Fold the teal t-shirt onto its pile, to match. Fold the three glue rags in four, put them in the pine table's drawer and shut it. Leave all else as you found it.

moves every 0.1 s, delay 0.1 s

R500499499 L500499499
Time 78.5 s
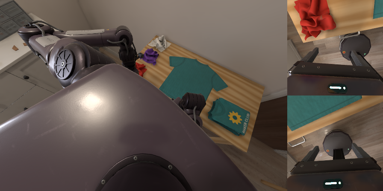C568 R546642281500600500562500421110e542620197 L479643340500600500562500421110e409561328 E552568

E491497
E467490
E435479
E402469
E379461
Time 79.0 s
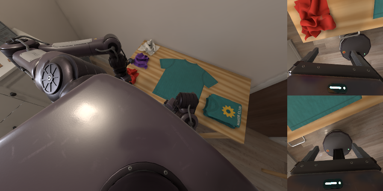C565 R538643287500600500574500433110e548621204 L462643334500600500574500433110e395561311 E542565

E370458
E375460
E395467
E428477
hold
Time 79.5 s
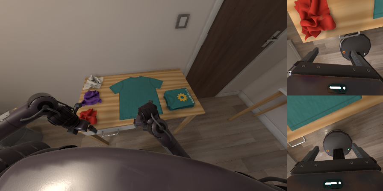C553 R500646297500600500600500491110e558624237 L411646289500600500600500491110e371564230 E505553

R501500499
hold
hold
hold
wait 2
B503500502
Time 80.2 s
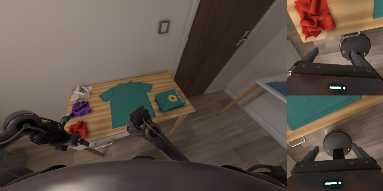C551 R494646297500600500600500500110e558625241 L406647280500600500600500500110e372565218 E500552

B511499508
B522498517
B533497525
B542496532
B548496537
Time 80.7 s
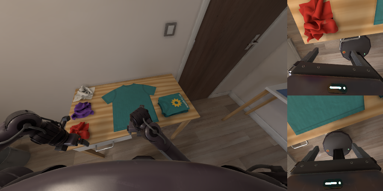C551 R494646297500600500600500500110e558625240 L406647281500600500600500500110e372565219 E500552

B552496540
B553496541
B552497539
B548497536
B540497531
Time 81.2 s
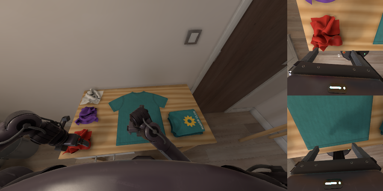C551 R494647297500600500600500500110e558625238 L406647280500600500600500500110e372565217 E500552

B531497524
B521498516
B509499508
hold
hold
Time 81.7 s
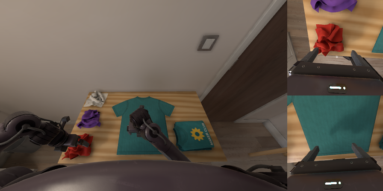C551 R494646296500600500600500500110e558624240 L406647279500600500600500500110e372565216 E500552

hold
hold
hold
hold
L501499498
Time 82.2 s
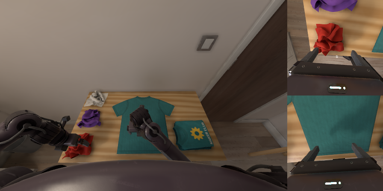C551 R494647297500600500600500500110e558625241 L406647280500600500600500500110e372565218 E500552

hold
hold
E500501
E500513
E500534
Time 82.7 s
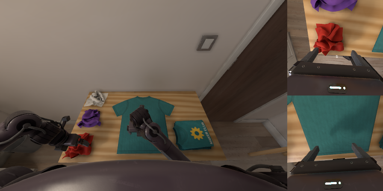C551 R494646297500600500600500500110e558625241 L406647280500600500600500500110e372565218 E500552

E500553
E500556
E500539
hold
hold
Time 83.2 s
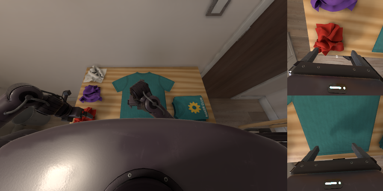C565 R494643301500600500600500500110e558621246 L406643284500600500600500500110e372561222 E500565

hold
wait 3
E500497
E500480
E500457
E500440
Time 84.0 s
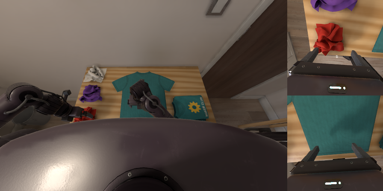C563 R494643300500600500600500500110e558621245 L406644284500600500600500500110e372562221 E500563

E500443
hold
hold
hold
hold
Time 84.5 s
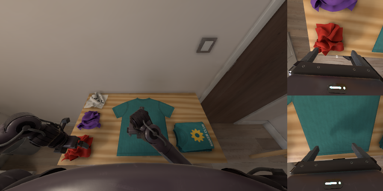C550 R494647297500600500600500500110e558625241 L406647280500600500600500500110e372565218 E500551

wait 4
L500499501501501500500
L499499504502501500500
L498500508504502501500
L496500512506504501500e504507496
L495499516507505501500e505512493
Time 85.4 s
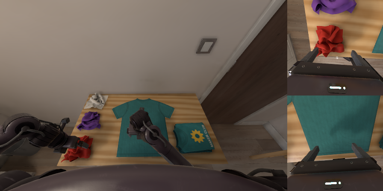C550 R494647296500600500600500500110e558625241 L406647282500600503600500498110e373566217 E500550

L493499519508506502500e506514494
L491499523510507503500e507514492
L490499525511507505500e508516491
L488497527512508506500e511520491
L487496528512508507500e513523492
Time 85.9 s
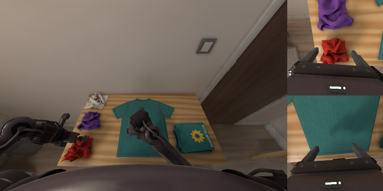C550 R494647297500600500600500500110e558625241 L401647294496598519599506487110e376573213 E500550

L485496529511508508500e513525493
L484496529511508509500e516527495
L484496529510508511500e519530497
L484496528508508512500e520532500
L485496526507508512500e522532502
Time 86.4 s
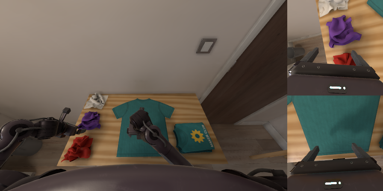C550 R494647297500600500600500500110e558625241 L392646310486591540593526474110e384587210 E500550

L487497524505508513500e525533505
L489498523503507513500e527533509
L493500522500507512500e528531513
L497502521498507511500e529530517
L503503520496508510500e530529520
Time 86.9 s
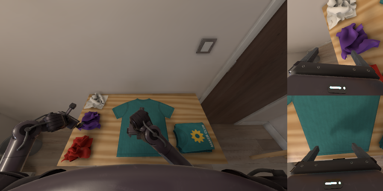C550 R494647297500600500600500500110e558625241 L385645324473583549580548463110e398605214 E500550

L508504519494509509500e531526523
L514503519492510508500e531522525
L519503519491512506500e531519527
L524503519491513504500e530516528
L529502519491514502500e529513529
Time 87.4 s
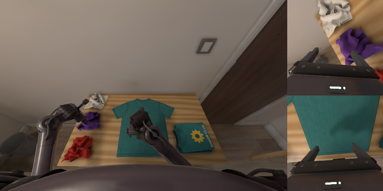C550 R494647296500600500600500500110e558625241 L390648335469585543564552444110e415619228 E500550

L533499518490516501500e529510531
L536496518490517501500e528506530
L538495518491517500500e527503528
L539493516492517499500e526501527
L538491515493518498500e524499525
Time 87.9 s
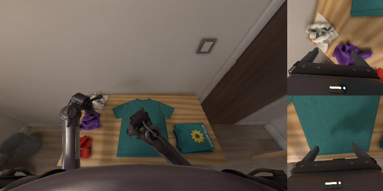C550 R494647296500600500600500500110e558625241 L408648346479591535542540419110e432624244 E500550

L537490513494517498500
L535488511495516498500
L532488509496515498500e518496519
L529489508497514498500e514496515
L524490506498512498500e512496513
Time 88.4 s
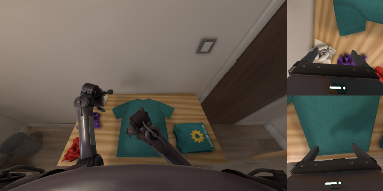C550 R494647296500600500600500500110e558625241 L427643353493596529515529406110e444623256 E500550

L519491504498509499500
L514493502499506499500
L509495501499504499500
L505497500
hold
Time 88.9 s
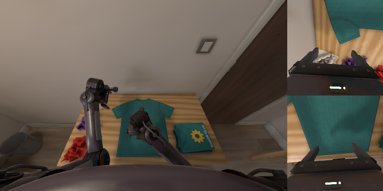C550 R494647296500600500600500500110e558625241 L436639356500597526501526403110e449621261 E500550

hold
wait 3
L500499498
hold
hold
R499500499500500500496 L501499499
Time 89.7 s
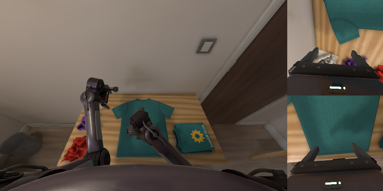C550 R494647296500600500600500500110e558625241 L437638356500597526501526403110e450621261 E500550

R495502497500498502500 L501500499
R489504494501496503487 L501502499499500500494
R481506491501493505500 L501504499
R474509489502491507480 L501505499499500500487
R469511487502489509500 L501507499498500500500
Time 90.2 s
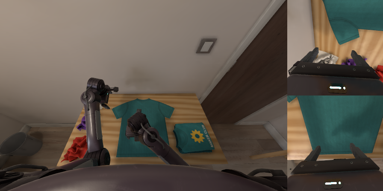C550 R489649294496600500600504506097e556625239 L437640356500597525501525403110e449621261 E500550

R467512486502487510487 L501509500497500500481
R469512487502485511500 L501509500497500500500
R474511488502485511495 L502509500497500500494
R481508491503485507500 L502508500498500500500
R487507493504484503496 L501508499498500500493
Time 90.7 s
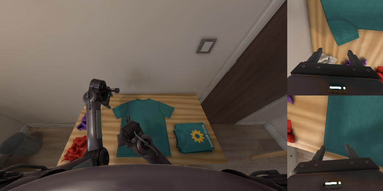C550 R472655287477597500592522531067e550624228 L437645356500598519501519402085e448620262 E500550

R490506494504483501500 L501509499497500501500
R491506494504483500496 L502509500497500501494
R491506495504483499500 L501509500497500500500
R491506495504482499496 L501509499497500500494
R492505495504482500500 L502509499498500500500
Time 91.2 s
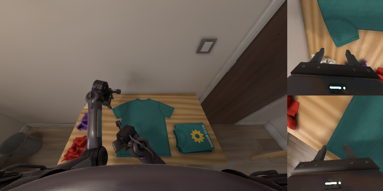C550 R466659284476597499577520560059e547624228 L438650356500599514501514401072e447620263 E500550

R493504495504484500500 L502508499498500500500
R496502497503490500500 L501504499
Le496500500
R501500499500500500496 L501499499500501500493
R499501498501495500500 L501502499499500500500
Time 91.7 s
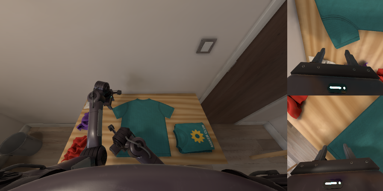C550 R463661283476597499561515578055e546624229 L438654356500599511501511401066e445620263 E500550

R496503497503488500496 L502506499498500500494e495499502
R495504497504484499500 L501508500498500500500
R495504496504483499496 L501509500497500500494
R496503497504482500500 L502509500497500500500
R497502497504482500495 L502509499498500500493
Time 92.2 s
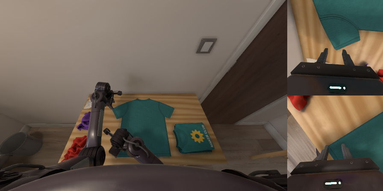C550 R460663282478598499543510590043e545624231 L438658356500600507500507400047e444620264 E500550

R498502497504483499500 L501509499498500500500
R498502497504483499500 L501509499497500500496
R498501499504485500500 L501508500
R499500499504487500496 L501506500498500501500
R501500499503490500500 L501504499
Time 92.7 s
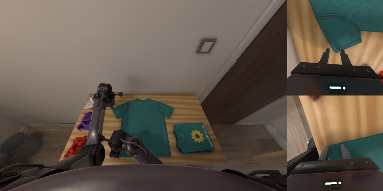C550 R459665281479598500512503599038e544624232 L439663357500600502500502400036e443619266 E500550

R501500499501493500500 L501503499499500500500
R501499499501496500500
L501499500500500500497
R501500499500500500500 L501499499500500500497
L501499499
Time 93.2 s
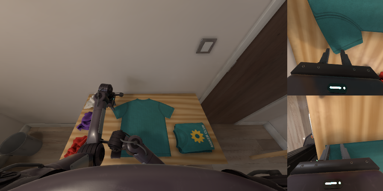C550 R458665281479598501500499600034e544624233 L439665357500600500500500400036e443619267 E500550

hold
L501499499500500500497
hold
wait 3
R501498499
hold
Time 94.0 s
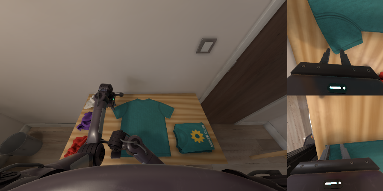C550 R458665281479598500500500600034e544624233 L439665357500600500500500400033e443619267 E500550

R501499499
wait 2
R502501497 L502501496
R502502495 L504502492
R502503494 L505504489
R503505494 L505505489
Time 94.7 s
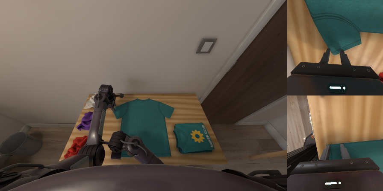C550 R459665280479598500500500600034e545624232 L440666355500600500500500400033e443619265 E500550

R502506496 L504506492
R501505498 L503505496
R501505499 L501505498
R501505499 L500505499
R501503499 L501503499
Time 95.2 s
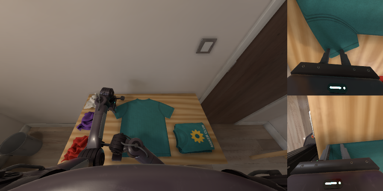C550 R459669278479598500500500600034e547624232 L441669352500600500500500400033e443621262 E500550

R501503499 L501502499
L500503499
hold
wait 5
R501503500500500500494 L501503498500500500495
R501503501500500500490 L501502498500500500490
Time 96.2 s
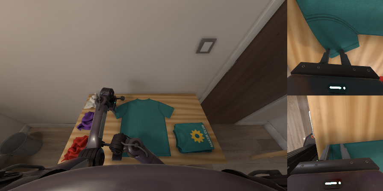C550 R459669279479598500500500600034e547624233 L441669353500600500500500400033e443621263 E500550

R501502502 L500502497
R501502503500500500490 L500503497500500500490
L501502498500500500494
R501502502501500500490 L501502498500500500490
R501502502501500499490 L500502498
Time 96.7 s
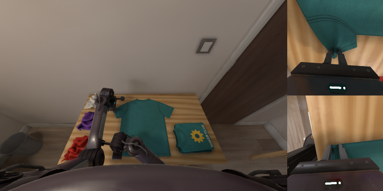C550 R459669280479598500500500600024e546624233 L441669352500600500500500400018e443621262 E500550

R501502502500500499490 L500502497500500500496
R501502502500500500490
R501502502500500500493 L501502497500500500497
R501502502
R501502502 L501502497
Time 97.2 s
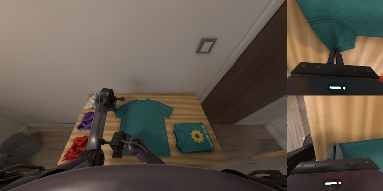C550 R459669281479598500500500600005e545624234 L441669351500600500500500400004e443621261 E500550

R501502502 L500502497
hold
R501502501
hold
hold
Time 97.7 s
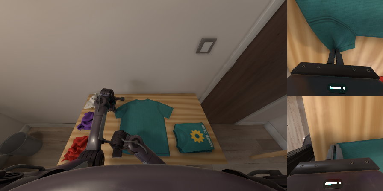C550 R459669282479598500500500600005e545624234 L441669351500600500500500400004e443621261 E500550

hold
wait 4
Re497500503
hold
Re497500504 L501501498
R502499499500500501500 L502497497
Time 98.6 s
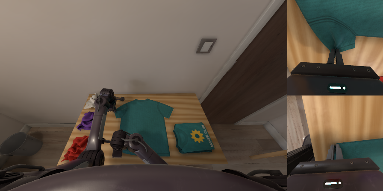C550 R459669282479598500500500600005e544624234 L441669351500600500500500400004e443621261 E500550

R502496499 L503491498
R503493499501500502500 L504484499501500501500
R504490499502500503500 L506479499502500501500
R505489499502500503500 L509477498503500501500
R505487499502500504500 L512475499503500502500
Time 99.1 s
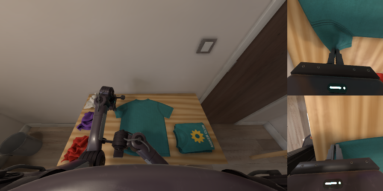C550 R460665282476597502500498600005e545624232 L443662350499600502500502400004e444621260 E500550

R507488499502500504500 L513476499503500502500
R508489499501500504500 L514478500503500502500
R508489500501500504500 L516480499502500501500
R507490499502500505500 L516481500503500501500
R508491499502500504500 L517483500503500502500
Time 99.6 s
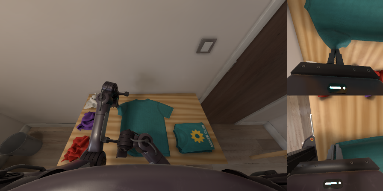C550 R464659282468595504501496600005e547624226 L450650350496600507500508400004e445621260 E500550

R510492499502500504500 L518485499503500502500
R510493499502500504500 L519487499502500501500
R510494499502500504500 L520489499502500501500
R510495499501501504500 L522491499503500501500
R510496499501501504500 L522492499503500501500
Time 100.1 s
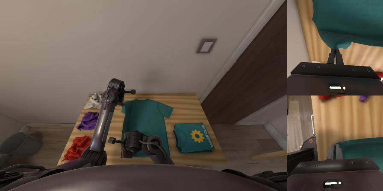C550 R469655282461592508501492600005e551623220 L460643350493599513500513401004e446621261 E500550

R511496499502500504500 L522493499503500502500
R511497499502500504500e503497489 L522495499503500502500
R511498499502500504500e503497490 L522497499503500501500
R511499499502500504500e504495488 L523499500503500501500
R511499499501500505500e503495487 L523500500503500501500
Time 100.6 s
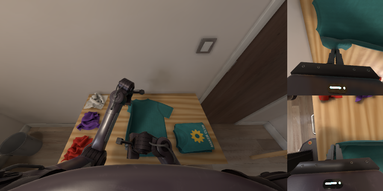C550 R475653282454588511502489599005e553621213 L472641350490598518499518402004e445620263 E500550

R511500499501500505500e502495488 L522501499503500501500
R511501500502500504495e503496488 L522503499503500501500
R510502499502501504500e505496489 L523504499503500501500
R510502499502501504500e509497493 L522505499503500502500
R510502499502500504500e512498497 L521506499
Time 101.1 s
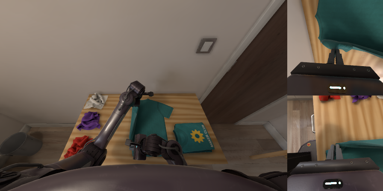C550 R480654282447583513504487599005e556618206 L485642351487596523499524403004e444619266 E500550

R510504499501500504500e513497497 L521509499502501501500
R510505499501500504500 L521510499503501501500
R509506499502500504500 L519512499503500501500
R508506499502500504500 L516512499503500501500
R505503499 L510507499
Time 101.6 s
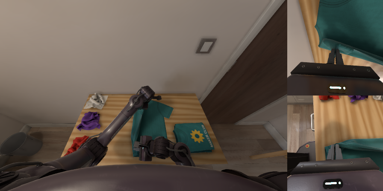C550 R486657282440579516505484599003e564617203 L496648351484595528498528404004e445617270 E500550

R501500499501500501500 L503502499501500500500
R499499499
hold
L499499499
hold
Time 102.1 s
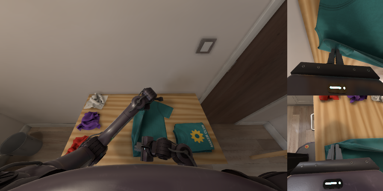C550 R487657282439578516505483598003e566616202 L497650351484594529498529404004e444617271 E500550

R499500499
hold
hold
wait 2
R496497499499500498500 L492493499499500500500
R491495499498500496500 L483487499498500499500
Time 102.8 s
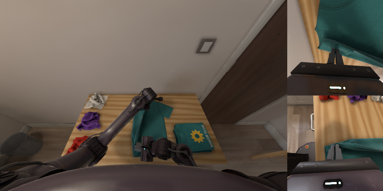C550 R486657282439578516505484599003e565616202 L497649350484594529498529404004e444617271 E500550

R485493500498500494500 L471483499496500498500
R481492499497500492500 L462482499495500497500
R479493499497500491500 L457486499494500497500
R478497499497499492500 L455491499494500497500
R478500500497499492500 L455497499495500497500
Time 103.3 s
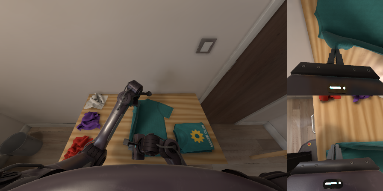C550 R477654282450586512503488599003e557620209 L478641350489597520499520402004e445619265 E500550

R478503499497500492500 L456503499495500498500
R479506499497500492500 L457510499494499498500
R481509499497500492500 L459515500495499497500
R482512499497500492500 L463522499495500497500
R484514499497500492500 L467528499495500498500
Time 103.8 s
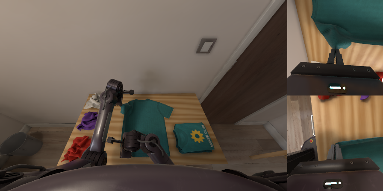C550 R466657282464593506501494600003e549623222 L455646350495599510500510401004e446621261 E500550

R488513499498500494500 L475526499496500499500
R492511499499499495500 L483522499497500499500
R495511499498499496500 L488521499497500499500
R496511499498500497500 L490522499498500499500
R496510499499500496500 L491522499498500499500
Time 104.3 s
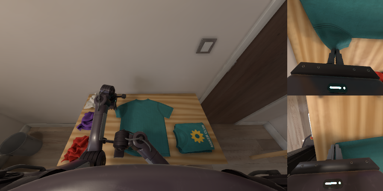C550 R460665282475597502500498600003e545624231 L443661350498600503500503400004e445621260 E500550

R497507499499500496500 L493520499498500499500
R498504498 L495512501499500499500
R498502497500500500531 L498505501499500500530
R500501492500500500500 L500501502500500500500
R501500488 L500499504
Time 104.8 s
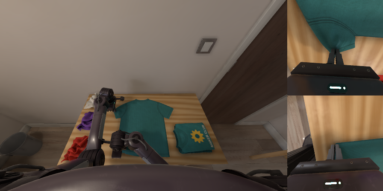C550 R459668281479598500500500600003e543624235 L440669351500600500500500400004e444621261 E500550

R501499490
hold
hold
hold
hold
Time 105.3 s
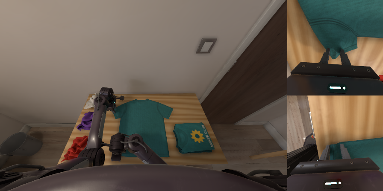C550 R459668278479598500500500600034e544624234 L440668352500600500500500400034e444621262 E500550

L501499499
hold
L502499499
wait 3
R504496499499508499500 L500495500501492499497
R506492498497515499500 L499492501502484498500
R507491498497518499500 L500491501502482498500
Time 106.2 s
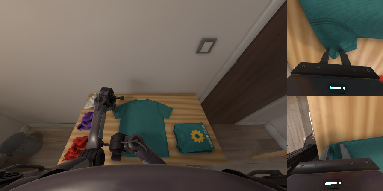C550 R459667278480598501505500600034e545624233 L440668352501600501505501400034e444621262 E500550

R506492498497517498500 L500491500502483498500
R504495498498510499500 L500494500501489499500
Le496500501
hold
R501500500500500500500
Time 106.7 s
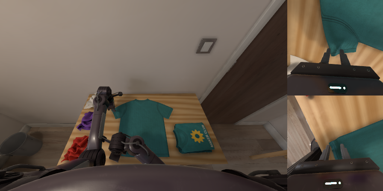C550 R461664278482598500527505596034e545624231 L440665353503600503528502404031e444621261 E500550

Le495499503
R501499499500502500497 L501499499500498500500
R502497498498509499497 L500497499501491499500
R504496498497516498500 L500495500502484498500
R503496498497518498500 L500496500502482498500
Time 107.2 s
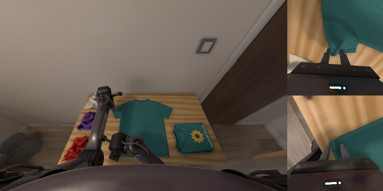C550 R462664278482598500533506594034e545624231 L440664353504600504534503406031e443621261 E500550

R502498499498516498500 L500497500502484498500e498499504
R501499500499509499500 L501498500501491499500
Le496497508
Le495496510
Le495496511
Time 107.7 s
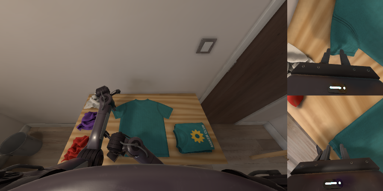C550 R462663278485599500553508584031e545624232 L439663353505600508554503416031e442621262 E500550

Le496496511
R501499499 Le497495511
Le497494512
Le496494513
Le496494513
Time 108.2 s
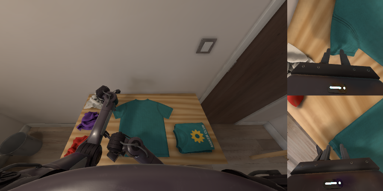C550 R462663278485599500553508584031e545624232 L439663353505600508554504416031e439618268 E500550

Le496493514
R500499499500504500500 L500499499500496500500
R500500499499512499500 L500499499501488499500
R500500499499517498500 L501499499502483498500e508502497
R500500499499518497500 L501499499502482498500
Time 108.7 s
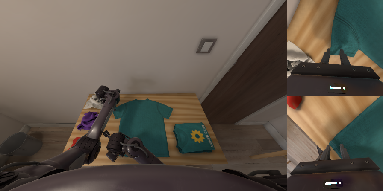C550 R462663278486599501560508580031e546624232 L439663353505599509560504420031e438616272 E500550

R500500499499517497500 L500499499501483499500
R500499499499511499500 L500499500501489499500
hold
L501499499500499500500
hold
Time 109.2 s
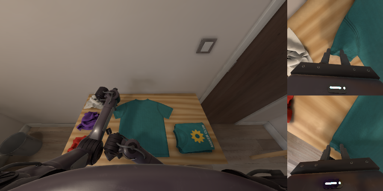C550 R462663278490599502577507563031e546624235 L439663353506599512578504437031e441617271 E500550

R500500499
hold
L500495499
L499489499e488500498
L496481499e481500496
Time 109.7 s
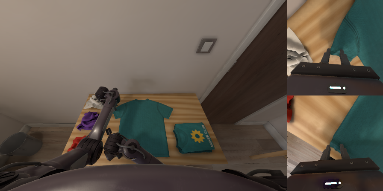C550 R462663278490599502577507563031e546624236 L439663353505599512578504437031e439617271 E500550

L495475498e477499496
L495474498e481498497
L496480498e489498498
L498487499e495499499
L500494499
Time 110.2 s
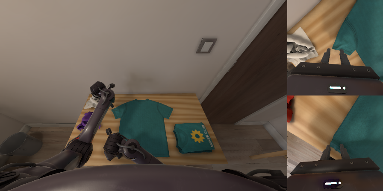C550 R462663278490599502577507563031e546624236 L436652353505599512578504437031e429616269 E500550

hold
hold
hold
L499499499500500501500
L498499500500499502500e502500500
L496499500500497502500e503501499
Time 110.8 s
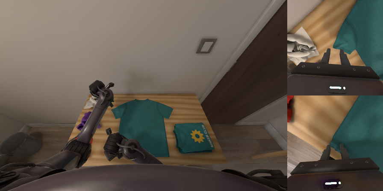C550 R462663278490599502577507563031e546624236 L435650353504599512578504437031e428616269 E500550

L495499500499496502500e502501499
L493498501500495504500e501501499
L492498503500494505500e501502497
L490498504501494505500e501502497
L490497504502493505500e501502496
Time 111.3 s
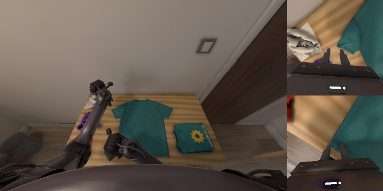C550 R462663278490599502577507563031e546624236 L431650355497599511583509445031e428617267 E500550

L490497505503492505500e501502495
L491497506504492505500e501503495
L491497508505492505500e501503494
L492497508507491505500e501502494
L495497508508491503500e500502493
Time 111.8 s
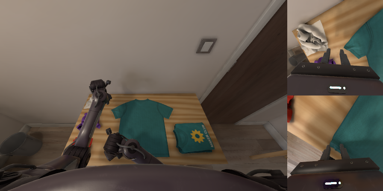C550 R462663278489599502577507563031e546624236 L426649359485597517589521459031e428618264 E500550

L497496508509492502500e501503493
L500497507509492501500e501503493
L503498506510492499500e500502493
L505498505510493497500e501502493
L506499502509494496500e501502493
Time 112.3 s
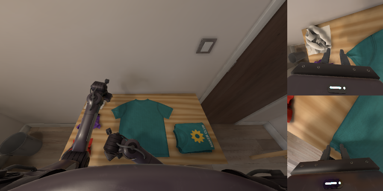C550 R462663278489599502577507563031e546624236 L425648363480593530594527477031e428620260 E500550

L508499500509494495500e500502494
L510501497508494493500e500502494
L511501494506495492500e501502494
L512502492505496492500e501502495
L511503490504496492500e501502495
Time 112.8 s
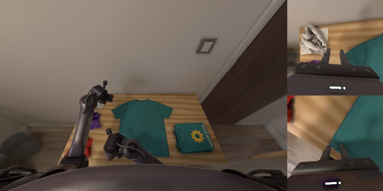C550 R462663278490599502577507563031e546624236 L430649362487590542598519491031e428621255 E500550

L510502489502496492500e501501496
L509503488501497493500e501500497
L508504488501497494500e500500496
L507503489500497494500e501501498
L506501490500498495500e502500500
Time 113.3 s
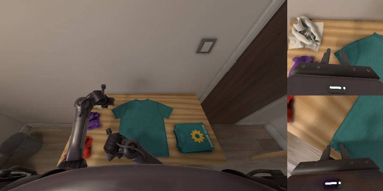C550 R462663278490599502577507563031e546624236 L434651356496589544600506498031e427622252 E500550

L505501492500499496500e501500500
L503501494499499497500e501500500
L502501496e501500501
hold
hold
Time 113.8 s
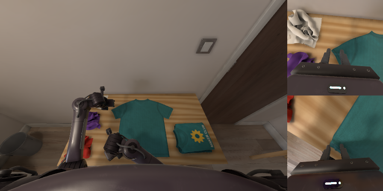C550 R462663278490599502577507563031e546624236 L436652353500590544600500500031e428622251 E500550

hold
Le504501499
Le512503496
Le516504494
Le515504493
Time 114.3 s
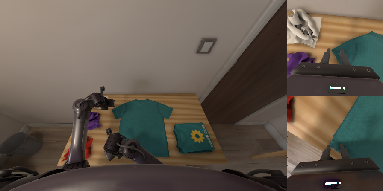C550 R462663278490599502577507563031e546624236 L436652353500590543600500500031e431623250 E500550

Le513503493
R501499499500503500500 L501500499e510502495
R500499499500508499500 L503505500498500500500e504500501
R499500499499513498500 L504509501495500500500e501499507
R499500500499515498500 L504510501495500501500e500498510
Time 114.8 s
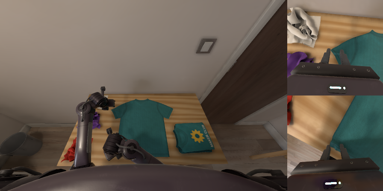C550 R462663278491600502582506557031e546625237 L437654354500591541600499500031e438624248 E500550

R499500499499515498500 L505510501495500501500e501499509
R500501498499514498500 L504509500495500500500e502498510
R500501499499514498500 L504508500495500500500e503497511
R500501499499515498500 L503508500495500500500
R500500499499515498500 L503508500495500500500
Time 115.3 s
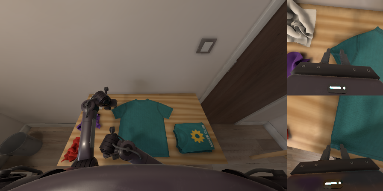C550 R461663278496600502595504531031e545624240 L438660354500595531600500500031e439623253 E500550

R500501499499515498500 L503507500495500500500
R500501499499514498500 L503507500495500500500
R501501499499514498500 L502506500495500500500
R501502499499512499500 L502506499495500500500
R501503499500507500500 L502505499
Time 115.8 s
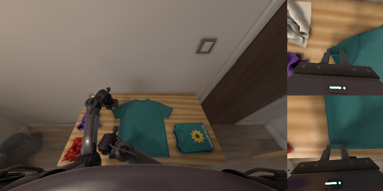C550 R461664277500600500600500504031e543624242 L439664355500598522600500500031e441622257 E500550

R500504499500502500500 L501505499
R501505499 L501505499
R501506499 L501505499
R501508499 L501506499
R501508499500500500497 L501506499
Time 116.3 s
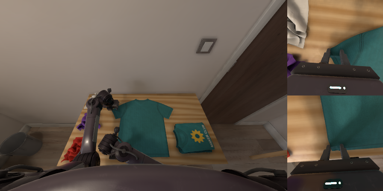C550 R461667277500600500600500500031e544624242 L440667355500598521600500500031e439622258 E500550

R501506499 L501504499500500500497
R501504499 L501502499500500500509
R501503499500500500508
hold
hold
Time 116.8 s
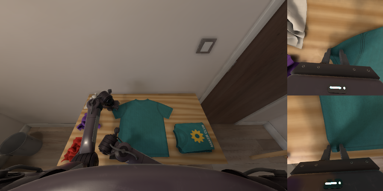C550 R461669278501600500600499500029e543624243 L440669355500598521600500500030e437622258 E500550

L500501499
hold
hold
R501503500500500501494 L501501499500500500494
hold
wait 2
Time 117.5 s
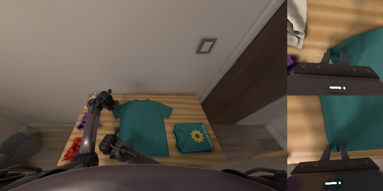C550 R460669278501600500600499500029e543624243 L439669355500598521600500500026e437622258 E500550

hold
hold
R500503499501500501495 L501501499500500500495
R501503499
R502503499500500500494 L502501499500500500494
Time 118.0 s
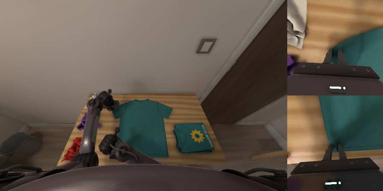C550 R460669278500600500600500500019e543624243 L439669355500598521600500500019e437622258 E500550

R503503499 L503501499
R503503499500500501496 L504501499500500500496
R504503499 L505501499
R504503499500499500497 L504501499500500500497
R505503499 L504501499
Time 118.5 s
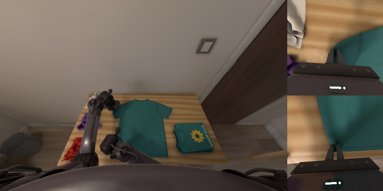C550 R462669278500600500600500500004e544624242 L441669355500598521600500500004e438622258 E500550

R504503499500500500500 L504501499500500500495
R505503499 L504501499
R506503499 L504501499
L504501499
R504503499 L504501499
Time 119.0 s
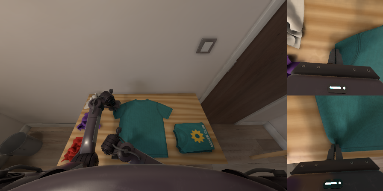C550 R463669278500600500600500500004e545624242 L442669355500598521600500500002e438622258 E500550

hold
hold
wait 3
R503502499 L503497499500500500500
R503500499501500501500 L504493499501500501500
R503498499501500503500 L505488499501500502500
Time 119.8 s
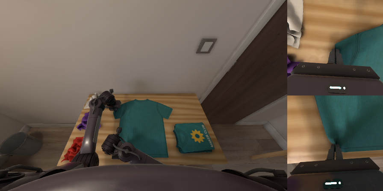C550 R463669278500600500600500500004e546624241 L443668355500598521600500500002e438622258 E500550

R503496499501500504500 L505484499502500503500
R504495499502500504500 L508482499503500503500
R504494499502500504500 L509482499502499504500
R504493499502500505500 L511482499502499504500
R504494499502500505500 L512483499503500504500
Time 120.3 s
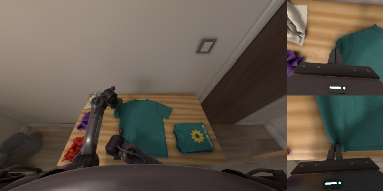C550 R465667277493600503600507501004e550625239 L447660355493597525600506501002e438622257 E500550

R505495499502500505500 L514485499503500504500
R505495499502500505500 L514487499503500504500
R505495499502500505500 L515488499503500504500
R505495499502500505500 L516488499502499504500
R506496499502500504500 L517489499502499504500
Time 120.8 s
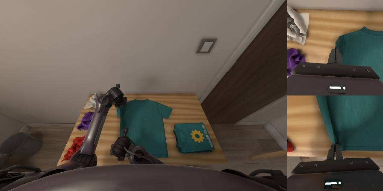C550 R467664277483598506599517501004e556625236 L454652355486594530599514502002e436622258 E500550

R506496499502500504500 L518491499503500504500
R506496500502500505500 L518493499503500504500
R507497500502500505500 L518494499503500504500
R507498498502500505500 L519495499503500504500
R506498499502500505500 L520495499503500504500
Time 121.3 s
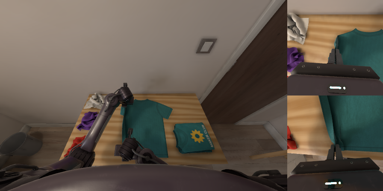C550 R470662278474596510597525502004e563624231 L463648355479591535598521504002e432620262 E500550

R507498499502500505500 L520497499502499504500
R507498499503500505500 L520498499502499503500
R507499499502500505500 L520499499503500503500
R506499499502500505500 L520500499503500504500
R506499499502500504500 L519501499503500504500
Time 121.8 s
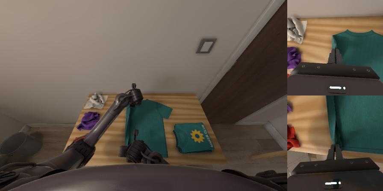C550 R474661277465593513594535503004e569623224 L474647355472588539596528506002e431617269 E500550

R506499499502500504500e509495490 L520502499503500504500
R506499499502500505500e509495488 L519504499503500504500
R506500499502500505500e507495485 L519504499503500504500
R506502499502500505500 L518506499502499503500
R505502499502500505500 L518507499502499503500
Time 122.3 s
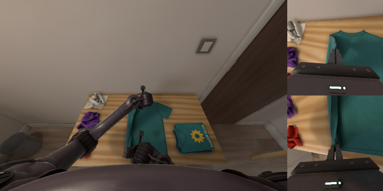C550 R477661277457589517590543504004e574620218 L485650355465583543593535508002e433613277 E500550

R505502499502500505500 L517508499503500504500
R505502499502500505500 L515508499503500504500
R504502499502500505500 L515509499503500504500
R504503499502500505500 L514510499503500504500
R504503499502500504500 L513511499502500504500
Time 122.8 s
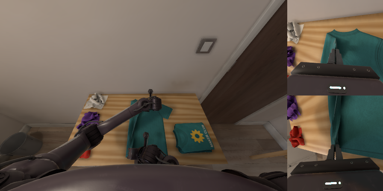C550 R480663277449584520586551506004e576616209 L494655355458578547590542511002e439609284 E500550

R503503499502500504500 L512510499502500503500
R503503499502501505500 L511511499503500503500
R503503499502500505500 L509511499503499504500
R502502499502500504500 L507509498502499503500
R501502499501500503500 L505507499502500502500
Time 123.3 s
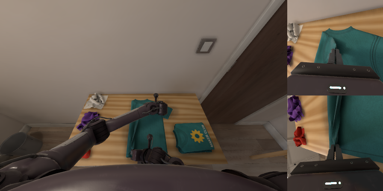C550 R482664278442578523581558508004e580613206 L500661355452572550587548514002e447605288 E500550

R500502499501500503500 L503506499502500502500
R500501499 L501504499501500502500
hold
hold
hold
hold
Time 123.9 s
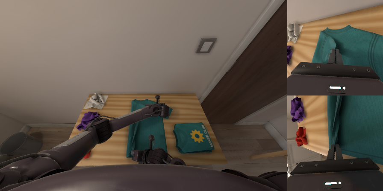C550 R482665278439576524579561508004e581612205 L501664355450570551585550515002e450604289 E500550

hold
hold
R498500499 L498500499
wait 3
R502500499
R504501499 L500501499
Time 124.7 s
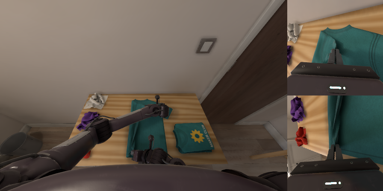C550 R482665278439576524579561508004e581612205 L501664354450570551585550515002e450604288 E500550

R505501499 L500502499
R505501499500500500510 L499501500500500500512
R503499499
R500498499500500500522 L499499499501500500524
R499497499 L499497499
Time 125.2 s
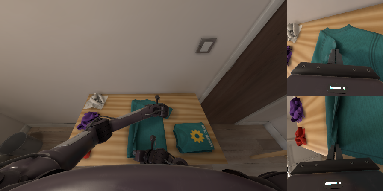C550 R484665277439576524579561508004e582611204 L501665355450570551585550515007e450604288 E500550

R499497499 L499496499500500500500
R499498499
hold
hold
hold
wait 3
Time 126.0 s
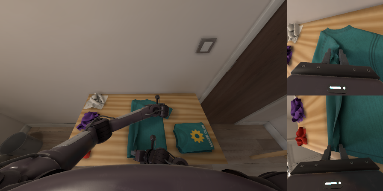C550 R484664277439576524579561508026e583611204 L501664355450570551585550515026e450604289 E500550

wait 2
R499497500499500495506 L498496498500501495509
R499495500497500489512 L496493497500502491519
R498495500496501487500 L494493496500503489500
R498497499496501487518 L495495496499504489528
R498498499496500488500 L496496497499503489500
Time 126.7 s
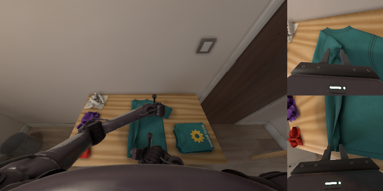C550 R484663278452585520587548505028e579614207 L499661353462576553592538512040e442606287 E500550

R499498499496500488514 L497497497500503489517
R500499498496500487500 L498498496500503490500
R500500498496500487500 L498500496500503490500
R499502499495500488500 L498503497500503490500
R499504499494500488500 L498504497500503491500e485500495
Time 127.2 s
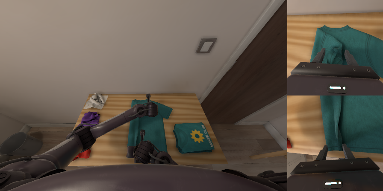C550 R484663277473595513596527502050e576620222 L498661352481582554598519506064e431609281 E500550

R499506498494500488500 L499507496500503491500
R500508498494500488500 L499509497500502491500
R500507498494500488500 L499508497500502492500
R501505498494500488500 L500506498500502492500
R504504499 L504504498500502495500
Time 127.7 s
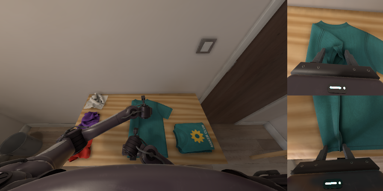C550 R484666277496600502600504500050e564624230 L498665351497584554600503501064e423609278 E500550

R508502499499500498500 L508502499
R514501499 L516500499
R518501499 L520499499
R520501499 L521499499
R519500499 L521499499
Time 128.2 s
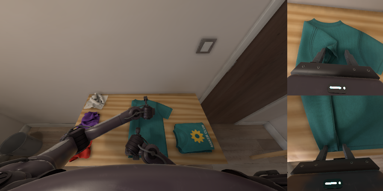C550 R490668277500600500600500500050e565624229 L505666351500584554600500500064e425610279 E500550

R517500499 L520499499
R515499499 L519499499
R515500499 L519499500
R514500499 L519499500
R513499500 L516499499
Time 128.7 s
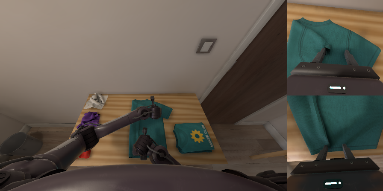C550 R499668277500600500600500500050e571622223 L516666351500584554600500500064e435609282 E500550

R512499500 L513498498
R511497500502500500500 L509496497499500500500
R510494500504500500500 L506493497498500500500
R509490500504500499500 L505489496498500499500
R509485501504500499500 L504485496498500500500
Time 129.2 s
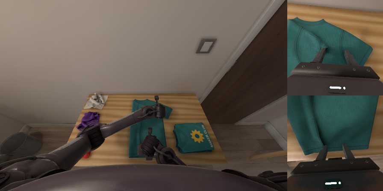C550 R506666277500600503600500500050e576620220 L521664350500585553600500500064e441610282 E500550

R508481502504500500500 L502482496498500500500
R506481501503500500500 L501482495498500500500
R503489500502500500500 L499489497
R500496500 L499495499
hold
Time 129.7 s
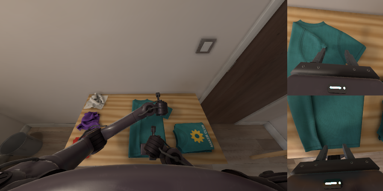C550 R509658278500600509600500500050e582618222 L522657348500587550600500500064e443611280 E500550

hold
hold
Re492502493
Re486502487
Re484501486
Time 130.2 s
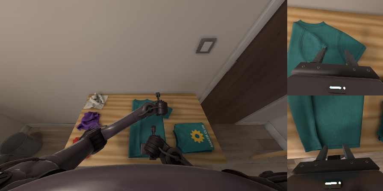C550 R509658278500600509600500500050e580618221 L522657348500587550600500500064e443611280 E500550

Re484501487
Re482502488
R505498500e486500487 L496499498499500500496
R520492503502500500500e498494482 L485497494497500500500
R528489504504500500500e501490478 L477497492497500500500
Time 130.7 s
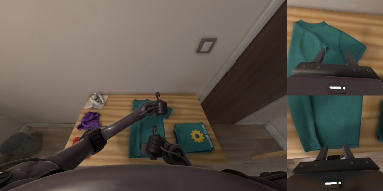C550 R511657279500600509600500501050e573619213 L521656348500587549600500500064e443612279 E500550

R518493502e494494483 L484498494
Re488499492
R502499501e487501495 L498499500499500500496
R514495504502500499500e492497489 L490498495498500500500
R529490508504500500497e496491482 L480497488497500500496
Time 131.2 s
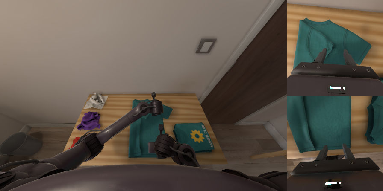C550 R519655280500599513600500500050e570616205 L515656346500589546600500500056e440614275 E500550

R534488510504500500500e494489479 L477497483496500500500
R533489512505500500500e487492482 L479497482495500500497
R530491515505500499500e483495488 L481498481495500500500
R527492517505500499500e480499494 L483498480496500500496
R522494520505500499500e481502501 L485498478496499501500
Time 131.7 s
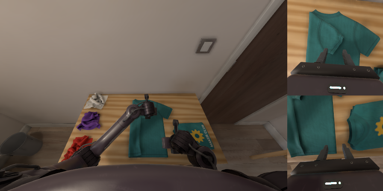C550 R536650288500598520600500501047e564611195 L504654337501592539600499500045e437621263 E500550

R518496522505501499496e483506508 L488499476495499501500
R514497525505501500500e484510514 L492499472494500500500e511506473
R512499527504500500500 L495500468494500500496e513507471
R512500530503500500500 L497500463493500500500e510505469
R512499533504500500496 L499500459493500500500e508503468
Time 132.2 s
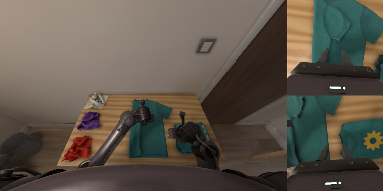C550 R545648302500596528600500500043e552615200 L499654322500596529600500500041e441624247 E500550

R512500534504500499500 L502501456493500501500
R513500534504500499500 L505501455493500501496
R513500533503500500500 L507501457493500500500
R511500532503500500496 L508501461493500500500
R509501530504501500500 L510502468493500500500
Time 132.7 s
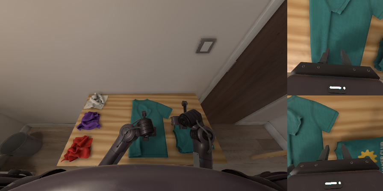C550 R552649321499594534600500500035e546622216 L501655299500599516600500500037e443625231 E500550

R509501527504500500500 L512502474493500500497
R507502524501500499500 L514502480495500500500
R504503523499500499500 L517502484497500500500
R501506524498500500500 L519503487498500500500e509499503
R499508524497500500497 L520504487498500500500e510500504
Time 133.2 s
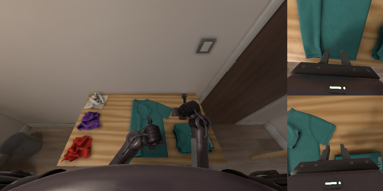C550 R556651335500594535600500500035e549625230 L510656287500600507600500500034e447624226 E500550

R497509523497500500500 L522505487498500500500e509500506
R496511522497500500500 L523506487498500500497
R494512522498500500500 L522506488
R494512520498500500496 L521506489498500499500
R494511517497500500500 L519506490
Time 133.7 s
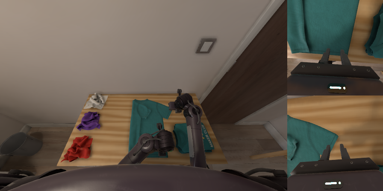C550 R554657348500595530600500501031e554625244 L522659280500600504600500500031e451624230 E500550

R495511515497500500500 L517506491498500500500
R495510511498500500500 L513506493498500500500
R496509507498500500500 L509506495498500499500
R497508503 L506506496
R497506502 L504506497
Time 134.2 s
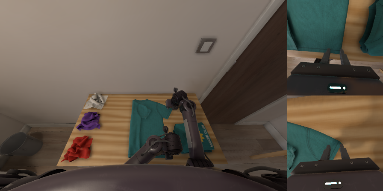C550 R551663355500597525600500500031e556623253 L530663277500600500600500500031e455624232 E500550

R498506500 L502506498
R499505500500500500500 L501506498
R499503499
L499501499
hold
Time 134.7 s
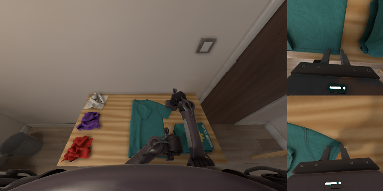C550 R551666356500597524600500500031e557623254 L531666276500600500600500500031e455624234 E500550

hold
R498501501 L498502499
R497502504 L498504498
R498502504 L498504498
R499502502 L499504498
R499502501 L499503498
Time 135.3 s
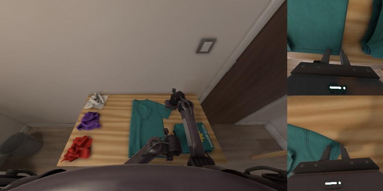C550 R551668357500597524600500501031e558623255 L530668276500600500600500500031e454624234 E500550

R499502500 L499503499
R499502499500500500497 L499503500
R499503499500500500509 L499503500500500500497
hold
L500501499
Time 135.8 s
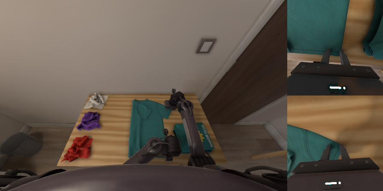C550 R551669358500597524600500500031e559623256 L530669276500600500600500500031e453624235 E500550

L500501499500500500496
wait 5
R499502499500500500494 L499501499500500500497
hold
hold
hold
hold
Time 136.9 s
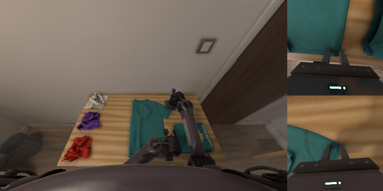C550 R550669358500597525600500500024e559623256 L530669276500600500600500500026e453624235 E500550

hold
R499502498500500500495 L499501499500500499494
hold
R498502499500500500495 L498501499500500500495
R496502499 L497501499
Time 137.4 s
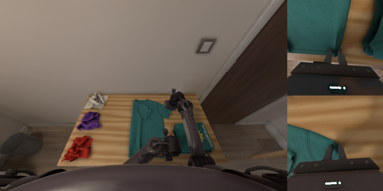C550 R550669358500597525600500500014e559623256 L530669276500600500600500500014e453624235 E500550

R496502499499500500496 L496501499500500500496
R496502498 L496501500
R496502498500500500497 L496501500500500500497
R496502498 L496501499
R495502498 L496501499
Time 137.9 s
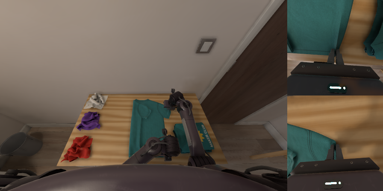C550 R549669358500597525600500500006e559623256 L529669276500600500600500500005e452624234 E500550

R494502498 L495501499
hold
R495502498 L496501499
hold
hold
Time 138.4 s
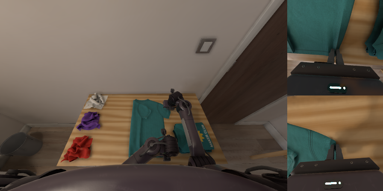C550 R548669358500597525600500500005e559623256 L528669276500600500600500500005e451624233 E500550

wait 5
R495498498500500500500 L498500499500500499500
R494493498500500499500 L498498499501500498500
R493487498501500498500 L497496499501500498500
R491482499502500498500 L496494498501500497500
R489480499502500498495 L496493498502500496500
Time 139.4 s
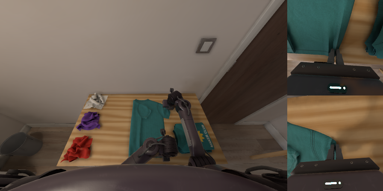C550 R546666357502597525600498500004e559623255 L527668276502600501600498500005e450624232 E500550

R488479499502500497500 L496492499502500496500
R486480499503500497500 L495492500502500495500
R485482499503501496500 L494493500502500495500
R483484499502501496500 L494494499502500495500
R481485499502500497500 L493495499502500495500
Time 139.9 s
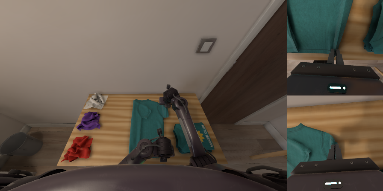C550 R540655357508595530600492499002e561622257 L525665276511599504599489500005e445625229 E500550

R480488499503500497500 L492495499502500495500
R479489499503500496500 L493496499502500495500
R478490499503500496500 L493496499502500495500
R478493499502500497500 L492497499502500495500
R477495499502501497500 L492498499502500495500
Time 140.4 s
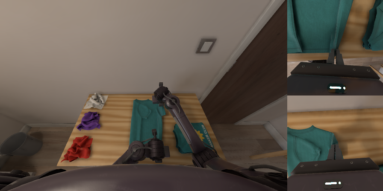C550 R529649357515593535599485498002e565620262 L521662276520598508598480499005e437624225 E500550

R476496499503501497500 L492498499502500495500
R477498499503500496500 L492498499502500495500
R477499499503500496500 L492499499502500495500
R477501499503500497500 L492499500502499496500
R477503499502500497500 L492499499502500496500
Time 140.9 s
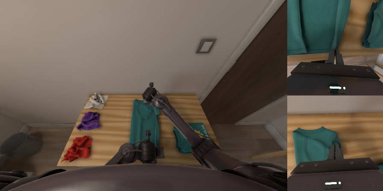C550 R517648357521590539598479496002e565616271 L517661276529595511596471498005e428622223 E500550

R478504499502500497500 L493501499502500495500
R479506499503501497500 L493502499502500495500
R480508498503500497500 L493503499502500495500
R482510498503500497500 L494503499502500495500
R484511499503500497500 L495503499502500495500e479492503
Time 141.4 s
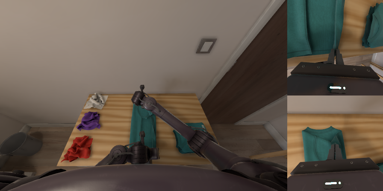C550 R505651357527586543596473494002e562612278 L513662276537592515593463498005e417619224 E500550

R485511499503500496500 L495503499502500495500
R486512499503501496500 L496504498502500495500
R488512499502501497500 L496504499502500495500
R490511499502500498500 L497503499502500496500
R494509499502500498500 L498503499502500496500
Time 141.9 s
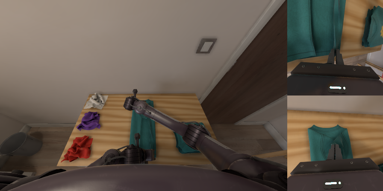C550 R497658357533582547594467491002e556609284 L510664276546587518589454496005e406614226 E500550

R497506499501500498500 L499502499
R498504499501500499500 L500501498501500498500
hold
hold
L501500499
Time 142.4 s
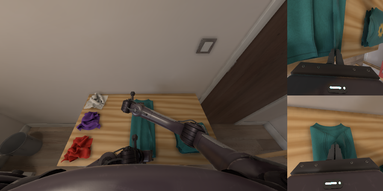C550 R494661356536580549593464490002e553607285 L510665275550584520586450495005e402612226 E500550

hold
hold
hold
L501500499
R502499499 L502500499
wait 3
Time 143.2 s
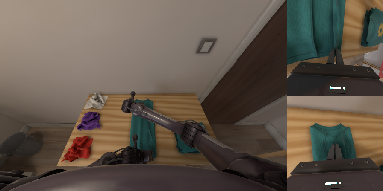C550 R495661357535580549593464490002e554607285 L510665276550584520586450495005e402612226 E500550

R500499499500500500510 L501499499500500501504
R500499498500500501516 L501499499500500502511
L501498499
R501498498500499501524 L500498499500500501518
R501498498500499502500 L500498499500500502500
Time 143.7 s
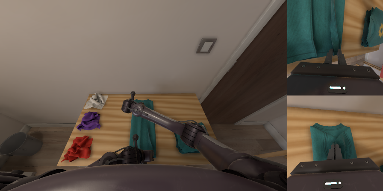C550 R494661356534580549593465491005e554608285 L510665276548585520587452495023e403613226 E500550

R501498497500500502527 L501498498500500503507
R502497496500499504500 L502498498498500506500
R503496496500498507512 L502497499496500510508
R505496496500498509500 L502497499496500512500
R506496495500497509513 L501497499496500512507
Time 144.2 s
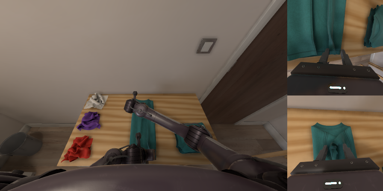C550 R495660355526583549596474493051e558610282 L510663275538591517592462497039e410616225 E500550

R505496495500497509500 L500498499495500513500
R504496495500498508500 L501499499495500513500
R503499496500498507500 L501500499496500511500
R503503497500499506500 L500503499496500510500
R502505497500499506500 L499506499495500509500
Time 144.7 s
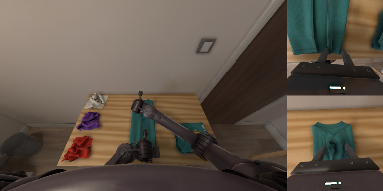C550 R497659353511586550599489498064e565614275 L510663276517598509599483499046e430622220 E500550

R502506497500498506500 L500506498495500509500
R501507496500498506500 L500506498496499509500
R500506496501499505500e506502494 L499505498496500509500
R496504497501499503500e503500500 L497504498
R491503498e496499504 L494502499
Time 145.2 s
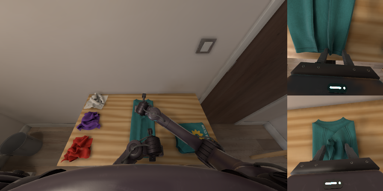C550 R498662351501586551600499500064e569616269 L510666275501600500600499500046e440623222 E500550

R485502499e490499507 L490501499
R481502500e486498509 L488501499
R479501500e484497509 L488501500
R479501499e484497509 L489500499500500501493
R480500500 L491500499
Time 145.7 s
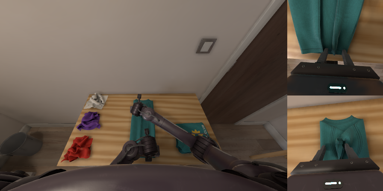C550 R489664351500586550600500500064e564615273 L504667275501600500600499500046e438623219 E500550

R480500500 L493500499500499500490
R480499499 L494499499500500500490
R481499499 L495499499500500500490
R484500499 L495499499500500500490
R488499499 L495499500501500500500
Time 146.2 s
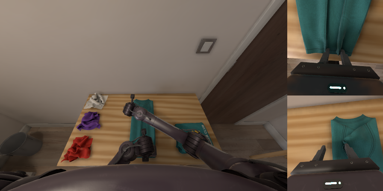C550 R478664352500586551600500500064e556614277 L501667275500600500600500500029e436622217 E500550

R493496497 L495497500502500500497e498499498
R497494496 L494494501503500500500
R498489496 L493489502504500500500
R498484497 L493486502504500500500
R498481497 L493483502504500500500
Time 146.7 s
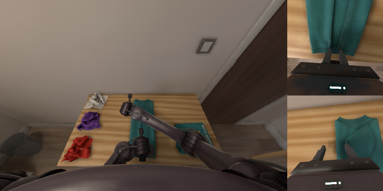C550 R475661351500586551600500500064e553613278 L497663276500600505600500500024e433621216 E500550

R500481497 L492483502504500501500
R500487498 L495489501502500500503
hold
hold
L501500500
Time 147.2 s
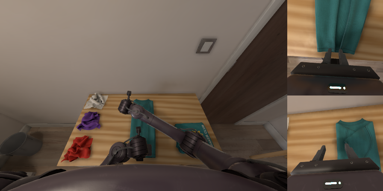C550 R474654350500586551600500501064e553613277 L495658277501600509600499500027e431621214 E500550

hold
hold
hold
R517498498499496499497 L488498503502504500500
R534497497499492498495 L476496508503509499504
R540498497499490498500 L474495511503510499500
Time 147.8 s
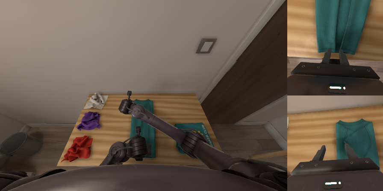C550 R477654350499587550600499503064e555614276 L493658278501600510600499498027e431620213 E500550

R538498498499490498495 L476495513504510499506
R536498499499491498500 L477496515504510499500
R533498500499491498500 L478496516503510499509
R531499501499490498500 L480496517503510499500
R529499501499490498496 L482497518504510499500e530498491
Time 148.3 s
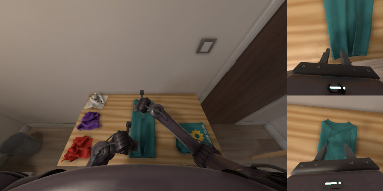C550 R497653349493588548598496521057e566619263 L479655286506599515598497478036e433616203 E500550

R525499502498491498500 L483497519504510499500e534499496
R521499503498492498500 L486498517503510499500
R513499501499495499500 L492499510502506499500e512500501
L497499503501502500503e490501500
R500499499 L498499500501500501500e481501500
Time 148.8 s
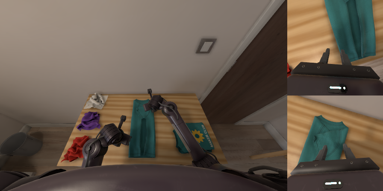C550 R509653351488589544593494537053e563622255 L471654295512598519592496462036e448615200 E500550

L499499499e482500500
R503500501500498499497 L498499503501502500504e494501501
R510500503500494499500e496500502 L494499512502506499500e516502503
R514499505500490497500 L492499521504510500500
R514499506500486495500 L493499527505514502500
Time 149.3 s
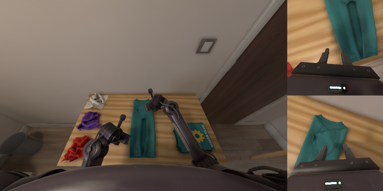C550 R511653352487589543591493541053e563622255 L469654298513597520591497458040e446616201 E500550

R512500507500484494496 L495499533506517504500
R511500508500483493500 L497500540506517505500
R511500508500483492500 L499500546506517506500
R510500508500483493500 L501499551507517506500
R510501508500483493496 L503498553507517505500
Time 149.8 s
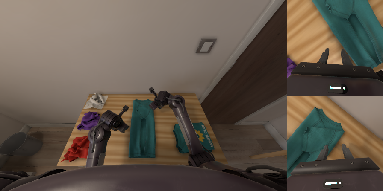C550 R518653356486591539573483566046e560621260 L467654318513596526573508433040e453622218 E500550

R508501509500484493500 L505498551506517505500
R507500509500484493500 L507499548506517505500
R506500508500483493500 L507499544507517505500
R504501508499484493500 L508499538504516504500
R502502509496488494500 L509501533498513504500
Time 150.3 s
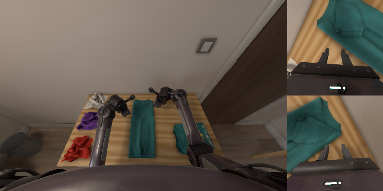C550 R522654361486593535546475585042e560618268 L470654345513594532546523414040e450624243 E500550

R499503511493490494500e482486526 L510502531494511505500
R495505512491490495500e480485526 L510504530493510506500
R493506511491490495500e484483526 L510505529492510505500
R492506511492490494500e491480526 L509507528492510505500
R491506510493490494500 L509507525492510505500
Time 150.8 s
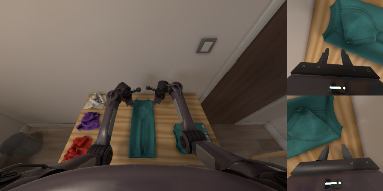C550 R521657367490598519523483596042e552611280 L475657363510598519524517404040e452617268 E500550

R492507509492490495500 L508508521493509505500
R494507508492490495500 L507508516493509505500
R495506506493490495500 L504507512492510506500
R497506503494493496500 L503506507494508505500
R499505501497497498500 L501505502497504502500
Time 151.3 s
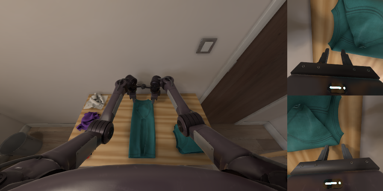C550 R517662372498600503503497600042e549597294 L479662374502600502504502400040e452602289 E500550

R499504499500499499500 L500505499
R500505498 L500505499
R500504498 L500504498
R500502499 L500502499
R500499499
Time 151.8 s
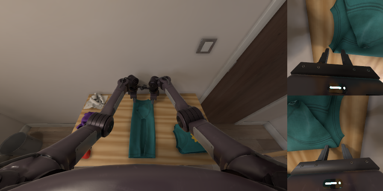C550 R517665373501600500500500600042e548594297 L479665376500600500500500400040e452599292 E500550

hold
L500498498
hold
hold
R499498497 L500498497
hold
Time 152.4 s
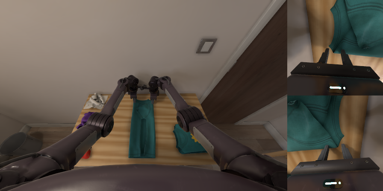C550 R517665373500600500500500600042e548594297 L479665376500600500500500400040e452599292 E500550

hold
hold
R500502498 L499501497
R499504498 L499504496
R499505498 L499505496
R499504498 L499505497
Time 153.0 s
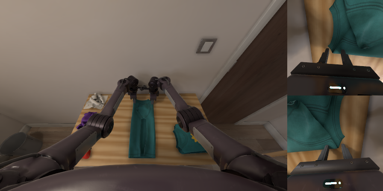C550 R516667373501600500500500600042e548594296 L479666375500600500500500400040e452599291 E500550

R500504498 L499504498
R500504498 L500504498
R500503498 L500503499
R500503497500500500497 L500503499
hold
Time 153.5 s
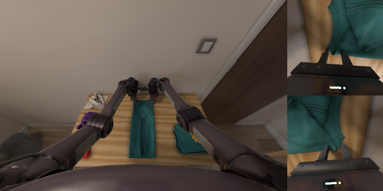C550 R516669374501600500500500600042e548594297 L479669375500600500500500400040e451599292 E500550

R500503498500500500496
R500503498500500500509
hold
hold
hold
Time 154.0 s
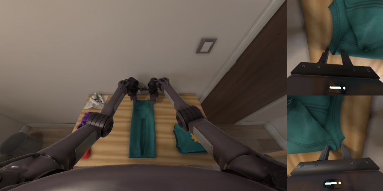C550 R516669374501600500500500600038e548593298 L479669375500600500500500400040e452599293 E500550

hold
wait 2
R501503498500500501493 L499501498501500500493
hold
R500503497
R500503497501500500504 L500502498500500500504
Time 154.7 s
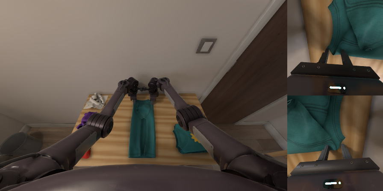C550 R516669374500600500499500600040e548593298 L479669375500600500501500400040e451599292 E500550

L500502499500500500490
hold
R501503498500500500495 L500501498500500500494
R501503496 L500501497
R500503495501500500490 L500502496501500500490
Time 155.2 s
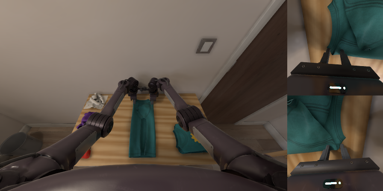C550 R516669374500600500499500600034e548593298 L479669375500600500501500400034e452599293 E500550

R500503495 L500501495501500500496
R501503495500501500490 L500501495500501500490
R501503494500500500490 L499502495
R500503495500500500496 L499502495500500500492
R500504494 L500502495
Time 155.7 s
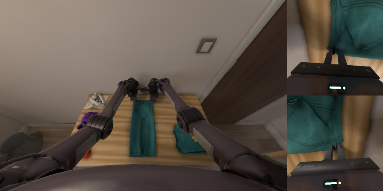C550 R516669372500600500500500600014e548595296 L479669374500600500500500400017e451601291 E500550

R500504494500500500495 L500502495500500500496
R501503493 L500502495
R501503494 L499502495
R501504494 L499502494
R501504493 L499502494
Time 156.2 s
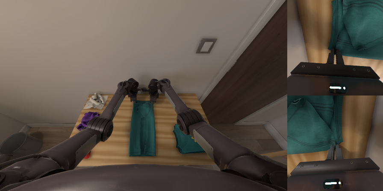C550 R516669371500600501500499600005e549597295 L479669372500600501500501400006e451602289 E500550

L499502495
hold
hold
L500502497
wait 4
Le503503497
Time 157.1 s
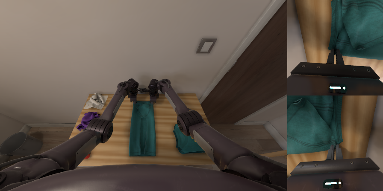C550 R516669370500600501499499600005e549597294 L479669372500600501500501400006e451603288 E500550

Le505506494
Le505505494
hold
Le505501497
hold
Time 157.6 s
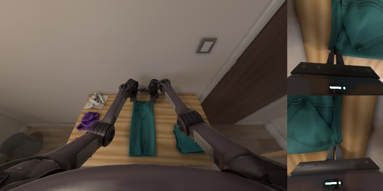C550 R516669370500600501500499600005e549597294 L479669371500600500500500400006e453606285 E500550

Re498504497
Re496510491
Re494512488
Re494511488
Re495510489
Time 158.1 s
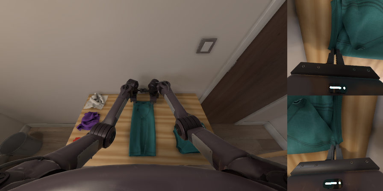C550 R516669370500600501500499600005e547601291 L479669371500600500500500400006e454607284 E500550

Re495509490
Re495508491
Re495506493
Re495504494
hold
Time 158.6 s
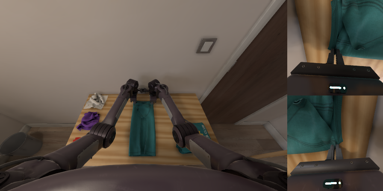C550 R516668370500600501500499600005e544606285 L479669371500600501500501400006e454607284 E500550

R501502496e496503496 L499500497
R501496495e497504495 L499495496
R500490494501500500500e500504494 L499488495501500499500
R501483494502500500500 L500481494502500499500
R501478492503500500500 L500477492502500499490
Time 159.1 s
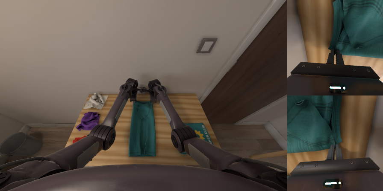C550 R516666368499600501499499600004e543609281 L479665370501600501500501400006e454608282 E500550

R500475490503500501500 L500475490503500499500
R500474488503500501500 L500474488503500499500
R500474487503500501500 L500474487503500499500
R500477487503500501500 L500476486503499499500
R500479486503500501500 L500478485503499499500e498508487
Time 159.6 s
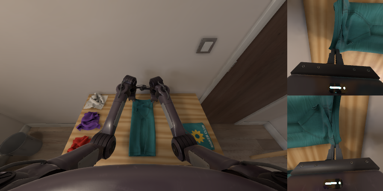C550 R516652363498600508500492600004e543614274 L479652364503600507500507400004e454613275 E500550

R500480484503500501500 L500479484503500499500e496507487
R499481483503500502500 L500481482503501499500
R499482482503500502500 L500482482504500499500
R500484482503500501500e505507487 L500484481503500499500
R500485481503500501500 L500485480503500499500
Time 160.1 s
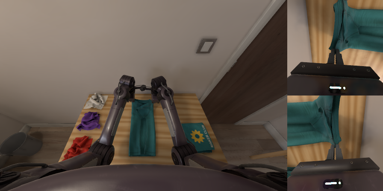C550 R516642354495599514500486599004e542618266 L479641356505599514501514401004e453618267 E500550

R500487480503500501500 L500486480503500499500
R499488479504500501500 L500488479503500499500
R500490479504500501500 L500490478503500499500
R500491478503500501500 L499491477504500499500
R500492477503500501495 L499492477504500498500
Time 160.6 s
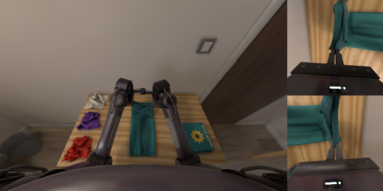C550 R516635344493597521500479598004e545622256 L479634344507598520501520402004e452621257 E500550

R500494477503500501500 L500493477503500498500
R499496477503500501500 L501495476503500499500
R500497477503500501500 L500497476503500499500
R500497477503500501500 L499498476503500499500
R499498476503500502500 L500498476503500499500
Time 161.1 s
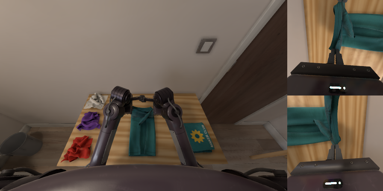C550 R516633331491596527501473596002e550624245 L479632332510596527501527404004e448624245 E500550

R499500476503500502500 L500500475503500499500
R500502476503500501500 L500502475504500499500
R500503477504500501500 L499503476504500499500
R500503480503500501500 L500503480503500499500
R500501489 L500501489
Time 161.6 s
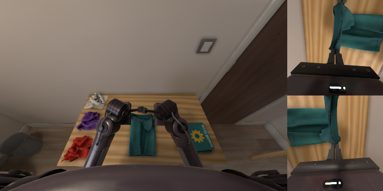C550 R515633319488594533502467594002e558625232 L479632319512594533502533406004e440625231 E500550

hold
hold
L500500500
hold
hold
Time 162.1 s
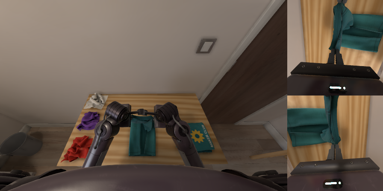C550 R515634318488594533502467594002e560624229 L479633318512594533502533406004e438624228 E500550

L500500499
hold
hold
hold
R503502490502500501500 L502502489502500499500
R505505480503500501500 L504505480503500499500
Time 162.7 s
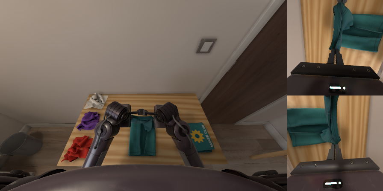C550 R515634318488594533502467594002e560624229 L479633318512594533502533406004e438624228 E500550

R506506475504500501500 L506506475504500499500
R506507477504500501500 L507507476504500498500
R506510480503500501500 L507510479503500498500
R505512481503500501500 L506512480503500499500
R504512481504500502500 L505512480504500499500
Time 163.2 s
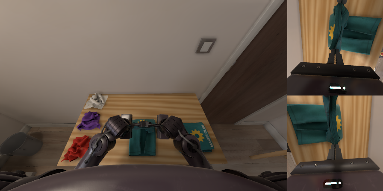C550 R519638307486591539503461592002e576619217 L482637307514591539503539408004e420620221 E500550

R502512481504500502500 L503513480504500498500
R498513481503499502500 L502514481503501498500
R497513483503499502500 L501513483503501498500
R496510487502499501500 L500510487
R499508491501500501500 L498508491501500499500
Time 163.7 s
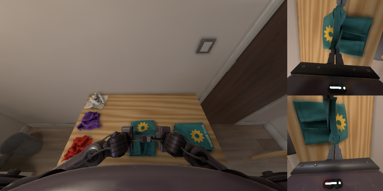C550 R519645297483588545504455589002e607604229 L484644297516588545504545411004e392606237 E500550

R497507490501500501500 L500507491501500499500
R496505491502499501500 L500505492502501499500
R499507493502500501500 L499507492
R498508492 L499507492501500499500
R499508492501500500500 L498507492502499499500
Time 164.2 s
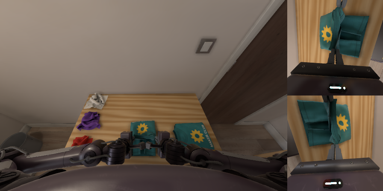C550 R518649293482586548504452588002e617589255 L483648292518586547504547412004e384593257 E500550

R498507491501500500500 L498507493
R498507492501500500500e485485543 L497509492501500500500
R498509490502500500500e477487545 L497510490501500499500
R498512490502500500500e466489551 L495511491502500499500
R498513491503500500500e458497546 L493514489502500500500e548464555
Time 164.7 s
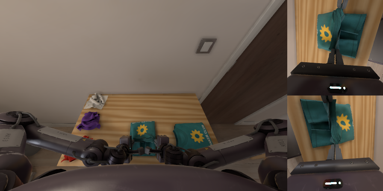C550 R517653290481585550505450587002e610580279 L482652289519584550506550413004e390575285 E500550

R495512492503499501500e465521520 L493515489502500501500e555473546
R497511492502500501500e479540491 L494513491502500501500e552484531
R501509493502501500500e487534484 L495509494502500500500e537493517
R501506495502501500500e491519491 L496506495e524499508
R499503497502501500500e494510496 L497504498501500500500e511502503
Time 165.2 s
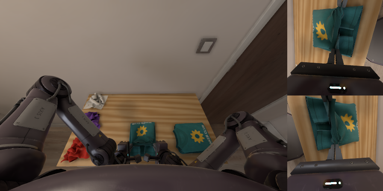C550 R515659286480582553505447585002e594590287 L479659285520582553506553416004e419561307 E500550

R499501498e498504498 Le502502500
Re500500499
hold
hold
hold
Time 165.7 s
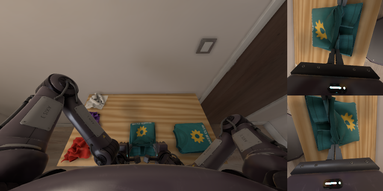C550 R515661286480582554506446584002e593593286 L479660285520582554506554416004e424561309 E500550

hold
R499499499
R499500499
hold
hold
hold
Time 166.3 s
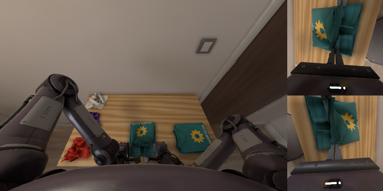C550 R515661286480582554506446584002e593593286 L479660285520582554506554416004e423561309 E500550

R499501497 L500502499
R499504496e506506492 L500504499
R500505496e507507489 L500504499
R501503496500500500513e506505491 L500504499500500500512
Re505503492 L499502499
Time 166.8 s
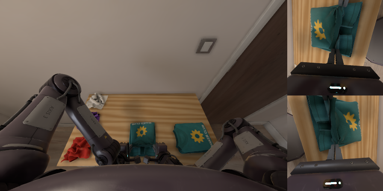C550 R515662285480582554506446584002e594594283 L479662285520582554506554416004e426561309 E500550

R499498498500500500530e504503493 L499499500500500501528
R499496499e504503493 L500497500
R499496499e503502494 L499497499
Re502501497 L499497499
hold
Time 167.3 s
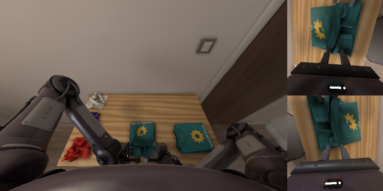C550 R515662285480582554506446584032e596596280 L479661285520582554506554416032e424562309 E500550

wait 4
L500500499
hold
hold
R497496499496500500509e517493489 L501497500497500500510
R494493499493499500519e533487476 L502494501493500500519e485490497
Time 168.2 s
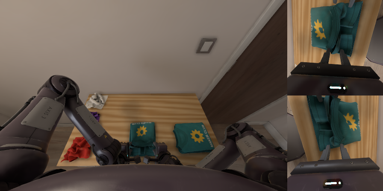C550 R515661285480582554506446584032e596596280 L479661285520582554506554416032e424562309 E500550

R492492498492499501500e536492462 L502493501492501500500e484487497
R496493499493499501526e533498450 L502495501493501500529e484490496
R497495499494499500500e523505447 L502496500494501500500e484494495
R493495498495498501500e509513449 L502497500495500500500e486497496
R497497499495499501500e502516450 L501498500495500500500e488498495
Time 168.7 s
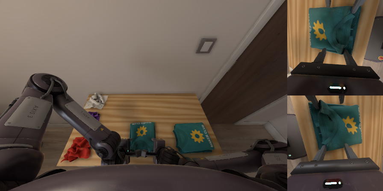C550 R512658286479588542504457590061e610595260 L480659286520588542505542410061e415558306 E500550

R507501499496500499500 L501498500496500500500e489499497
R509502500498500498500e501503482 L501499500498501500500e493498497
Re499501503 Le498499499
R500500500e499499514 L500500500500500500500
Re499496517
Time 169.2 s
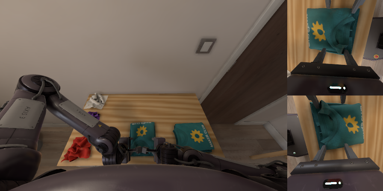C550 R513658286479591537504463593061e612598247 L480658286520591537504537407061e411558305 E500550

Re498496518
Re497496518
Re497496519
Re496495520
Re495494520
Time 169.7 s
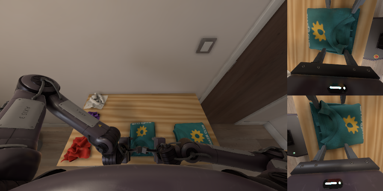C550 R513658286479590537504462593061e611595258 L480658286520591537504537407061e411558304 E500550

Re494493521
Re493492524
Re492491526
Re491489525
Re490487525
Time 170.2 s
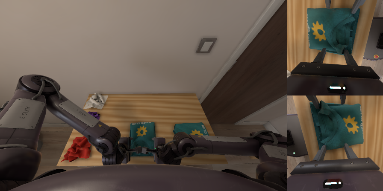C550 R513658286479590537503462593061e608591271 L480658286520591537504537407061e411558304 E500550

Re489486527
Re487484528
Re485482528
R500500499499500500509e484479527 L500499499500500500509
R498500500497500500500e487487518 L501499499497500500500
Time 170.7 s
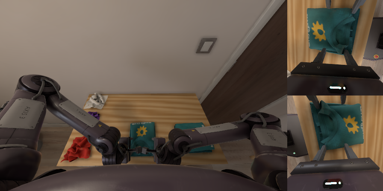C550 R513658286479590537503462593061e602582286 L480658286520591537504537407061e411558304 E500550

R498500500494500500500e494498506 L502499500494500500500e490498495
R497501500491499500500 L503500501491501500500e484502491
R496502501489499499500 L503502501490501500500e483505490
R495503502489499499500 L503504502489501500500e485507490
R495505501489499500500 L503506501489502500500e491505493
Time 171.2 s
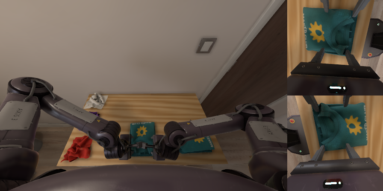C550 R511659286479595525502475597070e597579292 L482658287521594525503525403070e405559302 E500550

R496506501489499500500 L504506501489501500500e497502498
R497506500489499500500 L505505500489501500500
R499504498492499500500 L504504497492501500500
R500503495 L502503495
R500503491 L501503490
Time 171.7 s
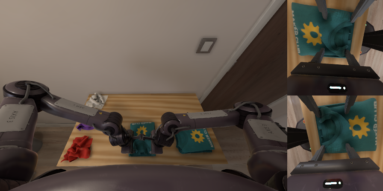C550 R510662287480598506501494600070e596578293 L484661287521598506501506400070e404560300 E500550

R500503487 L500502486
R500502484 L499502485
R500502483 L499502484
R499502481 L500502482
R499501479 L500502479
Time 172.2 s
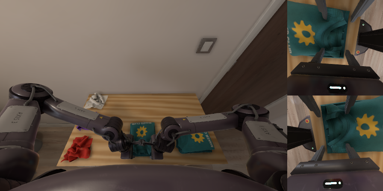C550 R510663280480598505500494600070e596581292 L484663280521598505501505400070e404563300 E500550

R499501476 L500502476e506507502
R499502474 L500501474
R500501476 L501501477
R502500482 L500501482
R503498489 L499498489
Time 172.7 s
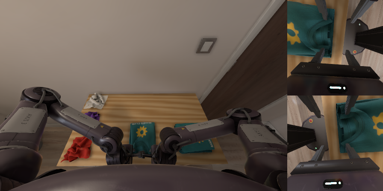C550 R509664268480598506501494600070e594586290 L484664268521598506501506400070e407568301 E500550

R505496495 L497496493
R508492498 L495492497
R508488498 L492487499
R508484499e506485505 L490483500
R509481501e506482507 L489481501
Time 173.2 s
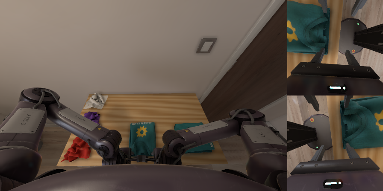C550 R513661265479598506500494600070e596585289 L481661265521598506501505400070e405567300 E500550

R506486501e505488505 L492487501
R503495500e502495501 L497495500
R501499500e501498500 L499499499
Re501499500
hold
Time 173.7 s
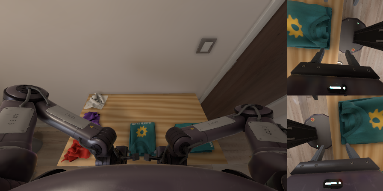C550 R515656266479598505500494600070e598580291 L478656266521598506501505400070e401563298 E500550

hold
hold
R500500500
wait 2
R501498504501494501497 L498497504498494500497
R503496509502488501500 L495496508496488499496
R504495510503485501500 L493496509496486498500
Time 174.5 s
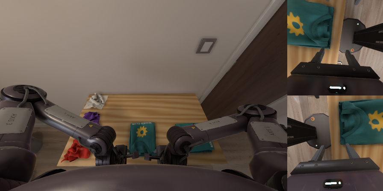C550 R516656267479598505494494600070e599579290 L477655267521598505507503400070e400562298 E500550

R503496510503485500500 L493496509496486498496e483490488
R503497510503486500496 L494497510496486499500e487492491
R503497511502486501495 L495498511496486499500e488494490
R504498510502486501500 L496498510496486499500
R504499509503486500500 L496498509495486499496
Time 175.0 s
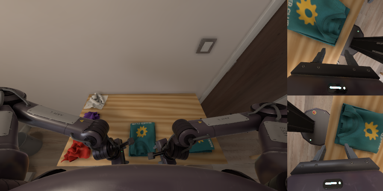C550 R518654273476597503467489594062e605573288 L474654273523597503534495406064e391558291 E500550

R503499509503486500500 L497499510495486499500
R503499510503486501495 L497499510496486499500
R503499509502486501500 L499499510496486498500
R503499509502486501500 L500499510496486498496
R503499509503486500500 L500500509496486499500
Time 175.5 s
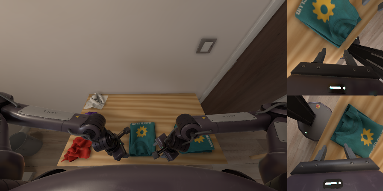C550 R519653279475597501443484581057e609569285 L473653279525597501557486419055e387557287 E500550

R503499508503486500497 L501500509496486499500
R502500508503486500500e502493502 L503500509496486499500
R501501509504486500500 L503500510496486500497
R500502509504486500500 L503501510496486500500
R500502509504486500497 L504502510497486500500e504499506
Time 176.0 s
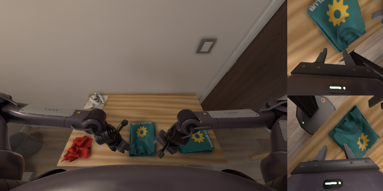C550 R521654284474597500423480561054e610566285 L474653284526597500576479439053e386558286 E500550

R498503509504486500500 L504503510497487500500
R497504509503486500500 L504504510496487500500
R496505509503486500500 L503505510496486500500
R496505509504486500500 L503505511497486500496
R495506509504486500500 L504506511497486500500
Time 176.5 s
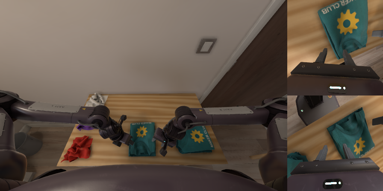C550 R519656290475597500410476537051e608566288 L476656290526597500590476463053e389559288 E500550

R494506509504487500496 L505506511497486500495
R494507509504487500500 L505507511496486500500
R494508509504486500495 L505508511496486500500
R493508509504486500500 L505508512497486499500e507504505
R493507508504487500500e492500508 L504508511497487499500
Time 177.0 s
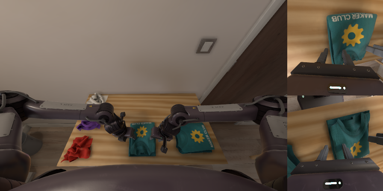C550 R516660295475597500404475510046e604567291 L478660297526597500596474490048e392562291 E500550

R496504505502492500500e494498506 L503504506498492500500
hold
L500499499
hold
hold
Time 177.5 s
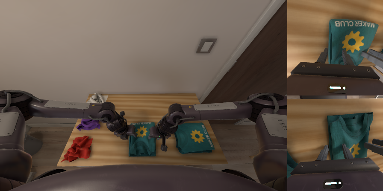C550 R514662297475597500403475500046e601567293 L479662300526597500597474500048e394563292 E500550

hold
R501504500500500500503 L499504498
R502507501 L497507497
R502509500 L498508498
R501509500 L499508499
R500507499 L500508499
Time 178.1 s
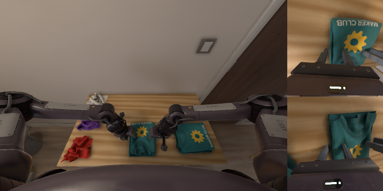C550 R515665298475597500403475500046e601568293 L479664299526597500597474500048e394564292 E500550

R500506499 L500507499
R500505499 L500505499
R500504499 L500503499
hold
hold
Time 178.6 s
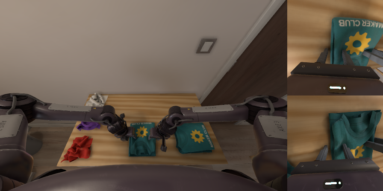C550 R515668298475597500403475500049e601570293 L478668299526597500597474500048e394566292 E500550

hold
R500502499500500501493 L500500499500500500495
hold
hold
hold
hold
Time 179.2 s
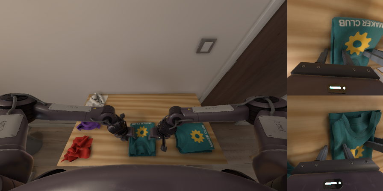C550 R515668298474597500403474500049e601570293 L478668299526597500597474500047e394566292 E500550

hold
R500501499500500500494 L501499500500500500494
R499502499 L502500500
R498502499500500499492 L502500500500500500494
R498502499 L503500499
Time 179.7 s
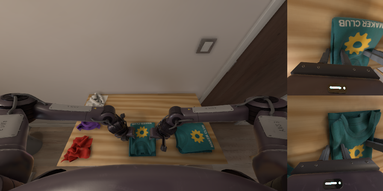C550 R515668298474596500404474500036e601570293 L479668299526597500597474500036e394566292 E500550

R498502499500500500494 L503500499500500500492
R497502499 L503501499
R498503498500500499493 L503501499500500500494
R498503498 L504501500
R498504499500500499492 L503501500500500500493
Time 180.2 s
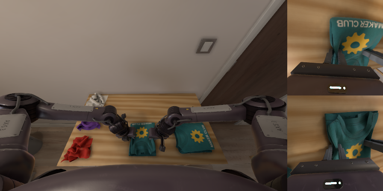C550 R513668298473596501404473499018e599570294 L480668299526596500596474500017e396567293 E500550

R497504499 L503501499
R497505499499500499493 L503502499500500501494
R497506499499500499493 L503502500500500501494
R498507499500500499495 L503503500
R498507500
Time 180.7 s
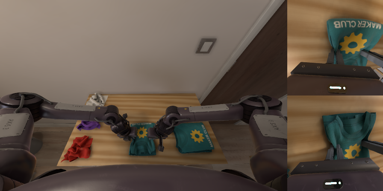C550 R511668298474596500404474499009e598571295 L482668300526597500597474500007e397568295 E500550

hold
hold
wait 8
R500504500 L501501499
R500502500 L501498499
R501500500 L500496499
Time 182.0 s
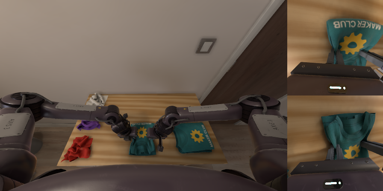C550 R510668298474597501403474499007e597571296 L483668300526597500597474500007e398568295 E500550

R501497499 L499494499
R501494499 L499491499
R501491499 L499489499
R501488499 L499488499
R501486499 L499487499e498491501
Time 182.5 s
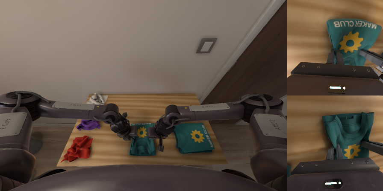C550 R511665298474597500403474499007e598570295 L482664299526597500597474500007e397566294 E500550

R500485499 L500485499e498491501
R500485499 L500485500e498493500
R500487499 L500487499e499492501
R500488500 L500489499
R500491499 L500491499
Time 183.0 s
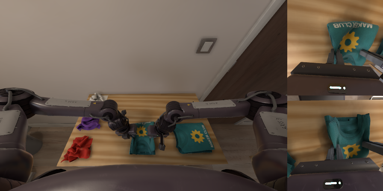C550 R511657298474597500403474499007e599566295 L482657299526597500597474500007e396561294 E500550

R500493499 L500493499
hold
hold
hold
hold
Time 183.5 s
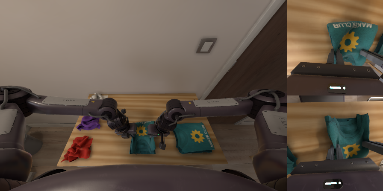C550 R511654298474597500403474499007e600565295 L482654299526597500597474500007e395560294 E500550

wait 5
L500499500
R499497500500501500500 L500497501
R498495501500502500500 L499495503500501499500
R497492502500503500500 L497492505500503499500
R496490503500504500500 L496490508501504500500
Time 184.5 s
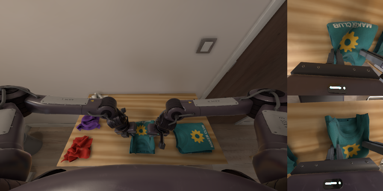C550 R511653298475597501403475501007e599564296 L482653300526596499596474499007e395559293 E500550

R495488505500505500500e497492505 L496488509500505500500
R495486506500505500500 L495486511500505500500
R494485506500505500500 L495485513500505500500
R494485506500505500500 L495485511500506501500
R495487505500505500500 L496487509500505500500
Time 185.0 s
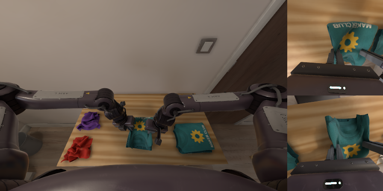C550 R508646302475597503404474510007e597561298 L479646306526596497596474490007e393555293 E500550

R496489503500504500500 L496489508500504500500
R497491503501503500500 L497491506501503500500
R498494502501502500500 L499494504500502500500
R499497500500502500500 L499497501500501500500
L500499500
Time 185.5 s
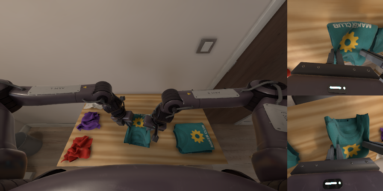C550 R506641304475597505405474516007e595559300 L478641310526596496595474484007e392552292 E500550

hold
hold
hold
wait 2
B500500496
B500500487
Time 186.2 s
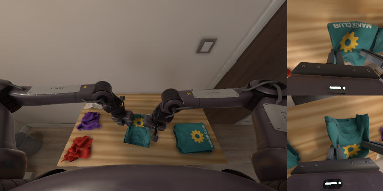C550 R506641304475597505405474517007e595559300 L478641310526596496595474484007e392552292 E500550

B500500477
B500500467
B500500458
B500500450
B500500443
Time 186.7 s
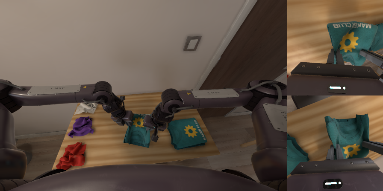C550 R506641304475597505405475517007e594559301 L478641310526596496595474484007e391552290 E500550

B500500437
B500500431
B500500426
B500500423
B500500421
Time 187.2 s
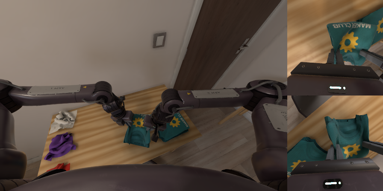C550 R506641304475597505405474517007e593559302 L478641310526596496595474484007e390552289 E500550

B500500421
B500500421
B500500423
B500500426
B500500431
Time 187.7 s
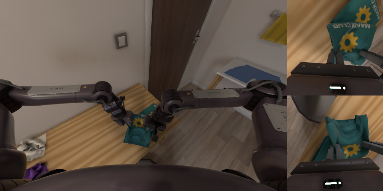C550 R506641304475597505405474516007e593559302 L478641310526596496595474484007e390552289 E500550

B500500436
B500500443
B500500450
B500500458
B500500467
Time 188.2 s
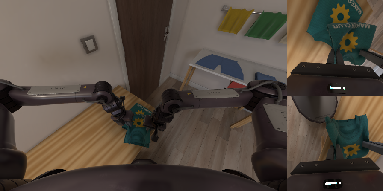C550 R506641304475597505405474516007e594559301 L477641310526596496595474484007e391552290 E500550

B500500476
B500500486
hold
hold
B500500500
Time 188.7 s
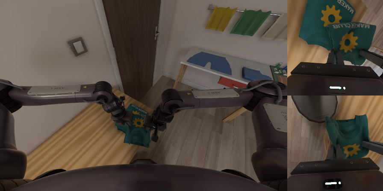C550 R506641304475597505405474516007e595559300 L477641310526596496595474484007e392552292 E500550

hold
hold
R500499500500501500500 L500499500
R498499501500502500500 L498499502500501500500
R496499503500503500500 L497499505500503500500
R495500504500503500500 L496500508500504500500
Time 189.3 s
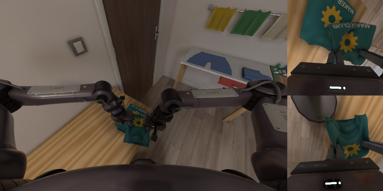C550 R505641304475597505405474518007e594559300 L477641311526596495595474483007e392552292 E500550

R494500506500504500500 L494500511500505500500
R492499507500506500500 L493499513500506500500
R490499508500507500500 L492499515501506500500
R489500510501508500500 L492499516501507500500
R489500510501508500500 L491500517500508500500
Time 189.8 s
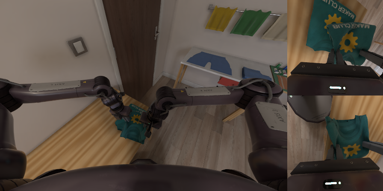C550 R501641309476597508407474528007e590559302 L473641319526596493593474473007e392551292 E500550

R489500510500508500500 L491501517500508500500
R489502511500508500500 L492502517500507501500
R488503511500507500500 L492503517501507501500
R489504510500507501500 L492504517501507500500
R490505509500507501500 L493505516500507500500e510498508
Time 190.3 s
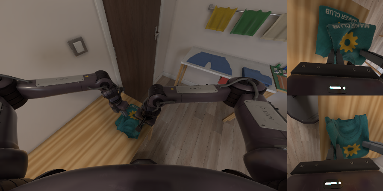C550 R494643315477597511412475540007e583561305 L468643328524597489588474460007e395550294 E500550

R491506508501507500500 L494506514500506500500e510496509
R492506507501506500500 L495505512501506500500e508499507
R493505505500504500500 L495505509501505500500
R495504504500503500500 L497505506500503500500
R497503503500503500500 L498503504500502500500
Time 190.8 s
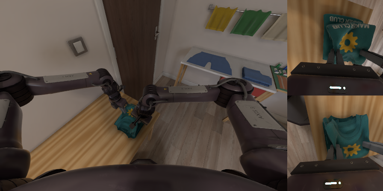C550 R489646319478597514417474549007e577563307 L465646336523596487583474451007e399549297 E500550

R499502501 L499502502
R500501500 L500501501
hold
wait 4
R501499499 L501498499
hold
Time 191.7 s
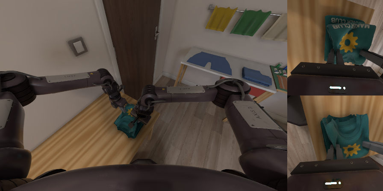C550 R488647320478597514418474551007e575564307 L465647337523596487582473450007e400550298 E500550

hold
R501499499
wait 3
R501499499 L501499499
R503499500 L503499501
R504499502 L504500502
R504501502 L504501502
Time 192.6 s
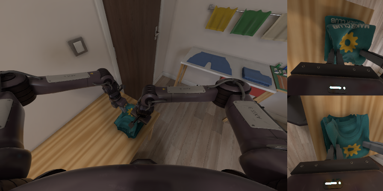C550 R489647320478597514418474551007e576564307 L465647337523596487582473450007e401550298 E500550

R503504501 L503503501
R502506498 L501505498
R500507496 L500507496
R499508495 L499508495500501500500
R499509495 L498509495
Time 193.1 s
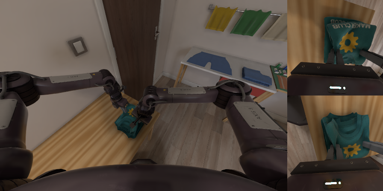C550 R490650321478597514418474551007e576565307 L466649338523596487582474450007e401551299 E500550

R499509496 L498509496
R499508497 L499508497
R499506498 L500507497
R500505498 L500505498
R500504499 L500503499
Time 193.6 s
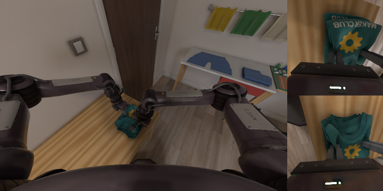C550 R489655319478597514418474551007e575568307 L465654336523596486582473449007e401554299 E500550

R500503499 L500502499
hold
hold
hold
R502500498500500500507 L500499499500500500508
R504499497500500500521 L498498500500500500522
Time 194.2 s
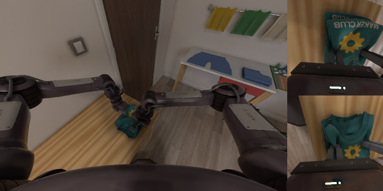C550 R489656319478597514418474551007e575568307 L465656336523596486582473449007e401554299 E500550

R505498496 L496497502
R507497495500501500535 L494497503500500501529
R507497495 L494497503
R507497495500500500517 L495497503501500500507
R506497496 L496497502
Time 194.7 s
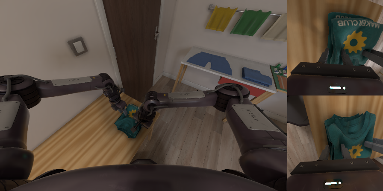C550 R491655317478597515418474551042e578568306 L462655337522597486582474449042e401554298 E500550

R504497497 L497497501500500500500
R504498497 L497497501
R505498497 L497498502
R506499496 L495498503
R507499494e506496499 L493499503
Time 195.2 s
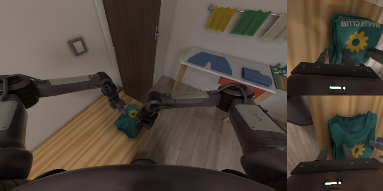C550 R494654316479597514418474551048e580567305 L460654339522597487582474449048e400553298 E500550

R509499493 L492499504
R510499494 L491499504
R510498493 L491498505e502497502
R510496493 L491496505e502496501
R510490493 L491489505e500494501
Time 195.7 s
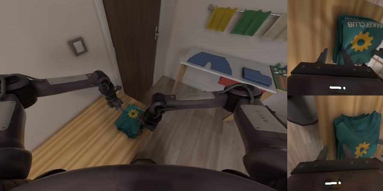C550 R498653313479597514418474551048e585566304 L455653342522596486582474449048e400552298 E500550

R510483493 L491483505e499492500
R509476493 L491476504e498489498
R508472495 L493471503e497486498
R507473495 L495472502
R505477496 L496477502
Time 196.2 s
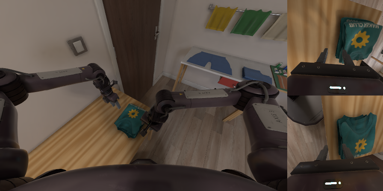C550 R503643310478597515418474551048e590561302 L450643345522597487582474449048e397546296 E500550

R503487498 L498488500
L500495499
L501499499
hold
hold
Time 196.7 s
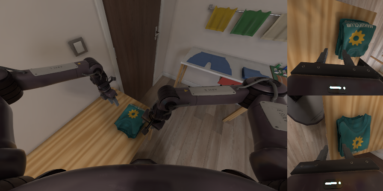C550 R505638309479597514418474551048e592558302 L449637346522597487582474449048e396544295 E500550

B499502505
B498504514
B496507524
R498499498 B494510534
B492513543
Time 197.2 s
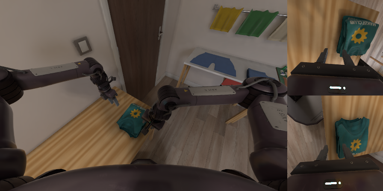C550 R504638309478597514418474551048e591558301 L449637346522597486582474449048e396544295 E500550

B491515551
B490517557
B488518564
B487519570
B486521574
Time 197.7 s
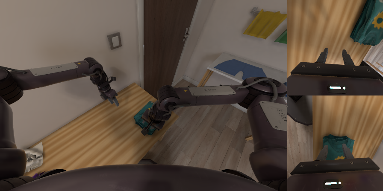C550 R504638309479597514418474551048e591558301 L449637345522597486582474449048e396544295 E500550

B486522577
B485523579
B485523579
B486522578
B486521576
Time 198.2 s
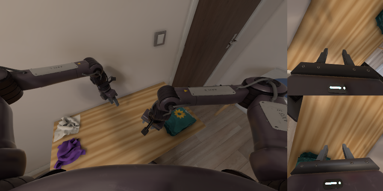C550 R505638309479597514418474551048e592558301 L449637345522596486582474449048e397544295 E500550

B486521573
B487520568
B489518562
B490516555
B492513548
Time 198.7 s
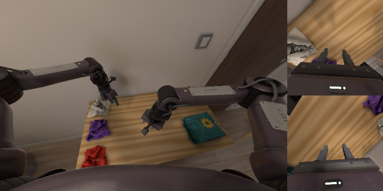C550 R505637309479597514418474551048e592558302 L449637346523596487582474449048e397544295 E500550

B493511540
B495509531
B496506520
B498503511
hold
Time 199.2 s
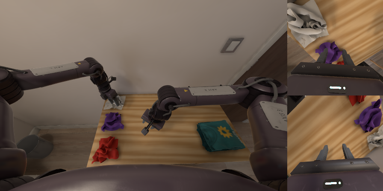C550 R505638309479597514418474551048e592558302 L450637346523596487582474449048e397544295 E500550

hold
hold
hold
hold
R498500498499502500500 L498499495500499501500
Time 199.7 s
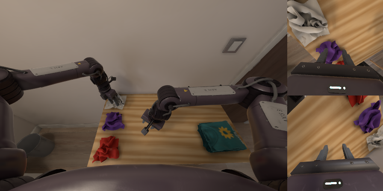C550 R504638309479597514418474551048e591558302 L449637346522597486582474449048e396544295 E500550

R496501497498504501497 L496500492501497501497
R494502496497505501500 L493501488501495502500
R492503495496507501500 L490502484501494502500
R490504494494509502500 L488504480502493503497
R488505494493511502495 L487505477502491504493
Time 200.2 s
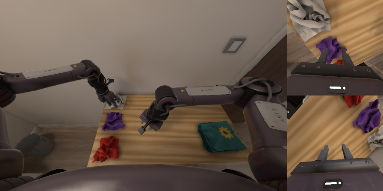C550 R502639308479597512423476559045e589559303 L446638341521597489586477454045e391545291 E500550

R487505494493511502500 L487506476502491504500
R487506493493511503497 L488507477502491503497
R488506493493511503500 L489508477501490503500
R488506493493512502500 L490508477501490504497
R488507493494512501500 L491509477502491505500
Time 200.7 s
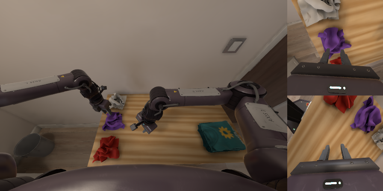C550 R495642305476597503438482576037e584564304 L439642329516599496594484470035e382547280 E500550

R488507493496512501497 L492510477502491504500e493501488
R488507493497513501500 L493510477501492503500
R489507493497513500500 L494510477501493503500
R489508492497513500500 L494512475500494504500
R489508493497513500500 L495512475500494503497
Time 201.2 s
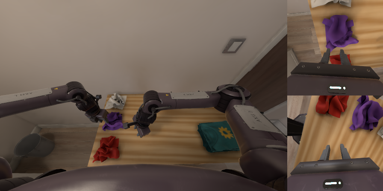C550 R488647302475597500458489590034e578569306 L434648317509600500599491485032e377549273 E500550

R489509493496513500500 L496514475499494503500
R489509493497513501497 L496516476499494503500
R489509493497513501500 L496517478500495503500
R489509493497513500500 L497517481500495503500
R490509493497511500500 L499516486500496502500
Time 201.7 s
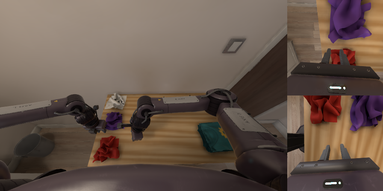C550 R481652298475597500482495598034e572575305 L432657304503600500600497496029e375553268 E500550

R492508495498509500500 L500514491500497501500
R494506496498507500500 L500511495500498501500
R496504498499505500500 L501508497
R498502498 L501504498
L501501499
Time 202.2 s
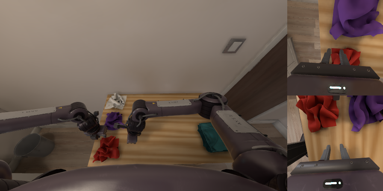C550 R477656296475597500499499600031e567579305 L431664300500600500600500501029e376556269 E500550

R501500499
hold
hold
L502503498
L504506497
L503507497
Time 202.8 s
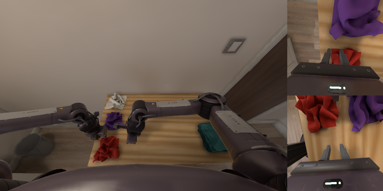C550 R476656296475597501499499600031e566580305 L431665300500600500600500501029e376556269 E500550

L502507498e502500506
Re500497502 L501506499
L501504500
L501504499
L501504499
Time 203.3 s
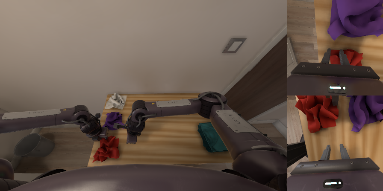C550 R476656296475597500499499600031e566579305 L432669299500600500600500501029e377557272 E500550

hold
L501500499500500500497
L501500499500500500496
L501500499500500500509
hold
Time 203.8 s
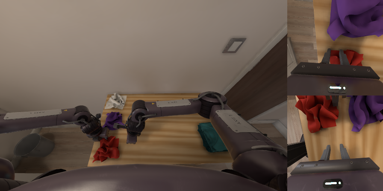C550 R476656296475597501499499600031e566579305 L432670299500600500600500501025e377557272 E500550

hold
hold
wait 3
L500500499500500500494
hold
hold
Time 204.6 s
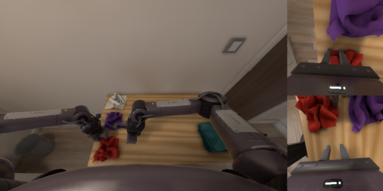C550 R476656296475597501499499600031e566579305 L432670299501600500600499501028e377557272 E500550

hold
hold
hold
L501500499500500500496
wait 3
L501500499500500501494
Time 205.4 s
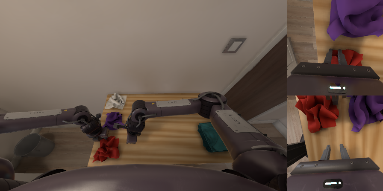C550 R476656296475597501499499600031e566579305 L432670299501600500600499501019e377557272 E500550

L502500499
L502500499500500500497
L502500499
L502500499501500500497
hold
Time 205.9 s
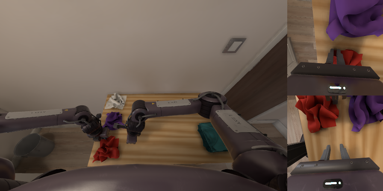C550 R476656296475597501499499600031e566579305 L433670299500600500600500501010e378557273 E500550

L502500499500500500495
L503500499
hold
hold
hold
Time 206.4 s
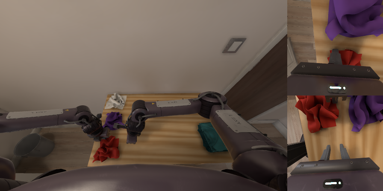C550 R476656296475597501499499600031e566579305 L433670299500600500600500501000e378558273 E500550

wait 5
L501500500
L499500502
L498500505
L496500506
L495500507
L495500506
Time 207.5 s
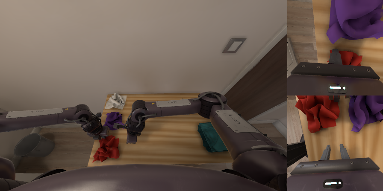C550 R476656296475597501499499600031e566579305 L432670301500600500600500501000e378557273 E500550

L496500505
L496500504
L498498502
L499494500500500500520
L500490498
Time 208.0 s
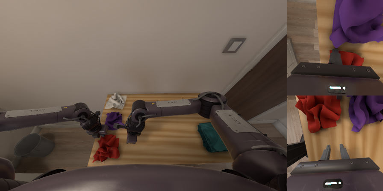C550 R476656296475597501499499600031e566579305 L430669303500600500600500501000e377557273 E500550

L501489497500500500530
L501491497
L501494497
L501497498
hold
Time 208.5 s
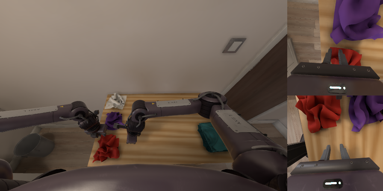C550 R476656296475597501499499600031e566579305 L430665302501600500600499501029e376556270 E500550

L501499499
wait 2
L503502497
L506505495
L506506495
L504505497
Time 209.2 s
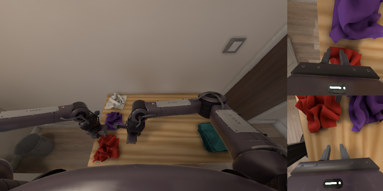C550 R476656296475597501499499600031e566579305 L431666301501600500600499501030e377556271 E500550

L502505498
L501505499
L501505499
L501504499
L501502499
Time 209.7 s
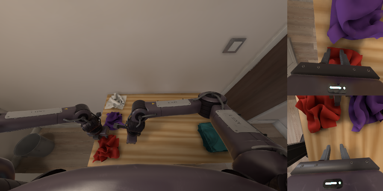C550 R476656296475597501499499600031e566579305 L432670301501600500600499501030e378558272 E500550

hold
hold
L501501499500500500493
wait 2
L501501499500500500504
hold
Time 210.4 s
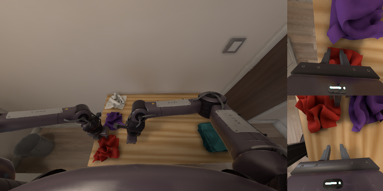C550 R476656296475597501499499600031e566579305 L432670301501600500600499501023e378558273 E500550

hold
L500501499500500500496
hold
hold
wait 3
L501501499500499500494
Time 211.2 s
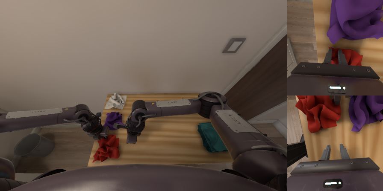C550 R476656296475597501499499600031e566579305 L432670301501600500600499501020e377558273 E500550

Le502498504
hold
hold
hold
L500501499500500500496
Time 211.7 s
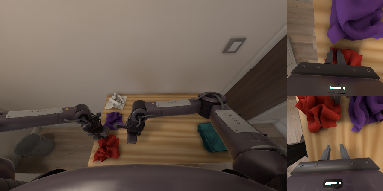C550 R476656296475597501499499600031e566579305 L432670301501600500600499502014e378557273 E500550

hold
hold
hold
L501501499500500501497
hold
L501501499500500500504
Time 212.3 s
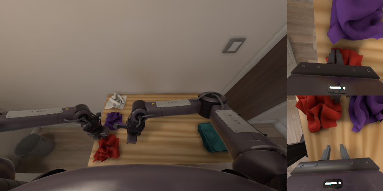C550 R476656296475597501499499600031e566579305 L432670301500600500600500502004e378557273 E500550

hold
L501501498500500500495
hold
hold
hold
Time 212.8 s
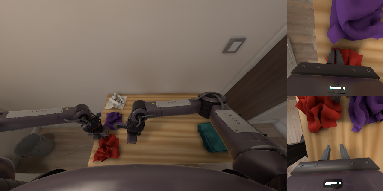C550 R476656296475597501499499600031e566579305 L432670301500600500600500502005e378557273 E500550

hold
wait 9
R495499498 L500500499500500495500
R489500497500501499500 L500498499500500490500
R486500497500500498500 L500496499501500489500
R486500497500500498500 L500496499501500489500
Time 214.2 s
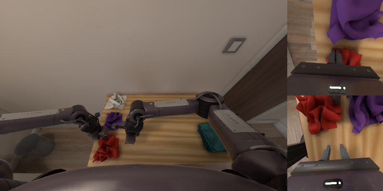C550 R474656296476597501499499600031e563579305 L432670301508600500600492502002e375557268 E500550

R488501497500500498500 L501496499500500488500
R490501497500500498500 L501496499500500488500
R490501498500500498500e483496502 L501496500500500489500
R490502498e482493502 L500497500500500489500
R490502497500500498500e482492502 L500498499501500488500
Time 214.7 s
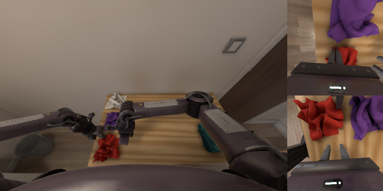C550 R467657295480598500499500600031e553578306 L432668301529596500596471502002e371556258 E500550

R491503497e482493501 L501498498501500489500
R491503498500500498500 L501498499500500493500
R493503498500500498500
R493503498
R493504498501500498500
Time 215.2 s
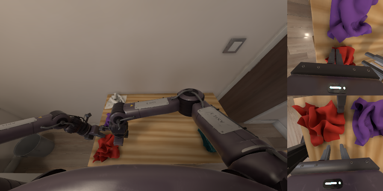C550 R462659294484599500499500600031e545576306 L432667301543590501590457501002e370555253 E500550

R493505497501500497500
R494506497500500497500
R495508498500500497500
R495510499500500498500
R495511498500500498500
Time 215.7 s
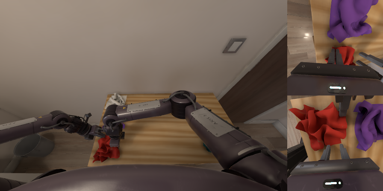C550 R458662293489599500499499600031e537577304 L432667301543590501590457501002e370555253 E500550

R497511498500500497500
R498507498
hold
hold
hold
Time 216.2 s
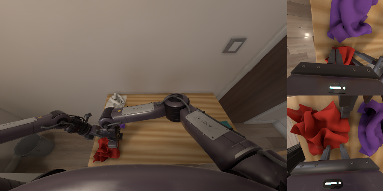C550 R456667293492600500499500600031e532578302 L432667301543590501590457501002e371555253 E500550

hold
R500502500
R500505500
R500506500
R501506499
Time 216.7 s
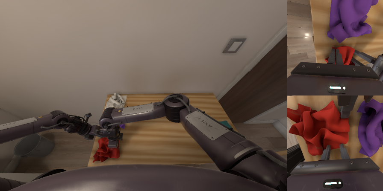C550 R456668293492600500499500600031e531579302 L432667301543590501590457501002e370555253 E500550

R501505499
R502504499
hold
L500500499
hold
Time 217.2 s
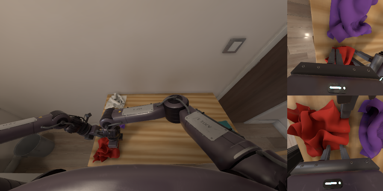C550 R455670293492600500499500600030e531579302 L432667301543590501590457501002e370555253 E500550

hold
R502504499501500500493
hold
hold
R502504499501500500504
hold
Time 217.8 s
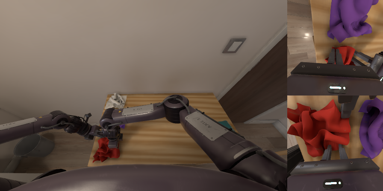C550 R455669293491600499499500600024e531579302 L432667301543590501590457501002e370555253 E500550

hold
R502504501501501499496
hold
R502504500501500500494
hold
hold
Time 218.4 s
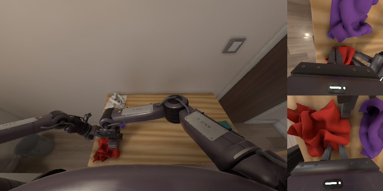C550 R455670293492600499499501600024e531579302 L432667301543590501590457501002e370555253 E500550

hold
R502504501502500500495
hold
R502504502501500500495
hold
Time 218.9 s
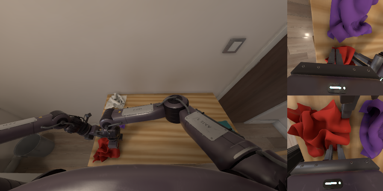C550 R455669293491600500499500600014e531579302 L432667301543590501590457501002e370555254 E500550

R502504501501501499497
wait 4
R502504501501500500500
hold
hold
hold
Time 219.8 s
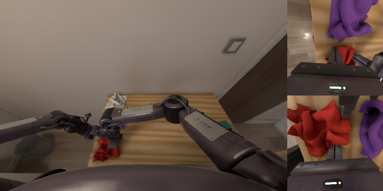C550 R455669293492600500499500600003e531579302 L432667301543590501590457501002e370555254 E500550

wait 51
R503502501 L501498499
R504500501501500501500 L501496498
R505497500 L501494496
R506493499501500501500 L502492495500500501500
R508490498501500502500 L503490495
R510488498500500502500 L504489495
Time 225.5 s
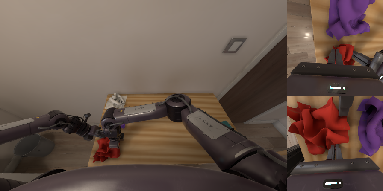C550 R457667293490600501499499600003e534579302 L433665300542591501591458501002e370555251 E500550

R512487498500500502500 L506489494
R513487498 L507488495500500501500
R515487498500500502500e515493506 L508488496
R516487498e516487508 L509488497500500501500
R519487499500500501500e517482509 L511487497500500502500
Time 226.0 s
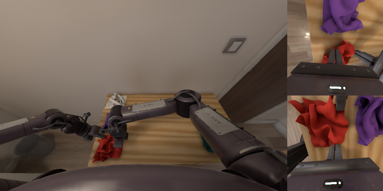C550 R464661292487599501499499600003e542577306 L436659298541591501591459502002e369554248 E500550

R522486499500500501500e521484508 L514486497500501503500
R527485499500500501500e526485507 L518485499500500503500
R530485500500500501500e528479507 L521484500500500503500
R532485502e531480505 L523485499500500503500
R533486502500500501500e534486501 L524486500500500503500
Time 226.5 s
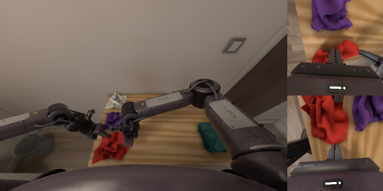C550 R477653293485599501499499600003e555567310 L444651297536593501593464501002e370553251 E500550

R533488502 L525488500500500503500
R533489503 L524490500500500503500
R532491503 L524491501e510496528
R530493503 L523493501
R529494504 L523494502
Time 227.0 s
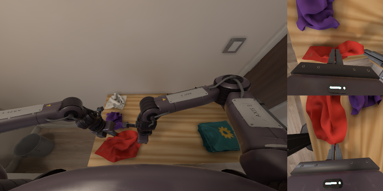C550 R495647295484599501499499600003e574561309 L457645298532595501595468501002e373552264 E500550

R529495504 L524495502
R530495505 L525495503
R530495505500500499500 L525495504
R530495506 L525495505
R530495507e527490484 L525495505
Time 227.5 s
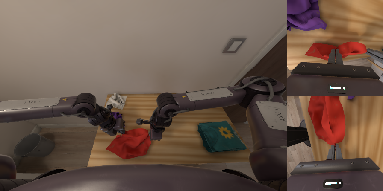C550 R510644298485599501499499600003e590557303 L470643300532595501595468502002e380552278 E500550

R530496507500500499500 L526495505
R529497507 L526496506
R529497507499500499500 L526497507e526498524
R529497508 L526497507
R526498508500500499500 L523498506
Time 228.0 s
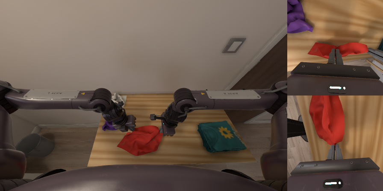C550 R526642302486599500499500600003e605554293 L484641304532595500595468502002e391552291 E500550

R521499506 L519499505
R515499504 L514499504
R510499503 L509499503
R505499501 L504499501
hold
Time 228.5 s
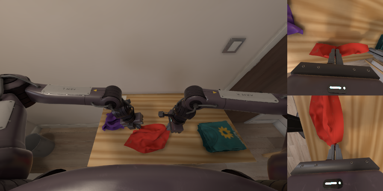C550 R536642306486599500499500600003e612552285 L492641307532595501595468502002e400552298 E500550

hold
hold
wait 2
R499500500 L499500499
R498500500
hold
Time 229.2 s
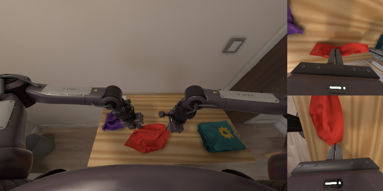C550 R536642306486599500499500600003e612552285 L492641307532595501595468502002e400552298 E500550

hold
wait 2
R500498499 L499498499
R500494499e499493501 L499494499e503492501
R500488499e499486502 L500488499e503486502
R499484499e499488500 L500485499e501488502
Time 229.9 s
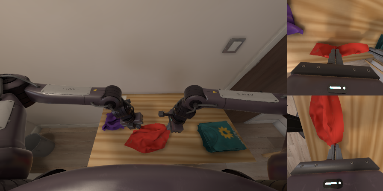C550 R535642306486599500499500600003e612552285 L492640307532595501595468502002e400552298 E500550

R499484498e500490500 L499485499500500501500e501490500
R500482498e499484501 L500482500e501484501
R500479499e499479502 L500479499e501479500
R500480499e498478502 L499480498e500479500
R499479499e499479502 L499479499e499479499
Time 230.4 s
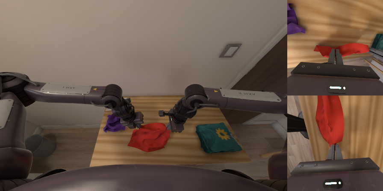C550 R536640306487599500499500600003e612551285 L492639307531595501595469501002e400551298 E500550

R499478499e499480501 L500478499e500479500
R500477499e499478501 L500477499e500478500
R500477499e499478501 L500478499e500478500
R500478499e499478501 L500478499e500478500
R499477499e499478501 L500477499e500478500
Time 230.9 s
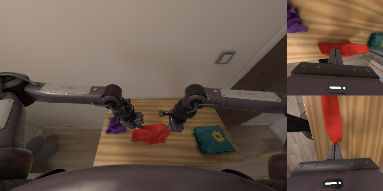C550 R535640306486599500499500600003e612551285 L492639307531595501595469501002e400551298 E500550

R499476499e499477501 L499476499e500477500
R499477498e499478501 L499477498e500477500
R500478499e499478501 L500478498e500478500
R500478499e499478501 L500478499e500479500
R500477499e499478501 L500477499e500478500
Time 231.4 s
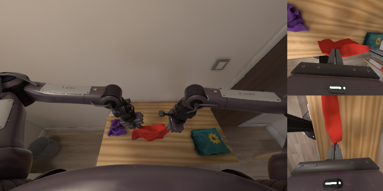C550 R535641306486599500499500600003e612551285 L492639307531595501595469501002e400551298 E500550

R499479499e499479502 L499479499e500478500
R499483499e498482502 L499484499e500482500
R500489499e498486502 L500489499e501487501
R500495499
hold
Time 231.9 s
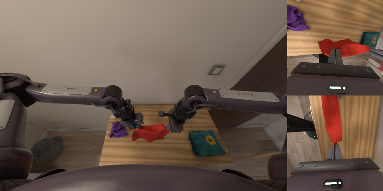C550 R535642306486599500499500600003e612551285 L492640307531595501595469501002e400551299 E500550

hold
hold
hold
hold
hold
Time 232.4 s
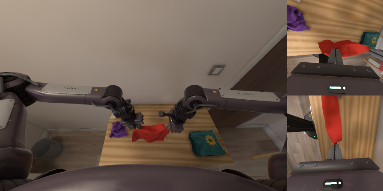C550 R535641306486599500499500600003e612551285 L492640307531595501595469501002e400551299 E500550

hold
hold
hold
hold
hold
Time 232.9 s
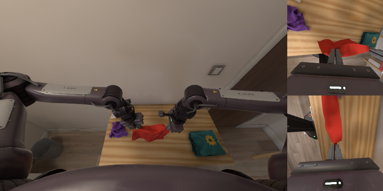C550 R535641306486599500499500600003e612551285 L492640307531595501595469501002e400551299 E500550

hold
hold
hold
hold
hold
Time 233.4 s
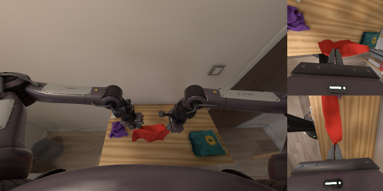C550 R535641306486599500499500600003e612551285 L492640307531595501595469501002e400551299 E500550

hold
hold
hold
hold
hold
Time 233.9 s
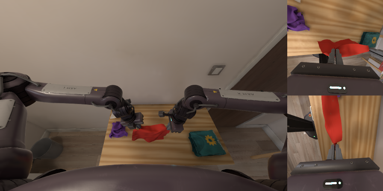C550 R535641306486599500499500600003e612551285 L492640307531595501595469501002e400551299 E500550

hold
hold
hold
hold
hold
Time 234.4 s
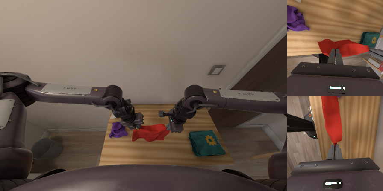C550 R535641306486599500499500600003e612551285 L492640307531595501595469501002e400551299 E500550

R502500500 L501499500
R505501502 L503499502
R508501503 L505500504
R510502505 L506500506
R513503507 L508500508500500501500
R515503508 L510501510
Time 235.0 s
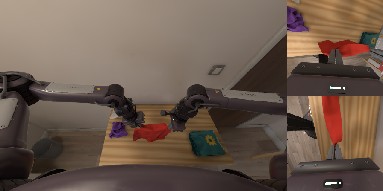C550 R539642308486599500499500600003e614551283 L494640309531595501595469501002e403551300 E500550

R516503509 L511501511500500501500
R516503509 L510500510500500501500
R516503509 L509500510500500501500
R515503509 L509500510501500501500
R515503508 L510500510501500501500
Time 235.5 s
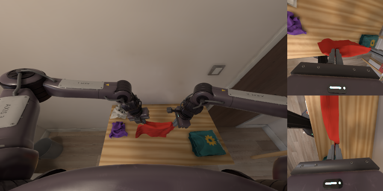C550 R547644313486599500499500600003e617552278 L500641315529596500596471502002e410552304 E500550

R515503508 L510500510500500501500
R514503508 L508500508500500501500
R511502506 L506500506
R507501504 L504500505
R504500502 L503500503500500501500
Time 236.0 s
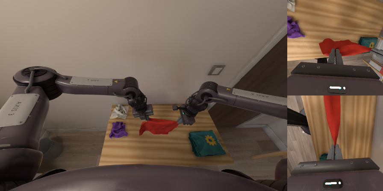C550 R555646318486599500499500600003e619552274 L505641320527596500596473502002e416552307 E500550

R502499501
hold
R499499499
hold
hold
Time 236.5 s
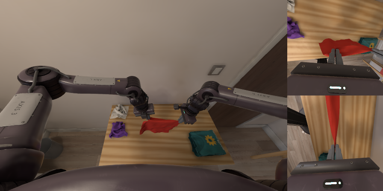C550 R557647319486599500499500600003e619552274 L506641322526597500597474502002e419552307 E500550

hold
hold
R498499498 L498499499
hold
hold
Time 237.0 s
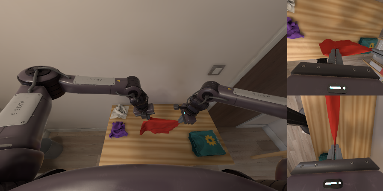C550 R557647319486599500499500600003e619552274 L506641322526597500597474502002e418552307 E500550

hold
hold
hold
hold
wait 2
R500501499 L499504498
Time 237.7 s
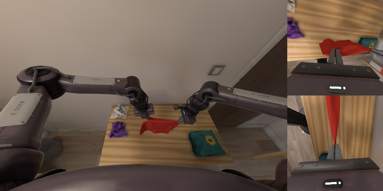C550 R557647319486599500499500600003e619552274 L506641322526597500597474502002e418552307 E500550

R500503499 L500509498
R500505498 L501514498
R500508498 L501517498e502519499
R501511497 L501521497e500526497
R501514497 L500525496
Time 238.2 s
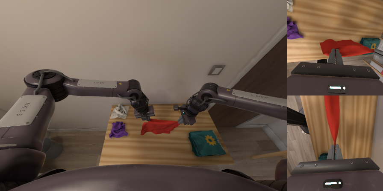C550 R557650319486599500499500600003e619553274 L507648321526597500597474501002e419557307 E500550

R500517495 L500526493
R499519492 L499524491
R499519490 L499522489
R499519489 L499521488
R499519487 L499520486
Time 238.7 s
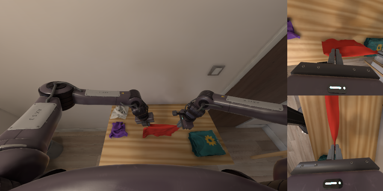C550 R558660316486599500499500600003e619557275 L507662318526597500597474502002e420567306 E500550

R499518486 L499519484500500501500e506509499
R500517484 L499518483e507507500
R500517482e500504499 L500517482500500501500e506511498
R499517481 L499516481500500501500e503517495
R498517480 L499516480500500501500e501521492
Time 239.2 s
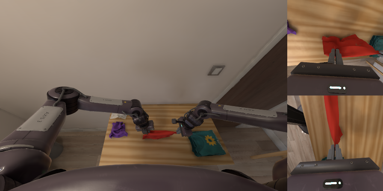C550 R558670308486599500499500600003e619560273 L507673310524597500597476502002e422573305 E500550

R499517479 L499516479501500501500e502520492
R499516479 L499516479501500502500e502519492
R499516479 L500516479e502521490
R500516479 L500516480500500501500e502518491
R500517478500500499500 L499516479500500501500e502518490
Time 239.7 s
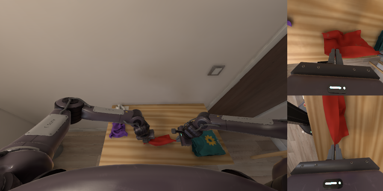C550 R558680297486599500499500600003e620564271 L507682299522598501598478501002e423584300 E500550

R499517479 L499515479500500502500e502520488
R499516479501500499500 L499515479500500502500e503518489
R499516479501500498500 L499516479500500502500e503518488
R499516478500500498500 L499516478e502519486
R499516478 L500515477500500502500e503516487
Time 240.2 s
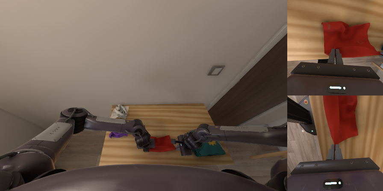C550 R558690286489599501499499600003e619569270 L507691288518598500598482501002e424595294 E500550

R500516477500500499500e499511495 L499515477e504516487
R500515477500500498500e499513492 L499514478500500502500e502517485
R500513480 L499512480
R499510484 L500509483500500501500
R499508488 L499507488
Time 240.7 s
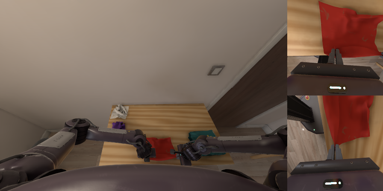C550 R558699275491600500500499600003e618575268 L508699276515599500599485501002e425603287 E500550

R499506492500500499500 L499506491500500501500
R499502495
hold
R500499498 L499499499
hold
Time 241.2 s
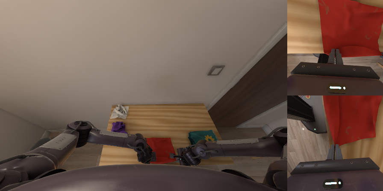C550 R558701271492600500499500600003e618577268 L508702273514599500599486502002e426605285 E500550

hold
hold
R499498502 L499497502
R498496505 L498494505e496501497
R497493507 L498491508e493503494
R497492509 L497490509
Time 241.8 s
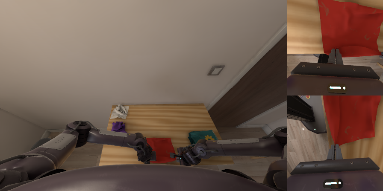C550 R558701272492600500500500600003e618576268 L507700274514599500599486502002e425605285 E500550

R497493512 L497490513
R497494515 L497491517
R497497517 L497494518500500501500
R497500517 L497498518
R496502516 L496502518500500502500
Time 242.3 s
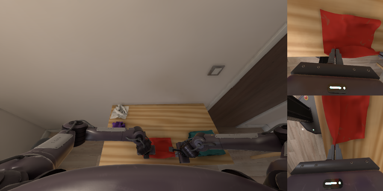C550 R557698280492600500499499600003e617575270 L506696282514599500599486502002e424604285 E500550

R496504516 L496505519500500503500
R496505516 L496507519
R497506516 L496508519501500502500e508496507
R497507515 L496508518501500503500
R497509514501500499500 L496509517500500503500
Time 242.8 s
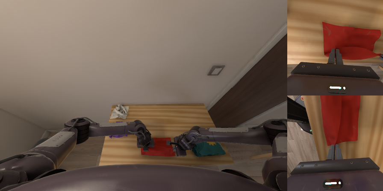C550 R555700289492600500499500600003e613577275 L505699293510599500599490501002e427603288 E500550

R497510513500500498500 L497511515500500502500
R498511512500500498500e487506513 L497512515500500502500
R498510510 L498512512500500502500
R498509508500500499500 L498510510501500502500
R498507505500500499500 L498508506
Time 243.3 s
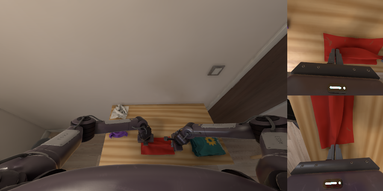C550 R554706296494600500499499600003e608581280 L504705301505600500600495502002e433602289 E500550

R499505503 L499505504500500501500
L499502501
hold
R500499499
hold
hold
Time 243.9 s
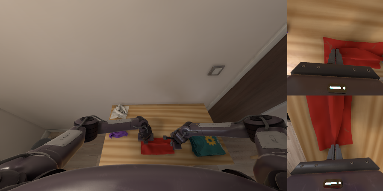C550 R554709298495600500499500600003e605583281 L503708304504600500600496501002e435603289 E500550

hold
R499502503500500498500 L499503503500500502500
R498505506 L498507507500500503500
R498507508 L498509509500500503500
R498508508 L498509508
R498507506 L498507505
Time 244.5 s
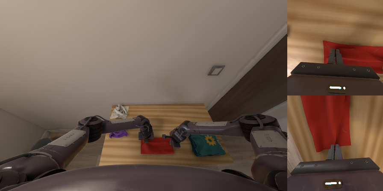C550 R554711301497600500499500600003e603584282 L503711307500600500600500501002e439603289 E500550

R499505503 L498506503
R500503500 L498504501
R500501499500500499511 L499501500500500500512
R500500501 L497499500
R499500504500500500527 L494499500501500500528
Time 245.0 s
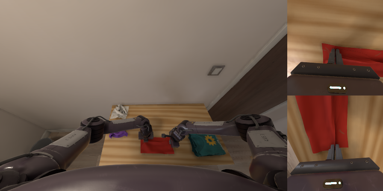C550 R554714303497600500499500600003e601586283 L503714309500600500600500501002e442604289 E500550

R499500507 L491500499
R499499508501500500534 L490500499500500500536
R499498508 L491499499
R499497507 L492497499e494496503
R500493505 L494493499e494495504
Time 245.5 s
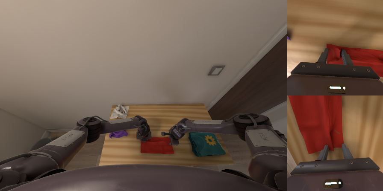C550 R554713307497600501499499600044e600586284 L498714309500600500600500501044e438604289 E500550

R502488502 L496489498e493496504
R508480500 L496484496e489495503
R514473499 L495480493500500500496e487494503
R519470499 L496482489
R519473499 L497487488
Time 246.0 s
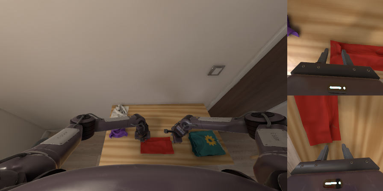C550 R558704308497600501499499600044e605580283 L496706306500600500600500501044e432601290 E500550

R512483499 L498493493
hold
L498500499
hold
hold
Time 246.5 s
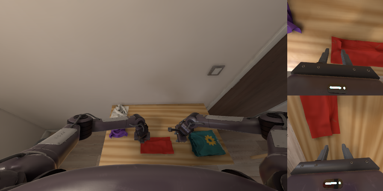C550 R562698308497600501499499600044e611575280 L496703304500600500600500501040e429600290 E500550

hold
hold
hold
hold
R500499500
hold
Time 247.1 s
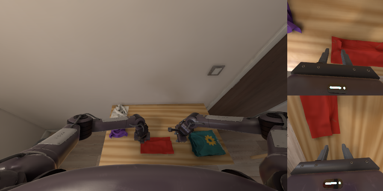C550 R563698308497600501499499600044e611575280 L496704304500600500600500501040e429600290 E500550

hold
hold
R496502497
R492505494
R488508491
R485511490e489508508
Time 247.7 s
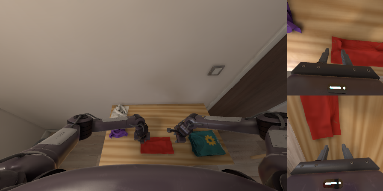C550 R561700307497600501500499600044e610576280 L496704304500600500600500501040e429600290 E500550

R485512491
R488511493500500500497
R491511494
R493511495
R496511496
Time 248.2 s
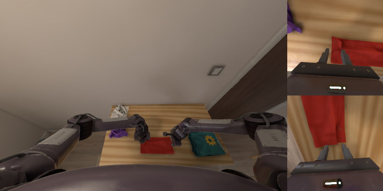C550 R555707303497600501499499600044e605581283 L496704304500600500600500501040e429600290 E500550

R497511497
R497511498
R498510498
R499508499
R499505499
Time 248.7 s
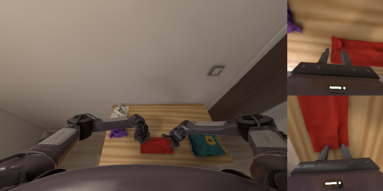C550 R553713302497600501499499600041e602585283 L496704304500600500600500501040e429600290 E500550

R500503499
hold
R499499499
R498499499500500500494
hold
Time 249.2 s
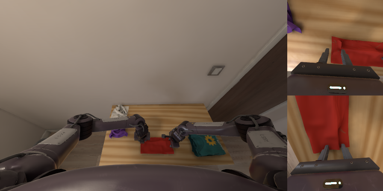C550 R554714302497600501499499600041e601586283 L496704304500600500600500501040e429601290 E500550

hold
hold
R500499499500500499493
hold
R499499499500500500490
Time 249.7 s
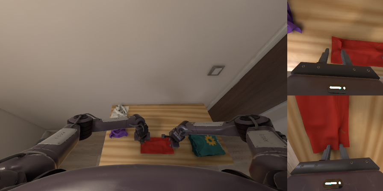C550 R554714302497600500500500600028e601587283 L496704304500600500600500501040e429601290 E500550

R499499498500500500490
R499499498500500500495
R499499498
R500499498500500500493
R500499497500500500493
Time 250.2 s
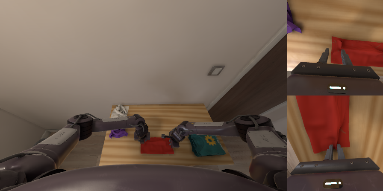C550 R553714302497600500500500600006e601587283 L496704304500600500600500501040e429601290 E500550

R499500497500500500495
hold
hold
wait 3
R499498500501500500500
R499497500504500500500
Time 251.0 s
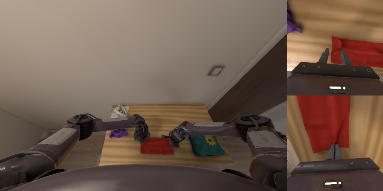C550 R553714301497600500500500600002e601587283 L496704304500600500600500501040e429601290 E500550

R500495499506500500500
R500492499509500500500
R499490500511500500500
R499491500513500500500
R499491502516500500500e509496493
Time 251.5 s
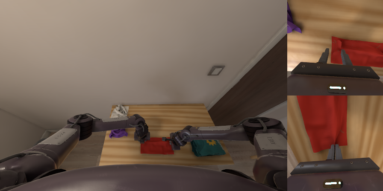C550 R553711302497599515500485599002e605585280 L496704304500600500600500501040e429601290 E500550

R499492501517500500500e507499493
R499493502516500500500e506504489 L499499500
R499496501515500500500e503509487
R500497500514500500500e501511488
R500498499509500500500
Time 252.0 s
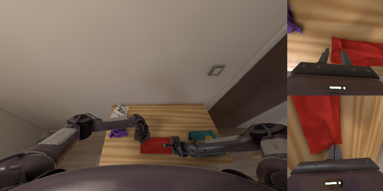C550 R553707303497590543500457590002e609585274 L496703304500600500600500501040e429600291 E500550

hold
hold
hold
hold
hold
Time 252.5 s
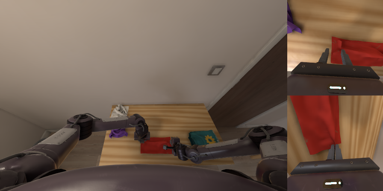C550 R553707303497588547500453588002e609587272 L496703304500600500600500501040e429600290 E500550

R499501502
R498503505e498505497
R498505506e498507495
R499507505e498507496
R500507503
R500506500
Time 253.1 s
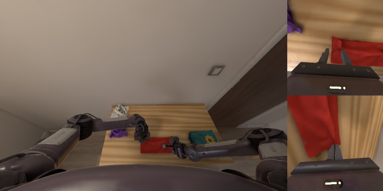C550 R553710306497588547500453588002e608589271 L496703304500600500600500501040e429600291 E500550

R499504498
R498503497500500500512
R499500499
R499497503501500500528
R500495506
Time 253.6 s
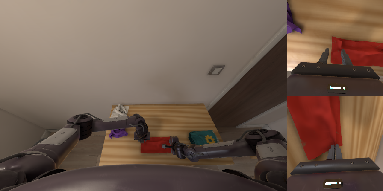C550 R553712305497588547500453588002e607591271 L496703304500600500600500501040e429600291 E500550

R500495507500500500540
R499495506500500500532
R498495505500500500521
R499496504
R499495502
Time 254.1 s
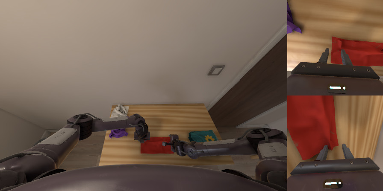C550 R553710309497588547500453588048e608589271 L496703304500600500600500501040e429600291 E500550

R499490498
R499483496
R500478493
R500476491
R499484493
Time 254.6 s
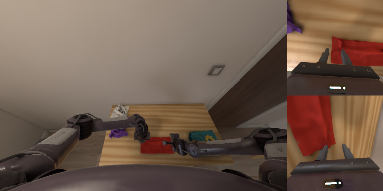C550 R553703308497588547500453588048e612586270 L496703304500600500600500501040e429600290 E500550

hold
hold
hold
hold
hold
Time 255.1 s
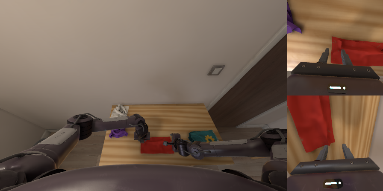C550 R553699307497588547500453588048e614583268 L496703304500600500600500501040e429600291 E500550

R499502498496500499491 L500499498
R498505497492500499483 L500500497
R498506498491501499500e496500507 L500500497
R499506497491501499474e495500508 L499500497
R499506498491500499500 L500500496
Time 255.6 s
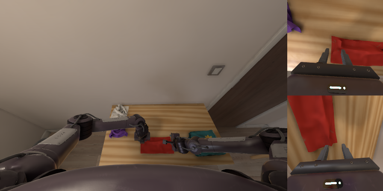C550 R553701306498592539500461592037e613584270 L496703304500600500600500501040e429601291 E500550

R499506498491500499490 L500500495500500500497
R500506498491500499500 L501500494
R499506498491500499495 L500501495
R499507499491500499500 L500501495
R499507500491500499500 L500501496
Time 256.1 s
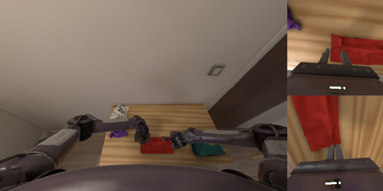C550 R553705306499597523499477597005e609585273 L496704302500600500600500501037e429601290 E500550

R499508500492500499500 L500501496
R499508501494500499495 L500501496
R500508500494500500500 L500501496
R499508501494500500500 L500501496500500500497
R499507501496500500500 L500501496
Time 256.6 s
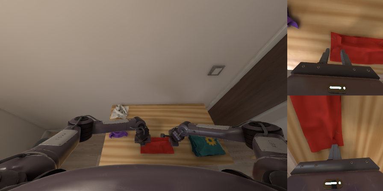C550 R553710306500600509499491600000e604589277 L497705300500600500600500501037e430602289 E500550

R499506501497500500500 L500501497
R500505501 L500501497
R499505502498500500500 L500502497
R499504502498500500500 L500502497
R499502502498500500500 L500502498
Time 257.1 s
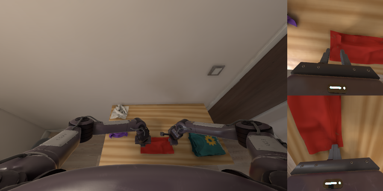C550 R553714307500600503499497600000e601591279 L497706299500600500600500501034e430603288 E500550

R499501502 L500502498
R500500503 L500502498
R501496502 L499502498
R502492500 L499502498
R503488499 L499503498
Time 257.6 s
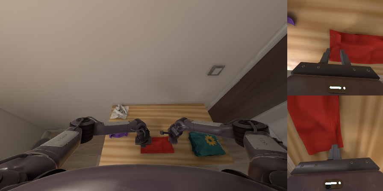C550 R553714309500600501499499600000e599591280 L498707298500600500600500501034e431603288 E500550

R503484500 L500503498
R504482502 L500503498
R506482503 L499503499
R508481508 L499503499
R510479512 L500502499
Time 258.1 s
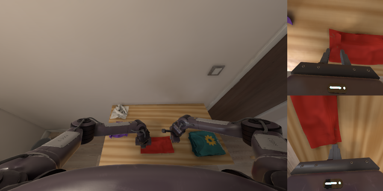C550 R556706310500600501499499600000e604587279 L498709297500600500600500501034e432604287 E500550

R513477515e506485505 L500501499
R512478516 L499501499
R508486510
hold
hold
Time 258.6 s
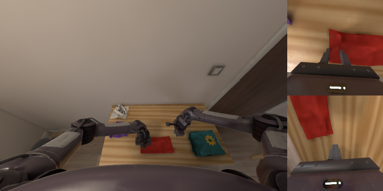C550 R561695317500600501499499600000e608580280 L498710297500600500600500501034e432604287 E500550

R499499499500500499500
hold
hold
R497499499500498500510 L497497499
R495499498500496500507 L495495499501500499497
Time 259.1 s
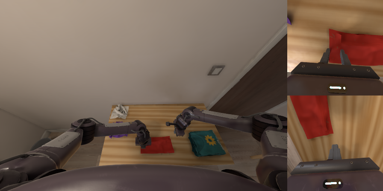C550 R562695317501600501499499600000e608580280 L498710297500600500600500501034e432604287 E500550

R493499496500494501500 L492493500
R490499496500492501508 L490492499500500500500e492494504
R488499496501490501500 L487490499
R485500495501489501505 L485488500
R484500494500488501500 L483488500500500500496
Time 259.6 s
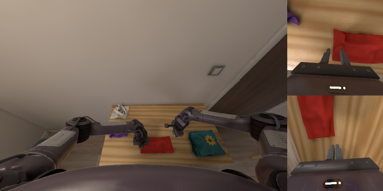C550 R558695316499600501486499599004e607580281 L494707297500600500600500501031e426602288 E500550

R484500494500487501500 L482488499500500500494
R484500493500487500500 L482489499
R483500493501488501504 L483491500
R482500494501488501500 L482492500
R482501493500487501500 L482493499500500500496
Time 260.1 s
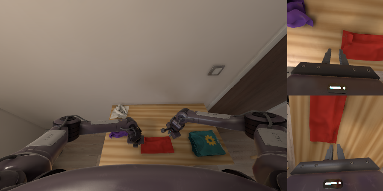C550 R549696313497600501463498593012e604581283 L485701297500600500600500501025e417598287 E500550

R482501493500487501500 L482494499
R481501493500488501505 L481495499500500500497e486491499
R480501492500487500500 L480496500
R480502492501485500500 L480497500
R478502491501485500500 L479498499
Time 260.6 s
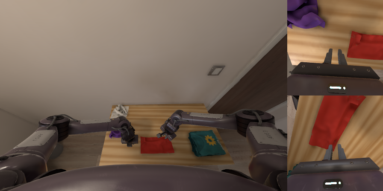C550 R539697310496600500442497581017e599583287 L474698298500600500600500501018e407594286 E500550

R475503490501485500504 L478499499500500500495
R473504490501484500500e477505513 L477499499
R473505489500484499500 L476499499
R472505490500484499500 L476498500
R473506489501484500504 L476498500500500500496
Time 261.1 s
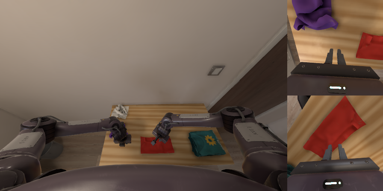C550 R526699305496600500420497560021e589586293 L462697298500600500600500501013e398590282 E500550

R474506489501484500500 L477499500e486489494
R476506490501484500500 L478499499e487489495
R478506492501484500500 L479499500
R481506493501484500503 L481499500
R485505494500486500500 L483499501
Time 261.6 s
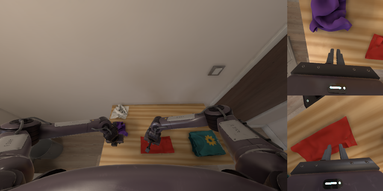C550 R512703300497600501405497533025e576590297 L450697298501600500600499501009e390585277 E500550

R488505495500488499500 L485500501500500500503
R491505496500492499500 L486500501500500500503
R492504497500495500500 L487500500500500500503
R492504497501496500500 L487500501500500500503
R492504498501497499500 L488501501500500500495
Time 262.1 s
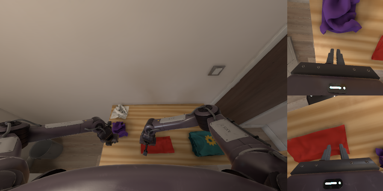C550 R505706298498600500401498513028e568592298 L441697299501600500600499501012e386582273 E500550

R493504498500497499500 L489502501
R494505498500496500500 L489502500500500501489
R495505498500496500500 L490502501
R495504498500497499500 L491502501
R496504498500497499500 L492503501
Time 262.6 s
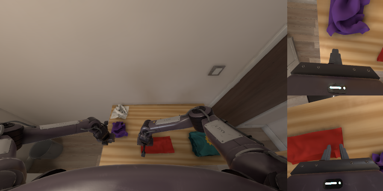C550 R501709297499600500400499506028e562594297 L435698300500600500600500501000e384580271 E500550

R497504498500496500500 L492503500
R498503498500497500500 L494502500
R500503499501498499500 L496502500
R501502499501498500500 L497502500
R501501499500498500500 L498501500
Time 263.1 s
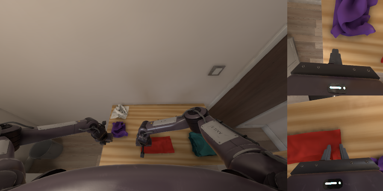C550 R499711297501600501400501501028e558595297 L431700301500600500600500501000e383580270 E500550

hold
hold
hold
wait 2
R502500500 L503499499
hold
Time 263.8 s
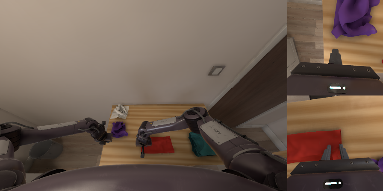C550 R499711296501600501400501499028e558595297 L430700301500600500600500501000e383580270 E500550

hold
R501499499
hold
R501500499
R503502497
R504505494
R503506495
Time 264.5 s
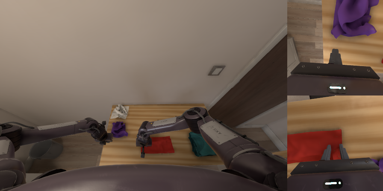C550 R500712296501600501400501499028e558595296 L430700301500600500600500501000e383580270 E500550

R502506498
R501504499
R501503499
R501502499
hold
hold
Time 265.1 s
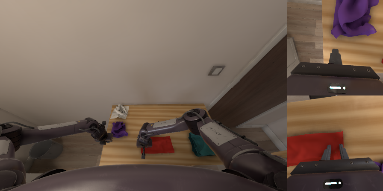C550 R500715296501600501400501499028e558596296 L430700301500600500600500501000e383580271 E500550

R501502499500500500494
hold
hold
hold
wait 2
R503502499500500499496
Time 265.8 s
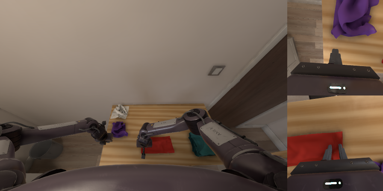C550 R500715296500600501400500499022e558596296 L430700301500600500600500501000e383580271 E500550

hold
R504502499500500500495
R506502499
R506502499500500499496
R506502499
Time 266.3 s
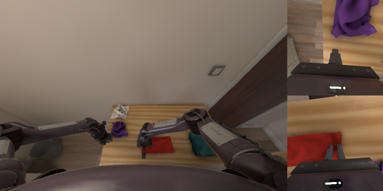C550 R501715296500600500400500499013e559596296 L431700301500600500600500501000e384580271 E500550

R505502499500500499497
R505502499
R506502499500500500495
R506502499
R506502499
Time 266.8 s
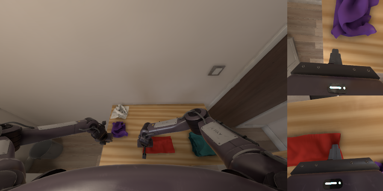C550 R502715295500600500400500499000e560596296 L431700301500600500600500501000e384580271 E500550

hold
hold
hold
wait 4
R503499499
R503495499501500499514
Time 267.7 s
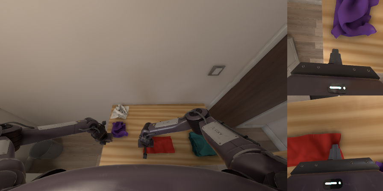C550 R503714295500600500400500499000e560596296 L430700301500600500600500501000e383580270 E500550

R502492500
R502491499500500500528
R503493499
R504495499500500500530
R504498500
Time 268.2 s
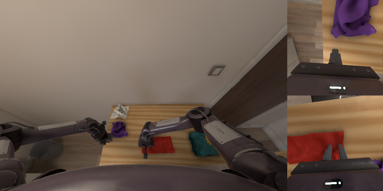C550 R504711295501600501400501499029e562594297 L430700301500600500600500501000e383580270 E500550

R503499500
hold
hold
hold
R501504499
R501507499499500501500e496501500
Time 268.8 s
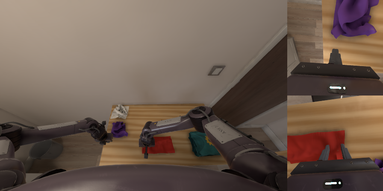C550 R504711295501600501400501499038e563594297 L430700301500600500600500501000e383580270 E500550

R501508499
R501507499
R501506498
R501504500
hold
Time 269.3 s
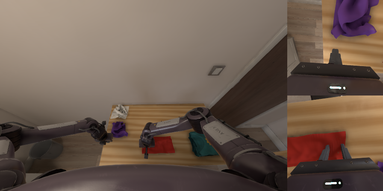C550 R504714295500600500400500499037e561595296 L430700301500600500600500501000e383580270 E500550

hold
L501499500
hold
R501503499500501500493
hold
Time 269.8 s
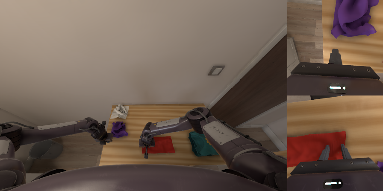C550 R504715296500600500400500499037e561595297 L430700301500600500600500501000e383580271 E500550

hold
hold
R503503499501500499495
hold
R503503499500500499494
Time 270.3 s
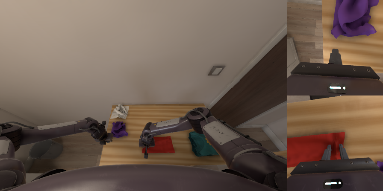C550 R504714296499600500400499499026e561595297 L430700301500600500600500501000e383580271 E500550

hold
R503503499500500500494
hold
R504503499500500499494
hold
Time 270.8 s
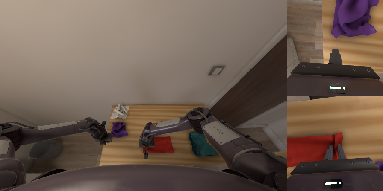C550 R504714296499600500400499499015e562595297 L431700301500600500600500501000e383580271 E500550

R504503499500500499497
hold
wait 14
R504503499500500499495
hold
hold
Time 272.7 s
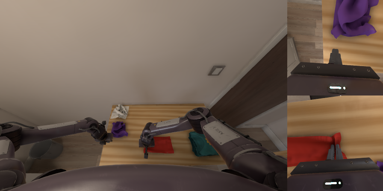C550 R504714296499600500400499499004e562595297 L431700301500600500600500501000e383580271 E500550

hold
hold
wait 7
R504499499500500500500
R505495499500500501500
R505490500500500503500
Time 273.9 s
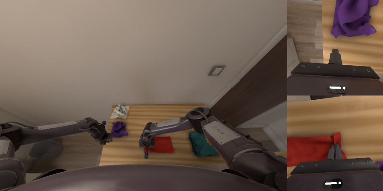C550 R505714295499600500400499499002e562595296 L431700301500600500600500501000e383580270 E500550

R506487500500500505500
R509485499500500506500
R511484499500500506500
R513485499500500506500
R514487499500500507500
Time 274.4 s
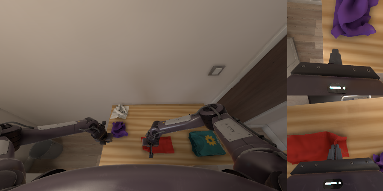C550 R509707295490599500401490499002e573590298 L430700301500600500600500501000e383580270 E500550

R515489499500500507500
R517490499500500507500
R518492499500500507500
R519494499500500507500
R519496499500500507500
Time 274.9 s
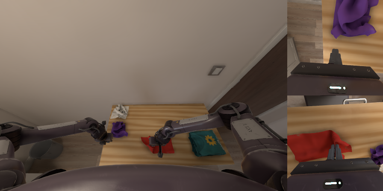C550 R517701296477597500403477499002e589583295 L430700301500600500600500501000e383580270 E500550

R520497499500500507500e527496482
R520498499500500507500
R520500499501500507500
R519502499501500507500
R519503499500500507500e516499484
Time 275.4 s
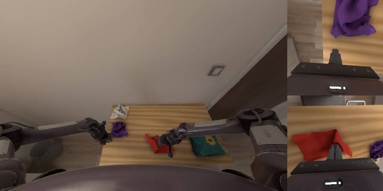C550 R528701296465594500406465499002e602580287 L430700301500600500600500501000e383580270 E500550

R518505500500500506500e515503482
R517507500500500506500
R516508499500500507500
R514508499500500507500
R513510500500500507500
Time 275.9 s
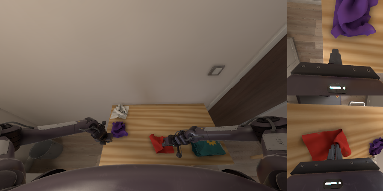C550 R537704296454589500411454499002e609581278 L430700301500600500600500501000e383580270 E500550

R511510499500500507500
R509508499501500506500
R507507499500501504500
R504506499500501503500
R502504499500500503500
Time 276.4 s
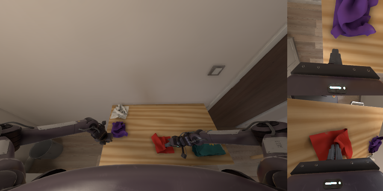C550 R542709296445583500417445499002e610583275 L430700301500600500600500501000e383580270 E500550

hold
hold
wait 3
R499500499
hold
hold
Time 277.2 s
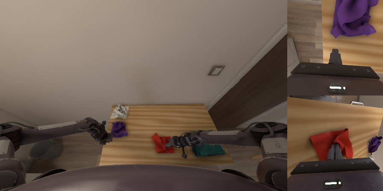C550 R542710296443582500418443499002e610584275 L430700301500600500600500501000e383580270 E500550

hold
R500499499500500499510
R501499499500500498514
R501498499
R501498499500500499522
R501498500500500499500
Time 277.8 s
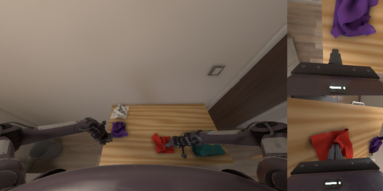C550 R542710296445583500417445499008e610584275 L430700301500600500600500501000e383580270 E500550

R500498500500500498509
R500497500501500494500
R500496500501500490508
R500495501500500488500
R499495502500500488507
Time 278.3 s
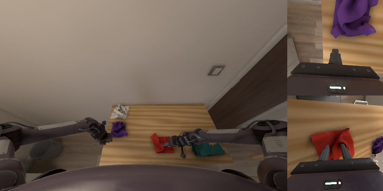C550 R543708296452588501412452499039e610582276 L430700301500600500600500501000e383580270 E500550

R499495503500500488500
R499495503500500488508
R499496503500500488500
R499498503500500488500
R498501503500500487500
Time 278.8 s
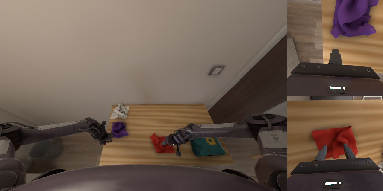C550 R542706298474596501404474499054e607581282 L430700301500600500600500501000e383580270 E500550

R498504504500500486500
R498506505500500486500
R499508505500500486500
R499508504500500486500e467511516
R500506503500500487500e468510514
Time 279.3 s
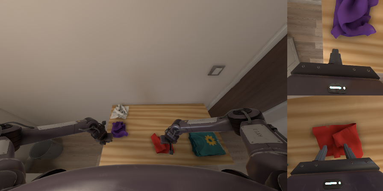C550 R541709301499600501400499499054e595585290 L430700301500600500600500501000e383580270 E500550

R503504502500500492500
R507502501500500496500
R511501500 L501499499
R515501499500500499500
R517501498500500498500
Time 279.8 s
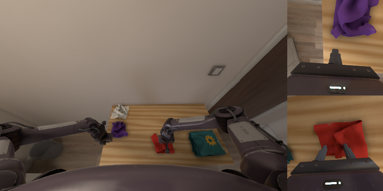C550 R544711302513599501401513499054e587588293 L430700301500600500600500501000e383580270 E500550

R517501498
R518500498
R519500499
R521500499
R520500498
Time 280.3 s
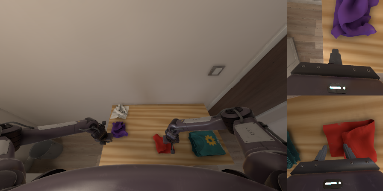C550 R553712302515599500401515499054e593586291 L430700301500600500600500501000e383580270 E500550

R517500499
R512499500
R507497502500500501500
R503493502500500502500
R501488502500500503500
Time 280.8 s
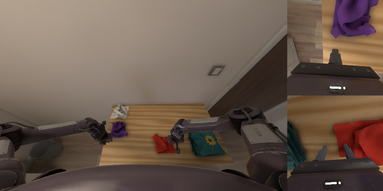C550 R561711302514599500401514499054e597583289 L430700301500600500600500501000e383580270 E500550

R499484502500500503500
R500481502500500503500
R500481501500500503500
R500488500
hold
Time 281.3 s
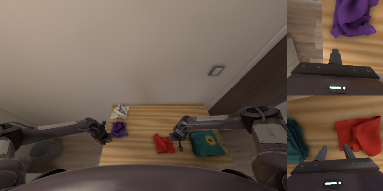C550 R561703304508600500400508499054e604577287 L430700301500600500600500501000e383580270 E500550

R500499499
hold
R499499499501500500497
R495500501501500501500
R491500502500500501500e492501507
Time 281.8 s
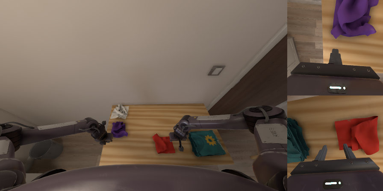C550 R560702304508600501400508499054e604577287 L430700301500600500600500501000e383580270 E500550

R486500504500500501497
R481500506500500502491
R478501506500500502500
R478501507500500503495
R481501505500500503500
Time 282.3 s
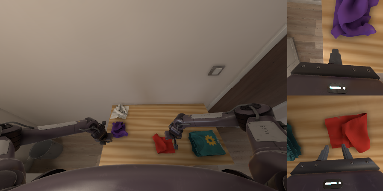C550 R551702307504600501400504499038e599578290 L430700301500600500600500501000e383580270 E500550

R487501504500500503500
R491504502
R495507501
R497509500
R498511500
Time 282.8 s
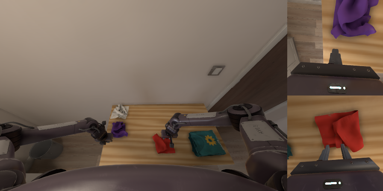C550 R545705309501600500400501499037e595581292 L430700301500600500600500501000e383580270 E500550

R500511500
R501510499
R501509499
R501509499
R500507499
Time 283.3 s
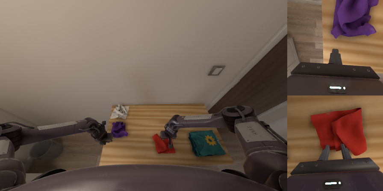C550 R545711309501600501400501499037e592585292 L430700301500600500600500501000e383580270 E500550

R500506499
R500504499500500500497
R501503498500500501508
R501502499
hold
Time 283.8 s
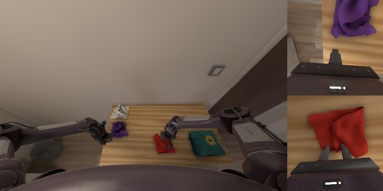C550 R545713309500600500400500499035e591587292 L430700301500600500600500501000e383580270 E500550

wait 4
R501499500500500500493
hold
hold
hold
R500500499
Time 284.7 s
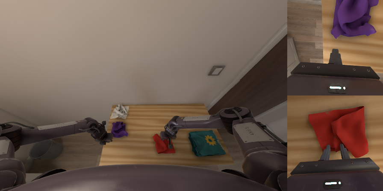C550 R545713309500600500400500499029e591587292 L430700301500600500600500501000e383580270 E500550

hold
R500500499500500500494
R499499499
R498499499500500500494
R497500499
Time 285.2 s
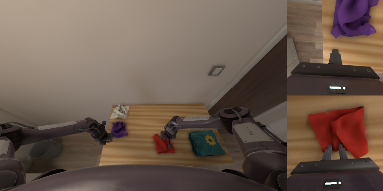C550 R544713309501600500400501499017e591587292 L430700301500600500600500501000e383580270 E500550

R497500499501500500494
R497499499
R498499499500500500497
R497500499
R497500499500500500495
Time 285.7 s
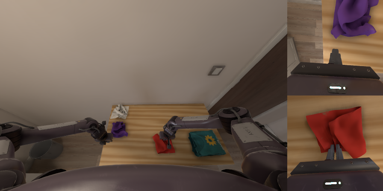C550 R543713309501600501400501499006e590587292 L430700301500600500600500501000e383580270 E500550

R497500499
R498500499
R499500499
R499500499
hold
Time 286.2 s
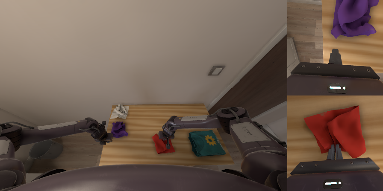C550 R541713309501600501400501499003e589588292 L430700301500600500600500501000e383580270 E500550

hold
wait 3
R500496499
R499493499
R498489499
R497486499
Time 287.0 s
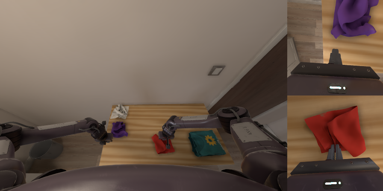C550 R541712309501600501400501499003e589587292 L430700301500600500600500501000e383580270 E500550

R495485499
R495486499
R494486500e498493505
R493487499e497493506
R491487498
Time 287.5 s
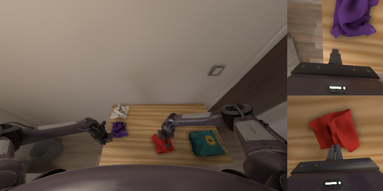C550 R538705309501600501400501499003e591583294 L430700301500600500600500501000e383580270 E500550

R491488499
R492490499
R494493498
hold
hold
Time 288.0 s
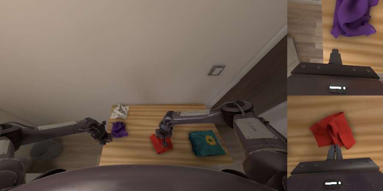C550 R534699309501600501400501499003e590581295 L430700301500600500600500501000e383580270 E500550

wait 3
R501500499
hold
hold
R501501498
R500502496
R498504493
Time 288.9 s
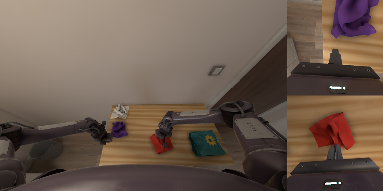C550 R534699308501600501400501499003e590581295 L430700301500600500600500501000e383580270 E500550

R498505491
R498506491
R498506491
R499505493
R499503495500500500515
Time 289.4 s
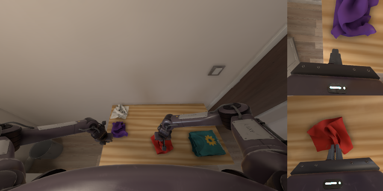C550 R532703304501600501400501499003e589584295 L430700301500600500600500501000e383580270 E500550

hold
hold
hold
hold
hold
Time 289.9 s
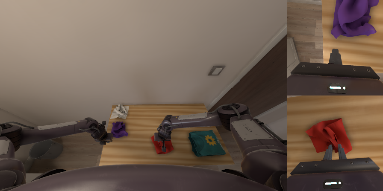C550 R532703304501600501400501499018e588585295 L430700301500600500600500501000e383580270 E500550

R501500499500500500516
hold
hold
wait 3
R501499499
R503497500
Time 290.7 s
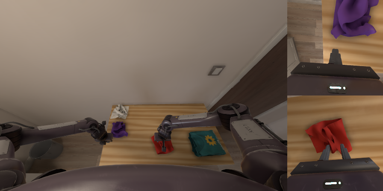C550 R532703304501600500400501499034e588585295 L430700301500600500600500501000e383580270 E500550

R506495501
R509493502
R511493503
R514494505
R516495506
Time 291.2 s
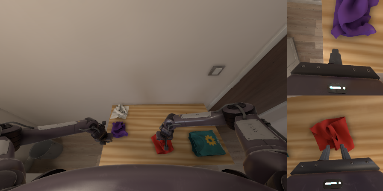C550 R536700305501600501400501499034e591582294 L430700301500600500600500501000e383580270 E500550

R517498507
R517502508
R517507509
R516511509500500500497
R514513507
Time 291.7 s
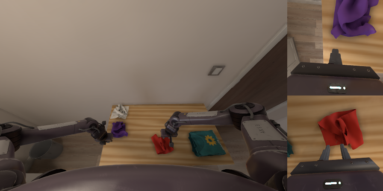C550 R545702310501600500400501499034e596580292 L430700301500600500600500501000e383580270 E500550

R510514504
R506514501
R503512500
R502509499
R501507499
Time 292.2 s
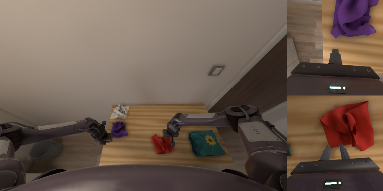C550 R549709312501600500400501499031e594583292 L430700301500600500600500501000e383580270 E500550

hold
hold
hold
hold
R500503502500500501500
R499507504
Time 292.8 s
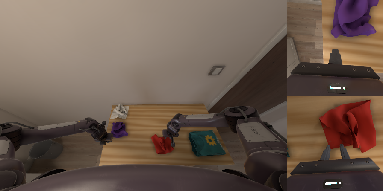C550 R549711312501600500400501499031e593584291 L430700301500600500600500501000e383580270 E500550

R500508502500500501500
R500507500
R500506499
R500504499
hold
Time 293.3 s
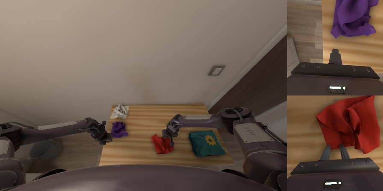C550 R548715313500600500400500499031e591587291 L430700301500600500600500501000e383580270 E500550

hold
hold
R501502499500500500493
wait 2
R501502499500500500504
hold
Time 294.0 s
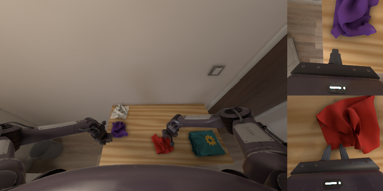C550 R548715314500600500400500499025e591587292 L430700301500600500600500501000e383580271 E500550

hold
R501502499501500500495
hold
hold
hold
hold
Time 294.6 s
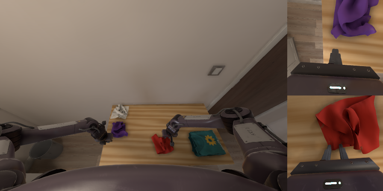C550 R548715314500600501400500499025e591587292 L430700301500600500600500501000e383580271 E500550

hold
R502502498500500500494
hold
hold
hold
R501502498500500500496
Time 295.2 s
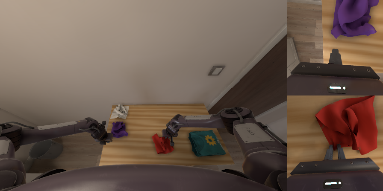C550 R549715314500600501400500499014e591587291 L430700301500600500600500501000e383580270 E500550

hold
hold
hold
R501502499500500500497
hold
hold
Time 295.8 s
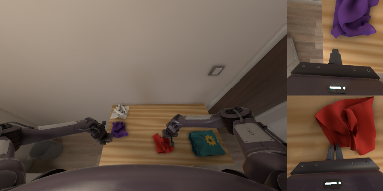C550 R548715314500600500400500499006e591587291 L430700301500600500600500501000e383580270 E500550

hold
R501502498500500500495
hold
hold
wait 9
R501496498
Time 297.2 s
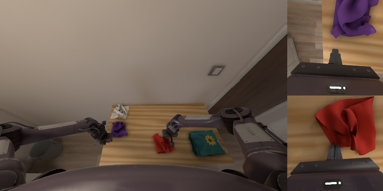C550 R549715314500600500400500499002e591587291 L430700301500600500600500501000e383580270 E500550

R501490498500500501500
R500482499500500502500e508487502
R500476499500500502500
R499470498500500503500
R498466497500500503500
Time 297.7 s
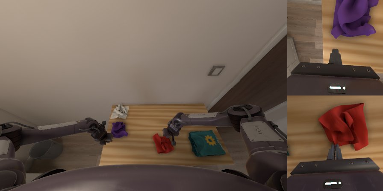C550 R548706313497600500400497499002e596582291 L430701301500600500600500501000e383580270 E500550

R497464498500500503500
R497464497500500504500
R496465496500500505500
R493465496500500505500
R491466494499500505500
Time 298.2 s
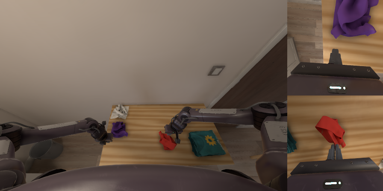C550 R546687312489599501401489499002e606571287 L430701301500600500600500501000e383580270 E500550

R489466493499500505500
R486466493500500505500e508485496
R485466493500500505500
R485467493500500505500
R485467494500500505500
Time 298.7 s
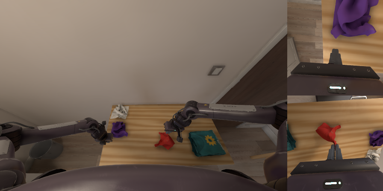C550 R539668308480598501402480499002e613563283 L430700301500600500600500501000e383580270 E500550

R486466495500500505500
R487465497500500506500
R487466497499500506500
R487466497499500506500
R487466498500499507500
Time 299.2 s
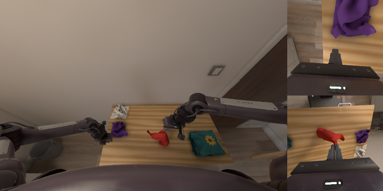C550 R531649307470595501405470499002e616557280 L430700301500600500600500501000e383580270 E500550

R487467499500499507500e505487495
R488471499500500506500 Le501498503
R490476499500500505500
R493482500500500504500
R496487500
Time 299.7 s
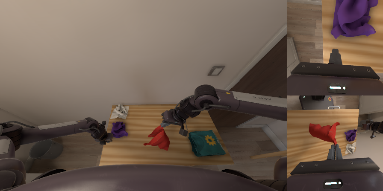C550 R525634307460592501408460499002e619552277 L430701301500600500600500501000e383580271 E500550

R498493499500500501500
hold
hold
hold
hold
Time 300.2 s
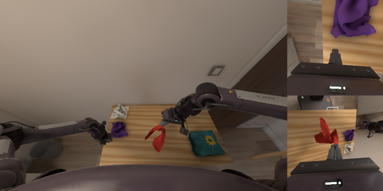C550 R524631307459591500409459499002e619551276 L430701301500600500600500501000e383580271 E500550

hold
hold
hold
hold
hold
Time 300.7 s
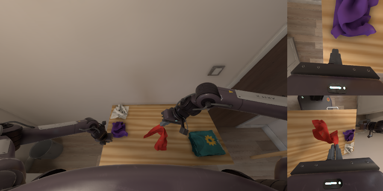C550 R524631307459591500409459499002e619551276 L430701301500600500600500501000e383580271 E500550

hold
hold
hold
hold
hold
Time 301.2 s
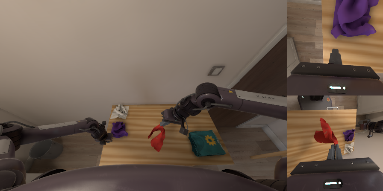C550 R524631307459591500409459499002e619551276 L430701301500600500600500501000e383580271 E500550

hold
hold
hold
hold
hold
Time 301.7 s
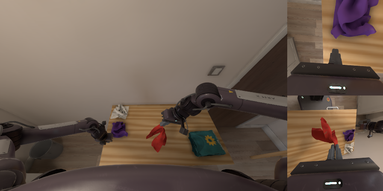C550 R524631307459591500409459499002e619551276 L430701301500600500600500501000e383580271 E500550

hold
hold
hold
hold
hold
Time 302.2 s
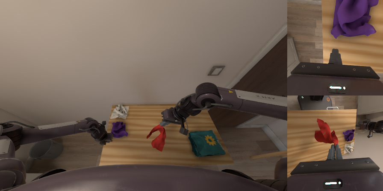C550 R524631307459591500409459499002e619551276 L430701301500600500600500501000e383580271 E500550

hold
hold
hold
hold
hold
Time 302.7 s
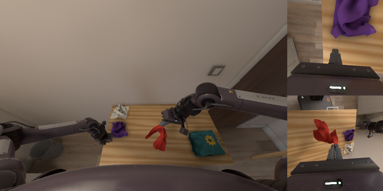C550 R524631307459591500409459499002e619551276 L430701301500600500600500501000e383580271 E500550

hold
hold
hold
hold
hold
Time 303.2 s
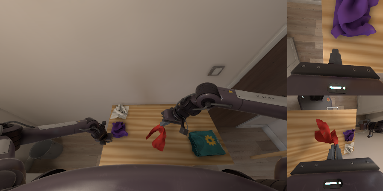C550 R524631307459591500409459499002e619551276 L430701301500600500600500501000e383580271 E500550

hold
hold
hold
hold
hold
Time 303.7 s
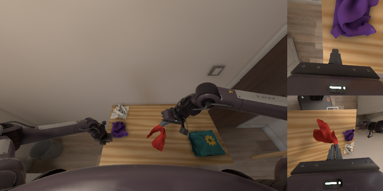C550 R524631307459591500409459499002e619551276 L430701301500600500600500501000e383580271 E500550

hold
hold
hold
hold
hold
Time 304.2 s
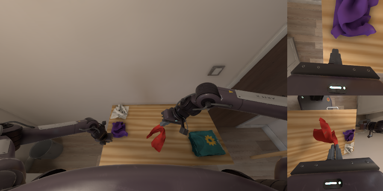C550 R524631307459591500409459499002e619551276 L430701301500600500600500501000e383580271 E500550

hold
hold
hold
hold
hold
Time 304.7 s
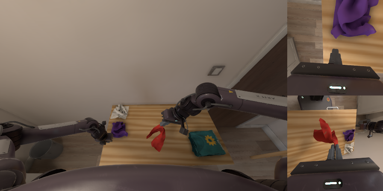C550 R524631307459591500409459499002e619551276 L430701301500600500600500501000e383580271 E500550

hold
hold
hold
hold
hold
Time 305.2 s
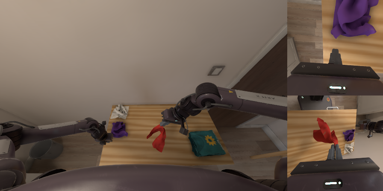C550 R524631307459591500409459499002e619551276 L430701301500600500600500501000e383580271 E500550

hold
hold
hold
hold
hold
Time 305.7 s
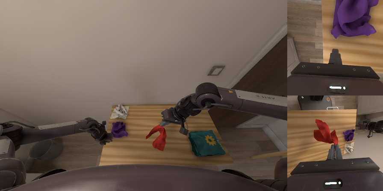C550 R524631307459591500409459499002e619551276 L430701301500600500600500501000e383580271 E500550

hold
hold
hold
hold
hold
hold
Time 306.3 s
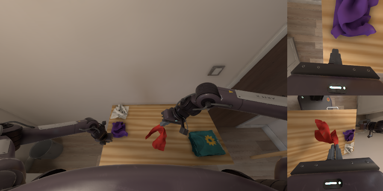C550 R524631307459591500409459499002e619551276 L430701301500600500600500501000e383580271 E500550

hold
hold
hold
hold
hold
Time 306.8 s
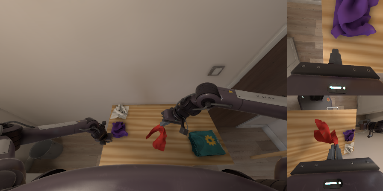C550 R524631307459591500409459499002e619551276 L430701301500600500600500501000e383580271 E500550

hold
hold
hold
hold
hold
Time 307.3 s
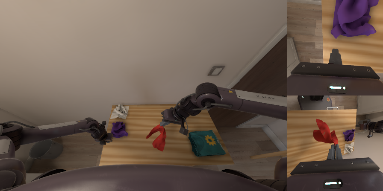C550 R524631307459591500409459499002e619551276 L430701301500600500600500501000e383580271 E500550

hold
hold
hold
hold
hold
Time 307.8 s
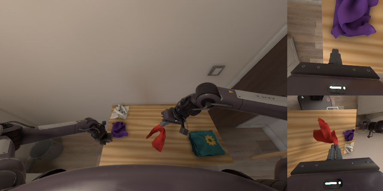C550 R524631307459591500409459499002e619551276 L430701301500600500600500501000e383580271 E500550

hold
hold
hold
L500499499501500500510
L502497498502501499506
L504495497504503498509
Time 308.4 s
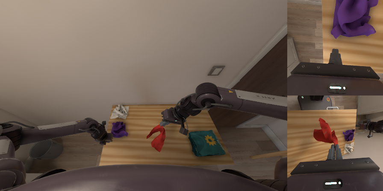C550 R524631307459591500409459499002e619551276 L430700301500600501600500501000e383580271 E500550

L506494497507504497500
L509492497509506496515
L513489496511508495500
L517488494512509495520
L519487493513510494500
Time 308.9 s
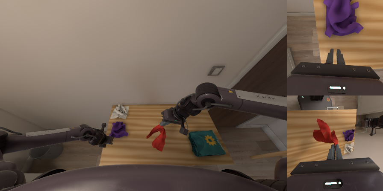C550 R524631307459591500409459499002e619551276 L436696299508598516599493489018e378576265 E500550

L521486493514510494507
L522486493514510494500
L523487493514510494507
L524487492514509494500
L525487492514509494507
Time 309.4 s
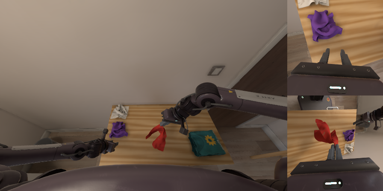C550 R524631307459591500409459499002e619551277 L447689296524590537594488468036e375574257 E500550

L526486492514510494500e502507499
L528486493514510494507e504509503
L530486494514510494500
L532487494514510494507
L535487494514509494500
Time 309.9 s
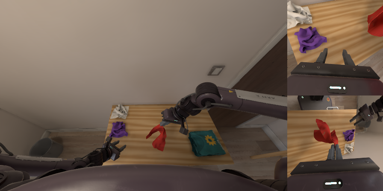C550 R524631307459591500409459499002e619551277 L463681293541575552585489448056e376579256 E500550

L538487495513509494506
L540487495513510494500
L541487496513510495505e517522509
L537488496512508495500e517520510
L531490497510506496500
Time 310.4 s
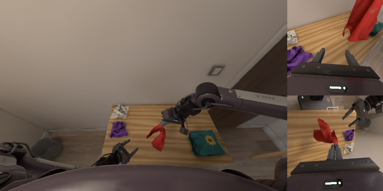C550 R524631307459591500409459499002e619551277 L484675291558556559573496432068e383590259 E500550

L523493497507505497500
L517495498505504497500
L509497498
L502499499501501500503
hold
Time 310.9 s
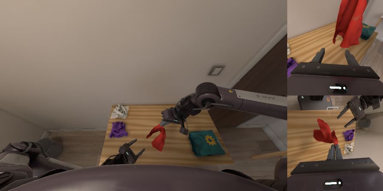C550 R524631307459591500409459499002e619551277 L493672290565547560568500427068e389597261 E500550

L499499499500500500500
hold
hold
hold
hold
hold
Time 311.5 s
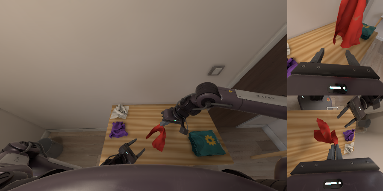C550 R524631307459591500409459499002e619551277 L493672290565547560568500427071e389596261 E500550

L499500499
hold
hold
L500500499
hold
hold
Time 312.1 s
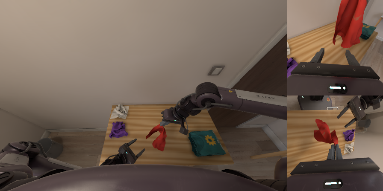C550 R524631307459591500409459499002e619551277 L493672290565547560568500427071e389596261 E500550

hold
hold
L501500501500499500495
L503501502500498500488
L506502504500498500500
L507503505500497500478
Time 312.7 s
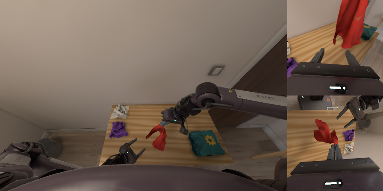C550 R524631307459591500409459499002e619551277 L494672291564547561569500428071e390597261 E500550

L508505507500496500500
L510506509500496500474
L510506509500496500500
L510505509500496500500
L510506509500497500500
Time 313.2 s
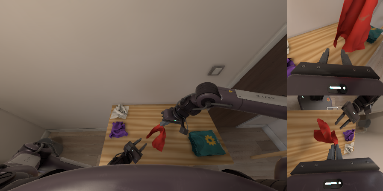C550 R524631307459591500409459499002e619551277 L499675296559547565574500433038e395603262 E500550

L509506509500499500497
L508507510e510504508
L508507510e510504509
L508506508e509503506
L506504506
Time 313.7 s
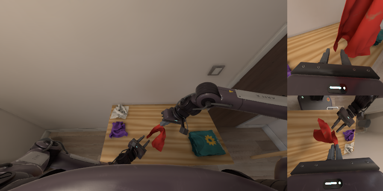C550 R524631307459591500409459499002e619551277 L504679302558547567575500434035e401606264 E500550

L504503504
L502502503
L501500501
hold
hold
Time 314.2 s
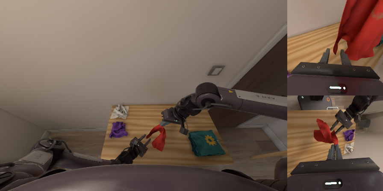C550 R524631307459591500409459499002e619551277 L506681304558547566575500434035e403607265 E500550

hold
hold
hold
hold
hold
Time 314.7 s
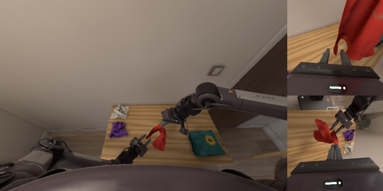C550 R524631307459591500409459499002e619551277 L506681304558547566575500434035e403607265 E500550

hold
hold
hold
hold
L500500499
L502502499
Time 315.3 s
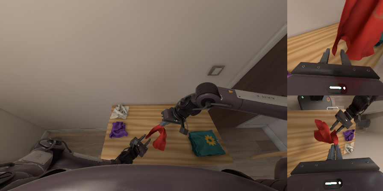C550 R524631307459591500409459499002e619551277 L506681304558547566575500434035e403607265 E500550

L503504500500500500495
L503504500
L502503499
L501502499
hold
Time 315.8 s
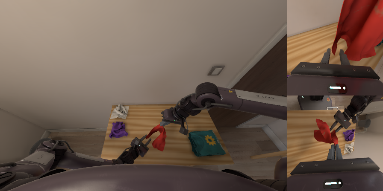C550 R524631307459591500409459499002e618551277 L507683304558547566575500434030e405609265 E500550

hold
L499499499500500500485
hold
hold
L500500499
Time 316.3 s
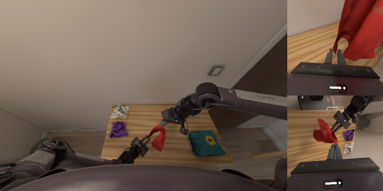C550 R524631307459591500409459499002e619551277 L508683304558547566575500434015e405609265 E500550

L500500499501500500485
hold
hold
hold
hold
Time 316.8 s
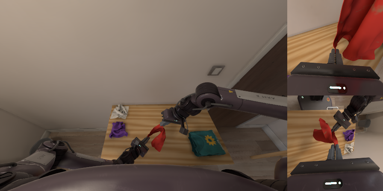C550 R524631307459591500409459499002e619551277 L508683304558547567575500434002e406609265 E500550

hold
hold
hold
hold
hold
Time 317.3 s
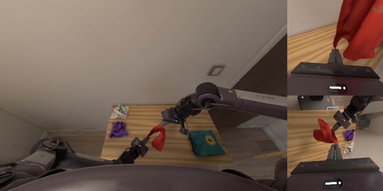C550 R524631307459591500409459499002e619551277 L508683304558547567575500434002e406609265 E500550

hold
hold
hold
hold
R500500499 L497497499499501501500
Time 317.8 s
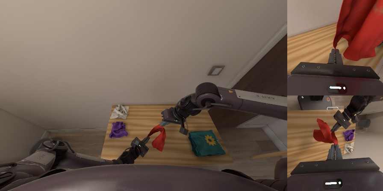C550 R524631307459591500409459499002e619551277 L508683304558547567575500434002e406609265 E500550

R501500499 L495495499499502502500
R502501499500500499500 L493493501498504503500
R503501499500500498500 L492491501498505504500
R505502500500500498500 L489488501497506506500
R506503500500500497500 L488486501497507507500
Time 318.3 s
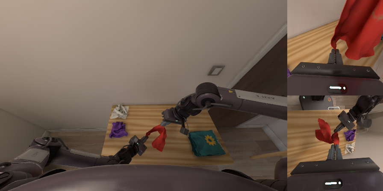C550 R526632307460592500408460499002e619551277 L505680304559552561571502429002e401604267 E500550

R507503500500500497500 L489485502497508507500
R507503501500500497500 L490486502496508508500
R507503502500500498500 L490486502496508508500e485475511
R507504502500500498500 L491486501497508507500e487476511
R508504502500500497500 L492486501497508507500
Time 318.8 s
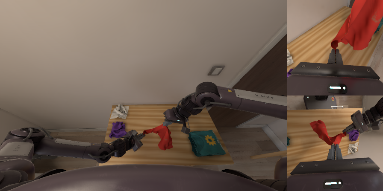C550 R530634308465594500406465499002e619551277 L499672306559564549559507420002e391591272 E500550

R508504502500500497500 L493486501496508508500
R508504502500500497500 L495486500496508508500
R508504502500500497500 L497486500496508507500
R509504502 L498486501496509508500
R509505503501500498500 L498487502496509509500
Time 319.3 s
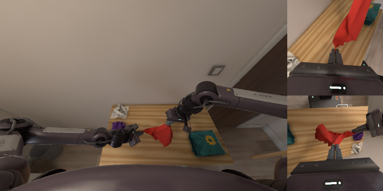C550 R534636310470595500405470499002e618551277 L496664306556575535545508411002e387581276 E500550

R509505504501500497500 L499486503496510509500
R509505504500500497500 L500486505496510510500
R509505505500500498500 L501487507496510510500
R510506506500500498500 L501487508495509510500
R511506506500500498500 L502487509495509509500
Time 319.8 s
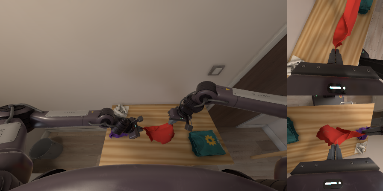C550 R540639313474597500403474499002e619551277 L496657310546586520527508404002e391573286 E500550

R511506506500500497500 L502487510496510509500
R510506507 L503486511496510510500
R510506507500500498500 L503486512496509509500e527481524
R509505506500500498500 L503488511496508508500e523485519
R508504505501500498500 L502490509497507507500e522489515
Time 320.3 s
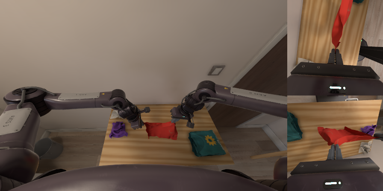C550 R545643317478598500402478499002e618552277 L497650316533594506509503400002e402565298 E500550

R505503504501500498500 L501493505498505505500
R503502502 L501494503499504503500
R501500500 L500497501499502502500
hold
hold
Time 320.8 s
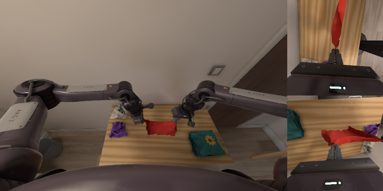C550 R548645319480598501402480499002e618552277 L498647319526597500502500400002e410561303 E500550

L499499499
hold
hold
R498499499
R497499499 L498500499
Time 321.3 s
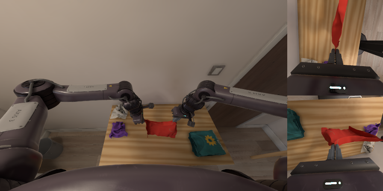C550 R548645319480598501402480499002e618552277 L498647319526597500502500400002e410561303 E500550

hold
hold
hold
hold
hold
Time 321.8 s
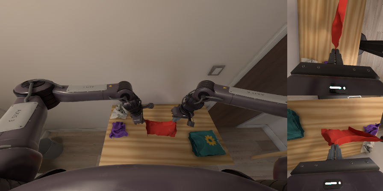C550 R547645319480598501402480499002e618552277 L498647319526597500502500400002e410561303 E500550

hold
hold
hold
hold
hold
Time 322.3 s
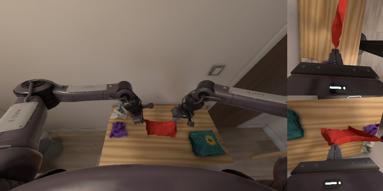C550 R547645319480598501402480499002e618552277 L497647319526597500502500400002e410561303 E500550

hold
hold
hold
hold
hold
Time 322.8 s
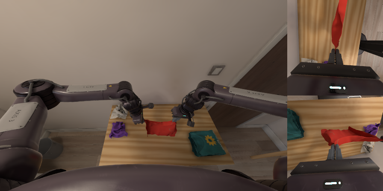C550 R547645319480598501402480499002e618552277 L497647319526597500502500400002e410561303 E500550

hold
hold
hold
hold
R496500500 L496500500
R493501500 L492500501
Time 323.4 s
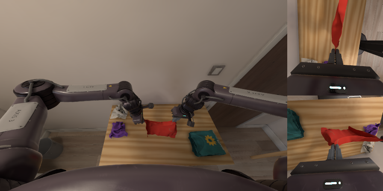C550 R547645319480598501402480499002e618552277 L497647319526597500502500400002e410561303 E500550

R491503501 L488502501
R490504502 L486503501
R490506501 L486505501
R490508501 L487507501
R493510500 L491508500
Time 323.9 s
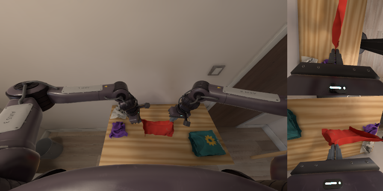C550 R543647320480598500402480499002e615553281 L492649320526597500502500400002e405562300 E500550

R497510498 L496509498
R501511494 L500512493
R504513491 L504513490
R506514488 L506513488
R507514487e503501496 L506514487
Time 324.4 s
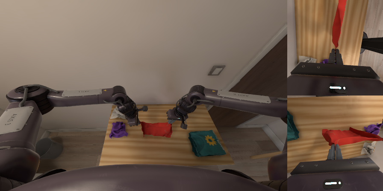C550 R542654319480598501402480499002e614556282 L491655318526597500502500400002e405565299 E500550

R507514487e502503496 L506514488
R507513487e503506494 L507514488
R508514487e504506493 L508514487
R509514487e503504494 L509514486
R508514486 L509513486500500501500
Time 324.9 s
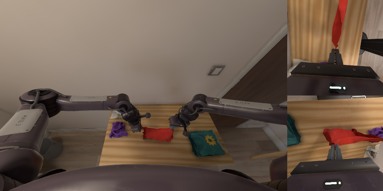C550 R547662313480598501402480499002e617558278 L495663312526597500502500400002e408570300 E500550

R508513486 L507514486
R507513486 L506514486
R504514486500500499500 L504514486
R503515486 L503515486500501501500
R502515486500500499500 L502515486e509507501
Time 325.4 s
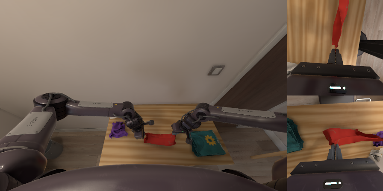C550 R551670306480598500402480499002e619561274 L499671305525597500502500400002e412576300 E500550

R502515485 L502515485501500501500
R501515485500500499500 L501515485
R501515485 L500515484500500501500
R500515485500500498500 L499515485
R500515484 L500515485500500501500
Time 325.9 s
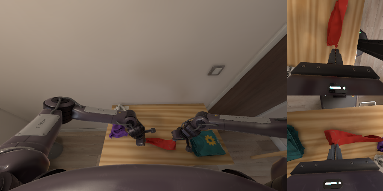C550 R552679298481598500402481499002e619564273 L500680298522597501501500400002e416581299 E500550

R500514484 L501514485
R500513484501500499500 L500513484500500501500
R500512484 L500513484500500502500
R500512483500500499500 L500512483
R500512483 L500512483500500501500e508506499
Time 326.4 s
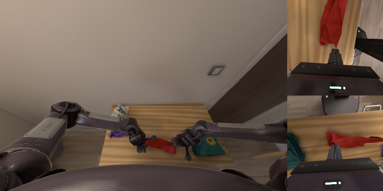C550 R552687290484599501401484499002e618568272 L501688289520598501502500400002e419587297 E500550

R499512484500500499500 L499512483500500502500e509507499
R499512484500500498500 L499511484500500502500
R500511483 L499511483500500502500
R500510483 L499510483500500502500
R499509485500500499500 L499508485
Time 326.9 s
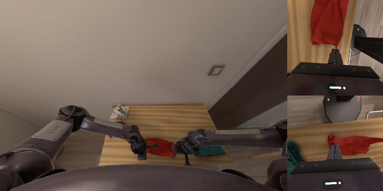C550 R553694281486599500401486499002e617572271 L501695281517599500502500400002e423592296 E500550

R499507487e499508495 L499506487500501501500
R499505490 L498505490
R499503493 L499504493500500501500
R499501496
R499500498
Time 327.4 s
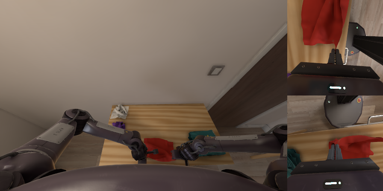C550 R553698275486599500401486499002e617576269 L501699275514599500501500400002e425595294 E500550

L499499499
hold
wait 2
R499498498 L499498498
R499496497 L499496496
R499493496 L499493495
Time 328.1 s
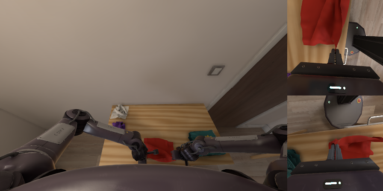C550 R552698275486599500401486499002e617576269 L501698274514599500501500400002e425595294 E500550

R500492494 L499491493
R500492494 L500491492
R499492493 L500491493
R499492494 L499491492
R499491494 L498491493
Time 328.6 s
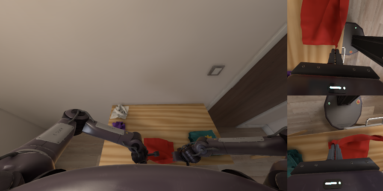C550 R552694272486599500401486499002e619574267 L501694271514599500501500400002e424595294 E500550

R499491494 L499491493
R499492493 L499491493
R499492493 L500491492e501497503
R499492494 L499492493
R500494496 L499493494
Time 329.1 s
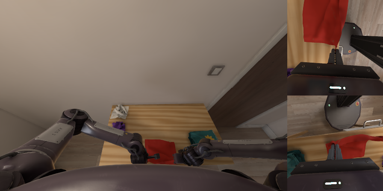C550 R552690269486599500401486499002e621571264 L501689268514599500502500400002e424594294 E500550

R499495497 L499495495
hold
R499499499
hold
hold
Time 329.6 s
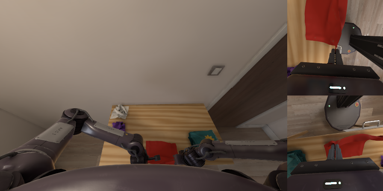C550 R552688268486599500401486499002e622570263 L501687266514599500502500400002e424594295 E500550

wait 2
R499500501500500499500 L500500501499500500500
R500501503 L501501505498500500500
R501502506 L501502509497501500500
R501503509501500499500 L501503511496501499500
R501504512501500498500 L502504514495500499500
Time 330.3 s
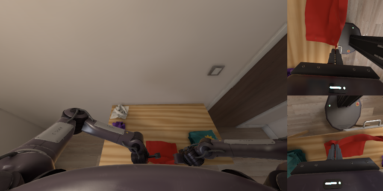C550 R553688270487599500401487499002e621571264 L501688268514599497501497400002e424594295 E500550

R501505513500500498500 L502505516494500500500
R501506513500500498500 L503506516493501500500
R501507513 L503506517493501500500
R501507512500501498500 L502507516493500499500
R501507513 L503507516494500499500
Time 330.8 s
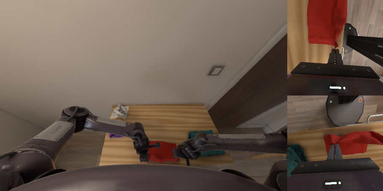C550 R554692277490599501401490499002e619573268 L503691277514598486500485401002e425592296 E500550

R501508513500502498500 L502508515494500499500
R501508512500502498500 L502509515494500499500
R500509512500502498500 L502510515494501498500
R501509512500501498500 L502511515494501498500
R500509511500501498500 L501511514493500498500
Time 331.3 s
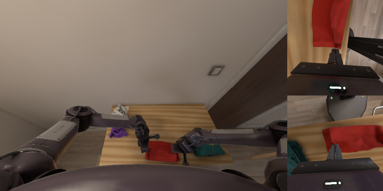C550 R554697285493600501400493502002e615576273 L505696286516595474499474404002e429593297 E500550

R500510510500502498500e490505512 L501511513493500499500
R500511509500502498500 L501512512494500499500
R500511510500502498500 L501512511494501500500
R500512508500502497500 L500513510493501500500
R500512507501501497500 L500513508493501500500
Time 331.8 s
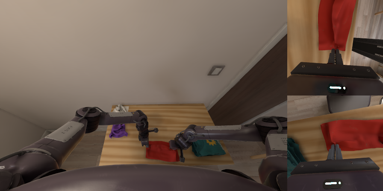C550 R555703291496600500400496505002e610579278 L506703294518591462498461408002e439595296 E500550

R499511506501501498500 L499511506494500500500
R499509504500501498500 L499508505495500500500
R499507503500501498500 L499507503497500500500
R499505502 L499504502498500500500
L499501501
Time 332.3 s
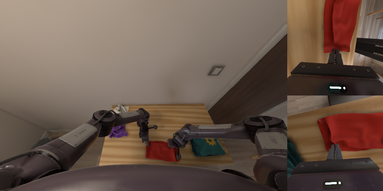C550 R555709294500600501400500508002e605584280 L506709298518586452497451413002e455597293 E500550

hold
hold
hold
hold
hold
L498498497
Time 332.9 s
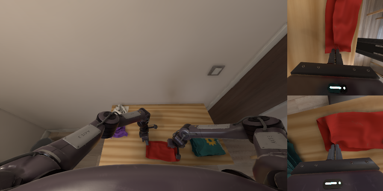C550 R555709294501600501400501508002e605584281 L506710298517585451497451413002e458597292 E500550

hold
hold
hold
hold
R501498500500501494500 L499499500
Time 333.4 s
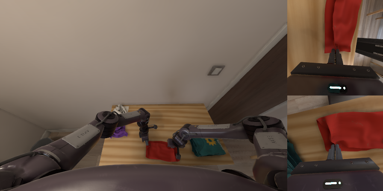C550 R555709294501600501400501508002e605584281 L506709298518585451497451413002e457597292 E500550

R502497502500501488500 L500500500
R502496503500500485500 L500500500
R503496503500500484500 L500500500
R503497503500500483500 L499501500
R504499502500500483500
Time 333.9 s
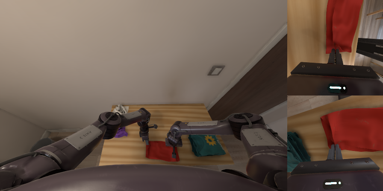C550 R557708296523597501403523508002e597588286 L507710299517585451497451413002e460597291 E500550

R503500502500500484500 L500500498
R501501502500500486500 L499500499e508500497
R499503501500500489500 L498501499e508500497
R498505500500500493500 L497501500e508501496
R496506499 L496502499e506502496
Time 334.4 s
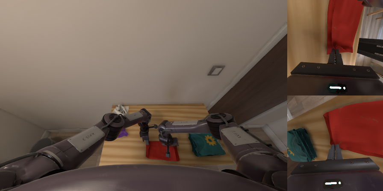C550 R558709297546589501412546508002e580596290 L507711299517585451497451413002e464598290 E500550

R495506499 L495502498
R494505499 L496501497
R495504499501500500512 L496500498500500500512
R498501499 L497499498
R502497499500500500528 L498497497500500500526
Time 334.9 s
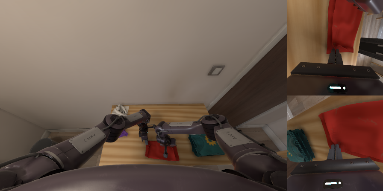C550 R556712297547588501412547509002e575599290 L505713300518585451497451413002e465598289 E500550

R506495499 L498495496
R507495500500500500526 L498495498500500500515
R507495500 L498495500
R506495500500500500505 L498495503
R505494499 L499491506
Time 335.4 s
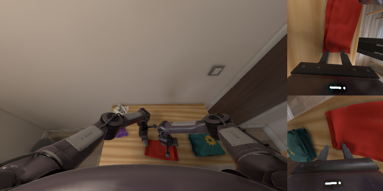C550 R559710297547588501412547509048e579597290 L505711300517585450497450413036e462598291 E500550

R503492499 L498486510
R499488498500500504500 L497481511
R497483499500500508500 L496479511
R496480500500500510500 L494479508
R495481499500500511500 L494480503
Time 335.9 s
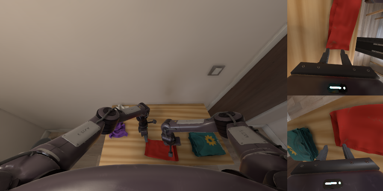C550 R560704297540592501409540508048e586592290 L504702306517585451497450413036e459593295 E500550

R496488499500500508500 L496487500
hold
R499499499
hold
R500500499500500500490
R503501496500499503500e506494499
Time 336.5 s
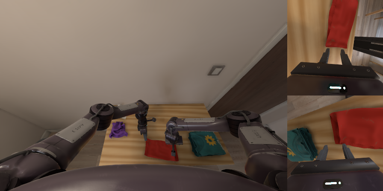C550 R559700297532595501405531508048e595587288 L503698307517585450497450413036e453591298 E500550

R506502493500499505481e514491495
R507502493500499506500
R507503493500498506472
R506504495500498507500
R504504495500499507484
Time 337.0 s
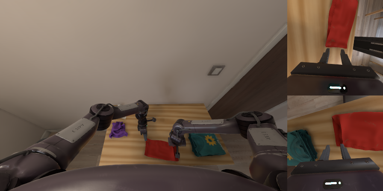C550 R562701295523597501403523506027e601583285 L503698307517585450497450413036e453591298 E500550

R503504495500499506500
R502505495500499506489
R502506496500499507500
R501506496500498506500
R500507497500499505500
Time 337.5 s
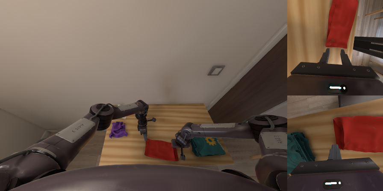C550 R564705293511599501401511504000e608581279 L503698307517585450497450413036e453591298 E500550

R499508498500500504500
R499509498500500503500
R498510497500500503500
R498509497500500503500
R499506498500500503500
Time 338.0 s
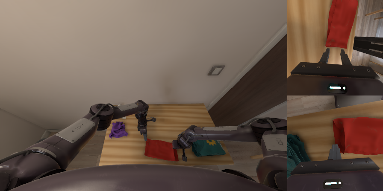C550 R564710292503600501400503503000e609582277 L503698307517585450497450413036e453591298 E500550

R496503498
R494501498
R491500499
R489500499
R489500500
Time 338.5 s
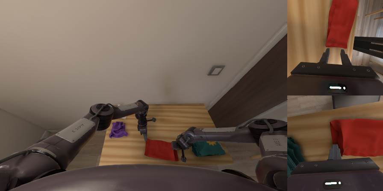C550 R561712291501600500400501503000e608583277 L503698307517585450497450413036e452591298 E500550

R491500500
R494503499
R496505499
R497505499
R498504499
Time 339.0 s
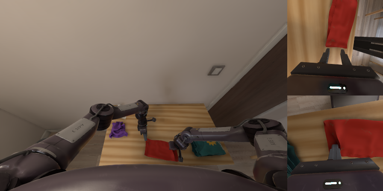C550 R558713291501600500400501503000e605586279 L503698307517585450497450413036e453591298 E500550

R501503499
R503501500
R507500499
R509500499
R509500499
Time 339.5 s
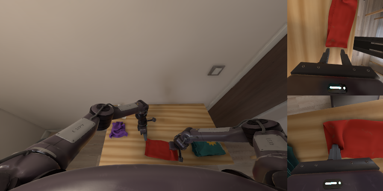C550 R559715291500600500400500503000e606586278 L503698307517585450497450413036e453591298 E500550

R507500500
R504498499
R502495499
R500491499
R499488500
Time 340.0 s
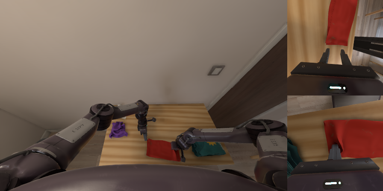C550 R562714291500600500400500503000e607585277 L503698307517585450497450413036e453591298 E500550

R498486501
R497484503
R496482504
R496482504
R497488503
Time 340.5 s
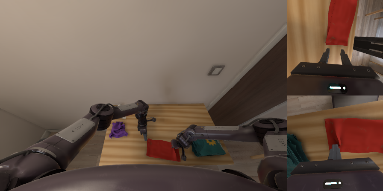C550 R561706293501600501400501503000e610581277 L503698307517585450497450413036e453591298 E500550

hold
hold
hold
R499505501
R498510503
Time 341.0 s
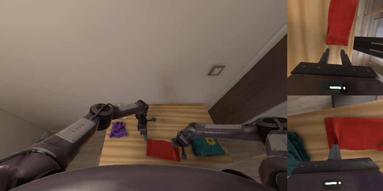C550 R560703294501600500400501503000e611579277 L503698307517585450497450413036e453591298 E500550

R498511504e491506508
R498511503
R499510502
R499509499
R500508499
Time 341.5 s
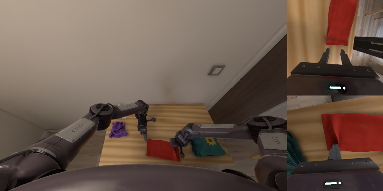C550 R560710296501600500400501503000e607582279 L503698307517585450497450413036e452591298 E500550

R502507499
R503506499
R502506499
R502505499
R503504499
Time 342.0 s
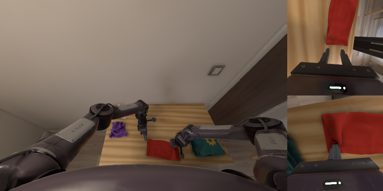C550 R561714296501600500400501503000e606584279 L503698307517585450497450413036e452591298 E500550

R502502499
R502501499
R502497499
R501491499
R494484496
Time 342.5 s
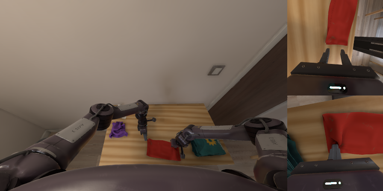C550 R562713296501600500400501503000e606584279 L503698307517585450497450413036e453591298 E500550

R487478492
R481477489
R479479489
R487487492
L499499499
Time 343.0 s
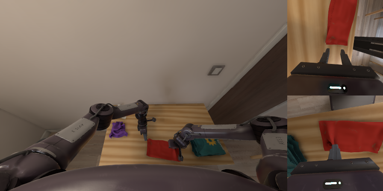C550 R554703291500600501400500503000e608581279 L503698307517585450497450413036e452591298 E500550

R499499499
hold
R500499498
R505501494
R510503491
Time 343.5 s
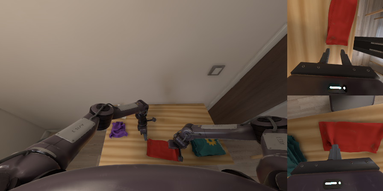C550 R554702291501600500400501503000e608581278 L503698307517585450497450413036e453591298 E500550

R512504490
R511504491
R509505493
R506506496
R504507497
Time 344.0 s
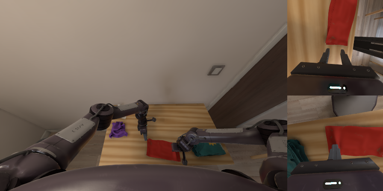C550 R560705287501600500400501503000e611580275 L503698307517585450497450413036e452591298 E500550

R503509498
R502510500
R501510501
R501508502e494503505
R501505502
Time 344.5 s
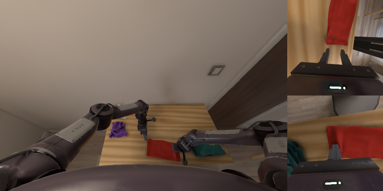C550 R562711287501600500400501503000e610582275 L503698307517585450497450413036e452591298 E500550

R500503505
R499502507
R499501509
R499501510
R500502509
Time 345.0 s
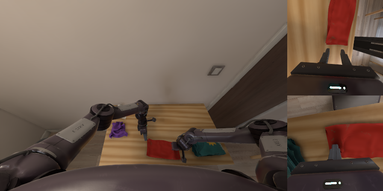C550 R562713291501600500400501503000e608583277 L503699307517585450497450413036e453591298 E500550

R500502508
R501501508
R502501508
R502501507
R501501506
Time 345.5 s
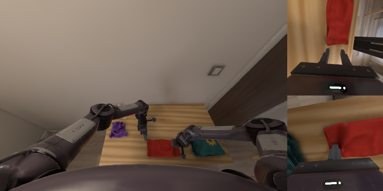C550 R563714296501600500400501503000e606584278 L503698307517585450497450413036e453591298 E500550

R501501505
R502500504
R502500503
R502500502
R500496500
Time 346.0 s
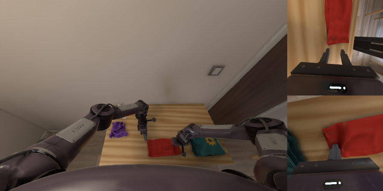C550 R564714298500600500400500503000e606584279 L503698307517585450497450413036e453591298 E500550

R500492499
R498489498
R497487497
R493487494
R488488490
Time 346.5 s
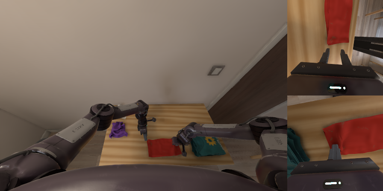C550 R564709298501600501400501503000e608582278 L503698307517585450497450413036e453591298 E500550

R483488486
R479488483
R475488480
R473489480e493504506
R483493487
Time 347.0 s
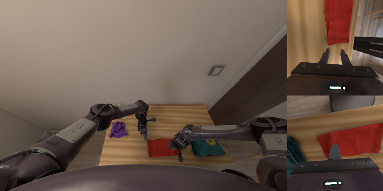C550 R553703289501600500400501503000e608582278 L503698307517585450497450413036e453591298 E500550

R494497495
hold
R500500499
hold
hold
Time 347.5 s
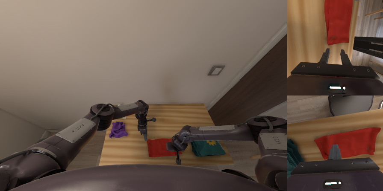C550 R551702287501600500400501503000e607582279 L503698307517585450497450413036e453591298 E500550

R498499499 L498498498
R499498499e501502501 Le495502503
Re503505500 Le490505505
Re505507499 Le489508505
Re505508499 Le489509505
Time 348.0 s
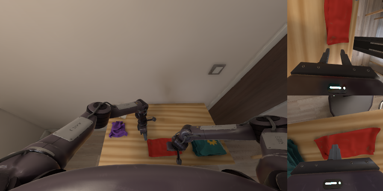C550 R550699287501600500400501503000e608580279 L503695307517585450497450413036e450589299 E500550

R499499500e504509499 Le490509505
Re504509500 Le492509504
R499500499e503507500 L499499499e495507503
Re501505500 Le498505501
hold
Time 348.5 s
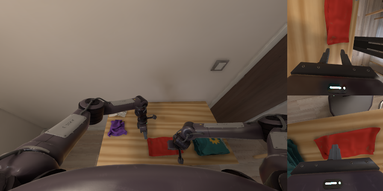C550 R550691287501600500400501503000e611576278 L503687307517585451497450413036e443586302 E500550

hold
hold
hold
R498500499 L498500499 B500499500
R496500500 L496499499 B499497500
R495500500 L495499500 B499496500
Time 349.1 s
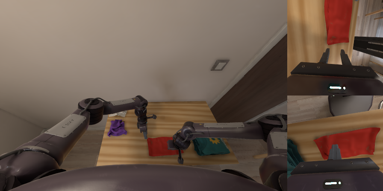C550 R550691287501600500400501503000e611577278 L503687307517585450497450413036e443586302 E500550

R495499500 L495499500 B499495500
R494499501 L493499500 B499494500
R492499502 L491499501 B498492500
R491500501 L491500501 B498491500
R490500501 L490500501 B497490501
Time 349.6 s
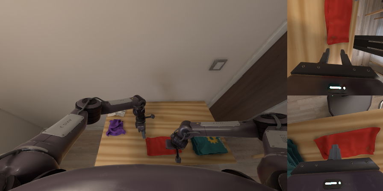C550 R547691288501600500400501503000e609578280 L500687308518585450497450413036e440586302 E500550

R489499501 L489499501 B497490501
R488499502 L488499502 B497489500
R487499502 L487499502 B497487500
R486500503 L486499503 B497486500
R487500503 L487499503 B497486501
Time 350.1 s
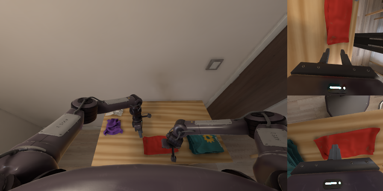C550 R541691290501600500400501503000e604580284 L494687309518585450497450413036e436585302 E500550

R486499503 L486500502 B497486501
R485499503 L484500502 B496485500
R484499503 L484499502 B496485500
R484499502 L484499502 B496484500
R484499502 L484499502500501500500 B496484501
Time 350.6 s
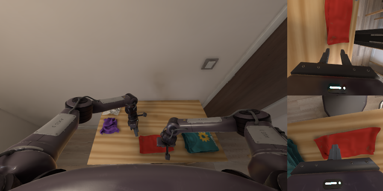C550 R533691292501600500400501503000e598583288 L486687311517585450497450413036e431584302 E500550

R485500503 L484499503 B496484501
R484500503 L485499503 B496484500
R483500503 L484500503 B496484500
R484499503 L483499503 B496484501
R485499503 L484499503 B496484501
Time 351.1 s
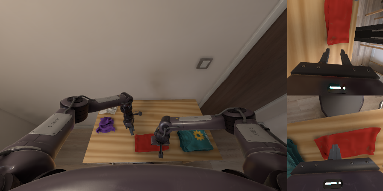C550 R524691294501600500400501503000e590586291 L477687314517585450496450413036e427583302 E500550

R485499503 L485499502 B497485500
R486499503e485501508 L486499502 B497485500
R486500503 L486499503 B497486500
R487500503 L486500502 B496486501
R488499502500501500500 L488499501 B496487501
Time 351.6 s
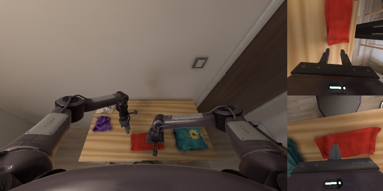C550 R516691296501600500400501503000e583588295 L469687316517585450496450413036e424582302 E500550

R488499502 L489499501 B497488500
R489499501 L489499502 B498489500
R490500502 L490500502 B498490500
R491500502 L491500501 B498491500
R492499501 L492499500 B498492500
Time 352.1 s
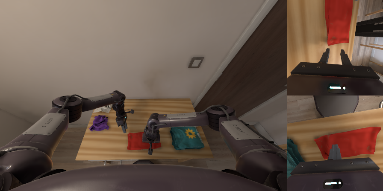C550 R510691298501600500400501504000e577589296 L463687317517585450496450413036e422581301 E500550

R494499500 L493499500 B498493501
R495499500 L495499500 B498494501
R495500500 L496499500 B499495500
R497500501 L497499499 B499496500
R499499500 L498499499
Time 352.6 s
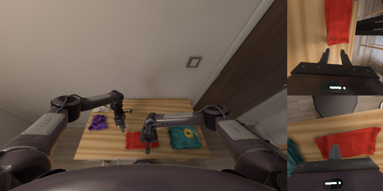C550 R507691298501600500400501504000e574590297 L460687318517585450496450413036e421581301 E500550

R499499500 L499499499
R499499499
hold
hold
hold
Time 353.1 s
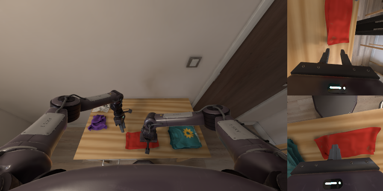C550 R507690298501600500400501504000e574590297 L460687318517585450496450413036e421581301 E500550

R501499500500501500500 L500499497501498501500
R502499501499502500500 L499499495502495502500
R502500502498503501500 L498499492502493502500
R503500503498504501500 L499499490503491503500
R504499504498505501500 L499500488504488504500
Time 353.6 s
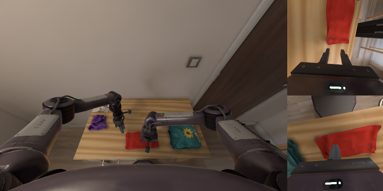C550 R507690299500600498400500507000e575590297 L459687316518587454505452412036e416581299 E500550

R505499505497506501500 L500499488505486505500
R505500505497507501500 L501499488505485505500
R505500505497507500500 L502499488505485505500
R505500505497506500500 L503499488505485505500
R504500505497506501500 L504499488506485505500
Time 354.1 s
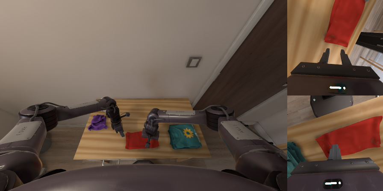C550 R510691303499600493402500519000e577590296 L459687310520592468533462413036e402581291 E500550

R505500504497506501500 L504500488506485505500
R505499504497506501500 L505499489505485504500
R504499504497507501500 L507499489505485504500
R504500505497507501500 L507500490505485505500
R505501504497506501500 L508500490505485505500
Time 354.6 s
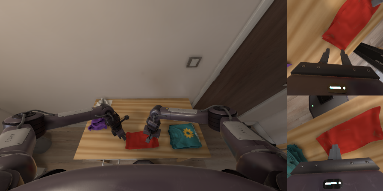C550 R512691306495599487405500531000e579590296 L462687305519597483560475424036e394583283 E500550

R505500504497506501500 L509500491505486505500
R504500504497507501500 L509500491505486505500
R503500504497507501500 L510500492505485505500e505505502
R503500503497506501500 L511500493505485505500
R504500504497506502500 L511500494505485505500
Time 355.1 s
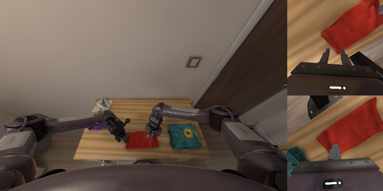C550 R514691308492598482410500543000e580590295 L467687300512599497581488442036e394585281 E500550

R504501504497507502500 L512500494505485505500
R504502503498507502500 L514500495506485504503
R503502503498506502500 L516502494506485502500
R503501503498506502500 L519505493506485500500
R503502503497507502500 L523507492506485500500
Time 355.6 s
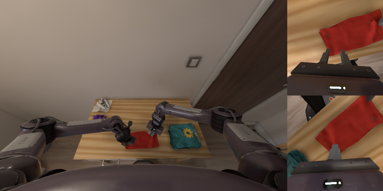C550 R515692311486597478415500553000e582591293 L474688298505599510595499468039e399591282 E500550

R503503503497507501500 L526509492506485500500
R503502503498506501500 L529511491506485500500
R503502502498506502500 L530512491506485500500e529520498
R502502502498506502500 L528510492505487499500e527516498
R502502502498505501500 L523508493505489499500e523514497
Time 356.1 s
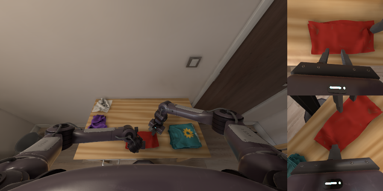C550 R517694313480595476423500564000e583592292 L489694294500598521600501496039e412603280 E500550

R501501501499503501500 L516506495504492500500
R500501500499502501500 L512504496502495500500
L506502498
hold
hold
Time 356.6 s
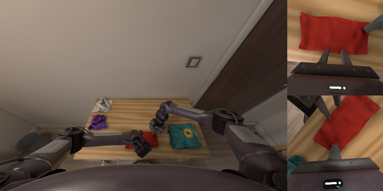C550 R517694314477594475426500567000e583592292 L496697292498597525600500507039e420608279 E500550

hold
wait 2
R501499499 L500500499
L501501500
hold
hold
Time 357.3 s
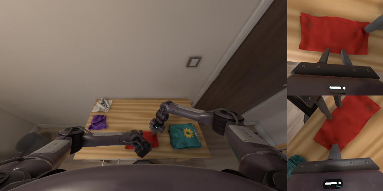C550 R517694314478594475426500567000e584592291 L496697292498597525600500507039e421608279 E500550

hold
R500501498 L499501499
R499504498 L499503499501499500500
R499506498 L499506500
R498507499 L499508501
R499509499 L499509501
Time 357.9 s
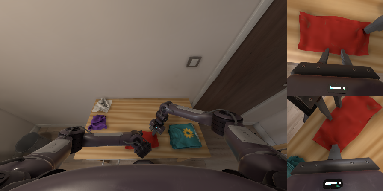C550 R517696313478594475426500567000e583593291 L496699292498597526600500508039e421608279 E500550

R498509498 L500508500
R498508498 L500506500
R499508498 L499505500
R499507498
R499504498
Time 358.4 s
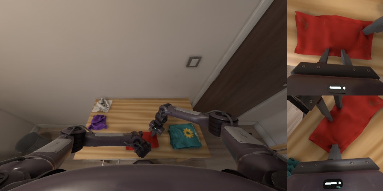C550 R517701313478594475426500567000e580595291 L496703293498597526600500508039e422608280 E500550

R499502499
hold
R501500500
R502500501
R503501503
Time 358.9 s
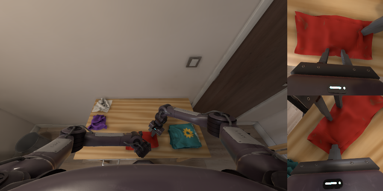C550 R516702313477594475426500567000e579596291 L496703293498597526600500508039e422608280 E500550

R505500505
R506500505
R505500505
R504500505
R505499505
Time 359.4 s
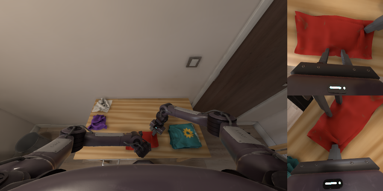C550 R518702315477594474426500567000e579595292 L496703293498597526600500508039e422608280 E500550

R505499504
R504500504
R503500504
R503499503
hold
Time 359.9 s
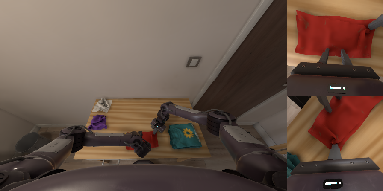C550 R521702318477594474426500567000e579594292 L496703293498597526600500508039e422608280 E500550

hold
hold
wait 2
R498495499501498500500
R496489500501496499500
R494486501501493499500
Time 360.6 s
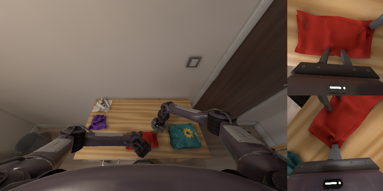C550 R521702319478594475425500566000e579594292 L496703293498597526600500508039e422608280 E500550

R492487500501490499510
R489492501501488499509
R486497501501486499514
R484499500501485500500
R484499500502485500510
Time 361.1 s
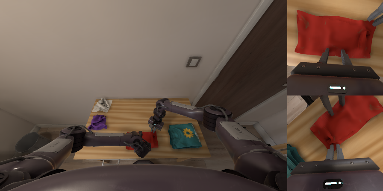C550 R516697320485595473414500550010e573591297 L496703293498597526600500508039e422608280 E500550

R484500500502485499500
R482500500502484499507
R480500499501484499500
R480500498501485499506
R479500498502485500500
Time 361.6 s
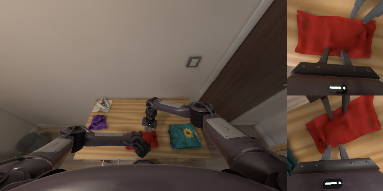C550 R506697320494596472403500522027e559590300 L496703293498597526600500508039e422608280 E500550

R479500497502486500505
R481500497501487499500
R484501498501489499500
R487501498501492500500
R491500497501495500500
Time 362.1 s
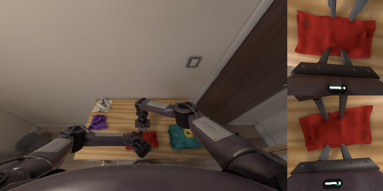C550 R496698319502596474400501497038e542589299 L496703293498597526600500508039e422608280 E500550

R496499498501497500500
R500499499500499500503
hold
hold
hold
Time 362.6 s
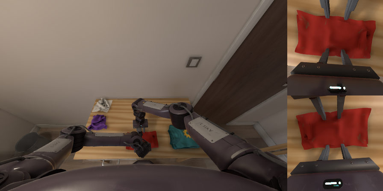C550 R493698319503597474400501492038e538589299 L496703293498597526600500508039e422608280 E500550

R501499498500500500503
hold
R501499499
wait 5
R502500498
hold
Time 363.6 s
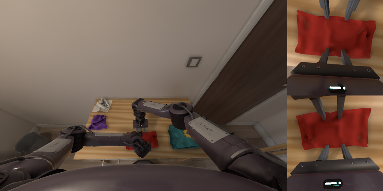C550 R493698319503597474400501492041e539589299 L496703293498597526600500508039e422608280 E500550

R501499499
hold
hold
R501501499
R501503498
R501505498 L500502499
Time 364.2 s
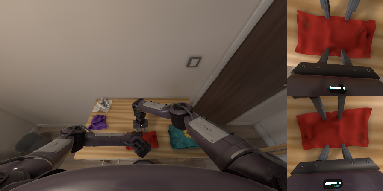C550 R494699319503597474400501492041e539589299 L496703293498597526600500508039e422608280 E500550

R500507498500500501500
R500508498
R501507498
R501505498 L499503499
R501504499
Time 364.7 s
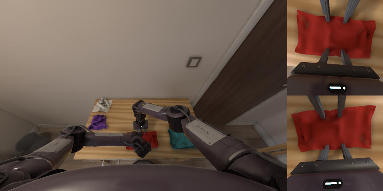C550 R493703318502597474400500492041e536591296 L497703293498597526600500508039e422608280 E500550

R501503499501500501497
hold
R502503499500500500500
R501503499500500500509
R501503499500500500500
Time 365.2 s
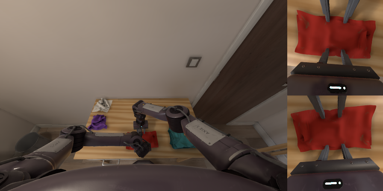C550 R493703319502597474400500492038e535591297 L496703294498596526600500508039e422608281 E500550

hold
R502503498
hold
hold
R502503498500500500493 L500503499500500500494
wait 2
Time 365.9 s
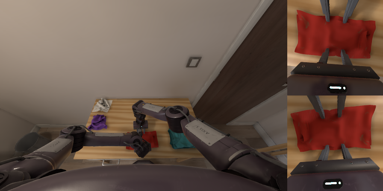C550 R493703319502597474400500492040e535591297 L497703294498596526600500508039e422608281 E500550

R502503498500500500504
hold
hold
hold
L499503499
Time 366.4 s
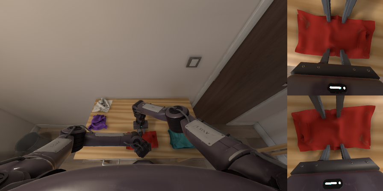C550 R493703319502597474400500492034e535591297 L497703294498596526600499508034e422608281 E500550

R502503498500500500494 L499503499500500500494
hold
hold
hold
hold
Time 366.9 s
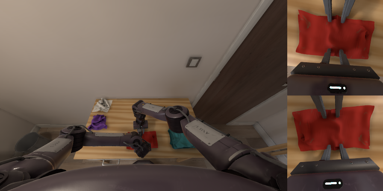C550 R493703319502597474400500491028e535591297 L497703294499596527600499508028e422607281 E500550

hold
R502503498500500500493 L499503499499500501493
hold
L499503499500500500500
hold
R502503498500501500495 L499503499500500500494
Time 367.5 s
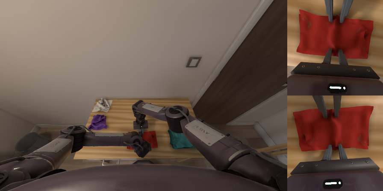C550 R493703319502597474400500491021e535591296 L497703294499596526600499508022e422608280 E500550

hold
R502503498500500500493 L499503499500501501494
hold
R502503498500500500496 L498503499500500501496
hold
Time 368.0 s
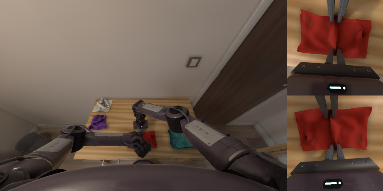C550 R493703319502597474400500492006e535591296 L497703294499596527600499507008e422607281 E500550

R502503498
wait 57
R502497498 L498497499
R502489498 L498490499499499500500e497499499
R502480499501499499500 L500480499500498500495e496500497
R501471498 L501472499
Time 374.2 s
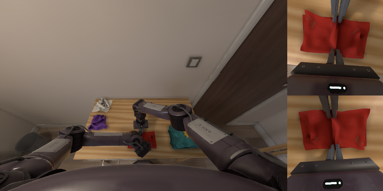C550 R494700318502597474400500491005e538590297 L496699293499597526600499508005e421607279 E500550

R501463498500502500495 L501464498499500501500e495513478
R503458498500504500500 L501459499499502501500e499520466
R504463499500505500500e519482511 L499464501500505501500e503520465
R505472500500506500500e514483509 L499471502501506501500e508519466
R506476501499507500500e513483508 L501474502501507500500e516522456
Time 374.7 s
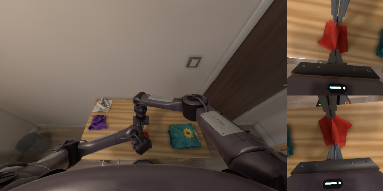C550 R494681318501597475400500497003e551582304 L496681294499597525600500504003e419615267 E500550

R507477501499508500500e513482508 L499477501500508500500e521522443
R510484501500511500500e515485505 L496485502500511501500e512513460
R511490502500515500500e517488503 L496490504501514501500e499502488
R512495505500516500500e517492501 L498494508501516501500e492497507
R514497507500516500500e518496499 L499497510500517500500e488494516
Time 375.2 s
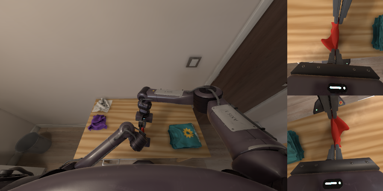C550 R499672320496597475402501518003e560573308 L495671296504597526599500483003e425622247 E500550

R514498507500517500500 L500498512500517500500e485490526
R513498505500517500500 L500498511500517500500e484488528
R513499504500517500500 L500498511500517500500
R513499503500517500500 L500499511500517499500
R513499503500516500500 L500499510500517499500
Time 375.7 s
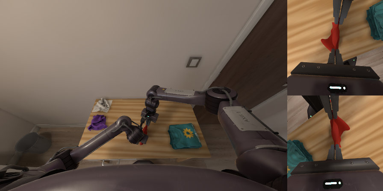C550 R506671324488597478413501549003e572573306 L495670302512597523588500452003e417617258 E500550

R512499503500516500500 L500499511500516500500
R511499503500517500500 L500499512500516500500
R511499503501517500500 L501498513500517500500
R511499502501516500500 L501499513500517500500
R511499501500516500500 L501499513500516500500
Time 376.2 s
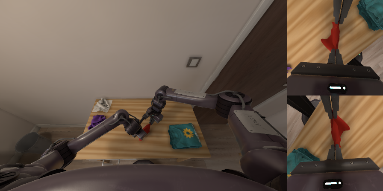C550 R513671326482597483432500573003e582574302 L495670309519597518568500427003e413613265 E500550

R510498501500517501500 L501499513500516500500
R510499502500517500500 L502498513500517500500
R510499501500517500500 L503498513500517500500e502489520
R509499501500516500500 L503499514500517500500e500484524
R509499501500516500500 L503499514500516500500e501483525
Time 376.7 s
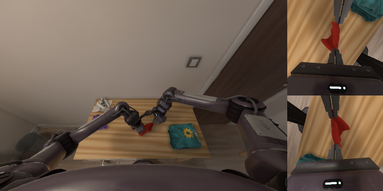C550 R518670327477597489459500591003e591576297 L496670317523597511542500409003e414608274 E500550

R508499500501517500500 L504499514500516500500e504484523
R508499500501517500500 L504498514500517500500e507487520
R507499500500516500500 L504498514500516500500e509489517
R505499500500514500500 L503499511500514500500e508488516
R504499500500511500500 L503499510500512500500e506487516
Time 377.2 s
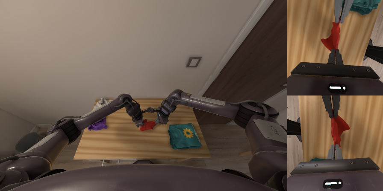C550 R523670328475597497489500599003e598577292 L498670326525597503512500401003e416601285 E500550

R503499499500508500500 L502499508500508500500e506490512
R502499499500506500500 L501499505500505500500
L500499501501503500500
L499499499
hold
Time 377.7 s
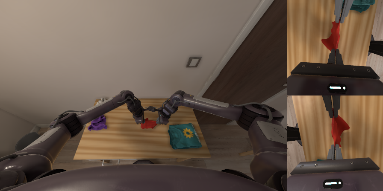C550 R524670328475597500500500600003e600578289 L499670329526597500500500400003e418597290 E500550

hold
hold
hold
R499499500
hold
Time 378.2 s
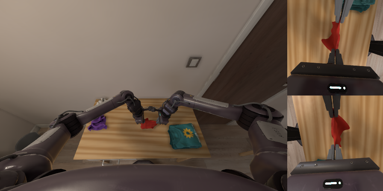C550 R524670328475597500500500600003e600578289 L499670329526597500501500400003e418597290 E500550

hold
R499499499501501500500
hold
hold
hold
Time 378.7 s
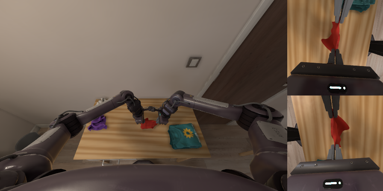C550 R524670328475597501501499600003e600578289 L499670329526597500501500400003e418597290 E500550

R500501496 L500501496
R500503492502500500500 L500503493502500500500
R500506489504500500500 L499506489504500500500
R499507486505501500500 L499507486505500500500
R499509483506501500500 L499509483506499500500
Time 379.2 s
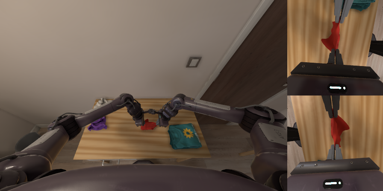C550 R524672325475597504501496600003e602578287 L499672325525597504501504400003e417598288 E500550

R500512481507501500500 L499512481507499500500
R500513481508501500500 L500513481508499499500
R499513481508501500500 L500512481509499499500
R499513481509501500500 L500512481509499500500
R499513481509501500500 L500513481509499500500
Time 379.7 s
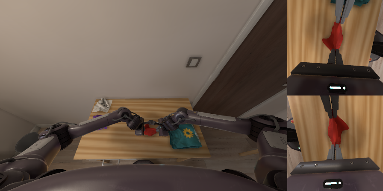C550 R523679315475595518503482598003e607582280 L499678316526595518503518402002e410602280 E500550

R500513481509501500500 L499514481509499500500
R500513482509501500500 L499514482509499499500
R499513482509502500500 L500513482509499499500
R499513482510502500500 L500513482509499500500
R500514482509501501500 L500514482509499500500
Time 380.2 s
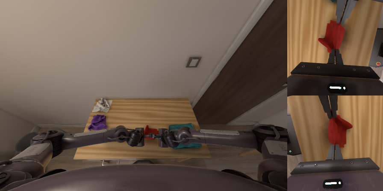C550 R523687306476591534505466594003e610586273 L499686306525591534505534406002e404603273 E500550

R500515482509501501500 L500514482509499499500
R499515483509501500500 L500515483508499499500
R499515483508501500500 L499515483508498499500
R499514482508501500500 L499514482508498500500
R500513481508501500500 L500512483508499500500e521506509
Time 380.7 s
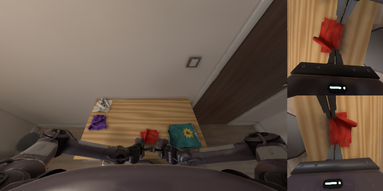C550 R524695296476585548507452588003e607593269 L499695297525585547507547412002e407604275 E500550

R500510483506501500500 L500510484506499500500
R500507486504501500500 L500507486504499500500
R500505490503501500500 L499505489503500500500
R499504492502500500500 L499504491e504506495
hold
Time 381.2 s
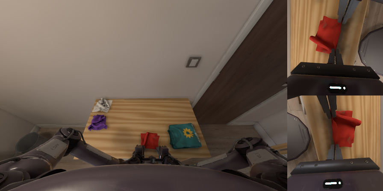C550 R524700289477580555508445583003e602600267 L499699290524580555507555417002e415607278 E500550

R499500497
hold
R500499499
L500499499
hold
L500499499501500500518
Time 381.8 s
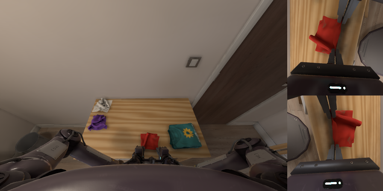C550 R524700288477580555507445583003e602601266 L499700289524580555507555417002e415608277 E500550

L500498499
L500497499
L500497499
hold
hold
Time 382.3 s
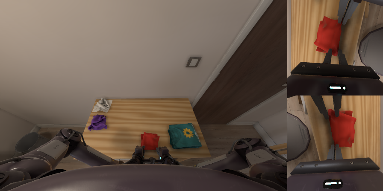C550 R524700288477580555507445583003e602601266 L499699289524580555507555417020e416608277 E500550

L499499499
L499496498
L498493496
L497490494e494499497
L497487493e491501492
L496486492e490502490
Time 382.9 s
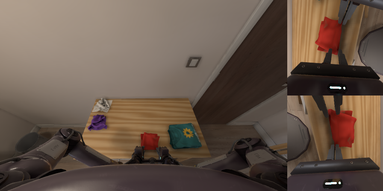C550 R524700288477580555507445583003e602601266 L498696288524580555507555417020e414607277 E500550

L497486492e491502491
L497489493e493501492
L498492496e496501494
L499496497500499500500
hold
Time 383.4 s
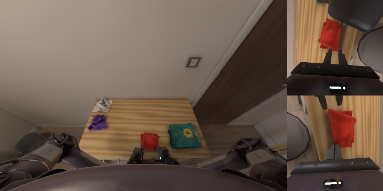C550 R524700288477580555507445583003e602601266 L497690285524580555507555417020e410608272 E500550

hold
hold
R500498499500500500517
R499496499
hold
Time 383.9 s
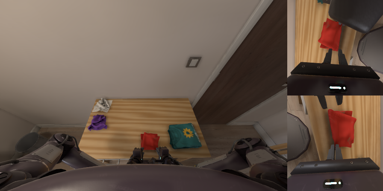C550 R524700288477580555507445583003e602601266 L497690284524580555508555417020e411608272 E500550

hold
hold
R500499499
R501497498
R501493496
R502489494
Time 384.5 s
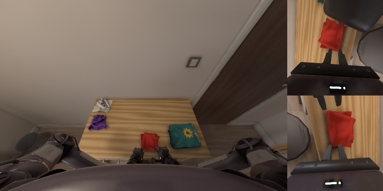C550 R524699288477580555508445583020e602600266 L497690284524580555508555417020e411608272 E500550

R502487492e509497490
R502486492e510498485
R503486492
R502488494501500500500
R501491496 L498499500
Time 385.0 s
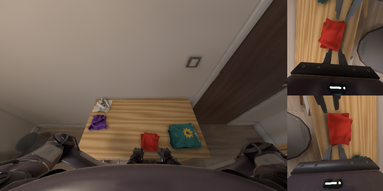C550 R525692285477580555508445583020e607598262 L497690284524580555508555417020e411608272 E500550

R501491501499500500500 L492494504498500500500
R501488507497500499504 L485489507497501501503
R501483512494500498500 L477483511495501502500
R501478515492500497506 L471478514493500502506
R501475516492500497500 L468476517492500502500
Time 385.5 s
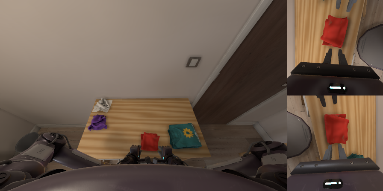C550 R526686287478583551507449586021e611593262 L491685287523583551506551414020e401603271 E500550

R502475515492500497503 L468476516492500503506
R502477515492500498500 L469476515492500503500
R503478514493499498500 L471478513493501502500
R504482511494500498500 L475483511494501502500
R503486509495500498500 L480487509494500502500
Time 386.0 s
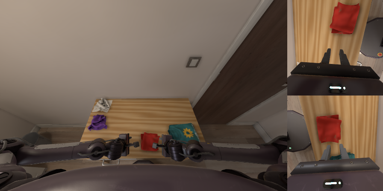C550 R527673296482590539504461592029e617583262 L474672297519590539504539408029e382588260 E500550

R502492505496500498500 L488492505496500502500
R500497501 L496497501
hold
hold
L500500498
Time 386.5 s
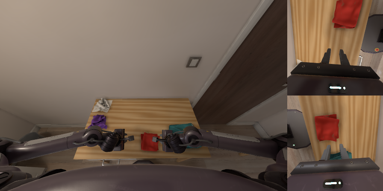C550 R528669298484593534503466594029e616584264 L469668299517593534503534406029e380585260 E500550

hold
hold
R501500499
R501500499
hold
hold
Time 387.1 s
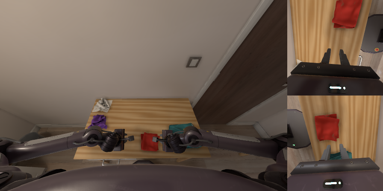C550 R528669299484593534503466594029e616584264 L469668299517593534503534406029e380585260 E500550

B500501500
B500507500
B500517500
B501529499
B501539499
B501547500
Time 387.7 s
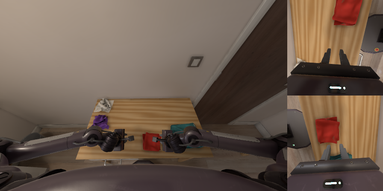C550 R527669299484593534503466594029e614584265 L467668299516593534503534406029e378585260 E500550

B501553500
B502557499
B502558499
B502559499
B501557499
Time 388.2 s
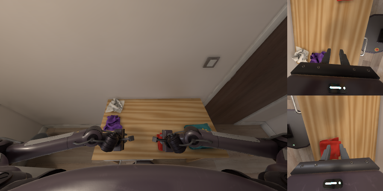C550 R528669299484593534503466594029e617584264 L469668299517593534503534406029e381585260 E500550

B501553499
B501547500
B501539500
B501530500
B501520499
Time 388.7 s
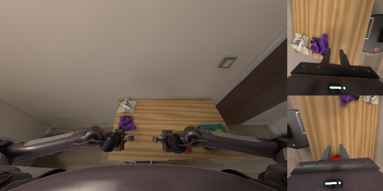C550 R529669299484593534503466594029e618584264 L469668299517592534503534406029e382585260 E500550

B500509499
hold
hold
hold
hold
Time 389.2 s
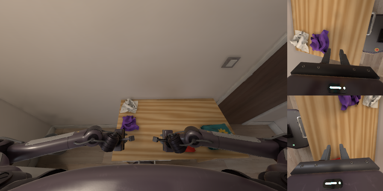C550 R528669299484593534503466594029e616583264 L469668299517593534503534406029e380585260 E500550

hold
hold
hold
hold
L501500500500498500500
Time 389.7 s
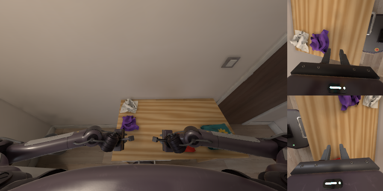C550 R528669299484593534503466594029e617584264 L469668299517593534503534406029e381585260 E500550

L500501502499495499500
L499502503498492498500
L499503504498489498503
L500504506498487498500
L500505507497485497500
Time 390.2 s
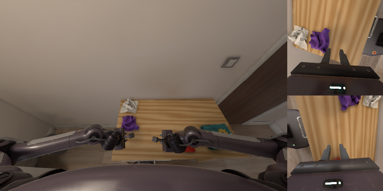C550 R528669299484593534503466594029e616584264 L468669301515593534515531406029e382587260 E500550

L499505508497484497500
L500506508497484497500
L500507507497483497500
L499507507496483497500
L499507508496484497500
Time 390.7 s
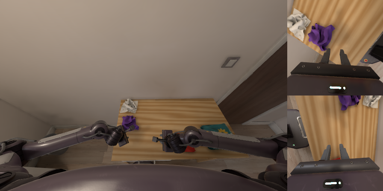C550 R528669299484593534503466594029e616584264 L468673306510594532544524414032e386593261 E500550

L500508508497484497500
L500509508497484497500
L499509508497484497500
L499509509497483497500e510508504
L500509509497484497500
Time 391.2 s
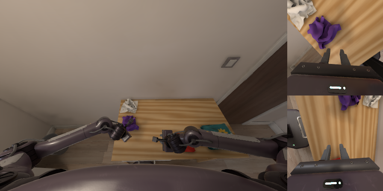C550 R528669299484593534503466594029e616584264 L468678310507596528570515430032e391599262 E500550

L500509509497484497500
L500510508498484497500
L500510509498483497500
L499511509498483498500
L499513509499484498500
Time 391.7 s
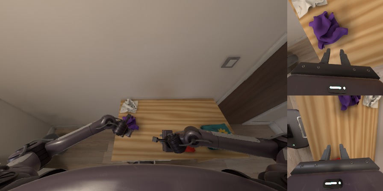C550 R528669298484593534503466594029e616584264 L468683316504597525589508456032e397604262 E500550

L500513510499484497503
L500514509498483497500
L500514509498483498500
L500512508499486498500
L500509507499489498500
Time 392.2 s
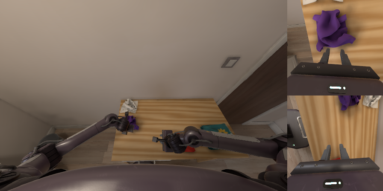C550 R528669298484593534503466594029e616584264 L468691321501598522599502486035e403609262 E500550

L499508505499491499500
L499506503500494499500
L500502501500497499500
L500500499500499500497
hold
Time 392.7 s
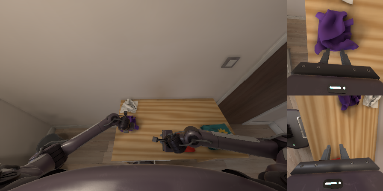C550 R528669298484593534503466594029e616584264 L468695324500598520600500501035e407611262 E500550

hold
L499499499500500500496
L499499499500500500490
L500499499500500500503
hold
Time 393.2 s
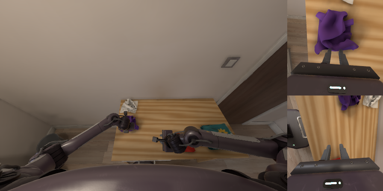C550 R528669298484593534503466594029e616584264 L468695324500598520600500501024e407611262 E500550

hold
hold
hold
hold
L499502499501500500500
L499504497502500500500
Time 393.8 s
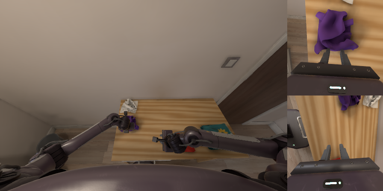C550 R528669298484593534503466594029e616584264 L468695324500598520600500501034e407611262 E500550

L498505496503500500500
L499506497504500500500
L499507498504500499500
L499507498503500499500
L499507500503500500500
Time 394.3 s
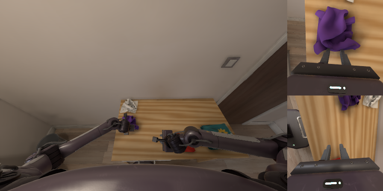C550 R528669298484593534503466594029e616584264 L467698323500597525600500501034e404610261 E500550

L500507503
L500507504
L501506504e504500507
L500505502
L499504501
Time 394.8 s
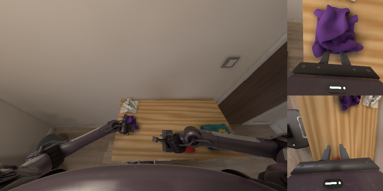C550 R528669298484593534503466594029e616584264 L467703325500596528600500501034e405609263 E500550

L499503499
hold
hold
hold
L499503499500500500490
L499503499500500500490
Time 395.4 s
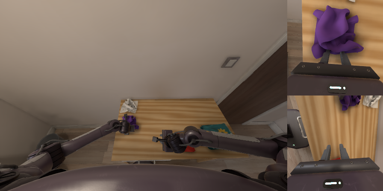C550 R528669299484593534503466594029e616584265 L467703326500596528600500501034e405609263 E500550

L499503499500500500490
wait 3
L499503498500500500490
L499503498500500500490
L499503498500500500490
hold
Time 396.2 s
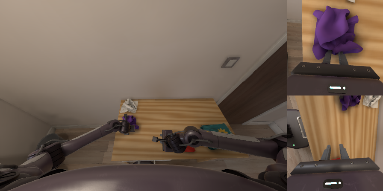C550 R528669299484593534503466594029e616584264 L468703326500596528600500501016e405609263 E500550

L498503498500500500503
hold
L498503498499500500494
hold
hold
hold
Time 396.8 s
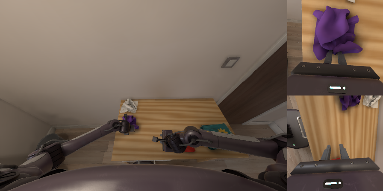C550 R528669299484593534503466594029e616584264 L467703326500596528600499501015e405609263 E500550

hold
hold
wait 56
R500499500500500502500 L499497498
R500498501499499504500 L499490498
R501496501499498506500 L500480500
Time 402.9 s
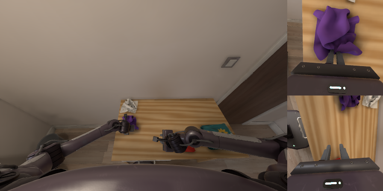C550 R528669299482592534504466594029e617583264 L468702325500596528600499501007e405609263 E500550

R501495501499498508503 L500473500500500501495
R501495502498498511500 L501466500
R501495503497497513500 L502461500500501500500e500500500
R502495504498497513500 L502459499500504499500e501500501
R501494505498498513500 L502458499500506499500e504501502
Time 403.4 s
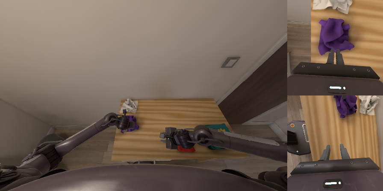C550 R529666301463588529506471596032e622576258 L468684326501596528600500500003e403609261 E500550

R500494505498499514500 L503458498500506500500e509503506
R500495503499499510500 L502471499500505500500
R500498500 L501489500
hold
hold
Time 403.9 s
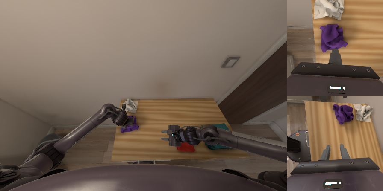C550 R529664303449582526508474596032e625571254 L469670326504596528600499491000e404609262 E500550

L499509497497498500509
L499520494494495500523
L500533492491492500500
L499542492489490500536
L499545494488490500500
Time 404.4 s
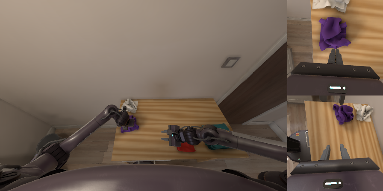C550 R529664303449582526508474596032e625571254 L469681324501598517600499501009e408611263 E500550

L499543497489492500500
L500535499494495500500
R499499499 L499525500
L499512499
L499503499
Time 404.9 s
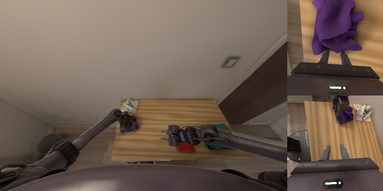C550 R529664302449582526508474596032e625571254 L469701323500600505599500511036e415614265 E500550

hold
hold
L500500500
L500502500
L500503501
L499504501
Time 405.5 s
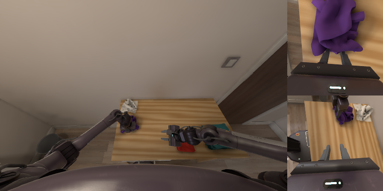C550 R529664302449582526508474596032e625571254 L469701323500600505599500511036e415614265 E500550

L499505500
L499506499
L500504499
L499505499
hold
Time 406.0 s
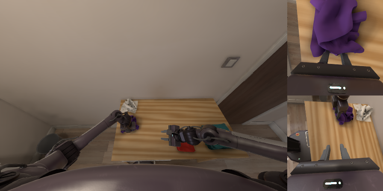C550 R529664303449582526508474596032e625571255 L469703324500600505599500511036e416614266 E500550

hold
L499505499500500499492
hold
hold
hold
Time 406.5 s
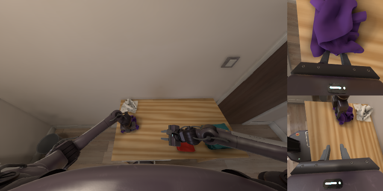C550 R529664303449582526508474596032e625571255 L469703324500600505599500511029e416614267 E500550

L500505498500500499494
hold
L499504497500500500493
hold
L499504497500500499494
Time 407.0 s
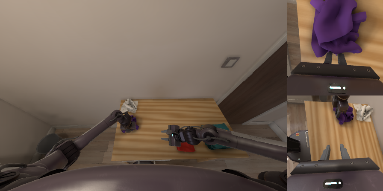C550 R529664303449582526508474596032e625571255 L469703324499600506599500511017e416614266 E500550

hold
L499504497499500500495
hold
L499503498
L499503498500500499500
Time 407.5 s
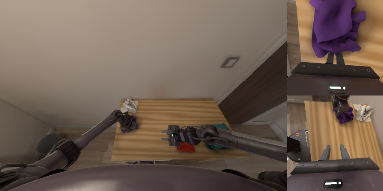C550 R529664303449582526508474596032e625571255 L469703324499600505599500511008e416614266 E500550

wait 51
L498502498
hold
L498502498
hold
hold
L498501498
L498500498
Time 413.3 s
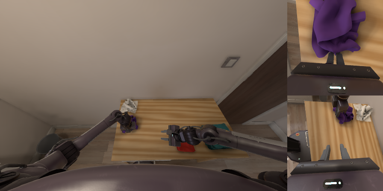C550 R529664303449582526508474596032e625571254 L469703324500600505599499511007e416614266 E500550

L498499498
L499499499
L499498499
L499496499
L499495499500500500495
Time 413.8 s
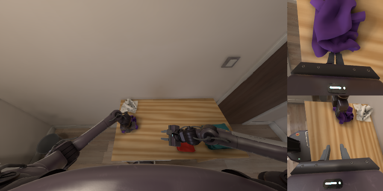C550 R529664302449582526508474596032e625571254 L469702324500600505599499511005e416614265 E500550

L499494499
L499493499
L499491499
L500489500e499498504
L500489500
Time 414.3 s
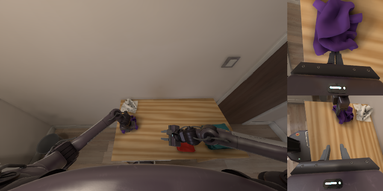C550 R529664302449582526508474596032e625571254 L469699323500600505599499511003e415614265 E500550

hold
L499498499
hold
hold
hold
R499499500500500501504 L499494499501501500500
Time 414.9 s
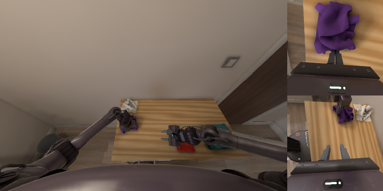C550 R529664302449582526508474596032e625571254 L469696324500600505599499511003e415613266 E500550

R499498500500500503500 L500487499501503500500
R499498501500500505500 L500479499502504500500
R499498501500499506503 L500472499503504499500
R498497502499499508500 L501466499503506499500e495495505
R498496503499500509500 L503460501503507499500e490487517
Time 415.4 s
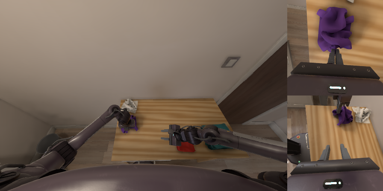C550 R529663303444578526509475596036e625570253 L469687323501600509600498506003e413613265 E500550

R498496503499500510500 L504457501504507499500e480470532
R498496503499499510500 L504458500503508499500e474457540
R498496504499499510500 L503459499503508499500e477453538
R498496504499500510500 L503459499503507499500e483456532
R498496503499500509500 L504458498503507499500e487457527
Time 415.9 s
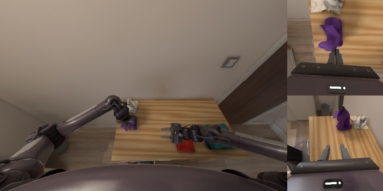C550 R528662306430567523513480597035e626570252 L471665324505599516600496491003e402597280 E500550

R498496503498500509500 L506458498503508499500e491458524
R498496503497500509500 L508459498503509499500e495460521
R498497504497500509500 L509460498503508499500e498461519
R498497505497500509500 L511459498503508499500e500462517
R498496505496500509500 L513459498504508499500e502464515
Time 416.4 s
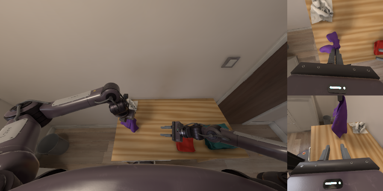C550 R527660308419555520516487598035e625571253 L475643323510597521597495477003e398574292 E500550

R498495505496500509500 L514460497504508499500e504465513
R497496504496500509500 L515461496503508499500e507465512
R498497503497500508500 L514466497503507499500e506470509
R498497503498500506500 L511472497503506499500e505474506
R498498502498500504500 L508479498502505499500e504478504
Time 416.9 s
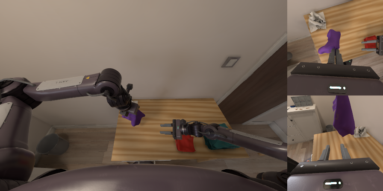C550 R526658311411542517517497599035e623575254 L483622322515595526593496463003e400555299 E500550

R498498501498500503500 L505485498501503500500e503485502
L503492498
L500498498500501499500
hold
hold
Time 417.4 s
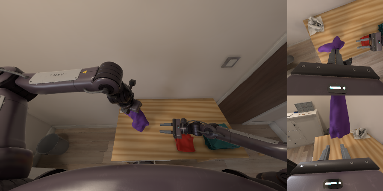C550 R526657312409538516517500599035e623576255 L486615322517595527590496458003e402548300 E500550

hold
hold
hold
hold
hold
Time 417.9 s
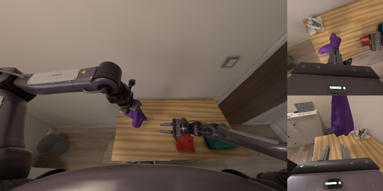C550 R526657312409538516517500599035e623576255 L486615322517595527590496457003e401548300 E500550

hold
hold
hold
hold
hold
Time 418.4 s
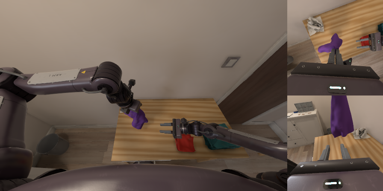C550 R526657312409538516517500599035e623576255 L486615322517595527590496457003e402548300 E500550

hold
hold
hold
hold
hold
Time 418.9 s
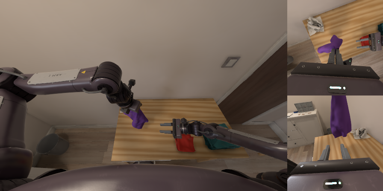C550 R526657312409538516517500599035e623576255 L486615322517595527590496457003e401548300 E500550

hold
hold
hold
hold
hold
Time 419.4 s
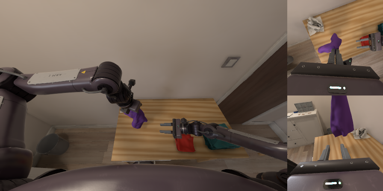C550 R526657312409538516517500599035e623576255 L486615322517595527590496457003e401548300 E500550

hold
hold
hold
hold
hold
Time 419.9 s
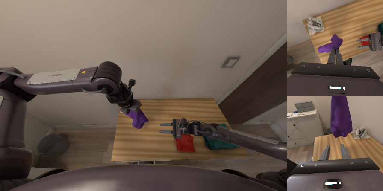C550 R526657312409538516517500599035e623576255 L486615322517595527590496457003e401548300 E500550

hold
hold
hold
hold
hold
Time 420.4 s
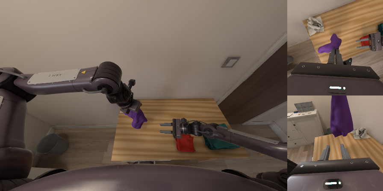C550 R526657312409538516517500599035e623576255 L486615322517595527590496457003e401548300 E500550

hold
hold
hold
hold
hold
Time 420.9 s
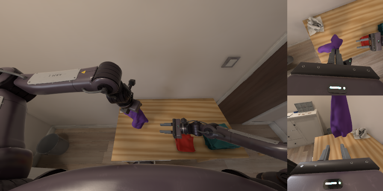C550 R526657312409538516517500599035e623576255 L486615322517595527590496457003e401548300 E500550

hold
hold
hold
hold
hold
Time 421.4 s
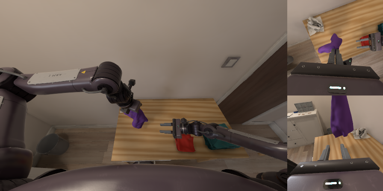C550 R526657312409538516517500599035e623576255 L486615322517595527590496457003e401548300 E500550

hold
hold
hold
hold
hold
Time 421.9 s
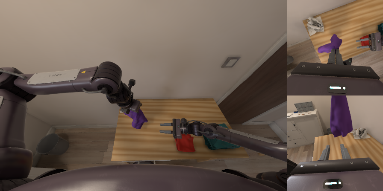C550 R526657312409538516517500599035e623576255 L486615322517595527590496457003e401548300 E500550

hold
hold
hold
hold
hold
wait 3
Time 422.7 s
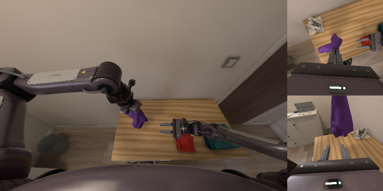C550 R526657312409538516517500599035e623576255 L486615322517595527590496457003e401548300 E500550

hold
hold
hold
hold
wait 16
R498499499500500502500 L499498499501502500500
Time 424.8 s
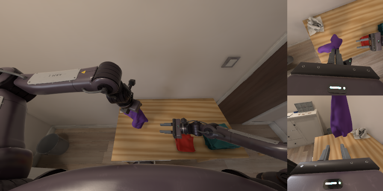C550 R526657312409538516517500599035e623576255 L486615322517595527590496457003e401548300 E500550

R496499499501500503500 L500497499501503500500e499493499
R494499499501500504500 L500495500500505500500e498488498
R493499499501500505500 L499493500500507500500e495489496
R492499500501500506500 L498491500500509500500e495488495
R491499500501499507500 L498490500500510500500e494484494
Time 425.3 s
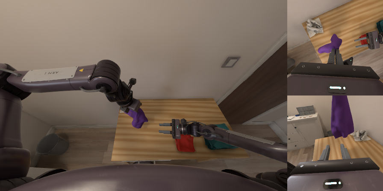C550 R524657312407532516517500599035e622578255 L486613322519595526587496451003e400544299 E500550

R490499499501499508500 L499490500500511500500e495482494
R491500499502500508500 L499491500500511500500e494483493
R491500499502500508500 L499490500500511500500e496483493
R491499500501500508500 L500490500500511500500e497485494
R490499500501500508500 L500489500500511500500e496490495
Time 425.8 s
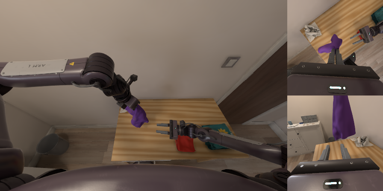C550 R519657312403518516516500599035e618585257 L486608323524595522575496434003e398535295 E500550

R490500499502499508500 L499490500500511499500e496495495
R491499499502499508500 L499490500500511499500
R491499499501500507500 L499490500500511500500
R490500500501500508500 L499490500500510500500
R490499500501500508500 L499490500500510500500
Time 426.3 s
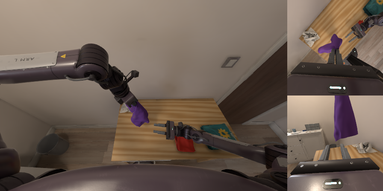C550 R515657312401502515515500599035e613592258 L486603324528595516560496420003e396531292 E500550

R491499499501500508500 L499490500500511500500
R491499499502499508500 L500490500500511500500
R492500499502499506500 L500491500500509500500
R493500499501500505500 L500493500500508500500
R495500499500500504500 L500495499500506500500
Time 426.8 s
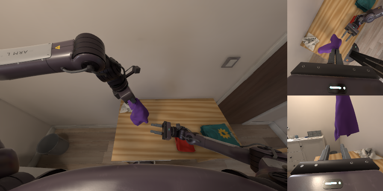C550 R510657313402487513514500599035e607600258 L486598324531595510543496410003e395530291 E500550

R496499499500500503500 L499496499500504500500
hold
hold
hold
hold
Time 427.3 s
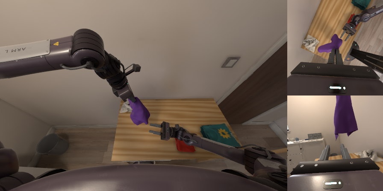C550 R508658313402483514514500599035e605602258 L486596324531595508537496407003e395529291 E500550

hold
hold
hold
hold
hold
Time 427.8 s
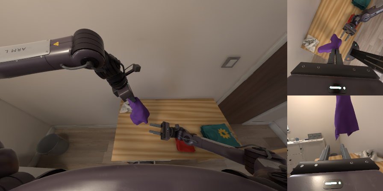C550 R508658313402483514514500599035e605602258 L486596324531595508537496407003e395529291 E500550

hold
hold
hold
hold
hold
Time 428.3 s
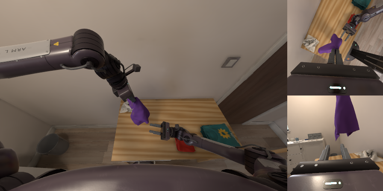C550 R508657313402483514514500599035e605602258 L486596324531595508537496407003e395529291 E500550

hold
hold
hold
hold
hold
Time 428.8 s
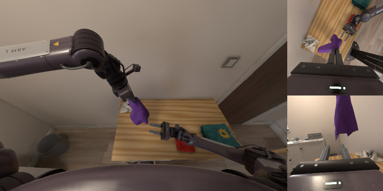C550 R508657313402483514514500599035e605602258 L486596324531595508537496407003e395529291 E500550

hold
hold
hold
hold
R495499500500499500500
R490499502500498500500
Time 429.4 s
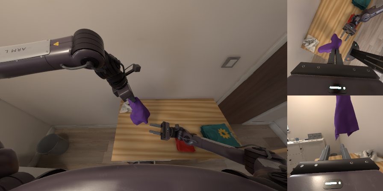C550 R508657313402483514514500599035e605602258 L486596324531595508537496407003e395529291 E500550

R485498503501496500500
R481498504500495500500
R479498504500495500500
R479498504500495500500
R479497503500496500500 L500499498
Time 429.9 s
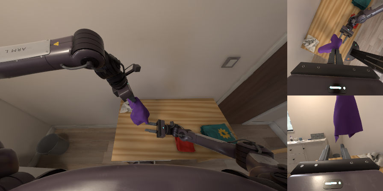C550 R500657315402483507507500600035e600604264 L486596325531595508537496407003e396529291 E500550

R479496502500496500500
R480497500500496500500
R480496500500496500500
R483497499500497499500
R488497499501498499500
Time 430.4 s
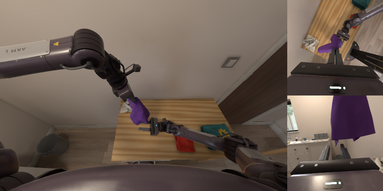C550 R489655316402482499498500600035e593605270 L486596324531595508537496407003e396529291 E500550

hold
R499499499
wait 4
R500499499500500500465
hold
hold
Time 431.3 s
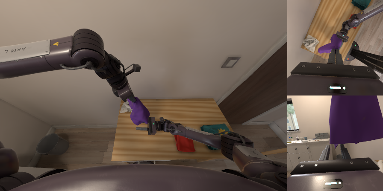C550 R485655316402483497497500600035e591605272 L486596324531595508537496407003e396529291 E500550

hold
hold
hold
hold
hold
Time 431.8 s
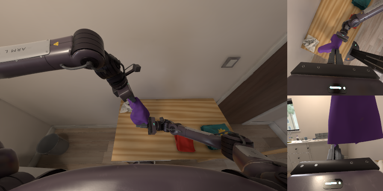C550 R485655316402483497497500600002e591605272 L486596324531595508537496407003e396529291 E500550

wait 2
R502499499500500499500 L497500499501501500500
R504499499500500497500 L494501499501502500500
R506498499500500495500 L491502498501503499500
R507497499500500493500 L489503498501503499500
R509496499500501491500 L486504498502504499500
R510495499500501490500 L484506498502505499500
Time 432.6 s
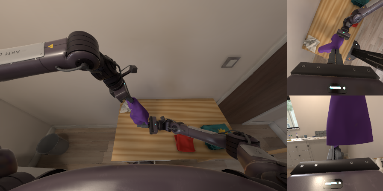C550 R488654316401490497497500600002e596602272 L482597324532594508534497406003e392531288 E500550

R511494499500501490500 L483507499502505499500
R511493500501501489500 L484508499502505499500
R510493500501500489500e516479504 L484509498502505499500
R509492500500500490500e514479505 L485509498502505499500
R509491500500501490500e513481502 L485509498502505499500
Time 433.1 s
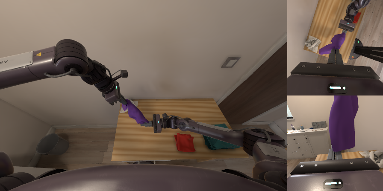C550 R494651316401510499499500600002e606592272 L473602324535593509525500403003e384535282 E500550

R508490500500501489500e512483500 L486510498502504499500
R508490500500500488500 L487511497501504498500
R507489500501500487500 L487512497501504497500
R507487500501501486500 L486513498502504495500
R507485500501501485500 L485514497502503495500e488510481
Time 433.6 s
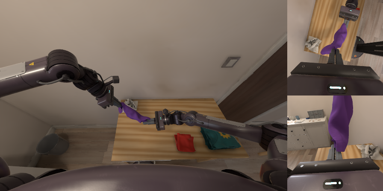C550 R498646317405532500500500600002e613581272 L466608324539592508517502401003e378540274 E500550

R506484500501500485500 L486515496502503495500e490509482
R506483500501500485500 L487517497501503495500e492508485
R506482501501501485500 L487518497501503494500
R506481501501501485500 L489517497502504494500
R505481500501501485500 L491518497502504495500
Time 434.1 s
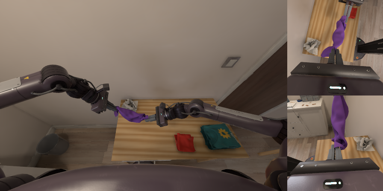C550 R502637318418557503501497600002e617571274 L458617323549587508511503401003e373545264 E500550

R503482499501500485500 L492518497501503495500
R502483499501500485500 L495517497501502495500
R501484500501501486500 L498517498501502495500
R500485499501501487500 L500516498500502495500
R500485500501501487500 L500516498500501495500
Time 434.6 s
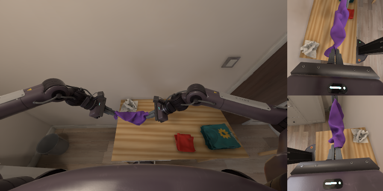C550 R503628318437577505502495600002e614564281 L455627322558581507506504400003e371549259 E500550

R500485500501500488500 L501516497500500495500
R499486499501500488500e481483523 L501516497500500494500
R499486499501501488500 L502516497500500494500
R499486499501501487500 L502516497500500495500
R498486500501501488500e473477523 L503515497500500495500
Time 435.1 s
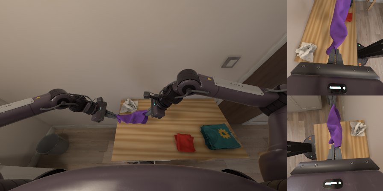C550 R503620318457590507501493600002e604556293 L455637321566575506505503400003e371552259 E500550

R497486500501501488500e472468520 L505515498500501495500
R497487500501501488500e469466518 L506516497500501495500e503506510
R497487500501500488500e468467515 L506516496500500495500e503504510
R497488500501500490500e469473511 L507513496500500495500
R497491499501501491500e474479508 L507511496500500496500
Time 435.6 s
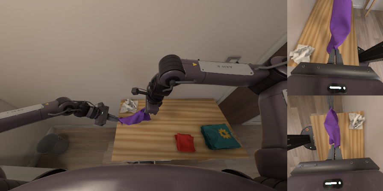C550 R501613319479597509501491600002e589540303 L458645320573568505505502400003e372555261 E500550

R498493499501501494500e480482504 L506508497
R500495499501500496500e485487502 L505505498500500499500
R501497499500500498500e491493501 L504502499500500499500
Re496496500
hold
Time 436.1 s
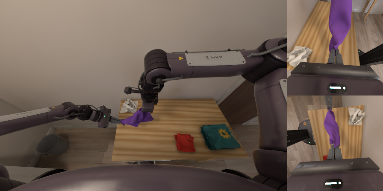C550 R500610319490599511500489599002e580531305 L460650319576564505505502400003e374558264 E500550

hold
hold
hold
hold
R503500499 L502498499
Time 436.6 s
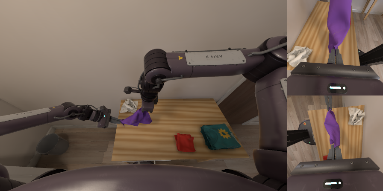C550 R500610319490599510500490599002e579531305 L460650319577564505505502400003e374558264 E500550

hold
L501499498
hold
hold
hold
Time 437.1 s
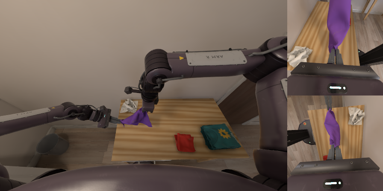C550 R500610319490599510500490599002e580531305 L460650319576564505505502400003e373557264 E500550

hold
hold
hold
L501499499500500500528
hold
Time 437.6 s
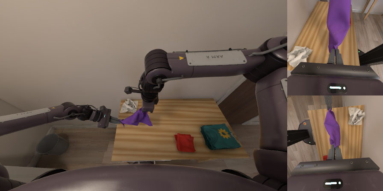C550 R500610319490599510500490599002e580531305 L460650319576564505505502400003e373557264 E500550

hold
hold
hold
hold
hold
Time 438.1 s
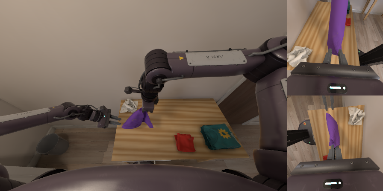C550 R500610319490599510500490599002e580531305 L460650319577564505505502400029e374557264 E500550

hold
L500500499
L496501499500500499500
L491503498500500497504
L486507497500499495500
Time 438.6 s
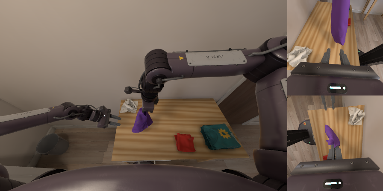C550 R500610319490599510500490599002e580531305 L459650319577564505505502400031e373558263 E500550

L484510497499498494505
L488512496499498493500
L495514495500499493500
L499516495501499493500
L501517495501498493500
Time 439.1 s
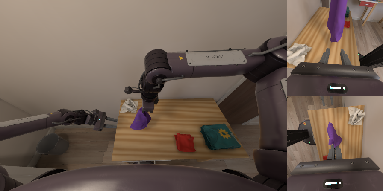C550 R500610319490599510500490599002e580531305 L453656318584554506507500400036e374561262 E500550

L502519495501498492500
R501499498 L504520495501498493500
L504518496500498495500
L504513497500499496500
L503506498
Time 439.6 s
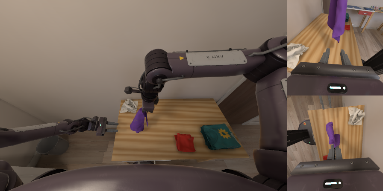C550 R500610319490599510501490599002e580531305 L454667316590543509510500401036e377570265 E500550

hold
hold
hold
hold
hold
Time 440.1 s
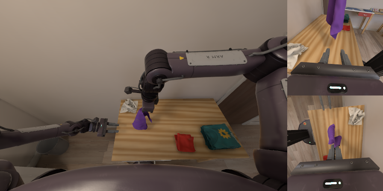C550 R500610319490599510500490599002e580531305 L454669315591541510511500401036e377572265 E500550

hold
hold
hold
hold
hold
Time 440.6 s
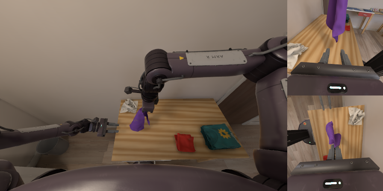C550 R500610319490599510500490599002e580531305 L454669315591541510511500401036e377572265 E500550

hold
hold
hold
hold
hold
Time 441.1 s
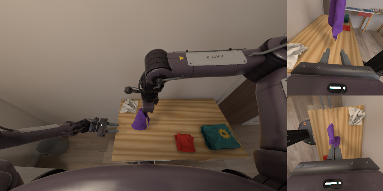C550 R500610319490599510500490599002e580531305 L454669315591541510511500401036e377572265 E500550

hold
hold
hold
hold
hold
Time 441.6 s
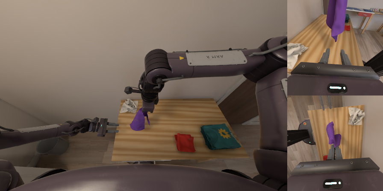C550 R500610319490599510500490599002e580531305 L454669315591541510511500401036e377572265 E500550

hold
hold
hold
hold
hold
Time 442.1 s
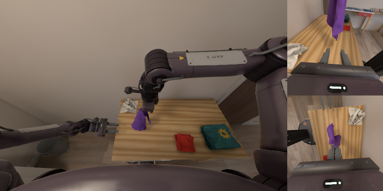C550 R500610319490599510500490599002e580531305 L454669315591541510511500401036e377572265 E500550

hold
hold
hold
hold
hold
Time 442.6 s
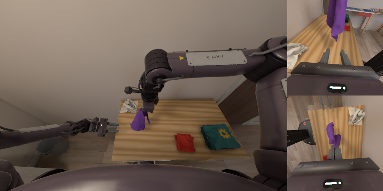C550 R500610319490599510500490599002e580531305 L454669315591541510511500401036e377572265 E500550

hold
hold
hold
hold
hold
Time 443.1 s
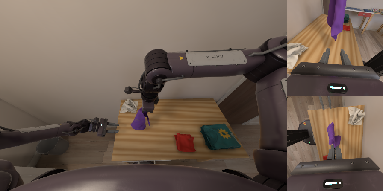C550 R500610319490599510500490599002e580531305 L454669315591541510511500401036e377572265 E500550

hold
hold
hold
hold
hold
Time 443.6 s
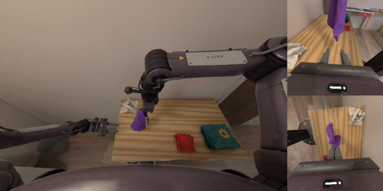C550 R500610319490599510500490599002e580531305 L454669315591541510511500401036e377572265 E500550

hold
hold
hold
hold
hold
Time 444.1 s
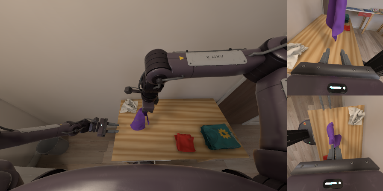C550 R500610319490599510500490599002e580531305 L454669315591541510511500401036e377572265 E500550

hold
hold
hold
hold
hold
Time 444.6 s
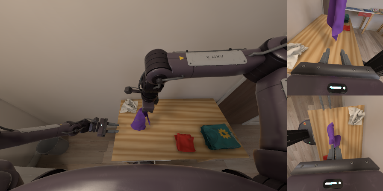C550 R500610319490599510500490599002e580531305 L454669315591541510511500401036e377572265 E500550

hold
hold
hold
hold
hold
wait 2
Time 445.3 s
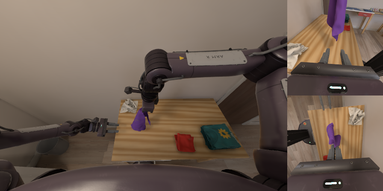C550 R500610319490599510500490599002e580531305 L454669315591541510511500401036e377572265 E500550

hold
hold
hold
hold
R501499499501494499500e498494499
R501499499502487498500e496485497
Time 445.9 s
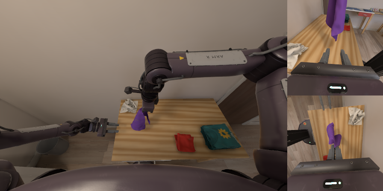C550 R500610319490599510499489599002e580531305 L454669315591541510511500401036e377572265 E500550

R500499498502480498500e496477494
R501499498503474498500
R501499499504467497500e498489496
R501499499504462496500
R501499499504459496500
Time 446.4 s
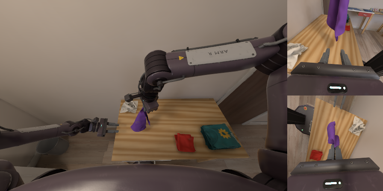C550 R500610319490599511452486586002e578522303 L454668315591541510511500401036e377571265 E500550

R501499499504458496500e497491497
R502500499505458496500
R501499499505459496500
R501499498504459496500
R501499499504458495500
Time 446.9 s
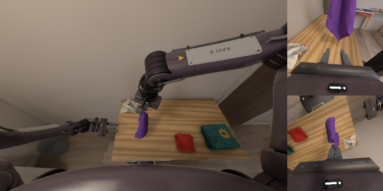C550 R500610319490599511404487525002e577518301 L454668315591541510511500401036e377571265 E500550

R501500499505458496500
R501500499505458496500
R502499498504458496500
R501499498504458496500
R501499499505459496500
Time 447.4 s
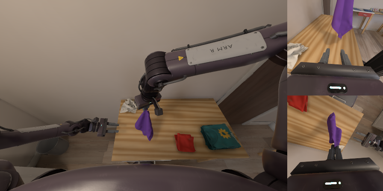C550 R500610319489599510415496448002e576514299 L454668315591541510511500401036e377571265 E500550

R501499499505458495500
R501499499504458495500e493489496
R501499499504458496500
R501500499504459496500
R502500499505459496500
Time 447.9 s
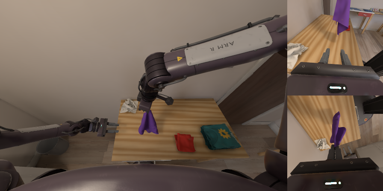C550 R500610319490599510478508403002e574509297 L454669315591541510511500401036e377572265 E500550

R501499499505458496500
R502499498504458496500e492489494
R501499498504458495500
R501499499504459496500
R501499499504464496500
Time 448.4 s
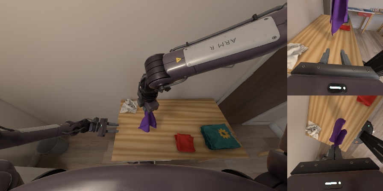C550 R500610319490599510555514418002e571504294 L454669315591541510511500401036e377572266 E500550

R501499499503470497500
R502500498502478498500
R501500498502485499500
R501499499501492499500
R501499499
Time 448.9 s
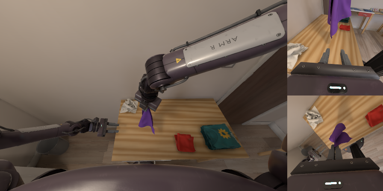C550 R500610319490599511585514450002e569501292 L454669315591541510511500401036e377572266 E500550

hold
hold
hold
hold
hold
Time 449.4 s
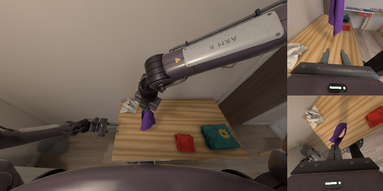C550 R500610319490599510586514450002e569501292 L454669315591541510511500401036e377572266 E500550

R501499499500499500500
hold
hold
hold
hold
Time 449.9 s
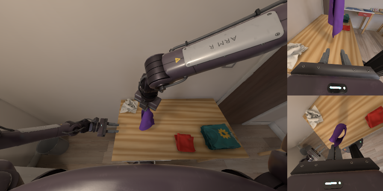C550 R500610319490599510586514451002e569501292 L454669315591541510511500401036e377572265 E500550

hold
hold
hold
hold
hold
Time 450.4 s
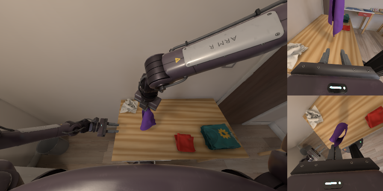C550 R500610319490599510586514451002e569501292 L454669315591541510511500401036e377572265 E500550

hold
hold
hold
hold
hold
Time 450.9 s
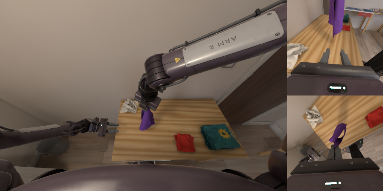C550 R500610319490599510586514451002e569501292 L454669315591541510511500401036e377572265 E500550

hold
hold
hold
hold
hold
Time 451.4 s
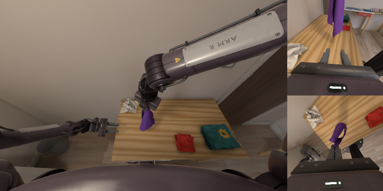C550 R500610319490599510586514451002e569501292 L454669315591541510511500401036e377572265 E500550

hold
hold
hold
hold
hold
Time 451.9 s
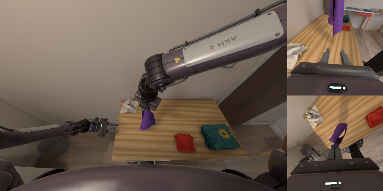C550 R500610319490599510586514451002e569501292 L454669315591541510511500401036e377572265 E500550

hold
hold
hold
hold
hold
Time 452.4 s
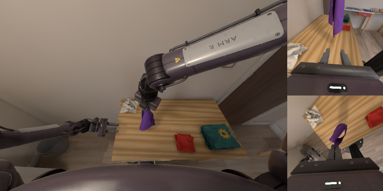C550 R500610319490599510586514451002e569501292 L454669315591541510511500401036e377572265 E500550

hold
hold
hold
hold
hold
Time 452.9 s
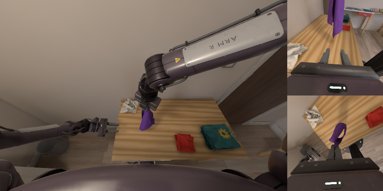C550 R500610319490599510586514451002e569501292 L454669315591541510511500401036e377572265 E500550

hold
hold
hold
hold
hold
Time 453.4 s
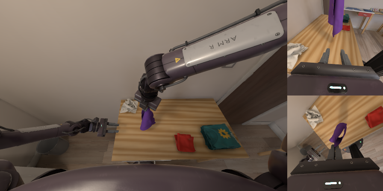C550 R500610319490599510586514451002e569501292 L454669315591541510511500401036e377572265 E500550

hold
hold
hold
hold
hold
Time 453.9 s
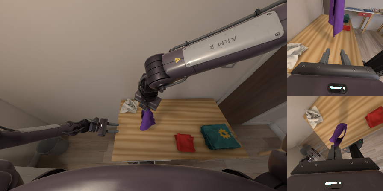C550 R500610319490599510586514451002e569501292 L454669315591541510511500401036e377572265 E500550

hold
hold
hold
hold
hold
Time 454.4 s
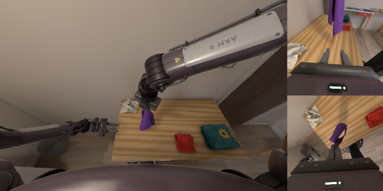C550 R500610319490599510586514451002e569501292 L454669315591541510511500401036e377572265 E500550

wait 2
R502500498501502500500
R502500498501505500500
R501499499500508500500
R501499499500511500500
R502500499500513500500
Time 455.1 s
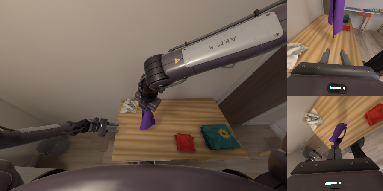C550 R500610319491599511581514443002e569501292 L454669315591541510511500401036e377572266 E500550

R502500498500515500500
R502499499500517501500
R502499499500517500500
R502499499500517500500e493500501
R502500498501517500500
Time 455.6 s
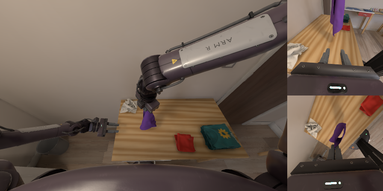C550 R501610319495599513560514421002e568502293 L454669315591541510511500401036e377572265 E500550

R502499498501517500500
R501499499500517500500
R502500499500517500500
R502500499500516500500
R502499499500516500500
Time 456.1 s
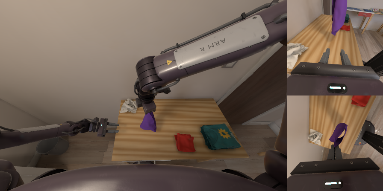C550 R501610319499599515532514406002e565503294 L454669315591541510511500401036e377572265 E500550

R502499499500517500500
R502499498500517500500
R501499498500517500500
R502500499500517500500
R502500499500517500500
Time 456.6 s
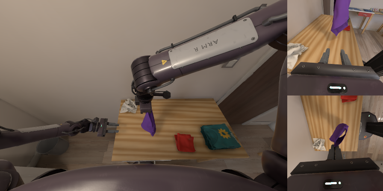C550 R502610319504599514500514401002e563504296 L454669315591541510511500401036e377572266 E500550

R502499499501516500500
R502499499501516500500
R502499498500517500500
R502500498500517500500
R502500499500517500500e495502502
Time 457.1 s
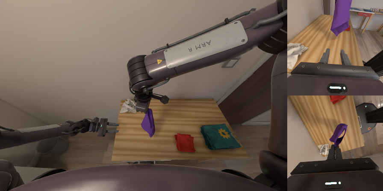C550 R502610319509599512469515406002e562506298 L454669315591541510511500401036e377572265 E500550

R501499499500517501500
R502499499500517500500
R502500499500517500500
R501500499500516500500
R502499499500516500500
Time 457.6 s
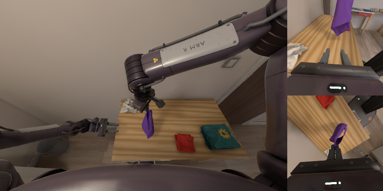C550 R502610319512599509441514421002e560508299 L454669315591541510511500401036e377572265 E500550

R502499498501517500500
R502499498501517500500
R502500499500517500500
R502500499500517500500e495498499
R502499498500516500500e494493496
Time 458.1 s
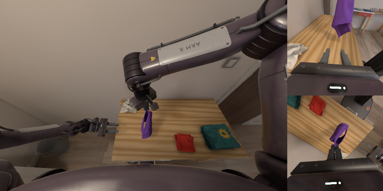C550 R503610319514599505419515444002e560511301 L454669315591541510511500401036e377572265 E500550

R502499499500516500500
R502499499500517500500
R502500499500517500500
R502500499500517500500
R502499499500517500500e500502501
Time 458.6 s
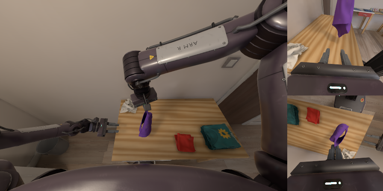C550 R503610319515599500405515472002e559510300 L454669315591541510511500401036e377572265 E500550

R502499498500517500500e498497498
R502499498500516500500e497495497
R501499498501516500500
R502500499501517500500
R502500499500517501500
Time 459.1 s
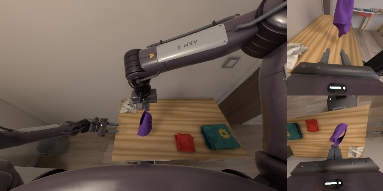C550 R503610319515599496401515504002e559510300 L454668315591541510511500401036e377571265 E500550

R502499499500517501500
R502499499500517500500
R502499498500516500500e498499500
R502499498500516500500e498494497
R502499498500516500500
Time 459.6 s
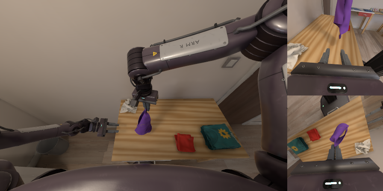C550 R504610319512599492407514535002e561512301 L454669315591541510511500401036e377572265 E500550

R502500499500515500500
R502500499500512500500
R502500499500509500500
R501499499500506500500
R501499498500503500500
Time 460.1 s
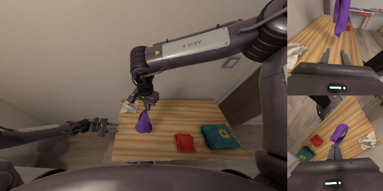C550 R504610319510599489418515555002e563513301 L454669315591541510511500401036e377572265 E500550

hold
hold
hold
hold
hold
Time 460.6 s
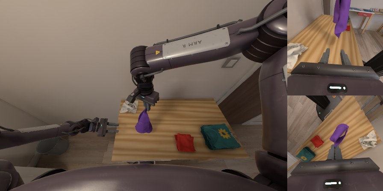C550 R504610319510599489419515556002e563513302 L454669315591541510511500401036e377572265 E500550

hold
hold
hold
hold
hold
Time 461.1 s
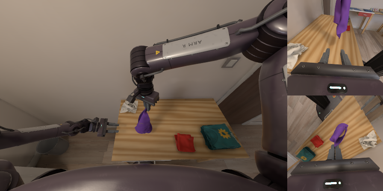C550 R504610319510599489419515556002e563513302 L454669315591541510511500401036e377572265 E500550

hold
hold
hold
hold
hold
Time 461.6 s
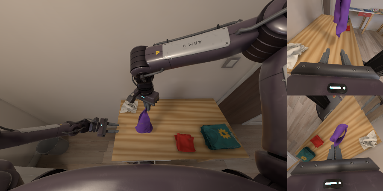C550 R504610319510599489419515556002e563513302 L454669315591541510511500401036e377572265 E500550

hold
hold
hold
hold
hold
hold
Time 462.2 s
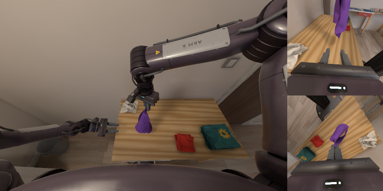C550 R504610319510599489419515556002e563513302 L454669315591541510511500401036e377572265 E500550

hold
hold
R501499498500503500500 L503498499
R501499498500505500500 L506496500501499499500
R501500497500507501500 L509494501
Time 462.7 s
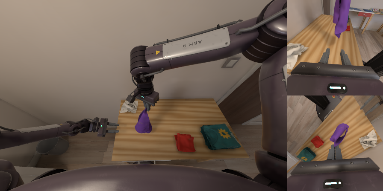C550 R504610319510599488420515559002e563513302 L455668315591541510511500401036e377572265 E500550

R501500496500509501500 L511492501500499500497
R502499495500512500500 L514490503500498500497
R502499495500514500500e503502500 L516489503500498499500
R501499495500514500500 L517489503500498499500e502499505
R501499495500515500500 L517488503
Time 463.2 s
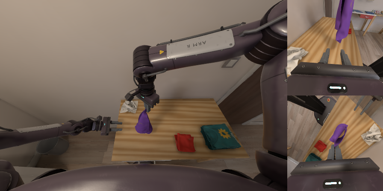C550 R504610317507599487434514574002e566514302 L462664317591540513514500401033e377571265 E500550

R501500495500515500500e504501500 L517489503500498500500
R501500495500514500500e502496497 L518489503500498500500
R501499495501514500500e503498498 L517488503501498499500
R501499494500515500500e506503500 L517488503501498499497
R501500494500515500500 L517489503500498499500
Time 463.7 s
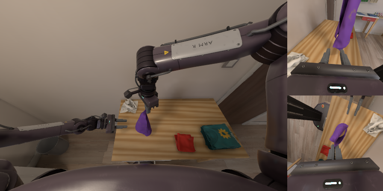C550 R504610315503599486457514589002e569514301 L471658319591539516517500402030e377570266 E500550

R501499495500514500500 L517489503500498499500
R501499496500512500500 L515491503500498500500
R501500496500510500500 L512492501
R501500496500508500500 L509493501500499500500
R501499497500506500500 L507495500
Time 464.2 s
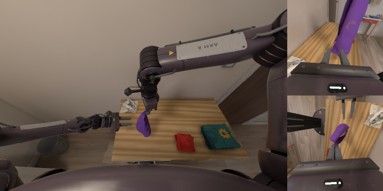C550 R504610313500599485479514597002e572516302 L478653321591538519520500402030e378570267 E500550

hold
hold
hold
hold
hold
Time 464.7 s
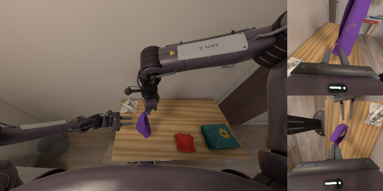C550 R504610313499599485482514597002e573517302 L479652322591538519521500402030e378570268 E500550

hold
hold
hold
hold
hold
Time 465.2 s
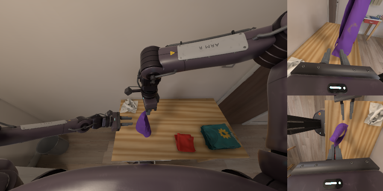C550 R504610313499599485482514597002e573517302 L479652322591538519521500402030e378570268 E500550

hold
hold
hold
hold
hold
hold
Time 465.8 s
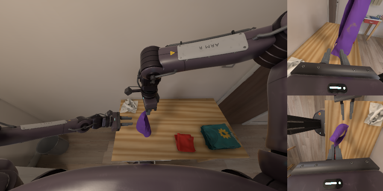C550 R504610313499599485482514597002e573517302 L479652322591538519521500402030e378570268 E500550

hold
hold
hold
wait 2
R503500499501500498500
R506500500501500496500
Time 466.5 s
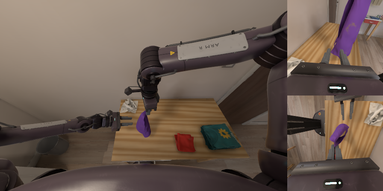C550 R504610313500599485482514597002e573517302 L479652322591538519521500402030e378570268 E500550

R508501500501500493500e482488498
R509501501502500490500e474482496
R509501502502499489500e472486497
R510501501502499489500e472488496
R511501501502499489500e471488494
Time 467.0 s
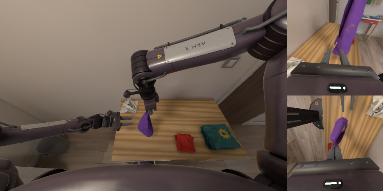C550 R508611314516598488484515598002e563511300 L479652322591538519521500402030e378571268 E500550

R511501502502499489500e472492495 L502499500
R511502501501500489500e473496497
R511502501501500489500e471495495
R511501502502499489500e470494492
R510501502502499490500e472497493
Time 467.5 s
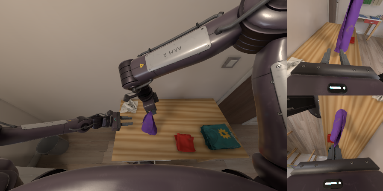C550 R514612316536593491486515598002e549506297 L479652322591538519521500402030e378571268 E500550

R508501500502499492500
R506500500501500494500
R505500500
R503500499500500499500
hold
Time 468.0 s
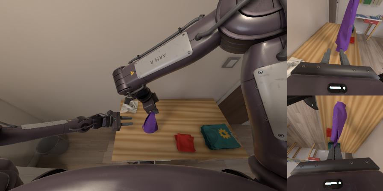C550 R517613317547588493487515598002e540506295 L480652322591538519521500402030e379571268 E500550

hold
hold
hold
hold
hold
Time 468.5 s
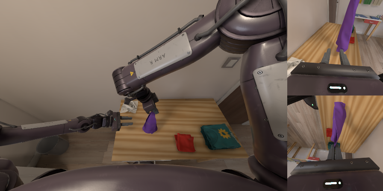C550 R517613317547588493486515598002e539506295 L479652322591538519521500402030e378571268 E500550

hold
hold
hold
hold
hold
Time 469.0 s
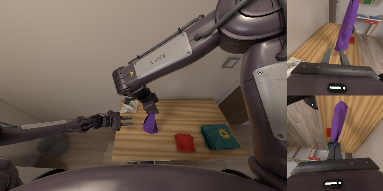C550 R517613317547588493486515598002e539506295 L479652322591538519521500402030e378571268 E500550

hold
hold
hold
hold
hold
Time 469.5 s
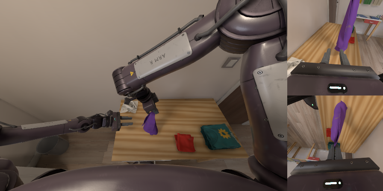C550 R517613317547588493486515598002e539506295 L479652322591538519521500402030e378571268 E500550

hold
hold
hold
hold
hold
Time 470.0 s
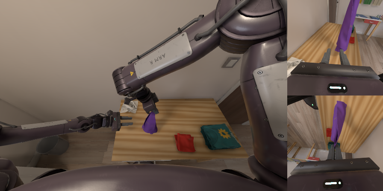C550 R517613317547588493486515598002e539506295 L479652322591538519521500402030e378571268 E500550

hold
hold
hold
hold
hold
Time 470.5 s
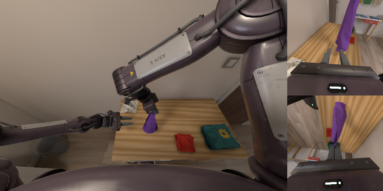C550 R517613317547588493486515598002e539506295 L479652322591538519521500402030e378571268 E500550

hold
hold
hold
hold
hold
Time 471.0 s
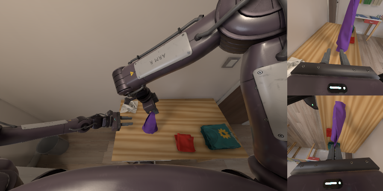C550 R517613317547588493486515598002e539506295 L479652322591538519521500402030e378571268 E500550

hold
hold
hold
hold
hold
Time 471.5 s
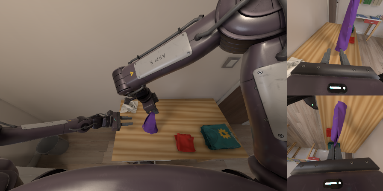C550 R517613317547588493486515598002e539506295 L479652322591538519521500402030e378571268 E500550

hold
hold
hold
hold
hold
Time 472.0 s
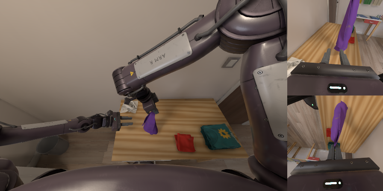C550 R517613317547588493486515598002e539506295 L479652322591538519521500402030e378571268 E500550

hold
hold
L500500494500497500500
L499500488500493500500
L499500484500490501500
L502501483500488501500
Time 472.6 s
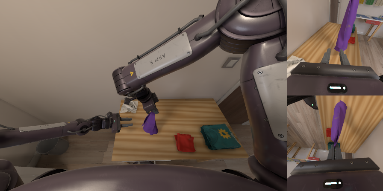C550 R517613317547588493486515598002e539506295 L479653319590538524526500403030e377571265 E500550

L505502486500486501500
L507503489500486500500
L510504493500487500500
L513505496500487501500
L518508501500486501500e512521510
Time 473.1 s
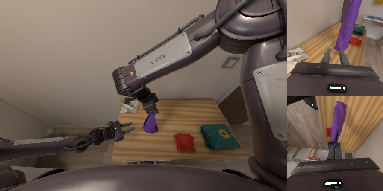C550 R517613317547588493486515598002e539506295 L482654313581539545548499413030e376574260 E500550

L522510504500486501500
L521509504499489501500
L516507504499492501500
L508503502
L503500500
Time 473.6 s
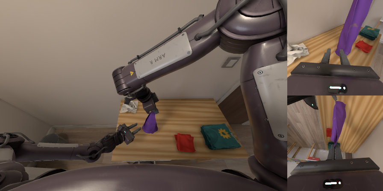C550 R517612317547588493486515598002e539506295 L491659315568541560566499425030e384586265 E500550

hold
hold
hold
hold
hold
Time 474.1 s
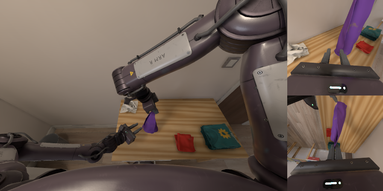C550 R517612317547588493486515598002e539506295 L492659316568541561567500426030e384587265 E500550

hold
hold
hold
hold
hold
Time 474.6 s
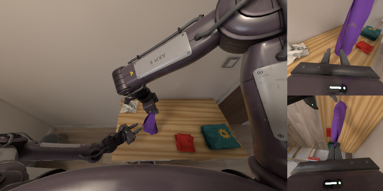C550 R517612317547588493486515598002e539506295 L492659316568541561567500426030e384587265 E500550

hold
hold
hold
hold
hold
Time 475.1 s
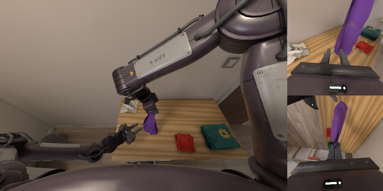C550 R517612317547588493486515598002e539506295 L492659316568541561567500426030e384587265 E500550

hold
hold
hold
hold
hold
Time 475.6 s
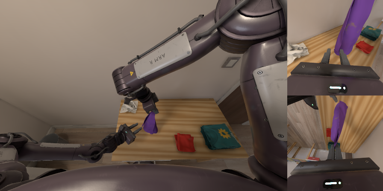C550 R517612317547588493486515598002e539506295 L492659316568541561567500426030e384587265 E500550

hold
hold
hold
hold
hold
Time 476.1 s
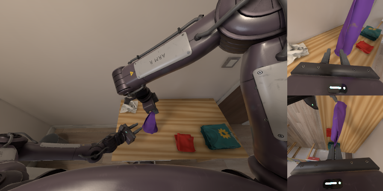C550 R517612317547588493486515598002e539506295 L492659316568541561567500426030e384587265 E500550

hold
hold
hold
hold
hold
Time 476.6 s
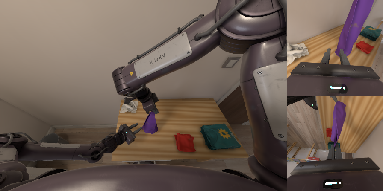C550 R517612317547588493486515598002e539506295 L492659316568541561567500426030e384587265 E500550

hold
L502500500
L504501500
L507502501
L508503502
L508503503
L508503504
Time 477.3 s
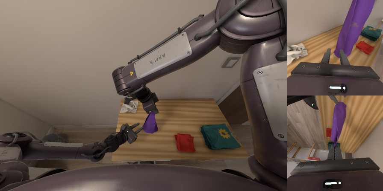C550 R517612317547588493486515598002e539506295 L494660317568541561567500426030e386588266 E500550

L508503504
L507503503
L507503504
L507503505
L506503505
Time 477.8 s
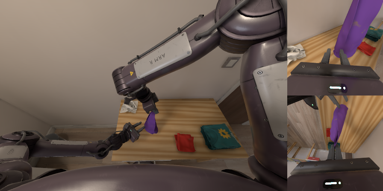C550 R517612317547588493486515598002e539506295 L498662320568541561567500426030e389591268 E500550

L506502505
L505502504
L503502502
L502501500
hold
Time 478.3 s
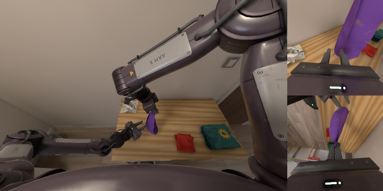C550 R516612317547588493486515598002e539506295 L500664322568541561567500426030e391593270 E500550

L501499499
hold
hold
hold
hold
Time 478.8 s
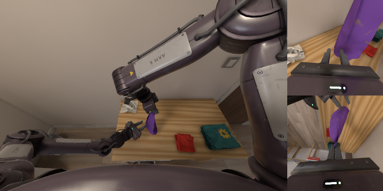C550 R516612317547588493486515598002e539506295 L500664322568541561567500426030e391593270 E500550

hold
hold
hold
hold
hold
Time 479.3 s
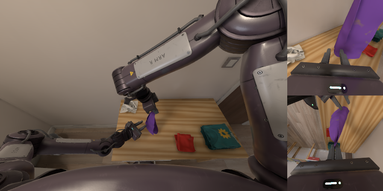C550 R516612317547588493486515598002e539506295 L500664322568541561567500426030e391593270 E500550

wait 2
L500499498
L498498497
L496497496
L495496496
L494496495
L493495494
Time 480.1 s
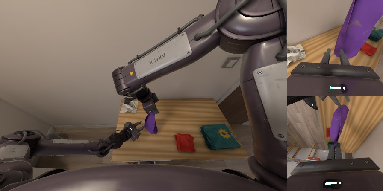C550 R516612317547588493486515598002e539506295 L498663321568541561567500426030e390592269 E500550

R501499498500502500500 L493495494e495494499
R501499497500503500500 L493496495e495494499
R501500496500504500500 L494496496e496495498
R501500496500506500500 L495496495
R501500495500508500500 L496497496
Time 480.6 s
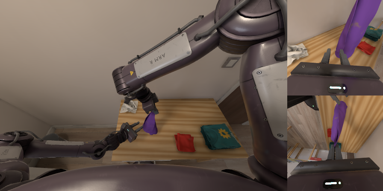C550 R516612316547588491491515599002e539506296 L494661319568541561567500426030e386588267 E500550

R501500494500510500500e500500500 L497498497
R502499494500510500500e498496497 L498498498501500500500
R502499494500510500500e500498499 L499498498502500499500
R501499494500510501500 L499499498502500498500
R501500494500510501500 L500499499502501498500
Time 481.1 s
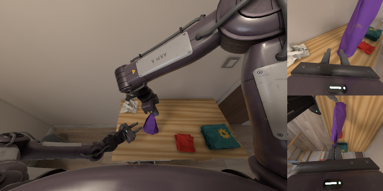C550 R517613314544588483509515598002e540506296 L492660318568539562567500426030e385587266 E500550

R501500494500510500500 L500499499502501498500
R501500494500510500500 L500499499502501498500
R501499494500509500500 L500499498502501498500
R501499494500509500500 L500499499502501498500
R501499494500509500500 L500499499502501498500
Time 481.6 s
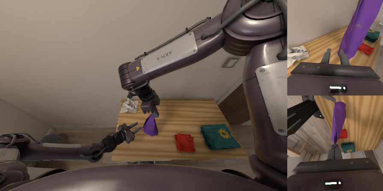C550 R516613311540588475527515595002e544508298 L491660317571534561565500424030e385588265 E500550

R502500495500507500500 L501499499502501498500
R502500496500505500500e500500499
R501500497500504500500e498497497 L501500499
R501499497
hold
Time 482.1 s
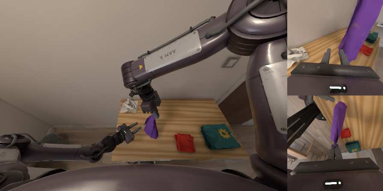C550 R516612309537588471537515592002e546508298 L491659318572531561565500424030e385588265 E500550

R501499499
hold
hold
L501499499
hold
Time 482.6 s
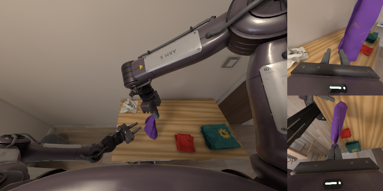C550 R517612309537588471537515592002e546508298 L491660318572531561565500424030e385588265 E500550

hold
hold
hold
hold
hold
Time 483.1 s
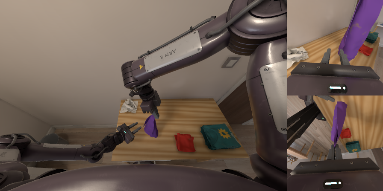C550 R516612309537588471537515592002e546508298 L491659318572531561565500424030e385588265 E500550

hold
hold
hold
hold
hold
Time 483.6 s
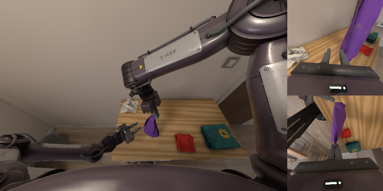C550 R516612309537588471537515592002e546508298 L491659318572531561565500424030e385588265 E500550

hold
hold
hold
hold
hold
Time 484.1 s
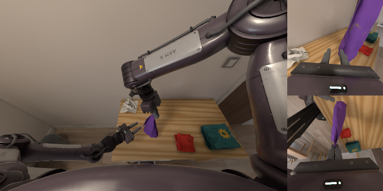C550 R516612309537588471537515592002e546508298 L491659318572531561565500424030e385588265 E500550

hold
hold
hold
hold
hold
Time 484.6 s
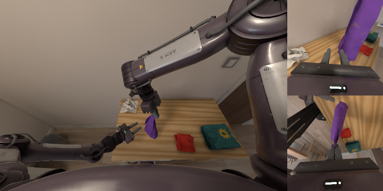C550 R516612309537588471537515592002e546508298 L491659318572531561565500424030e385588265 E500550

hold
hold
hold
hold
hold
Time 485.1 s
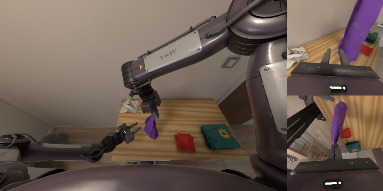C550 R516612309537588471537515592002e546508298 L491659318572531561565500424030e385588265 E500550

hold
hold
hold
hold
hold
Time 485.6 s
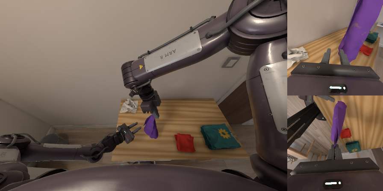C550 R516612309537588471537515592002e546508298 L491659318572531561565500424030e385588265 E500550

hold
hold
hold
hold
hold
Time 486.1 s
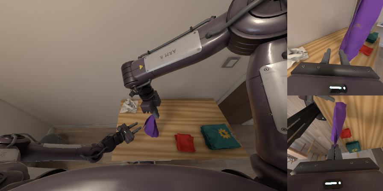C550 R516612309537588471537515592002e546508298 L491659318572531561565500424030e385588265 E500550

hold
hold
hold
hold
L501499499500499500500
hold
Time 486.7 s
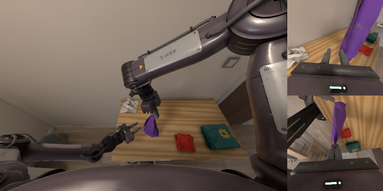C550 R516612309537588471537515592002e546508298 L491659318572531561565500424030e385588265 E500550

L502500499499498501500
L502500499498497502500
L503500498498496502500
L503500498498495502500
L503500499497495503500
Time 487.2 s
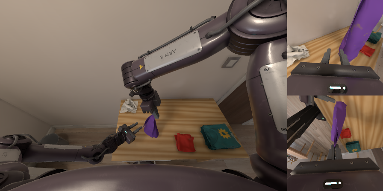C550 R516612309537588471537515592002e546508298 L492660317568535564569500427030e386589265 E500550

L503500500497495503500
L504501499498495502500
L505501499498495502500
L505501499498495503500
L505500500498495503500
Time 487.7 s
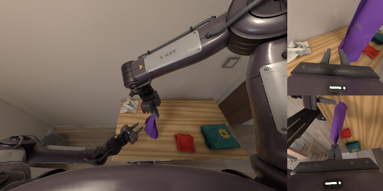C550 R516612309537588471537515592002e546508298 L493660318560541569575499434030e388592265 E500550

L505501501497495502500
L505502501498495502500
L508505505
L509506509
L508505510e508502510
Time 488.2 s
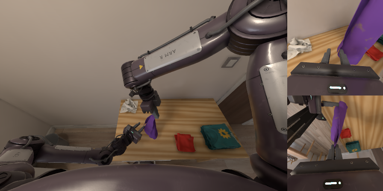C550 R516612309537588471537515592002e546508298 L496662320553545572580500440030e392596266 E500550

L505505508
L504504506
L503502504
hold
hold
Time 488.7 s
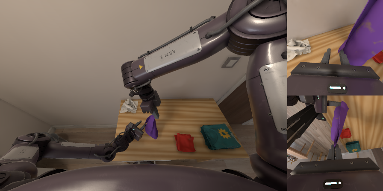C550 R516612309537588471537515592002e546508298 L498665324553545572580500440030e395597269 E500550

hold
hold
hold
hold
hold
hold
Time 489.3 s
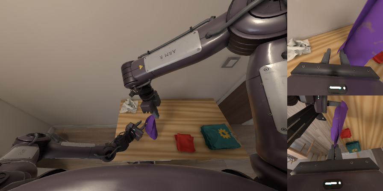C550 R516612309537588471537515592002e546508298 L498665324553545571580500440030e395597269 E500550

L501500500
L502500502
L503499503
L503498504
L503498503
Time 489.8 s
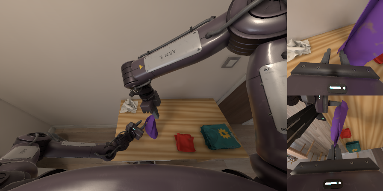C550 R516612309537588471537515592002e546508298 L499665325554545571580500440030e395598269 E500550

L502499502
hold
hold
L501499499
hold
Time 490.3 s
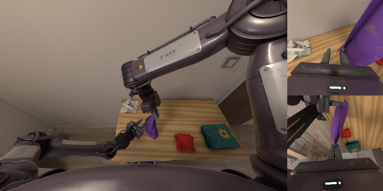C550 R516612309537588471537515592002e546508298 L499664326554545571580500440030e395597270 E500550

hold
hold
L501500499
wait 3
L501499499500500500490
L502499498500500500482
L503499498
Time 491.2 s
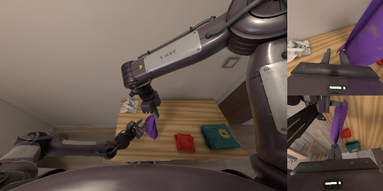C550 R516612309537588471537515592002e546508298 L499664326554545571580500440030e395598270 E500550

L504500497500500500470
L503500497
L503500497
L504499498
L504499498
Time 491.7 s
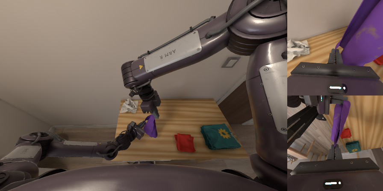C550 R516612309537588471537515592002e546508298 L501665325554545571580500440002e396598270 E500550

L503499498
L502500498
L502500498
hold
L501499499
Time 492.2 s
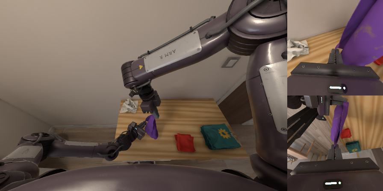C550 R516612309537588471537515592002e546508298 L502665325554545571580500440002e397599270 E500550

hold
hold
hold
hold
hold
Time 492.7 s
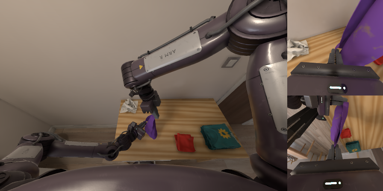C550 R516612309537588471537515592002e546508298 L502665325554545571580500440002e397599270 E500550

hold
hold
hold
hold
hold
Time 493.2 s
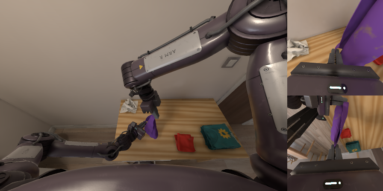C550 R516612309537588471537515592002e546508298 L502665325554545571580500440002e397599270 E500550

hold
hold
hold
hold
R502500500502499500500 L500499499499501501500
R502500501503499500500 L498498500498503502500
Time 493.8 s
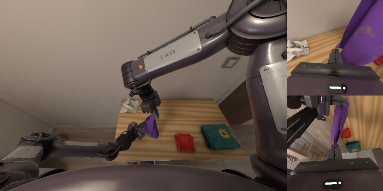C550 R516612309537588471537514592002e546508298 L502665325554545571580500440002e397599270 E500550

R502500502504498501500 L496497501498505503500
R503500503505497501500 L495496501497506503500
R504501504506496501500 L494495502496508504500
R504502505507495502500 L492494502496509505500
R505502506508495502500 L490494502496510505500
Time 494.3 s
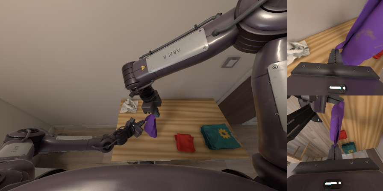C550 R517613312538591481531507595002e548506297 L498663326558553562573501431002e392592271 E500550

R505502507508495502500 L491493502495510505500
R504503507508495502500 L491492503495510505500
R504503507508495502500 L491492503495510505500
R505503507508495501500 L490492503495510506500
R505503508508495502500 L489491503495509506500e496481508
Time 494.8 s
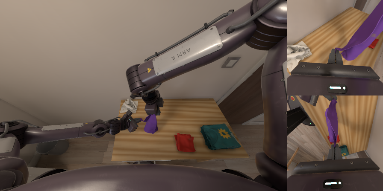C550 R519615316535594499522493597002e551504296 L493659328563563546559501419002e385581273 E500550

R505504508505496504500 L489491503496509507500e497481509
R506505508501496505500 L489491504496510508500
R506506508499496505500 L488489504496511508500
R505506509499496506500 L487489504497510509500
R505507509499497506500 L487488504497510509500
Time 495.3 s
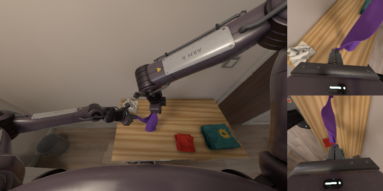C550 R522618321528596505515490598002e557504296 L485654330560575529543501410002e383571277 E500550

R505507509499497506500 L487487505497510509500
R505507509499496506500 L488487505497510509500
R505507509499496506500e519513506 L489487504496510509500
R505507509499496506500e521517507 L489487504496510509500
R505507509499496506500e519515506 L491488503497510509500
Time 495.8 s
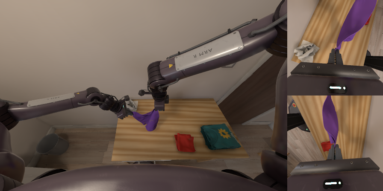C550 R524622327516599504509494599002e567508298 L478647333551585514525501403002e385564282 E500550

R504507509500497505500e515514505 L492488503498508508500
R504507508500498505500e513514504 L493488503499506508500
R503507507499498505500e513514504 L493488503499505509500
R502507508499498505500e512514504 L494487503499504509500
R502507508499498505500e511514503 L494488504499504508500
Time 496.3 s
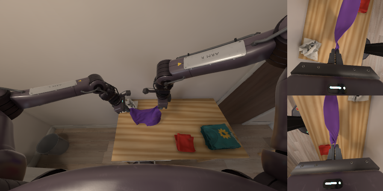C550 R525626332506600503504497600002e576516300 L473641336537593505512501401002e389557288 E500550

R502507508499498505500e511515503 L495489504499505508500
R502507508499498505500e511515503 L496488503500505508500
R502507507500498505500e510514502 L496488503500504508500
R501507505500499505500e509514502 L497490502499504507500
R501505505500499504500e506512502 L498491501499503506500
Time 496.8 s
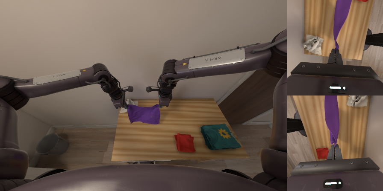C550 R526631337497600501501499600002e582523301 L470635338524597502504501400002e395551294 E500550

R501503504500499503500e502508502 L498493501500502505500
R500502501e500506502 L499496501500502504500
R500501500500500501500e498503502 L499498500
Re498503502
hold
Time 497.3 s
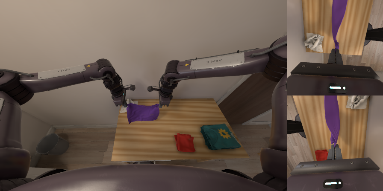C550 R526633339493600500500500600002e585526301 L469633339517599500501500400002e399548297 E500550

hold
hold
hold
hold
hold
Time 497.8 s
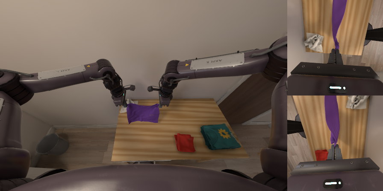C550 R526633339493600501500499600002e585527301 L469633339517599500501500400002e399548297 E500550

hold
hold
hold
hold
hold
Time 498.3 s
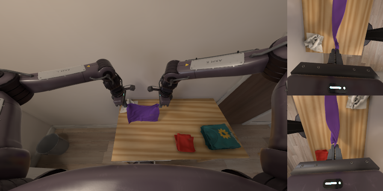C550 R526633339493600501500499600002e585527301 L469633339517599500501500400002e399548297 E500550

hold
hold
hold
hold
hold
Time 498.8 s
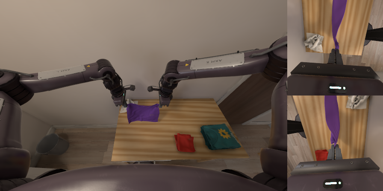C550 R526633339493600501500499600002e585527301 L469633339517599500501500400002e399548297 E500550

hold
hold
R501501503 L500501503
R501503507500499499500 L500503507
R501506510 L499506510500501501500
R502508511500500498500 L498508511500501502500
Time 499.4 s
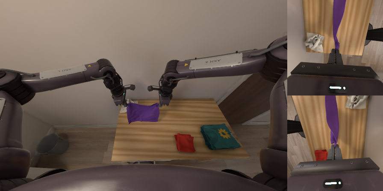C550 R526633341494600500500500600002e584527302 L469633341517599500501500400002e400549298 E500550

R502511508 L499511508501500502500
R501514504501500498500e494517507 L499513504502500502500
R501516496503500499500 L499515496503500501500
R502516489504500500500 L499517489504499500500
R502514485505500500500 L499515485504499500500e494505496
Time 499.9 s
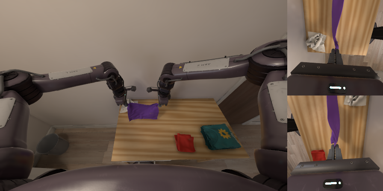C550 R527640344497600502500498600002e582533304 L468640344514599502500502400002e402551299 E500550

R502512484505500500500 L499512484504500500500
R501510482504500500500 L499509483504500500500
R501509480503500500500e509511498 L499508480504500500500
R500507480504500500500e512516497 L500507479504500500500
R500506479504500500500e510512497 L501507478503500500500
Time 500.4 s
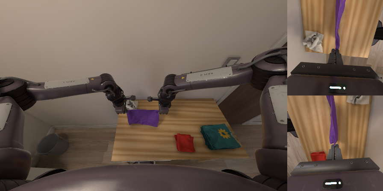C550 R527648336496599510500490600002e586537303 L468647336514599510501510400002e397554295 E500550

R500506478504500500500e506506498 L501506477503500500500
R500506477503500500500e503504499 L501506478504500500500
R499507478503500500500 L501507479504500500500
R500508480504500500500 L500508479503500500500
R500509480504500500500 L500508480503500500500
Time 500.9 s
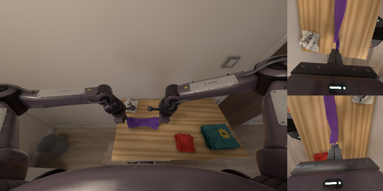C550 R527651324496599516500484599002e590541302 L468651324514598516501516401002e393557292 E500550

R500510481503500500500 L500509481503500500500
R501510481503500500500 L500511481503500500500
R500510481503500500500e501514501 L500511481503499500500
R500511481503500500500e503518500 L500511481503499500500
R500511481503500500500e502518499 L500511482503500500500
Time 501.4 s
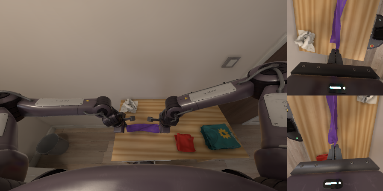C550 R527657314497597522500478597002e591546302 L468657314514597522502522402002e390561289 E500550

R501512482503500500500 L501511482504500500500
R500512482503500500500e500518499 L500512482503500500500
R500512482503500500500e503522497 L500512482503500500500e499507497
R500512483e503520497 L500512482
R500512483502500500500 L501512483502500500500
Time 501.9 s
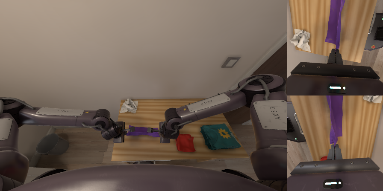C550 R527664305497596528501472596002e592557302 L468664304513595527502527404002e389566286 E500550

R500513482e501518497 L501513483502500500500
R500513483502500500500e505522493 L500513483
R501514483 L500513483501500500500
R501513483501500500500 L500513483502500500500
R500512483e502515494 L500512483
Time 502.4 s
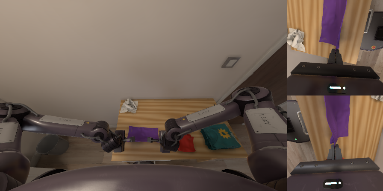C550 R527671296497595530501470595002e592567300 L468671296513595530503529404002e389570284 E500550

R500510484501500500500e506517491 L500510484
R500507487e504512493 L501507486e499508496
R500505490 L501505489e497508493
R500503492 L500503493e496506493
L500502496
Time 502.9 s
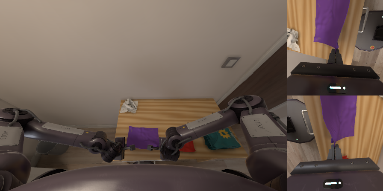C550 R527676289497595531501469595002e593575297 L468676288513594531502531405002e388575282 E500550

R500500498 L500500498
hold
hold
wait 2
R500499499 L500499499
Re503503499 Le497504498
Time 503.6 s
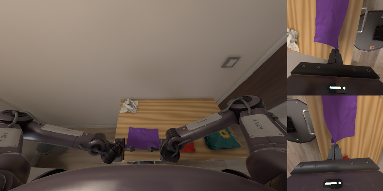C550 R527677288497595531501469595002e593575297 L468676287513594531502531405002e388575281 E500550

Re504508499 Le496508497
Re504511500 L500499499e496510498
Re502512501 Le496512498
Re501514501 Le496513498
Re500513502 Le497513499
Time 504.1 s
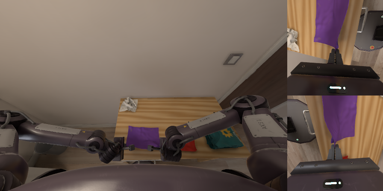C550 R527670287497595531501469595002e594573296 L468669287513594531502530405002e386572280 E500550

Re499511502 L500500499e498512500
R500500500e499508502 Le499510501
Re499505502 L501501499e500507501
Le500504502
hold
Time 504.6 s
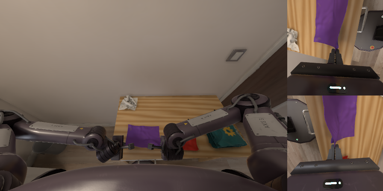C550 R527663288497595531501469595002e594572297 L468663288513594531503531405002e385572279 E500550

L500499499
hold
hold
hold
R500500501499500500500 L501500502499500500500
R501500504497500500500 L500500505497500500500
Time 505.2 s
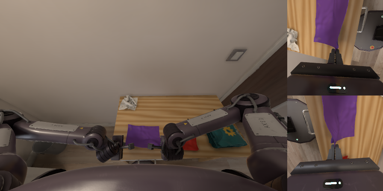C550 R527663288497595531501469595002e594572297 L468663288513594531502531405002e385572279 E500550

R501500508495500500500 L500500508495500500500
R500500511493500500500 L500500511494501500500
R500500514491500501500 L500501514492501500500
R501500515490499501500 L500501516490501500500
R501501516489499500500 L500501517489501500500
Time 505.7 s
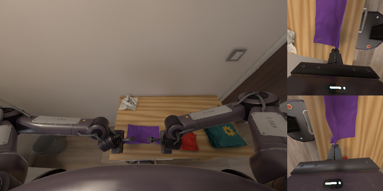C550 R527663293497598520501480598002e597568296 L468663293514597521502521402002e387570282 E500550

R500501515489500500500 L500501516489500501500
R500502514489499500500 L500502515489501501500
R500503514489498500500e493495506 L501503515490501500500
R500504514489498500500 L501504515490501500500
R500506513489497499500 L500506514489502500500
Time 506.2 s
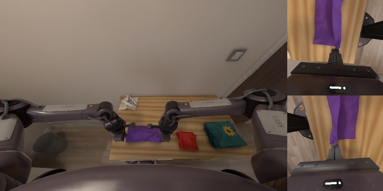C550 R527665302497600499499501600002e597565297 L468665302514599500500500400002e391569288 E500550

R501508513490497499500 L500508513489502500500e516499514
R501510513490497500500 L500509513490502500500
R501512512490497500500 L500510513490502500500
R501512511490497499500 L500512512490501500500
R501512512489497499500 L501512513490501500500
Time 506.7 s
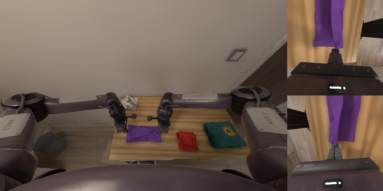C550 R527670309498598479493521598002e589567301 L468670310513597479496480402002e400570295 E500550

R500513512489497499500 L500513512490502501500
R500514511490496498500 L500514512490502501500
R501515511491495497500 L500515512490502502500
R501516511491495497500e453508509 L500516512490503502500e548507516
R501517510491495497500e445509506 L500518511490503502500e556507514
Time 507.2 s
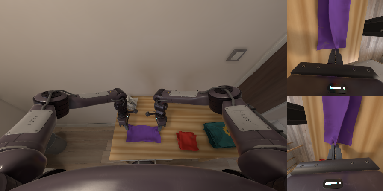C550 R528678316503591460487540591002e573572306 L468678317511591460494461408002e416574302 E500550

R501515510493496497500e445514499 L500516511492502502500e558511508
R501513507494497498500e446519492 L500514508493501502500e558514501
R502511503495498498500e451520488 L499512504495501502500e554515496
R500506503498498499500e460518487 L500506504498501501500
R499501502e475512491 L501501503
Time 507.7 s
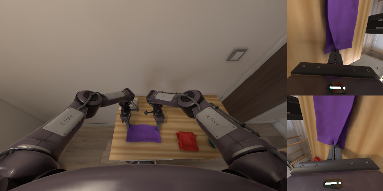C550 R528686321510584447484554583002e546579304 L468686322507584446492446416002e444579305 E500550

Re489506496
hold
hold
hold
hold
R501497495 L499497495
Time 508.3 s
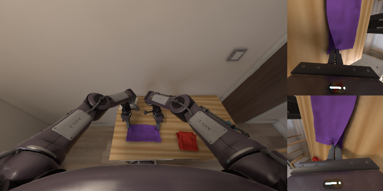C550 R528687322511584447483554582002e540582302 L469687324506584446492446416002e449581304 E500550

R501497494 L498497494
R502497495499500500500 L499498495499500500500
hold
L500498497
hold
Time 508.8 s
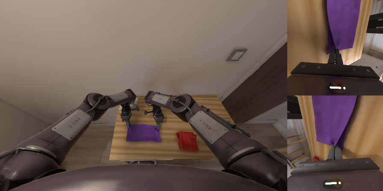C550 R528687322511584447483555582002e541581303 L468687324506583445492445417002e449581304 E500550

hold
R501497495 L499496496
R501494493e511491506 L499493495
R502492492e516487508 L500492493
R502492490e516489506 L500492492e488491503
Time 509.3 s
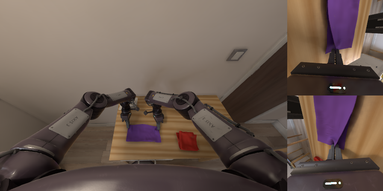C550 R528685320511584447483554582002e544579304 L468685323506583445492446416002e446580305 E500550

R502495489 L499495492e492493502
R501499489 L499500492
R500504490 L500504493
R501506492 L500505494
R501504494 L500504496
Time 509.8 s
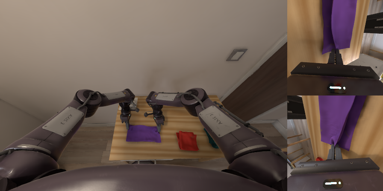C550 R528685316511584447483555582002e551576306 L468686321506583445492445417002e441578306 E500550

R501501497
hold
hold
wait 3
R500499499
hold
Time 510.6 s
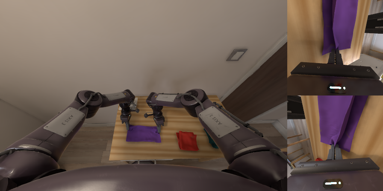C550 R528686316511584447483555582002e551577306 L468687320506583445492445417002e442579305 E500550

hold
hold
R501498498501500500500
R501494496502501501500 L499494494502500499500
R500489494504502502500 L499487491505499499500
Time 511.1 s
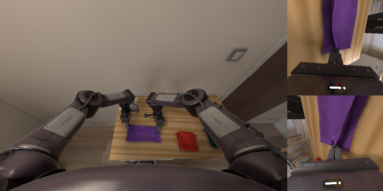C550 R528686316511584447483554583002e551577306 L468686320506583445492446416002e442579305 E500550

R500483490507504502500 L499481488508498499500
R499478487509506503500 L500477485509497498500
R499478486509506504500 L501477483510497497500
R500480486509506503500 L502480482511497497500
R499483485510505502500 L501483481511498498500
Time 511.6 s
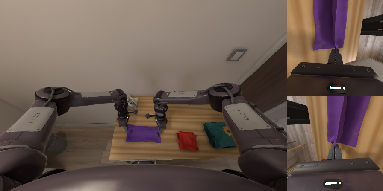C550 R528676310502592460488540591002e574569306 L468676313511591461494461408002e415570303 E500550

R499484483511503502500 L500484481511498499500
R500486482512502501500 L500486480510498500500
R500487481512503501500 L501487479511498500500
R500488479511503501500 L501489478511498500500e482492489
R501490479511503501500 L500491478510498500500e484495489
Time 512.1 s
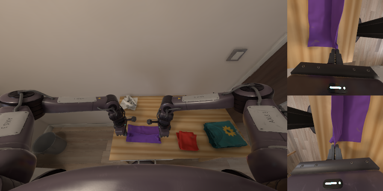C550 R528668301498598481494519598002e590564301 L468668303513597481498481402002e399566295 E500550

R501493482509502500500 L500494481509499500500e488498491
R500496487506501500500 L500497486506499500500e493500494
R500499496502500500500 L500499496
R500501503498499500500 L500501503498500500500
R500503507495499500500 L501503508495501500500
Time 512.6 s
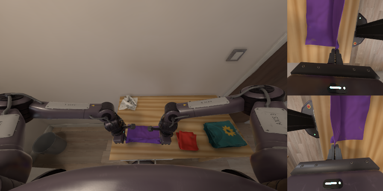C550 R528666296497600492496508600002e595563299 L468666297514599492500492400002e393565291 E500550

R500505510494499500500 L501504511494501500500
R500507513492498499500 L500505513493502500500
R500508514491498499500 L499507514491502500500
R500509515491498500500 L500509515491501500500
R501510515491498500500 L500510515491501500500
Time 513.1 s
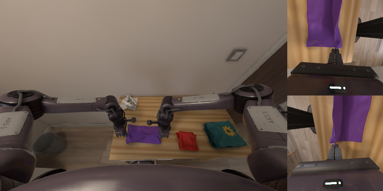C550 R528670302499597477493523597002e591564301 L468670304513597478497478403002e398566295 E500550

R501511514490498499500 L500511514491502500500
R500512513490497499500 L500512514491502501500
R500513513491496498500 L500513514491502501500
R501514512492496498500 L500514514491502501500
R501515511492495497500 L500516513491503502500
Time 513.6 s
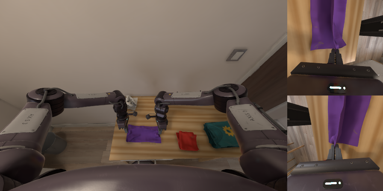C550 R528677310502592460488540591002e578569305 L468677312512591460494461408002e411570301 E500550

R501516511492495497500 L500516512491503502500
R500515509493496497500 L500515510493502502500
R500512507495496498500 L500513508494501502500
R501509504497497499500 L499510505496501502500
R501506502498498499500 L500506503497501501500
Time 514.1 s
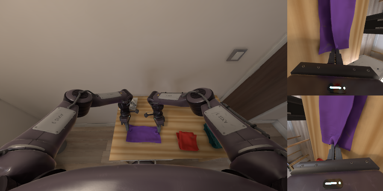C550 R528685316510585449483552583002e557576306 L468685318507584447492447415002e433577305 E500550

L501503501
R500500499
hold
R500499498499500500500
hold
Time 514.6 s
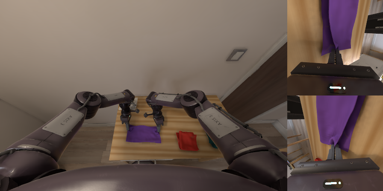C550 R528687317511584447483554583002e550578305 L468687320506583445492446416002e441580305 E500550

hold
hold
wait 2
R501498500 L499498499
R501499502 L499498501
R501499503 L500499504
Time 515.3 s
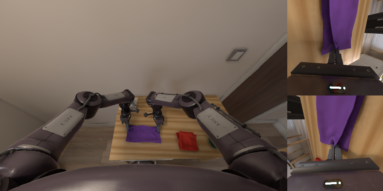C550 R528686318511584447483554582002e549579305 L468687320506583445492446416002e441580305 E500550

R501499504 L500499504
R502499504 L500498503
R501498502500500500516 L500498502500501500516
R500496500 L500497500
R500495498 L500495498
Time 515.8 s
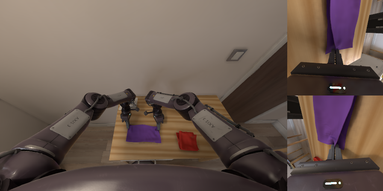C550 R528686321511584447483554582002e544580304 L468687323506583445491445417002e447581304 E500550

R501496497 L499495497
hold
hold
R501498497
R501495498 L500495497
R501491499 L500491498e496492503
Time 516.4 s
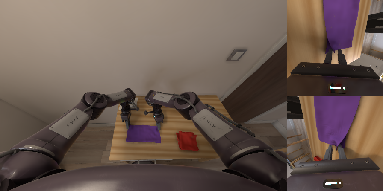C550 R528686321511584447483554582018e544580304 L468686323506583445491445417018e447580304 E500550

R501487500 L499488500e494487505
R500484500e504486506 L498485501
R500484501e502483506 L499483502
R500484501 L500484501
R500487500 L499487500
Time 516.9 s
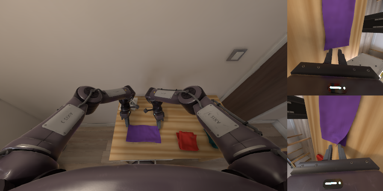C550 R528679322511584447483554582018e548573307 L468679325506583445491446417018e442574307 E500550

R500490500 L499490499
R500494499 L500494499
hold
hold
hold
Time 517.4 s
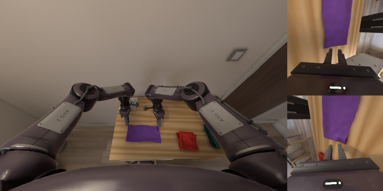C550 R527675323511584447483554582018e549570308 L468675326506583445491446417018e441571308 E500550

R501499498500498501500 L499499496501497501500
R500499498501497502503 L499498494502495502503
R498498498501495504500 L498498492503493502500
R498498498501493505506 L499498491504491503504
R498499498502492506500 L499498490505489504500
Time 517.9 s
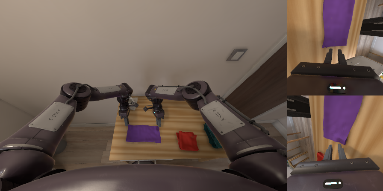C550 R527675323511585448475553581018e550569308 L467675324508585449500448414021e433570307 E500550

R496499498502491507508 L501498490506487505500
R496498499501490507500 L502498489506486505500
R496499500501489508503 L503498489506485504504
R495499499502489508500 L503499489506485505500
R494499499502490508503 L504499490506486505500
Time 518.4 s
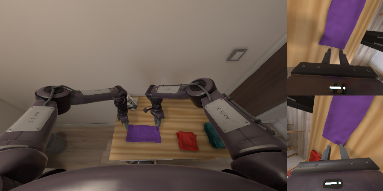C550 R525675323508587452454546576029e554566309 L468675319512591461527459413026e416570303 E500550

R494499499502490508500 L505498490506486505500
R494499500502490507503 L506498490507485505504
R493499499502490507500 L507499490507485505500
R492499499501489508500 L507499491506486504500
R493499500501490508500 L507500491506486504500
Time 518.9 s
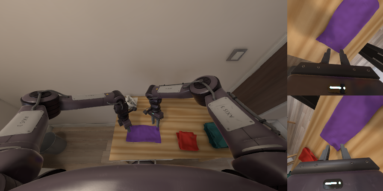C550 R521675324505590457434535566035e556564310 L471674314512596476554474420030e407571299 E500550

R492499500502490508505e501502500 L507500492506486505503
R492499499502490508500e503503499 L508499492506486504500
R493500499502490507503 L509500492506485503500
R492500499502489506500 L510501492506485502500e503504500
R491499499502488505503 L511502492506485501504
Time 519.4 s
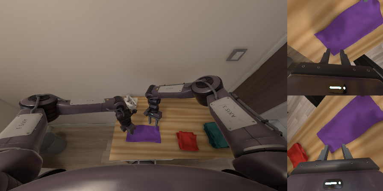C550 R516675324500592460418523552043e558564310 L475675310509599490576487436033e405574297 E500550

R490500499502488505500 L513503492506485501500
R489501500503488505503 L515505492506485501500
R489502499503488505500 L516505492506485501500
R488502498502488505503 L517506490506485501504
R487503498502489504500 L519507491506485501500
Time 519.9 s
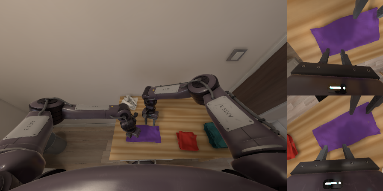C550 R510676324500593464406513532052e554562310 L483677306508600504591494460041e408579296 E500550

R486503498503489504503 L519508491506484501500
R486503498503488505500 L520509491506484501500
R486503498502488505500e491507498 L521509491506485501500e526515502
R488503499502490504500 L519507493505488501500e524513501
R490502498502492503503 L516506494504490501503e519516496
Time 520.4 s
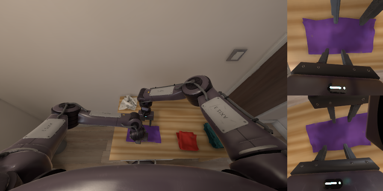C550 R502678324500595468401504510055e549563310 L494682302503599516599499488041e420587297 E500550

R492501499501494503500 L512505495503492500500e513516493
R494501499501496502500 L508503496502494500500e508513493
R497500499501498501500 L504501498e505507496
hold
L500500499501500500500
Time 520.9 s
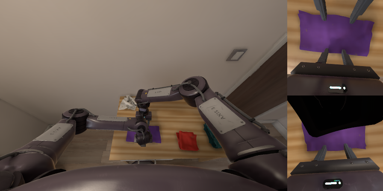C550 R498678324499595469400500502058e546564310 L498684300500598520600500499044e426594294 E500550

hold
L500499499
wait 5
R500500499 L501501501
hold
hold
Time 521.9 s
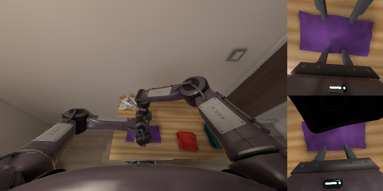C550 R498678324499595469400500502058e546564310 L498684301500598521600500499044e426595294 E500550

hold
L500501499
R501499499 L500503500e499505495
L500506500e498508493
L500507500e499507493
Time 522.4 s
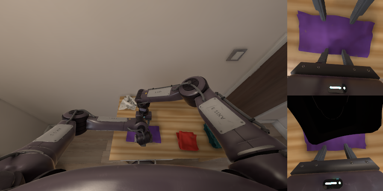C550 R498679324499595469400500502058e546564309 L498686301500598521600500499044e426596293 E500550

L500507501500500500500e499506494
L500508500e499506494
L500507500e499506494
L500505500e499505495
Le500503497
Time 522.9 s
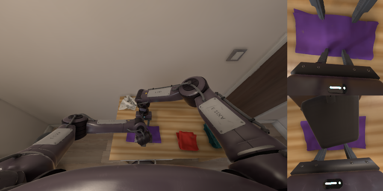C550 R498679324499595470400500502058e546564310 L499689302500598521600500499044e425599290 E500550

hold
hold
L499504500500500501492
hold
hold
hold
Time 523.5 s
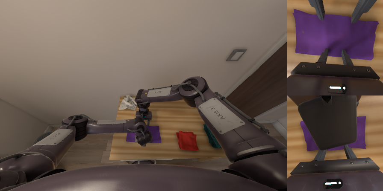C550 R498679324499595469400500502058e546564310 L499689302500598521600500498044e425600290 E500550

hold
L499504499
L499504499500499500494
hold
hold
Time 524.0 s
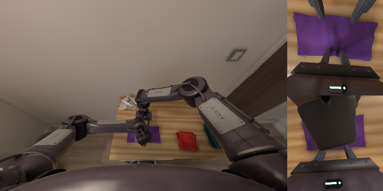C550 R498679324499595469400500502058e546564310 L499689302500598521600500499031e425600289 E500550

hold
L498504499500500501493
hold
hold
hold
L499504499500500500493
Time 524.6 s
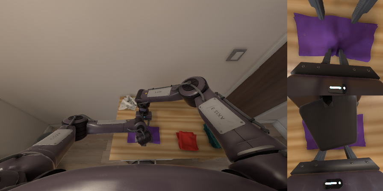C550 R498679324499595469400500502058e546564310 L499689302500598521600500499025e425600289 E500550

hold
hold
hold
L498503499500500501493
hold
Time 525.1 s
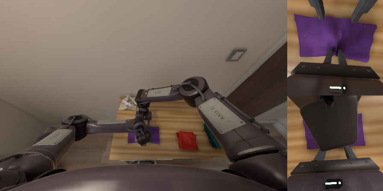C550 R498679324499595469400500502058e546564310 L499689302500598521600500499013e425600289 E500550

hold
hold
L499503498500500500495
hold
hold
hold
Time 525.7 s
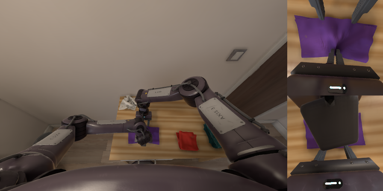C550 R498679324499595469400500502058e546564310 L499689302500598521600500499006e425600289 E500550

hold
hold
L500499499500500500505
hold
L500500500500500500503
L500500499
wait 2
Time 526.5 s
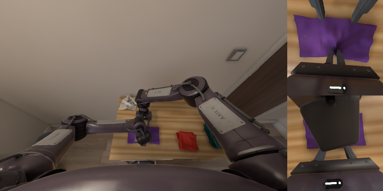C550 R498679324499595469400500502058e546564310 L499689302500598521600500498006e425600289 E500550

hold
L500499499500500500495
L500498499
L501497499
L501496500
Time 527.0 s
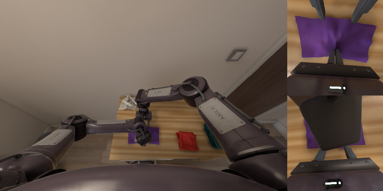C550 R498679324499595469400500502058e546564310 L499689302500598520600500498003e425600289 E500550

L501495499
L500494499
L500493499
L500492500
L500491499
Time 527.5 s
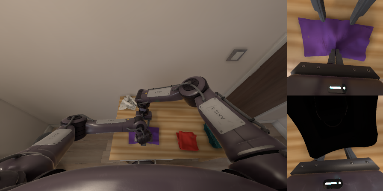C550 R498679324499595469400500502058e546564310 L499686302501598521600500499003e424600289 E500550

L500491499
L501491499
L501491499
L501493499
L500495499
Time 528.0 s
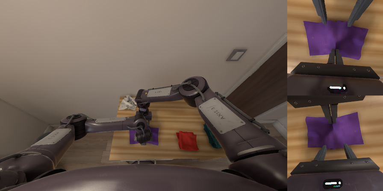C550 R498679324499595469400500502058e546564309 L499681302500598521600500498003e425600290 E500550

hold
hold
hold
R500499499500500500503 L501498499502500500500
R500498499500500500508 L501497499504500500500
R501498499 L500497499505500500500
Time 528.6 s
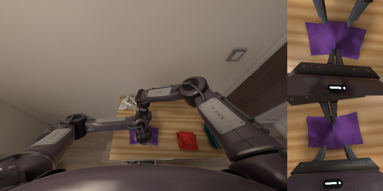C550 R498679324499595469400500502058e546564309 L499680302501597522600500499003e425599290 E500550

R501498500500500500513 L500496499507500500500
R501498500 L500495499508500500500
R501497500500500500505 L500495499507500500500
L500496499507500500500e497504495
R500497500500500500506 L501495499508500500500e496506493
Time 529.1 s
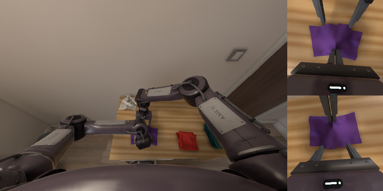C550 R499678325499595469400500502076e546564310 L499678302501594534600500499003e424600289 E500550

L500495500508500500500e496504495
R500497500 L500496500507500500500e496502497
L500497499506500500500e496500498
Re501504498 L500497499504500500500
L501497499502500500500
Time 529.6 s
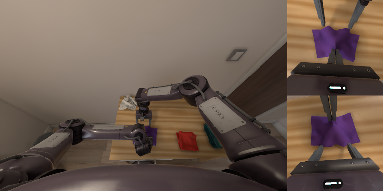C550 R499677325500595469400500502082e546563310 L499676302500589546600500499003e422603286 E500550

R501499499500500500503
hold
L500500499
hold
hold
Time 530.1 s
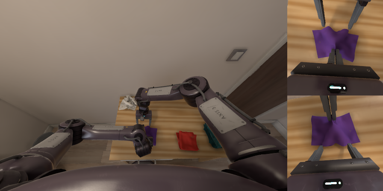C550 R498677325499595469400500502082e546564310 L499676302500588547600500499003e422603286 E500550

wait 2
R501500498500500500496
R501500498499500500491
R501499498497500500500
R500499498496500500483
R501499497496500500500
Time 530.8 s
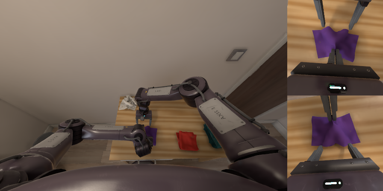C550 R499677325499594467400500502079e545565309 L499676302500588547600500499003e422602286 E500550

R502499497495500500492
R501499497495500500500e489510496
R500500496495500501494e490512496
R501501495496500500500
R501502496498500500493
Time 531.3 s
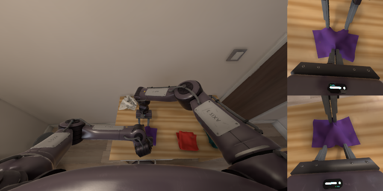C550 R499677324499591458400500502054e542568308 L499676302500588547600500499003e422602286 E500550

R500504495
R501507494500500500493
R501507495
R500506496500500500490
R500506496500500500490
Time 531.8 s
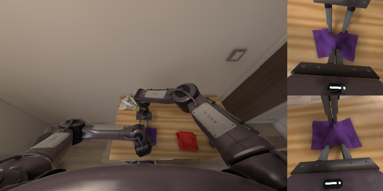C550 R499680322499590457400500502040e540571307 L499676302500588547600500499003e422603286 E500550

R501506495500500500497
R501504496
R501503497500500500497
R500502497
R500501498
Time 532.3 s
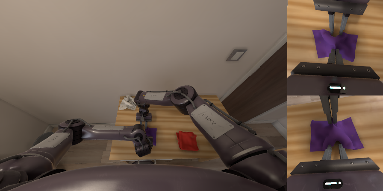C550 R499683321499590456400500502024e539573306 L499676302500588547600500499003e422603286 E500550

hold
hold
R501499498
hold
hold
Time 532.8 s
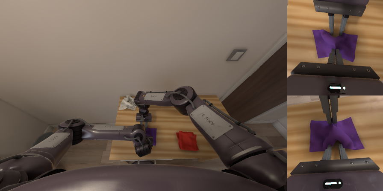C550 R499683321499590456400500502024e539573306 L499676302500588547600500499003e422603286 E500550

R501498499500500500503 Le497501498
R501497500500500500505 L501500499499500500500
R500495500 L500501499497500500500e497503495
R500494501500500500509 L500502499496500500500e497505493
R501493502 L500503499495500500500e497506492
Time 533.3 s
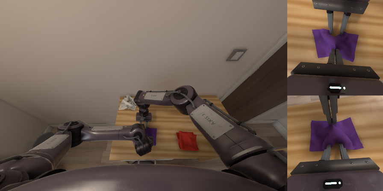C550 R498682321499590456400500502033e539573306 L499676302500590544600500499003e421604284 E500550

R501493502501500500504 L501504500494500500500e499506492
R501494502 L501505499494500500500e500505493
R501496501500500500504 L501505499494500500500e501505493
R501498501502500500500 L500506499494500500500e501505494
R501499502504500500503 L500507499495500500500e502505495
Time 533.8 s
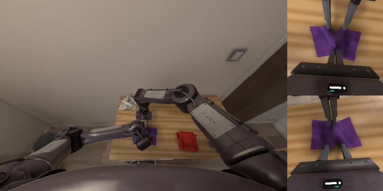C550 R499680323499590457400500502041e539571307 L499679302500594533600500499003e421608279 E500550

R501499502504500500500 L501507499495500500500
R501499502504500500504 L500508499494500500500
R500499502505500500500 L500509499494500500500
R500499503505500500503 L500510499495500500500
R501499502504500500500 L501509499496500500500
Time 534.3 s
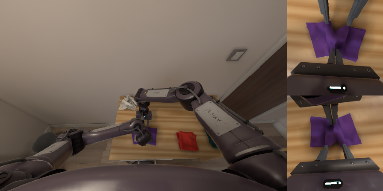C550 R498680325499594465400500502051e543569308 L499684302500597523600500499003e422609277 E500550

R501500500503500500500 L501507499496500500500
R500499500503500500500 L500505499497500500500
R500499500 L500504499498500500500
hold
L500501499
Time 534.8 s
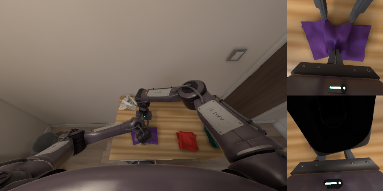C550 R498680326499595469400500502051e546568309 L499688302500598517600500499003e423610277 E500550

hold
hold
hold
R500500501
R500501502499500500500 L500499500
R500502503
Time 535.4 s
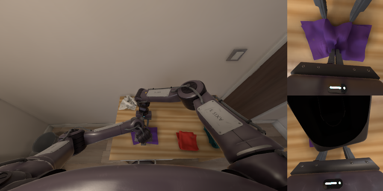C550 R498680326499595469400500502051e545568309 L499688302500598517600500499003e423610277 E500550

R500502504498500500500
R500503504497500500500
R500504504497500500500
R500505503497500500500
R500505501497500500500
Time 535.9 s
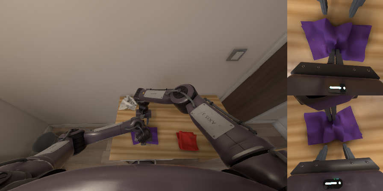C550 R498682329499593464400500502051e539571307 L499688302500598517600500499003e423610277 E500550

R500505500497500500500
R500505499497500500500e478516486
R500505498e484514488
R500505495e492510492
R501505493500500500500e497505497
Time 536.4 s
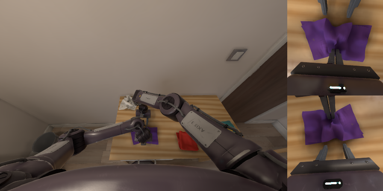C550 R498686330499592460400500502051e529578301 L499688302501598517600500499003e423610277 E500550

R502504491e502503500
R502503490e507501502
R501501489e509499504
R502499489e510498504
R501498489
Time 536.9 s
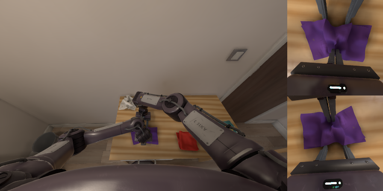C550 R497688325499592460400500502051e532579302 L499688302500598517600500499003e423610277 E500550

R501499490
R501500491
R501501493
R501503495
R501504495
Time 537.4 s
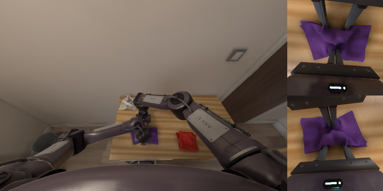C550 R498689322499592460400500502051e537578304 L499688302500598517600500499003e423610277 E500550

R500503496
hold
hold
hold
R500500497 L501499499501500500500
R500498497 L501499499502500500500
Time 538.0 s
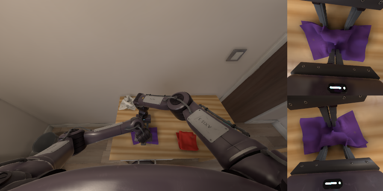C550 R498689322499592460400500502051e537578304 L499688302500598518600500499003e423610278 E500550

R500494497 L500499499503500500500
R501491498 L499499498504500500500
R501493498 L500499498504500500500
R502496498502500500500 L501499499504500500500
R501498496503500500500 L501500499504500500500
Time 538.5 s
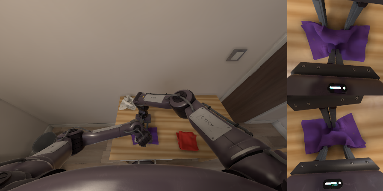C550 R498687321499592460400500502051e539577305 L499688302500597524600500499003e422609277 E500550

R500498494504500500500 L500500499504500500500
R500499493504500500500 L500499499504500500500
R499499493504500500500 L500499499504500500500
R499500494503500500500 L500500499504500500500
R500502497502501500500
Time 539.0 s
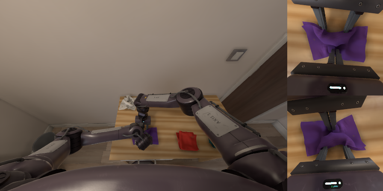C550 R497686318500594467400500502051e545575307 L499688302500595531600500499003e420608278 E500550

R500505498 L501499500
R501507498501500500500 L501499499501501500500
R501506498
R500504498 L500499499500500500500
hold
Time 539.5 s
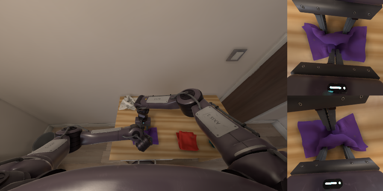C550 R497689318500595469400500502051e546576306 L499688302500594533600500498003e419607279 E500550

R501503499500500501497
R501503499500500501496
R501503499500500501490
hold
R500503498500500501506
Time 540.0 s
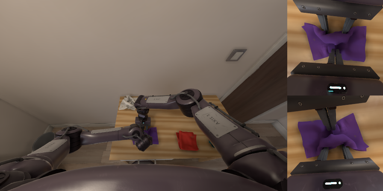C550 R497689318500595469400501502041e545576306 L499688302500595532600500499003e419607279 E500550

hold
hold
hold
hold
hold
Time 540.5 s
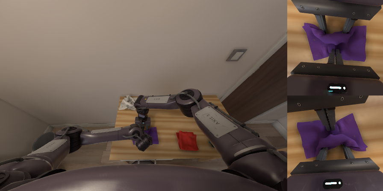C550 R497689318500595469400501502050e545576306 L499688302500595532600500499003e420607279 E500550

R501499499
R501494500
R501488503
R501484504500500501504
R502483504500502500500
R504484505500504500509
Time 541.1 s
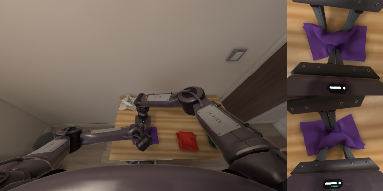C550 R497685319499595469400500502050e547574307 L499688302500595532600500499003e419607279 E500550

R506486506500504500500
R508487508500504500513
R509487509500505500500 L500498500501500500500
R510487508500505500504 L500495500
R511488509501504500500 L499491501502501500500
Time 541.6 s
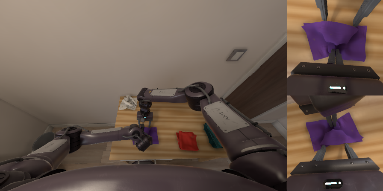C550 R500677324497595469401500510063e553569309 L499687302500594533600500499003e419607279 E500550

R512490510501504500503 L499489501502501500500
R511492509500503500500 L499491501502501500500
R509494507500503500500 L499493500
R507495503500503500500 L499494500501501500500
R506495501500503500500 L500493500501502500500
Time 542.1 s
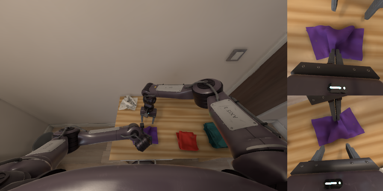C550 R506672329494595470402500517070e559566310 L498683303501593536600500497003e418607278 E500550

R507494501500505500500 L499490500502504500500
R509493502500506500505 L498487500502505500500e495494506
R512491503500508500500 L497484500502506500500
R513490503499509500508 L497482501502507500500
R513489502499510500500 L496482502502507499500
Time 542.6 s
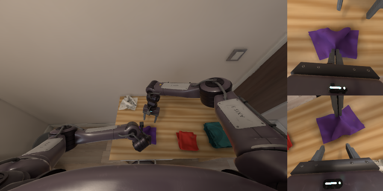C550 R510669331491595471404500528070e565565309 L497677303504592538599500489003e415605279 E500550

R512489501500510501500 L495483502502507499500
R511489502500510500500 L495483502503507500500
R510490502500510500505 L494484503503507500500
R507490501500510500500 L493486503502507500500
R506491500499510500500 L493487503502507500500e486482509
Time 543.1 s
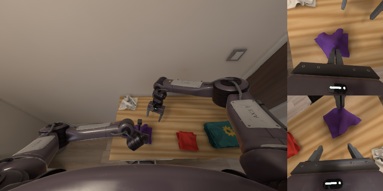C550 R517663333485595472411499546083e576563307 L494667305510590541597500476003e408600281 E500550

R504490499499510501500 L493488503503508499500e483478508
R503490498499511501504 L493488504502510499500e480476505
R502490498500512500500 L492489504501513499500e478474502
R501490498500513500500 L490490505502514499500e475471500
R500490497499513501500 L488491506502515498500
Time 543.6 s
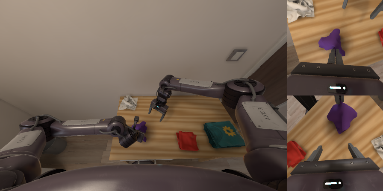C550 R519658333479595475422500563087e584562305 L490661307519589542591500459003e398588283 E500550

R500490497499513501504 L488491507501516498500
R500490497500513501500 L487491508502516499500
R500491497500513501500 L486492508502515499500
R501491497499513501500 L486493508502515498500
R500492496499513501504 L487493508502515498500
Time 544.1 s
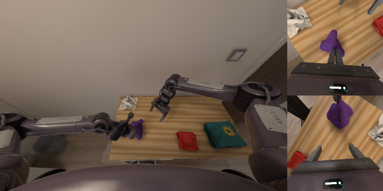C550 R519653332472594481441499581091e592562301 L483657312533587537576500435003e385575278 E500550

R499493496500513500500 L488494508502515499500
R499494496500513500500 L489495508501515499500
R500495496499512501500 L489496508501515499500
R499497496499510501500 L490497507501514499500
R497498496500509501500 L492497506500513499500
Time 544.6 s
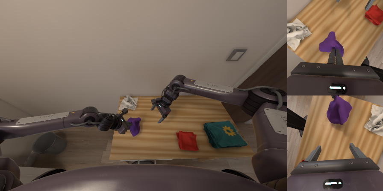C550 R519650330467593487462500593095e598563296 L476654317545585528554500416003e379568271 E500550

R495497496500509501500 L492497506500513499500
R493497496500509500500e501500499 L492498506501513500500
R492497495500509500500 L493498506501513500500
R490497494500508501500 L493497506500513499500
R489498495500508501500 L493498506500512499500
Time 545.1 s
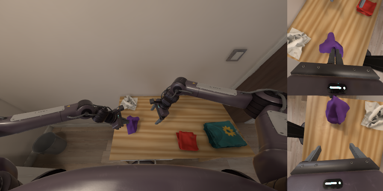C550 R515649328464593493479500598095e601565295 L472653320552584517531500405003e378565271 E500550

R488499494500509500500 L494498506500512499500e504496509
R487499495500509500500 L495498506500513500500e506494513
R488498496500507501500 L496499505500511500500
R490499496500506501500 L497499504500509499500
R493499496500505500500 L498499501500507500500
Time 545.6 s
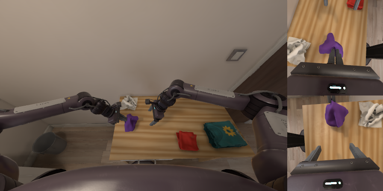C550 R509648326463593498495500600095e599567295 L469652324555583505508500400003e380563275 E500550

R495499496501503500500 L498499501501505500500
hold
R500500499500500500500
L501499499
hold
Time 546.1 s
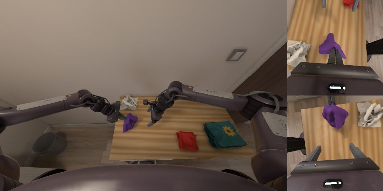C550 R506648325463593501500499600095e599568295 L468652325556583501501500400003e380562276 E500550

hold
hold
hold
hold
hold
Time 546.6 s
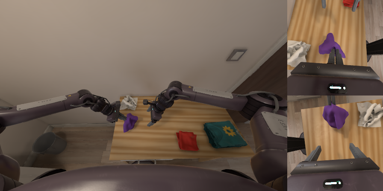C550 R506648325463593500500500600095e598568295 L468652325556583501501500400003e380562276 E500550

hold
hold
hold
hold
hold
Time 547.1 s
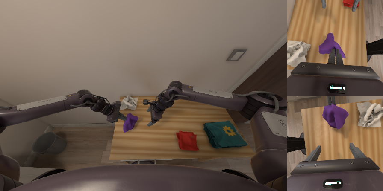C550 R506648325463593500500500600095e598568295 L468652325556583501501500400003e380562276 E500550

hold
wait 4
L501499499500501500500
R501499499 L501499499500503501500
R502499499 L500498499501505502500
R503499499500500501500 L500497499501507503500
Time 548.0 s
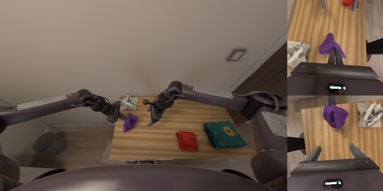C550 R506648325463593500500500600095e599568295 L468652325556583500499500400003e381562277 E500550

R504500499500500501496 L500497499501510504500
R505500498500500501500 L500496499502513505500
R505499498500500501493 L499496499502515505500
R505499499 L499495499502515505500
R504499499500500501497 L499495499503515506500
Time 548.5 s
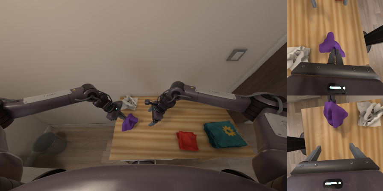C550 R508648325461592500500500600089e601568294 L467651325548587491478502402003e384560282 E500550

R504499498 L500496499503516506500
R504500498500500501500 L500496499502516506500
R504500499500500502500 L500496499502516506500
R503499500500500502495 L500496499503516506500
R503499499 L500496499503515506500
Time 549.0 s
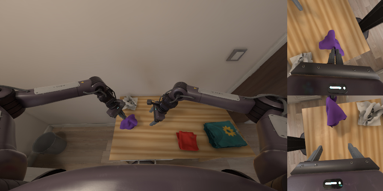C550 R510648325459591500500500600086e603568292 L467649325535592483450503413003e391557290 E500550

L500496499502515506500
R502500499500500501500 L500496499503516505500e516490512
R502500499500500502500 L500497498504516504500e514489512
L500496499505515504500
R501499498501500502500 L500496498505515503500
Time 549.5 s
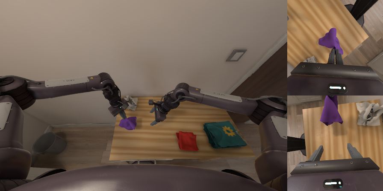C550 R511649325457590500500500600081e604568290 L467648325520596480427501432003e398552297 E500550

R501498499501500503500 L500495499506516502500
R501499499500500502500 L500496498506516502500
R501499499500500502500 L500496499506515503500
R501500499500500502500 L500496499505515503500
R501500499500500502500 L500496499505516502500
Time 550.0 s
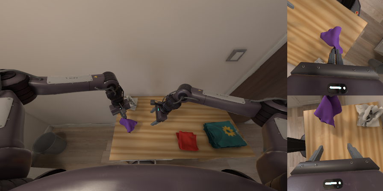C550 R512648325454589500500499600081e606568288 L466646325510599487410503457003e401548299 E500550

R500499499500500502500 L500497499506516502500
R500499499500500502500 L499497498506515502500
R500499499500500502500 L499497499506515502500
R501499499500500502500 L500498499506516503500
R501499499500500502500 L500499499505516502500
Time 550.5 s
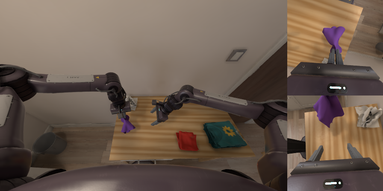C550 R512648325450587500500500600081e608569286 L466644325503600495401502485003e403545300 E500550

R501500499500500502500 L500499499506515500500
R500500499500500502500 L500499499506515499500e496495497
R500499499500500502500 L499499499506516498500
R501499499500500502500 L499499499506516497500
R501499499501500502500 L500499499506515497500
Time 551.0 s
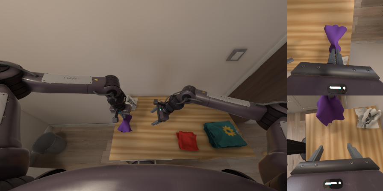C550 R512648325447585500500500600081e609569285 L466643325502600506401501516003e402542299 E500550

R500500498500500502500 L500499499506515497500
R500499499500500503500 L500499499506516497500
R501499499 L500500498506516498500
R501500499500500502500 L500500499506515498500
R501500499500500502500 L500499499506515497500
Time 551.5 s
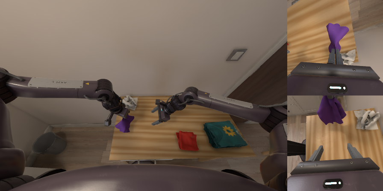C550 R513648325443582500500500600081e611569283 L466643325511598515411503545003e395542294 E500550

R501499499500500502500 L499499499506516497500e489498490
R500499499500500502500 L500499499506516497500
R501500499500500502500 L500499499506515496500
R501500499500500502500 L500500499505515495500
R501499499501501502500 L499500499504516494500
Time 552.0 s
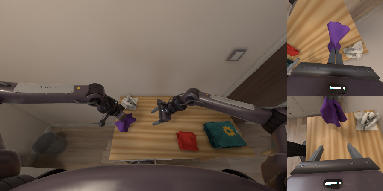C550 R513648325440580500500500600081e612570281 L467643325522595522428501569003e389543288 E500550

R501499499501501502500 L500499499503516493500
R501499499500500502500 L500499499503515493500
R501499499500499503500 L500499499503515493500e488512485
L500500499503516492500
R501500499500500502500e500498501 L500500499503516492500
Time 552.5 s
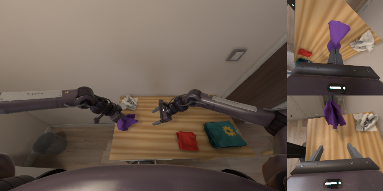C550 R514648325437577500500499600081e613570280 L467643325539590518451503587003e381546279 E500550

R501499499500500502500 L499499499504516493500
R502500499500501502500 L500499499504515493500
R501499499500500502500 L501499499503515493500
R501499499500500502500 L500499499503515493500
R501499499500500502500 L500500499502514493500
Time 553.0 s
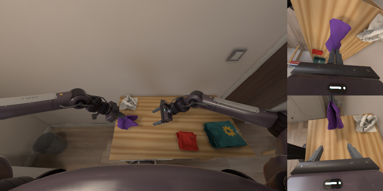C550 R515648325434575500500500600081e614569279 L467643325556582510479502598003e378549275 E500550

R501500499500500502500 L500500499502511495500
L500499499502508496500
R500499499500500501500 L500499498501506497500
R500499498
L500499499500501500500
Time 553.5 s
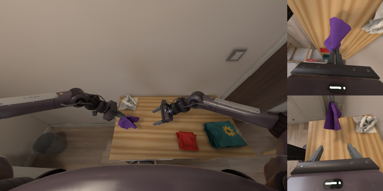C550 R515648325432573500500500600081e615570278 L466643325564577501499500600003e378549275 E500550

hold
hold
hold
hold
hold
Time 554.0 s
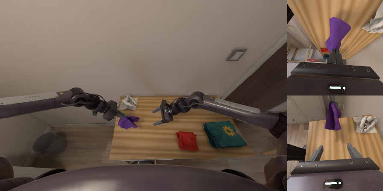C550 R515648325432573500500500600081e615570277 L466643325564577500499500600003e379549276 E500550

hold
hold
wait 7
R493499497500502500503
R485500494500504501511
R477502491501507501500
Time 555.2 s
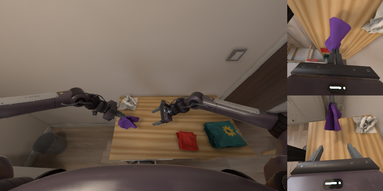C550 R513648325432573502502500600081e615570278 L466643325564577500499500600003e378549275 E500550

R472503490501509501519
R471504491500509501500
R472505493500509501520
R473506495500510501500
R475507498501509501500
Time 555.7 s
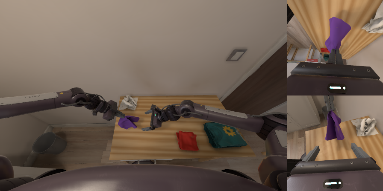C550 R498650321431572513519500598108e611577279 L466643325564577500499500600003e379549276 E500550

R478509501501507501500e484512510
R479512504500504501500
R480516505500502501500
R482519505 L501500499
R486517503
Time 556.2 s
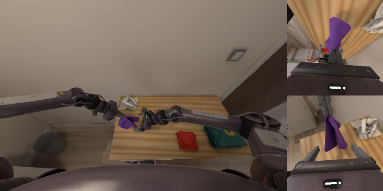C550 R485658323432571520528500596108e602585284 L466643325564577500499500600003e379549276 E500550

R490512502
R496507500
hold
hold
R501499499
R501499499500500500482
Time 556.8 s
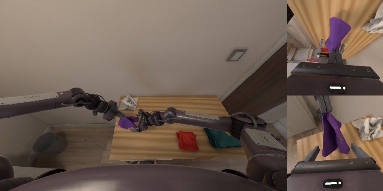C550 R482663324432571520528500596108e597589286 L467643325564577500499500600003e379549276 E500550

hold
hold
hold
R501499499
hold
R501499499500500500480
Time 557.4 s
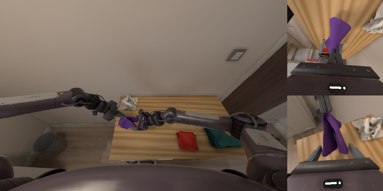C550 R482662324432571520528500596090e597588286 L467643325564577500499500600003e379549276 E500550

hold
R501498499
hold
R501499499501500500480
hold
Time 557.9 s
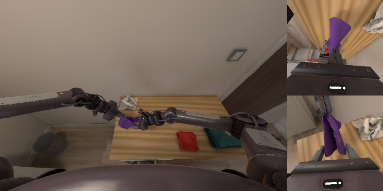C550 R482662324432571520528500596063e597588286 L467643325564576500499500600003e379549276 E500550

R501499498500500500500
R501499498500500500490
R501499499500500500490
R501499499500500500490
R501498499500500500490
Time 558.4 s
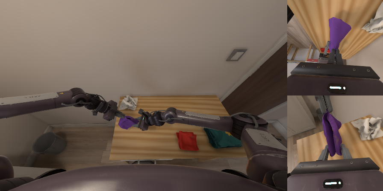C550 R482662324432571520528499596033e597588285 L467643325564576500499500600003e379549276 E500550

hold
hold
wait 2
R501500499500500500503
hold
R501499499500500500497
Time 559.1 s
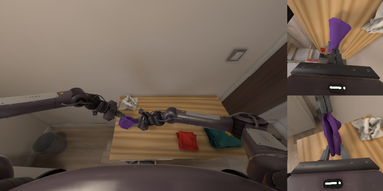C550 R482662324432571520528500596033e598588286 L467643325564576500499500600003e379549276 E500550

hold
hold
R500500499500500500509
R500500499500500500490
R501499499500500500490
R501499499500500500490
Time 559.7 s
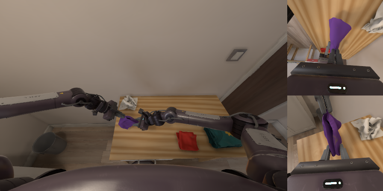C550 R482662324432571520528500596030e597588286 L467643325564577500499500600003e379549276 E500550

R501499499500500501490
R501499499500500501490
R501500499500500500493
hold
hold
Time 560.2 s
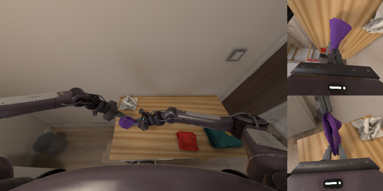C550 R482662324432571520528500596022e598588285 L467643325564577500499500600003e379549276 E500550

hold
hold
R500499499501500500494
R500499499501500500494
hold
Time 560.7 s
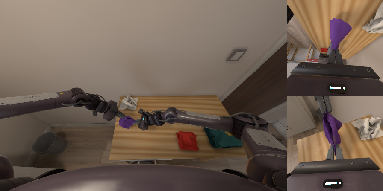C550 R482662324432571520528499596005e597588285 L467643325564577500499500600003e379549276 E500550

hold
hold
hold
hold
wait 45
R502498499500500499500
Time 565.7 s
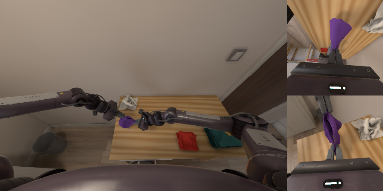C550 R482662324432571520528499596005e597588285 L467643325564576500499500600003e379549276 E500550

R503497499500499497500
R504496500499499495500
R505495500499498494500
R506493500500498492500
R507493500500498490500
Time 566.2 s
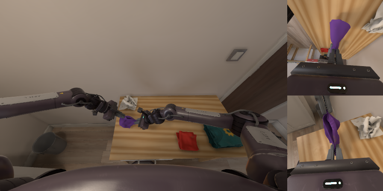C550 R484660324438576518525498597005e597586288 L467643325564576500499500600003e379549276 E500550

R507492501499498490500
R507492501499497490500
R507492501499497490500
R507492501499498490500e486487516
R506491500499498489500
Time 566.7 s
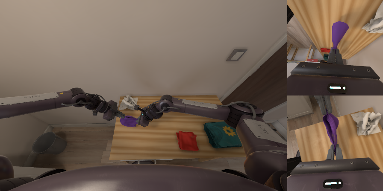C550 R487656325452587514520495598005e592581294 L467643325564576500499500600003e379549276 E500550

R506491500499497489500
R506491501499497490500
R506491501500498490500
R505492501500498491500
R505493500499498493500
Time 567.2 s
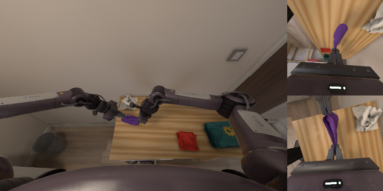C550 R490651325469595512515493599005e584574301 L467643325565576500499500600003e379549275 E500550

R504495500499499494500
R504496500500499496500
R503497499500499498500
R502499499500500499500
hold
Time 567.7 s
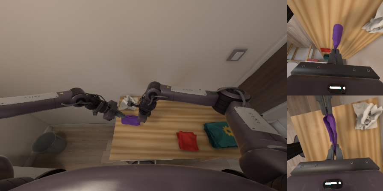C550 R491649326476597510512493599005e579571304 L467643325565576500499500600003e379549275 E500550

R502500499
hold
hold
hold
hold
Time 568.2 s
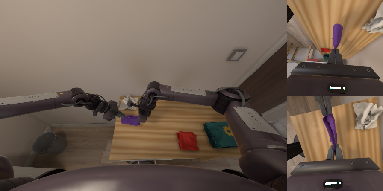C550 R491649326477597510512492599005e579571304 L467643325565576500499500600003e379549275 E500550

hold
hold
hold
hold
hold
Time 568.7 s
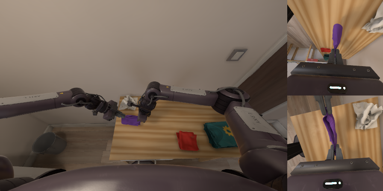C550 R491649326477597510512492599005e579571304 L467643325565576500499500600003e379549275 E500550

hold
hold
hold
hold
hold
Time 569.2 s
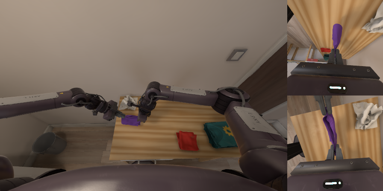C550 R491649326477597510512492599005e579571304 L467643325565576500499500600003e379549275 E500550

hold
hold
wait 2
R502503499 L499503499
R502507499501500500500 L499507498501500501500
R502512499 L500511498502500501500
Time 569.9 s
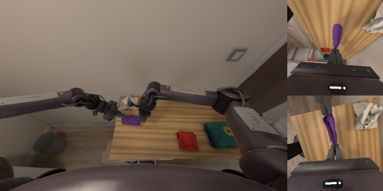C550 R491650326477597510512492599005e579572304 L467644325565576500499500600003e379550276 E500550

R502515498502500500500 L500515498502500501500
R502517497503500500500 L499518498502500501500e503511504
R502519497503500500500 L499519497503500500500e501513500
R502518496504500500500 L499518494504500500500e501511501
R502517493505500500500 L499516492505500501500
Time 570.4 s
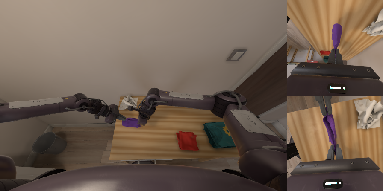C550 R491658325477596514512489599005e579576303 L467652324565576503500496600003e380554276 E500550

R502515488505500500500 L499514487506500501500
R502514483506500500500 L499513482506499501500
R502512480507500500500 L500512479506499501500
R502512480507500500500 L500512479507500500500
R502511482508501500500e502506496 L499512480507500500500
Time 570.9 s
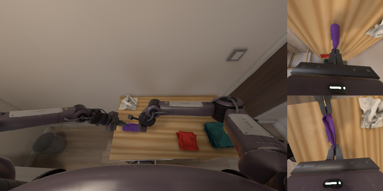C550 R491666319477594523512479597005e581581300 L467660317564576511499486599003e378558272 E500550

R501511485508501500500 L499513481507500501500
R501511486508500500500 L499514482507500501500e496511488
R501510486508500500500 L499514482507500501500
R501509486509500500500 L499513482508500500500
R501509487509500500500 L499513482508499500500
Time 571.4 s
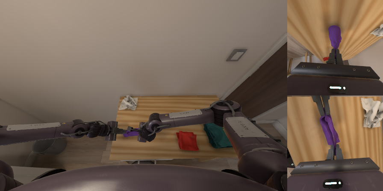C550 R491673311477590537512465593005e581584298 L467668308565574520500474596002e375563266 E500550

R501509486508500500500 L499514482507499501500
R502509486508500500500 L499514482506500501500
R502510485508500501500 L500514482505500501500
R502510484509500501500 L499514482
R502510483509500500500 L499514482502500500500
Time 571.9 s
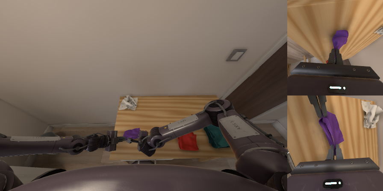C550 R491678304477583550512451587005e576585300 L467675298565571529500462593002e375568264 E500550

R502509483508500500500 L499513482502500500500
R502510481508501500500 L499513481502499501500e505509505
R502510481508501500500 L499514482502499501500e507508511
R502508482507500500500 L499512485e508507512
R502507485506500500500e468503498 L499510487501500501500e507506511
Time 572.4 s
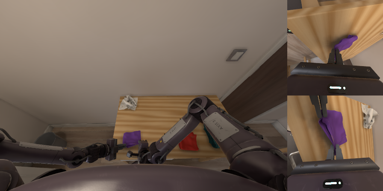C550 R491683295477575562512439578005e559585303 L467682289565569532499459591002e378573266 E500550

R502506488504501500500e471502497 L499508490e506505508
R501503491503500499500e480503496 L498506493501500501500e504504505
Re491503497 L499503495e503502503
hold
R502499500500501500500
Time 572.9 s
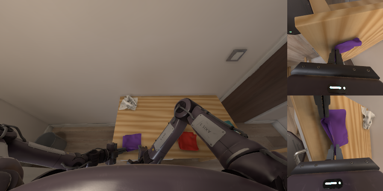C550 R491686290476570567511433573005e546586302 L468686285565569532499458591002e381576270 E500550

R502500499
hold
R501499499500500500515 L499500500500500501516
R501497499 L499498500
R501496499 L499497499
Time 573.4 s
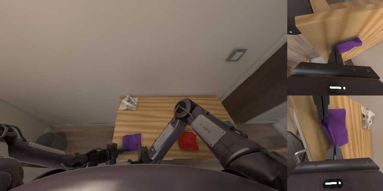C550 R491686290477570568512433573005e546586302 L467686285565569532500458591002e381576270 E500550

hold
L501498499
R501499499 L501499499500499500500
L501499499499498499500
R501496498 L499496499498497499500e496498493
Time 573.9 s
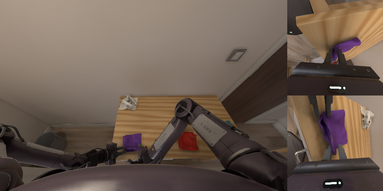C550 R491685290477570567512433573020e547586302 L467685285564569533499458591018e380575269 E500550

R502493495 L497493498497497499500e492495488
R503490492 L495490496495495498500e489492483
R504487491 L494487495494493497500e488490479
R504485490 L493486495492491496500e488488478
R504486490 L494486496491490495500e490490478
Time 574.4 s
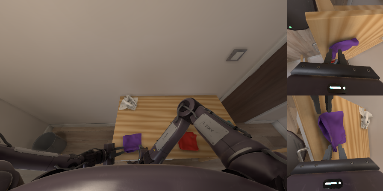C550 R493681287477570567512433574020e550586302 L465681283564570533490465593018e376572262 E500550

R503489492 L495489496491491495500e492492480
R502492495 L496492497493492496500e495494486
R501496497 L499495499496495498500e498497493
hold
L501500499
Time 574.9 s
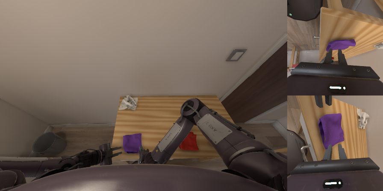C550 R494676284477570567512433573020e553587303 L462676282564569533473480594018e372568253 E500550

hold
R501499499
hold
B503498500
B513492500
B527483500
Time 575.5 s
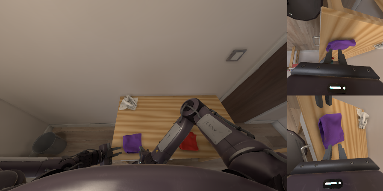C550 R494676284477570568512433573020e553587303 L462676282564569533473480594018e372568253 E500550

B537477500
B540474500
B537476500
B528482500
B515491500
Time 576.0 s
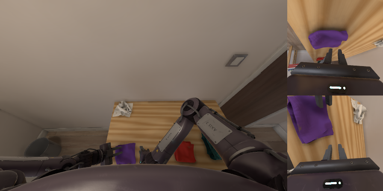C550 R493676284477570567512434574020e552586301 L462676282564570533473480594018e371568251 E500550

hold
hold
hold
hold
hold
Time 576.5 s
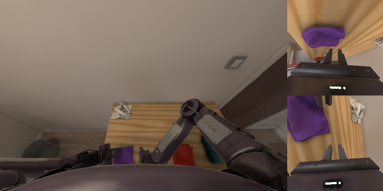C550 R494676284477570568511433573020e554587303 L462676282564569533473480594018e373568254 E500550

hold
hold
hold
hold
hold
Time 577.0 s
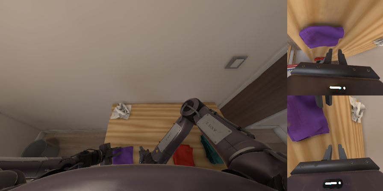C550 R494676284477570567512433573020e553587302 L462676282564569533473480594018e372568253 E500550

R502499502499500500500 L500498502499498499500
R503498505497500500500 L498495505497496498503
R503497507495500500500 L495492507496495497500
R504496508494499499503 L493491509495493497507
R506494510492499499500 L491489512493490496500
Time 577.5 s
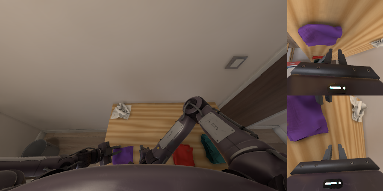C550 R494675286477573564512436576020e556585304 L460675284564569533468484593021e371566251 E500550

R507493512491499499500 L490488514492489494504
R507493513490499499500 L490488514491488494500
R508493513490499499504 L489489514491488494503
R509492512490499499500 L489490515492488494500
R509492512490500499500 L490491515492488494504
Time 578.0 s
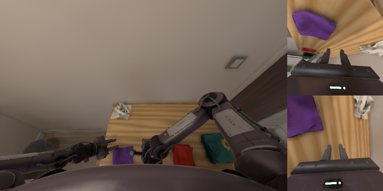C550 R497672293478584550509450586025e572578304 L455669292564568536448503586032e369561246 E500550

R509492511490500499500 L490492514491489494500
R509491511491499499500e516487499 L489493514491489494503
R509491511491499499500 L490494514491488494500
R510491511490500499504 L491495515492488494504
R511491510491500501500 L490496514492488495500
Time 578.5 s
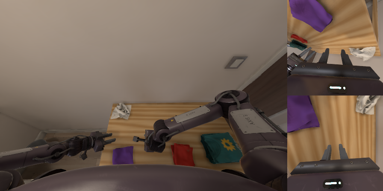C550 R502668299479592534506467594025e584573303 L448665300564567539432524570039e369558244 E500550

R511490510492499503505 L490497514491488495504
R512489509494499506500 L491498514491488494500
R514488510495499508500 L491499513492488494504
R517488509495498509500 L490500513492488494500
R518487508496498509500 L490500513491488494503
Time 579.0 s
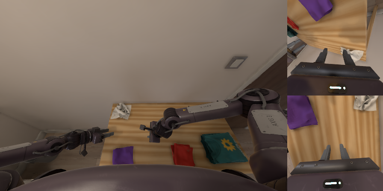C550 R508662305472594520507481598030e597566297 L443664308562566543422542547051e369557244 E500550

R518487507496499509500 L489502513491488494500
R518487507496499509503 L488503513492489494504
R518488506496499509500 L488503513492489495500
R517489505496499509504 L489504513491488495504
R515491504496499509500 L489505513491488494500
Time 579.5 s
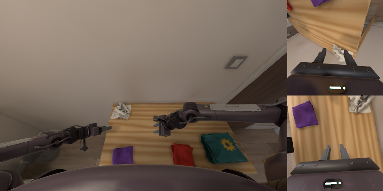C550 R517655310456589511507491599030e614560283 L436665316559567545420557521058e369558246 E500550

R514492503497500510500 L488506513491488494504
R513493502499500510500 L489507512492488494500
R511494501500500510500 L490507512492488494504
R511495501500501510500 L491508513491488495500
R511495501500501510500 L492509513491488495504
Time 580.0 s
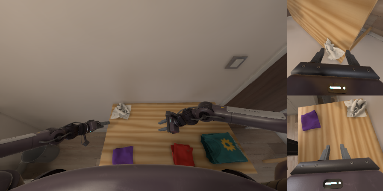C550 R525651312440580507507496600034e622558271 L429669324557568547426567493070e369561249 E500550

R511495500500500510500 L492510513492488494500
R510496500500500510500 L494511514492488494503
R509496500500501510500 L496511514491488494500e506509517
R509496500500501510500 L497512514491489495503
R508497499500501510500 L499514515493491496500
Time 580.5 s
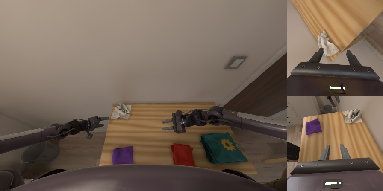C550 R530649313426567508509498600034e626558262 L426675332554569548439571465077e372565256 E500550

R508498499500501510500 L501518514495492497500
R506498499500500509500 L502521514497495498500
R505499498500500507503 L502523513
R503499498501500505500 L502520510
R502499498501501504500 L502515507
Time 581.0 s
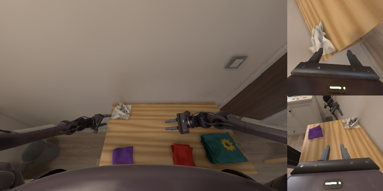C550 R534648313416554509510500600034e627559258 L426686340552571548448571452080e377573265 E500550

R501499498 L501507503
R501500499500500501500
L500499499
hold
R500499499
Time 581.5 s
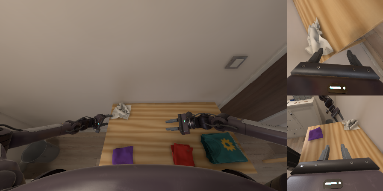C550 R534648312414550509510499599037e627559257 L426690342552571548448571452080e379577267 E500550

hold
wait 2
L500502499
L500504500
L500507500
L500509500
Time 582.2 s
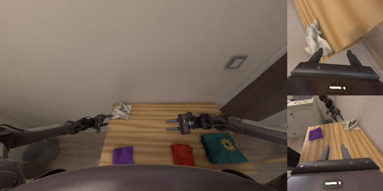C550 R534647312414550509510499599037e627559257 L426692342552571548448571452080e380578267 E500550

L501510500
L500509499
L500507499
L500505500
hold
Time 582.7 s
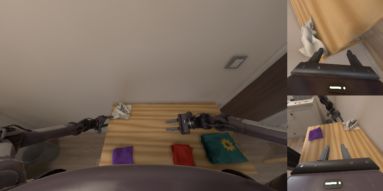C550 R534647312414550509510499599037e627559257 L426697342552571548448571452080e383582269 E500550

hold
L499500499500502500500
L498500499500504500500
L497500499500506500500
L496500499500508500500
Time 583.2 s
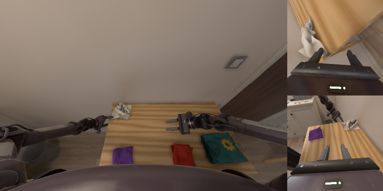C550 R534647312414550509510499599037e627559257 L426697343554570546446571455081e383582269 E500550

L494500500500510501500
L493500500500511501500
L494500500500512500500
L495500500500512500500
L495500501499512501500
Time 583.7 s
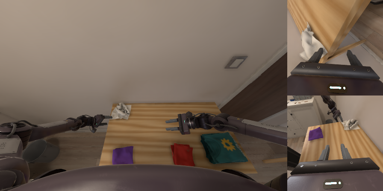C550 R534647312414550509510499599037e627559257 L423697343562570534438571467081e386583273 E500550

L495500501499513501500
L495500500500513500500
L495500500500512500500
L495500500500512501500
L496500500500512501500
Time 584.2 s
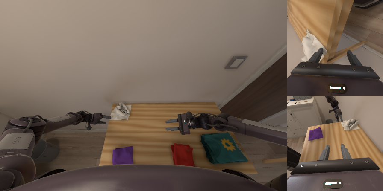C550 R534647312414550509510499599037e627559257 L420697344569570518432571482081e392585280 E500550

L497500501500511501500
L497500500500509501500
L498500499500506500500
L499500499500504500500
hold
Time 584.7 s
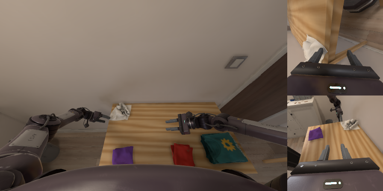C550 R534647312414550509510499599037e627559257 L418697344571570507430571494081e401590284 E500550

L500499499500501501500
hold
hold
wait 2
L499500498
L498500498
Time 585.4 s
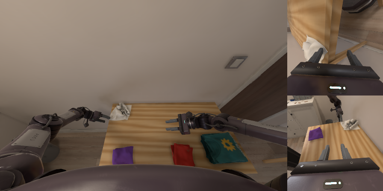C550 R534647312414550509510499599037e627559257 L418697344571571506429571495081e402591285 E500550

L497500498
L497499498500500500481
L499498498
L502496499500500500464
L504493500
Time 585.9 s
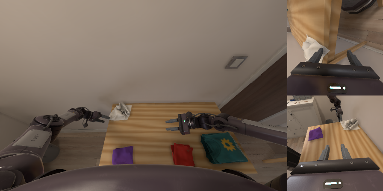C550 R534647312414550509510499599037e627559257 L417697344571570506430571495080e402591285 E500550

L506491499500500501460
L507491499500500501460
L507491499500500500461
L507491499
L507491500500500500476
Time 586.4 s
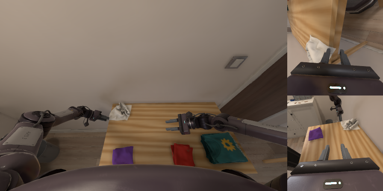C550 R534647312414550509510499599037e627559257 L420693344570571505429570495025e397584285 E500550

L505492499
L505492498
L504493499
L504495499
L503496499
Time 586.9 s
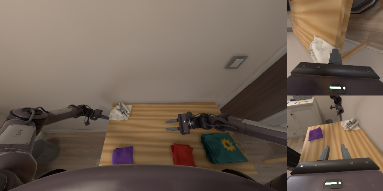C550 R534647312414550509510499599037e627559257 L423690344570571505429570495000e394579286 E500550

L501497500
hold
L501499499
hold
hold
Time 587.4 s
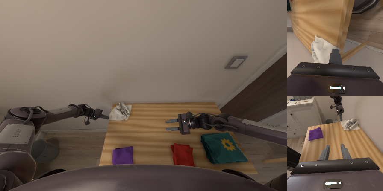C550 R534647312414550509510499599037e627559257 L424689345570571505429570495000e394578286 E500550

L497496499500500500510
L494493498500500500525
L492491498
L491491498500499500535
L494493498500497500500
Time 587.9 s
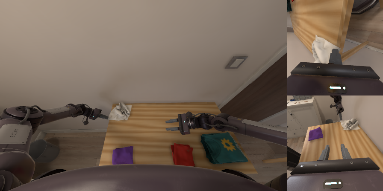C550 R534647312414550509510499599037e627559257 L422687344570571505429570495003e392576285 E500550

L497497497500495500525
L499499497501494500500
L500501496501493500506
L500502497500492500500
L500502497500492500507
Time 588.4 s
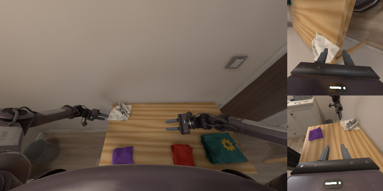C550 R534647312414550509510499599037e627559257 L420685343569571513430570488049e388574282 E500550

L501502497500492499500
L500503498500492500507
L500504498500492500500
L500504498500492500507
L501504498500492500500
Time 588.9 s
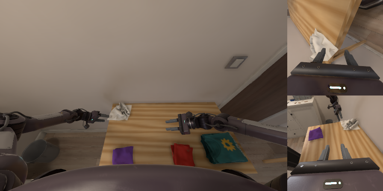C550 R534647312414550509510499599037e627559257 L420687343567571523433571477063e384575277 E500550

L502504499501492500500
L503504499501492500500e500503499
L505505500500493500500e502503501
L508506502500493500500
L508507501500492500500
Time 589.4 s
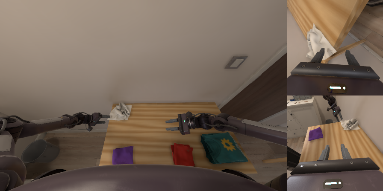C550 R534647312414550509510499599037e627559257 L421690343563571533437571468070e383576275 E500550

L506508500500494500500
L504509499500497500500
L502508500
L501506500
L500504499
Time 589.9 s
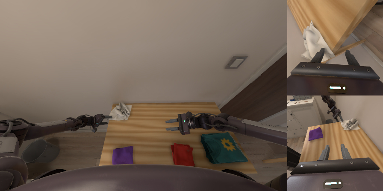C550 R534647312414550509510499599037e627559257 L424695343560571538440571462070e385580274 E500550

hold
L499500498
L498500498
L496500497
L495500497
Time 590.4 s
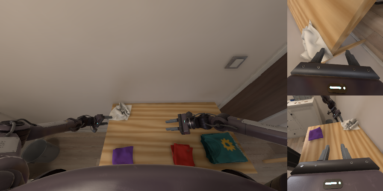C550 R534647312414550509510499599037e627559257 L424696343560570538440571463070e385581274 E500550

L495500497
L495500497
L495500497
L496500497
L497500497
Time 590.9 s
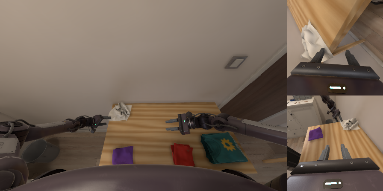C550 R534647312414550509510499599037e627559257 L421696342560570538440571463070e385581273 E500550

L498500498
L499500498
hold
L500498499
L500496499
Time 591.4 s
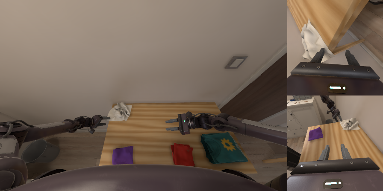C550 R534647312414550509510499599037e627559257 L420696341560570538440571463070e384581273 E500550

L500494500
L500493500500499500490
L499492499
L499492499500500500486
L499494499
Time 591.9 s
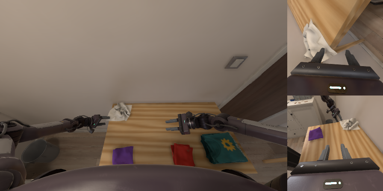C550 R534647312414550509510499599037e627559257 L420694341560571538440571462070e383578272 E500550

L499496498
L499497499
hold
hold
hold
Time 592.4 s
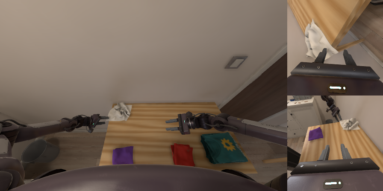C550 R534647312414550509510499599037e627559257 L419692341560571538440571462056e382577271 E500550

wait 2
L501499499501500499497
L501499499502499499492
L502498500502499498500
L503497501502499497487
L504498501502498496500
L503498501502498496494
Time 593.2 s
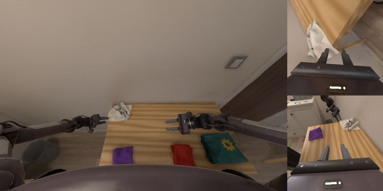C550 R534647312414550509510499599037e627559257 L420691342561568540443573463043e382578270 E500550

L503498500502498497500
L503497501503498497497
L503498500
L502498500501499498500
hold
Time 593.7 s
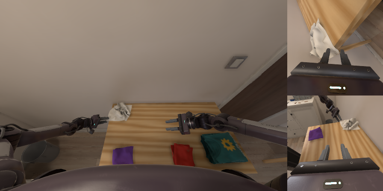C550 R534647312414550509510499599037e627559257 L421691342564563545449578464034e382580269 E500550

hold
hold
L500500499501500499500
L499501498502500498500
L498502497502500497500
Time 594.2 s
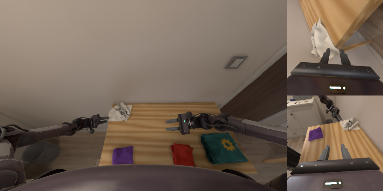C550 R534647312414550509510499599037e627559257 L422691343565561546450579465034e382581269 E500550

L498502498503500496503
L498502498504500495500
L498503497504500495500
L498502498505500494500
L500501499505500493500
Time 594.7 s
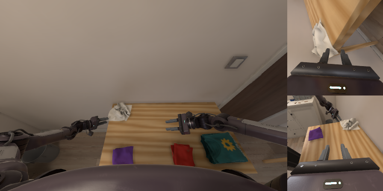C550 R534647312414550509510499599037e627559257 L420692342569553549457585469037e385588267 E500550

L500500499504500494500
L500499499504500494500
L502498500505500494500
L503498500505500494500
L503497501504500495500
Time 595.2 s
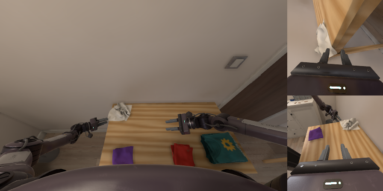C550 R534647312414550509510499599037e627559257 L420693342575540553467592477037e392598264 E500550

L503498501503500496500
L503498501502500497500
L503498500502500498500
hold
L500498499
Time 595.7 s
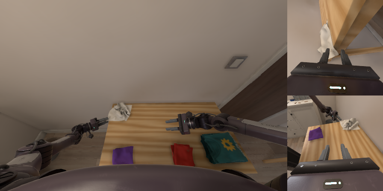C550 R534647312414550509510499599037e627559257 L422692343578532555474595482037e397604263 E500550

hold
hold
L500499499500500499481
L501498500500500499463
L501498499
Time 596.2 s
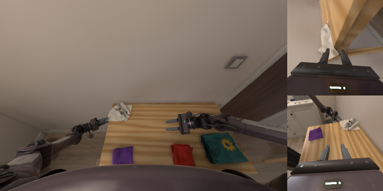C550 R534647312414550509510499599037e627559257 L422691343578531555475595482037e398604263 E500550

L500497499
hold
L500498499
hold
L501499499
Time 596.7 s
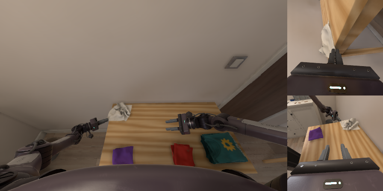C550 R534647312414550509510499599037e627559257 L422691343578531555475595482002e397604263 E500550

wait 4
L501499499
hold
L501499499
hold
hold
R499500499 L501496500500500502500
R497501500 L501492499499500503500
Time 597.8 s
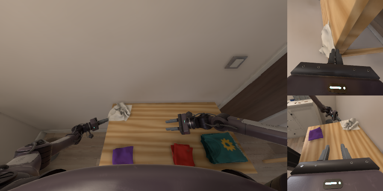C550 R534647312414550509510499599037e627559257 L422691343578531555475595482002e397603263 E500550

R496501501e497500510 L500488498497500503500
R495501502e497500510 L500485498496500504500
R493501504 L500481498496500506500
R493503503 L501477497495500507500e475457506
R493502502 L501475496495500508500e478457504
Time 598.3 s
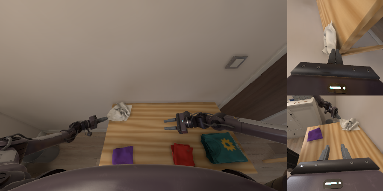C550 R531648314414550509510499599037e626560261 L422683342574541553467591477002e384589263 E500550

R494502502 L502474496494500507500
R495502501 L504473496492496506500
R496501501 L506472496490493505500
R496501501 L508471496489491504500
R497501501 L510470496488490504500
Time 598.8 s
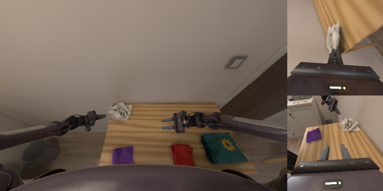C550 R528650315414550509510499599037e624561264 L424668341564557551459582460002e373567260 E500550

R497501502 L512468496488491505500
R497501502 L513468495489491505500
R497501501 L515468495489490504500
R497500500 L516468494488490504500
R497500500 L517468494488491504500
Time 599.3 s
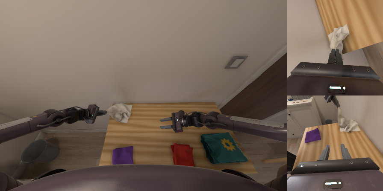C550 R526651316414550509510499599037e623562266 L431651338549573548463568436002e369557250 E500550

R497501501 L517469494489491504500
R497501501 L517469494489490505500
R497501501 L518470494488490505500
R497501501 L520471494489491504500e505493526
R496501501 L521472493490492503500
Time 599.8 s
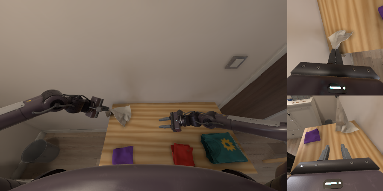C550 R524651317414550509510499599037e622563268 L440634335534585539471549418002e369553252 E500550

R496501500 L522472492490492503500
R497501500 L524473491490492504500
R497501501 L526473491490492504500
R497501501 L527473490490492504500
R496501501 L529473489490492503500e526481541
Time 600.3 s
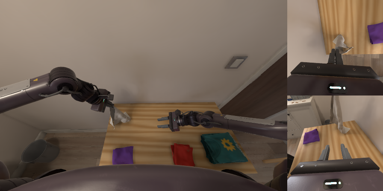C550 R522652318414550509510499599037e621564270 L453620331523593528482532407002e375549269 E500550

R496501501 L531474489490492503500e530470539
R496500501 L532474488490492504500e534462536
R497500501 L532474488491492504500e536458529
R497500500 L528478489492493503500e534460520
R497501500 L523482490493494502500e529466512
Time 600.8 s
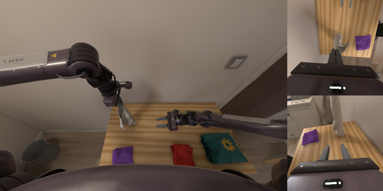C550 R520653319414550509510499599037e620565271 L469605325513598514495515401002e391532288 E500550

R497500500 L517487492495496501500e523473506
R497500500 L512491495496497501500e517480503
L505495497e510490502
L501498498
hold
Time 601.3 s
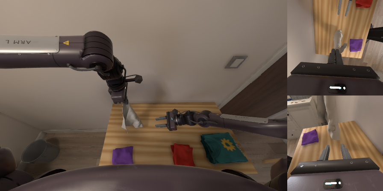C550 R519653320414550509510499599037e619566272 L476600323510599507501507400002e401518291 E500550

hold
hold
hold
L498499499
hold
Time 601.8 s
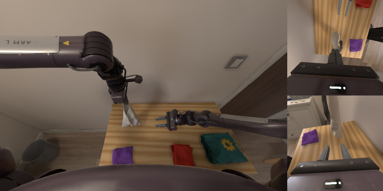C550 R519654320414550509510499599037e619566272 L476600323510599507501507400002e401518291 E500550

L498500499
hold
hold
hold
hold
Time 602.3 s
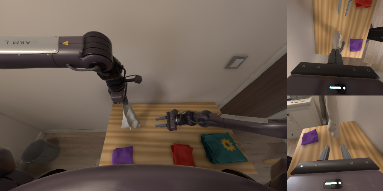C550 R519654320414550509510499599037e619566272 L476600323510599507501507400002e401518291 E500550

hold
L499499498
hold
hold
hold
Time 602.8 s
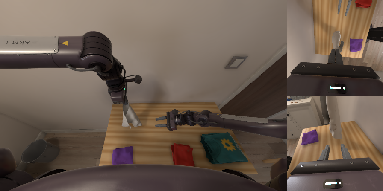C550 R519654320414550509510499599037e619566272 L476600323510599507501507400002e401518291 E500550

hold
hold
hold
hold
hold
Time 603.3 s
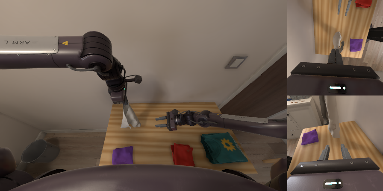C550 R519654320414550509510499599037e619566272 L476600323510599507501507400002e401518291 E500550

hold
hold
hold
hold
hold
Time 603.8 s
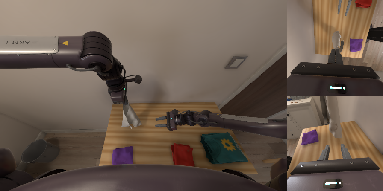C550 R519654320414550509510499599037e619566272 L476600323510599507501507400002e401518291 E500550

hold
hold
hold
hold
hold
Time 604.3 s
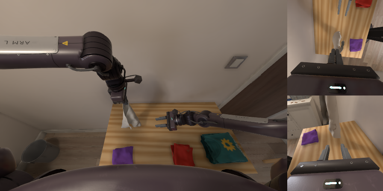C550 R519654320414550509510499599037e619566272 L476600323510599507501507400002e401518291 E500550

hold
hold
hold
hold
hold
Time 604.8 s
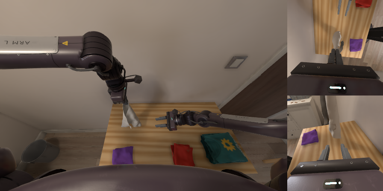C550 R519654320414550509510499599037e619566272 L476600323510599507501507400002e401518291 E500550

hold
hold
hold
hold
hold
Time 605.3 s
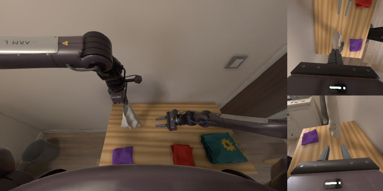C550 R519654320414550509510499599037e619566272 L476600323510599507501507400002e401518291 E500550

hold
hold
hold
hold
hold
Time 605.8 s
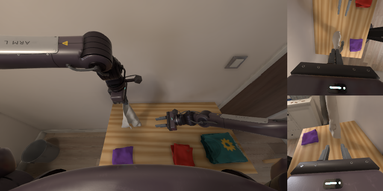C550 R519654320414550509510499599037e619566272 L476600323510599507501507400002e401518291 E500550

hold
hold
hold
hold
hold
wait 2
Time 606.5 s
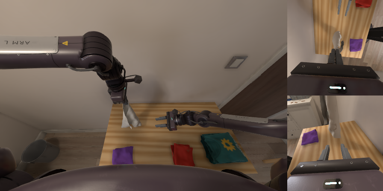C550 R519654320414550509510499599037e619566272 L476600323510599507501507400002e401518291 E500550

hold
hold
hold
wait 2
R498499499 L499499499500498500500
R496499498 L499499499500495500500e502495499
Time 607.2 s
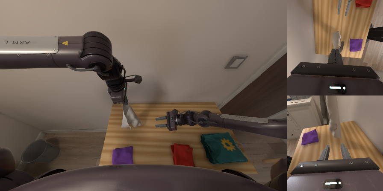C550 R519654320414550509510499599037e619566272 L476600323510599507501507400002e401518291 E500550

R494499498500500501500 L499500499500493500500e503491497
R492498498 L498500498500491500500
R490498498500500502500 L498499498500488500500
R488498499 L497499499500486499500
R487499499500500502500 L497500499500485499500
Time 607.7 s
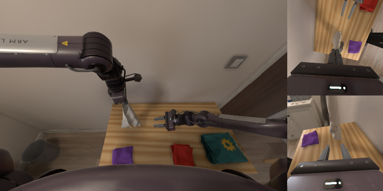C550 R515653319413548509510500599037e618567273 L475600323509599509517507402002e402516290 E500550

R487498498501500502500 L497500499500485500500e503497501
R488498497501500502500 L498499498500485500500e505491499
R488498498500500502500 L498499498500485500500e506489497
R489498498500500502500 L497500498500485500500
R488498498500500502497 L498499499500484500500
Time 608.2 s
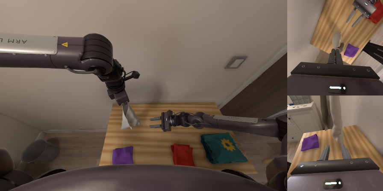C550 R509653319411545509510500599037e616570276 L474601323506599511544507410002e403513289 E500550

R487498498500500502500 L497499499500484500500
R488498499501500502500 L497500499500485500500
R488498498501500502500 L498499499500485500500e504493499
R487498497500500502500 L498499499500485500500e507488497
R488498498500500502500 L498499498501485500500
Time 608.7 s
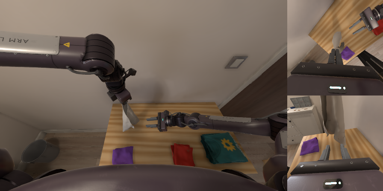C550 R503652318409541509510500599034e614572277 L473600323503599512568507427002e404512289 E500550

R489498498 L498499498501485500500
R489498498501500502500 L497500499500487500500
R491498499 L497500500500490500500
R494499499500500501500 L499499499500492500500
R496499499 L500499498500494500500
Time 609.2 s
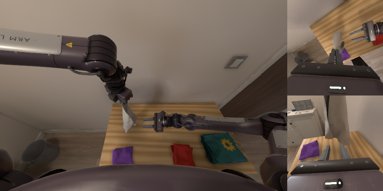C550 R497651318408538510510499599034e611575279 L472600323499599513584507446002e406511289 E500550

R498499498
hold
L499499499
R499500499
hold
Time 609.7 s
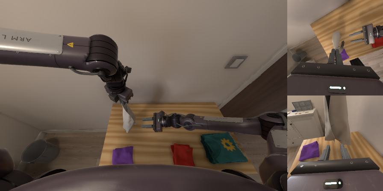C550 R496651318408538510510500599034e611575280 L472600323499599513587508451002e406511290 E500550

hold
hold
hold
hold
hold
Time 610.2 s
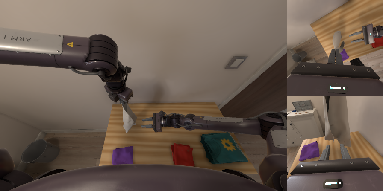C550 R495651318408538510510500599034e611576280 L472600323499599513587507451002e406511289 E500550

hold
hold
hold
hold
hold
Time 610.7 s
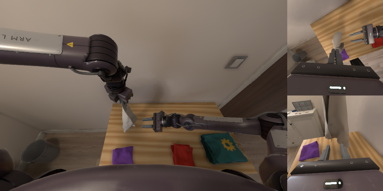C550 R496651318408538510510500599034e611576280 L472600323499599513587507451002e406511289 E500550

hold
hold
hold
hold
hold
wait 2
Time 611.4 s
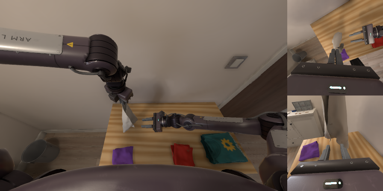C550 R496651318408538510510500599034e611576280 L472600323499599513587507451002e406511289 E500550

hold
hold
hold
hold
hold
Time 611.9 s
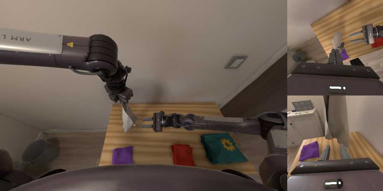C550 R496651318408538510510500599034e611576280 L472600323499599513587507451002e406511289 E500550

hold
hold
hold
hold
hold
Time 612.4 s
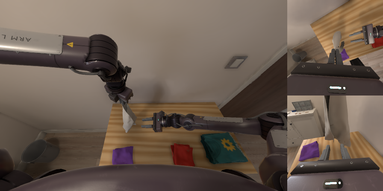C550 R496651318408538510510500599034e611576280 L472600323499599513587507451002e406511289 E500550

hold
hold
hold
hold
R498500499500500501500
R496501498500499502497
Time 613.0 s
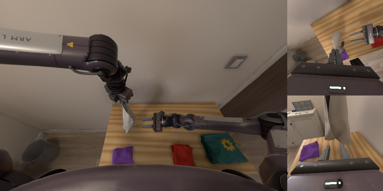C550 R496651318408538510510500599034e611576280 L472600323499599513587507451002e406511289 E500550

R493503498500497503500
R491503498501497504500
R490503498501497504500
R490503498500497504500
R489503498500497504500
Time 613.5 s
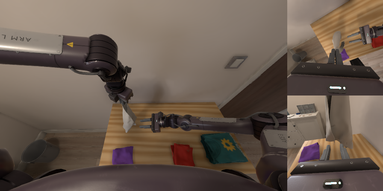C550 R492653317405532505506500600031e607579282 L472600323499599513587507451002e406511289 E500550

R489504498501497503500e488506509
R488504499
R487503500
R486504499
R487503499
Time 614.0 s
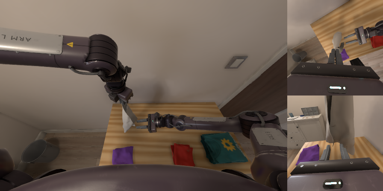C550 R486655317404528502502499600031e602583285 L472600323499599513587507451002e406511289 E500550

R489502499
R492502500500500500500
hold
R499499499500500500497
hold
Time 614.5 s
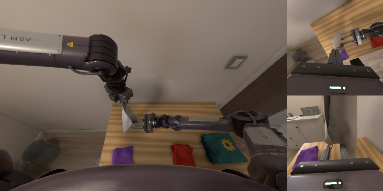C550 R480656317404528502502499600031e598585287 L472600323499599513587507451002e406511289 E500550

hold
hold
hold
hold
hold
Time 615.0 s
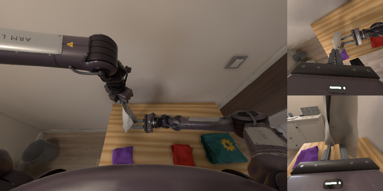C550 R480656317404528502502500600028e598585287 L472600323499599513587507451002e406511289 E500550

hold
hold
R499500499500500500503
hold
R500499499
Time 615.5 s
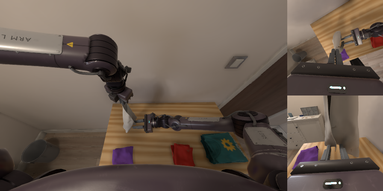C550 R480657317404528502502500600028e598585287 L472600323499599513587507451002e406511289 E500550

hold
R500499499500500500503
hold
R500500499500500500469
hold
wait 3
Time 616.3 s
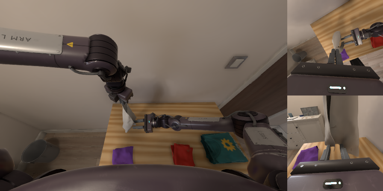C550 R480657317404528502502500600024e598585287 L472600323499599513587507451002e406511289 E500550

hold
hold
hold
hold
hold
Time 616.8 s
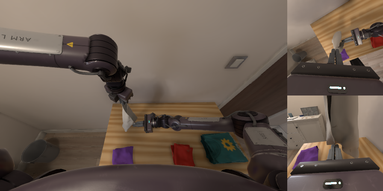C550 R480657317404528502502500600002e598585287 L472600323499599513587507451002e406511289 E500550

hold
hold
hold
hold
hold
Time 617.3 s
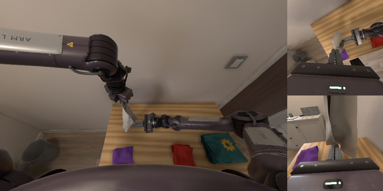C550 R480657317404528502502500600002e598585287 L472600323499599513587507451002e406511289 E500550

hold
hold
hold
hold
hold
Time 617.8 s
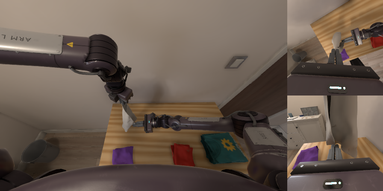C550 R480657317404528502502500600002e598585287 L472600323499599513587507451002e406511289 E500550

hold
hold
hold
hold
hold
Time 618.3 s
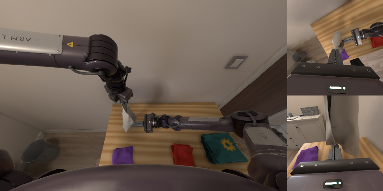C550 R480657317404528502502500600002e598585287 L472600323499599513587507451002e406511289 E500550

hold
hold
hold
R503497498500500499500 L500500498500499499500
R508495497500500497500 L501500498499498498500
R512493496500500495500 L503499497498497497500
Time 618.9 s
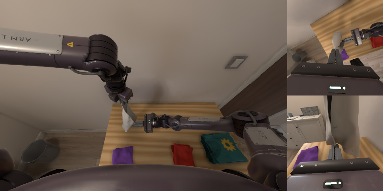C550 R481656317404528502502500600002e599585286 L472600323499599513587507451002e406511289 E500550

R515491495500500494500 L504499496498496497500
R519490494500500492500 L504500494497495496500
R522488493500499490500 L504501493496495495500e495503499
R522487493500499490500 L503501493496495495500
R521487493500500490500 L502501493497494495500
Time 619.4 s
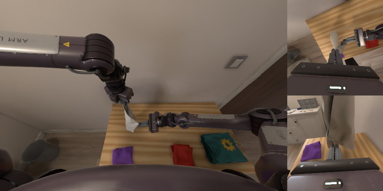C550 R490652315409541502502500600002e607575284 L474601321505600508591498458002e403513289 E500550

R521487493500500490500 L502502493496494494500
R520487493500500490500e512477494 L501502492496495494500
R519487494499500490500 L500502492496494495500
R518487494499500490500 L499502492497494495500
R517486493500499490500 L499503493498495495500
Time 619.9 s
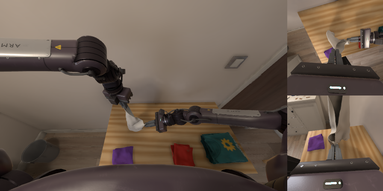C550 R502644312418558502502500600002e615563279 L475602318514599502594487469002e398517287 E500550

R516486493500499489500 L498504492498495495500
R516486493500499489500 L497505490498494496500
R516486492500499489500 L497506490499494496500
R515486491500499489500 L497507489499494496500
R514486490500500489500 L497508489498494496500
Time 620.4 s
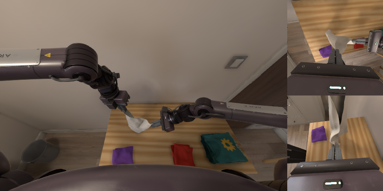C550 R512637308432573501501499600002e620554274 L474605313523597500595478479002e391522284 E500550

R513486491499500489500 L497508488498494496500
R511487491499499489500 L496509488499495496500
R509489491500499489500 L496509489499494495500
R508490492500499489500 L497509489499494495500
R508491493500500488500 L497508489498495497500
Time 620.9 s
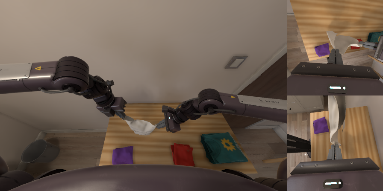C550 R519630304448585501500499600002e620548274 L473609308531595501595470491002e384529279 E500550

R507491493500500488500e488484517 L497508490498495497500
R507491493500500488500 L498509490498495497500
R507492493499500488500 L498509490498496497500
R506493494500500488500 L498509490498496497500
R505493493500500488500 L499509490499495497500
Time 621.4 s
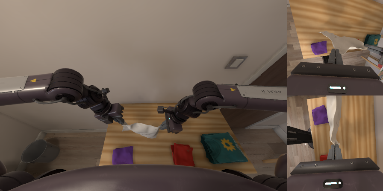C550 R523625300468595500500500600002e614541282 L472615303536593500593464500002e379534274 E500550

R504493493500500488500 L499509490499495498500
R504494494500500488500 L499510490498495498500
R503495495500500489500 L500509491498496497500e495504493
R502496496500500492500 L500507492499497498500
R501498497500500494500e485487509 L500504494499498499500
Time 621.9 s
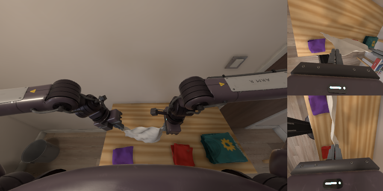C550 R525622297490599501500499600002e603533292 L471620298541591500591459510002e376538270 E500550

R501499497500500496500 L500503496499498499500
R501499498500500498500
hold
hold
hold
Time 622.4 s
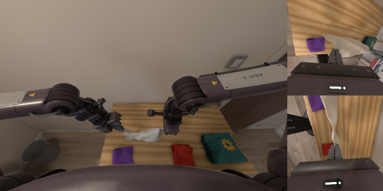C550 R526621297497600501500499600002e598530295 L471622297542591501590458513002e376539268 E500550

hold
L502500499
hold
hold
hold
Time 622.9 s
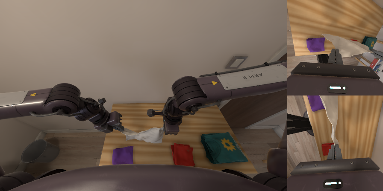C550 R526621297497600501500500600002e598530295 L471622297542591500590458513002e376539269 E500550

hold
hold
hold
hold
hold
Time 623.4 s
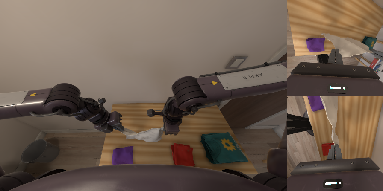C550 R526621297497600500500500600002e598530295 L471622297542591500590458513002e376539269 E500550

hold
hold
hold
hold
hold
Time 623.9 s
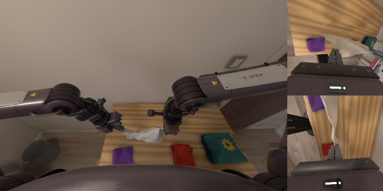C550 R526621297497600500500500600002e598530295 L471622297542591500590458513002e376539269 E500550

hold
hold
hold
hold
hold
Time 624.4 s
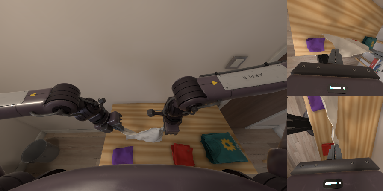C550 R526621297497600500500500600002e598530295 L471622297542591500590458513002e376539269 E500550

hold
R501502499 L501502499
R501506500499500500500 L500506501500499500500
R500510502498500500500 L500509503
R500513503498500500500 L500512505500499500500
R501514505498500500500 L500514507499498500500
R501515507497499500500e497505504 L500515509
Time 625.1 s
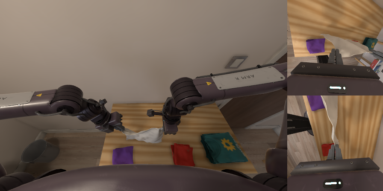C550 R526626298497600498500502600002e597532297 L471626298542591501590458514002e376541271 E500550

R501513509 L500514510499498500500
R501510511498500500500 L500511512499498500500
R501508514 L500508514498497500500e506508510
R501508516499500500500 L500507516498497500500
R501507518499500500500 L500507517498497500500
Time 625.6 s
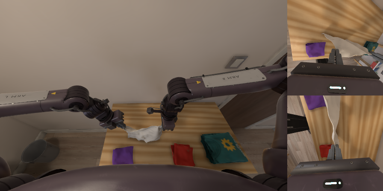C550 R526633304497600494500506600002e595535298 L471633305542591500589459519002e379544275 E500550

R500506519499500500500 L501506519498498500500
R500505519499500500500 L501505520497498500500
R501505520499500500500 L501506520497497500500
R501506519498500500500 L500507518498497500500
R500508517 L500507517498497500500
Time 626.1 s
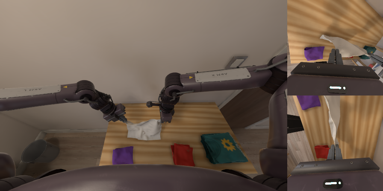C550 R526636315497600491500509600002e592537301 L471637316542591497588460525002e383545281 E500550

R500508516 L500507517
R501508516500500501500 L500508517499498501500
R501509516499500501500 L501509517499498501500e513501514
R501510516499500500500 L501510516498498500500e513502513
R501510516e486503507 L500510516498498500500e512504511
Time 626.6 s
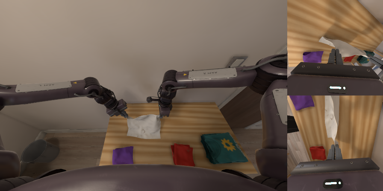C550 R526641325497599489500511599002e589540303 L471642326542591496587461530002e388547287 E500550

R500510515499500500500 L500510516499498500500
R500510516 L500510516499498500500
R501511515 L500511515498498500500e511513511
R501511515500500500500 L501511515498498501500e512514511
R500511515499500500500 L501511515499498501500
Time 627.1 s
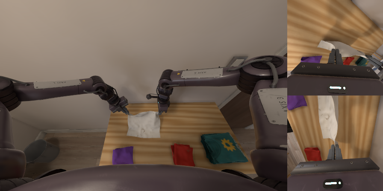C550 R526648334497599487500513599002e583543306 L471648335542591493586462534002e393550293 E500550

R501511514e484508506 L500510515500498500500
R500510514e485505506 L500510515500498500500
R500513513e485507506 L500513513
R501514513e485511505 L500513514500498500500e513515509
R501511515 L500512515500498500500e512520507
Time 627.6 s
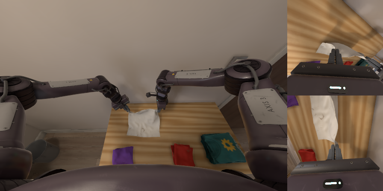C550 R526655342497599486500514599002e576547308 L471655344542591493585464537002e400554297 E500550

R501511513 L500512514
R501509512 L500510512500499500500
R501508510 L501507510
R500505507 L501505506
R500503504 L500503505
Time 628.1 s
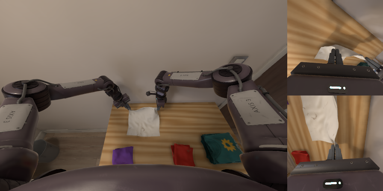C550 R526660350497599486500514599002e569552310 L471661351542591493585464539002e405560300 E500550

R501501501
hold
hold
hold
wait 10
R501500496501500500500 L500501496500499500500
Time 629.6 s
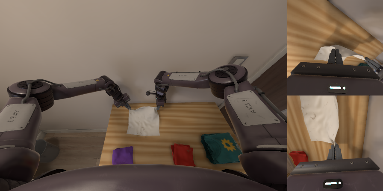C550 R526661352497599486500514599002e568553310 L471662353542591494585464539002e406561301 E500550

R501501493503500499500 L500501492501498500500
R501502490505500499500 L501502488503497501500
R500503487507500499500 L500503484504496500500
R501505484508500499500 L500505481505495500500
R501506482509500499500 L500506480506494500500
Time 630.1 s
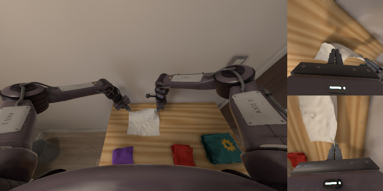C550 R526663348498600494500506600002e573552309 L471664348542591499583463541002e401562297 E500550

R501507481510500499500 L501507479506494499500
R501508481511500499500 L501508479505494498500e485505486
R500508481511500499500 L501509479505494497500
R500508482510500500500e506501498 L500510479505494497500
R501509482510500500500e506503498 L500512479505494497500
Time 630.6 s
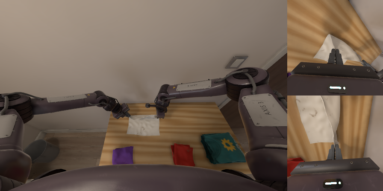C550 R526667339500599513500487599002e581553307 L471668338543589513577456546002e391565289 E500550

R501510482511500500500e509512496 L500512480505494497500
R501511481511500500500e511519494 L501513481505494497500
R501512481511500500500e508520494 L501513482506494497500
R501513482511500500500e506521494 L500513483506493497500
R501515481510500500500e508526491 L500514484505493498500
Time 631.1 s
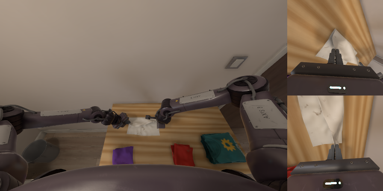C550 R527673329500595532500468595002e586560304 L471676328545585526569448550002e386571280 E500550

R501516481510500500500e510528489 L500514485505493498500
R501518483511499500500e505525490 L500514486505493498500
R502518484509499500500e502520492 L500513487505494499500
R502515487508500500500e500515495 L500510491504495499500
R501511490506500500500 L500509493503497499500
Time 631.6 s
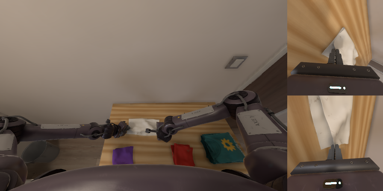C550 R527682320500587549499451587002e589573300 L471683320544581540561441553002e384577275 E500550

R500508493504500500500 L500506495502498499500
R500504497 L500503497
hold
L501499499
hold
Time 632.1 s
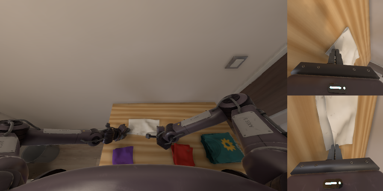C550 R527686317501584554500446584002e587576299 L471686318543579544558439553002e385580274 E500550

hold
R501499498 L500499499
R501500496 L500500498
R501500495 L500500497
R501500494 L499500496
R501500493 L499499495
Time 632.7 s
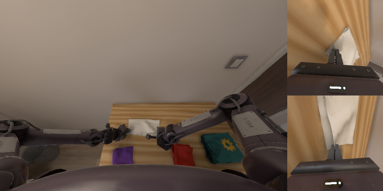C550 R527686316501584554500446584002e587576299 L470686318543579544558439553002e385580274 E500550

R501500493 L499499495
R501500495 L500500497
R501500496 L500500498
hold
hold
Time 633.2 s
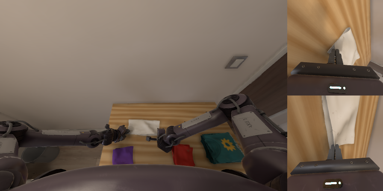C550 R528687313501584554500446584002e587576299 L470686316543579544558439553002e384580273 E500550

hold
R501497499501500500516 L500498499501500500516
R501496499 L500496499
R500497500
R500498500 L501498499
hold
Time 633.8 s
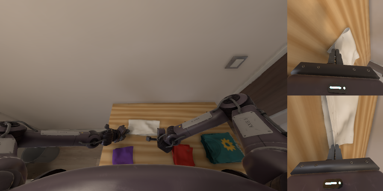C550 R528686314501584555500445584005e588576299 L470686316543579544558438553008e384579273 E500550

hold
R500497498 L500496499
R500493497 L499492498
R501488495 L497488496
R500485494 L496486495
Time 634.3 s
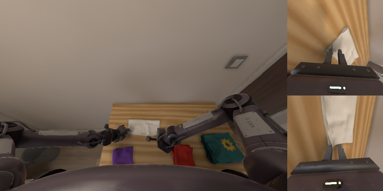C550 R528684313501584555499445584018e589575299 L469683316543578544558438553018e383579272 E500550

R500485495 L497485495
R501486495 L497486495
R501488495 L497488496e496491498
R500491497 L498491497
R500495498
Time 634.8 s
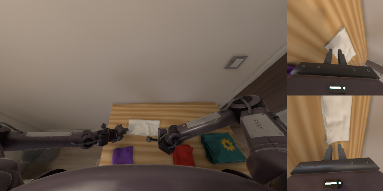C550 R528676310501584555500445584018e594574297 L467676314543578544558438553018e379574269 E500550

hold
hold
hold
R500500501499498500500 L502499499500501501500
R500499503497496499503 L503499498500502503503
R500498506496493498500 L505499498500503504500
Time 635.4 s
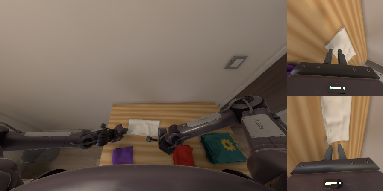C550 R528676310500584554499446584018e594574296 L467676314543579544559439553018e379573269 E500550

R499498508495491498500 L506499498500504505500
R498499511494489497500e498486507 L507499498500505506500
R497499512493487496500 L509500497500505507505
R496498512492486496500e501490504 L510500497501506508500
R495498511491485497504e502497499 L509500498501507508500
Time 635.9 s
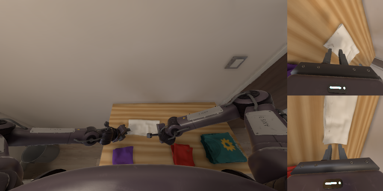C550 R526675316495589545480455587021e594568298 L471676313538583541569445548023e381574273 E500550

R495498511492485497500 L510500498500506508500
R495498511492486496500 L510500497500506508504
R493498511492486496500 L510500497500506508500
R492499510492486496504 L509500498500506508500
R492499509492486497500 L510500498501506508500
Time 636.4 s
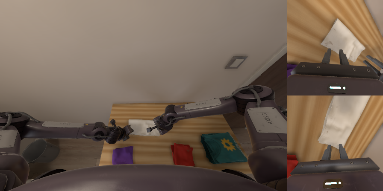C550 R523675322492596528453471584025e592565301 L476676312530588537581456538027e387576280 E500550

R492499508492486497500 L510500497501507508503
R491499508492485496500 L511500497500507508500
R491500507493485497503 L511500498500506508500e516512509
R490500506493485498500 L511501499500506507500
R489501506493485499500 L511502498499507507503e516512507
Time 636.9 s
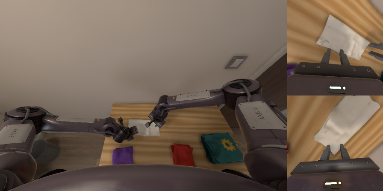C550 R518675327493599511430487570032e583562305 L482676311521591535591469527030e395579286 E500550

R489502506493485500500 L511502498499507507500e517515505
R489504506493485501503 L511504498499507507500e517517503
R488505507494485500500 L512504500499508507500e520513506
R487506506494485500500 L513504500499508507504
R486507506493485500500 L513506500499507507500
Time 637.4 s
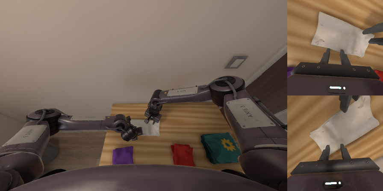C550 R512677331492600496412495548035e571562309 L488678311513594531597482514033e405587289 E500550

R486508506493485500504 L513506501499507506500
R485508505494485500500 L512506501499507506500
R485508505494485500500 L512507501499507507503
R486507504494487500500 L511506500499507506500
R488506503495489501500 L510505500500505505500
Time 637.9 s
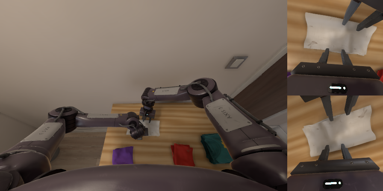C550 R504681335496598481402500521039e552567309 L495682312505596527600494501040e418591294 E500550

R491505502497492501500e473515492 L507503500500504504500
R495503501498495500500e479514492 L505502500
R498501499499497500500 L503501500500501501500
hold
hold
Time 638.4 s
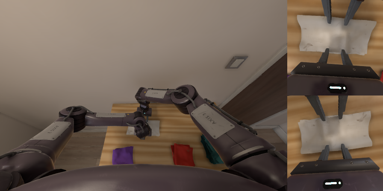C550 R499684336498597474400500507039e540572306 L498684312502596526600500494040e425592295 E500550

hold
hold
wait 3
R501501499 L500501499
R501503499 L499504500
R501506499e492511494 L499506500
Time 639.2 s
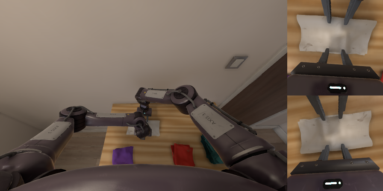C550 R499684336498597474400500507039e539572306 L498685312501596526600500494040e425592296 E500550

R501508499e491513492 L500508499
R502509498e491512492 L500509499
R502508499e490509493 L500508499
R501506499e492508493 L499506499
R501504498e493507494 L500504499499500500500
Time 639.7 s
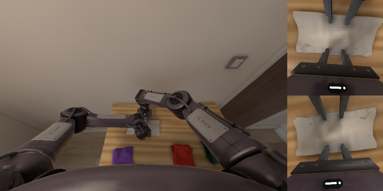C550 R499689337498597474400500507039e536577304 L498689313501596526600500494040e425593295 E500550

Re495506496 L500505499
hold
hold
hold
R502504498500500500494 L500504498500500499493
hold
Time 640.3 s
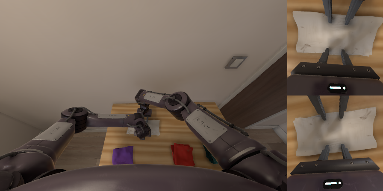C550 R499689338498597474400500507039e535578304 L498689313501597526600501494040e426593296 E500550

hold
hold
hold
hold
R502504497500500500494 L500505499499500499494
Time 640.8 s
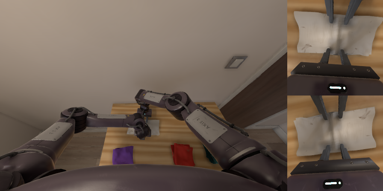C550 R499689338498597474400500507033e535578304 L498689313501596526600501494034e426593296 E500550

hold
R501504497500500500493 L501505498500500500493
hold
R502504497500500500493 L501505498499500499494
hold
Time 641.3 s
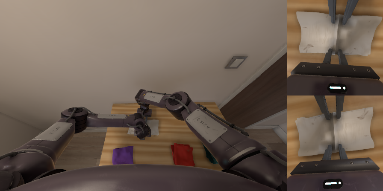C550 R499689338498597475400500507017e535578304 L497689313501596526600501494017e426593296 E500550

R502504497500500500494 L501505498500500499494
Le501498501
R501504497500500500496 L501505498499500499496
hold
hold
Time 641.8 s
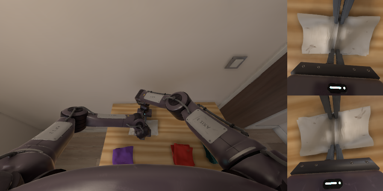C550 R500689338499597475400500507007e535578304 L497689313501597526600500494007e426593296 E500550

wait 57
R500501497 L501502498500500500500
R500498497 L501499499
R500496497500500500495 L501497499
R500494498 L501495499500500500495
R500493498 L501493498
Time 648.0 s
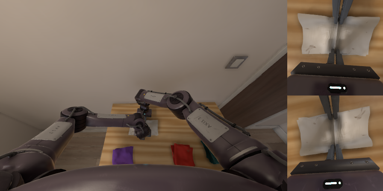C550 R499688337499597475400501507005e536577304 L497689312501597526600500494005e425593295 E500550

R501492497 L501493499
R501493497 L501494500
R501493498 L501493500
R501491499 L501490499
R501487498 L500487499
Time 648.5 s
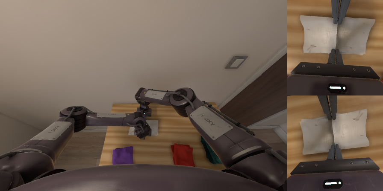C550 R499685337499597475400500507002e539574305 L498685313501597526600500494003e425592296 E500550

R500480498 L500482499
R500474498 L500475499e499491506
R502466497499503500500 L500467498500503500500e498487508
R504460496499506500500 L500460498500507500500e496485508
R506460495500508500500 L499461496500509501500e495481510
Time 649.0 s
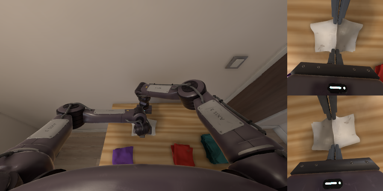C550 R499673336498597475400500509002e546566309 L498673312502596526600500492003e424588298 E500550

R507466493500510500500 L498466496500510501500e496473513
R508478492499512500500 L498478496500512501500e493472512
R509489492499514500500 L498490496500514500500e492477507
R509496492500515500500 L498496496500514500500e490486502
R509497491500515500500 L498497496500515500500e489491499
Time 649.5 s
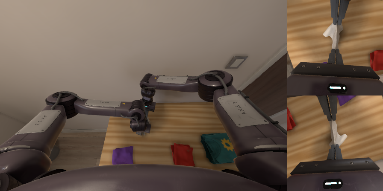C550 R503658334493597475404501529002e562558311 L497658311507596525596500471003e420575303 E500550

R510498491500514500500 L498497495500515500500
R510498491500514500500 L498498496500515500500
R510498491500515500500 L499498498500515500500
R509499490500515500500 L499499498500515500500
R509499490500515501500 L499499498500515500500
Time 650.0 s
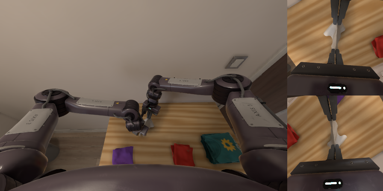C550 R508657329487597479416500555002e575560308 L496657310514596522584501445003e414572302 E500550

R508499490500515501500 L499499498500514500500e490501495
R508499490500515500500 L500499498500514500500
R508500489500514500500 L500499498500515500500
R508499489500514500500 L500499499500515500500
R507499489500515500500 L500499499500515500500
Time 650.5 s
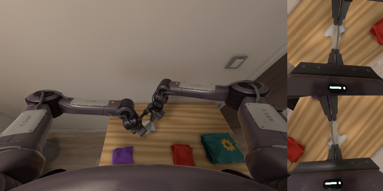C550 R513657324480597484435500576002e587563303 L495657309519597517565501424003e410571300 E500550

R507499489500515500500 L500499499500515500500
R507499489500515500500 L501499500500515500500
R507499488500515500500 L501499500500515500500
R506499488500515500500 L501499500500514500500
R505499489500515500500 L501499500500514500500
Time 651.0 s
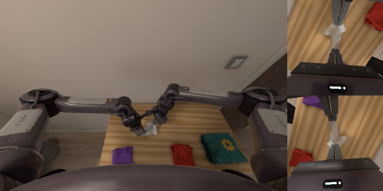C550 R516656319477597490460500592002e597565297 L496657309523597511541501409003e408570300 E500550

R505499489500514500500 L501499500500515500500
R505499488500514500500 L502499499500515500500
R505499488500514500500e509499492 L502499499500514500500e503494504
R504499489500513500500 L502499500500513500500
R503499491500511500500 L502499500500511500500
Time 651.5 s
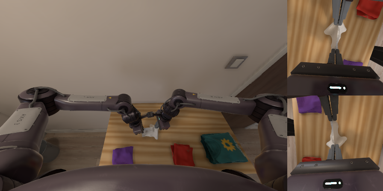C550 R519656313474597497486500599002e603566291 L496656310526597504514501401003e408567301 E500550

R501499493500508500500 L502499500500508500500
R501499495500505500500 L501499500500505500500
hold
R500500499500501500500 L499499499500501500500
hold
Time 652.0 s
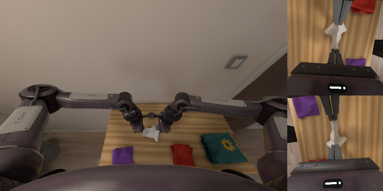C550 R520656310474597500500500600002e606567289 L497656310526597501501500400003e409566302 E500550

hold
L500500499
hold
hold
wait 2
R499499499502500500500 L500499499502500500500
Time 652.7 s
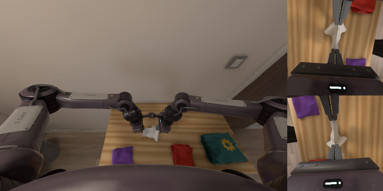C550 R521656310474597500500500600002e606567289 L497656310526597500501500400003e409566302 E500550

R499499499504501500500 L500499499504500500500
R500499498506501500500 L499499499505499500500
R500499498507501500500 L499499498507499500500
R500499498509501500500 L499499497509499500500
R500499497511501500500 L499499498511499500500
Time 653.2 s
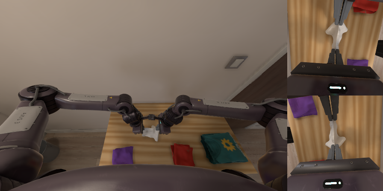C550 R520656310474596508501492600002e607567287 L497656310526596508502508400003e409566301 E500550

R500499497511502500500 L500499498512499500500
R500499497511502500500 L500499497512498500500
R499500497512501500500 L499500496511498500500
R499500497512501500500 L499500496511499500500e502503500
R499499496512502500500 L499499496512499500500e503502501
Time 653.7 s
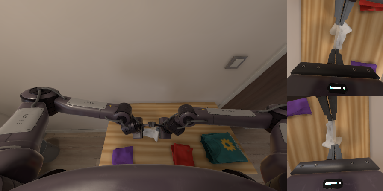C550 R520656309475592529504471596002e611569283 L497656309525592529504529404003e408568301 E500550

R499499495512502500500 L500499496512499499500
R499501493512501501500 L500501493511498499500
R499502491511501501500e506501490 L500503490511498500500
R499503489510501500500 L500504489510499500500
R499503489509501500500 L500504488508499500500
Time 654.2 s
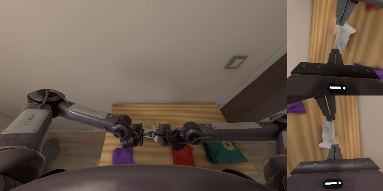C550 R520656306475584548506452588002e615572277 L497657306524584548507548413003e411572301 E500550

R500504488507501501500 L499504487507499500500
R500506486505501500500e488512510 L499506485505500500500
R500507485504501500500e487518507 L499507484503500500500
R500506485e489517504 L500506485
R500504489502500500500e491513503 L500504488501500500500
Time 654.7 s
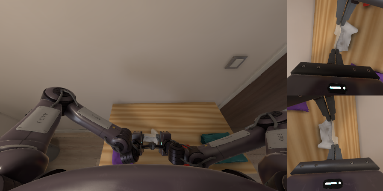C550 R521660299476579557508443582002e610576281 L497660299524578558508558419003e418572304 E500550

Re495507501 L499502494
hold
hold
hold
hold
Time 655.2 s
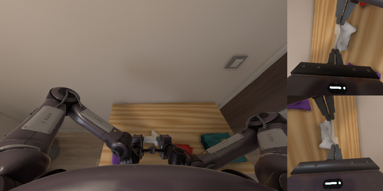C550 R521661297476578558508442581002e607580282 L497661296524578558508558419003e421573305 E500550

hold
R498499498
hold
hold
hold
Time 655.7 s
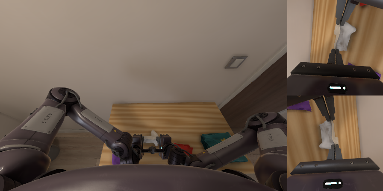C550 R520661296476578558508442581002e607580282 L497661296524578558508558419003e420573305 E500550

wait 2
R499499495 L500500496
R499500490e497509497 L500500491
R500500486e497515492 L500500486
R500501483e496518490 L500501483
R499503479e494522487 L499503479
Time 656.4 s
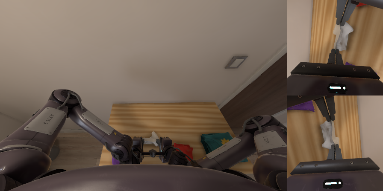C550 R520661292476578558508442581002e606583280 L497661292524578558508558419003e421575304 E500550

R499505476e494525485 L499505477
R500508476500500500500e496523481 L500509476499500500500
R500511477499500500500e499519479 L500511476498500500500
R499513478e500516478 L499513478
R499514479499500500500e500514478 L500515480499500500500
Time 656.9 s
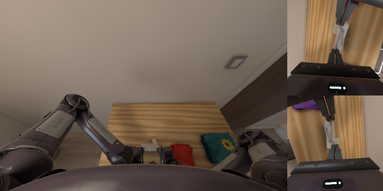C550 R520666280476579557508443582002e604595271 L497666280524579557508557418003e427581303 E500550

R499516480e501511479 L500517481
R500518482499500500500e501509480 L499518481499500500500
R500519483e502508481 L499519483
R499519484499500500500e502507481 L499520485499500500500
R499520485e501506482 L499520486498501500500
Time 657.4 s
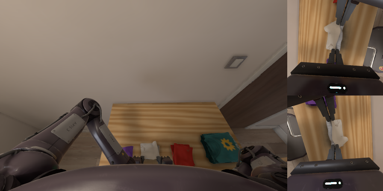C550 R520676271476580556508445583002e604602260 L497676271524579556508556418003e438587302 E500550

R500520486499500500500e501505483 L499520486
R499517487499499500500e501504483 L500517487499500500500
R499514488e501503484 L500514488e516513490
R500511491e500503487 L499511491e516511491
R500507494e500502490 L500507494e511508493
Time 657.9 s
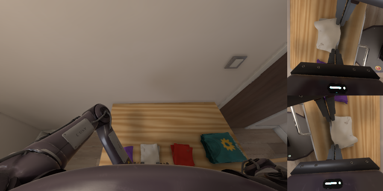C550 R520685264476580554507446584002e604605250 L498686264525580554508554416003e448592299 E500550

R499503496 Le503505496
hold
hold
L499500499
L499500499
hold
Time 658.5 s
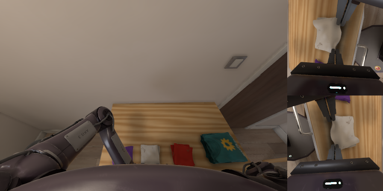C550 R520687263475580554507446584002e604606247 L497687264524581554508554416003e451595297 E500550

R500500500
L498500499
hold
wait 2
R499498500500500500518 L500498500500500500517
R499496500 L500497500
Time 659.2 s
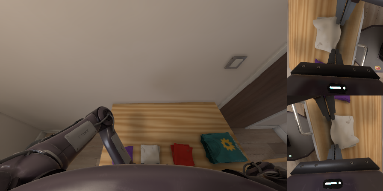C550 R520687263475580554507446584002e604606247 L497687264524581554508554416003e451594297 E500550

L499497499
hold
hold
hold
R499496498 L499497499
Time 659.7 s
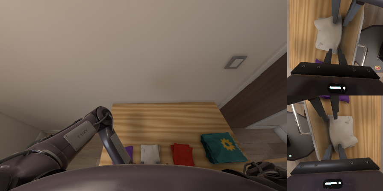C550 R520686264475580554507446584020e604605247 L497686264524581554508554416020e450594297 E500550

R500493497 L499493498
R500489496 L498489497
R500486496e504498492 L498486496
R501485496e506496487 L498485496
R501486497e506496485 L498486496
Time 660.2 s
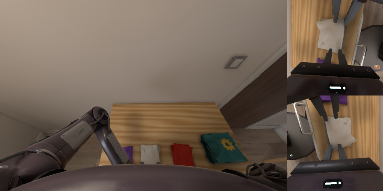C550 R521681262475581554507446584020e606604246 L497682263524581554507554416020e445595297 E500550

R501488497e504496487 L498489497
R501492498e503497491 L498492498
R499495499 L499495498
hold
hold
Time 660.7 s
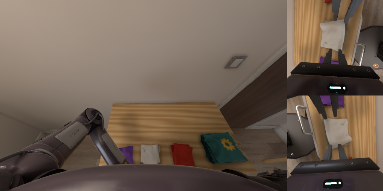C550 R521676262475580554507446584020e608603240 L496676261524581554508554416020e439597296 E500550

hold
L499500500
R500500500
R500500501 L500500501 B498500500
R499500502 L500500502
R499499502 L499499502 B497500500
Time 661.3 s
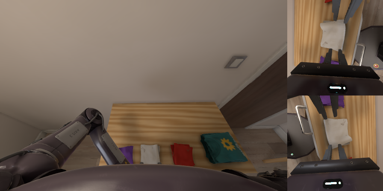C550 R521676262475580554507446584020e608602240 L496677262524581554508554416020e439596296 E500550

R499499503 L499499503 B496500500
R500500504 L499500504 B495500500
R499500504 L499500504 B494500500
R499499505 L499500505 B494500500
R499499506 L500499506 B493500500
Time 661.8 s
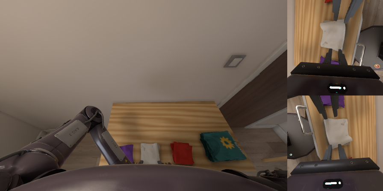C550 R521676264475580554507446584020e609602241 L496677264524581554508554416020e440594298 E500550

R500500507 L500499507 B493500500
R499500508 L499500507 B492500500
R499499508 L499500508 B491500500
R499499508 L499500509 B490500500
R499499509 L500499509 B490500500
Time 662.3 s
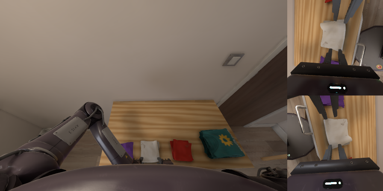C550 R521676269475581554507446584020e610601243 L496677269524581554508554416020e440591300 E500550

R499499510 L500499510 B489500500
R500500510 L500500510 B488500500
R500500511 L499500511e509488506 B488500500
R500499512 L499499511e510487508 B488500500
R499499512 L499499512 B487500500
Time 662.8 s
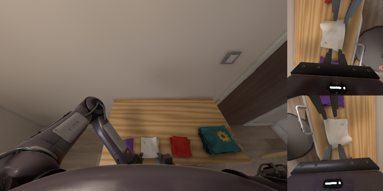C550 R521676275475580554507446584020e611599246 L496677275524581554508554416020e443585304 E500550

R499500513 L499500513 B486500500
R499500513 L499500513 B486500499
R499499513 L500499513 B486500499
R499499513 L499499514 B485500500
R499499514 L499499514 B485500500
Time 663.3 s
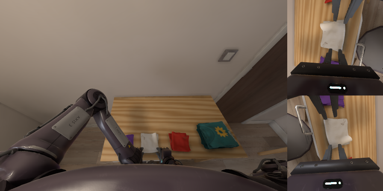C550 R521676283475580554507446584020e612598249 L496677283524581554508554416020e447577308 E500550

R499499514 L499499514 B484500500
R499499515 L499500515 B484500500
R499500515 L499500515 B484500500
R499499516e501496509 L500499515e493487504 B484500500
R500499515e501496509 L499499516e482491503 B483500500
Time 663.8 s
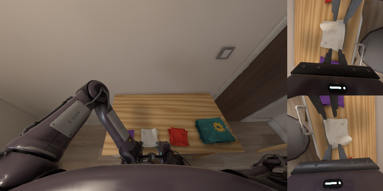C550 R521676292475580554507446584020e612596252 L496677291524581554507554416020e450568310 E500550

R499499515 L499499517e482493503 B483500500
R499499515 L499499516e485493502 B483500500
R500500516 L499499516e489492502 B483500500
R500500516 L500500516e493492502 B483499500
R499499516 L500500516e495493501 B483499500
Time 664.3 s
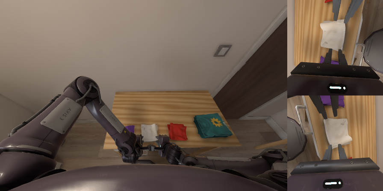C550 R521676301476580554507446584020e613594255 L496677301524581554508554416020e442565311 E500550

R499499517 L500499516e494493501 B483500500
R500499516 L499499516e494493501 B483500500
R499499515 L499499516e497493501 B483500500
R499499516500501500500 L499499516e497493501 B482500500
R499500516 L499499516e495494501 B483500500
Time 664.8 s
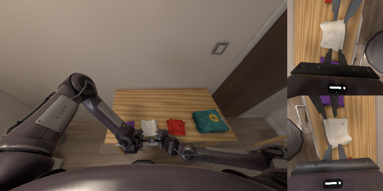C550 R521676310476580554507446584020e613593258 L496677310524581554507554416020e439561312 E500550

R499499515 L499499516 B483500500
R499499516 L500500516 B483500499
R500499515 L500499515 B484500499
R500499514 L499499515 B484500500
R499500515 L499500515 B484500500
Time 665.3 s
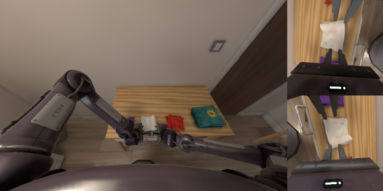C550 R521676319476580554508446584020e611594261 L496677319524581554508554416020e437559312 E500550

R499499514 L499500514 B485500500
R499499513 L499499513 B485500500
R499500514 L499499514 B485500500
R500499513 L499499513 B486500500
R500499512 L500499513e501496501 B487500500
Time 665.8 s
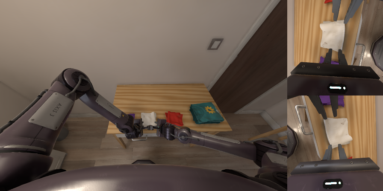C550 R521676327476580554508446584020e609595263 L496677327524581554508554416020e436557312 E500550

R499499512 L500499513e504495501 B487500500
R499499512 L499499511e501498500 B487500500
R500499511 L499499511e499499500 B487500500
R500500510 L499499510e500499500 B488500500
R499499510 L499499510 B489500500
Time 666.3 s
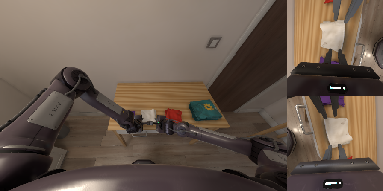C550 R521676334476580554508446584020e608595265 L496677334524581554508554416020e436556312 E500550

R499499509 L499500509 B490500500
R500499510 L500500509 B490500500
R499499508 L500499509 B491500500
R499499507 L500499507 B492500500
R499499507 L499499507 B492500500
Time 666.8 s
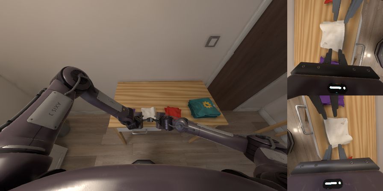C550 R521676340476580554508446584020e606596267 L496677340524581554508554416020e436555312 E500550

R500500506 L499500506 B493500500
R500500505 L499499505 B494500500
R499499504 L499499504 B495500500
R499499504 L499499504 B495500500
R499499503 L500499503 B496500500
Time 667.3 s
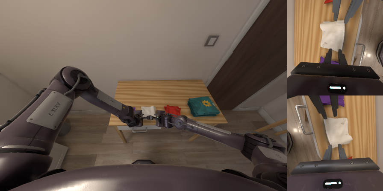C550 R521676343476580554508446584020e604596269 L496677343524581554508554416020e436555311 E500550

R499499502 L500499502e505500500 B496500500
R500499502 L499500501
L499499501 B498500500
hold
R499499500
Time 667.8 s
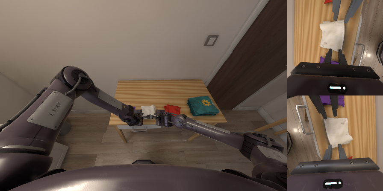C550 R521676344476581554508446584020e604597269 L496677345524581554508554416020e437555311 E500550

hold
hold
hold
L498499493500500501500
L497500487499499502503e493506499
L496501481498499504500e489511498
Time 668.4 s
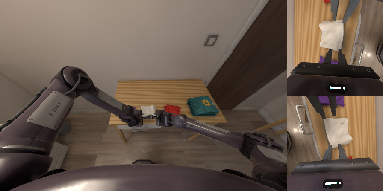C550 R521676344476580554508446584020e604597269 L496677343523581554507554416020e437555311 E500550

L495503477498499505506e488515497
L494506473498499506500e488522495
L494509471497498507506e488527494
L494511475496498508500e492528493
L494514481497498507500e495528492
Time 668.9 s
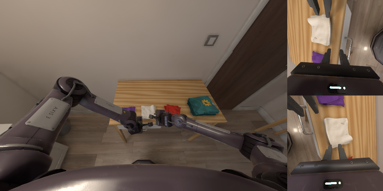C550 R521676344476581554508446584020e604597269 L493680329512586550504550413028e430564309 E500550

L495521485498498505500e496531490
L495528487498499504500e501530490
L495533489499499504500e506527490
L496534491499499504503e507528488
L496531494499499503500e507524489
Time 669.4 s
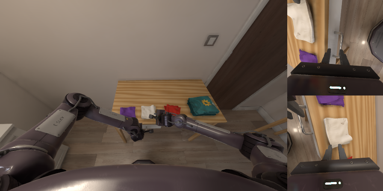C550 R521676345476580554508446584020e604597269 L491695323502588547501547412028e430580304 E500550

L496526497499500502500
L498521500
L499518502500500500503e506512494
L499515504e502513492
L500513506e503510493
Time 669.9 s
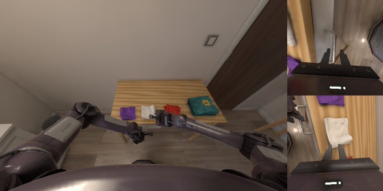C550 R521676345476581554508446584020e604597269 L490708323499589546500546411031e433590299 E500550

L499510507
L500506506
L500503505
L500502504
hold
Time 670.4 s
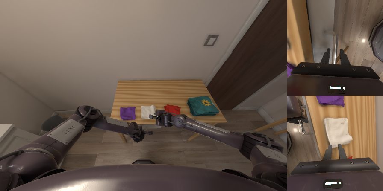C550 R521677345476581554508446584020e604597269 L490713326500589546500546411031e435593297 E500550

hold
hold
hold
L499499500500500500469
hold
hold
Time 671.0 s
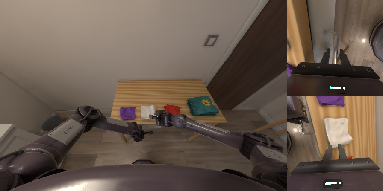C550 R521677345476580554508446584020e604597269 L490713327500589546500546411031e436594297 E500550

hold
hold
hold
hold
hold
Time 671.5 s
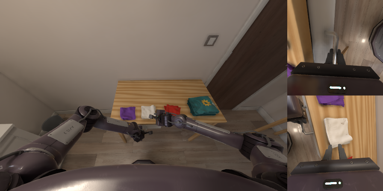C550 R521677345476580554508446584020e604597269 L490713327500589545501545411012e435594297 E500550

hold
L500499499
L500499498
L500499497
L500499495
L500499493
L500499492
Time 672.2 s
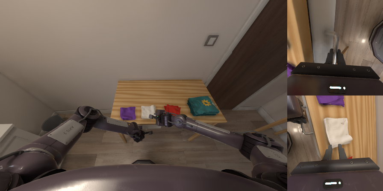C550 R521677344476581554508446584020e604597269 L490713326499589546502546411012e435594297 E500550

hold
hold
hold
L500499494
L500499490
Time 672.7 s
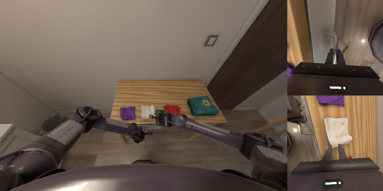C550 R521677344476581554508446584020e604597269 L490713325499589546502546411012e435594296 E500550

L500499485
L500499481
L500499477
L500499475
L500499474e501502499
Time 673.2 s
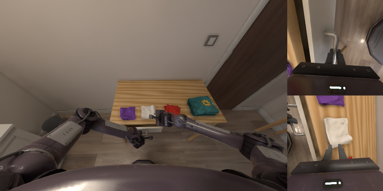C550 R521677344476581554508446584020e604597269 L490713316500589546502546411012e434595295 E500550

L500499473e502502499
L500499474
L500499474
L500499474
L500499474
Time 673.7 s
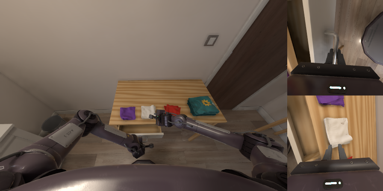C550 R521676344476581554508446584020e604597269 L490713303500589546502546411012e433597294 E500550

L499499474
L499499474
L499499474
L499500474e505505496
L499500474e505505496
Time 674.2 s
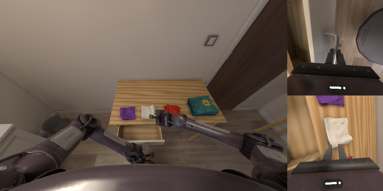C550 R521676345476581554508446584020e604597269 L491713290500589546502546411012e433601291 E500550

L499500474e503506495
L499500473e503507494
L499500475
L499500477
L499500481
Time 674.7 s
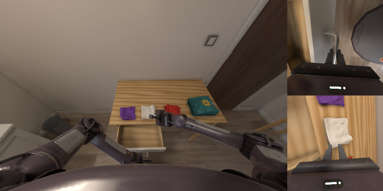C550 R521676345476580554508446584020e604597269 L491713277500589546502546411012e435604288 E500550

L499500485
L499500489
L498500493
hold
hold
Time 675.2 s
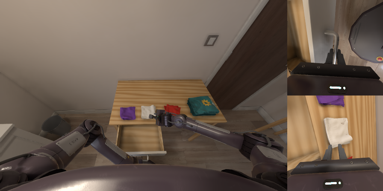C550 R521676345476580554508446584020e604597269 L491713272500589546502546411012e436606286 E500550

hold
L498500496
L498500493
L498500491
L498500491
hold
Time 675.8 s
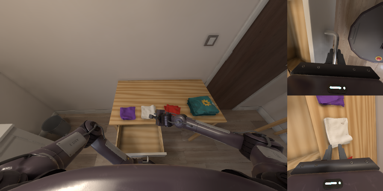C550 R521676345476580554508446584020e603597269 L491713270500589546502546411012e436606286 E500550

L498500497
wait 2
L498500495
L498500492
L498500491
L498500492
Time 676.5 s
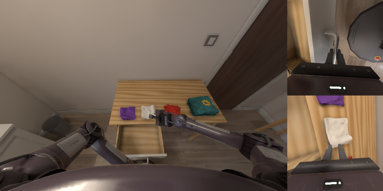C550 R521676345476581554508446584020e604597269 L491713267500589546502546411012e437607285 E500550

L498500494
hold
hold
hold
L498500496
L498500493
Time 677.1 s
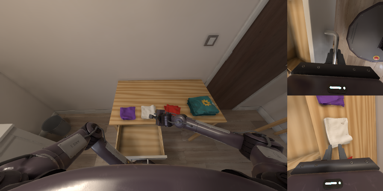C550 R521676345476581554508446584020e604597269 L491713265500589546502546411012e437608284 E500550

L498500491
L498500491
L498500493
hold
hold
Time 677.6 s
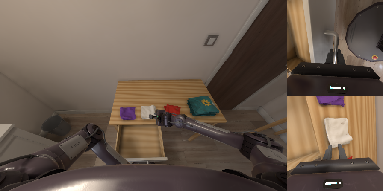C550 R521676345476580554508446584020e603597269 L491713262500589546502546411012e438609283 E500550

hold
L498500496
L498500493
L498500491
L498500492
L498500494
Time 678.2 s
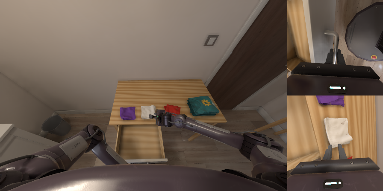C550 R521676345476580554508446584020e603597269 L491713260500589546502546411012e438610282 E500550

hold
hold
hold
L498500496
L498500493
L498500491
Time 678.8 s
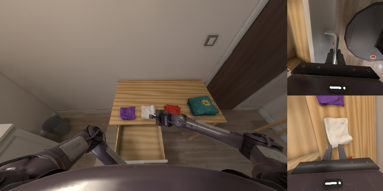C550 R521676345476581554508446584020e603597269 L491713259500589546502546411012e439610281 E500550

L498500491
L498500494
hold
hold
L498500499500502501518
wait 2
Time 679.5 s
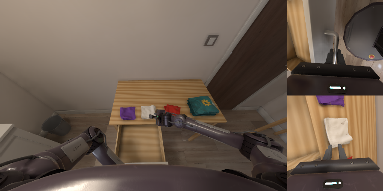C550 R521676345476581554508446584020e604597269 L492713256500589546502546411012e439611280 E500550

hold
L498500499500501501500
hold
hold
hold
hold
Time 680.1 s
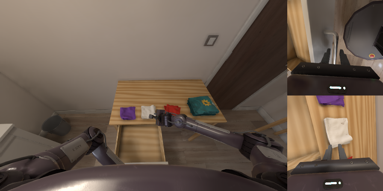C550 R521676345476580554508446584020e604597270 L491713256500589546501546411030e439611280 E500550

R501499499499500500500 L500494496499500500500
R503498500498500499500 L500487493498500500500
R505498500498500498500 L500481491497500500500
R506498500497501498503 L501475492496500500500
R508497500495501498500 L502467496494500500500
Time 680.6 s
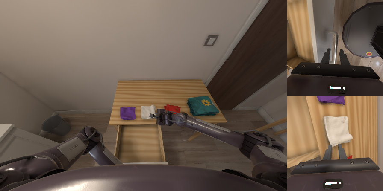C550 R523676345477582552507448585020e604596270 L491706253499591542500542409030e436611280 E500550

R510497501494500497504 L503460503492500500503
R511498501494500497500 L504460510491500500500
R511498501495501497506 L504464516492500500500
R512498501495501497500 L504474521494500500500
R513498500494501497500 L505483525496500500500
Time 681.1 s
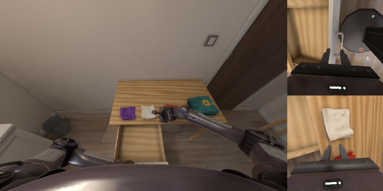C550 R529675346482588544506457590026e604595272 L494686258500596528501528404033e415612269 E500550

R513499501494501497500 L507487531497500500500
R513500501494500497503 L507488536497500500500
R513499501494500497500 L507489540497500500500
R513499500494501497500 L507490543497500500504
R513499500494501497500 L507492545497500500500e541516475
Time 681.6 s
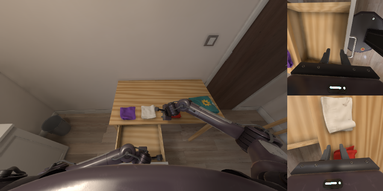C550 R537675347487593533505467594029e603594275 L498680277500598520500520402033e414619246 E500550

R513499501495501497503 L508494546497499500505e547513487
R514500501495501497500 L508495546497499500500e545508499
R514500500494501498500 L507496545497500500500e541504509
R514501501495501498500 L507497543497500500500e535501518
R514502500495501498503 L507498541498500500500
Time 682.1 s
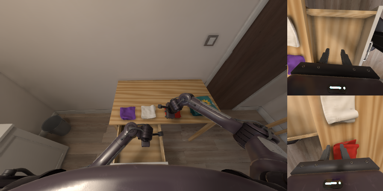C550 R544675348492597523505477597032e601592278 L502677302500599513500513401038e437625240 E500550

R514502500495501498500 L507499540498500500500
R515502501495501498500 L507501540
R515504501495501498500 L507502540499499499500
R516505500495501497503 L506503540498499499500
R516504500495501497500 L506505539498500500500
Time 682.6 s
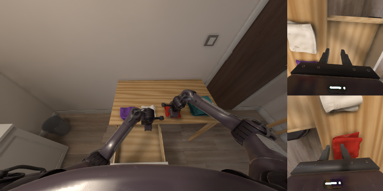C550 R553678348496599514506486599038e600591280 L506679325500600508501508400038e448622256 E500550

R515504500495501498500 L506506538499500500503
R513505499496501499500 L505506534499500500500
R511504499497501499500 L503505528
R509502499497501498500 L502504520
R506500499498501499503 L501503513500500499500
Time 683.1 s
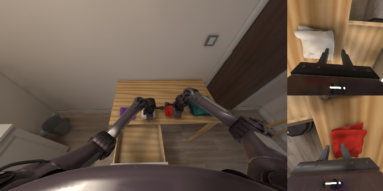C550 R561680348499600506508494599038e598591282 L509682343499600505500505400041e454613275 E500550

R502499499 L500501507
hold
hold
hold
hold
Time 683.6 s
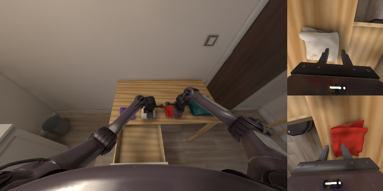C550 R562681349500600505509495600041e597590283 L509683346500600505500505400041e455610279 E500550

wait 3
L499499498
hold
hold
L499498499
hold
hold
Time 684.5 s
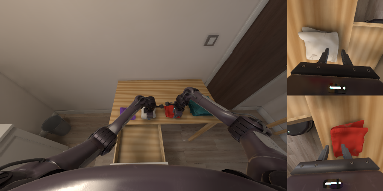C550 R562681349500600505509495600041e597590283 L509683346500600505501505400041e455610279 E500550

L499502499
L499505499
L499507499
L500509499
L500511499
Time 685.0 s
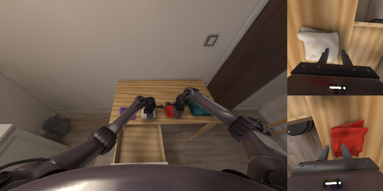C550 R562681349500600505509495600041e597590283 L509685346500600505500505400041e455610280 E500550

L500510499
L499507499
L499505499
hold
hold
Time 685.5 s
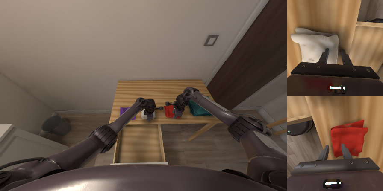C550 R562681349500600505509495600041e597590283 L510690346500600505500505400041e455609281 E500550

hold
L498501499500500500494
hold
hold
hold
L498502498499500500494
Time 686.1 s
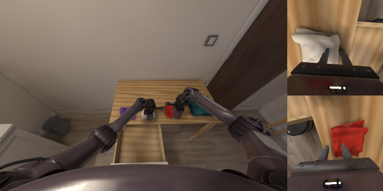C550 R562681349500600505509495600041e597590283 L510690347500600506500506400035e455609281 E500550

hold
L498502498500500500492
L498502500
L498502501500500500494
L498502501501500500500
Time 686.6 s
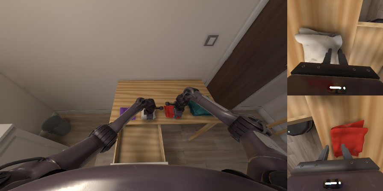C550 R562681349500600505509495600041e597590283 L510690348500600506500506400022e455608282 E500550

L498502501502500500493
L498502501
L498502501502500500495
L499502502
L498503501502499501500
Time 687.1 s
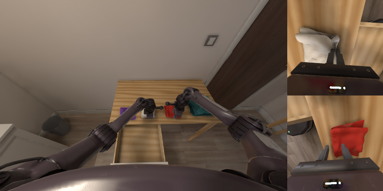C550 R562681349500600505509495600041e597590283 L510690349500600509500509400007e455608282 E500550

L498502501503500500500
L497502501503500500500
L497502501502500500490
L498502500
hold
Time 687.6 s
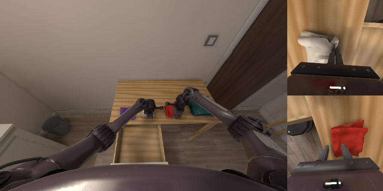C550 R562681349500600505509495600041e597590283 L510690351500599514500514401002e453609281 E500550

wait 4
L498502499
Le503504494
Le504508488
Le505507488
Le506505489
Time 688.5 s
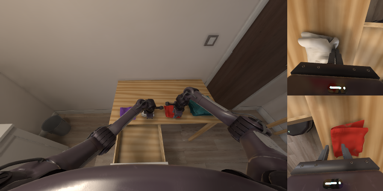C550 R562680349500600505509495600041e597590283 L510690351500599514500514401002e454611279 E500550

L498501498
L498499498
L498496498
L498494499
L499493499
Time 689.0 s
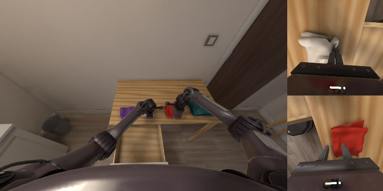C550 R562681349500600505509495600041e597590283 L510689351500599514500514401002e455613275 E500550

L499493499
L499492499
L499492500501500500500
L499492500
L499490501
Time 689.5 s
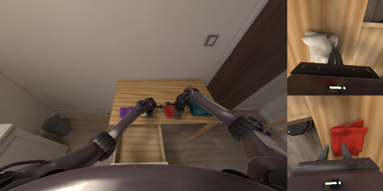C550 R562681349500600505509495600041e597590283 L510685351500599514500514401002e454613274 E500550

L500486502501500500500
L500482503
L499477502502500500500
L498472501503500500500
L497468498503500500500
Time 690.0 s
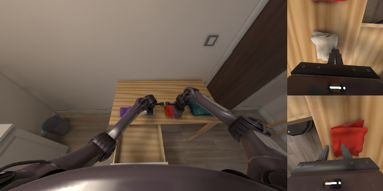C550 R562681349500600505509495600041e597590283 L510677352500599516500516401002e454614274 E500550

L497464495503500500500
L496465491503500500500
L495471487504500500500
L493478484504500500500
L490487481504500501500
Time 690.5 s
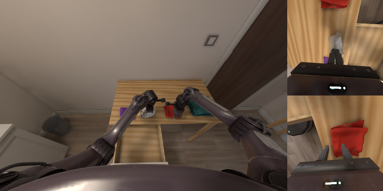C550 R562681349500600505509495600041e597590283 L508659349500597523500523403002e452617268 E500550

L487493477504500500500
L483496473504500500500
L480497470504500500500
L479498469504500500500
L478499471504500500500
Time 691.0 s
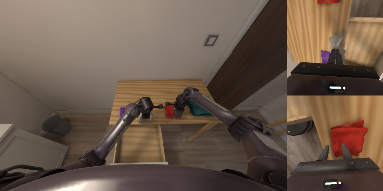C550 R562681349500600505509495600041e597590283 L501655336500595531500531405002e442622256 E500550

L477501475504500500500
L476504477503500500500
L474507478503500500500
L472510479503500500500
L471513481503500500500
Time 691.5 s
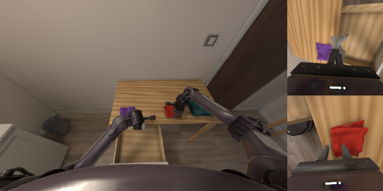C550 R562681349500600505509495600041e597590283 L488656323500593537500537407002e424622243 E500550

L473515484503500500500
L476516489503500500500
L480518492503500500500e464478507
L484520495503500500500
L486523496
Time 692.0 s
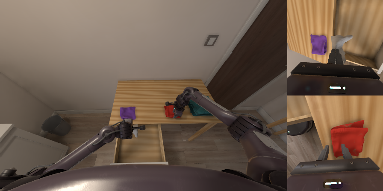C550 R562681349500600505509495600041e598590283 L475665315500591542500542409002e401612242 E500550

L487527497502500500500
L489529497502500500500
L491526499502500500500
L495522499502500500500
L496516499
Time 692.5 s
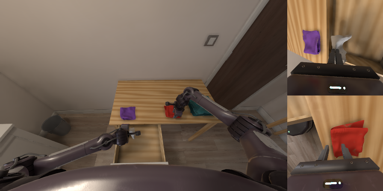C550 R562681349500600505509495600041e598590283 L468680314499589546500546411002e392603251 E500550

L498510499
L499505499
hold
L500499499501500500500
hold
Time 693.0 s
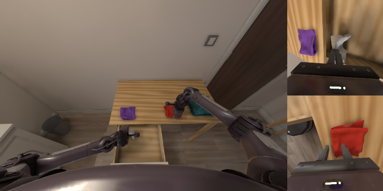C550 R562681349500600505509495600041e598590283 L467685315499588547500547412002e392603252 E500550

hold
hold
hold
hold
hold
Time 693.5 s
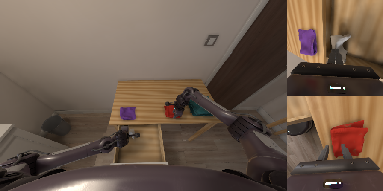C550 R562681349500600505509495600041e598590283 L467685314499588547500547412002e392603253 E500550

hold
hold
hold
hold
hold
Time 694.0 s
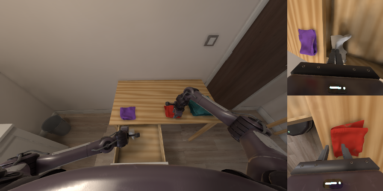C550 R562681349500600505509495600041e598590283 L467685314499588547500547412002e392603253 E500550

L500504498
L499509496501500499500
L499511493
L498512489501500500500
L499510485
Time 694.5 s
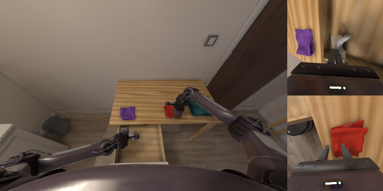C550 R562681349500600505509495600041e598590283 L467689313500588548501548412002e392603253 E500550

L500508482
L500507480499500500500
L500506480498500500500
L500507480497500500500
L500508481496500500500
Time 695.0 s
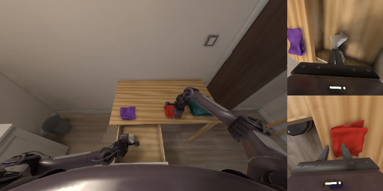C550 R562681349500600505509495600041e598590283 L467693303500589546501546411002e392603252 E500550

L500509482495500500500
L500508483495500500500
L500507485496500500500
L500505490497500500500
L500503494
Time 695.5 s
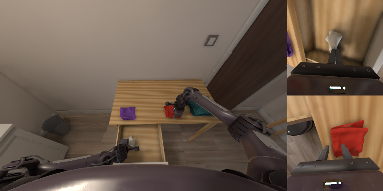C550 R562681349500600505509495600041e598590284 L467698294500592539501539408002e392604249 E500550

hold
hold
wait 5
L501503496498500500500
L502506491496500500500
L503510486494500500500
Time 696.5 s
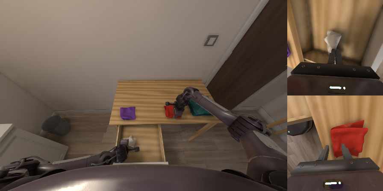C550 R562681349500600505509495600041e598590284 L467699293500593537501537407002e392605248 E500550

L504513483493500500500
L504514483492500500500
L504514484491500500500
L503515484491500500500
L503515484491500500500
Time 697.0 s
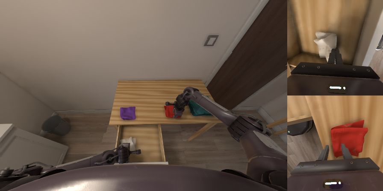C550 R562681349500600505509495600041e598590284 L470706285500597523500523403002e396609243 E500550

L503514485491500500500
L503513486491500500500
L502511488493500500500
L502508491495500500500
L501504495
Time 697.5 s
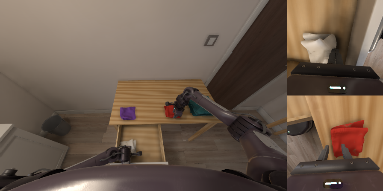C550 R562681349500600505509495600041e597590284 L471714278499600508501508400002e403614239 E500550

hold
L500499499
hold
hold
L500496501
L501492504
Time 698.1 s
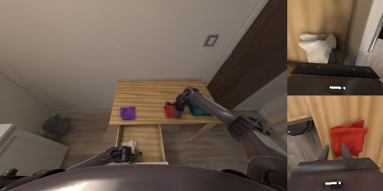C550 R562681349500600505509495600041e597590284 L471715277500600506500506400002e404614238 E500550

L501489506499500500500
L502486508
L504482510499500500500
L504479513499500500500
L504479515499500500500
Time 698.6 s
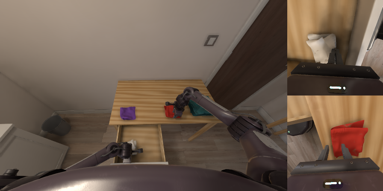C550 R562681349500600505509495600041e597590284 L473708281500600505500505400002e405615237 E500550

L505480515499500500500
L505481516498500500500
L506481518
L506482518
L506483519498500501500
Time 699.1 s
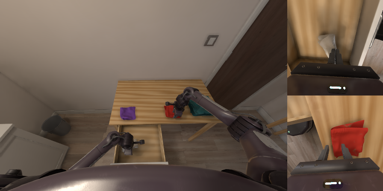C550 R562681349500600505509495600041e597590284 L476697290500600502500502400002e415620234 E500550

L506484520
L507486520498500500500
L506487521
L505488521498500500500e537504506
L504490519e530501506
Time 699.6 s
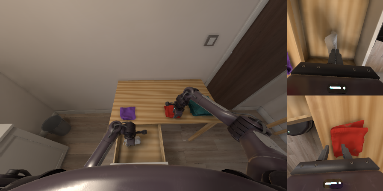C550 R562681349500600505509495600041e597590283 L479689302500600499500499400002e436625235 E500550

L504493515499500500500
L502495512
L501496509
L500497504500499500500
L500499501
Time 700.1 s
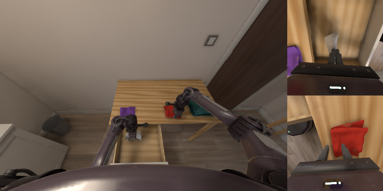C550 R562681349500600505509495600041e597590283 L481685310500600497500497400002e446625238 E500550

hold
hold
L499499499
hold
hold
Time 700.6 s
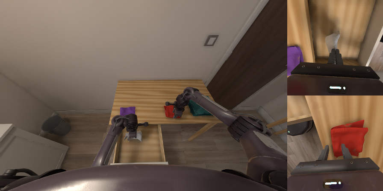C550 R562681349500600505509495600041e597590283 L481685310500600497501497400002e446625239 E500550

hold
hold
hold
hold
hold
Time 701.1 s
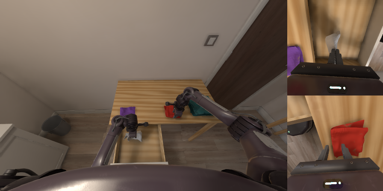C550 R562681349500600505509495600041e597590283 L481685310500600497501497400002e446625239 E500550

hold
hold
hold
hold
hold
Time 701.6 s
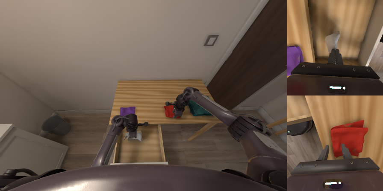C550 R562681349500600505509495600041e597590283 L481685310500600497501497400002e446625239 E500550

hold
hold
hold
hold
hold
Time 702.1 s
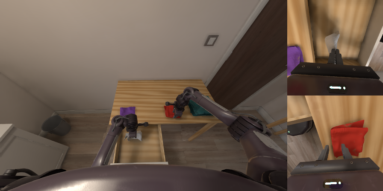C550 R562681349500600505509495600041e597590283 L481685310500600497501497400002e446625239 E500550

hold
Le504500507
hold
L500499500499499500500
L502499499499496500500
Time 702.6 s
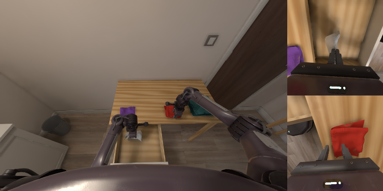C550 R562681349500600505509495600041e597590283 L481685310500600497501497400002e447625240 E500550

L505499499500493499500
L507498499500491498500
L509498500500488498500
L511498500500485498500
L511498500500484497500
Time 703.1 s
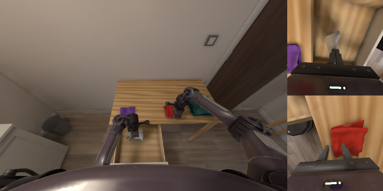C550 R562680349500600505509495600041e597590283 L485684311502600496515496401002e449625240 E500550

L511498500500484497500
L511498500500484497500
L511498500500484497500
L511499500500485497500
L510499500500485497500
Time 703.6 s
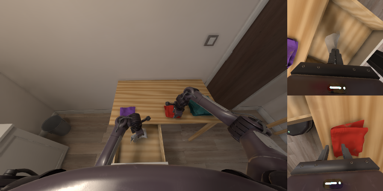C550 R562680349500600505509495600041e597590283 L491684311508600498544494411002e449625238 E500550

L510499500500484498500
L511499500499484498500
L511499500499484497500
L510499500499484497500
L510500500498485497500
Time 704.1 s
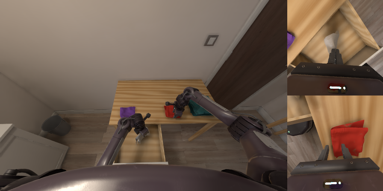C550 R562680349500600505509495600041e597590283 L497683312513599499569491428002e449625237 E500550

L510500500497485496500
L509500500497485496500
L509500499497485497500
L510500500497485497500
L510500500497485496500
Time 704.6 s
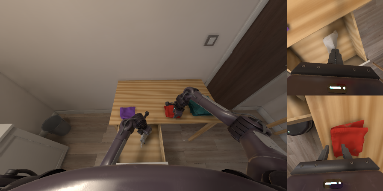C550 R562680349500600505509495600041e597590283 L503684312519598499586483451002e451624236 E500550

L509501500497485496500
L509501500497485496500
L509501500497485497500
L508502499496485497500e503499503
L508501499497486497500e501499505
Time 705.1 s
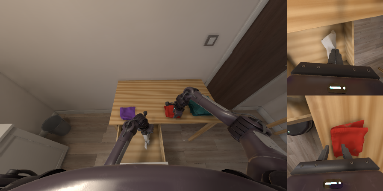C550 R562680349500600505509495600041e597590283 L509685313526597499594475479002e455624234 E500550

L506501500498489497500e500500504
L504501500498492497500e500500504
L502500499498494498500
L501499499499496499500
hold
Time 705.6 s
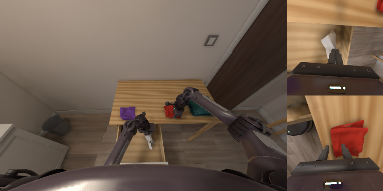C550 R562681349500600505509495600041e597590283 L512686313531595500595469499002e455624235 E500550

hold
hold
hold
L499500499
hold
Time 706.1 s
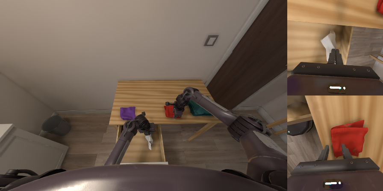C550 R562681349500600505509495600041e597590283 L512686313531595500595469501002e455624235 E500550

hold
hold
hold
hold
hold
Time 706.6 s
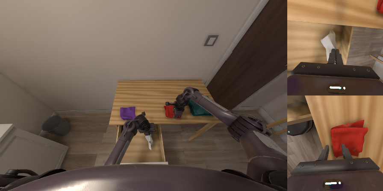C550 R562681349500600505509495600041e597590283 L512686313531595500595469500002e455624235 E500550

L495499499500500502500
L490498499500500504500
L485497499500500505500
L481497499500500507500
L476497499500500509500
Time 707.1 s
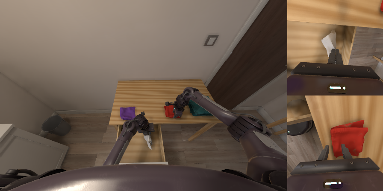C550 R562681349500600505509495600041e597590283 L508685313526597500597474500002e453624235 E500550

L472497500500500510500
L471498500500500511500
L471498499500500511500
L471498499500500511500
L471499499500500511500
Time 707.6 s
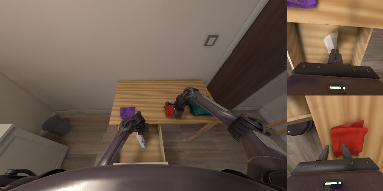C550 R562681349500600505509495600041e597590283 L494684313507600500600493500002e446625236 E500550

L471500499500499511500
L471501499500500511500
L471501499500500511500
L471501499500500511500
L475502499500500510500
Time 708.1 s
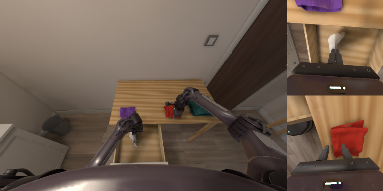C550 R562681349500600505509495600041e597590283 L479684313486599500599514501002e437625239 E500550

L479502499500500508500
L484501499500500506500
L489500499500500504500
L494500499500500503500
hold
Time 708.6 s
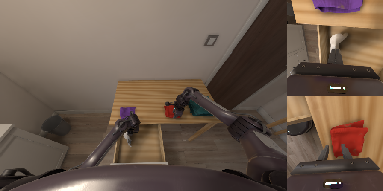C550 R562681349500600505509495600041e597590283 L469685313473596500596527500002e431624242 E500550

L500503499
L501507500500500501500
L503509500
L506511500500500502500
L510511500
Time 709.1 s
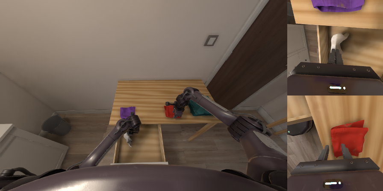C550 R562681349500600505509495600041e597590283 L469688313470596500596530500002e430624244 E500550

L513508500
L517506500
L520505500
L521505500
L520505500501500499500
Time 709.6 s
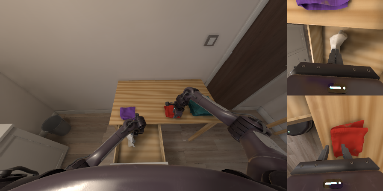C550 R562681349500600505509495600041e597590283 L477693313469595500595531500002e434623250 E500550

L519506501501500498500
L519507501500500497500
L518507501500500496500
L518507500500500496500
L517508500500500496500
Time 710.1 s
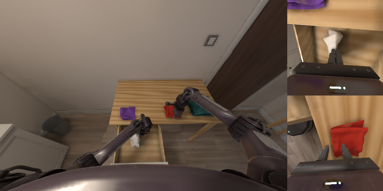C550 R562681349500600505509495600041e597590283 L488697314473596500596527501002e440623254 E500550

L518509501500500496500
L517509502500500496500
L517510501501500495500
L516511501501500494500
L516511501500500494500e509497509
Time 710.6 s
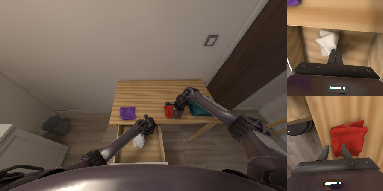C550 R562681349500600505509495600041e597590283 L498702315480598500598520501002e445622257 E500550

L515511501500500494500
L515512501500500494500
L515512501500500494500
L514512501500500494500
L512511500501500494500
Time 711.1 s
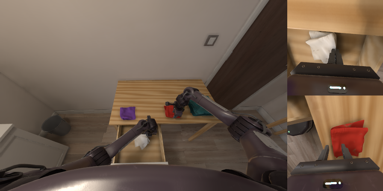C550 R562681349500600505509495600041e597590283 L507709316491600500600509501002e450620261 E500550

L509509501501500494500
L506507501500500495500
L504505500500500497500
L503502499
hold
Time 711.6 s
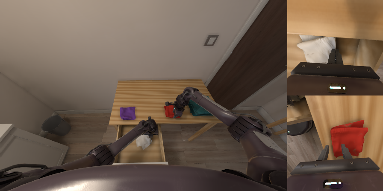C550 R562681349500600505509495600041e597590283 L512714317499600500600501501002e453619262 E500550

L499499499
hold
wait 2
L499499499500500500524
hold
hold
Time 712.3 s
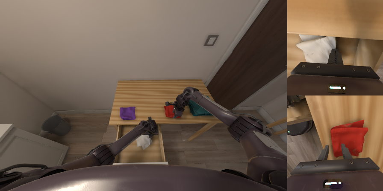C550 R562681349500600505509495600041e597590283 L512715317499600500600501501002e453619262 E500550

hold
hold
hold
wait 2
L499492499500500499500
L499484499500500498500
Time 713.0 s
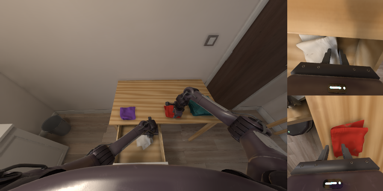C550 R562681349500600505509495600041e597590283 L512715317499600500600501501026e453619262 E500550

L500479499500500496500
L499478497500500496500
L493482494
L488489490500500499500
L482494484
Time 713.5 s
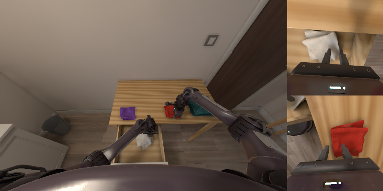C550 R562681349500600505509495600041e597590283 L512705316504600500600496501026e448622256 E500550

L478495479500500500503
L478498477500500501500
L481500478500500502500
L483503478500500502500
L485506478500500503500
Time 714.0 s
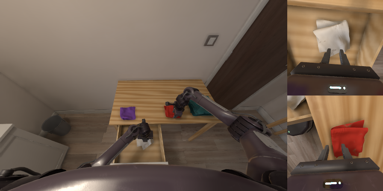C550 R562680349500600505509495600041e597590283 L501703305504600501600496501029e439624245 E500550

L489507482500500503500
L492505487500500502500
L495502492
hold
hold
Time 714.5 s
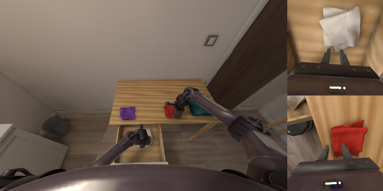C550 R562681349500600505509495600041e597590283 L496705297500600501600500501029e433624240 E500550

hold
L502500499500498500500
L505501498500496500503
L507502497500493500500
L508502497500491500500
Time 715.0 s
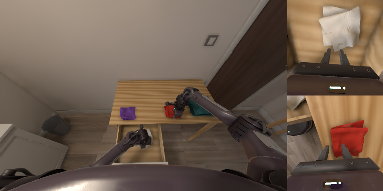C550 R562681349500600505509495600041e597590283 L498706297500600500600500505029e433624240 E500550

L508504497500490500500
L508506497500490500500
L507507497500490500500
L505508497501490499500
L503510498501490499500
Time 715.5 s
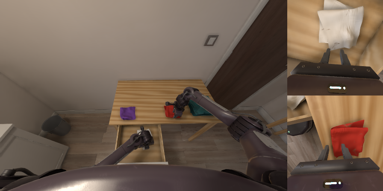C550 R562681349500600505509495600041e597590283 L502709296499600500597501524032e437625241 E500550

L502512498500491500500
L502513499500492500500e506500508
L500514500500494500500
L499514500
L500513499
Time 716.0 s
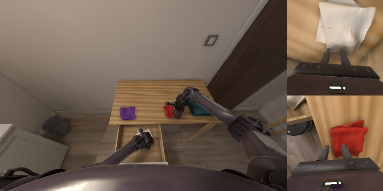C550 R562681349500600505509495600041e597590283 L503717295499600500593501538032e439625243 E500550

L499508499
L498504498500500500503
hold
hold
hold
hold
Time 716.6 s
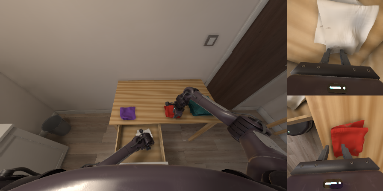C550 R562681349500600505509495600041e597590284 L504719296500600501592500538033e440625244 E500550

L498504498500500500497
hold
L498503498499500501490
hold
L496503498499500501509
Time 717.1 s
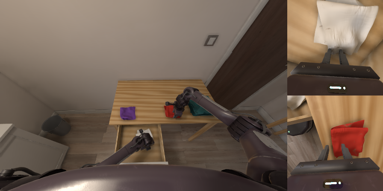C550 R562681349500600505509495600041e597590284 L504719296501600501592499538025e440625244 E500550

hold
hold
hold
L498504498
hold
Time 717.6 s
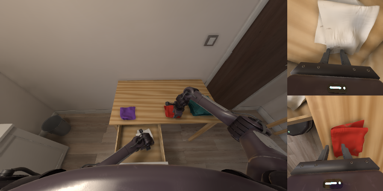C550 R562680349500600505509495600041e597590284 L504719296501600501592499538033e440625244 E500550

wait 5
L498503498499501501494
L498504498
hold
hold
hold
hold
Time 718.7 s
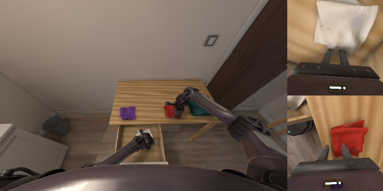C550 R562680349500600505509495600041e597590284 L504719296501600501593499538027e440625244 E500550

L497504498499500501494
L498504498
L499504498499500501494
L500504499
L500504499499500501495
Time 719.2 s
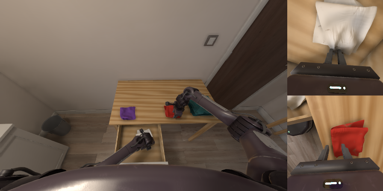C550 R562680349500600505509495600041e597590284 L505719296500600501593499538015e441625245 E500550

L501504499
L500504499499500501497
L501504499
L501504499
L502504499
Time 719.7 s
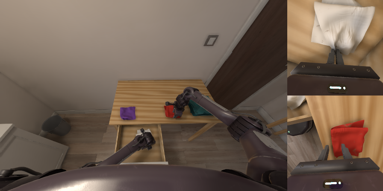C550 R562680349500600505509495600041e597590284 L506719297500600500592500538005e442624246 E500550

L502504499
hold
hold
L499504499
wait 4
L499501498
L498498498
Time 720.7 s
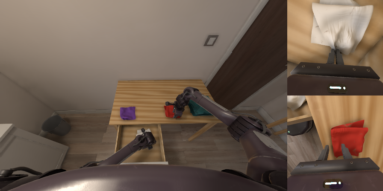C550 R562680349500600505509495600041e597590284 L507719297499600500592500538005e444624247 E500550

L497495499500501500495
L497492499500502500500
L495492499500504500500
L492493500500507500500
L491495500500508500500
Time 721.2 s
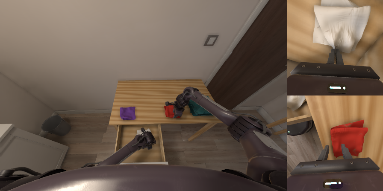C550 R562680349500600505509495600041e597590283 L506716297499600500594501535004e441625245 E500550

L491497500500507500500
L491499500500507500500
L492499500500507500500
L493500501500507500500
L492501500500507500500
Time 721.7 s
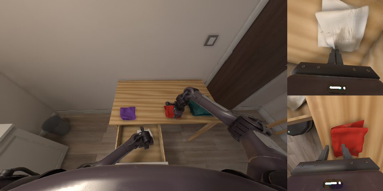C550 R562680349500600505509495600041e597590283 L501714297499600500598501522003e437624244 E500550

L492501500500507500500
L493501500500507499500
L494501500500506500500
L495501499500506500500
L496501499500504500500
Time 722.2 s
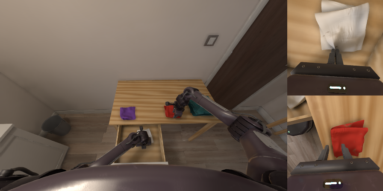C550 R562680349500600505509495600041e597590283 L498715298499600500600500509003e435624245 E500550

L497500500500503500500
hold
L499500499
hold
hold
hold
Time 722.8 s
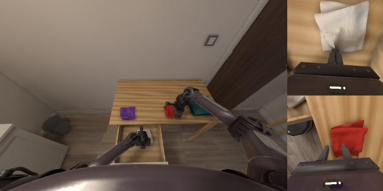C550 R562680349500600505509495600041e597590283 L497716298499600500600501504003e434624245 E500550

L498500500
L497500501500499500500
L496500501500498500500
L496500501500498500500
L496500501500498500500
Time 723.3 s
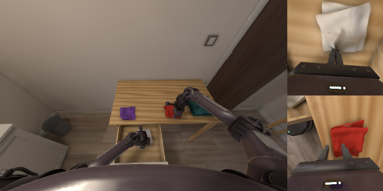C550 R562680349500600505509495600041e597590283 L496716298499600500600501505003e434624245 E500550

L497500501500499500512
hold
hold
hold
L499499499
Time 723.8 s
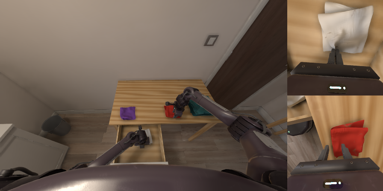C550 R562680349500600505509495600041e597590283 L495716299499600500600501507003e434624245 E500550

hold
L499499499500499499512
L498500499
L496500499501500500510
L494499499
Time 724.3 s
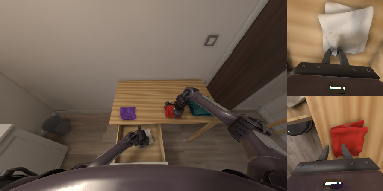C550 R562680349500600505509495600041e597590283 L495716299500600500600500508027e434624245 E500550

L493498499
L493498499
L493498499
L495499499
L496498499
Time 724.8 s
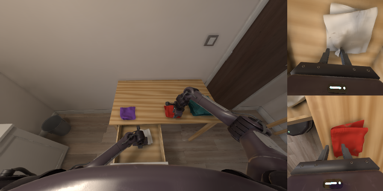C550 R562680349500600505509495600041e597590283 L491715299500600501600500508037e431624243 E500550

L497495500500501500500
L497491500
L498487501500501500500
L499484502500502500500
L500484504500502500500
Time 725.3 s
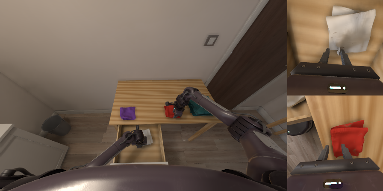C550 R562681349500600505509495600041e597590283 L490712299500600501600500506037e430624242 E500550

L501485504500502500500
L502486506500502500500
L503486508500502500500
L505487511
L506488511500501500500
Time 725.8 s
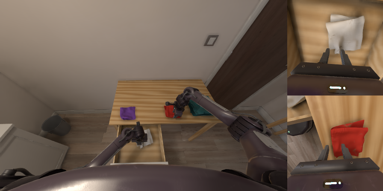C550 R562680349500600505509495600041e597590283 L491703302500600501600500502037e432624241 E500550

L505491510
L504494507500501500500
L502496504
hold
hold
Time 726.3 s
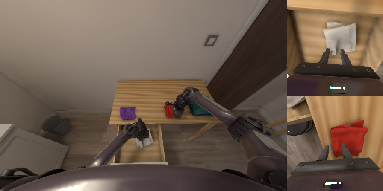C550 R562681349500600505509495600041e597590283 L494699307500600500600500501037e436624243 E500550

hold
L501501494500499498500
L503502489500497497500e496500496
L505504485501496495500
L507507483501495493500
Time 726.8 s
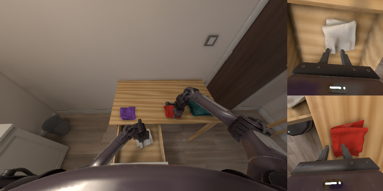C550 R562681349500600505509495600041e597590283 L495700304503600501600497504037e435625242 E500550

L506511483501494492500
L506513486501493492500
L504515489501494493500
L503516491501494493500
L502517493501494493500
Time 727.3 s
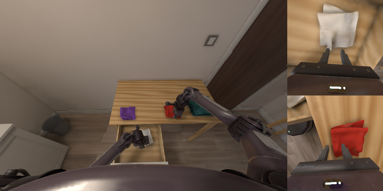C550 R562681349500600505509495600041e597590284 L498707297516599503598483515037e431624236 E500550

L500517496501495494500
L499515498501497496500
L499512499
L499506500
hold
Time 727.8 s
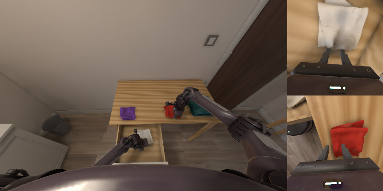C550 R562680349500600505509495600041e597590284 L499715296523597506595476521037e430624234 E500550

L500499499
hold
hold
hold
L500501500
L500503499
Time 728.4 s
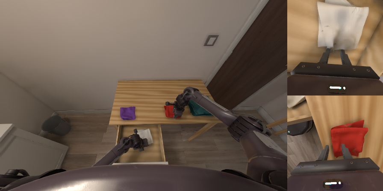C550 R562681349500600505509495600041e597590284 L499715296523597506595476521037e430624235 E500550

L500504498
L500505498
L500504499
R499499499 L499503498
hold
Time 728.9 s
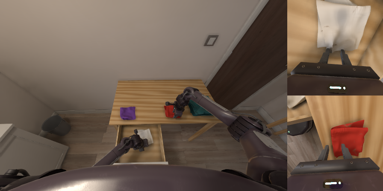C550 R562680349500600505509495600041e597590284 L499717296523597506595476521036e430624235 E500550

hold
L498504498
L497504498
L495503497
L492503497
L491504497
L491504497499500500500
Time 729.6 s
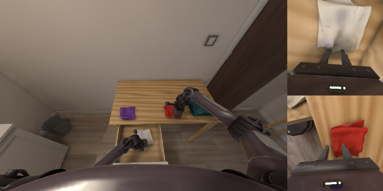C550 R562681349500600505509495600041e597590284 L498717296523597506595476520036e429624235 E500550

L491504496
L492504496
L493504496
L493504497
hold
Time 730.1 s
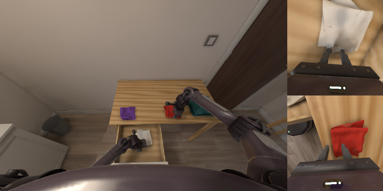C550 R562681349500600505509495600041e597590284 L495717295523597506595476520036e428624234 E500550

hold
hold
L496499498
L496493499
L498486502
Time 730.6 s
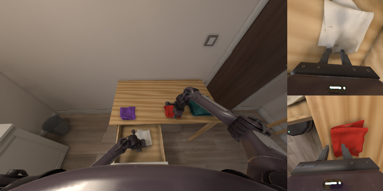C550 R562681349500600505509495600041e597590284 L494717295523597505595477520037e427623233 E500550

L498482504
L499482504500501502500
L500484505499501504500
L501485508499501506500
L502486509499502507503
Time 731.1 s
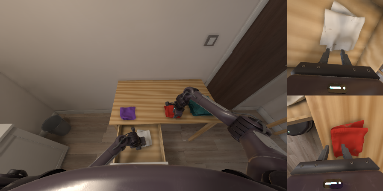C550 R562680349500600505509495600041e597590284 L494708297520598505596479520037e428623232 E500550

L503487510499503508500
L502488511498502508500
L502490513498502507500
L503492513499502507500
L503493511499502506500
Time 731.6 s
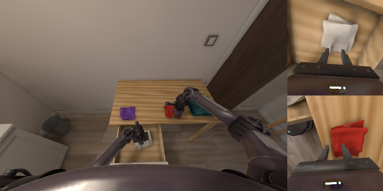C550 R562680349500600505509495600041e597590284 L495702303506600501598494516040e434625239 E500550

L502495508499501504500
L501498504
hold
hold
L499499499
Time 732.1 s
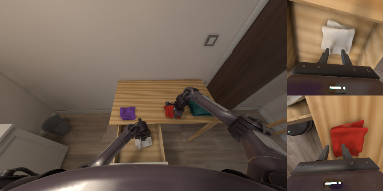C550 R562680349500600505509495600041e597590283 L496700307500600500599500515040e438625244 E500550

L499500498500500500497
L498502494
L496505488500501500500
L494509483
L492513480501501500488
L493515480e486498499
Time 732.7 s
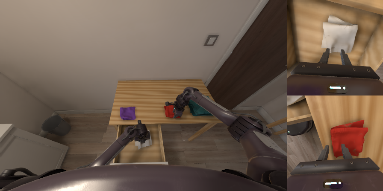C550 R562681349500600505509495600041e597590283 L495703303500600500599500514037e435624241 E500550

L494517481500501500500
L495520484500502500500
L496521487
L498518493
L499513498
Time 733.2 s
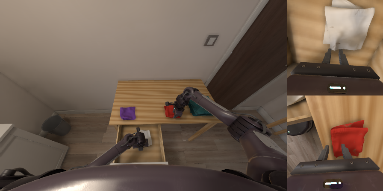C550 R562681349500600505509495600041e597590283 L492713294499600500599501511025e429624241 E500550

L500507500
L500502499
hold
hold
L499502499
L500506499
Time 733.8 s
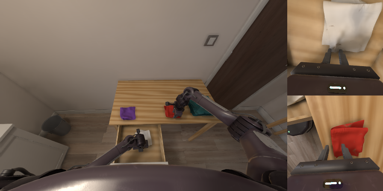C550 R562681349500600505509495600041e597590283 L492717293500600501599500511025e429624243 E500550

L501507498
L500505499
L499503499
hold
hold
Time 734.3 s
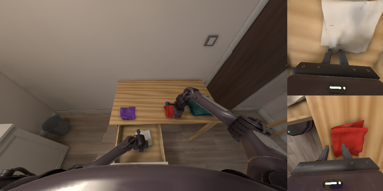C550 R562681349500600505509495600041e597590284 L493719293500600501599500511024e430624244 E500550

L499504499499500500493
hold
hold
hold
L498504498500500500496
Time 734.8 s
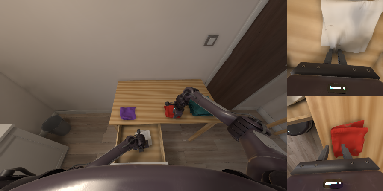C550 R562681349500600505509495600041e597590284 L493719293500600500599500511018e430624244 E500550

hold
L497503498500500500495
hold
L497504498499500501497
hold
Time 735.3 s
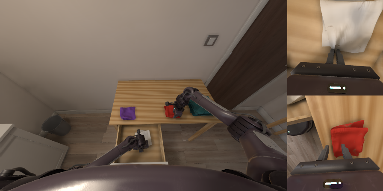C550 R562681349500600505509495600041e597590284 L493719293500600501599500511003e430624244 E500550

L498503499
hold
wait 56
L498501498
L498499498
L498496499
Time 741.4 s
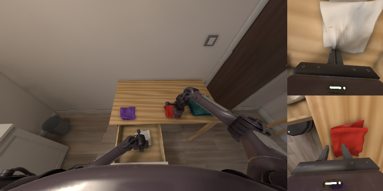C550 R562681349500600505509495600041e597590284 L493719293499600500599501511003e430624244 E500550

L498493500
L497491501500502500500
L496491501500504499500
L494492502500504499500
L493493504500504500500
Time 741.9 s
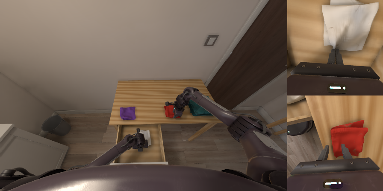C550 R562681349500600505509495600041e597590283 L492715294500600500600500508003e429624242 E500550

L492495504500505501500
L492497505500505500500
L493499505500504500500
L493500504500505500500
L493501504500505500500
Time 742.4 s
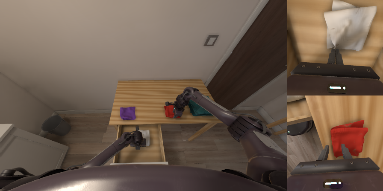C550 R562681349500600505509495600041e597590283 L488713296499600500600501499003e427623242 E500550

L493502504500504500500
L494502503500504500500
L494502503500503500500
L496502503500502500500
L497502502501502500500
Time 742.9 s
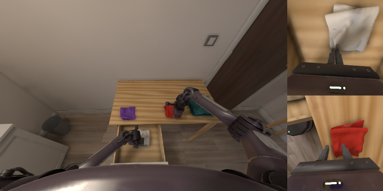C550 R562681349500600505509495600041e597590283 L485714299499600500600501492003e426623244 E500550

hold
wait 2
L499500499
L498500501
L498501502
L498501503
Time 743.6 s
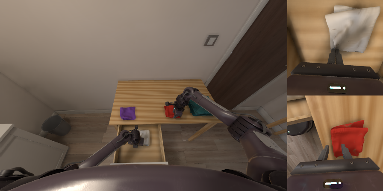C550 R562681349500600505509495600041e597590283 L484715299499600501600501490003e425623245 E500550

L498500502
L498500502500500499511
hold
hold
hold
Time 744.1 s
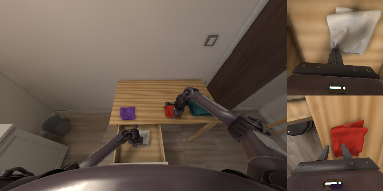C550 R562681349500600505509495600041e597590283 L484716301500600500600500490003e426623246 E500550

hold
hold
L500499499500500500512
L499499499
L497500499500500500504
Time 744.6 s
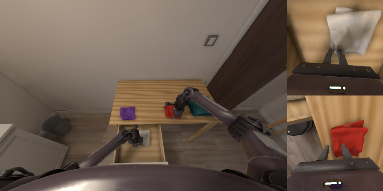C550 R562681349500600505509495600041e597590283 L484715301500600500600500490026e426623246 E500550

L495500500
L493499500e497499503
L493498500
L493498500
L494498500
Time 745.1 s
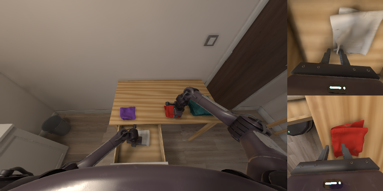C550 R562681349500600505509495600041e597590283 L481715301500600500600500490030e424622246 E500550

L494498500500500500503
L496494500
L498490500500499500506
L499486501
L499483503500499500511
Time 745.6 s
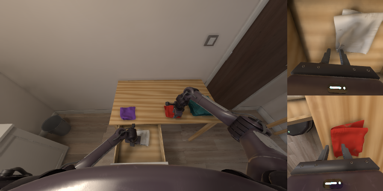C550 R562681349500600505509495600041e597590283 L479713301500600500600500491030e423622244 E500550

L501483504500499500500
L504485504500499500504
L507487506
L509488508500499500505
L512488510
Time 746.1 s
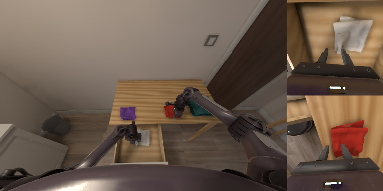C550 R562681349500600505509495600041e597590283 L481704304500600500600500492045e426623242 E500550

L514490511500500500504
L518492512500500500500
L519493512
L516495511
L511497508
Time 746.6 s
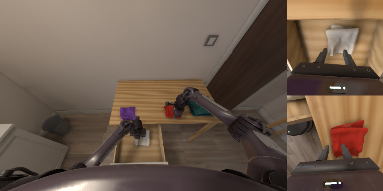C550 R562681349500600505509495600041e597590283 L489699311500600500600500493054e435624247 E500550

L506498503
L501499500500499500503
hold
hold
hold
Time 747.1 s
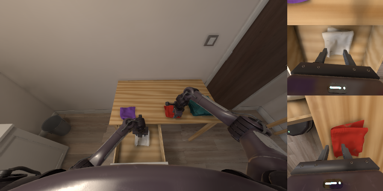C550 R562681349500600505509495600041e597590283 L493699313500600500600500494054e437624249 E500550

hold
hold
L501503497
L502507494
L503512491501499500500
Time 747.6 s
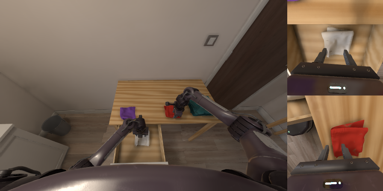C550 R562681349500600505509495600041e597590283 L493700312500600500600500494057e437624249 E500550

L504515489
L504517489500499500500
L504518491500498500500
L503518494
L501518495500499499500
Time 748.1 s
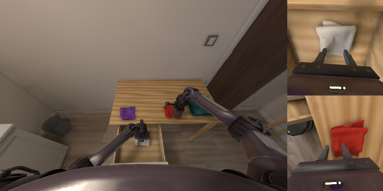C550 R562681349500600505509495600041e597590283 L496709307499600500600501496057e436623251 E500550

L501519496
L500519497
L500515499e503498510
L500510500501500500497
L499505499501500500509
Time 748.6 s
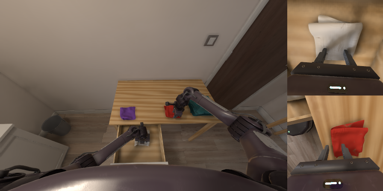C550 R562681349500600505509495600041e597590283 L496718307500600500600500497057e437623254 E500550

hold
hold
hold
hold
hold
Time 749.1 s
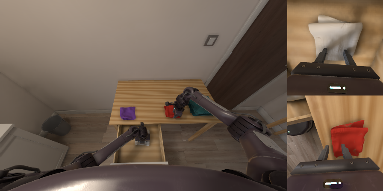C550 R562681349500600505509495600041e597590284 L496718307500600501600500497056e437622255 E500550

hold
L496505499
L494505500
L491505501500499500500
L487505502
L484505502
L482505503500499500500
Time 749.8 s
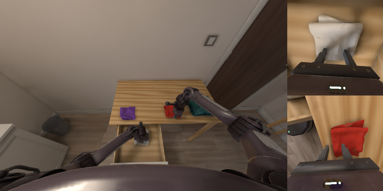C550 R562681349500600505509495600041e597590284 L494718308500600501600500497056e435622255 E500550

L481505503
L481505503
L481505503500499500500
L481505503
L481505503499499501500
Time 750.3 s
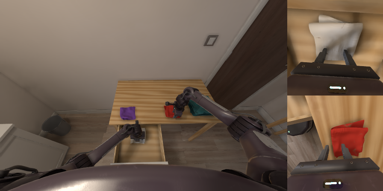C550 R562681349500600505509495600041e597590284 L486718311501600501600499499056e432622255 E500550

L481505503
L481505503500499500500
L481505503
L481505503500499500500
L481505503
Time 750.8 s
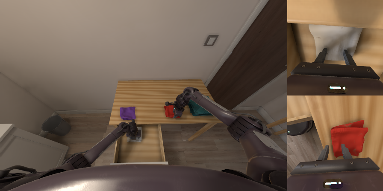C550 R562680349500600505509495600041e597590284 L478718314500600501600500500056e429622254 E500550

L482505503
L482505502500499500500
L483505502
L485505501
L488505501
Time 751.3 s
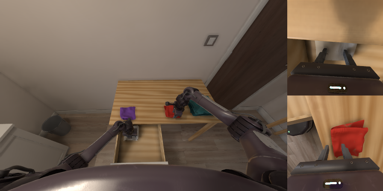C550 R562681349500600505509495600041e597590284 L471718317501600501600499502056e426621254 E500550

L490505500
hold
hold
hold
R499499504499499499497 L496501497
R499498510499499499492 L496496497
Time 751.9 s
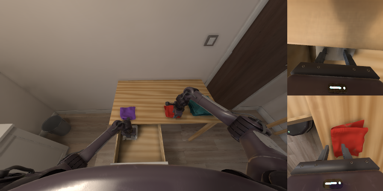C550 R562681349500600505509495600041e597590284 L469718318501600501600499502056e425621255 E500550

R499498515499500500500 L498489498e497499500
R501498516499500500488 L500482499
R501498516499499500500 L501477498500501501500
R500498514498499500497 L500474497
R501499511 L500472498501502500500
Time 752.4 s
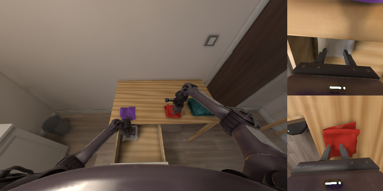C550 R563680357500600502507498600029e591589290 L469711316500600500600500501056e424621252 E500550

R501500507499499500500 L500473499501504500500
R500504505 L499473498501506500500
R500509505 L499472497502506500500
R501514503 L497473496503506501500
R501517502 L496474496502506501500
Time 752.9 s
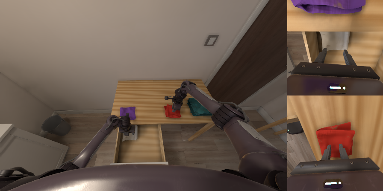C550 R563683362500600500506500600026e583587295 L469696316500600503600500493056e425622246 E500550

R500516500500500499500 L497477496502505500500
R500511500 L498481497502504500497e519504489
R500505499 L497486498501503501497e520504490
L498490497500502501497e516502493
L499495498500501500497e509501497
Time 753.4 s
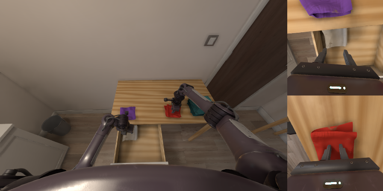C550 R563689363501600500506500600026e577588297 L468684314500600507599501484056e432624239 E500550

L499498500500501500497
hold
L500500499
hold
hold
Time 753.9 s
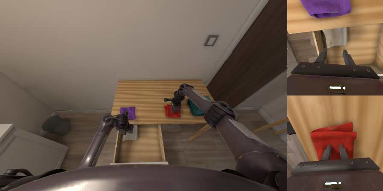C550 R563689363501600500506500600026e577589297 L467683314500600507599502483053e435625238 E500550

hold
R497501496 L499499499501502500500
R493501495 L499498499503504500500
R488501493 L498497499504506500500e481497497
R484501492 L497496498505508501500
R480501490 L498495497507511501500
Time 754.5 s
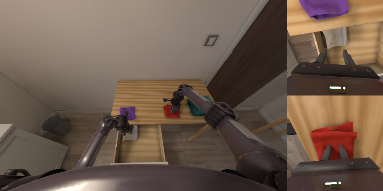C550 R561689363501600500506500600026e578589296 L467683314500599511597503478053e429624237 E500550

R477501489499499501500 L498494497508512501500
R477501489 L497495497508513501500
R476501489 L498495497508514500500
R477502489500499500500 L498495498508514500500
R477502488 L499495497508513501500
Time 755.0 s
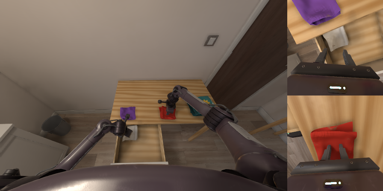C550 R550689359501600500505500600026e577592295 L466680313502597525590509457053e407616239 E500550

R477501488499499500500 L499496497508513501500
R476501489499499501500 L500497498508513500500
R476502489499499501500 L500497499508513500500
R477501489 L500497498508513501500
R477501489499499500500 L500498498509513502500
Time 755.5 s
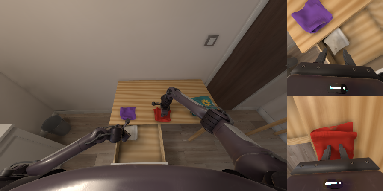C550 R538689354501600500504500600026e575594294 L466678312508592538576519438053e390603244 E500550

R477502489 L500499499509513502500
R477502489500499501500 L500499500510511504500
R477501488 L501500500510510506500
R478501488499499500500 L502500499510510506500
R478502489499499500500 L502499499511509506497
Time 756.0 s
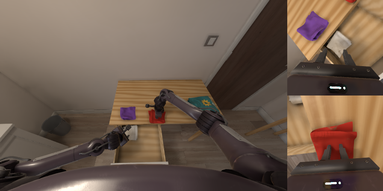C550 R526689349501600501502499600026e570596294 L466678312512586550558535427053e385596247 E500550

R477502490 L502499499511509506497
R478501489 L503499499511509506500
R477502489499499501500 L504500499511509507500
R478502489 L504500500511510507500
R481502490499499500500 L504499500511510507500
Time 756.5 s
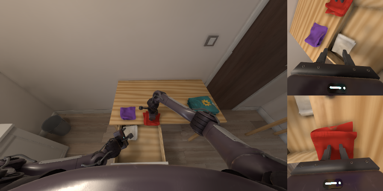C550 R514689345501600500501500600026e564598294 L467678311513576564540555427050e386598249 E500550

R484502491 L504499499511509507500
R488501493 L504499499509508505500
R492502494500499501500 L504500500507507504500
R496502496 L503500500506505504500
L502499499504503503500
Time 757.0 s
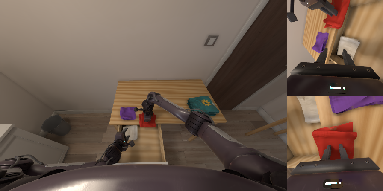C550 R506690342501600500500500600026e559599294 L469678312517565574521571433050e389601250 E500550

hold
L501500500501500500500
hold
hold
hold
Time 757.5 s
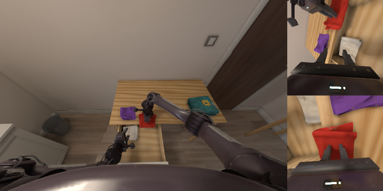C550 R505689342501600501499499600026e559599294 L469678312517562576517574436050e390602250 E500550

hold
L501499499
L502499499
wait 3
R501498497 L502500500501501500500
R501493497501500501503 L504500500
R501487498503500501500 L506500500502500501500
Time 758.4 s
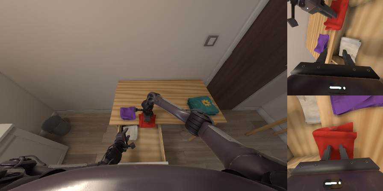C550 R505689342501600500499500600026e559599294 L470678312518562577517575436050e390602249 E500550

R501482498504500502505 L508499500504500501500
R503480498505500502500 L510500500505501500500
R503481497506500502508 L511500501505501500500
R503486497508500503500 L511500501504501501500
R504490496511500503500e528501491 L511501501504501501500e511508505
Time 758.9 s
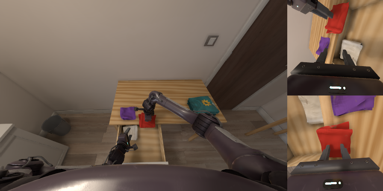C550 R506680341498600509500491600034e568599292 L474678313518556580516579441050e394606249 E500550

R505492493514500503500 L511501501504500500500
R506494490517500504504 L510501502504500500500
R508495488517500504500 L510501501503500500500
R508495486517500504503 L511501501503500500500
R507496485517500504500 L510502502504500500500
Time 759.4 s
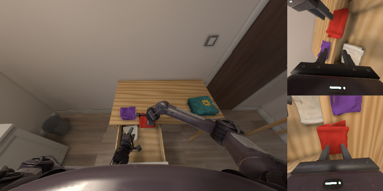C550 R508676337491593535501465594038e586600283 L480679314519551584515583446050e400610250 E500550

R507497484517500504500 L509502502504500500500
R507497486517500504500e520476505 L508501501503500500500
R506498489516500504504e509477514 L507502501503500500500
R505499490515499504500 L508502502503501500500
R505500489514498503500 L508502502503502501500
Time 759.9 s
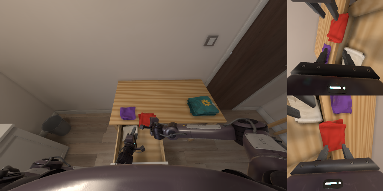C550 R512675330485577562504438578045e599590283 L484680316519545587515586452050e406614251 E500550

R505501490514498501500 L508502502503503503500
R504504491513498500500e480510508 L508502502503503503500
R503506491513497501500e482520497 L509502502503503503500
R504507490513497501503e484524490 L508503502504504503500
R503507490513497500500e486527485 L508503502504504503500
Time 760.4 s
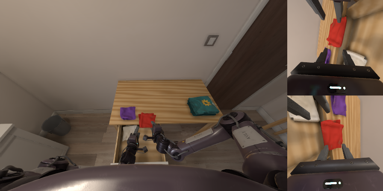C550 R515677324480560578503421561045e591592288 L489681317521541589509590456050e411616251 E500550

R503509491513497500500e488528481 L508503503503503503500
R502509492512498501500e490524481 L507503503503503503500
R501508493510498501500e491520482 L506502502503503502500
R501507495508498500500e494515485 L504502501502502502500
R501505496506499500500e496511488 L503501500
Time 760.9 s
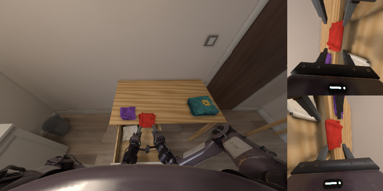C550 R516681320475541588501409542048e585604279 L493683319525537590501592462050e414618253 E500550

R501503497e498506493
R500501498501500500500
hold
hold
hold
hold
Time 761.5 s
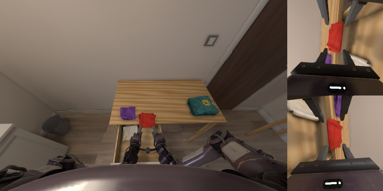C550 R516683319474536590500407537048e584608275 L494684319525536590500593462050e415618253 E500550

hold
L499500499
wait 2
R501504500501500500503 L500503500501500500500
R501508501501500500508e500505492 L500508501502500500506
R501511502501500500500e500507487 L501511502
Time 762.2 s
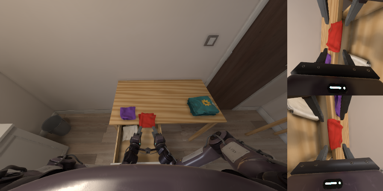C550 R517684320474535590500407536048e584608275 L494685319525536590500593463050e415618253 E500550

R503513504502500500508e499508487 L501512504502501500509
R503512507502500500500e498507490 L501511507
R502509509e498504493 L500509509501500500500
R500506512e499502495 L501506512
R499504514e501502496 L500505515
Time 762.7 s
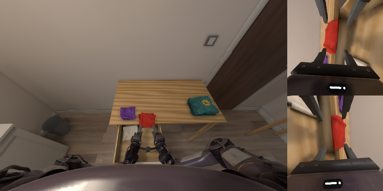C550 R518691324474533591500406534058e583612269 L494691323526533591500594466059e421620253 E500550

R500502515 L499502516
R501501515 L499501514
R500500512 L500500511
R499499507 L500499508
R500499503
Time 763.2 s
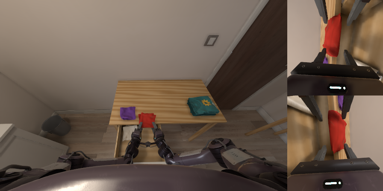C550 R517692331474533591500406534058e583612269 L494692331526533591500594466059e423620256 E500550

R500499501
L500500499
hold
R500499499501500500492 L500499500501500500491
R500498499 L500498499
R499497498500500500482 L500497498500500500481
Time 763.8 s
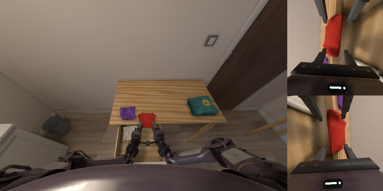C550 R518692332474533591500406534058e583612269 L494692332526533591500594466059e423620257 E500550

R500495499 L500495499
R500495499500500500486 L499495499500500500471
R500495499 L500495499
R500496499500500499490 L500496499500500500485
R500496499 L500496499
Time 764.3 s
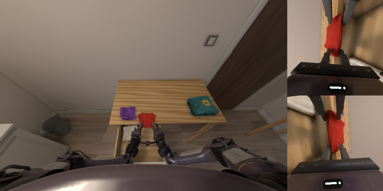C550 R517690332474533591500406534030e584611270 L494690332526533591500594466030e421619257 E500550

L500497499
R500498499
R500499499
hold
R500499499500500500490 L499499499500500500490
hold
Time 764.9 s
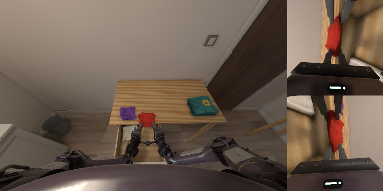C550 R517689332474533591500406534020e585610270 L494689332526533591500594466020e421619257 E500550

L500498499
R499499499
hold
hold
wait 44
R500499499501500500495 L500500499500500500495
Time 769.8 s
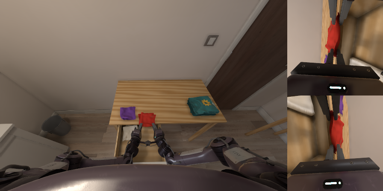C550 R517688332474533591500406534010e585610270 L494689331526533591500594466010e420619257 E500550

R500499499501500500495 L500499499500500500495
R500499499500500500495 L500498499500500500495
hold
hold
hold
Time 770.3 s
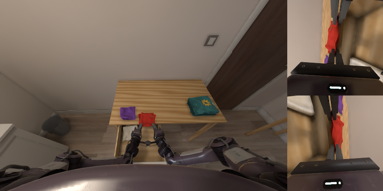C550 R517688332474533591500406534005e585610270 L494689331525533591500594466004e420619257 E500550

hold
hold
R499499499500500500490 L499500500500500500490
hold
hold
L500499499
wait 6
R500498499499500500500 L500498498499500500500
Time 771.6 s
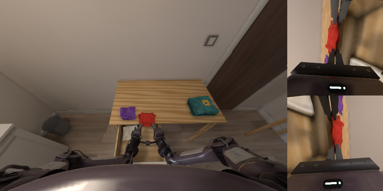C550 R517688332474533591500406534004e585610270 L494689332525533591500594466004e420619257 E500550

R500496497498500500500 L500496497498500500500
R501494495496500500500 L500494496496500500500
R501492494494500500500 L501493494495500500500
R500490491493500501500 L500491491494500500500e487493504
R500489488493500501500 L501489488492500500500e485492504
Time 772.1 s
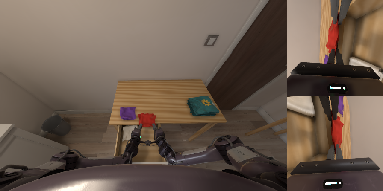C550 R518686330474539589500408540004e589608271 L494687330525538589500592460004e417617257 E500550

R501489485492499500500 L501488485491500500500e485493501
R501489483492499500500 L501489482492500500500e486494498
R501492481492500500500 L501492481492500500500e489496497
R501495480491500500500 L501495480492500500500e491497497
R501498478491500500500 L501498478492500500500
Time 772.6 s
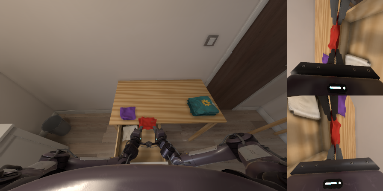C550 R518681322474551582500415553004e597602271 L495681322525552582499585447004e409614257 E500550

R502500477492500500500e508493498 L502501477491500500500
R501504480493500500500 L502504481492500500500
R501507486494500500500 L501507486494500500500
R500512490495500500500 L500512490496500500500
R500514493496500500500 L500514493497500500500
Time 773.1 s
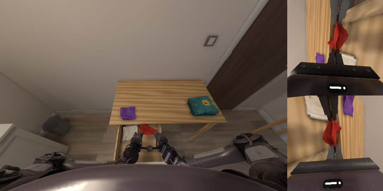C550 R519682312474562574500424565004e601599270 L496683312525563573499576435004e406613255 E500550

R500513495 L500513496497500499500
R499510497498500500500 L499510497
R499505499 L499506498499500500500
hold
hold
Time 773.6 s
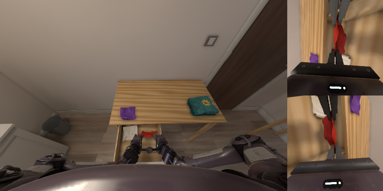C550 R519688310474566571500427568004e600600269 L496689310526566571500573432004e407614254 E500550

R500500499
hold
hold
hold
hold
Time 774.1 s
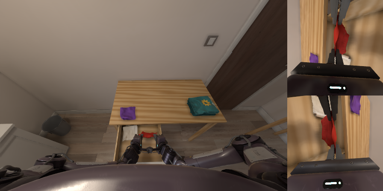C550 R519689310474566570500427568004e600600269 L496689310526566571500573432004e407614254 E500550

hold
hold
hold
hold
hold
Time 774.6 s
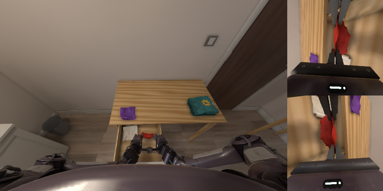C550 R519689310474566570500427568004e600600269 L496689310526566571500573432004e407614254 E500550

hold
hold
hold
hold
hold
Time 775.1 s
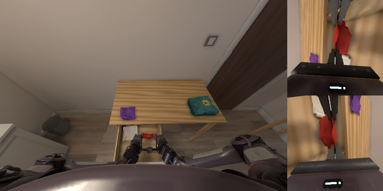C550 R519689310474566570500427568004e600600269 L496689310526566571500573432004e407614254 E500550

hold
hold
hold
R501499499
R505501500 L505501500
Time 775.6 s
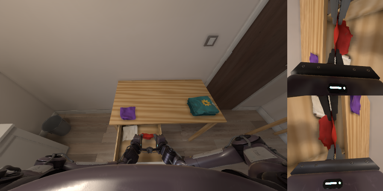C550 R519689310474566570500427568004e600600269 L496689310526566571500573432004e407614254 E500550

R508503501 L509503500
R507507499 L508507499499500500500
R504510495498500500500 L504510495498500500500
R499513488495500500500 L498513488495500500500
R494514483492500500500 L494514483492500500500
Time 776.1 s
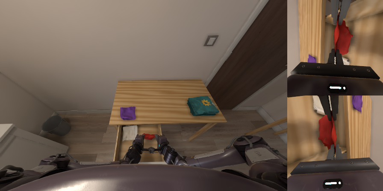C550 R522692309474567570500428569004e601600268 L499692309525567570500572431004e410616253 E500550

R491513481490500500500e498501502 L491512482490500500500
R491511483489500500500e499500503 L491511483490500500500
R493509485489500500500e501499502 L492510485490500500500
R495509486489500500500 L494509486489500500500
R496509486489500500500 L496509486489500500500
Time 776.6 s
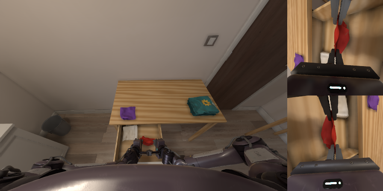C550 R518698301474578557500441581004e601600268 L495699301525578558500559420004e406614251 E500550

R498509486489500500500 L498509486489500500500
R499509486489500500500 L499509486489500500500
R500509487489500500500 L499509487489500500500
R500509488489500500500 L500509488489500500500
R500509488489500500500 L500509489489500500500e502501499
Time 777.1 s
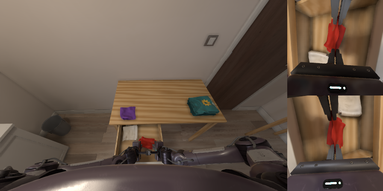C550 R517704294474588540500458591004e602600268 L494704294525588541500542409004e404613248 E500550

R500509488489500500500 L500509489489500500500
R500509489489500500500 L500509489489500500500
R500508489489500500500 L500509488489500500500
R500508489490500500500 L499509490490500500500
R500508491491500500500 L500507491491500500500
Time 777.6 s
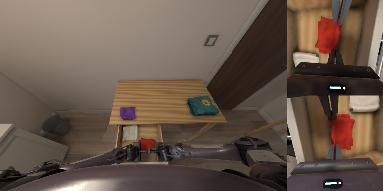C550 R517709288474594521500478598004e601601267 L494710288525594522500522403004e406615247 E500550

R499506493492499500500 L500506493492500500500
R500504495494500500500 L500505495494500500500
R500502496496500500500 L500503496496500500500
R500501497 L500501497
L500500498499500500500
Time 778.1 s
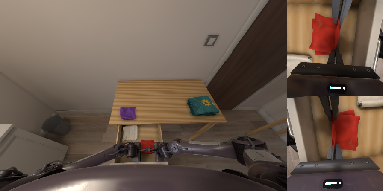C550 R517712284474596509500491600004e599602268 L494713284525596509501510400004e409617246 E500550

hold
hold
R499500500500500500524 L499500499500500500525
hold
hold
R500499499
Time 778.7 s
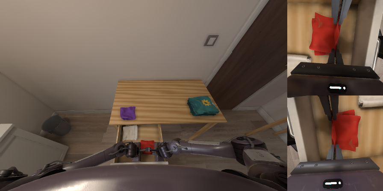C550 R517712284474596509500491600004e599602268 L494713284525596509501509400007e410617246 E500550

hold
L500499500
hold
hold
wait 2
R500496497501500500500 L500497498501500500500
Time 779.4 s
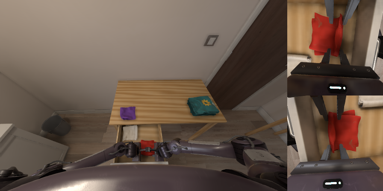C550 R517712284474596508500491600028e599602268 L494713284525596508500509400029e410617246 E500550

R500493495 L501494496502500500500
R500489493502500500500 L500490494502500500500
R499486494503500500500 L500486494502500500500
R500485495503500500500 L500484495503500500500
R500486498502500499500 L499484497
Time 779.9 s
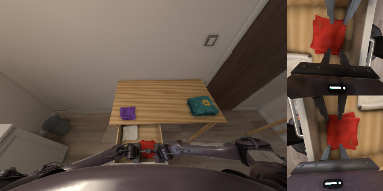C550 R517708282474596511500488599028e602600267 L494709282525596511501511401029e407616245 E500550

R500486501500500497500e501496506 L498483499500496500500
R501486504498501495500e497497509 L497483500498492501503
R502486509497501494500 L494482501496490502500
R502487512497501493500 L492481502496490502505
R503487516497501493500 L490480503496490502500
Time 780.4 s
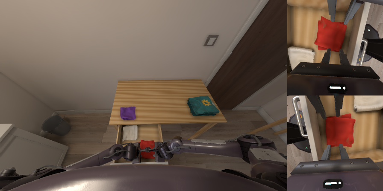C550 R518700284480597511500489599028e603599269 L493699282522597512510510401029e405615241 E500550

R504487519497500493500 L488480505496490503500
R503490517497500495500 L490484504497492502500
R503493513498501496500 L492489503498494501500
R501496506 L495494501
hold
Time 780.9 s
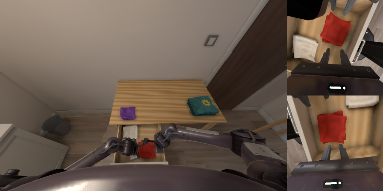C550 R520694293490599506500494600028e597599274 L487690284518598509526505404034e406616235 E500550

hold
hold
hold
R502497501502500500500 L502500501499501501500
R504493502504500501503 L503500503499502502500
R507490503507500502500 L505501506500504503500
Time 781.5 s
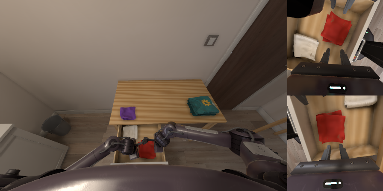C550 R520694294491599507500493600028e598599275 L487690285517598509526504403034e408616235 E500550

R508488505510500502504 L506502508500506503497
R510486507513500502500 L508504509499507504500
R511485509515501503500 L508506511499508504500
R512485510516501503500 L508507512499508504500
R512486511516500503503 L508509511499508505497
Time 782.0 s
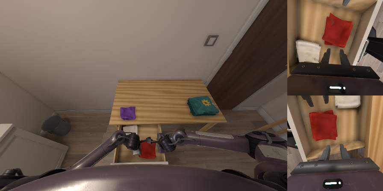C550 R524687297487596527501473596032e608592269 L491692290511599506514504401031e416620240 E500550

R511488512516500503500 L508511511499507505500
R511489514516501503500e507489500 L508513511499506504500
R511490515517501503500 L509516511499505503500
R511491516517501503504 L508519512499505502497
R511492517517501503500 L507521511499505502500
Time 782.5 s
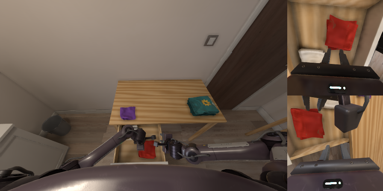C550 R531681305483583553504446584035e614585267 L495699296504600502501502400028e426622250 E500550

R509493516517501503500 L505520509499504502500
R508495514516499502500 L502518505499503502500
R506497513515498501504 L501515501500503501500
R505497512514497500500 L500513500
R504498510512496499500e497508494 L499512499
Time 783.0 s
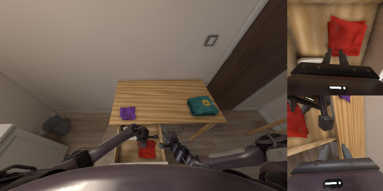C550 R536678313479563575507424565043e612589266 L498710301500600500494500400025e431621259 E500550

R503498509510496498500e498506494 L499510499500500500500
R502499506508496498500 L498508499
R501499505506497499500 L499505499
R500500503504498499500 L499503500
hold
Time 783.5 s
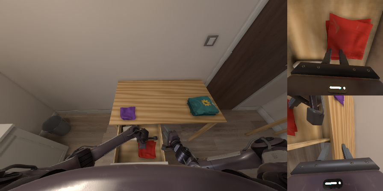C550 R538678318474549583500414551043e610592265 L498715301499600500493500400025e432620261 E500550

R499499499
hold
hold
L498500499
L497500499
L496499499
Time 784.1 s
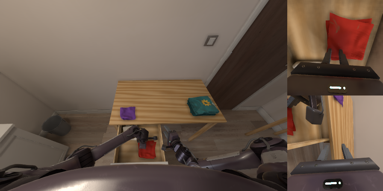C550 R538678318474548584500413550043e610593265 L497716301500600500493500400025e432620261 E500550

L495499499
L494499499
L494499500
L494499500
L494499500
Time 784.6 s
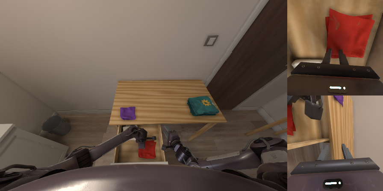C550 R538678319474548584500413550043e610593265 L495716301500600500493500400025e430620260 E500550

L494499500
L494499500
L495500499
L496500499
hold
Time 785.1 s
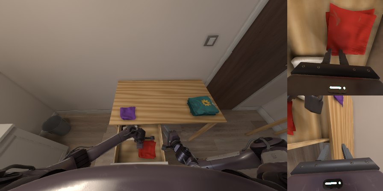C550 R538678319474548584500413550043e610593265 L492716301500600500493500400025e428620260 E500550

hold
hold
L500498499500499500500
L500496499500498500500
L500494499500496500500
L499493500500495500500
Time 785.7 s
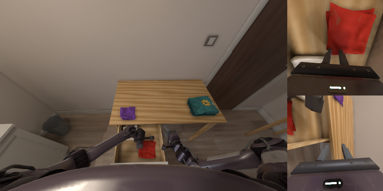C550 R538678319474548584500413550043e610593265 L492715301500600500495500400025e428620259 E500550

L499492500500494500500
L499491499500493500500
L500490499500492500500
L500491499501492500500
L500492499501493500500
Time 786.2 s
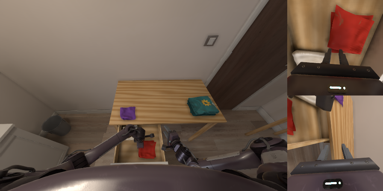C550 R538678319474548584500413550043e610593265 L492710301500600500507500400025e428621256 E500550

L499493500500493500500
L499494500500492500500
L500494499500492500500
L500495500500492500500
L500497500500490500500
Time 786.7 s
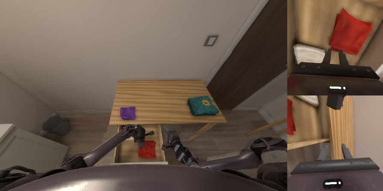C550 R538678319474548584500413550043e610593265 L492707301499600500522500402025e428622252 E500550

L501498500500486500500
L501498500500483500503
L501498500500483500500
L501498500501483500500
L501498501501482500500
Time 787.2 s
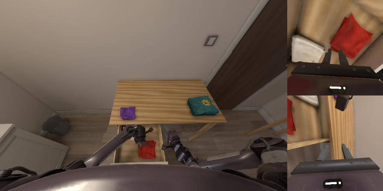C550 R538678319474548584500413550043e610593265 L493706301499600500547500412025e431623248 E500550

L501499501500482500500
L501499501500482499500
L501499500500482500500
L501499500501483500500
L501499501501483500500
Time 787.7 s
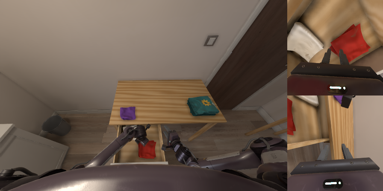C550 R538678319474548584500413550043e610593265 L494705302499600500574500433028e433624244 E500550

L500499500500484500500
L501499500500486500500
L501501500500489500500
L500502500500490500500
L500502500501491500500
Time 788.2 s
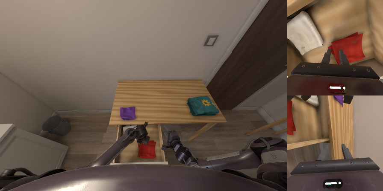C550 R538678319474548584500413550043e610593265 L495705303499600500590501456028e435625242 E500550

L500503500501491499500
L500504499500491499500
L500504499500491500503
L500504500500490500500
L500504500500490500500
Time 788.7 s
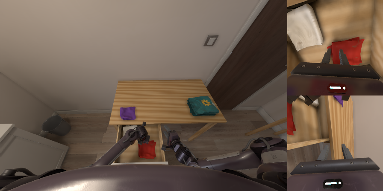C550 R538678319474548584500413550043e610593265 L495707303500600500596500473028e436625241 E500550

L499505499500491500500
L499505499501492500500
L499505499501494500500
L499505499500497500500
L499505499
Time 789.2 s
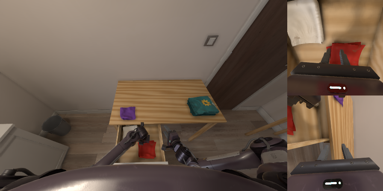C550 R538678319474548584500413550043e610593265 L495710303499600500599501489031e437625241 E500550

L499506500
L500506500
L500504499
L499503499
L499502500
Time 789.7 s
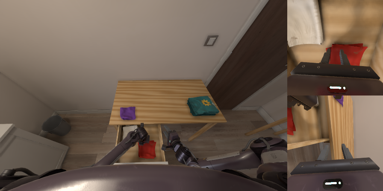C550 R538678319474548584500413550043e610593265 L495714303499600500599501490031e438625242 E500550

hold
hold
hold
L499501500
L499503502
L499504504
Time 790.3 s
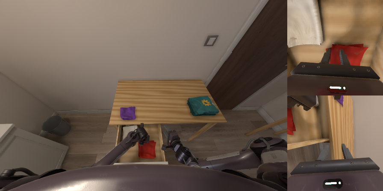C550 R538678319474548584500413550043e610593265 L495714303499600500599501490031e438625243 E500550

L499505504
L498505503
L498504502
L499502501
hold
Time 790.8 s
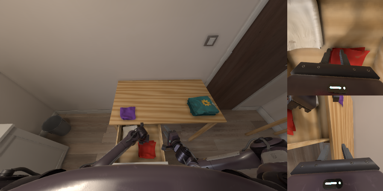C550 R538678319474548584500413550043e610593265 L495717305499600500599501490031e440625245 E500550

hold
L499499499500500500490
Le498501503
hold
hold
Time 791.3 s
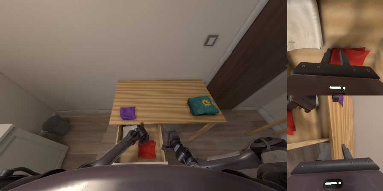C550 R538677319474548584500413550043e610593265 L495717306499600500599501490022e439624245 E500550

hold
L500499499500500500490
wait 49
L499500499500500500495
L499500499500500500495
L499499500500500500495
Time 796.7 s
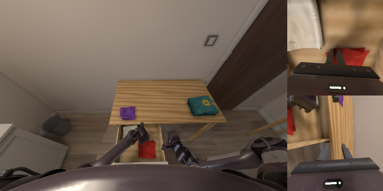C550 R538677319474548584500413550043e610593265 L495717306499600500599501490011e439624246 E500550

hold
hold
L500500499
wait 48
L499498499
L499496499501499499500
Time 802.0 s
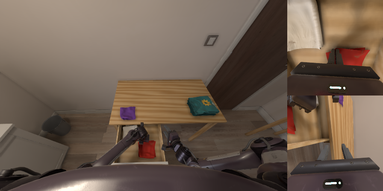C550 R538677319474548584500413550043e610593265 L495717306499600500599501490003e439624246 E500550

L498494499
L498493499500498500500
L498492499
L497492499500498500500
L496492499500497500500
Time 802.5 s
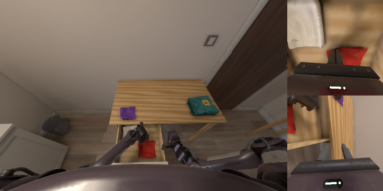C550 R538677319474548584500413550043e610593265 L494714305500600500600500492003e438625244 E500550

L495493498500496500500
L494494498500496500500
L494496499500497500500
L494498499500497500500
L494499500500496500500
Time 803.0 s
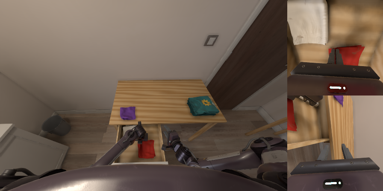C550 R538677319474548584500413550043e610593265 L492711305500600500600500498003e437625241 E500550

L494501501500496500500
L495504501500496500500
L495505500500497500500
L496505500501498500500
L496505500501498500500
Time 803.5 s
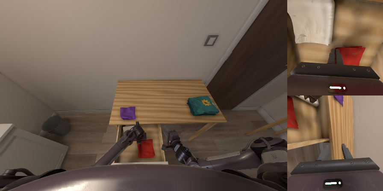C550 R538677319474548584500413550043e610593265 L489712306500600500600500505003e437625240 E500550

L497503500
L499501500
hold
hold
hold
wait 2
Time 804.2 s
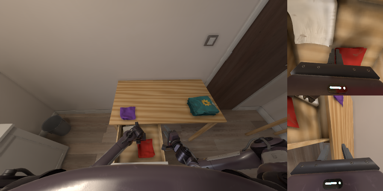C550 R538677319474548584500413550043e610593265 L488714306499600501600500507003e436625240 E500550

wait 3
L499501499
L498503499
L498503499
L499503499500500500521
hold
hold
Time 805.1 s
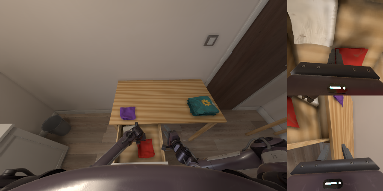C550 R538677319474548584500413550043e610593265 L488715306499600501600501507003e436625241 E500550

L499499499
hold
hold
hold
hold
L499493499
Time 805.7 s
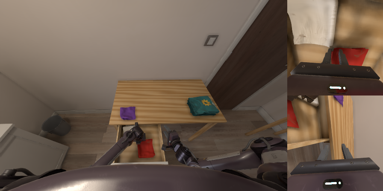C550 R538677319474548584500413550043e610593265 L488715306499600501600501507024e436625241 E500550

L500486499500500500503
L500482498
L500482496500500500510
L506485492
L513489488500500500507
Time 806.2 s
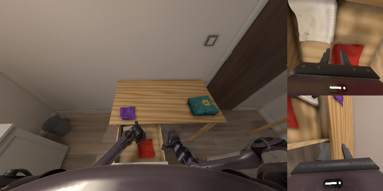C550 R538677319474548584500413550043e610593265 L489708305499600501600501507034e435625238 E500550

L519493484
L521496482500500500508
L520501483
L517505485500500500503
L512507488
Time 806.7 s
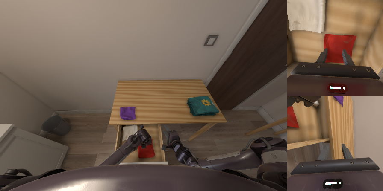C550 R538677319474548584500413550043e610593265 L499706296499600500600501507052e436625236 E500550

L508507491
L504505496
hold
hold
L499499499
L499500499
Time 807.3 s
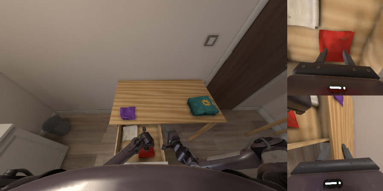C550 R538677319474548584500413550043e610593265 L502708294499600500600501507052e438625237 E500550

L499503499
L500507499500500499500
L500512498
L500515498
L500516499
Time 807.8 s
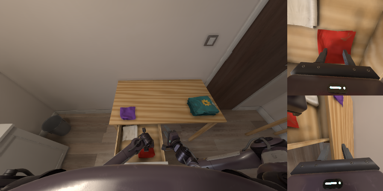C550 R538677319474548584500413550043e610593265 L502713293500600500600500507052e438625238 E500550

L500515499
L499512499500500499500
L499509499
hold
L498505498
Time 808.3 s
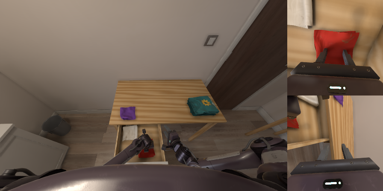C550 R538677319474548584500413550043e610593265 L503718294501600500600499507052e440625240 E500550

L498505496
L497505493
L496505489499501501500
L495505485499503501500
L493505485
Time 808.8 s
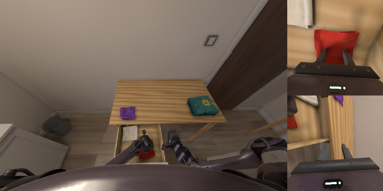C550 R538677319474548584500413550043e610593265 L503718292501600501600499506052e439625239 E500550

L491505487499502501500
L487505490
L482505493
L478505495499501501500e488498497
L477505497e488498498
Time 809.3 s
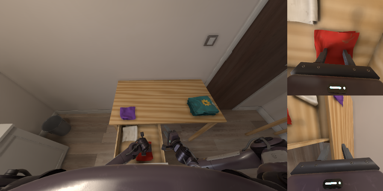C550 R538677319474548584500413550043e610593265 L498718288502600501600498503052e435625236 E500550

L477505497
L478505497
L479505497
L480505497
L480505497
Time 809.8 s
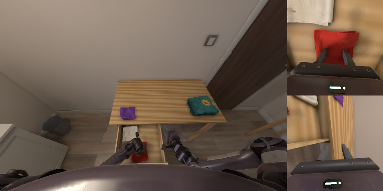C550 R538677319474548584500413550043e610593265 L489718288502600501600498502052e429624233 E500550

L479505497499500501500
L479505497
L480505497
L480505497
L480505497
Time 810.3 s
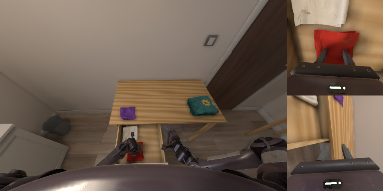C550 R538677319474548584500413550043e610593265 L480718288502600501600498502052e425623230 E500550

L480505498
L480505498
L482505497
L484505497
L487505498
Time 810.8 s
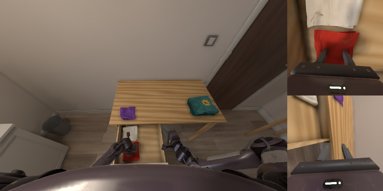C550 R538677319474548584500413550043e610593265 L473718288502600501600498502052e421621227 E500550

L490505498
L492505498
hold
hold
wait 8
L496498497499501501500
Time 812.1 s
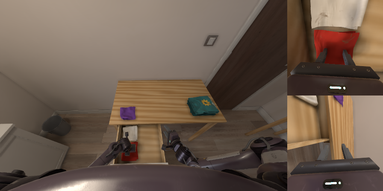C550 R538677319474548584500413550043e610593265 L471718288502600500600498502052e420621226 E500550

L496489497499502502497
L499479500500502501496
L501471501501503501500
L501464503501507501500
L501460507500512500500
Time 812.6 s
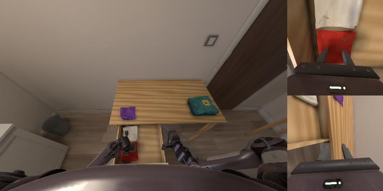C550 R538677319474548584500413550043e610593265 L470710288500600500600500499048e419620223 E500550

L500459513500515500500
L499460518500517500495
L497464522499518501500
L497470523499518501500
L497477523500518500500
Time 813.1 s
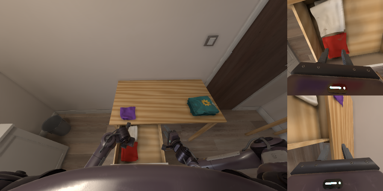C550 R538677319474548584500413550043e610593265 L470689296500600500596500470043e431622219 E500550

L497484523500518500496
L497488524500518501500
L497490523500516500500
L498493514500510500500
Le498500501
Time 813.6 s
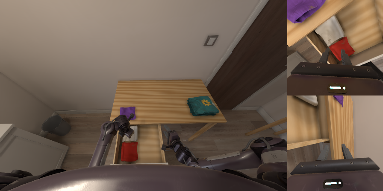C550 R538677319474548584500413550043e610593265 L469680309500600500580500440039e446624228 E500550

L499499499e490500495
Le490500494
Le491500496
hold
Le492499497
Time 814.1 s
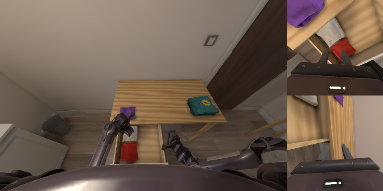C550 R538677319474548584500413550043e610593265 L468679310500600500579500438039e443624226 E500550

L500500499500500500497
L498498506500505500500e497501505
L498494518500512500500
L497492526500516500500
L497492529501517500500
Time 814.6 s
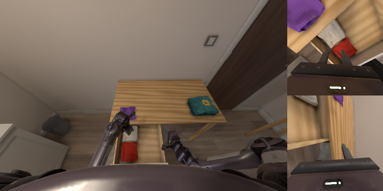C550 R538677319474548584500413550043e610593265 L468678314500600500573500431039e442625229 E500550

L497493529501518500497
L497494529500518500494
L497495530500517500500
L497497530500517500500
L496499532500518500500
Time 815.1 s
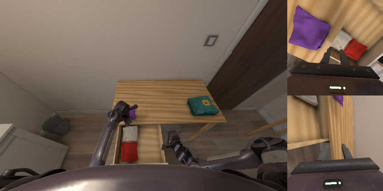C550 R538677319474548584500413550043e610593265 L467675331499600500546500411030e447625244 E500550

L497501536500518500497
L497505538501517500500
L496509539501517500500
L496511532501516500500
L497511523501513500500
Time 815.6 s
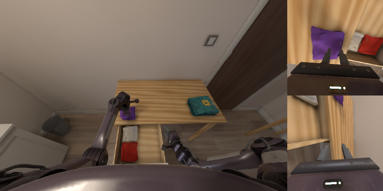C550 R538677318474548584500413550043e610593264 L465677351499600500514500401027e446619265 E500550

L499513513500508499500
L499514506
L499510502501500500500
L499504500
hold
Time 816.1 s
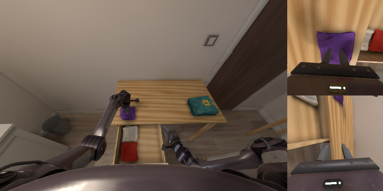C550 R538677318474548584500413550043e610593264 L465684358500600500501500400027e443615274 E500550

hold
L499502498
L499506499
L500509499
L500510499500500499500
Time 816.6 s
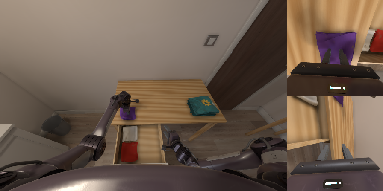C550 R538677318474548584500413550043e610593264 L465686358499600500501500400027e443615274 E500550

L499510499
L499507499
L499503499500500500497
L499502498500500500496
L502503497500501500509
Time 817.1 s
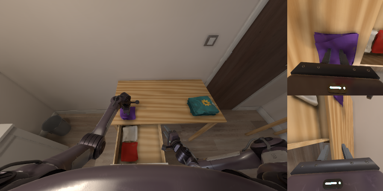C550 R538677318474548584500413550043e610593265 L465690359500600500501500400027e442614276 E500550

L504503496
L508502494
L512502492
L516503490
L518503489
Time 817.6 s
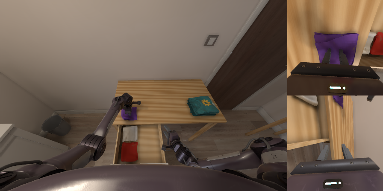C550 R538677318474548584500413550043e610593264 L469690357500600501500501400026e443615274 E500550

L519503489499501499500
L519503489
L518503489500501500500
L518503489500501500500
L519503489
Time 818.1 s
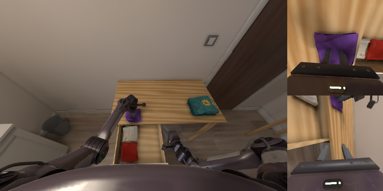C550 R538677318474548584500413550043e610593264 L479690353500600501499501400026e446616272 E500550

L519503489
L519503488499501500500
L519503488
L519503488
L518503489500501499500
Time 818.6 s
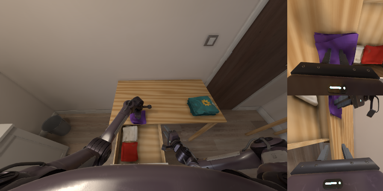C550 R538677318474548584500413550043e610593265 L489690348500600500498500400026e450617270 E500550

L518503489
L518503489
L518503489499501500500
L518503489
L516503490
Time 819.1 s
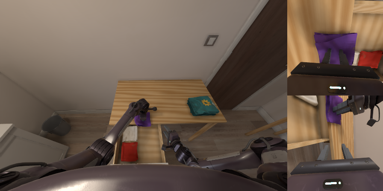C550 R538677319474548584500413550043e610593265 L499690344500600500496500400026e453617269 E500550

L513503491500501500500
L510503492
L507503494
hold
hold
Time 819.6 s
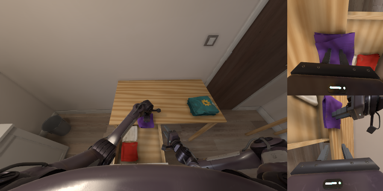C550 R538677319474548584500413550043e610593265 L505690341500600501495501400026e455617269 E500550

hold
L500503497
R499499499501500500503 L500501497500500499500
R498500500502500500500 L499497497501500499500
R496501500503500500500 L498492497502500499503
R495500499505500500500 L498485498503499499500
R494500499506500500503 L498481498504499499505
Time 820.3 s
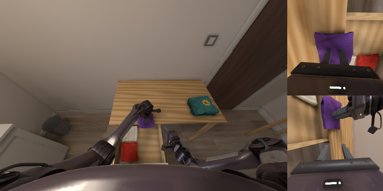C550 R537678319474546585500412548046e608594264 L504688340501600502495502400026e454618267 E500550

R492501499508500500500 L498480497505499498500
R493501499508500500500e488516494 L497482497507499498508
R493501499505500500500e491512492 L495487497510499498500
R493501499503500500500e494509493 L495492495513499497500
R493501499e496507495 L494493493515499496500
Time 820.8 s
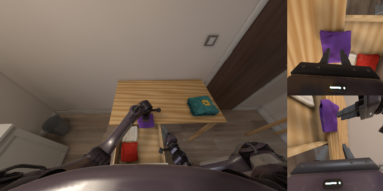C550 R534678319473535590500407537049e603601262 L503679340503599515498515401034e448621260 E500550

R494501499e497505497 L493494490517499496505
R494501500 L493495488517500496500
R494502499 L493496486517500495500
R494502499 L493496486517499495500
R494501499 L493497486517499495505
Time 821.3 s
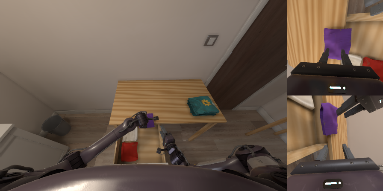C550 R531679319473534590500407535049e601604261 L501676335510589544501545411039e422619257 E500550

R494501499 L494499486517500496500
R493502499 L495500486516500497500
R493502499 L496501487514501498500
R492502499 L496503488514502499500
R490503499 L496504489514503499500
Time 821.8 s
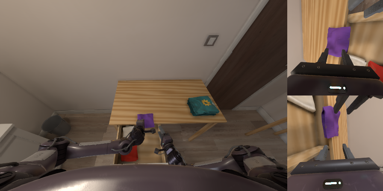C550 R528680319473534590500407536049e599606261 L498675327516571569505569428044e408609268 E500550

R489503499 L496506490513503499504e509502504
R489503499 L496508490513503500500
R488504499 L497510490513503500505
R488504499 L497512490513503500500
R488504499 L497511491512503500500
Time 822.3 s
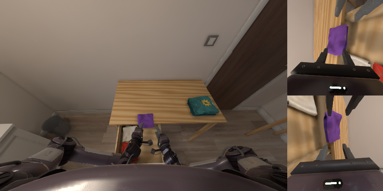C550 R522683319473534590500407536049e594609260 L496680322521552583502585447049e413611269 E500550

R489504500 L498510492511503500500
R491502500 L498508494508502500500
R494502499 L499506496506501500500
R496501499 L499504497504501500500
R499500499 L500501498
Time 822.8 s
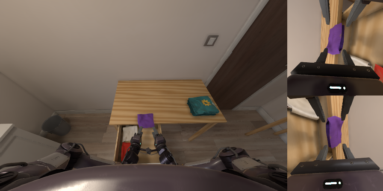C550 R517685319473534590500407535049e590612260 L495685319525536590500593463049e419616265 E500550

hold
hold
hold
R500504499500500500506 L500504500500500500507
R501508500501500500517 L500508501500500500518
R501511502 L500511502501500500500
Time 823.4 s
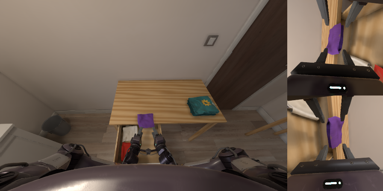C550 R517686319473534590500407536049e589613260 L495686319526534590499594465049e420616264 E500550

R501512505501500500523 L501513504501500500523
R502511507 L502511506501500500500
R501508509500500500503e493502505 L501508509501500500510
R500505512e493501507 L500505512
R500504515e495500507 L499504515
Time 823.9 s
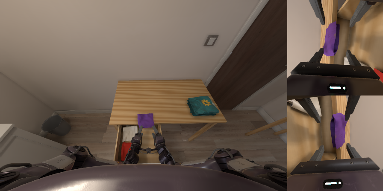C550 R517692322473533591500406534075e585615260 L495692322526533591500594466076e425618263 E500550

R499502516 L500502516
R499500515 L500500515
R500499515 L500499515
R500499514 L499499514
R500499511 L500499511
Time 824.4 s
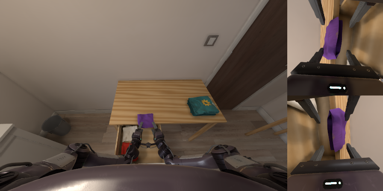C550 R517693331473533591500406534075e584614263 L495693331526533591500594466076e426617265 E500550

R500499508 L500499508
R500499504 L500499504
hold
hold
R500498499501500499489 L499498499500500500488
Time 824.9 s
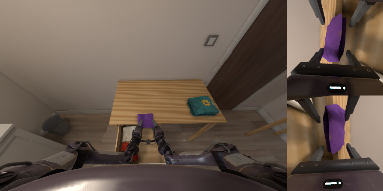C550 R517693335473533590500406534075e584614265 L495693335526533591500594466076e426617266 E500550

R500497500501500499475 L499497500500500500474
R499496498 L500496499
R500495497500501500461 L500495497500500500460
R500494495 L500494495
R500494495500500500471 L500494494500500500460
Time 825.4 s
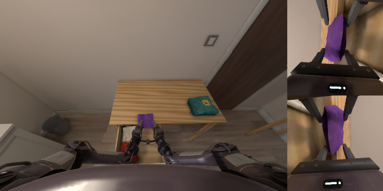C550 R517691334474533591500406534044e584613264 L495692334526533591500594466059e425616267 E500550

R499494494 L499494494500500500471
R500495495500500500490 L500495495500500500473
R500497495500500500490 L500496496
R500497496500500500494 L500497496500500500495
R499497497500500500494 L499498497500500500495
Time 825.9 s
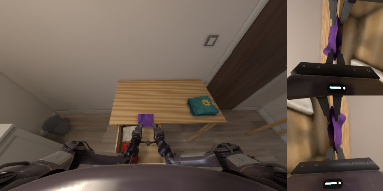C550 R517689332474533591500406534006e586613264 L495689332526533591500594466005e423616267 E500550

L499499497
R500499499 L500499498
hold
R500499499500500500490
hold
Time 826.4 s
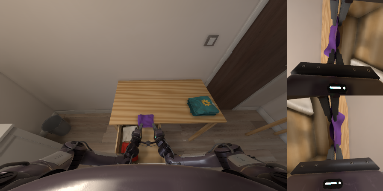C550 R517688331474533591500406534004e587612264 L495689331526533591499594466004e422616267 E500550

hold
R500498499 L500498499
R500496498498500500500 L500496498498500500500
R500495496496500500500 L500495496496500500500
R501494495495500500500 L500494495496500500500
R502492492494500500500 L501492493495500500500
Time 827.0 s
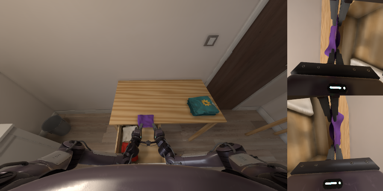C550 R518687331474536590500407537004e589611264 L495688330526536590499593463004e420615267 E500550

R503491490493500500500e515488505 L502490491493500500500
R503490488493500501500 L504489488492500500500
R503489486493500501500 L504489486493500500500
R504490484493500500500 L504491484493500500500e492495503
R505492483492500500500 L505493482493500500500e494496503
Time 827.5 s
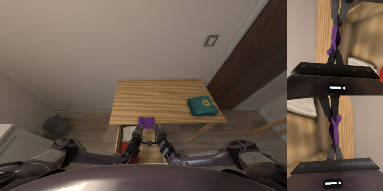C550 R519682325474547584500413549004e597605265 L497683325526547584499587451004e414612268 E500550

R505496481492500500500 L506496481493500500500
R506499481493500500500 L506498481492500500500
R507501481493500500500 L506500481492500500500
R506501482493500500500 L506502482493499500500
R505505484494500500500 L506505485495499500500
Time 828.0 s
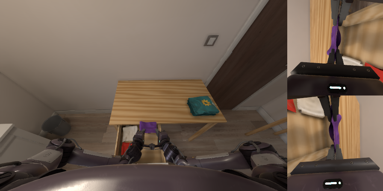C550 R522681316474558577500420560004e605600263 L500681316525559577499579439004e412611268 E500550

R505509488495500500500 L505508488496500500500
R503512492496499500500 L503512492496500500500
R502513495497499500500 L502514495497500500500
R501512497498500500500 L501512497
R500509498 L500508497499500499500
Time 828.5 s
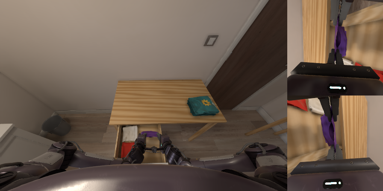C550 R525686310473565571500426567004e607599261 L502686310525565572500574433004e413613266 E500550

R500504499499500500500 L500504498
hold
hold
hold
hold
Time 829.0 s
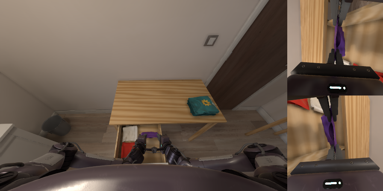C550 R525688310473566570500427568004e606599261 L503689310525566571500573432004e414614265 E500550

hold
hold
hold
hold
hold
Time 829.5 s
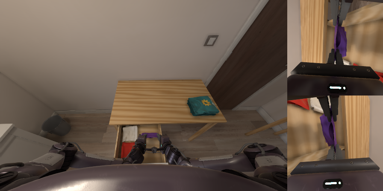C550 R525688310473566570500427568004e606599261 L503689310525566571500573432004e414614265 E500550

hold
hold
hold
hold
hold
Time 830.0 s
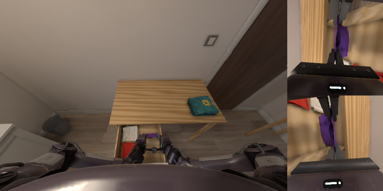C550 R525688310473566570500427568004e606599261 L503689310525566571500573432004e414614265 E500550

hold
hold
hold
hold
hold
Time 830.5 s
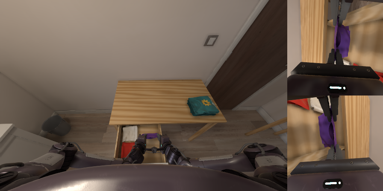C550 R525688310473566570500427568004e606599261 L503689310525566571500573432004e414614265 E500550

hold
hold
hold
hold
hold
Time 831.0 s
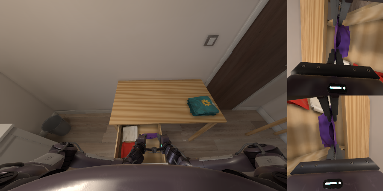C550 R525688310473566570500427568004e606599261 L503689310525566571500573432004e414614265 E500550

hold
hold
hold
hold
hold
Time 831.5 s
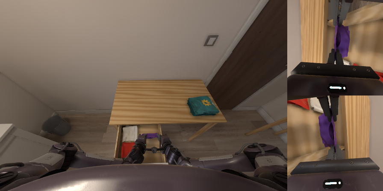C550 R525688310473566570500427568004e606599261 L503689310525566571500573432004e414614265 E500550

hold
hold
hold
hold
hold
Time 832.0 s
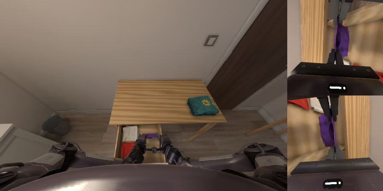C550 R525688310473566570500427568004e606599261 L503689310525566571500573432004e414614265 E500550

R499502498 L499502498499500500500
R499505496499500500500 L499505497
R499508495e496502503 L499508496499500500500
R500510494498500500500 L500510494498500500500
R500510493496500500500 L500511493497500500500
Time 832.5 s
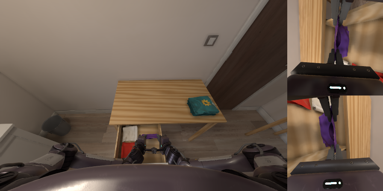C550 R525691309473566570500427569004e605600261 L503691309525567570500573431004e414614264 E500550

R500511491495500499500 L500510491495500500500
R500509490494500499500 L499509490494500500500e497499500
R499507490494500500500 L499508489494500500500
R500506490493500500500 L499507489493501500500
R500507488493500500500 L499506489493501500500
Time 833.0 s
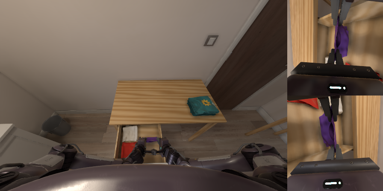C550 R525696305474573564499434575004e605600261 L503697305525573564500566425004e414614263 E500550

R500506489493500500500 L499505490493500500500
R499506490493500500500 L500506489493500500500
R499506491493500500500 L500506490493500500500
R500506490493500500500 L500506491493500500500
R500505491493500500500 L500506492493500500500
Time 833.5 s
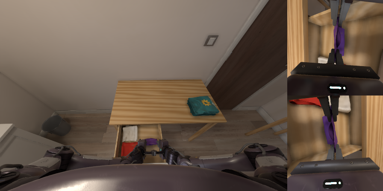C550 R525700299474580554499444583004e606599261 L503700299525580554500555417004e411614261 E500550

R499505492493500500500 L499506491493500500500
R499506492493500500500 L499506491493500500500
R500506492493500500500 L499505492494500500500
R500505492493500500500 L500505493494500500500
R500505492493500500500 L500506492493500500500
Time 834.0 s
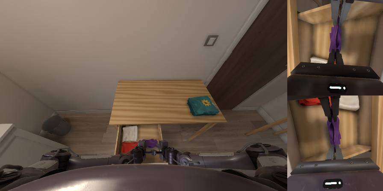C550 R525703295474586543500456590004e607598261 L503704295525587543500545410004e410615258 E500550

R500505493493500500500 L500506492493500500500
R500506493493500500500 L500505493493500500500
R499505493493500500500 L500505493493500500500
R499505493493500500500 L499505493493500500500
R500505493493500500500 L499505493493500499500
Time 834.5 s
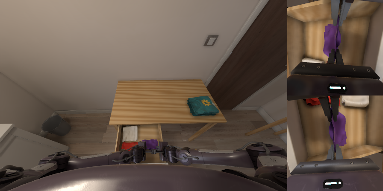C550 R525707291474591531500468595004e607598261 L503707291525592531500532405004e411616255 E500550

R500505493493500500500 L500505493493500499500
R500505493493500499500 L500505493493500500500
R499505494493500499500 L499506493494500501500
R499505494493500500500e496501507 L499506494494500500500
R500505494494500500500 L499505495493500500500
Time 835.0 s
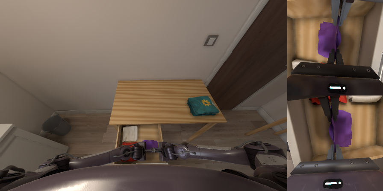C550 R525710288474595519500480598004e606599262 L503710288525595520500520402004e412617253 E500550

R500504494494500500500 L500504495494500500500
R500504495495500500500 L500503495495500500500
R500503496496500500500 L499502495496500500500
R499501497 L500501497
R499500498499500500500 L500501498499500500500
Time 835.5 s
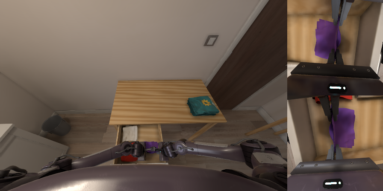C550 R525712286474596510500490600004e604600264 L503713285525596510500510400004e415618251 E500550

hold
hold
R500500499500500500524 L499499500500500500524
hold
hold
hold
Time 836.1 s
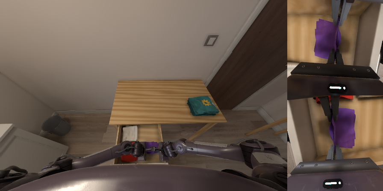C550 R525712285474596509500491600004e604600264 L503713285525596509500509400008e415619251 E500550

hold
hold
L500500499
R499498497 L500499496
R499497494 L500498493
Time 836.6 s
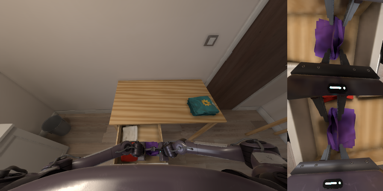C550 R525712285474596509500491600028e604600264 L503713285525596509500509400028e415619251 E500550

R500496491501500500500 L499496492501500500500
R500494491502500500500 L500494491502500500500
R500491493502500500500 L500491492502500500500
R499489494502499500500 L500489493502500500500
R499486496503500500500 L499486495503500500500
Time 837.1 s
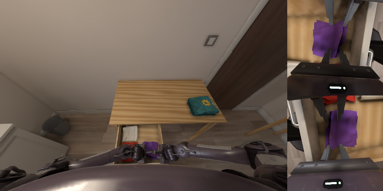C550 R525709281474596511500489599028e606599263 L503710281525596511500511401028e413618250 E500550

R500482497503500500500 L499482497503500500500e491495502
R500478499502500500500 L500478500503500500500
R499477501502500500500 L500478501
R499485501 L499486500501500500500
L500495499
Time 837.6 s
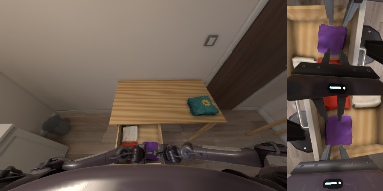C550 R525699281474595515500484599028e611594261 L503699281525596515500516401028e408616250 E500550

hold
hold
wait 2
R500496499 L499495499
R500492499 L498489499501499501500
R501487500 L497485497502499502500
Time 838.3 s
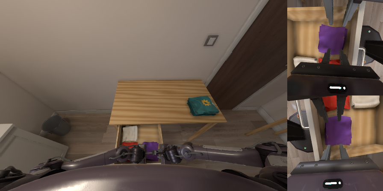C550 R525698281474595515500484599028e611593261 L503698281525596515500516401028e408615250 E500550

R502484500 L496482495502499502503
R503481500 L495481492502498503500
R504479502501500499504 L494482488502498505500
R507478503 L491485483503499506500
R510479503500500500506 L489488479504499507500
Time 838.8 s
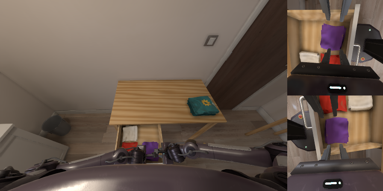C550 R527689282474595516500484599028e615589260 L501689277519596519502519402028e405614249 E500550

R513480504 L489491475504499507500
R515481505500500500503 L489494472504499507500
R516483505 L489499472503499506500
R516484504500500500504 L491503472502499505500
R517484504 L493507471502499505500
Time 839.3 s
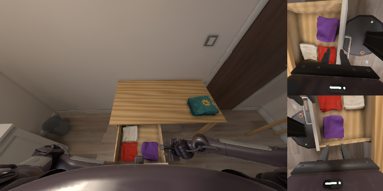C550 R534678284474595516500484599037e621580257 L495685264507596526501526404031e405609263 E500550

R518485505500500500503 L493511472502499504500
R519486505 L494514477501500503500
R518487504500500500504 L496516483501500503500
R516489504 L498517488
R513492504 L499517491
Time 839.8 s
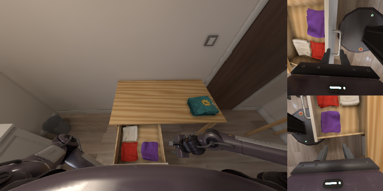C550 R544670287474595516500484599048e626569251 L492691252499595530500530405031e415611272 E500550

R510494503 L499515494
R507496502 L499511497
L499506498
hold
R499499499
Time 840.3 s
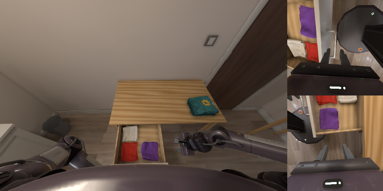C550 R549668289474595515500484599048e627564249 L491698249499595530500530405031e417612271 E500550

hold
hold
R494500500
R488502501499500499500
R481503501
R476505502498500499495e489520523
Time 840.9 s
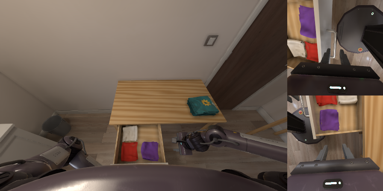C550 R546668290475596515500485599048e626567251 L491698249499596530500530404031e417612271 E500550

R470508502498501498500
R466510503498501498492
R465511502497500498500
R466512503497500498493
R466514503498501498500
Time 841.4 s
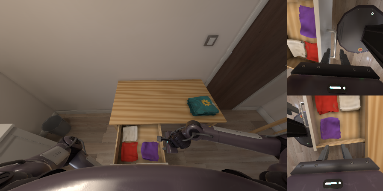C550 R529674291478597510500489599037e617581265 L491698249499596530500530404031e417612271 E500550

R467516502498501498497
R467518502497500498500
R466521503497499498497e463522522
R466523503498500498500
R469524503498500498497
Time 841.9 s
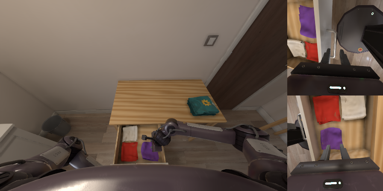C550 R511684293481598506500494600031e599596277 L492698249499596530500530404031e418612271 E500550

R474525502498500498500
R478524502498500498500
R483522502
R488521502499500499500
R491520501499500499500
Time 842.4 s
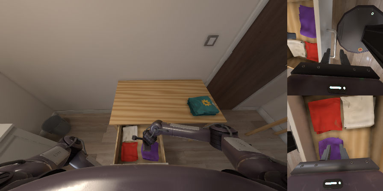C550 R499698295485599502500498600028e582604281 L492698249499596530500530404031e418612270 E500550

R492519501499500499497
R494518501
R497517500
R499515499500500500500
R501513499
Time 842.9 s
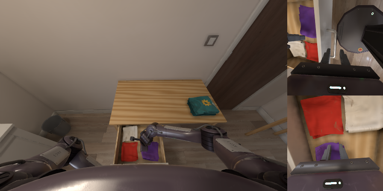C550 R495708295486599500500500600025e574608281 L492698249499596530500530404031e418612270 E500550

R502511499
R503510500
R503509500
R503508499
R503507499
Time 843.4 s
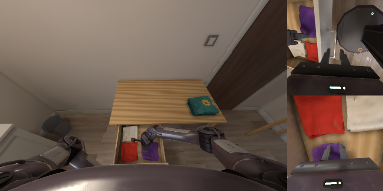C550 R496714296486599500500500600025e572609280 L492698249499596530500530404031e418612270 E500550

R503506499
R503505499
R503504499
R503503499
hold
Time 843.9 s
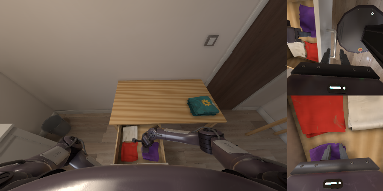C550 R498717295486599500500500600025e572610279 L492698249499596530500530404031e418612271 E500550

R501501500
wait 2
R503499500
R505498500e503496504
R508498501
R510498501
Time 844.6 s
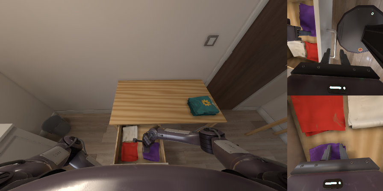C550 R499717296486599500500500600025e573609280 L492698249499596530500530404031e418612271 E500550

R511499501
R511499501
R511499501
R511499501
R511500501
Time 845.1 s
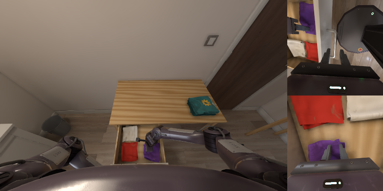C550 R505717297486599500500500600025e577607280 L492698249499596530500530404031e418612271 E500550

R510500501
R509500500
R506499500
hold
hold
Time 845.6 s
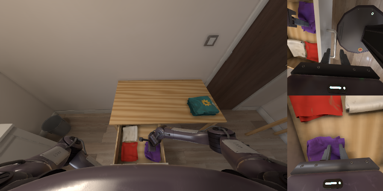C550 R510717297486599500500500600025e581606279 L492698249499596530500530404031e418612270 E500550

hold
R499500499
R497500498
R494500498
R492499498
R491499497
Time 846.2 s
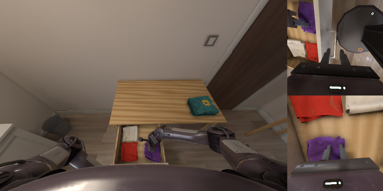C550 R509717297486599500500500600025e580607279 L492698249499596530500530404031e418612271 E500550

R491499497
R493500498
R496500498
R498499498
R499499499
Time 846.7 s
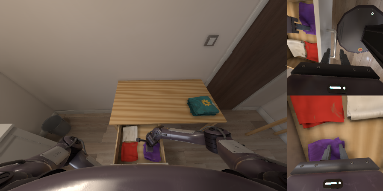C550 R505717296486599500500500600025e578608279 L492698249499596530500530404031e418612270 E500550

hold
hold
R500498499
R500497499
R500494500
R500491500
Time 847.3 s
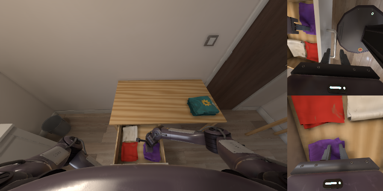C550 R505717296486599500500500600025e578608279 L492698249499596530500530404031e418612270 E500550

R500487500
R501482499500500500503
R502475499
R504470498501500501506
R506466498e519487503
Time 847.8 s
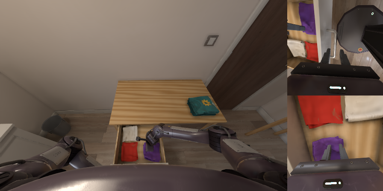C550 R505708296486599500500500600028e582605280 L492698249499596530500530404031e418612270 E500550

R509464497501500501503e519486503
R513464496502500501500
R517467495502500502504
R523469495502500502500
R529470494503500502503
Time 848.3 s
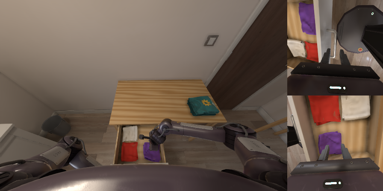C550 R511689295483598504500496600038e595598279 L492698249499596530500530404031e418612270 E500550

R533473493503500502500
R534476493503500502503
R534479494503500503500
R533482494503499503503
R533485494503499502500
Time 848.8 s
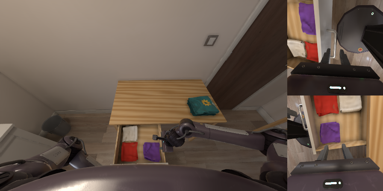C550 R529675292479597510501490600044e614584268 L492698249499596530500530404031e418612271 E500550

R534487494503499502500
R530489495503499502500
R525492496502500501503
R519495497502500501500
R513497498
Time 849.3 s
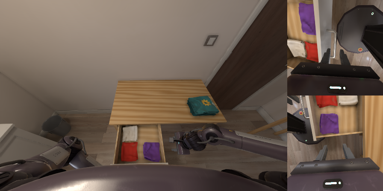C550 R546668290475596514500485599050e626568253 L491698249499595530500530405031e417612271 E500550

R506499498
hold
hold
hold
R500499499
hold
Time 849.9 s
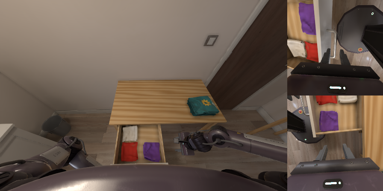C550 R549667289474595515500484599050e627564249 L491698249499596530500530404031e417612271 E500550

L499503500
L499508502
L499512503
L500514504500500499497
L500516504
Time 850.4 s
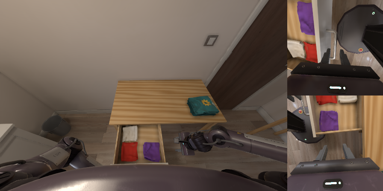C550 R550667289474595515500484599050e627564249 L491701250499596530500530404031e418613270 E500550

L499517504500500500500
L499516504
L499515505
L499513503
L499509502
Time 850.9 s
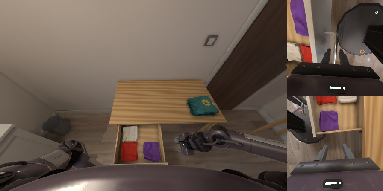C550 R550667289474595515500484599050e627564249 L491711253499595530500530405028e419615267 E500550

L500504501
hold
hold
L499500499500500500472
hold
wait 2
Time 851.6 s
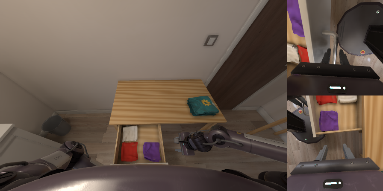C550 R550667289474595515500484599050e627564249 L491713254499596529500529404028e420615266 E500550

hold
L499500498
hold
hold
L499500501
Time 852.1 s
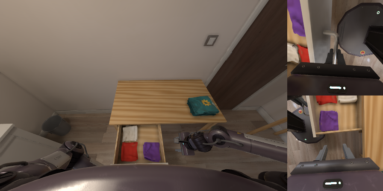C550 R550667289474595515500484599050e627564249 L491713254499596530502530405012e419615266 E500550

L499500503
L499500508501502500500
L499499513
L499499517502502501500
L499499519503502501500
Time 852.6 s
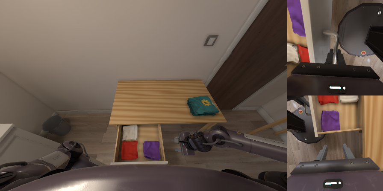C550 R550667289474595515500484599050e627564249 L491713258499596530502530405012e418615266 E500550

L499499520503502500500
L499499520
L499499519503502500500
L499499519
L499499520503502500500
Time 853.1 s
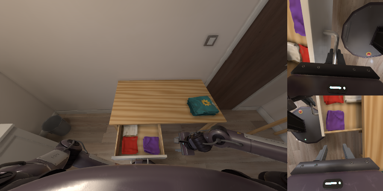C550 R550667289474595515500484599050e627564249 L491713267499594533502533406012e417614268 E500550

L499499520
L499499520503502500500
L499499520e501495510
L499499520502502500500e501495509
L499499520503502500500e500497507
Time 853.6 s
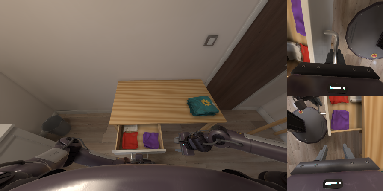C550 R550667289474595515500484599050e627564249 L491713276499594535502535407012e417613270 E500550

L499499519e500497506
L499499519502502500500
L500499518502502500500
L500499515503502500500
L500499511
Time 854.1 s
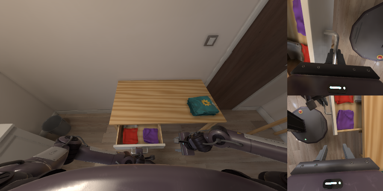C550 R550667289474595515500484599050e627564249 L491713285498593538502538407012e417612271 E500550

L500499508
L500499505
hold
hold
L500499504
L500499507
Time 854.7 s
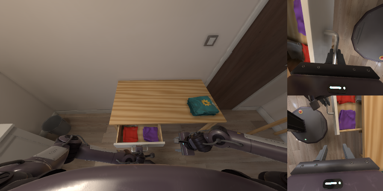C550 R550667289474595515500484599050e627564249 L491713288498592539502539408012e417611272 E500550

L500499510502502500500
L500499513
L500499517502502500500
L500499519502502500500
L500499520503502500500
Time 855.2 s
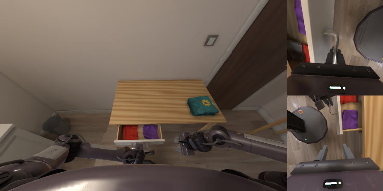C550 R550667289474595515500484599050e627564249 L490713294498592540502540408012e417611273 E500550

L500499520
L500499520502503499500
L500499520503503499500
L500499520503502500500
L500499520
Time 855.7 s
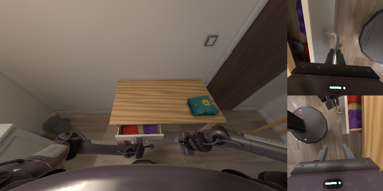C550 R550667289474595515500484599050e628564249 L490713304499590543502543410012e418610275 E500550

L500499520
L500499520
L500498520502502500500
L500498519
L501498518
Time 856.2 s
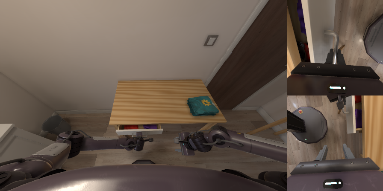C550 R550667289474595515500484599050e628564249 L490713314499590544502544410012e419610276 E500550

L501498517
L501498514
L501498512502502500500
L501498510
L501498509
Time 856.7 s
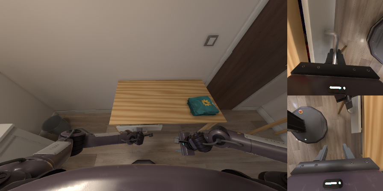C550 R550667289474595515500484599050e628564249 L490713323498589545502545411012e421609278 E500550

L501498508
L501498508
L501498506
L501498504
hold
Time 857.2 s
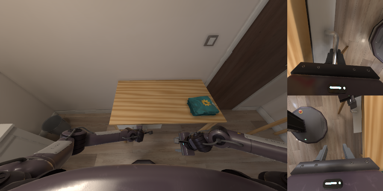C550 R550667289474595515500484599050e628564249 L490713327498589545502545411012e423609278 E500550

L501498502
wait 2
L501498503
L501498504
L501498505
hold
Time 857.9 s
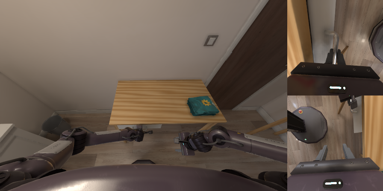C550 R550667289474595515500484599050e628564249 L490713327498589545502545411012e423609279 E500550

hold
L501498502e501497505
L501498500501502500516
hold
hold
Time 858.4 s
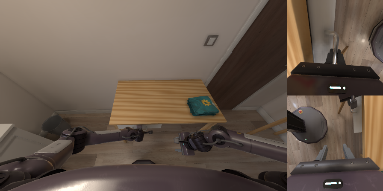C550 R550667289474595515500484599050e628564249 L490713327498589545502545411012e423609279 E500550

hold
hold
hold
L499499498
L499496497
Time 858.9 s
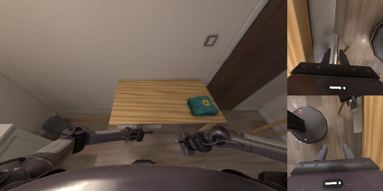C550 R550667289474595515500484599050e627564249 L490713327499589546501546411028e422608279 E500550

L500491495
L500486492500500500503
L500481490500500500504
L499477487
L498475485500500500508
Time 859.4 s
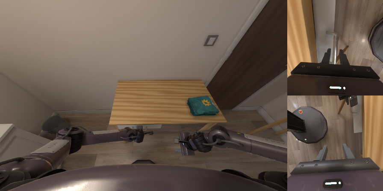C550 R550667289474595515500484599050e627564249 L490707324499589546500546411028e418607279 E500550

L496475484499500499500
L494476483498500499503
L493477481498500499500
L492477481498500499504
L490478480498500499500
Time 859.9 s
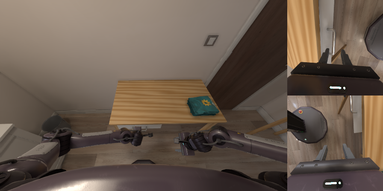C550 R550667289474595515500484599050e627564249 L488693315501590544501544410039e409605275 E500550

L489479479498501499504
L487480479498501498500
L486481479498500498500
L487483480498500499500e485494488
L489487483498500500503
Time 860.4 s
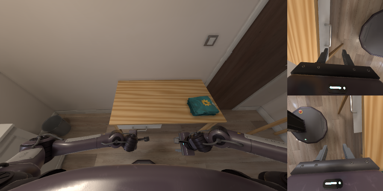C550 R550667289474595515500484599050e628564249 L482682304504592540501540408047e397602267 E500550

L491491487
L493495490499500499500
L496497495
L498499498500500500500
hold
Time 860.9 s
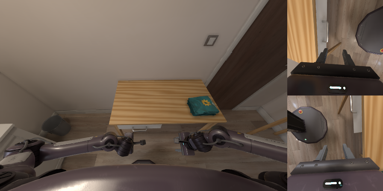C550 R550667289474595515500484599050e628564249 L478677298505592538501538407050e392599264 E500550

hold
hold
hold
hold
hold
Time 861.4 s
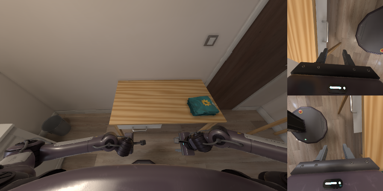C550 R550667289474595515500484599050e628564249 L478677298505592538501538407050e392599264 E500550

hold
hold
hold
hold
hold
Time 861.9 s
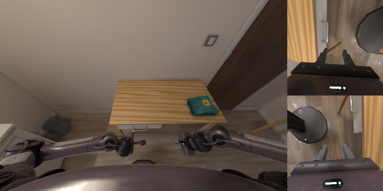C550 R550667289474595515500484599050e628564249 L478677298505592538501538407050e393599264 E500550

done
